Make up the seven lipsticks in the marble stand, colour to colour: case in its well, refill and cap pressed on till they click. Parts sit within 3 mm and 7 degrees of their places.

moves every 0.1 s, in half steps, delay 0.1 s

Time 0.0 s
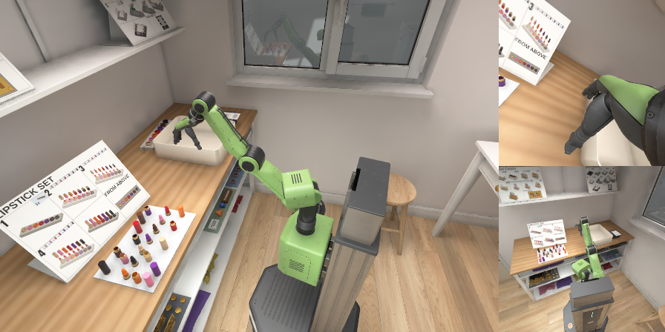C538 R430648481500600500410500544096t515488623i521606624m504606625r487607622e497657462

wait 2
Ri501500500r500489501
Ri502500500m501500500r500458494
Rm502500500r502437467
Rm502500500r503449447
Ri501500500r502477457
Rr501496479
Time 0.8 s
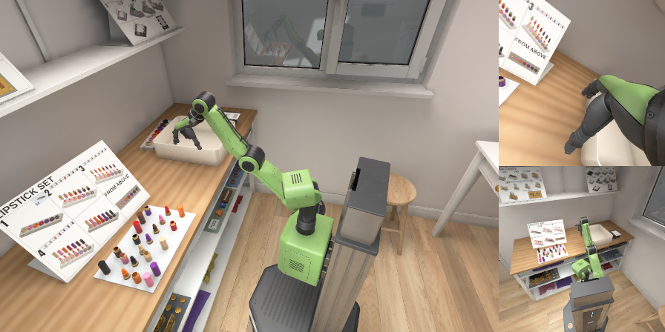C538 R430648481500600500410500544096t515488623i523605624m505606625r488551603e497657462

Rr500499493
Rr500500495
B500500504
B499500513
Rr500500499 B498500526
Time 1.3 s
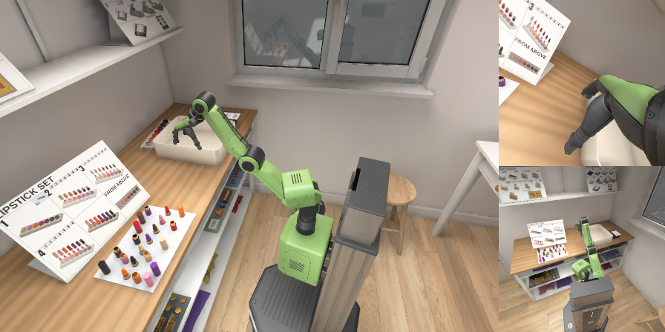C538 R430648481500600500410500544096t515488623i524605624m506606625r490540567e496657462

R499500497 B498500540
B497500552
R497500497 B497500562
B496500569
B496500575
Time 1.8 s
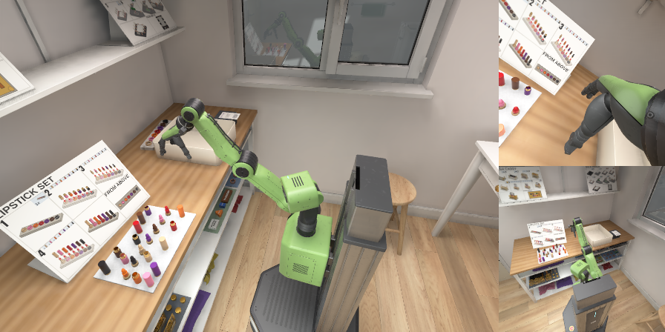C538 R420649460500600500405500530096t515488623i524605624m506606625r490540566e489657452

R501500498 B495500579
B495500580
B495500578
B496500575
B496500570
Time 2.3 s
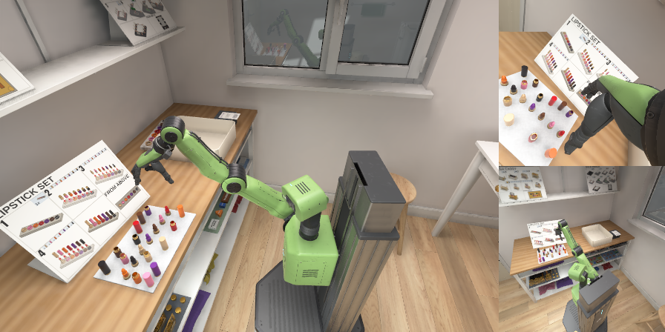C538 R410649419500600500400500502096t515488623i524605624m506606625r490540566e479657431

B497500561
B497500551
B498500539
R499500502 B498500527
R499500504 B499500513
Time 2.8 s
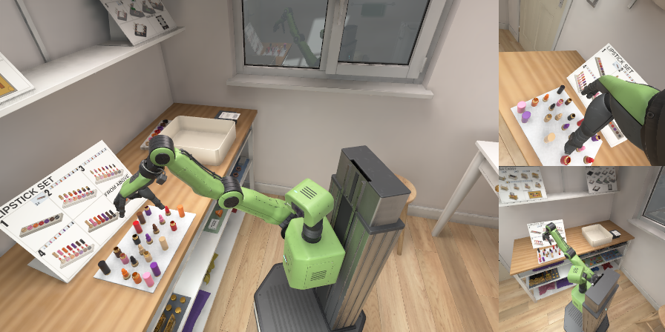C538 R411648390500600500402500482096t515488623i524605624m506606625r490540566e476656414

R498500506 B499500505
B499500505
R500500500 B497500510
B495500517
B494500523
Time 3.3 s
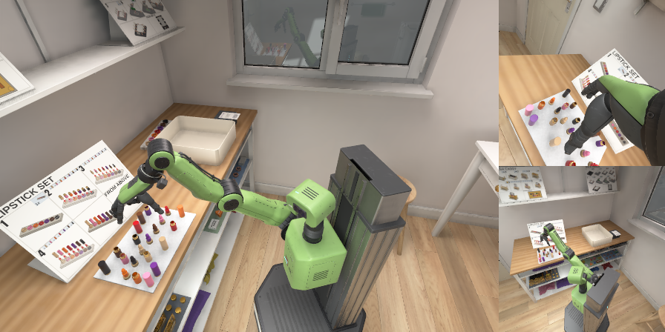C538 R412648384500600500403500478096t515488623i524605624m506606625r490540566e475657411

B493500529
R501500498 B492500534
B490500539
R501500498 B488499544
R501500498 B487499549
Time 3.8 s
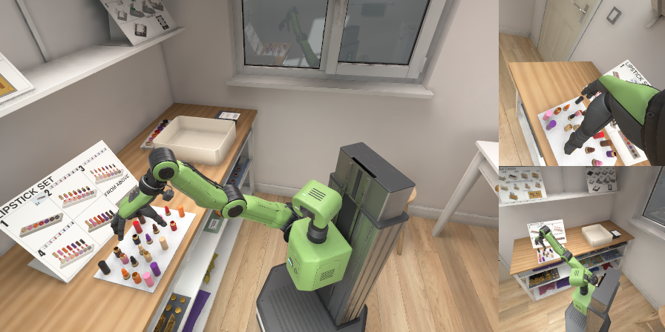C538 R417648371500600500405500469096t515488623i524605624m506606625r490540566e478657403

B486499553
B485499557
R500500500 B484499561
B483499566
R501500498 B482499569
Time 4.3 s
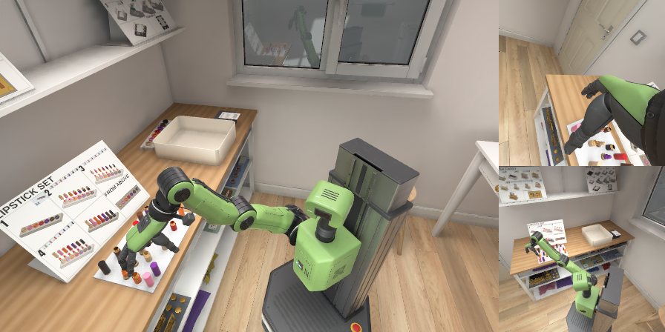C538 R434648343500600500414500450096t515488623i524605624m506606625r490540566e486656389

B481499573
B481498576
B480498579
B479498581
B478498583
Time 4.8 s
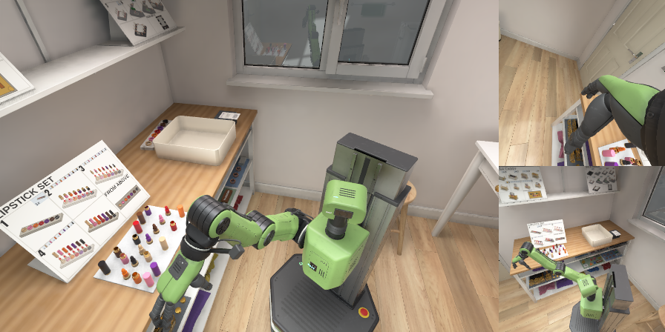C538 R462649315500600500430500428096t515488623i524605624m506606625r490540566e501656373

B478498585
B477498587
B477498588
B477498589
B477498589
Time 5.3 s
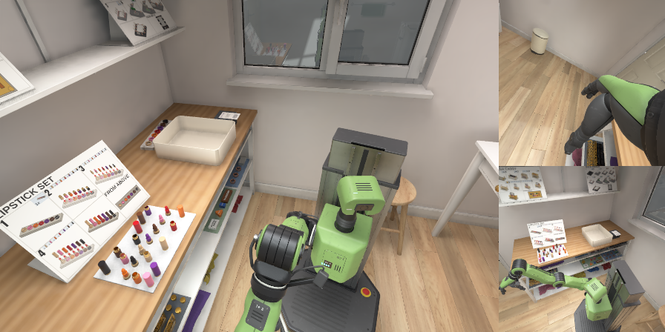C538 R504649293500600500456500410096t515488623i524605624m506606625r490540566e523656360

B477498589
B477498589
R502500501 B477498589
B477498589
B477498588
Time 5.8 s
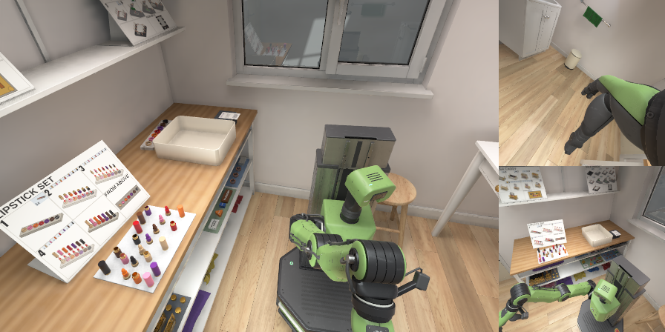C538 R552648285500600500487500401096t515488623i524605624m506606625r490540566e548656354

B478498585
B478498583
B479498582
B480498579
R498500499 B481498576
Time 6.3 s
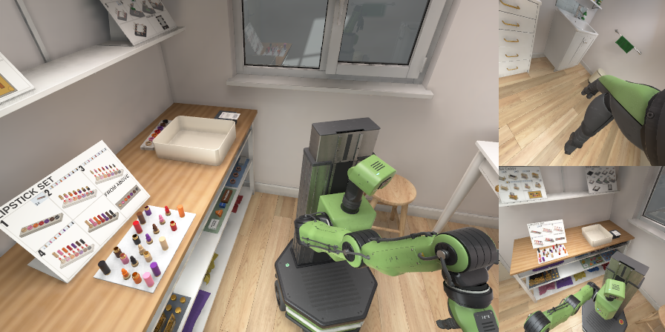C538 R598649292500600500518500402096t515488623i524605624m506606625r490540566e573657357

B481498573
B481498570
B482498566
B484498562
B486498557
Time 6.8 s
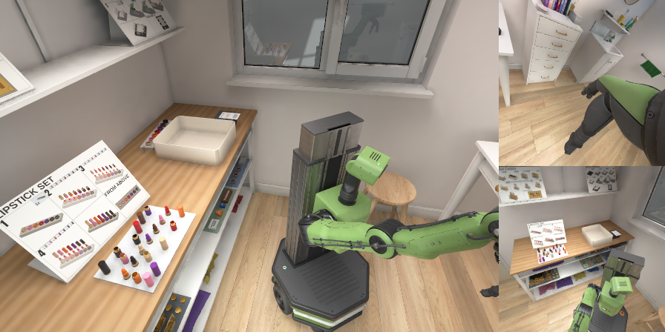C538 R634649309500600500543500410096t515488623i524605624m506606625r490540566e593657365

B487498553
B487498549
R498498499 B488498545
B490499539
B492499534
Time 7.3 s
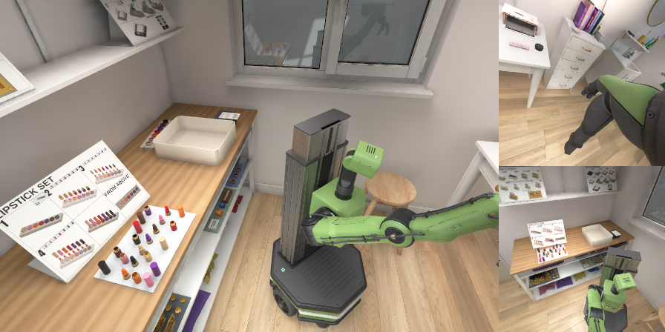C538 R656648327500600500560500420096t515488623i524605624m506606625r490540566e605656374

B493499530
B494499525
R500500500 B495499519
B497499514
R498500499 B498499509
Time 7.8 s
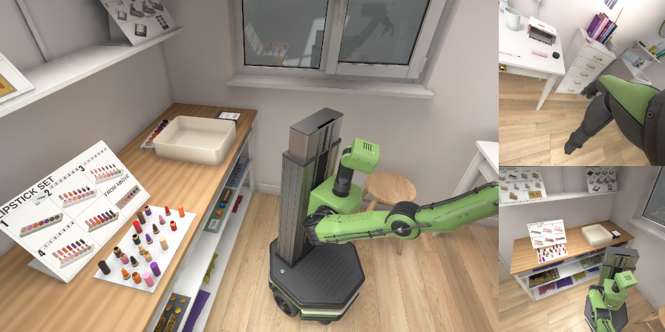C538 R666648337500600500567500426096t515488623i524605624m506606625r490540566e611656380

hold
hold
hold
hold
R500498500 B500500500
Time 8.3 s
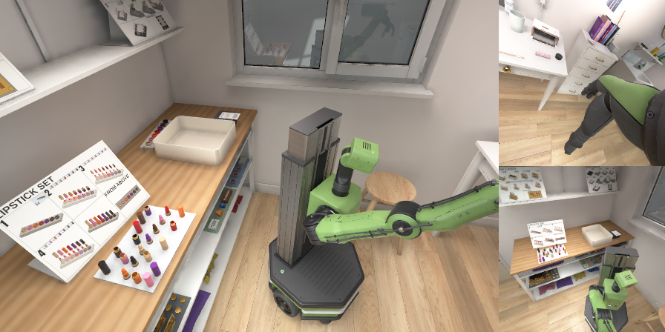C538 R667648339500600500568500427096t515488623i524605624m506606625r490540566e612656380

R500494500e500494500
R500488500e501490498
R500480500e503482499
R500474500e500474500
R500466500e500466500
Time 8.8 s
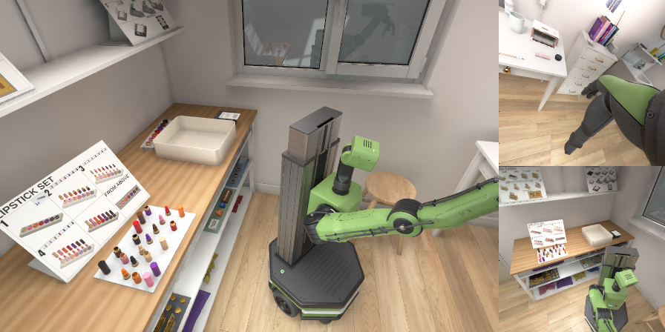C538 R667646339500600500568500427096t515488623i524605624m506606625r490540566e612654380

R502460501e500460500
R502452501e497450503
R500448500e490440509
R500442500e483430518
R500442500e486434516
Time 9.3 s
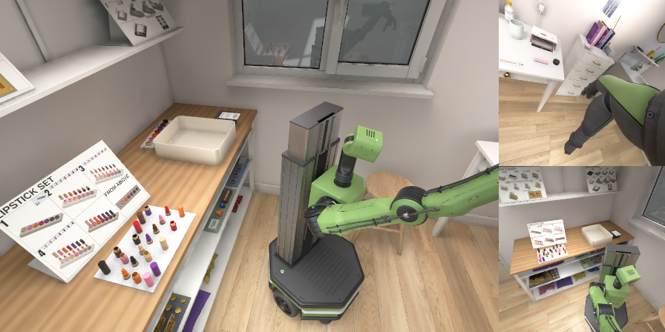C538 R667635339500600500568500427096t515488623i524605624m506606625r490540566e611642381

R502448501e496448505
R503452499e500454500
R503452499e499452502
R500450500e497452501
R500452500e500454500
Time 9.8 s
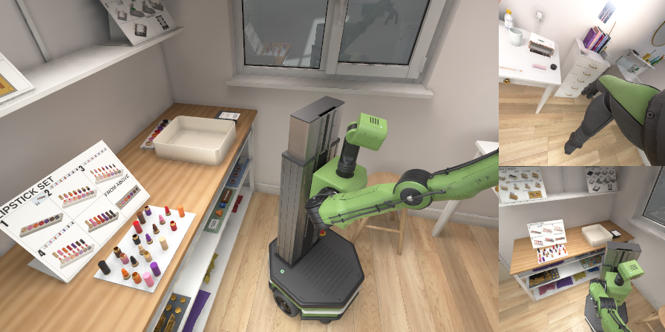C538 R667620339500600499568499427096t515488623i524605624m506606625r490540566e609627383

R503452499e500454500
R503452499e500454500
R500450500e499452502
R500450500e499452502
R500450500e497452501
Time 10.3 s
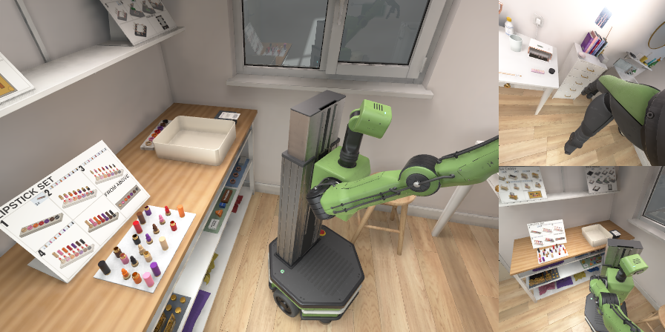C538 R667608339500600499568499427096t515488623i524605624m506606625r490540566e609615383

R503450499e497452501
R503452499e501456498
R502452501e501456498
R500452500e500454500
R500450500e497452501
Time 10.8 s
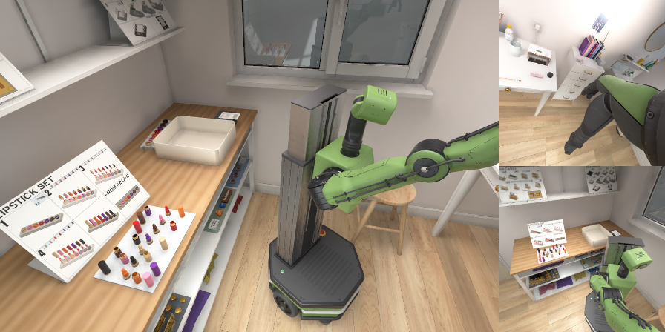C538 R667595339500600499568499427096t515488623i524605624m506606625r490540566e609603383

R500450500e497452501
R503452499e499452502
R503452499e500454500
R500450500e497452501
R500450500e500454500
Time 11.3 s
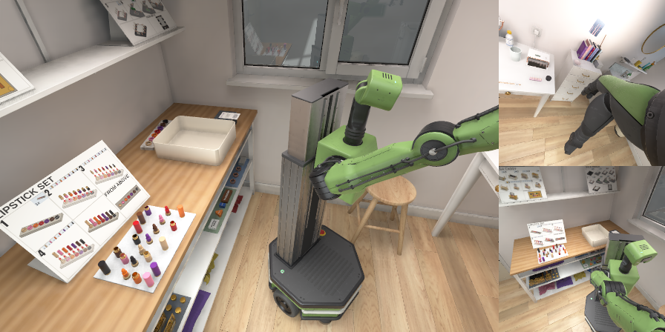C538 R667583339500600499568499427096t515488623i524605624m506606625r490540566e609590383

R500450500e499452502
R503452499e500454500
R503452499e500456500
R500452500e500454500
R500450500e497452501
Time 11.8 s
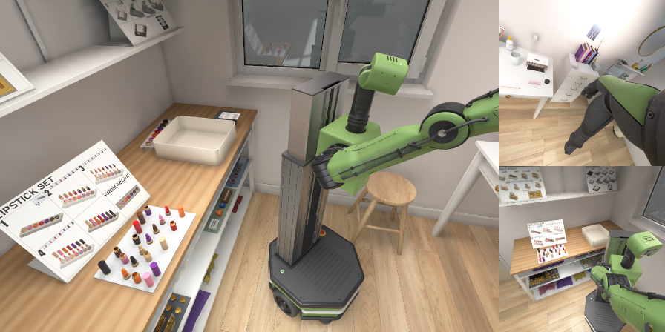C538 R667570339500600499568499427096t515488623i524605624m506606625r490540566e609578383

R500450500e499452502
R502452501e500454500
R502456501e506462494
R503462499e516478484
R501470498e514484484
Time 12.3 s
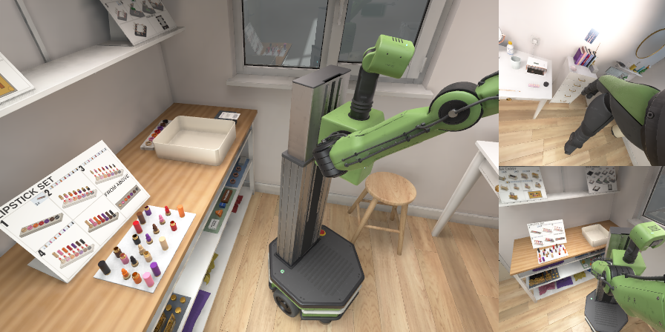C538 R667558339500600500568500427096t515488623i524605624m506606625r490540566e610566382

R501478498e506484494
R499486502e500486500
R499492502e499492502
R499496502
hold
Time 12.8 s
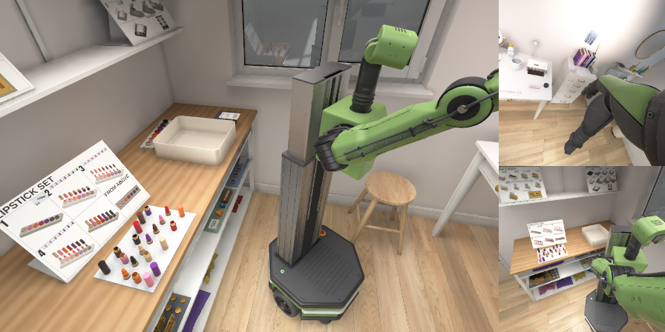C538 R668554339500600500568500427096t515488623i524605624m506606625r490540566e612562380

hold
R491496490t500505501i500492501m500495500
R480490478499502497500t500512501i500485501m500488500
R459482459500504494500i500486501m500488500
R442478440499506491500t500513500i500489500m500488500
R427476429498508489500t500513500i500489500m500488500
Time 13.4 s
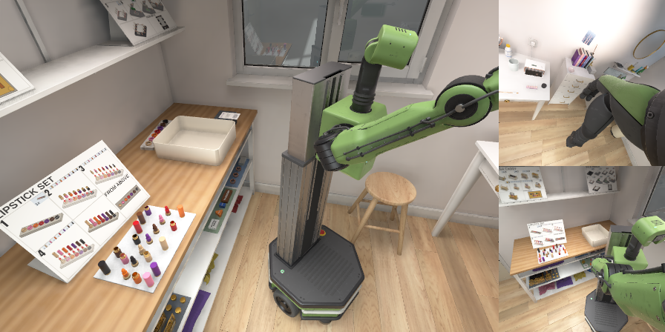C538 R664552335502600500567499426081t515498624i524592626m506596625r490540566e609561378

R420476424498508489500t500514500i500490500m500488500
R414478424498510489500t500513500i500489500m500488500
R410478429496510488500t500511500i500488500m500488500
R407482432495510490500t500510500i500493500m500488500
R407486432495510490500t500508500i500494500m500495500
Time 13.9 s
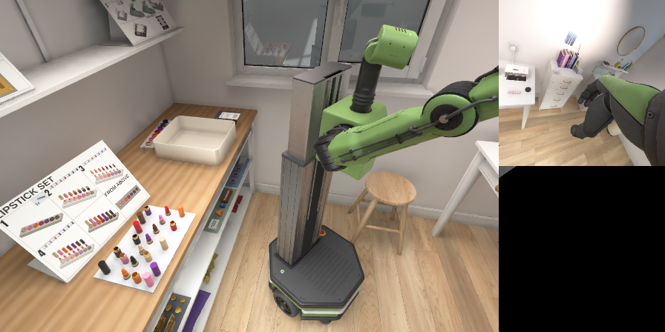C538 R643546316512599496560490421045t515517624i524575626m506578625r490540566e597561368

R404490435495510490500t500502500m500495500
R402492439495510490500t500499500i500499500m500499500
R401496443496510492500t500503499i500497499m500496499r500500499
R397498448496510492500t500502500i500499500m500499500r501500500
R396500452494512492500t500503499i500498499m500498499r500501500
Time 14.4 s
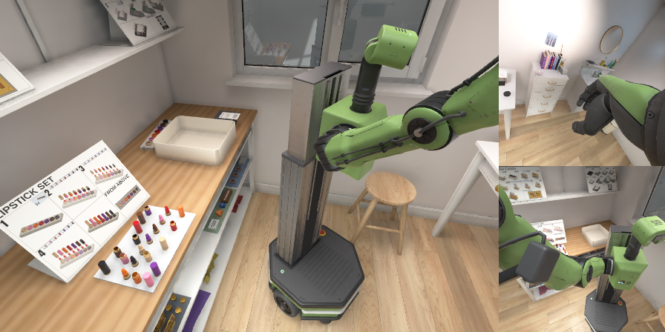C538 R618543299520598491552482416032t515523624i524569626m506570625r490540566e583562359

R395502454494512492500t500507499i500496499m500496499r500501498
R395508455496512492500t500500501i500501500m500501500r500500501
R393510459496512494500t500498501r500499501
R392512463496512494500
R391514467496514494500
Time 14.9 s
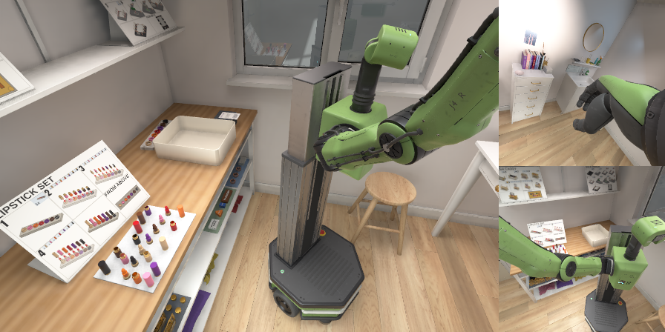C538 R593544288525596486542476413026t515527624i524567625m506568625r490540565e569565353

R391516471496514494500
R390520475495514496500
R391522479495512496500
R390524481497514497500
R391526486497514497500
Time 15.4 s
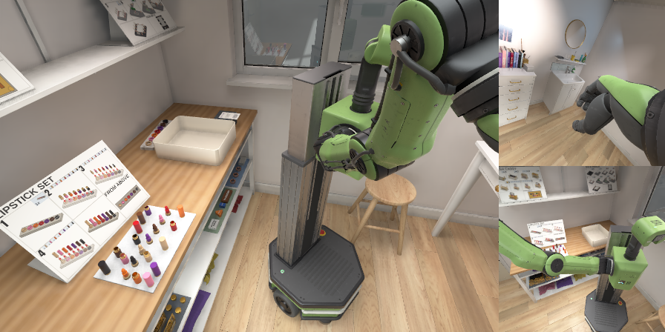C538 R562549279528593478529470409030t515524624i524569625m506570625r490540566e555570349

R389530490497514497500
R391532492497514497500
R391534497497514497500
R392536501496514499500
R392538505498514499500
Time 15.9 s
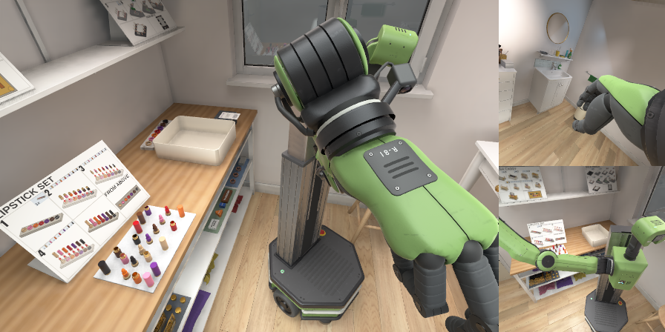C538 R533556276528592472517466407030t515524624i524569625m506570625r490540566e541577347

R393540510498516499500
R396540513499516497500
R397542516498516499500
R398544520498514499500
R399548523500514500500
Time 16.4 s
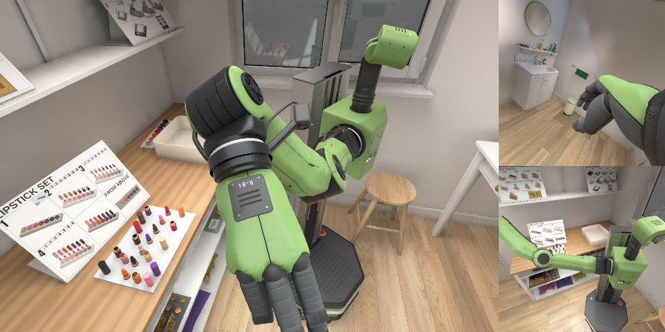C538 R505567278525591466503464407030t515524624i524569625m506570625r490540566e527585348

R400548527500516500500
R403550530499516502500
R406552533499516502500
R407552538502516501500
R409554543502514501500
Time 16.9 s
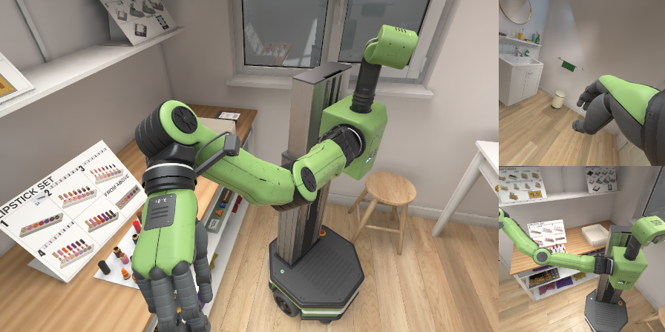C538 R481578285521591463492464407030t515524624i524569625m506570625r490540566e515593351

R410554545502514501500
R414556549501516503500
R417556550503516503500
R420558553503516503500
R423558558504516501500
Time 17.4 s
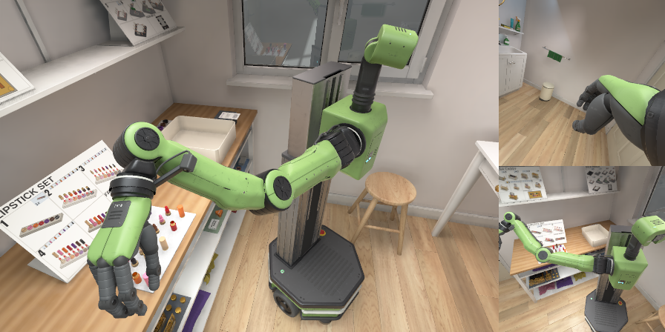C538 R455594297515591462479466409030t515524624i524569625m506570625r490540566e505602356

R426558561504516501500
R427560564505514504500
R431560565505514504500
R434560570505514504500
R437560572506516502500
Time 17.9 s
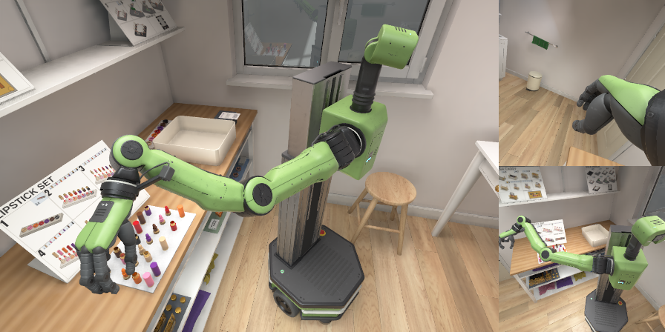C538 R435610314508593464467468411030t515524624i524569625m506570625r490540566e496612364

R441560575506516502500
R444560578508516503500
R447560581507514504500
R451560582509514505500
R454558584509514503500
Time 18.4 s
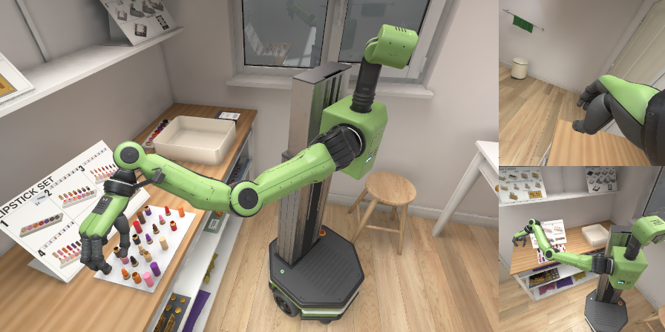C538 R421624332502595468457472414030t515524624i524569625m506570625r490540566e489623372

R458558585509514503500
R461558588509514503500
R464558591509514503500
R468558593509514503500
R473558592510514501500
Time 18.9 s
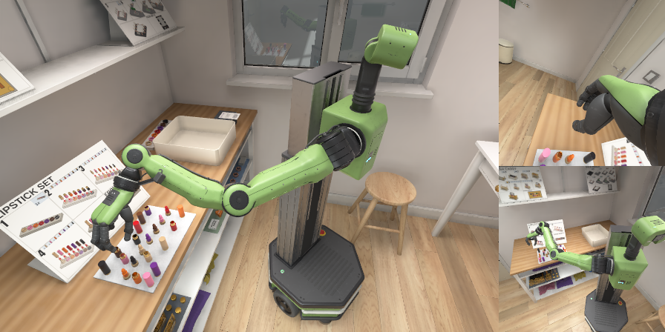C538 R409641357495597476446478419030t515524624i524569625m506570625r490540566e485633382

R475562591512512502500
R480564588512510502500
R484564583509508503500
R489558575509508503500
R494542555508506501500
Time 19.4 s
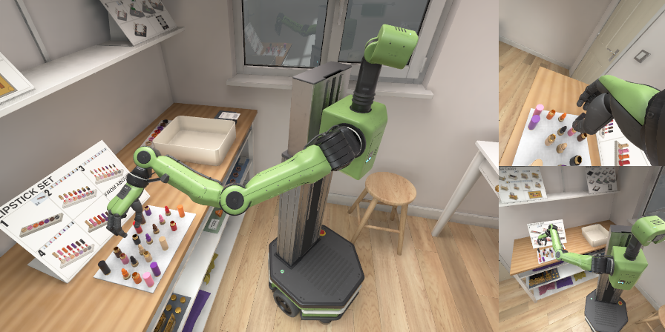C538 R403656378492599485439483422030t515524624i524569625m506570625r490540566e483642393

R497524535
R499510516
hold
R500500500
R500500500500500500500
hold
R502508494500496500500
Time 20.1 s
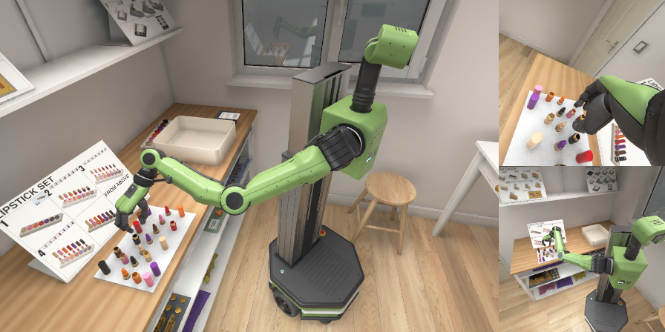C538 R402664389491599490437486424030t515524624i524569625m506570625r490540566e483646397

R504518489500492500500
R510534478500486500500
R514548471501480498500
R517554463500476500500
R517552463500476500500
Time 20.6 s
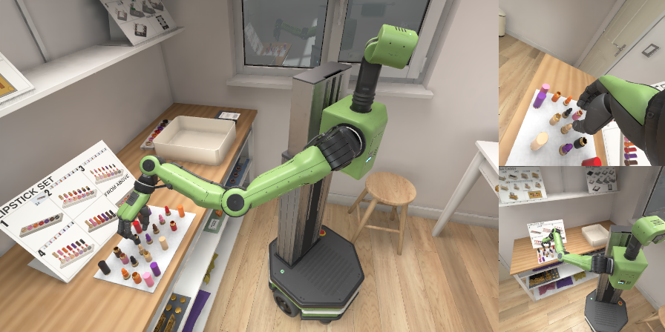C538 R404671385493599489444487418030t515524624i524569625m506570625r490540566e484648395

R516540472500482500500
R510524484500488500500
R506510494
R503502497
hold
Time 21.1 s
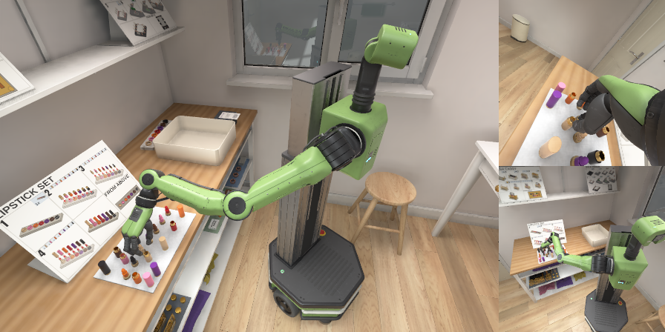C538 R406680379494599488457487411030t515524624i524569625m506570625r490540566e485650394

hold
R499510502
R501522503
R501542503
R502554501
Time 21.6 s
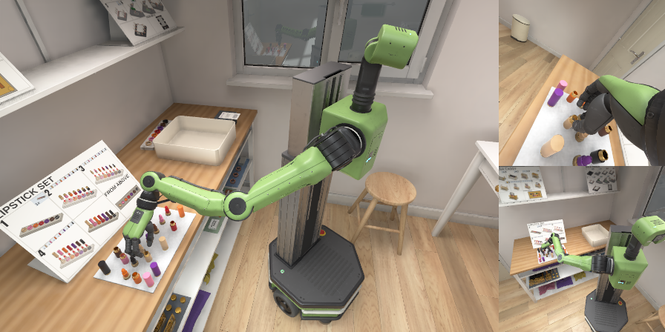C538 R407682379494599488456487411030t515524624i524569625m506570625r490540566e486650394

R500550500
R500534500
hold
R502504501
hold
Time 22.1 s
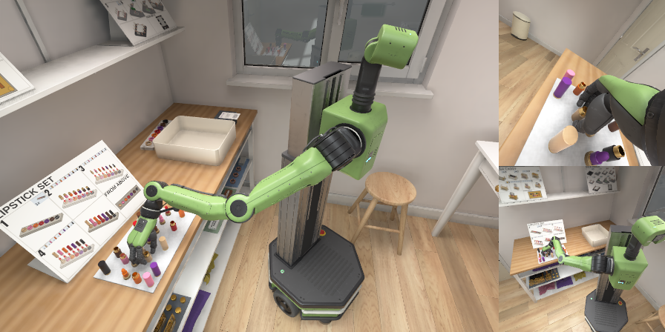C538 R407692379494599488456487411030t515524624i524569625m506570625r490540566e487654395

Rt500506500i500495500m500496500
hold
Ri500495500m500496500
Rt500505500i500495500m500496500
Rt500504500i500495500m500496500
Rt500505500i500495500m500496500
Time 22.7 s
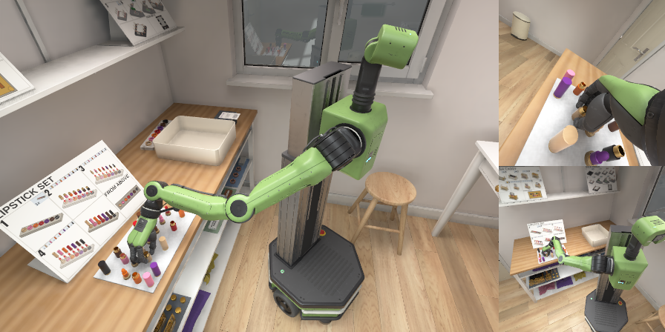C538 R407692379494599488456487411019t515530625i524563625m506565625r490540566e487654395

Rt500502500i500499500m501500500
Rt500507498i499497499m500498499r500500499
R500500500t501512496i499495498m500496498r500500497
Rt501514495i499493497m499494497
Rr500500497
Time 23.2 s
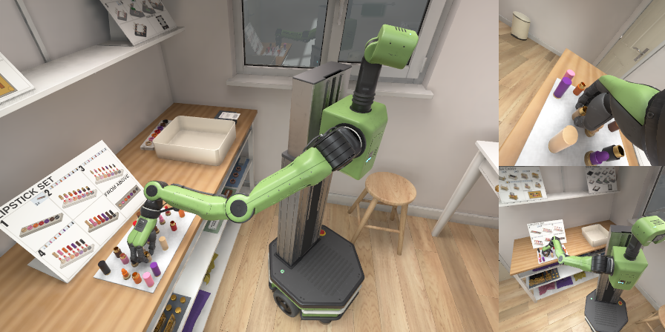C538 R407692379494599488457487411015t515532625i524561626m506564625r490540565e487654394

Ri499493498m500493498r500500497
Rr500500497
Rr500500497
hold
R500494500497502501500r500501497
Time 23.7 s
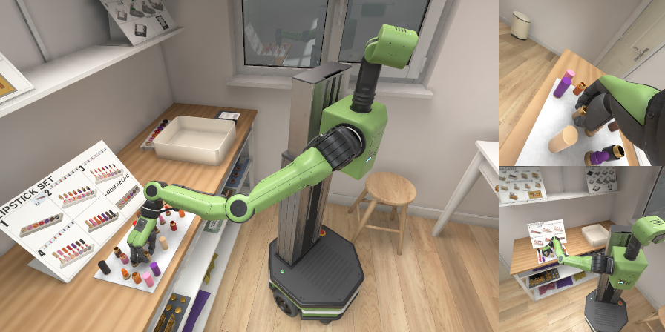C538 R407692379494599488456487411014t515533624i524561625m506563625r490540560e487654395

R501482498496504501500
R499462496494506498500
R500438494492510497500t502513496r500501498
R502418494488514498500
R506404494484516497500
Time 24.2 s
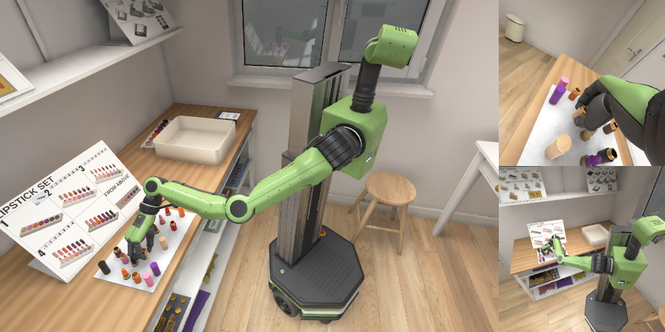C538 R407685378494599484452483414014t515533624i524561625m506563625r490541557e487652392

R511398493482518496500r500502499
R516396495480518495500
R520402498480518495500
R522412499482514496500
R520432498487512495500
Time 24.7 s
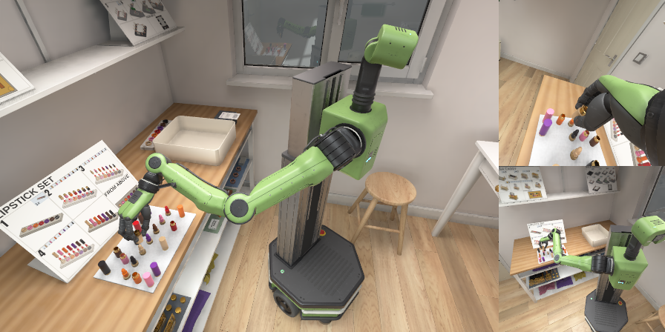C538 R409662376494596471440473425014t515533624i524561625m506563625r490543555e487646386

R515454499491508497500
R508476501494504498500
R504490499
hold
hold
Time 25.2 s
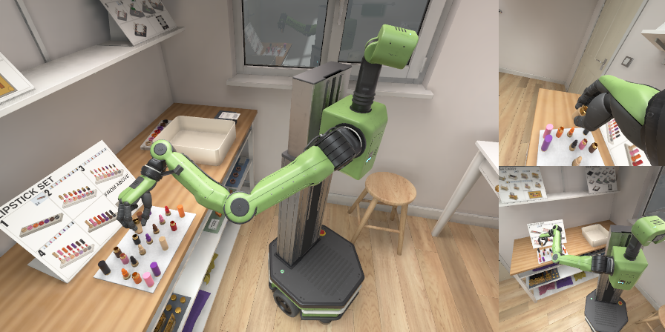C538 R413648376493593463434468432014t515533624i524561625m506563625r490544555e487642383

B499500499
B495500493
B487500482
B478501467
B468501453
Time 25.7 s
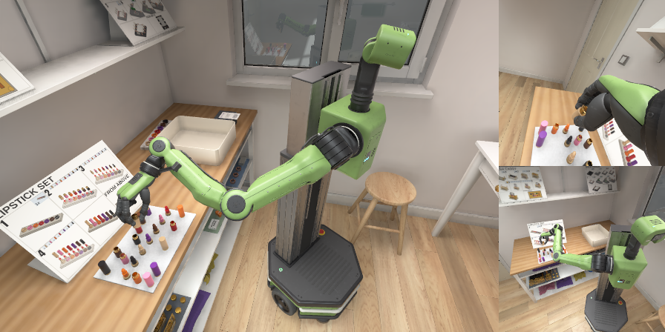C538 R408648383492593463432468434014t515533624i524561625m506563625r490544555e484642386

R497502508 B460502442
B454503434
B449503427
R501498504 B446504424
R501498503500502500500 B445504422
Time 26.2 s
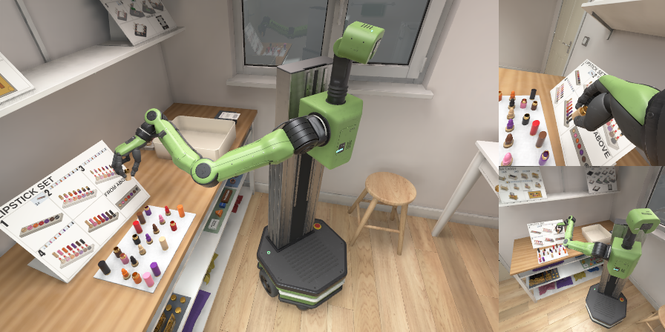C538 R381648442484593466419468451014t515533624i524561625m506563625r490544555e458642425

B446504422
B448504427
B452503432
B458503440
B465502451
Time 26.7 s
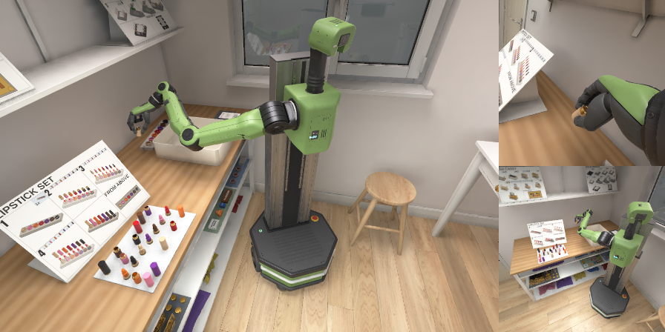C538 R368649519476593471408468476014t515533624i524561625m506563625r490544555e437642482

R501496496 B473502462
B483501477
R500498494502500501500 B492501490
R501498492
hold
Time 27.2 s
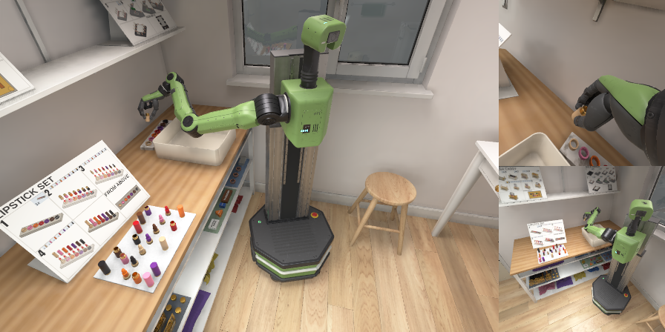C538 R369648547473593474406468485014t515533624i524561625m506563625r490544555e433642509

R501498498500500500500
hold
hold
hold
hold
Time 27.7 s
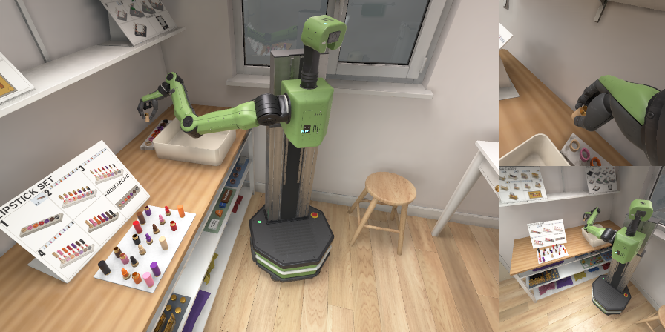C538 R368648546473593474407468484014t515533624i524561625m506563625r490544555e433642508

R493508502503500499500 B500500500
R484518505505498498500
R471536509511496493500
R460554512515494493500
R454574516520492490500i498493498m500493497
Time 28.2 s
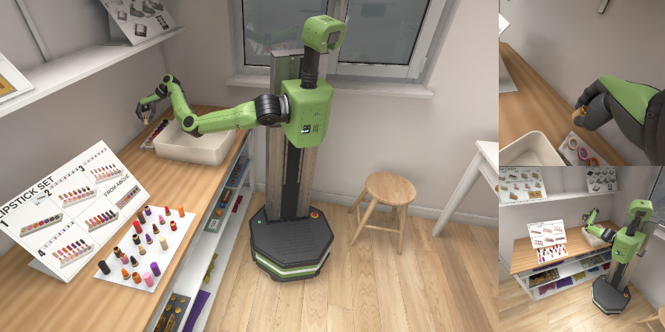C538 R364653548476595478406472481014t515533624i524561625m506563625r490544555e433643510

R455584520523492489500
R465582522520494490500
R475574519518494491500
R485554514513496494500
R492534510510498497500
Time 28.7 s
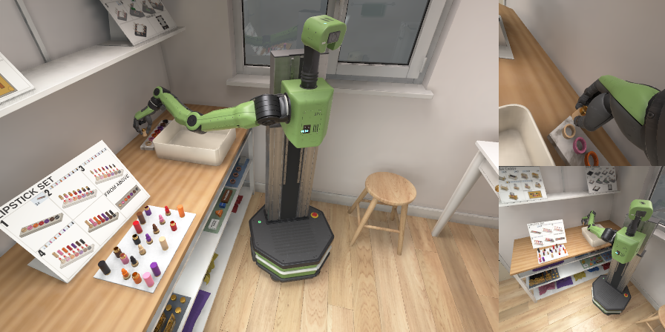C538 R355674553487599493405486471014t516533624i524561625m506562625r490544555e436644519

R496514505
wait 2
R502498501
R501498503
R504498508498504499500
R508498513498508499500
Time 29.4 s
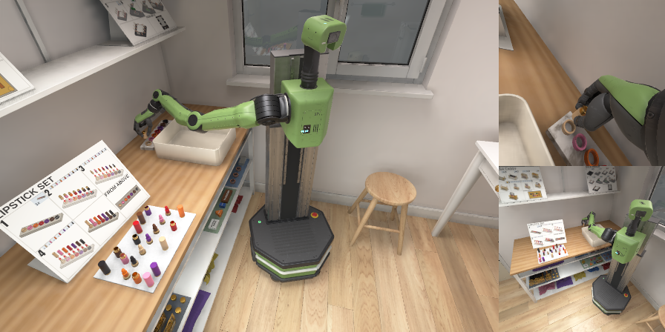C538 R355677554487599496406487470014t516533624i524561625m506562625r490544555e437645521

R507498511
R502500505
hold
hold
R500512500
R500526500
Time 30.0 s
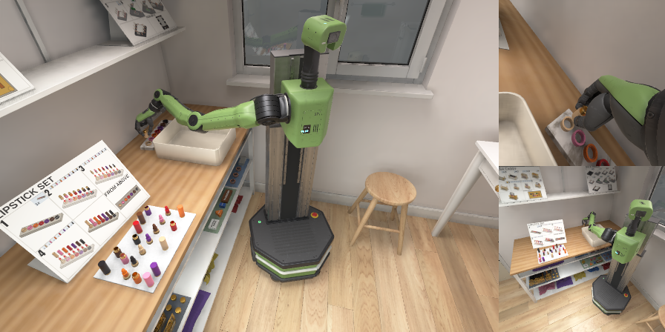C538 R356677556488599495405487473014t516533624i524561625m506562625r490544555e437645521

R503534499
R501530498
R501526498500500500500
R500520500
R502518501
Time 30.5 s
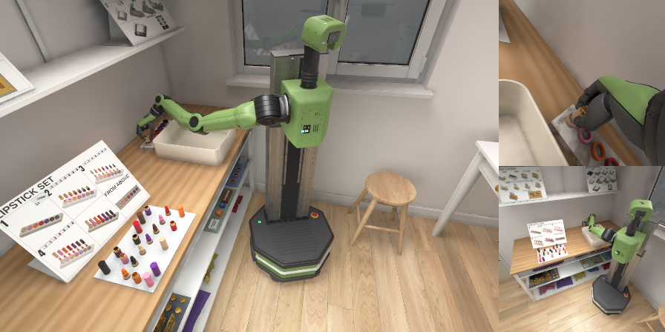C538 R356684556488599495405487473014t516533624i524561625m506562625r490544555e438647521

R502514501
R500512500
R500510500
hold
hold
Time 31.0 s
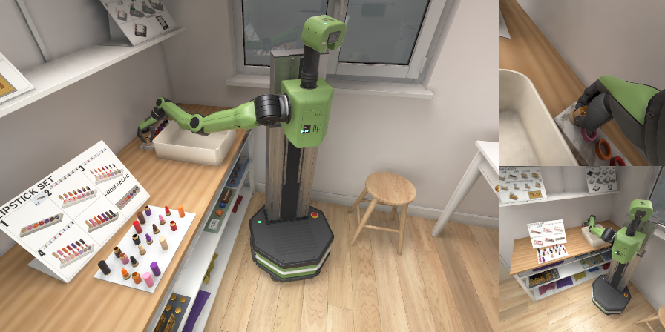C538 R356688556488599495405487473014t516532624i524561625m506562625r490544555e439649522

hold
Rt501506499i500497499m500496499
Rt500501500i500499500m500499500
Rt500498500i500502500m500502500
Rt500497500i499503500m500503500
Rt500496500i500504500m500504500
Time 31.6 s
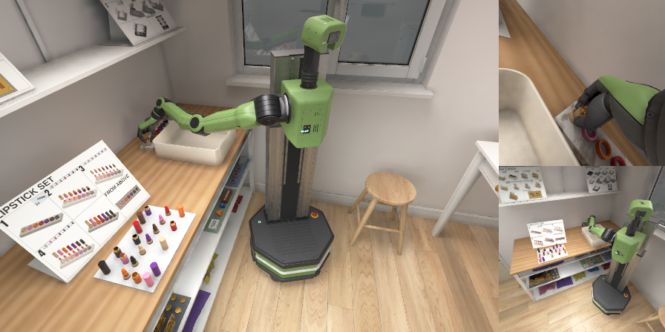C538 R356688556488599495405487473017t516531625i524562626m507564625r490544555e439649522

Rt500494500i500507500m500506500r500499503
Rt500494500i500505500m500503500r500499505
Rt500497500r500499506
Rr500499505
Rr500499505
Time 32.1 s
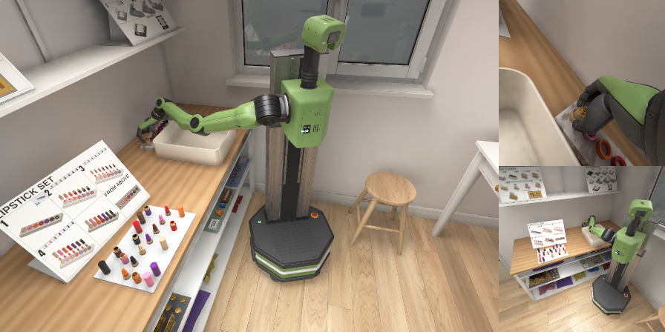C538 R356688556488599495405487473030t515524624i524569626m507569625r490542560e439649522

Rr500498504
hold
hold
R500488500r500500501
R502472501
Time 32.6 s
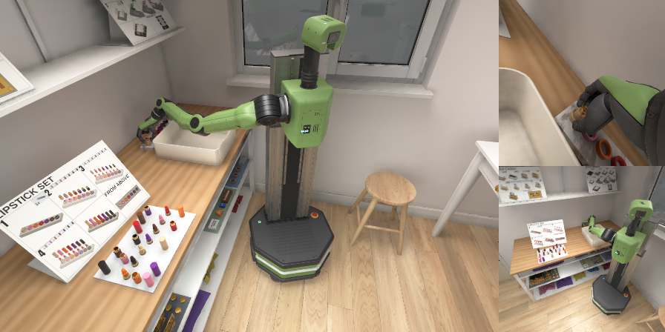C538 R356688556488599495405487473030t515525625i524569626m507569625r490540565e439649522

R503446503
R507424504
R513404506501502503500
R521396507501504504500
R530396510501504504500
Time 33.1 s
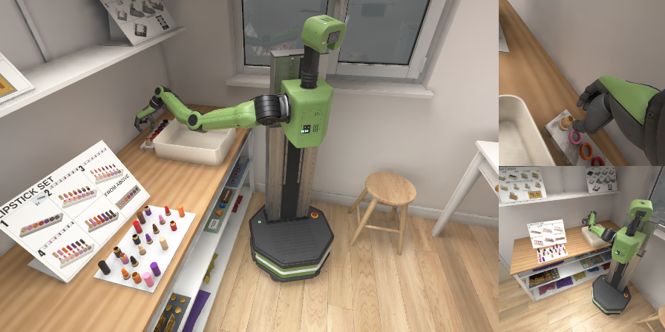C538 R357673557487599496405486474030t515525625i524569626m507569625r490540566e437645521

R537402509502504507500
R545412509502504507500
R549428506500502506500
R539450503501502504500
R527470501
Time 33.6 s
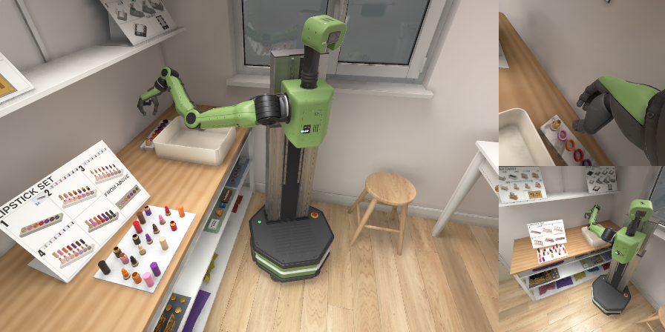C538 R368647559480598497405480477030t515525625i524569626m507569625r490540566e435641519

R513486500
hold
hold
hold
B502500503
B508500512
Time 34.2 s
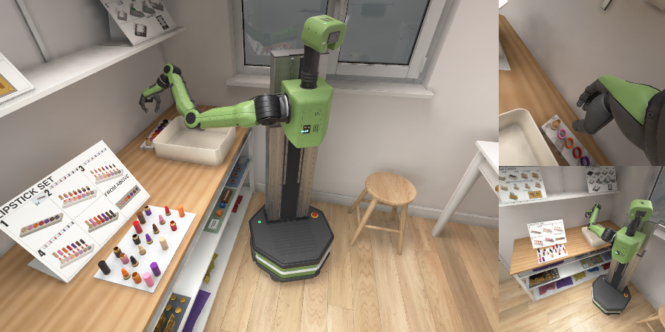C538 R370645559480598498405480477030t515525625i524569626m507569625r490540566e435641519

B518500526
R500498494 B528501540
R501496490502498501500 B537502552
B543502561
R501498498 B549503568
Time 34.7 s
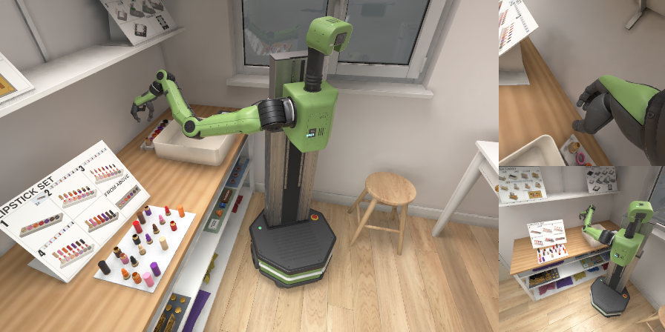C538 R368645535480598496407480469030t515525625i524569626m507569625r490540566e437641495

B552503574
B555504578
B555504578
B554504576
B550503570
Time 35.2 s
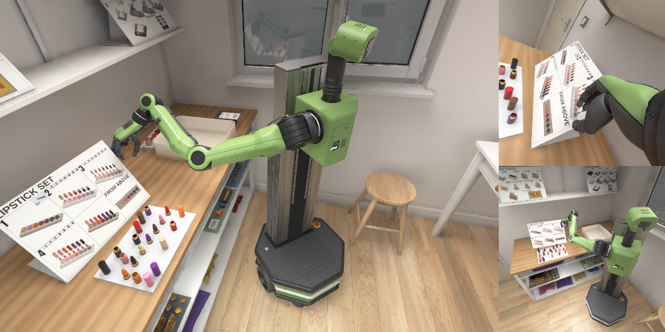C538 R378645452482598491420480443030t515525625i524569626m507569625r490540566e454641439

B545503563
B538502554
R501500503 B530502543
R501500504 B521501529
B511501516
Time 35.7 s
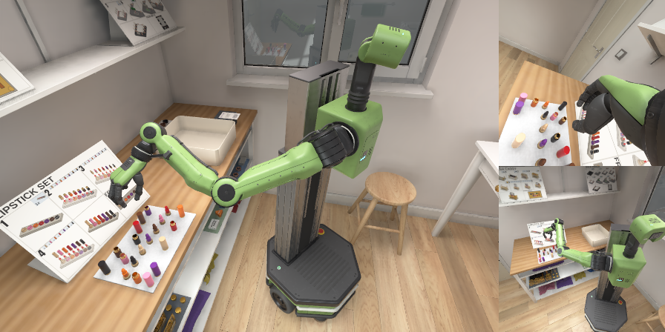C538 R402645394485598487435480427030t515525625i524569626m507569625r490540566e478641398

R497502508
hold
hold
hold
hold
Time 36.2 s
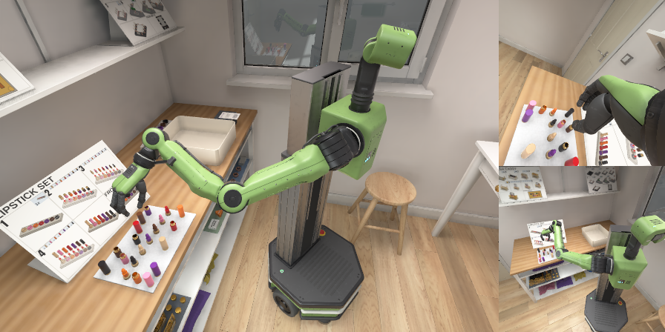C538 R405645389485598487436480425030t515525625i524569626m507569625r490540566e482641394

hold
hold
R498508495500498500500
R494518485501494498500
R493534470501488496500
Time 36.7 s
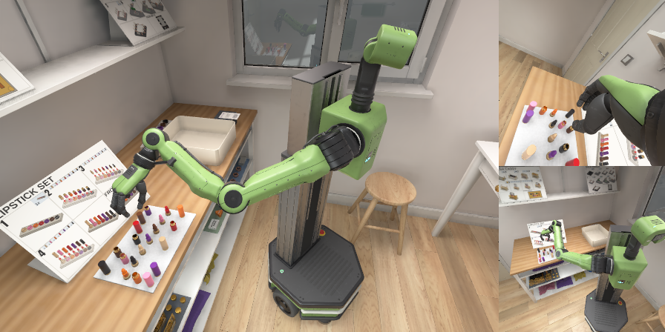C538 R405645387485598487437480425030t515525625i524569626m507569625r490540566e482641393

R492550455502484494500
R494564443503480492500
R497572435503478492500
R496576433501478496500
R494578437503480499500
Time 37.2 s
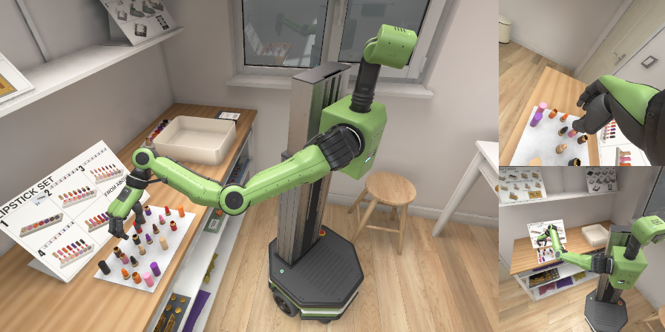C538 R404659375493599487448485416030t515525625i524569626m507569625r490540566e483641392

R498572444502484501500
R502560452499486502500
R503542465499490502500
R503524478500494500500
R501510490
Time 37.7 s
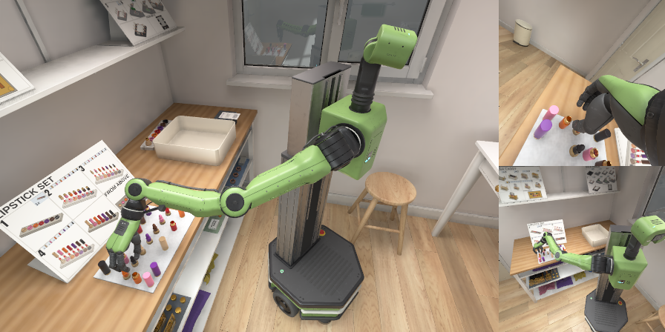C538 R403676362495599487461486409030t515525625i524569626m507569625r490540566e483642390

R501502496
hold
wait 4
R501498503
hold
hold
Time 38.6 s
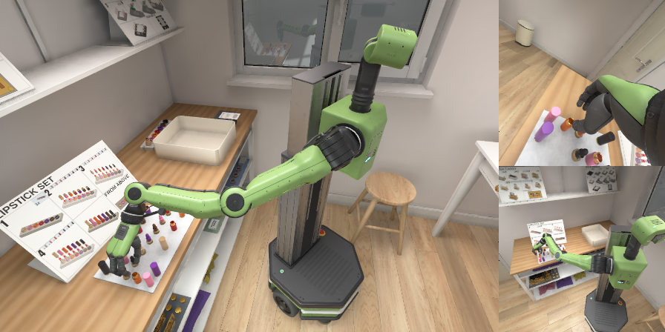C538 R404677360495599487461486409030t515525625i524569626m507569625r490540566e483642390

hold
R501512498500498500500
R501528498
R501550498
R500564500
R500558500
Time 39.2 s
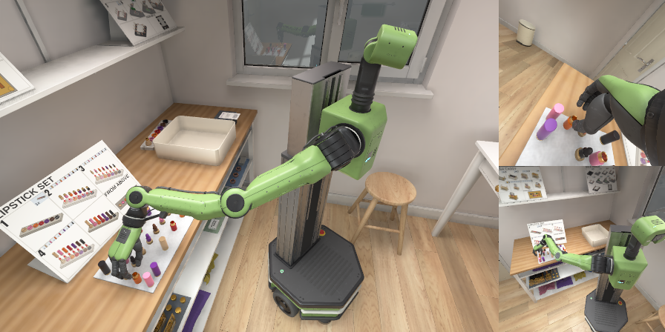C538 R404683360495599487462486408030t515525625i524569626m507569625r490540566e484644391

R500538500499502502500
R500518500
hold
hold
Rt500505500i500495500m500496500
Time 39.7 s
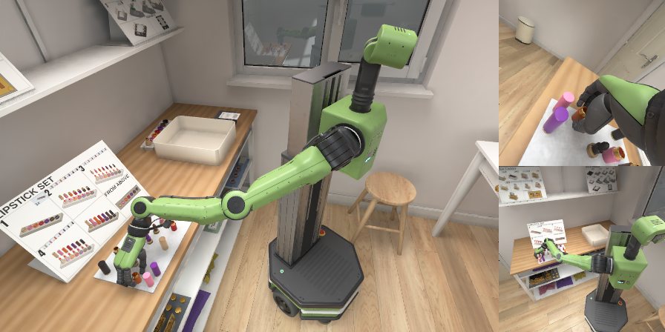C538 R404692360495599487462486409030t515525625i524569626m507569625r490540566e484647392

Ri500494500m500495500
Rt500505500i500494500m500495500
Rt499505500i500494500m500495500
Rt499504500i500494500m500495500
Rt499500500i500494500m500499500
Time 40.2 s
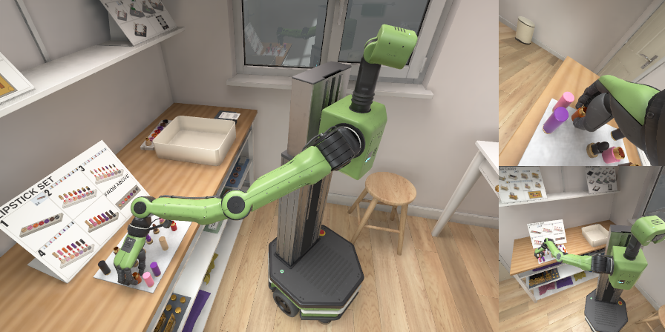C538 R404692360494599487461486409018t515530625i524561626m507563626r490540566e484647392

R500500500t500504499i500498499m500498499
Rt501510497i499497498m499496498r500500498
Rt502512497i499497498m499495498r500500497
hold
Ri499495499m500495498r500500497
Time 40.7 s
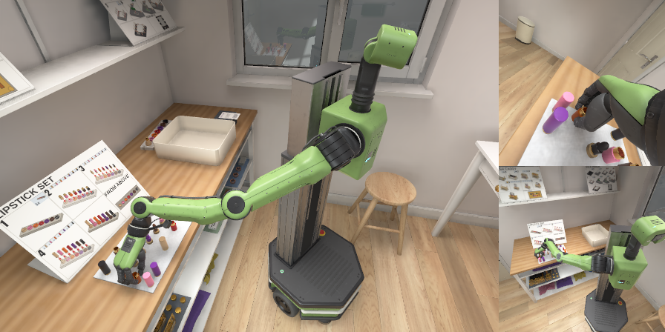C538 R404692360494599487461486409015t515531624i524560625m506562625r490540564e484647392

Rt501510497r500500497
hold
R500498500r500500497
R499488504
R498474506
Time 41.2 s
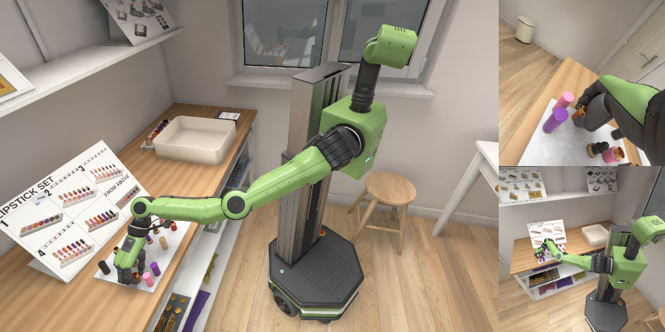C538 R404692360494599487461486409015t515531624i524560626m506562625r490540560e484647392

R498452512r500501498
R497432516500502500500
R495414526499506502500
R499406534499508502500r500501498
R503406541499510502500
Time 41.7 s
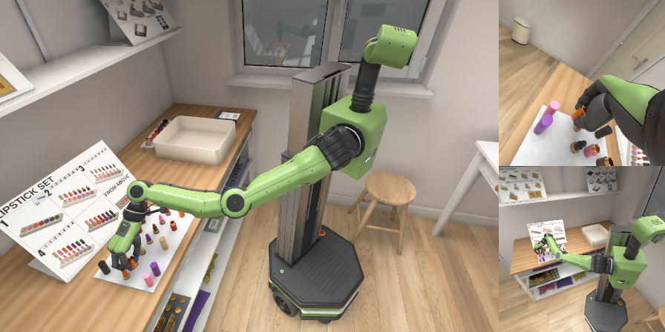C538 R403676364493599487459485410015t515531624i524560626m506562625r490541557e484644391

R505408546499512504500t501511497i499494498m500494498r500501499
R511412554497516503500t501512497i499493498
R516416558497516503500t501514496i499493497m500493497r500501500
R521426556496514505500
R521440550496512505500
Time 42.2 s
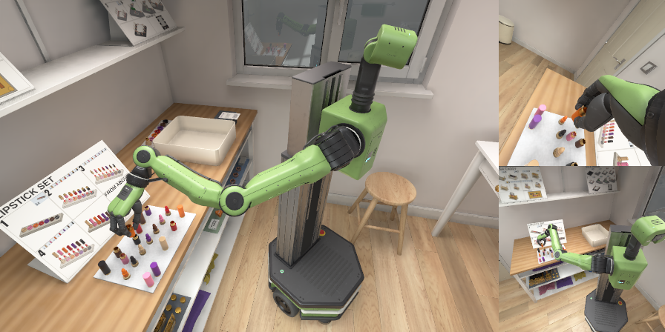C538 R405653378488598486449482416014t515531624i524559625m506562625r490543556e483641390

R517458536499510502500m500494498
R512474521500506500500
R507488511
hold
hold
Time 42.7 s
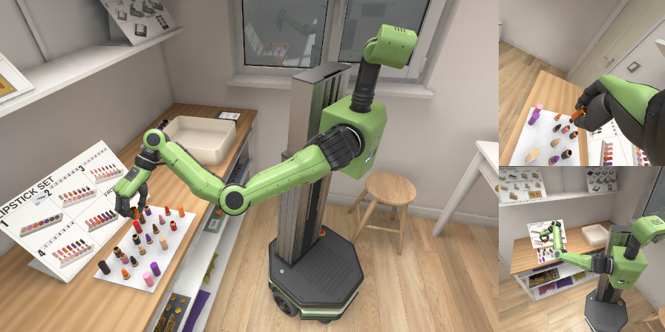C538 R408645385485598485444479420014t515531624i524559625m507562625r490543556e483640391

hold
B498500497
B492500489
B483500477
B474501468
R496502507 B466501461
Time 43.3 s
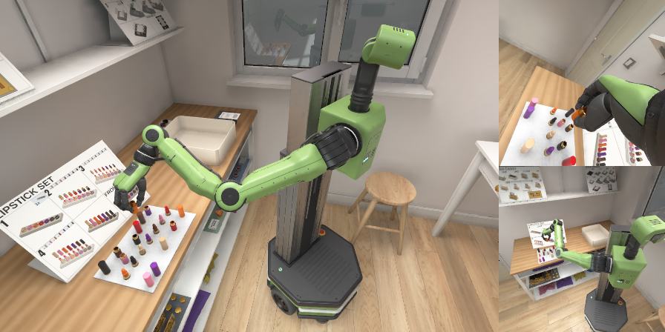C538 R403645394484598487440480422014t515531624i524559625m507562625r490543556e477640398

B459501453
B453501444
R501500504 B449502434
B446502427
B444503424
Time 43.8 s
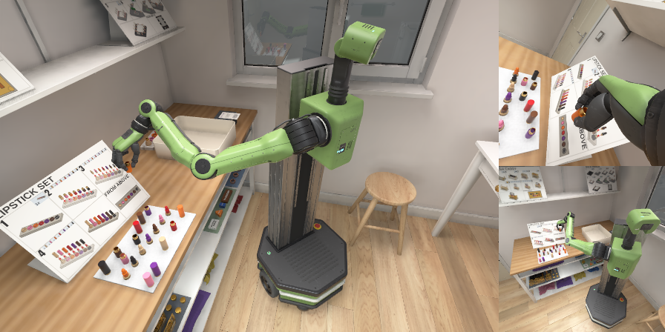C538 R380645450482598490426480436014t515531624i524559625m507562625r490543556e454640437

R502496501499500502500 B443503423
R501498503 B445503423
B447503426
B451503430
R503496499 B456502437
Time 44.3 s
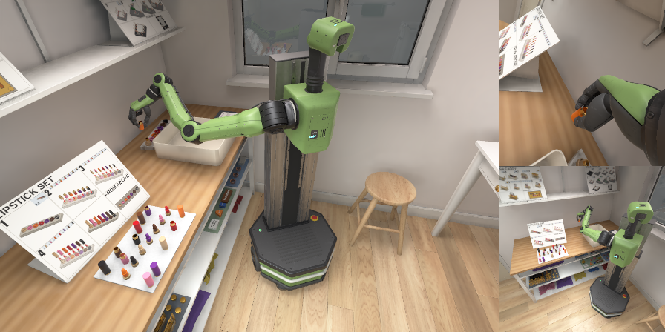C538 R369645522480598495412479457014t515531624i524559625m507562625r490543556e436641497

B463501447
B470501458
R500496494t503514496m499493497 B478501468
B487500480
R499498496
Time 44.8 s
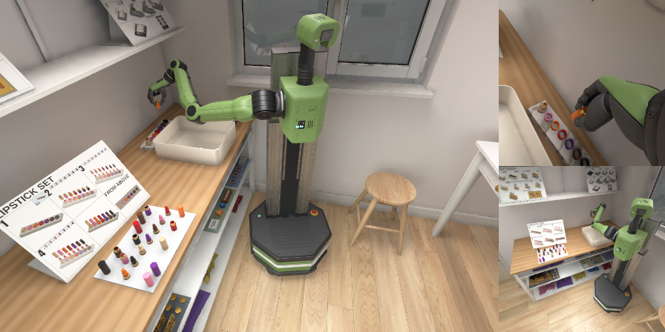C538 R373645581479598499405479476014t515531624i524559625m506562625r490543556e434641537

R500498494t502511497i498495499m500495498
Rt501510497i499496499
hold
Rm500496498
hold
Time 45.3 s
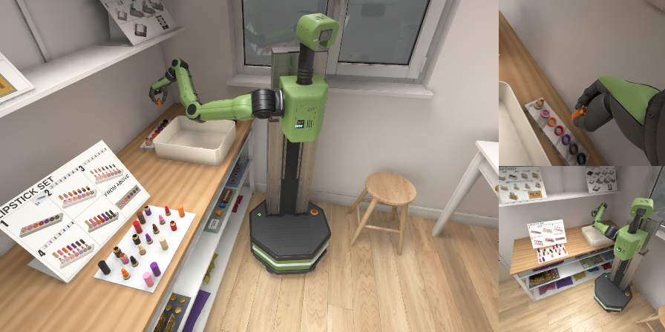C538 R374645583479598499405479477015t516531624i524560625m506561625r490543556e434640539

hold
hold
R494510500500498500500
R484522497499496497500
R470546494499494496500
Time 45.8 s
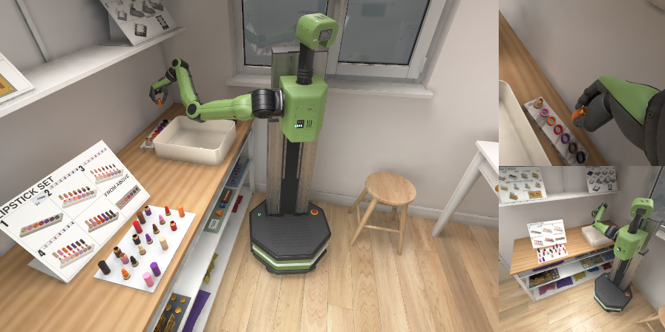C538 R374645584479598499405479477015t516531624i524560625m506562625r490543556e434641539

R459564490500490494500
R453582484500488494500
R453590477498488493500t500511497i498494498m500495498
R458590475498488493500t500513496m500494498
R467578474499490496500t501514496i498493498
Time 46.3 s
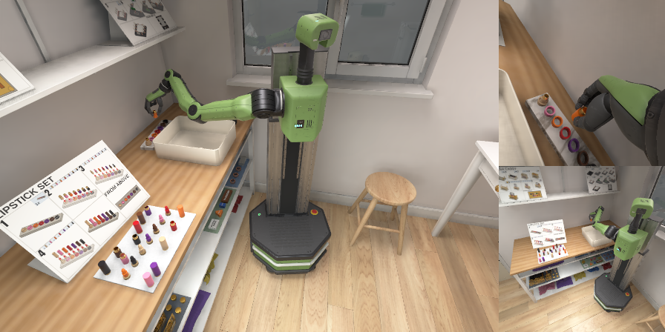C538 R365660582484599497406484470015t516531624i524560625m506562625r490543556e434642540

R479556480499492497500i499493498
R488534485
R494514494500498500500
R499504497
hold
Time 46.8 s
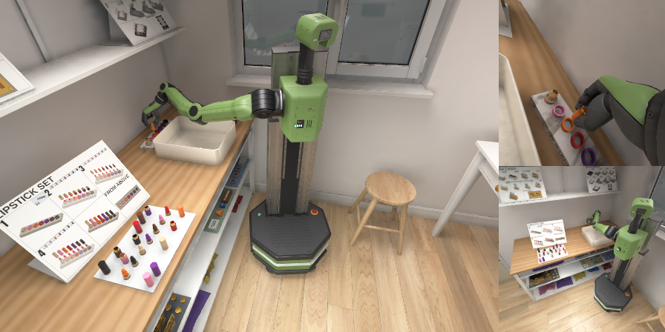C538 R358677576488599495408487463014t515531624i524559626m506562625r490543556e435644540

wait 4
R498498499
hold
hold
hold
R502514501498502499500
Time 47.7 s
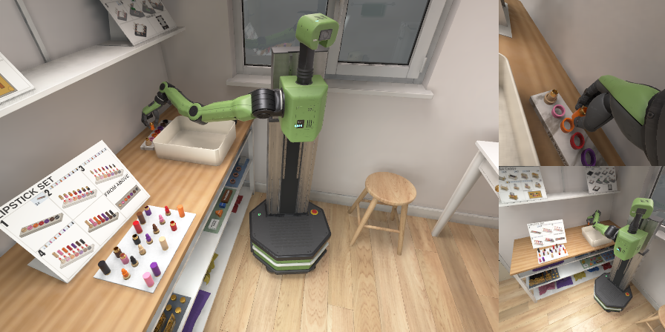C538 R358676576488599495408487463014t515531624i524559626m506562625r490543556e435644540

R501528503498504499500
R501534503
R501530503
R502526501500500500500
R500520500
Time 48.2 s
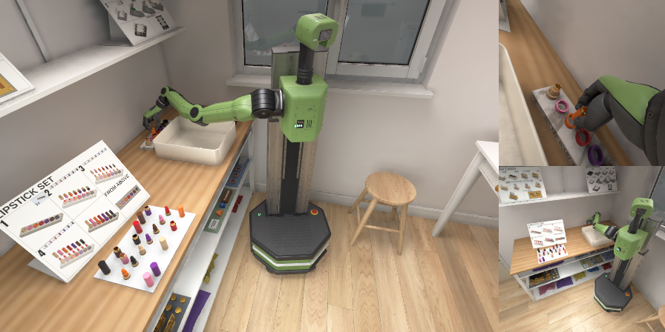C538 R358683576488599494407487465014t515531624i524559626m506562625r490543556e436646541

R500516500
R500516500
R500512500
R500508500
hold
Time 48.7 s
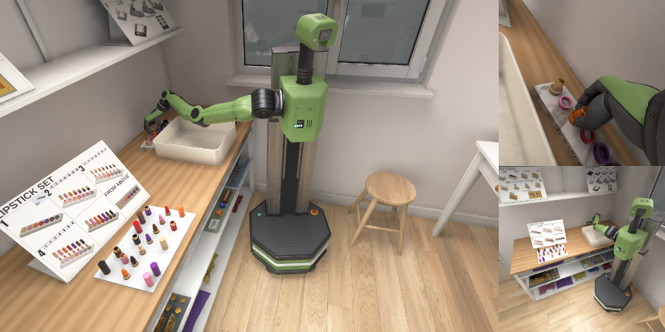C538 R358687576488599494407487465014t515531624i524559626m506562625r490543556e437647541

R502502501
hold
hold
Rt501510497i499495498m500495498
Rt500503499i500498499m500498499
Rt500499500i500501500m500501500
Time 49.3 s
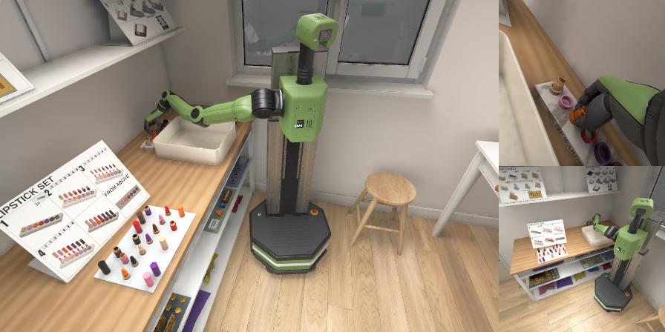C538 R358688576488599494407487465015t515531624i524559625m506562625r490543556e437648541

Rt500498500i500502500m500502500
Rt500497500i500504500m500504500
Rt500496500i500504500m500504500
Rt500495500i500507500m500505500r500498504
Rt500497500m500503500r500499505
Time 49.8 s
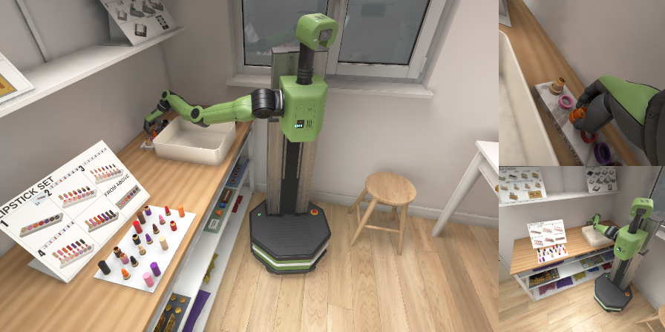C538 R358688576488599494407487465024t515527624i524564625m506567625r490543556e437648541

Rr500499505
Rr500499506
hold
Rr500499504
hold
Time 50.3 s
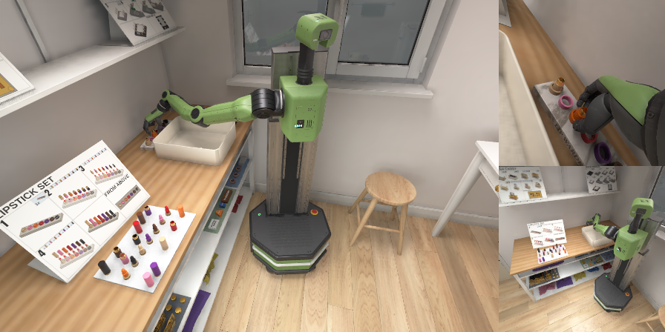C538 R358688576488599494407487465029t515525624i524569625m506569625r490541565e437648541

hold
R500486500
R500470500
R500442506500504500500
R502420513498510499500
R504404525497522501500
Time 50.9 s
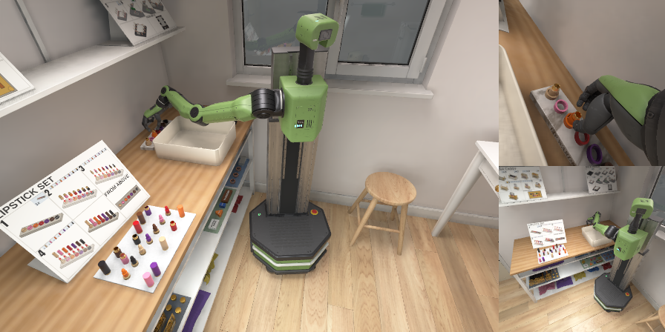C538 R358680577488599495407487467030t515525624i524569625m506569625r490540566e436646541

R507402536496530501500
R509404541495536502500
R510404539494538506500
R511404536493538508500
R512402532493536508500
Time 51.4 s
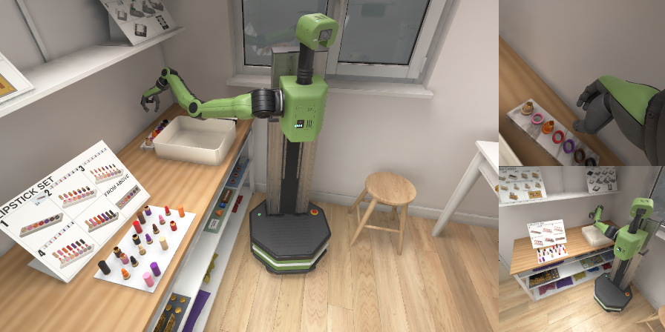C538 R360654586483598494402483496030t515525624i524569625m506569625r490540566e435639543

R512408525492534510500
R512416519492530510500
R509438511495522509500
R506460506496514505500
R503482503
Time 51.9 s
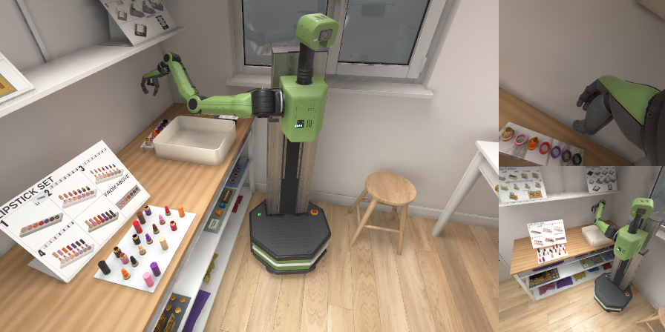C538 R362635591475597494405476521030t515525624i524569625m506569625r490540566e435635545

hold
hold
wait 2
B500500501
B504500507
B512500517
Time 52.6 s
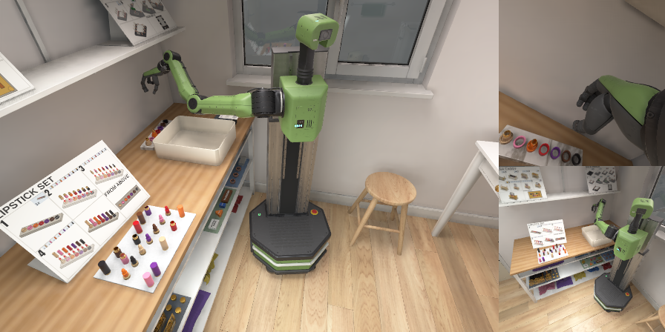C538 R362633592474596493406476523030t515525624i524569625m506569625r490540566e435634546

B521501531
R499496491 B530501544
R499496491 B537502555
R499498496 B543503564
R501498496 B548503572
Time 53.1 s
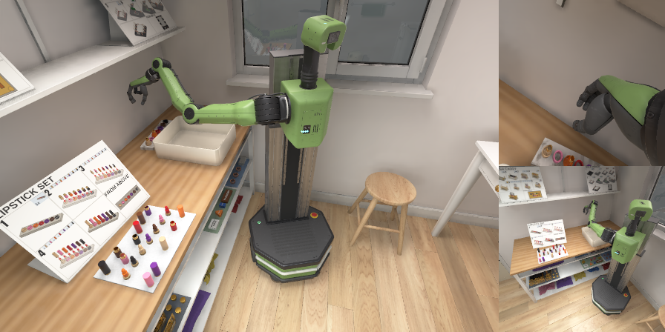C538 R356633551475596490403476510030t515525624i524569625m506569625r490540566e434634520

B553504576
R503496497 B556504580
B557505583
R503498499499500502500 B556505581
B555505578
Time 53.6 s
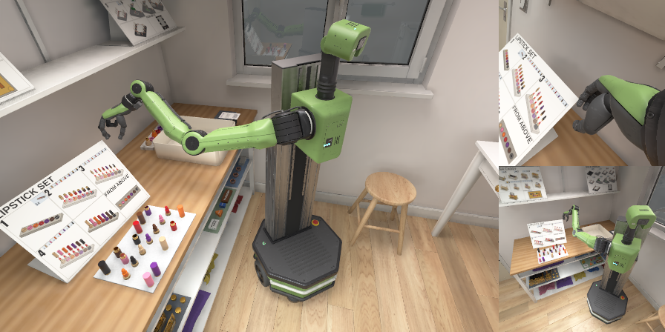C538 R360633476478596484404476485030t515525624i524569625m506569625r490540566e445634461

B552504572
B547504566
R501498504 B541503558
R500500506500500500500 B534503548
B527502536
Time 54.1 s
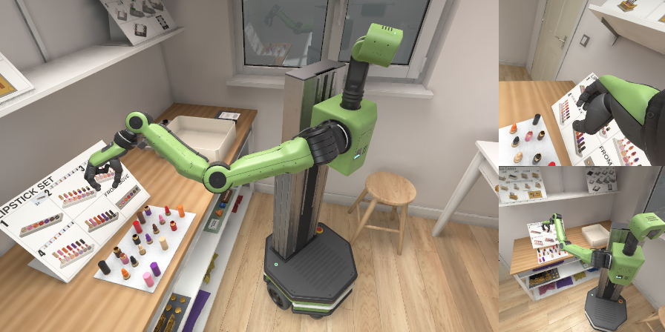C538 R384632401483596478411475461030t515525624i524569625m506569625r490540566e470634410

B518501524
R498500506 B510501511
hold
hold
R499500502500500500500
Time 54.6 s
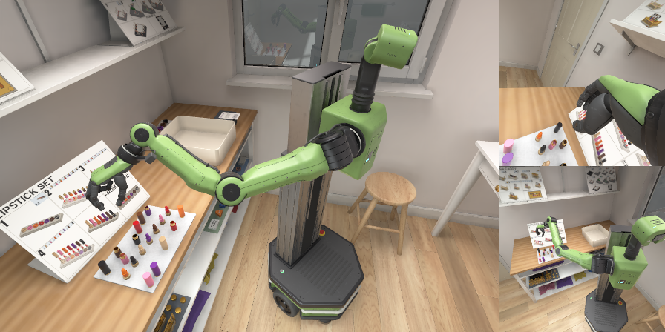C538 R395632382484596477414475455030t515525624i524569625m506569625r490540566e480634396

hold
hold
hold
hold
R500502500 B500500500
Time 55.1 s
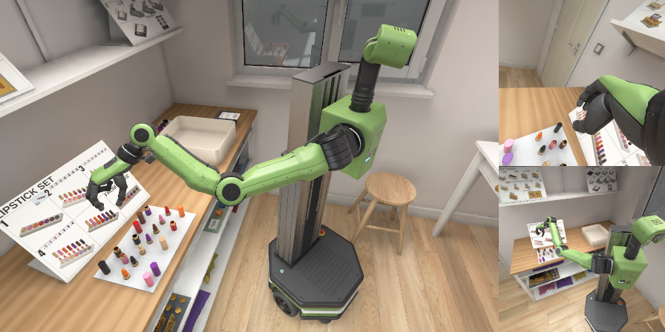C538 R395633382484596477415475454030t515525624i524569625m506569625r490540566e480634396

R496510499
R492524499503498499500
R487548495504496495500
R484570492504492493500
R482590490507490492500
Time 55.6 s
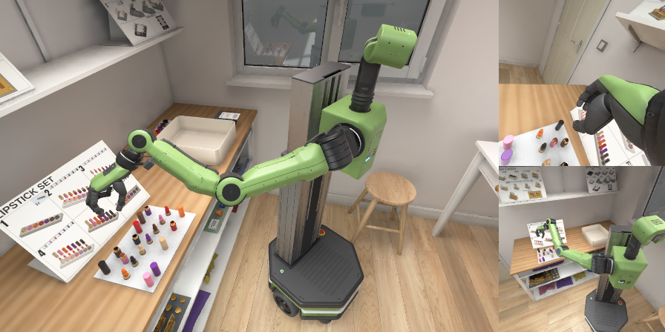C538 R393640381487597479415478452030t515525624i524569625m506569625r490540566e480635396

R482600490506490494500
R481604494506492496500
R480602497507496498500
R482594498506496500500
R487582500506498502500
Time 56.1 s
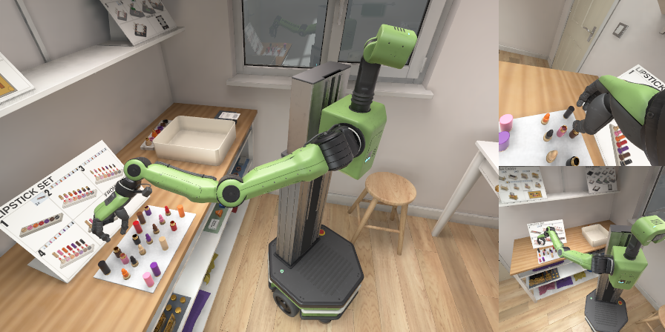C538 R388666379493598484418485445030t515525624i524569625m506569625r490540566e480640399

R494560498504498501500
R498538499502498501500
R501516498
R500504500
hold
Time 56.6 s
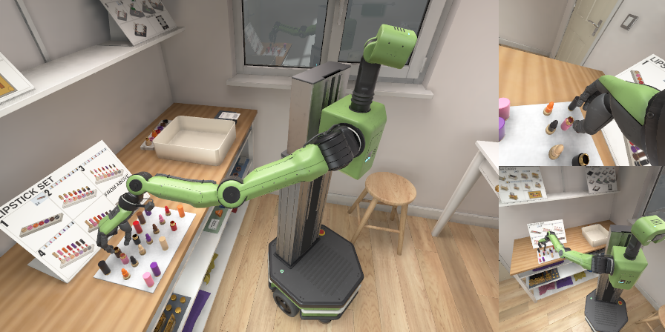C538 R387678379493599486419486443030t515525624i524569625m506569625r490540566e481642401

hold
R502510494500498500500
R503526491
R501548492
R501564496
R501558498500502500500
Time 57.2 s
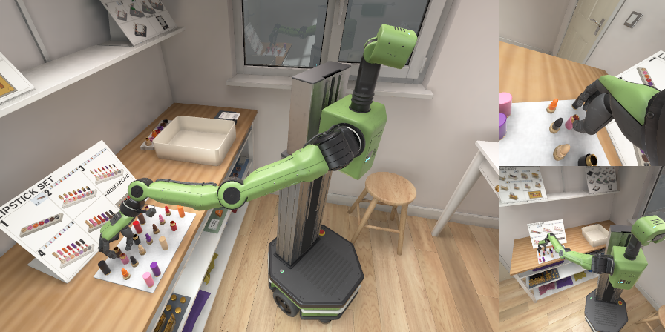C538 R387685377493599486419486443030t515525624i524569625m506569625r490540566e481644401

R500540500
R499518502
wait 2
Rt500504500i500496500m500496500
Rt500505500i500495500m500495500
Rt500505500i500495500m500495500
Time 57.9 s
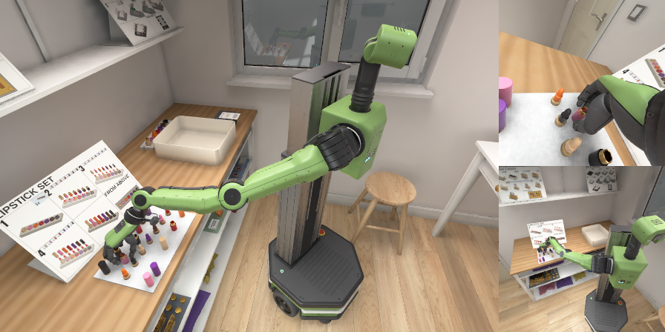C538 R387692377493599486419486444028t515525624i524568625m506568625r490540566e481646402

Rt500505500i500495500m500495500
Rt500504500i500495500m500495500
Rt500499500i500495500m500499500
Rt500502499i499499499m500498499
Rt501508498i499498499m500497498r500500499
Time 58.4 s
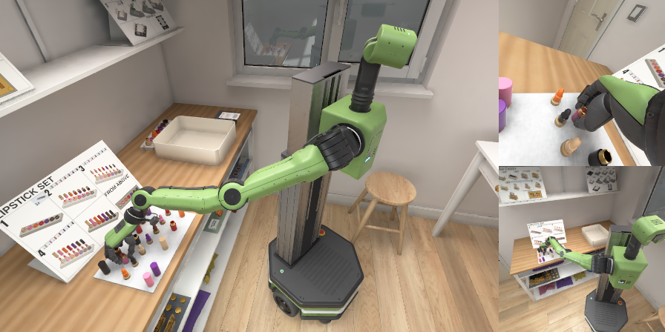C538 R387692377493599486419486444017t515530625i524561626m506562626r490540566e481646402

Rt501514496i499496498m500495498r500500497
Rt501511497i499496499m500496498
Rt501509498r500500497
Rr500500497
hold
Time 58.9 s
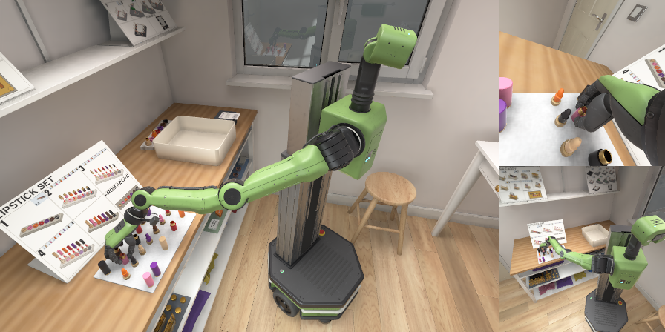C538 R387692377493599486419486444016t515531624i524561625m507562625r490540563e481646402

Rr500500497
Rt500510497
R500498500i500495499r500501497
R499488502m499495499
R500474506t501510497r500501498
R498450512i499495498m500494498r500501498
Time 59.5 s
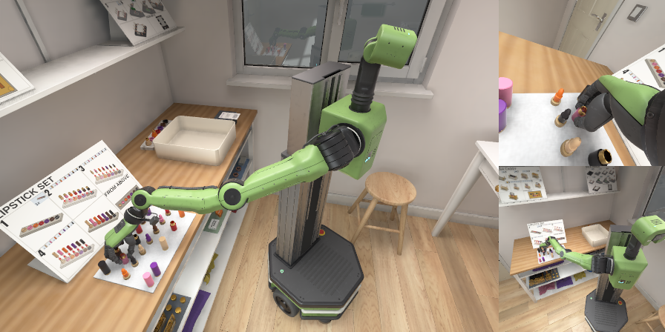C538 R387691377493599486419486444015t515532624i524561626m506562625r490541558e481646402

R500428517t501511497
R502408524500502500500i499494498r500501499
R508402532
R514400539500504500500
R520404545498506499500t501512496
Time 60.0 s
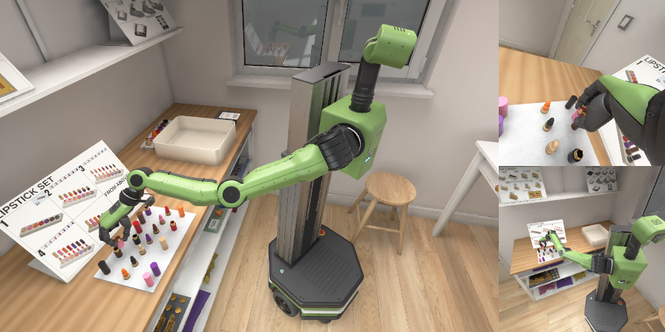C538 R388672383492599486418486444015t515531624i524561625m507562625r490543556e480642401

R520408551499510504500i498494498
R520414558500512506500
R521424556499512508500
R521434550499510508500
R517454536501508504500
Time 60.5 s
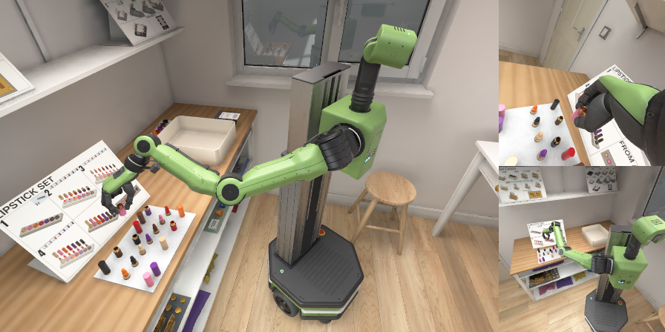C538 R393649396487598486414482451015t515532624i524561625m507562625r490543556e480641403

R513470524501504503500
R507488511500502500500
hold
R500500500
hold
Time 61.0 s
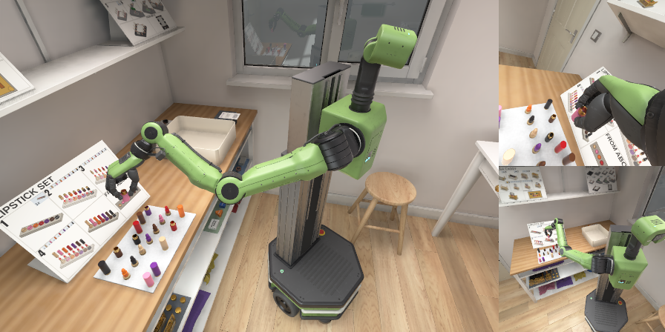C538 R395642401484598487413480455015t515531624i524561625m507562625r490543556e479641404

B499500499
B495500493
B488500482
B478501467
R497502508 B469501454
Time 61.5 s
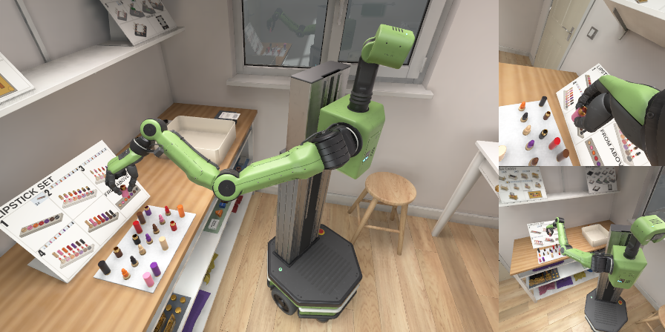C538 R392642409483598488412480458015t515531624i524561625m507562625r490543556e477640408

B461502444
B456502436
R501498503 B451503428
B448504424
R501500504 B447504421
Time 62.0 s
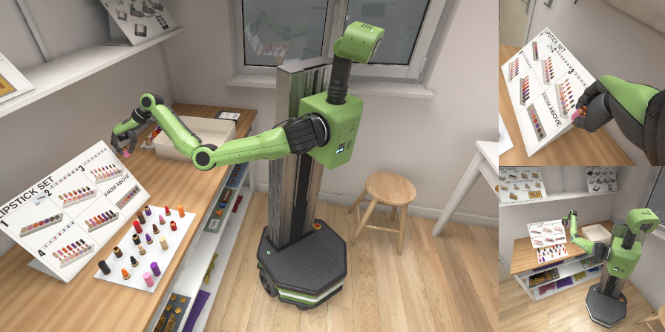C538 R373642463481598491405480476015t515532624i524561625m507562625r490543556e456641447

R501500504 B448504423
R502498501499500502500 B451503427
B454503433
B460503441
R501496498 B467502451
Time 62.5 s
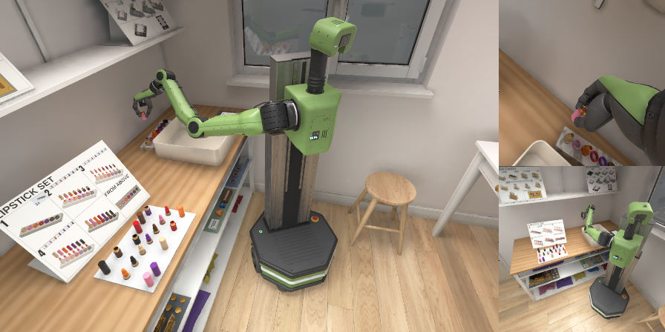C538 R366642541479598496402479503015t515532624i524561625m507562625r490543556e441641502

B475501464
B484501478
R500496494 B494501489
R500498494
R500498494
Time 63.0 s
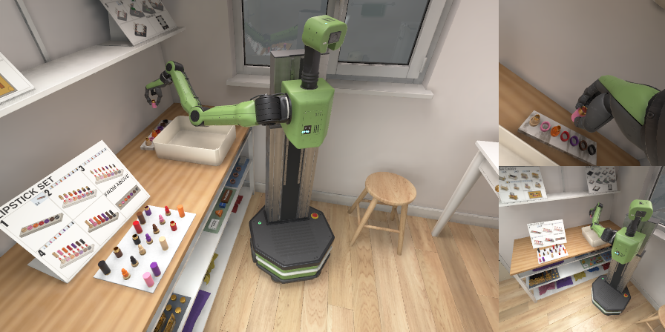C538 R370642575479598498403479515015t515532624i524561625m507562625r490543556e439641527

hold
hold
hold
hold
hold
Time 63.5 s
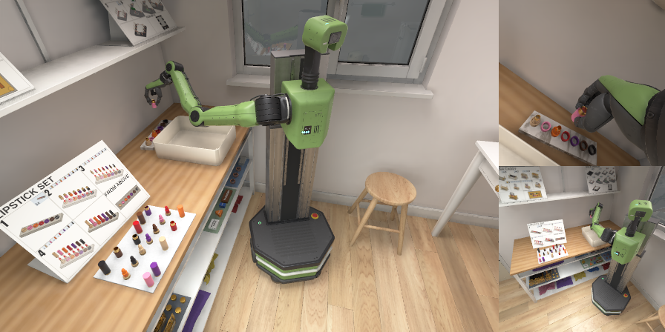C538 R370642574479598499403479515015t515532624i524561625m507562625r490543556e439641526

R494510498500498500500 B500500500
R485526495499496497500
R472550488499492496500
R462570483500488494500
R457588477500486494500
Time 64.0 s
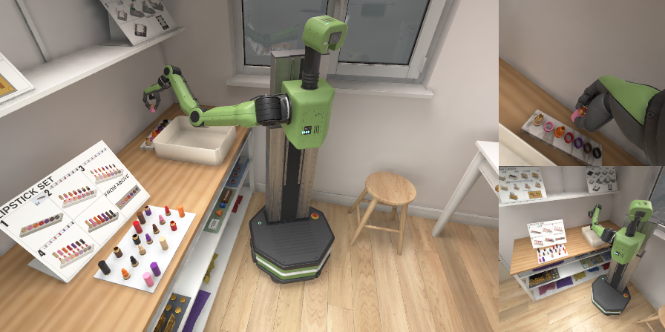C538 R366649572481598497402481511015t515532624i524561625m507562625r490543556e439641526

R458596473498486493500
R465596471498486495500
R474586472499488496500
R484564480499492497500
R492540487500496500500
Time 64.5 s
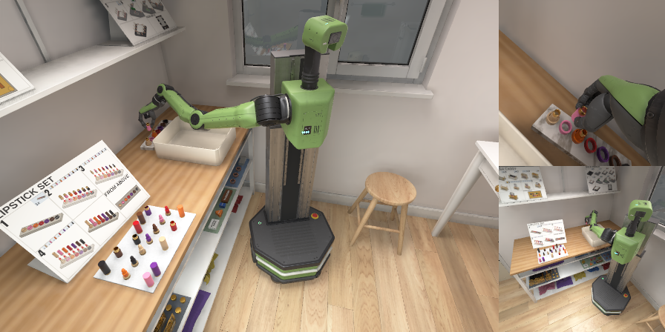C538 R358671566487599495401487500015t515532624i524561625m507562625r490543556e440644524

R498518495500498500500
hold
hold
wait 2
R502498507501502498500
R502498513501506498500
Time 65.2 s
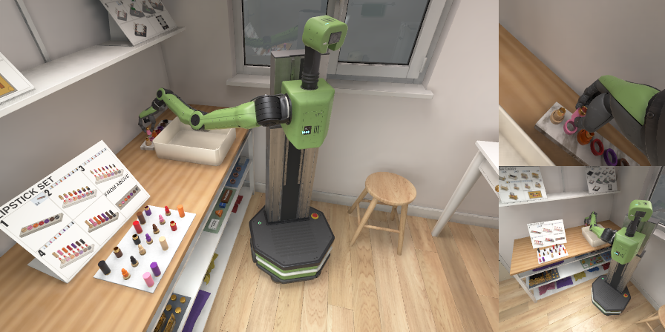C538 R356677564487599494401487498015t515532624i524561625m507562625r490543556e440645524

R502498511
hold
Rt502512497i499494498m499494497
R500500500
R500502500
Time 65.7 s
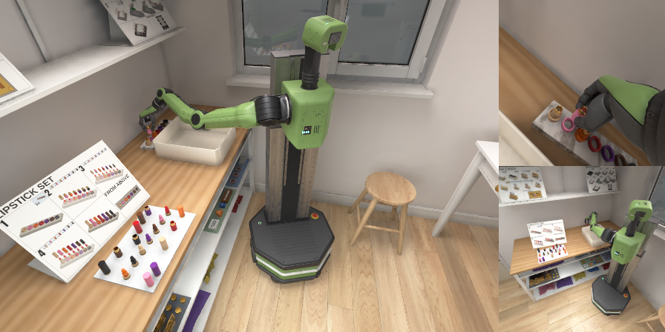C538 R357676566488599495401488500015t515532624i524561625m507562625r490543556e440645525

R500514500
R498528499
R500534500
R500530500
R500524500
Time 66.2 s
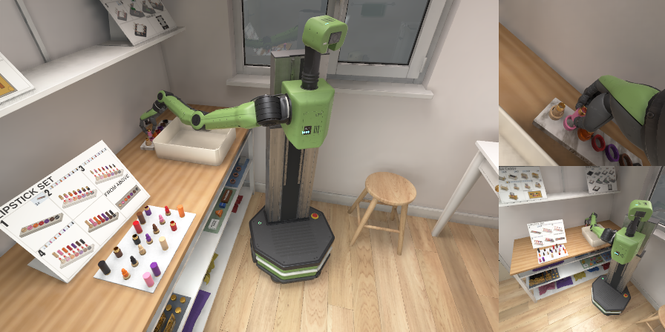C538 R356680566488599495401488500015t515531624i524561625m506561625r490543556e441646525

R500520500
R502518501
R502516501
R500512500t500512497m500496499
R500510500
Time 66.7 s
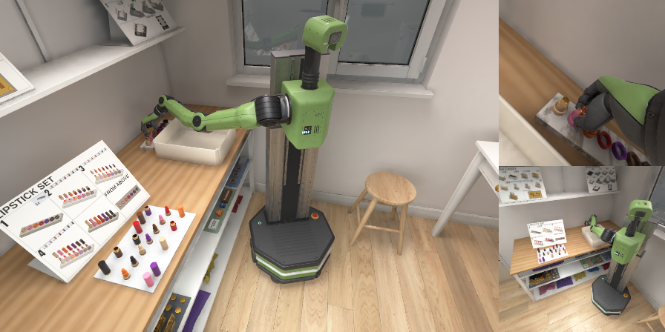C538 R356686566488599495401488500015t516531624i524561625m506561624r490543556e441648525

R500506500
hold
hold
Rt500506498i500497499m500497499
Rt501500500i500499500m500499500
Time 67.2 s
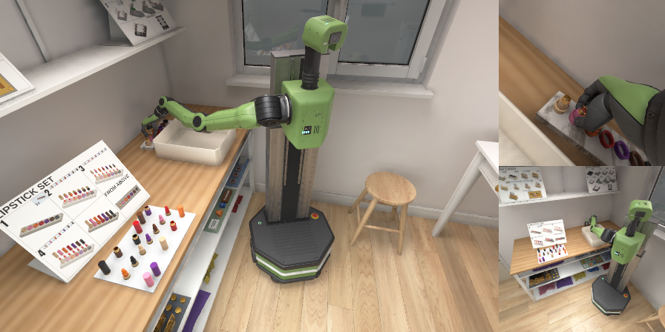C538 R356688566488599495401488501015t515531624i524561625m506561625r490543556e441648525

Rt500498500i500501500m500501500
Rt500497500i500503500m500503500
Rt500496500i500504500m500504500
Rt500495500i500506500m500506500r500499502
Rr500499505
Rt500498500r500499505
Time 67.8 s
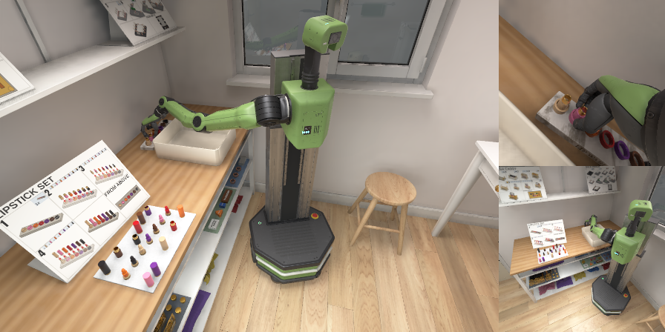C538 R356688566488599495401488500024t515527624i524566625m506566625r490542556e441648525

Rr500499506
Rr500499505
Rm501500500r500499504
hold
Rr500500501
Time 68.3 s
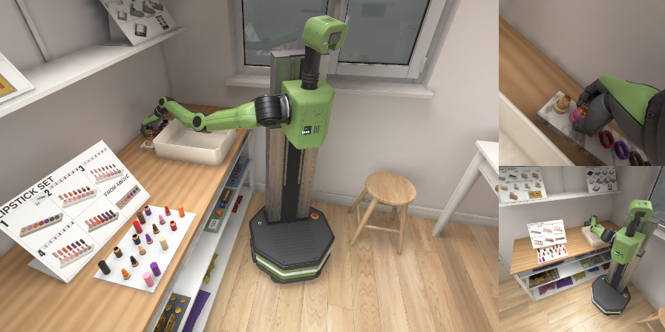C538 R356688566488599495401488501029t515524624i524568625m506569625r490540565e441648525

Rr500500501
hold
R500494500
R502484501
R503464503
R507440504498502499500
R516422510496504499500
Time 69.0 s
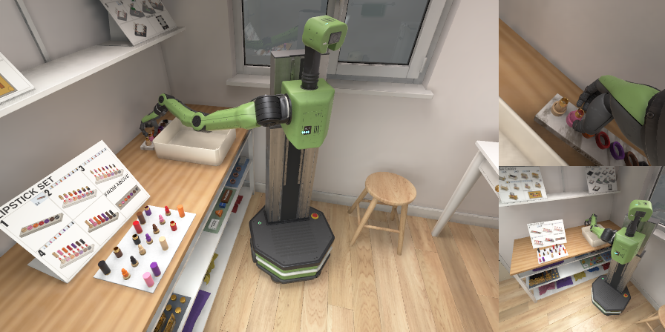C538 R357685566488599495401488500029t515524624i524568625m507569625r490540566e441647525

R529412514496508501500
R546414520493510502500i500501500m500501500
R562422523491514501500
R573442523489514501500
R576460520489514501500
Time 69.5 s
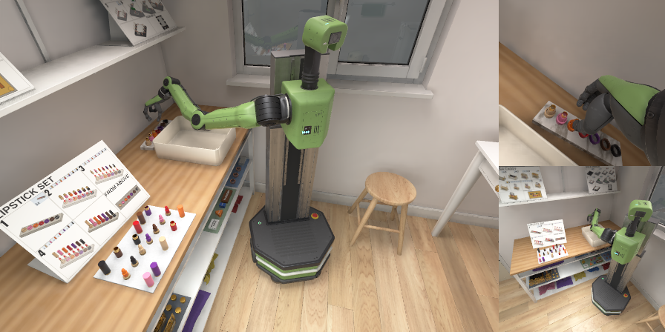C538 R366664570487599491401487509030t515524624i524569625m507569625r490540566e440645525

R565478514489510501500
R546490507494508500500
R527498503496504499500
R510498501
hold
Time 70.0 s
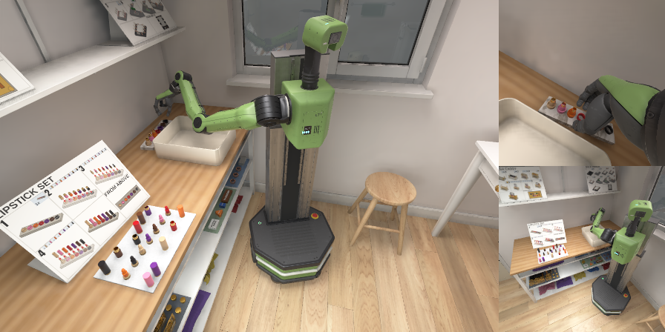C538 R380657573485598485402487518030t515524624i524569625m507570625r490540566e442650525

hold
hold
B502500503
B509500512
R501500498 B518500526
R501498492 B528501541
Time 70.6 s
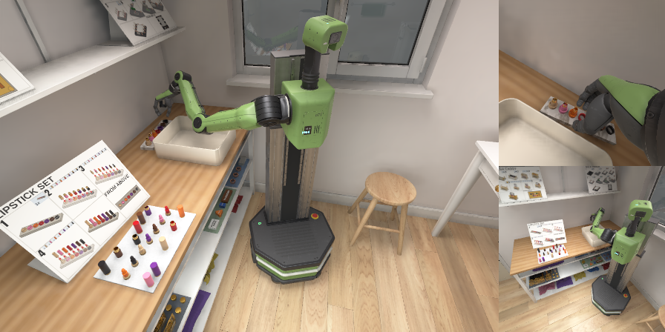C538 R379658571485598484402488517030t515524624i524569625m507570625r490540566e442649523

B537502553
B545502562
R501498496500500500500 B550503568
B553503575
R501498498 B555504579
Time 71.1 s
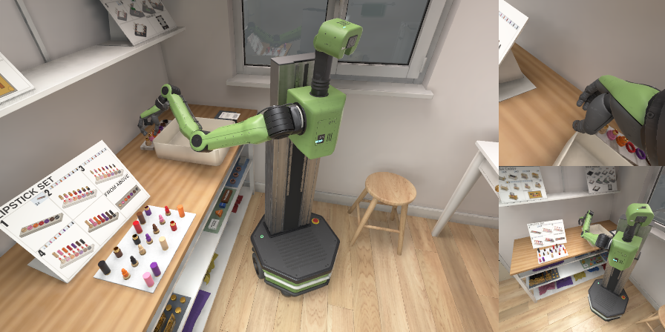C538 R376658516489598482401488497030t515524624i524569625m507570625r490540566e447649481

B555504577
B553504575
B549503569
B544503561
B537502551
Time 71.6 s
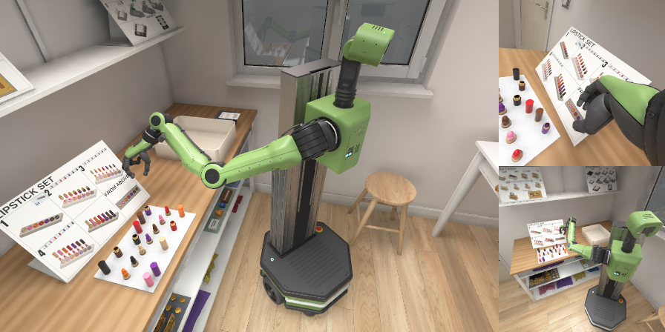C538 R390657439494598479405488470030t515524624i524569625m507570625r490540566e467649426

B528502539
B518501525
R498502506 B509501512
R497502508500500500500
hold
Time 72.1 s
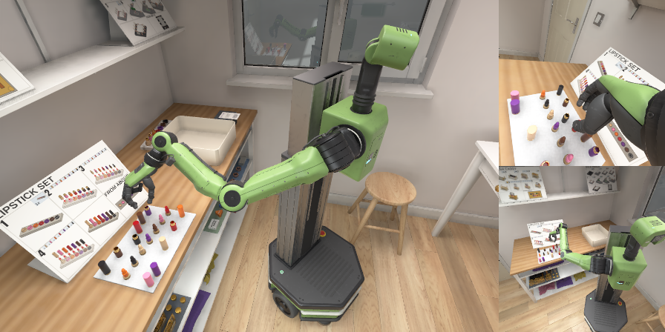C538 R403657407497598479410488458030t515524624i524569625m507570625r490540566e482649403

hold
hold
R508506503499498502500 B500500500
R513516506499496504500
R526530511498492506500
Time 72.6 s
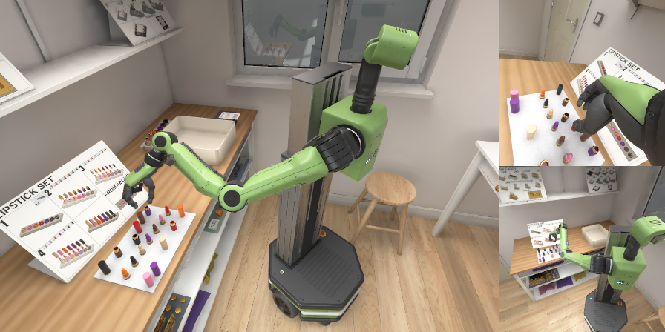C538 R403657407497598479410488458030t515524624i524569625m507570625r490540566e482650403

R538542513499488508500
R552554516501486511500
R558560516501488511500
R559558514501490509500
R551548511502492507500
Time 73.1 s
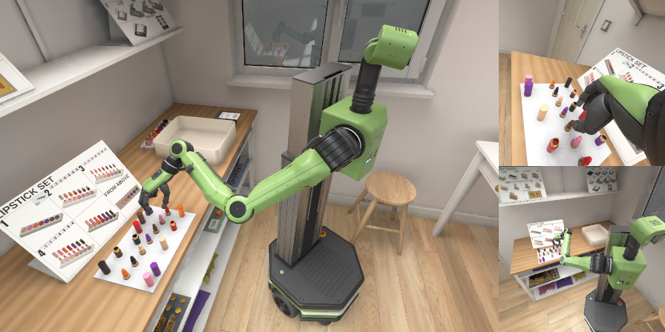C538 R414669411490597478416480450030t515524624i524569625m507570625r490540566e488659397

R535532508502494505500
R521520505501496503500
R510508501
R504502501
hold
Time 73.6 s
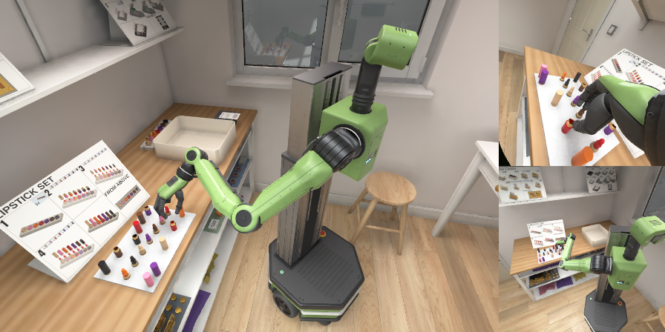C538 R422677412487597478419477446030t515524624i524569625m507570625r490540566e492664392

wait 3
R499500502
hold
hold
R500500500
hold
R500502500
R499512496500498500500
R497526490500496500500
R497548490500498500500
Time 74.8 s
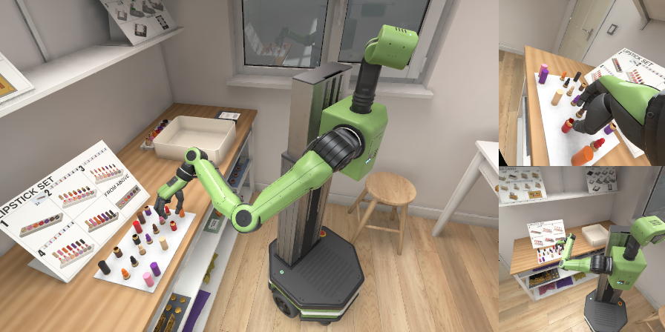C538 R422678412487597478419477446030t515524624i524569625m507570625r490540566e492664392

R498564495502504501500
R500558500
R502540501500504500500
R501518503
R499506502500502500500
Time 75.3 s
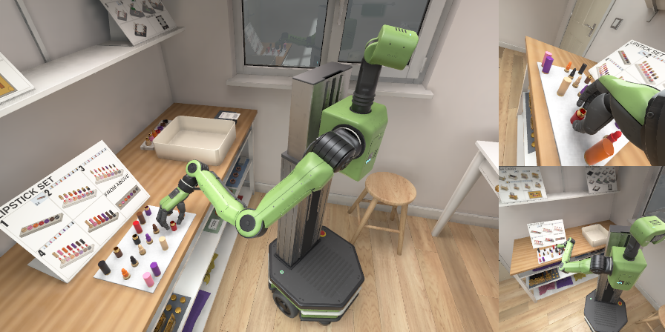C538 R421691411487597479418478447030t515524624i524569625m507570625r490540566e496668389

hold
Rt500504500i500496500m500496500
Rt500505500i500495500m500495500
Rt500505500i500495500m500495500
R502500501t500505500i500495500m500495500
Rt500504500i500495500m500495500
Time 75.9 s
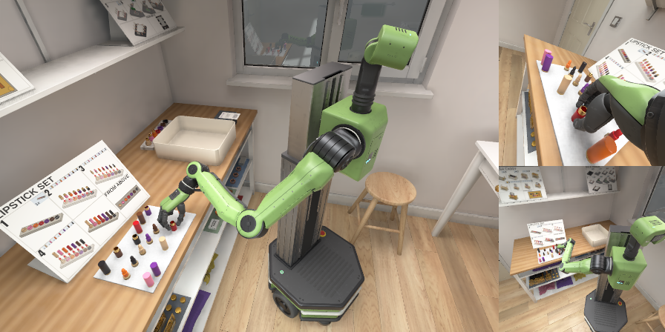C538 R421692411487597479418478447023t515528624i524565625m507566625r490540566e496668389

Rt500502500i499495500m500494500
Rt500503499i499498499m500498499
Rt501508498i499497499m499497498r500500498
Rt501514496i499496498m499496497r500500497
Ri499495498m499495498
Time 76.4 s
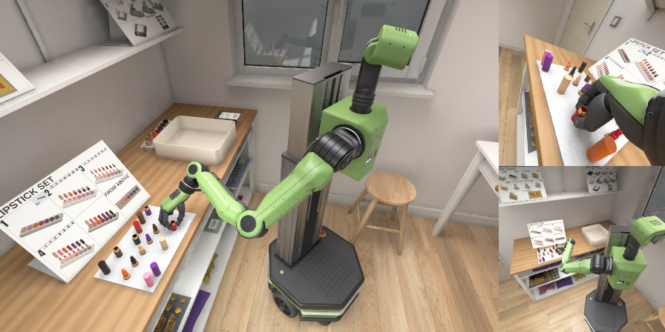C538 R421692411487597479418478447017t515530625i524562625m507562625r490540566e496668389

Rt501514496i499493498m500494498r500500497
Rt501513496r500500497
hold
Rr500500497
hold
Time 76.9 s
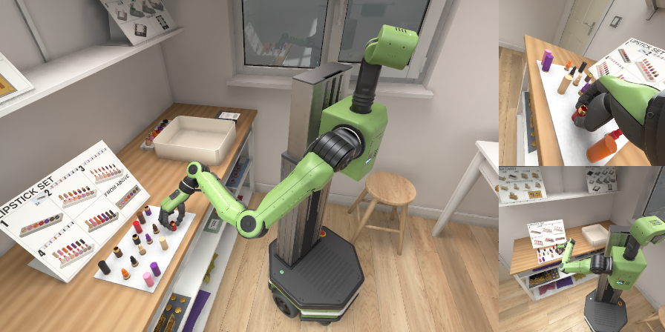C538 R421692411487597479418478447015t515532624i524562625m506562625r490540560e496668389

R500498500r500501497
R497488501
R493474502
R486452504r500501499
R478432507
R467418510501504498500
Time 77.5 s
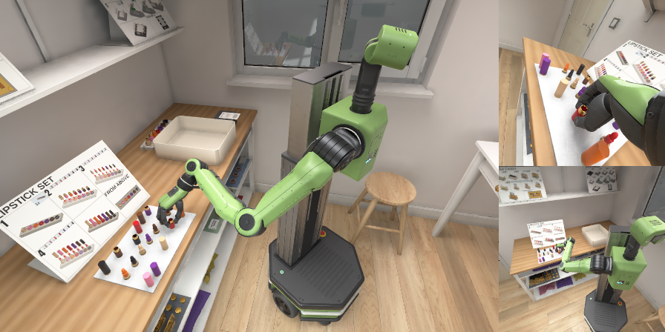C538 R420687412487597479418478447015t515532624i524562625m506562625r490542557e494666391

R454412512501510496500r499501499
R442414514503516499500
R435422516503520499500
R436432514502522501500
R442444514502522501500
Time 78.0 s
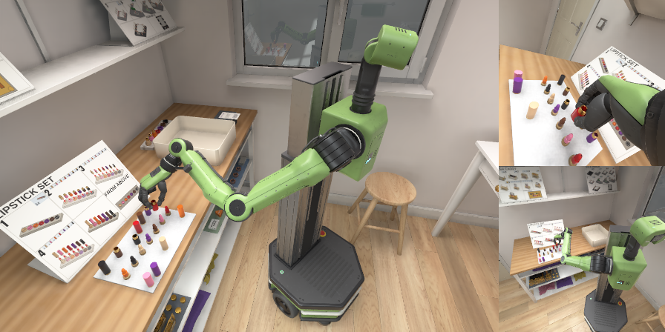C538 R407666415487598483413481456015t515532624i524562625m506562625r489543556e485657401

R458460511501516503500
R474474508501510503500
R488488504499506502500
hold
hold
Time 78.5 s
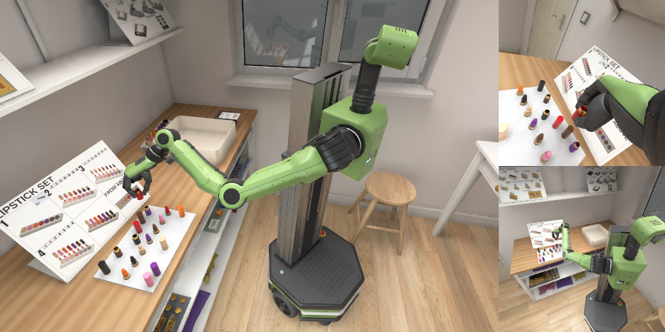C538 R398656417485598485408481467015t515532624i524562625m506562625r489543556e481651408

hold
B499500499
B495500493
B486500481
R499500504 B475501466
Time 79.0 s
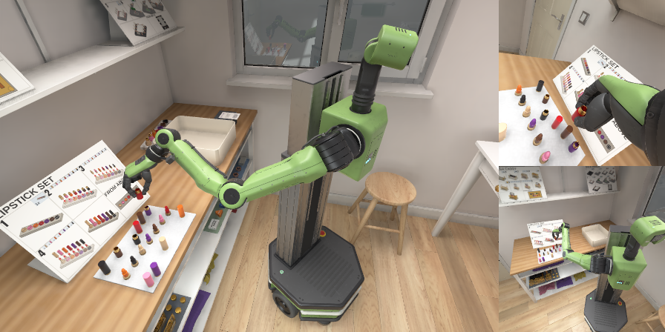C538 R397656419484598485407480468015t515532624i524562625m506562625r489543556e481651409

R496502507500500500500 B465501453
R497502508 B457502443
B450503435
R501500503 B445504427
B443504424
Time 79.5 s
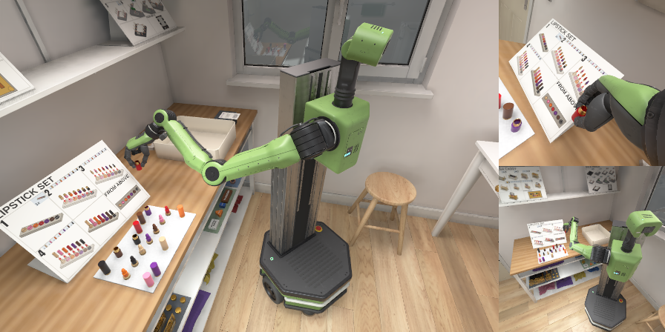C538 R381656467482598489403480485015t515532624i524562625m506562625r489543556e462651442

R501500504 B442504423
B443504425
B446504429
B452503436
B459502446
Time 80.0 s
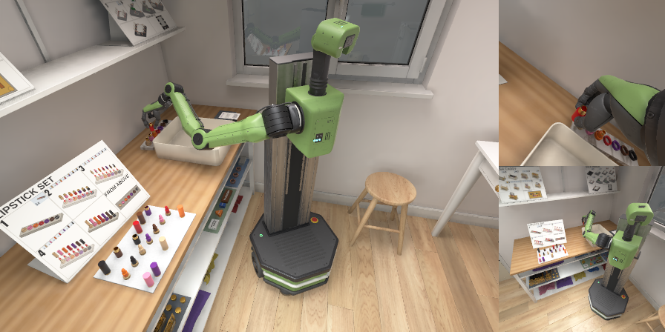C538 R374656545479598494403480512015t515532624i524562625m506562625r489543556e445651499

R501496496 B468502457
R502496494 B477501469
B487501484
R500498494
hold
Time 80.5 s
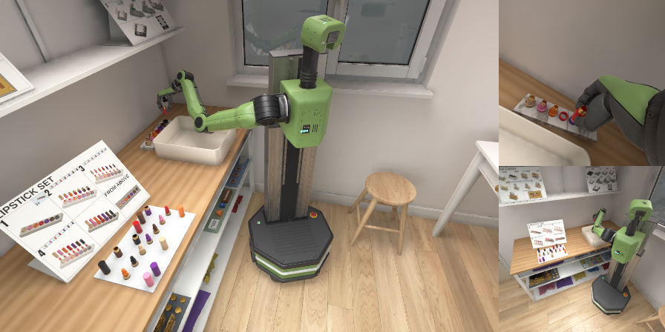C538 R379656586479598497405480525015t515532624i524562625m506562625r489543556e443651529

hold
hold
Rt500512497
hold
hold
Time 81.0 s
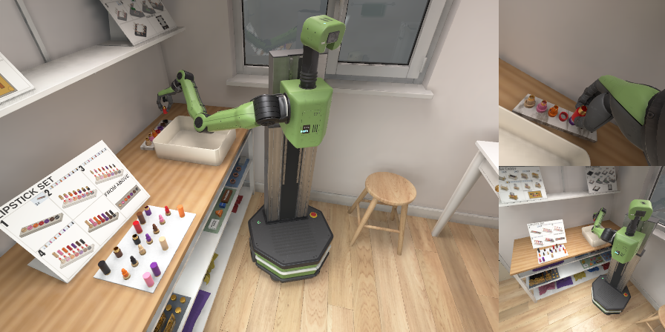C538 R379656585479598497405480525015t515532624i524562625m506562625r489543556e443651529

R500498500
hold
hold
R494504500
R485512501
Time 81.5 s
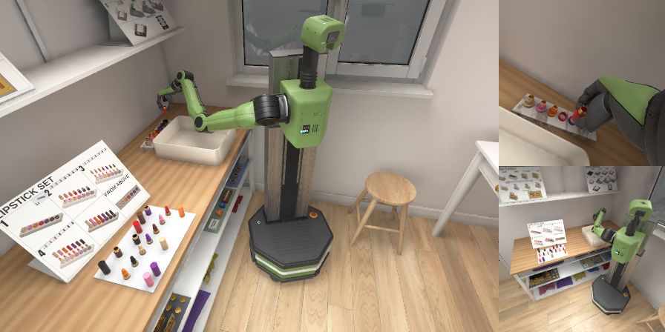C538 R379656585479598497405480525015t514532625i524561625m506562625r489543556e443651529

R467526504
R452538505500502500500
R442552503
R439560500500504500500t502513496
R444560496
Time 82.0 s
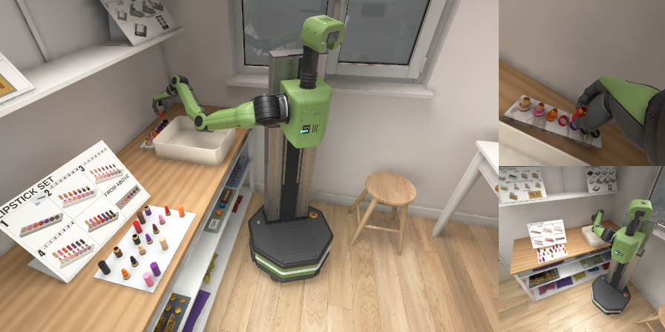C538 R371662586479598497405480526015t514532625i524561625m506562625r489543556e443650530

R454554493
R468538493
R482524496501502503500
R492510499
hold
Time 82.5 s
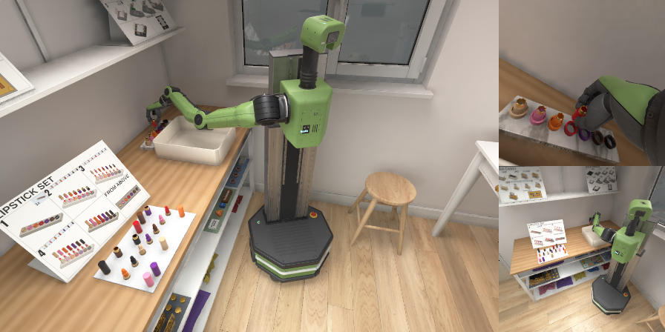C538 R359676585479598498406480528015t514532624i524561625m506562625r489543556e443648531

R500498500500500500500
hold
hold
R503500510498504499500
R504500518498508499500
R505500516498508499500
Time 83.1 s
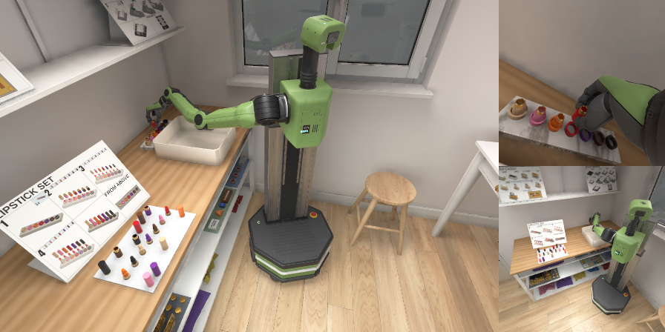C538 R359677585479598498406480529015t514532624i524561625m506562625r489543556e443648532

hold
hold
R500498500
R500500500
R500514500
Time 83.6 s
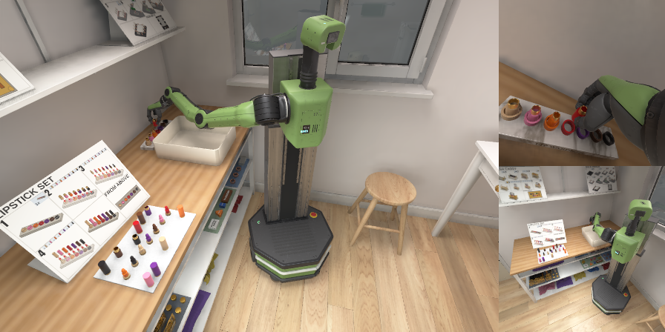C538 R359677587479598497407481532015t514532624i524561625m506562625r489543556e443647533

R500528500498502499500
R500534500
R500532500
R502526501
R500520500
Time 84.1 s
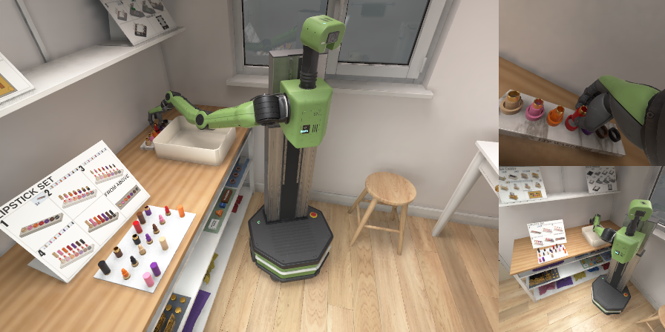C538 R359684587479598497408481533015t514532624i524561625m506562625r489543556e444649533

R500516500
R500516500
R500516500500500500500
R498516499
Rt502514496m500497499
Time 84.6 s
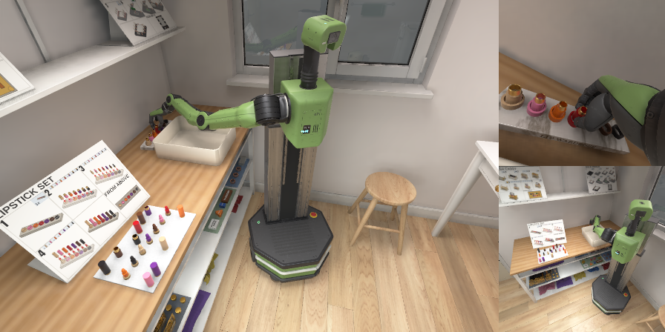C538 R359686587479598497408481533014t515531625i524560625m506560624r489543556e444650533

R497510501
hold
hold
R497494501
R497474501
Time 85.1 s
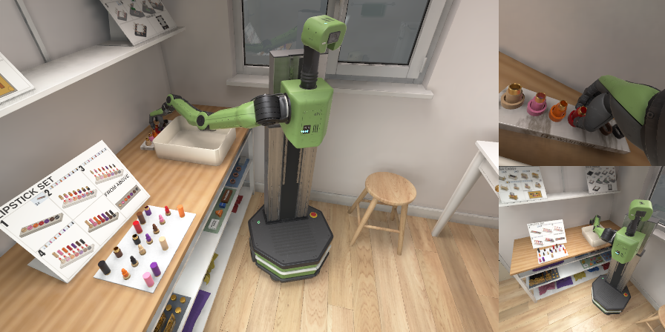C538 R359687587479598497408481533015t515531625i524560625m506560624r489543556e445650533

R497440501
R501416498
R503436497
R501476498500500500500
hold
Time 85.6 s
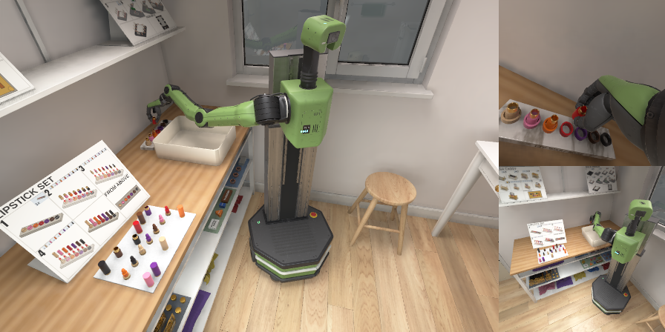C538 R359673587479598497408481533015t515532624i524561625m506561625r489543556e443646534

Rt500513496i498493498
hold
hold
hold
hold
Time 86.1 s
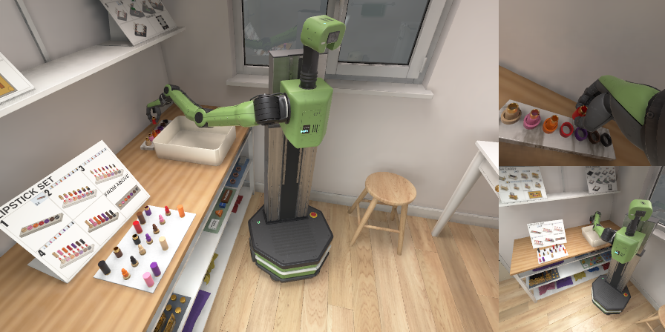C538 R359674587479598497408481533015t514532624i523562626m506561625r489543556e443646534

hold
R498514499500498494500
R496528499498498487500
R498536499497500484500
R502536501497500484500
R504534501
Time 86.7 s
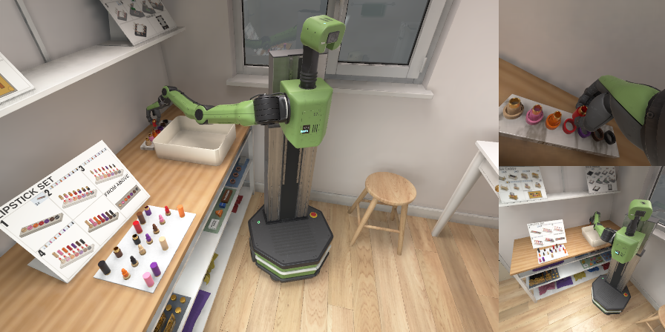C538 R359678587486599495406489533015t514532624i523562626m506561625r489543556e443642537

R502530501
R500526500500500500500
R500522500
R500516500
R500514500
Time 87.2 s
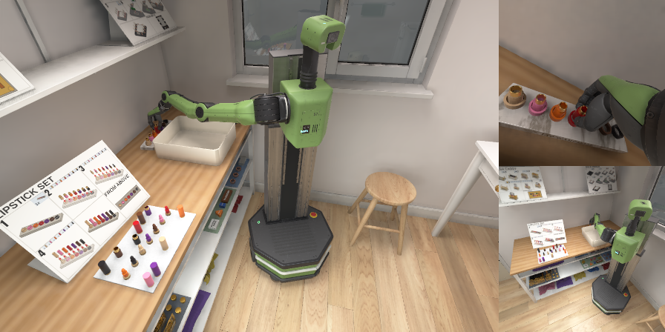C538 R359686587491599495406493533015t514532624i523562626m506561625r489543556e444641539

R500514500500502500500
R499510502
hold
hold
R500502500
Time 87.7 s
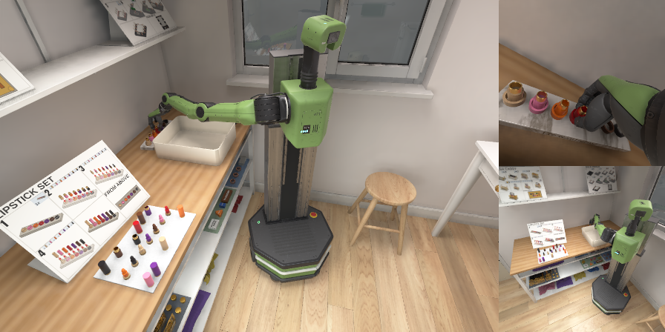C538 R359688587491599495406493533015t514532624i523561626m506561625r489543556e444641539

R500500500t501510497i499495498m500497499
Rt500503499i500498499m500499499
Rt500499500i500501500m500501500
Rt500498500i500502500m500502500
Rt500497500i500503500m500503500
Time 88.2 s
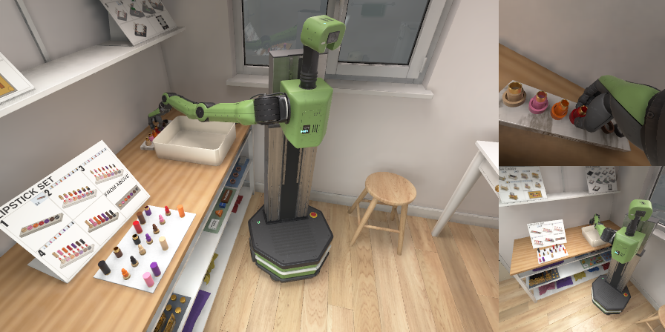C538 R359688587491599495406493533017t514530624i524562625m506562625r489543556e444641539

Rt500496500i500504500m500504500
Rt501494500i500505500m500505500r500498504
Rm500504500r500499505
Rt501498500r501499505
Rr501499506
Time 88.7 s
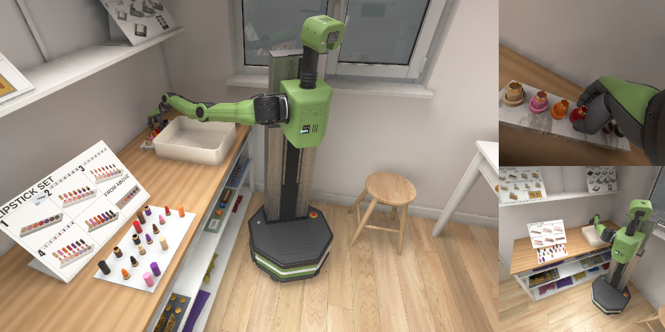C538 R359688587491599495406493533029t515524624i524568625m506568625r489542560e444641539

hold
Rr500499504
hold
hold
R502488501
R501472503500498500500
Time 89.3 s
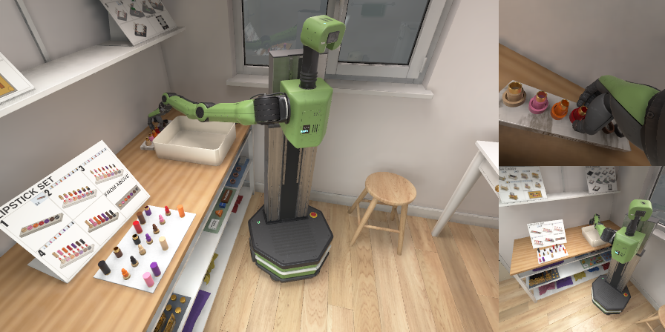C538 R359688587491599495406493533029t515524624i524569625m506568625r490540566e444641539

R504448506
R508426507502498501500
R518410515504500501500
R527404520504502501500i500501500m500501500
R542408527505502504500
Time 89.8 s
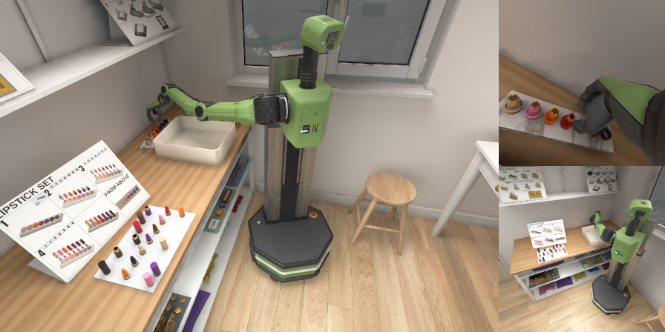C538 R361674589490599496406492532029t515524624i524569625m506568625r490540566e444639539

R553416531507502504500
R562434530508500503500
R563450526508500501500
R550470519506500502500
R532482511504500501500
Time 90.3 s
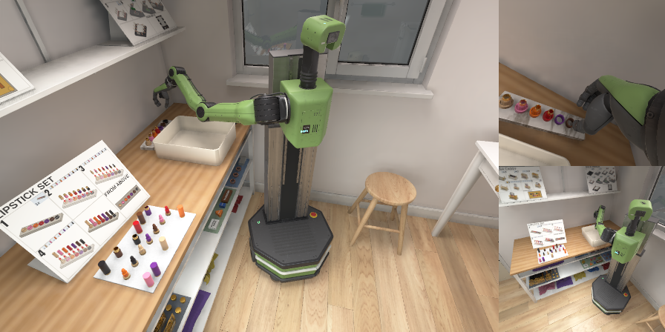C538 R374654596487599503406487533030t515524624i524570625m506569625r490540566e445642540

R514494503
R504498501
hold
hold
B501500501
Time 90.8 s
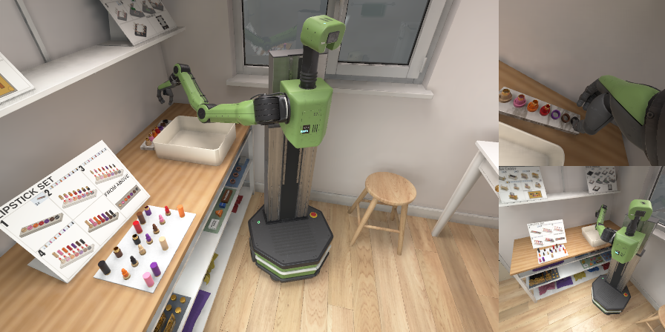C538 R378652598487599505407486533030t515524624i524570625m506569625r490540566e446643540

B505500507
B514500519
B526501532
R499496491502498501500 B536501541
R501494492 B544501549
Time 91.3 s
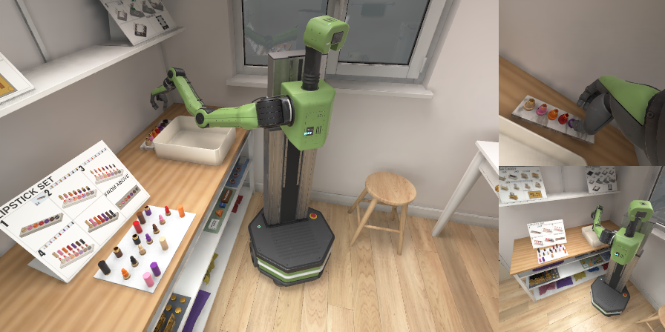C538 R374652581487599503405486526030t515524624i524570625m506569625r490540566e446643527

B550502559
R503498499 B554502568
B556503572
R501498498 B557503574
B555503573
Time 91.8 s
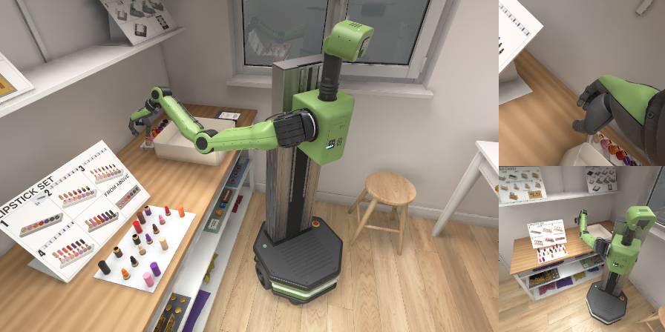C538 R372652504486599500401486500030t515524624i524570625m506569625r490540566e453643477

B552502568
B545502561
B538501551
R501500504 B529501539
B519500525
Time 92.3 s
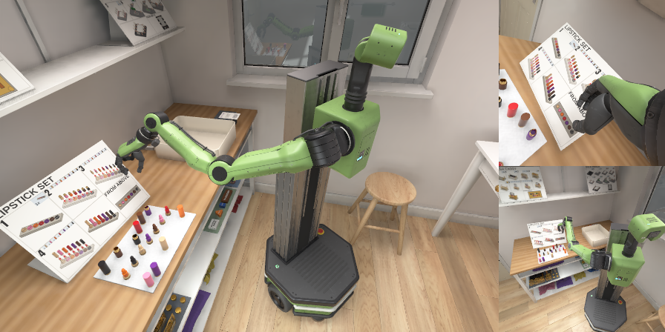C538 R385652440486599497403486478030t515524624i524570625m506569625r490540566e471643430

B508500512
R497502508
hold
hold
R503498497500500500500
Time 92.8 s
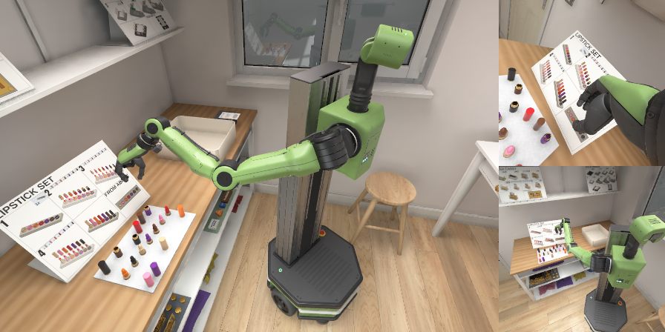C538 R388652434486599497404486476030t515524624i524570625m506569625r490540566e476643422

hold
hold
hold
hold
R502512501500498500500
R504528501
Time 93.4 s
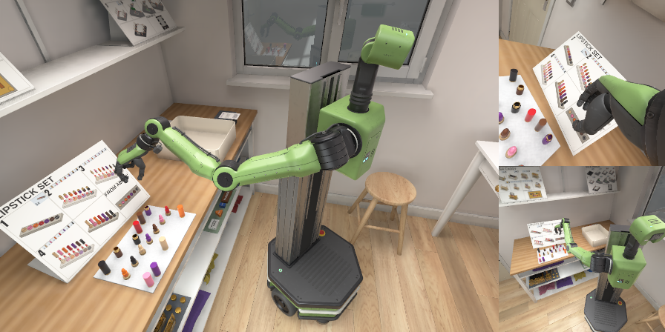C538 R388652433486599497404486475030t515524624i524570625m506569625r490540566e476643422

R507556504498494499500
R509580503500492500500
R510592501500492500500
R511590499500494500500
R509568499500496500500
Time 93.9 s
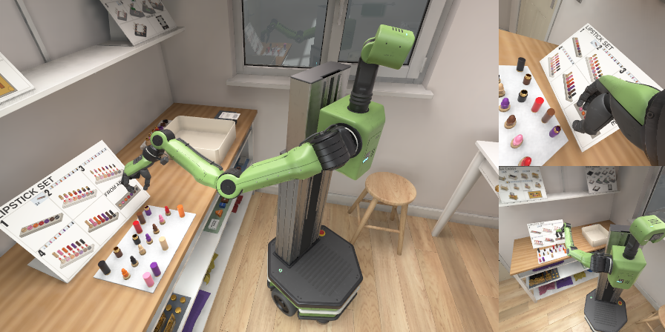C538 R390667433487599496406486470030t515524624i524570625m506569625r490540566e479652419

R506542500
R502518501
R502506501
hold
hold
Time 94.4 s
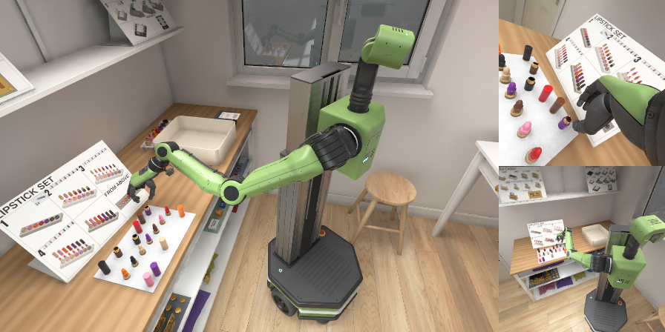C538 R391678433487599495406486469030t515524624i524570625m506569625r490540566e482657418

R500510494500498500500
R500524487500496500500
R502548488
R502564494
R501560498
R500540500500502500500
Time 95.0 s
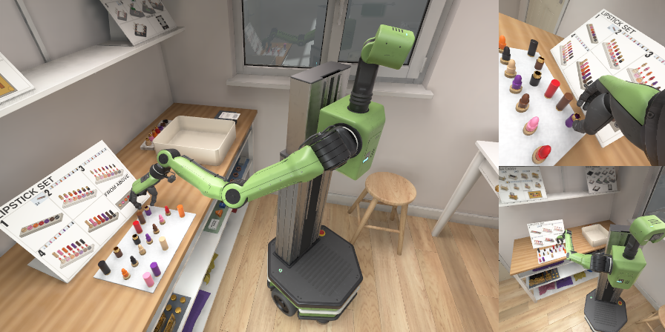C538 R391686431487599495407486467030t515524624i524570625m506569625r490540566e483660416

R499518502
hold
hold
Rt500504500i500496500m500496500
Rt500505500i500495500
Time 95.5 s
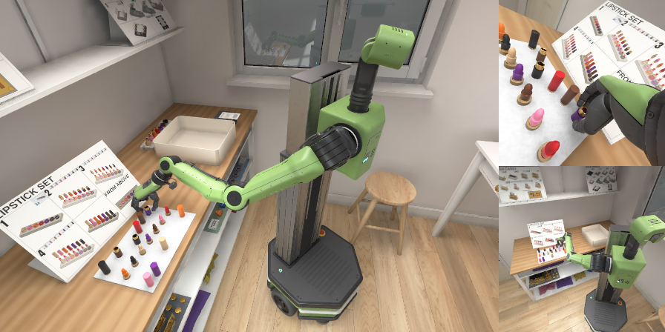C538 R391692431487599495406486468030t515524624i524570625m506569625r490540566e484661416

Ri500495500m500495500
Rt500504500i500495500m500495500
Rt500504500i500495500m500495500
Ri500495500m500495500
Rt500499500m500501500
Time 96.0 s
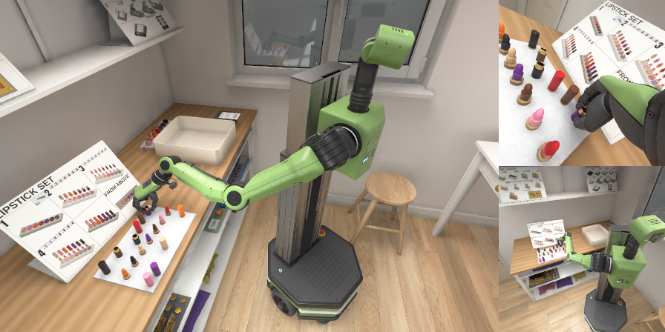C538 R391692431487599495406486468017t515530625i524562626m506562625r490540566e484661416

Rt500505499i499498499m500498499
Rt501510497i499496498m500496498r500500497
hold
Rr500500497
Ri499495499r500500497
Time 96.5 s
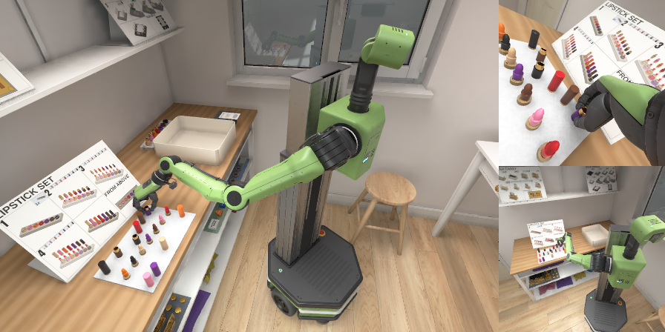C538 R391692431487599495406486468015t515531624i524561625m506562625r490540563e484661416

hold
Rr500500497
hold
Rr500501497
R501490503
R501480504501498498500
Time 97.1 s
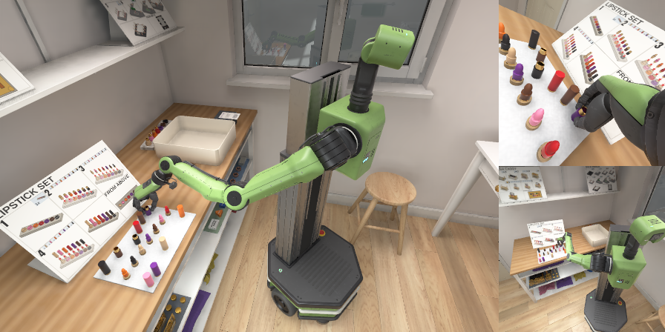C538 R391692431487599495406486468015t515531624i524561626m506562625r490540559e484661416

R501460509502498494500r500501498
R504442514503498492500
R509422516503498491500
R511414517503498491500
R513418513503500491500
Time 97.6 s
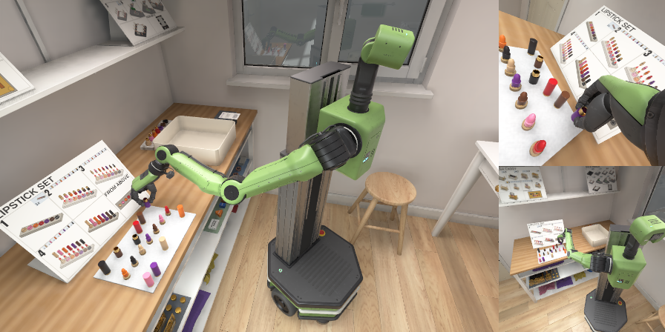C538 R392680434492600497406491466015t515531624i524561626m506562625r490542556e481656420

R513432511503500491500
R513452506
R508470503501500496500
R504486501
hold
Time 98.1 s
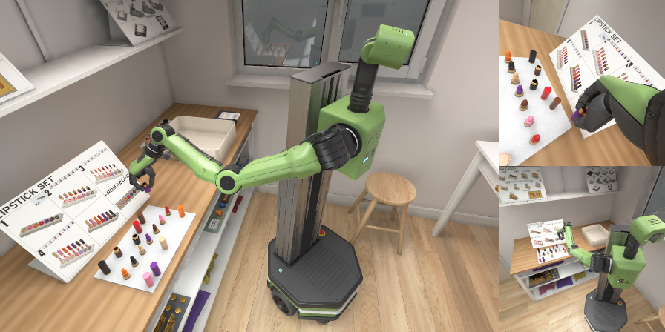C538 R395665436498600499406498466015t515531624i524561626m506562625r490542556e478648423

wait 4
R500500500
hold
hold
B498500497
B492500489
B483500476
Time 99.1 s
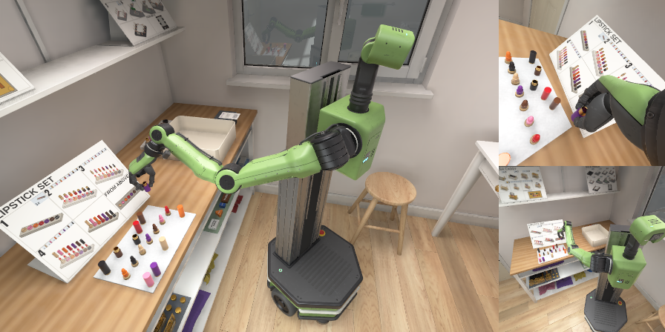C538 R395664436498600499406498466015t515531624i524561626m506562625r490542556e478648424

R498502506 B473501463
R497502508 B465502451
B458502442
R501500504 B452503435
B448503428
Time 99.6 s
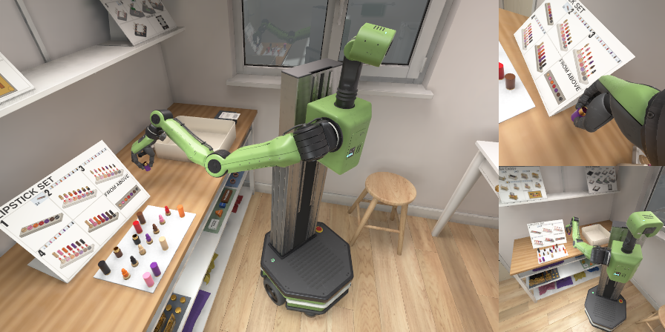C538 R385664474498600500402498480015t515531624i524561626m506562625r490542556e465648450

B444504422
B442504420
R501498503500500500500 B442504420
B444504423
B446504426
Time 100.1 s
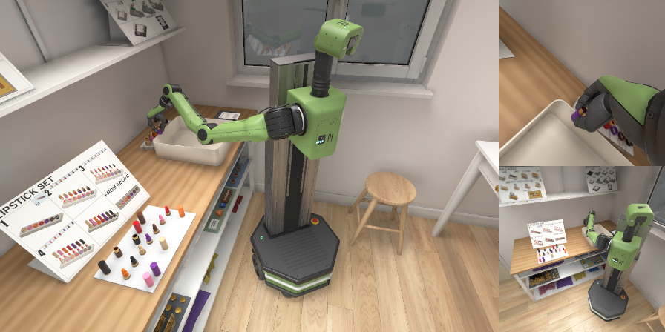C538 R380665551499600500400499507015t515531624i524561626m506562625r490542556e450648506

B450504432
B456503440
R501498498 B463502451
B471502462
R499496496 B480501473
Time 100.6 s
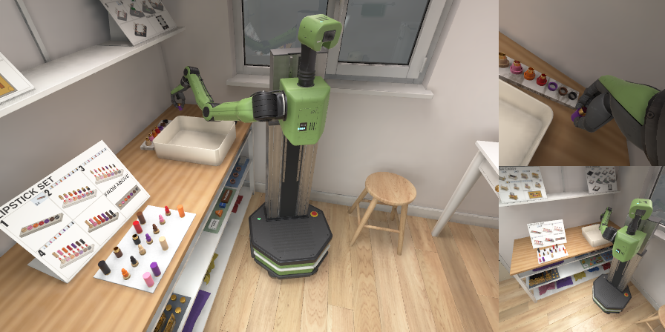C538 R393665616499600500405499531015t515531624i524561626m506562625r490542556e451648555

R499498496 B489501485
hold
hold
hold
R500498500
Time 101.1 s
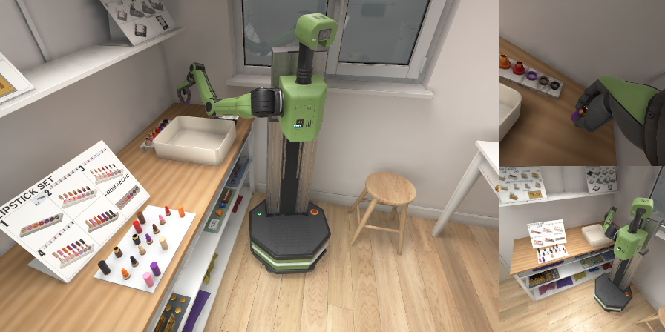C538 R398665629499600501406499535015t515531624i524561626m506562625r490542556e452648566

hold
hold
hold
R494502494500498500500 B500500500
R483506488499494502500
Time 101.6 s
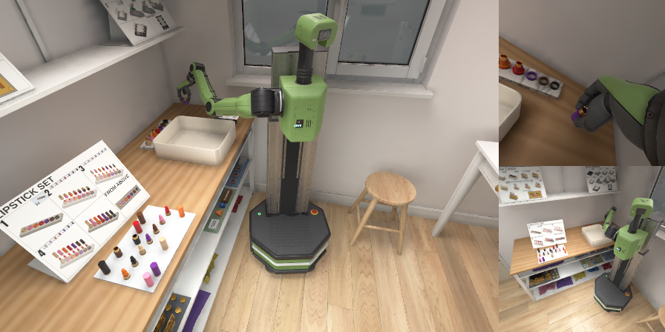C538 R398664629499600501406499535015t515531624i524561626m506562625r490542556e452648566

R465512473499488502500
R448516461501484503500
R435518448501480504500
R430518440500478506500
R425518434500476506500
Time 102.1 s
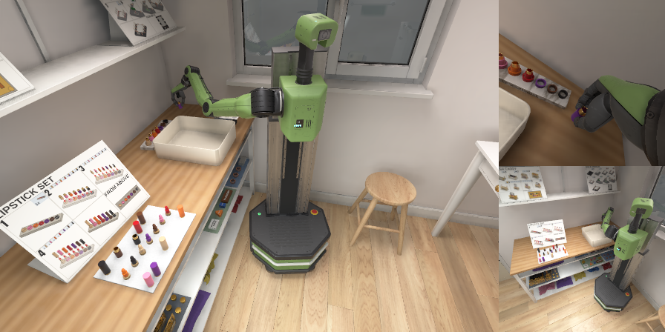C538 R387668621497600500403497525015t515531624i524561626m506562625r490542556e448647561

R426518432502476507500
R430522432502476507500
R435524431502476507500
R444524436500480506500
R452520443500482506500
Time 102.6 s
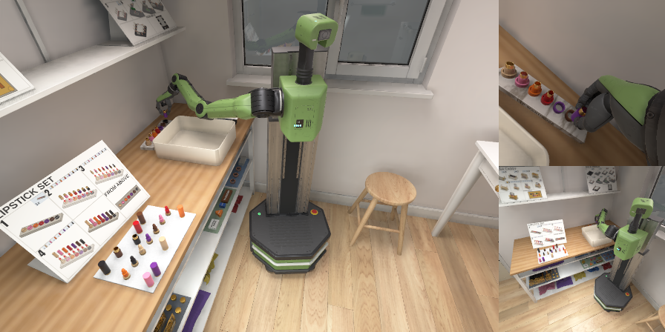C538 R368673604491600500400491503015t515531624i524561626m506562625r490542556e441645553

R467514459500488506500
R479508474501492504500
R491502489
hold
hold
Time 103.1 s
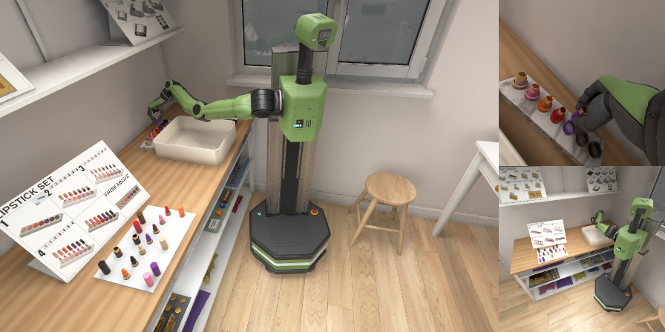C538 R360677595487599499401487493015t515531624i524561626m506562625r490542556e438645548

hold
R503500510500506500500
R504500518500510500500
hold
hold
R500498500
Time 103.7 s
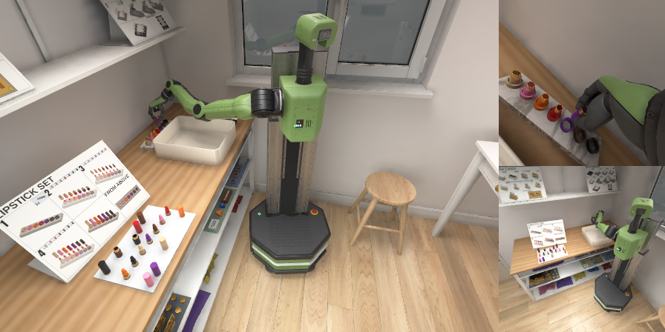C538 R360677597487599499401487497015t515531624i524561626m506562625r490542556e439645549

hold
hold
hold
R500514500499500502500
R502530501499500504500
R502536501
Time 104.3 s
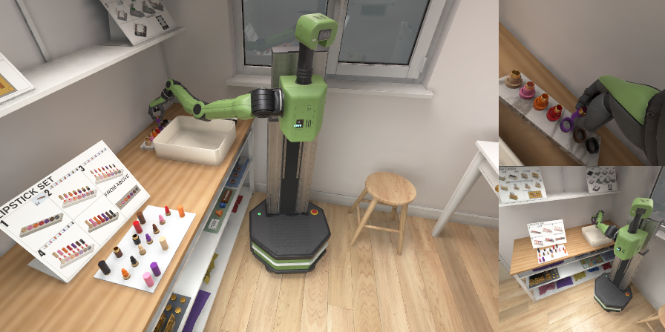C538 R360677597487599500401487497015t515531624i524561626m506562625r490542556e439645549

R500530500499500502500
R500524500
R502520501
R500518500500500500500
R500516500
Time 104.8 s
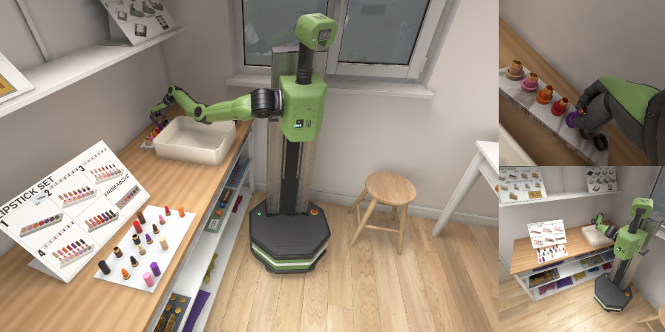C538 R360685597485599499401485498015t515531624i524561626m506562625r490542556e440648548

R500512500
R500510500
hold
hold
Rt500507499i500496499r500501500
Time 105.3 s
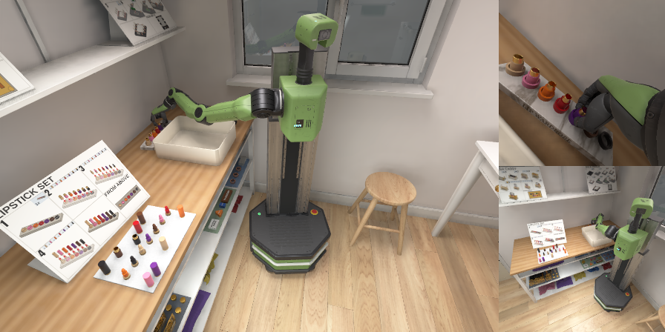C538 R360688597485599499401485498015t515531624i523561626m506562625r490542556e440649548

Rt500502500i500499500m500499500
Rt500499500i500501500m500501500r500499500
Rt500498500i499502500m500502500r500499500
Rt500496500i499503500m500503500
Rt500495500i500504500m500504500
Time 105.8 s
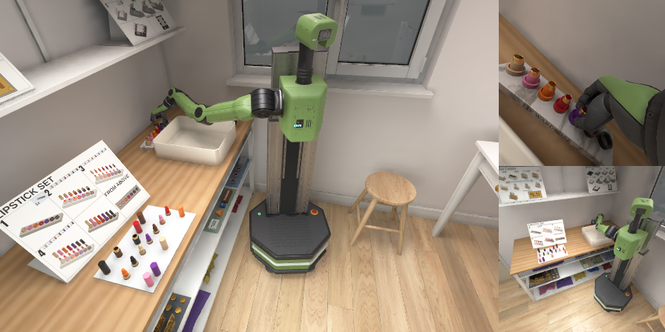C538 R360688597485599499401485498018t515530624i523563626m506564625r490542556e440649548

Rt500493500i500506500m500505500r500499504
Rt500494500r500499505
Rt500497500r500499508
Rt500501500
Rr500500504
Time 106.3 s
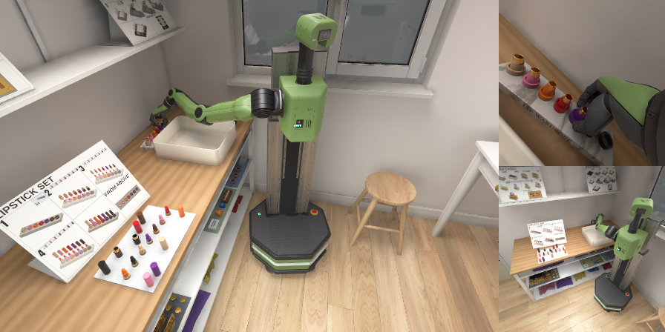C538 R360688597485599499401485498031t515523624i523569626m506569625r490540563e440649548

Rr500500502
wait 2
R498486499
R496470499
R491442495501500503500
R488420492
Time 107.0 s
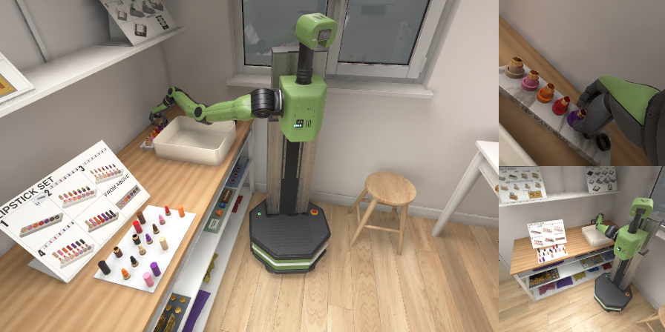C538 R360686597485599499401485498030t515525624i523569626m506569626r490540566e440648548

R482402483501500503500
R477396475501500503500
R471398462
R466404452502498501500
R463418435501494496500
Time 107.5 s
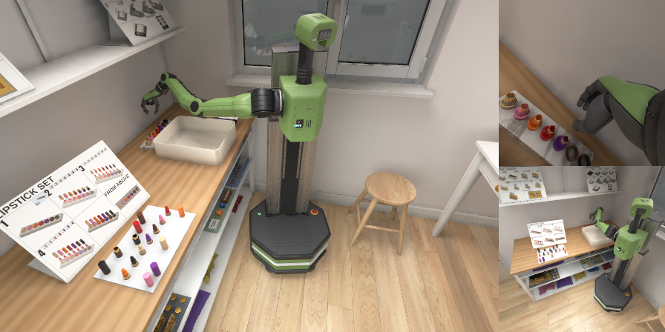C538 R354661592483599500401483498030t515525624i523569626m506569626r490540566e436638547

R460436419501490492500
R461458404501488485500
R464476395502488482500
R467492392503490480500
R470504390504492482500
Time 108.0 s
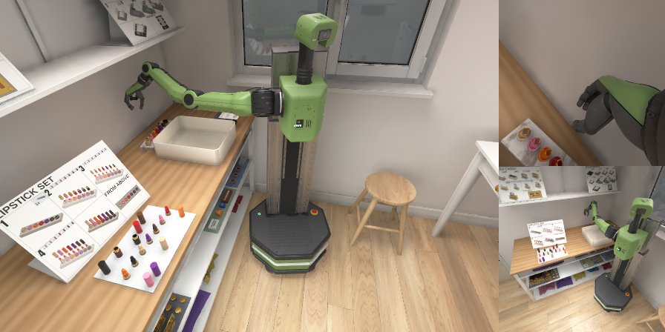C538 R345647571493600501401493490030t515525624i523569626m506569626r490540566e431625541

R470512390503492486500
R467512392503494492500
R466510391503494499500
R465506393501494503500
R465502393500494506500
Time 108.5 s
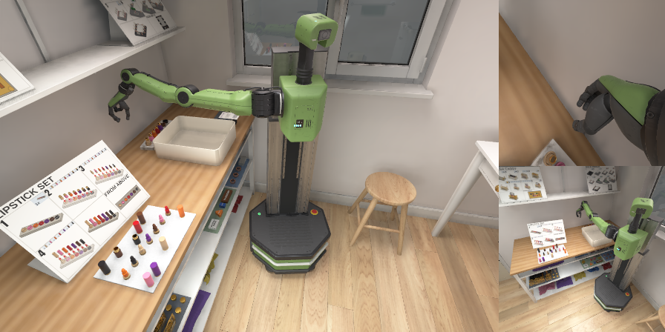C538 R337649542503600504402504483030t515525624i523569626m506569626r490540566e427616529

R467496393501496509500
R467492392500496513500
R469488392497494514500
R474484392497494516500
R476480392497494516500
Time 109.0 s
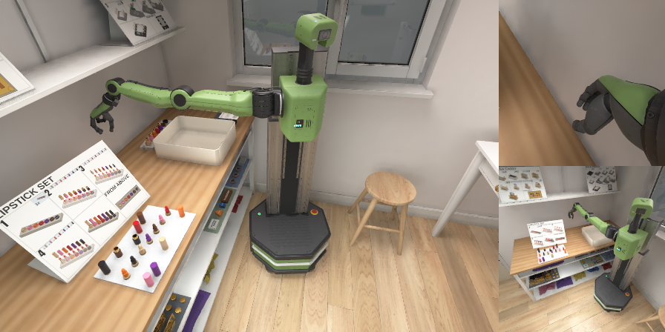C538 R328648514495600504402496479030t515525624i523569626m506569626r490540566e425612516

R480478392495494515500
R484474393494494517500
R488470392494494517500
R490468393494494517500
R497468393494494517500
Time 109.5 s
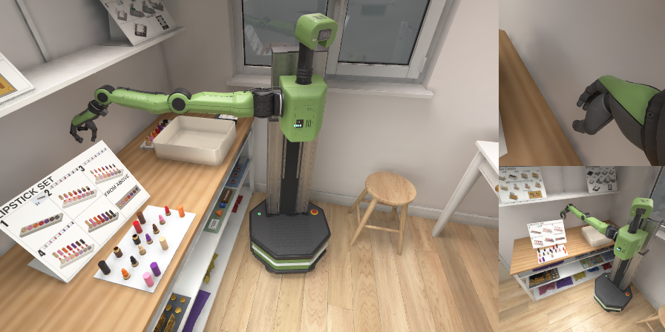C538 R322643489482598500405483474030t515525624i523569626m506569626r490540566e425610502

R501466392492492516500
R505466392493492514500
R511466394493492514500
R515468393494492513500
R521470395494492513500
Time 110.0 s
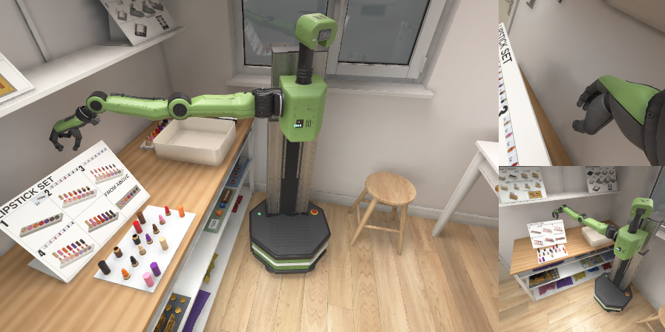C538 R322634457468594493411467469030t515525624i523569626m506569626r490540566e428610489

R527474395494492511500
R532478395493490508500
R538484395496490507500
R546492397497490503500
R553502400499490502500
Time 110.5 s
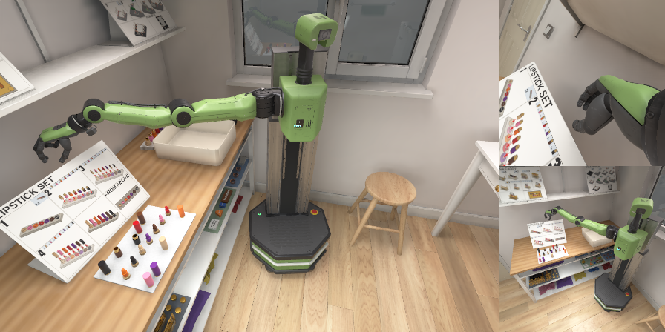C538 R328628432461591485416458465030t515525624i523569626m506569626r490540566e432612477

R556512405501492498500
R562528411503492497500
R564538418506494494500
R568550426510494491500
R569560435510496489500
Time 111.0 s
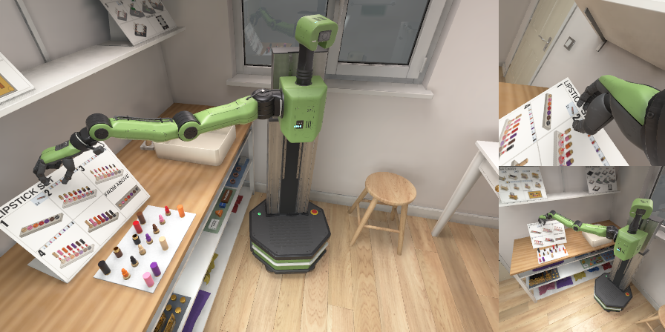C538 R344633405463592484419460458030t515525624i523569626m506569626r490540566e437620466

R568572445510496489500
R566576451510498489500
R566580457511498487500
R564584463511498487500
R561586464508498488500
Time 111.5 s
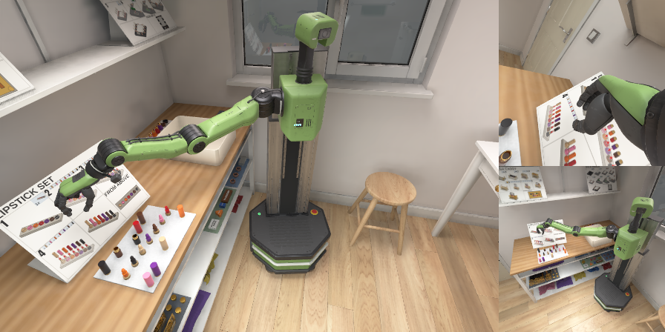C538 R361651391473596493416473452030t515525624i523569626m506569626r490540566e443631459

R560588468508498490500
R555584470506498489500
R549574474505498491500
R536554481503498492500
R523534489
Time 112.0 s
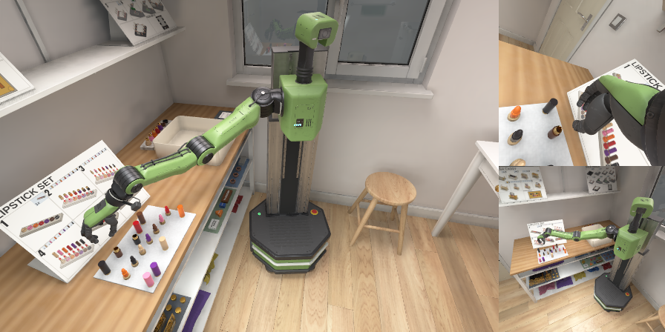C538 R376673383483598499415484449030t515525624i523569626m506569626r490540566e448641455

R510514495
R504504499
hold
hold
R502510507500504500500
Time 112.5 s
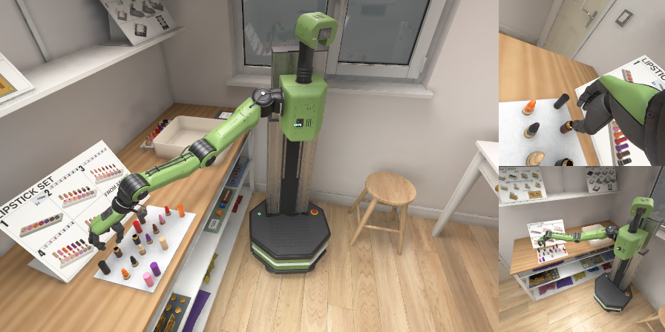C538 R379678382484599499415486449030t515525624i523569626m506569626r490540566e450643455

R502524511500508500500
R501548511
R500562506
R501558503
R502540501
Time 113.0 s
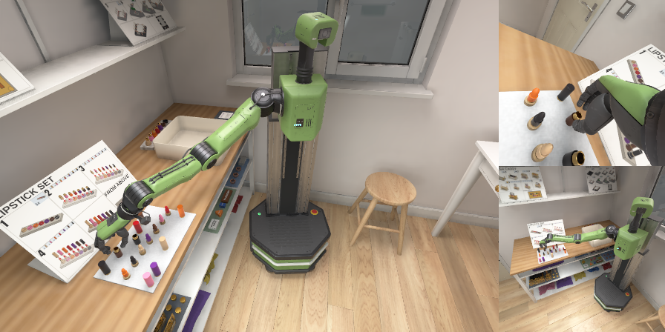C538 R380688384484599500413486452030t515525624i523569626m506569626r490540566e450647457

R503518499
R500506500500500500500
R500500500
Rt500504500i500494499m500495499
Ri500493499m500495499
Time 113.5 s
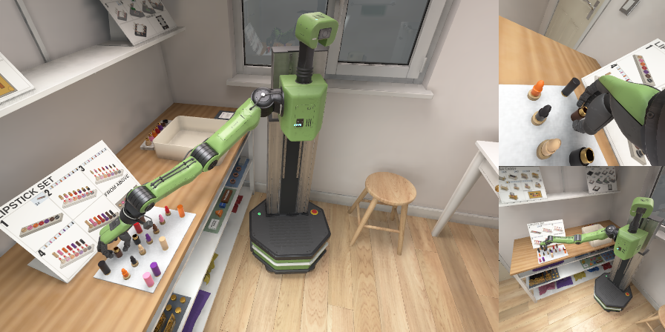C538 R380692384484599499413486452030t515525624i523569626m506569626r490540566e451649457

Rt500504500m500495500
Rt500504500i500496500m500496500
Rt500504500i500496500m500496500
Rm500495500
Rt500501500i501500500m500499500
Rt500506498i500499499m500498499
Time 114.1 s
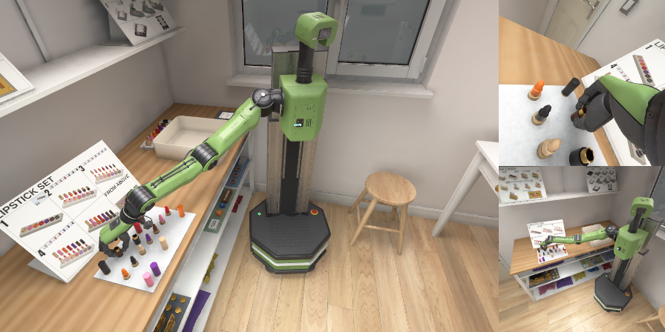C538 R380692384484599499413486452017t515530625i524561625m507562625r490540566e451649457

Rt501511497i499496499m500496498r500500497
Rt501513496i499494498m499494497
Rr500500497
Ri499494498m499493497r500500497
hold
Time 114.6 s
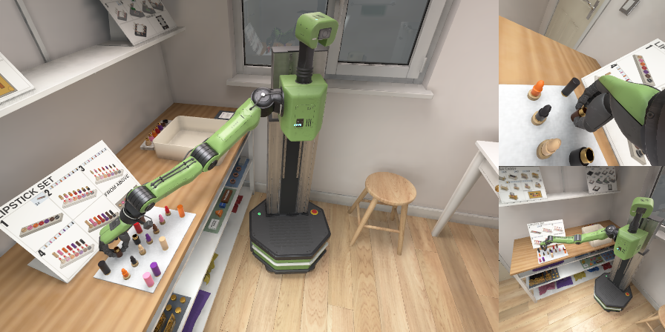C538 R380692384484599499413486452015t516531624i524560625m506562625r490540563e451649457

Rm500494498r500500497
Rr500501497
R498498499
R493488502
R485474506499500504500r500501498
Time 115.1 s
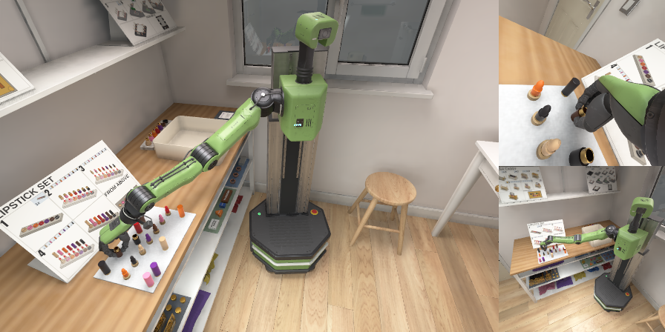C538 R380692384485599499413486452015t516532624i524560625m506562625r490541558e451649457

R471450511498502506500
R458430517497502508500
R447414524494502511500
R444410527494502513500
R441406530491504514500
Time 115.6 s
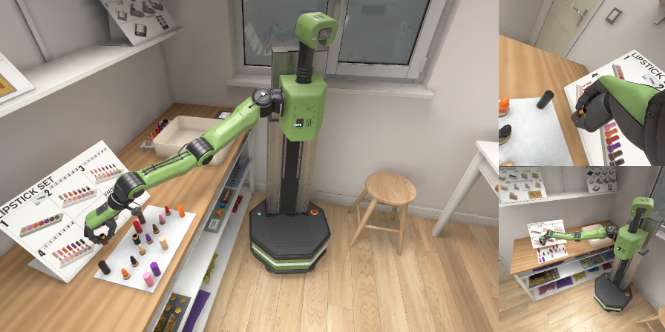C538 R370676388478597497414479454015t516532624i524560625m506562625r490542556e447643459

R440408532490504516500
R441408537490504518500
R442410539490504518500
R443410542490504518500
R444412546490504518500
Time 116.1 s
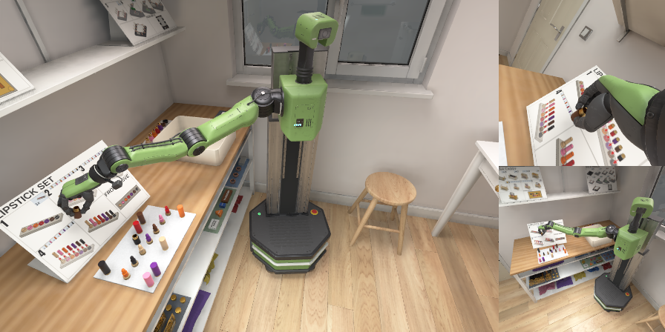C538 R354652397464593490417463459015t516532624i524560625m506562625r490542556e440636464

R446414551490506518500
R446420558490506516500
R446426564493506514500
R446434572495508513500
R446450583501510511500
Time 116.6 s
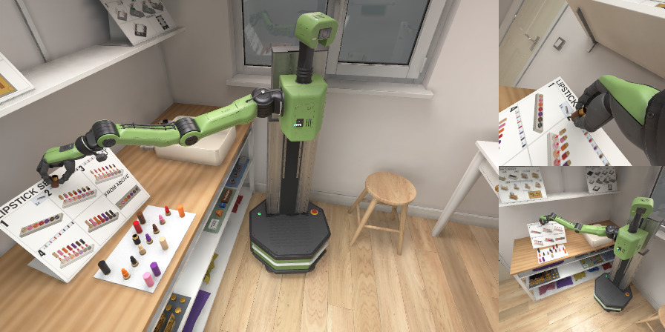C538 R339630411451586486421449467015t516532624i524560625m506562625r490542556e435628471

R445464591504510508500
R447482598508512501500
R454498603510512495500
R462514603512512489500t500512497r500501499
R469526603513510486500
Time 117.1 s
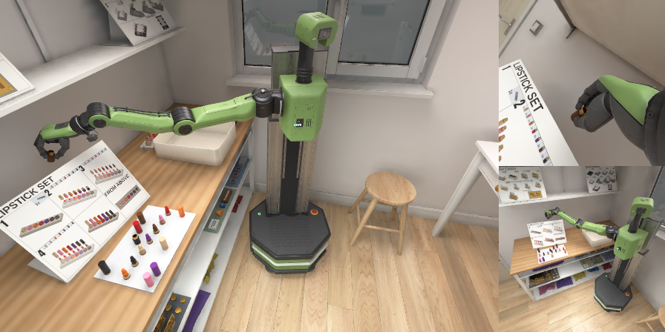C538 R326624434448585494419449472015t516532624i524560625m506562625r490542556e430621480

R475534604515508482500
R483540604515508480500
R490542602514506477500
R498544603513504475500
R505544603511502474500
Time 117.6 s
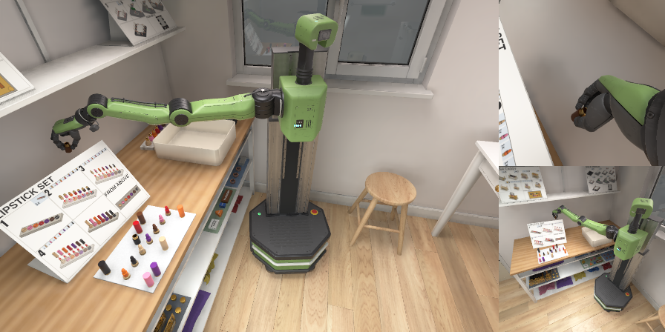C538 R321635464465593510409469473015t515532624i524560625m506562625r490543555e427616488

R509542604511502474500
R512538606508500475500
R516532607504498476500
R517524611501498479500
R516518613497498484500
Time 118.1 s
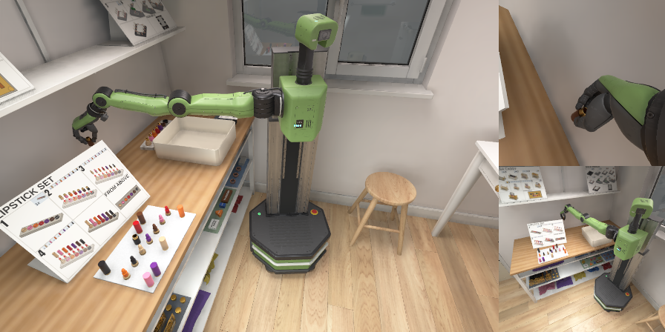C538 R325645492486598516405491471015t515532624i524560625m506562625r490543555e425612500

R514512615495500490500
R514506615494502494500
R511500616492504497500
R511498616493506502500
R511498616492508504500
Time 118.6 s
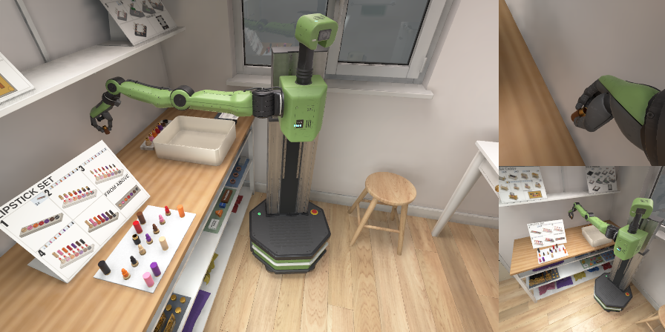C538 R328648521493599510404496472015t515532624i524560625m506562625r490543555e425613517

R514498615494508506500
R515500615496510507500
R520502615496512507500
R522506613496514507500
R525510612497514508500
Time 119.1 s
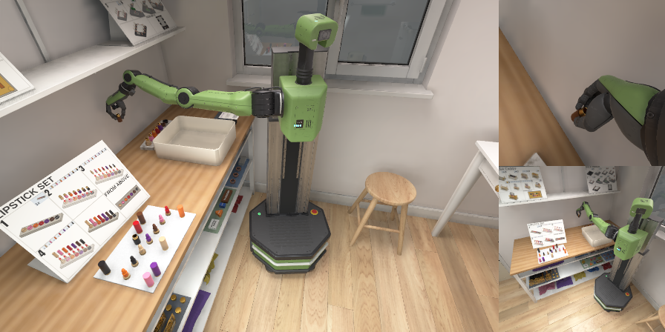C538 R332648551488599506402490481015t515532624i524560625m506562625r490543555e427618532

R530514610499514508500
R535518607500514506500
R540526605498514506500
R543532602499516504500
R547538597499514502500
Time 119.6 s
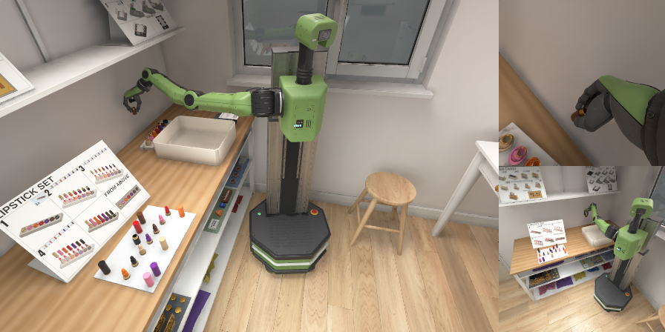C538 R341653579483598506402483494015t515532624i524560625m506562625r490543555e431627543

R551544592502514501500
R556552585500512500500
R556560576501510498500
R554564563499508496500
R549564548500506494500
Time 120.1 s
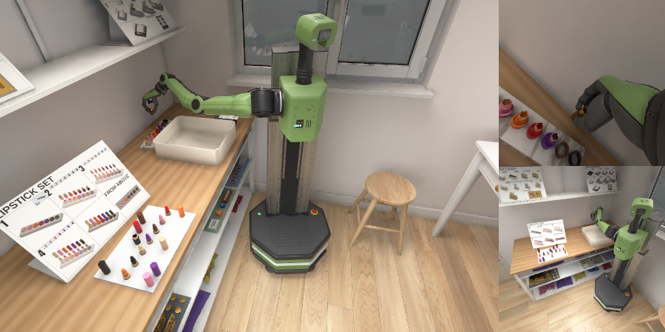C538 R353665600483598507402483504015t515532624i524560625m506562625r490543555e437638551

R538548532500504494500
R523532519499502496500
R512514508
R504504501
hold
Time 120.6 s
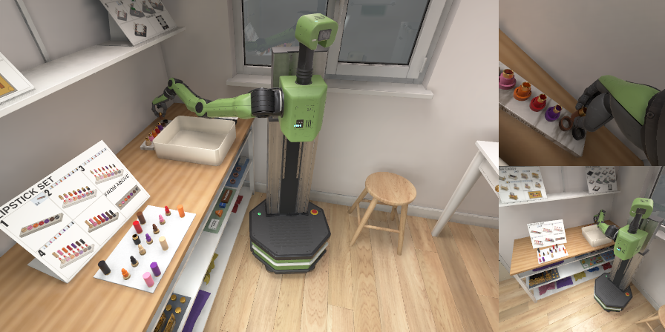C538 R362676608487599507401487507015t515532624i524560625m506562625r490543555e441644554

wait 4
R501498498
hold
hold
hold
R498514499500500500500
R498528499
R500534500
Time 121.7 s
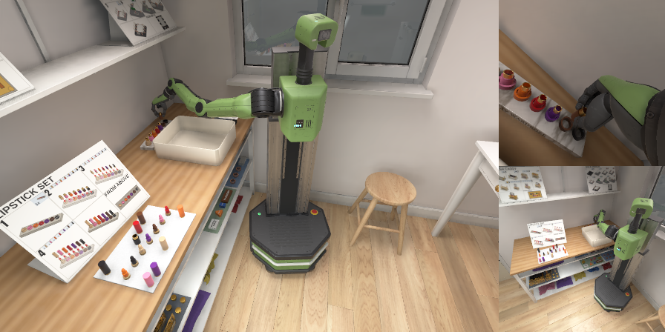C538 R362676607487599507401487507015t515532624i524560625m506562625r490543555e441644554

R502530501
R502526501
R500520500
R500516500
R500514500
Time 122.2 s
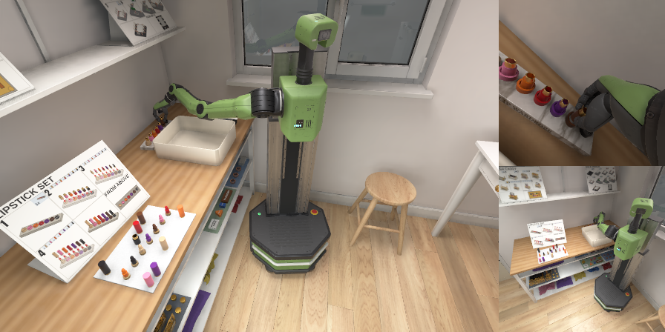C538 R362684607488599506401487507015t515532624i524560625m506562625r490543555e442646554

R501512498
R500508500
R500504500
hold
hold
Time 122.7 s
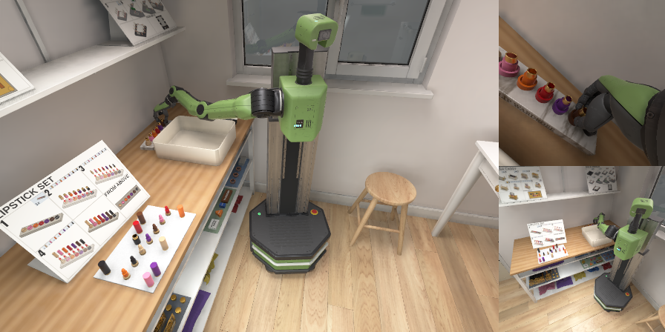C538 R362687607488599507401487507015t515532624i524560625m506562625r490543555e442647554

Rt500506498i499497499m500496498
Rt499500500i500499500m500499500
Rt500499500i500502500m500502500
Rt500498500i500503500m500503500
Rt500497500i500504500m500504500
Rt500495500i500506500m500505500r500499502
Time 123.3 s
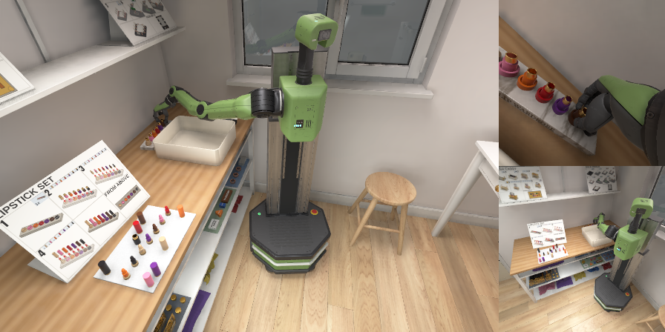C538 R362687607487599507401487507018t515530624i524561625m506563625r490543555e442647554

Rr500498506
Ri500504500r500498508
Rr500498506
Rr500499505
hold
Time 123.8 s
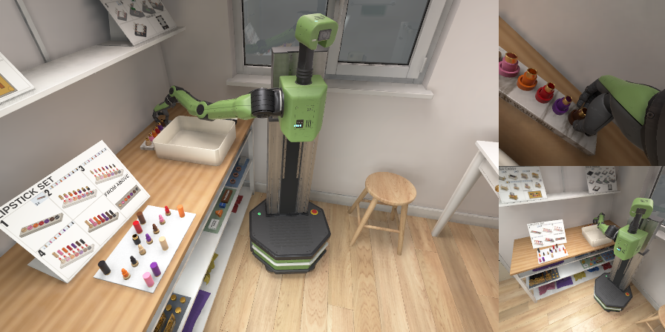C538 R362687607487599507401487507029t514525624i524568625m506569625r490541563e442647554

hold
R502490501
R504476501
R506452502501498503500
R510432501
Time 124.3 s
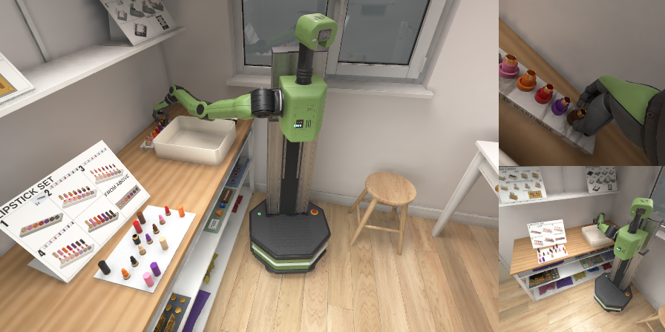C538 R362686607487599506401487507029t514525624i524569625m506569625r490540566e442646554

R522416503502498505500
R535410503502498507500i500501500m500501500
R549416500503496510500
R558426497505494510500
R563442496506496508500
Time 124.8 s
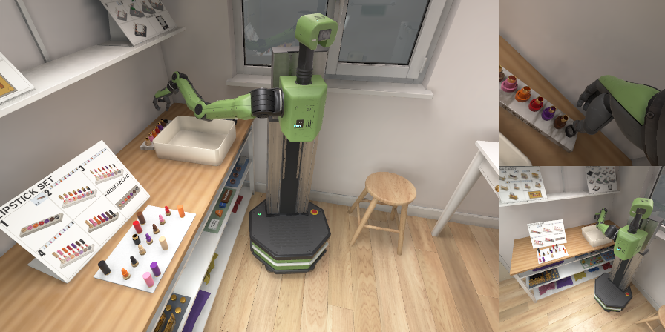C538 R368665608482598508402481504030t514525624i524569625m506569625r490540566e440646551

R559454495504498508500
R544470494
R529482495501498503500
R514492496
R504498499
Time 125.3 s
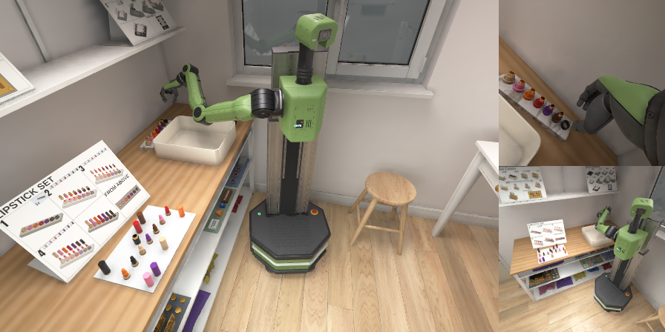C538 R381654607475596511403475501030t514525624i524569625m506570625r490540566e439649547

hold
hold
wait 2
B502500503
B508500511
B516500523
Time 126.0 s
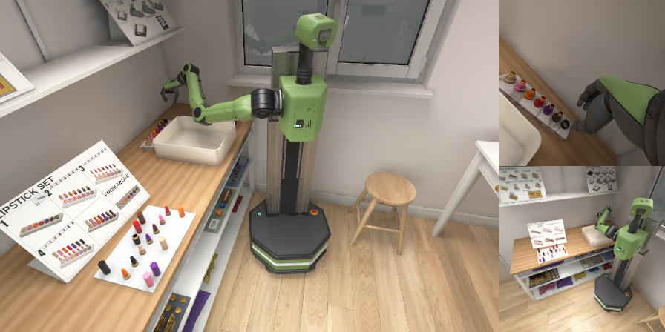C538 R381654607475596511403475501030t514525624i524569625m506570625r490540566e439649546

R500498494 B525501536
B533501548
R500498494 B541502558
B547503566
R501498496500500500500 B551503573
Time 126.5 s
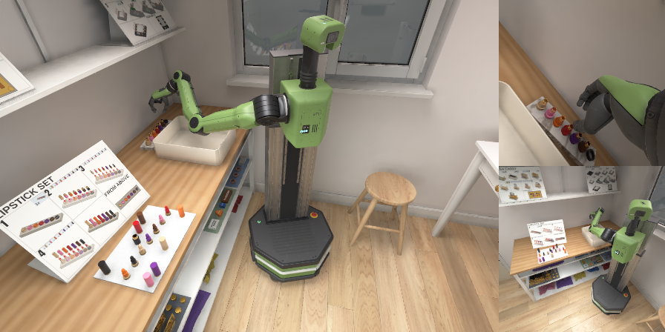C538 R373654569474596507404475487030t514525624i524569625m506570625r490540566e438649517

R501496496 B554504576
B556504579
B558504581
B557504578
B554504577
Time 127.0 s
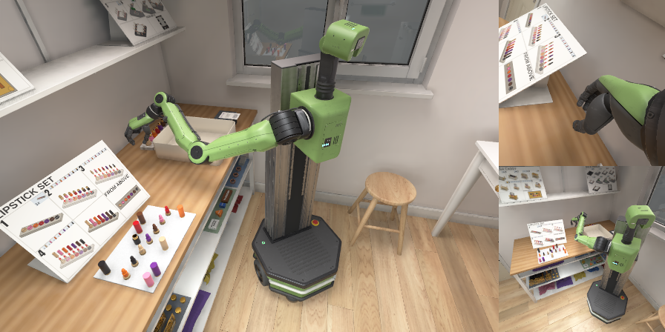C538 R373654489473596500411475461030t514525624i524569625m506570625r490540566e450649458

B550504572
B545503563
B540503553
B533502544
B524501533
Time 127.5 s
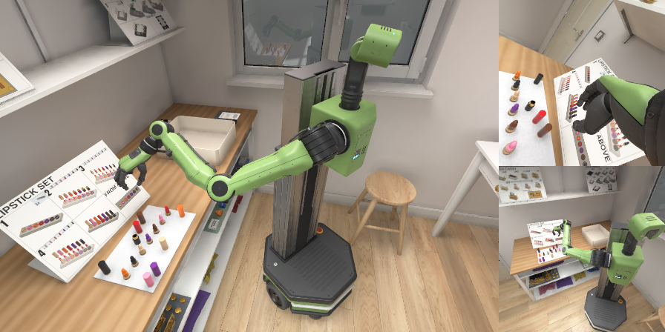C538 R392653421474596493424475440030t514525624i524569625m506570625r490540566e474649410

R499500504 B515501520
R497502508 B507501510
hold
hold
hold
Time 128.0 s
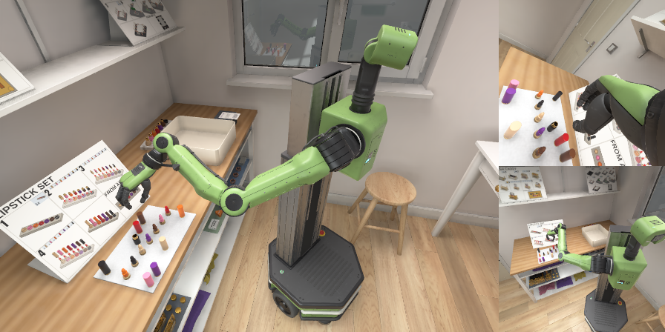C538 R400653403474596492428475435030t514524624i524569625m506570625r490540566e483649398

R500498500500500500500
hold
hold
hold
R494510500498502499500 B500500500
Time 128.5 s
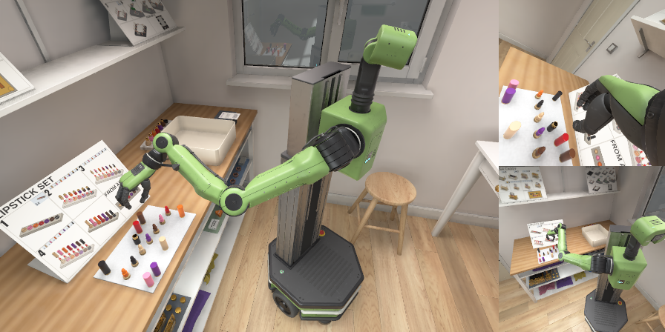C538 R400653403474596492428475435030t514524624i524569625m506570625r490540566e483649398

R486524497497504497500
R476550496496508494500
R468570495494512494500
R467584493492514491500
R471582492492514491500
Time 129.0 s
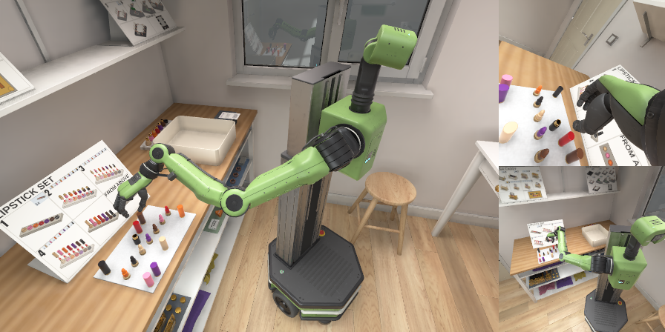C538 R394665402478597490423476441030t514525624i524569625m506570625r490540566e483651399

R479562493496510494500
R489540496497506497500
R494518498498504499500
hold
hold
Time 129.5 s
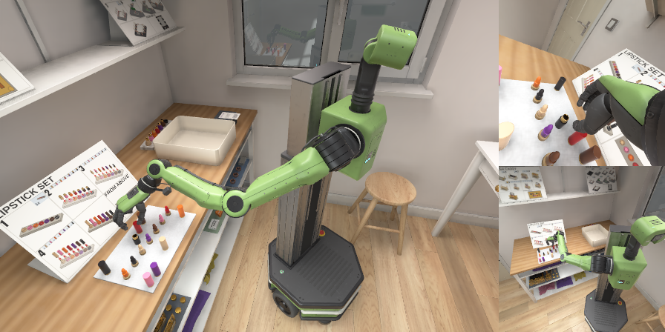C538 R391677401482597488418478448030t514525624i524569625m506570625r490540566e484654401

hold
R501498496501496503500
R503498491505490504500
R505498485508484507500
R506500481510480508500
R506500481508482507500
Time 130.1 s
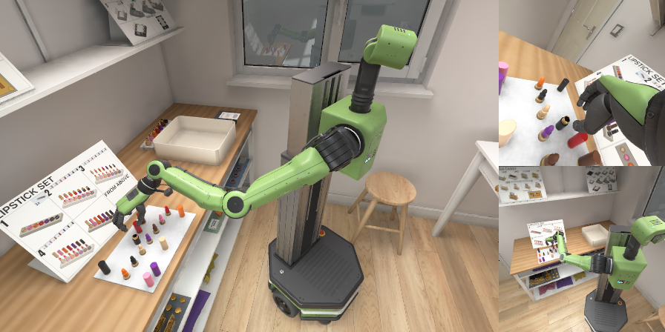C538 R391677399479597490423477440030t514524624i524569625m506570625r490540566e484654400

R505500487507488504500
R502498494503494503500
R501498498
hold
hold
R500512500
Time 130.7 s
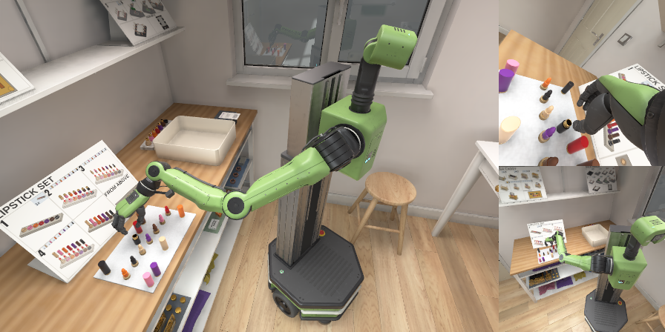C538 R392677396476597492429477434030t514524624i524569625m506570625r490540566e485653398

R500528500
R500552500
R500564500500502500500
R502558501500504500500
R502540501
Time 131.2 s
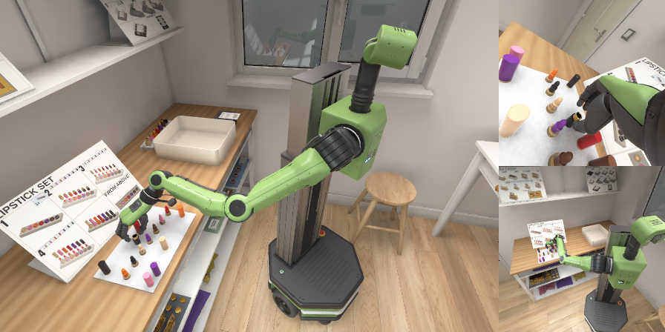C538 R392686396476597493428477434030t514525624i524569625m506570625r490540566e486656398

R500520500
hold
hold
Rt501505500i500497500m500496500
Ri500496500m500495500
Rt500505500m500495500
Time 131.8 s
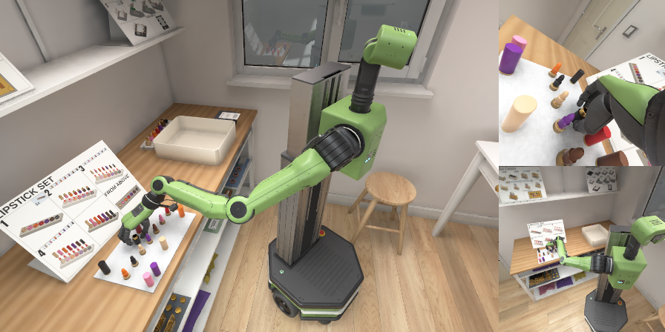C538 R392692396476597493427477435029t515525624i524569625m506569625r490540566e487658397

Rt500504500i500496500m500495500
Rt500504500i500496500m500495500
Rt500499500i500496500m501500500
Ri500496500
Ri500496500
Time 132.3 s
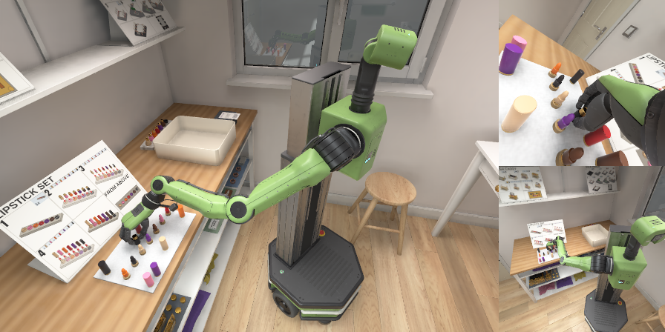C538 R392692396476597493427477435018t515530625i524563625m506563626r490540566e487658398

Ri500496500
Rt500504499i499500500m499498499
Rt501508498i499499499m499496499r500500498
Rr500500497
Rt500506499i500497499
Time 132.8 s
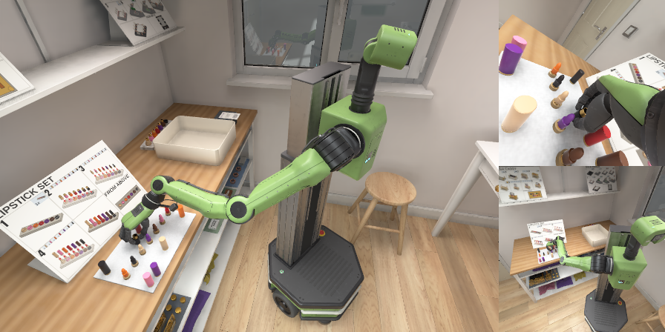C538 R392692396476597493427477435018t515529624i523560625m506564625r490540566e487658397

Rt500506499m500496499r500500497
Rt500508498i500496499m500495498r500500497
hold
Rt500509498i499496499m500495498r500500497
R501498503
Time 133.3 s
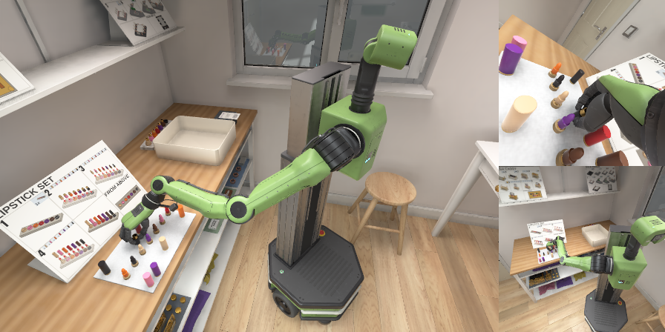C538 R392692396476597493427477435015t515531624i524559625m506563625r490540561e487658397

R501486504t499510498r500501497
R497470508m500494498
R495442513503498499500t500510497
R497418520506496500500r500501499
R497400528508498501500t500511497
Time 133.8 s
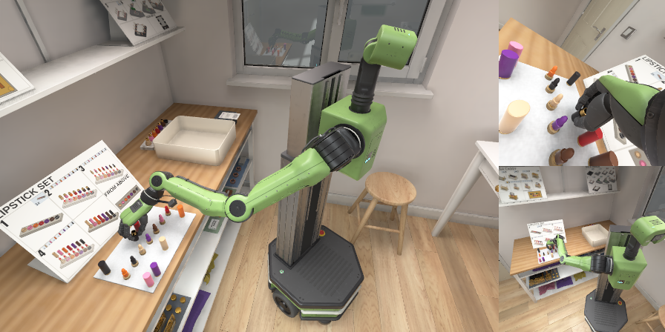C538 R391686398477597494427478435015t515531625i523559625m506563625r490541557e486656399

R498394535511500499500i499496499r500501499
R500394542515502499500r500501499
R502398549517504500500m500493497
R505404548516506501500i500495498
R506416544515506501500t500512496
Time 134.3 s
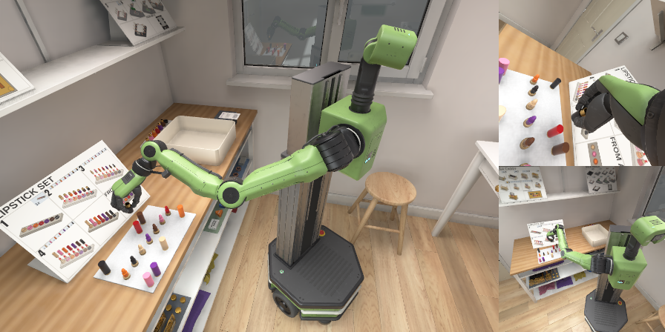C538 R391659408477597505427486433015t515531624i523559625m506563625r490543556e480646406

R504438531513504500500
R504462520508504501500
R501482509
hold
hold
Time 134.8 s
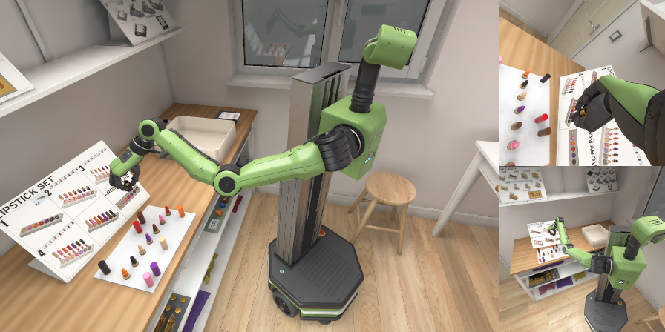C538 R392645415477596514425491435014t515531624i524558625m506563625r490543556e477639411

hold
hold
hold
R502502501
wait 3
B498500497
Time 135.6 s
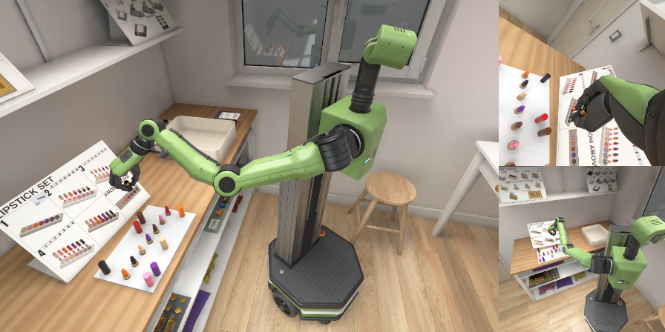C538 R392645415477596514425491435014t515531624i524558625m506563625r490543556e477639411

B492500489
R499500502t501512496i499497499 B483500477
B474501464
R497502508 B466501453
B459502443
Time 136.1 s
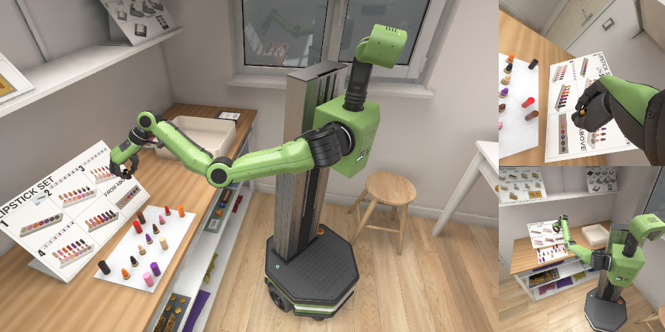C538 R384645436478596516420491441014t515531624i524559625m506563625r490543556e471639422

R501500504 B453503436
B448503428
B444504424
B442504420
B441504419
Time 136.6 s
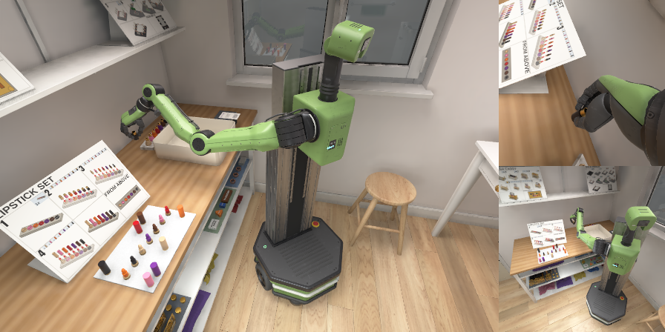C538 R370645499482596521409491460014t515531624i524559625m506563625r490543556e450639469

B443504422
B446504425
B450504430
B454503438
B460502447
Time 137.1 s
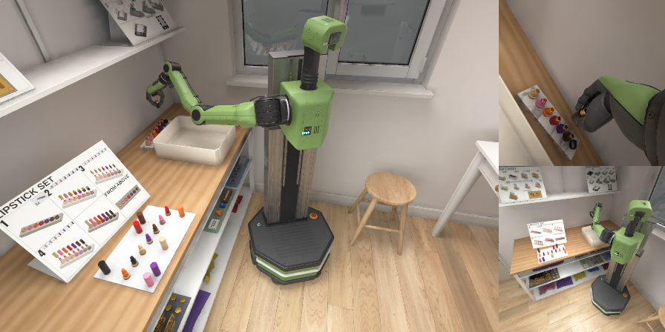C538 R373645586489596525401491490014t515531624i524559625m506563625r490543556e441639529

B468502458
B477501468
R500496494 B486501481
hold
hold
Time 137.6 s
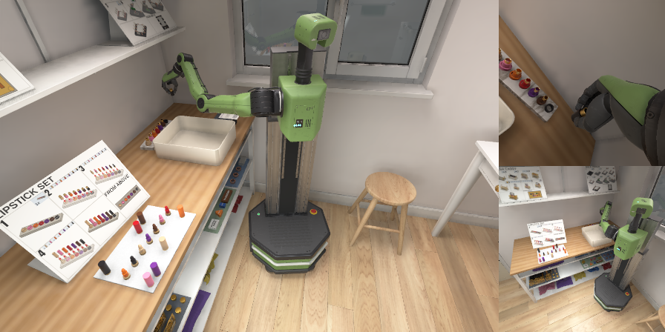C538 R382645620492596526400491501014t515531624i524559625m506563625r490543556e443639559

R499498497
hold
hold
hold
hold
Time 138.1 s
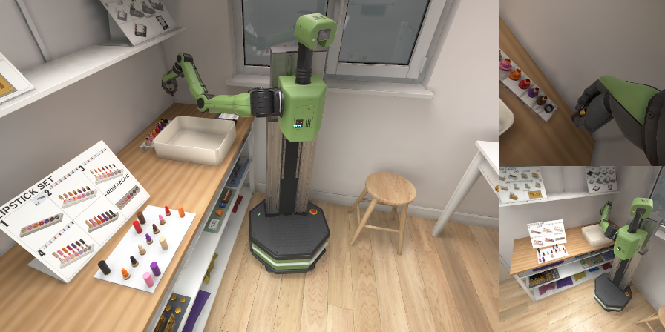C538 R382645620492596526400491501014t515531624i524559625m506563625r490543556e443639560

R500500500
R494510500497502501500
R485522501497502503500
R469546498494504506500
R455566495491506508500
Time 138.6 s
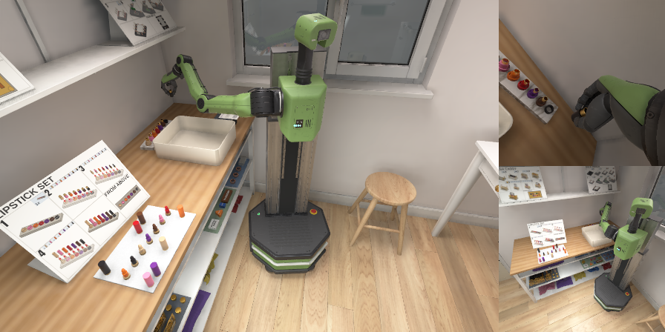C538 R380648620491596525401490503014t515531624i524559625m506563625r490543556e443640559

R446582492486510510500
R445588488486510510500
R449584482488510511500
R454574480489510509500
R468556483491508508500t501512497m499492497
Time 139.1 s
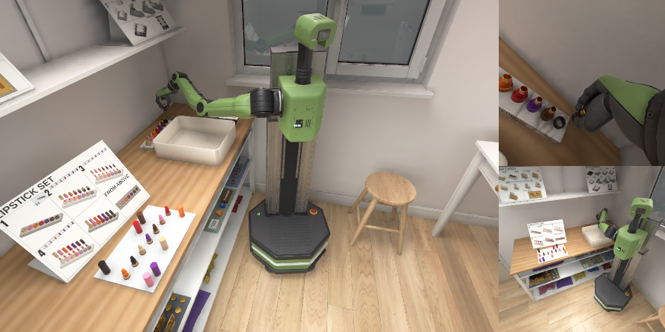C538 R367668617485598515402483511014t515531624i524559625m506563625r490543556e442644556

R481534487494504504500
R494514494
R499504497
hold
hold
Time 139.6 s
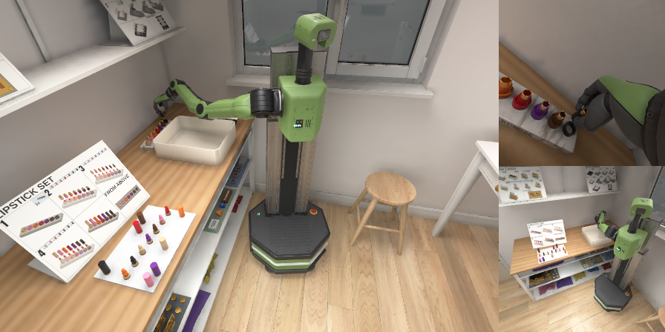C538 R362676614482598511403481516014t515531624i524559625m505562625r490543556e442646554

R502498507496506499500
R502498513495510496500
R504498518494512494500
R504498518494512494500
R502498511495508496500
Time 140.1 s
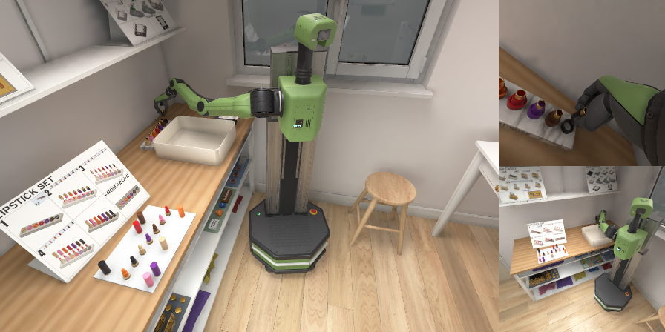C538 R363676617486599509404485523014t515531624i524559625m505562625r490543556e443643557

hold
R502500501500500500500
hold
R502502501
R500512500
R501526498499500502500
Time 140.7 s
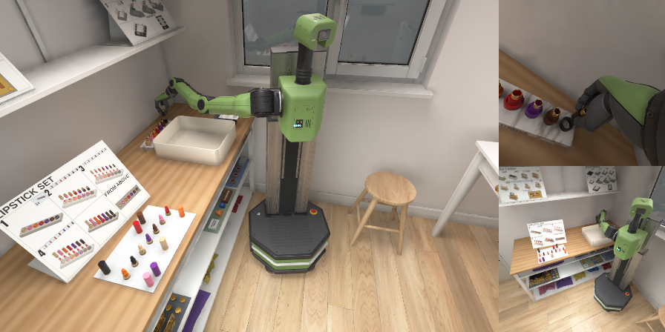C538 R363676618488599508404486526014t515531624i524559625m505562625r490543556e443641559

R501532498
R500530500
R500524500t499512497
R502520501
R502516501
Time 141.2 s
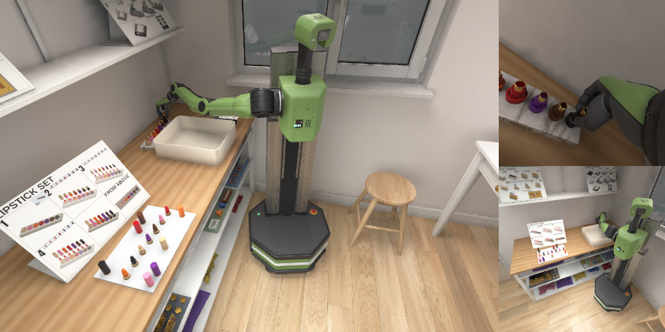C538 R363684618487599507405485526014t515531624i524559625m505562625r490543556e444644559

R500516500
R500512500
R500510500500500500500
hold
hold
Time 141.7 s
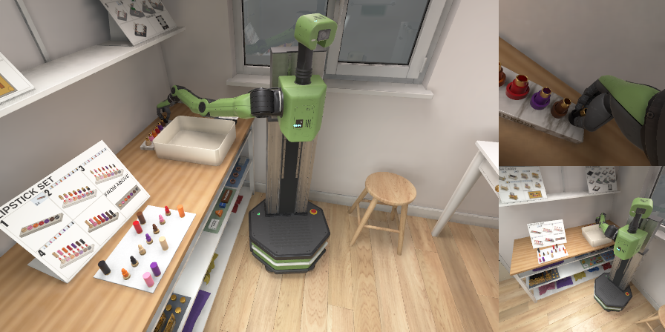C538 R363687618487599508405485526014t515531624i524559625m505562625r490543556e444645559

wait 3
R500498500
hold
hold
Rt500509497i499498499m501494497
Rt500503499i500499500m500498499
Rt500499500i500501500m500501500
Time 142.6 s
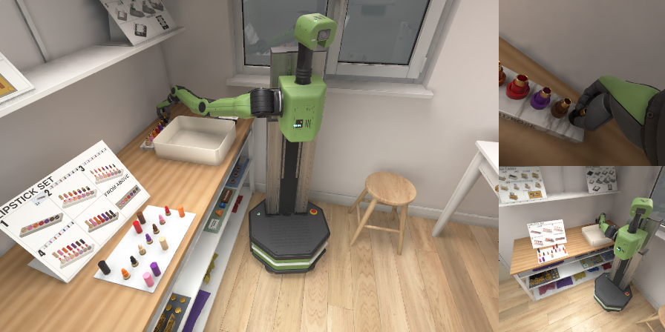C538 R363687618487599508405485526015t515531624i523559625m506562625r490543556e444645559

Rt500498500i500502500m499502500
Rt500497500i500504500m500503500
Rt500496500i500505500m500504500
Rt500495500i500507500m500505500r500498504
Rt500497500m500503500r500497506
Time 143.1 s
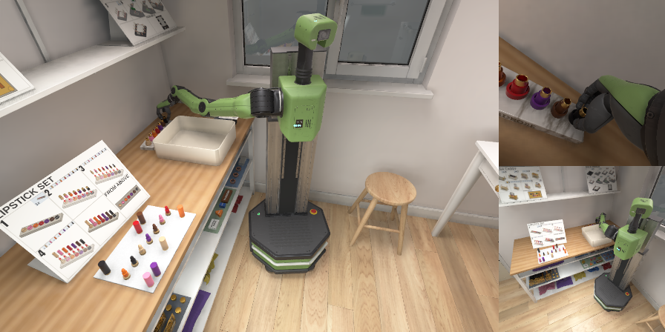C538 R363687618487599508405485526024t515527625i524564625m506567625r490543556e444645559

Ri500504501m501501500r500498508
hold
Rr500500504
hold
Rr500500502
hold
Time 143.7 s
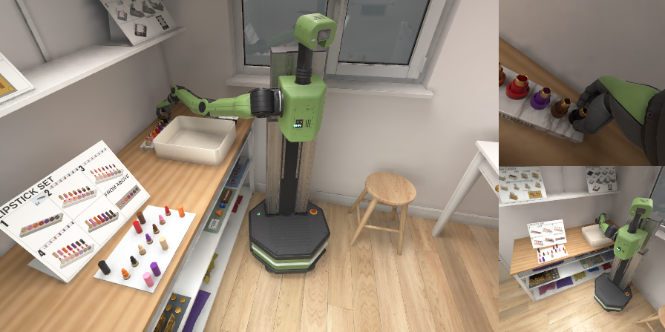C538 R363687618487599508405485526029t514525624i524569626m506569625r490540566e444645559

hold
R500488500
R502474501
R506450500500498500500
R515432499499494497500
R533420496499492496500
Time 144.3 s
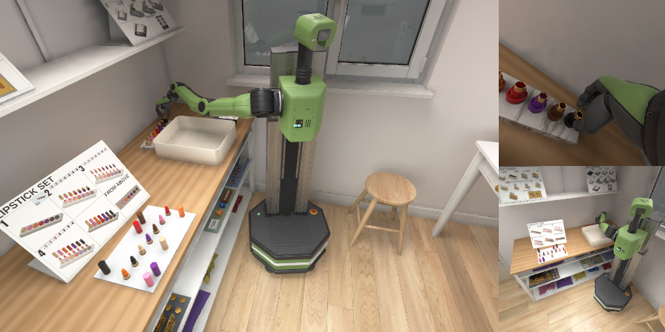C538 R364680618487599507404485525029t514525624i524569626m506569625r490540566e444644558

R550420496500488494500t501504500i500496500m500496500
R569436490501484492500t501505499i500497499m500499500r500500499
R581456486501480492500t500504500i500497500m500498500r500500499
R584478482499480491500t500503499i500497499
R579492480498482493500t501507498i499496499m500496499r500500498
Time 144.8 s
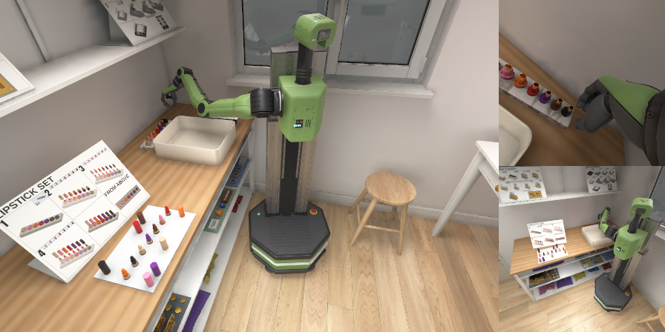C538 R380664615491599507401491512022t515529624i524565625m506566625r490540565e443646557

R558502484498486495500t500501500i500499500m500499500r500500501
R538504488499490496500t500504499i500498500m500498499r500500499
R519502494t500498501i500501500m500500501r500500501
Rt500497501i500502500m500501501r500500501
Rm500501501
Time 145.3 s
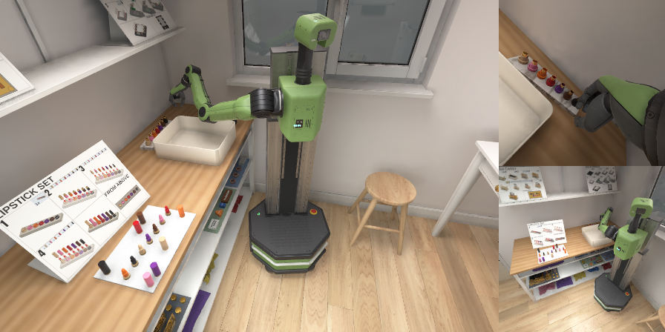C538 R391664612494600505400494503016t515532623i523563625m506564625r490540565e444651555

hold
B501500501
R500500500 B505500507
B512500517
B522501528
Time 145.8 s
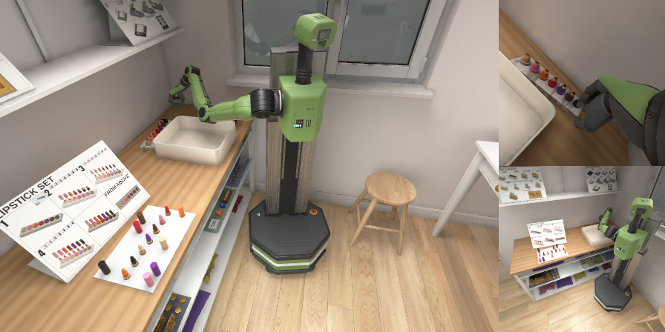C538 R389664609494600505400494501021t515529624i523565625m506565625r490540566e444651553

R498498493 B531501537
B539501544
R501498496500500500500 B545501553
B551502563
R501498496 B555503571
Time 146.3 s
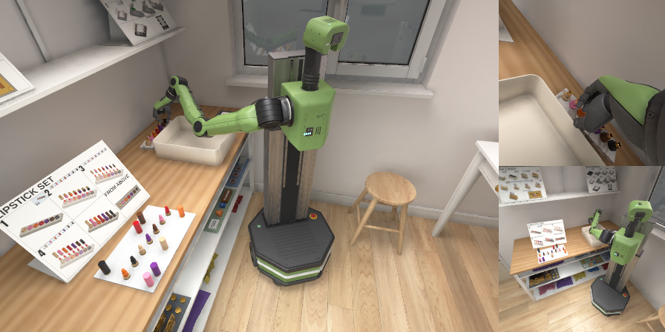C538 R380664559494600503402494483021t515529624i523565625m506565625r490540566e443651519

B557503576
B558503578
R502498501 B558503577
B556503576
B552503572
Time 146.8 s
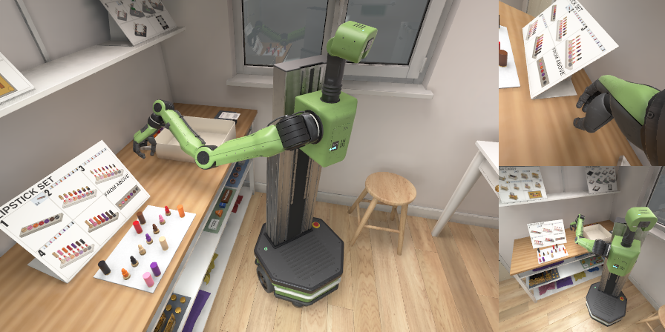C538 R382664488493600502409494459021t515529624i523565625m506565625r490540566e455651460

B547503566
R501500504 B541502556
B533501545
R501500504 B525501534
B516500523
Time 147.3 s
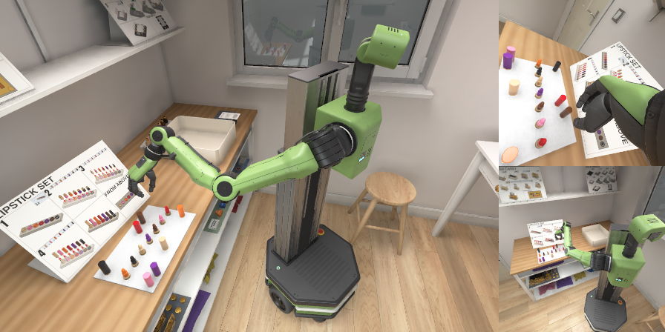C538 R400664424493600500421494439021t515529624i523565625m506565625r490540566e476651417

B507500511
R498502506
R498502506
hold
hold
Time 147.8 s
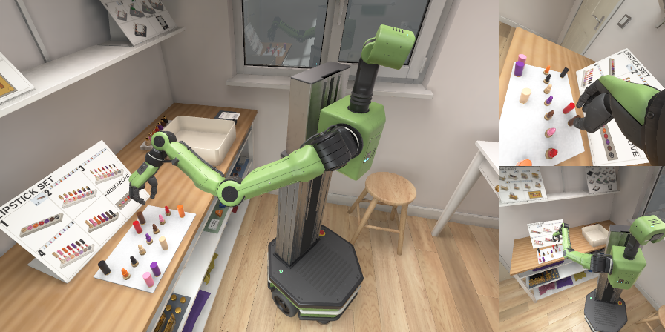C538 R402664419493600500423494437021t515529624i523565625m506565625r490540566e480651410

hold
hold
hold
R504508506497502501500
R509518510495506502500
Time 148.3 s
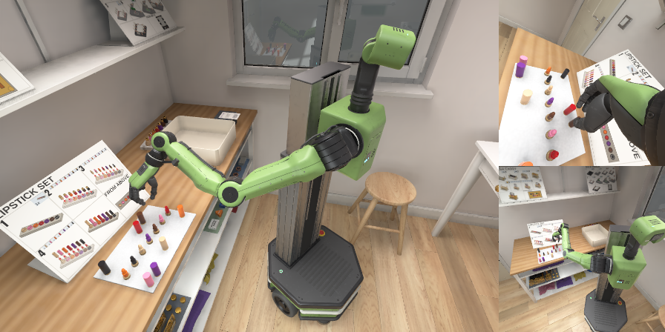C538 R403664418493600500423494437021t515529624i523565625m506565625r490540566e480651410

R519536519490512503500
R526546524488514504500
R524540521490514505500
R516526514495510502500
R510514508497504501500
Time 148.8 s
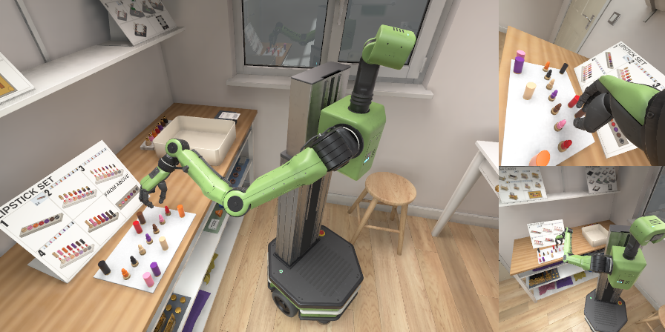C538 R407673422488599493417486446021t515529624i523565625m506565625r490540566e485659406

hold
hold
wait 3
R499500502
hold
hold
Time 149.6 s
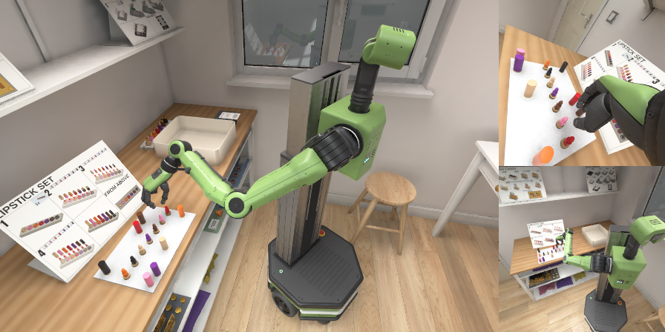C538 R408674422488599493417486446021t515529624i523565625m506565625r490540566e486661406

hold
R502498488500494500500
R505498479500490500500
R504498482500492500500
hold
hold
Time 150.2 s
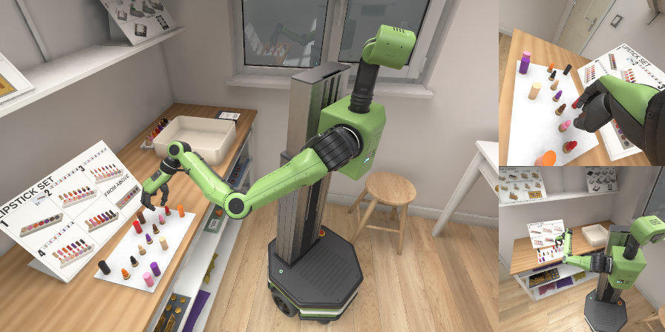C538 R409674419489599492419486442021t515529624i523565625m506565625r490540566e486660404

hold
R502512501
R502528501
R502552501
R500566500
R500558500
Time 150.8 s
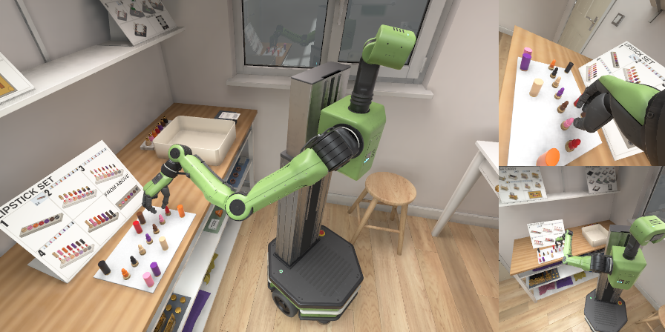C538 R409680420488599492420486442021t515529624i523565625m506565625r490540566e487662404

R500538500500502500500
R500518500
hold
hold
R502500501t500504500i500497500m500495500
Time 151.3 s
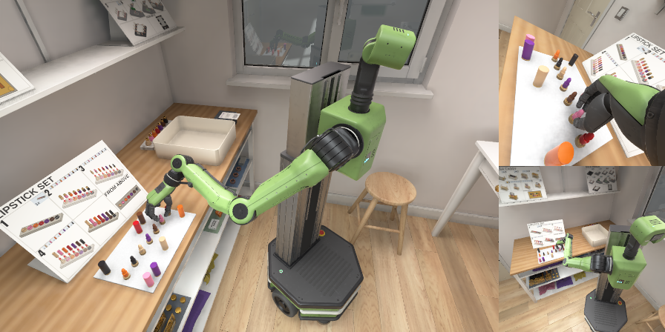C538 R409689419488599492419486443021t515529624i523565625m506565625r490540566e489665403

Rt500505500
Rt500505500i500496500m500494500
Rt500504500i500496500m500494500
Rt500504500i500496500m500494500
Rt500504500i500496500m500494499
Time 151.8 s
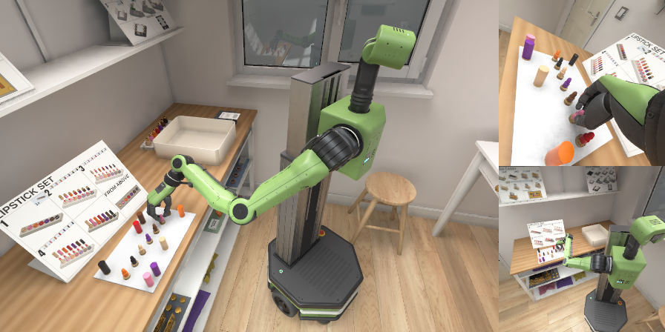C538 R409689419489599492419486443009t515535624i524560625m507557626r490540566e489666403

Rt499500500i500496500m500499499
Ri500496500
Ri500495500
Rt501506499i500500499m500497499
Rt502511497i499499499m499495498r500500498
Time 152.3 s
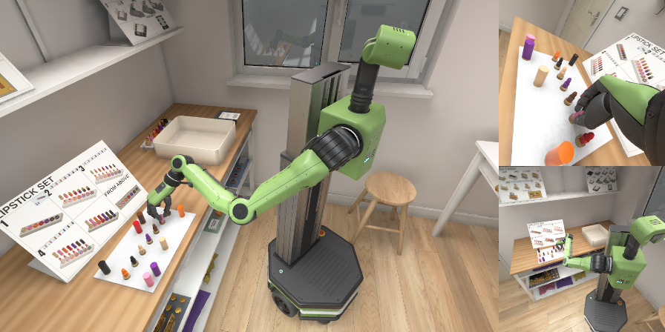C538 R409689419488599492419486443007t515534625i524555626m507556625r490540566e489665403

Rt502512497i499499499m499494498r500500497
Rt501510497i499496499
Rt500508497i499495498m500493497r500500497
Ri499494498r500500497
Rt500508497
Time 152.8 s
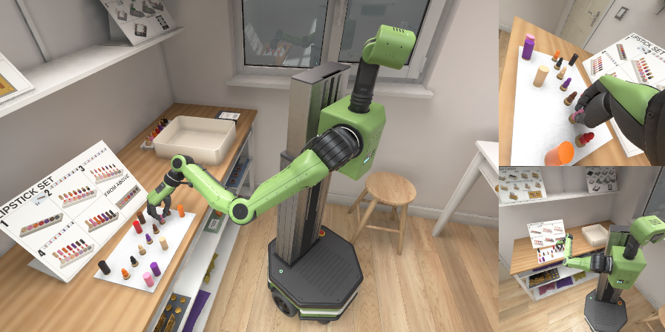C538 R409689419488599492419486443004t516538624i524557625m506557626r490540563e489665403

Rt500510497r500500497
R500498500t500512496m499492496
R500488500i499494498r500501497
R500476500500498500500
R498452499t501511496r500501498
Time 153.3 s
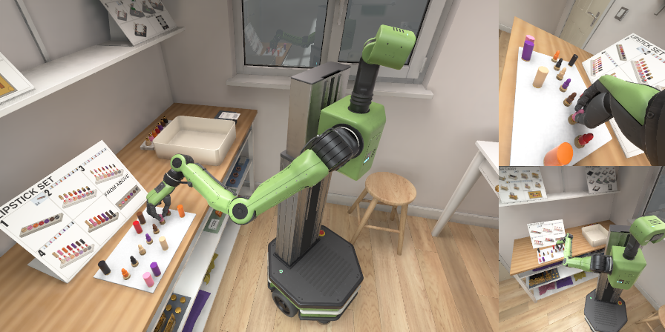C538 R409688419489599492419486443003t515538624i524556625m506556626r490540559e489665403

R492432497501498503500
R484416490503496503500
R476410483505494504500m500495498r500501499
R472416478506494506500
R472432476508494509500i498493497r500502499
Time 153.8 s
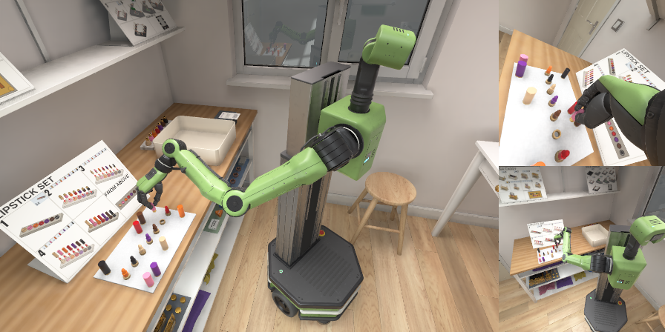C538 R405668417486599494422486440002t515539624i524556625m505554625r490542556e484657405

R478454478506494506500
R484470484505496504500
R494488494501498503500
R499496497
hold
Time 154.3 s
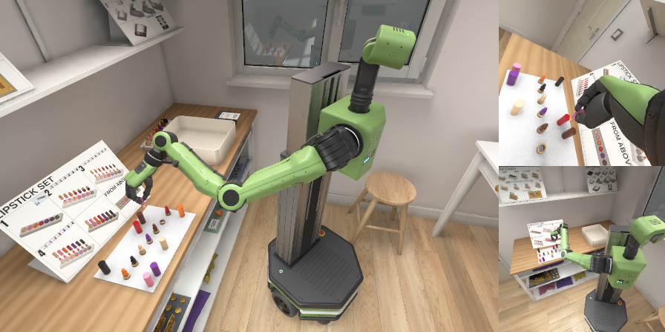C538 R400659413483598498424485436002t515538624i524556625m505554625r490544555e481650405

hold
B499500499
B495500493
B487500481
R498500506 B477501466
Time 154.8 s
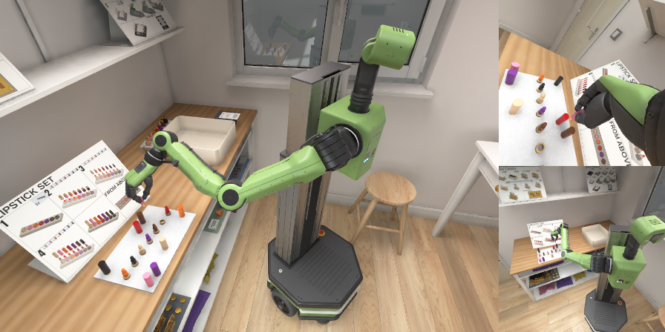C538 R399659416482598498424485437002t515538624i524556625m505554625r490544555e480650406

B467501453
R497502508 B458502442
B452503434
R501500504500500500500 B448504426
B446504424
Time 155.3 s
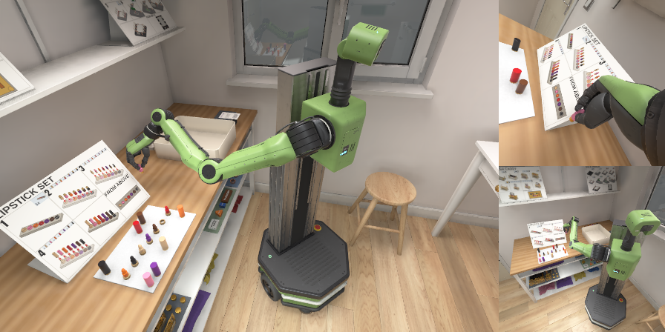C538 R382659468482598502413485453002t515538624i524556625m505554625r490544555e461650438

B444504424
B446504426
B449504429
B454503435
B460502445
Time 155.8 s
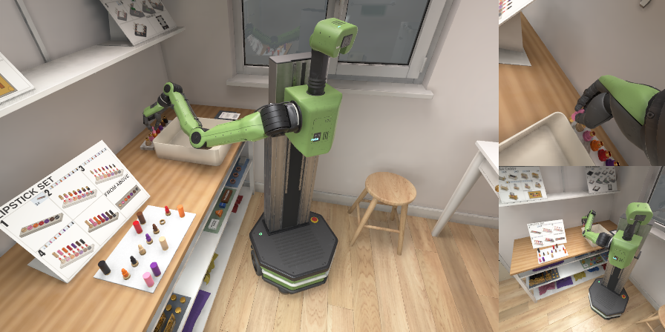C538 R375660538483598506404485476002t515538624i524556625m505554625r490544555e444650494

Rt500511497i498492497m501496498 B468502456
R501498496 B477501468
B487501483
R500496494
R498496493
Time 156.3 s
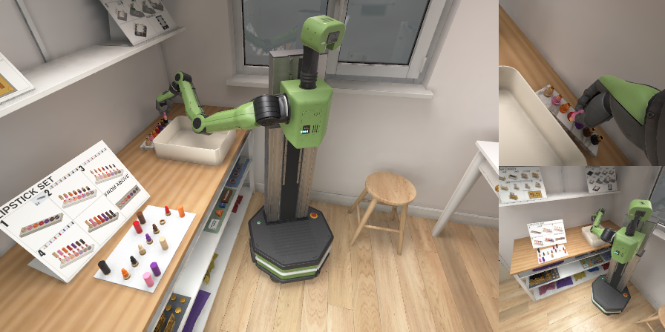C538 R379660579484598508402485490002t515538624i524556625m507554625r490544555e441651525

hold
hold
hold
R502500501500500500500
hold
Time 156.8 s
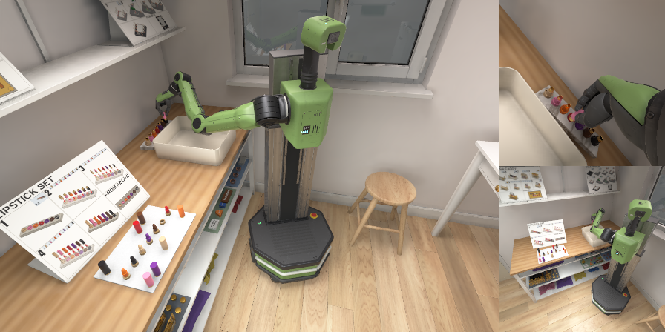C538 R379659578484598508402485490002t515538624i524556625m507554625r490544555e441650525

hold
Rm500497499
hold
hold
R492502497
R484504492498500499500
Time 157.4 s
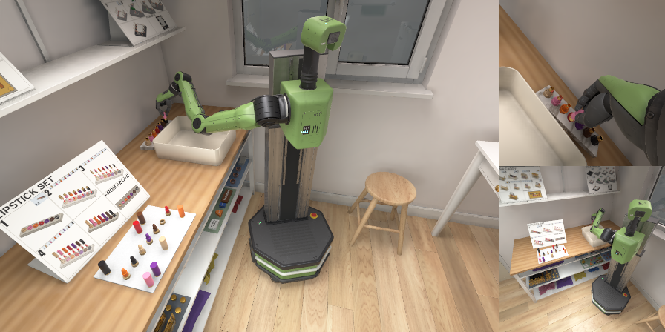C538 R379659578484598508402485490002t515538624i524556625m507554625r490544555e441650525

R467508485496498499500
R451514477496498499500
R435520467494496498500
R428522458494496498500
R433524456494498500500
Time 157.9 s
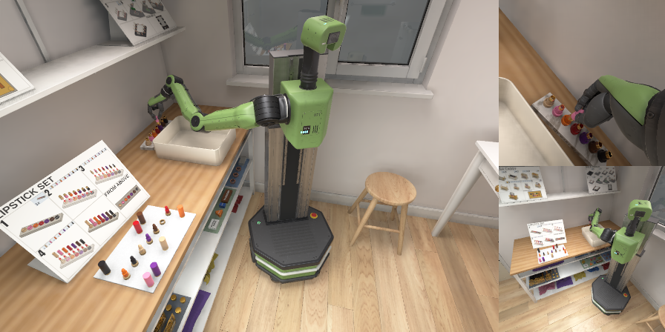C538 R367663572486599504402486489002t515538624i524556625m507554625r490544555e440647525

R446522460494498500500
R464516469
R477510480498498499500
R489504490
hold
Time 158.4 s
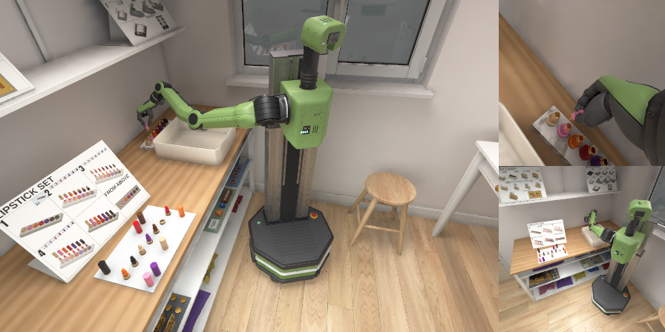C538 R357667564487599500402487488002t515538624i524556625m507554625r490544555e437643523

hold
hold
R502500501502498501500
R503498503505496504500
R503498503509490505500
R504498506514486507500
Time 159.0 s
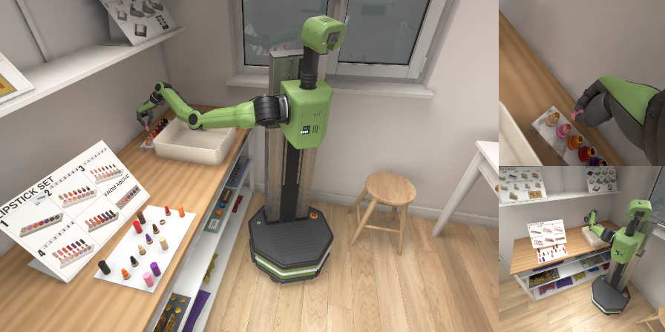C538 R356667564485599502402485485002t515538624i524556625m507554625r490544555e437643523

R504500506516486508500
R504500508514486507500
R502500505513490505500
R503500503508494503500
R502500501504496501500
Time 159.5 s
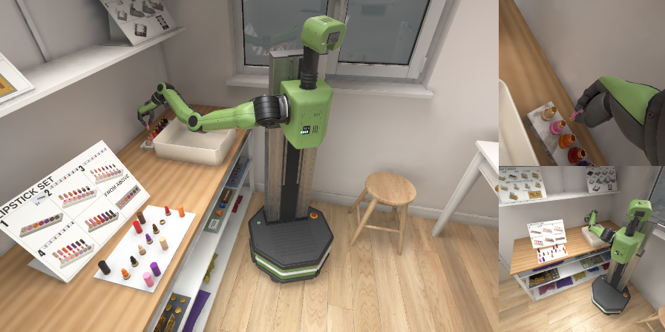C538 R357667566479597512405483472002t515538624i524556625m507554625r490544555e437645521

hold
R500498500
hold
R500502500
R499518502498500493500
R499534502498500487500
R501532503498500489500
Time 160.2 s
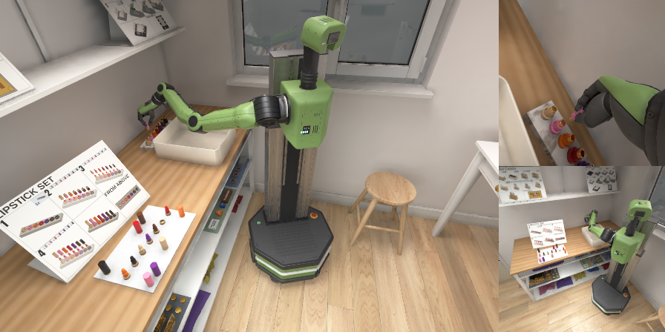C538 R357668566479597513406483471002t515538624i524556625m507554625r490544555e437645521

R502522501
R500514500
R500512500
R500510500
R502510501t501512496m500498500
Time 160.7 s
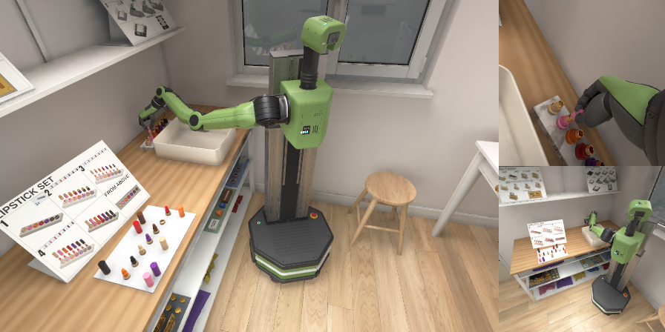C538 R357675566485598512405489471002t515538624i524556625m507554625r490544555e438645523

R500510500500498500500
R500510500
hold
hold
R500498500
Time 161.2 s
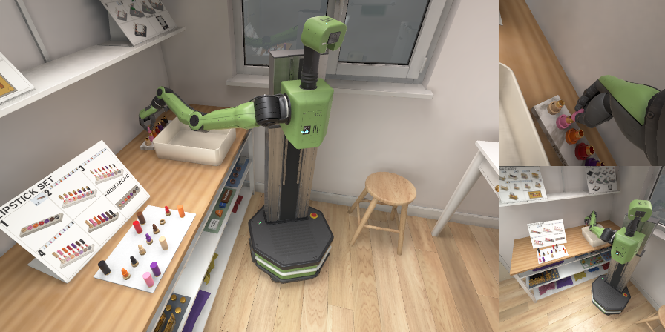C538 R357675566484598512405488470002t515538624i524556625m507554625r490544555e438646523

R500484500498502499500
R500454500498504499500
R500430500500506500500
R503444499
hold
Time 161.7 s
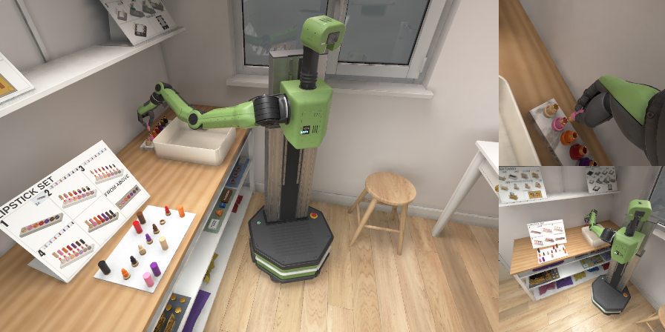C538 R357667566485598512404489473002t515538624i524556625m507555626r490544555e437643524

R500498500
hold
R500504500
R502530501501496504500
R502558501501494509500
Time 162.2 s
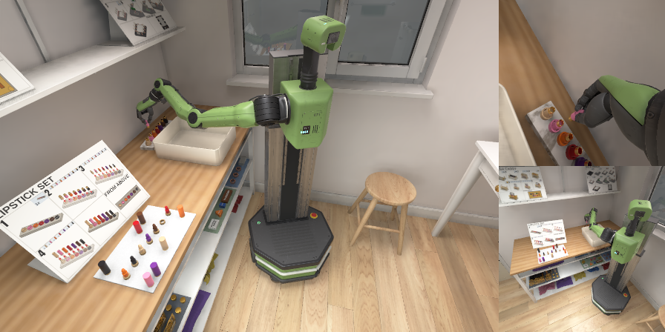C538 R357664566485598512404489474002t515538624i524556625m507555626r490544555e437642524

R502554501
R501530498
R500512500
R502510501500500500500
R502512501
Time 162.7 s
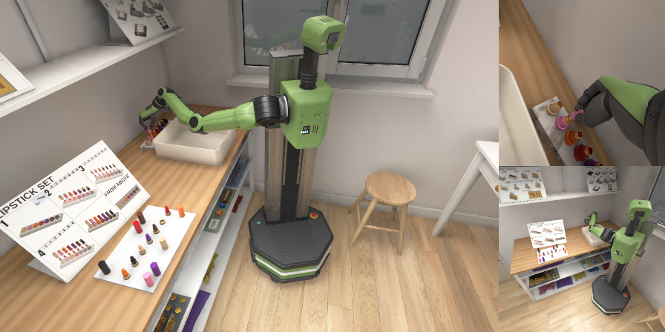C538 R357674566481597512406485471002t515538624i524556625m507555626r490544555e438647521

R500512500
hold
R500504500
hold
hold
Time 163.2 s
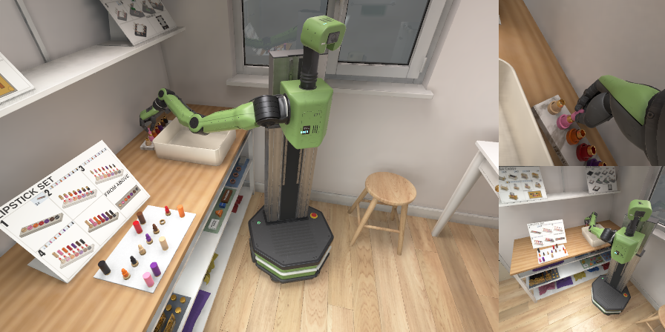C538 R357677566481597512406485471002t515538624i524556625m507555626r490544555e438648521

Rt502511496m500497499
hold
R500502500
R500506500
R500518500500498500500
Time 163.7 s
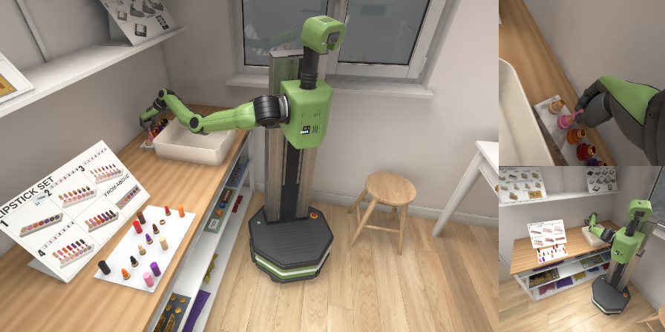C538 R357677566481597512406485471002t515538624i524556625m507555626r490544555e438648521

R500528500
R503536499
R500544500
R500546500t501512496i499495498m499493497
R500546500
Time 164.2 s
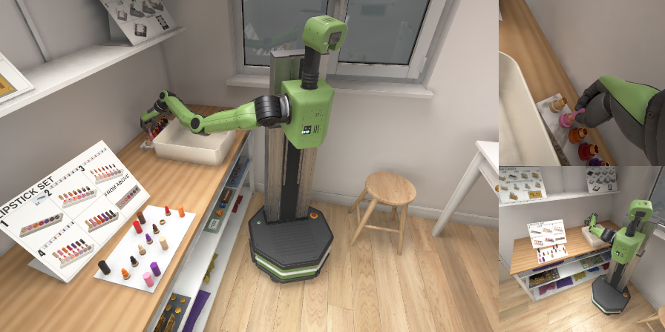C538 R357679566479597513406484470002t515540623i524557625m507556626r490544555e439649521

R498546499t501504499i499497499m500495497r500499501
Rr500499502
Rr500499503
hold
R498542499
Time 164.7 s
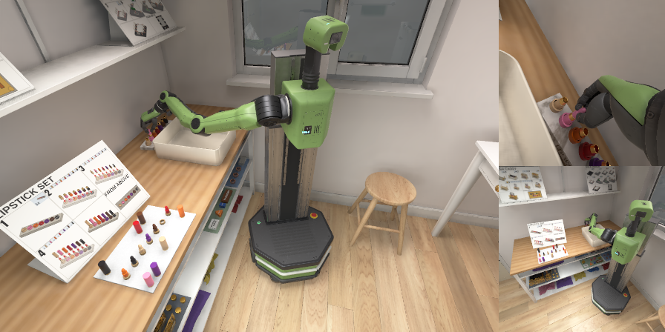C538 R358679566479597513406483470002t514541623i524558625m506557626r490543557e439649521

R498530499r500499502
R496518501
R496506501
R498498499
R500494500
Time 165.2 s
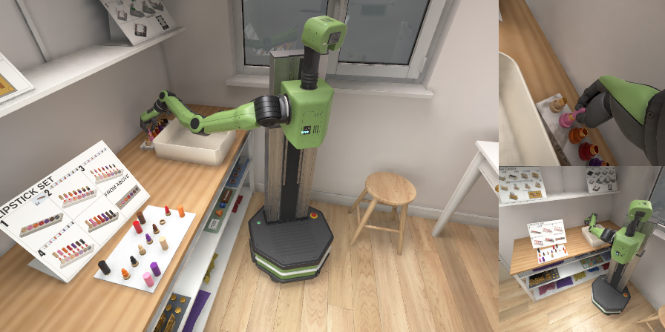C538 R357679566480597513406485470002t514540623i524558625m506557626r490541560e439649521

R500490500500500500500
R500486500t501507498r500500499
R500488500t501508497i499495499m499494497
R500492500t501509497m499493497r500501498
Rt501510497i499493498r500501498
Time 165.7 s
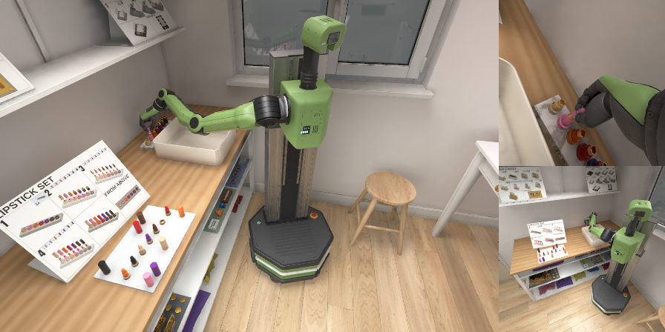C538 R357676566481597512406485470003t515540623i524558625m506556626r490541559e438648521

hold
Rr500501498
hold
Rt500510496
R500506500
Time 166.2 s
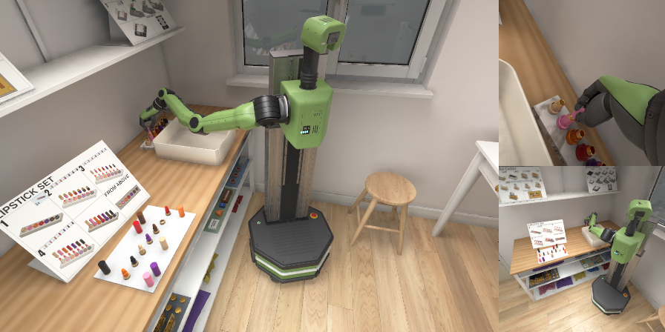C538 R357676566481597512406485470001t515540624i525558626m506555626r490543557e438648521

R500512500
R502512501
R502508501t500509497i498494498m500495498
Rt500504499i499498499m500498499
Rt500499500i500501500m500501500
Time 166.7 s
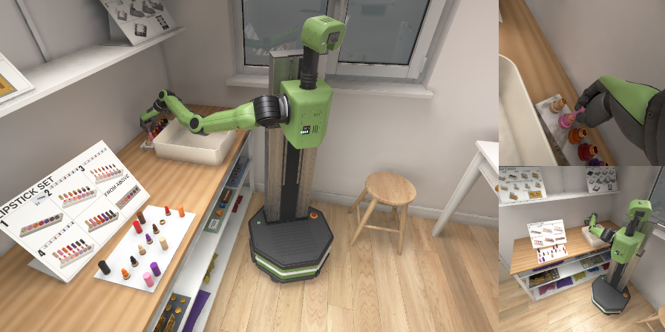C538 R357678566481597512406485470001t515540623i525558626m506556626r490543556e439649521

Rt500498500i500502500m500502500
Rt500497500i500503500m500503500
Rt500496500i500504500m500504500
Rt500492500i500506499m500508499r500499503
Ri499504500r500498506
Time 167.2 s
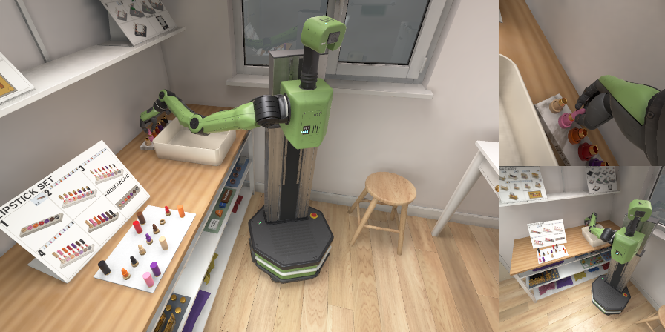C538 R357678566481597512406485470010t515536624i525562626m506560626r490543556e439649521

Rt500495501i499502500m501504500r500497507
Ri499500500r500498506
Ri500499500
Rt501499500m500499500r500500502
hold
Rr500500501
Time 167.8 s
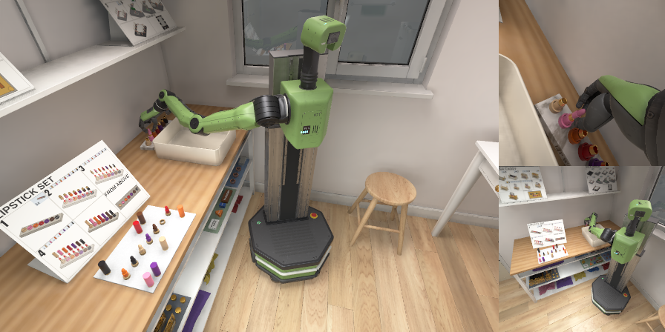C538 R357678566481597512406485470020t515529624i524564625m506565626r490540565e439649521

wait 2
R500492500
R500478500
R502454501500502500500
R506432502500504500500
R522424516495510496500
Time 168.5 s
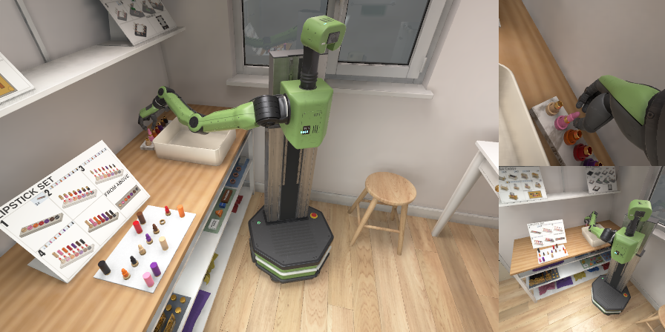C538 R357672566481597512405485471020t515529624i524564625m506564626r490540566e438647521

R547432531492518491500m500501500
R571454546487522487500
R584474550486524485500
R586486546486524485500
R578488537487522487500
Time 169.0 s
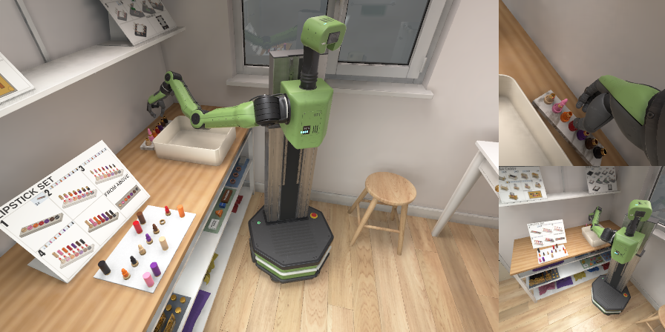C538 R373659576492599506401492489021t515529624i524564625m506565626r490540566e440645527

R559490525491516490500
R537494515494510494500
R518498508497506497500
hold
hold
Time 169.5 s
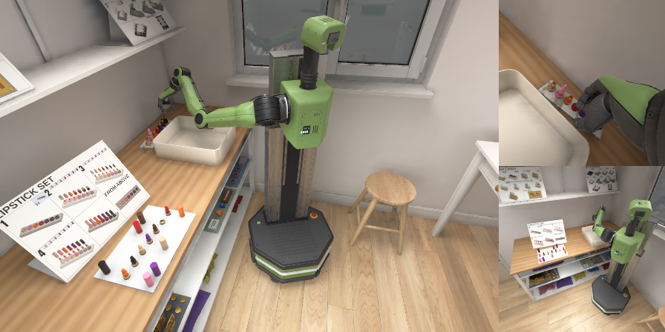C538 R385657580497600500400497500021t515529624i524564625m506565626r490540566e443647532

hold
hold
B504500507
B511500521
R500498494 B519501538
B526501549
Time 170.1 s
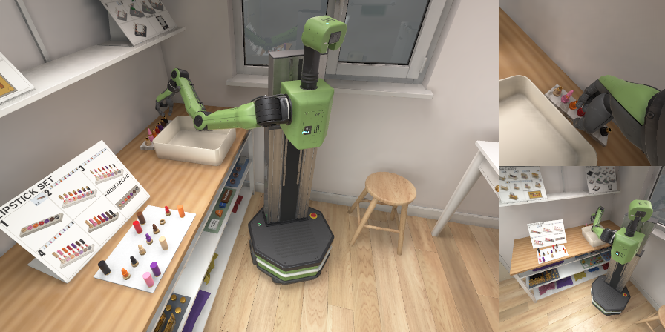C538 R383658574498600499400498497021t515529624i524564625m506565626r490540566e443647527

R500496494 B532501556
B534501559
B533501561
B529501555
B524500544
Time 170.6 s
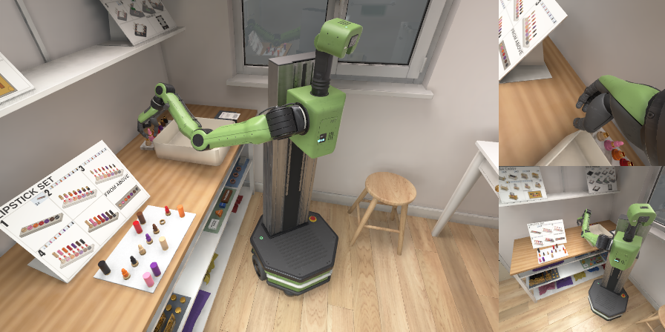C538 R378657518498600499403498475021t515529624i524564625m506565626r490540566e447647487

B516500529
B507500514
R500502506 B508500512
B520500523
R502498494 B536501538
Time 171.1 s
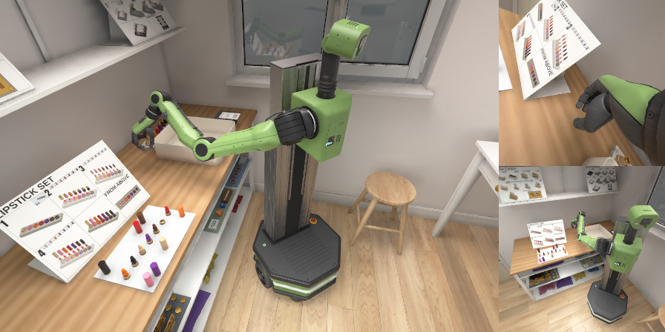C538 R381658492498600499407498465021t515529624i524564625m506565626r490540566e452647469

B549501547
R505494491 B556502553
B557502555
R499500502 B552502552
B542501541
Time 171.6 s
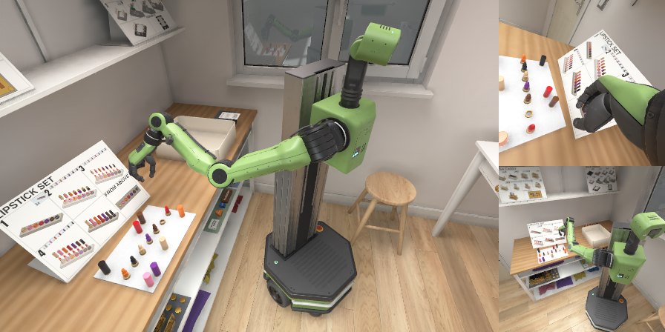C538 R398657436498600499415498448021t515529624i524564625m506565626r490540566e471647430

B527500527
R499502508
R496504511
hold
hold
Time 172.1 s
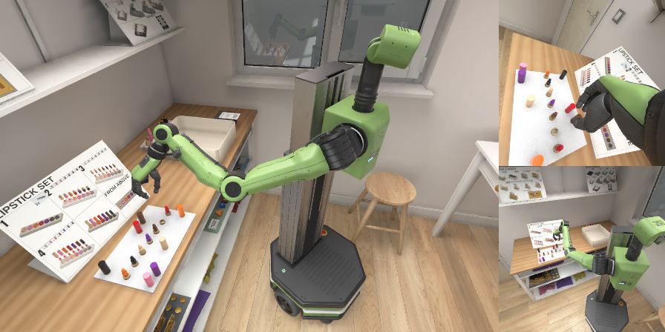C538 R406658419498600499418498443021t515529624i524564625m506565626r490540566e482647412

hold
hold
R499500502
hold
hold
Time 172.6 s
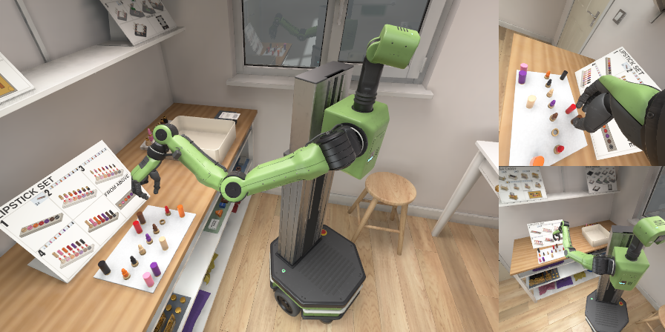C538 R407658418498600499418498443021t515529624i524564625m506565626r490540566e482647412

R502508507499502502500
R502518518497506503500
R507536534494512506500
R514550547492516510500
R520560553494518511500
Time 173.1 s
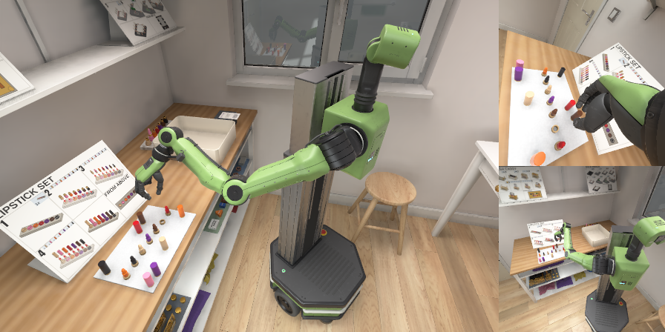C538 R407661421495600497416494446021t515529624i524564625m506565626r490540566e484651412

R521558550497518509500
R517544537498514506500
R511526523499508504500
R507512511499504502500
hold
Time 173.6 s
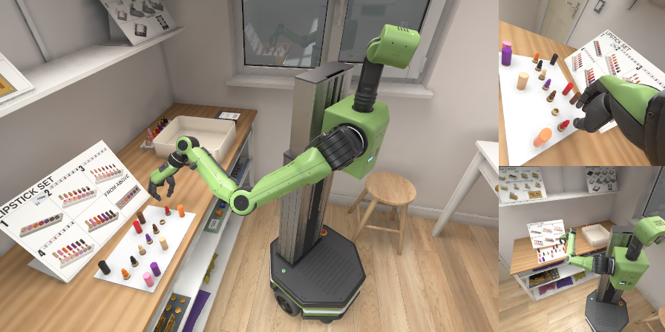C538 R412674431487599494410486458021t515529624i524564625m506565626r490540566e490662411

hold
R499498502
R500500500
R499510496500498500500
R499526491500496500500
R500548494
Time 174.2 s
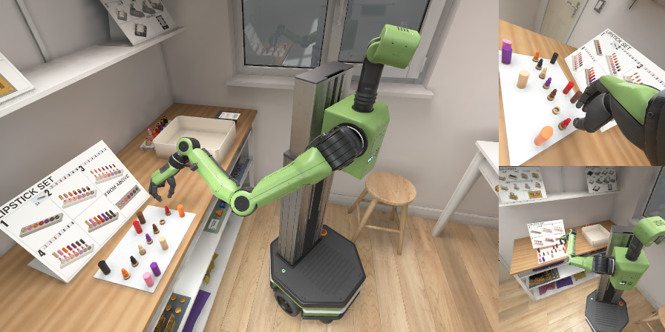C538 R412676431487599494410486458021t515529624i524564625m506565626r490540566e490663410

R501564496500500500500
R501558498
R500540500500502500500
R500520500
hold
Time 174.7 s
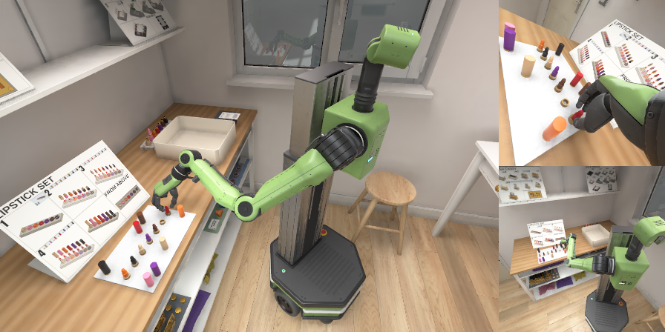C538 R412688430488599494410486458021t515529624i524564625m506565626r490540566e494668408

hold
Rt500504500i500496500m500495500
Rt500505500i500495500m500494500
Ri500495500m500494499
Rt500504500i500494500m500494499
Rt500504500i500495500m500494500
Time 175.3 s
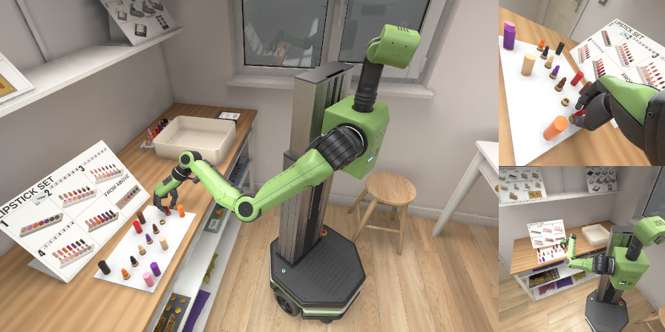C538 R412689430487599494410486458012t515533624i524560625m506560626r490540566e494668408

Rt500504500i500494500
Rt499500500i500494500m500500499
Rt500504499i499498499m500497498
Rt501509497i498497498m500495497r500501498
Rt501511496r500500497
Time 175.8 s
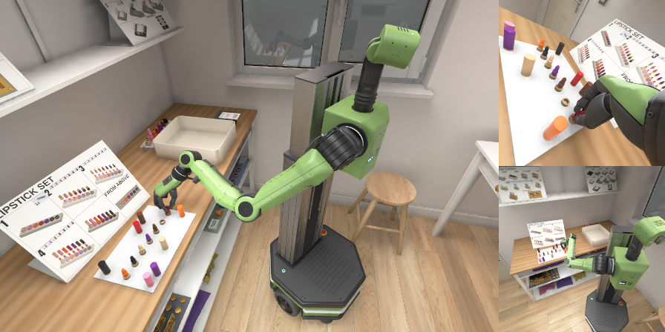C538 R412689430487599494410486458005t515535625i524553626m506556625r490540566e494668408

Rt501509497
Rr500500497
Rm499494498r500500497
hold
Rr500500497
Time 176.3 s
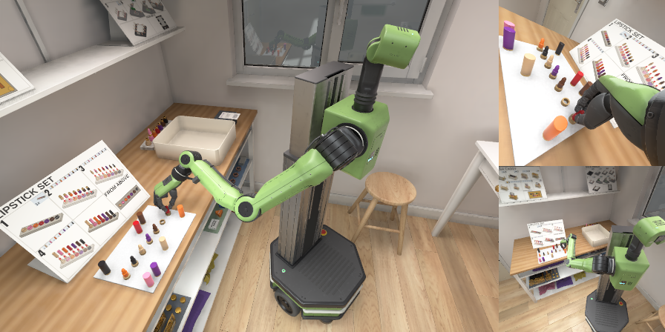C538 R412689430487599494410486458004t515537624i523555626m507557625r490540562e494668408

R502498501
R502488501
R500472500500498500500r500501498
R496448492500494500500
R494430481501490498500
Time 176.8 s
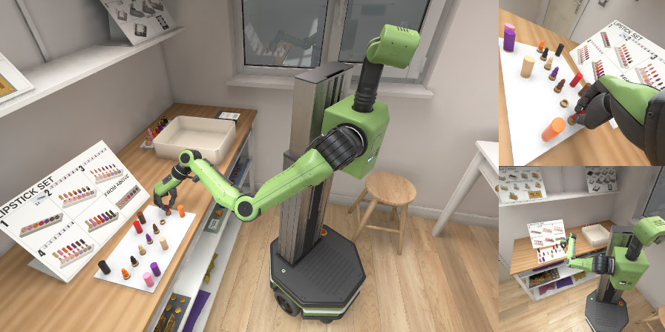C538 R412686430487599494410486458004t515537624i523555625m506556626r490541558e493667408

R487426458499482496500r500501499
R483430433500476494500
R483438414503468492500
R489446408503466492500r500501499
R496456414504468493500
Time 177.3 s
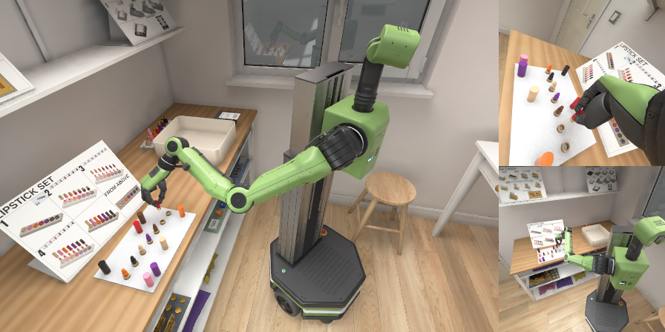C538 R409670420492599493417489445003t515537624i523555625m506556626r490542557e486655408

R501464424504472493500
R504474444504480495500
R505484466501488496500
R503494484501494498500
hold
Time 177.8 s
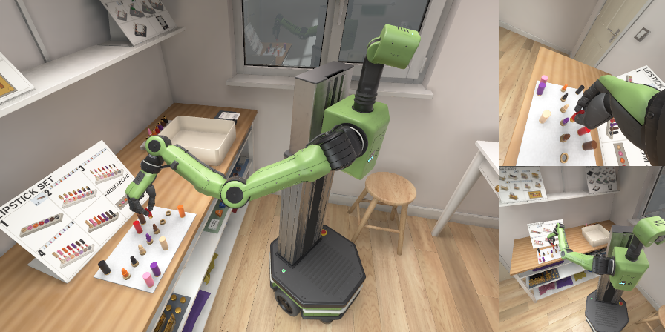C538 R408660401500600496433497426003t515537624i523555625m506556626r490543556e483645404

hold
hold
B498500497
B492500489
B484500476
R498500506 B475501460
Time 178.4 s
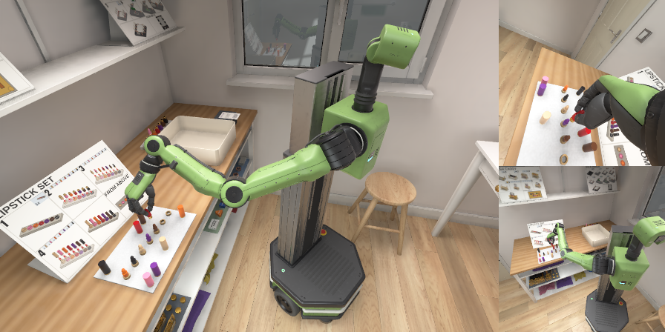C538 R408660401500600496433497425003t515537624i523555625m506556626r490543556e482645405

B467502445
R499500508 B460503433
B454504425
R501500504t500507498m500495497 B449505420
B445505416
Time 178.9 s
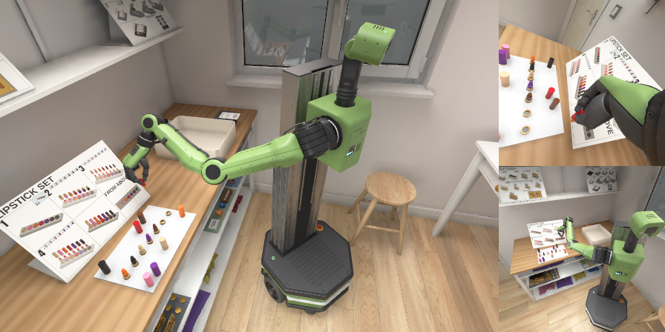C538 R389660447499600497421497438003t515537624i523555625m506556626r490543556e463645437

B443506415
B443506414
R501498503500502500500 B443506417
B446506423
B449505429
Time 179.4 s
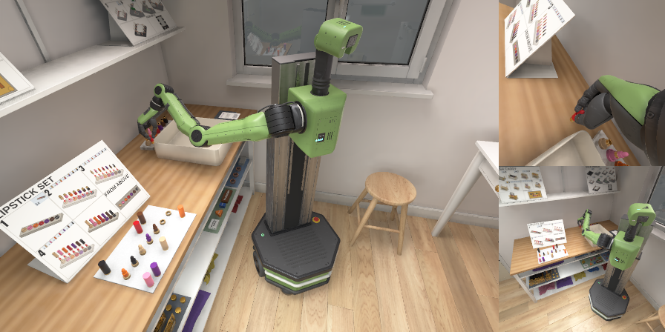C538 R377661520498600497408497462004t515537624i523555625m506556625r490543556e444645497

B455505437
R501498496 B461504448
R501498496 B469503458
R500496494 B476503472
R500496494502498501500 B485502482
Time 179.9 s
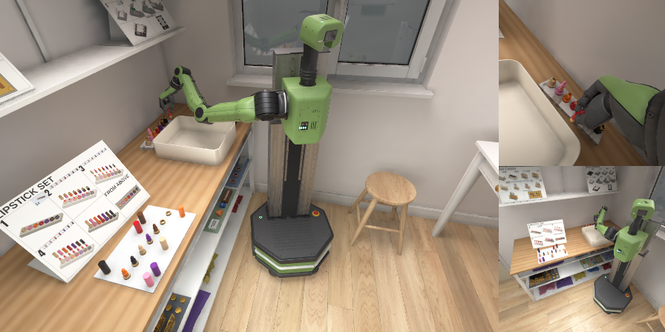C538 R383661587498600497401497486004t515537624i523555625m506556625r490543556e442645545

R499498496 B494502493
hold
hold
R500498500
hold
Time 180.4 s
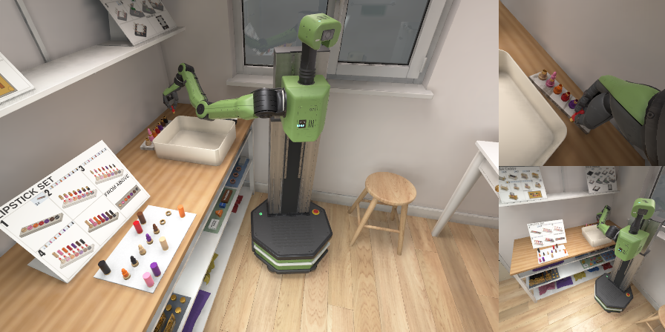C538 R385660599497600497401497489004t515537624i523555625m506556625r490543556e443645551

hold
R501500498
hold
hold
R492502497 B500500500
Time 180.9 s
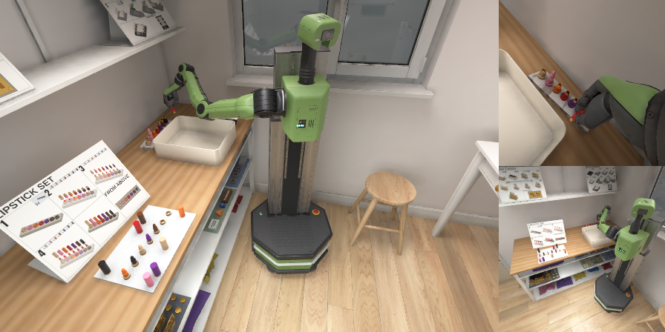C538 R385660599497600497401497489004t515537624i523555625m506556625r490543556e443645552

R480506491501498503500
R460510480501494504500
R444516472502492507500
R428520463501490509500
R423522454502490511500
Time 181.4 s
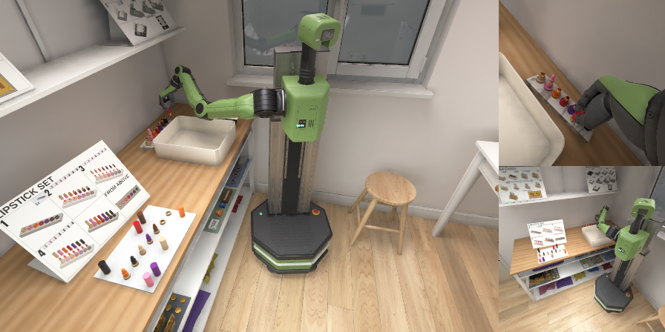C538 R378662596495600498401494486004t515537624i523555625m506556625r490543556e441644550

R430520453503490510500t499508497i500496498
R441516456501492509500t499510497i499495498m500494498
R458510469502494507500t499511496m500493497
R475506481
R488502492t501511497
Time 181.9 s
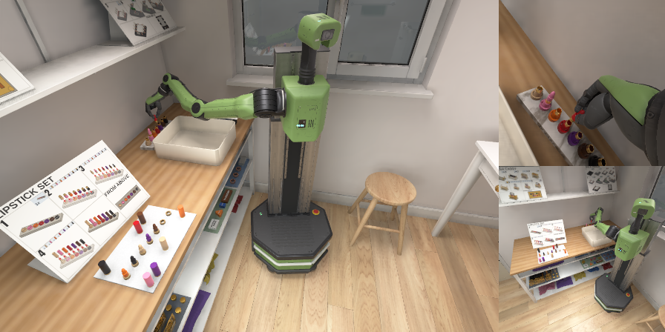C538 R361667586488599499403487478003t514537624i523554625m507556625r490543556e438641545

R497498497499500502500
hold
hold
hold
hold
R502500505502498505500t500507498i500497499m499494497
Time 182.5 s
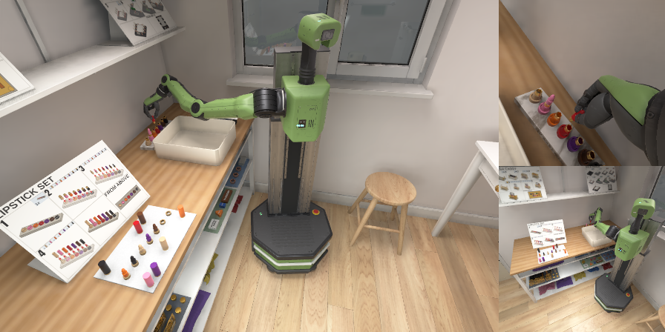C538 R359667584486599499404486477003t515537624i523554625m507556625r490543556e437641544

R503500510507496511500
R504500512508496513500
R505500510509496511500i499498499
R504500508
hold
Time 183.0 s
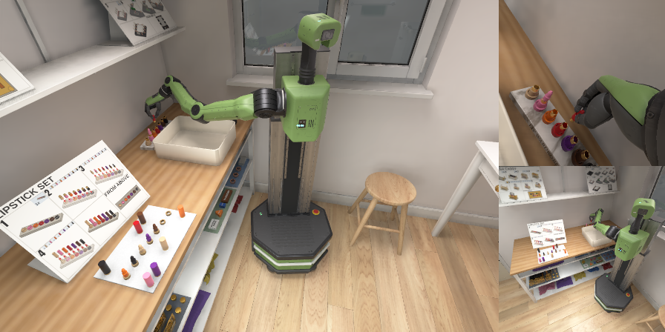C538 R360668587478597504406480473003t515537624i524554625m506556625r490543556e437643542

Rt501508497i499497499
hold
R500502500t501509497m500493497
R500518500495504496500i499496499
R499536502490510492500
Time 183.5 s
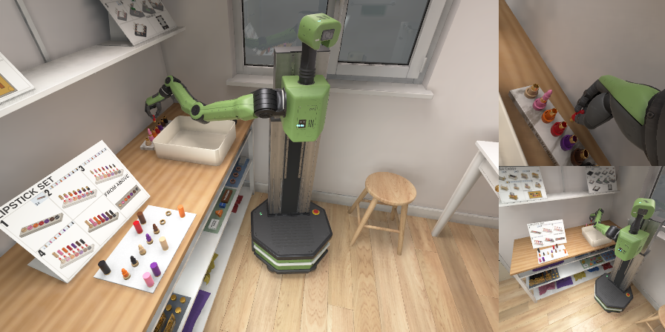C538 R360668587478597504406480474003t515537624i524554625m506556625r490543556e437643542

R499534502492508493500
R500522500
R502512501t500507498i500498499m499494497
R502512501
R500510500
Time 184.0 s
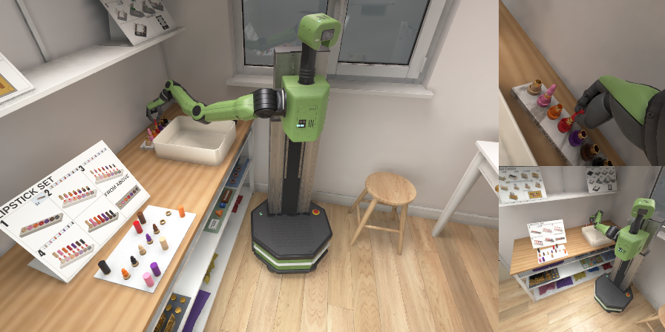C538 R360675587482598500404482478003t515537624i524554625m506556625r490543556e438645544

R501510498
R501506498
hold
hold
R502502501500500500500t501509497i499497499
R502506501
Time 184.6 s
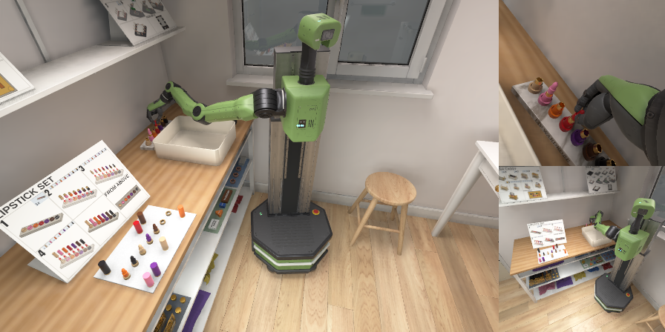C538 R360677587482598500404482478003t515537624i524554625m506555625r490543556e439646543

R500518500
R500528500
R500538500t500509497i499496499m500493497
R500546500t500510497i499495498
R500550500t501510497i498494498
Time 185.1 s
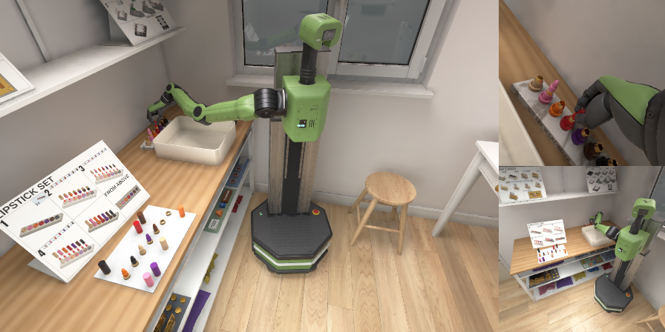C538 R360678587480598501404481478002t516538623i524554625m506557625r490543556e439646543

R500548500t501506498i498495498m500493497
R498550499t500502500i498496499m500494498r500500502
hold
Rr500499503
hold
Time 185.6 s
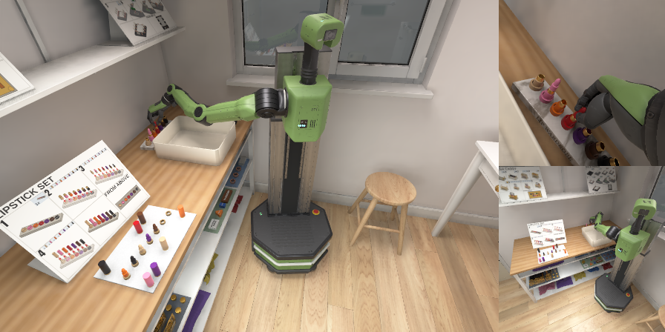C538 R360679587479598501404480478002t515541622i524556626m506559626r490543557e439647543

R496546501
R496536501
R496522501
R496510501
R497498501
R500494500
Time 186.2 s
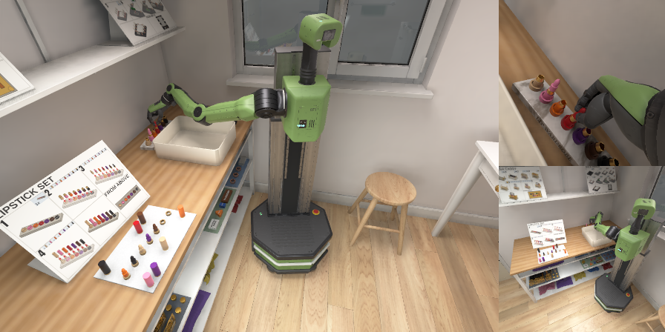C538 R360679587481598500404481478002t515540623i524556626m506558626r490542559e439647543

R500490500t501505498r500500501
R501488498t501507498m500494497r500500499
R501486498
R500492500r500501497
hold
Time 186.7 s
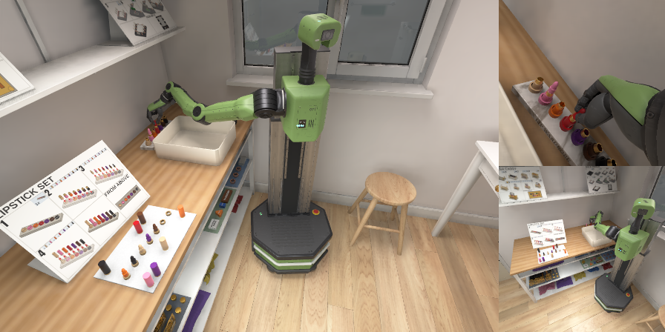C538 R360677587482598500404482478003t515539623i524555626m506558627r490542558e439646543

hold
hold
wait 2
R501502498
hold
hold
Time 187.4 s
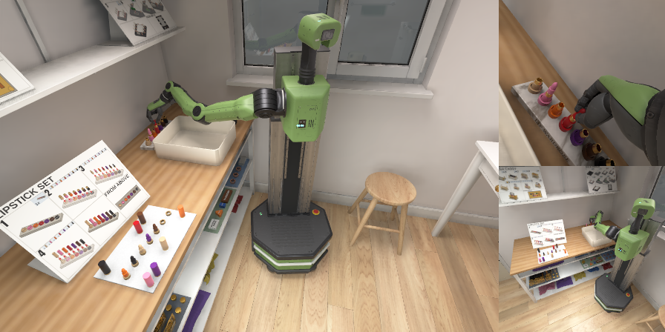C538 R360676587482598500404482478003t515539623i524555626m506558627r490543556e439646543

hold
R500506500
R500510500
R500510500
R500506500t501505498i500497499m500495498
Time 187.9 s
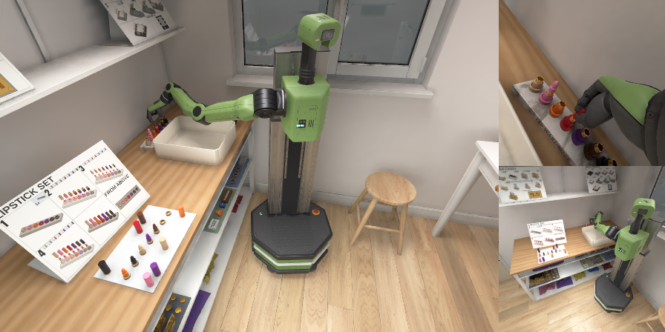C538 R360678587482598500404482478003t515539623i524555626m506558627r490543556e439646543

Rt500502499i500499499m500498499
R501502498t500499500i500501500m500501500
Rt500498500i499502500m500502500
Rt500496500i499503500m500504500
R500500500t500495501i500504500m500505500
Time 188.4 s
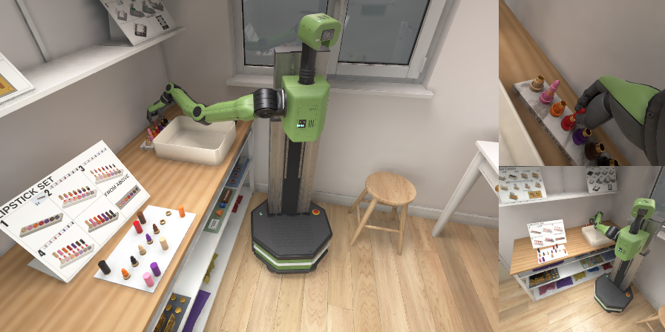C538 R360678587482598500404482478005t515538623i524557626m506559627r490543556e439646543

Rt500491501i500509500m500506499r500498504
Rt500493501i500507500m500503499r500499505
Rt500496500i500504500r500499505
Rr500499505
Ri500499500m500499500r500499505
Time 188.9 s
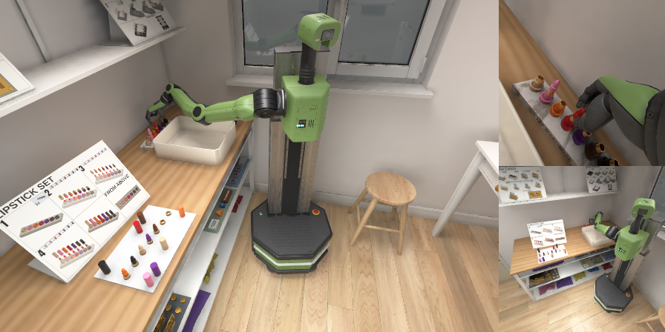C538 R360679587482598500404482478021t515529624i524565626m506565626r490541562e439646543

hold
hold
R500488500
R502472501
R506446500499502502500
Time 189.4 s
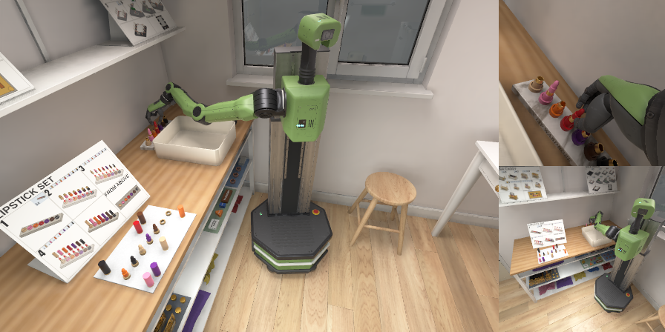C538 R360678587482598500404482478020t515530624i524564626m506564626r490541566e439646543

R515428501496504501500m500501500
R537420504491508501500i500501500
R559424507485510499500
R576450505481510500500
R580478502481508500500
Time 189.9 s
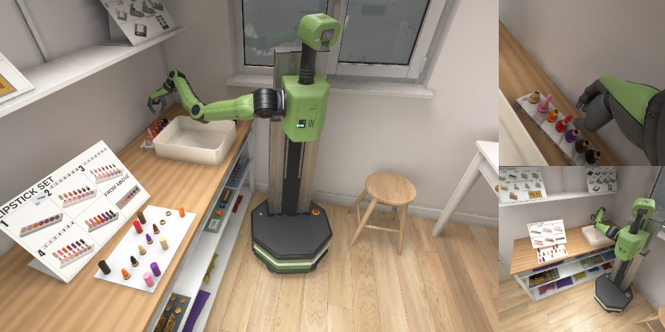C538 R368659588481598494403480486021t515530624i524565626m506565626r490541566e437643542

R564498499485504499500
R539504497490502499500
R520504496
hold
R500500500500500500500
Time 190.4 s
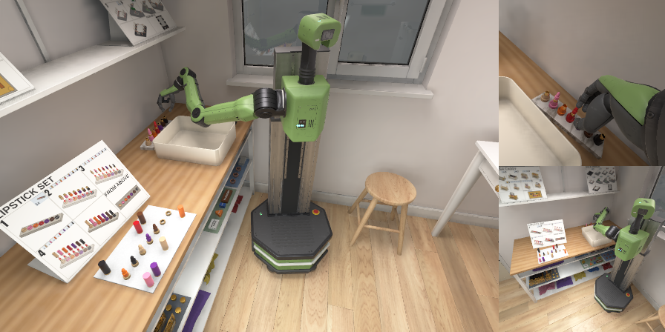C538 R380658587480597485403479491021t515530624i524565626m506565626r490541566e438647540

hold
R500500500 B500500501
B504500506
B512500517
B522501530
B531501542
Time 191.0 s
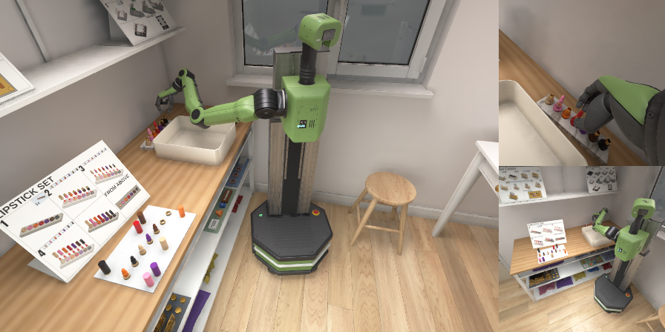C538 R378658579481597484403479488021t515530624i524565626m506565626r490541566e438647536

R500498494 B538502551
R499498496 B544502560
B550503569
R501498496500500500500 B554504574
B556504579
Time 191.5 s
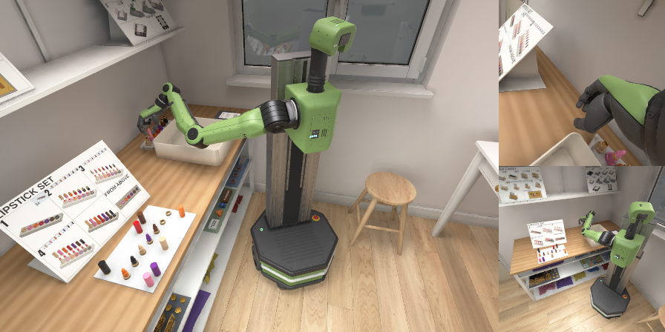C538 R374658518485597480408479467021t515530624i524565626m506565626r490541566e440647493

B557504579
B558504579
B556504577
B552504572
B547503565
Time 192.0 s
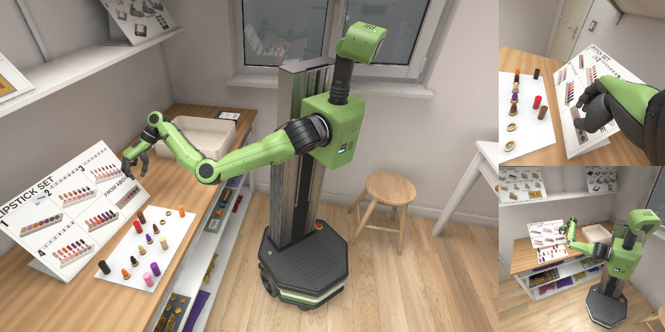C538 R389658437491597477421479442021t515530624i524565626m506565626r490541566e460647432

B542503556
B535502547
R501500503 B526502536
B518501524
B509501512
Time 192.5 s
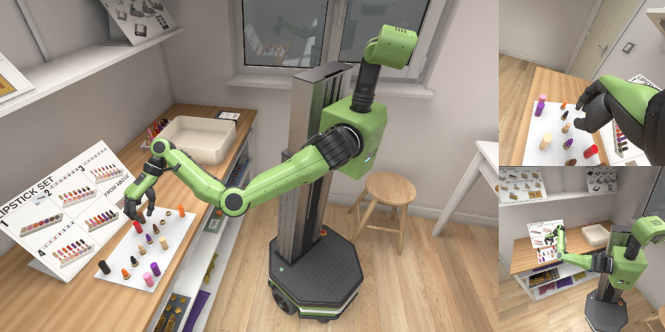C538 R410658391495597476433479429021t515530624i524565626m506565626r490541566e483647395

R498502506
R499500504500500500500
hold
hold
hold
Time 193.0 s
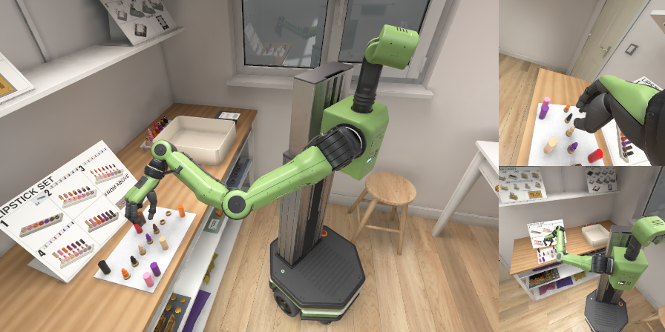C538 R411658389495597476433479429021t515530624i524565626m506565626r490541566e485647392

R500500500
hold
hold
R496508505502500501500 B500500500
R489518513504502501500
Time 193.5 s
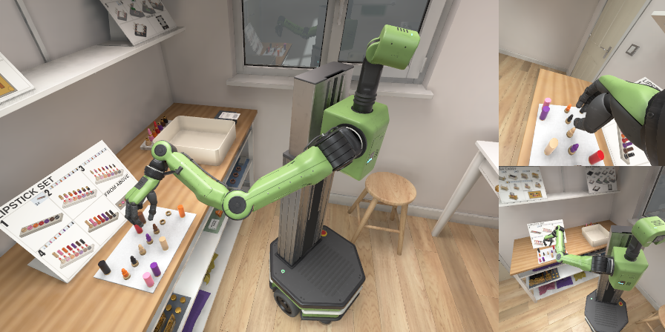C538 R411658388495597476434479428021t515530624i524565626m506565626r490541566e485647391

R477534524509504503500
R467548535513506505500
R465556541513508505500
R469556542513508505500
R478542535511506504500
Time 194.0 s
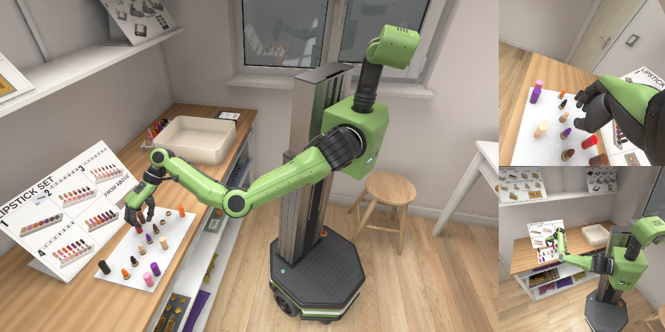C538 R404669396492599485430484430021t515530624i524565626m506565626r490541566e485650397

R486524523508504503500
R494510513
hold
hold
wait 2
R505500485500492500500
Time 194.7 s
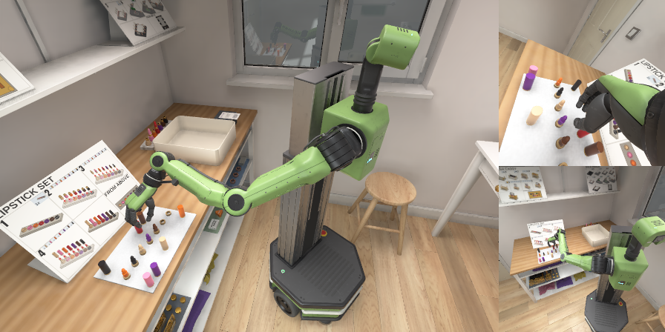C538 R401674401490599490429486431021t515530624i524565626m506565626r490541566e485652401

R511500474500486500500
R509498480
R504498493500496500500
hold
hold
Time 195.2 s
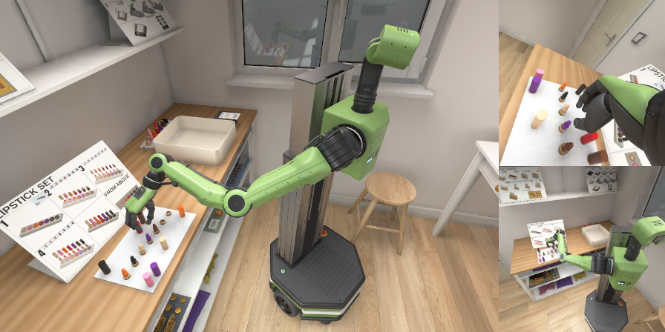C538 R403674397490599490434486426021t515530624i524565626m506565626r490541566e485652399

R500512500
R500528500
R502552501
R502564501500498500500
R500558500
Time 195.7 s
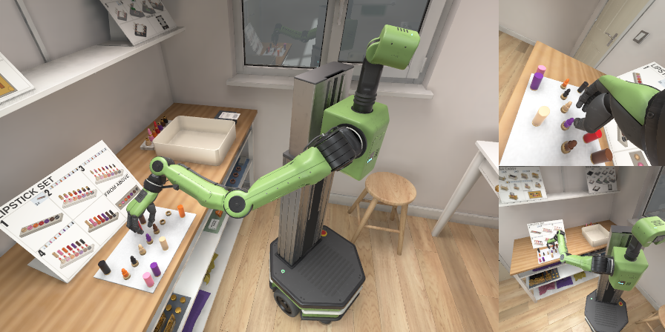C538 R403680397491599489434486426021t515530624i524565626m506565626r490541566e486654399

R500540500500500500500
R500520500
hold
hold
Rt500503501i500495500m500495500
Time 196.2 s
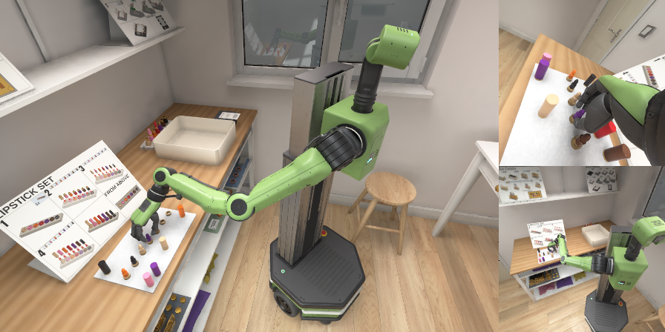C538 R403689397491599490434486426021t515530624i524565626m506565626r490541566e488657399

Ri500494500m500494500
Rt500504500i500494499m500494499
Rt500506500i500494500m500494500
Ri500495500m500494500
Rt500505500i500495500m500495500
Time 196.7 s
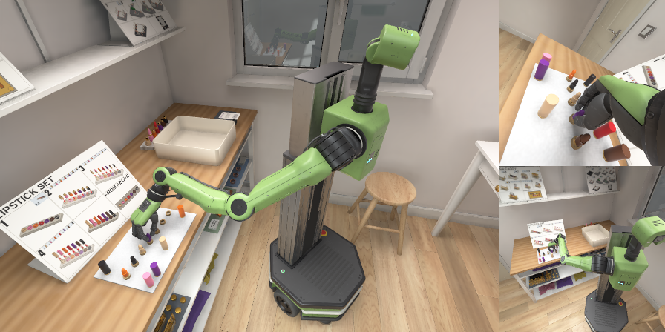C538 R403689397491599490434486426008t515535625i524558626m506557626r490541566e487657399

Rt500500499i500494499m500499499
Rt500505498i500498499m500497498
Rt501511496i499497498m499494497r500500498
Rt501512497i499499499r500500497
Ri499498499
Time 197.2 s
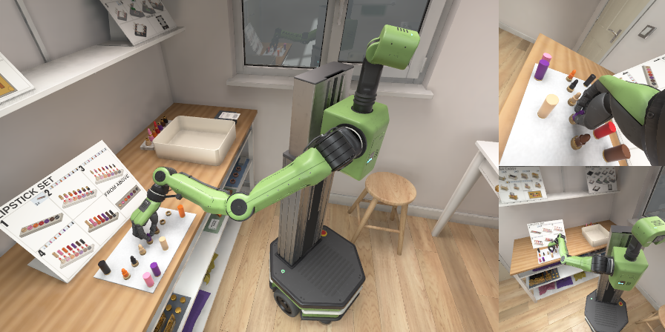C538 R403689397491599490434486426004t515536624i524554625m506557626r490541565e487657399

Rt501509498i499497499m500493497r500500497
Ri499496499r500500497
hold
Rr500500497
R501498503
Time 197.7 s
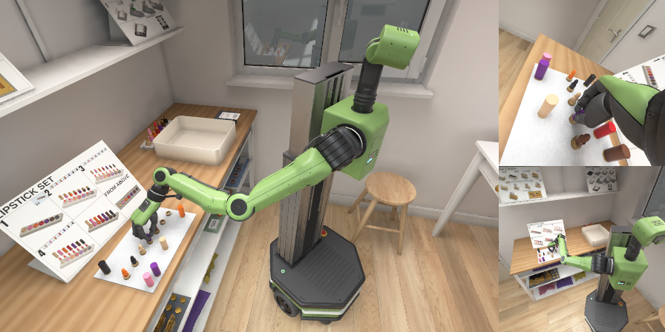C538 R403689397491599490434486426004t515537625i524554625m506557626r490541561e487657399

R502488501
R502474501499502497500r500501498
R503448499498502495500
R507426498496504494500
R515410494493508489500r500501498
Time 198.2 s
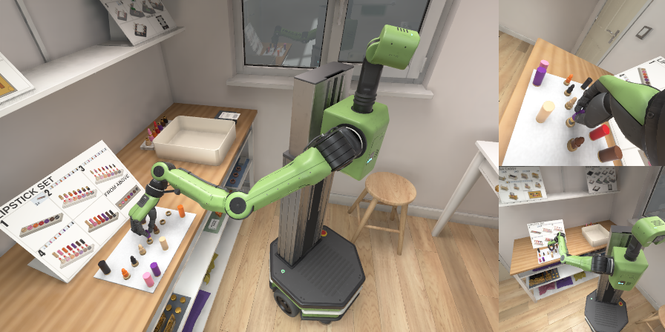C538 R403681397493599489433487427003t515537625i524554625m506557626r490542557e487655399

R520404490491512484500
R525410488490514480500
R528424486490516480500
R523446489491512484500
R515468493495508490500
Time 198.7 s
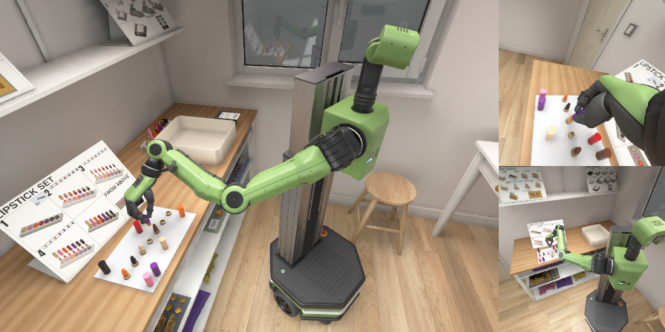C538 R409659394505598480424491436003t515537625i524554625m506557626r490542556e483647399

R508486496
hold
R502500501
R502500501500500500500
hold
B495500494
B487500483
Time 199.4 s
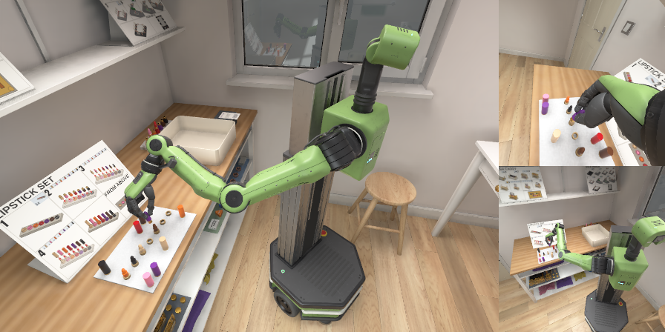C538 R411657393508597479422493438003t515537625i524554625m506557626r490542556e483646398

B478501469
R496502507 B469501458
R498502506 B461502449
B454502440
R501500504 B449503431
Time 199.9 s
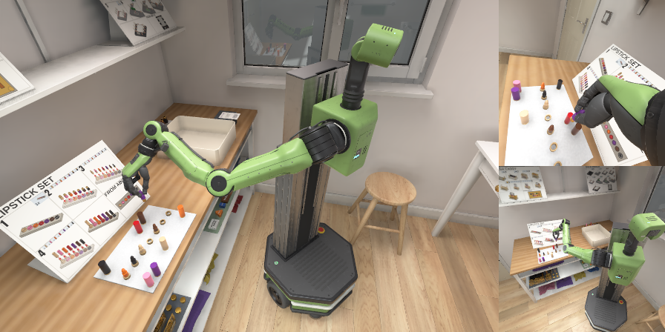C538 R396657424505597478415493448003t515537625i524554625m506557626r490542556e468646420

B445504425
B442504421
B441504421
B442504421
R502498501t500508497i499497499m499492496r500501500 B444504422
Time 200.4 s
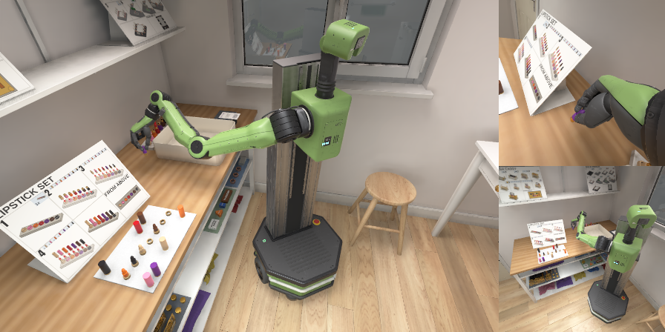C538 R377657499500597477404493472003t515537625i524554625m506557626r490542556e446646476

B447504428
B452503436
B458503444
B466502454
B475502466
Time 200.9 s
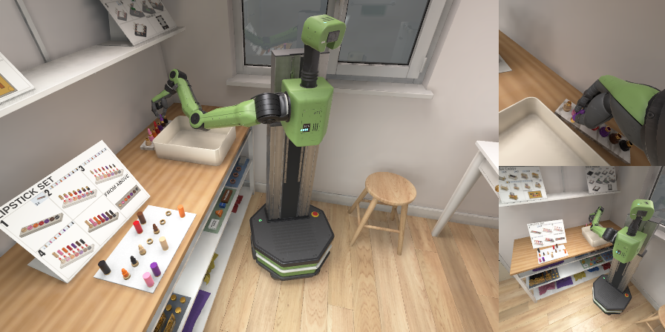C538 R379657571494597478400493498003t515537624i523554625m506556626r490543556e439646531

R499498496 B484501479
B493501490
R498496493
hold
hold
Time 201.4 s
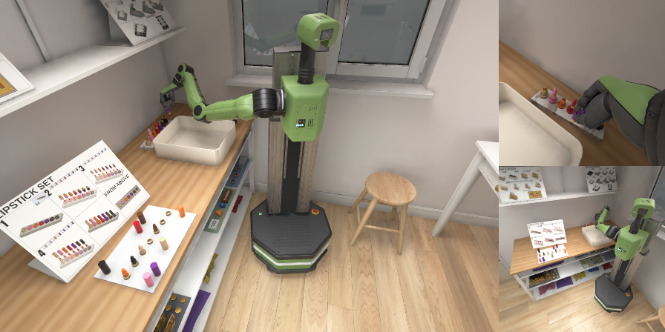C538 R382657590492597478400493504003t515537624i523554625m506556626r490543556e439646546

hold
hold
hold
hold
R490504503504498501500 B500500500
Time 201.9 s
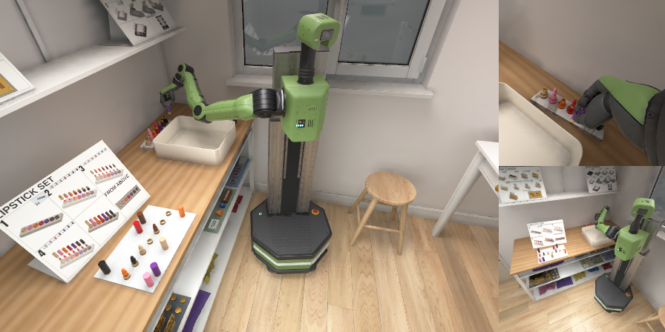C538 R382657590492597479400493504003t515537624i523554625m506556626r490543556e439646547

R475510506508498503500
R450520510513496505500
R430530512519494506500
R424538512523492506500
R427540509525492507500t500510497i499496499m500492496
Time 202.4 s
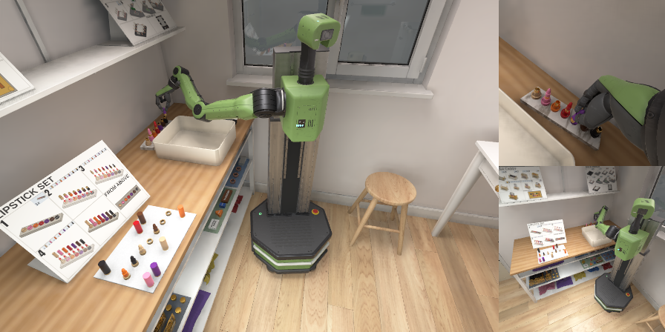C538 R373661593490599487400490501003t515537624i523554625m506556626r490543556e439644547

R445530506521494507500t500511496i499496498m500491495
R465518503513496505500t500512496i499495498
R485508501i499496498
Rt500508497i500498499m500492496
R499500502501500503500t500508498
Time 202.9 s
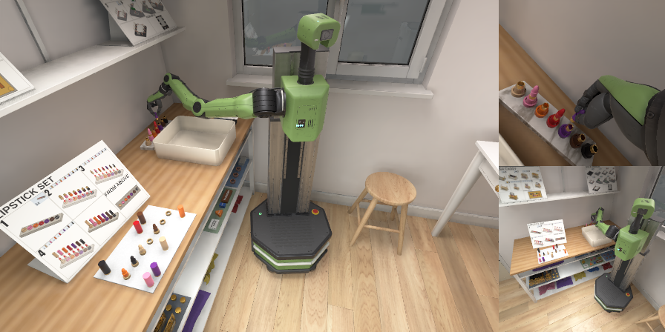C538 R360668594487599501401487494003t514537624i523554625m506556626r490543556e439641549

hold
hold
hold
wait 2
R503498499
hold
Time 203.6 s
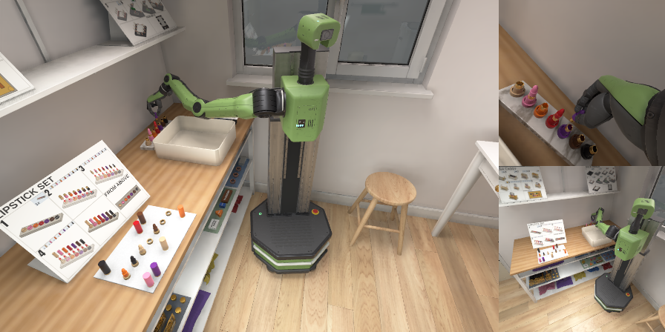C538 R360668595486599501401486494003t514537624i524554625m506556626r490543556e439641548

hold
hold
R502500511505500504500
R504500518510500508500
R505500516
hold
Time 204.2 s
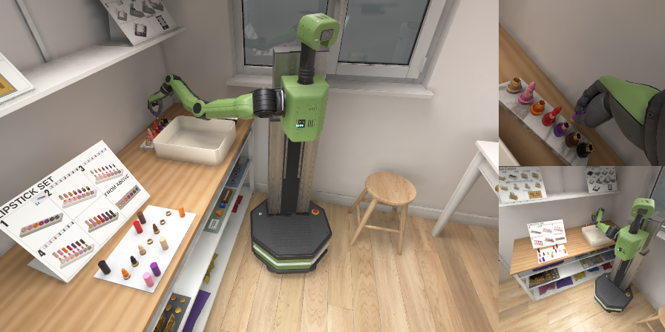C538 R361668597483598505402483493003t514537624i524554625m506556626r490543556e439642548

hold
hold
Rt501509497i499499500
R500502500
R498518499494506494500
R496534501489512488500
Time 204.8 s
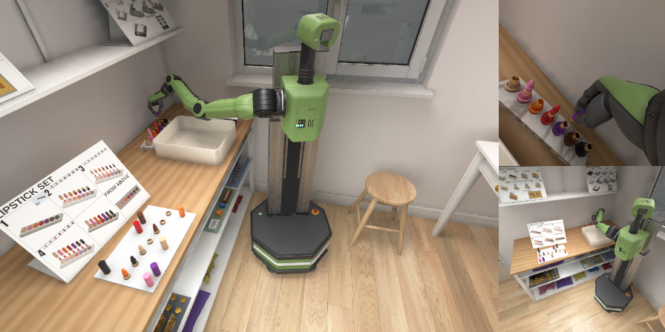C538 R361668597483598505402484493004t515537624i523554625m506556626r490543556e439643548

R497532501491508489500
R500522500
R500514500
R500512500
R502510501
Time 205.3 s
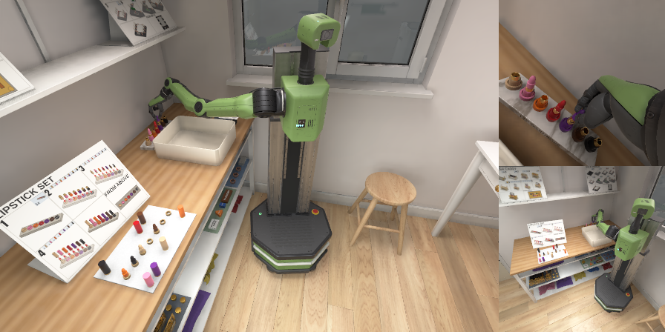C538 R361674597490599500401490499004t515537624i523555625m506556626r490543556e440642551

R502510501
Rt501509497i499497499m499491495
Rt501510497i499496499m499490495
Rt501509497
Rt500507498i500497499m500491496
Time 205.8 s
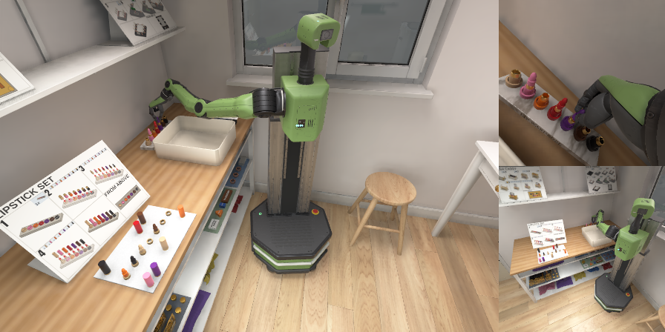C538 R361677597490599500401490499003t515537624i523555625m506556626r490543556e441643551

hold
Rt500508498
hold
R500500500
R500504500
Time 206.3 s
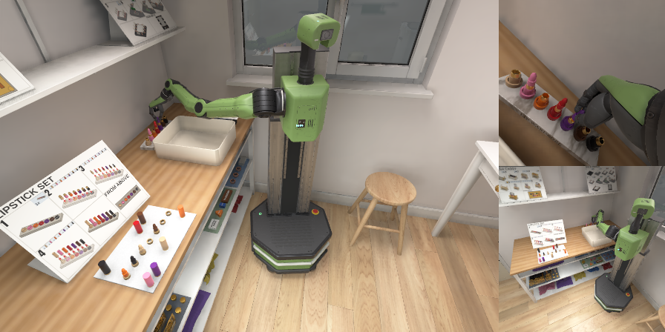C538 R361676597490599500401490499003t515537624i524554625m507556626r490543556e441643551

R500512500
R500524500
R500532500
R502540501t501510497m499491495
R500546500t501510497i499497499
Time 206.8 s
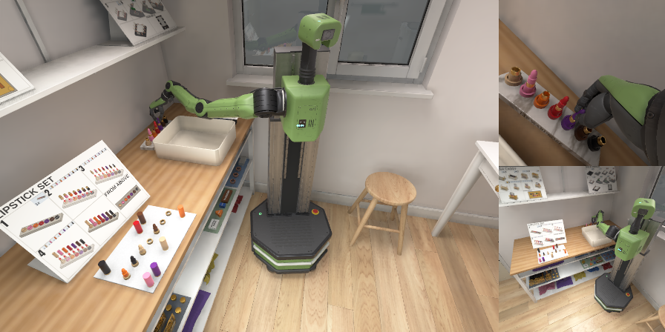C538 R361678597489599501401489499003t515537624i524554625m507556626r490543556e441643551

R498550499t502512496i498495498m499492496
R498550499t501507498i499496499m500493498
Rt501505499i499497499m500494498r500499502
Rt501505499r500499503
hold
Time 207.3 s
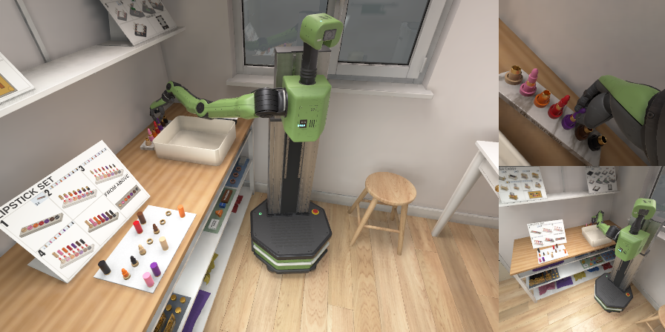C538 R361679597487599502401487499003t515539623i524555625m506558626r490543557e441644551

hold
R497536501r500499502
R497522501
R497510501
R498498499
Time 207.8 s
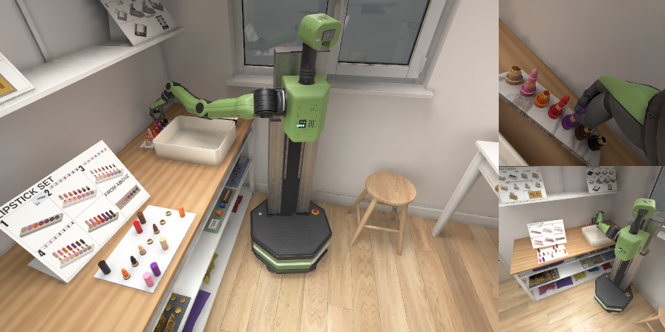C538 R361679597489599501401489499003t515539624i524555625m506558626r490541560e441644551

R498492499
R501490498
R503486499t501508498m500493497r500500499
R501488498t501508497i499496498r500501498
R500492500r500501497
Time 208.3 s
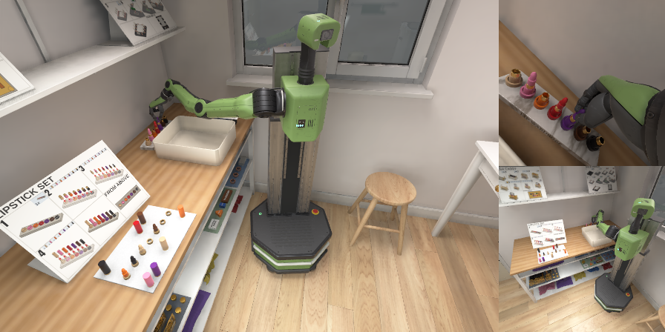C538 R361676597490599500401490499003t515538624i524555625m506558627r490541560e441643551

hold
hold
Ri499496499r500501499
hold
R500506500
R501512498
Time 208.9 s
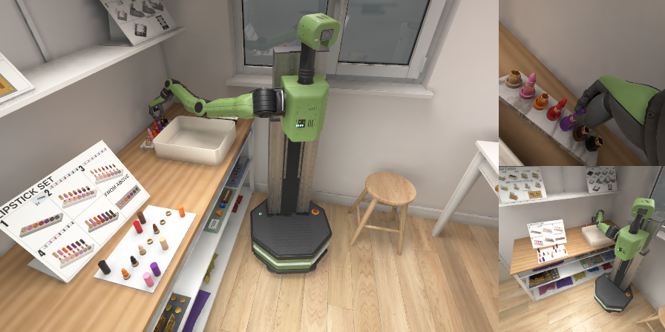C538 R361676597490599501401490499003t515538624i524555625m507557627r490543556e441642551

R501512498
R500508500t501506498i499497499m499494497
Rt500502499i500499499m500498499
Rt500499500i500501500m500501500
Rt500498500i500502500m500503500
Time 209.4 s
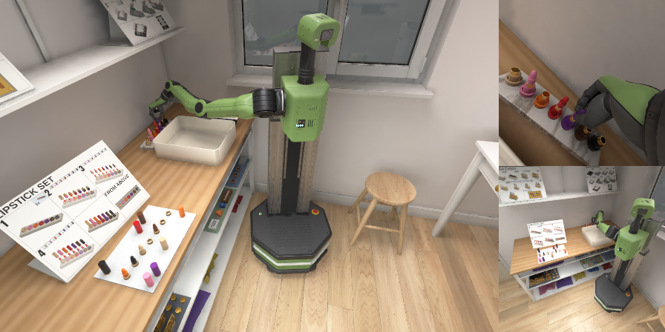C538 R360678597490599500401490499004t515537624i524555625m506557626r490543556e441643551

Rt500497500i500504500m500504500
Rt500496500i500504500m500505500
Rt500493500i500507500m500506499r500498504
Rt500495500m500504499r500499505
Rm500501499r500499505
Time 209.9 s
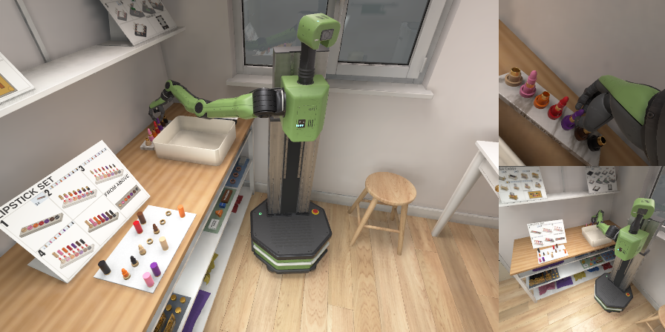C538 R360678597490599500401490499017t514532624i524562625m506564626r490542558e441643551

Rt501499501r500499505
Rr500499504
Rr500499504
hold
hold
R501488498
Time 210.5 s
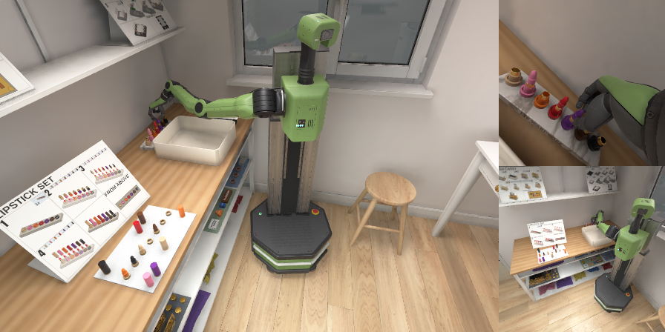C538 R360678597490599500401490499020t515529625i524564625m506565625r490541566e441643551

R503470499
R506442502500502500500
R513420506501504498500t500499500i500501500
R530408510501504496500
R548408514501502496500
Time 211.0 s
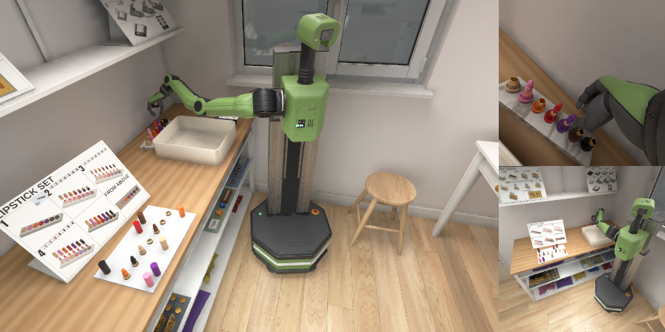C538 R362668598490599501400490500020t515529625i524564625m506565625r490541566e440640551

R562424515502500494500
R569444513502498494500
R558466509500496494500
R539482503499496496500
R519494500
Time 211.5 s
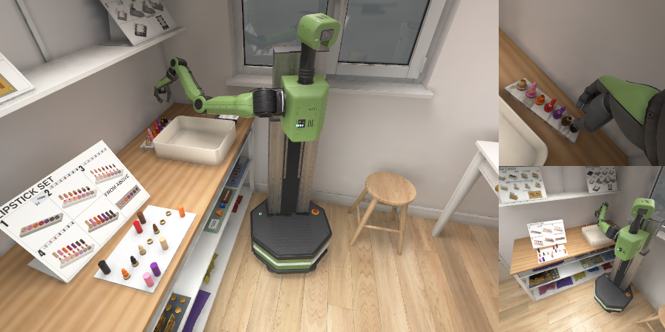C538 R376650601494600503400494500021t515529625i524565625m506565625r490541566e441638553

hold
hold
hold
B500500501
B504500506
B512500517
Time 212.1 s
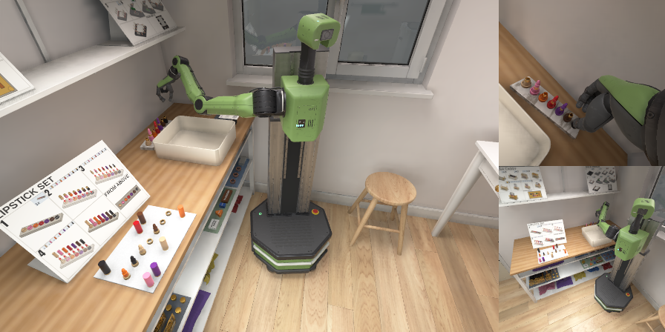C538 R379649601495600502400495499021t515529625i524565625m506565625r490541566e441639553

B521501530
R499496491 B530501542
B537502552
B544502560
R501498498 B549503568
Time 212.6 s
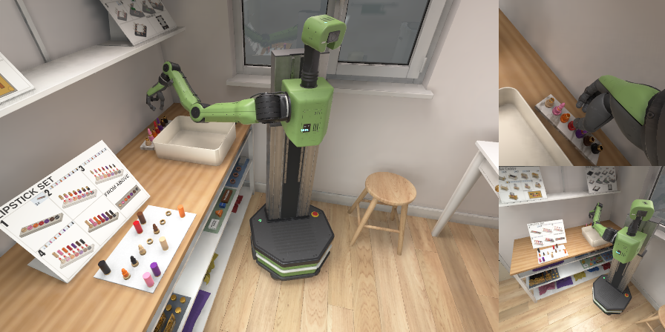C538 R372649568495600501401495487021t515529625i524565625m506565625r490541566e440639528

R501498496 B553503574
B555504579
B557504580
B557504580
B555504577
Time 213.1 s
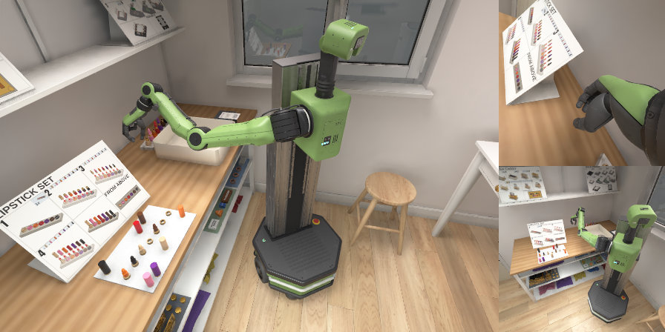C538 R372649490495600500408495461021t515529625i524565625m506565625r490541566e448639470

R502498501 B552504573
B547503566
B541503557
R501500504 B535502548
B527502537
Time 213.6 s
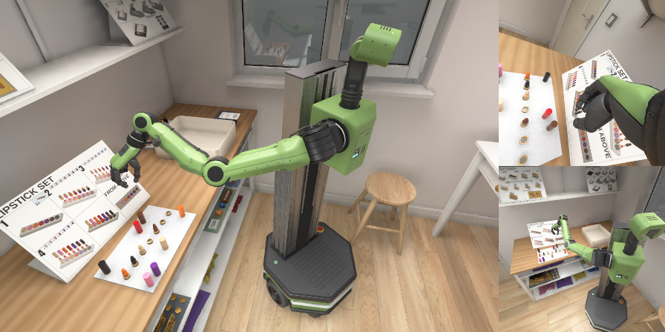C538 R392649419495600499421495439021t515529625i524565625m506565625r490541566e470639419

R501500504 B519501525
R498500506500500500500 B509501513
R497502508
hold
hold
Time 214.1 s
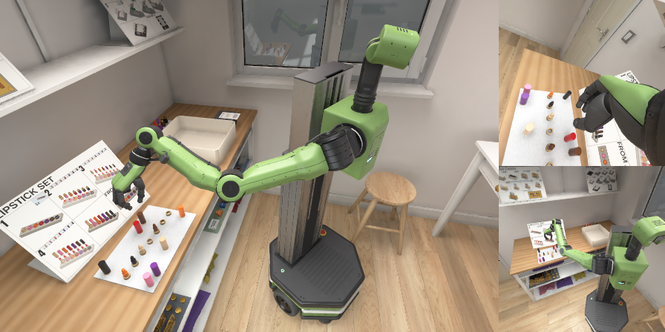C538 R401649399495600499426495433021t515529625i524565625m506565625r490541566e479639405

hold
hold
hold
hold
R498512495497498501500 B500500500
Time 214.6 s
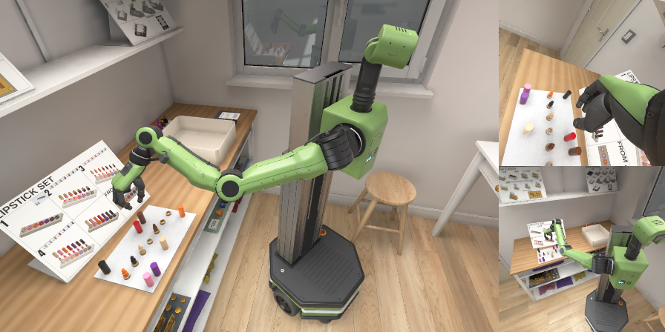C538 R401649399495600499426495432021t515529625i524565625m506565625r490541566e480639405

R496526488497496501500
R491552476495490502500
R490574467492488504500
R491588463490488505500
R495586466492488506500
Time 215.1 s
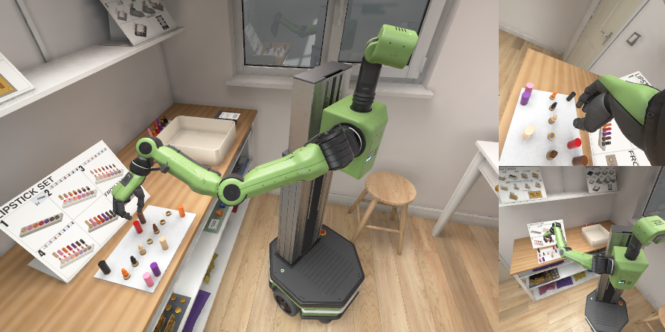C538 R400659394493600495431491429021t515529625i524565625m506565625r490541566e481643402

R498566474494492504500
R499540485497496503500
R500518494
hold
hold
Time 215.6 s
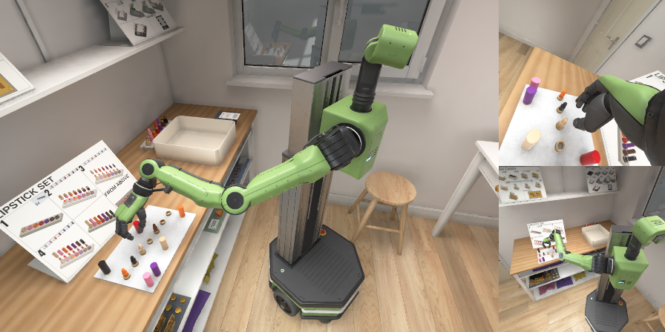C538 R399674388491599489435486425021t515529625i524565625m506565625r490541566e484648399

hold
R506510496500496500500
R508522488500490500500
R508548488
R504564493500494500500
R503562499
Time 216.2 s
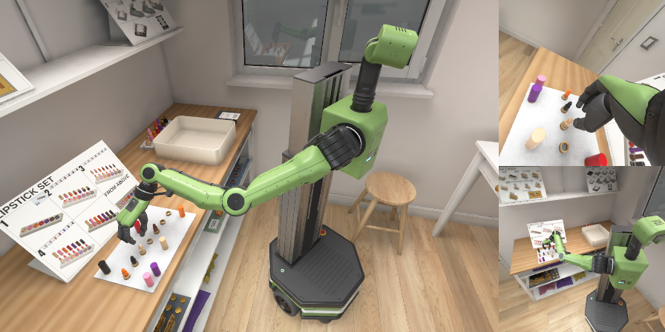C538 R400677387491599489439486422021t515529625i524565625m506565625r490541566e485650398

R500540500500500500500
R500520500
hold
hold
Rt500506500i500496500m500496500
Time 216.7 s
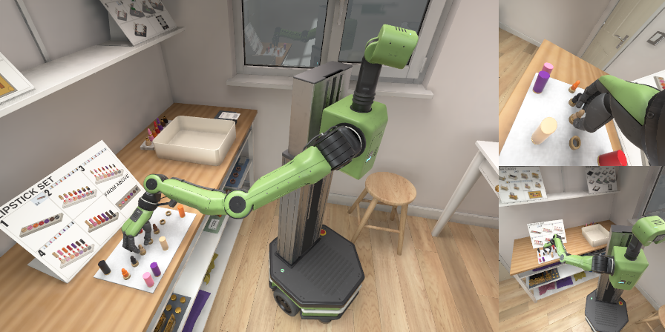C538 R400689386491599489440486422021t515529625i524565625m506565625r490541566e486653398

Ri500495500m500495500
Rt500506500i500495500m500495500
Rt500506500i500495500m500495500
Rt500505500i500495500m500495500
Rt500506500i500495500m500495500
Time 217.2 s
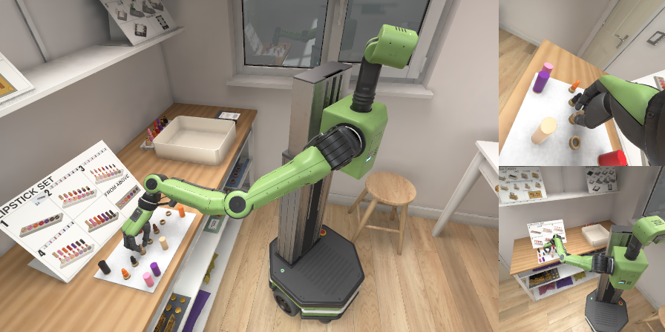C538 R400688386491599489439486422009t515535625i524559625m506559625r490541566e486653398

Rt500500499i500495500m500500499
Ri500494500m500500499
Rt500508498i499498499m500496498
Rt501513497i499498498m500493498r500500498
Rt501515496r500500497
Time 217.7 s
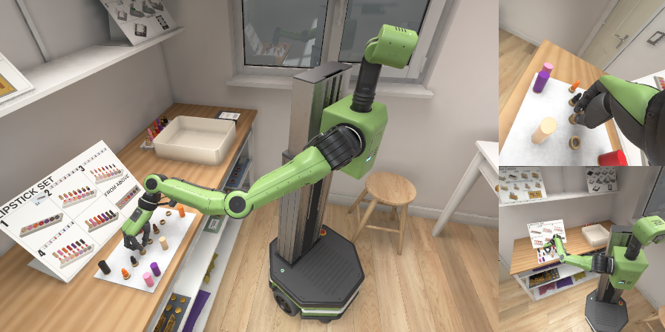C538 R400688386491599489439486422004t515537625i524554626m507557626r490541566e486653398

Rt501513496i499497498m499493497
Rt501511497m499492497r500500497
Ri498495499r500500497
hold
R502498501i499496499r500500497
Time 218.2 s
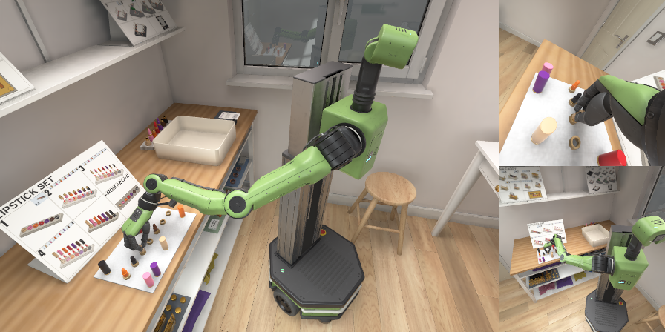C538 R400688386491599489439486422002t515539625i524555625m506558626r490541561e486653398

R500488500
R500474500
R501448498496502499500r500501497
R504424495494506500500
R505406491489510501500
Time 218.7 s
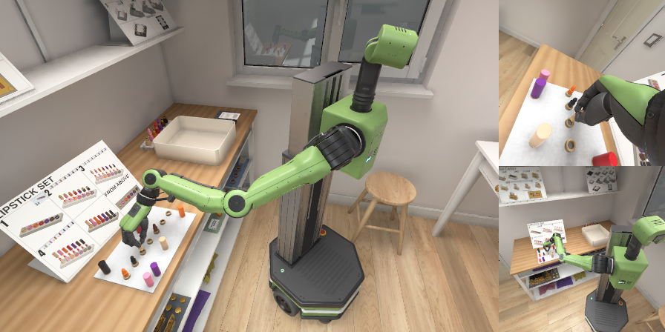C538 R400681386492599488438485423002t515539625i524555625m506557626r490541558e485651398

R510398489485514499500t500511496r499501499
R517396487480516497500
R523398489476518496500
R525406489476518496500
R523418493478516497500
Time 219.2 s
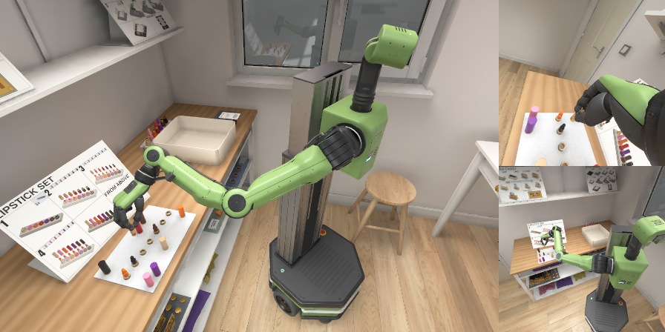C538 R404655383490596473428474435002t515539625i524555625m506558626r489542556e485645392

R520442496482512496500
R513464498488508498500
R507484498
hold
hold
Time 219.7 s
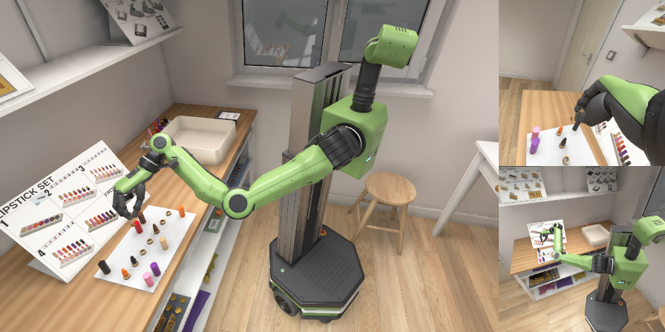C538 R407643381489592463423469444002t515539625i524555625m506558626r489542556e486642387

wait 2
B499500499
B495500493
B487500481
R499500504 B478501467
R497500508 B468501454
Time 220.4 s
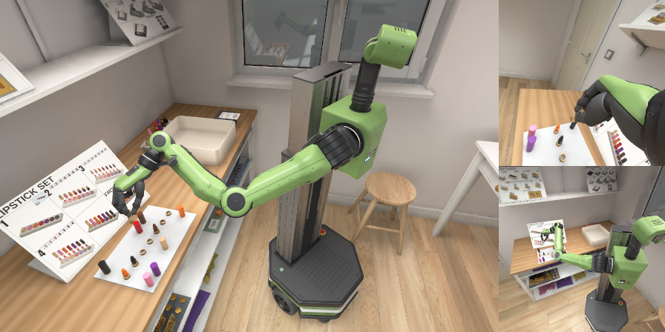C538 R405643386488592464422469446002t515539625i524555625m506558626r489542556e482642391

R497500508 B461502445
B455502436
R501500504 B450503428
R501500504498500499500 B447504424
B446504421
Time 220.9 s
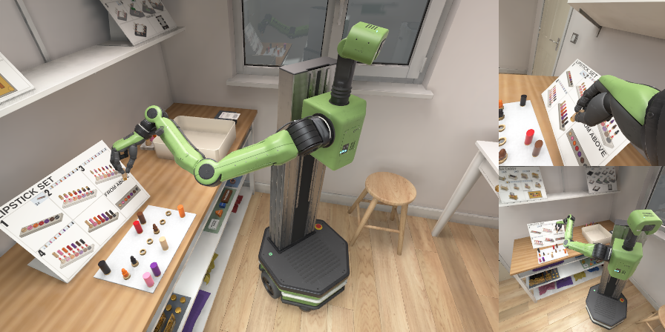C538 R383643434482592467413469461002t515539625i524555625m506558626r489542556e458642430

B447504424
R503496499500500500500 B450503428
B455503434
B460503442
B467502453
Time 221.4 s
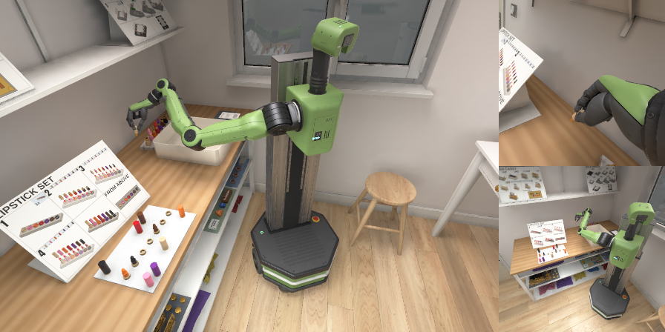C538 R367644519473592473406469489002t515539625i524555625m506558626r489542556e438642486

B476501467
R500498494t499511497m500491496r500501500 B486501481
hold
R500498494
hold
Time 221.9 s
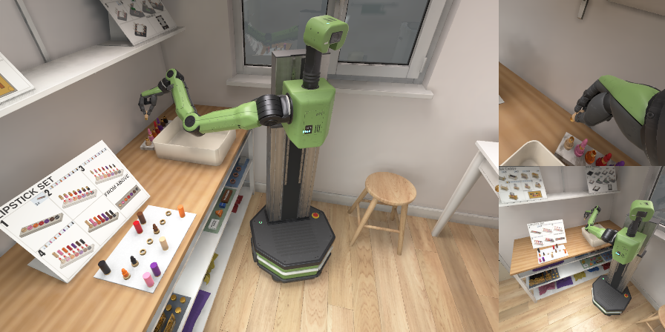C538 R368644550470592476405469499003t515539625i524554625m507557626r489543556e435642510

hold
R501500503500500500500
hold
hold
R496506501503498499500
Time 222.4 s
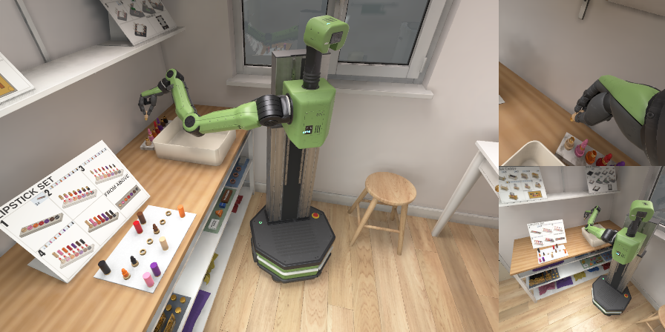C538 R368643550470592476405469499003t515538625i524554625m507557626r489543556e435642509

R489514502505496498500
R476530502512492496500t500512496
R467544504517488493500
R461558503523484489500t501513496
R462568506525482488500t501514495i499496498m499490495
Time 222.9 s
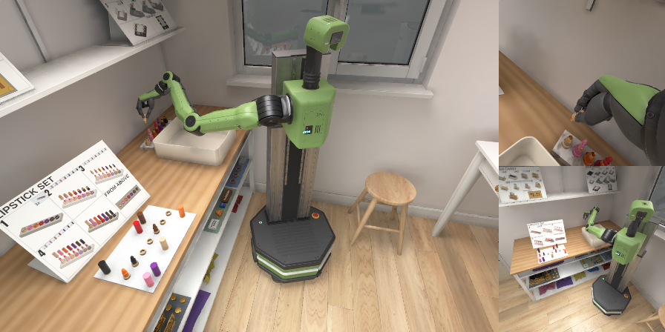C538 R364649550475595481404473491002t515539625i524554625m507558626r489543556e436642512

R468570508523482489500t501515495i499495498m499489495
R477562507520484492500
R484544505513490494500m499490495
R490528503508494496500
hold
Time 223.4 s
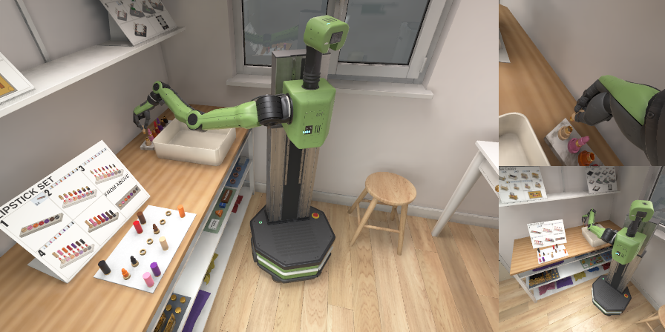C538 R356666553486599496405485474002t515539625i524554625m507557626r489543556e437642518

hold
R501500503500500500500
R502500501
R501500503502500501500
R501498504505498504500
R501498509508496509500
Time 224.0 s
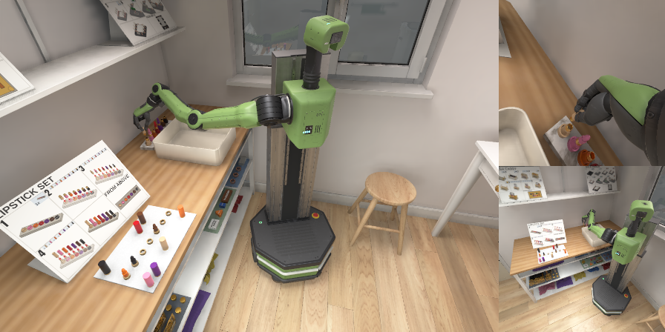C538 R356668553486599498405486472002t515539625i524554625m507557626r489543556e438642519

R502500511509494510500
R504500512508494509500
R504500508504496506500
Ri499496499m499489495
R500498500500500500500
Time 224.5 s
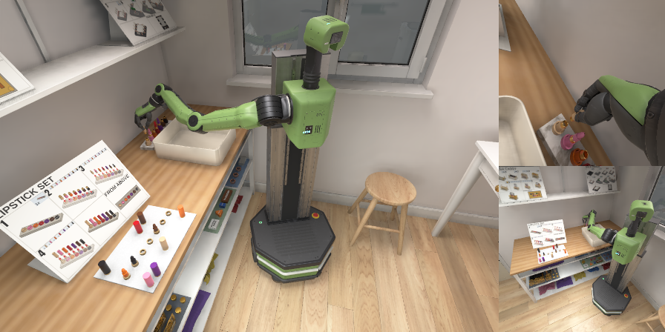C538 R356668556479598503407482467002t515539625i524554625m507557626r489543556e438644518

hold
R499502502
R497518501498504493500
R497534501494506485500
R499532502
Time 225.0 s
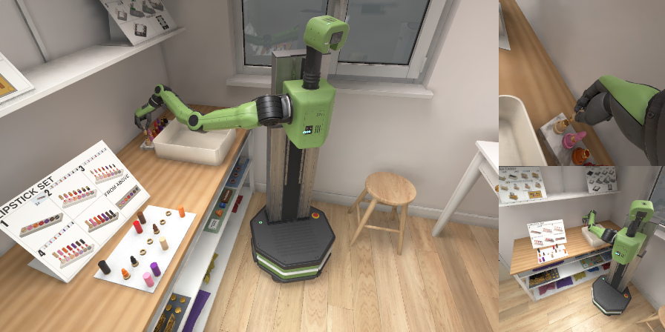C538 R356670556483598503406485469002t515539625i524554625m507557626r489543556e438644518

R500522500
R501514498
R500510500
R500510500
R500510500
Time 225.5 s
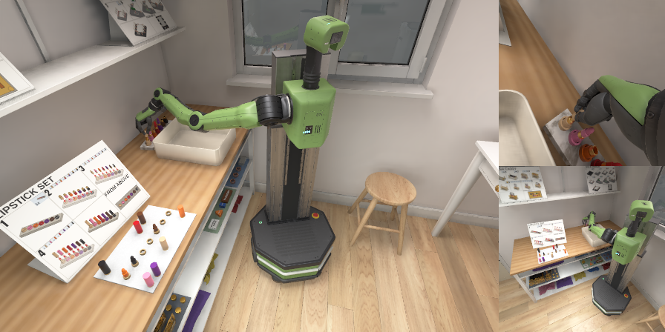C538 R356675556486599501405487470002t515539625i524554625m507557626r489543556e439644520

R501506498
hold
hold
R502500501
hold
R502502501
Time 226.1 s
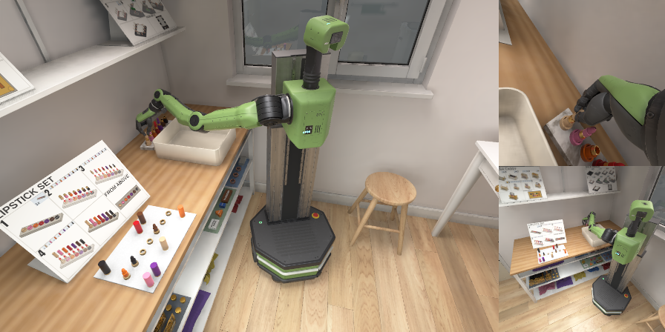C538 R356676556486599501405487470002t515539625i524554625m507557626r489543556e439644520

R500506500
R500518500
R500530500
R502538501499500497500
R502548501t501515494i498495498m499492497
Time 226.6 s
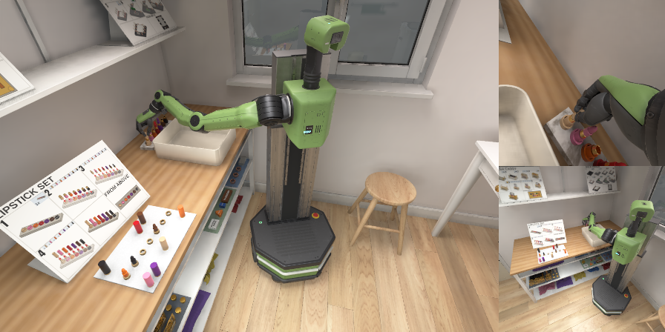C538 R356677556485599502406486470002t515539625i524554625m507557626r489543556e439645520

R499552502
R499554502
R499554502
hold
hold
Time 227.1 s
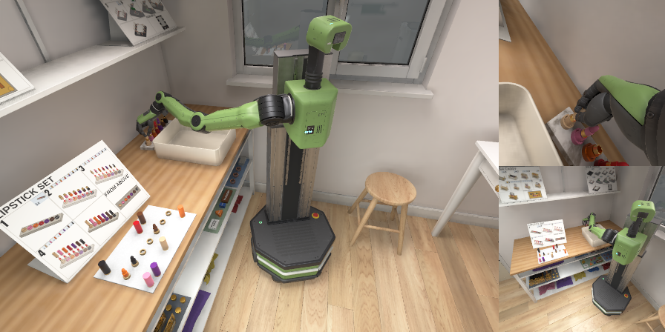C538 R356678556483599503406485470000t515540624i524553625m506559624r489543556e439646520

R499538502
R499524502
R497510501
R500498500
R502492501
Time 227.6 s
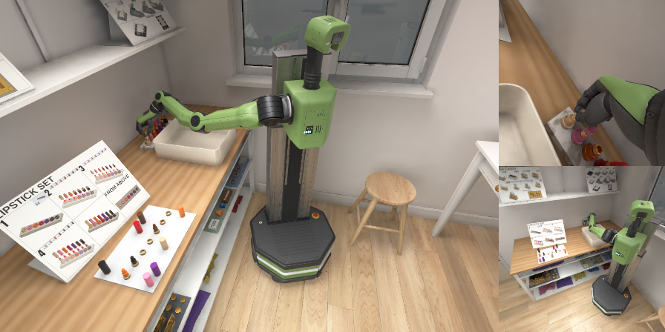C538 R356678556485599502406486470000t515540624i524553625m506558625r489543556e439645520

R502490501
R501486498
R501486498
hold
R500498500
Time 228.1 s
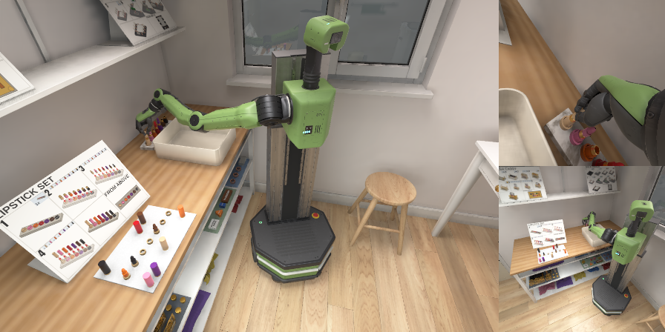C538 R356676556486599501405487470000t516540624i524554625m506558626r489543556e439644521

hold
hold
R500506500
R500512500
R502512501
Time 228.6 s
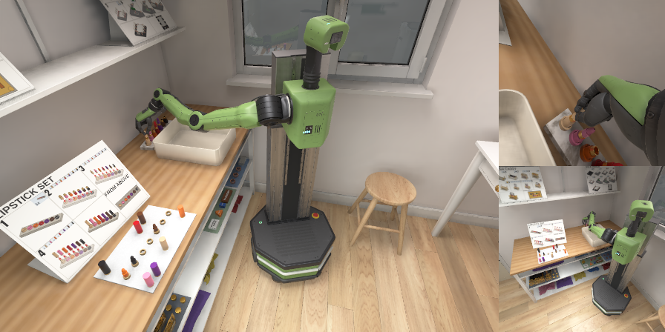C538 R356676556486599501405487470000t516540624i524554625m506558626r489543556e439644521

R502506501t500511497i499497499m500493497
R502502501t500504499i500499499m500497499
Rt500499500i500501500m500501500
Rt500498500i500502500m500502500
Rt500497499i500503500m500503499
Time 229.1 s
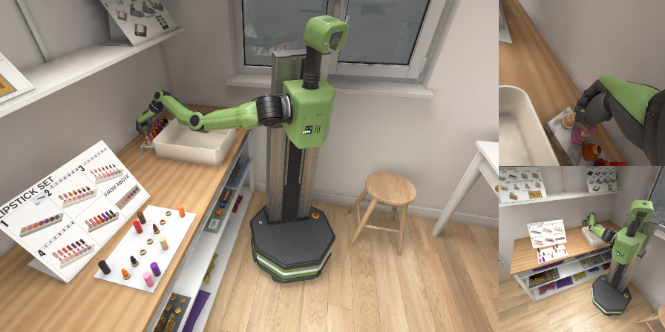C538 R356677556487599501405488470003t515539625i524554625m505559626r489543556e439645521

Rt500496500i500505500m500504500
Rt500492500i500510500m500507499r500498504
Ri500508500m501505500r501497506
Ri500504500m501501500r501497507
Rr500499505
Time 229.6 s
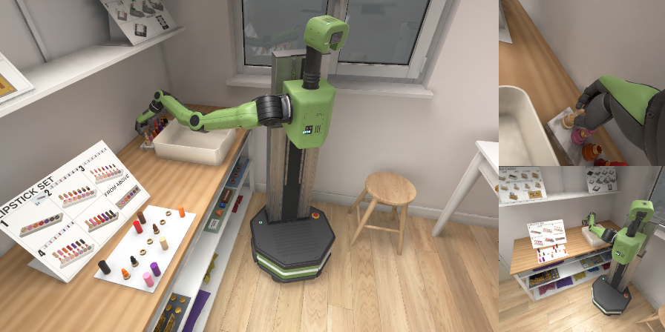C538 R356677556487599501405488470018t515532625i524564625m506566625r490541559e439645521

Rm500498500r500500504
hold
hold
Rr500500501
hold
R500500500
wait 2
R500488500
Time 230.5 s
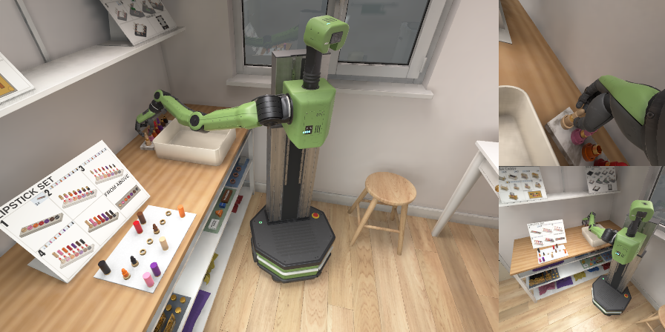C538 R356678556487599501405488470020t515530625i524564625m506564626r490540566e439645521

R502472501
R503446503499504502500
R508424509501508503500
R518408517501510503500
R528402522501514504500t500499500i500501500m500501500
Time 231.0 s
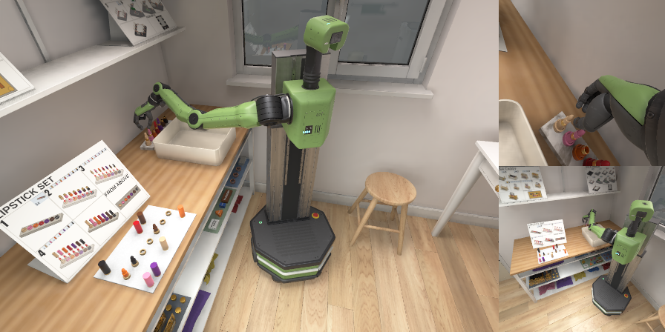C538 R357665557486599502404487474020t515530625i524564625m506564626r490540566e438642520

R542402527498516506500
R552410528498516506500
R559422526500514506500
R555434523500514506500
R544454515499510504500
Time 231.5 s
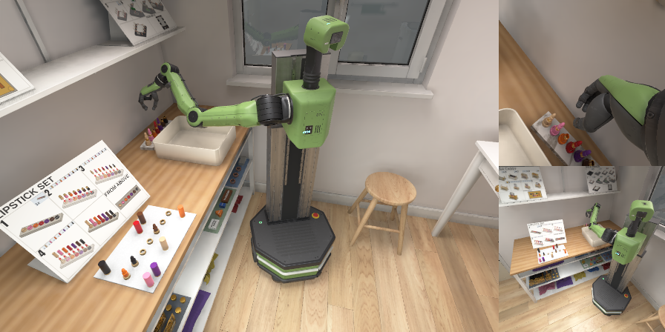C538 R367644563481598504403482485021t515529625i524565625m506565626r490540566e438639522

R527472507499506502500
R513488505
R504496501500502500500
hold
hold
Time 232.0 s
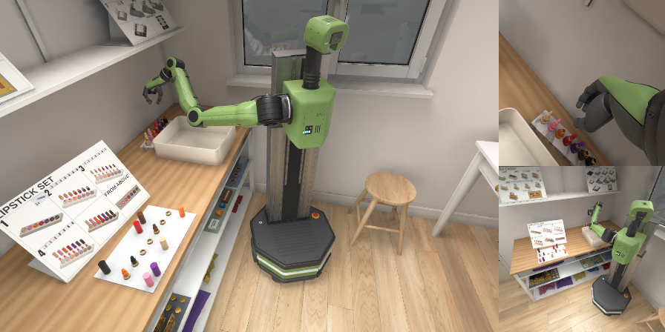C538 R374637566479598504403479491021t515529625i524565625m506565626r490540566e438639522

B502500504
B509500513
R501500498 B519500525
R501498492 B529501536
R501496490 B537501544
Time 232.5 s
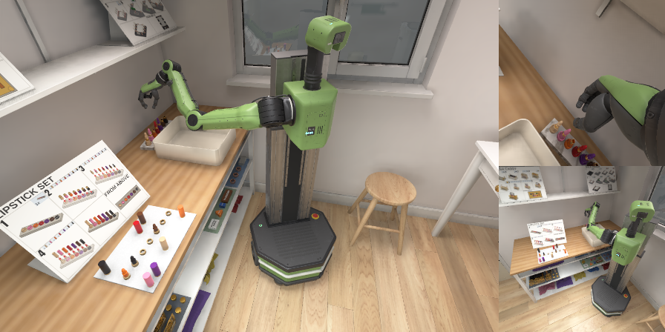C538 R372637549479598502403479485021t515529625i524565625m506565626r490540566e438639513

R501498496500500500500 B543501553
R501498498 B549502562
B553502571
B554503575
B554503575
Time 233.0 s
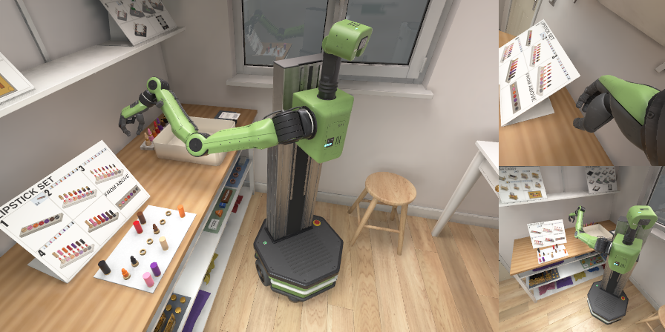C538 R375637481479598498409480463021t515529625i524565625m506565626r490540566e447639465

B552503573
B549502567
B543502561
B536501552
B527501540
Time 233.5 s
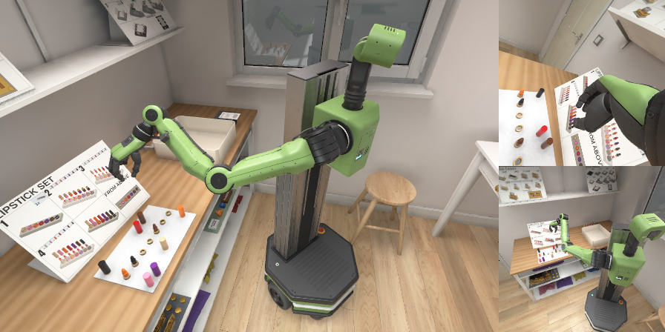C538 R396637413480598493422480441021t515529625i524565625m506565626r490540566e471639414

B518500526
R498502506 B508500513
R497502508
hold
hold
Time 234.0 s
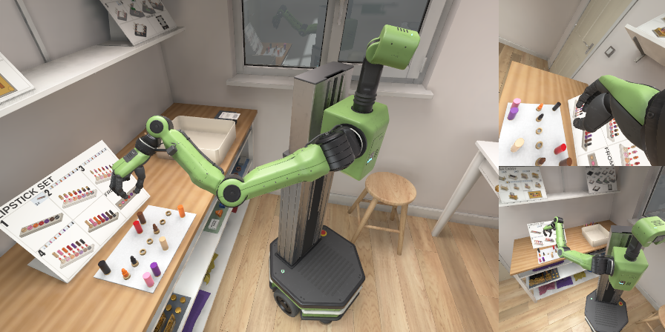C538 R403637398480598492425479437021t515529625i524565625m506565626r490540566e481639399

hold
hold
hold
hold
R497508497
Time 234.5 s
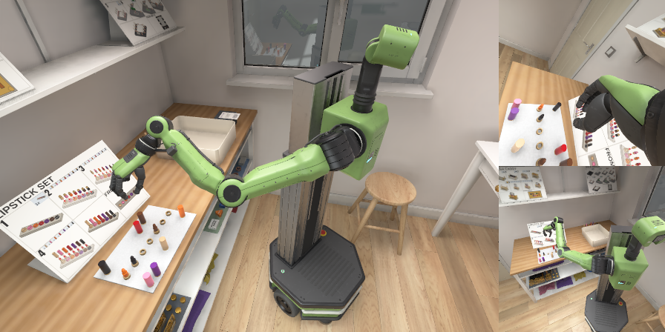C538 R403637397480598491425479437021t515529625i524565625m506565626r490540566e481639399

R491520489501496498500
R484538480501494496500
R477556469502490494500
R476572460500488494500
R478582454500486494500
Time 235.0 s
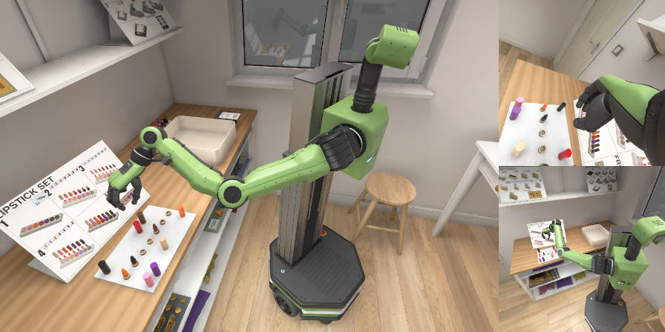C538 R400646392484598491428482432021t515529625i524565625m506565626r490540566e481640398

R482588454499486496500
R486588455499488496500
R493582459499490496500
R497570465499490496500
R500550475501492498500
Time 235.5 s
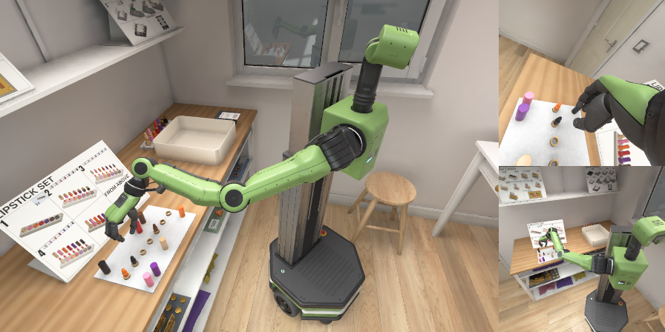C538 R396666381490599490435485426021t515529625i524565625m506565626r490540566e483643397

R501530485
R502514494500498500500
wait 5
R499498502
hold
hold
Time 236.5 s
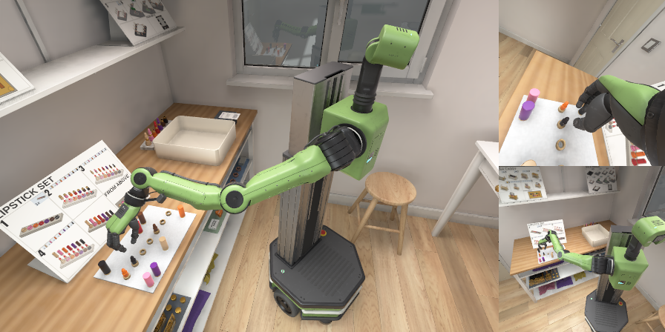C538 R396674378491599490438486423021t515529625i524565625m506565626r490540566e483644396

R501500503
hold
R503502499
R503510492500496500500
R505522485500494500500
R505546487500494500500
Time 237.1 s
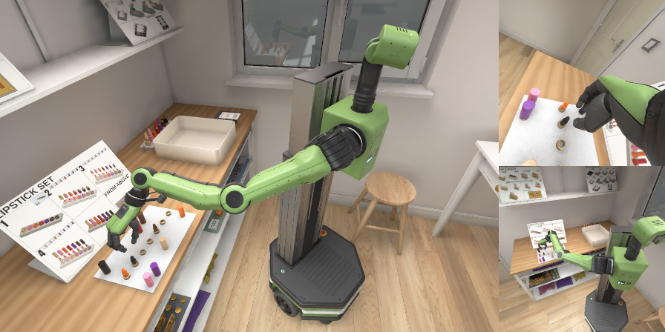C538 R396675377491599489438486423021t515529625i524565625m506565626r490540566e483645396

R503564492
R503562499
R501542498
R501520498
hold
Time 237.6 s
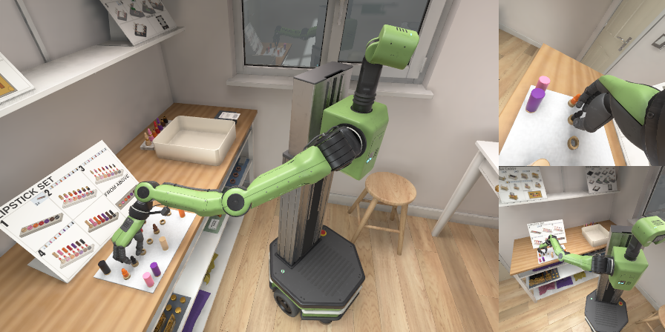C538 R397688375492599489440486421021t515529625i524565625m506565626r490540566e484648397

hold
Rt500505500i500497501m500495500
Rt500506500i500496500m500494500
Ri500495500m500494500
Rt500505500i500494500m500494500
Rt500505500i500495500m500494500
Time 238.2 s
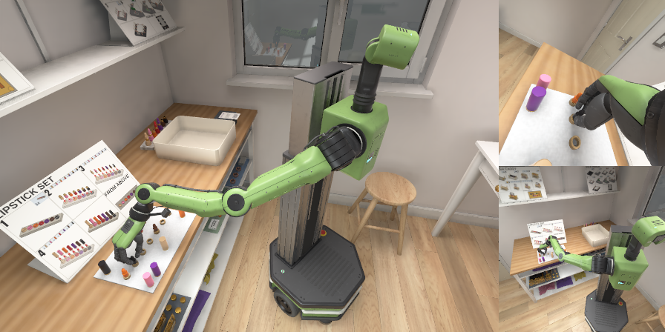C538 R397689375492599489440486421012t515534625i524561625m506560626r490540566e484649397

Rt500505500i500494500m500494500
Rt500500499i500494500m500499499
Ri500494499
Rt500507498i499498499m500495498
Rt501513497i499499499m500493498r500500497
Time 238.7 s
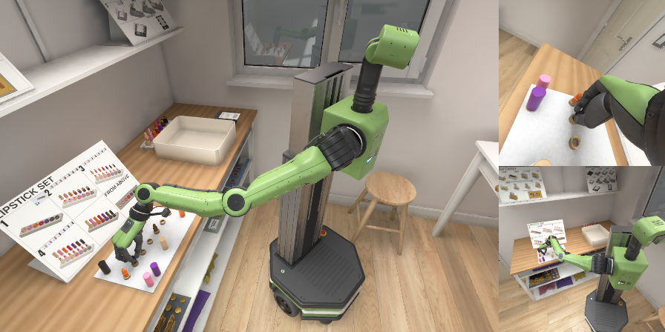C538 R397688375492599489440486421005t515535625i524553626m506557626r490540566e484649397

Rt501514497
Ri499497498m499491496r500500497
Rt500510497r500500497
R502500501t500509497
Rr500500497
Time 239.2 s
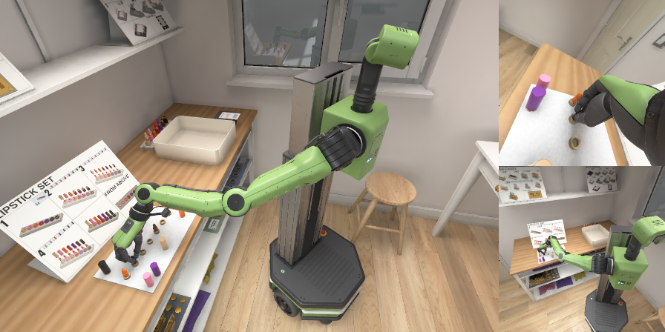C538 R397689375492599489440486421003t515538625i524554625m506558627r490540562e484649397

R502498501
R501486503r500501497
R501470504
R499442510500502500500
R496418518500506500500t501510497r500501498
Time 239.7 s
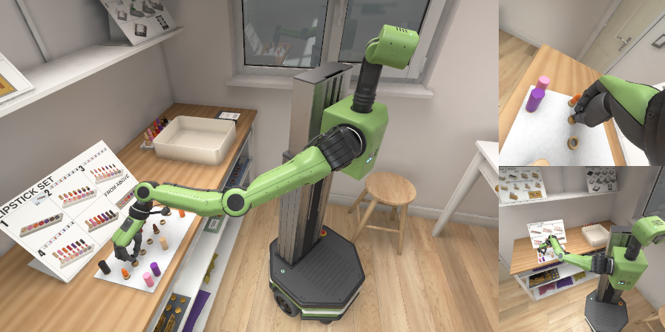C538 R397686375492599489440486421003t515538625i524554625m506557627r490541558e484648397

R494402530502512501500
R494400542502518501500
R494402553502522501500
R496406562501526503500
R497412571501528504500
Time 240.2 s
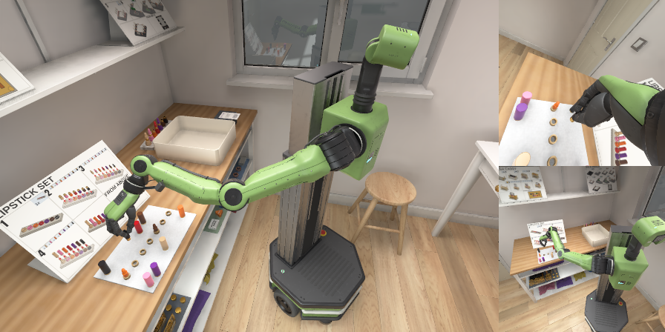C538 R396665383490599491433487427003t516538625i524554625m506557627r490542556e482642398

R500416574499530504500
R503422571499530504500
R504430563498526506500
R505448546499518504500
R505466527499512502500
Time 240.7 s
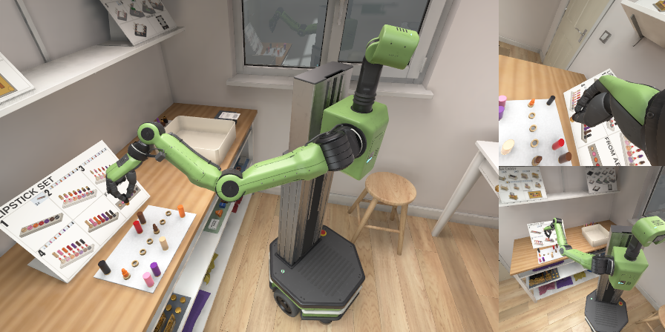C538 R396641402484598494416483448003t516538625i524554625m506557627r490542556e479638405

R502484513t500510497i499498500r500501499
hold
hold
hold
hold
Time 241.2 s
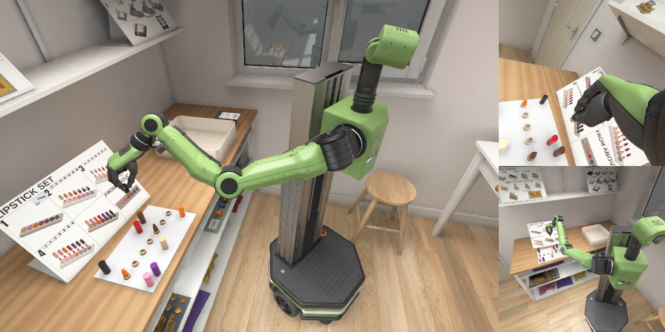C538 R396637406483598495413482453003t516538625i524555626m506557627r490543555e479637407

B499500499
B496500493
B488500483
B479501470
R496502507500500500500t499509497 B470501458
B463502447
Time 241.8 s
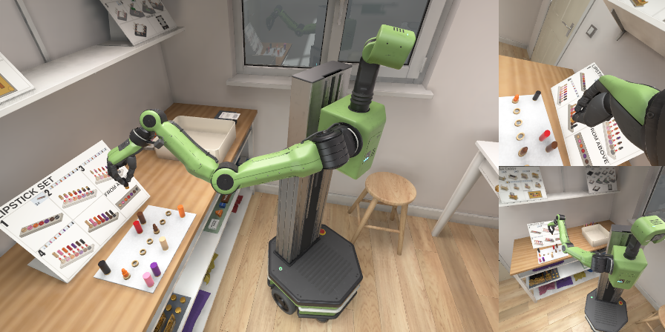C538 R391636417482598496412482457003t516538625i524555626m506557627r490543555e474637415

R501500504 B456502439
B450503431
R501500504 B446504425
B444504421
B443504421
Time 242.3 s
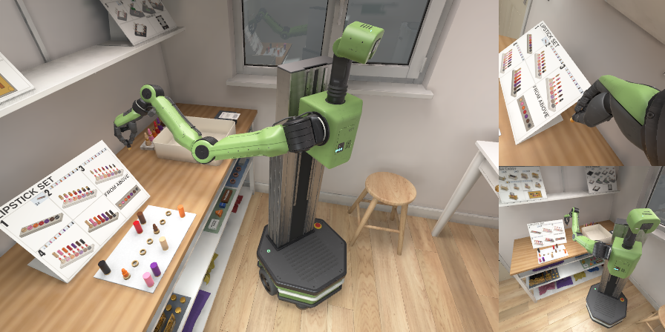C538 R372637481482598500404482478003t516538625i524555626m506557627r490543555e452637459

B443504421
B444504422
B447504427
R502498501 B451503433
B457503441
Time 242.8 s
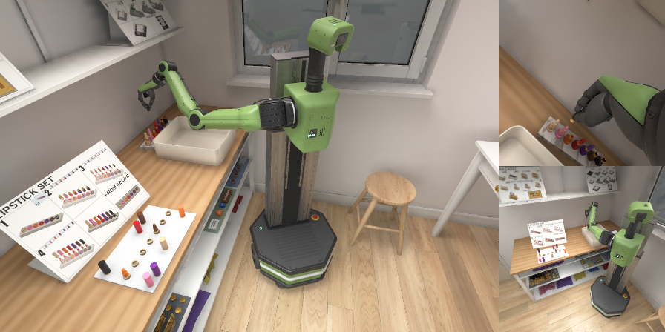C538 R370637563483598505402482506003t516538625i524555626m506557627r490543555e441637519

B464502451
R501496496 B472502462
B481501474
R500498494 B490501486
R498498493t498509497
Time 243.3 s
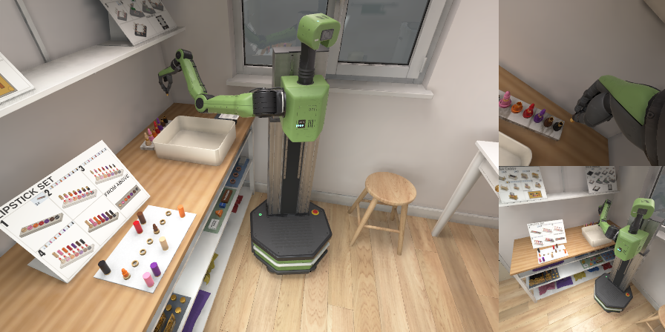C538 R380637611484598507404482523003t516538625i524555626m506557627r490543555e442637556

hold
hold
hold
hold
hold
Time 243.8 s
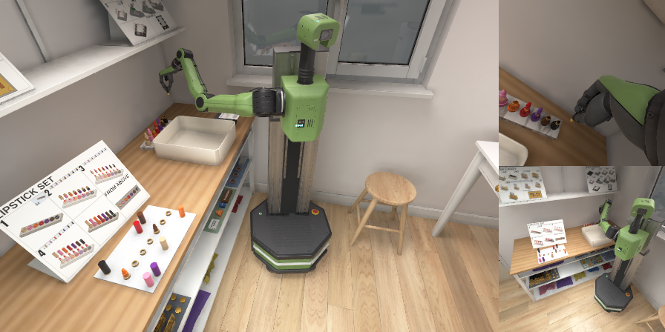C538 R380637612484598508404482523003t515538625i523554626m506557627r490543555e442637557

hold
R493508502 B500500500
R483520507498502499500
R469542510497502497500
R458562511496502494500
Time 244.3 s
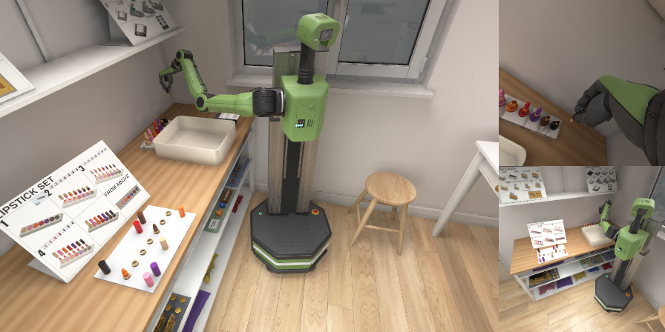C538 R379639613484598507404482523003t515538625i523554626m506557627r490543555e442637557

R451580515496504494500t499510497m499490495
R447588518498508495500t499511496i500497499m499489495
R452586517501508498500t499513495i500496498m500489494
R461576516501508503500
R473556510501506503500m500489494
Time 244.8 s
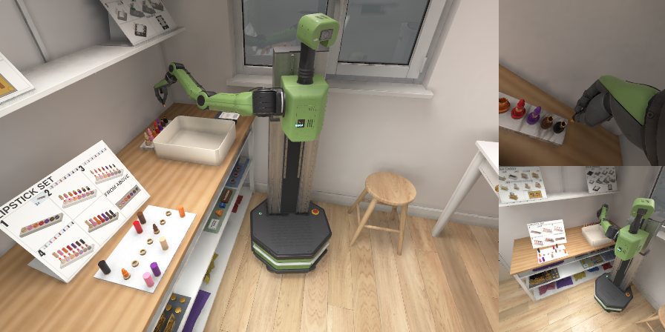C538 R368657616489599505405488528002t515538625i524554625m505556627r490543555e444635560

R485536506501504503500i499498499
Rt499511496i499499500m499490495
R499504502t499509497i499500500
hold
hold
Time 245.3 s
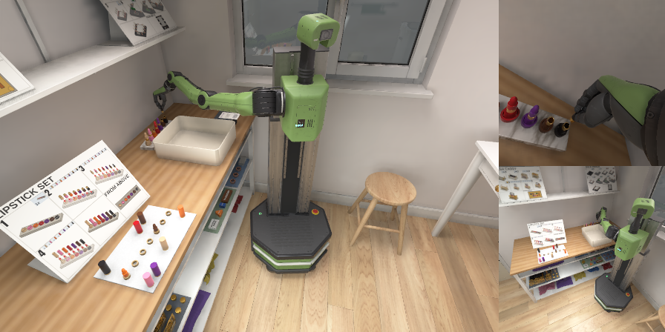C538 R363667618487599506406486531002t515538624i524554625m507557627r490543555e444635561

hold
R506518500504494506500
R511536499509488511500
R511536499507490511500
R504522499
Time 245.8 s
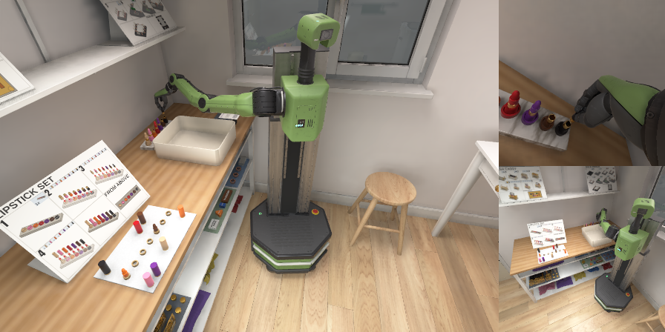C538 R363670618485599507405483528003t515538624i524554625m507557627r490543555e444641559

R502512501500500500500
R502510501
R500510500
R500510500
R500506500
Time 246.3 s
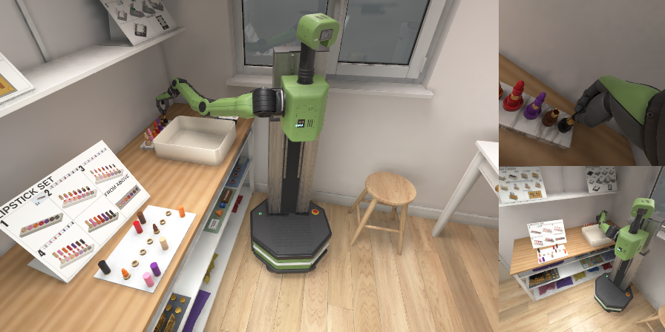C538 R364675618481598509405480525003t515538624i524554625m507557627r490543555e445644557

hold
hold
R500502500
R500508500
R502520501
R503530499
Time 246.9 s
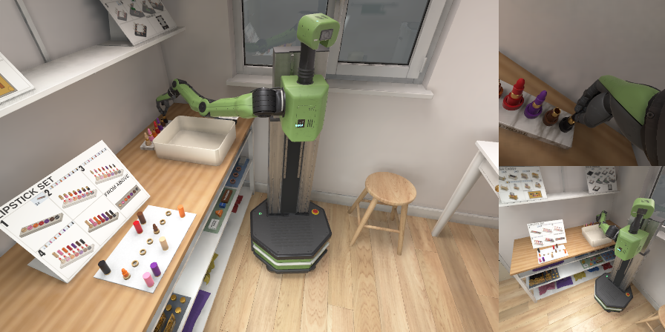C538 R364677618481598509405480525003t515538624i524554625m507557627r490543555e445645557

R503536499t500510497i500498500m498489495
R501544498t500511497
R498546499t500511496i499496498m499487494
R498546499t501505498i498496498m500491496r500500501
R498546499t501504499r500499502
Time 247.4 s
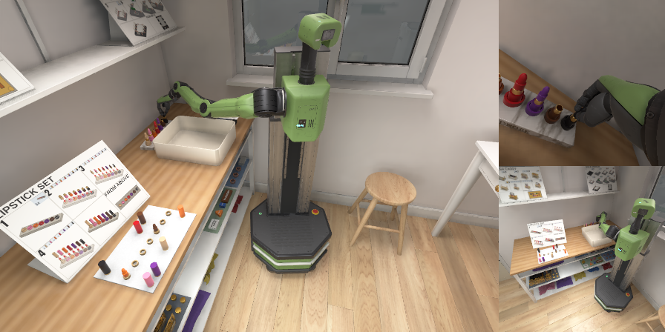C538 R364679618480597510406478525000t515542623i525556626m505559627r490543555e445646557

Rr500499503
hold
hold
R496532499m501490497r500499502
R496520499
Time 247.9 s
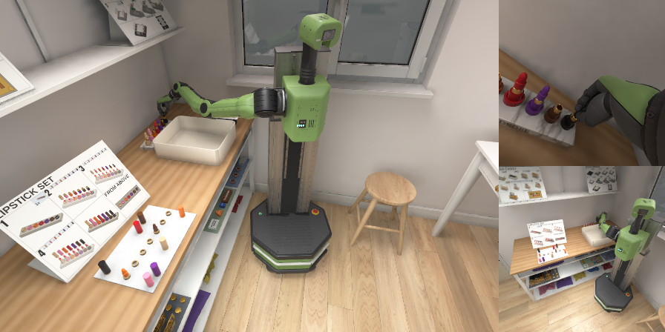C538 R364679618479597511406477525001t515543623i524557626m505560627r490542558e445646557

R496508501
R498498499
R498494499
R498490499
R501488498t500508498i499496499m499491496r500501499
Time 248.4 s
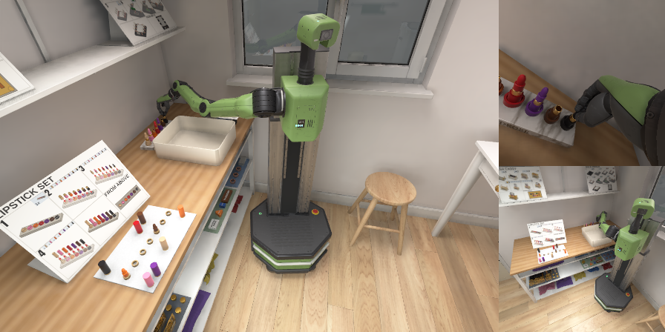C538 R364678618481598509405480525002t516540624i524556625m507559628r490541560e445645557

R501486498t500508497r500501498
Rt500509497r500501497
hold
hold
hold
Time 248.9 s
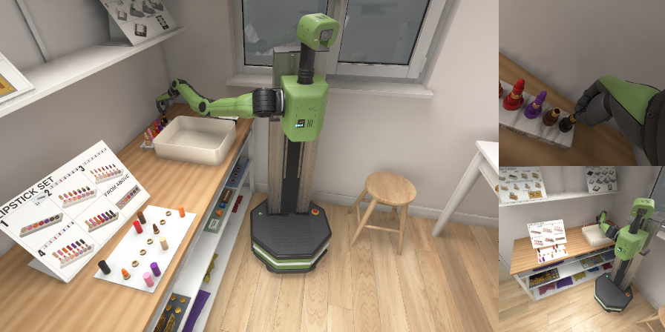C538 R364676618481598509405480525002t515540624i524556626m506559628r490542558e445645557

R502506501r500501499
R502510501
R500512500
R500508500t500507498i499497499m500493497
Rt500502499i500499500m500498499
Rt500499500i500501500m500501500
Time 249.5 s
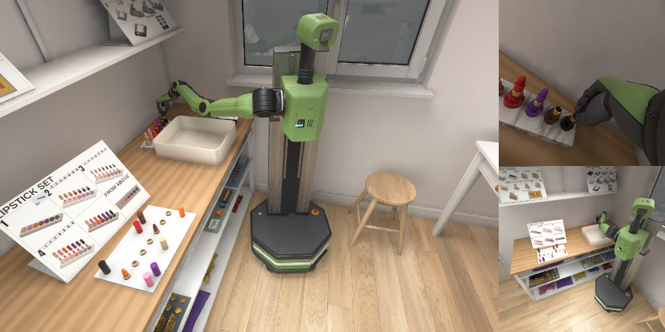C538 R364678618481598509405480525002t515540624i524556626m506559628r490543556e445645557

Rt500498500i500502500m500502500
Rt500496500i500503500m500503500
Rt500495500i500504500m500504499
Rt500490500i500508499m500507498r500498504
Ri500506499m500504498r500497506
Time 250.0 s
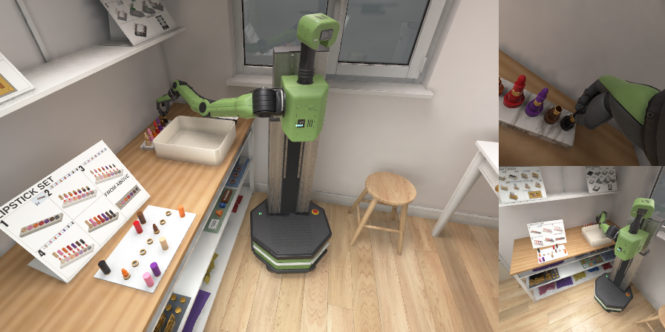C538 R364678618481598509405480525009t515537624i524559626m506562628r490543556e445645557

Rt500495501i500503500m500501499r500497507
Rr500499506
hold
hold
Rr500500501
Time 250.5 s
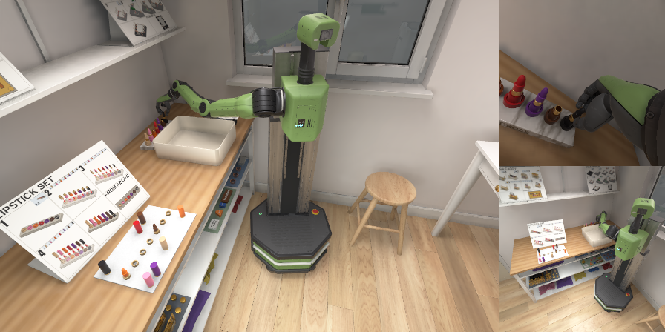C538 R364678618481598509405480525021t515529625i524564626m506565626r490540565e445645557

Rm500499500
hold
R500498500
R501488498
R503474499
R503450499
R505428498
R510408495502498501500
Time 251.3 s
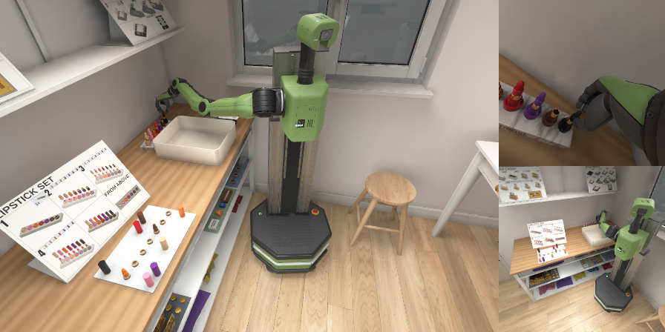C538 R364673618481598509405480525020t515529625i524564626m506564626r490540566e444644557

R517400489i500501500
R520396484501498503500
R526402479
R532412475499498502500
R534426474499496502500
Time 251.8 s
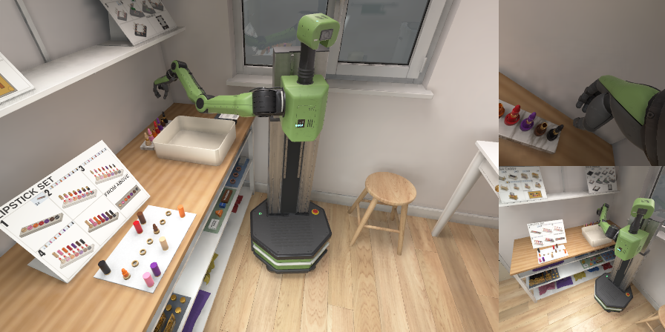C538 R368648615480597510405478523021t515529625i524565626m506564626r490540566e442638557

R528450480
R517470487500498500500
R509486492500498500500
R503496497
hold
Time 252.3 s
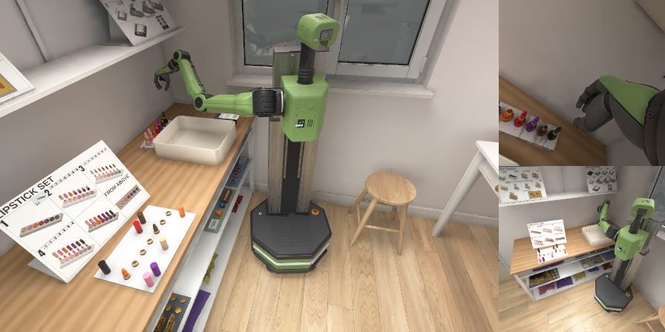C538 R374636610479597510405477521021t515529625i524565626m506564626r490540566e441637555

hold
hold
B500500501
B504500506
B512500517
B522501530
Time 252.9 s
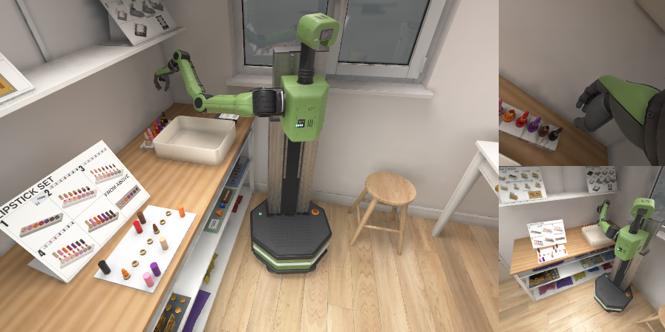C538 R373636608478597509405477520021t515529625i524565626m506564626r490540566e441637554

R499496491 B530501542
R499496491 B537502552
B544502561
R501498498 B549503569
B553503574
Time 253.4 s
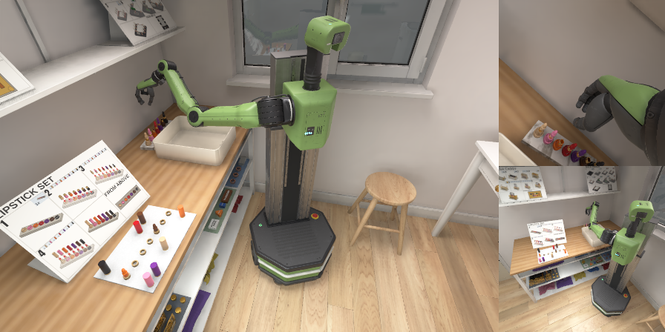C538 R364636556477597505403477503021t515529625i524565626m506564626r490540566e439637519

R502496494 B556504579
B558504580
B557504580
B555504578
B552504574
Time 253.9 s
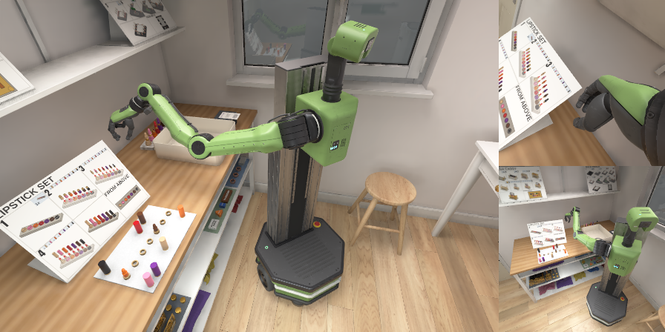C538 R368636471477597498406477475021t515529625i524565626m506564626r490540566e451637459

B549503567
B543503558
R501500504 B536502549
B527502539
B519501526
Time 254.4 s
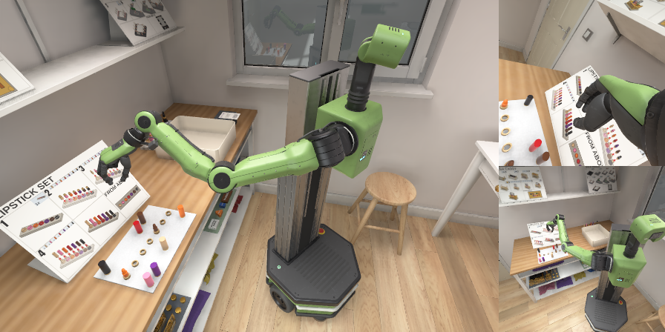C538 R388636409477597494414477455021t515529625i524565626m506564626r490540566e473637413

R498502506 B510501514
R498502506
hold
hold
hold
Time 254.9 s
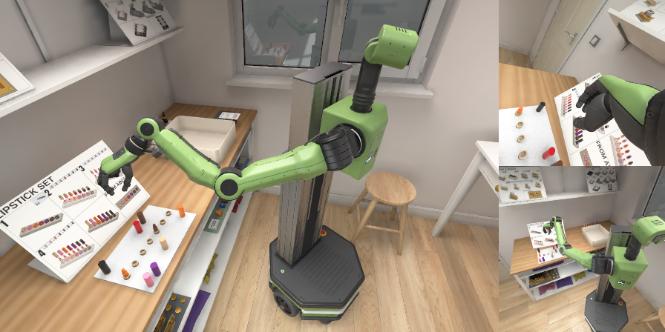C538 R392636401478597493415477452021t515529625i524565626m506564626r490540566e479637404

R503498499
hold
hold
R498510493501498498500
R496522482501494498500
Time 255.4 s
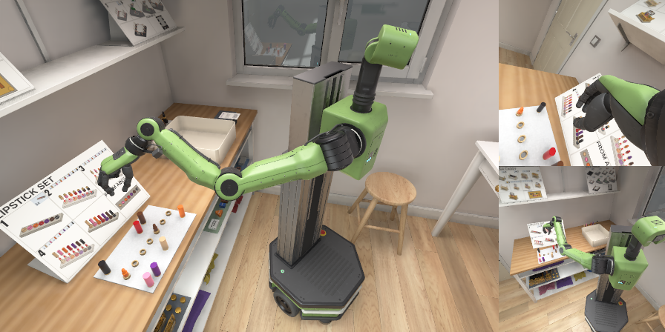C538 R393636400478597493415477452021t515529625i524565626m506564626r490540566e479637404

R495544460502486494500
R494562443503480492500
R497574429501478490500
R499580423501476490500
R499584422503476492500
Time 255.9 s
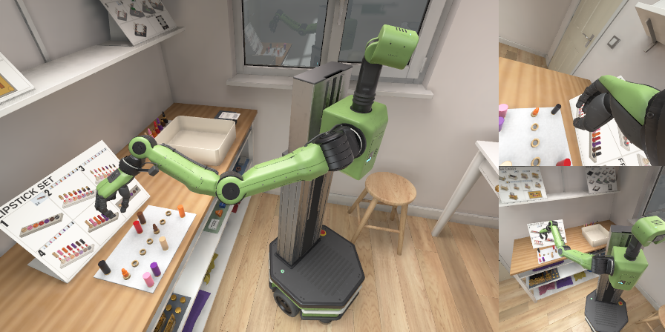C538 R392650387486599491422483439021t515529625i524565626m506564626r490540566e480638400

R499586428501478496500
R502582433499482497500
R504572438498484499500
R507550454500488500500
R506530470500492500500
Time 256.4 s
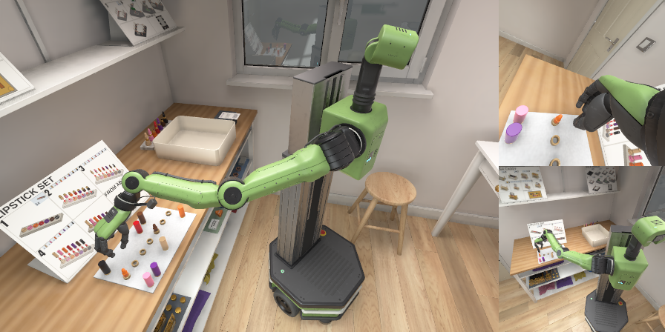C538 R392671369490599490434486426021t515529625i524565626m506564626r490540566e481639396

R505512487
hold
hold
R504510493500496500500
R508524488500492500500
R508548488
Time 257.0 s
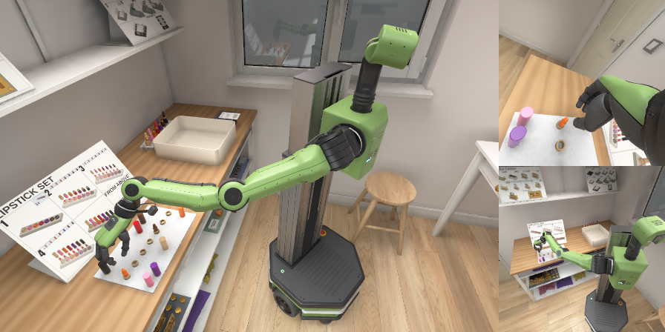C538 R393675366491599490436486424021t515529625i524565626m506564626r490540566e482639395

R504564493
R503560499
R502542501
R502520501
hold
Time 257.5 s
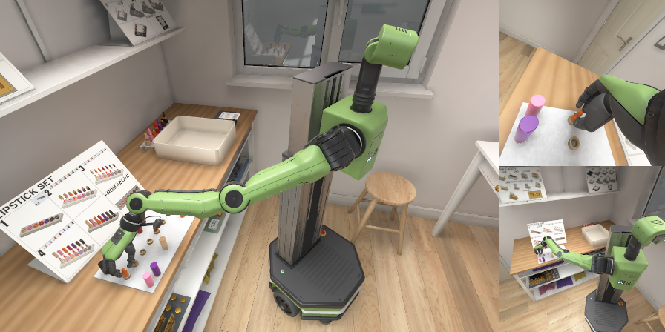C538 R394687364492599489438486423021t515529625i524565626m506564626r490540566e483643396

hold
Rt500506500i500495500m500495500
Ri500494500m500494500
Rt500507499i500494499m500494499
Rt500506499i500494499m500494499
Rt500505500i500495500m500494500
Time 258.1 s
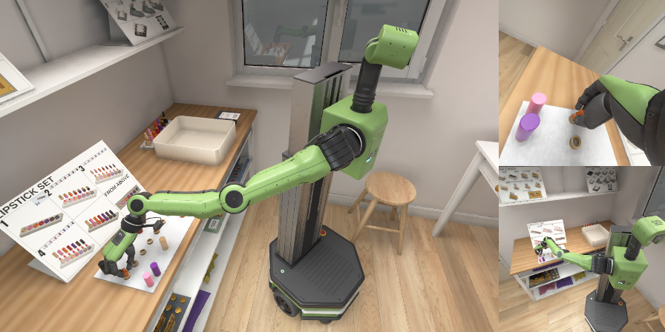C538 R394688364491599489438486423010t515535625i524560626m506559626r490540566e483644396

Rt500499500m500499500
Ri500495500m500501499
Rt499503499i499497500m500497499
Rt500509497i499498499m500495498
R499500502t501514497i499498499m500493498r500500497
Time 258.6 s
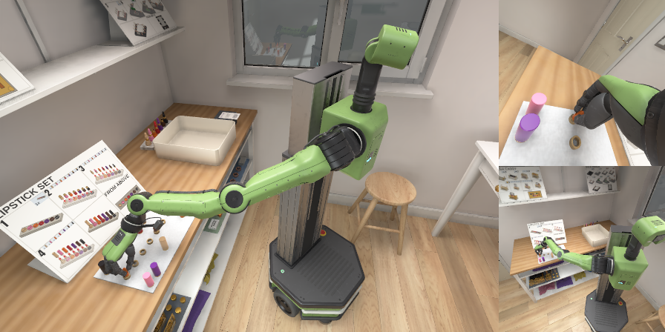C538 R394688364491599489438486423006t515535625i524554626m506557625r490540566e483643396

Ri499498498
R502500501t501511497i499497498r500500497
Rm499492497r500500497
Rt500509497i499495499
Rr500500497
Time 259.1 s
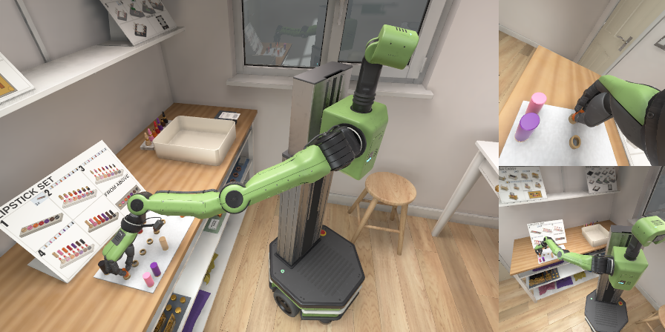C538 R394688364491599489438486423003t516538625i524555625m506557626r490540562e483644396

R500498500
R500490500i499496498m500492496r500501497
R500476500
R498450506
R497426514i499497499m500494497r500501498
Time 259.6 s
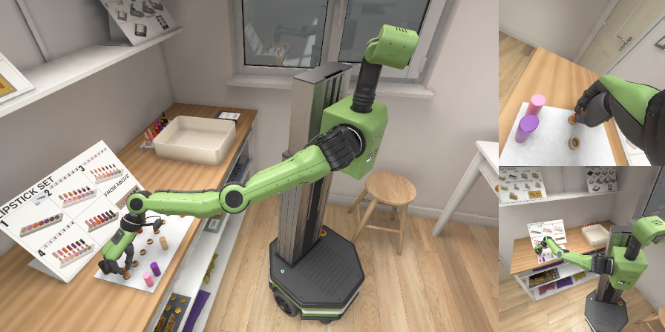C538 R394687364492599489438486423002t516538625i524554625m506556626r490541558e483643396

R497412528502506501500
R496410543504510501500
R497414558504512501500r500501499
R500420568506514502500
R501426577506516502500
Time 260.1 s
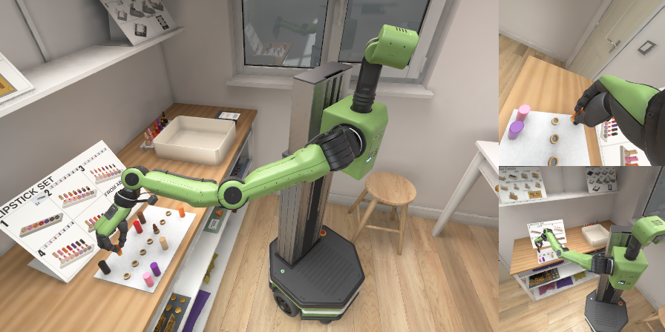C538 R393665373490599492434487426002t516538625i524555625m506556626r490542556e481638396

R501430578505518504500t499511496m500493496
R500432580504520506500i499496498
R498434580504520508500m500492496
R500438574503520510500
R504444563503516510500
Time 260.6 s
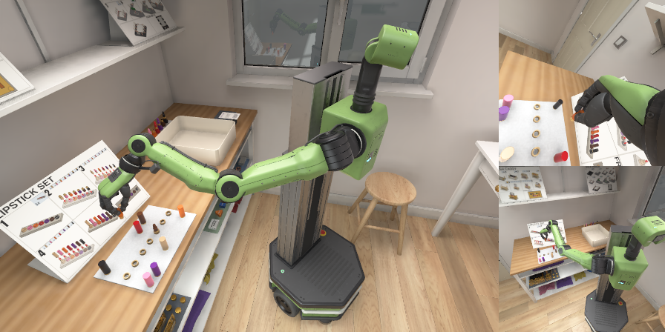C538 R393647393485599498423487437002t516538625i524555625m506556626r490543555e479636403

R506458544502512505500
R504474525501508503500
R502488511
hold
hold
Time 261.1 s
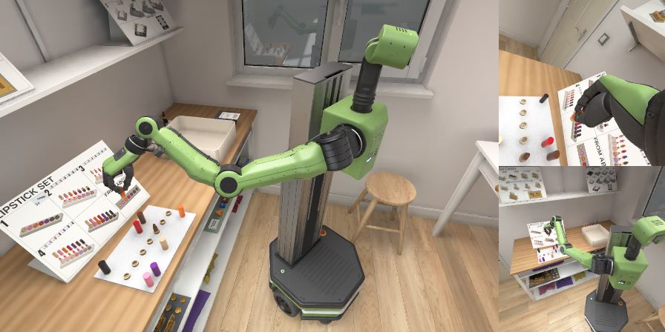C538 R394637403480598501418484445002t516538625i524555625m507556626r490543555e478636406

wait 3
R499500502
hold
hold
R500500500t498511496i499497499
hold
B499500499
B495500493
B487500481
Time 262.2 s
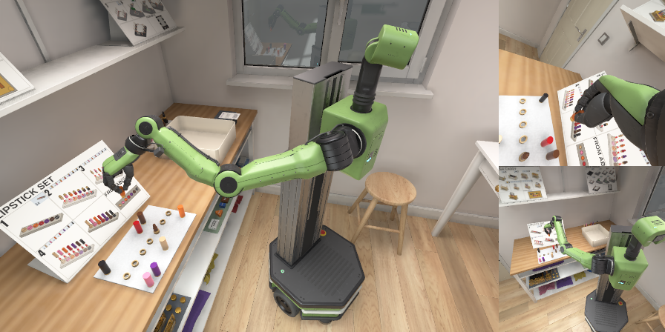C538 R393637404480598501418484445002t516538624i524555625m507556626r490543555e478636407

R498500506500500500500t497511496m499491495 B477501469
R495502509 B467501461
B459501454
Rt498512496 B453501444
R501500503 B449502434
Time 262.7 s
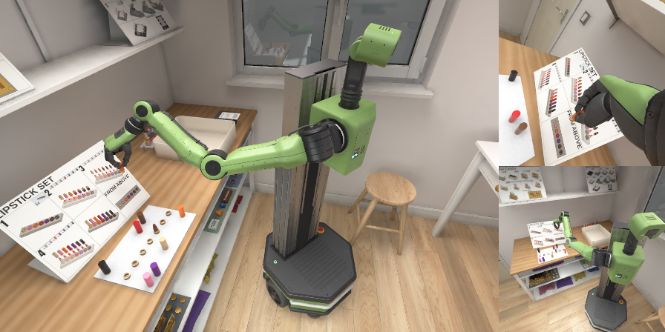C538 R379637441480598504411484457002t516538624i524555625m506556625r490543555e464635432

B446502428
R502500507m499490495 B446503425
B447503425
B449502429
B454502437
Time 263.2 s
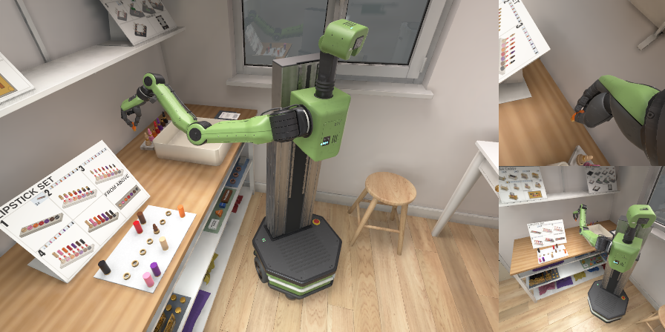C538 R366638519482598509403484482002t516538624i523555625m505555625r490543555e445636487

B460501443
R501498496 B468501452
B476500465
B486500478
R500496494
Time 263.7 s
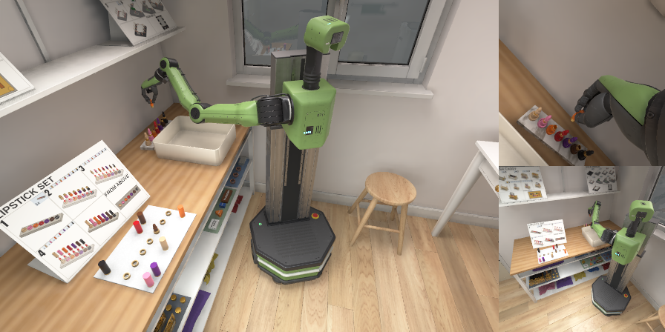C538 R368638571484598512401484500002t516538624i523555625m505555625r490543555e440636528

R498496493
hold
hold
Rt497512495
hold
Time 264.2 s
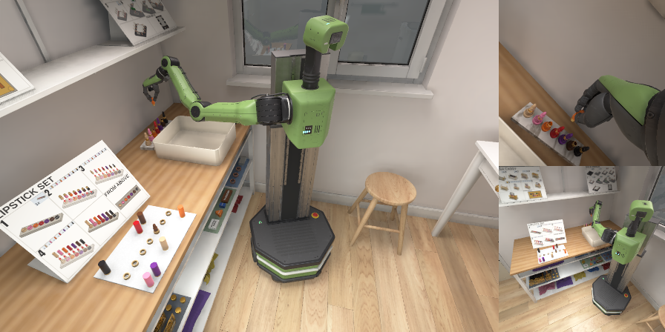C538 R369637576484598512401484502002t516538624i523555625m505555625r490543555e440636530

hold
hold
R497508501
R490522503498500499500
R483542507494502498500
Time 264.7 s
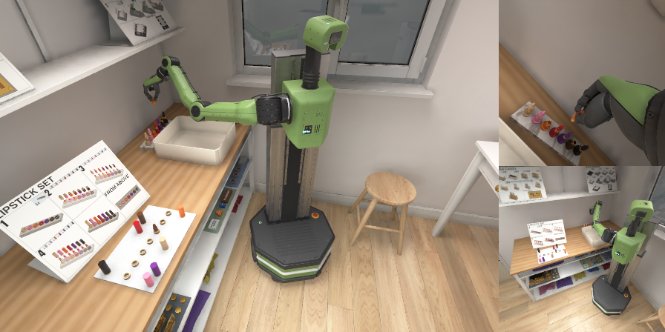C538 R369638578484598512401484502002t515538624i523555625m505555625r490543555e440636531

R476560509494504500500
R472578507492504499500
R469590504492504499500t496512496
R474586502492504497500
R479574499492504497500
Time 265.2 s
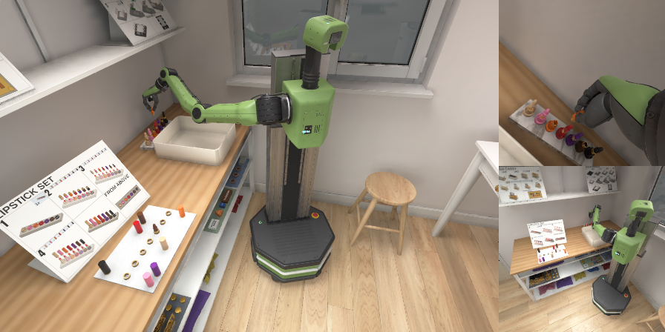C538 R363655579486599507401485506002t515538624i523555625m505555625r490543555e441639531

R488552498
R492532497497502501500
R496514499
hold
hold
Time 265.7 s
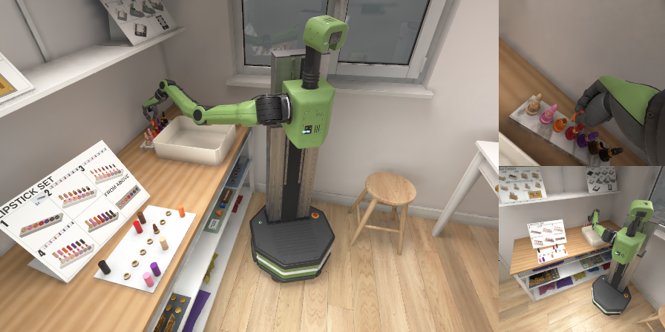C538 R359668578487599503401486509002t515538624i523555625m505555625r490543555e442641531

hold
hold
hold
R501498498
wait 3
R496500492496502501500
R494498487492504499500
R495498490494504500500
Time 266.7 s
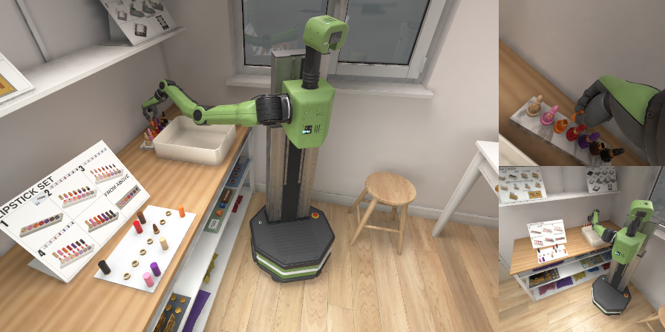C538 R359667578486599502401486509002t515538624i523555625m505555625r490543555e442641531

hold
hold
hold
R500520500499502497500
R499536502496502494500
R499536502
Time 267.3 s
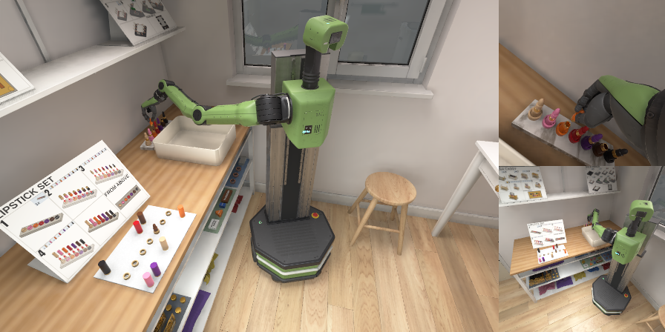C538 R358668576487599499402487512002t515538624i523555625m505555625r490543555e442641531

R500522500
R500514500
R500510500
R500510500
R502510501
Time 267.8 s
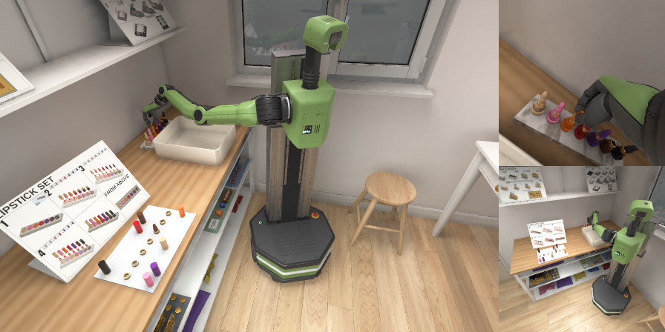C538 R358675576489599498401489512002t515538624i523555625m505555625r490543555e443642532

R502506501
hold
hold
R500502500
R500508500
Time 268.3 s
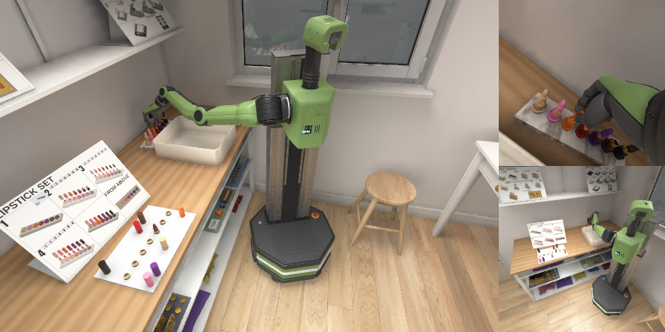C538 R358676576489599498401489512002t515538624i523555625m505555625r490543555e443643532

R500520500
R500528500
R502538501
R500546500
R500550500t502513495i499495498m501493498
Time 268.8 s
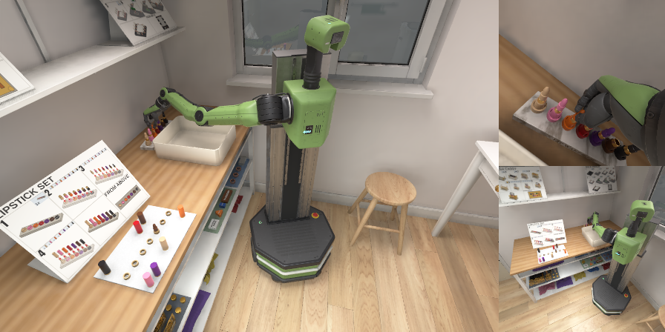C538 R358678577487599499402488512002t515538624i523554625m505555624r490543555e443643531

R502554501
hold
hold
R501538498
R501524498
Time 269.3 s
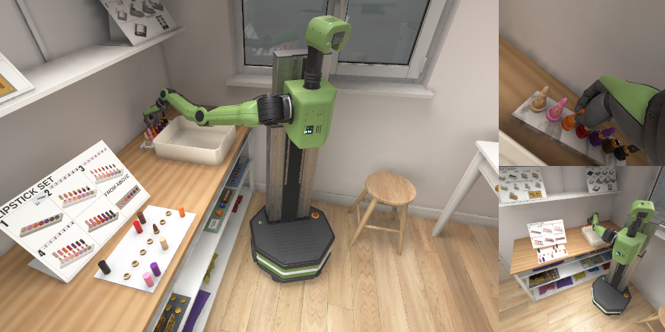C538 R358678577486599500402486512002t516538624i524554625m506556623r490543555e443644531

R501510498
R501496498
R501492496
R501488496499500497500
R503486499t500510498i499496499m500495499
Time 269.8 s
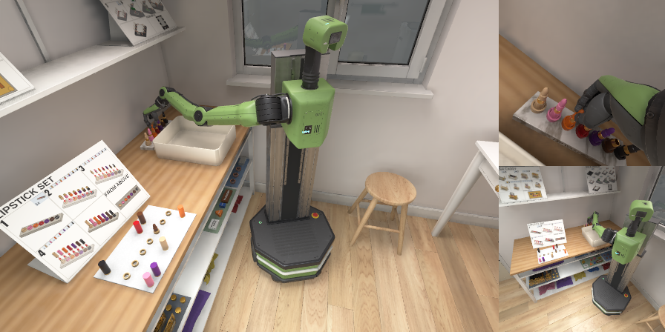C538 R358677577489599498401489512002t516538624i524555625m506555624r490543555e443643532

R503486499
Rt499510497
hold
R501500498
hold
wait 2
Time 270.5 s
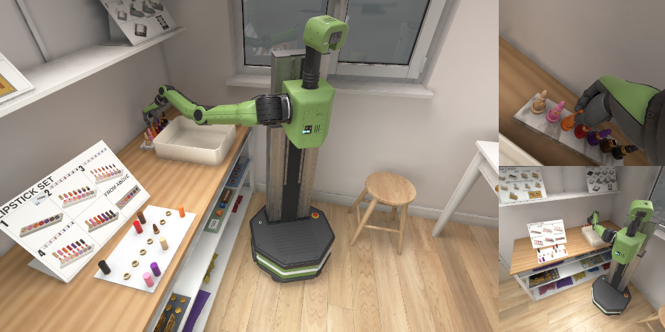C538 R358675577490599498401490512002t517538625i524555625m507555625r490543555e443642532

hold
R501502498
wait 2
R501508498t499512496i499495498m499494497
R501514498t499514495m499493497
R501514498i498494498
Rt500511497i499496499m500495498
R502502501t500503499i500499499m500498499
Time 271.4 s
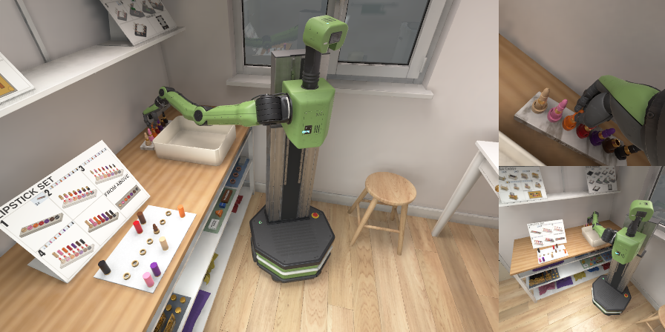C538 R358678576490599498401490512002t516538625i524554625m506554625r490543555e443642532

Rt500499500i500501500m500501500
Rt500498500i500502500m500502500
Rt500497500i500504500m500504500
Rt500496500i500504500m500505500
Rt499493500i500508500m500509501r500498505
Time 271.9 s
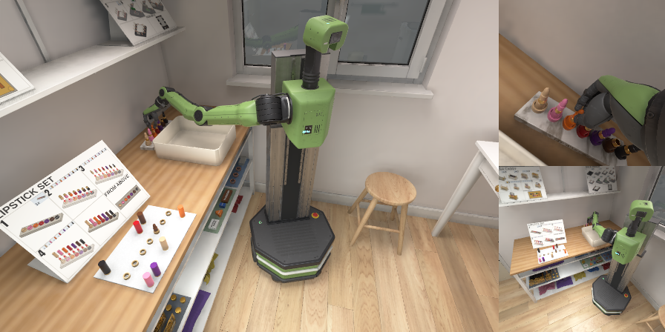C538 R358678576490599498401490512008t516535625i524558625m506557624r490543555e443643532

Rr500499505
Rt499497499m501504500r500499505
Rm501501500r500499506
Ri499500500
Rr500499504
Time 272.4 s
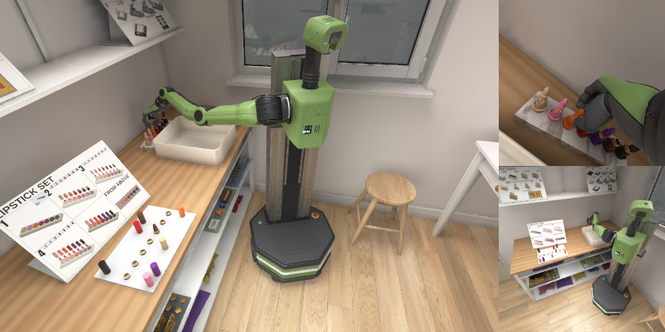C538 R358678576490599498401490512021t515529624i524565625m507565625r490541563e443643532

hold
Rr500500501
hold
R501496498
R501486498
R503470499
R511442499502498501500
R522420497502496501500
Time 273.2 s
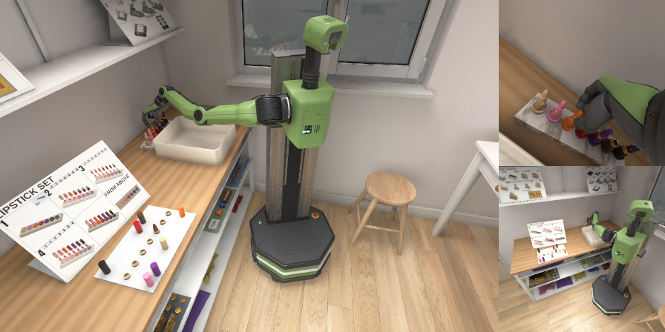C538 R358676576490599498401490512020t515530624i523564625m507565625r490540566e443642532

R544420494501490503500
R566438491503482503500
R580472489503478503500
R580500487503476503500
R565514489502480501500
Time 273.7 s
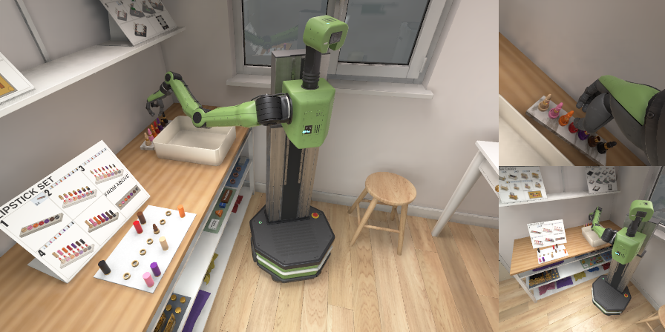C538 R371659575487599499401487501020t515530624i523564625m507565625r490540566e442645528

R543514492500488500500
R523508495500494500500
hold
hold
hold
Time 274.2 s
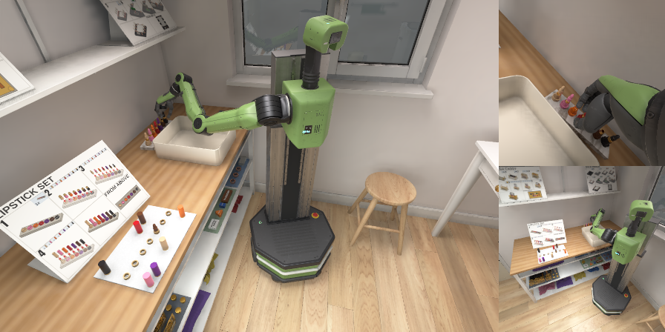C538 R381661573486599499401486491020t515530624i523564625m507565625r490540566e442650524

B502500503
B508500512
B518500527
R500498494 B527501543
B536502557
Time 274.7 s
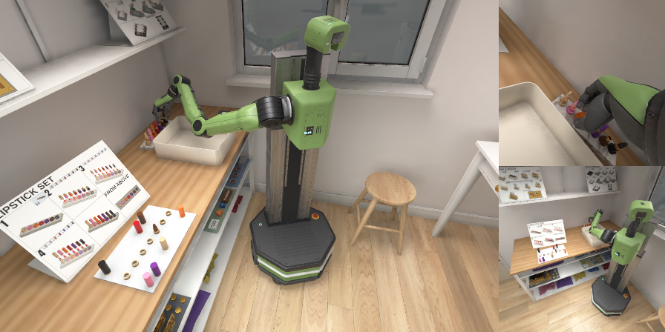C538 R380661566486599498402486488020t515530624i523564625m507565625r490540566e442650518

R500498494 B542503566
R501498498 B548504573
R501498498 B552504578
B554505581
R503498499500500500500 B554505580
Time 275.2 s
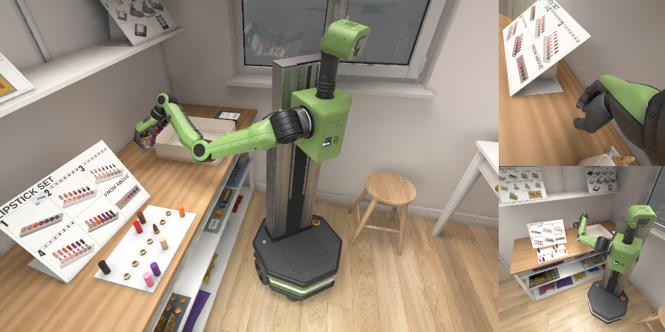C538 R379661494487599495408486463020t515530624i523564625m507565625r490540566e450650470

B552505578
B549504570
B544504563
B538503553
B530502542
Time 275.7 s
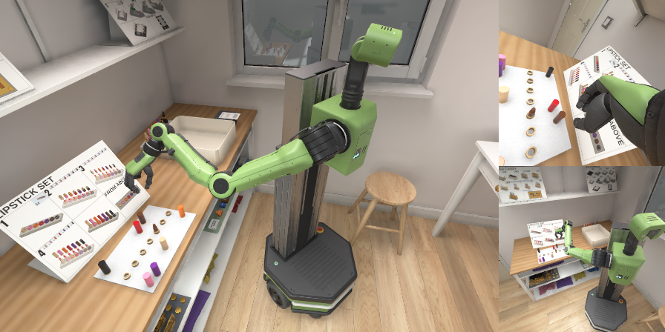C538 R395661429489599492420486442020t515530624i523564625m507565625r490540566e472650418

R501500504500500500500 B521502528
B511501515
R498502506
hold
hold
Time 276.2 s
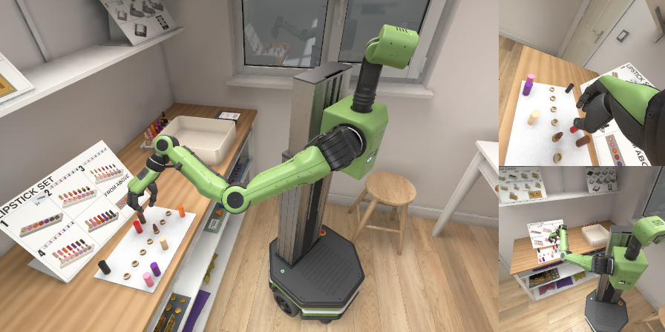C538 R405661406489599491425486435020t515530624i523564625m507565625r490540566e484650402

hold
hold
hold
hold
R501508503
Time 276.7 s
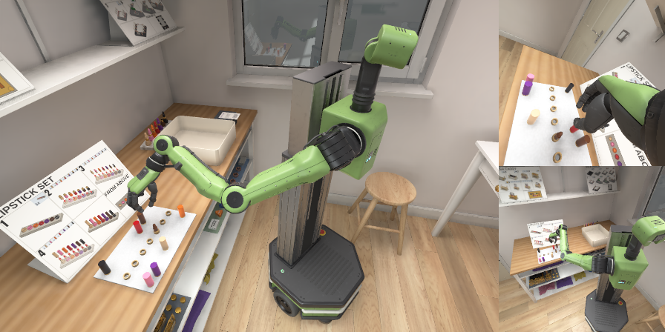C538 R405661406489599491425486435020t515530624i523564625m507565625r490540566e484650402

R502518505
R503538510
R502556511500498500500
R504576508
R504586506500498500500
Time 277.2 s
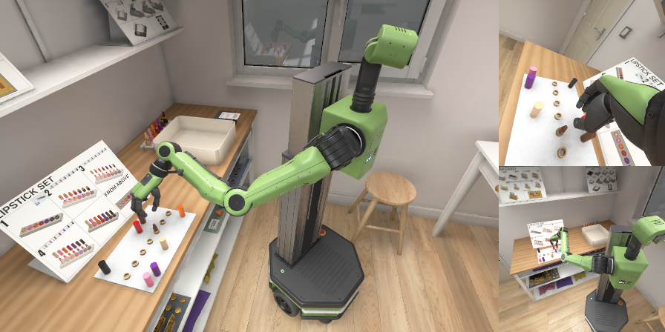C538 R406670408490599491426486434020t515530624i523564625m507565625r490540566e485654402

R502582505
R501568503
R500544500
R500528500500502500500
hold
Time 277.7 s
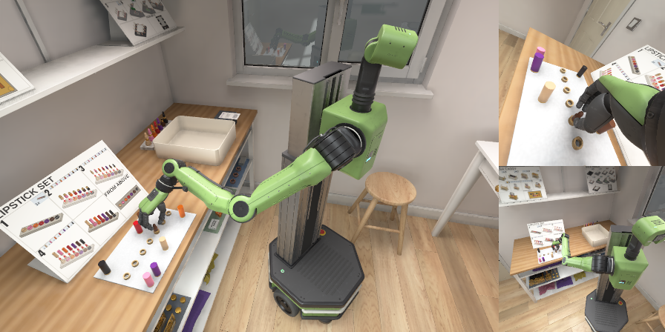C538 R406687408490599491426486434020t515530624i523564625m507565625r490540566e489661401

R499504502
hold
Rt500503500i500496500m500495500
hold
Rt500503500i500495500m500495500
Rt500503500i500495500m500495500
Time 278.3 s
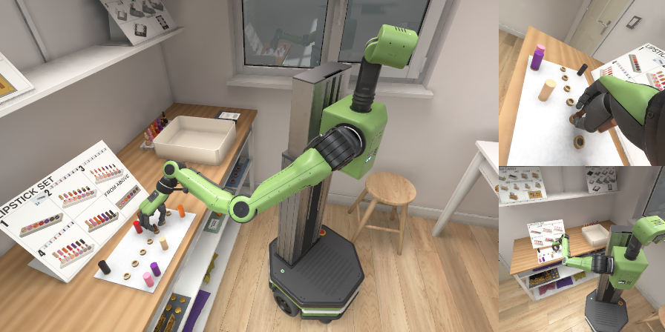C538 R406689408490599491426486434015t515531624i523562625m507561625r490540566e490662401

Ri500495500m500495500
Rt500503500i500495500m500495500
Rt499503501i500495500m500495500
Rt499499500i500495500m500500499
Rt500502499i500499499m499497498
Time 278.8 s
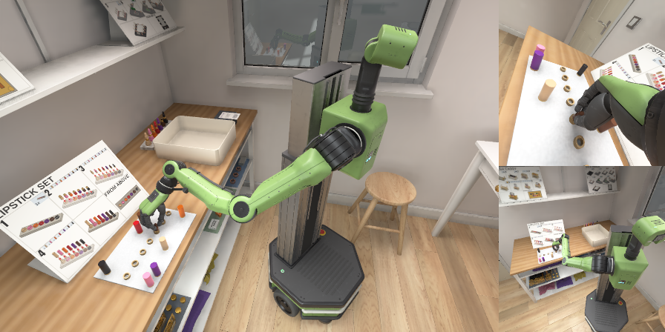C538 R406688408490599491426486434007t515534624i523555626m507556626r490540566e490661401

Rt501508497i499498498m499495497r500500498
Rt501510497r500500497
hold
Ri500498499m500494498r500500497
Rt500507498i500497499r500500497
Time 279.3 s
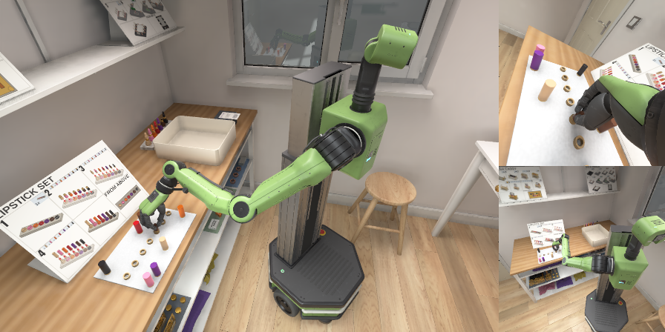C538 R406689408490599491426486434005t515536624i523553625m506556626r490540563e490661401

hold
Rm499493497r500500497
R502500501t501509497i499497499m499492496
R502494501t501511497i499496499m499491496r500501497
R502480501
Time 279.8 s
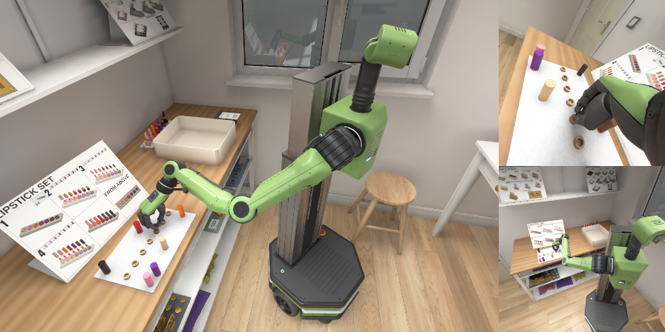C538 R406689408490599491426486434004t515536624i524553624m506556626r490540559e490661401

R499456502500498500500t501509497i499497499m500492496r500501498
R499430502t500506498i499498499m500493497r500501499
R496412499502500501500m500494497r500501499
R495406496504500501500r500502499
R495418496504498499500
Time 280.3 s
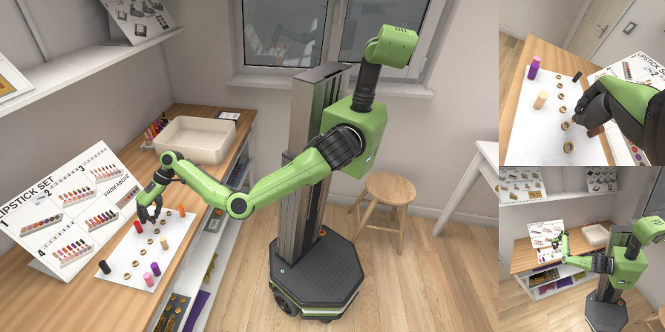C538 R406678408490599491426486434003t516536624i523553625m506555626r490542556e487657402

R499444497504500499500
R499470497
hold
R501498498
R501500498
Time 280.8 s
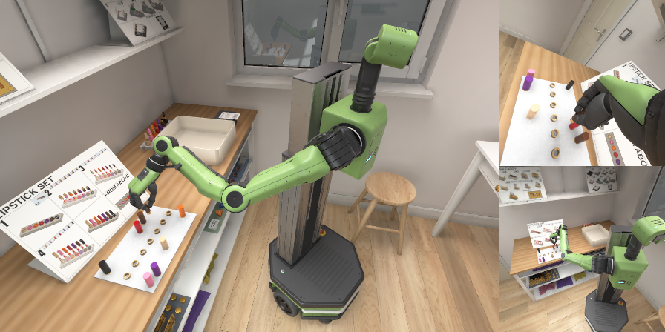C538 R405663408490599494427488433003t516536624i523553625m506555626r490543556e484651403

hold
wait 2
R501500503
Rt498507498i500499500
hold
hold
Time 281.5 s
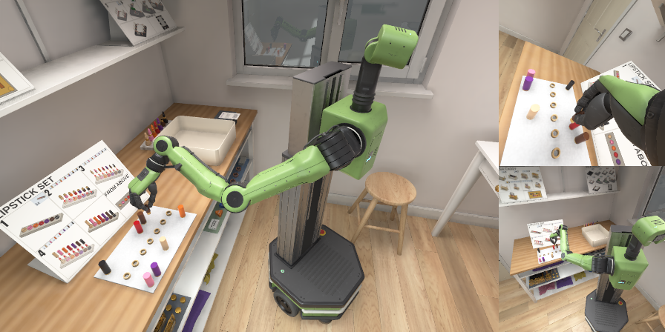C538 R405663408490599494427488433003t516536624i523553625m506555626r490543556e484651403

B498500497
B492500489
B484500478
B476501469
R498502506 B468501461
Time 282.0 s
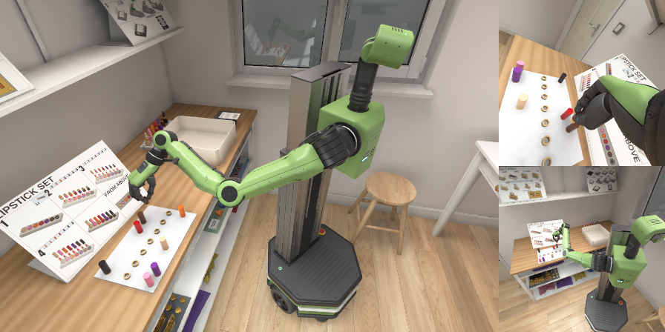C538 R400663421489599495423488438003t515536624i524553625m506555626r490543556e479651410

B461501454
B456501445
R499500504 B452502436
B448502428
R501498504 B446503425
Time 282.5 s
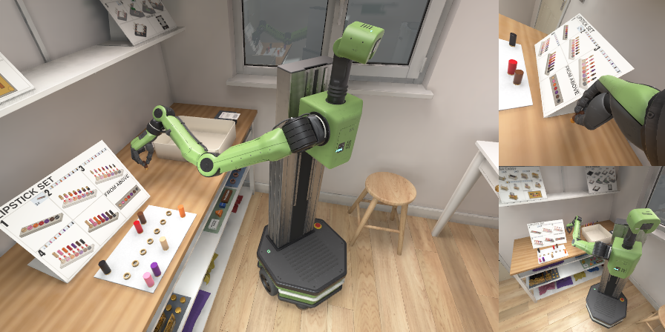C538 R382663479488599497411488456003t515536624i524553625m506555626r490543556e459651448

B445503422
B445503421
B447503424
B450503427
B455502433
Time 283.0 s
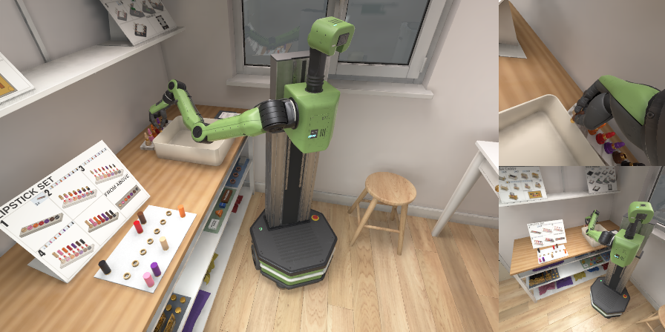C538 R379663558488599500402488483003t515536624i524553625m506555626r490543556e444651506

B460502441
B466501450
R501498496 B473501460
B481500472
B490500484
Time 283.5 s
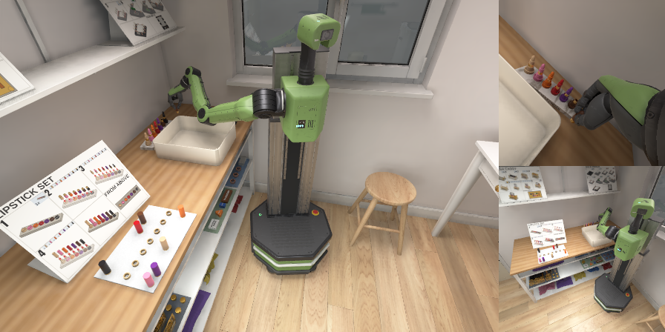C538 R389663605488599502401488500003t515536624i524553625m506555626r490543556e444651549

R498496495
hold
hold
hold
hold
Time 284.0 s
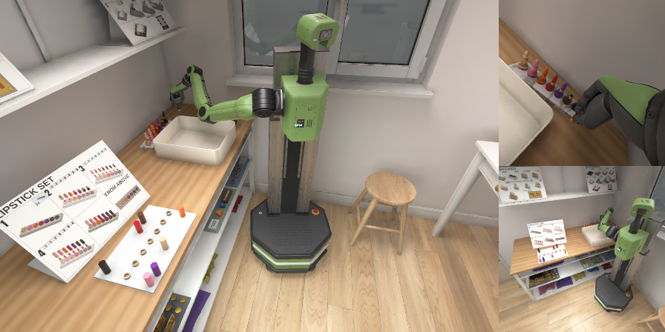C538 R390663611488599503401488502003t515536624i524553625m506555626r490543556e444651554

hold
hold
hold
R491500501
R479500499
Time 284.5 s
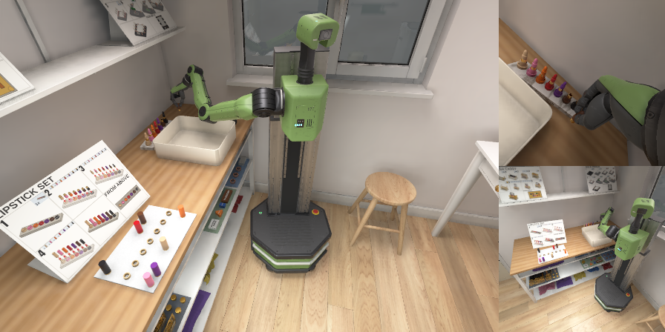C538 R390663612488599503401488503003t515536624i524553625m506555626r490543556e444651554

R458502498499502502500
R440506496499504502500
R423510490499504502500
R414512485499504502500t499509497i499498499m500493496
R420514481499506502500t499510497m500492496
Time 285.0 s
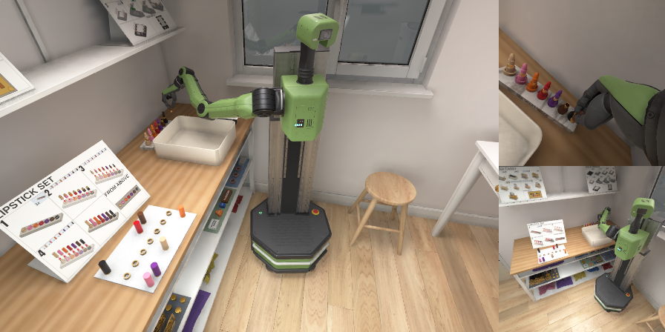C538 R376664611488599502401487505003t515536624i523553625m506555626r490543556e443646555

R432516481t500511496i499497499
R452512486
R470506490501502503500
R487502495t499509497i500498499m499492496
Rt499507498m499493497
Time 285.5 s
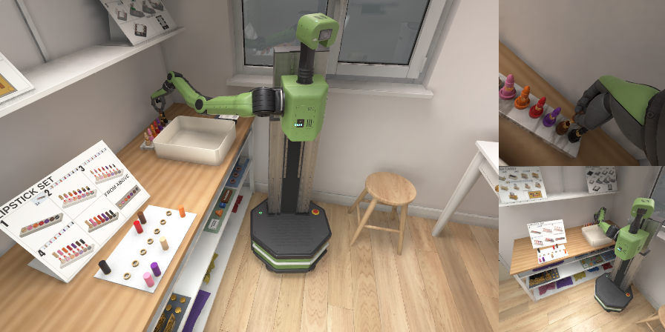C538 R363667607487599503401487508003t515537624i523553625m507556626r490543556e441640556

Ri500499500
hold
R500504500
R501520504494506504500
R502534507491512508500
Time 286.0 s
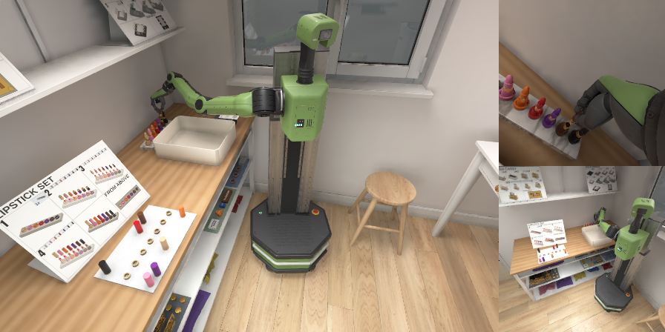C538 R362668607486599503401486509003t515536624i524553625m506555626r490543556e441640555

R502534507494510506500
R501522503497504503500
R502512501
R502510501
R500510500
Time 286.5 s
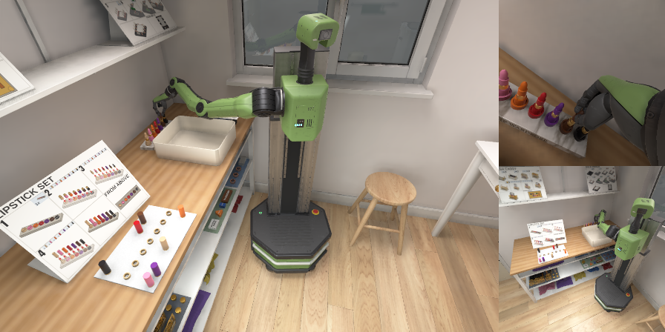C538 R362675608482598499403483515003t515536624i524553625m506555626r490543556e442645554

R500510500
R500506500
hold
hold
R502502501
R502508501
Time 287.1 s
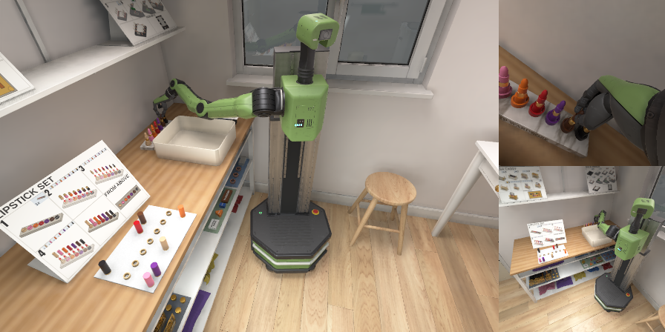C538 R362676608483598499403483515003t515536624i524553625m506555626r490543556e442645554

R500520500
R500528500
R503538499t500508497i499497498
R500542500t500508497i499496498m499491495
R498546499t501505499i499496498m500493497
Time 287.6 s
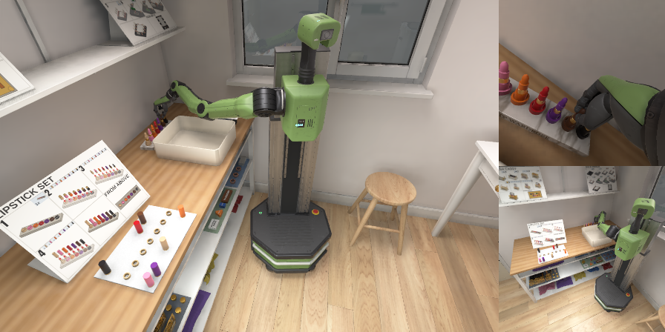C538 R362679608481598500403481515002t515538623i524554625m506557626r490543556e442646554

R498546499t500502500i499497499m500494498r500499502
R500548500r500498503
hold
hold
hold
R498534499
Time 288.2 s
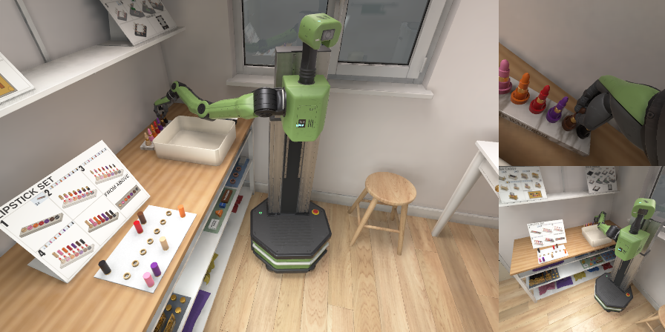C538 R363679608480598501403480515003t516539622i524555625m507558626r490542558e442647554

R498522499r500500501
R496510501
R498498499
R500494500
R500492500t500504499r500500501
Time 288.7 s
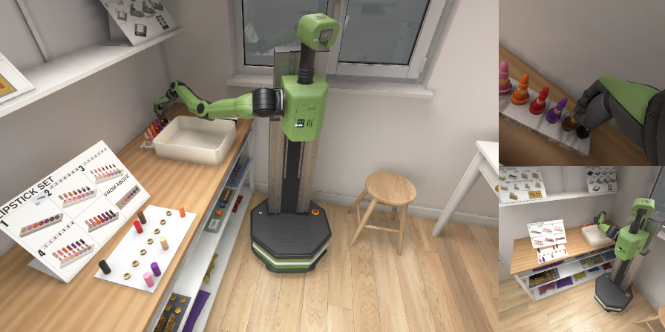C538 R362679608482598500403482515003t515538623i524554625m506557626r490542559e442646554

R501488498
R501486498t501507498r500500499
Rr500501498
Rr500501497
hold
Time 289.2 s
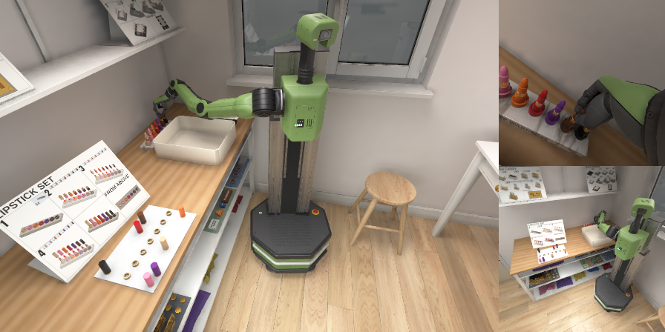C538 R362676608483598499403483515003t515537623i524554625m506557626r490542559e442645554

hold
hold
Rm500494497r500501499
hold
hold
R501506498
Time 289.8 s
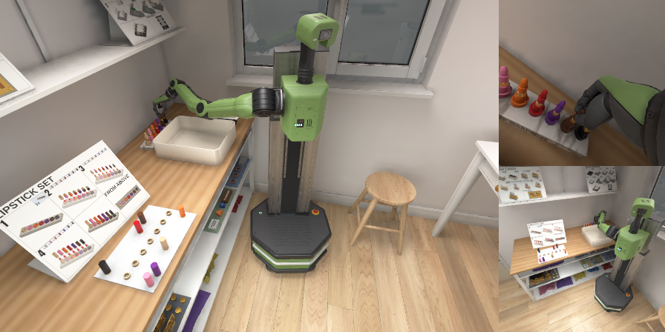C538 R362676608483598499403483515003t515537623i524554625m507557626r490543556e442645554

R501510498
R501512498
Rt500505499i499498500m499495498
R500504500t500502500i500499500m500498500
Rt500499500i500501500m500501500
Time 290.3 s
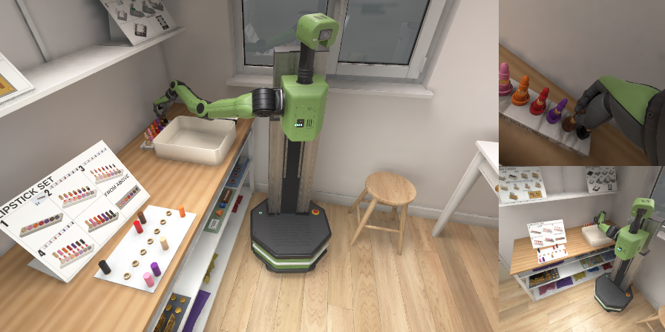C538 R362678608483598499403483515003t515537623i524554625m507557626r490543556e442646554

Rt500497500i500502500m500502500
Rt500496500i500503500m500504500
Rt500495500i500504500m500505500
Rt500492500i500509499m500508499r500498504
Rt500495501i500507500m500505499r500499505
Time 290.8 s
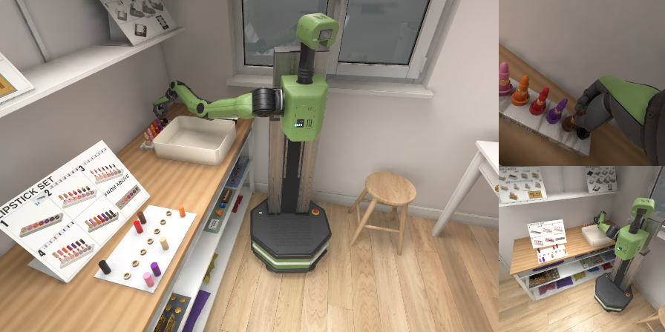C538 R362679608483598499403483515011t515534624i524558626m507561627r490543556e442646554

Rt500498501m500502499r500499505
Rr500499505
Rr500499504
Rr500499504
Rm500499500r500499502
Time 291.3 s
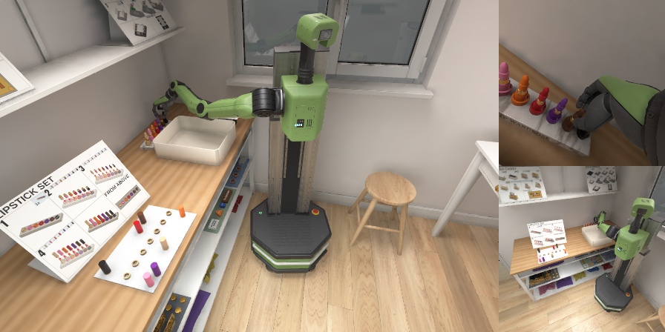C538 R362679608483598499403483515021t515529625i524565626m506565626r490541564e442646554

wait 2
R501488498
R501476498
R504454495500498500500
R511440487498494499500
R526438469496486501500
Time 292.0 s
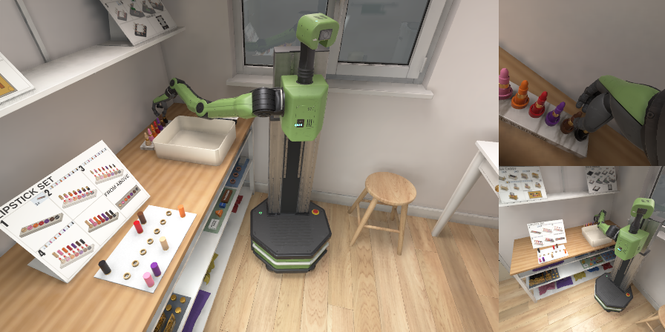C538 R362674607483598499403483514020t515529625i524565626m506564626r490540566e441645554

R542450451495476502500t500496500i500503500m500504500
R558466442492470506500t500495500i500505500m500505500
R565478440491468508500
R568486445493470508500
R561490451494474506500
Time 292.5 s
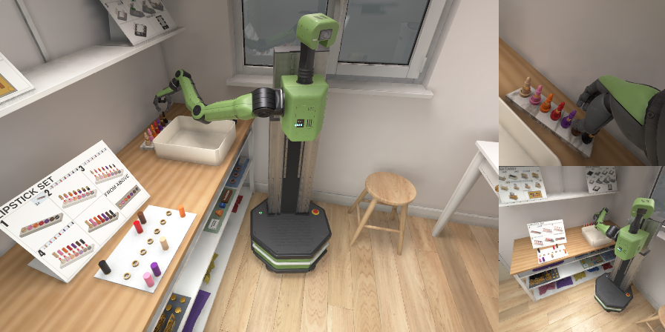C538 R373662596480597491402479495029t515525625i524569626m506569626r490540566e438647546

R546494465494482504500
R527498477497488503500
R512500489
R506500496
hold
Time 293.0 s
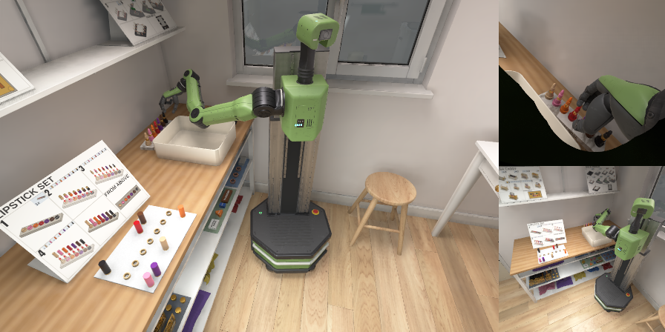C538 R383660587477596485405474482030t515525625i524570626m506569626r490540566e436648540

hold
B500500501
B504500506
R500500500 B511500517
B520501530
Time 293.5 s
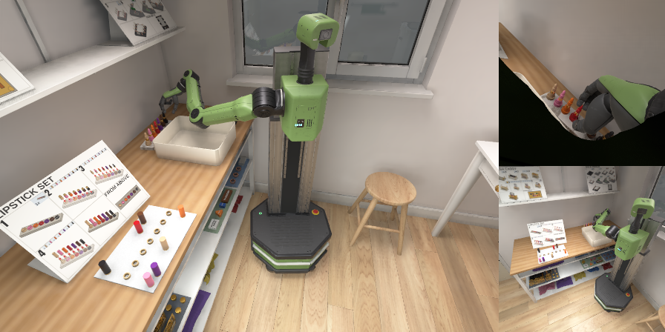C538 R383660587477596484405475482030t515525625i524570626m506569626r490540566e436648539

R498498493 B528501543
B536502553
R501498496500500500500 B542502562
R501498496 B547503569
B551504575
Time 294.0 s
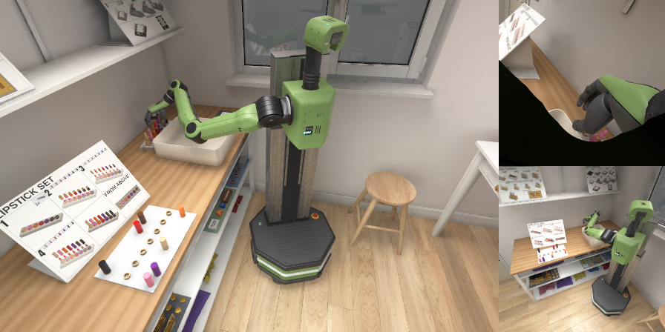C538 R377661544480596480409475467030t515525625i524570626m506569626r490540566e437648505

B554504580
B556504581
B556504581
B555504580
B552504576
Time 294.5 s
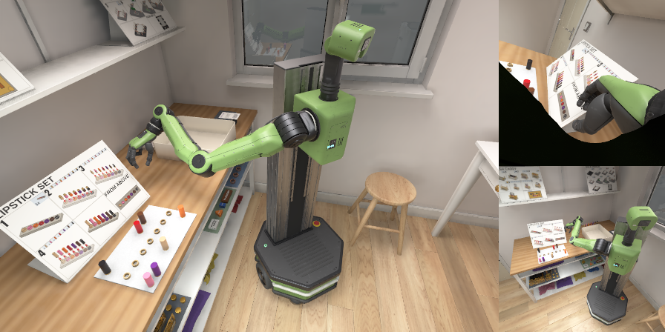C538 R385661457487596475424475441030t515525625i524570626m506569626r490540566e452648446

B549504570
B544503563
B538503554
B531502544
B523502532
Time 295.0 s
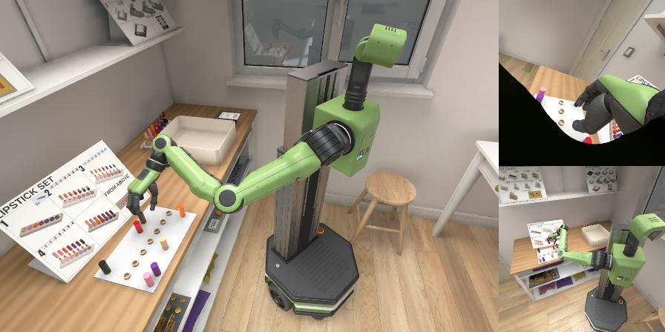C538 R410660396493596473440475424030t515525625i524570626m506569626r490540566e478648399

R499500504 B515501519
B507501509
R498502506
hold
hold
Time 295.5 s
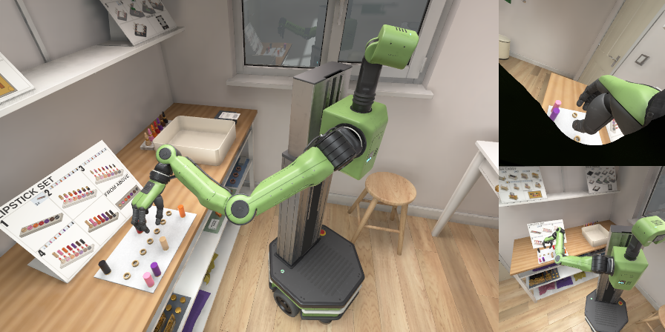C538 R417660385495596473444475421030t515525625i524570626m506569626r490540566e488648387

hold
R500508506500502500500 B500500500
R499522515
R501540528503504499500
R501552534504506499500
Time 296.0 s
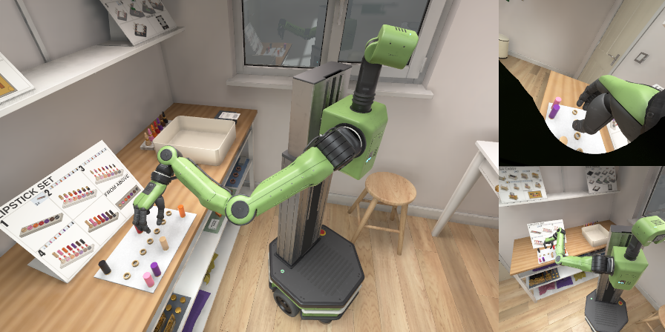C538 R417664387494596474443475422030t515525625i524570626m506569626r490540566e488650388

R500546530504506499500
R501530522503504499500
R501514511
hold
R500500500
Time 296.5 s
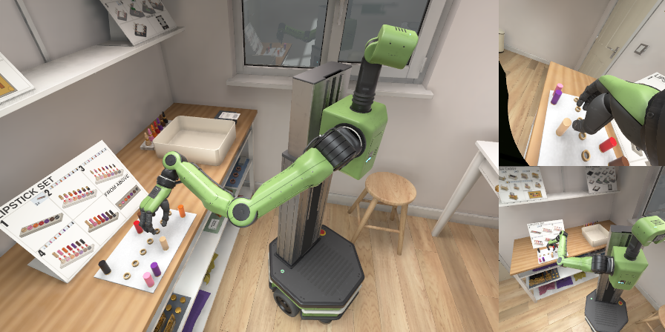C538 R417672393494597476439478424030t515524625i524570626m506569626r490540566e489655390

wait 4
R499498502
hold
hold
hold
R494500506501504498500
R483502511503508499500
R469506523507516498500
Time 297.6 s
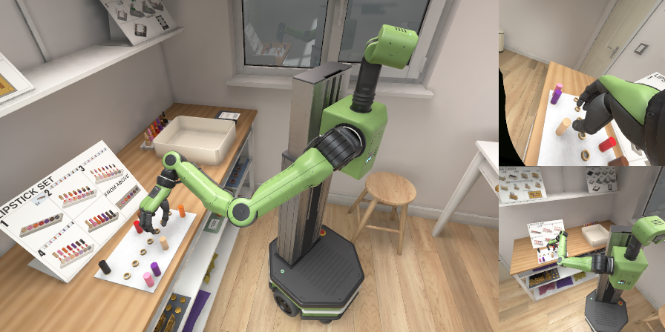C538 R416672393494597477439478424030t515525625i524570626m506569626r490540566e489655391

R454508535510524497500
R444506546510530497500
R439504555511534499500
R437500561511534499500
R437498565510536501500
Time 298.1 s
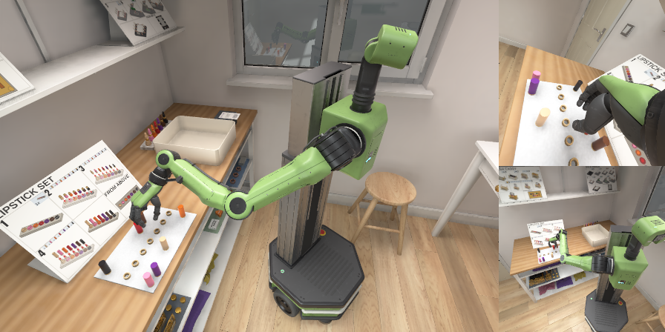C538 R404674403493599485423485438030t515525625i524570626m506569626r490540566e486655400

R444494565507534504500
R452492560504530506500
R466490543504520506500
R480492529503512503500
R491496514501506503500
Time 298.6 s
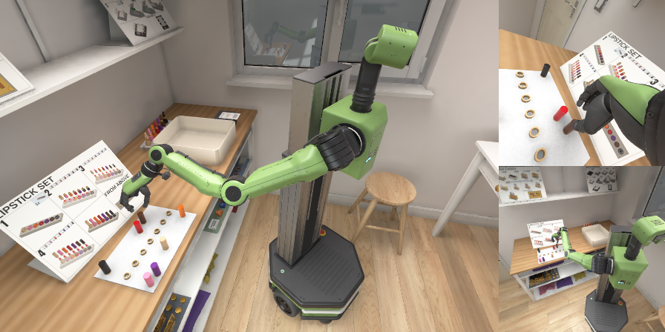C538 R391672418488599494410487460030t515525625i524570626m506569626r490540566e483651413

hold
R499500502
hold
R500502500
R500512500
R500526500
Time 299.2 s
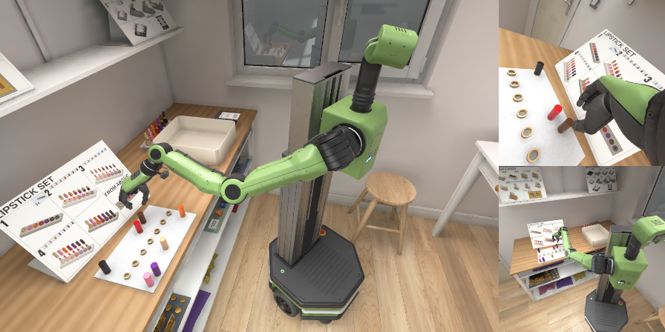C538 R390672420487599495409486462030t515525625i524570626m506569626r490540566e482651414

R500548500
R500564500
R500558500
R501540498
R500518500
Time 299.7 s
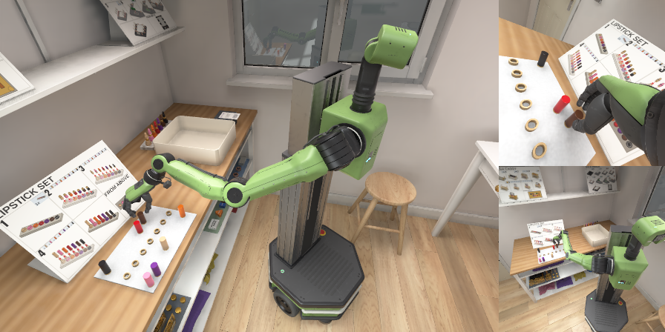C538 R390684420487599495409486462030t515524625i524570626m506569626r490540566e484655413

R502506501
hold
Rt500506500i500495500m500495500
Rt500507500i500494500m500494500
Ri500494500m500494500
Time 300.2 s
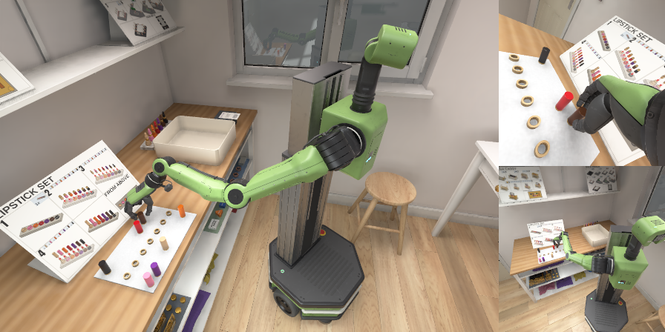C538 R390687420487599495409486462025t515527625i524567626m506567626r490540566e485656413

Rt500505500i500494500m500494500
Rt500500499i500494500m500499500
Ri500494499
R500500500t500503499i499498499m500497499
Rt501510498i499498499m500495498r500500499
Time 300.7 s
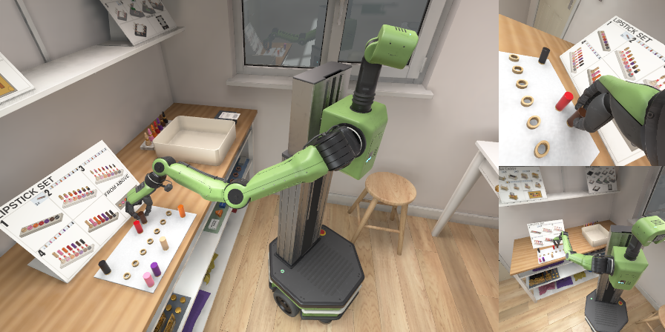C538 R390686420487599495409486462018t515529624i524559626m507563626r490540566e485656413

Rt501511498i499498499m500495498r500500497
Rt501511498i499496499m499495498
Rr500500497
Rt500511497i499495498m500494498r500500497
Rm500494498
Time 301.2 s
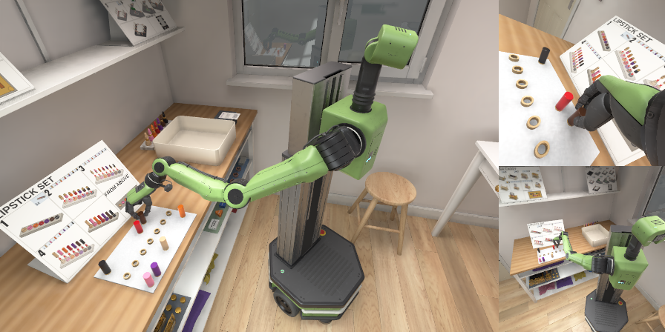C538 R390686420487599495409486462015t516531625i524560626m506562626r490540562e485656413

Rr500500497
hold
R500498500r500501497
R500490500
R500476500
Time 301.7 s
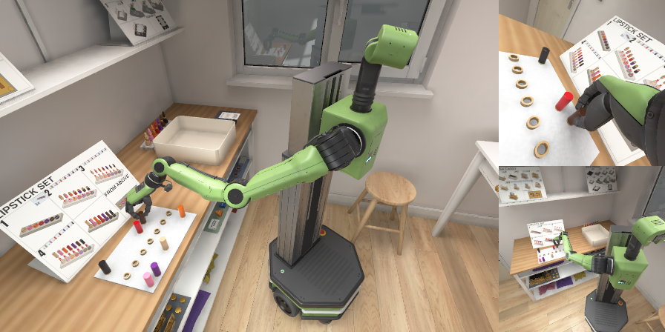C538 R390686420487599495409486462015t515531625i524560625m506562626r490540559e485656413

R500452500r500501499
R502430501
R500412500500502500500
R500402500500504500500r500501499
R500398500499506502500
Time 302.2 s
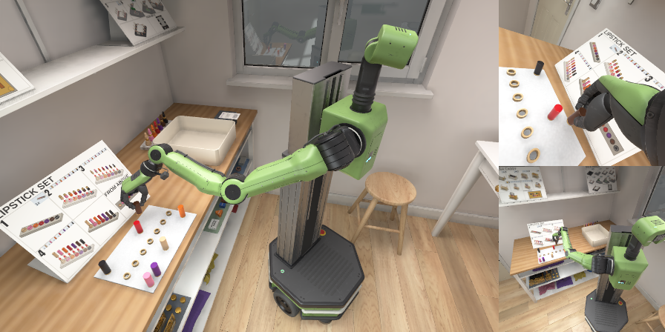C538 R390670420487599495408486462015t515531625i524560625m506562626r490542557e482651414

R502398501501506503500
R503408499501506503500
R503420499501508504500
R503444499
R503464499499504502500
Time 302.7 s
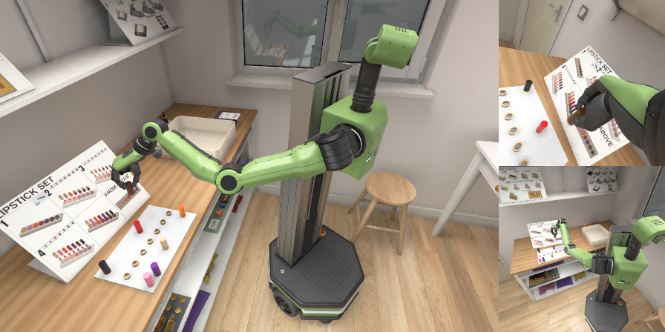C538 R390647420484599496407484468015t515531625i524560625m506562626r490543556e479641415

R500484500500502500500
hold
R499500502
hold
B500500499
B496500494
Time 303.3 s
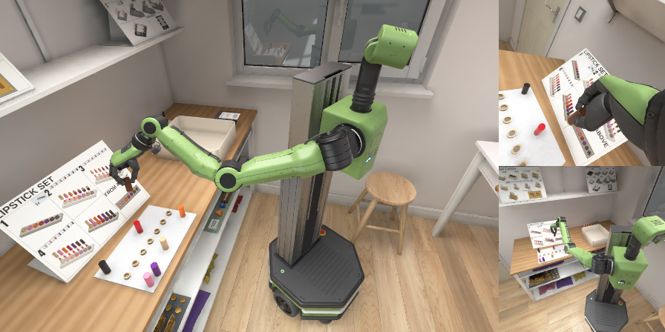C538 R390644420484599497406484469015t515531625i524560625m506562626r490543556e478639416

B488500483
B478501470
R497502508i500496499m500493497 B469501458
R497502508 B461502448
B454502439
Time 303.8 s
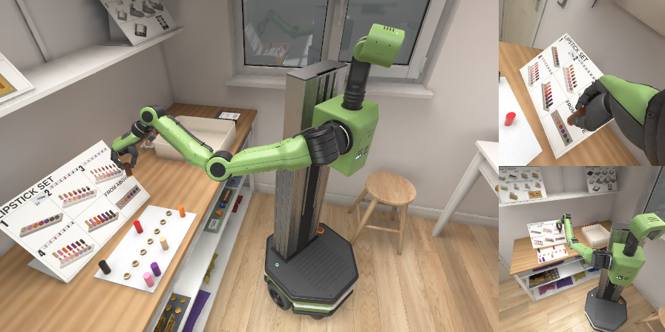C538 R382644441484599498404484477015t515531625i524560625m506562626r490543556e470639430

R501500504t500511497i499496499 B449503431
B446504426
Rt500512497 B443504421
Ri499495499 B442504421
B442504421
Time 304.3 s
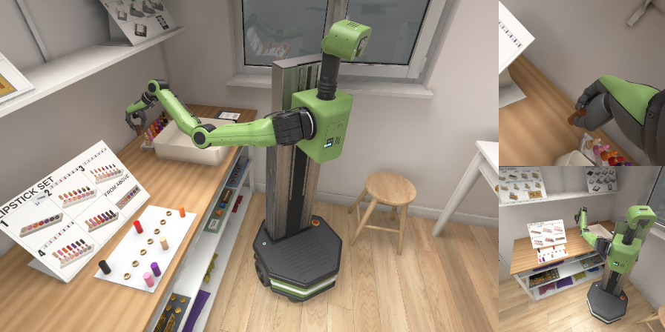C538 R368644522484599503401484504015t515531625i524560625m506562626r490543556e450639481

R502498501500500500500m499492497 B444504422
Rt500513496 B447504428
B452503435
B458503444
Ri499495498 B466502454
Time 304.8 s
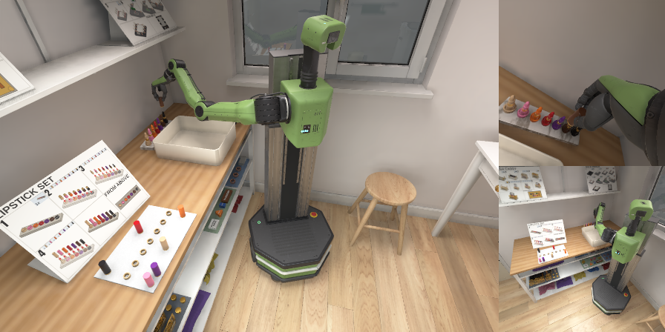C538 R374644592485599506405484528014t515532625i524560626m506561626r490543556e444639538

Rt500514496 B474502465
R499498496 B483501478
R498496493 B492501489
hold
R499496496502500501500
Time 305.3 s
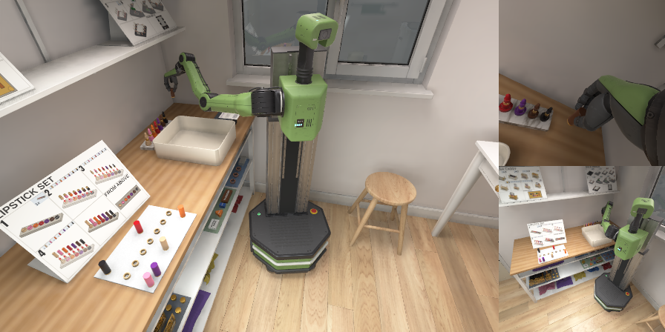C538 R382644624486599508409484539014t515532625i524560625m506562626r490543556e446639562

hold
hold
hold
R501500498
hold
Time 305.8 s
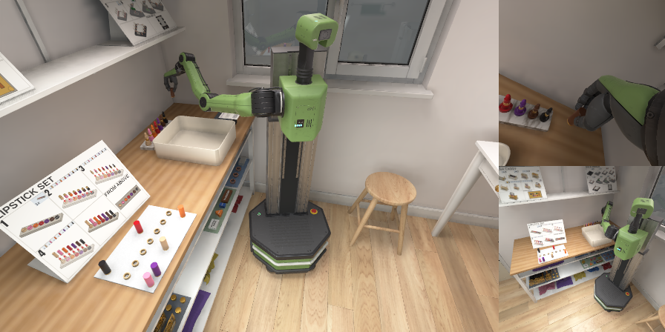C538 R382644623485599508409483538014t515532625i524560625m506562626r490543556e446639562

hold
R495506496500498500500 B500500500
R484512490500496500500
R470524481499492497500
R457536471499488497500
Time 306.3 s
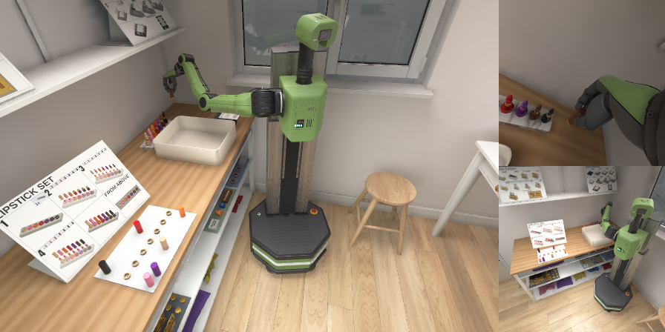C538 R380645622485599508408483537014t515532625i524560625m506562626r490543556e445639561

R446546460497484497500
R440550452497482497500
R447546452499484497500
R455540457498486499500
R471528469500490500500
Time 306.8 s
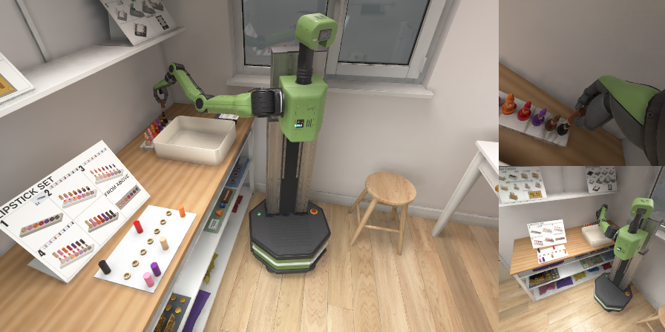C538 R366657611488599504404487524014t515532625i524560625m506562626r490543556e442638557

R482516479500494500500
R492506491
hold
R502500501500500500500
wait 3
R498508499499500504500
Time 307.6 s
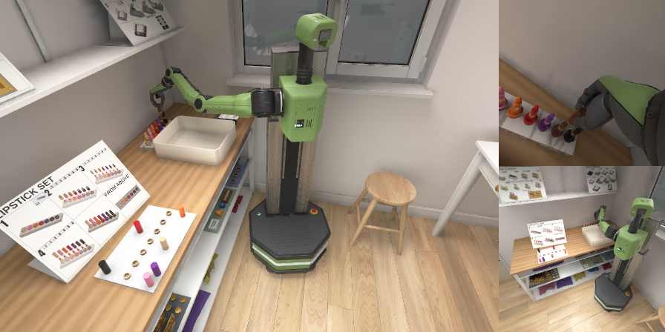C538 R363661608488599503403487520014t515532625i524560625m506562626r490543556e440638555

R494520498
R494532498499498504500
R498538499
R500540500500498500500
R500538500500498500500
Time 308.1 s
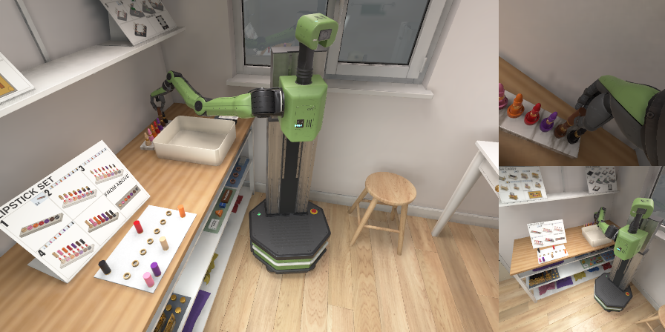C538 R362665607485599502403485519014t515532625i524560625m506562626r490543556e441641554

R502530501500498500500
R502524501
R500518500
R500514500m500491496
R500508500
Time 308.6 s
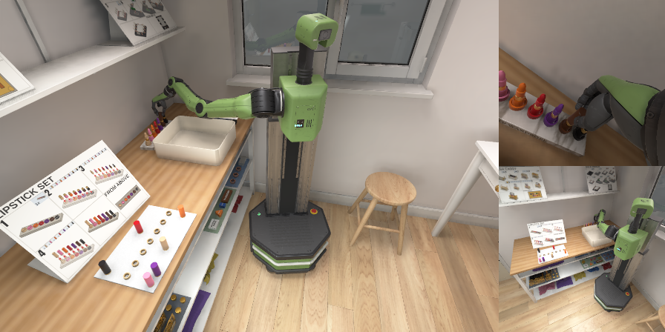C538 R362674607485599502403485518014t515532625i524560625m506562626r490543556e441644553

hold
hold
Rt500510497i499496499m500494497
Rt500504499i500499500m500498499
Rt500499500i500501500m500501500
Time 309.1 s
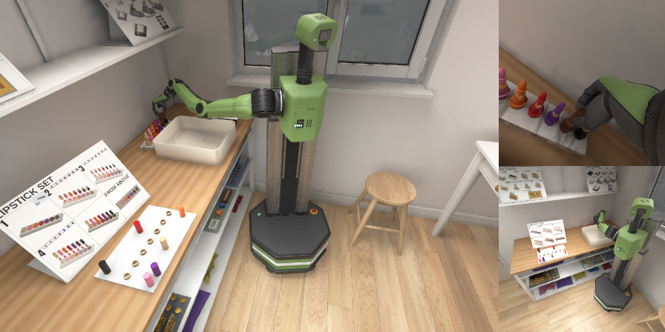C538 R362675607485599502403485518014t515532625i524560625m506561625r490543556e441644553

Rt500498500i500502500m500502500
Rt500497500i500503500m500503500
Rt500496500i500504500m500504500
Ri500504500
Rt500499500m500501500r500498505
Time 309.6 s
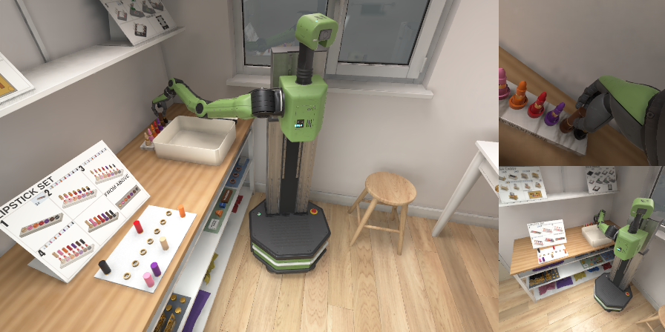C538 R362675607485599502403485518022t515528625i524563626m506565626r490543556e441644553

R500498500r500499505
R500490500r500499505
R500478500501500498500r500499505
R500466500498504489500r500499505
R500462500496508480500
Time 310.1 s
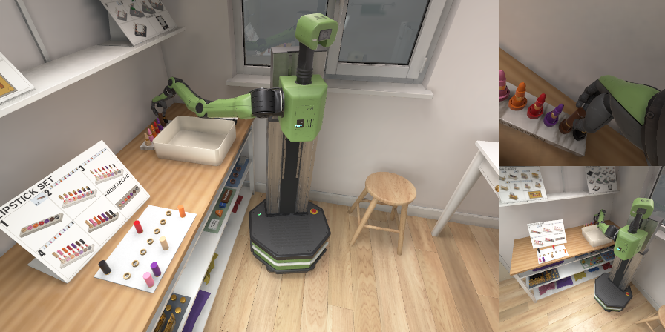C538 R362673608486599502403486518025t515527625i524566626m506566626r490541562e441643554

R502474501498506482500
hold
hold
R500500500t500506500i499495500m500495500
Ri499494500
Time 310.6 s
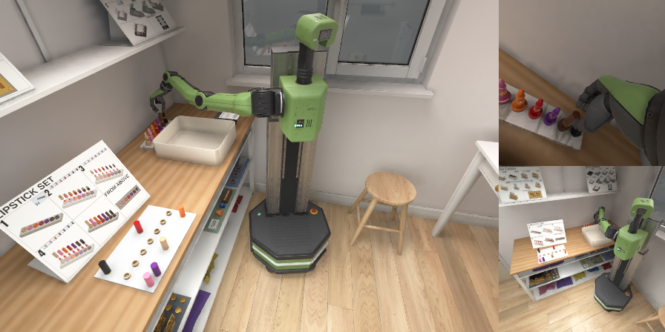C538 R362668607496600500402496522025t515527625i524566626m506566626r490540566e441635558

Rt500506500i500494500m500494500
Rt500502499i500498499m500499499
Rt501506498i500497499m500497499r500500499
Rt500503500i500498500m500497500r500500501
Rt500504500i500498500m500498500r500499500
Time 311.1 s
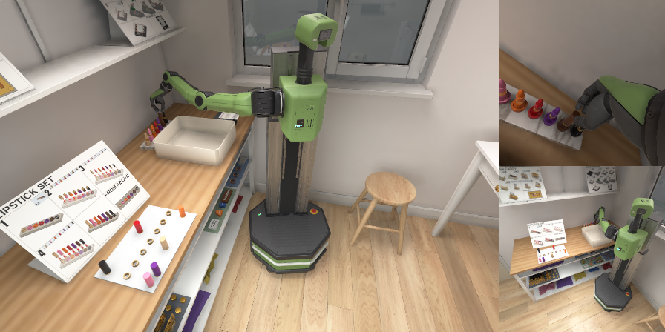C538 R362668607496600500402496521011t515534624i524559625m506561625r490540565e441635558

Rt500506498i499497499m500497499r500500498
Rt500499500i500499500m500499500r500500501
R500502500i500501501r500500501
R500504500m500501501
R500506500
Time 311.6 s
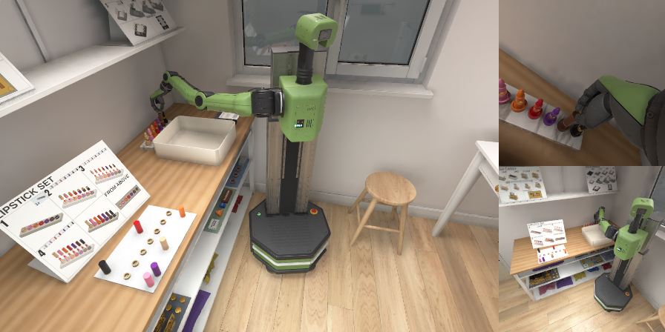C538 R362668607496600500402496521005t515537624i524557625m506557625r490540566e441635558

R502508501
R502508501
R500510500
R500518500
R500528500
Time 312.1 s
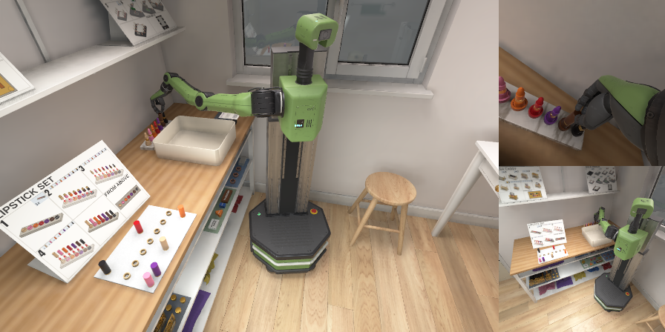C538 R362670608496600500402496521008t515536624i524558626m506558625r490540566e442635558

R500536500498500499500
R500544500
R500546500t500501500m501504503
R499550502i500500499
R499552502t500502500i500498499m501505503
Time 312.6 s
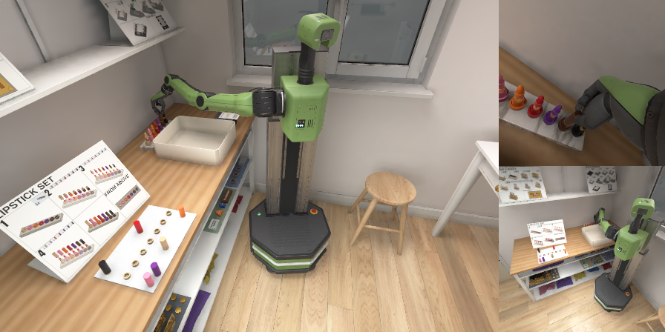C538 R362672608494600502403494521007t515535624i523558626m506555622r490540566e442636558

Rt500506498i499495498m500502502r500500498
Rt500506498i499495499m500501502r500500497
hold
R500548500r500500497
R500534500
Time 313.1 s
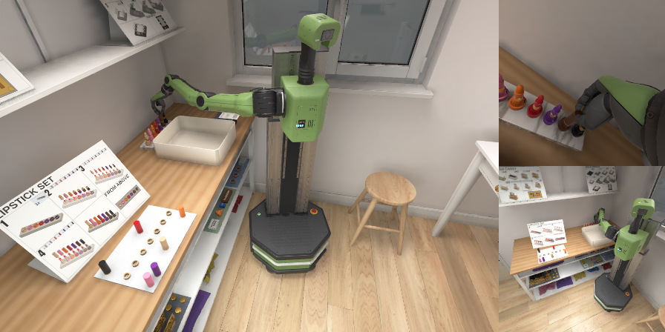C538 R362672608494600502403494522006t515536623i524559626m506557621r490540563e442636558

R500520500
R500504500r500501498
R501492498
R503482499t500502500i500497499m500502502r500501500
R503476499t500495501i500504500m500505502r500500504
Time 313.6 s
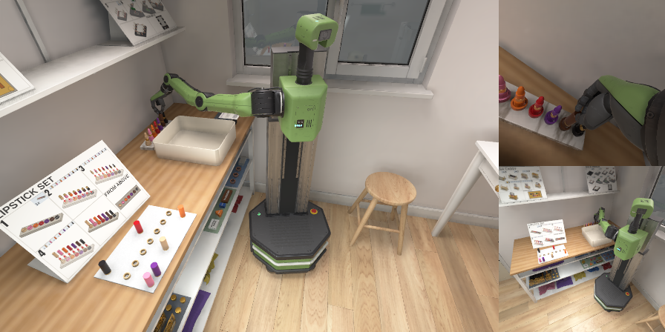C538 R362671608496600500402496521003t515539623i523557625m506556623r490541560e442636558

R501482498500500500500t500488502i501510501m500508502r500499505
Ri500510501m500508501r500499505
Rm500505500
Rr500500501
R502500501500500500500
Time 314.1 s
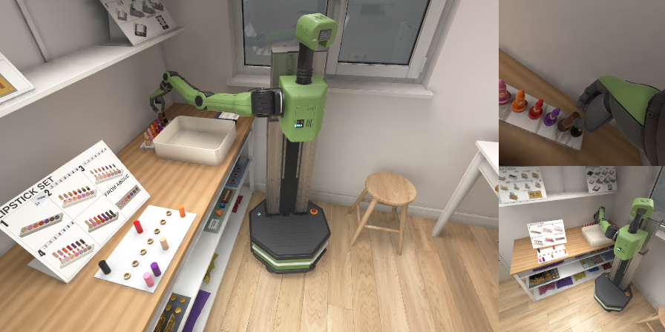C538 R362668607496600500402496522022t515529624i524565626m506565625r490540566e441635557

R502502501t500497500i500502500m500502500
R499512502501496509500
R498524499503494516500
R500534500503494516500
R503534499502496511500
R502524501
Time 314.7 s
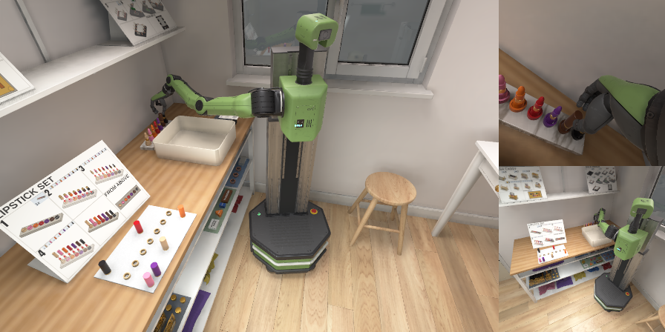C538 R362671607489599501402489519027t515526624i524568626m506568625r490540566e441642555

R502510501
hold
Rt500505500i500495500m500496500
Rt500506500i500494500m500495500
Ri500494500m500495500
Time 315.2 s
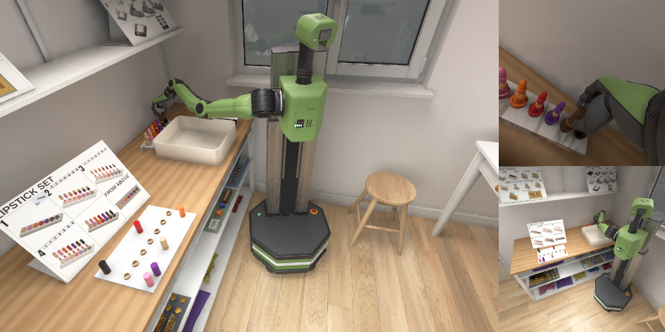C538 R362675607486599502403485518026t515526624i524567626m506567625r490540566e441645553

Rt500505500i500494500m500495500
Rt500499500i500498500m500495500
Rt500504499i500497499m500499499
Rt501510497i499496498m500498498r500500498
Rt501515496i499494498m500497498r500500497
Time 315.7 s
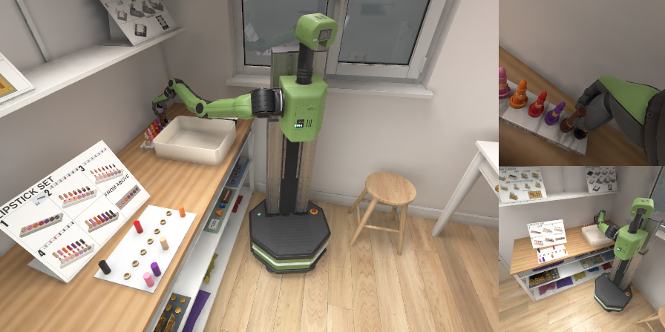C538 R362675607486599502403486518017t515529625i524561626m506561626r490540566e441644553

Rt501514496m500495498r500500497
Ri499493498m500494498r500500497
Rr500500497
Rr500500497
hold
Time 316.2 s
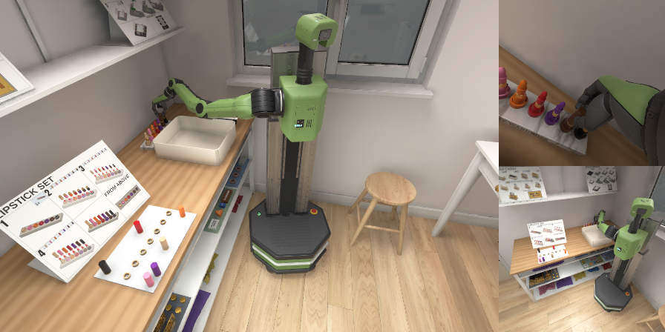C538 R362676607486599502403486518015t515532624i524561626m506562625r490540561e442645553

R500498500r500501497
R500494500
R500490500
R500488500r500501498
R500490500
R500492500
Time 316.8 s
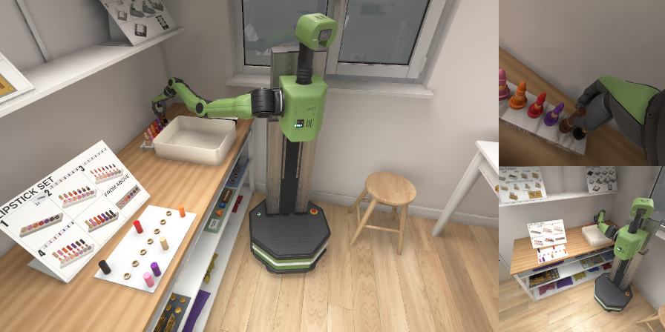C538 R362674608486599502403486518015t515532624i524561626m506562625r490541558e441644553

Rr500501499
hold
hold
R500506500
R500512500
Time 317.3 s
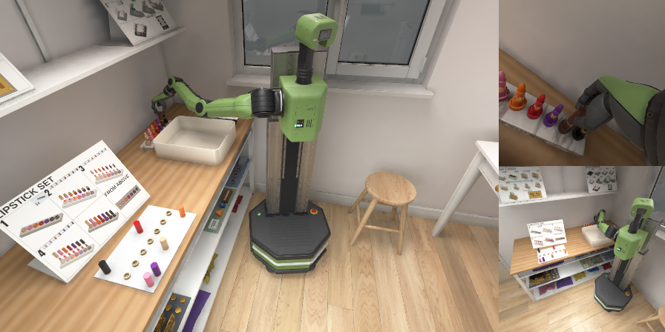C538 R362673608486599502403486518015t515532624i524561626m506562625r490543556e441644553

R502512501
R500506500
R500502500
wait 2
Rt501506498i499496499m500497499
Rt500499500i500499500m500499500
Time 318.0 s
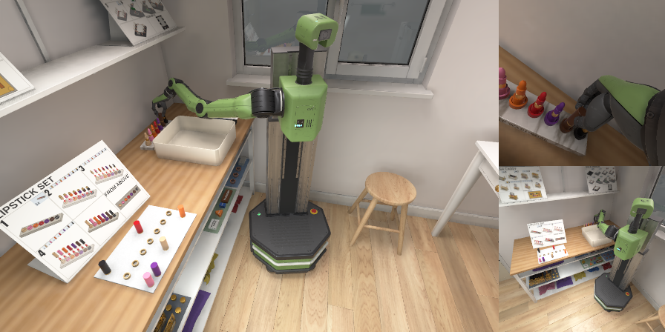C538 R362675608486599502403486518015t515532624i524561626m506562625r490543556e441644553

Rt500499500i500502500m500502500
Rt500498500i500503500m500503500
Rt500497500i500504500m500504500
Rt500495500i500507500m500506500r500499502
Rm500504500r500499505
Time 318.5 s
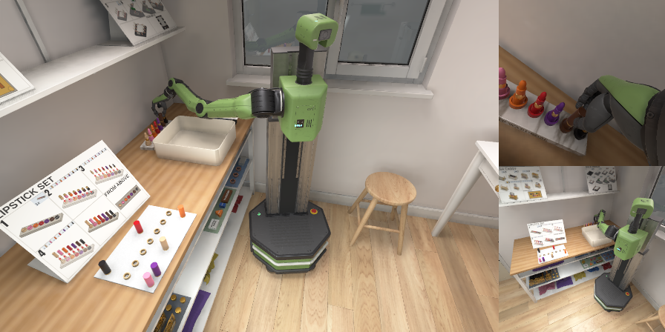C538 R362675608486599502403486518021t515529624i524564626m506565625r490543556e441644553

Ri500503500r500499506
Rr500499506
Rr500499505
Rr500499504
hold
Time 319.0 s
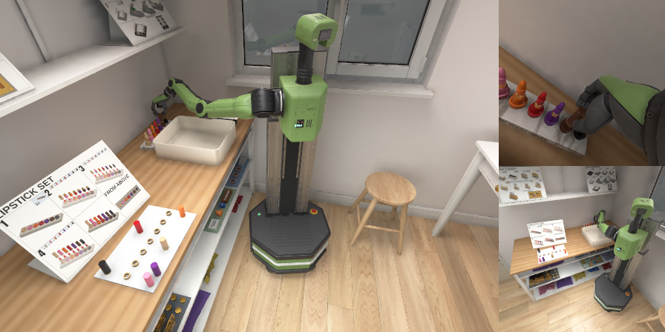C538 R362675608486599502403486518029t515525624i524569626m507569625r490541564e441644553

hold
R501486496
R503470492499498502500
R508444482497494501500
R515428469496490501500i500501500
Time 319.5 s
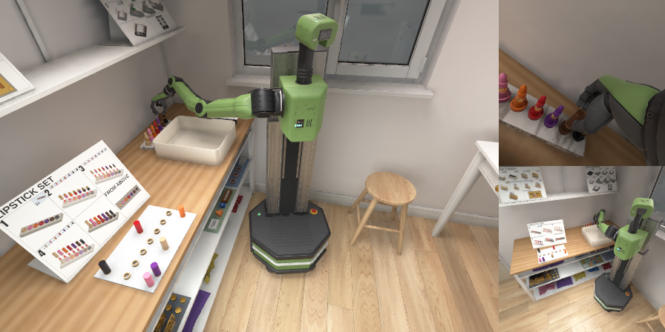C538 R362671606485599501403485517029t515525624i524569626m507569625r490540566e441644553

R528424448495482502500
R544436433492474506500
R557458426489470507500
R557478433489472509500
R547492450491478508500
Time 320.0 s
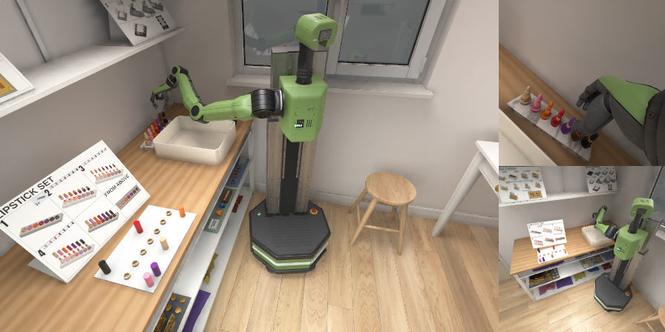C538 R372656591481598492402481499030t515525624i524570626m507569625r490540566e437645544

R532496469494486504500
R516500484497492501500
hold
hold
hold
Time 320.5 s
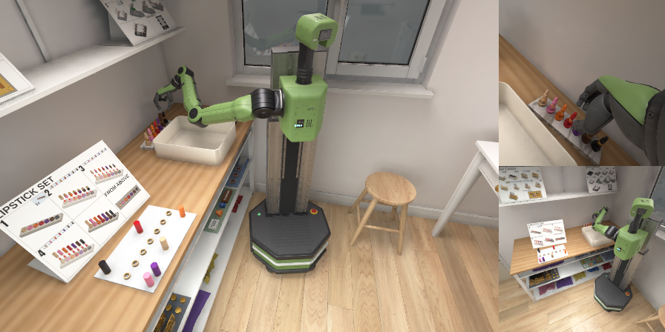C538 R377655586479597487403477491030t515525624i524570626m507569625r490540566e435647539

hold
B505500506
B513500517
R501498496 B522501531
R501496492 B531501543
R500496494 B540502553
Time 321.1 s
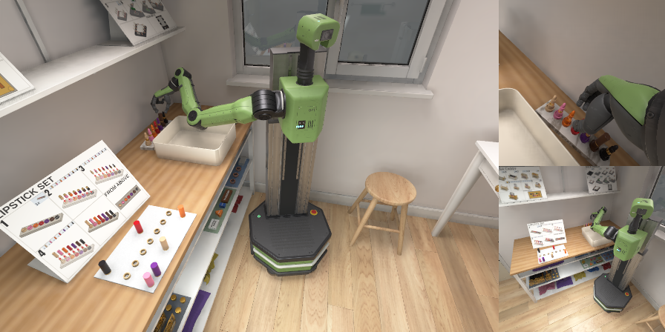C538 R375655574480597486403478487030t515525624i524570626m507569625r490540566e435647529

B547503562
R501498496 B552503571
R502498494 B555504574
B558504578
R503498499500500500500 B560505581
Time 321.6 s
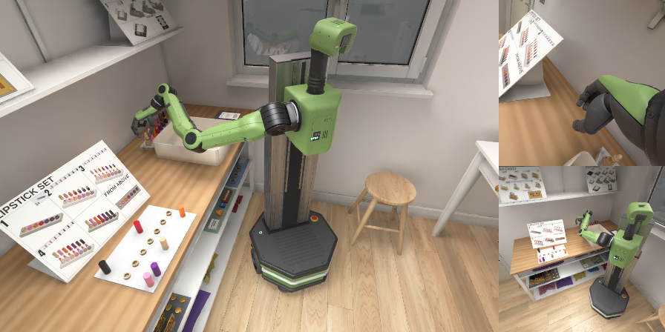C538 R373655507483597481409478465030t515525624i524570626m507569625r490540566e441646478

B559504579
B557504576
B553504571
B548503566
B542503556
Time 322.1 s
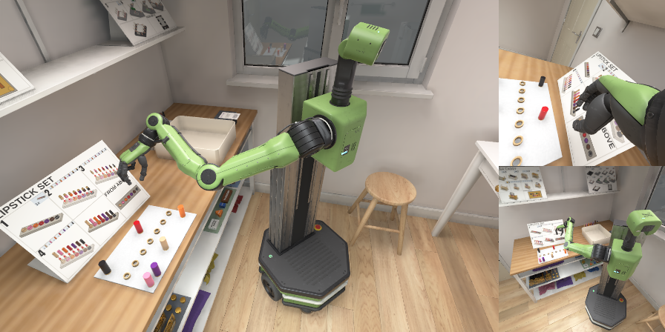C538 R391655427489597478423478440030t515525624i524570626m507569625r490540566e465646419

B535502545
R499500504 B526502534
R498500506 B517501521
hold
R498502506
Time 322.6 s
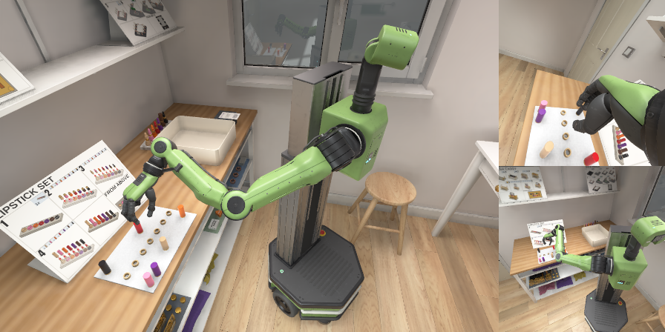C538 R411655387493597477433478429030t515525624i524570626m507569625r490540566e485646390

hold
hold
hold
hold
hold
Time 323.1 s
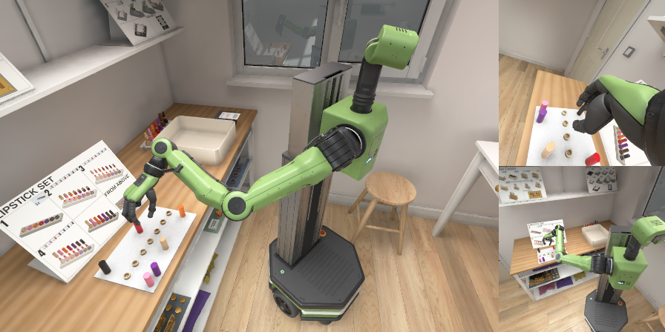C538 R411655388493597476433478429030t515525624i524570626m507569625r490540566e485646390

hold
R503508503
R508518507500498500500
R514538513500494500500
R519552517500492500500
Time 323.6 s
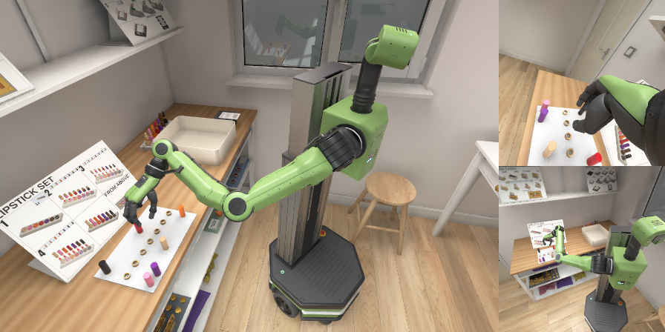C538 R411656388493597476433478429030t515525624i524570626m507569625r490540566e486647390

R523562519500490500500
R524558517502490501500
R519544513
R512528508500496500500
R507514504
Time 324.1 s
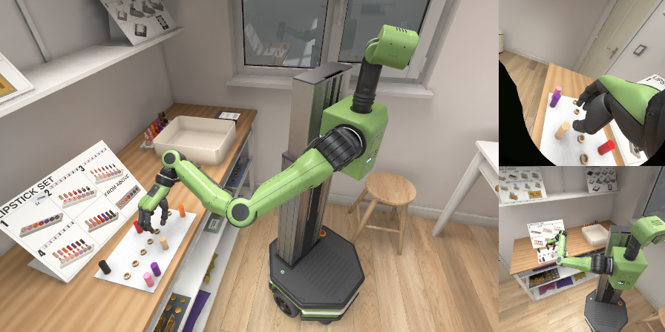C538 R417670392494597476439478424030t515525624i524570626m507569625r490540566e489654389

hold
hold
R500498500
R501500498
R502508494500496500500
R506520489500492500500
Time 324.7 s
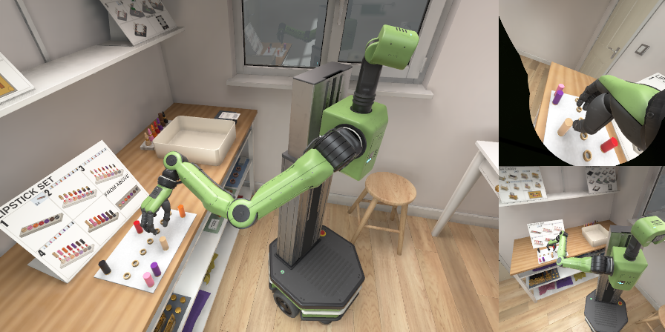C538 R418672392495597476440478423030t515525624i524570626m507569625r490540566e489655389

R506546489500492500500
R504566493
R503562499
R500542500
R500520500
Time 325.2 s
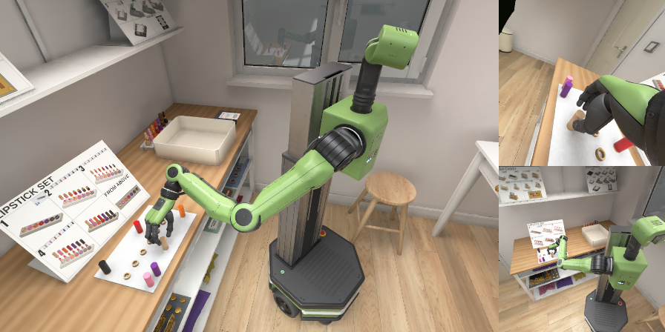C538 R419684390496597476443478421030t515525624i524570626m507569625r490540566e492659388

hold
hold
Rt500504500i500494500m500496500
Rt500505500i500493500m500495500
Rt500505500i499493500m500495500
Rt500505500i499493499m500495500
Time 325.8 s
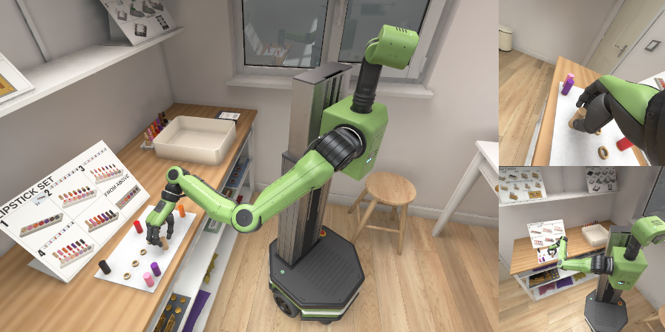C538 R419687390496597476443478421023t515528624i524565626m507566625r490540566e492660388

Rt500504500i500493499m500495500
Rt500499500i500496500m500499500
Rt500505498i500498499m500498498
Rt501511497i499497499m500496498r500500497
Rt501515496i499496498m499495498
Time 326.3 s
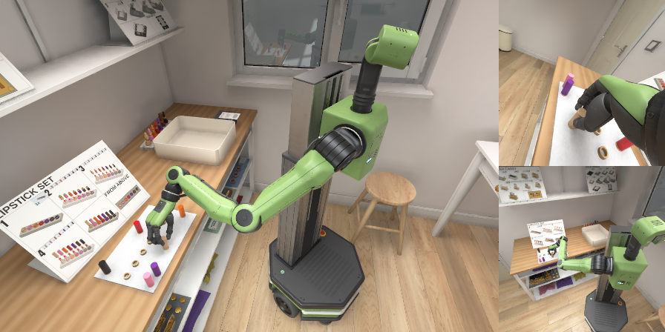C538 R419686390496597476443478421017t515529625i524559626m507562626r490540566e492660388

Ri499495498r500500497
Ri499494498m499493497r500500497
hold
Rr500500497
Rr500500497
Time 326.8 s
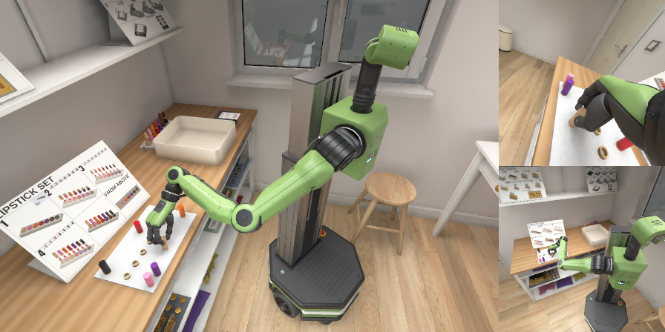C538 R419686390496597476443478421014t515532624i524559625m506562625r490540562e492660388

R497488501500502500500
R493472502500504500500r500501497
R485446499498508499500
R482424498498510499500
R482412496498512499500r500501499
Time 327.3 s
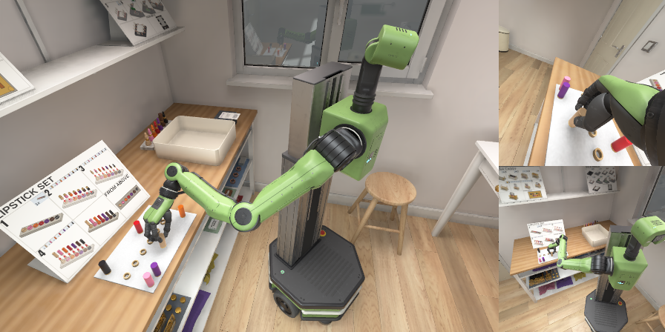C538 R417681390495597475441477423014t515532624i524558625m506562625r490541557e491658389

R485414495496512499500
R491434495498508499500
R496458494498504499500
R499482497
hold
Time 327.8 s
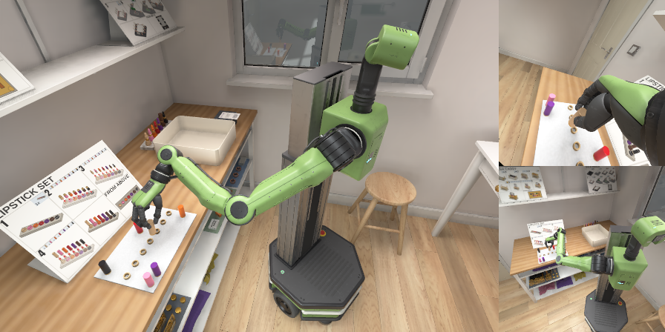C538 R414663389494596474435477428014t515532624i524558625m506562625r490542556e487650389

hold
R500500500
B499500499
B495500493
B487500481
B476501469
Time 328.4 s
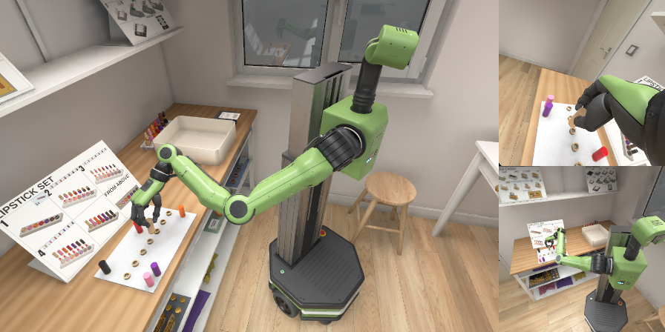C538 R413662391493596474434476429014t515532624i524558625m506562625r490542556e486650390

R497502508498502499500 B467501461
R497502508 B459501454
R501500503500500500500 B453501444
R501498503 B449502434
B446502428
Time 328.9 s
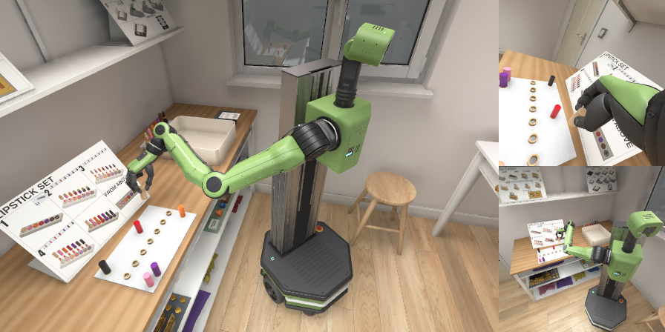C538 R393662436489596476422476442014t515532624i524558625m506562625r490542556e464650422

B445503425
R502498501 B446503426
Rt499513496m501493498r500501500 B450502429
B454502437
B460501444
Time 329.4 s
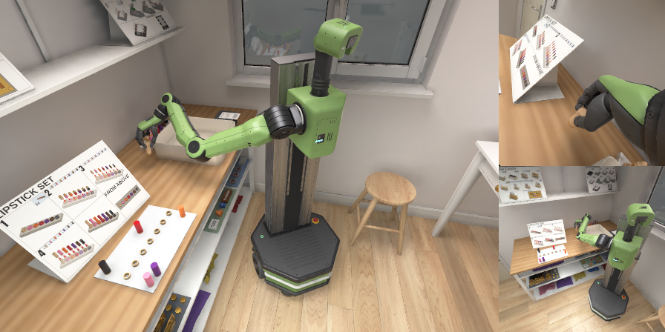C538 R378662504483596479410477463014t515532624i524558625m506562625r490542556e443650478

B468501454
R501498498 B477500467
B487500480
R500498494t502512496
hold
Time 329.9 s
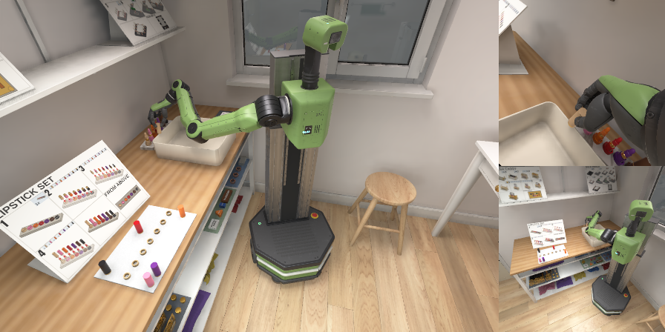C538 R377662552480596482405476479014t514532624i524558625m507563626r490543556e437650509

hold
hold
hold
hold
hold
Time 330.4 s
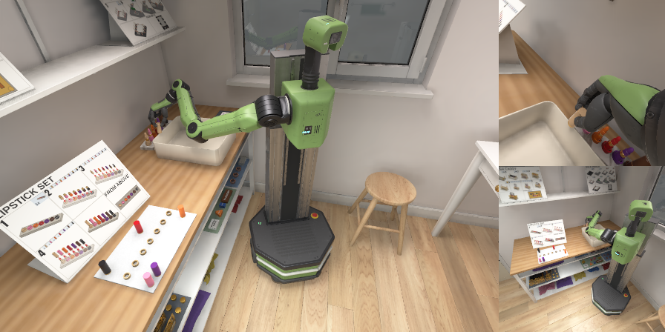C538 R377662552480596482405476479014t515532624i524558625m507563625r490543556e437650510

hold
R490498503500502500500
R475496506501504498500
R452494511503510497500
R432492515505514498500
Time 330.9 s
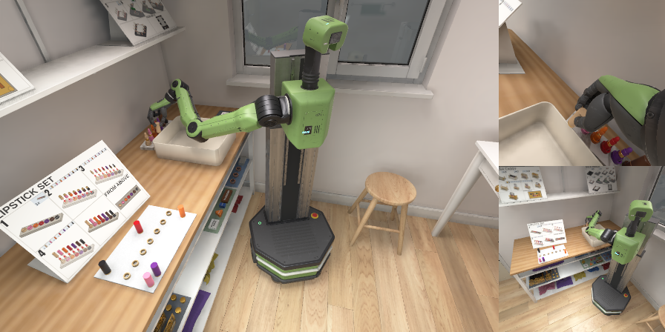C538 R375662553480597483405477480014t515532624i524558625m507563625r490543556e437650511

R421494513505518498500t502513497
R424494512505518498500
R442496510504514499500
R464498507504510501500
R484500503
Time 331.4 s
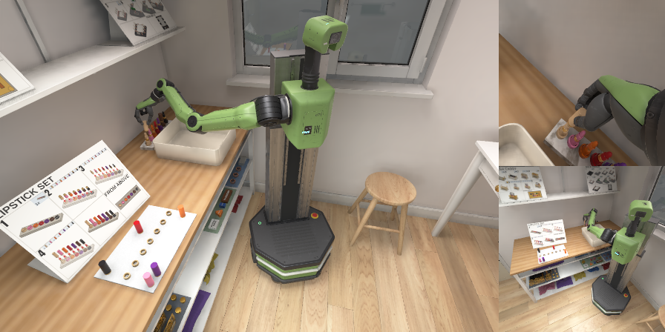C538 R358661556482598490402481493014t515532624i524558625m507562625r490543556e437643517

hold
R500498500
R500498500
hold
hold
R499508496508490496500
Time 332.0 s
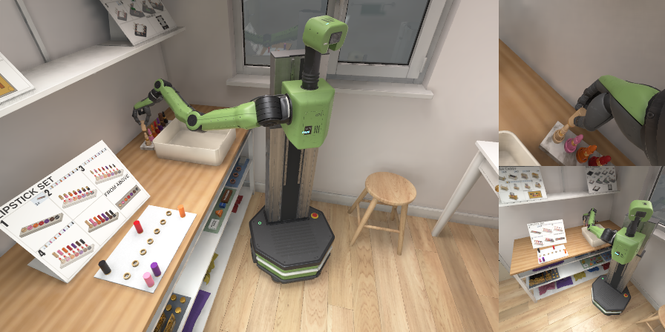C538 R355661556481598491402480495014t515532624i524558625m507562625r490543556e437643518

R501518492515480494500
R500530494512482496500
R501538498505490498500
R502542501
R502538501500498500500
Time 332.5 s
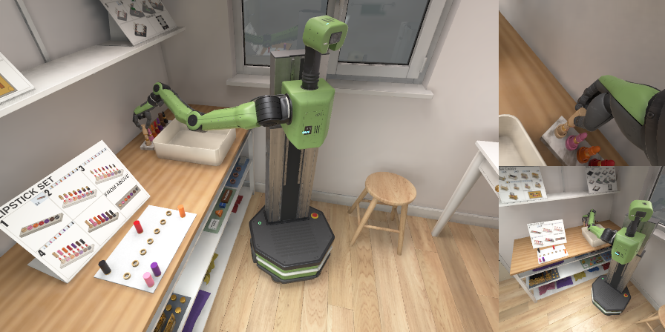C538 R355667555485599496403484482014t515532624i524558625m507562625r490543556e437643518

R500532500500498500500
R500524500
R502518501
R502514501
hold
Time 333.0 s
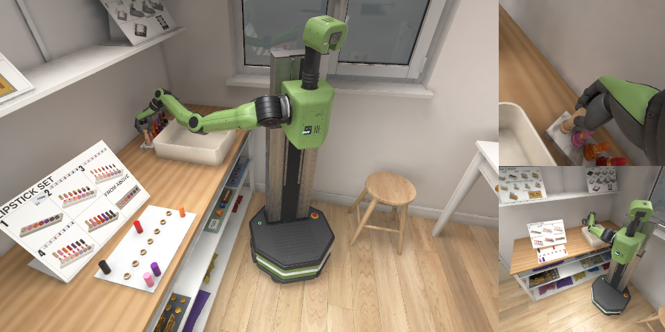C538 R356674555485599496403484481014t516532624i524558625m507562625r490543556e438646518

hold
hold
Rt501507498i499498499m499496498
Rt500501500i500499500m500499500
Rt500498500i500501500m500502500
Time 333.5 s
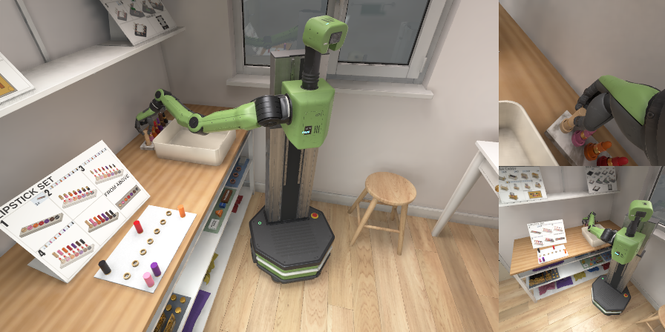C538 R356675556485599496403484481014t516532625i524559625m507563625r490543556e438646518

Rt500497500i500503500m501503500
Rt500497500i500504500m500504500
Rt500497500i500504500m500504500
Ri500504500m500501500r500498504
Rt500499500i500503500r500499505
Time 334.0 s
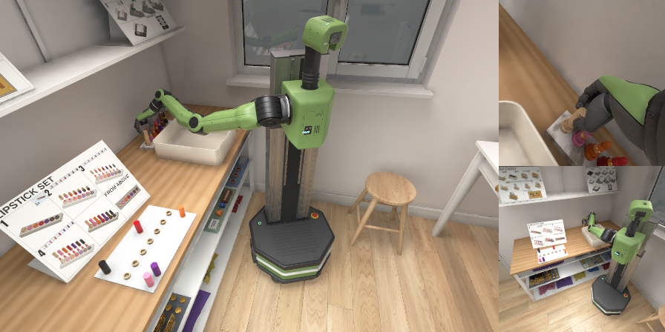C538 R356675556485599496403484481023t515527625i524563625m507567626r490543556e438646518

Rm499499500r500499505
Ri500501500r500499505
R500494500r500499505
R500486500r500499504
R497474501503500492500
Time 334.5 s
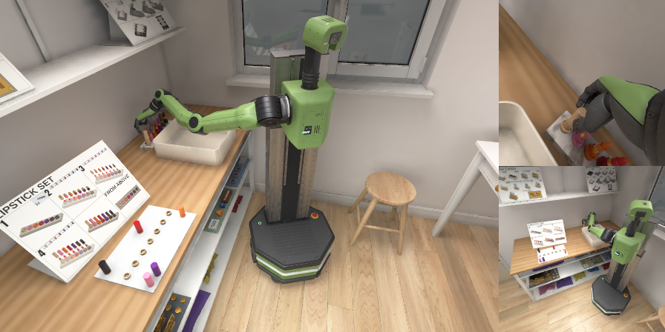C538 R356674556485599496403484481025t515527625i524566625m506567626r490541565e438646518

R497462501505502480500
R500466500505502479500
R502482501502502488500
hold
hold
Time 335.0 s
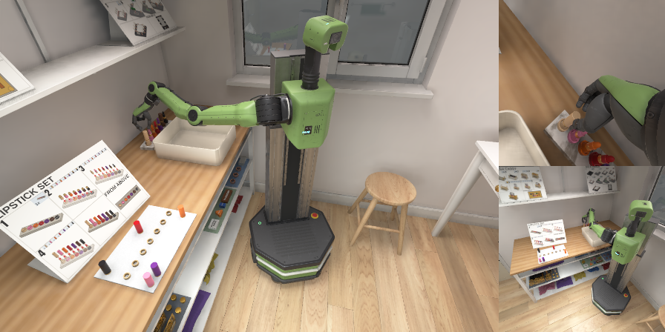C538 R356668556497600499402496482025t515527625i524566625m506567626r490540566e438638523

R500500500500500500500t500506500i500495500m500494500
hold
Rt500506500i500495500m500494500
Rt500502499i500499500m500499499
Rt500506498i499498499m500497498r500500499
Rt499503500i500497500m500498500r500500501
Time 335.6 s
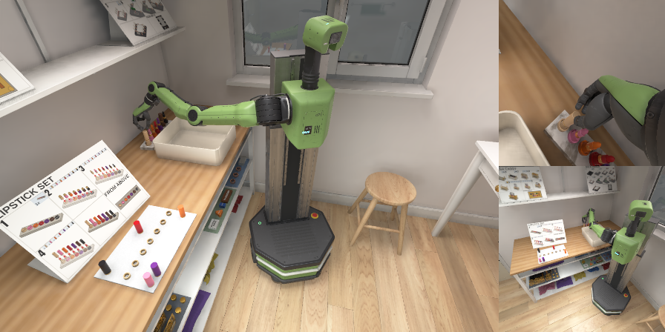C538 R356668556497600499402496482013t516533624i524561625m506560625r490540566e438638523

Rt500503500i500498500m500498500r499500500
Rt500506498i499497499m500497499r500500498
Rt500499500i500501500m500501500r500499500
Rt500503499i500499500m500499500r501500500
R502502501t500506498i500497499m500497499r500500498
R502504501t501510497i499494498m500495498
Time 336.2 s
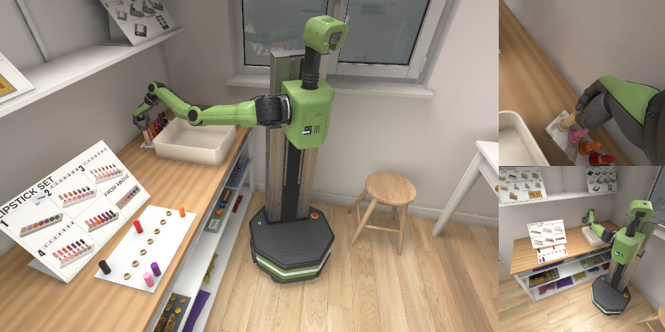C538 R356668556497600499402496482005t515538623i523558625m506558624r490540565e438638523

R500506500r500500497
R500506500r500500497
R500506500500498500500t499491503i501503502m500504502r500500503
R503508499
R500514500m500503502r500500504
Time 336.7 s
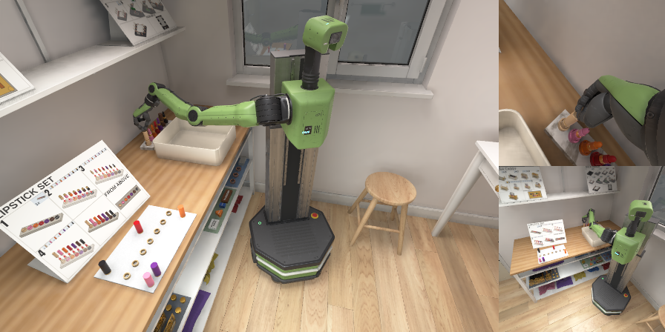C538 R356670556497600499402496482000t516544622i523555624m506555623r490540562e438638523

R499524502i500501500
R499530502
R499538502m500503502
R499544502
R499548502t501501500m501505504
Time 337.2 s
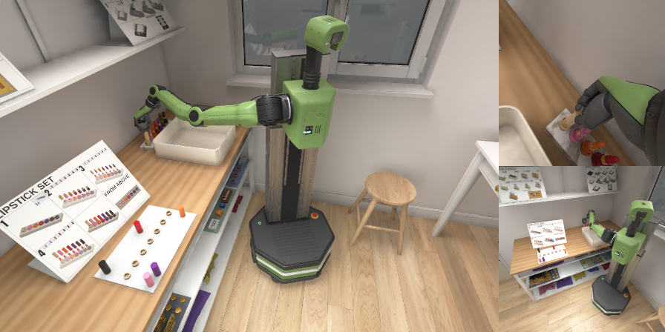C538 R356672556495600499402495481006t514535624i524557625m506554622r490540566e438639523

R497550503m501506505
R497550503496500494500t501503500i500499500m500506504
Rt501508498i499497499m500503503r500500499
Rr500500497
Rm500502503
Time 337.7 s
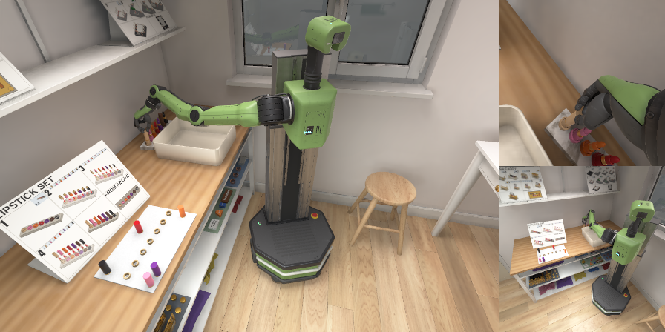C538 R356672556495600500402495481006t515536624i524558625m506556621r490540566e438639523

R497546503r500500497
R499532504r500501498
R499516502
R500502500497500497500
R500488500r500500499
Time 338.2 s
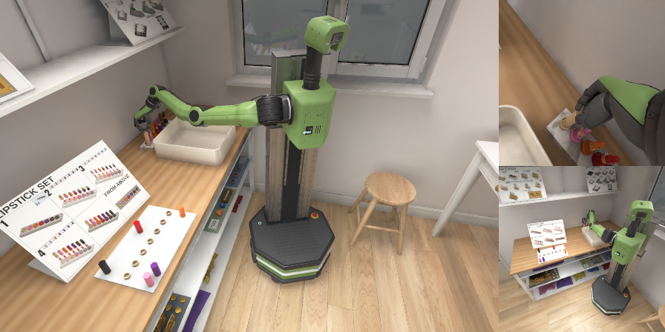C538 R356672556496600499402496481005t515537624i524558625m506556622r490541561e438639523

R500480500t501501500i500499500m500502502r500500501
R501478498500502500500t500493501i500504500m500505501r500499503e498490499
R503486499t499487502i501510501m500508501r500499505
Rt499488501
R498496499
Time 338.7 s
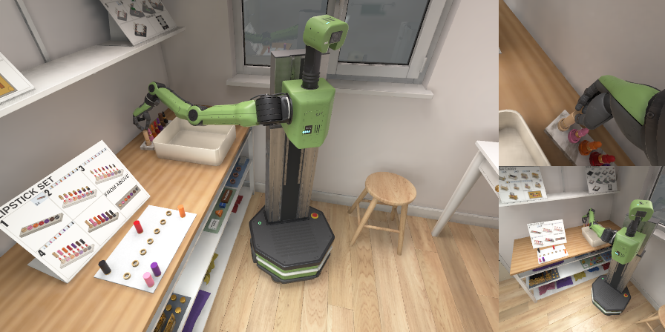C538 R356669556496600498402496482007t516537624i523558625m506560625r490540563e438638523

Ri500502500
hold
R500502500499500502500t500498500i500502500m500502500
R500512500499498510500
R500524500497498516500
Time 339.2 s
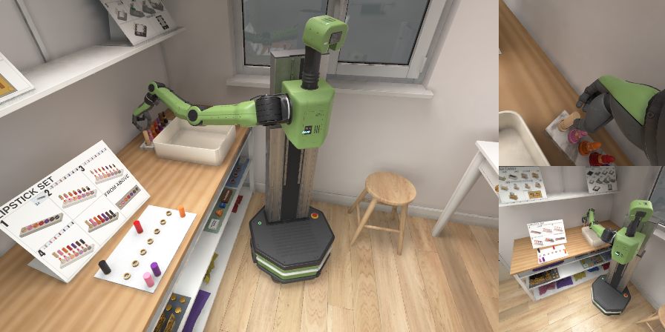C538 R356668556496600498402496482024t515527624i524566625m506566625r490540566e438638523

R502536501497498516500
R502536501498498512500
R502524501
R500508500499500502500
hold
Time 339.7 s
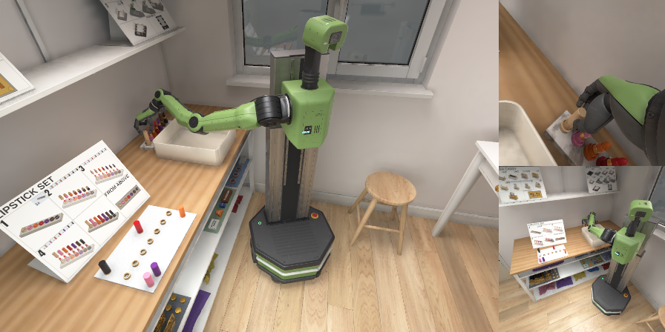C538 R355675556485599496403485481026t515526624i524567626m506567625r490540566e438646519

Rt500505500i500494500m500495500
hold
Rt500505500i500494500m500495500
Rt500504500i500494500m500494500
Rt500499500i500494500m500499500
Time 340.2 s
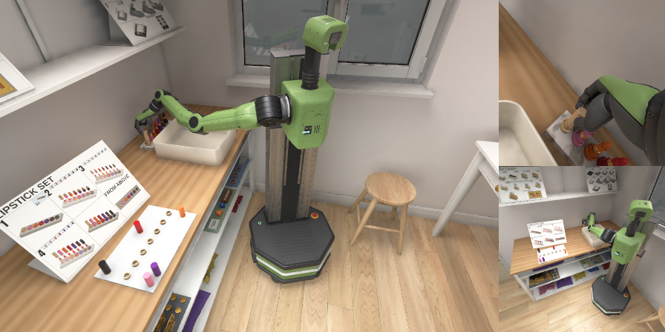C538 R355675556485599496403485481018t515530624i524562626m506563626r490540566e438646519

Rt500502499i499498499m500498499
Rt501508498i499498499m500497498r500500499
Rt502513497i499497499m500495498r500500497
Rt501511497m500496498
Ri499495498m500495498r500500497
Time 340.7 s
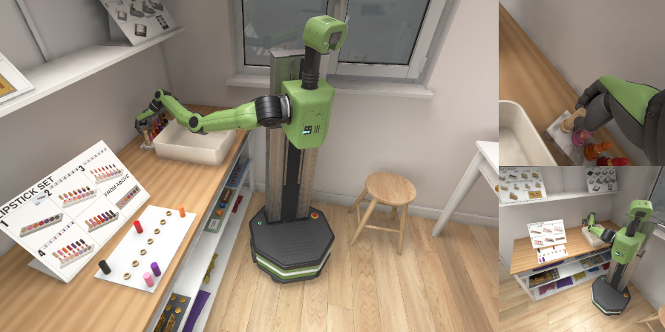C538 R355675556485599496403485481015t515531624i524560626m506562626r490540564e438646519

Rr500500497
Rt500509498
Rr500500497
R502498501
R502494501i499496499r500501497
R500490500
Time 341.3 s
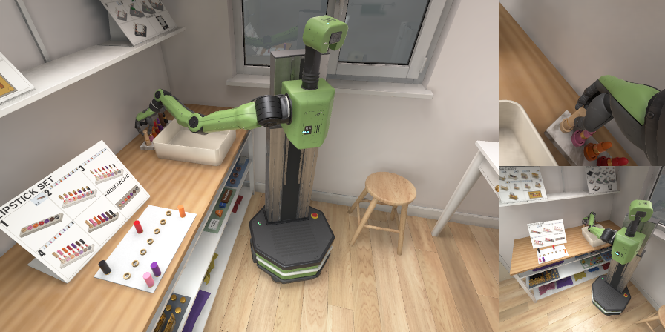C538 R355675556485599496403485481015t515531624i524559625m506562625r490540560e438646519

R500486500
R501488498r500501498
hold
R500498500
Rr500501499
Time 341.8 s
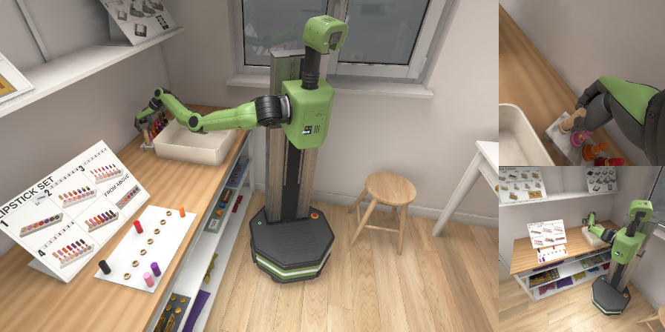C538 R356673556485599496403485481015t515531624i524559626m506562625r490542556e438645519

hold
hold
R500506500
R500510500
R500510500
R500506500
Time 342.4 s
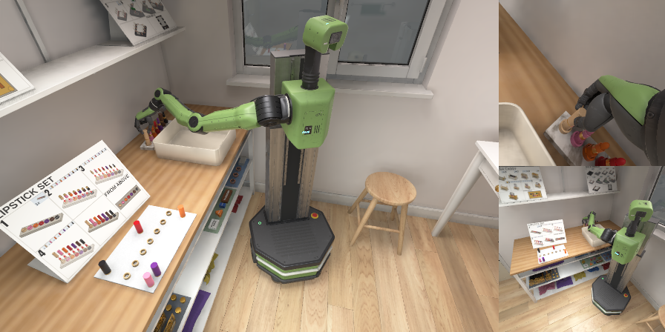C538 R355674556485599496403485481015t515531624i524559626m506562625r490543555e438645519

hold
hold
hold
Rt500504499i500498499m500498499
Rt500499500i500501500m500501500
Rt500498500i500502500m500502500
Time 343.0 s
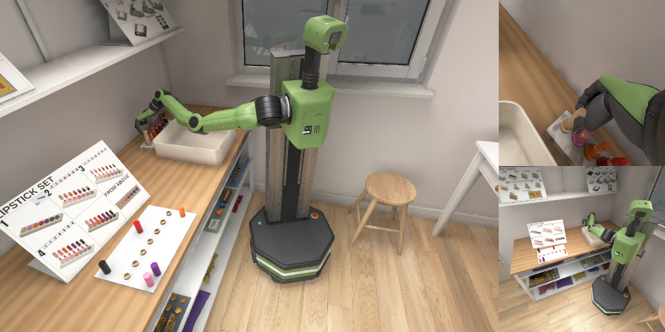C538 R355675556485599496403485481015t515531624i524560626m506562625r490543555e438646519

Rt500497500i500503500m500503500
Rt500496500i500504500m500504500
Rt500495500i500508500m500505500r500499503
Rt500497500i500506500r500498506
Rr500497507
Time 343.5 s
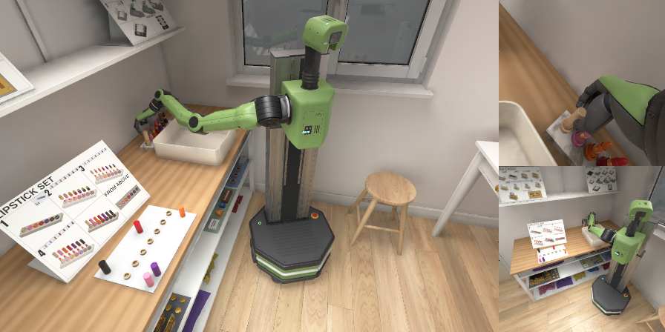C538 R355675556485599496403485481027t514525625i524567626m506568626r490542557e438646519

Rr500498506
Rr500500505
Rt501500500
hold
hold
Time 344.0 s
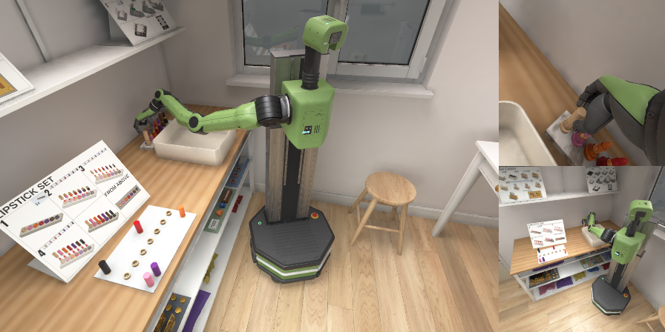C538 R355675556485599496403485481030t515524624i524569626m506569626r490540566e438646519

R500492506500504500500
R500484513502506501500
R503480516501506503500
R506478515501504503500
R511466518502506505500
R516448527504508508500
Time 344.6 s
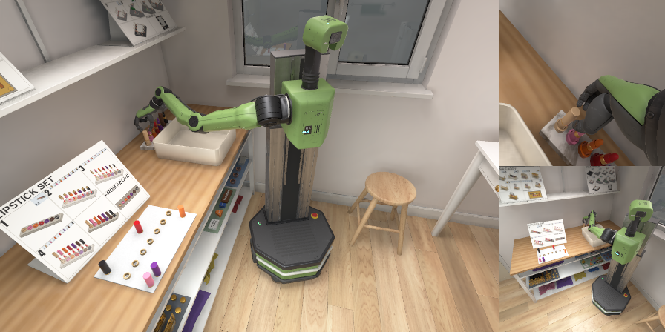C538 R356671558484599497403484485030t515524624i524569626m506569626r490541566e438645519

R526428534505512510500
R535412540506514513500
R543404540506516515500
R549404536506516515500
R553404531507516515500
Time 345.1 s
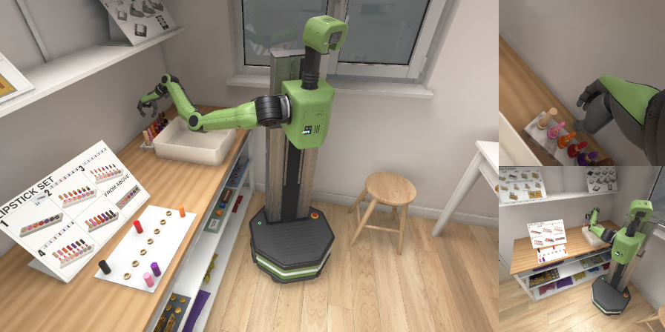C538 R363652567474597504404474494030t515524624i524569626m506569626r490541566e438644519

R559404525507516515500
R564404518507516517500
R564406509507516517500
R561404500505514516500
R556402490503514516500
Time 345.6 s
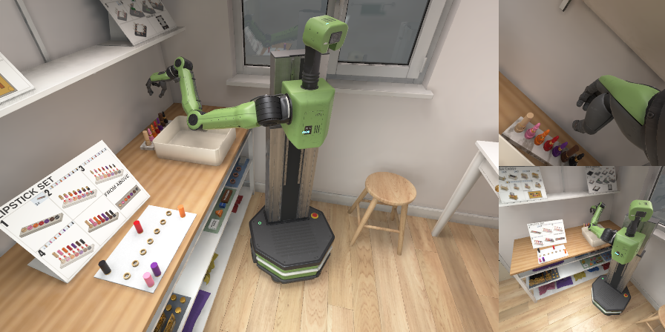C538 R378627573461591514409460506030t515524624i524569626m506569626r490541566e438642520

R548400476503512516500
R539400467503510516500
R528400457501508515500
R516402446499506515500
R503406436496502511500
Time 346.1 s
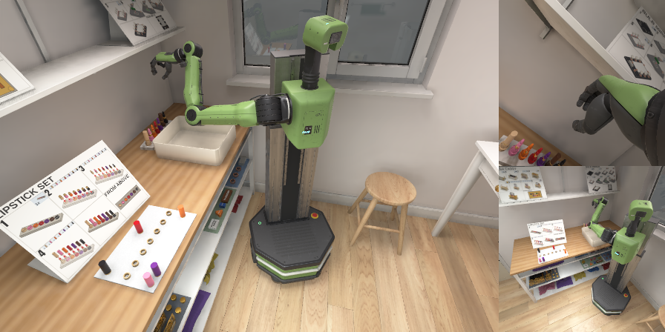C538 R389601567450584521416447514030t515524624i524569626m506569626r490541566e436635521

R494410430497502509500
R486418423496500507500
R479424419
R475432413497498503500
R470440407495498502500
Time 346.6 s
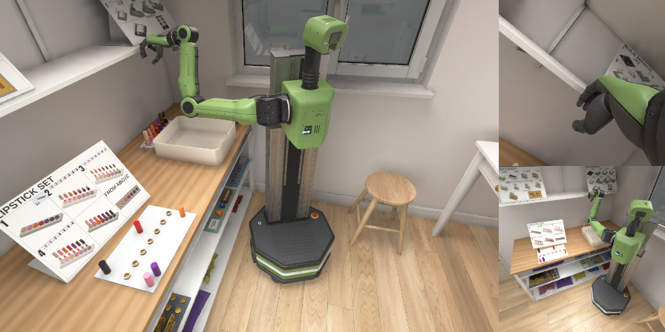C538 R387578548444581520421441516030t515524624i524569626m506569626r490541566e434623520

R470446403496500501500
R471452399496500499500
R472460395496502499500
R473468394496502499500
R474476392496504499500
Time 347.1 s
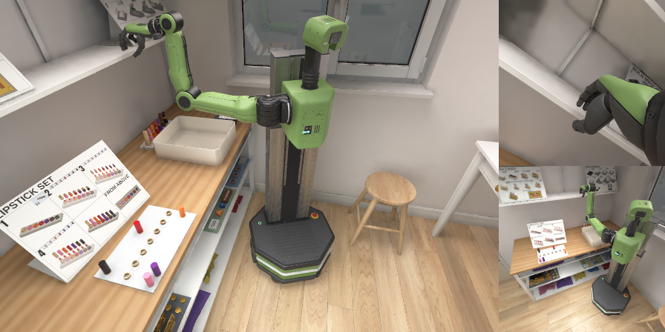C538 R379565523445582517420442519030t515524624i524569626m506569626r490541566e432611513

R474486390496504499500
R475496388498506499500
R475504388499508497500
R475514388499510497500
R476524390499510497500
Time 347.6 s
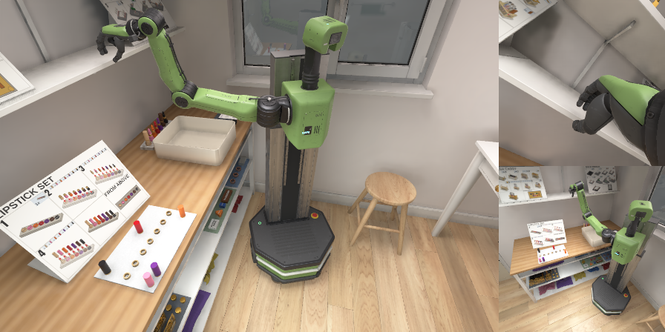C538 R372562494448583518420445524030t515524624i524569626m506569626r490541566e431603503

R477536395500512500500
R478546397500512500500
R479554402499510502500
R482562405499508502500
R484570410500506500500
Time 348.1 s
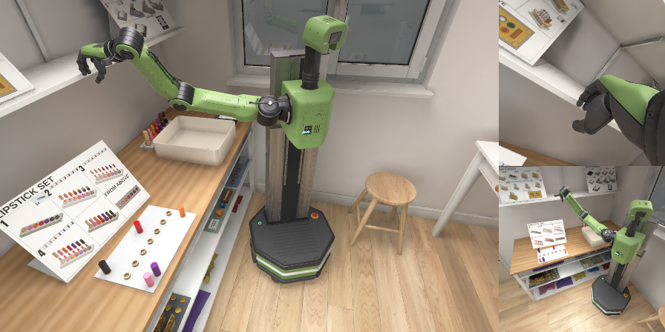C538 R366572467451584524423446533030t515524624i524569626m506569626r490541566e431601490

R487576413500504500500
R492578419
R496580420498498499500
R501582422497494497500
R505584424498492495500
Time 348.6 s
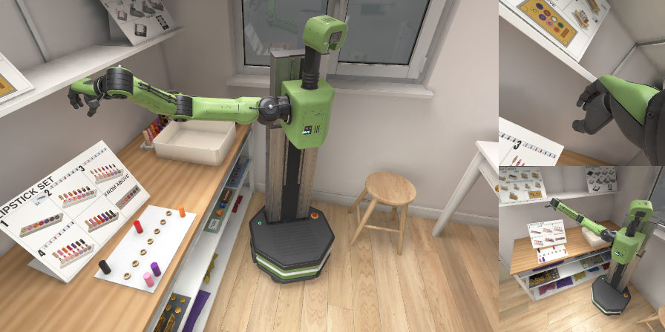C538 R363590447452584526424445536030t515524624i524569626m506569626r490541566e431608479

R511582424496488494500
R518580424496486494500
R525576422494484494500
R529576423494484494500
R533574422492484493500
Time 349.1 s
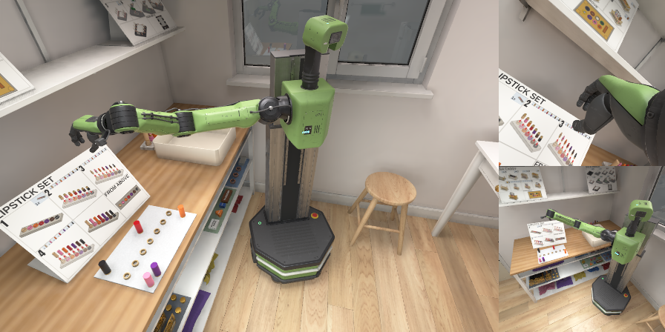C538 R365611426453586519419450530030t515524624i524569626m506569626r490541566e432620469

R537574424492484491500
R542572426491484490500
R546570427491484490500
R550570428491484490500
R554570430491484489500
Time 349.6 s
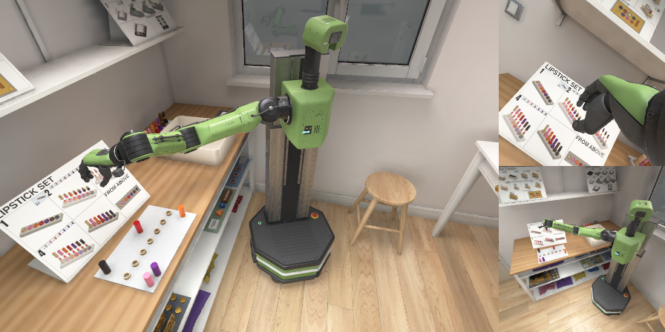C538 R376633404459591505411458520030t515524624i524569626m506569626r490541566e436633461

R558568431491484489500
R561566432489486488500
R564566435489486488500
R568564437489486488500
R571562440489486488500
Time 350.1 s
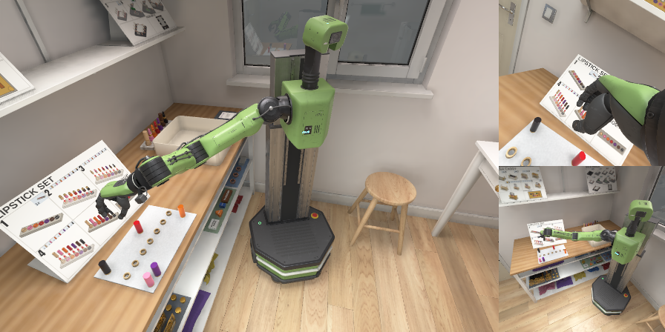C538 R391651386468594492406469511030t515524624i524569626m506569626r490541566e443645454

R575558441489486488500
R576556444490486486500
R575552448490488486500
R567542458491490489500
R556532466492492491500
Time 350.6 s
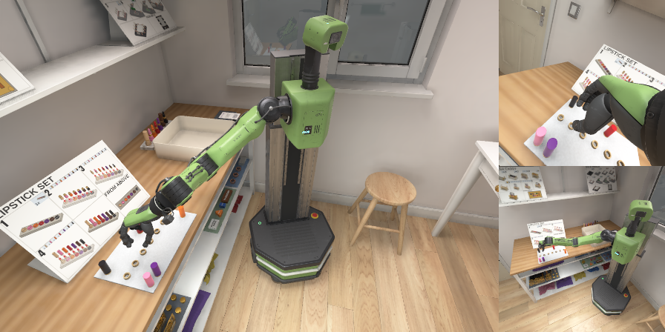C538 R409665372479596482402479503030t515524624i524569626m506569626r490541566e451656448

R539522478496494492500
R524514485498496495500
R511506493
hold
hold
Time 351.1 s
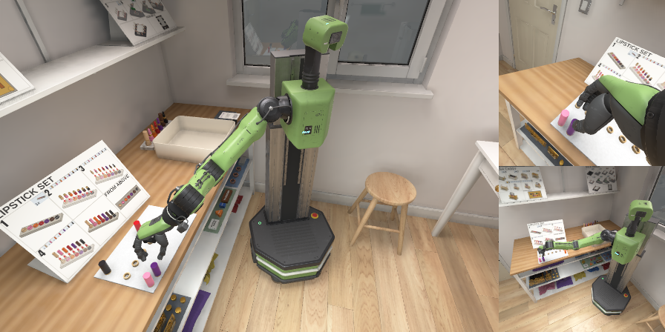C538 R420672365487596476401486498030t515524624i524569626m506569626r490541566e456660445

R496510501500502500500
R492526504500504500500
R492550504
R496564501
R500558500500498500500
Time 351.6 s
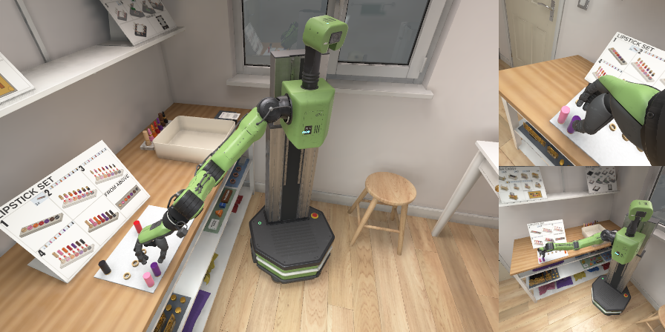C538 R419679365487596476401486500030t515524624i524569626m506569626r490541566e456662447

R500540500
R500518500
R500506500
hold
Rt500505500i500495500m500495500
Ri500494500m500494500
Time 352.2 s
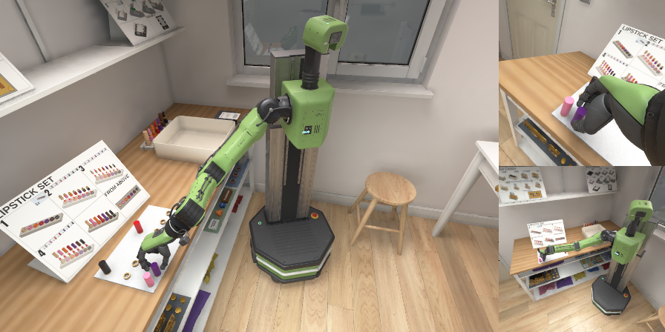C538 R418686365487596476401486499030t515524624i524569626m506569626r490541566e456665449

Rt500505500i500494500m500494500
Rt500505500i500494500m500494500
Rt500504500i500494500m500494500
Rt499500500i500494500m500499500
Rt500505499i499498499m500498499
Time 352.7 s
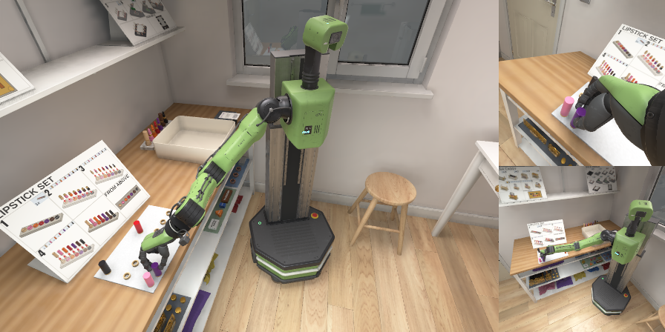C538 R418686365487596476401486499017t515530625i524561626m506561626r490541566e456665449

Rt501511497i499497498m500496497r500500498
Rt502516495i498496498m500494497r500500497
Ri499495498
Rt501514496i499493498m500493498r500500497
Rr500500497
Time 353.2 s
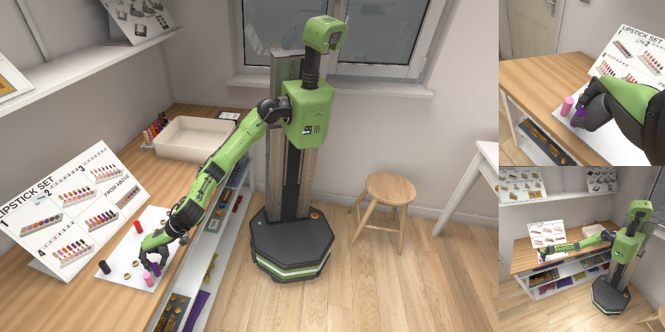C538 R418686365487596476401486499014t516531624i524560626m506561625r490541563e456665449

Rt500513496m499492497
Rr500500497
hold
R500498500
R496488501t501513496m500493497r500501498
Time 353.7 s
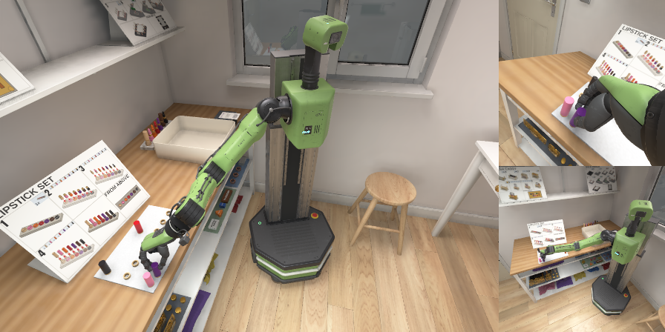C538 R418686365487596476401486499014t515531624i524560625m506561626r490541559e456665449

R490472499499500502500
R479446499499500504500
R467422504500502506500r500501499
R449410508501502511500
R436410514502500511500
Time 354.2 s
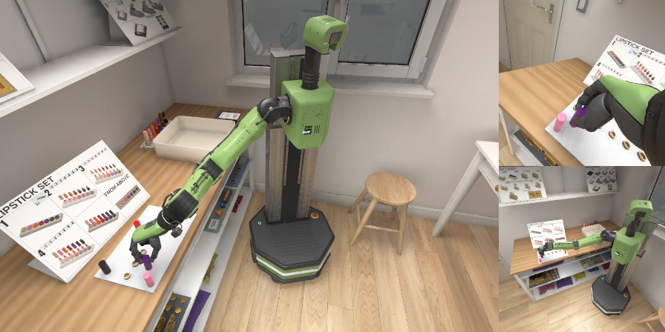C538 R413674366483596476402483500014t515531624i524560625m506561626r490542557e454660447

R428414520504500512500
R426416525504500512500
R425420533506500513500
R425424540509502511500
R424428548509502510500
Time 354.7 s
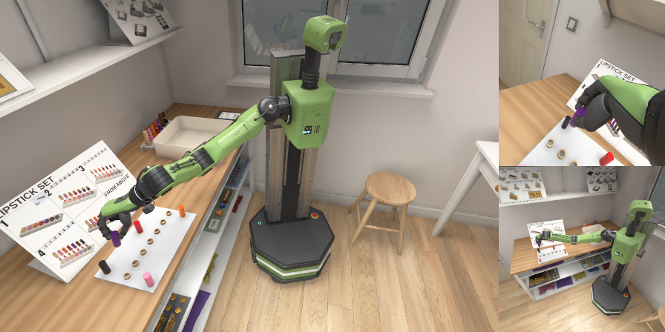C538 R393652372473594480404472498014t515531624i524560625m506561626r490542556e447648447

R425432552512502508500
R426436557513502506500
R425442563511504504500
R424448567509506503500
R424454573510506501500
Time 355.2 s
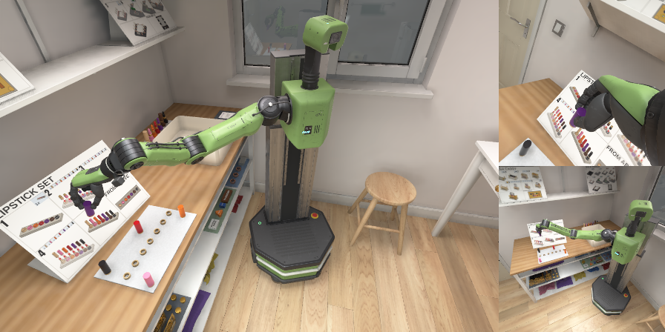C538 R374635387468594491405468498014t515531624i524560625m506561626r490542556e441636451

R423460575509506499500
R426466580505506498500
R427472583503506497500
R430480588504506495500
R432488593500506494500
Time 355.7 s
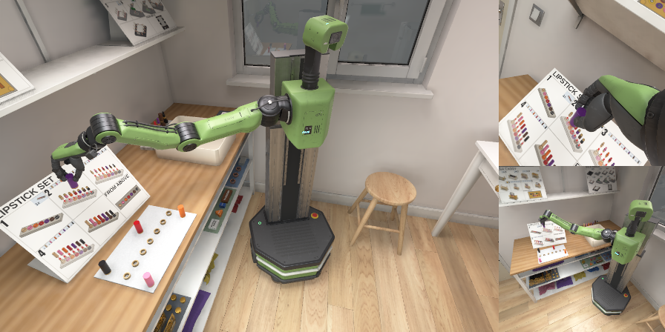C538 R356627406470595497405470501014t515531624i524560625m506561626r490542556e437625457

R435494596498508493500
R438502599496508492500
R442510601494508492500
R448518603492508491500
R452526604492508491500
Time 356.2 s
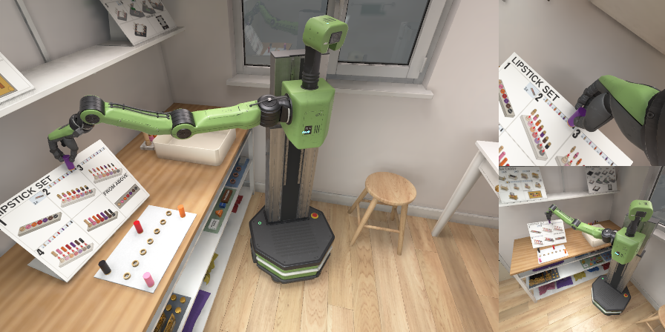C538 R338627434478597496403478508014t516531624i524560625m506561626r490542556e433616465

R457532606492508493500
R462536605490508492500
R470540606489510494500
R474544607487510494500e493492552
R479544609487510494500
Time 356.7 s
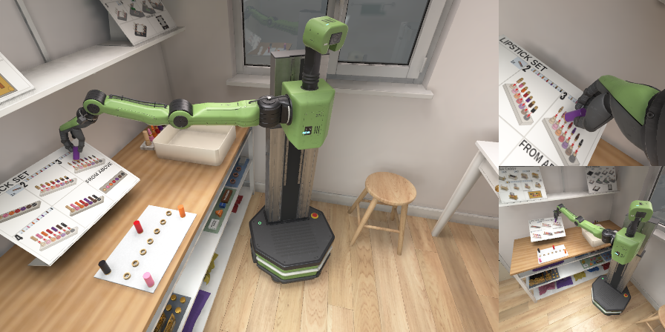C538 R329636461484598489402486517014t516531624i524559625m506561626r490542556e431612477

R483540611489510496500
R490536611490512499500
R493532612490512499500e498506561
R495526614492514499500
R498516616493514502500
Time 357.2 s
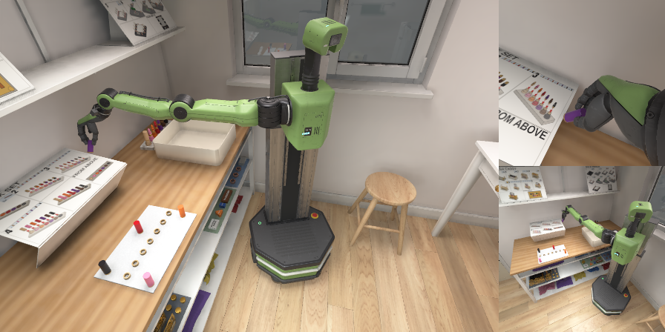C538 R326646490486597479404492528014t516531624i524560625m506561626r490542556e429613492

R505508616494514504500
R507500615496512505500e506514557
R509496615499512504500
R512488614501514504500
R518488614502514505500
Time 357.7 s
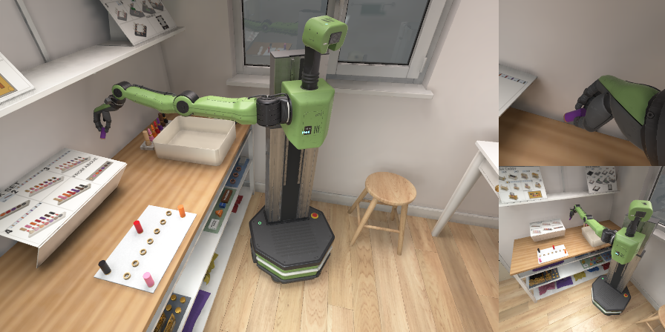C538 R327647520480595478408490539014t516531624i524560625m506561626r490542556e431615507

R521484611502512505500
R526486610504512506500
R530484610504512506500
R534484609507512504500
R540488607505512504500
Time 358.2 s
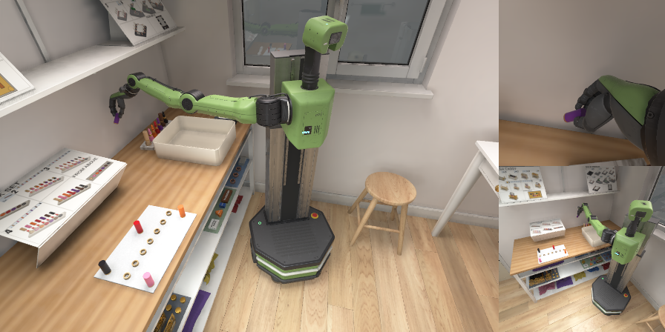C538 R333644546474595482413485548014t516531624i524560625m506561626r490542556e434619520

R542494605506512502500
R547502605506512500500
R550512602507510498500
R554522597505510498500
R555536591504508495500
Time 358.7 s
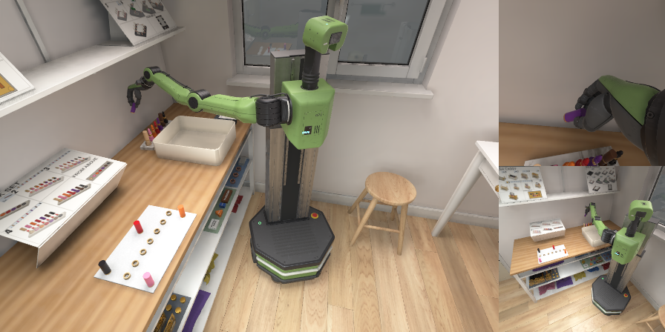C538 R345644576472595491419481556014t516531624i524560625m506561626r490542556e439623531

R556548585502508494500
R554558571501506492500
R546560558499506491500
R533548539
R520532522499502496500
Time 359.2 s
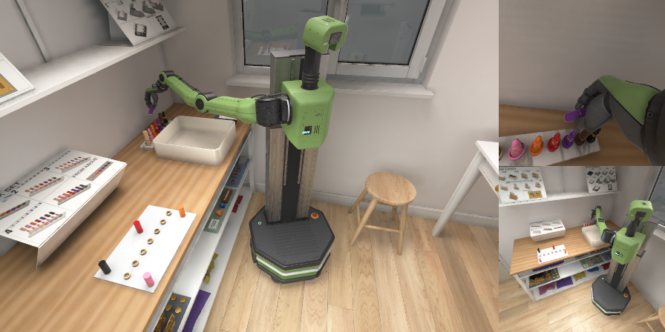C538 R359657595477597493422486561014t516531624i524560625m506561626r490542556e445630540

R509514510
hold
hold
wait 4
R499500497
hold
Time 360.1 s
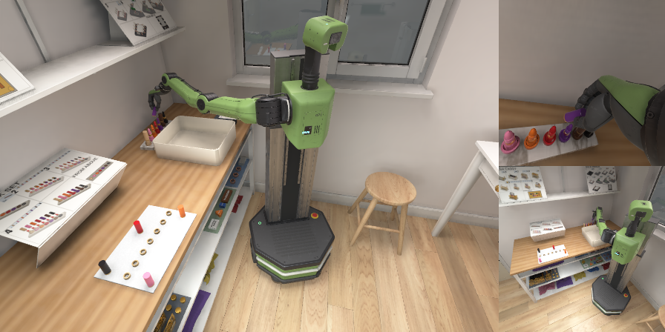C538 R361660597478597493422487561014t516531624i524560625m506561626r490542556e447631542

R501498498
hold
hold
R496496492502496501500
R493490485504492499500
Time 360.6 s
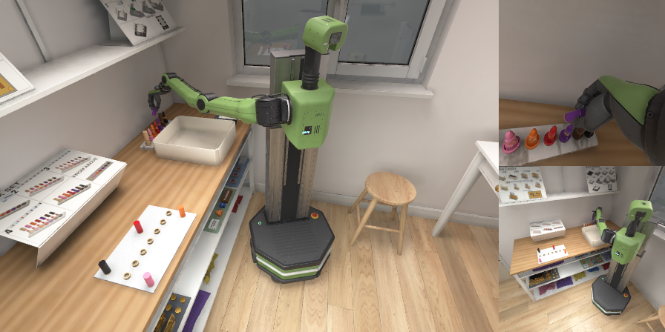C538 R361660597478597492422487561014t516531624i524560625m506561626r490542556e447631542

R483482469507486498500
R477474456510482497500t500513496i498493497r499501499
R471466443512476496500
R470458435516472497500
R471456431516470497500
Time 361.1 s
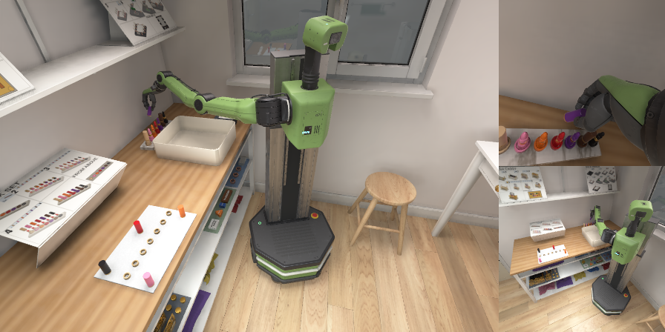C538 R356655588481598496414485549014t515531624i524559625m506561626r489543556e444629538

R473460431515470499500
R477464437513474498500
R482468447511478498500
R488476462509484499500
R493486477504490499500
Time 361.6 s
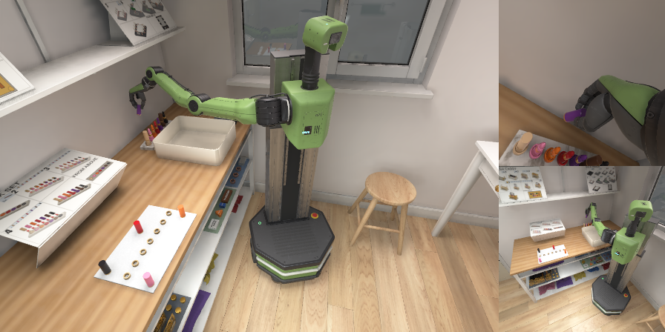C538 R349646573483598504405482526014t515531624i524559625m506561626r489543555e439627530

R498494489502494501500
hold
hold
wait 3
R501500503
hold
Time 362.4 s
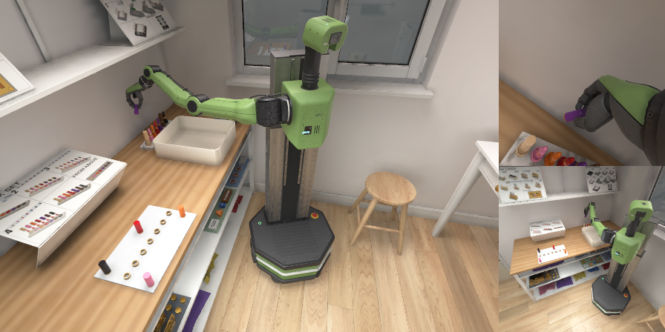C538 R348643569482598507404481519014t515531624i524559625m506561626r489543555e438626528

hold
hold
B499500499
B490500491
B475501476
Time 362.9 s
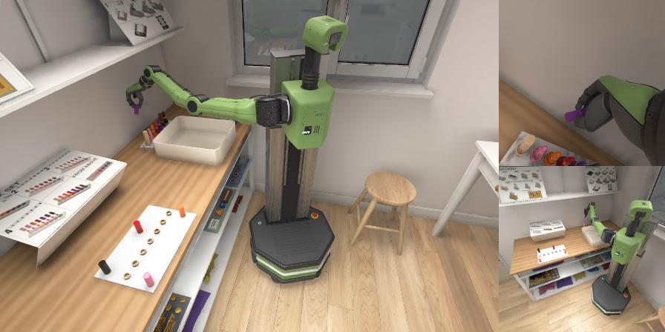C538 R348643570482598507404481519014t515531624i524559625m506561626r489543555e438627528

R502502507 B463501461
B461502458
R502502507 B471501468
hold
R500492483
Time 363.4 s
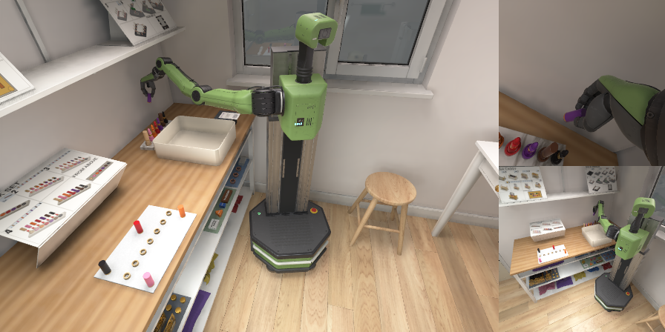C538 R354644610483598508406482530014t515531624i524559625m506561626r489543555e439627556

hold
hold
hold
hold
hold
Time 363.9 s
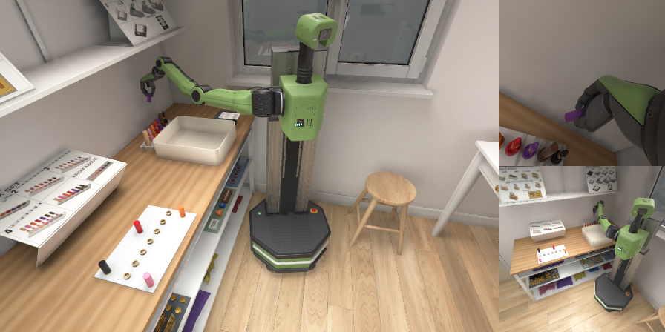C538 R354643607483598508406482529014t515531624i524559625m506561626r489543555e439627556

hold
hold
hold
R503504497503496499500
R504508493503490497500
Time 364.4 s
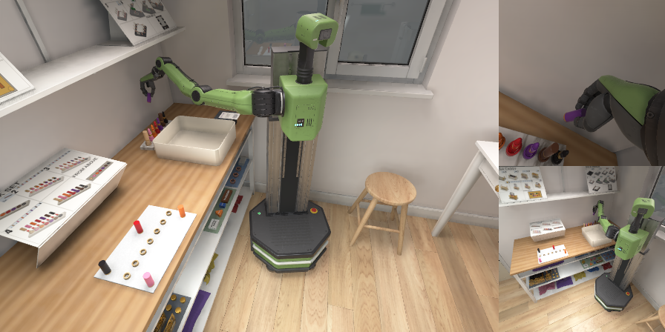C538 R354643607483598509406481529014t515531624i524559625m506561626r489543555e439627556

R506518489506482494500
R509526486511476491500
R512532483514468490500
R513534479514466490500
R513532479513464492500
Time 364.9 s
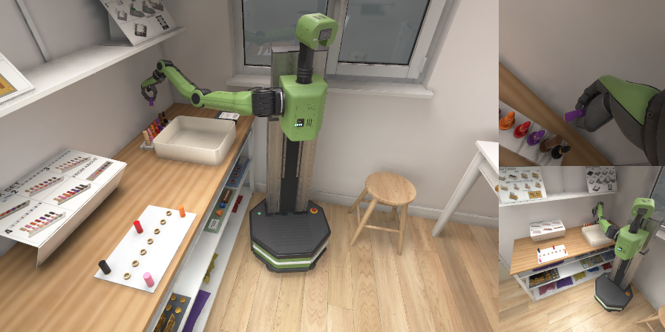C538 R356649603488598514401486507014t515531624i524559625m506561626r489543555e438630555

R513530479513464494500
R512530479513464494500
R512528479515462494500
R512526479514464496500
R510524482511468498500
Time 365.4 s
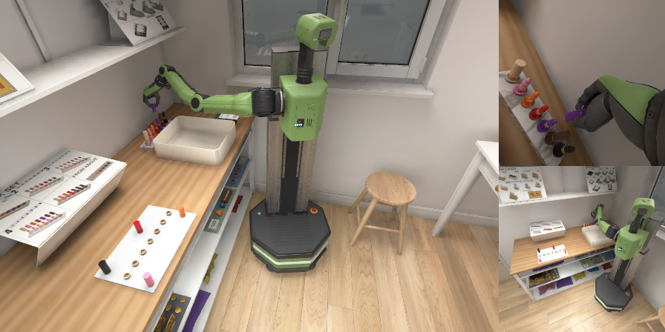C538 R359657598487596523404493473014t515531624i524559625m506561626r489543555e437635551

R508516488507478498500
R505510491504486499500
hold
hold
R500500500500500500500i499494499
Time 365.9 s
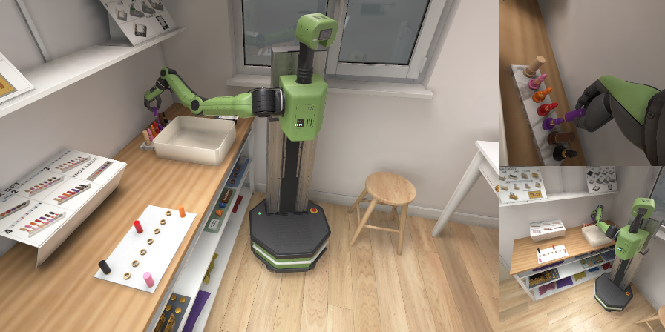C538 R360661596484595526409496459014t515531624i524559625m506561626r489543555e437638549

hold
R502500501
R503508503499500497500
R504520506500500494500
R502532505500498494500
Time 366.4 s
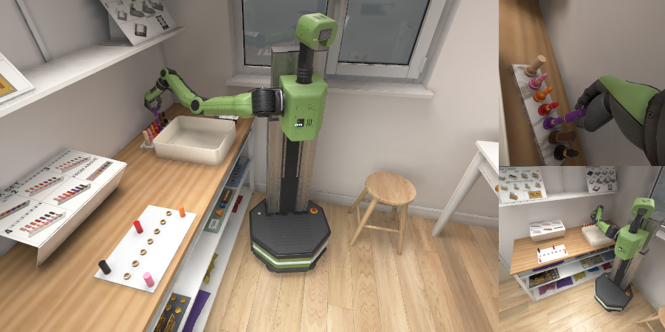C538 R360662596485596526409497459014t515531624i524560626m506561626r489543555e437638549

R501538503501496498500
R500540500500494500500
R501536498
R500530500500496500500
R500528500
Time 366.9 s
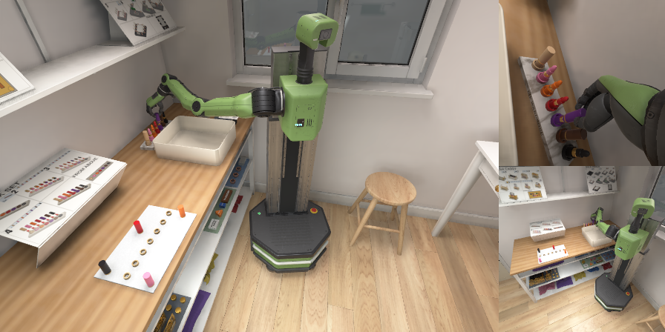C538 R361671597486596525410498456014t515531624i524559626m506560625r489543555e438640550

R500520500
R502512501
R502506501
hold
hold
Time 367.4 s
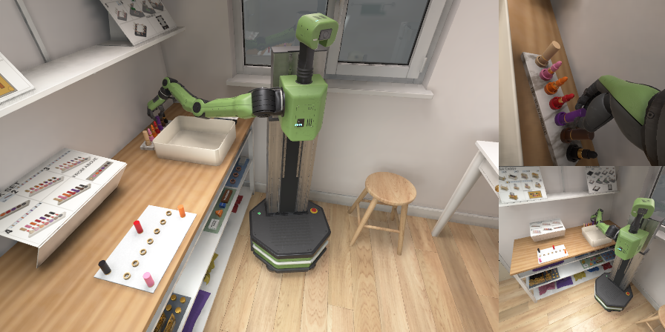C538 R360675597486596525411498455014t515531624i524559626m506560625r489543555e438642550

hold
Rt500507499i499497499m500496499
Rt500499500i500499500m500499500
Rt500499500i500502500m500501500
Rt500498500i500503500m500503500
Rt500497500i500504500m500504500
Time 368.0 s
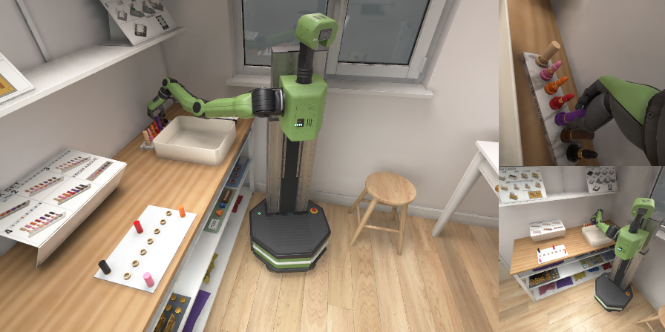C538 R360675597486596525411498455017t515529625i524560626m506561626r489543555e438642550

Rt500496500i500507500m500505500r500499502
Rt500498500i500505500r500499505
hold
Rt500501500r501499505
Rr501499505
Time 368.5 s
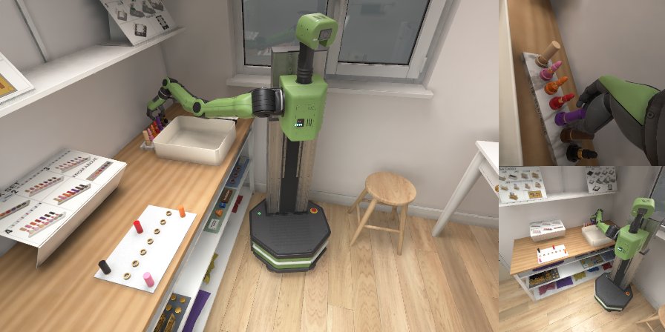C538 R360675597486596525411498455027t515526625i524567626m506567626r489542559e438642550

R503494499
R503484499i500499500r500499504
R503472499
R504462499
R504466499498506499500
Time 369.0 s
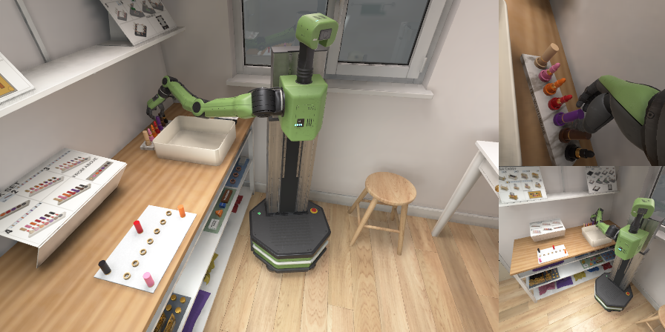C538 R361672597486596525411498455026t515526625i524567626m506567626r490541566e438641550

R502480501492512497500
R499494502489518496500
R499498502489520496500
R499498502488520498500
R499498502488520498500
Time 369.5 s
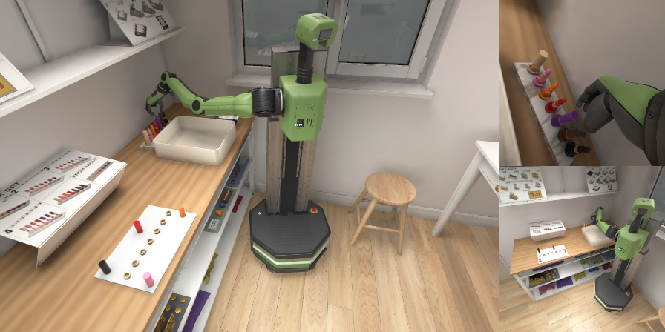C538 R361668597490598520406498466025t515526625i524566626m506567626r490540566e438639551

R499500502488520498500
R499500504488518498500
R499502504486522497500
R501504504484526499500
R501502504485522499500
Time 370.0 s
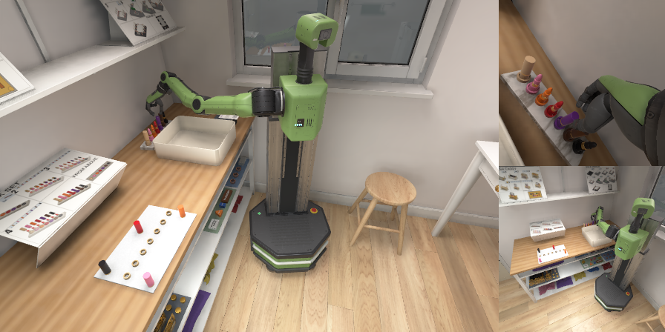C538 R361668597495599510401497484025t515526625i524566626m506567626r490540566e438638553

R499500502492512499500
hold
R500500500
Rt500506500i500493500m500494500
hold
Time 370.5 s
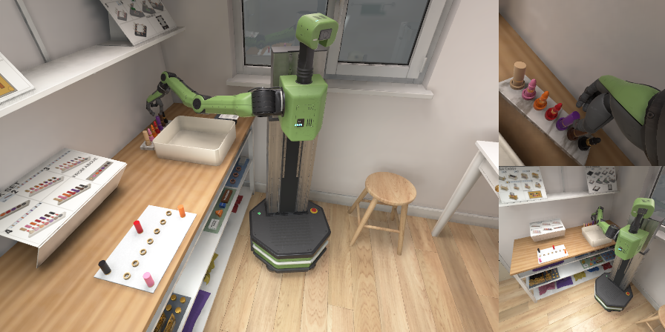C538 R361668597497600504400497494025t515527625i524566626m506567626r490540566e439638553

Rt500506500i500493500m501494500
Ri499498499
Rt501505499i499496499m500497499r500500499
Rt500503500i500499500r500499500
R501500498t500504499i500497500m500497499r500500499
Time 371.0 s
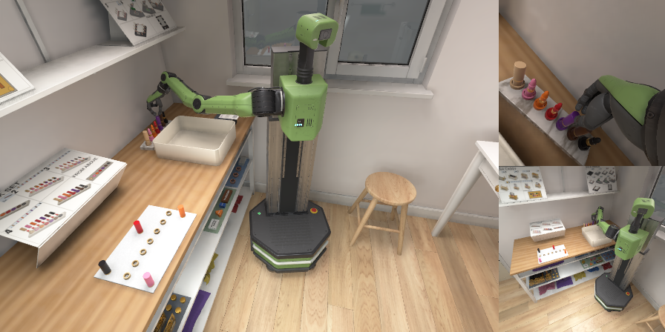C538 R361668597496600504400497494009t515535624i523558625m506559625r490540566e439638553

R501504498t500508498i500496499m500496499r500500498
R500506500t500499500i500501500m500499500r500500501
R502506501i500502500r500500501
R502506501t500496501m500502501
R500508500
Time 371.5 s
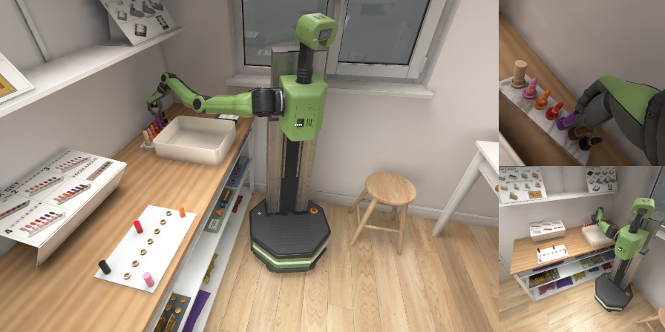C538 R361669597497600503400497494006t515536624i524557625m506557625r490540566e439638553

R500514500500498500500
R500524500
R499530502
R499540502
R499546502m500503503
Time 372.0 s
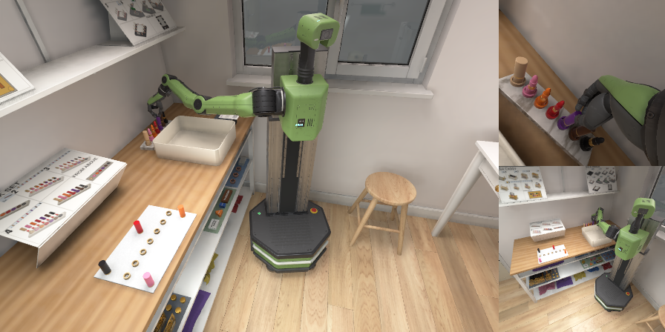C538 R361671597495600505400495493006t515535624i524557625m506555623r490540566e439639553

R499550502
R499552504i500501500
R499552504t500505499i500498499m500503502
Rt501507498i500497499m500501502r500500497
hold
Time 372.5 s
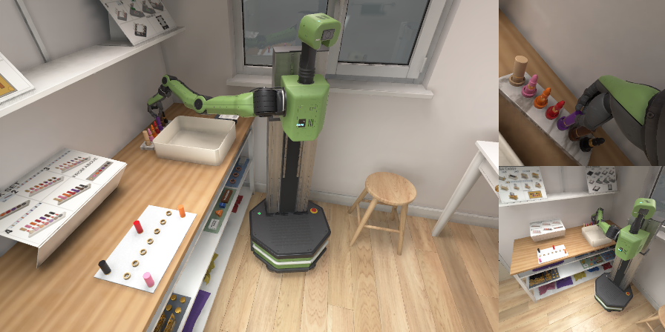C538 R361672597494600505400495493006t515536624i524558625m506557622r490540566e439639553

Rr500500497
R499542504r500500497
R499528502
R499512502
R502498501
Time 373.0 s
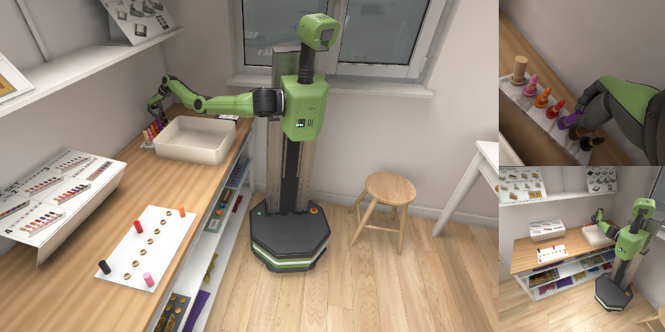C538 R361672597495600505400496493005t515537623i524558625m506557622r490540561e439639553

R503486499t501504499r500501500
R503478499498502499500t500499500i499501500m500502501r500500502
R501478498t500489502i500508501m500507501r500500504
Rt500487502i500510501m500508501r500499505
R500498500500500500500
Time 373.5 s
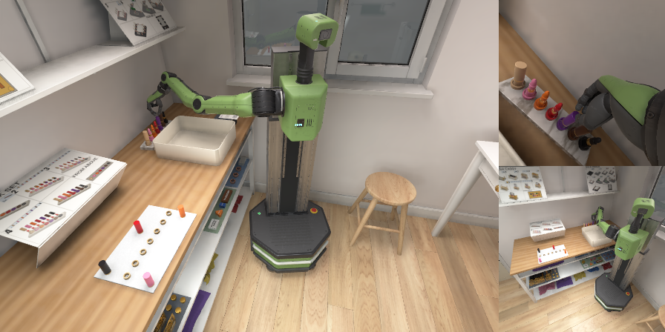C538 R361668597496600503400496494011t515535624i523560625m506561625r490540564e439638553

hold
hold
hold
R500506500499500504500t500498500i500502500m500503500
R499518502499498508500
R499528502501498511500
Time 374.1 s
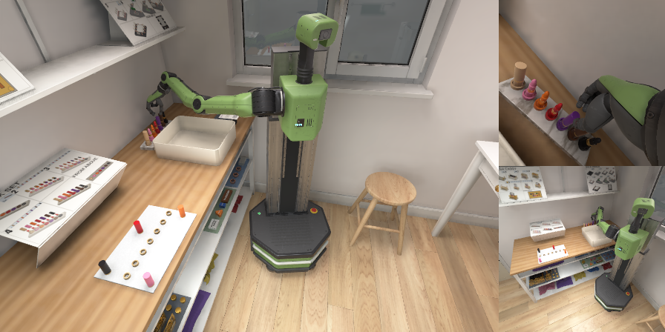C538 R361668597495600503400496494023t515528624i524566625m506566625r490540566e439638553

R500536500499498510500
R500532500500498506500t500499500
hold
hold
hold
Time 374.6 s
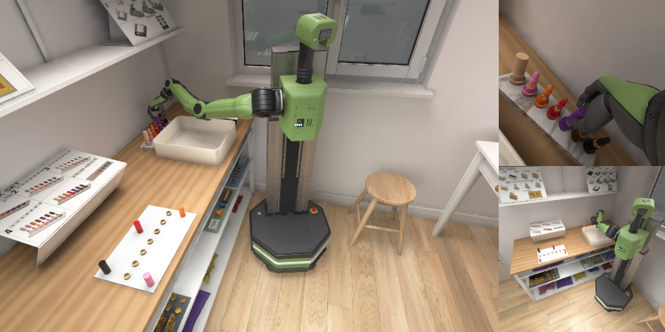C538 R361675597489599503401489492027t515526624i524567625m506568625r490540566e439644550

Rt500505500i500495500m500495500
R501500498
Rt500505500i500495500m500495500
Rt500504500i500495500m500495500
Rt500502500i500495500m500495500
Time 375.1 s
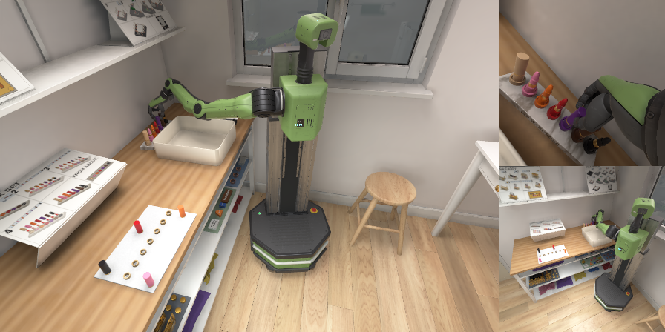C538 R361675597489599503401489492018t515530624i524563626m506564625r490540566e439644550

Rt500501500i500499500m500499500
Rt500507498i499498499m500498499r500501499
Rt501512496i499496498m500497497r500500497
Rt501514496i499494498m500494497
Rr500500497
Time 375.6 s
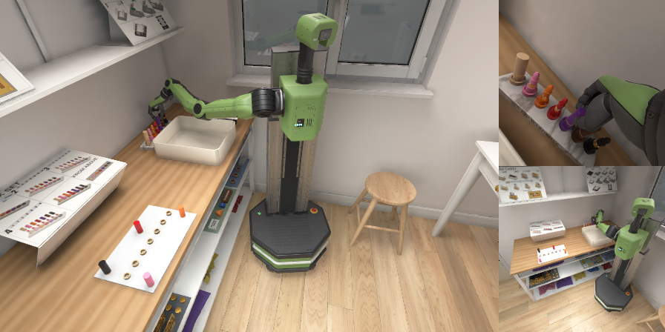C538 R361675597489599503401489492015t515532624i524561625m506562625r490540564e439644550

Ri499493498m500493498r500500497
Rr500500497
Rr500500497
hold
Rt501513496r500501497
R500498500
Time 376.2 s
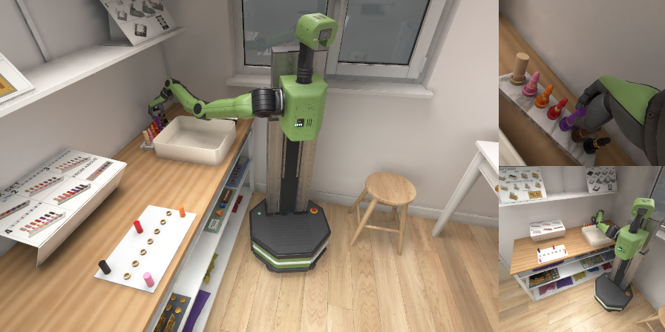C538 R361675597489599503401489492014t515532624i524561625m506561625r490540559e439644550

R500494500
R500490500r500501498
R502488501
R502490501
R500494500r500501499
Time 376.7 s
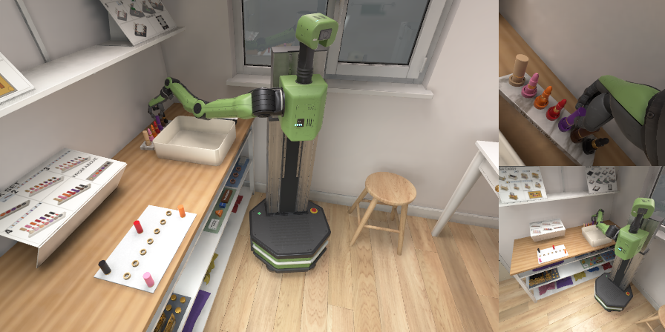C538 R361674597489599503401489492014t515532624i524561625m506561625r490542556e439644550

hold
hold
hold
R502504501
R502510501
R500512500
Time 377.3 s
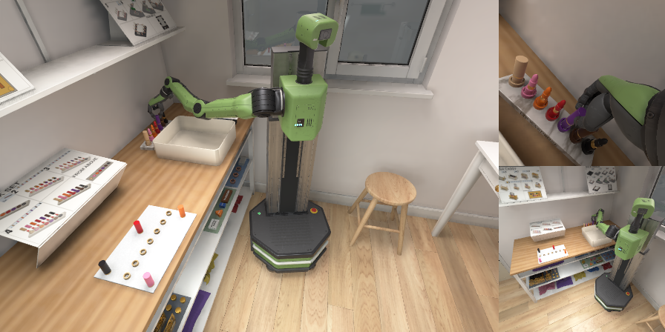C538 R361674597489599503401489492014t515532624i524561625m506561625r490543555e439643550

hold
R500502500
hold
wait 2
Rt501506498i499497499m500497499
Rt501500500i500499500m500499500
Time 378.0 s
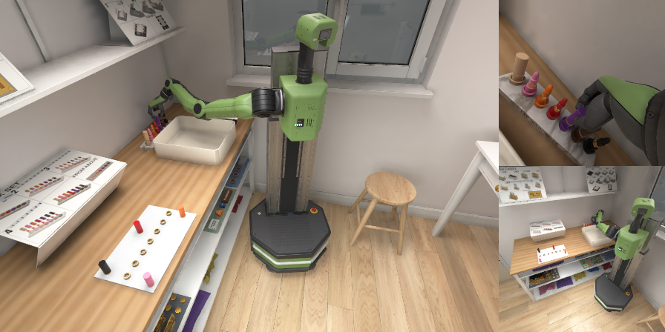C538 R361675597489599503401489492014t515532624i524561625m506561626r490543555e439644550

Rt500499500i500502500m500502500
Rt500498500i500503500m500503500
Rt500497500i500504500m500504500
Rt500494500i500506500m500506500r500499503
Rt500496500r500499505
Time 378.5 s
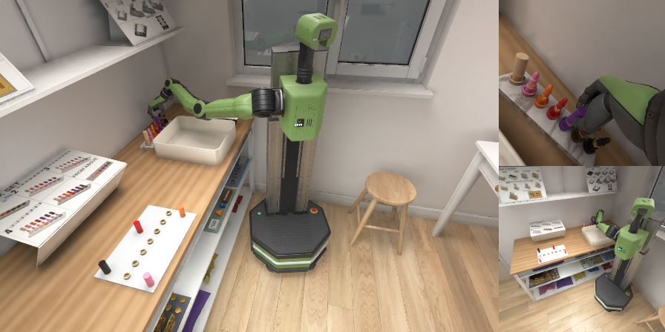C538 R361675597489599503401489492022t515528624i524565626m506565626r490543555e439644550

Rr500499505
Rr500499506
Rr500499505
Rr500499505
hold
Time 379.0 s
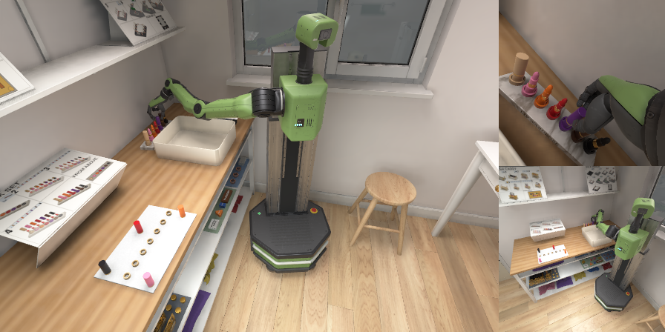C538 R361675597489599503401489492029t515525624i524569626m506569626r490541563e439644550

hold
R502488501
R504472501499502502500
R508446503501504503500
R514428507501504503500
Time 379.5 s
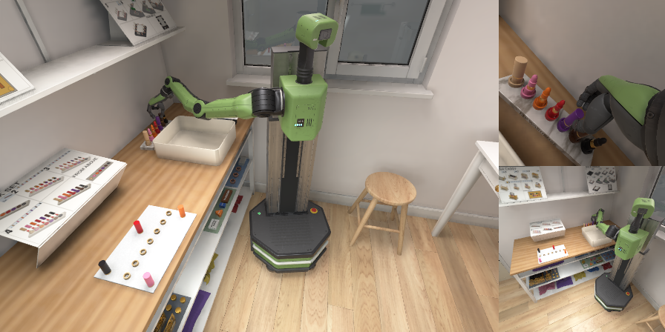C538 R361672598488599503401488493029t515525624i524569626m506569626r490540566e439643550

R529414514503504503500
R549412519504504506500t500499500
R569424521506502508500
R583444522508500509500
R590468520508500507500
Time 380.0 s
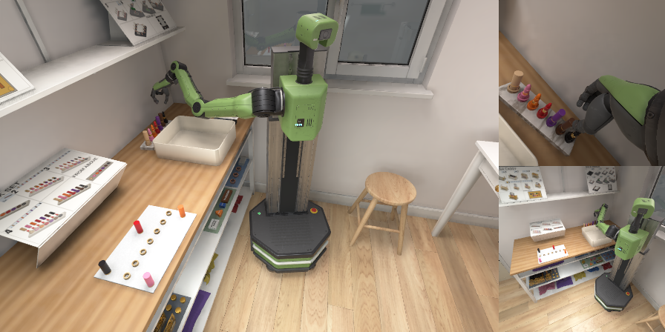C538 R372651602483598508402483496030t515524624i524569626m506569626r490540566e438642550

R586486515507498504500
R565498508506498502500
R539502503504498501500
R519504500
hold
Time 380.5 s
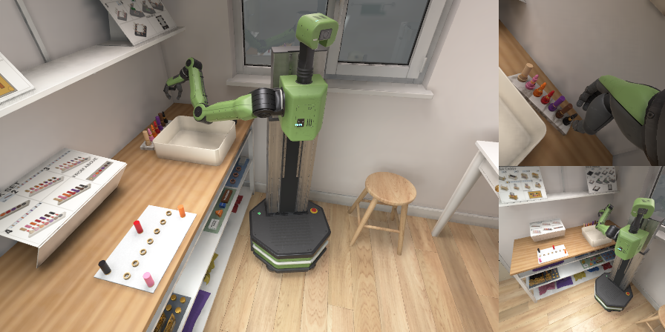C538 R389648604479597513402479494030t515524624i524569626m506569626r490540566e439648548

hold
hold
B501500501
B505500506
B513500517
B523501529
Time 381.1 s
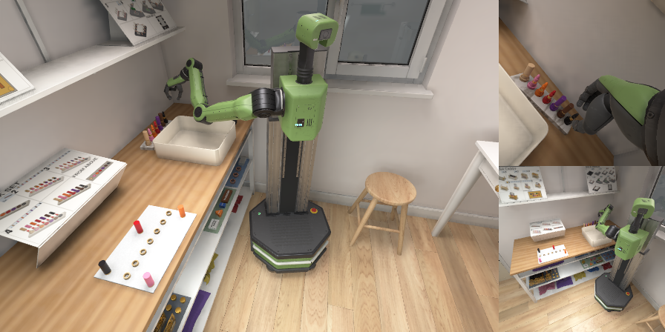C538 R388648603479597512402480493030t515524624i524569626m506569626r490540566e439648547

B533501539
R500496494 B541501547
B547502556
R501498498 B553503567
B557503573
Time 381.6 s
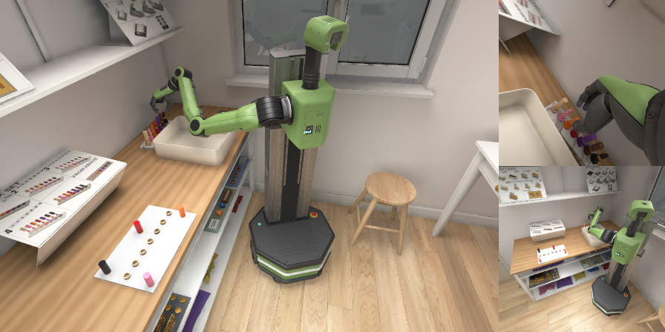C538 R381648557477597508405480477030t515524624i524569626m506569626r490540566e440648511

R502496494 B559504577
R503498497500500500500 B560504579
R502498501 B559504578
B557503574
B553503570
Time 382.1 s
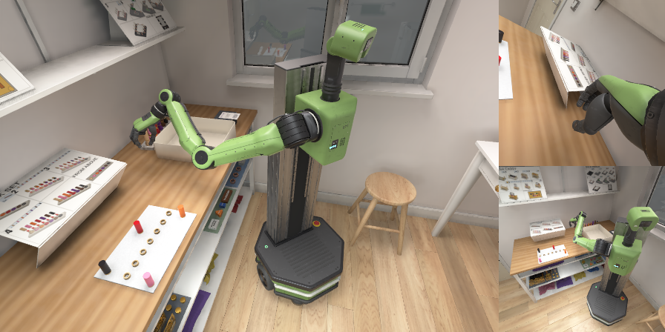C538 R384648485476597502414480453030t515524624i524569626m506569626r490540566e456648450

B547503562
B540502554
B532501542
B523501529
R501502504 B513501517
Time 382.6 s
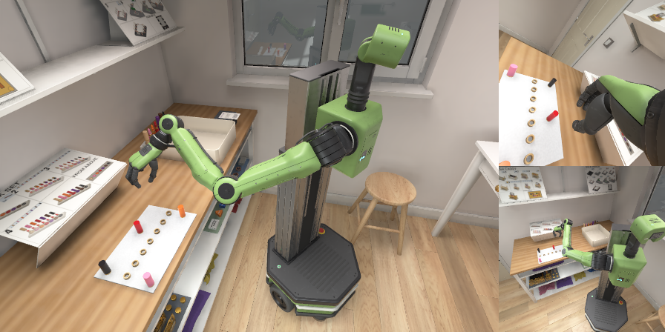C538 R404648419476597497428480434030t515524624i524569626m506569626r490540566e478648408

R498502506
R498502506
hold
hold
hold
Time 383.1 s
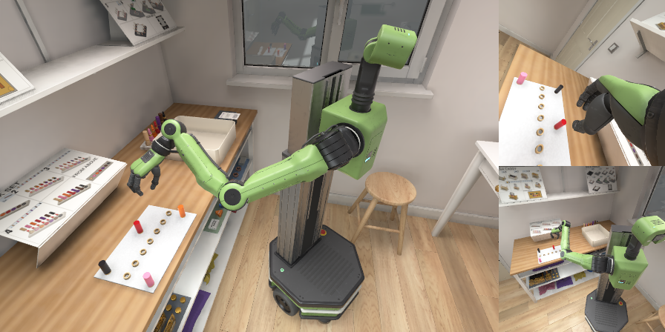C538 R407648413476597496429480432030t515524624i524569626m506569626r490540566e482648403

hold
R499500502
hold
hold
R506508508498502499500
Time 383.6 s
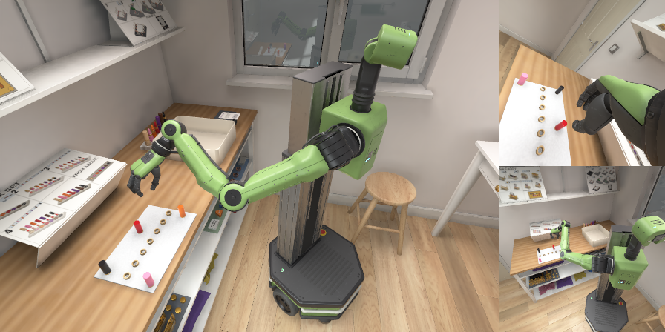C538 R407648412476597496430480432030t515524624i524569626m506569626r490540566e482648402

R511518517496506499500
R522534533492510497500
R536550544491516497500
R548564552489518496500
R554570552489520494500
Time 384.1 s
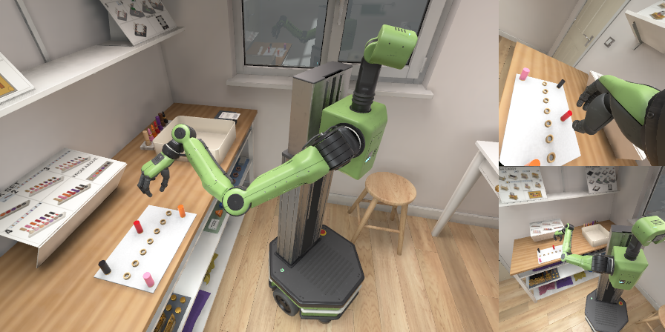C538 R413656419477597492424477440030t515524624i524569626m506569626r490540566e485654402

R556568547491520495500
R553558537494518494500
R540542524496512494500
R526526515
R512512508499504497500
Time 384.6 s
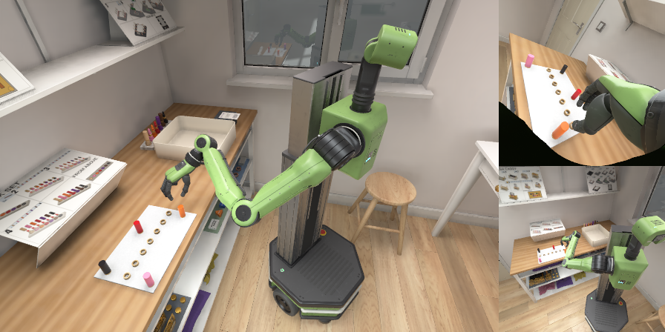C538 R426671428480597489415477453030t515524624i524569626m506569626r490540566e492665400

hold
R499500502500500500500
hold
hold
R502510494500496500500
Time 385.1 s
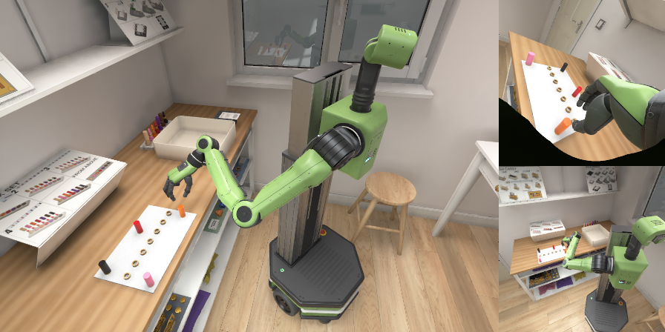C538 R427672429480597489414477454030t515524624i524569626m506569626r490540566e493667400

R503524491500494500500
R503548491
R502564494500502500500
R501560498500504500500
R500540500500504500500
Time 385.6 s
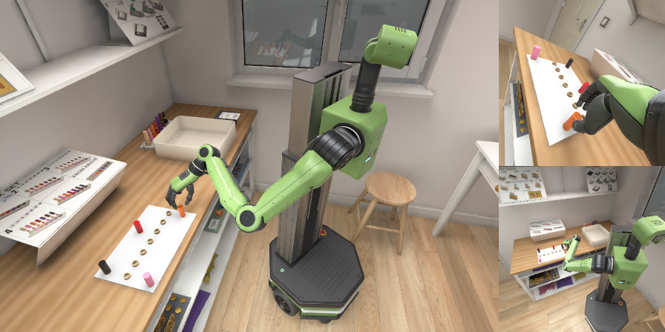C538 R427683427480597489415477453030t515524624i524569626m506569626r490540566e496669396

R499520502
hold
hold
Rt500504500i500495500m500495500
Rt500505500i500494500m500494500
Rt500505500i500494500m500494500
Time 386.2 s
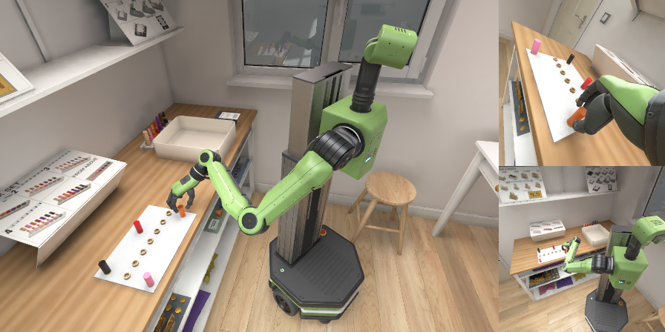C538 R427687427480597489414478454029t515525624i524568626m506568626r490540566e498671395

Rt500505500i500494500m500494500
Rt500504500i500494500m500494500
Rt500499500i500494500m500496500
Rt500504499i499498499m500497498
Rt501510497i499497498m500496497r500500498
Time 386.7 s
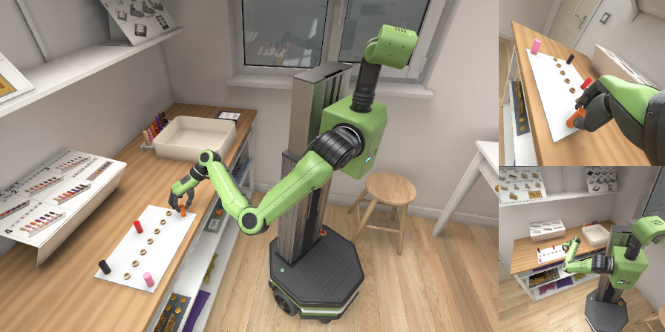C538 R427686428480597489414478454017t515529625i524560626m506561627r490540566e497671395

Rt501516496i499496498m500495497r500500497
Rt501515496i499495498
Ri499494498m500494498r500500497
Rt501513496r500500497
hold
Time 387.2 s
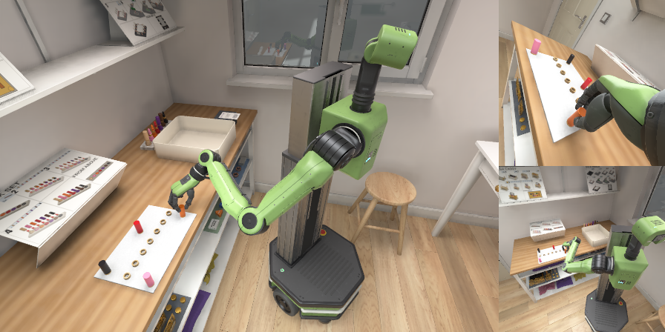C538 R427687428480597489414478454015t515531624i524560625m507561625r490540563e498671395

Rr500500497
hold
R500498500
R496488501m499493497r500501498
R487474500499500502500
R475450500499502504500
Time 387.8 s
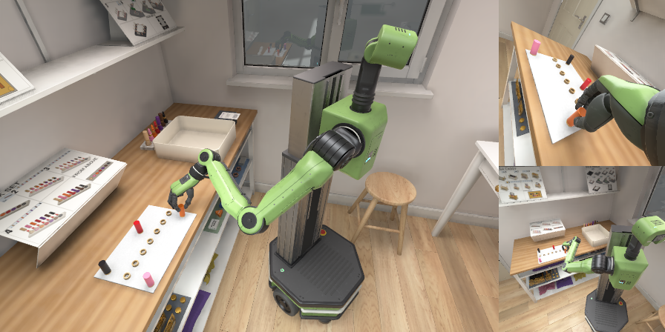C538 R427685428480597489414477454014t515531624i524560625m506561625r490541558e497671395

R465428498496504505500r500501499
R460408495496504505500
R459400490498504506500
R461394484497502508500r500501499
R465394479498502506500
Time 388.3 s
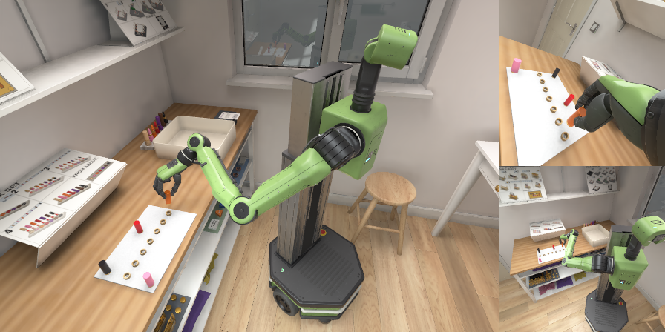C538 R417664426476596488414473457014t515531624i524560625m506560625r490542557e490663400

R472400478498502506500
R478412478498502506500
R488436481499502504500
R494460487
R498482493
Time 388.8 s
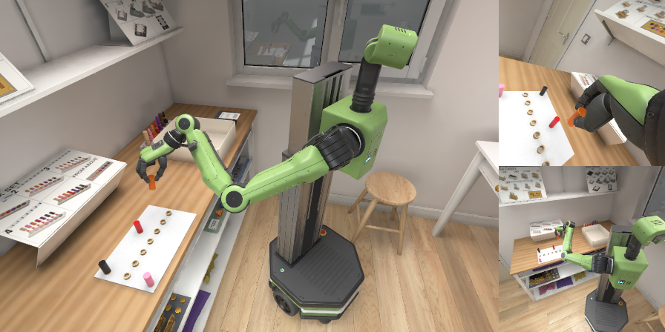C538 R411642421472595487414469459014t515531624i524560625m506560625r490543556e483651404

R499494497
hold
hold
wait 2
B497500497
B490500487
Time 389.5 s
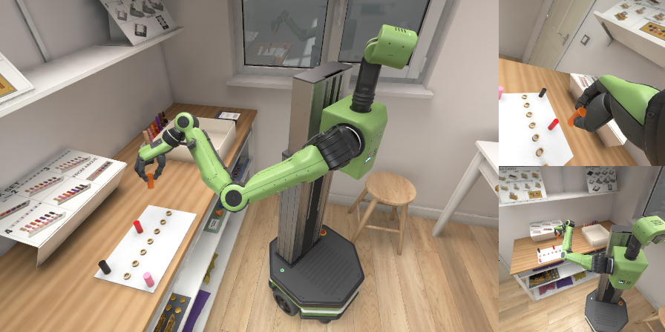C538 R410641420472595487414469459014t515531624i524560625m506560625r490543556e483650404

B480500474
R496502507 B469501464
B460501456
B453501447
R501500503 B447502437
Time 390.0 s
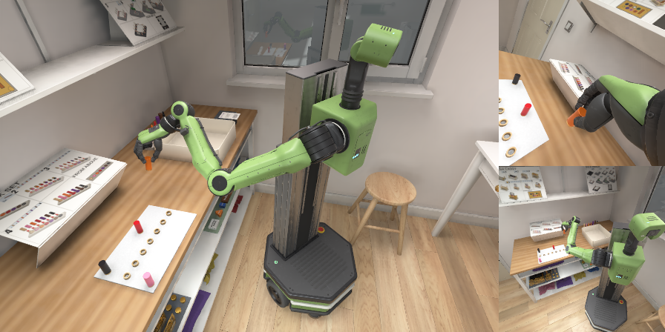C538 R399641451470595491410469470014t515531624i524560625m506560625r490543556e469650426

R501500504 B444502430
B442503426
B444503427
R504498499499502502500 B447502429
B452502436
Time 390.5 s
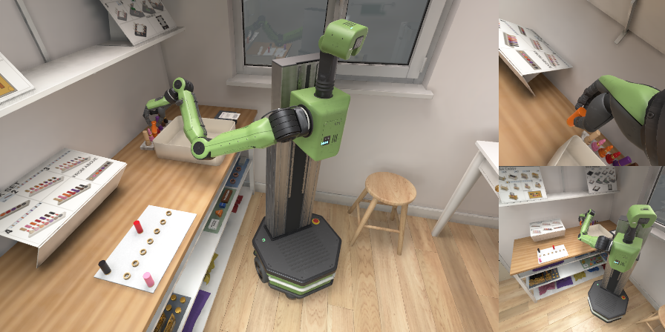C538 R387641515469595498405469492014t515531624i524560625m506560625r490543556e448650480

R503496497500500500500 B458501444
R501498498 B467501455
B477500468
Rm500494498 B487500481
R500496494
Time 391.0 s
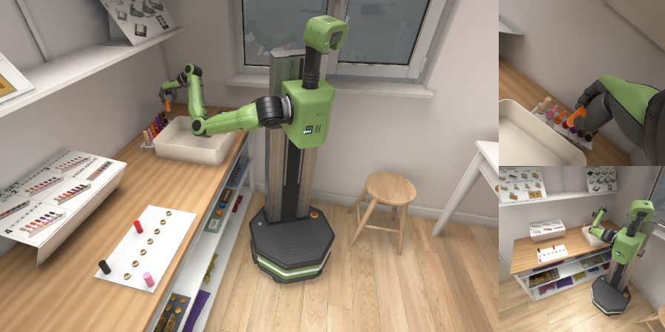C538 R389641574469595504406469512014t515531624i524559625m506560625r490543556e441650520

R500496494
hold
hold
hold
hold
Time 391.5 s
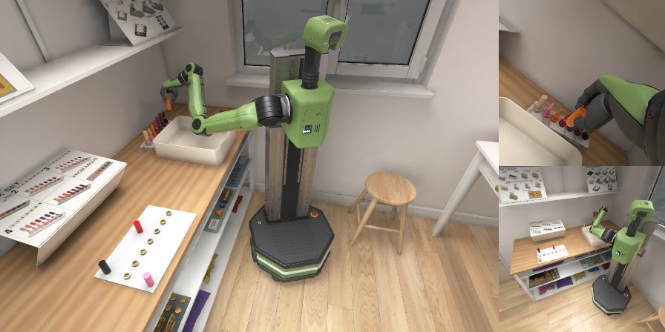C538 R390641576469595505406469513014t515531624i524560625m506561626r490543556e441650522

hold
hold
R489504502
R473508505499500497500
R447520507499498496500
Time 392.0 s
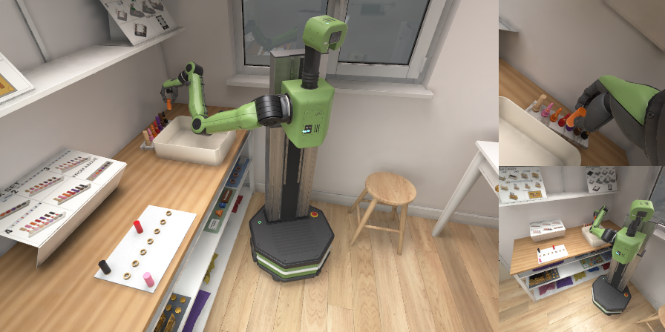C538 R389641576469595505406469513014t515531624i524560625m506561626r490543556e441650522

R425532508500498494500
R411544507499498491500
R406554504499498491500
R416560499499500491500
R430558493500500494500
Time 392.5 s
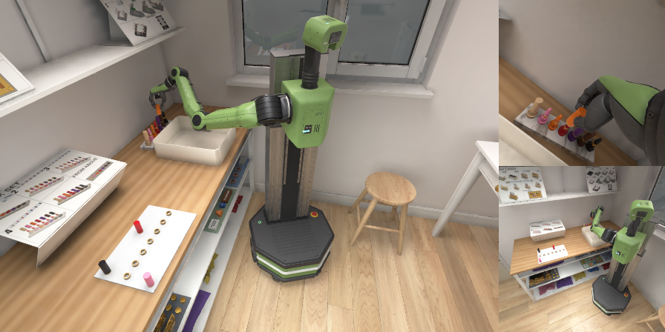C538 R370650578476597503404476512014t515531624i524560625m506561626r490543556e441646526

R451544494499500496500
R470528494501500498500
R488514498
hold
R500500500
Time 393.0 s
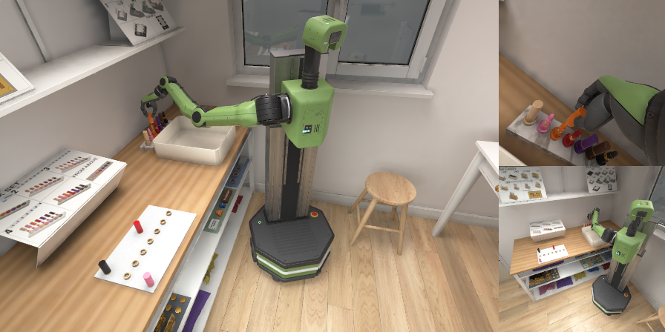C538 R359661577481598502403480512014t515531624i524560625m506561626r490543556e441643528

hold
R500500500
R496508499503498499500
R493518496503494497500
R495530496
R498538499501496498500
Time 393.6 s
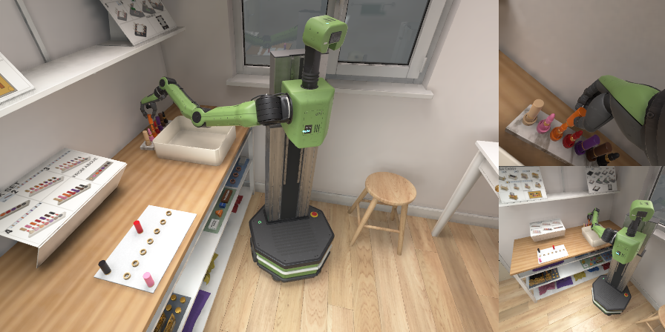C538 R358662576481598503402481510014t515531624i524560625m506561626r490543556e441643528

R500542500
R500538500500498500500
R500532500
R502524501
R502518501
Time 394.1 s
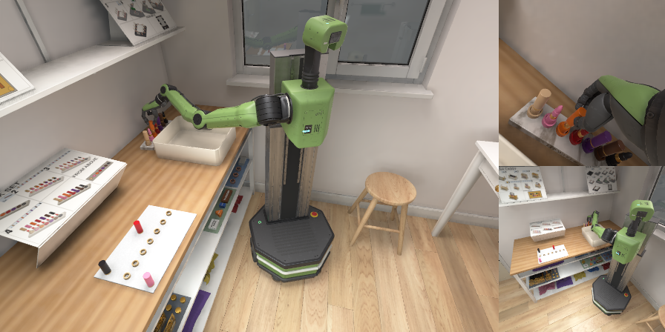C538 R358672576482598503402482508014t515531624i524560625m506561626r490543556e442646528

R500514500
hold
hold
hold
R502500501t501510497i499495498m500495498
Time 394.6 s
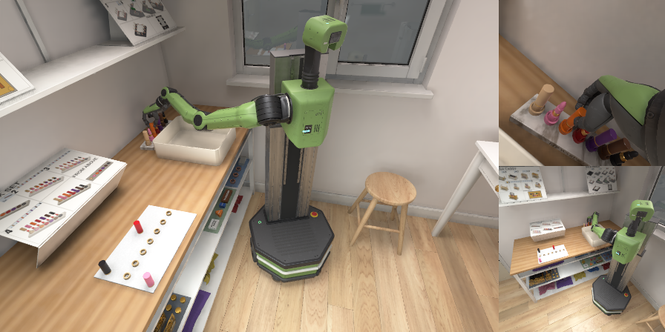C538 R358675576482598503402482507014t515531624i524560625m506561626r490543556e442647528

Rt500503499i500498499m500498499
Rt500499500i500501500m500501500
Rt500498500i500502500m500502500
Rt500497500i500504500m500504500
Rt500497500i500504500m500504500
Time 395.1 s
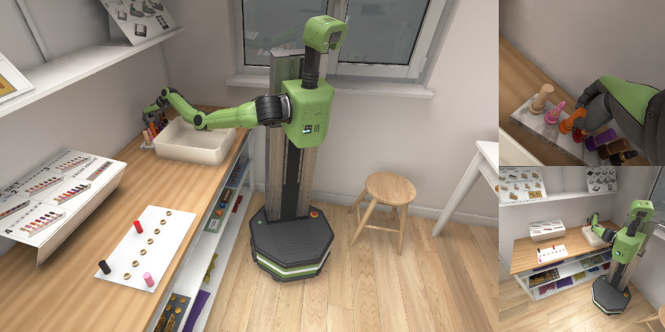C538 R358675576482598503402482507017t515529624i524560625m506562626r490543556e442647528

Rt500498500i500504500m500504500r500500501
Rt500501500r500498505
R500498500t500501500r500497506
R503490499r500498507
R503480499501498498500i499501500r500499505
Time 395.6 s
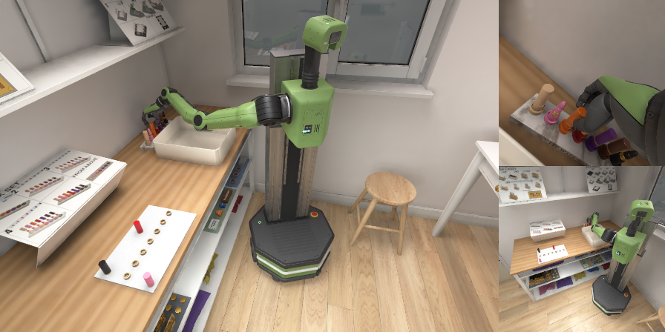C538 R358675576482598503402482507024t515527624i524565625m506567626r490542559e442647528

R498474499501500492500r500500504
R494476498499502485500
R498478499498504480500
R504480501498504480500
R504486501500504487500
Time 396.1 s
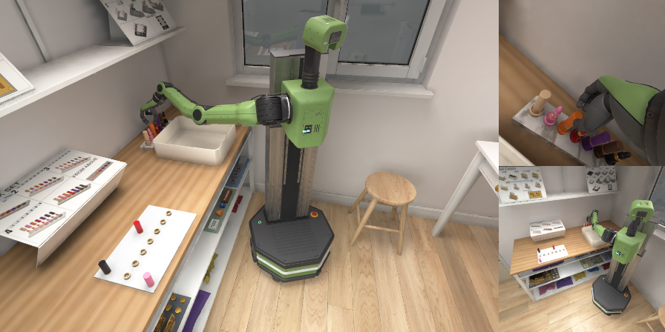C538 R358670576491600502401491508025t515527624i523566625m506567626r490540566e442639532

R502494501
hold
Rt500504500i500497500m500495500
Rt500505500i500496500m500494500
Ri500496500
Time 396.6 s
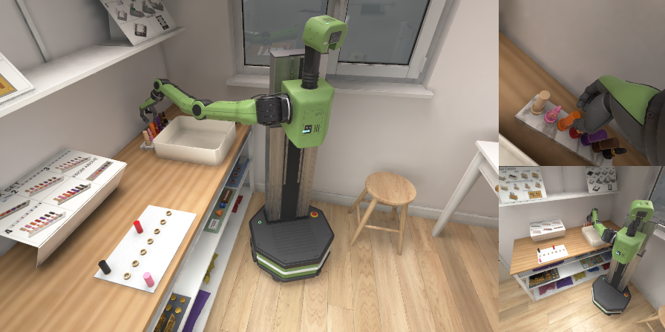C538 R358668576497600502401497510023t515528624i523566625m506566626r490540566e442635534

Rt500504500i500496500m500495499
Rt500504500i500496500
Rt500501500i500498500m500499500
Rt500504499i500498500m500498500
Rt500501500i500498500m500499500
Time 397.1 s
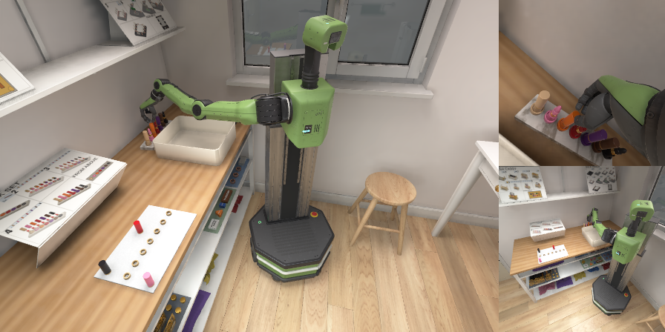C538 R358668576497600502401496510009t515536624i523559625m506558625r490540566e442635534

Rt500504499m500498499
Rt500508498i500496499m500496499r500500497
Rt500501500i500499500m500499500r499500500
R500502500t500497501m500501501r500500501
R500504500
R502506501i500501500
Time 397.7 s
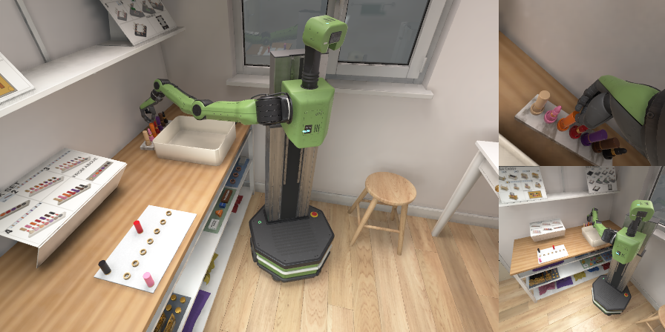C538 R358668576497600502401496510003t515539624i523557625m506556625r490540565e442635534

R502508501
R500508500500498500500
R500510500
R500518500
R499526502
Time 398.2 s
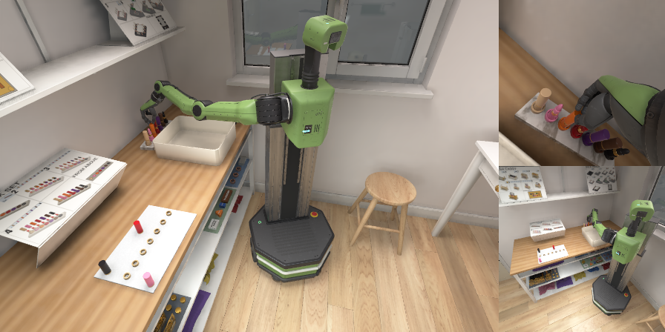C538 R358671576497600503400496509007t515536624i523558625m506557625r490540566e442636534

R500536500m500502501
R500544500m500504502
R500548500t500501500m500505503
R499552502i500501500
Rt500504499i500498499m500503502r500500499
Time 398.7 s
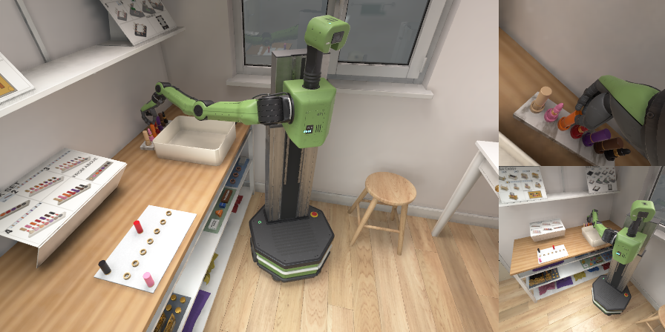C538 R358672576494600504401494509007t515536624i524559625m506556622r490540566e442636534

Rt501507498i500497499m500501502r500500497
hold
Rr500500497
R497548501r500500497
R498536499
R498520499
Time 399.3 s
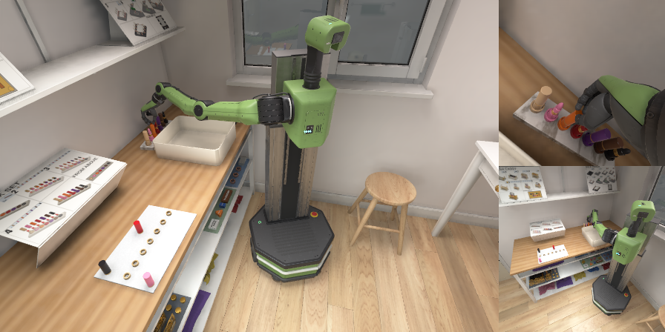C538 R358672576494600504401494509006t515537623i524559625m506557622r490540562e442636534

R500504500
R501492498t501505499i499497499r500501499
R501482498t500502500i499499500m500501502r500501501
R501476498500502500500t500494501i500503500m500505501r500500503
Rt499487502i500509501m500508501r500499505
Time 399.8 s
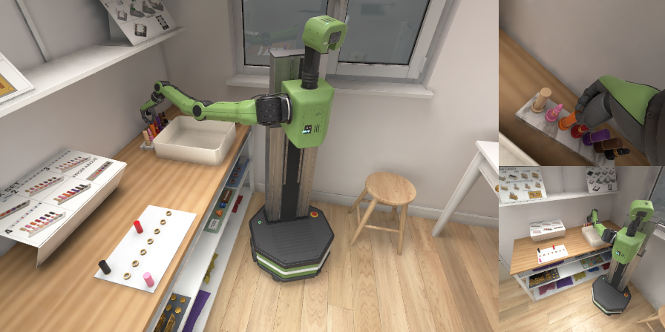C538 R358671576497600502400497509001t516541623i524557625m506557624r490541560e442636534

R500494500r500499504
R500500500m500505501
Rt500497500r500500501
hold
R500502500499500502500t500497500i500502500m500502500
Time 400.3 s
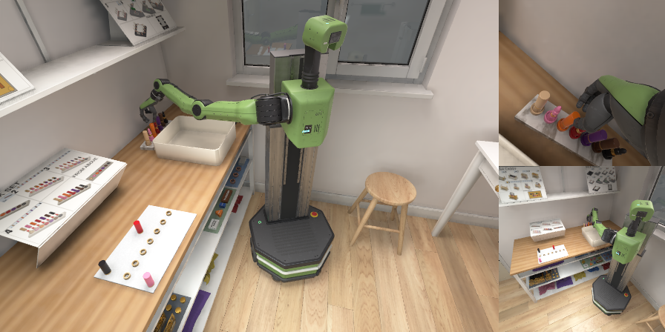C538 R358668576497600502401497510022t515529625i523565625m506566626r490540566e442635534

R500512500500496513500
R500522500501494522500
R502534501501496522500
R504536501501498515500
R504526501
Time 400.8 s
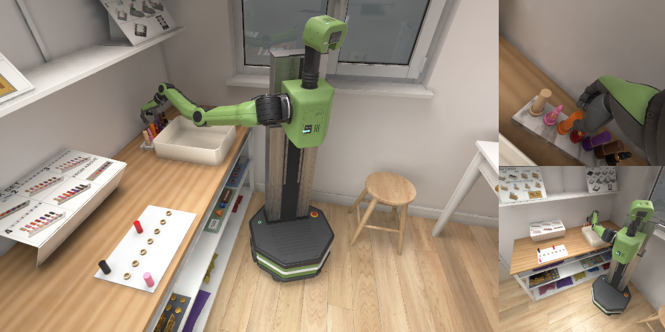C538 R358671576487599503401487507027t515526625i523567625m506568626r490540566e442644529

R502510501501500503500
hold
Rt500505500i500496500m500495500
Rt500506500i500495500
Rt500506500i500495500m500494500
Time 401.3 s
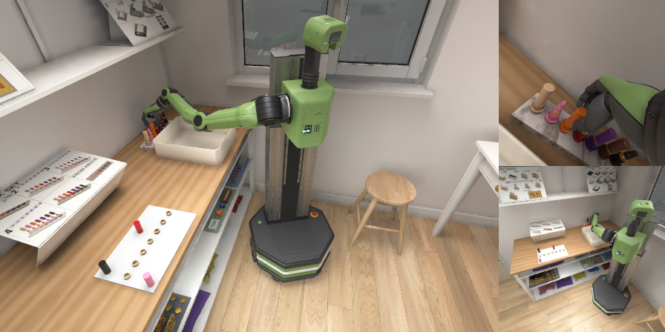C538 R358675576482598503402481507025t515527625i523567625m506567626r490540566e442648527

Rt500505500i500495500m500494500
Rt501500500i500494500m500499500
Rt500502499i500499500m500498499
Rt501508498i500498499m500497498r500500499
Rt501514496i499497498m500494497r500500497
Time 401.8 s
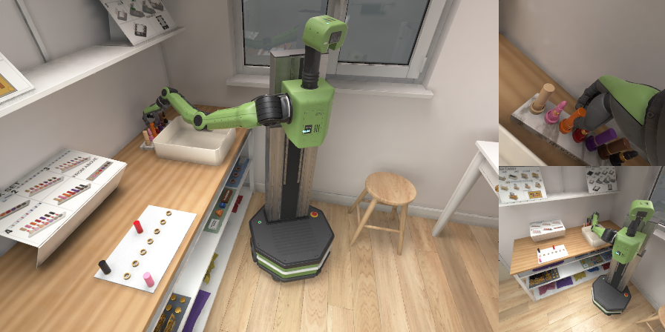C538 R358675576482598503402481507017t515529625i524561626m506562626r490540566e442647527

Rt501512497m500495498
Ri499495498r500500497
Rt500510497r500500497
hold
Rr500500497
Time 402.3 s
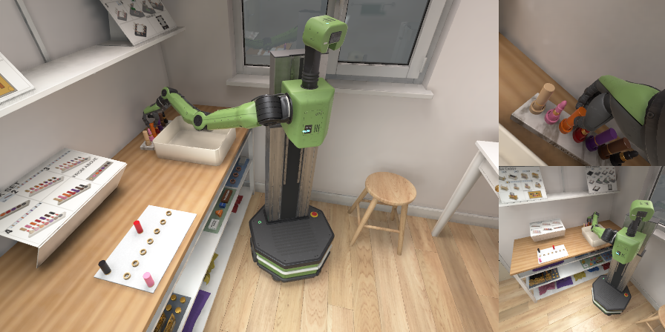C538 R358676576482598503402482507015t515532624i524561625m506562625r490540562e442647527

hold
Rr500501497
hold
hold
Rr500501499
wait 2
R501494498r500501499
R501490498
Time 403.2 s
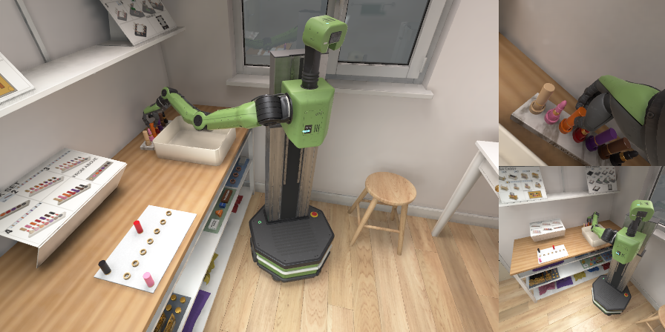C538 R358676576482598503402482507015t515532624i524561625m506562625r490542557e442647527

R500488500
R500488500
hold
hold
hold
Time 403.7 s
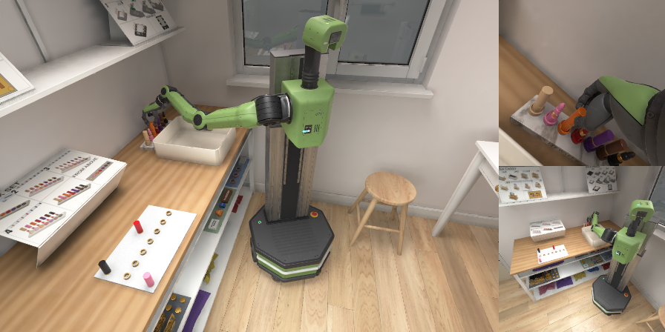C538 R358673576482598503402482507015t515532624i524561625m506562625r490543556e442647528

R500504500
R500510500
R500512500
R500508500
hold
R503500499
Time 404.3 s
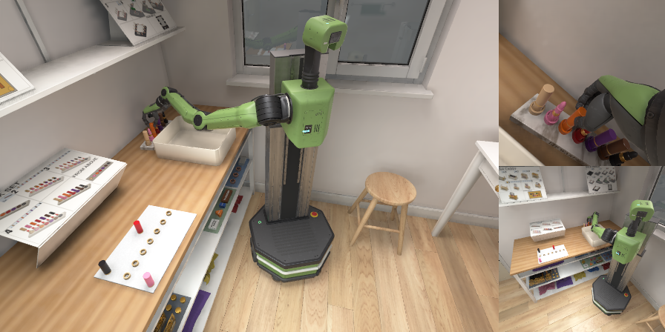C538 R358675576482598503402482507015t514532624i524561625m506562626r490543556e442647528

hold
hold
Rt501508498i499497499m500496498
Rt500503500i500499500m500499500
Rt500499500i500501500m500501500
R500500500t500498500i500502500m500502500
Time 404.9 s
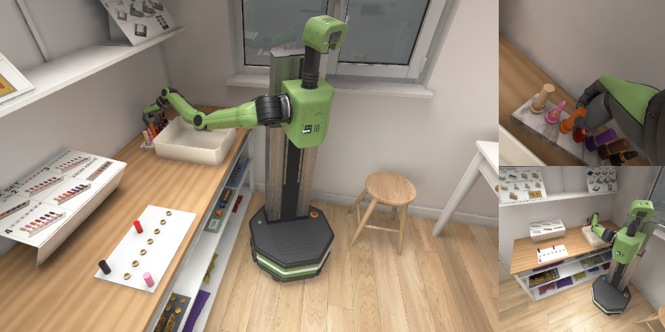C538 R358675576482598503402482507015t515532624i524561625m506562625r490543556e442647527

Rt500497500i500503500m500503500
Rt500496500i500504500m500504500
Rt500495500i500505500m500505500r500498504
Rr500499505
Rt501498500r500499505
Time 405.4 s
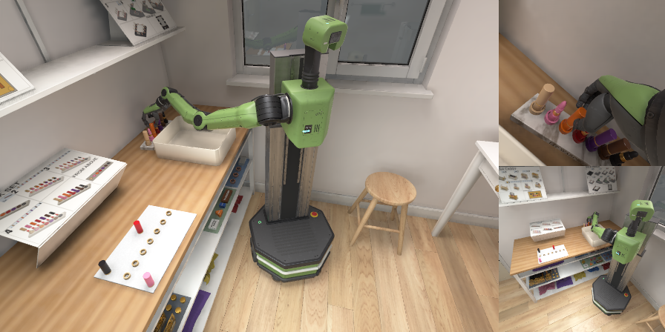C538 R358675576482598503402482507025t514526625i524566625m506567626r490542557e442647527

Ri500501500r500499506
Rr500499505
hold
hold
R501488498r500500501
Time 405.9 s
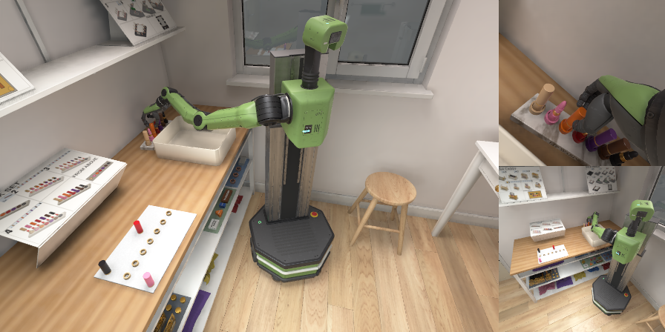C538 R358675576482598503402482507030t515524625i524568625m506569626r490540565e442647527

R501474496
R499448491500498500500
R497428484502498501500
R493412470502494501500
R494410456504488501500i500501500
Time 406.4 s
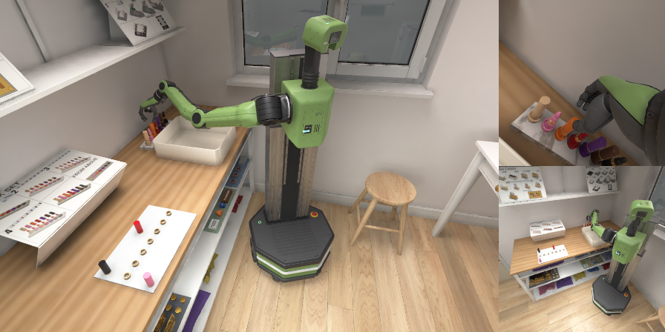C538 R357664574481598503402481505030t515524625i524568625m506569626r490540566e441644527

R494414439503482503500
R495426428505476504500
R497438427505474504500
R500454432505474504500
R502470450503480503500
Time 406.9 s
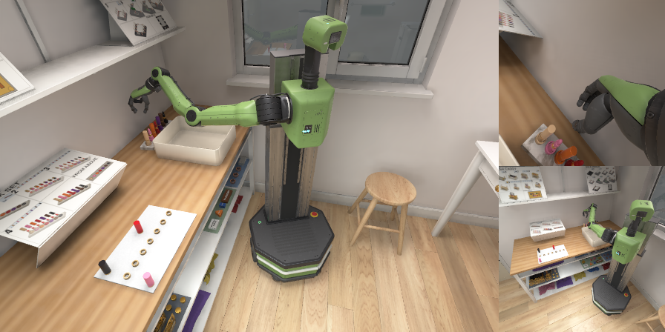C538 R356644558478597504403479486030t515524625i524569625m506569626r490540566e436637520

R502482469501488503500
R503492486499494502500
hold
hold
hold
B502500504
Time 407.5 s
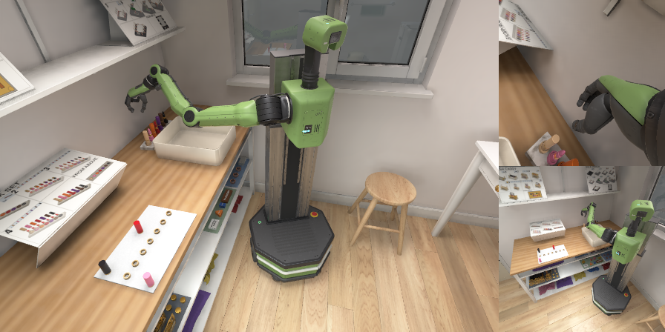C538 R356641552476597503405477478030t515524625i524569625m506569626r490540566e434636516

B509500513
B518500527
R501498492 B528501542
B537502557
R501496492 B545503567
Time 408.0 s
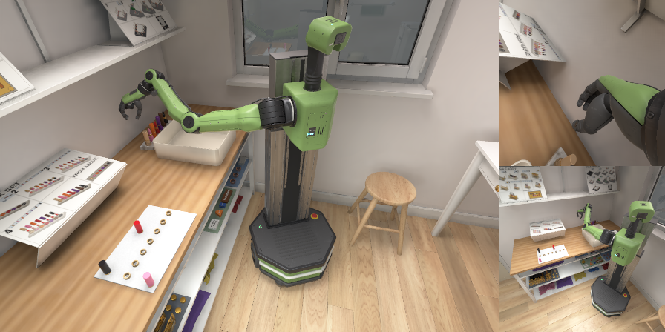C538 R355641528476597500407477470030t515524625i524569625m506569626r490540566e436636503

B550504574
B553504579
R503498499 B555505580
B555505580
B553505577
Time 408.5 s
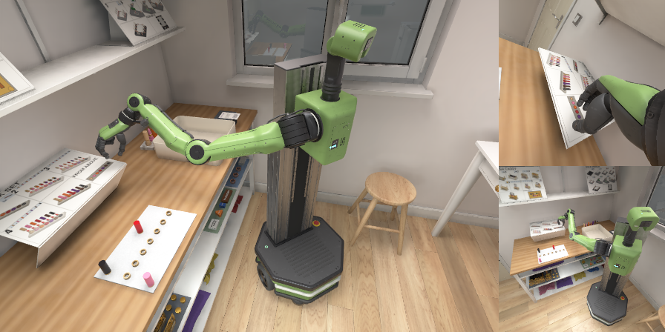C538 R367641448477597494419477446030t515524625i524569625m506569626r490540566e450636448

B550504570
R501498504500500500500 B544504561
B537503550
R499500504 B528502538
R498502506 B519502523
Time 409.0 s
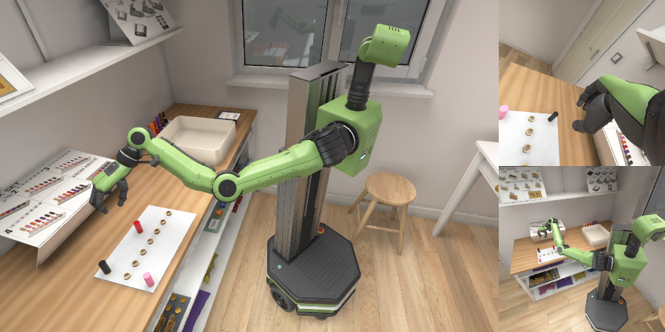C538 R394641384478597490433478429030t515524625i524569625m506569626r490540566e477635401

R497502508 B509501511
R497502508
hold
R499500502500500500500
hold
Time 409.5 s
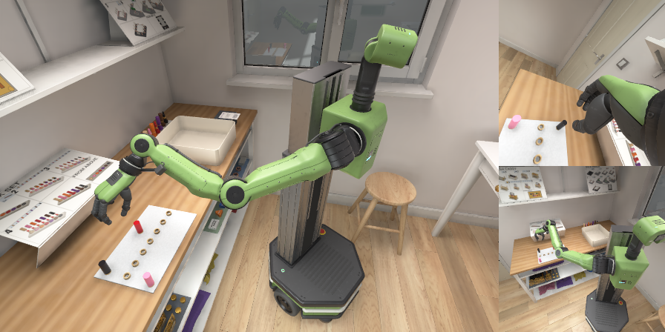C538 R398641378479597489435477428030t515524625i524569625m506569626r490540566e483636393

hold
hold
hold
R503508497501496498500 B500500500
R508518490501492496500
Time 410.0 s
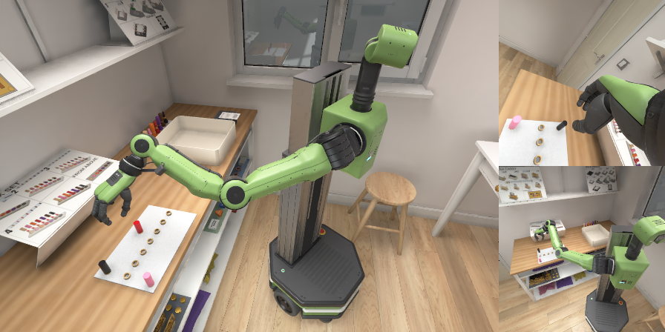C538 R398641377479597489435478427030t515524625i524569625m506569626r490540566e483636393

R515534480503486492500
R522550472501480490500
R529562464502472488500
R535566459502468488500
R540570459500466487500
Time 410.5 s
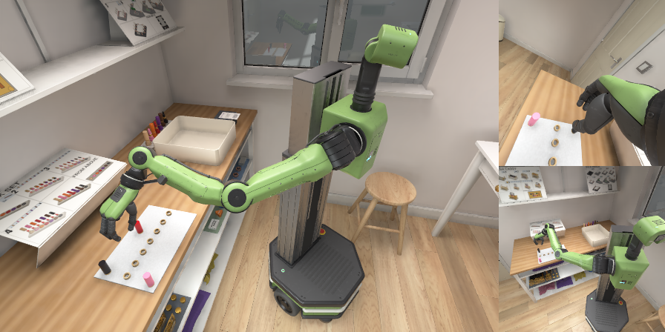C538 R404653370489599488448484416030t515524625i524569625m506569626r490540566e484637391

R540572459500468487500
R538568462498470489500
R534558467496474492500
R527540477498480495500
R518524485499488497500
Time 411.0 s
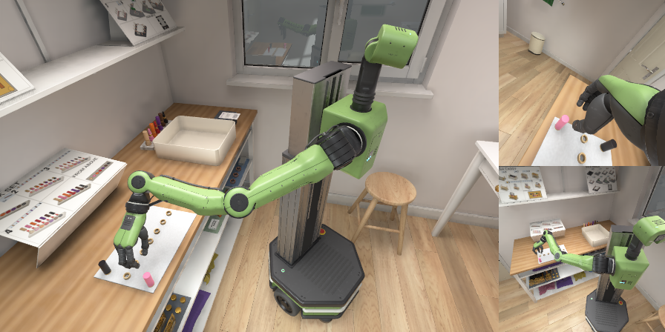C538 R413670360501599485470486406030t515524625i524569625m506569626r490540566e486641388

R509510492499494497500
hold
R500498500500500500500
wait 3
R501500503
hold
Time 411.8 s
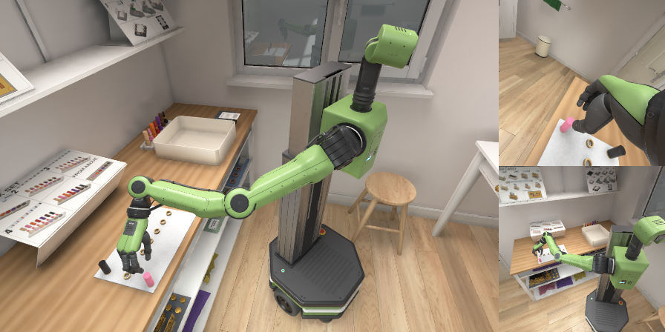C538 R415672359503599485474486405030t515524625i524569625m506569626r490540566e486642388

hold
hold
R501510496500498500500
R501526490500496500500
R501550490500496500500
R502564494500496500500
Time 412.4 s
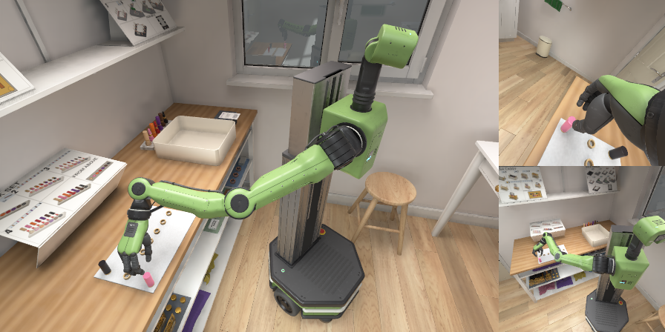C538 R415674358503599485475486404030t515524625i524569625m506569626r490540566e486642388

R500558500
R500540500
R500520500
hold
hold
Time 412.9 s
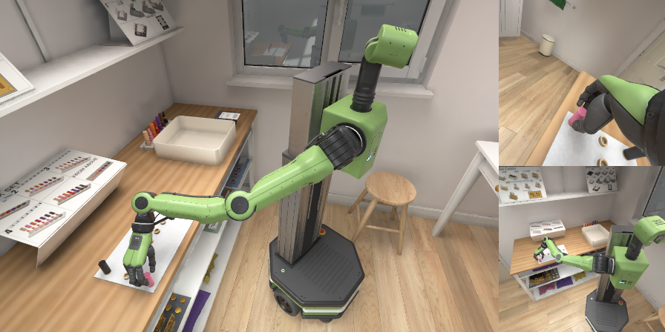C538 R415686357504599485477486404030t515524625i524569625m506569626r490540566e487646390

Rt500505500i500496500m500495500
Rt500506500i500495500m500494500
Rt500506500i500495500m500494500
Rt500505500i500495500m500494500
Rt500505499i500495500m500494499
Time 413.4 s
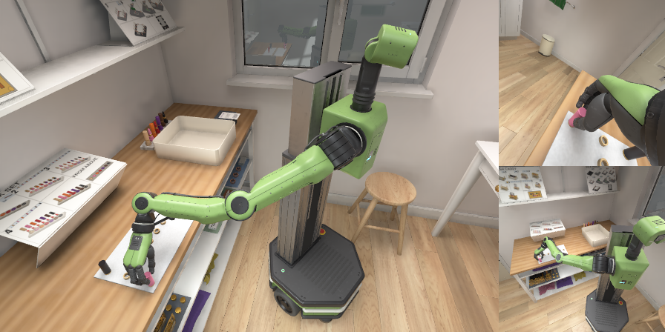C538 R415687357504599485477486404020t515529625i524565625m506564626r490540566e487646390

Rt500500499i500495500m500499499
Ri500495500
Ri500495500
Rt500505499i500499499m500497499
Rt501511498i499498499m500495499r500500498
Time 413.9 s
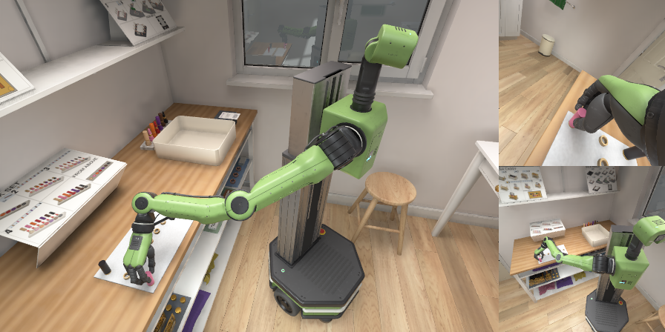C538 R415687357503599485477486404017t515528624i524558626m506562625r490540566e487646390

Rt501510498i499499499r500500497
Rt501509498i499497499m500495498
Rt501509498i499496499r500500497
Ri499495498m500494497r500500497
hold
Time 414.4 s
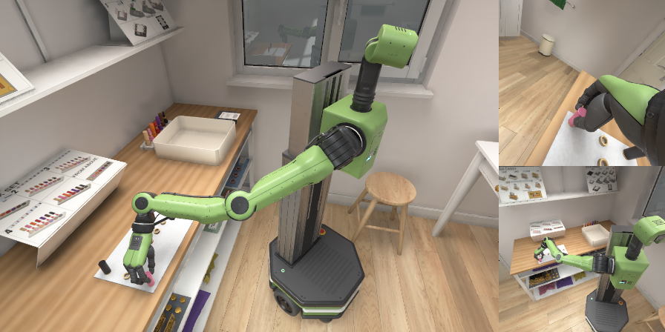C538 R415687357503599485477486404015t516531624i524560625m506561625r490540563e487646390

R500498500t500510497r500500497
R499488497498502499500t500511497
R497474497496504501500r500501497
R494450492493508502500
R491428489490512503500t500512497r500501498
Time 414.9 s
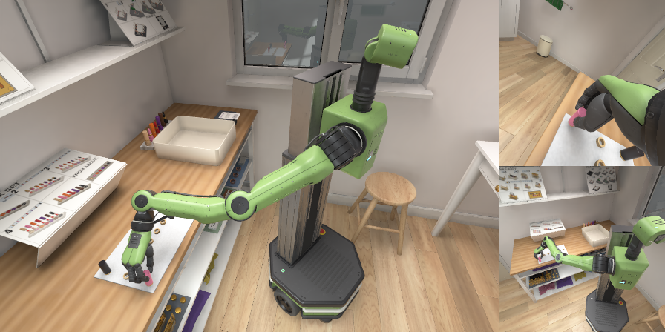C538 R415683357503598483475484405015t515530624i524559625m507561625r490541558e487646389

R492408487486514504500r500501498
R495400490482516504500
R498394493480518504500m499494498r500501499
R501394496480518504500
R506394502480518502500t501513497
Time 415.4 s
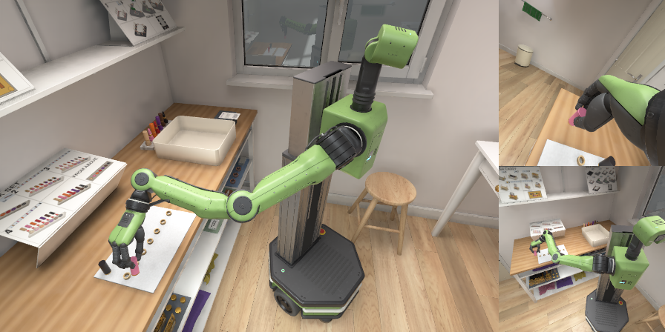C538 R413658354496595469462470412015t515531624i524559625m506561625r490542556e489640382

R511396506478518501500t501513496i499495498m500493497
R512404508478516501500
R513418511480514502500
R511440510485510499500
R508464507492506499500
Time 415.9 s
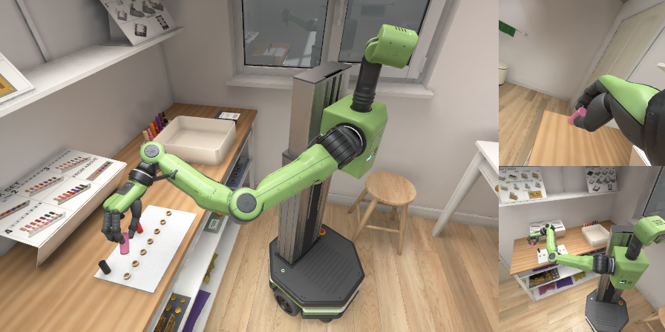C538 R415634355489588453451454426014t515531624i524559625m506561625r490543556e491632375

R503484503
R502494501498500499500
hold
hold
B499500499
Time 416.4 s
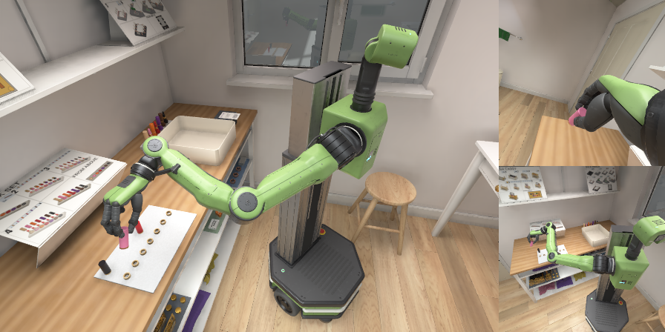C538 R416630355488586451449452428014t515531624i524559625m506561625r490543556e491630374

B495500490
B486500475
R496500505500500500500 B477501457
B469502443
R495502509 B464502435
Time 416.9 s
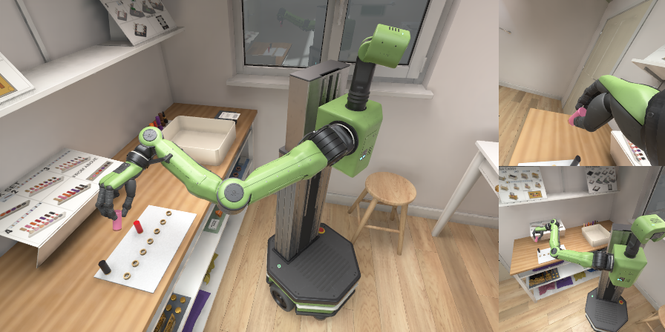C538 R403630375484587453443453433014t515531624i524559625m506561625r490543556e482630384

B462502435
B464502438
B470502444
B477501458
R504496495 B487500476
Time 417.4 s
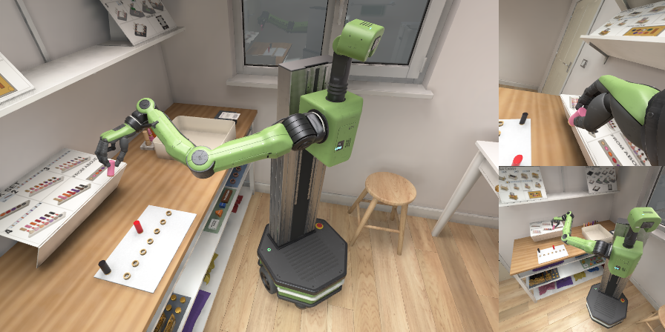C538 R377631432474586457430453447014t515531624i524559625m506561625r490543556e456630423

B493500489
R503496491 B489500485
R501500496 B475501470
R497502509500502500500 B460502453
R496504518 B449503441
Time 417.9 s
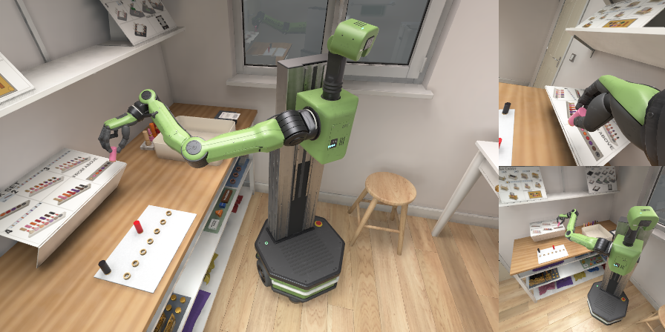C538 R370630454470587460426453452014t515531624i524559625m506561625r490543556e448629439

R501500509 B442503434
B440504430
B441504431
B447503437
B455502450
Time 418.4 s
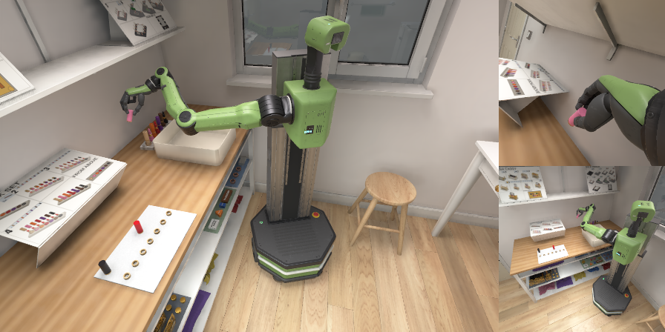C538 R360631533461587468416453473014t515531624i524559625m506561625r490543556e432631496

B468502463
B482501479
R500496494
R499496489t499512496i499495499
R498498493
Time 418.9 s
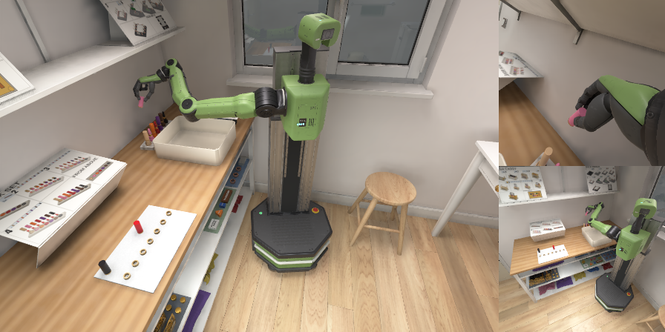C538 R361631563458586472414452481014t515531624i524559625m506561625r490543556e430631525

hold
hold
hold
hold
hold
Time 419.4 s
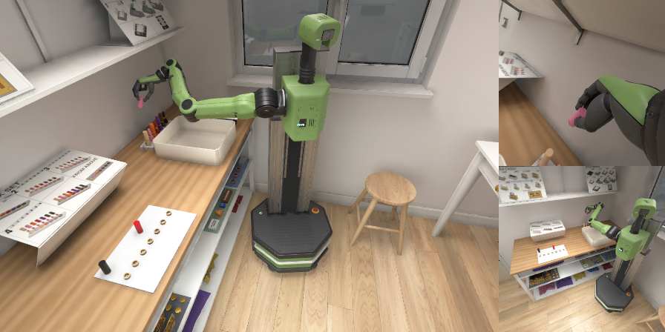C538 R361630561459587472414453480014t514531624i523559625m506561625r490543556e430631525

hold
R496508501503498497500
R490518499506496494500
R482538498510494489500
R477556499514490484500t501513497m500492497
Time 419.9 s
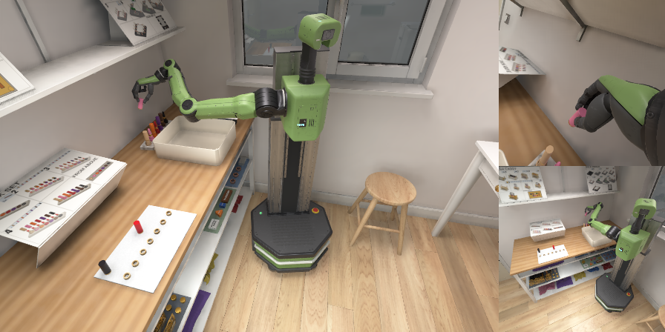C538 R360633561462589474413456478014t514531624i523559625m506561625r490543556e430631526

R478576503519488477500
R480584508519488475500
R487586514519490475500
R494578517516492478500
R501556515512494485500
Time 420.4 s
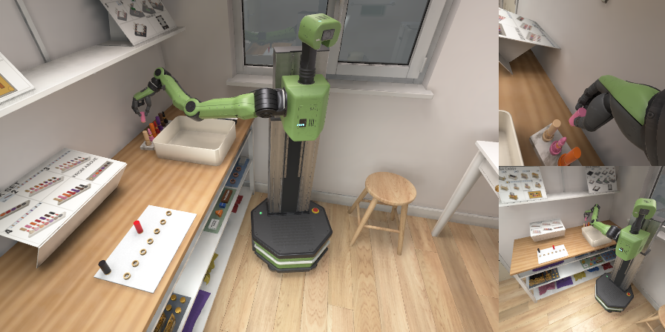C538 R356654564484598486409480464014t515531625i523559625m506561625r490543556e433635534

R502534511506498489500
R502514505
hold
hold
hold
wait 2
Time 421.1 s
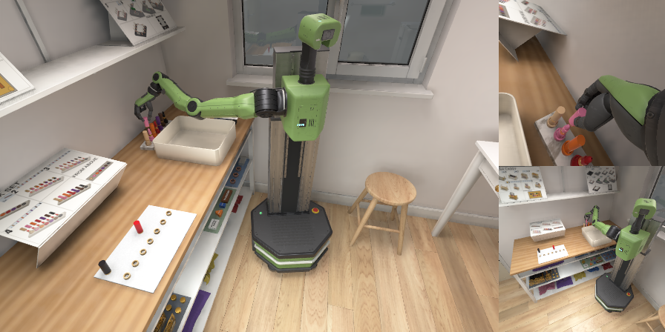C538 R356660566491599490409487462014t515531625i523559625m506561625r490543556e434636539

R499498497
hold
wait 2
R502510501503496499500
R502520501504492499500t502513496i500496499
R502532501503492499500
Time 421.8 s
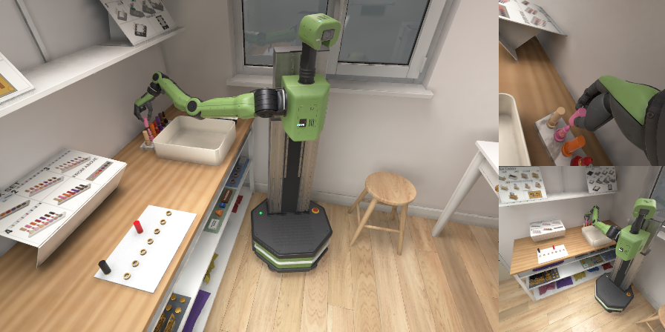C538 R356661565491599490409488461014t515531625i523559625m506561625r490543556e434636539

R501538498500494500500
R500540500500494500500
R500538500
R502532501500498500500
R502524501500498500500
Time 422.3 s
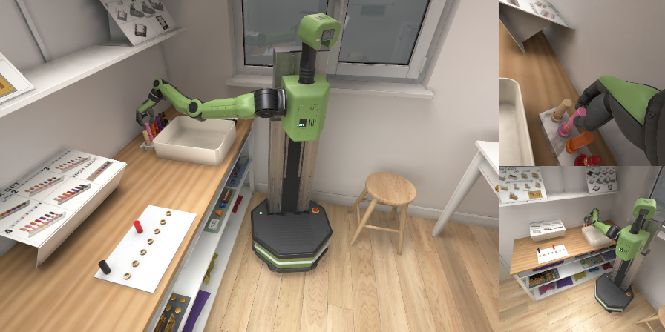C538 R356670565492599491411488455014t516531624i524560626m506561625r490543556e435639540

R500518500
R501512498
R501506498
R500502500
hold
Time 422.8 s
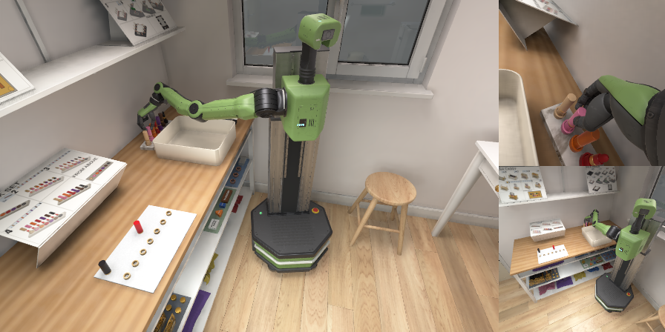C538 R356675565492599490412489454014t516531624i524560626m506561625r490543556e436640540

hold
Rt499509498i499496499m499494498
Rt500503499i500499499m500498499
Rt500499500i500501500m500501500
Rt500498500i500503500m501502500
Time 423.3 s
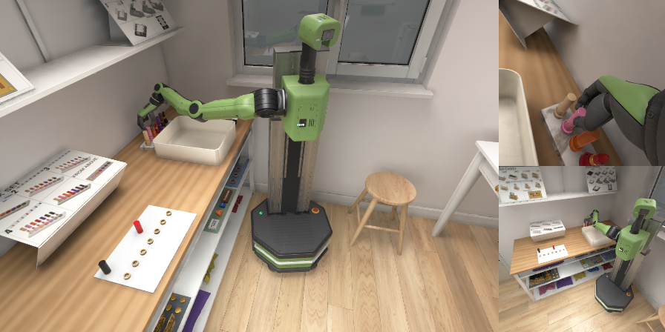C538 R356675566492599491412489454015t516531625i524560626m506561625r490543556e436640540

Rt500497500i500504500m500503500
Rt500497500i500504500m500504500
Ri500504500
Rt500499500r500498505
Rt499500500r500497506
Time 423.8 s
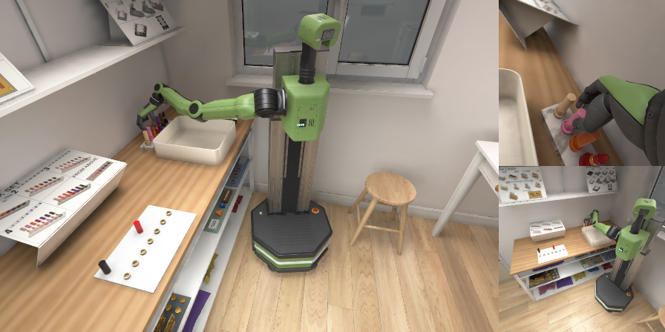C538 R356675566492599491412489455024t516527625i524565625m506566626r490543556e436640540

R503490499i499501500r500498507
R502480501501500498500r500500506
R500466500504502493500
R499462502507504486500
R500474500506504489500r500500501e497476509
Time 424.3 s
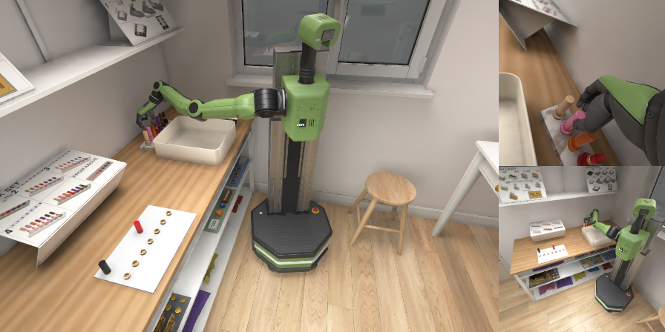C538 R356672566493599491411490455025t515527625i524567625m506567626r490540564e435638540

hold
R502502501
Rt500505500i500496500m500495500
Rt500506500i500495500m500494500
Rt500506500i500495500m500494500
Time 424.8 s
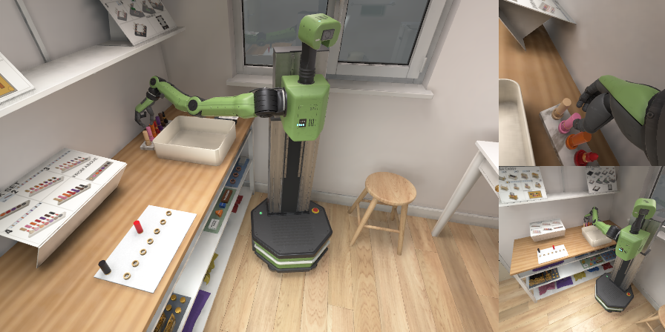C538 R356668566499600494410496456024t515528625i523566626m506566626r490540566e435635542

Rt500505500i500494500m500495500
Rt500503499i500498499m500498499
Rt500508498i500496499m500496498r500500498
Rt500502499i500499499m500498499r499500500
R500502500t500505498i500497499m500497499r500500499
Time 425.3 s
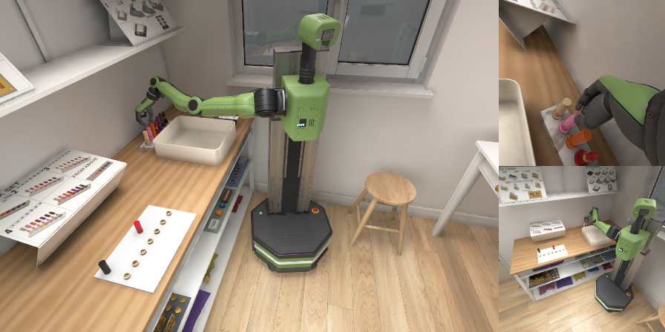C538 R356668566499600494410496456009t515535624i523559625m506559625r490540566e435635542

R500504500t501508498i499495499m500496499r500500497
R500506500t501509497i499495499m499496498
R502506501r500500497
R502508501500498500500t499492503i501503502m500504502r500500504
R500510500r500500504
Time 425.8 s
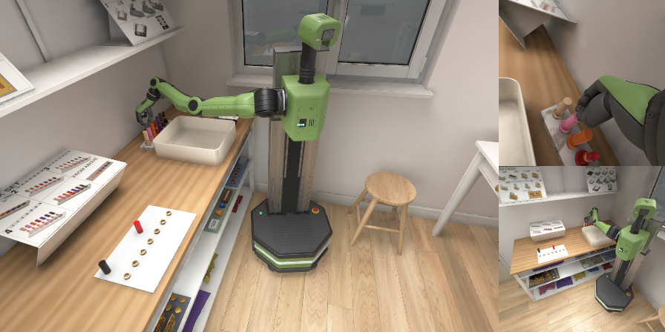C538 R356669566499600494410496456000t516544621i523554624m506553623r490540562e435636542

R498518499i501503501
R498526499
R499534502t500499500
R499544502499500497500t500499500m500503502
R497548501m501504503
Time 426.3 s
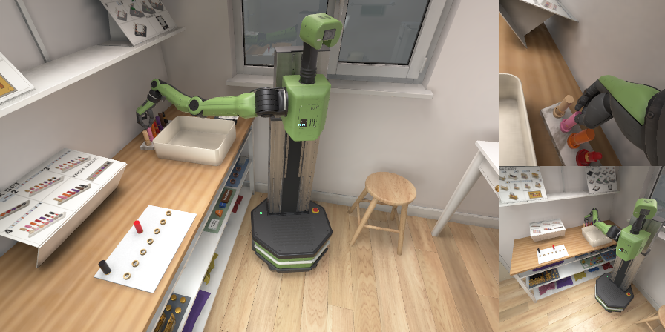C538 R357671566497600495411495455005t515537624i524558625m506555623r490540566e435636542

R495552502
R495552502
Rt500502499i499498499m500503502
Rt500507498i499495498m500501501r500500498
Rt501511497i499494498m500498501r500500497
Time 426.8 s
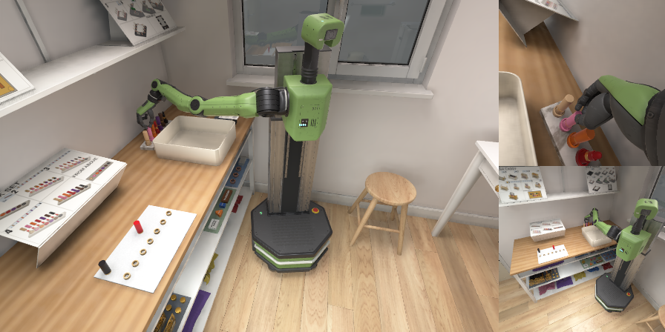C538 R357672566497600496411495455005t515537624i524558625m506556622r490540566e435636542

hold
R496540501r500500497
R496526501r500500497
R496510501
R498496499r500500497
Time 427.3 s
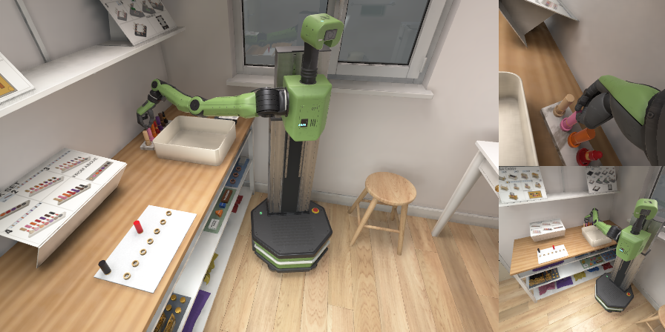C538 R357672566497600495411496455000t515541622i524557625m506554621r490540562e435636542

R499484497t501505498i499496498m500502501r500500499
R501476498500502500500t501499500i499499499m500504502r500500502
R503478499t500487502i500509501m500510502r500500506
Rt500484503i501511502m500510502
R500498500r500500504
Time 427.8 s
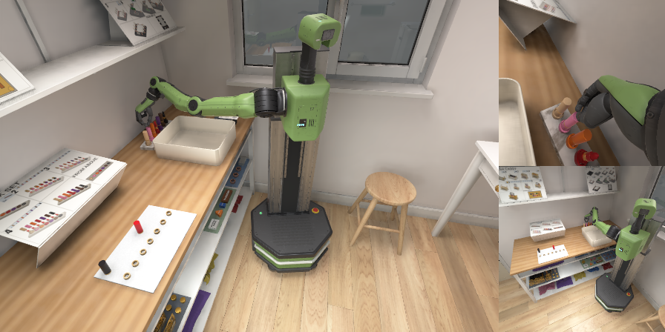C538 R357668566499600495410496456002t516541622i523557624m506558624r490540562e435635542

hold
hold
hold
hold
hold
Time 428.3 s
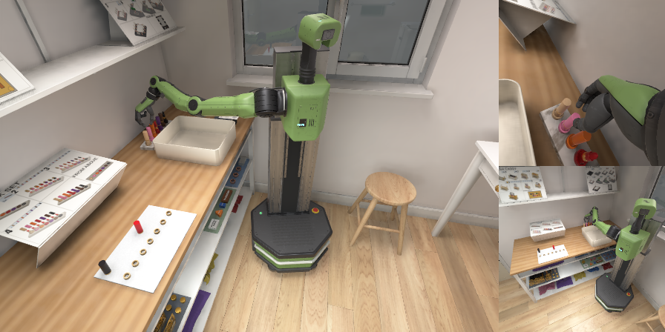C538 R357668566499600495410497456023t515528625i524565626m506566625r490540566e435635542

R500506500499500504500t500498500i499503500m500502500
R500518500496498507500
R501530498495496509500m500502500
R501536498495496509500
R500530500497496508500
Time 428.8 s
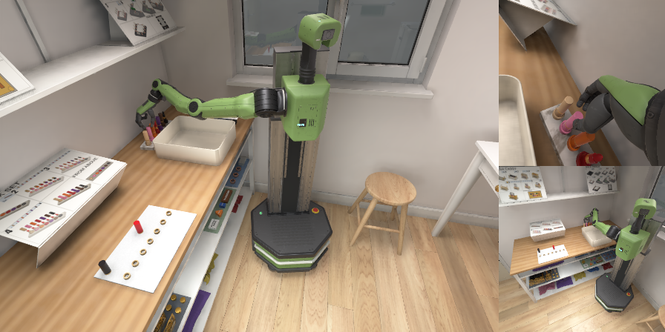C538 R356671566495600492411492455027t515526625i523568626m506567625r490540566e435638541

R502516501499498504500
hold
hold
Rt500506500i500494500m500495500
hold
Rt500506500i500493500m500495500
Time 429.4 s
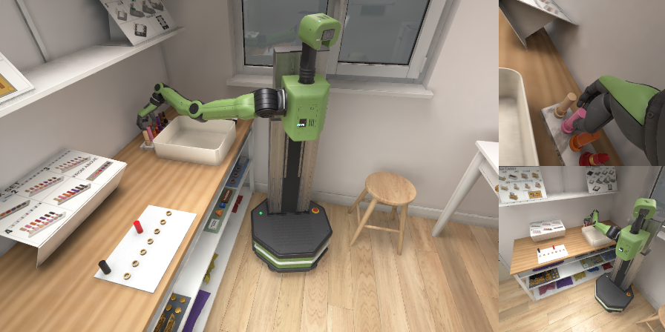C538 R356675566492599491412488454027t515526625i523568626m506568625r490540566e436640540

Rt500505500i500493500m500495500
Rt499500500i500493500m500499500
Rt500504499i500498499m500498499
Rt501510497i499497498m500497498r500500498
Rt502516495i499496497m500495497r500500497
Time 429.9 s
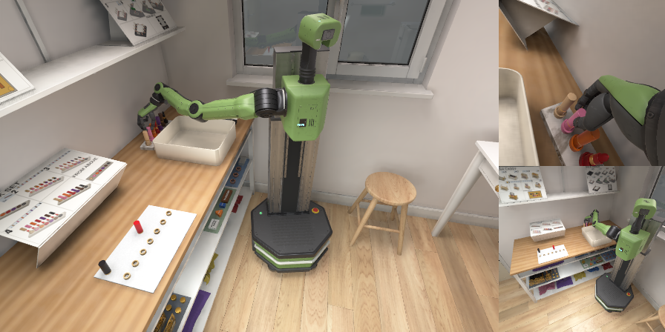C538 R356675566492599491412488454017t515529625i524559626m506563626r490540566e436640540

Ri499494498m500494498
Ri499493498r500500497
Rm499493498r500500497
hold
Rr500500497
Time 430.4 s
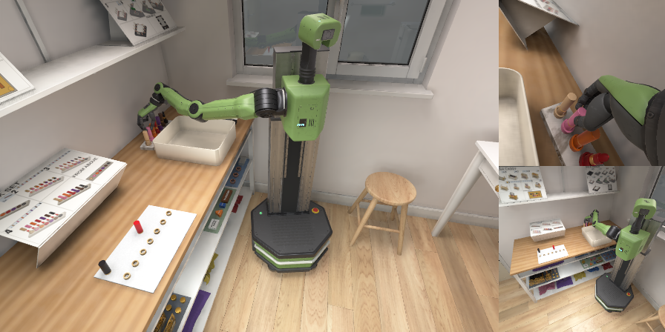C538 R356675566492599491412488454014t515532624i524560626m506563625r490540561e436640540

hold
R500498500
R500494500r500501498
R500490500
R501486498500502500500
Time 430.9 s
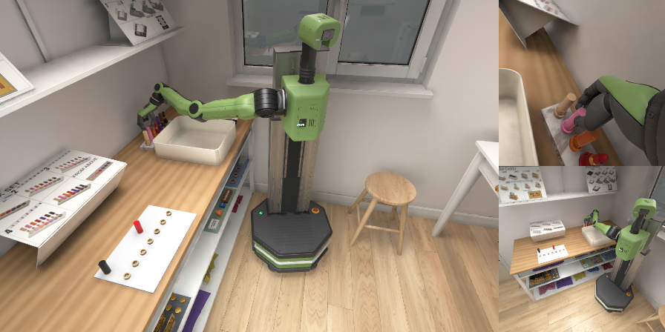C538 R356675566492599491412488454014t516532624i524560626m506562625r490541558e436640540

Rr500501499
hold
R502498501500500500500
Rr500501499
hold
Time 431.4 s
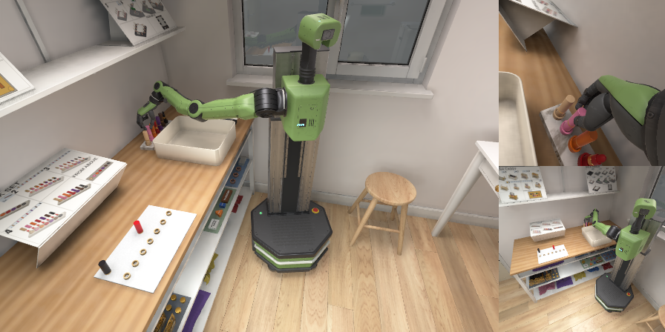C538 R356673566492599491412489455014t516532624i524560626m506562625r490542556e435640540

hold
R500506500
R500510500
R500510500
R500506500
hold
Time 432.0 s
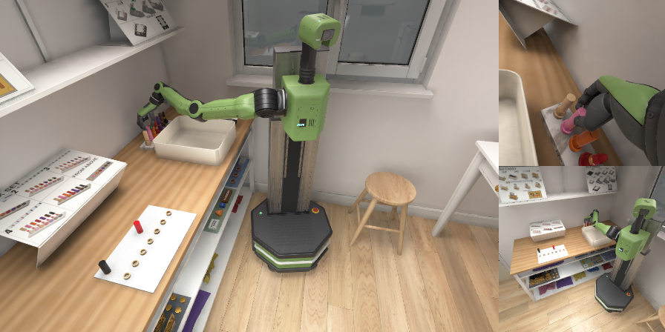C538 R356674566492599491412489455014t516532624i524560626m506562625r490543556e436640540

hold
hold
Rt500507499i499496499m500497499
Rt499500500i500499500m500499500
Rt500499500i500502500m500502500
Rt500498500i500503500m500503500
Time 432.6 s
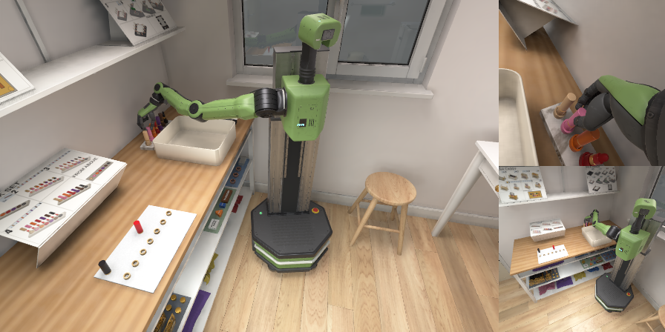C538 R356675566492599491412489455016t515531625i524560626m506563626r490543556e436640540

Rt500497500i500504500m500504500
Rt500494500i500507500m500506500r500499502
Rt500495500m500504500r500498506
Rr500497507
Rm501500500r500498506
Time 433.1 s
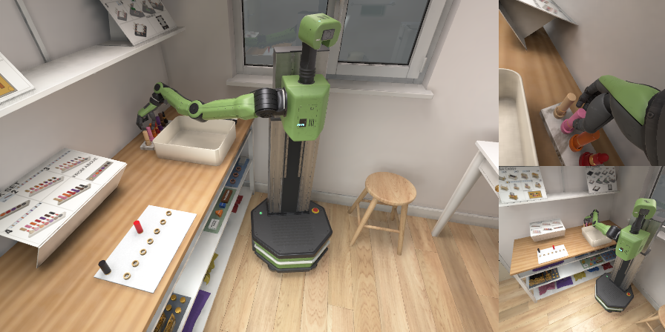C538 R356675566492599491412489455028t515525625i524568626m506569626r490542558e436640540

Rr500500505
Rr500500503
hold
Rr500500501
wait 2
R502488501
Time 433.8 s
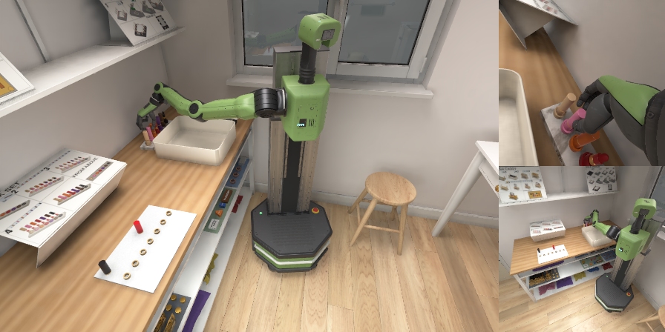C538 R356675566492599491412489455030t515524625i524569626m507569626r490540566e436640540

R501472503502502501500
R503444510504506501500
R506422519506512502500
R510408533508516503500
R515404543511520506500
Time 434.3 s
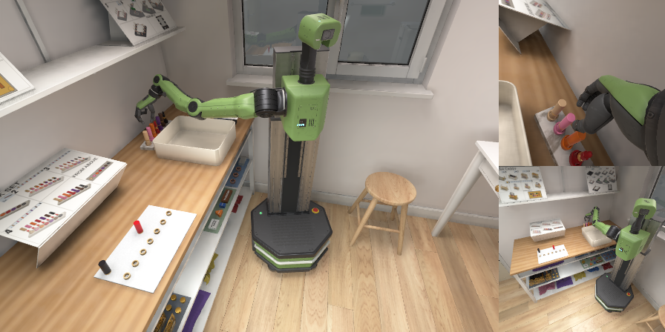C538 R357662569491599494409489459030t515524625i524569626m507569626r490540566e435637540

R517412550513520506500
R517426550514520507500
R514450541511514504500
R510470527508508503500
R506486513504504501500
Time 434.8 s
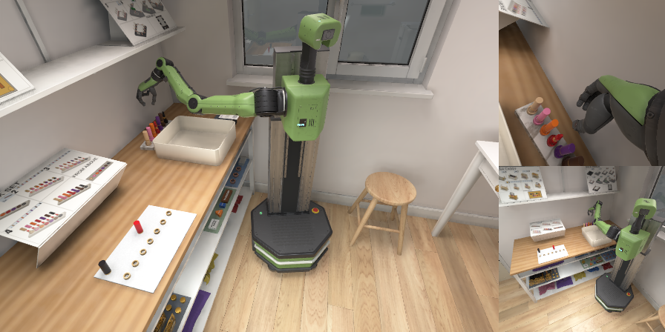C538 R361644580486599506405488473030t515524625i524569626m507569626r490540566e435633543

hold
R500498500
hold
B501500501
B505500506
B512500517
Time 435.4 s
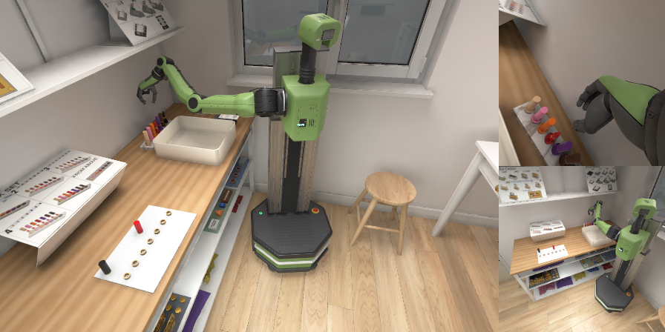C538 R361643581485599507404488473030t515524625i524569626m507569626r490540566e435632543

B522501528
R499498491 B531501537
B539501544
R501498496 B545501554
B551502564
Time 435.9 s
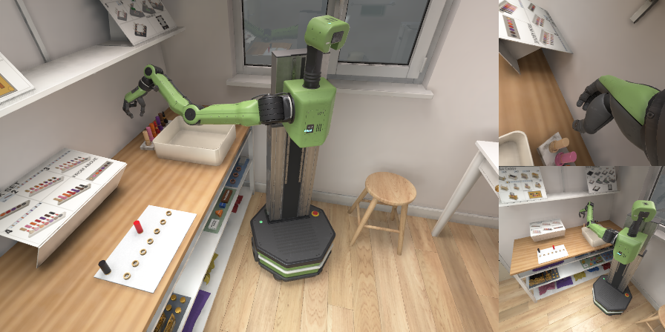C538 R357643537485599505409488459030t515524625i524569626m507569626r490540566e436632515

B555503571
R502496494 B558503576
B559503578
B558503578
B555503576
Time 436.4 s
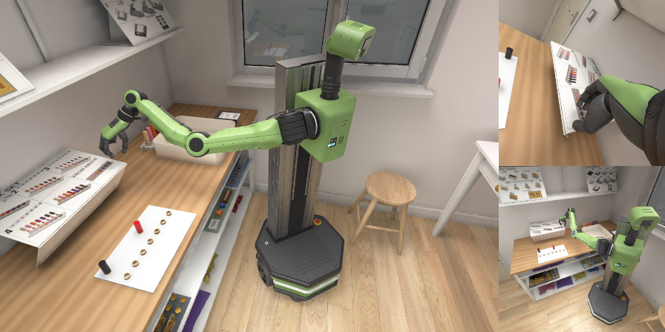C538 R368643453484599501424488436030t515524625i524569626m507569626r490540566e449632456

B552503572
B547503566
B541502557
R501500504 B533501546
B525501534
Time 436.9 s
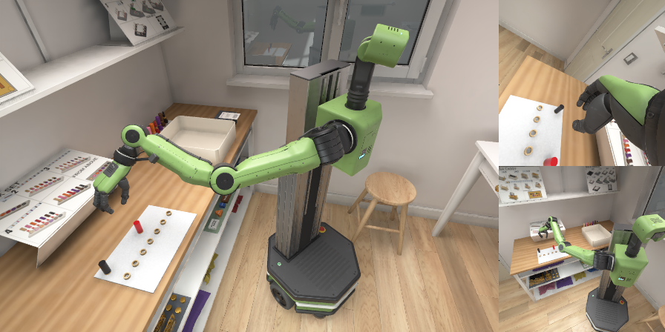C538 R393642390484599497440488421030t515524625i524569626m507569626r490540566e475632406

B517500523
R498500506 B508500511
hold
R498502506
hold
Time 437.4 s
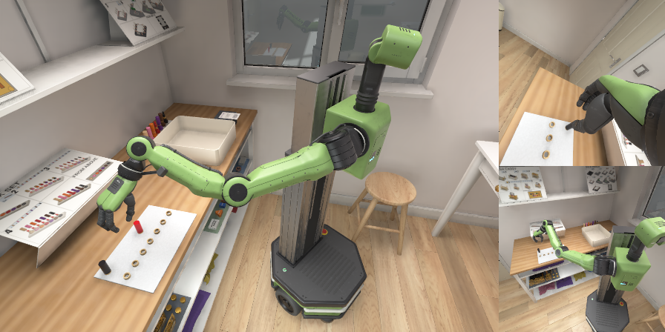C538 R403643373484599496445488417030t515524625i524569626m507569626r490540566e484632393

hold
R503498499
hold
hold
R494506511500504500500
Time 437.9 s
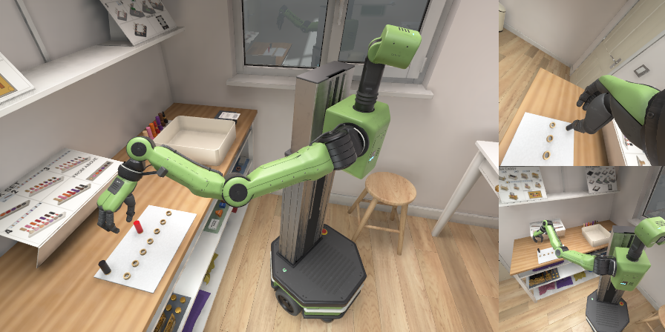C538 R404643372484599496446488417030t515524625i524569626m507569626r490540566e484633393

R488516521499510497500
R481532544496518494500
R475546566494526492500
R470556581494532492500
R468562588494534492500
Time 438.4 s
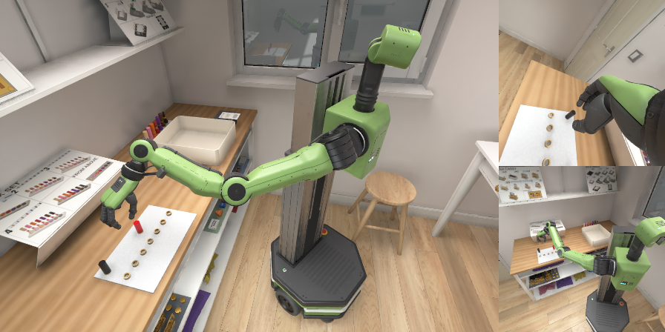C538 R400649380487599495436488424030t515524625i524569626m507569626r490540566e484636397

R467564590495534496500
R466564588496534501500
R468562580496532501500
R473556571497528501500
R482542553499520502500
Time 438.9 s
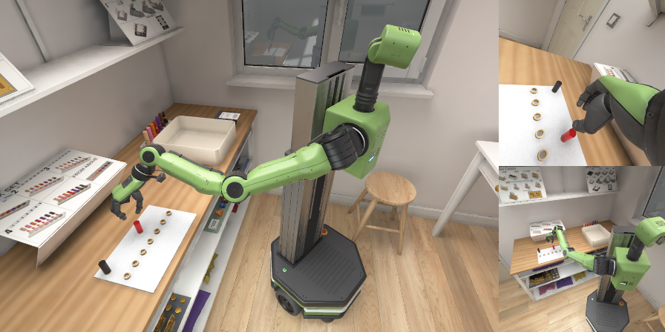C538 R392667404489599494414487450030t515524625i524569626m507569626r490540566e483644409

R490526535499512502500
R497512516
hold
hold
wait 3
R501500503
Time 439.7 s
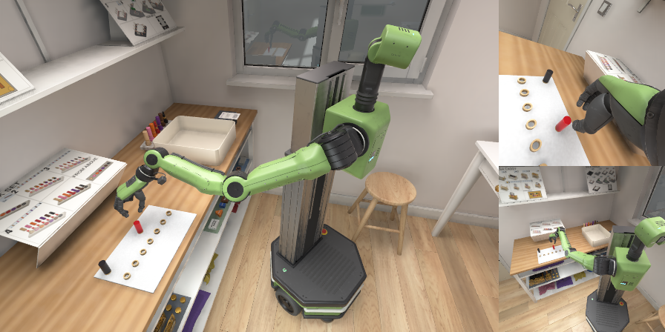C538 R390672411488599494411486456030t515524625i524569626m507569626r490540566e484647413

hold
hold
hold
R503510492500498500500
R505524487500494500500
R505548487
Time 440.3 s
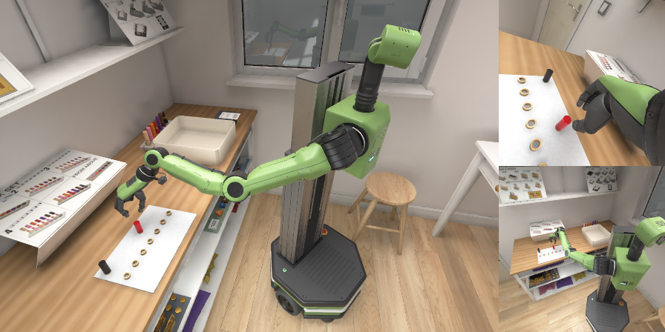C538 R390673411488599494411486456030t515524625i524569626m507569626r490540566e484648412

R503564492500496500500
R501560498
R500542500
R499520502
hold
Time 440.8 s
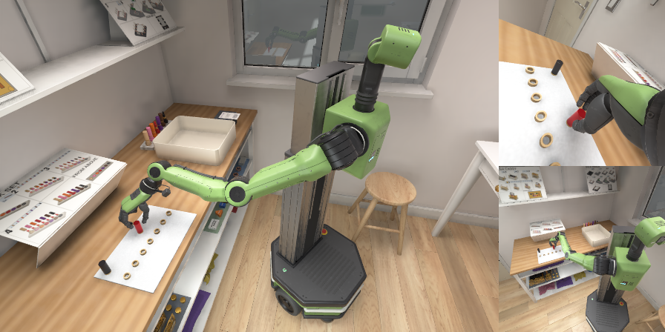C538 R390685409488599494413486453030t515524625i524569626m507569626r490540566e486652411

hold
Rt500506500i500494500m500495500
Ri500493500m500494500
Rt500506500i500493500m500494500
Rt500506499i500493499m500494499
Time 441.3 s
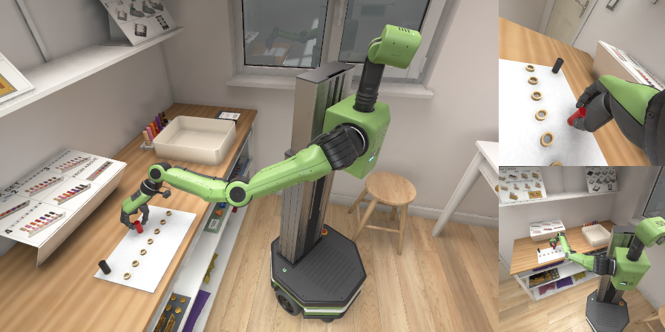C538 R390687409488599494413486453020t515529625i524564626m507564626r490540566e486652412

Rt500503499i500493499m500497499
Rt500501499i500495499m500499499
Rt500506498i499498499m499497499r500500499
Rt501512497i499498499m499495498r500500497
hold
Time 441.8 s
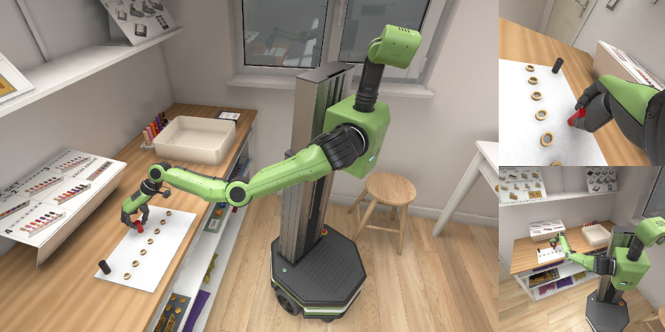C538 R390686409488599494413486453016t515530624i524559625m506562625r490540566e486652412

Ri499496499r500500497
Rr500500497
hold
Rr500500497
R500498500t500510497i499495498m500494498r500501497
R500488500
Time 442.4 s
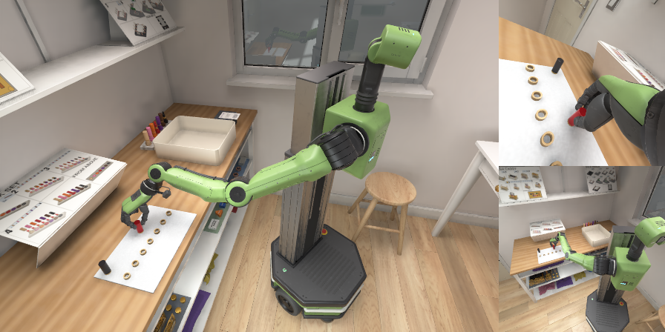C538 R390686409488599494413486453014t515532624i524559626m506562625r490540561e486652412

R498472499499500502500t500511497r500501497
R496446499499502502500r500501498
R492424497501502504500
R491404497501502504500
R490396492502504507500r500501499
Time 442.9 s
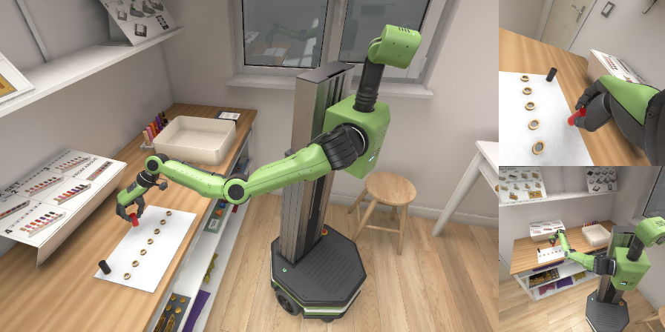C538 R389674408486599494412484454014t515531624i524559625m506562625r490542557e485649411

R489392488501506509500
R491392484501506511500
R490394480502506511500
R491396476502504513500
R494404475502504513500
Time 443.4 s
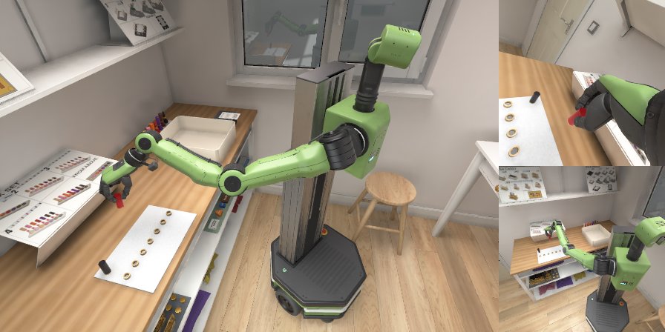C538 R386646405477597496412478458014t515531624i524559625m506562625r490543556e481638410

R498416476500504513500
R498440480501502509500
R500462487
R500484494501500503500
R501496498499500502500
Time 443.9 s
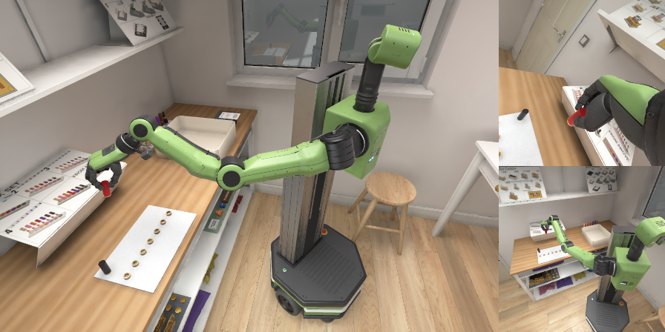C538 R385630400469595498413471460014t515531624i524559625m506562625r490543556e480630409

R500500500
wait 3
R499500502
hold
R501500503
hold
hold
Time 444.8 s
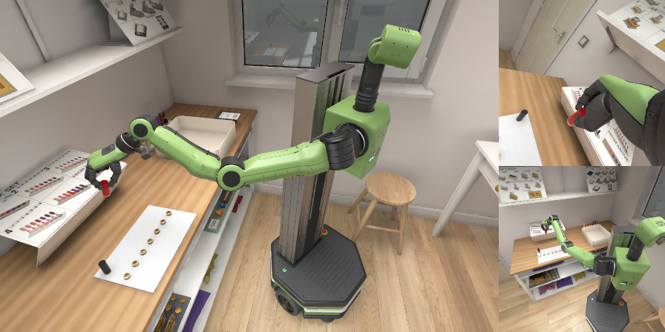C538 R385630400469595498413471460014t515531624i524559625m506562625r490543556e480630408

hold
B498500497
B491500487
R499500502 B481500473
R496502507 B471501459
R494504511 B463502447
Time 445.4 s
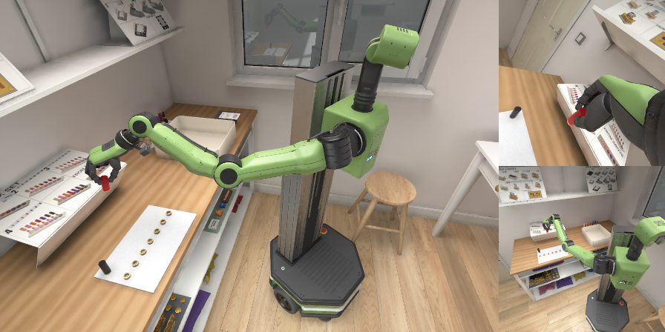C538 R381629408468595499412470463014t515531624i524559625m506562625r490543556e476630414

B456503437
R501500504 B450503430
B446504425
R501500504498500499500 B444504423
B444504422
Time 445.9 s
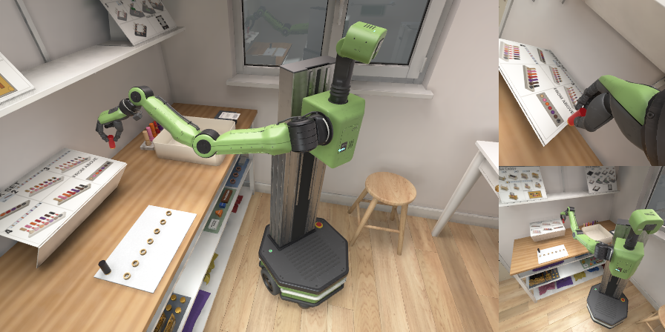C538 R361630467469595506406471481014t515532624i524559625m506562625r490543556e454630459

B446504426
B451504430
B456503439
B463502450
R502496494 B471501462
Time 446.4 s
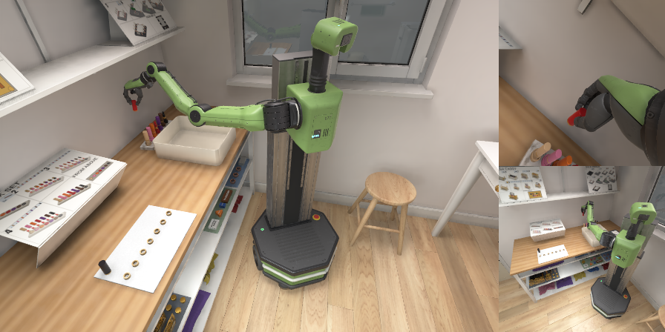C538 R356630557472595514405471510014t515532624i524559625m506562625r490543556e443630515

B481501474
R500496494502500501500 B491501487
R498496493
hold
hold
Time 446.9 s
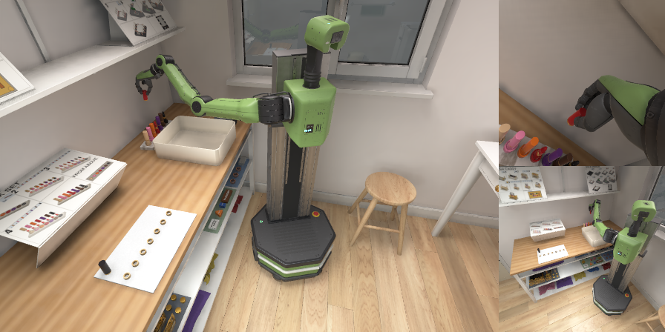C538 R358630581473595516406471517014t515532624i524559625m506562625r490543556e442630533

hold
R500510506498500499500 B500500500
R498522506497502497500
R496542511494504494500
R495562520492506491500
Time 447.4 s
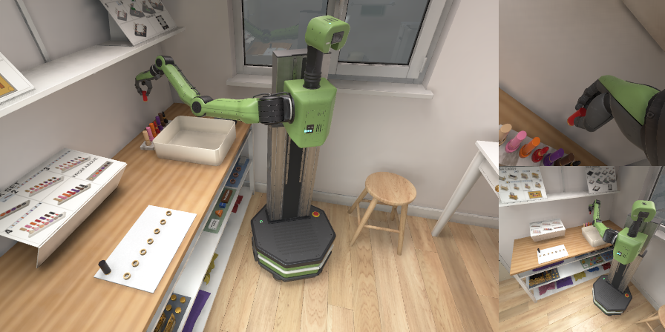C538 R358632581474595515406472518014t515532624i524559625m506562625r490543556e442630533

R498582525489506490500
R502590524487508489500
R506586519487508489500
R507574515491506490500
R507554511494504494500
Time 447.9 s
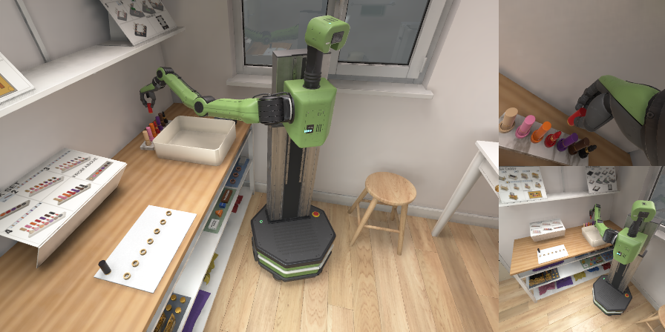C538 R358650586483598508405481525014t515532624i524559625m506562625r490543556e444632537

R504532506496504494500
R501514503t500511497m500493497
hold
Rt500512497
R502498501
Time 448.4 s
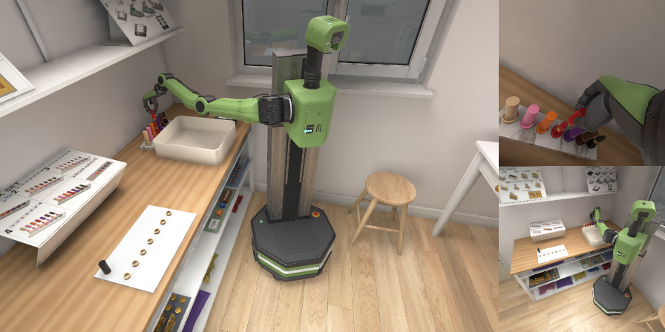C538 R359661587488599504405488529014t515531624i524559625m506562625r490543556e445632539

hold
Rt500513496
R500500500
hold
R499504497
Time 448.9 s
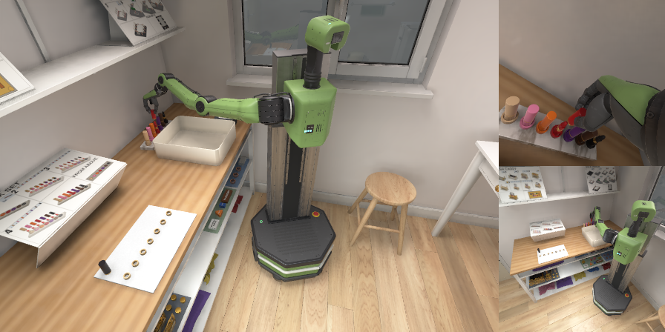C538 R359661588488599504405488529014t514532624i524559625m506562625r490543556e445633539

R498514495498498499500
R498526493499496497500
R499536496
R501540498500496500500
R502540501
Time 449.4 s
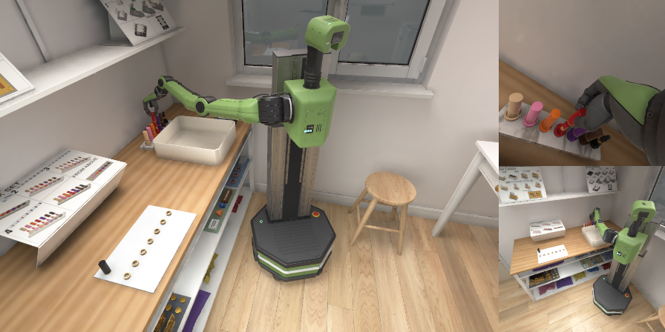C538 R359665586489599503404489527014t514532624i524559625m506562625r490543556e445633538

R502534501500498500500
R500528500
R500520500500498500500
R500516500
R500510500
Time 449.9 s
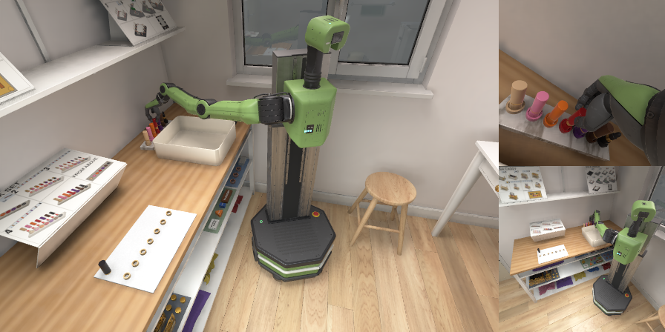C538 R359674586489599503404489525014t514532624i524559625m506562625r490543556e446637538

hold
hold
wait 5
Rt501507498i499498499m500496498
Rt501500500i500499500m500499500
Rt500498500i500501500m500501500
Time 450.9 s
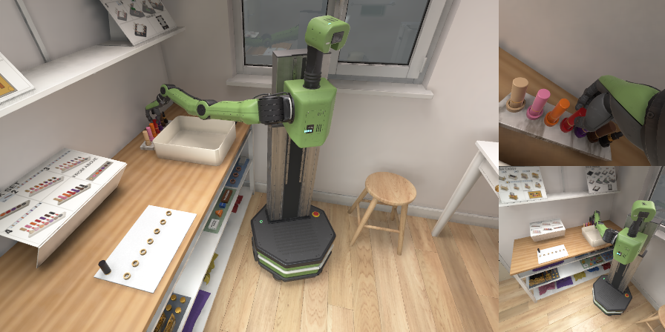C538 R359675586489599503404489525014t515532624i524559625m506562625r490543556e446637538

Rt500498500i500503500m500503500
Rt499497500i500504500m500504500
hold
Rt500498500i500504500m500501500r500499503
Rr500498506
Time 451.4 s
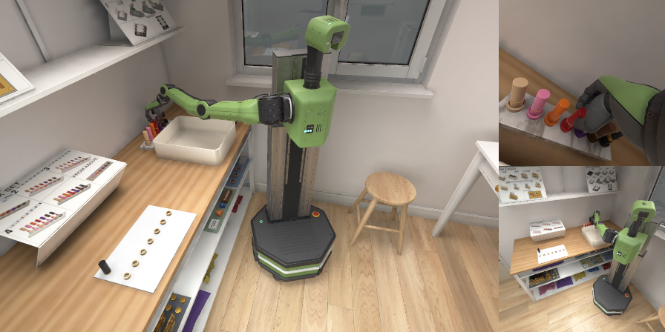C538 R359675586489599503404489525022t514528625i524563625m506566625r490543556e446637538

R500494500r500497507
R500486500i500501500r500498506
R502474501501502498500r500500504
R504462501499504496500r500500503
R504466499
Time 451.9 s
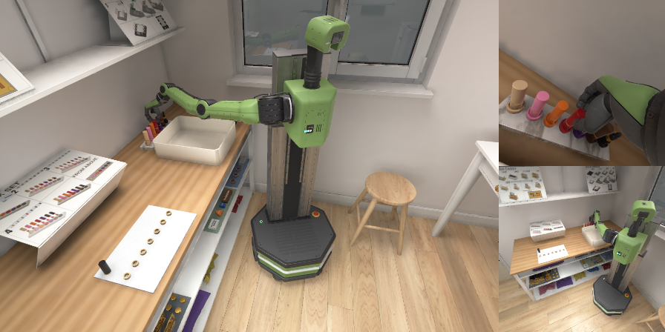C538 R359673586489599503404489525024t515527625i524566625m506566625r490540564e446636538

R503482499499502497500r500500501
hold
hold
Rt500506500i500496500m500495500
hold
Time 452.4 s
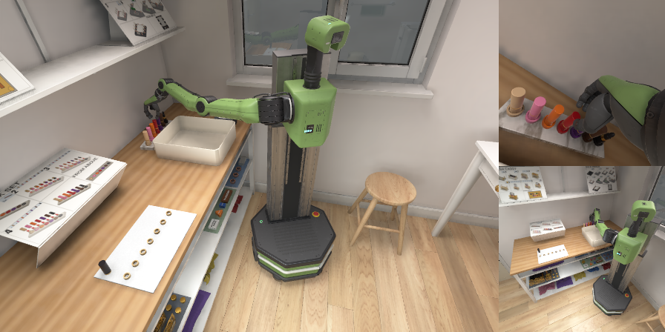C538 R360668586492600502404491527024t515527625i524566625m506566625r490540566e446633539

Ri500496500m500495500
Rt500505500i500496500m500495500
Ri500496500
Rt501504499i500498500m500498499
Rt500501500i500498500m500499500
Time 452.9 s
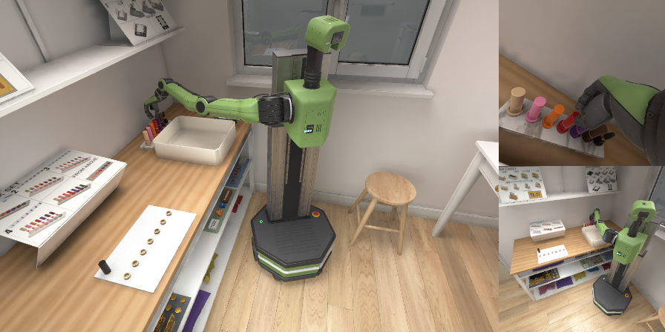C538 R360668586492600502404491527010t515535625i524560625m506559626r490540566e446633539

hold
R502500501
R502504501
R500506500
R500506500
R500506500500498500500
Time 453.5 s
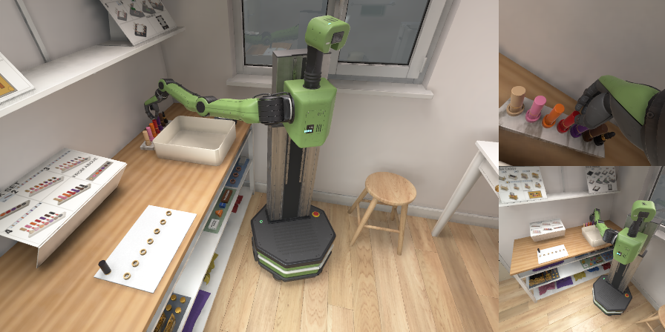C538 R360669587492600502404491527007t515536625i524558625m506558626r490540566e446633539

R500508500
R500514500
R500522500
R500530500
R500538500
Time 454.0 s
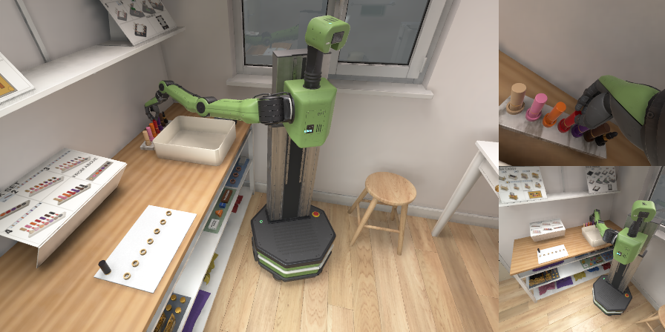C538 R360671587491600503404491526007t515535625i524558625m506556624r490540566e446634539

R498544499m501503502
R500548500m501503503
R500548500
Rt500501499
R499548497m500503504
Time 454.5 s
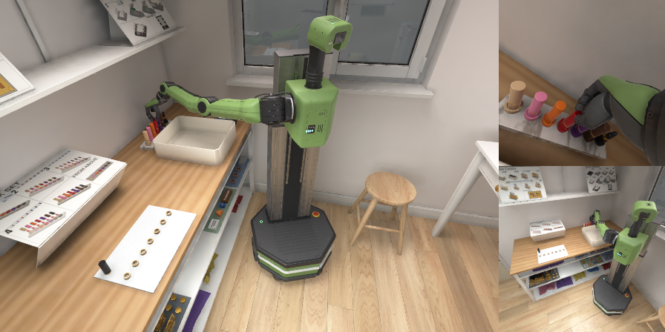C538 R360672587489599504404488526007t515535625i524558625m506556623r490540566e446634539

Rt500501500
Rt500505499i500498499m500503502
R499540497t501508498i499497499m500502502r500500498
R499526497r500500497
R499510497m500500502
R501496498r500500497
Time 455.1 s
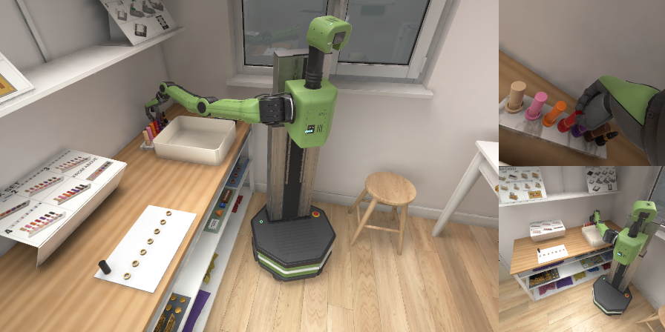C538 R360672587490599503404490526007t515537624i524558625m506557623r490540564e446634539

R501486498t500505499m500500501
R501478498t500499500i500500499m500502501r500500501
R501478498500502500500t499489501i501508500m500507501r500500504
Rt499487502i501510501m500508501
R502498501500500500500t500490501
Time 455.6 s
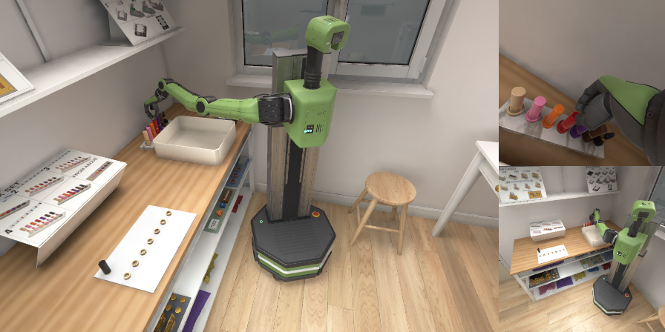C538 R360668586491600502404491527007t515538623i523558624m506560624r490540564e446633539

Rr500500501
hold
hold
R500506500t500498500i500502500m500502500
R497518501501498503500
R497530501501498504500
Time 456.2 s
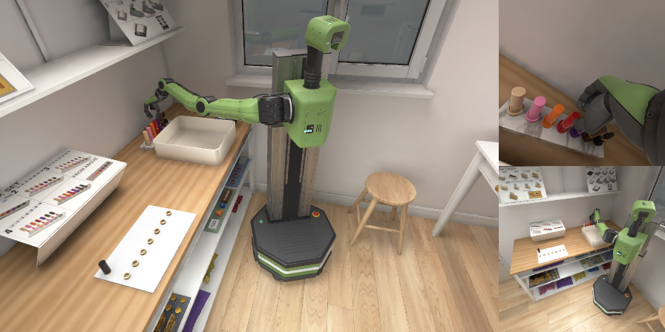C538 R360668586491600502404491527024t515528624i524566625m506566625r490540566e446633539

R498536499501498504500
R498530499
R500516500
hold
hold
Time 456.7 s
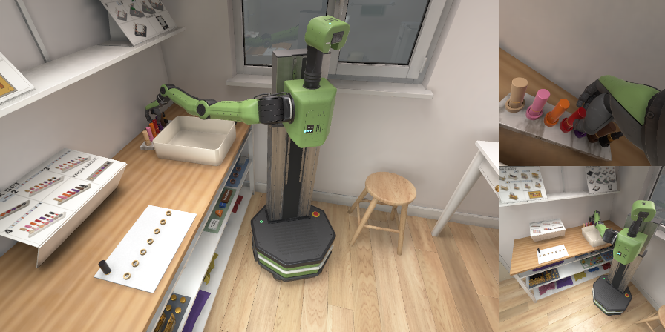C538 R359675587489599503404489525026t515526624i524567625m506567625r490540566e446637538

Rt500505500i500495500m500495500
hold
Ri500495500
Rt500504500i500495500m500495500
Rt500499500i500495500m501500500
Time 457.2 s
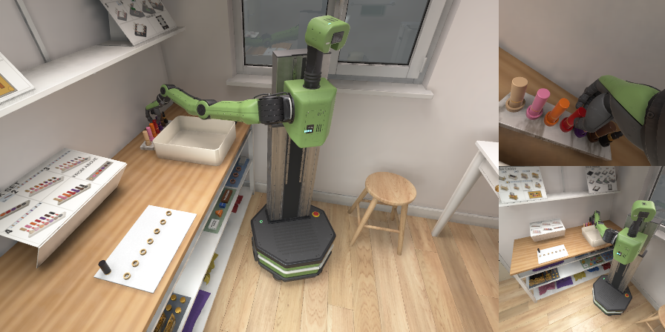C538 R359675587489599503404489525018t515530624i524563625m506563625r490540566e446637538

Rt500501500i499499500m500499500
Rt501506498i499499499m500498499r500500499
Rt501512497i499497499m499495498r500500497
Rt501510497m500496498
Ri499495499m500495498r500500497
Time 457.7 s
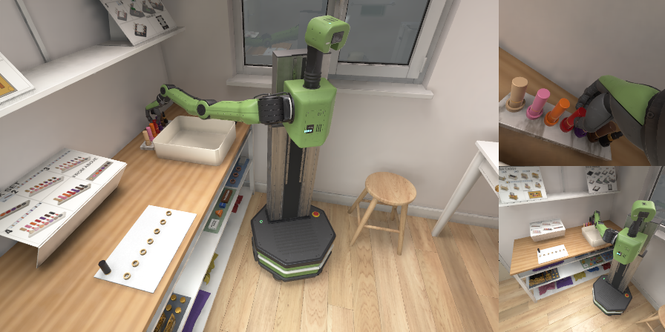C538 R359675587489599503404489525016t515531624i524561625m506562625r490540565e446637538

Rt500508498r500500497
hold
Rr500500497
R501496498
R501494498r500501497
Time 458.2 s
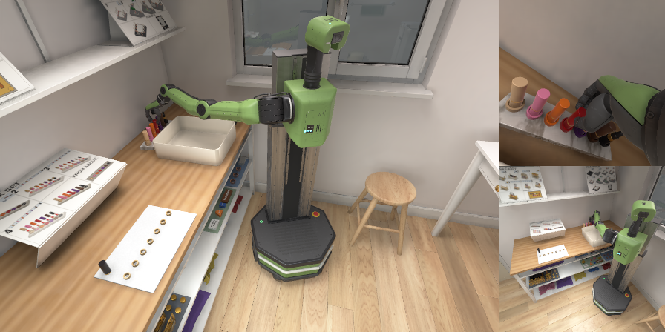C538 R359675587489599503404489525016t515531624i523561626m506562625r490540560e446637538

R500490500
R502488501
R502490501r500501498
R500494500
hold
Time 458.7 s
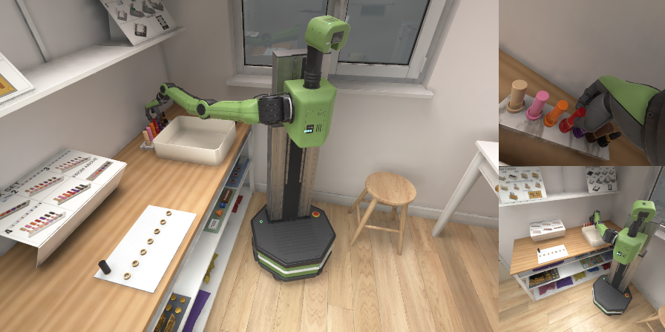C538 R359673587489599503404489525016t515531624i523561626m506562625r490542557e446637538

hold
hold
R502504501
R502510501
R500512500
hold
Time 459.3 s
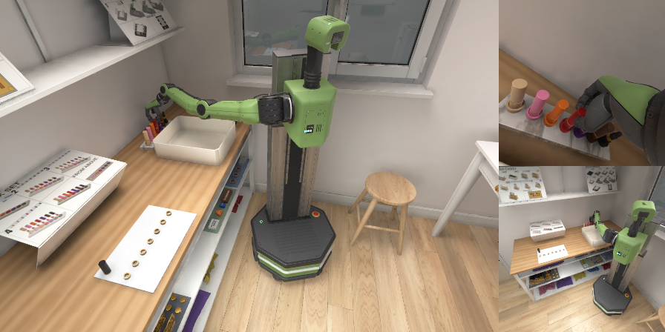C538 R359675587489599503404489525016t515531624i523561626m506562625r490542556e446637538

R501502498
hold
hold
R502500501
Rt499506499i500497499m500497499r500501500
Rt500502500i500499500m500499500
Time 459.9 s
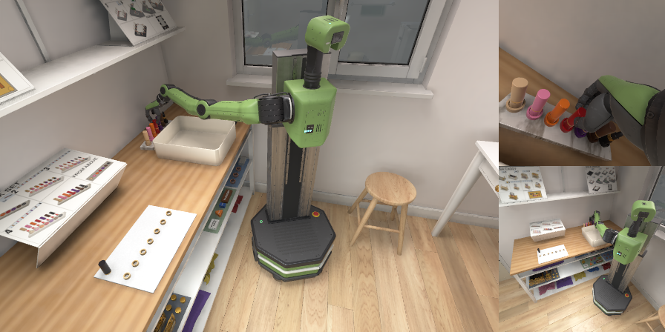C538 R359675587489599503404489525016t515531624i523561626m506562625r490542556e446637538

Rt500499500i500501500m500501500r500499500
Rt501498500i500503500m500502500r500499500
Rt500497500i500504500m500503500
Rt500496500i500505500m500504500
Ri500506500m500505500r500499504
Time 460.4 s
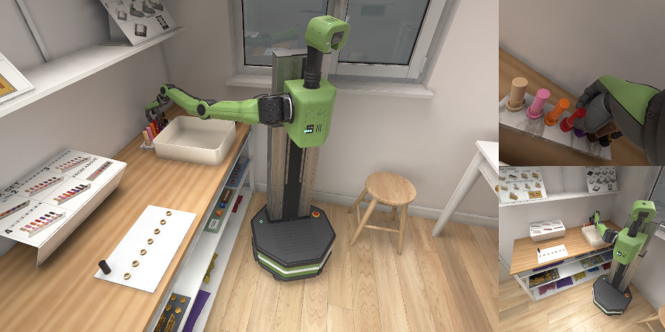C538 R359675587489599503404489525021t515528624i524563626m507564625r490542556e446637538

Rr500499505
Rr500499505
Rr500499506
hold
Rr500500504
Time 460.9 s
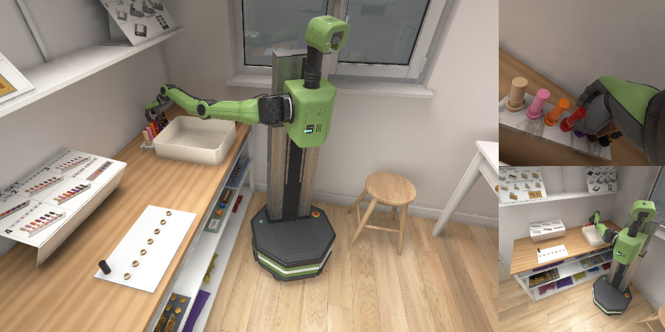C538 R359675587489599503404489525029t515525624i524569626m507569625r490541561e446637538

hold
hold
R500488500
R499474497
R496448492
R493430483502498501500
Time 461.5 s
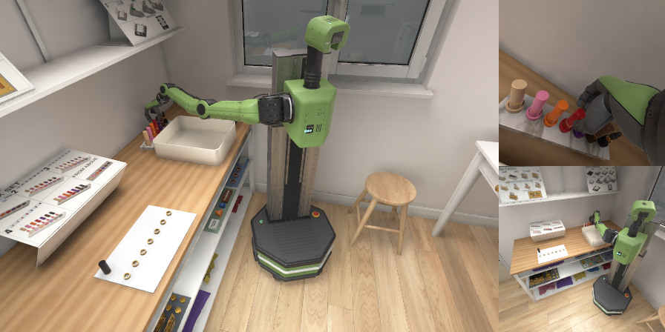C538 R359674587489599503404489525029t515525624i524569626m507569625r490540566e446636538

R484422461503490503500
R476426439505484504500t500499500
R468440419504476506500
R468454409506470506500
R471460406506468508500
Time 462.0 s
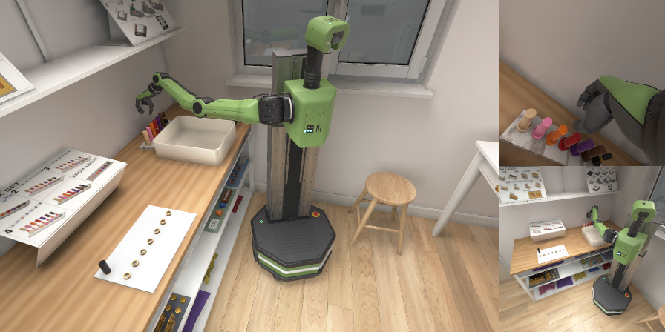C538 R354655575486599504402485515030t515525624i524569626m507569625r490540566e442632532

R475458407507468511500
R481458415506470513500
R485462427505474510500
R490470448504480508500
R496480467502488505500
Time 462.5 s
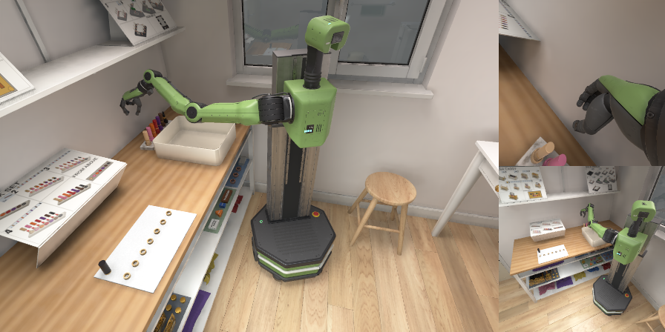C538 R347645552476597505404477487030t515524624i524569626m507569625r490540566e437632520

R499490485
R500496494499498502500
hold
hold
hold
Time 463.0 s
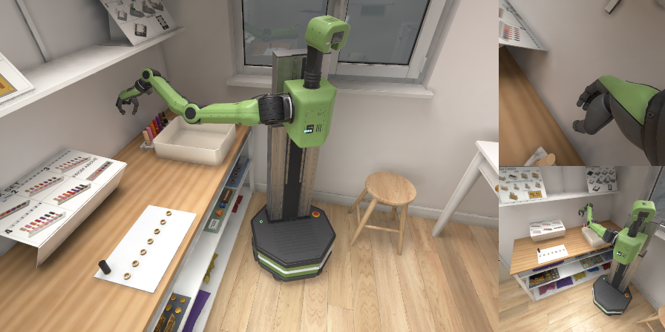C538 R346642548473596505405474481030t515524624i524569626m507569625r490540566e436632517

B505500501
B513500504
B523500506
R502498494 B532500509
B541500511
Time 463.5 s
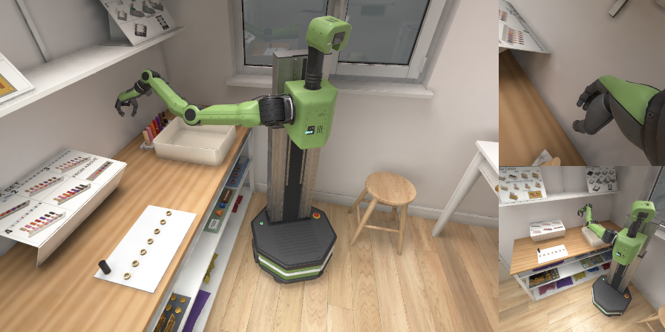C538 R346642542473596504405474480030t515524624i524569626m507569625r490540566e436632511

B548501514
B555501516
B561501517
B566501517
B570501519
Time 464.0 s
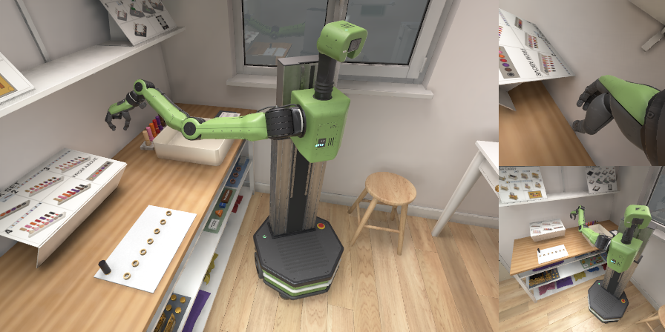C538 R350642506473596503407474475030t515524624i524569626m507569625r490540566e441632479

B572501519
B573501520
R501498498 B572502520
B570502519
R502500501 B567501517
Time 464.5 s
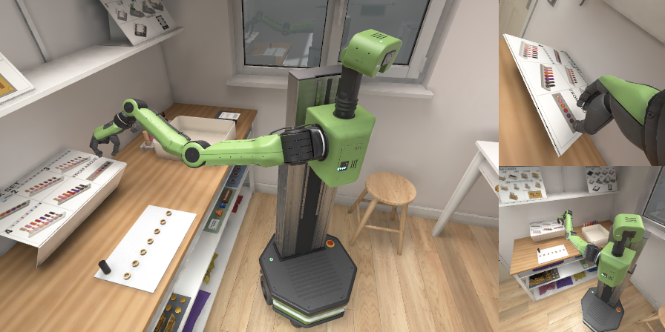C538 R357642454472596501409474469030t515524624i524569626m507569625r490540566e450632435

B563501515
B558501516
B551501515
B543501511
B535501508
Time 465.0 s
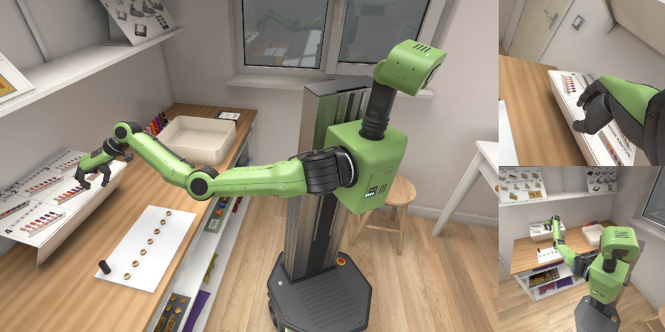C538 R367642410472596499411474463030t515524624i524569626m507569625r490540566e461632397

B527500506
B517500503
hold
hold
hold
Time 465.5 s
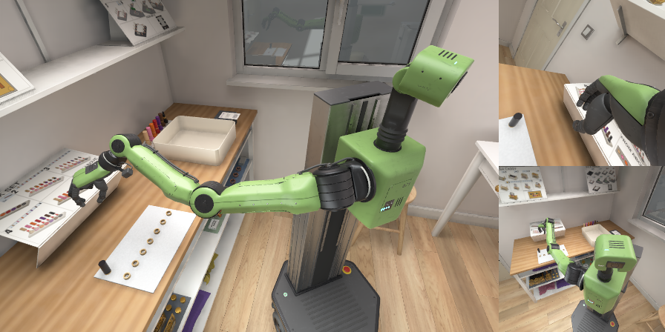C538 R372642395472596499411474461030t515524624i524569626m507569625r490540566e466632383

hold
R501498496
hold
hold
hold
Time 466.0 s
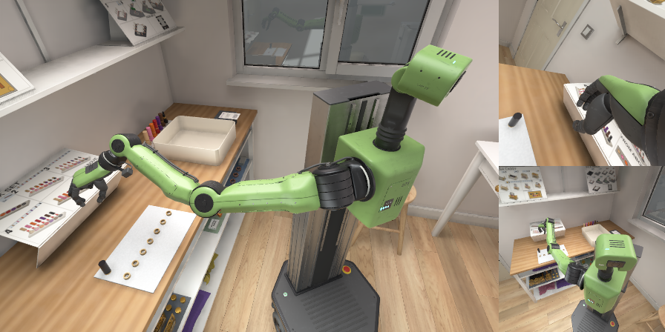C538 R371642395472596499411474461030t515524624i524569626m507569625r490540566e466632383

R500506494501498498500
R501516484501494496500
R502532469500486494500
R505548455499480491500
R507560441499476489500
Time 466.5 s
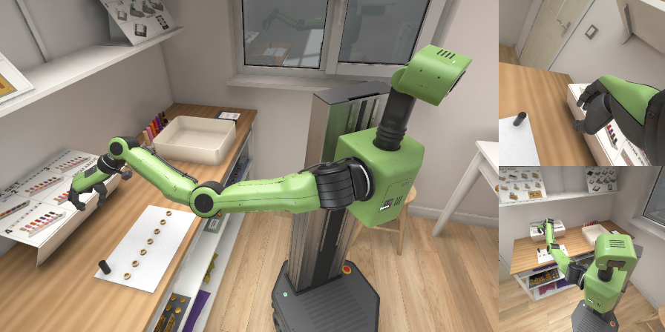C538 R372645392475597498413476457030t515524624i524569626m507569625r490540566e465632382

R509564431500472487500
R511570430499470489500
R515572433499472491500
R516566442499474491500
R516554448498478493500
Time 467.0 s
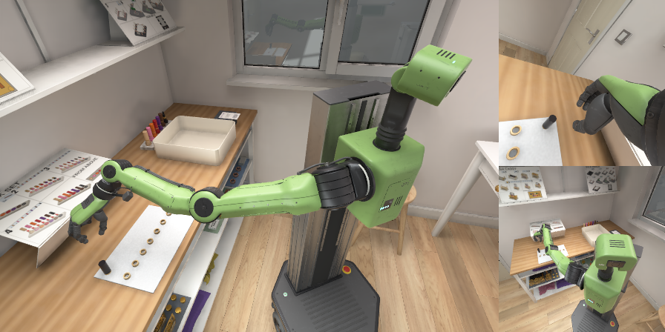C538 R374663375486599492424484437030t515524624i524569626m507569625r490540566e466633379

R512536464497484497500
R508522477499490497500
R506510489
hold
hold
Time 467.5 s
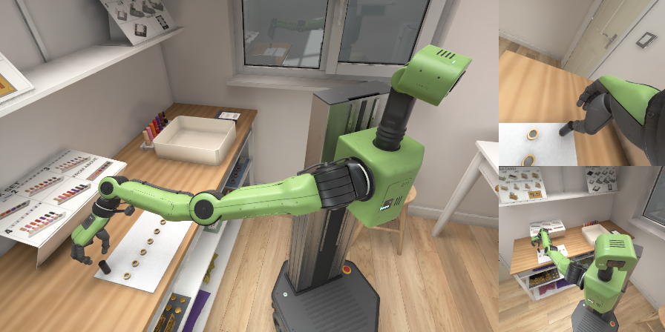C538 R377672366491599490432486428030t515524624i524569626m507569625r490540566e466634377

hold
R497510508500502500500
R495526513500504500500
R496550511500504500500
R498564506
R499558502500502500500
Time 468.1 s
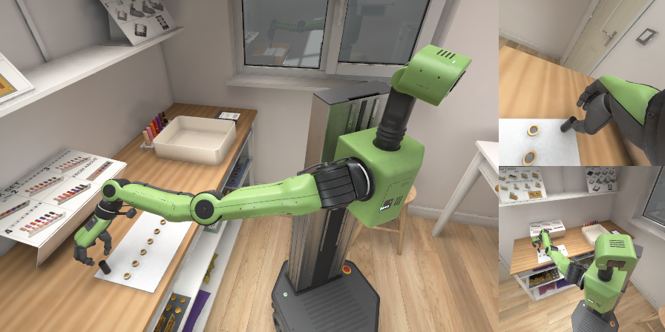C538 R376677368490599490430486430030t515524624i524569626m507569625r490540566e466636379

R499540502
R500520500
hold
hold
Rt500505500i500495500m500495500
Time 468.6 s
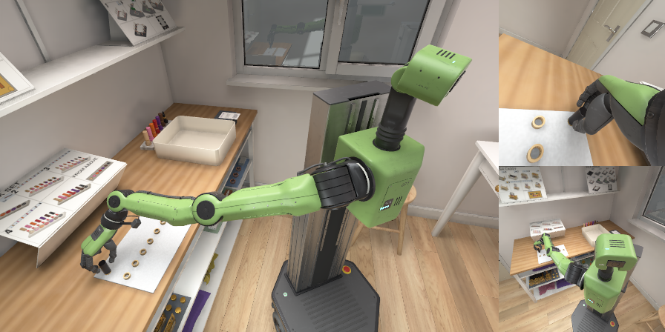C538 R376687368490599491430486430030t515524624i524569626m507569625r490540566e467639380

Ri500494500
Rt500505500i500494500m500495500
Rt500505500i500494500m500494500
Rt500504500i500494500m500494500
Rt500499500i500494500m500499500
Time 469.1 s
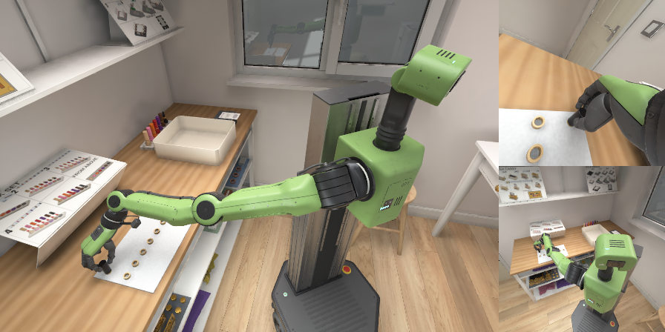C538 R376687368490599491430486430017t515530625i524561626m507563626r490540566e467639380

Ri500493499
Rt501507498i499497499m500496498
Rt502514497i499497499m499493498r500500497
Rt501512498i499499499m499495499
Rt501511497i499496498m500495498r500500497
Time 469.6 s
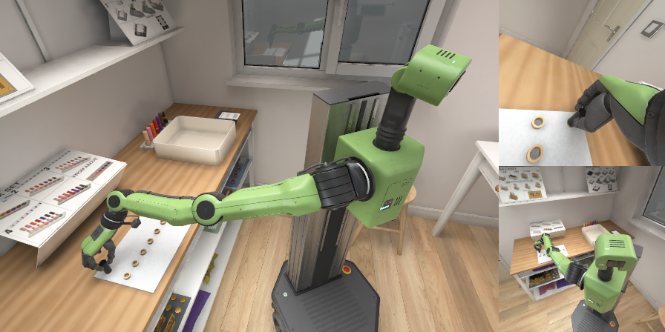C538 R376686368490599491430486430015t515530625i524558626m507561625r490540565e467639380

Rr500500497
Rm500494497
Rr500500497
Rr500500497
R499498502
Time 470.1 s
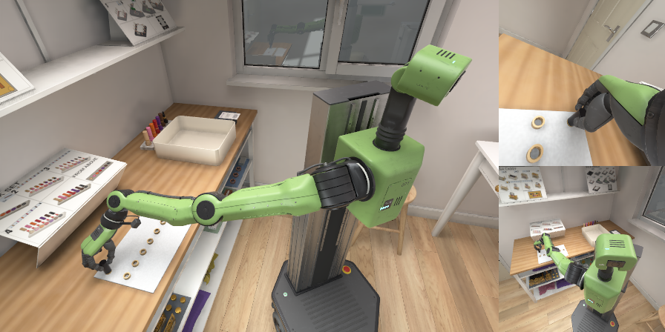C538 R376687368490599491430486430015t515530624i524558625m506561625r490540560e467639380

R497488501497502501500m500495498r500501497
R495472502495506502500
R492446506493508502500
R492422510490512503500r500501499
R495402513488514504500
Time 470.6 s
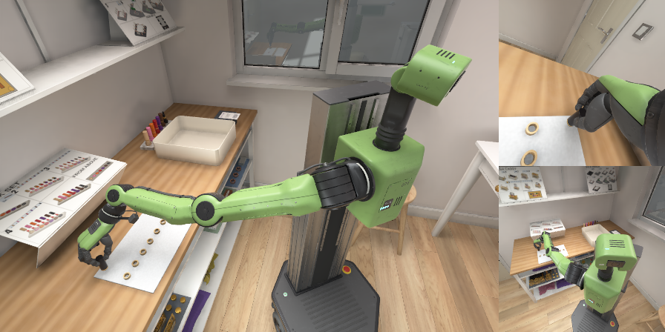C538 R375679369488599488427483434015t515530624i524558625m506561625r490541557e467638379

R501394515486516504500
R503390516484518505500
R504390514482520509500t500512497m500494498r500501500
R500392513480520514500t501513496i499495498
R497392509480522516500t500512497
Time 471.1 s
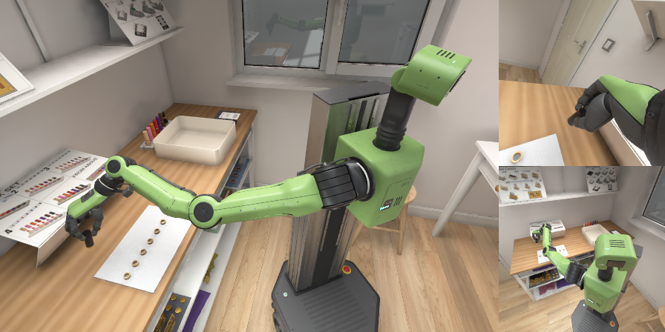C538 R374651373479595476419470450015t515530624i524558625m507561626r490543556e466634374

R499400510480522516500t500511498i499496499
R502412511481518512500
R508436509486514510500
R506460506492508506500t501511497
R503482503
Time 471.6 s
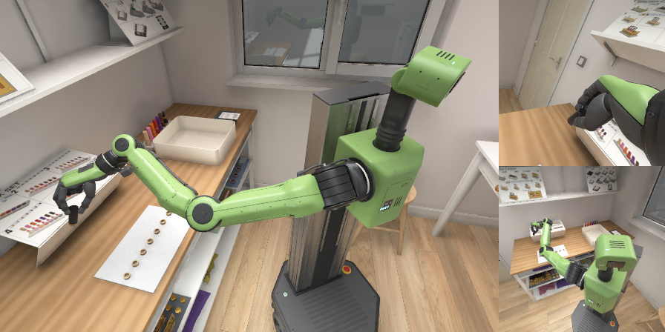C538 R374629375464587466417454469015t515530625i524559626m507561626r490543556e466630368

R499494502498500499500
R499500502
hold
hold
hold
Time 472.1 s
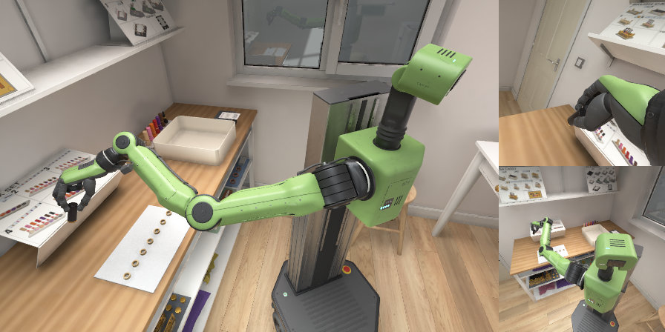C538 R374627375464587465417453470015t515531625i524559626m507561626r490543556e466629367

B498500499
B493500498
B485500495
B477500492
B469500488
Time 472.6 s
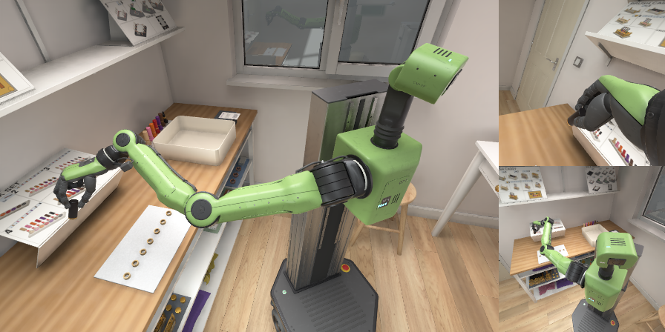C538 R373627380463587466417453471015t515531625i524559626m507561626r490543556e465629371

B461501486
B454501483
B448501483
R501500503 B443501482
B438501479
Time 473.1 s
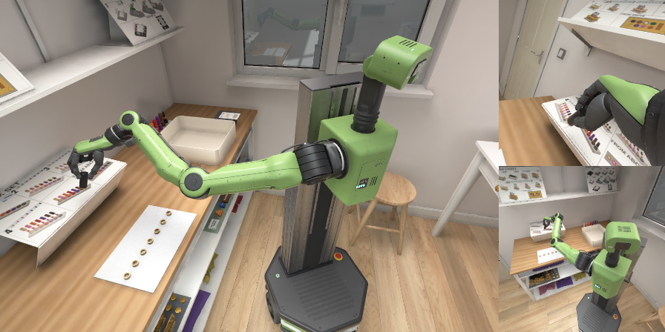C538 R364627413462587468415453475015t515531625i524559626m507561626r490543556e456629397

R501500503 B434501477
B430502476
B427502475
B426502475
B425502476
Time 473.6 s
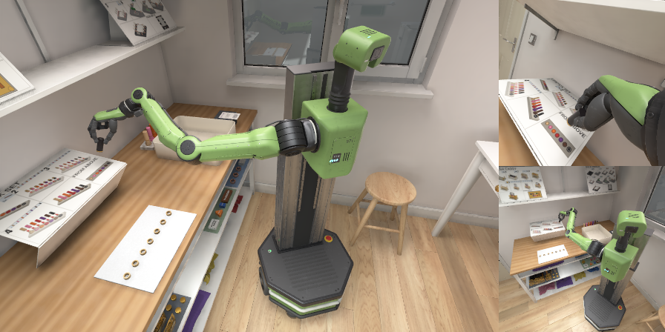C538 R354628467459587471413453483015t515531625i524559626m507561626r490543556e445629441

B425502475
R502498501 B426502476
B429502477
B432501478
B435501479
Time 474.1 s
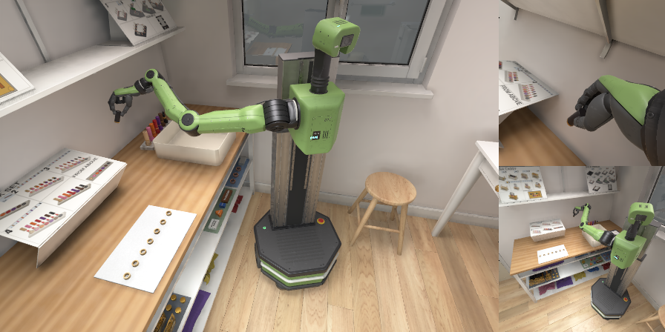C538 R349628524457587475412453491015t515531625i524559626m507561626r490543556e437629490

B440501479
B445501480
B451501483
R500498494 B457501486
R499498496 B464501488
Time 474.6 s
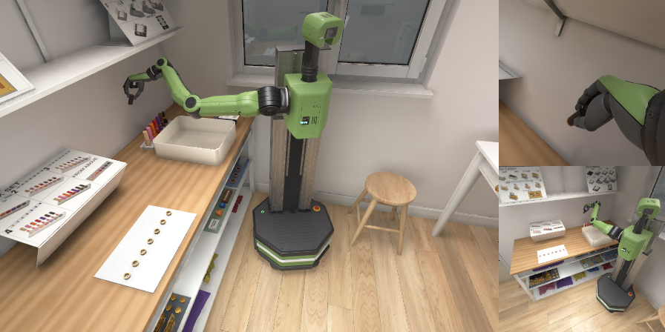C538 R349628568455587478412453497015t515531625i524559626m507561626r490543556e433629529

B472500492
B480500494
B489500496
hold
hold
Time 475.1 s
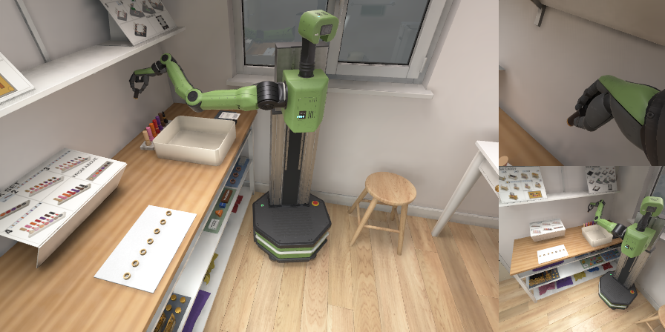C538 R349627584454587479412453499015t515531625i524559626m507561626r490543556e433629546

R501510503503500497500 B500500500
R504522512504500493500
R510542531507502486500
R516556546512504479500
R524566559513506475500
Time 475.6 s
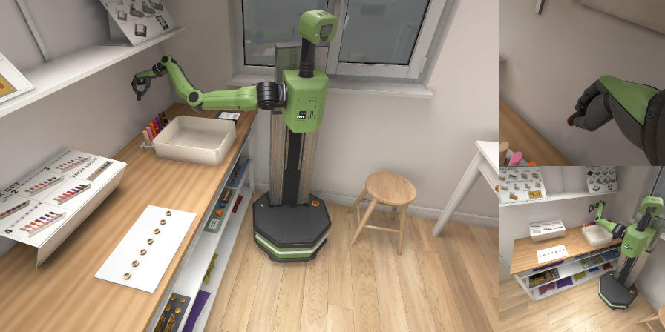C538 R351634588461590483408460498015t515531625i524559626m507561626r490543556e434631549

R527568569514508473500
R525572574513508475500
R523572574513508479500
R523568569510508484500
R524558561509508486500
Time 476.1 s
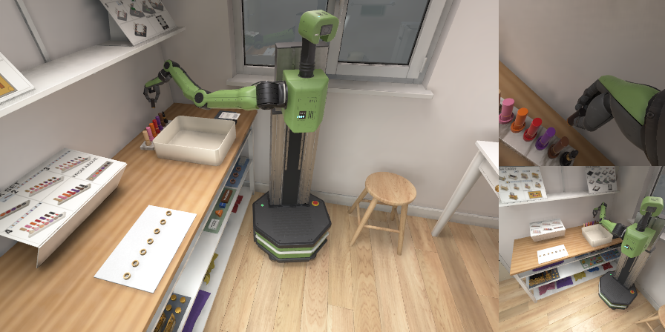C538 R357651604479598495402479501015t515531625i524559626m507561626r490543556e439635563

R519540544508506490500
R514522528
R506508513503502499500i500497499m499493497
hold
hold
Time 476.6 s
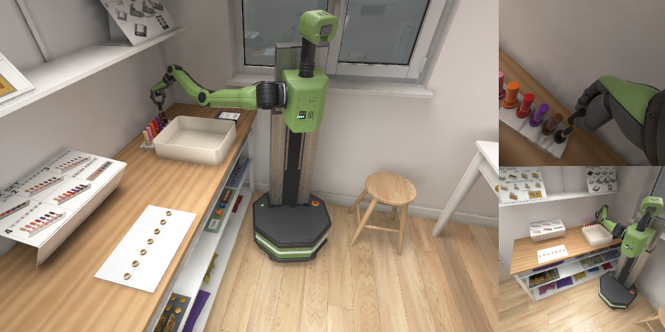C538 R362660615487599501401487504015t515531625i524559626m506561626r490543556e443637569

R502500501
hold
R507500511500504500500
R510498520501508498500
R509498518
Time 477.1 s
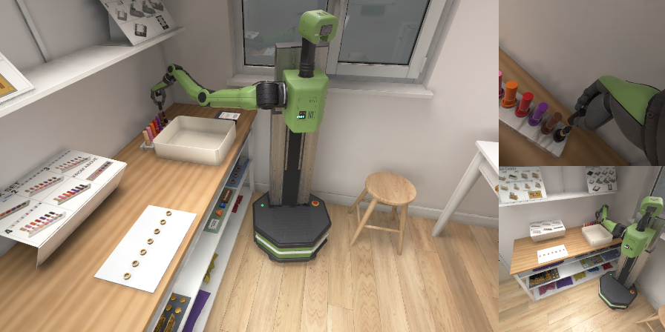C538 R362661616487599501401487506014t515531625i524559626m506561626r490543556e443637570

R504498506500502500500
hold
hold
R500508500499500502500
R500520500499498502500
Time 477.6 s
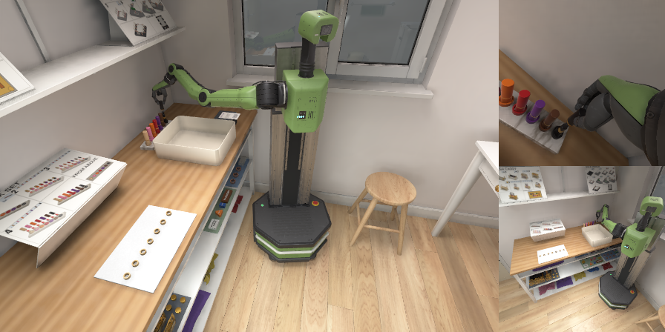C538 R363660618487599501401487508014t515531625i524559626m506561626r490543556e443637571

R500532500499496502500
R500538500
R502540501500496500500
R502538501
R502532501
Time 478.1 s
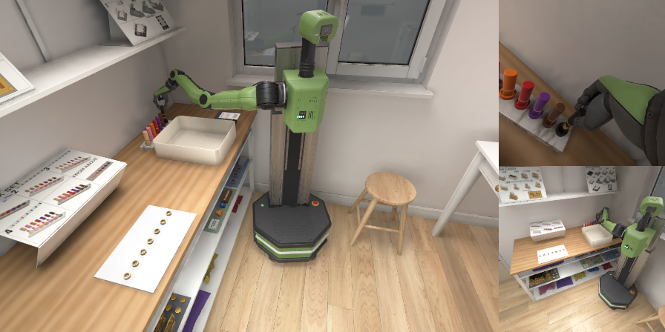C538 R363669618486599500401486505014t515531625i524559626m506561626r490543556e444640570

R500524500500498500500
R500518500
R500514500
hold
hold
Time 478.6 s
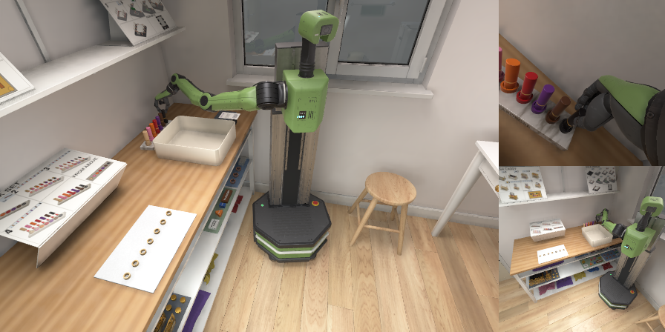C538 R363675618486599500401486504014t515531625i524559626m506561626r490543556e445643570

hold
Rt500505499i499498500m500496499
Rt500501500i500499500m500499500
Rt500498500i500501500m500502500
Rt500497500i500503500m500503500
Rt500497500i500505500m500504500
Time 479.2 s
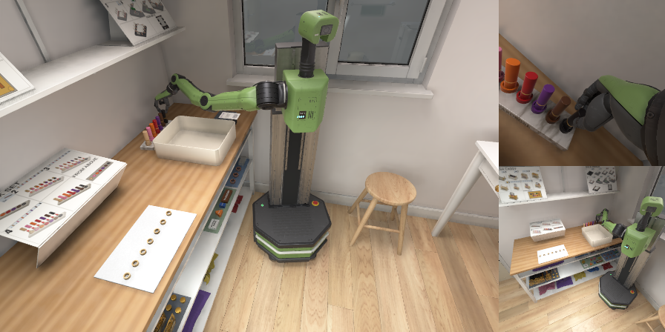C538 R363675618486599500401486504018t515529625i524560626m506563626r490543556e445643570

Rt500497500i500507500m500504500r500499502
Rt500499499r500499505
Ri499503499m500501499r500499505
Rr500499506
Rt500501500r500499505
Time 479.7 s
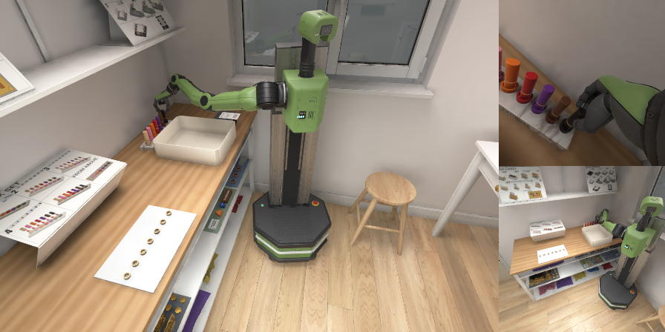C538 R363675618486599500401486504025t515527624i524567625m506567625r490542561e445643570

R502496501r500499504
R502486501i500499500
R500474500499502496500
R500462500500506483500
R500466500500508481500
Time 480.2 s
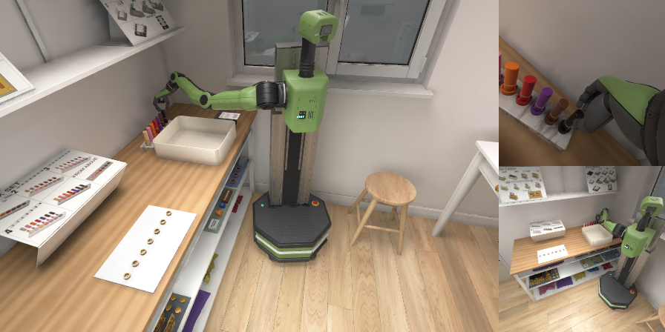C538 R363671618489599500401489505024t515527624i523566625m506567625r490541566e444641570

R502482501499506489500
hold
hold
Rt500505500i500496500m500496500
hold
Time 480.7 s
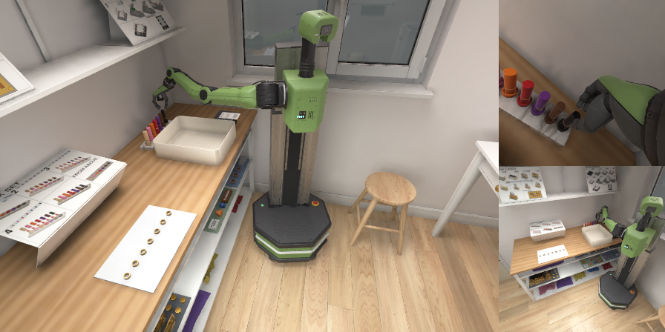C538 R363668618496600500400496508024t515528624i523566625m506567625r490541566e444635573

Rm500496500
Rt500504500i500496500m500495500
Rt500504500
Ri500496500m500496500
Rt500504499i500499500
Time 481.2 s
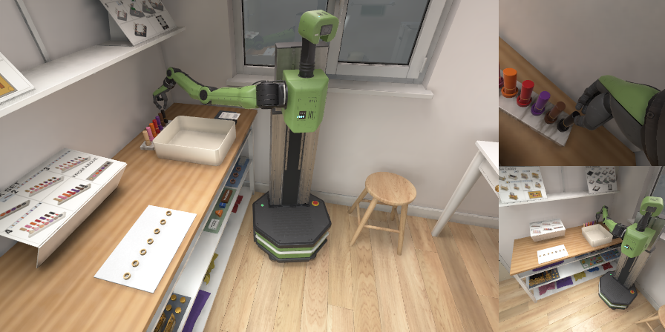C538 R364668618496600500400496508010t515535624i523560625m506559625r490541566e444635573

Rt500501500i500499500
Rt500504499i500499500m500498499
R500502500t500498500i500501500m500501500
R500506500t500499500i500499500m500500501
R502508501m500501501
R502508501501498498500i500499500
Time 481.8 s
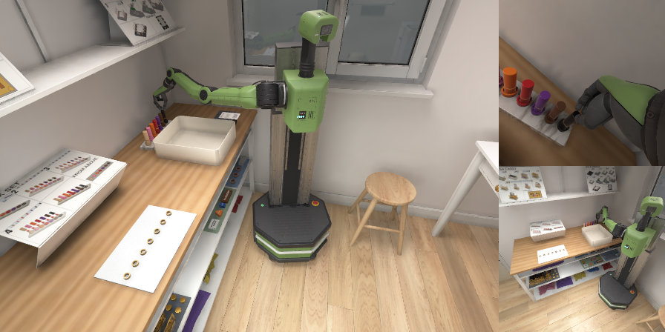C538 R363669618496600500400496508007t515536624i523559625m506558625r490541566e444635573

R500506500
R500512500
R500522500
R500530500
R499542502498500499500
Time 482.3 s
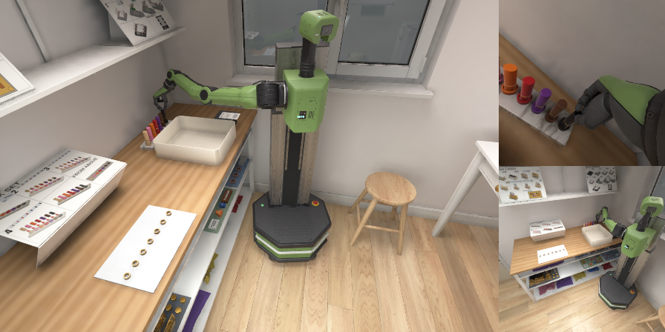C538 R363671618496600501400496507006t515536624i523557625m506557625r490541566e445635574

R499548502i501502501
R501552504i501503501
R501554504t500505499i500501501m500500501r500500499
Rt501510497i500499500m500498499r500500497
Rt501512496i499498500m500497499
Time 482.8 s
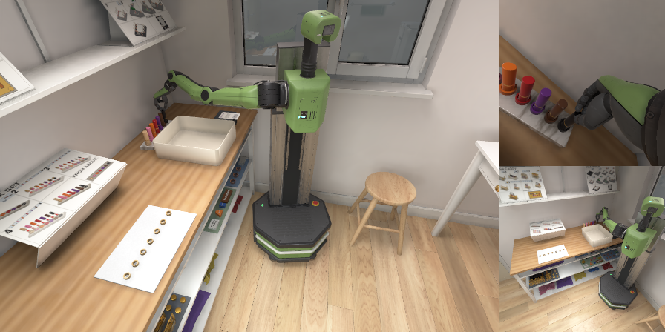C538 R363671618493600502401493508004t515536624i523555623m506555624r490541565e445636573

Rr500500497
Rr500500497
R501544503
R501530503r500500497
R499514502
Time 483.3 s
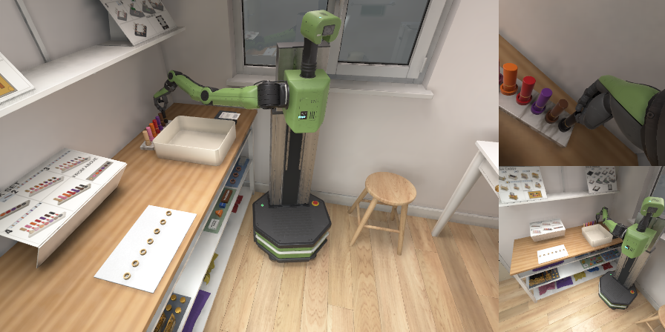C538 R363671618494600501400493507000t514539623i523556623m506552623r490541560e445636573

R501500503i500497500r500501497
R502488501t502507498i500497500m500501501r500500499
R502480501t501498500i500502500m500504501r500500503
R501478498t500487502i501510501m500511502r500499506
R500488500500502500500t499484503i501511502m500512502r500500507
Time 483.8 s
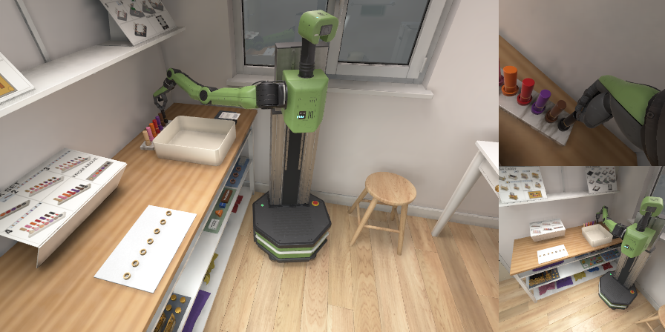C538 R364669618496600500400496508000t516543622i523556624m506555624r490541560e445635574

Ri501508501r500500505
R499500502500500500500
R502500501t500498500i500501500
hold
R500506500501498504500t500498500i500502500m500502500
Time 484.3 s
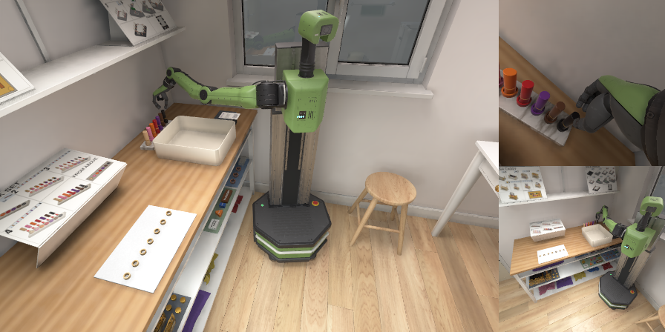C538 R364668618496600500400496508023t515528625i524566625m506566626r490541566e444634574

R498518499501496511500i500502500
R500530500501494515500
R503536499500494513500
R503532499501496509500
hold
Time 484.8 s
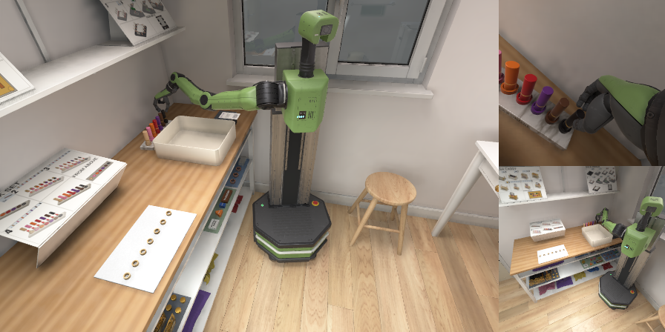C538 R363674618487599500401487504027t515526625i524568625m506568626r490541566e445641571

hold
hold
Rt500506500i500495500m500494500
hold
Rt500506500i500495500m500494500
Ri500495500
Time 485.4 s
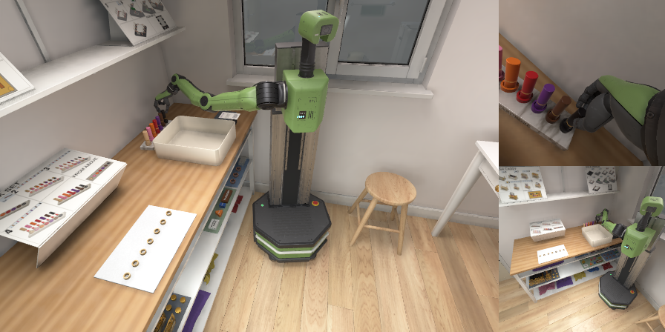C538 R363675618486599500401486504022t515529625i524565625m506565626r490541566e445643570

Rt500500499i500495500m500499499
Ri500494500
Rt501507498i499499499m500496498
Rt501513497i499498498m500495498r500500497
hold
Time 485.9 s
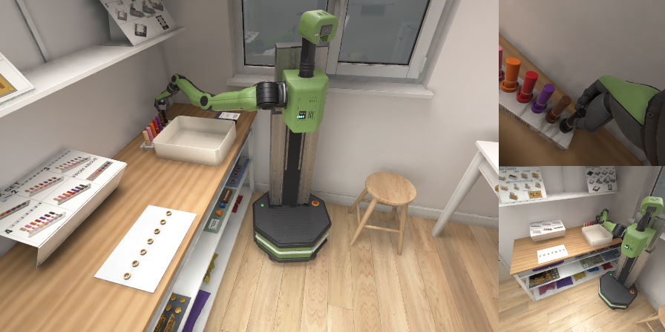C538 R363675618486599500401486504016t515529624i524559626m506562625r490541566e445643570

Ri499496499m500495499r500500497
Rr500500497
Rm500494498
Ri499495498m500493497r500500497
hold
Rr500501497
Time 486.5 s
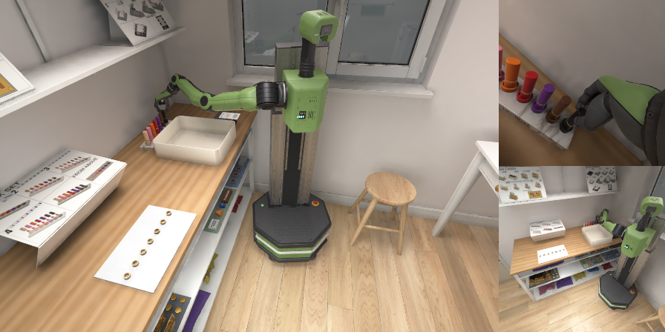C538 R363675618486599500401486504015t515532624i524561626m506562626r490541560e445643570

R502498501
R500494500
R500490500r500501498
R501488498
R501490498t500511497
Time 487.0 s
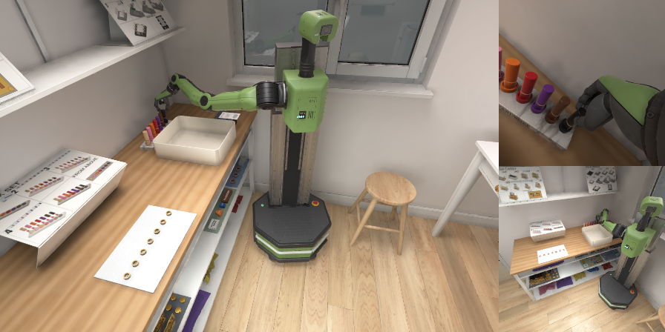C538 R363674618486599501401486504015t515532624i524561625m506562625r490542557e445643570

R500494500r499501499
hold
Rt501512497i499495499
Rm500493497
R500504500
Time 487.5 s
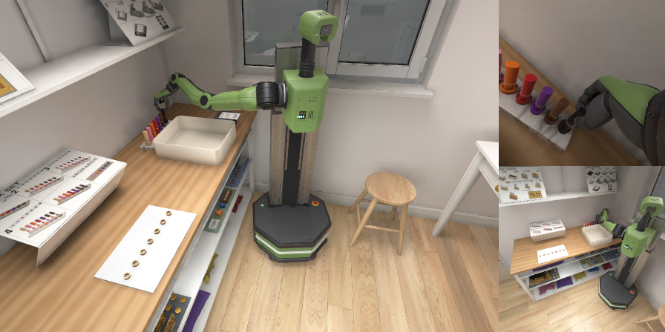C538 R363673618486599501401486504015t515532624i524561625m506562625r489543555e444642570

R500508500t501513496m499492497
R500512500
R500508500i499494498
R503504499
hold
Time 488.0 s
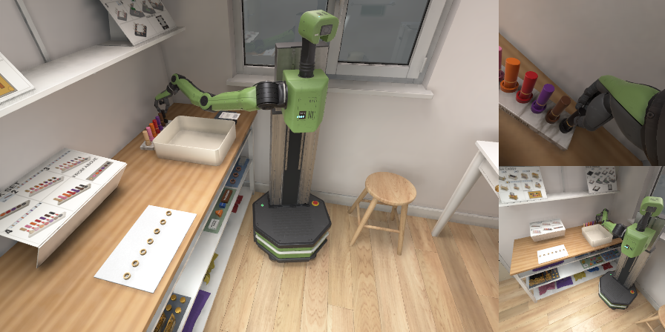C538 R363675618486599501401486504014t515532624i524561625m506562625r489543555e445643570

R500500500
hold
hold
Rt500509498i499496499m500494498
Rt500503499i500499499m500498499
Rt500499500i500501500m500501500
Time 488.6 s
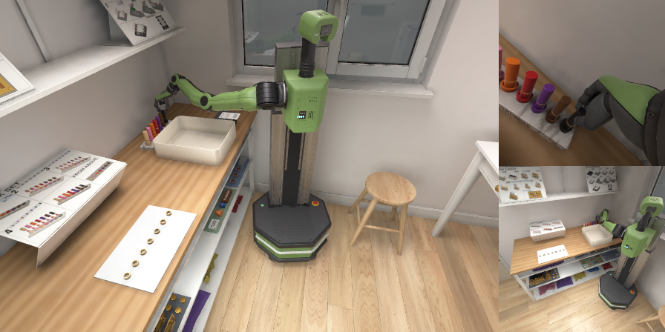C538 R363675618486599501401486504015t515532625i524561626m506562625r489543555e445643570

Rt500498500i500502500m500502500
Rt500497500i500504500m500504500
Rt500496500i500505500m500505500r500500501
Rt500495500i500506500m500505500r500498505
Rr500499505
Rm501501500r501499505
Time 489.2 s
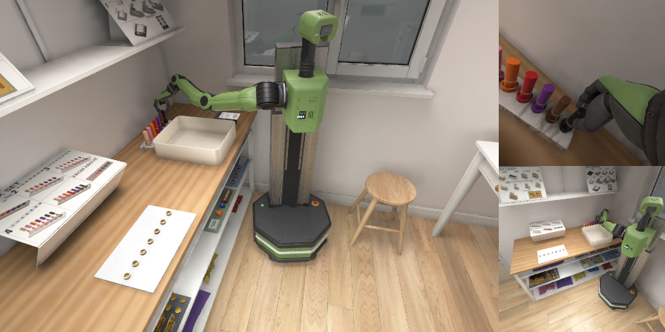C538 R363675618486599501401486504026t515527625i524567625m506567626r489543557e445643570

Rr501499505
Rr500499505
Rr500499504
hold
hold
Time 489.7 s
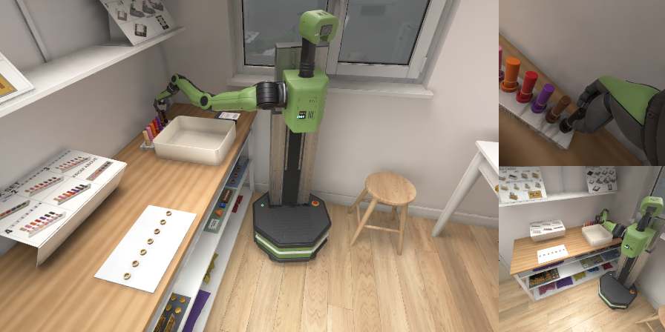C538 R363675618486599501401486504029t515525625i524569625m507569626r490541565e445643570

R500486500
R500470500500502500500
R501444498500504500500
R499422496500506500500
R491404484499506502500
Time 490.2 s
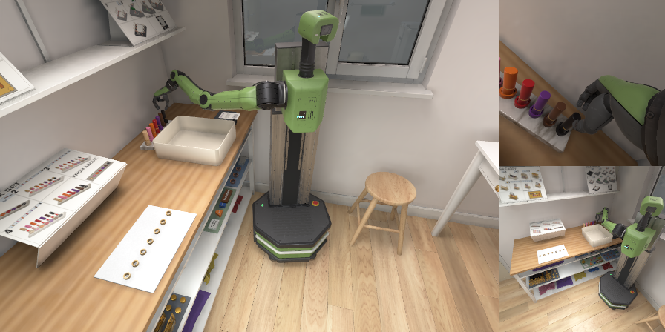C538 R363667618486599501401486505029t515525625i524569625m507569626r490540566e444641570

R483400471499506504500t500499500i500501500m500501500
R473416449493504502500
R470440428487502500500
R469476411478498497500
R474508402471494492500
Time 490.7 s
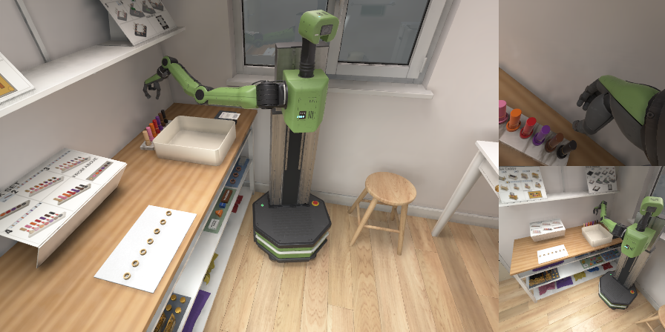C538 R357647605485599495402485510031t515524625i524570625m507569626r490540566e440631567

R482528399468490489500
R488534399469488485500
R493534398472486482500
R498528396478484478500
R501520392483482475500
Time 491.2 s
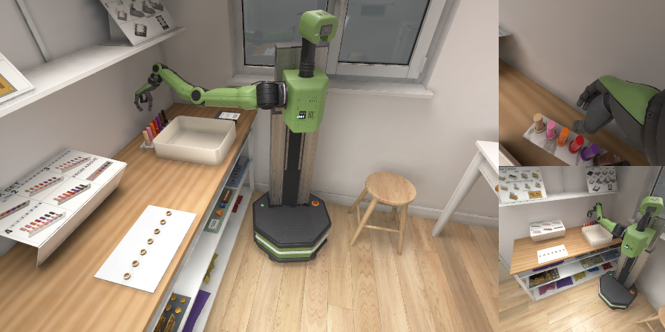C538 R353654578499595468400500502031t515524625i524570625m507569626r490540566e436630558

R504512389492480474500
R506504390500478475500
R510496391509476474500
R512494398519478477500
R512494405524482479500
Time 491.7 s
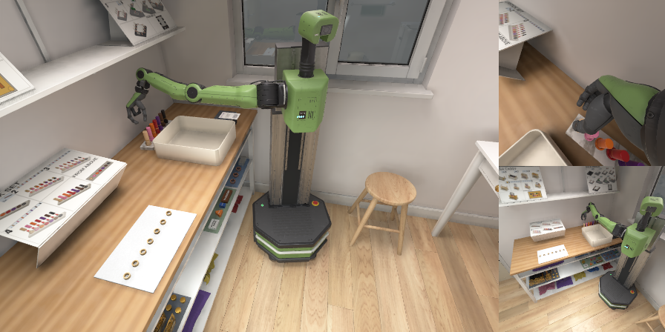C538 R356656550528591470404524484031t515524625i524570625m507569626r490540566e433622550

R510498410529484483500
R509500412532486486500
R507502407535490491500
R504502402535492495500
R498500394530492504500
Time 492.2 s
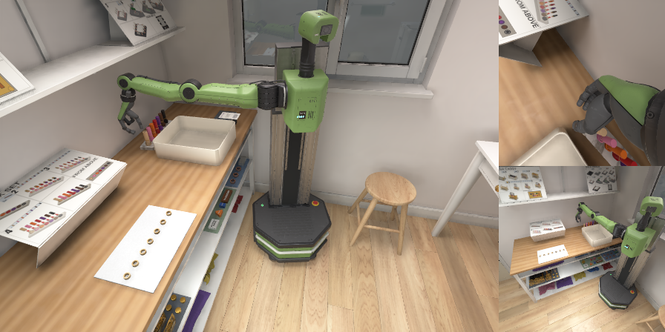C538 R358656527542591501411541482031t515524625i524570625m507569626r490540566e431612534

R493498390526492511500
R490488389518494517500
R489480390508496520500
R490470393501496522500
R491464396495496521500
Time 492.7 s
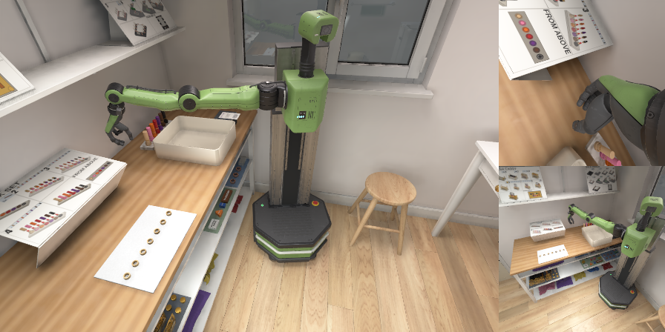C538 R356653499531593518407534484031t515524625i524570625m507569626r490540566e432613514

R495456399490496522500
R498450402486498523500
R503444406484498522500
R507442407482496521500
R512438409481496519500
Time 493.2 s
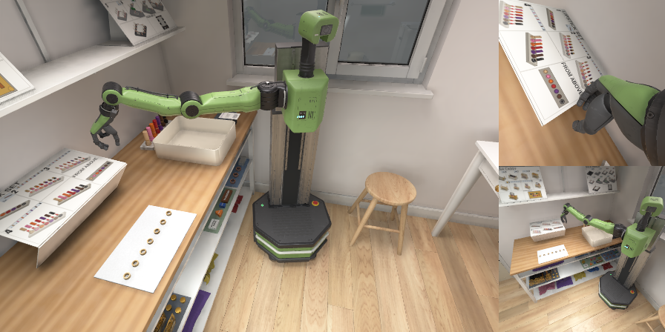C538 R354643476513599511403515480031t515524625i524570625m507569626r490540566e435615503

R515436412479498518500
R520434416478498516500
R525436415478496516500
R532440414478496514500
R538450414480498510500
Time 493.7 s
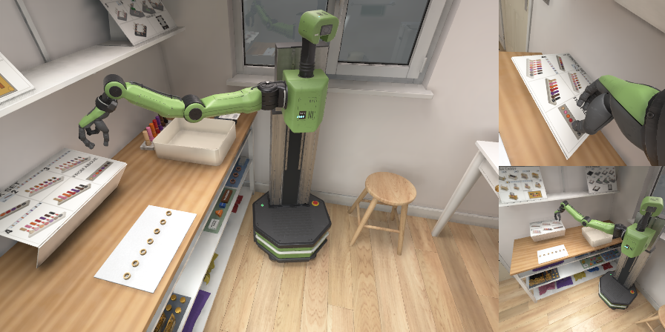C538 R358625450495599491403493476031t515524625i524570625m507569626r490540566e438615494

R541470417484498505500
R541488423489498502500
R532502443494498500500
R521506465
R509506486
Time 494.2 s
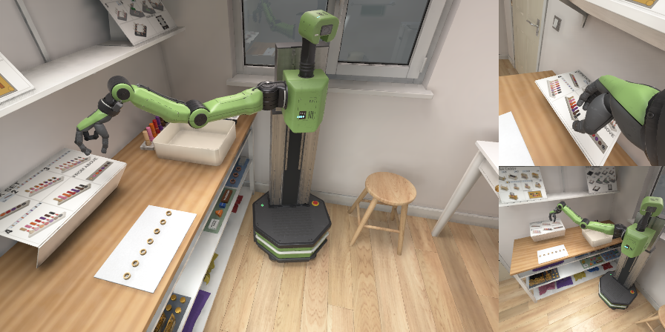C538 R368620431492598480404487475031t515524625i524570625m507569626r490540566e443616485

hold
hold
hold
R502504501
R502516501e500516500
R500534500e500534500
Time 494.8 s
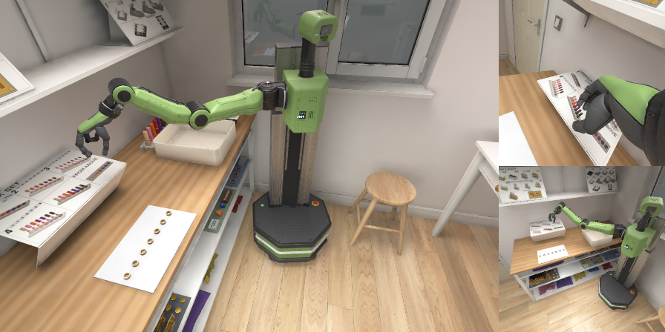C538 R368621430492598480404488475031t515524625i524570625m507569626r490540566e444617484

R500548500e500546500
R500554500e500548500
R502554501e500548500
R502546501e500546500
R502534501e500542500
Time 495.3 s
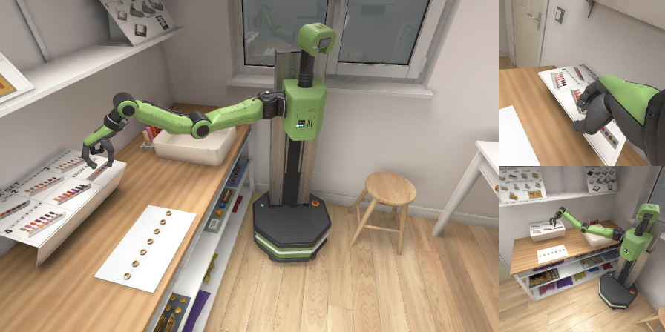C538 R368634429493598481404488475031t515524625i524570625m507569626r490540566e444628484

R501516503e500524500
hold
hold
hold
hold
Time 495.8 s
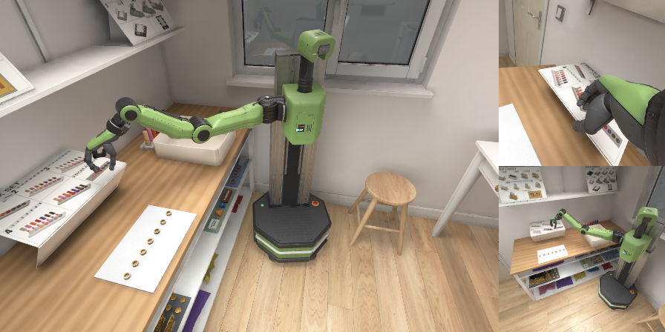C538 R368637430492598480404487475031t515524625i524570625m507569626r490540566e444634484

hold
B505500497
B514500492
B527500485
B538499480
B548499474
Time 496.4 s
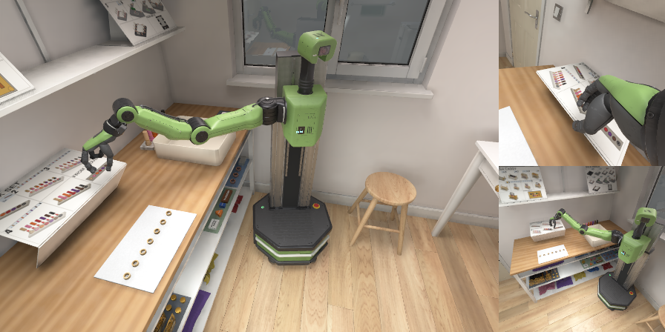C538 R365637428492598480403487478031t515524625i524570625m507569626r490540566e442634481

B555498470
R500500500 B562498467
B566498465
B569498464
B570498462
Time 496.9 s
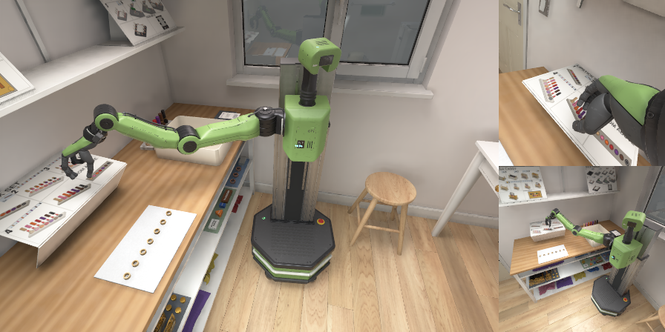C538 R351637420490598481401487489031t515524625i524570625m507569626r490540566e435633465

R499500502 B569498463
B565498465
B558498468
B551498472
B542499478
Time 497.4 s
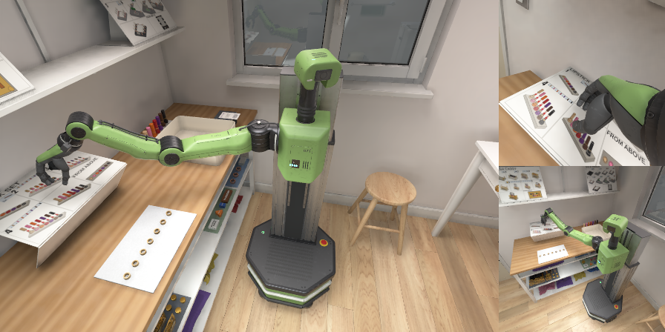C538 R335637414487598483401487502031t515524625i524570625m507569626r490540566e423633447

B532499484
R503498497 B521499490
hold
hold
hold
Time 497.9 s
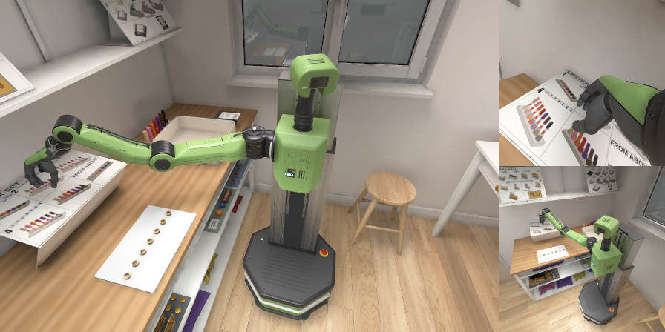C538 R329637411487598483401487506031t515524625i524570625m507569626r490540566e418634440

hold
hold
B500500500
Rt500494501i500508500m500503500r500500501
Rt500476501i500528498m500519500r499501513
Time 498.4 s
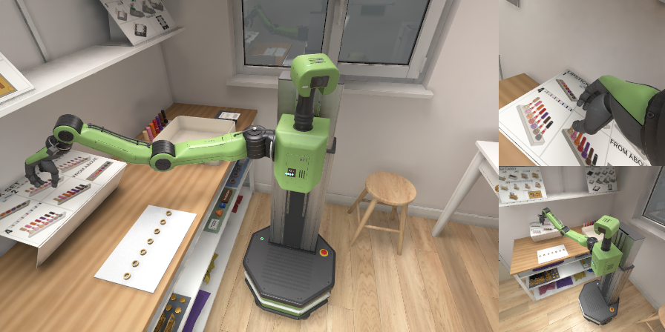C538 R330637411487598483401487506031t515524625i524570625m507570626r490540566e418634440

Rt499457494i499546490m499540494r498519538
Rt500450483i497549482m498547488r497564545
Rt499462481i497533483m497539485r498584525
Rt499481487r500565503
Rt501494494m499512492
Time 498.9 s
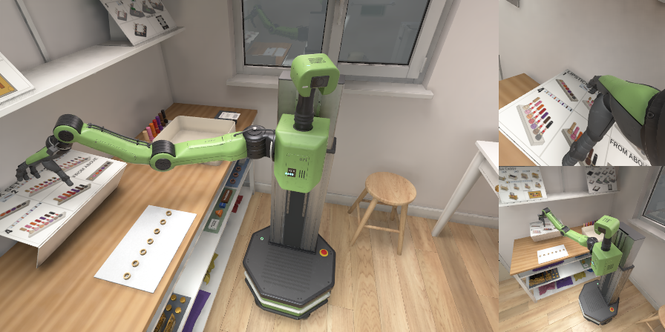C538 R330637411487598483401487506096t514467611i521627609m504623614r487609614e418634440

Rt501498497r500513493
R500500500
R496504499
R490512499499502502500
R477526499497504503500
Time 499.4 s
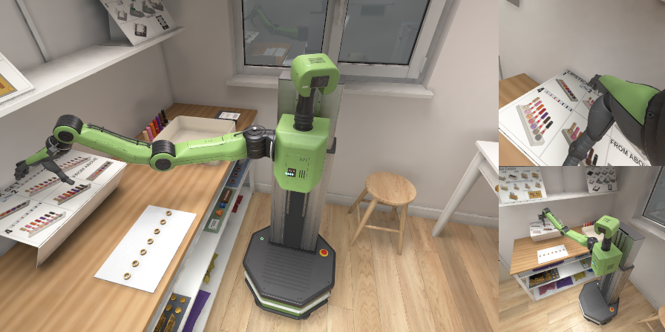C538 R329638411486598483401487506096t515464606i521629607m504631608r487631604e418634440

R466540499497506503500
R462554500497506503500
R464562500499506504500
R475558500501506503500
R487548500
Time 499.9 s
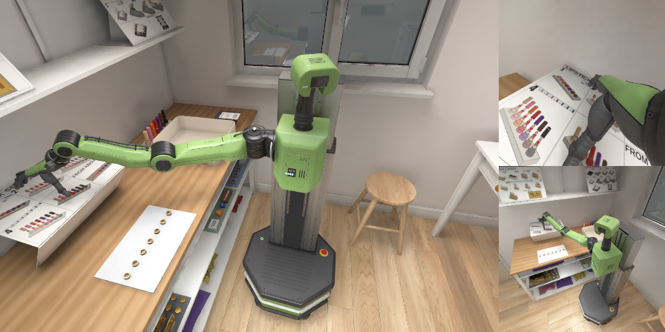C538 R321650411483597482402485511096t515463606i521629607m504631608r487631604e418635440

R498532499504504501500
R505518498506504502500
R509506499508504503500
R513502498509504505500
R515500499509504505500
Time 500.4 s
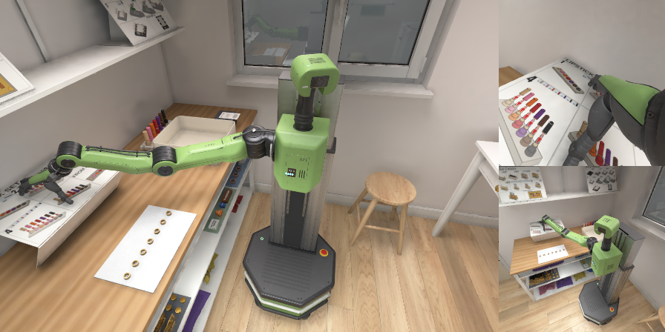C538 R321657411481597487403482514096t515463606i521629607m504631608r487631604e418640440

R515500499509504505500
R515500499508504507500
R518502498508506507500
R520502498508506509500
R520502496507504511500
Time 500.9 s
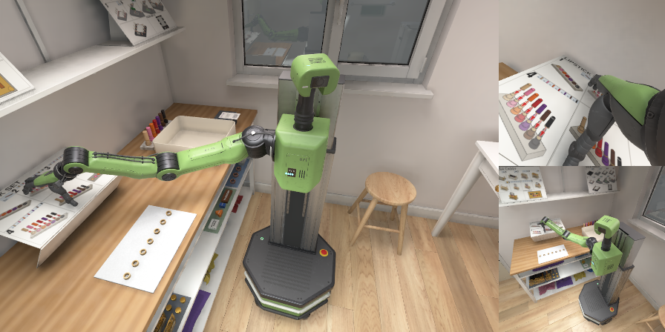C538 R325657411474596495405475517096t515463606i521629607m504631608r487631604e418648443

R522502497507504511500
R523502495506504513500
R525504494506502515500
R529506491506502515500
R530506491506500515500m500499501
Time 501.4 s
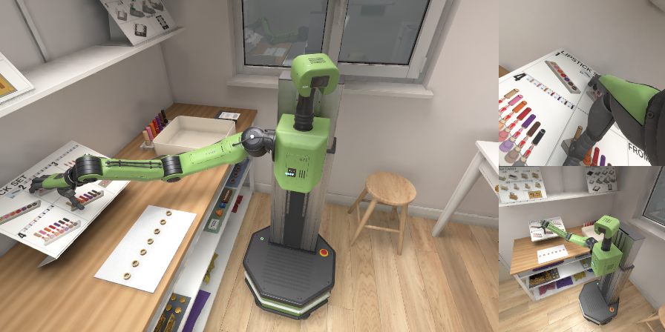C538 R330657410464593501408464518096t515463606i521629607m504631607r487631604e419656449

R530508491505498516500
R530508493505498516500
R529510495503496516500
R527510495503496516500
R527512495503494516500
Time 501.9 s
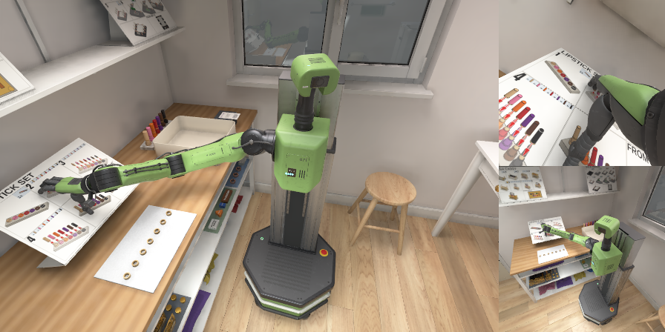C538 R338659408448585505416448514096t515463606i521629607m504631608r487631604e419660460

R525512496504494514500m500499501
R523512495504492514500m500499501
R522512497504492514500
R522512499504492512500
R520512498504492512500
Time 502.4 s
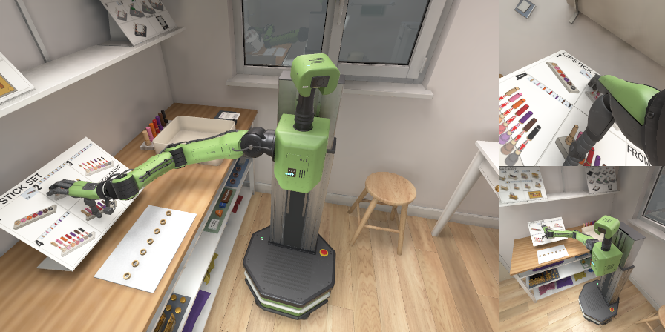C538 R344662408436577504424436507096t515463606i521629607m504630609r487631604e419657472

R518512498505492510500m499499500
R515510499503494510500
R516510497503494510500
R514510496503494510500
R513512498501494509500
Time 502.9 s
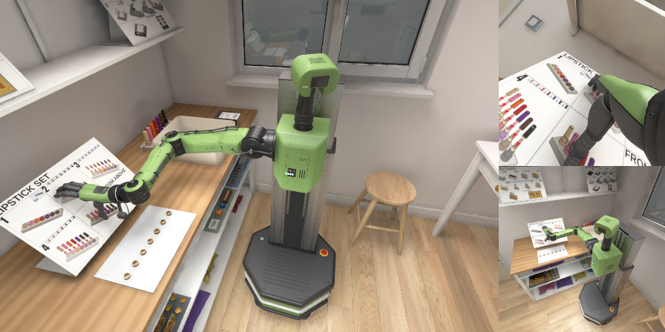C538 R348664407428569503431428499096t515463606i521629607m504629608r487631604e418646479

R511512498501496509500m500501500
R511510498502496507500
R511508498502498507500
R513510498499498508500
R514510496501498509500
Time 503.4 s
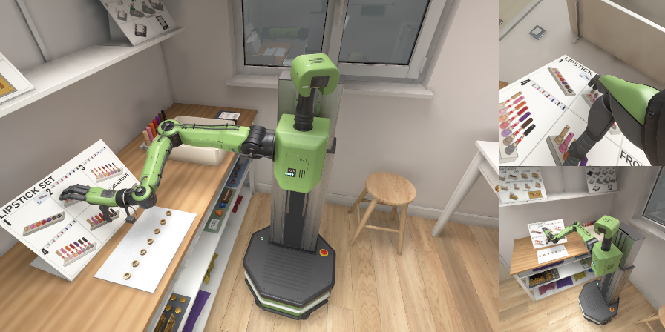C538 R351667407422563501437422496096t515463606i521629607m504630608r487631604e417634478

R515512494501498509500
R514512496502498511500
R513512498502498511500
R511512498503498510500
R511510498503498510500
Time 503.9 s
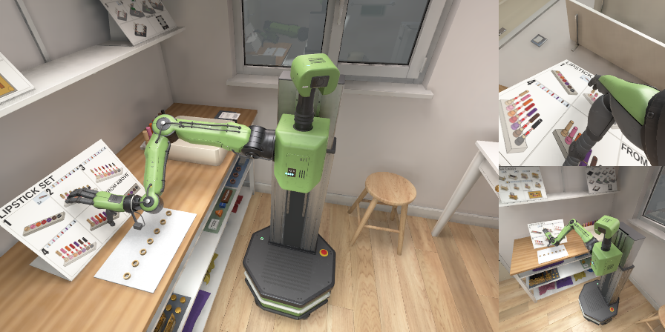C538 R354670406417555500445417494096t515463606i521629607m504630608r487631604e417623469

R511510499503500510500
R509508499502500507500
R506506500501500504500
R504502499501500503500
hold
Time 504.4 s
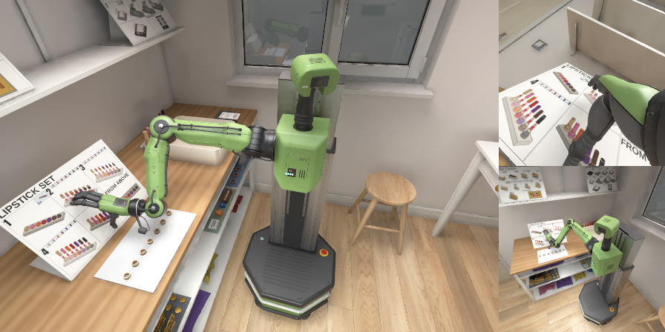C538 R356671405413550500450414492096t515463606i521629607m504630608r487631604e417620462

hold
hold
R504498499
R510496497
R518490496499500502500
R526484492
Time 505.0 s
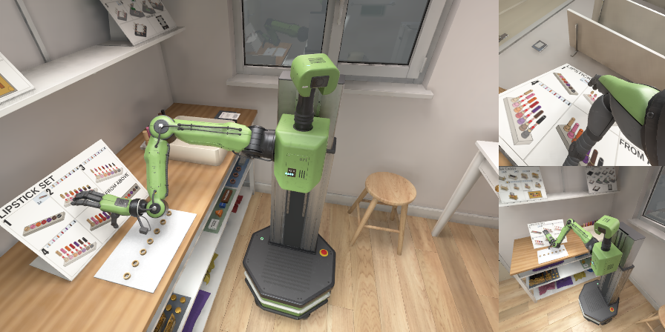C538 R358671405413549500451413492096t515463606i521629607m504630608r487631604e417620462

R533480490500498500500
R537478490
R537478491500498500500
R530482493
R521488494500498500500
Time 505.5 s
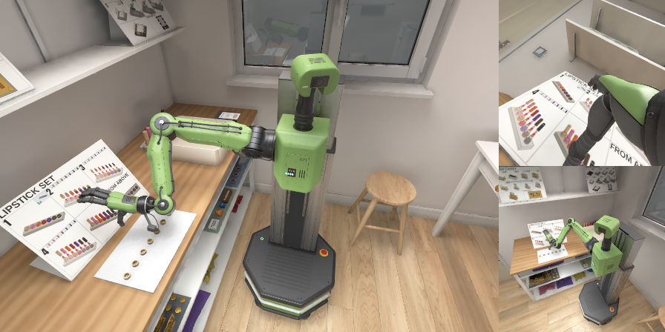C538 R366666402413549499451413491096t515463606i521629607m504630608r487631604e417618463

R512492496
R507496498
hold
hold
hold
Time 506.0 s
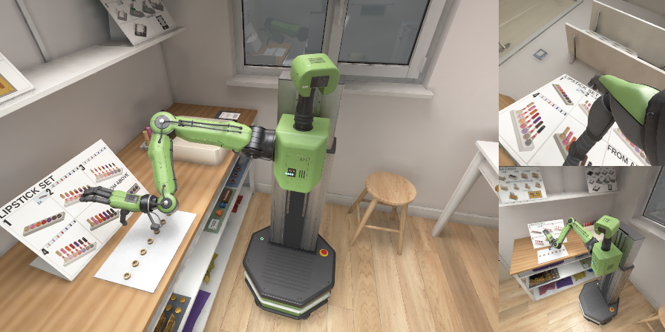C538 R369664402413549498451413491096t515463606i521629607m504630608r487631604e417618464

hold
hold
hold
hold
hold
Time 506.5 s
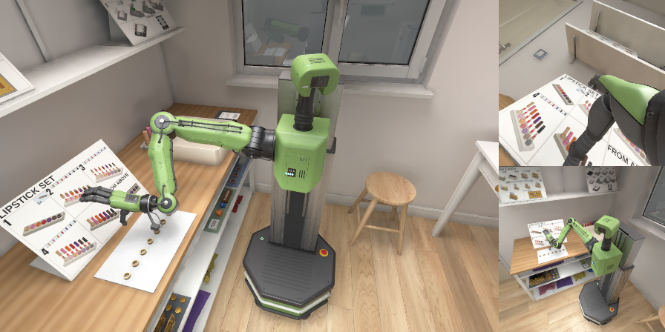C538 R369664402413549498451413491096t515463606i521629607m504630608r487631604e417618464

done
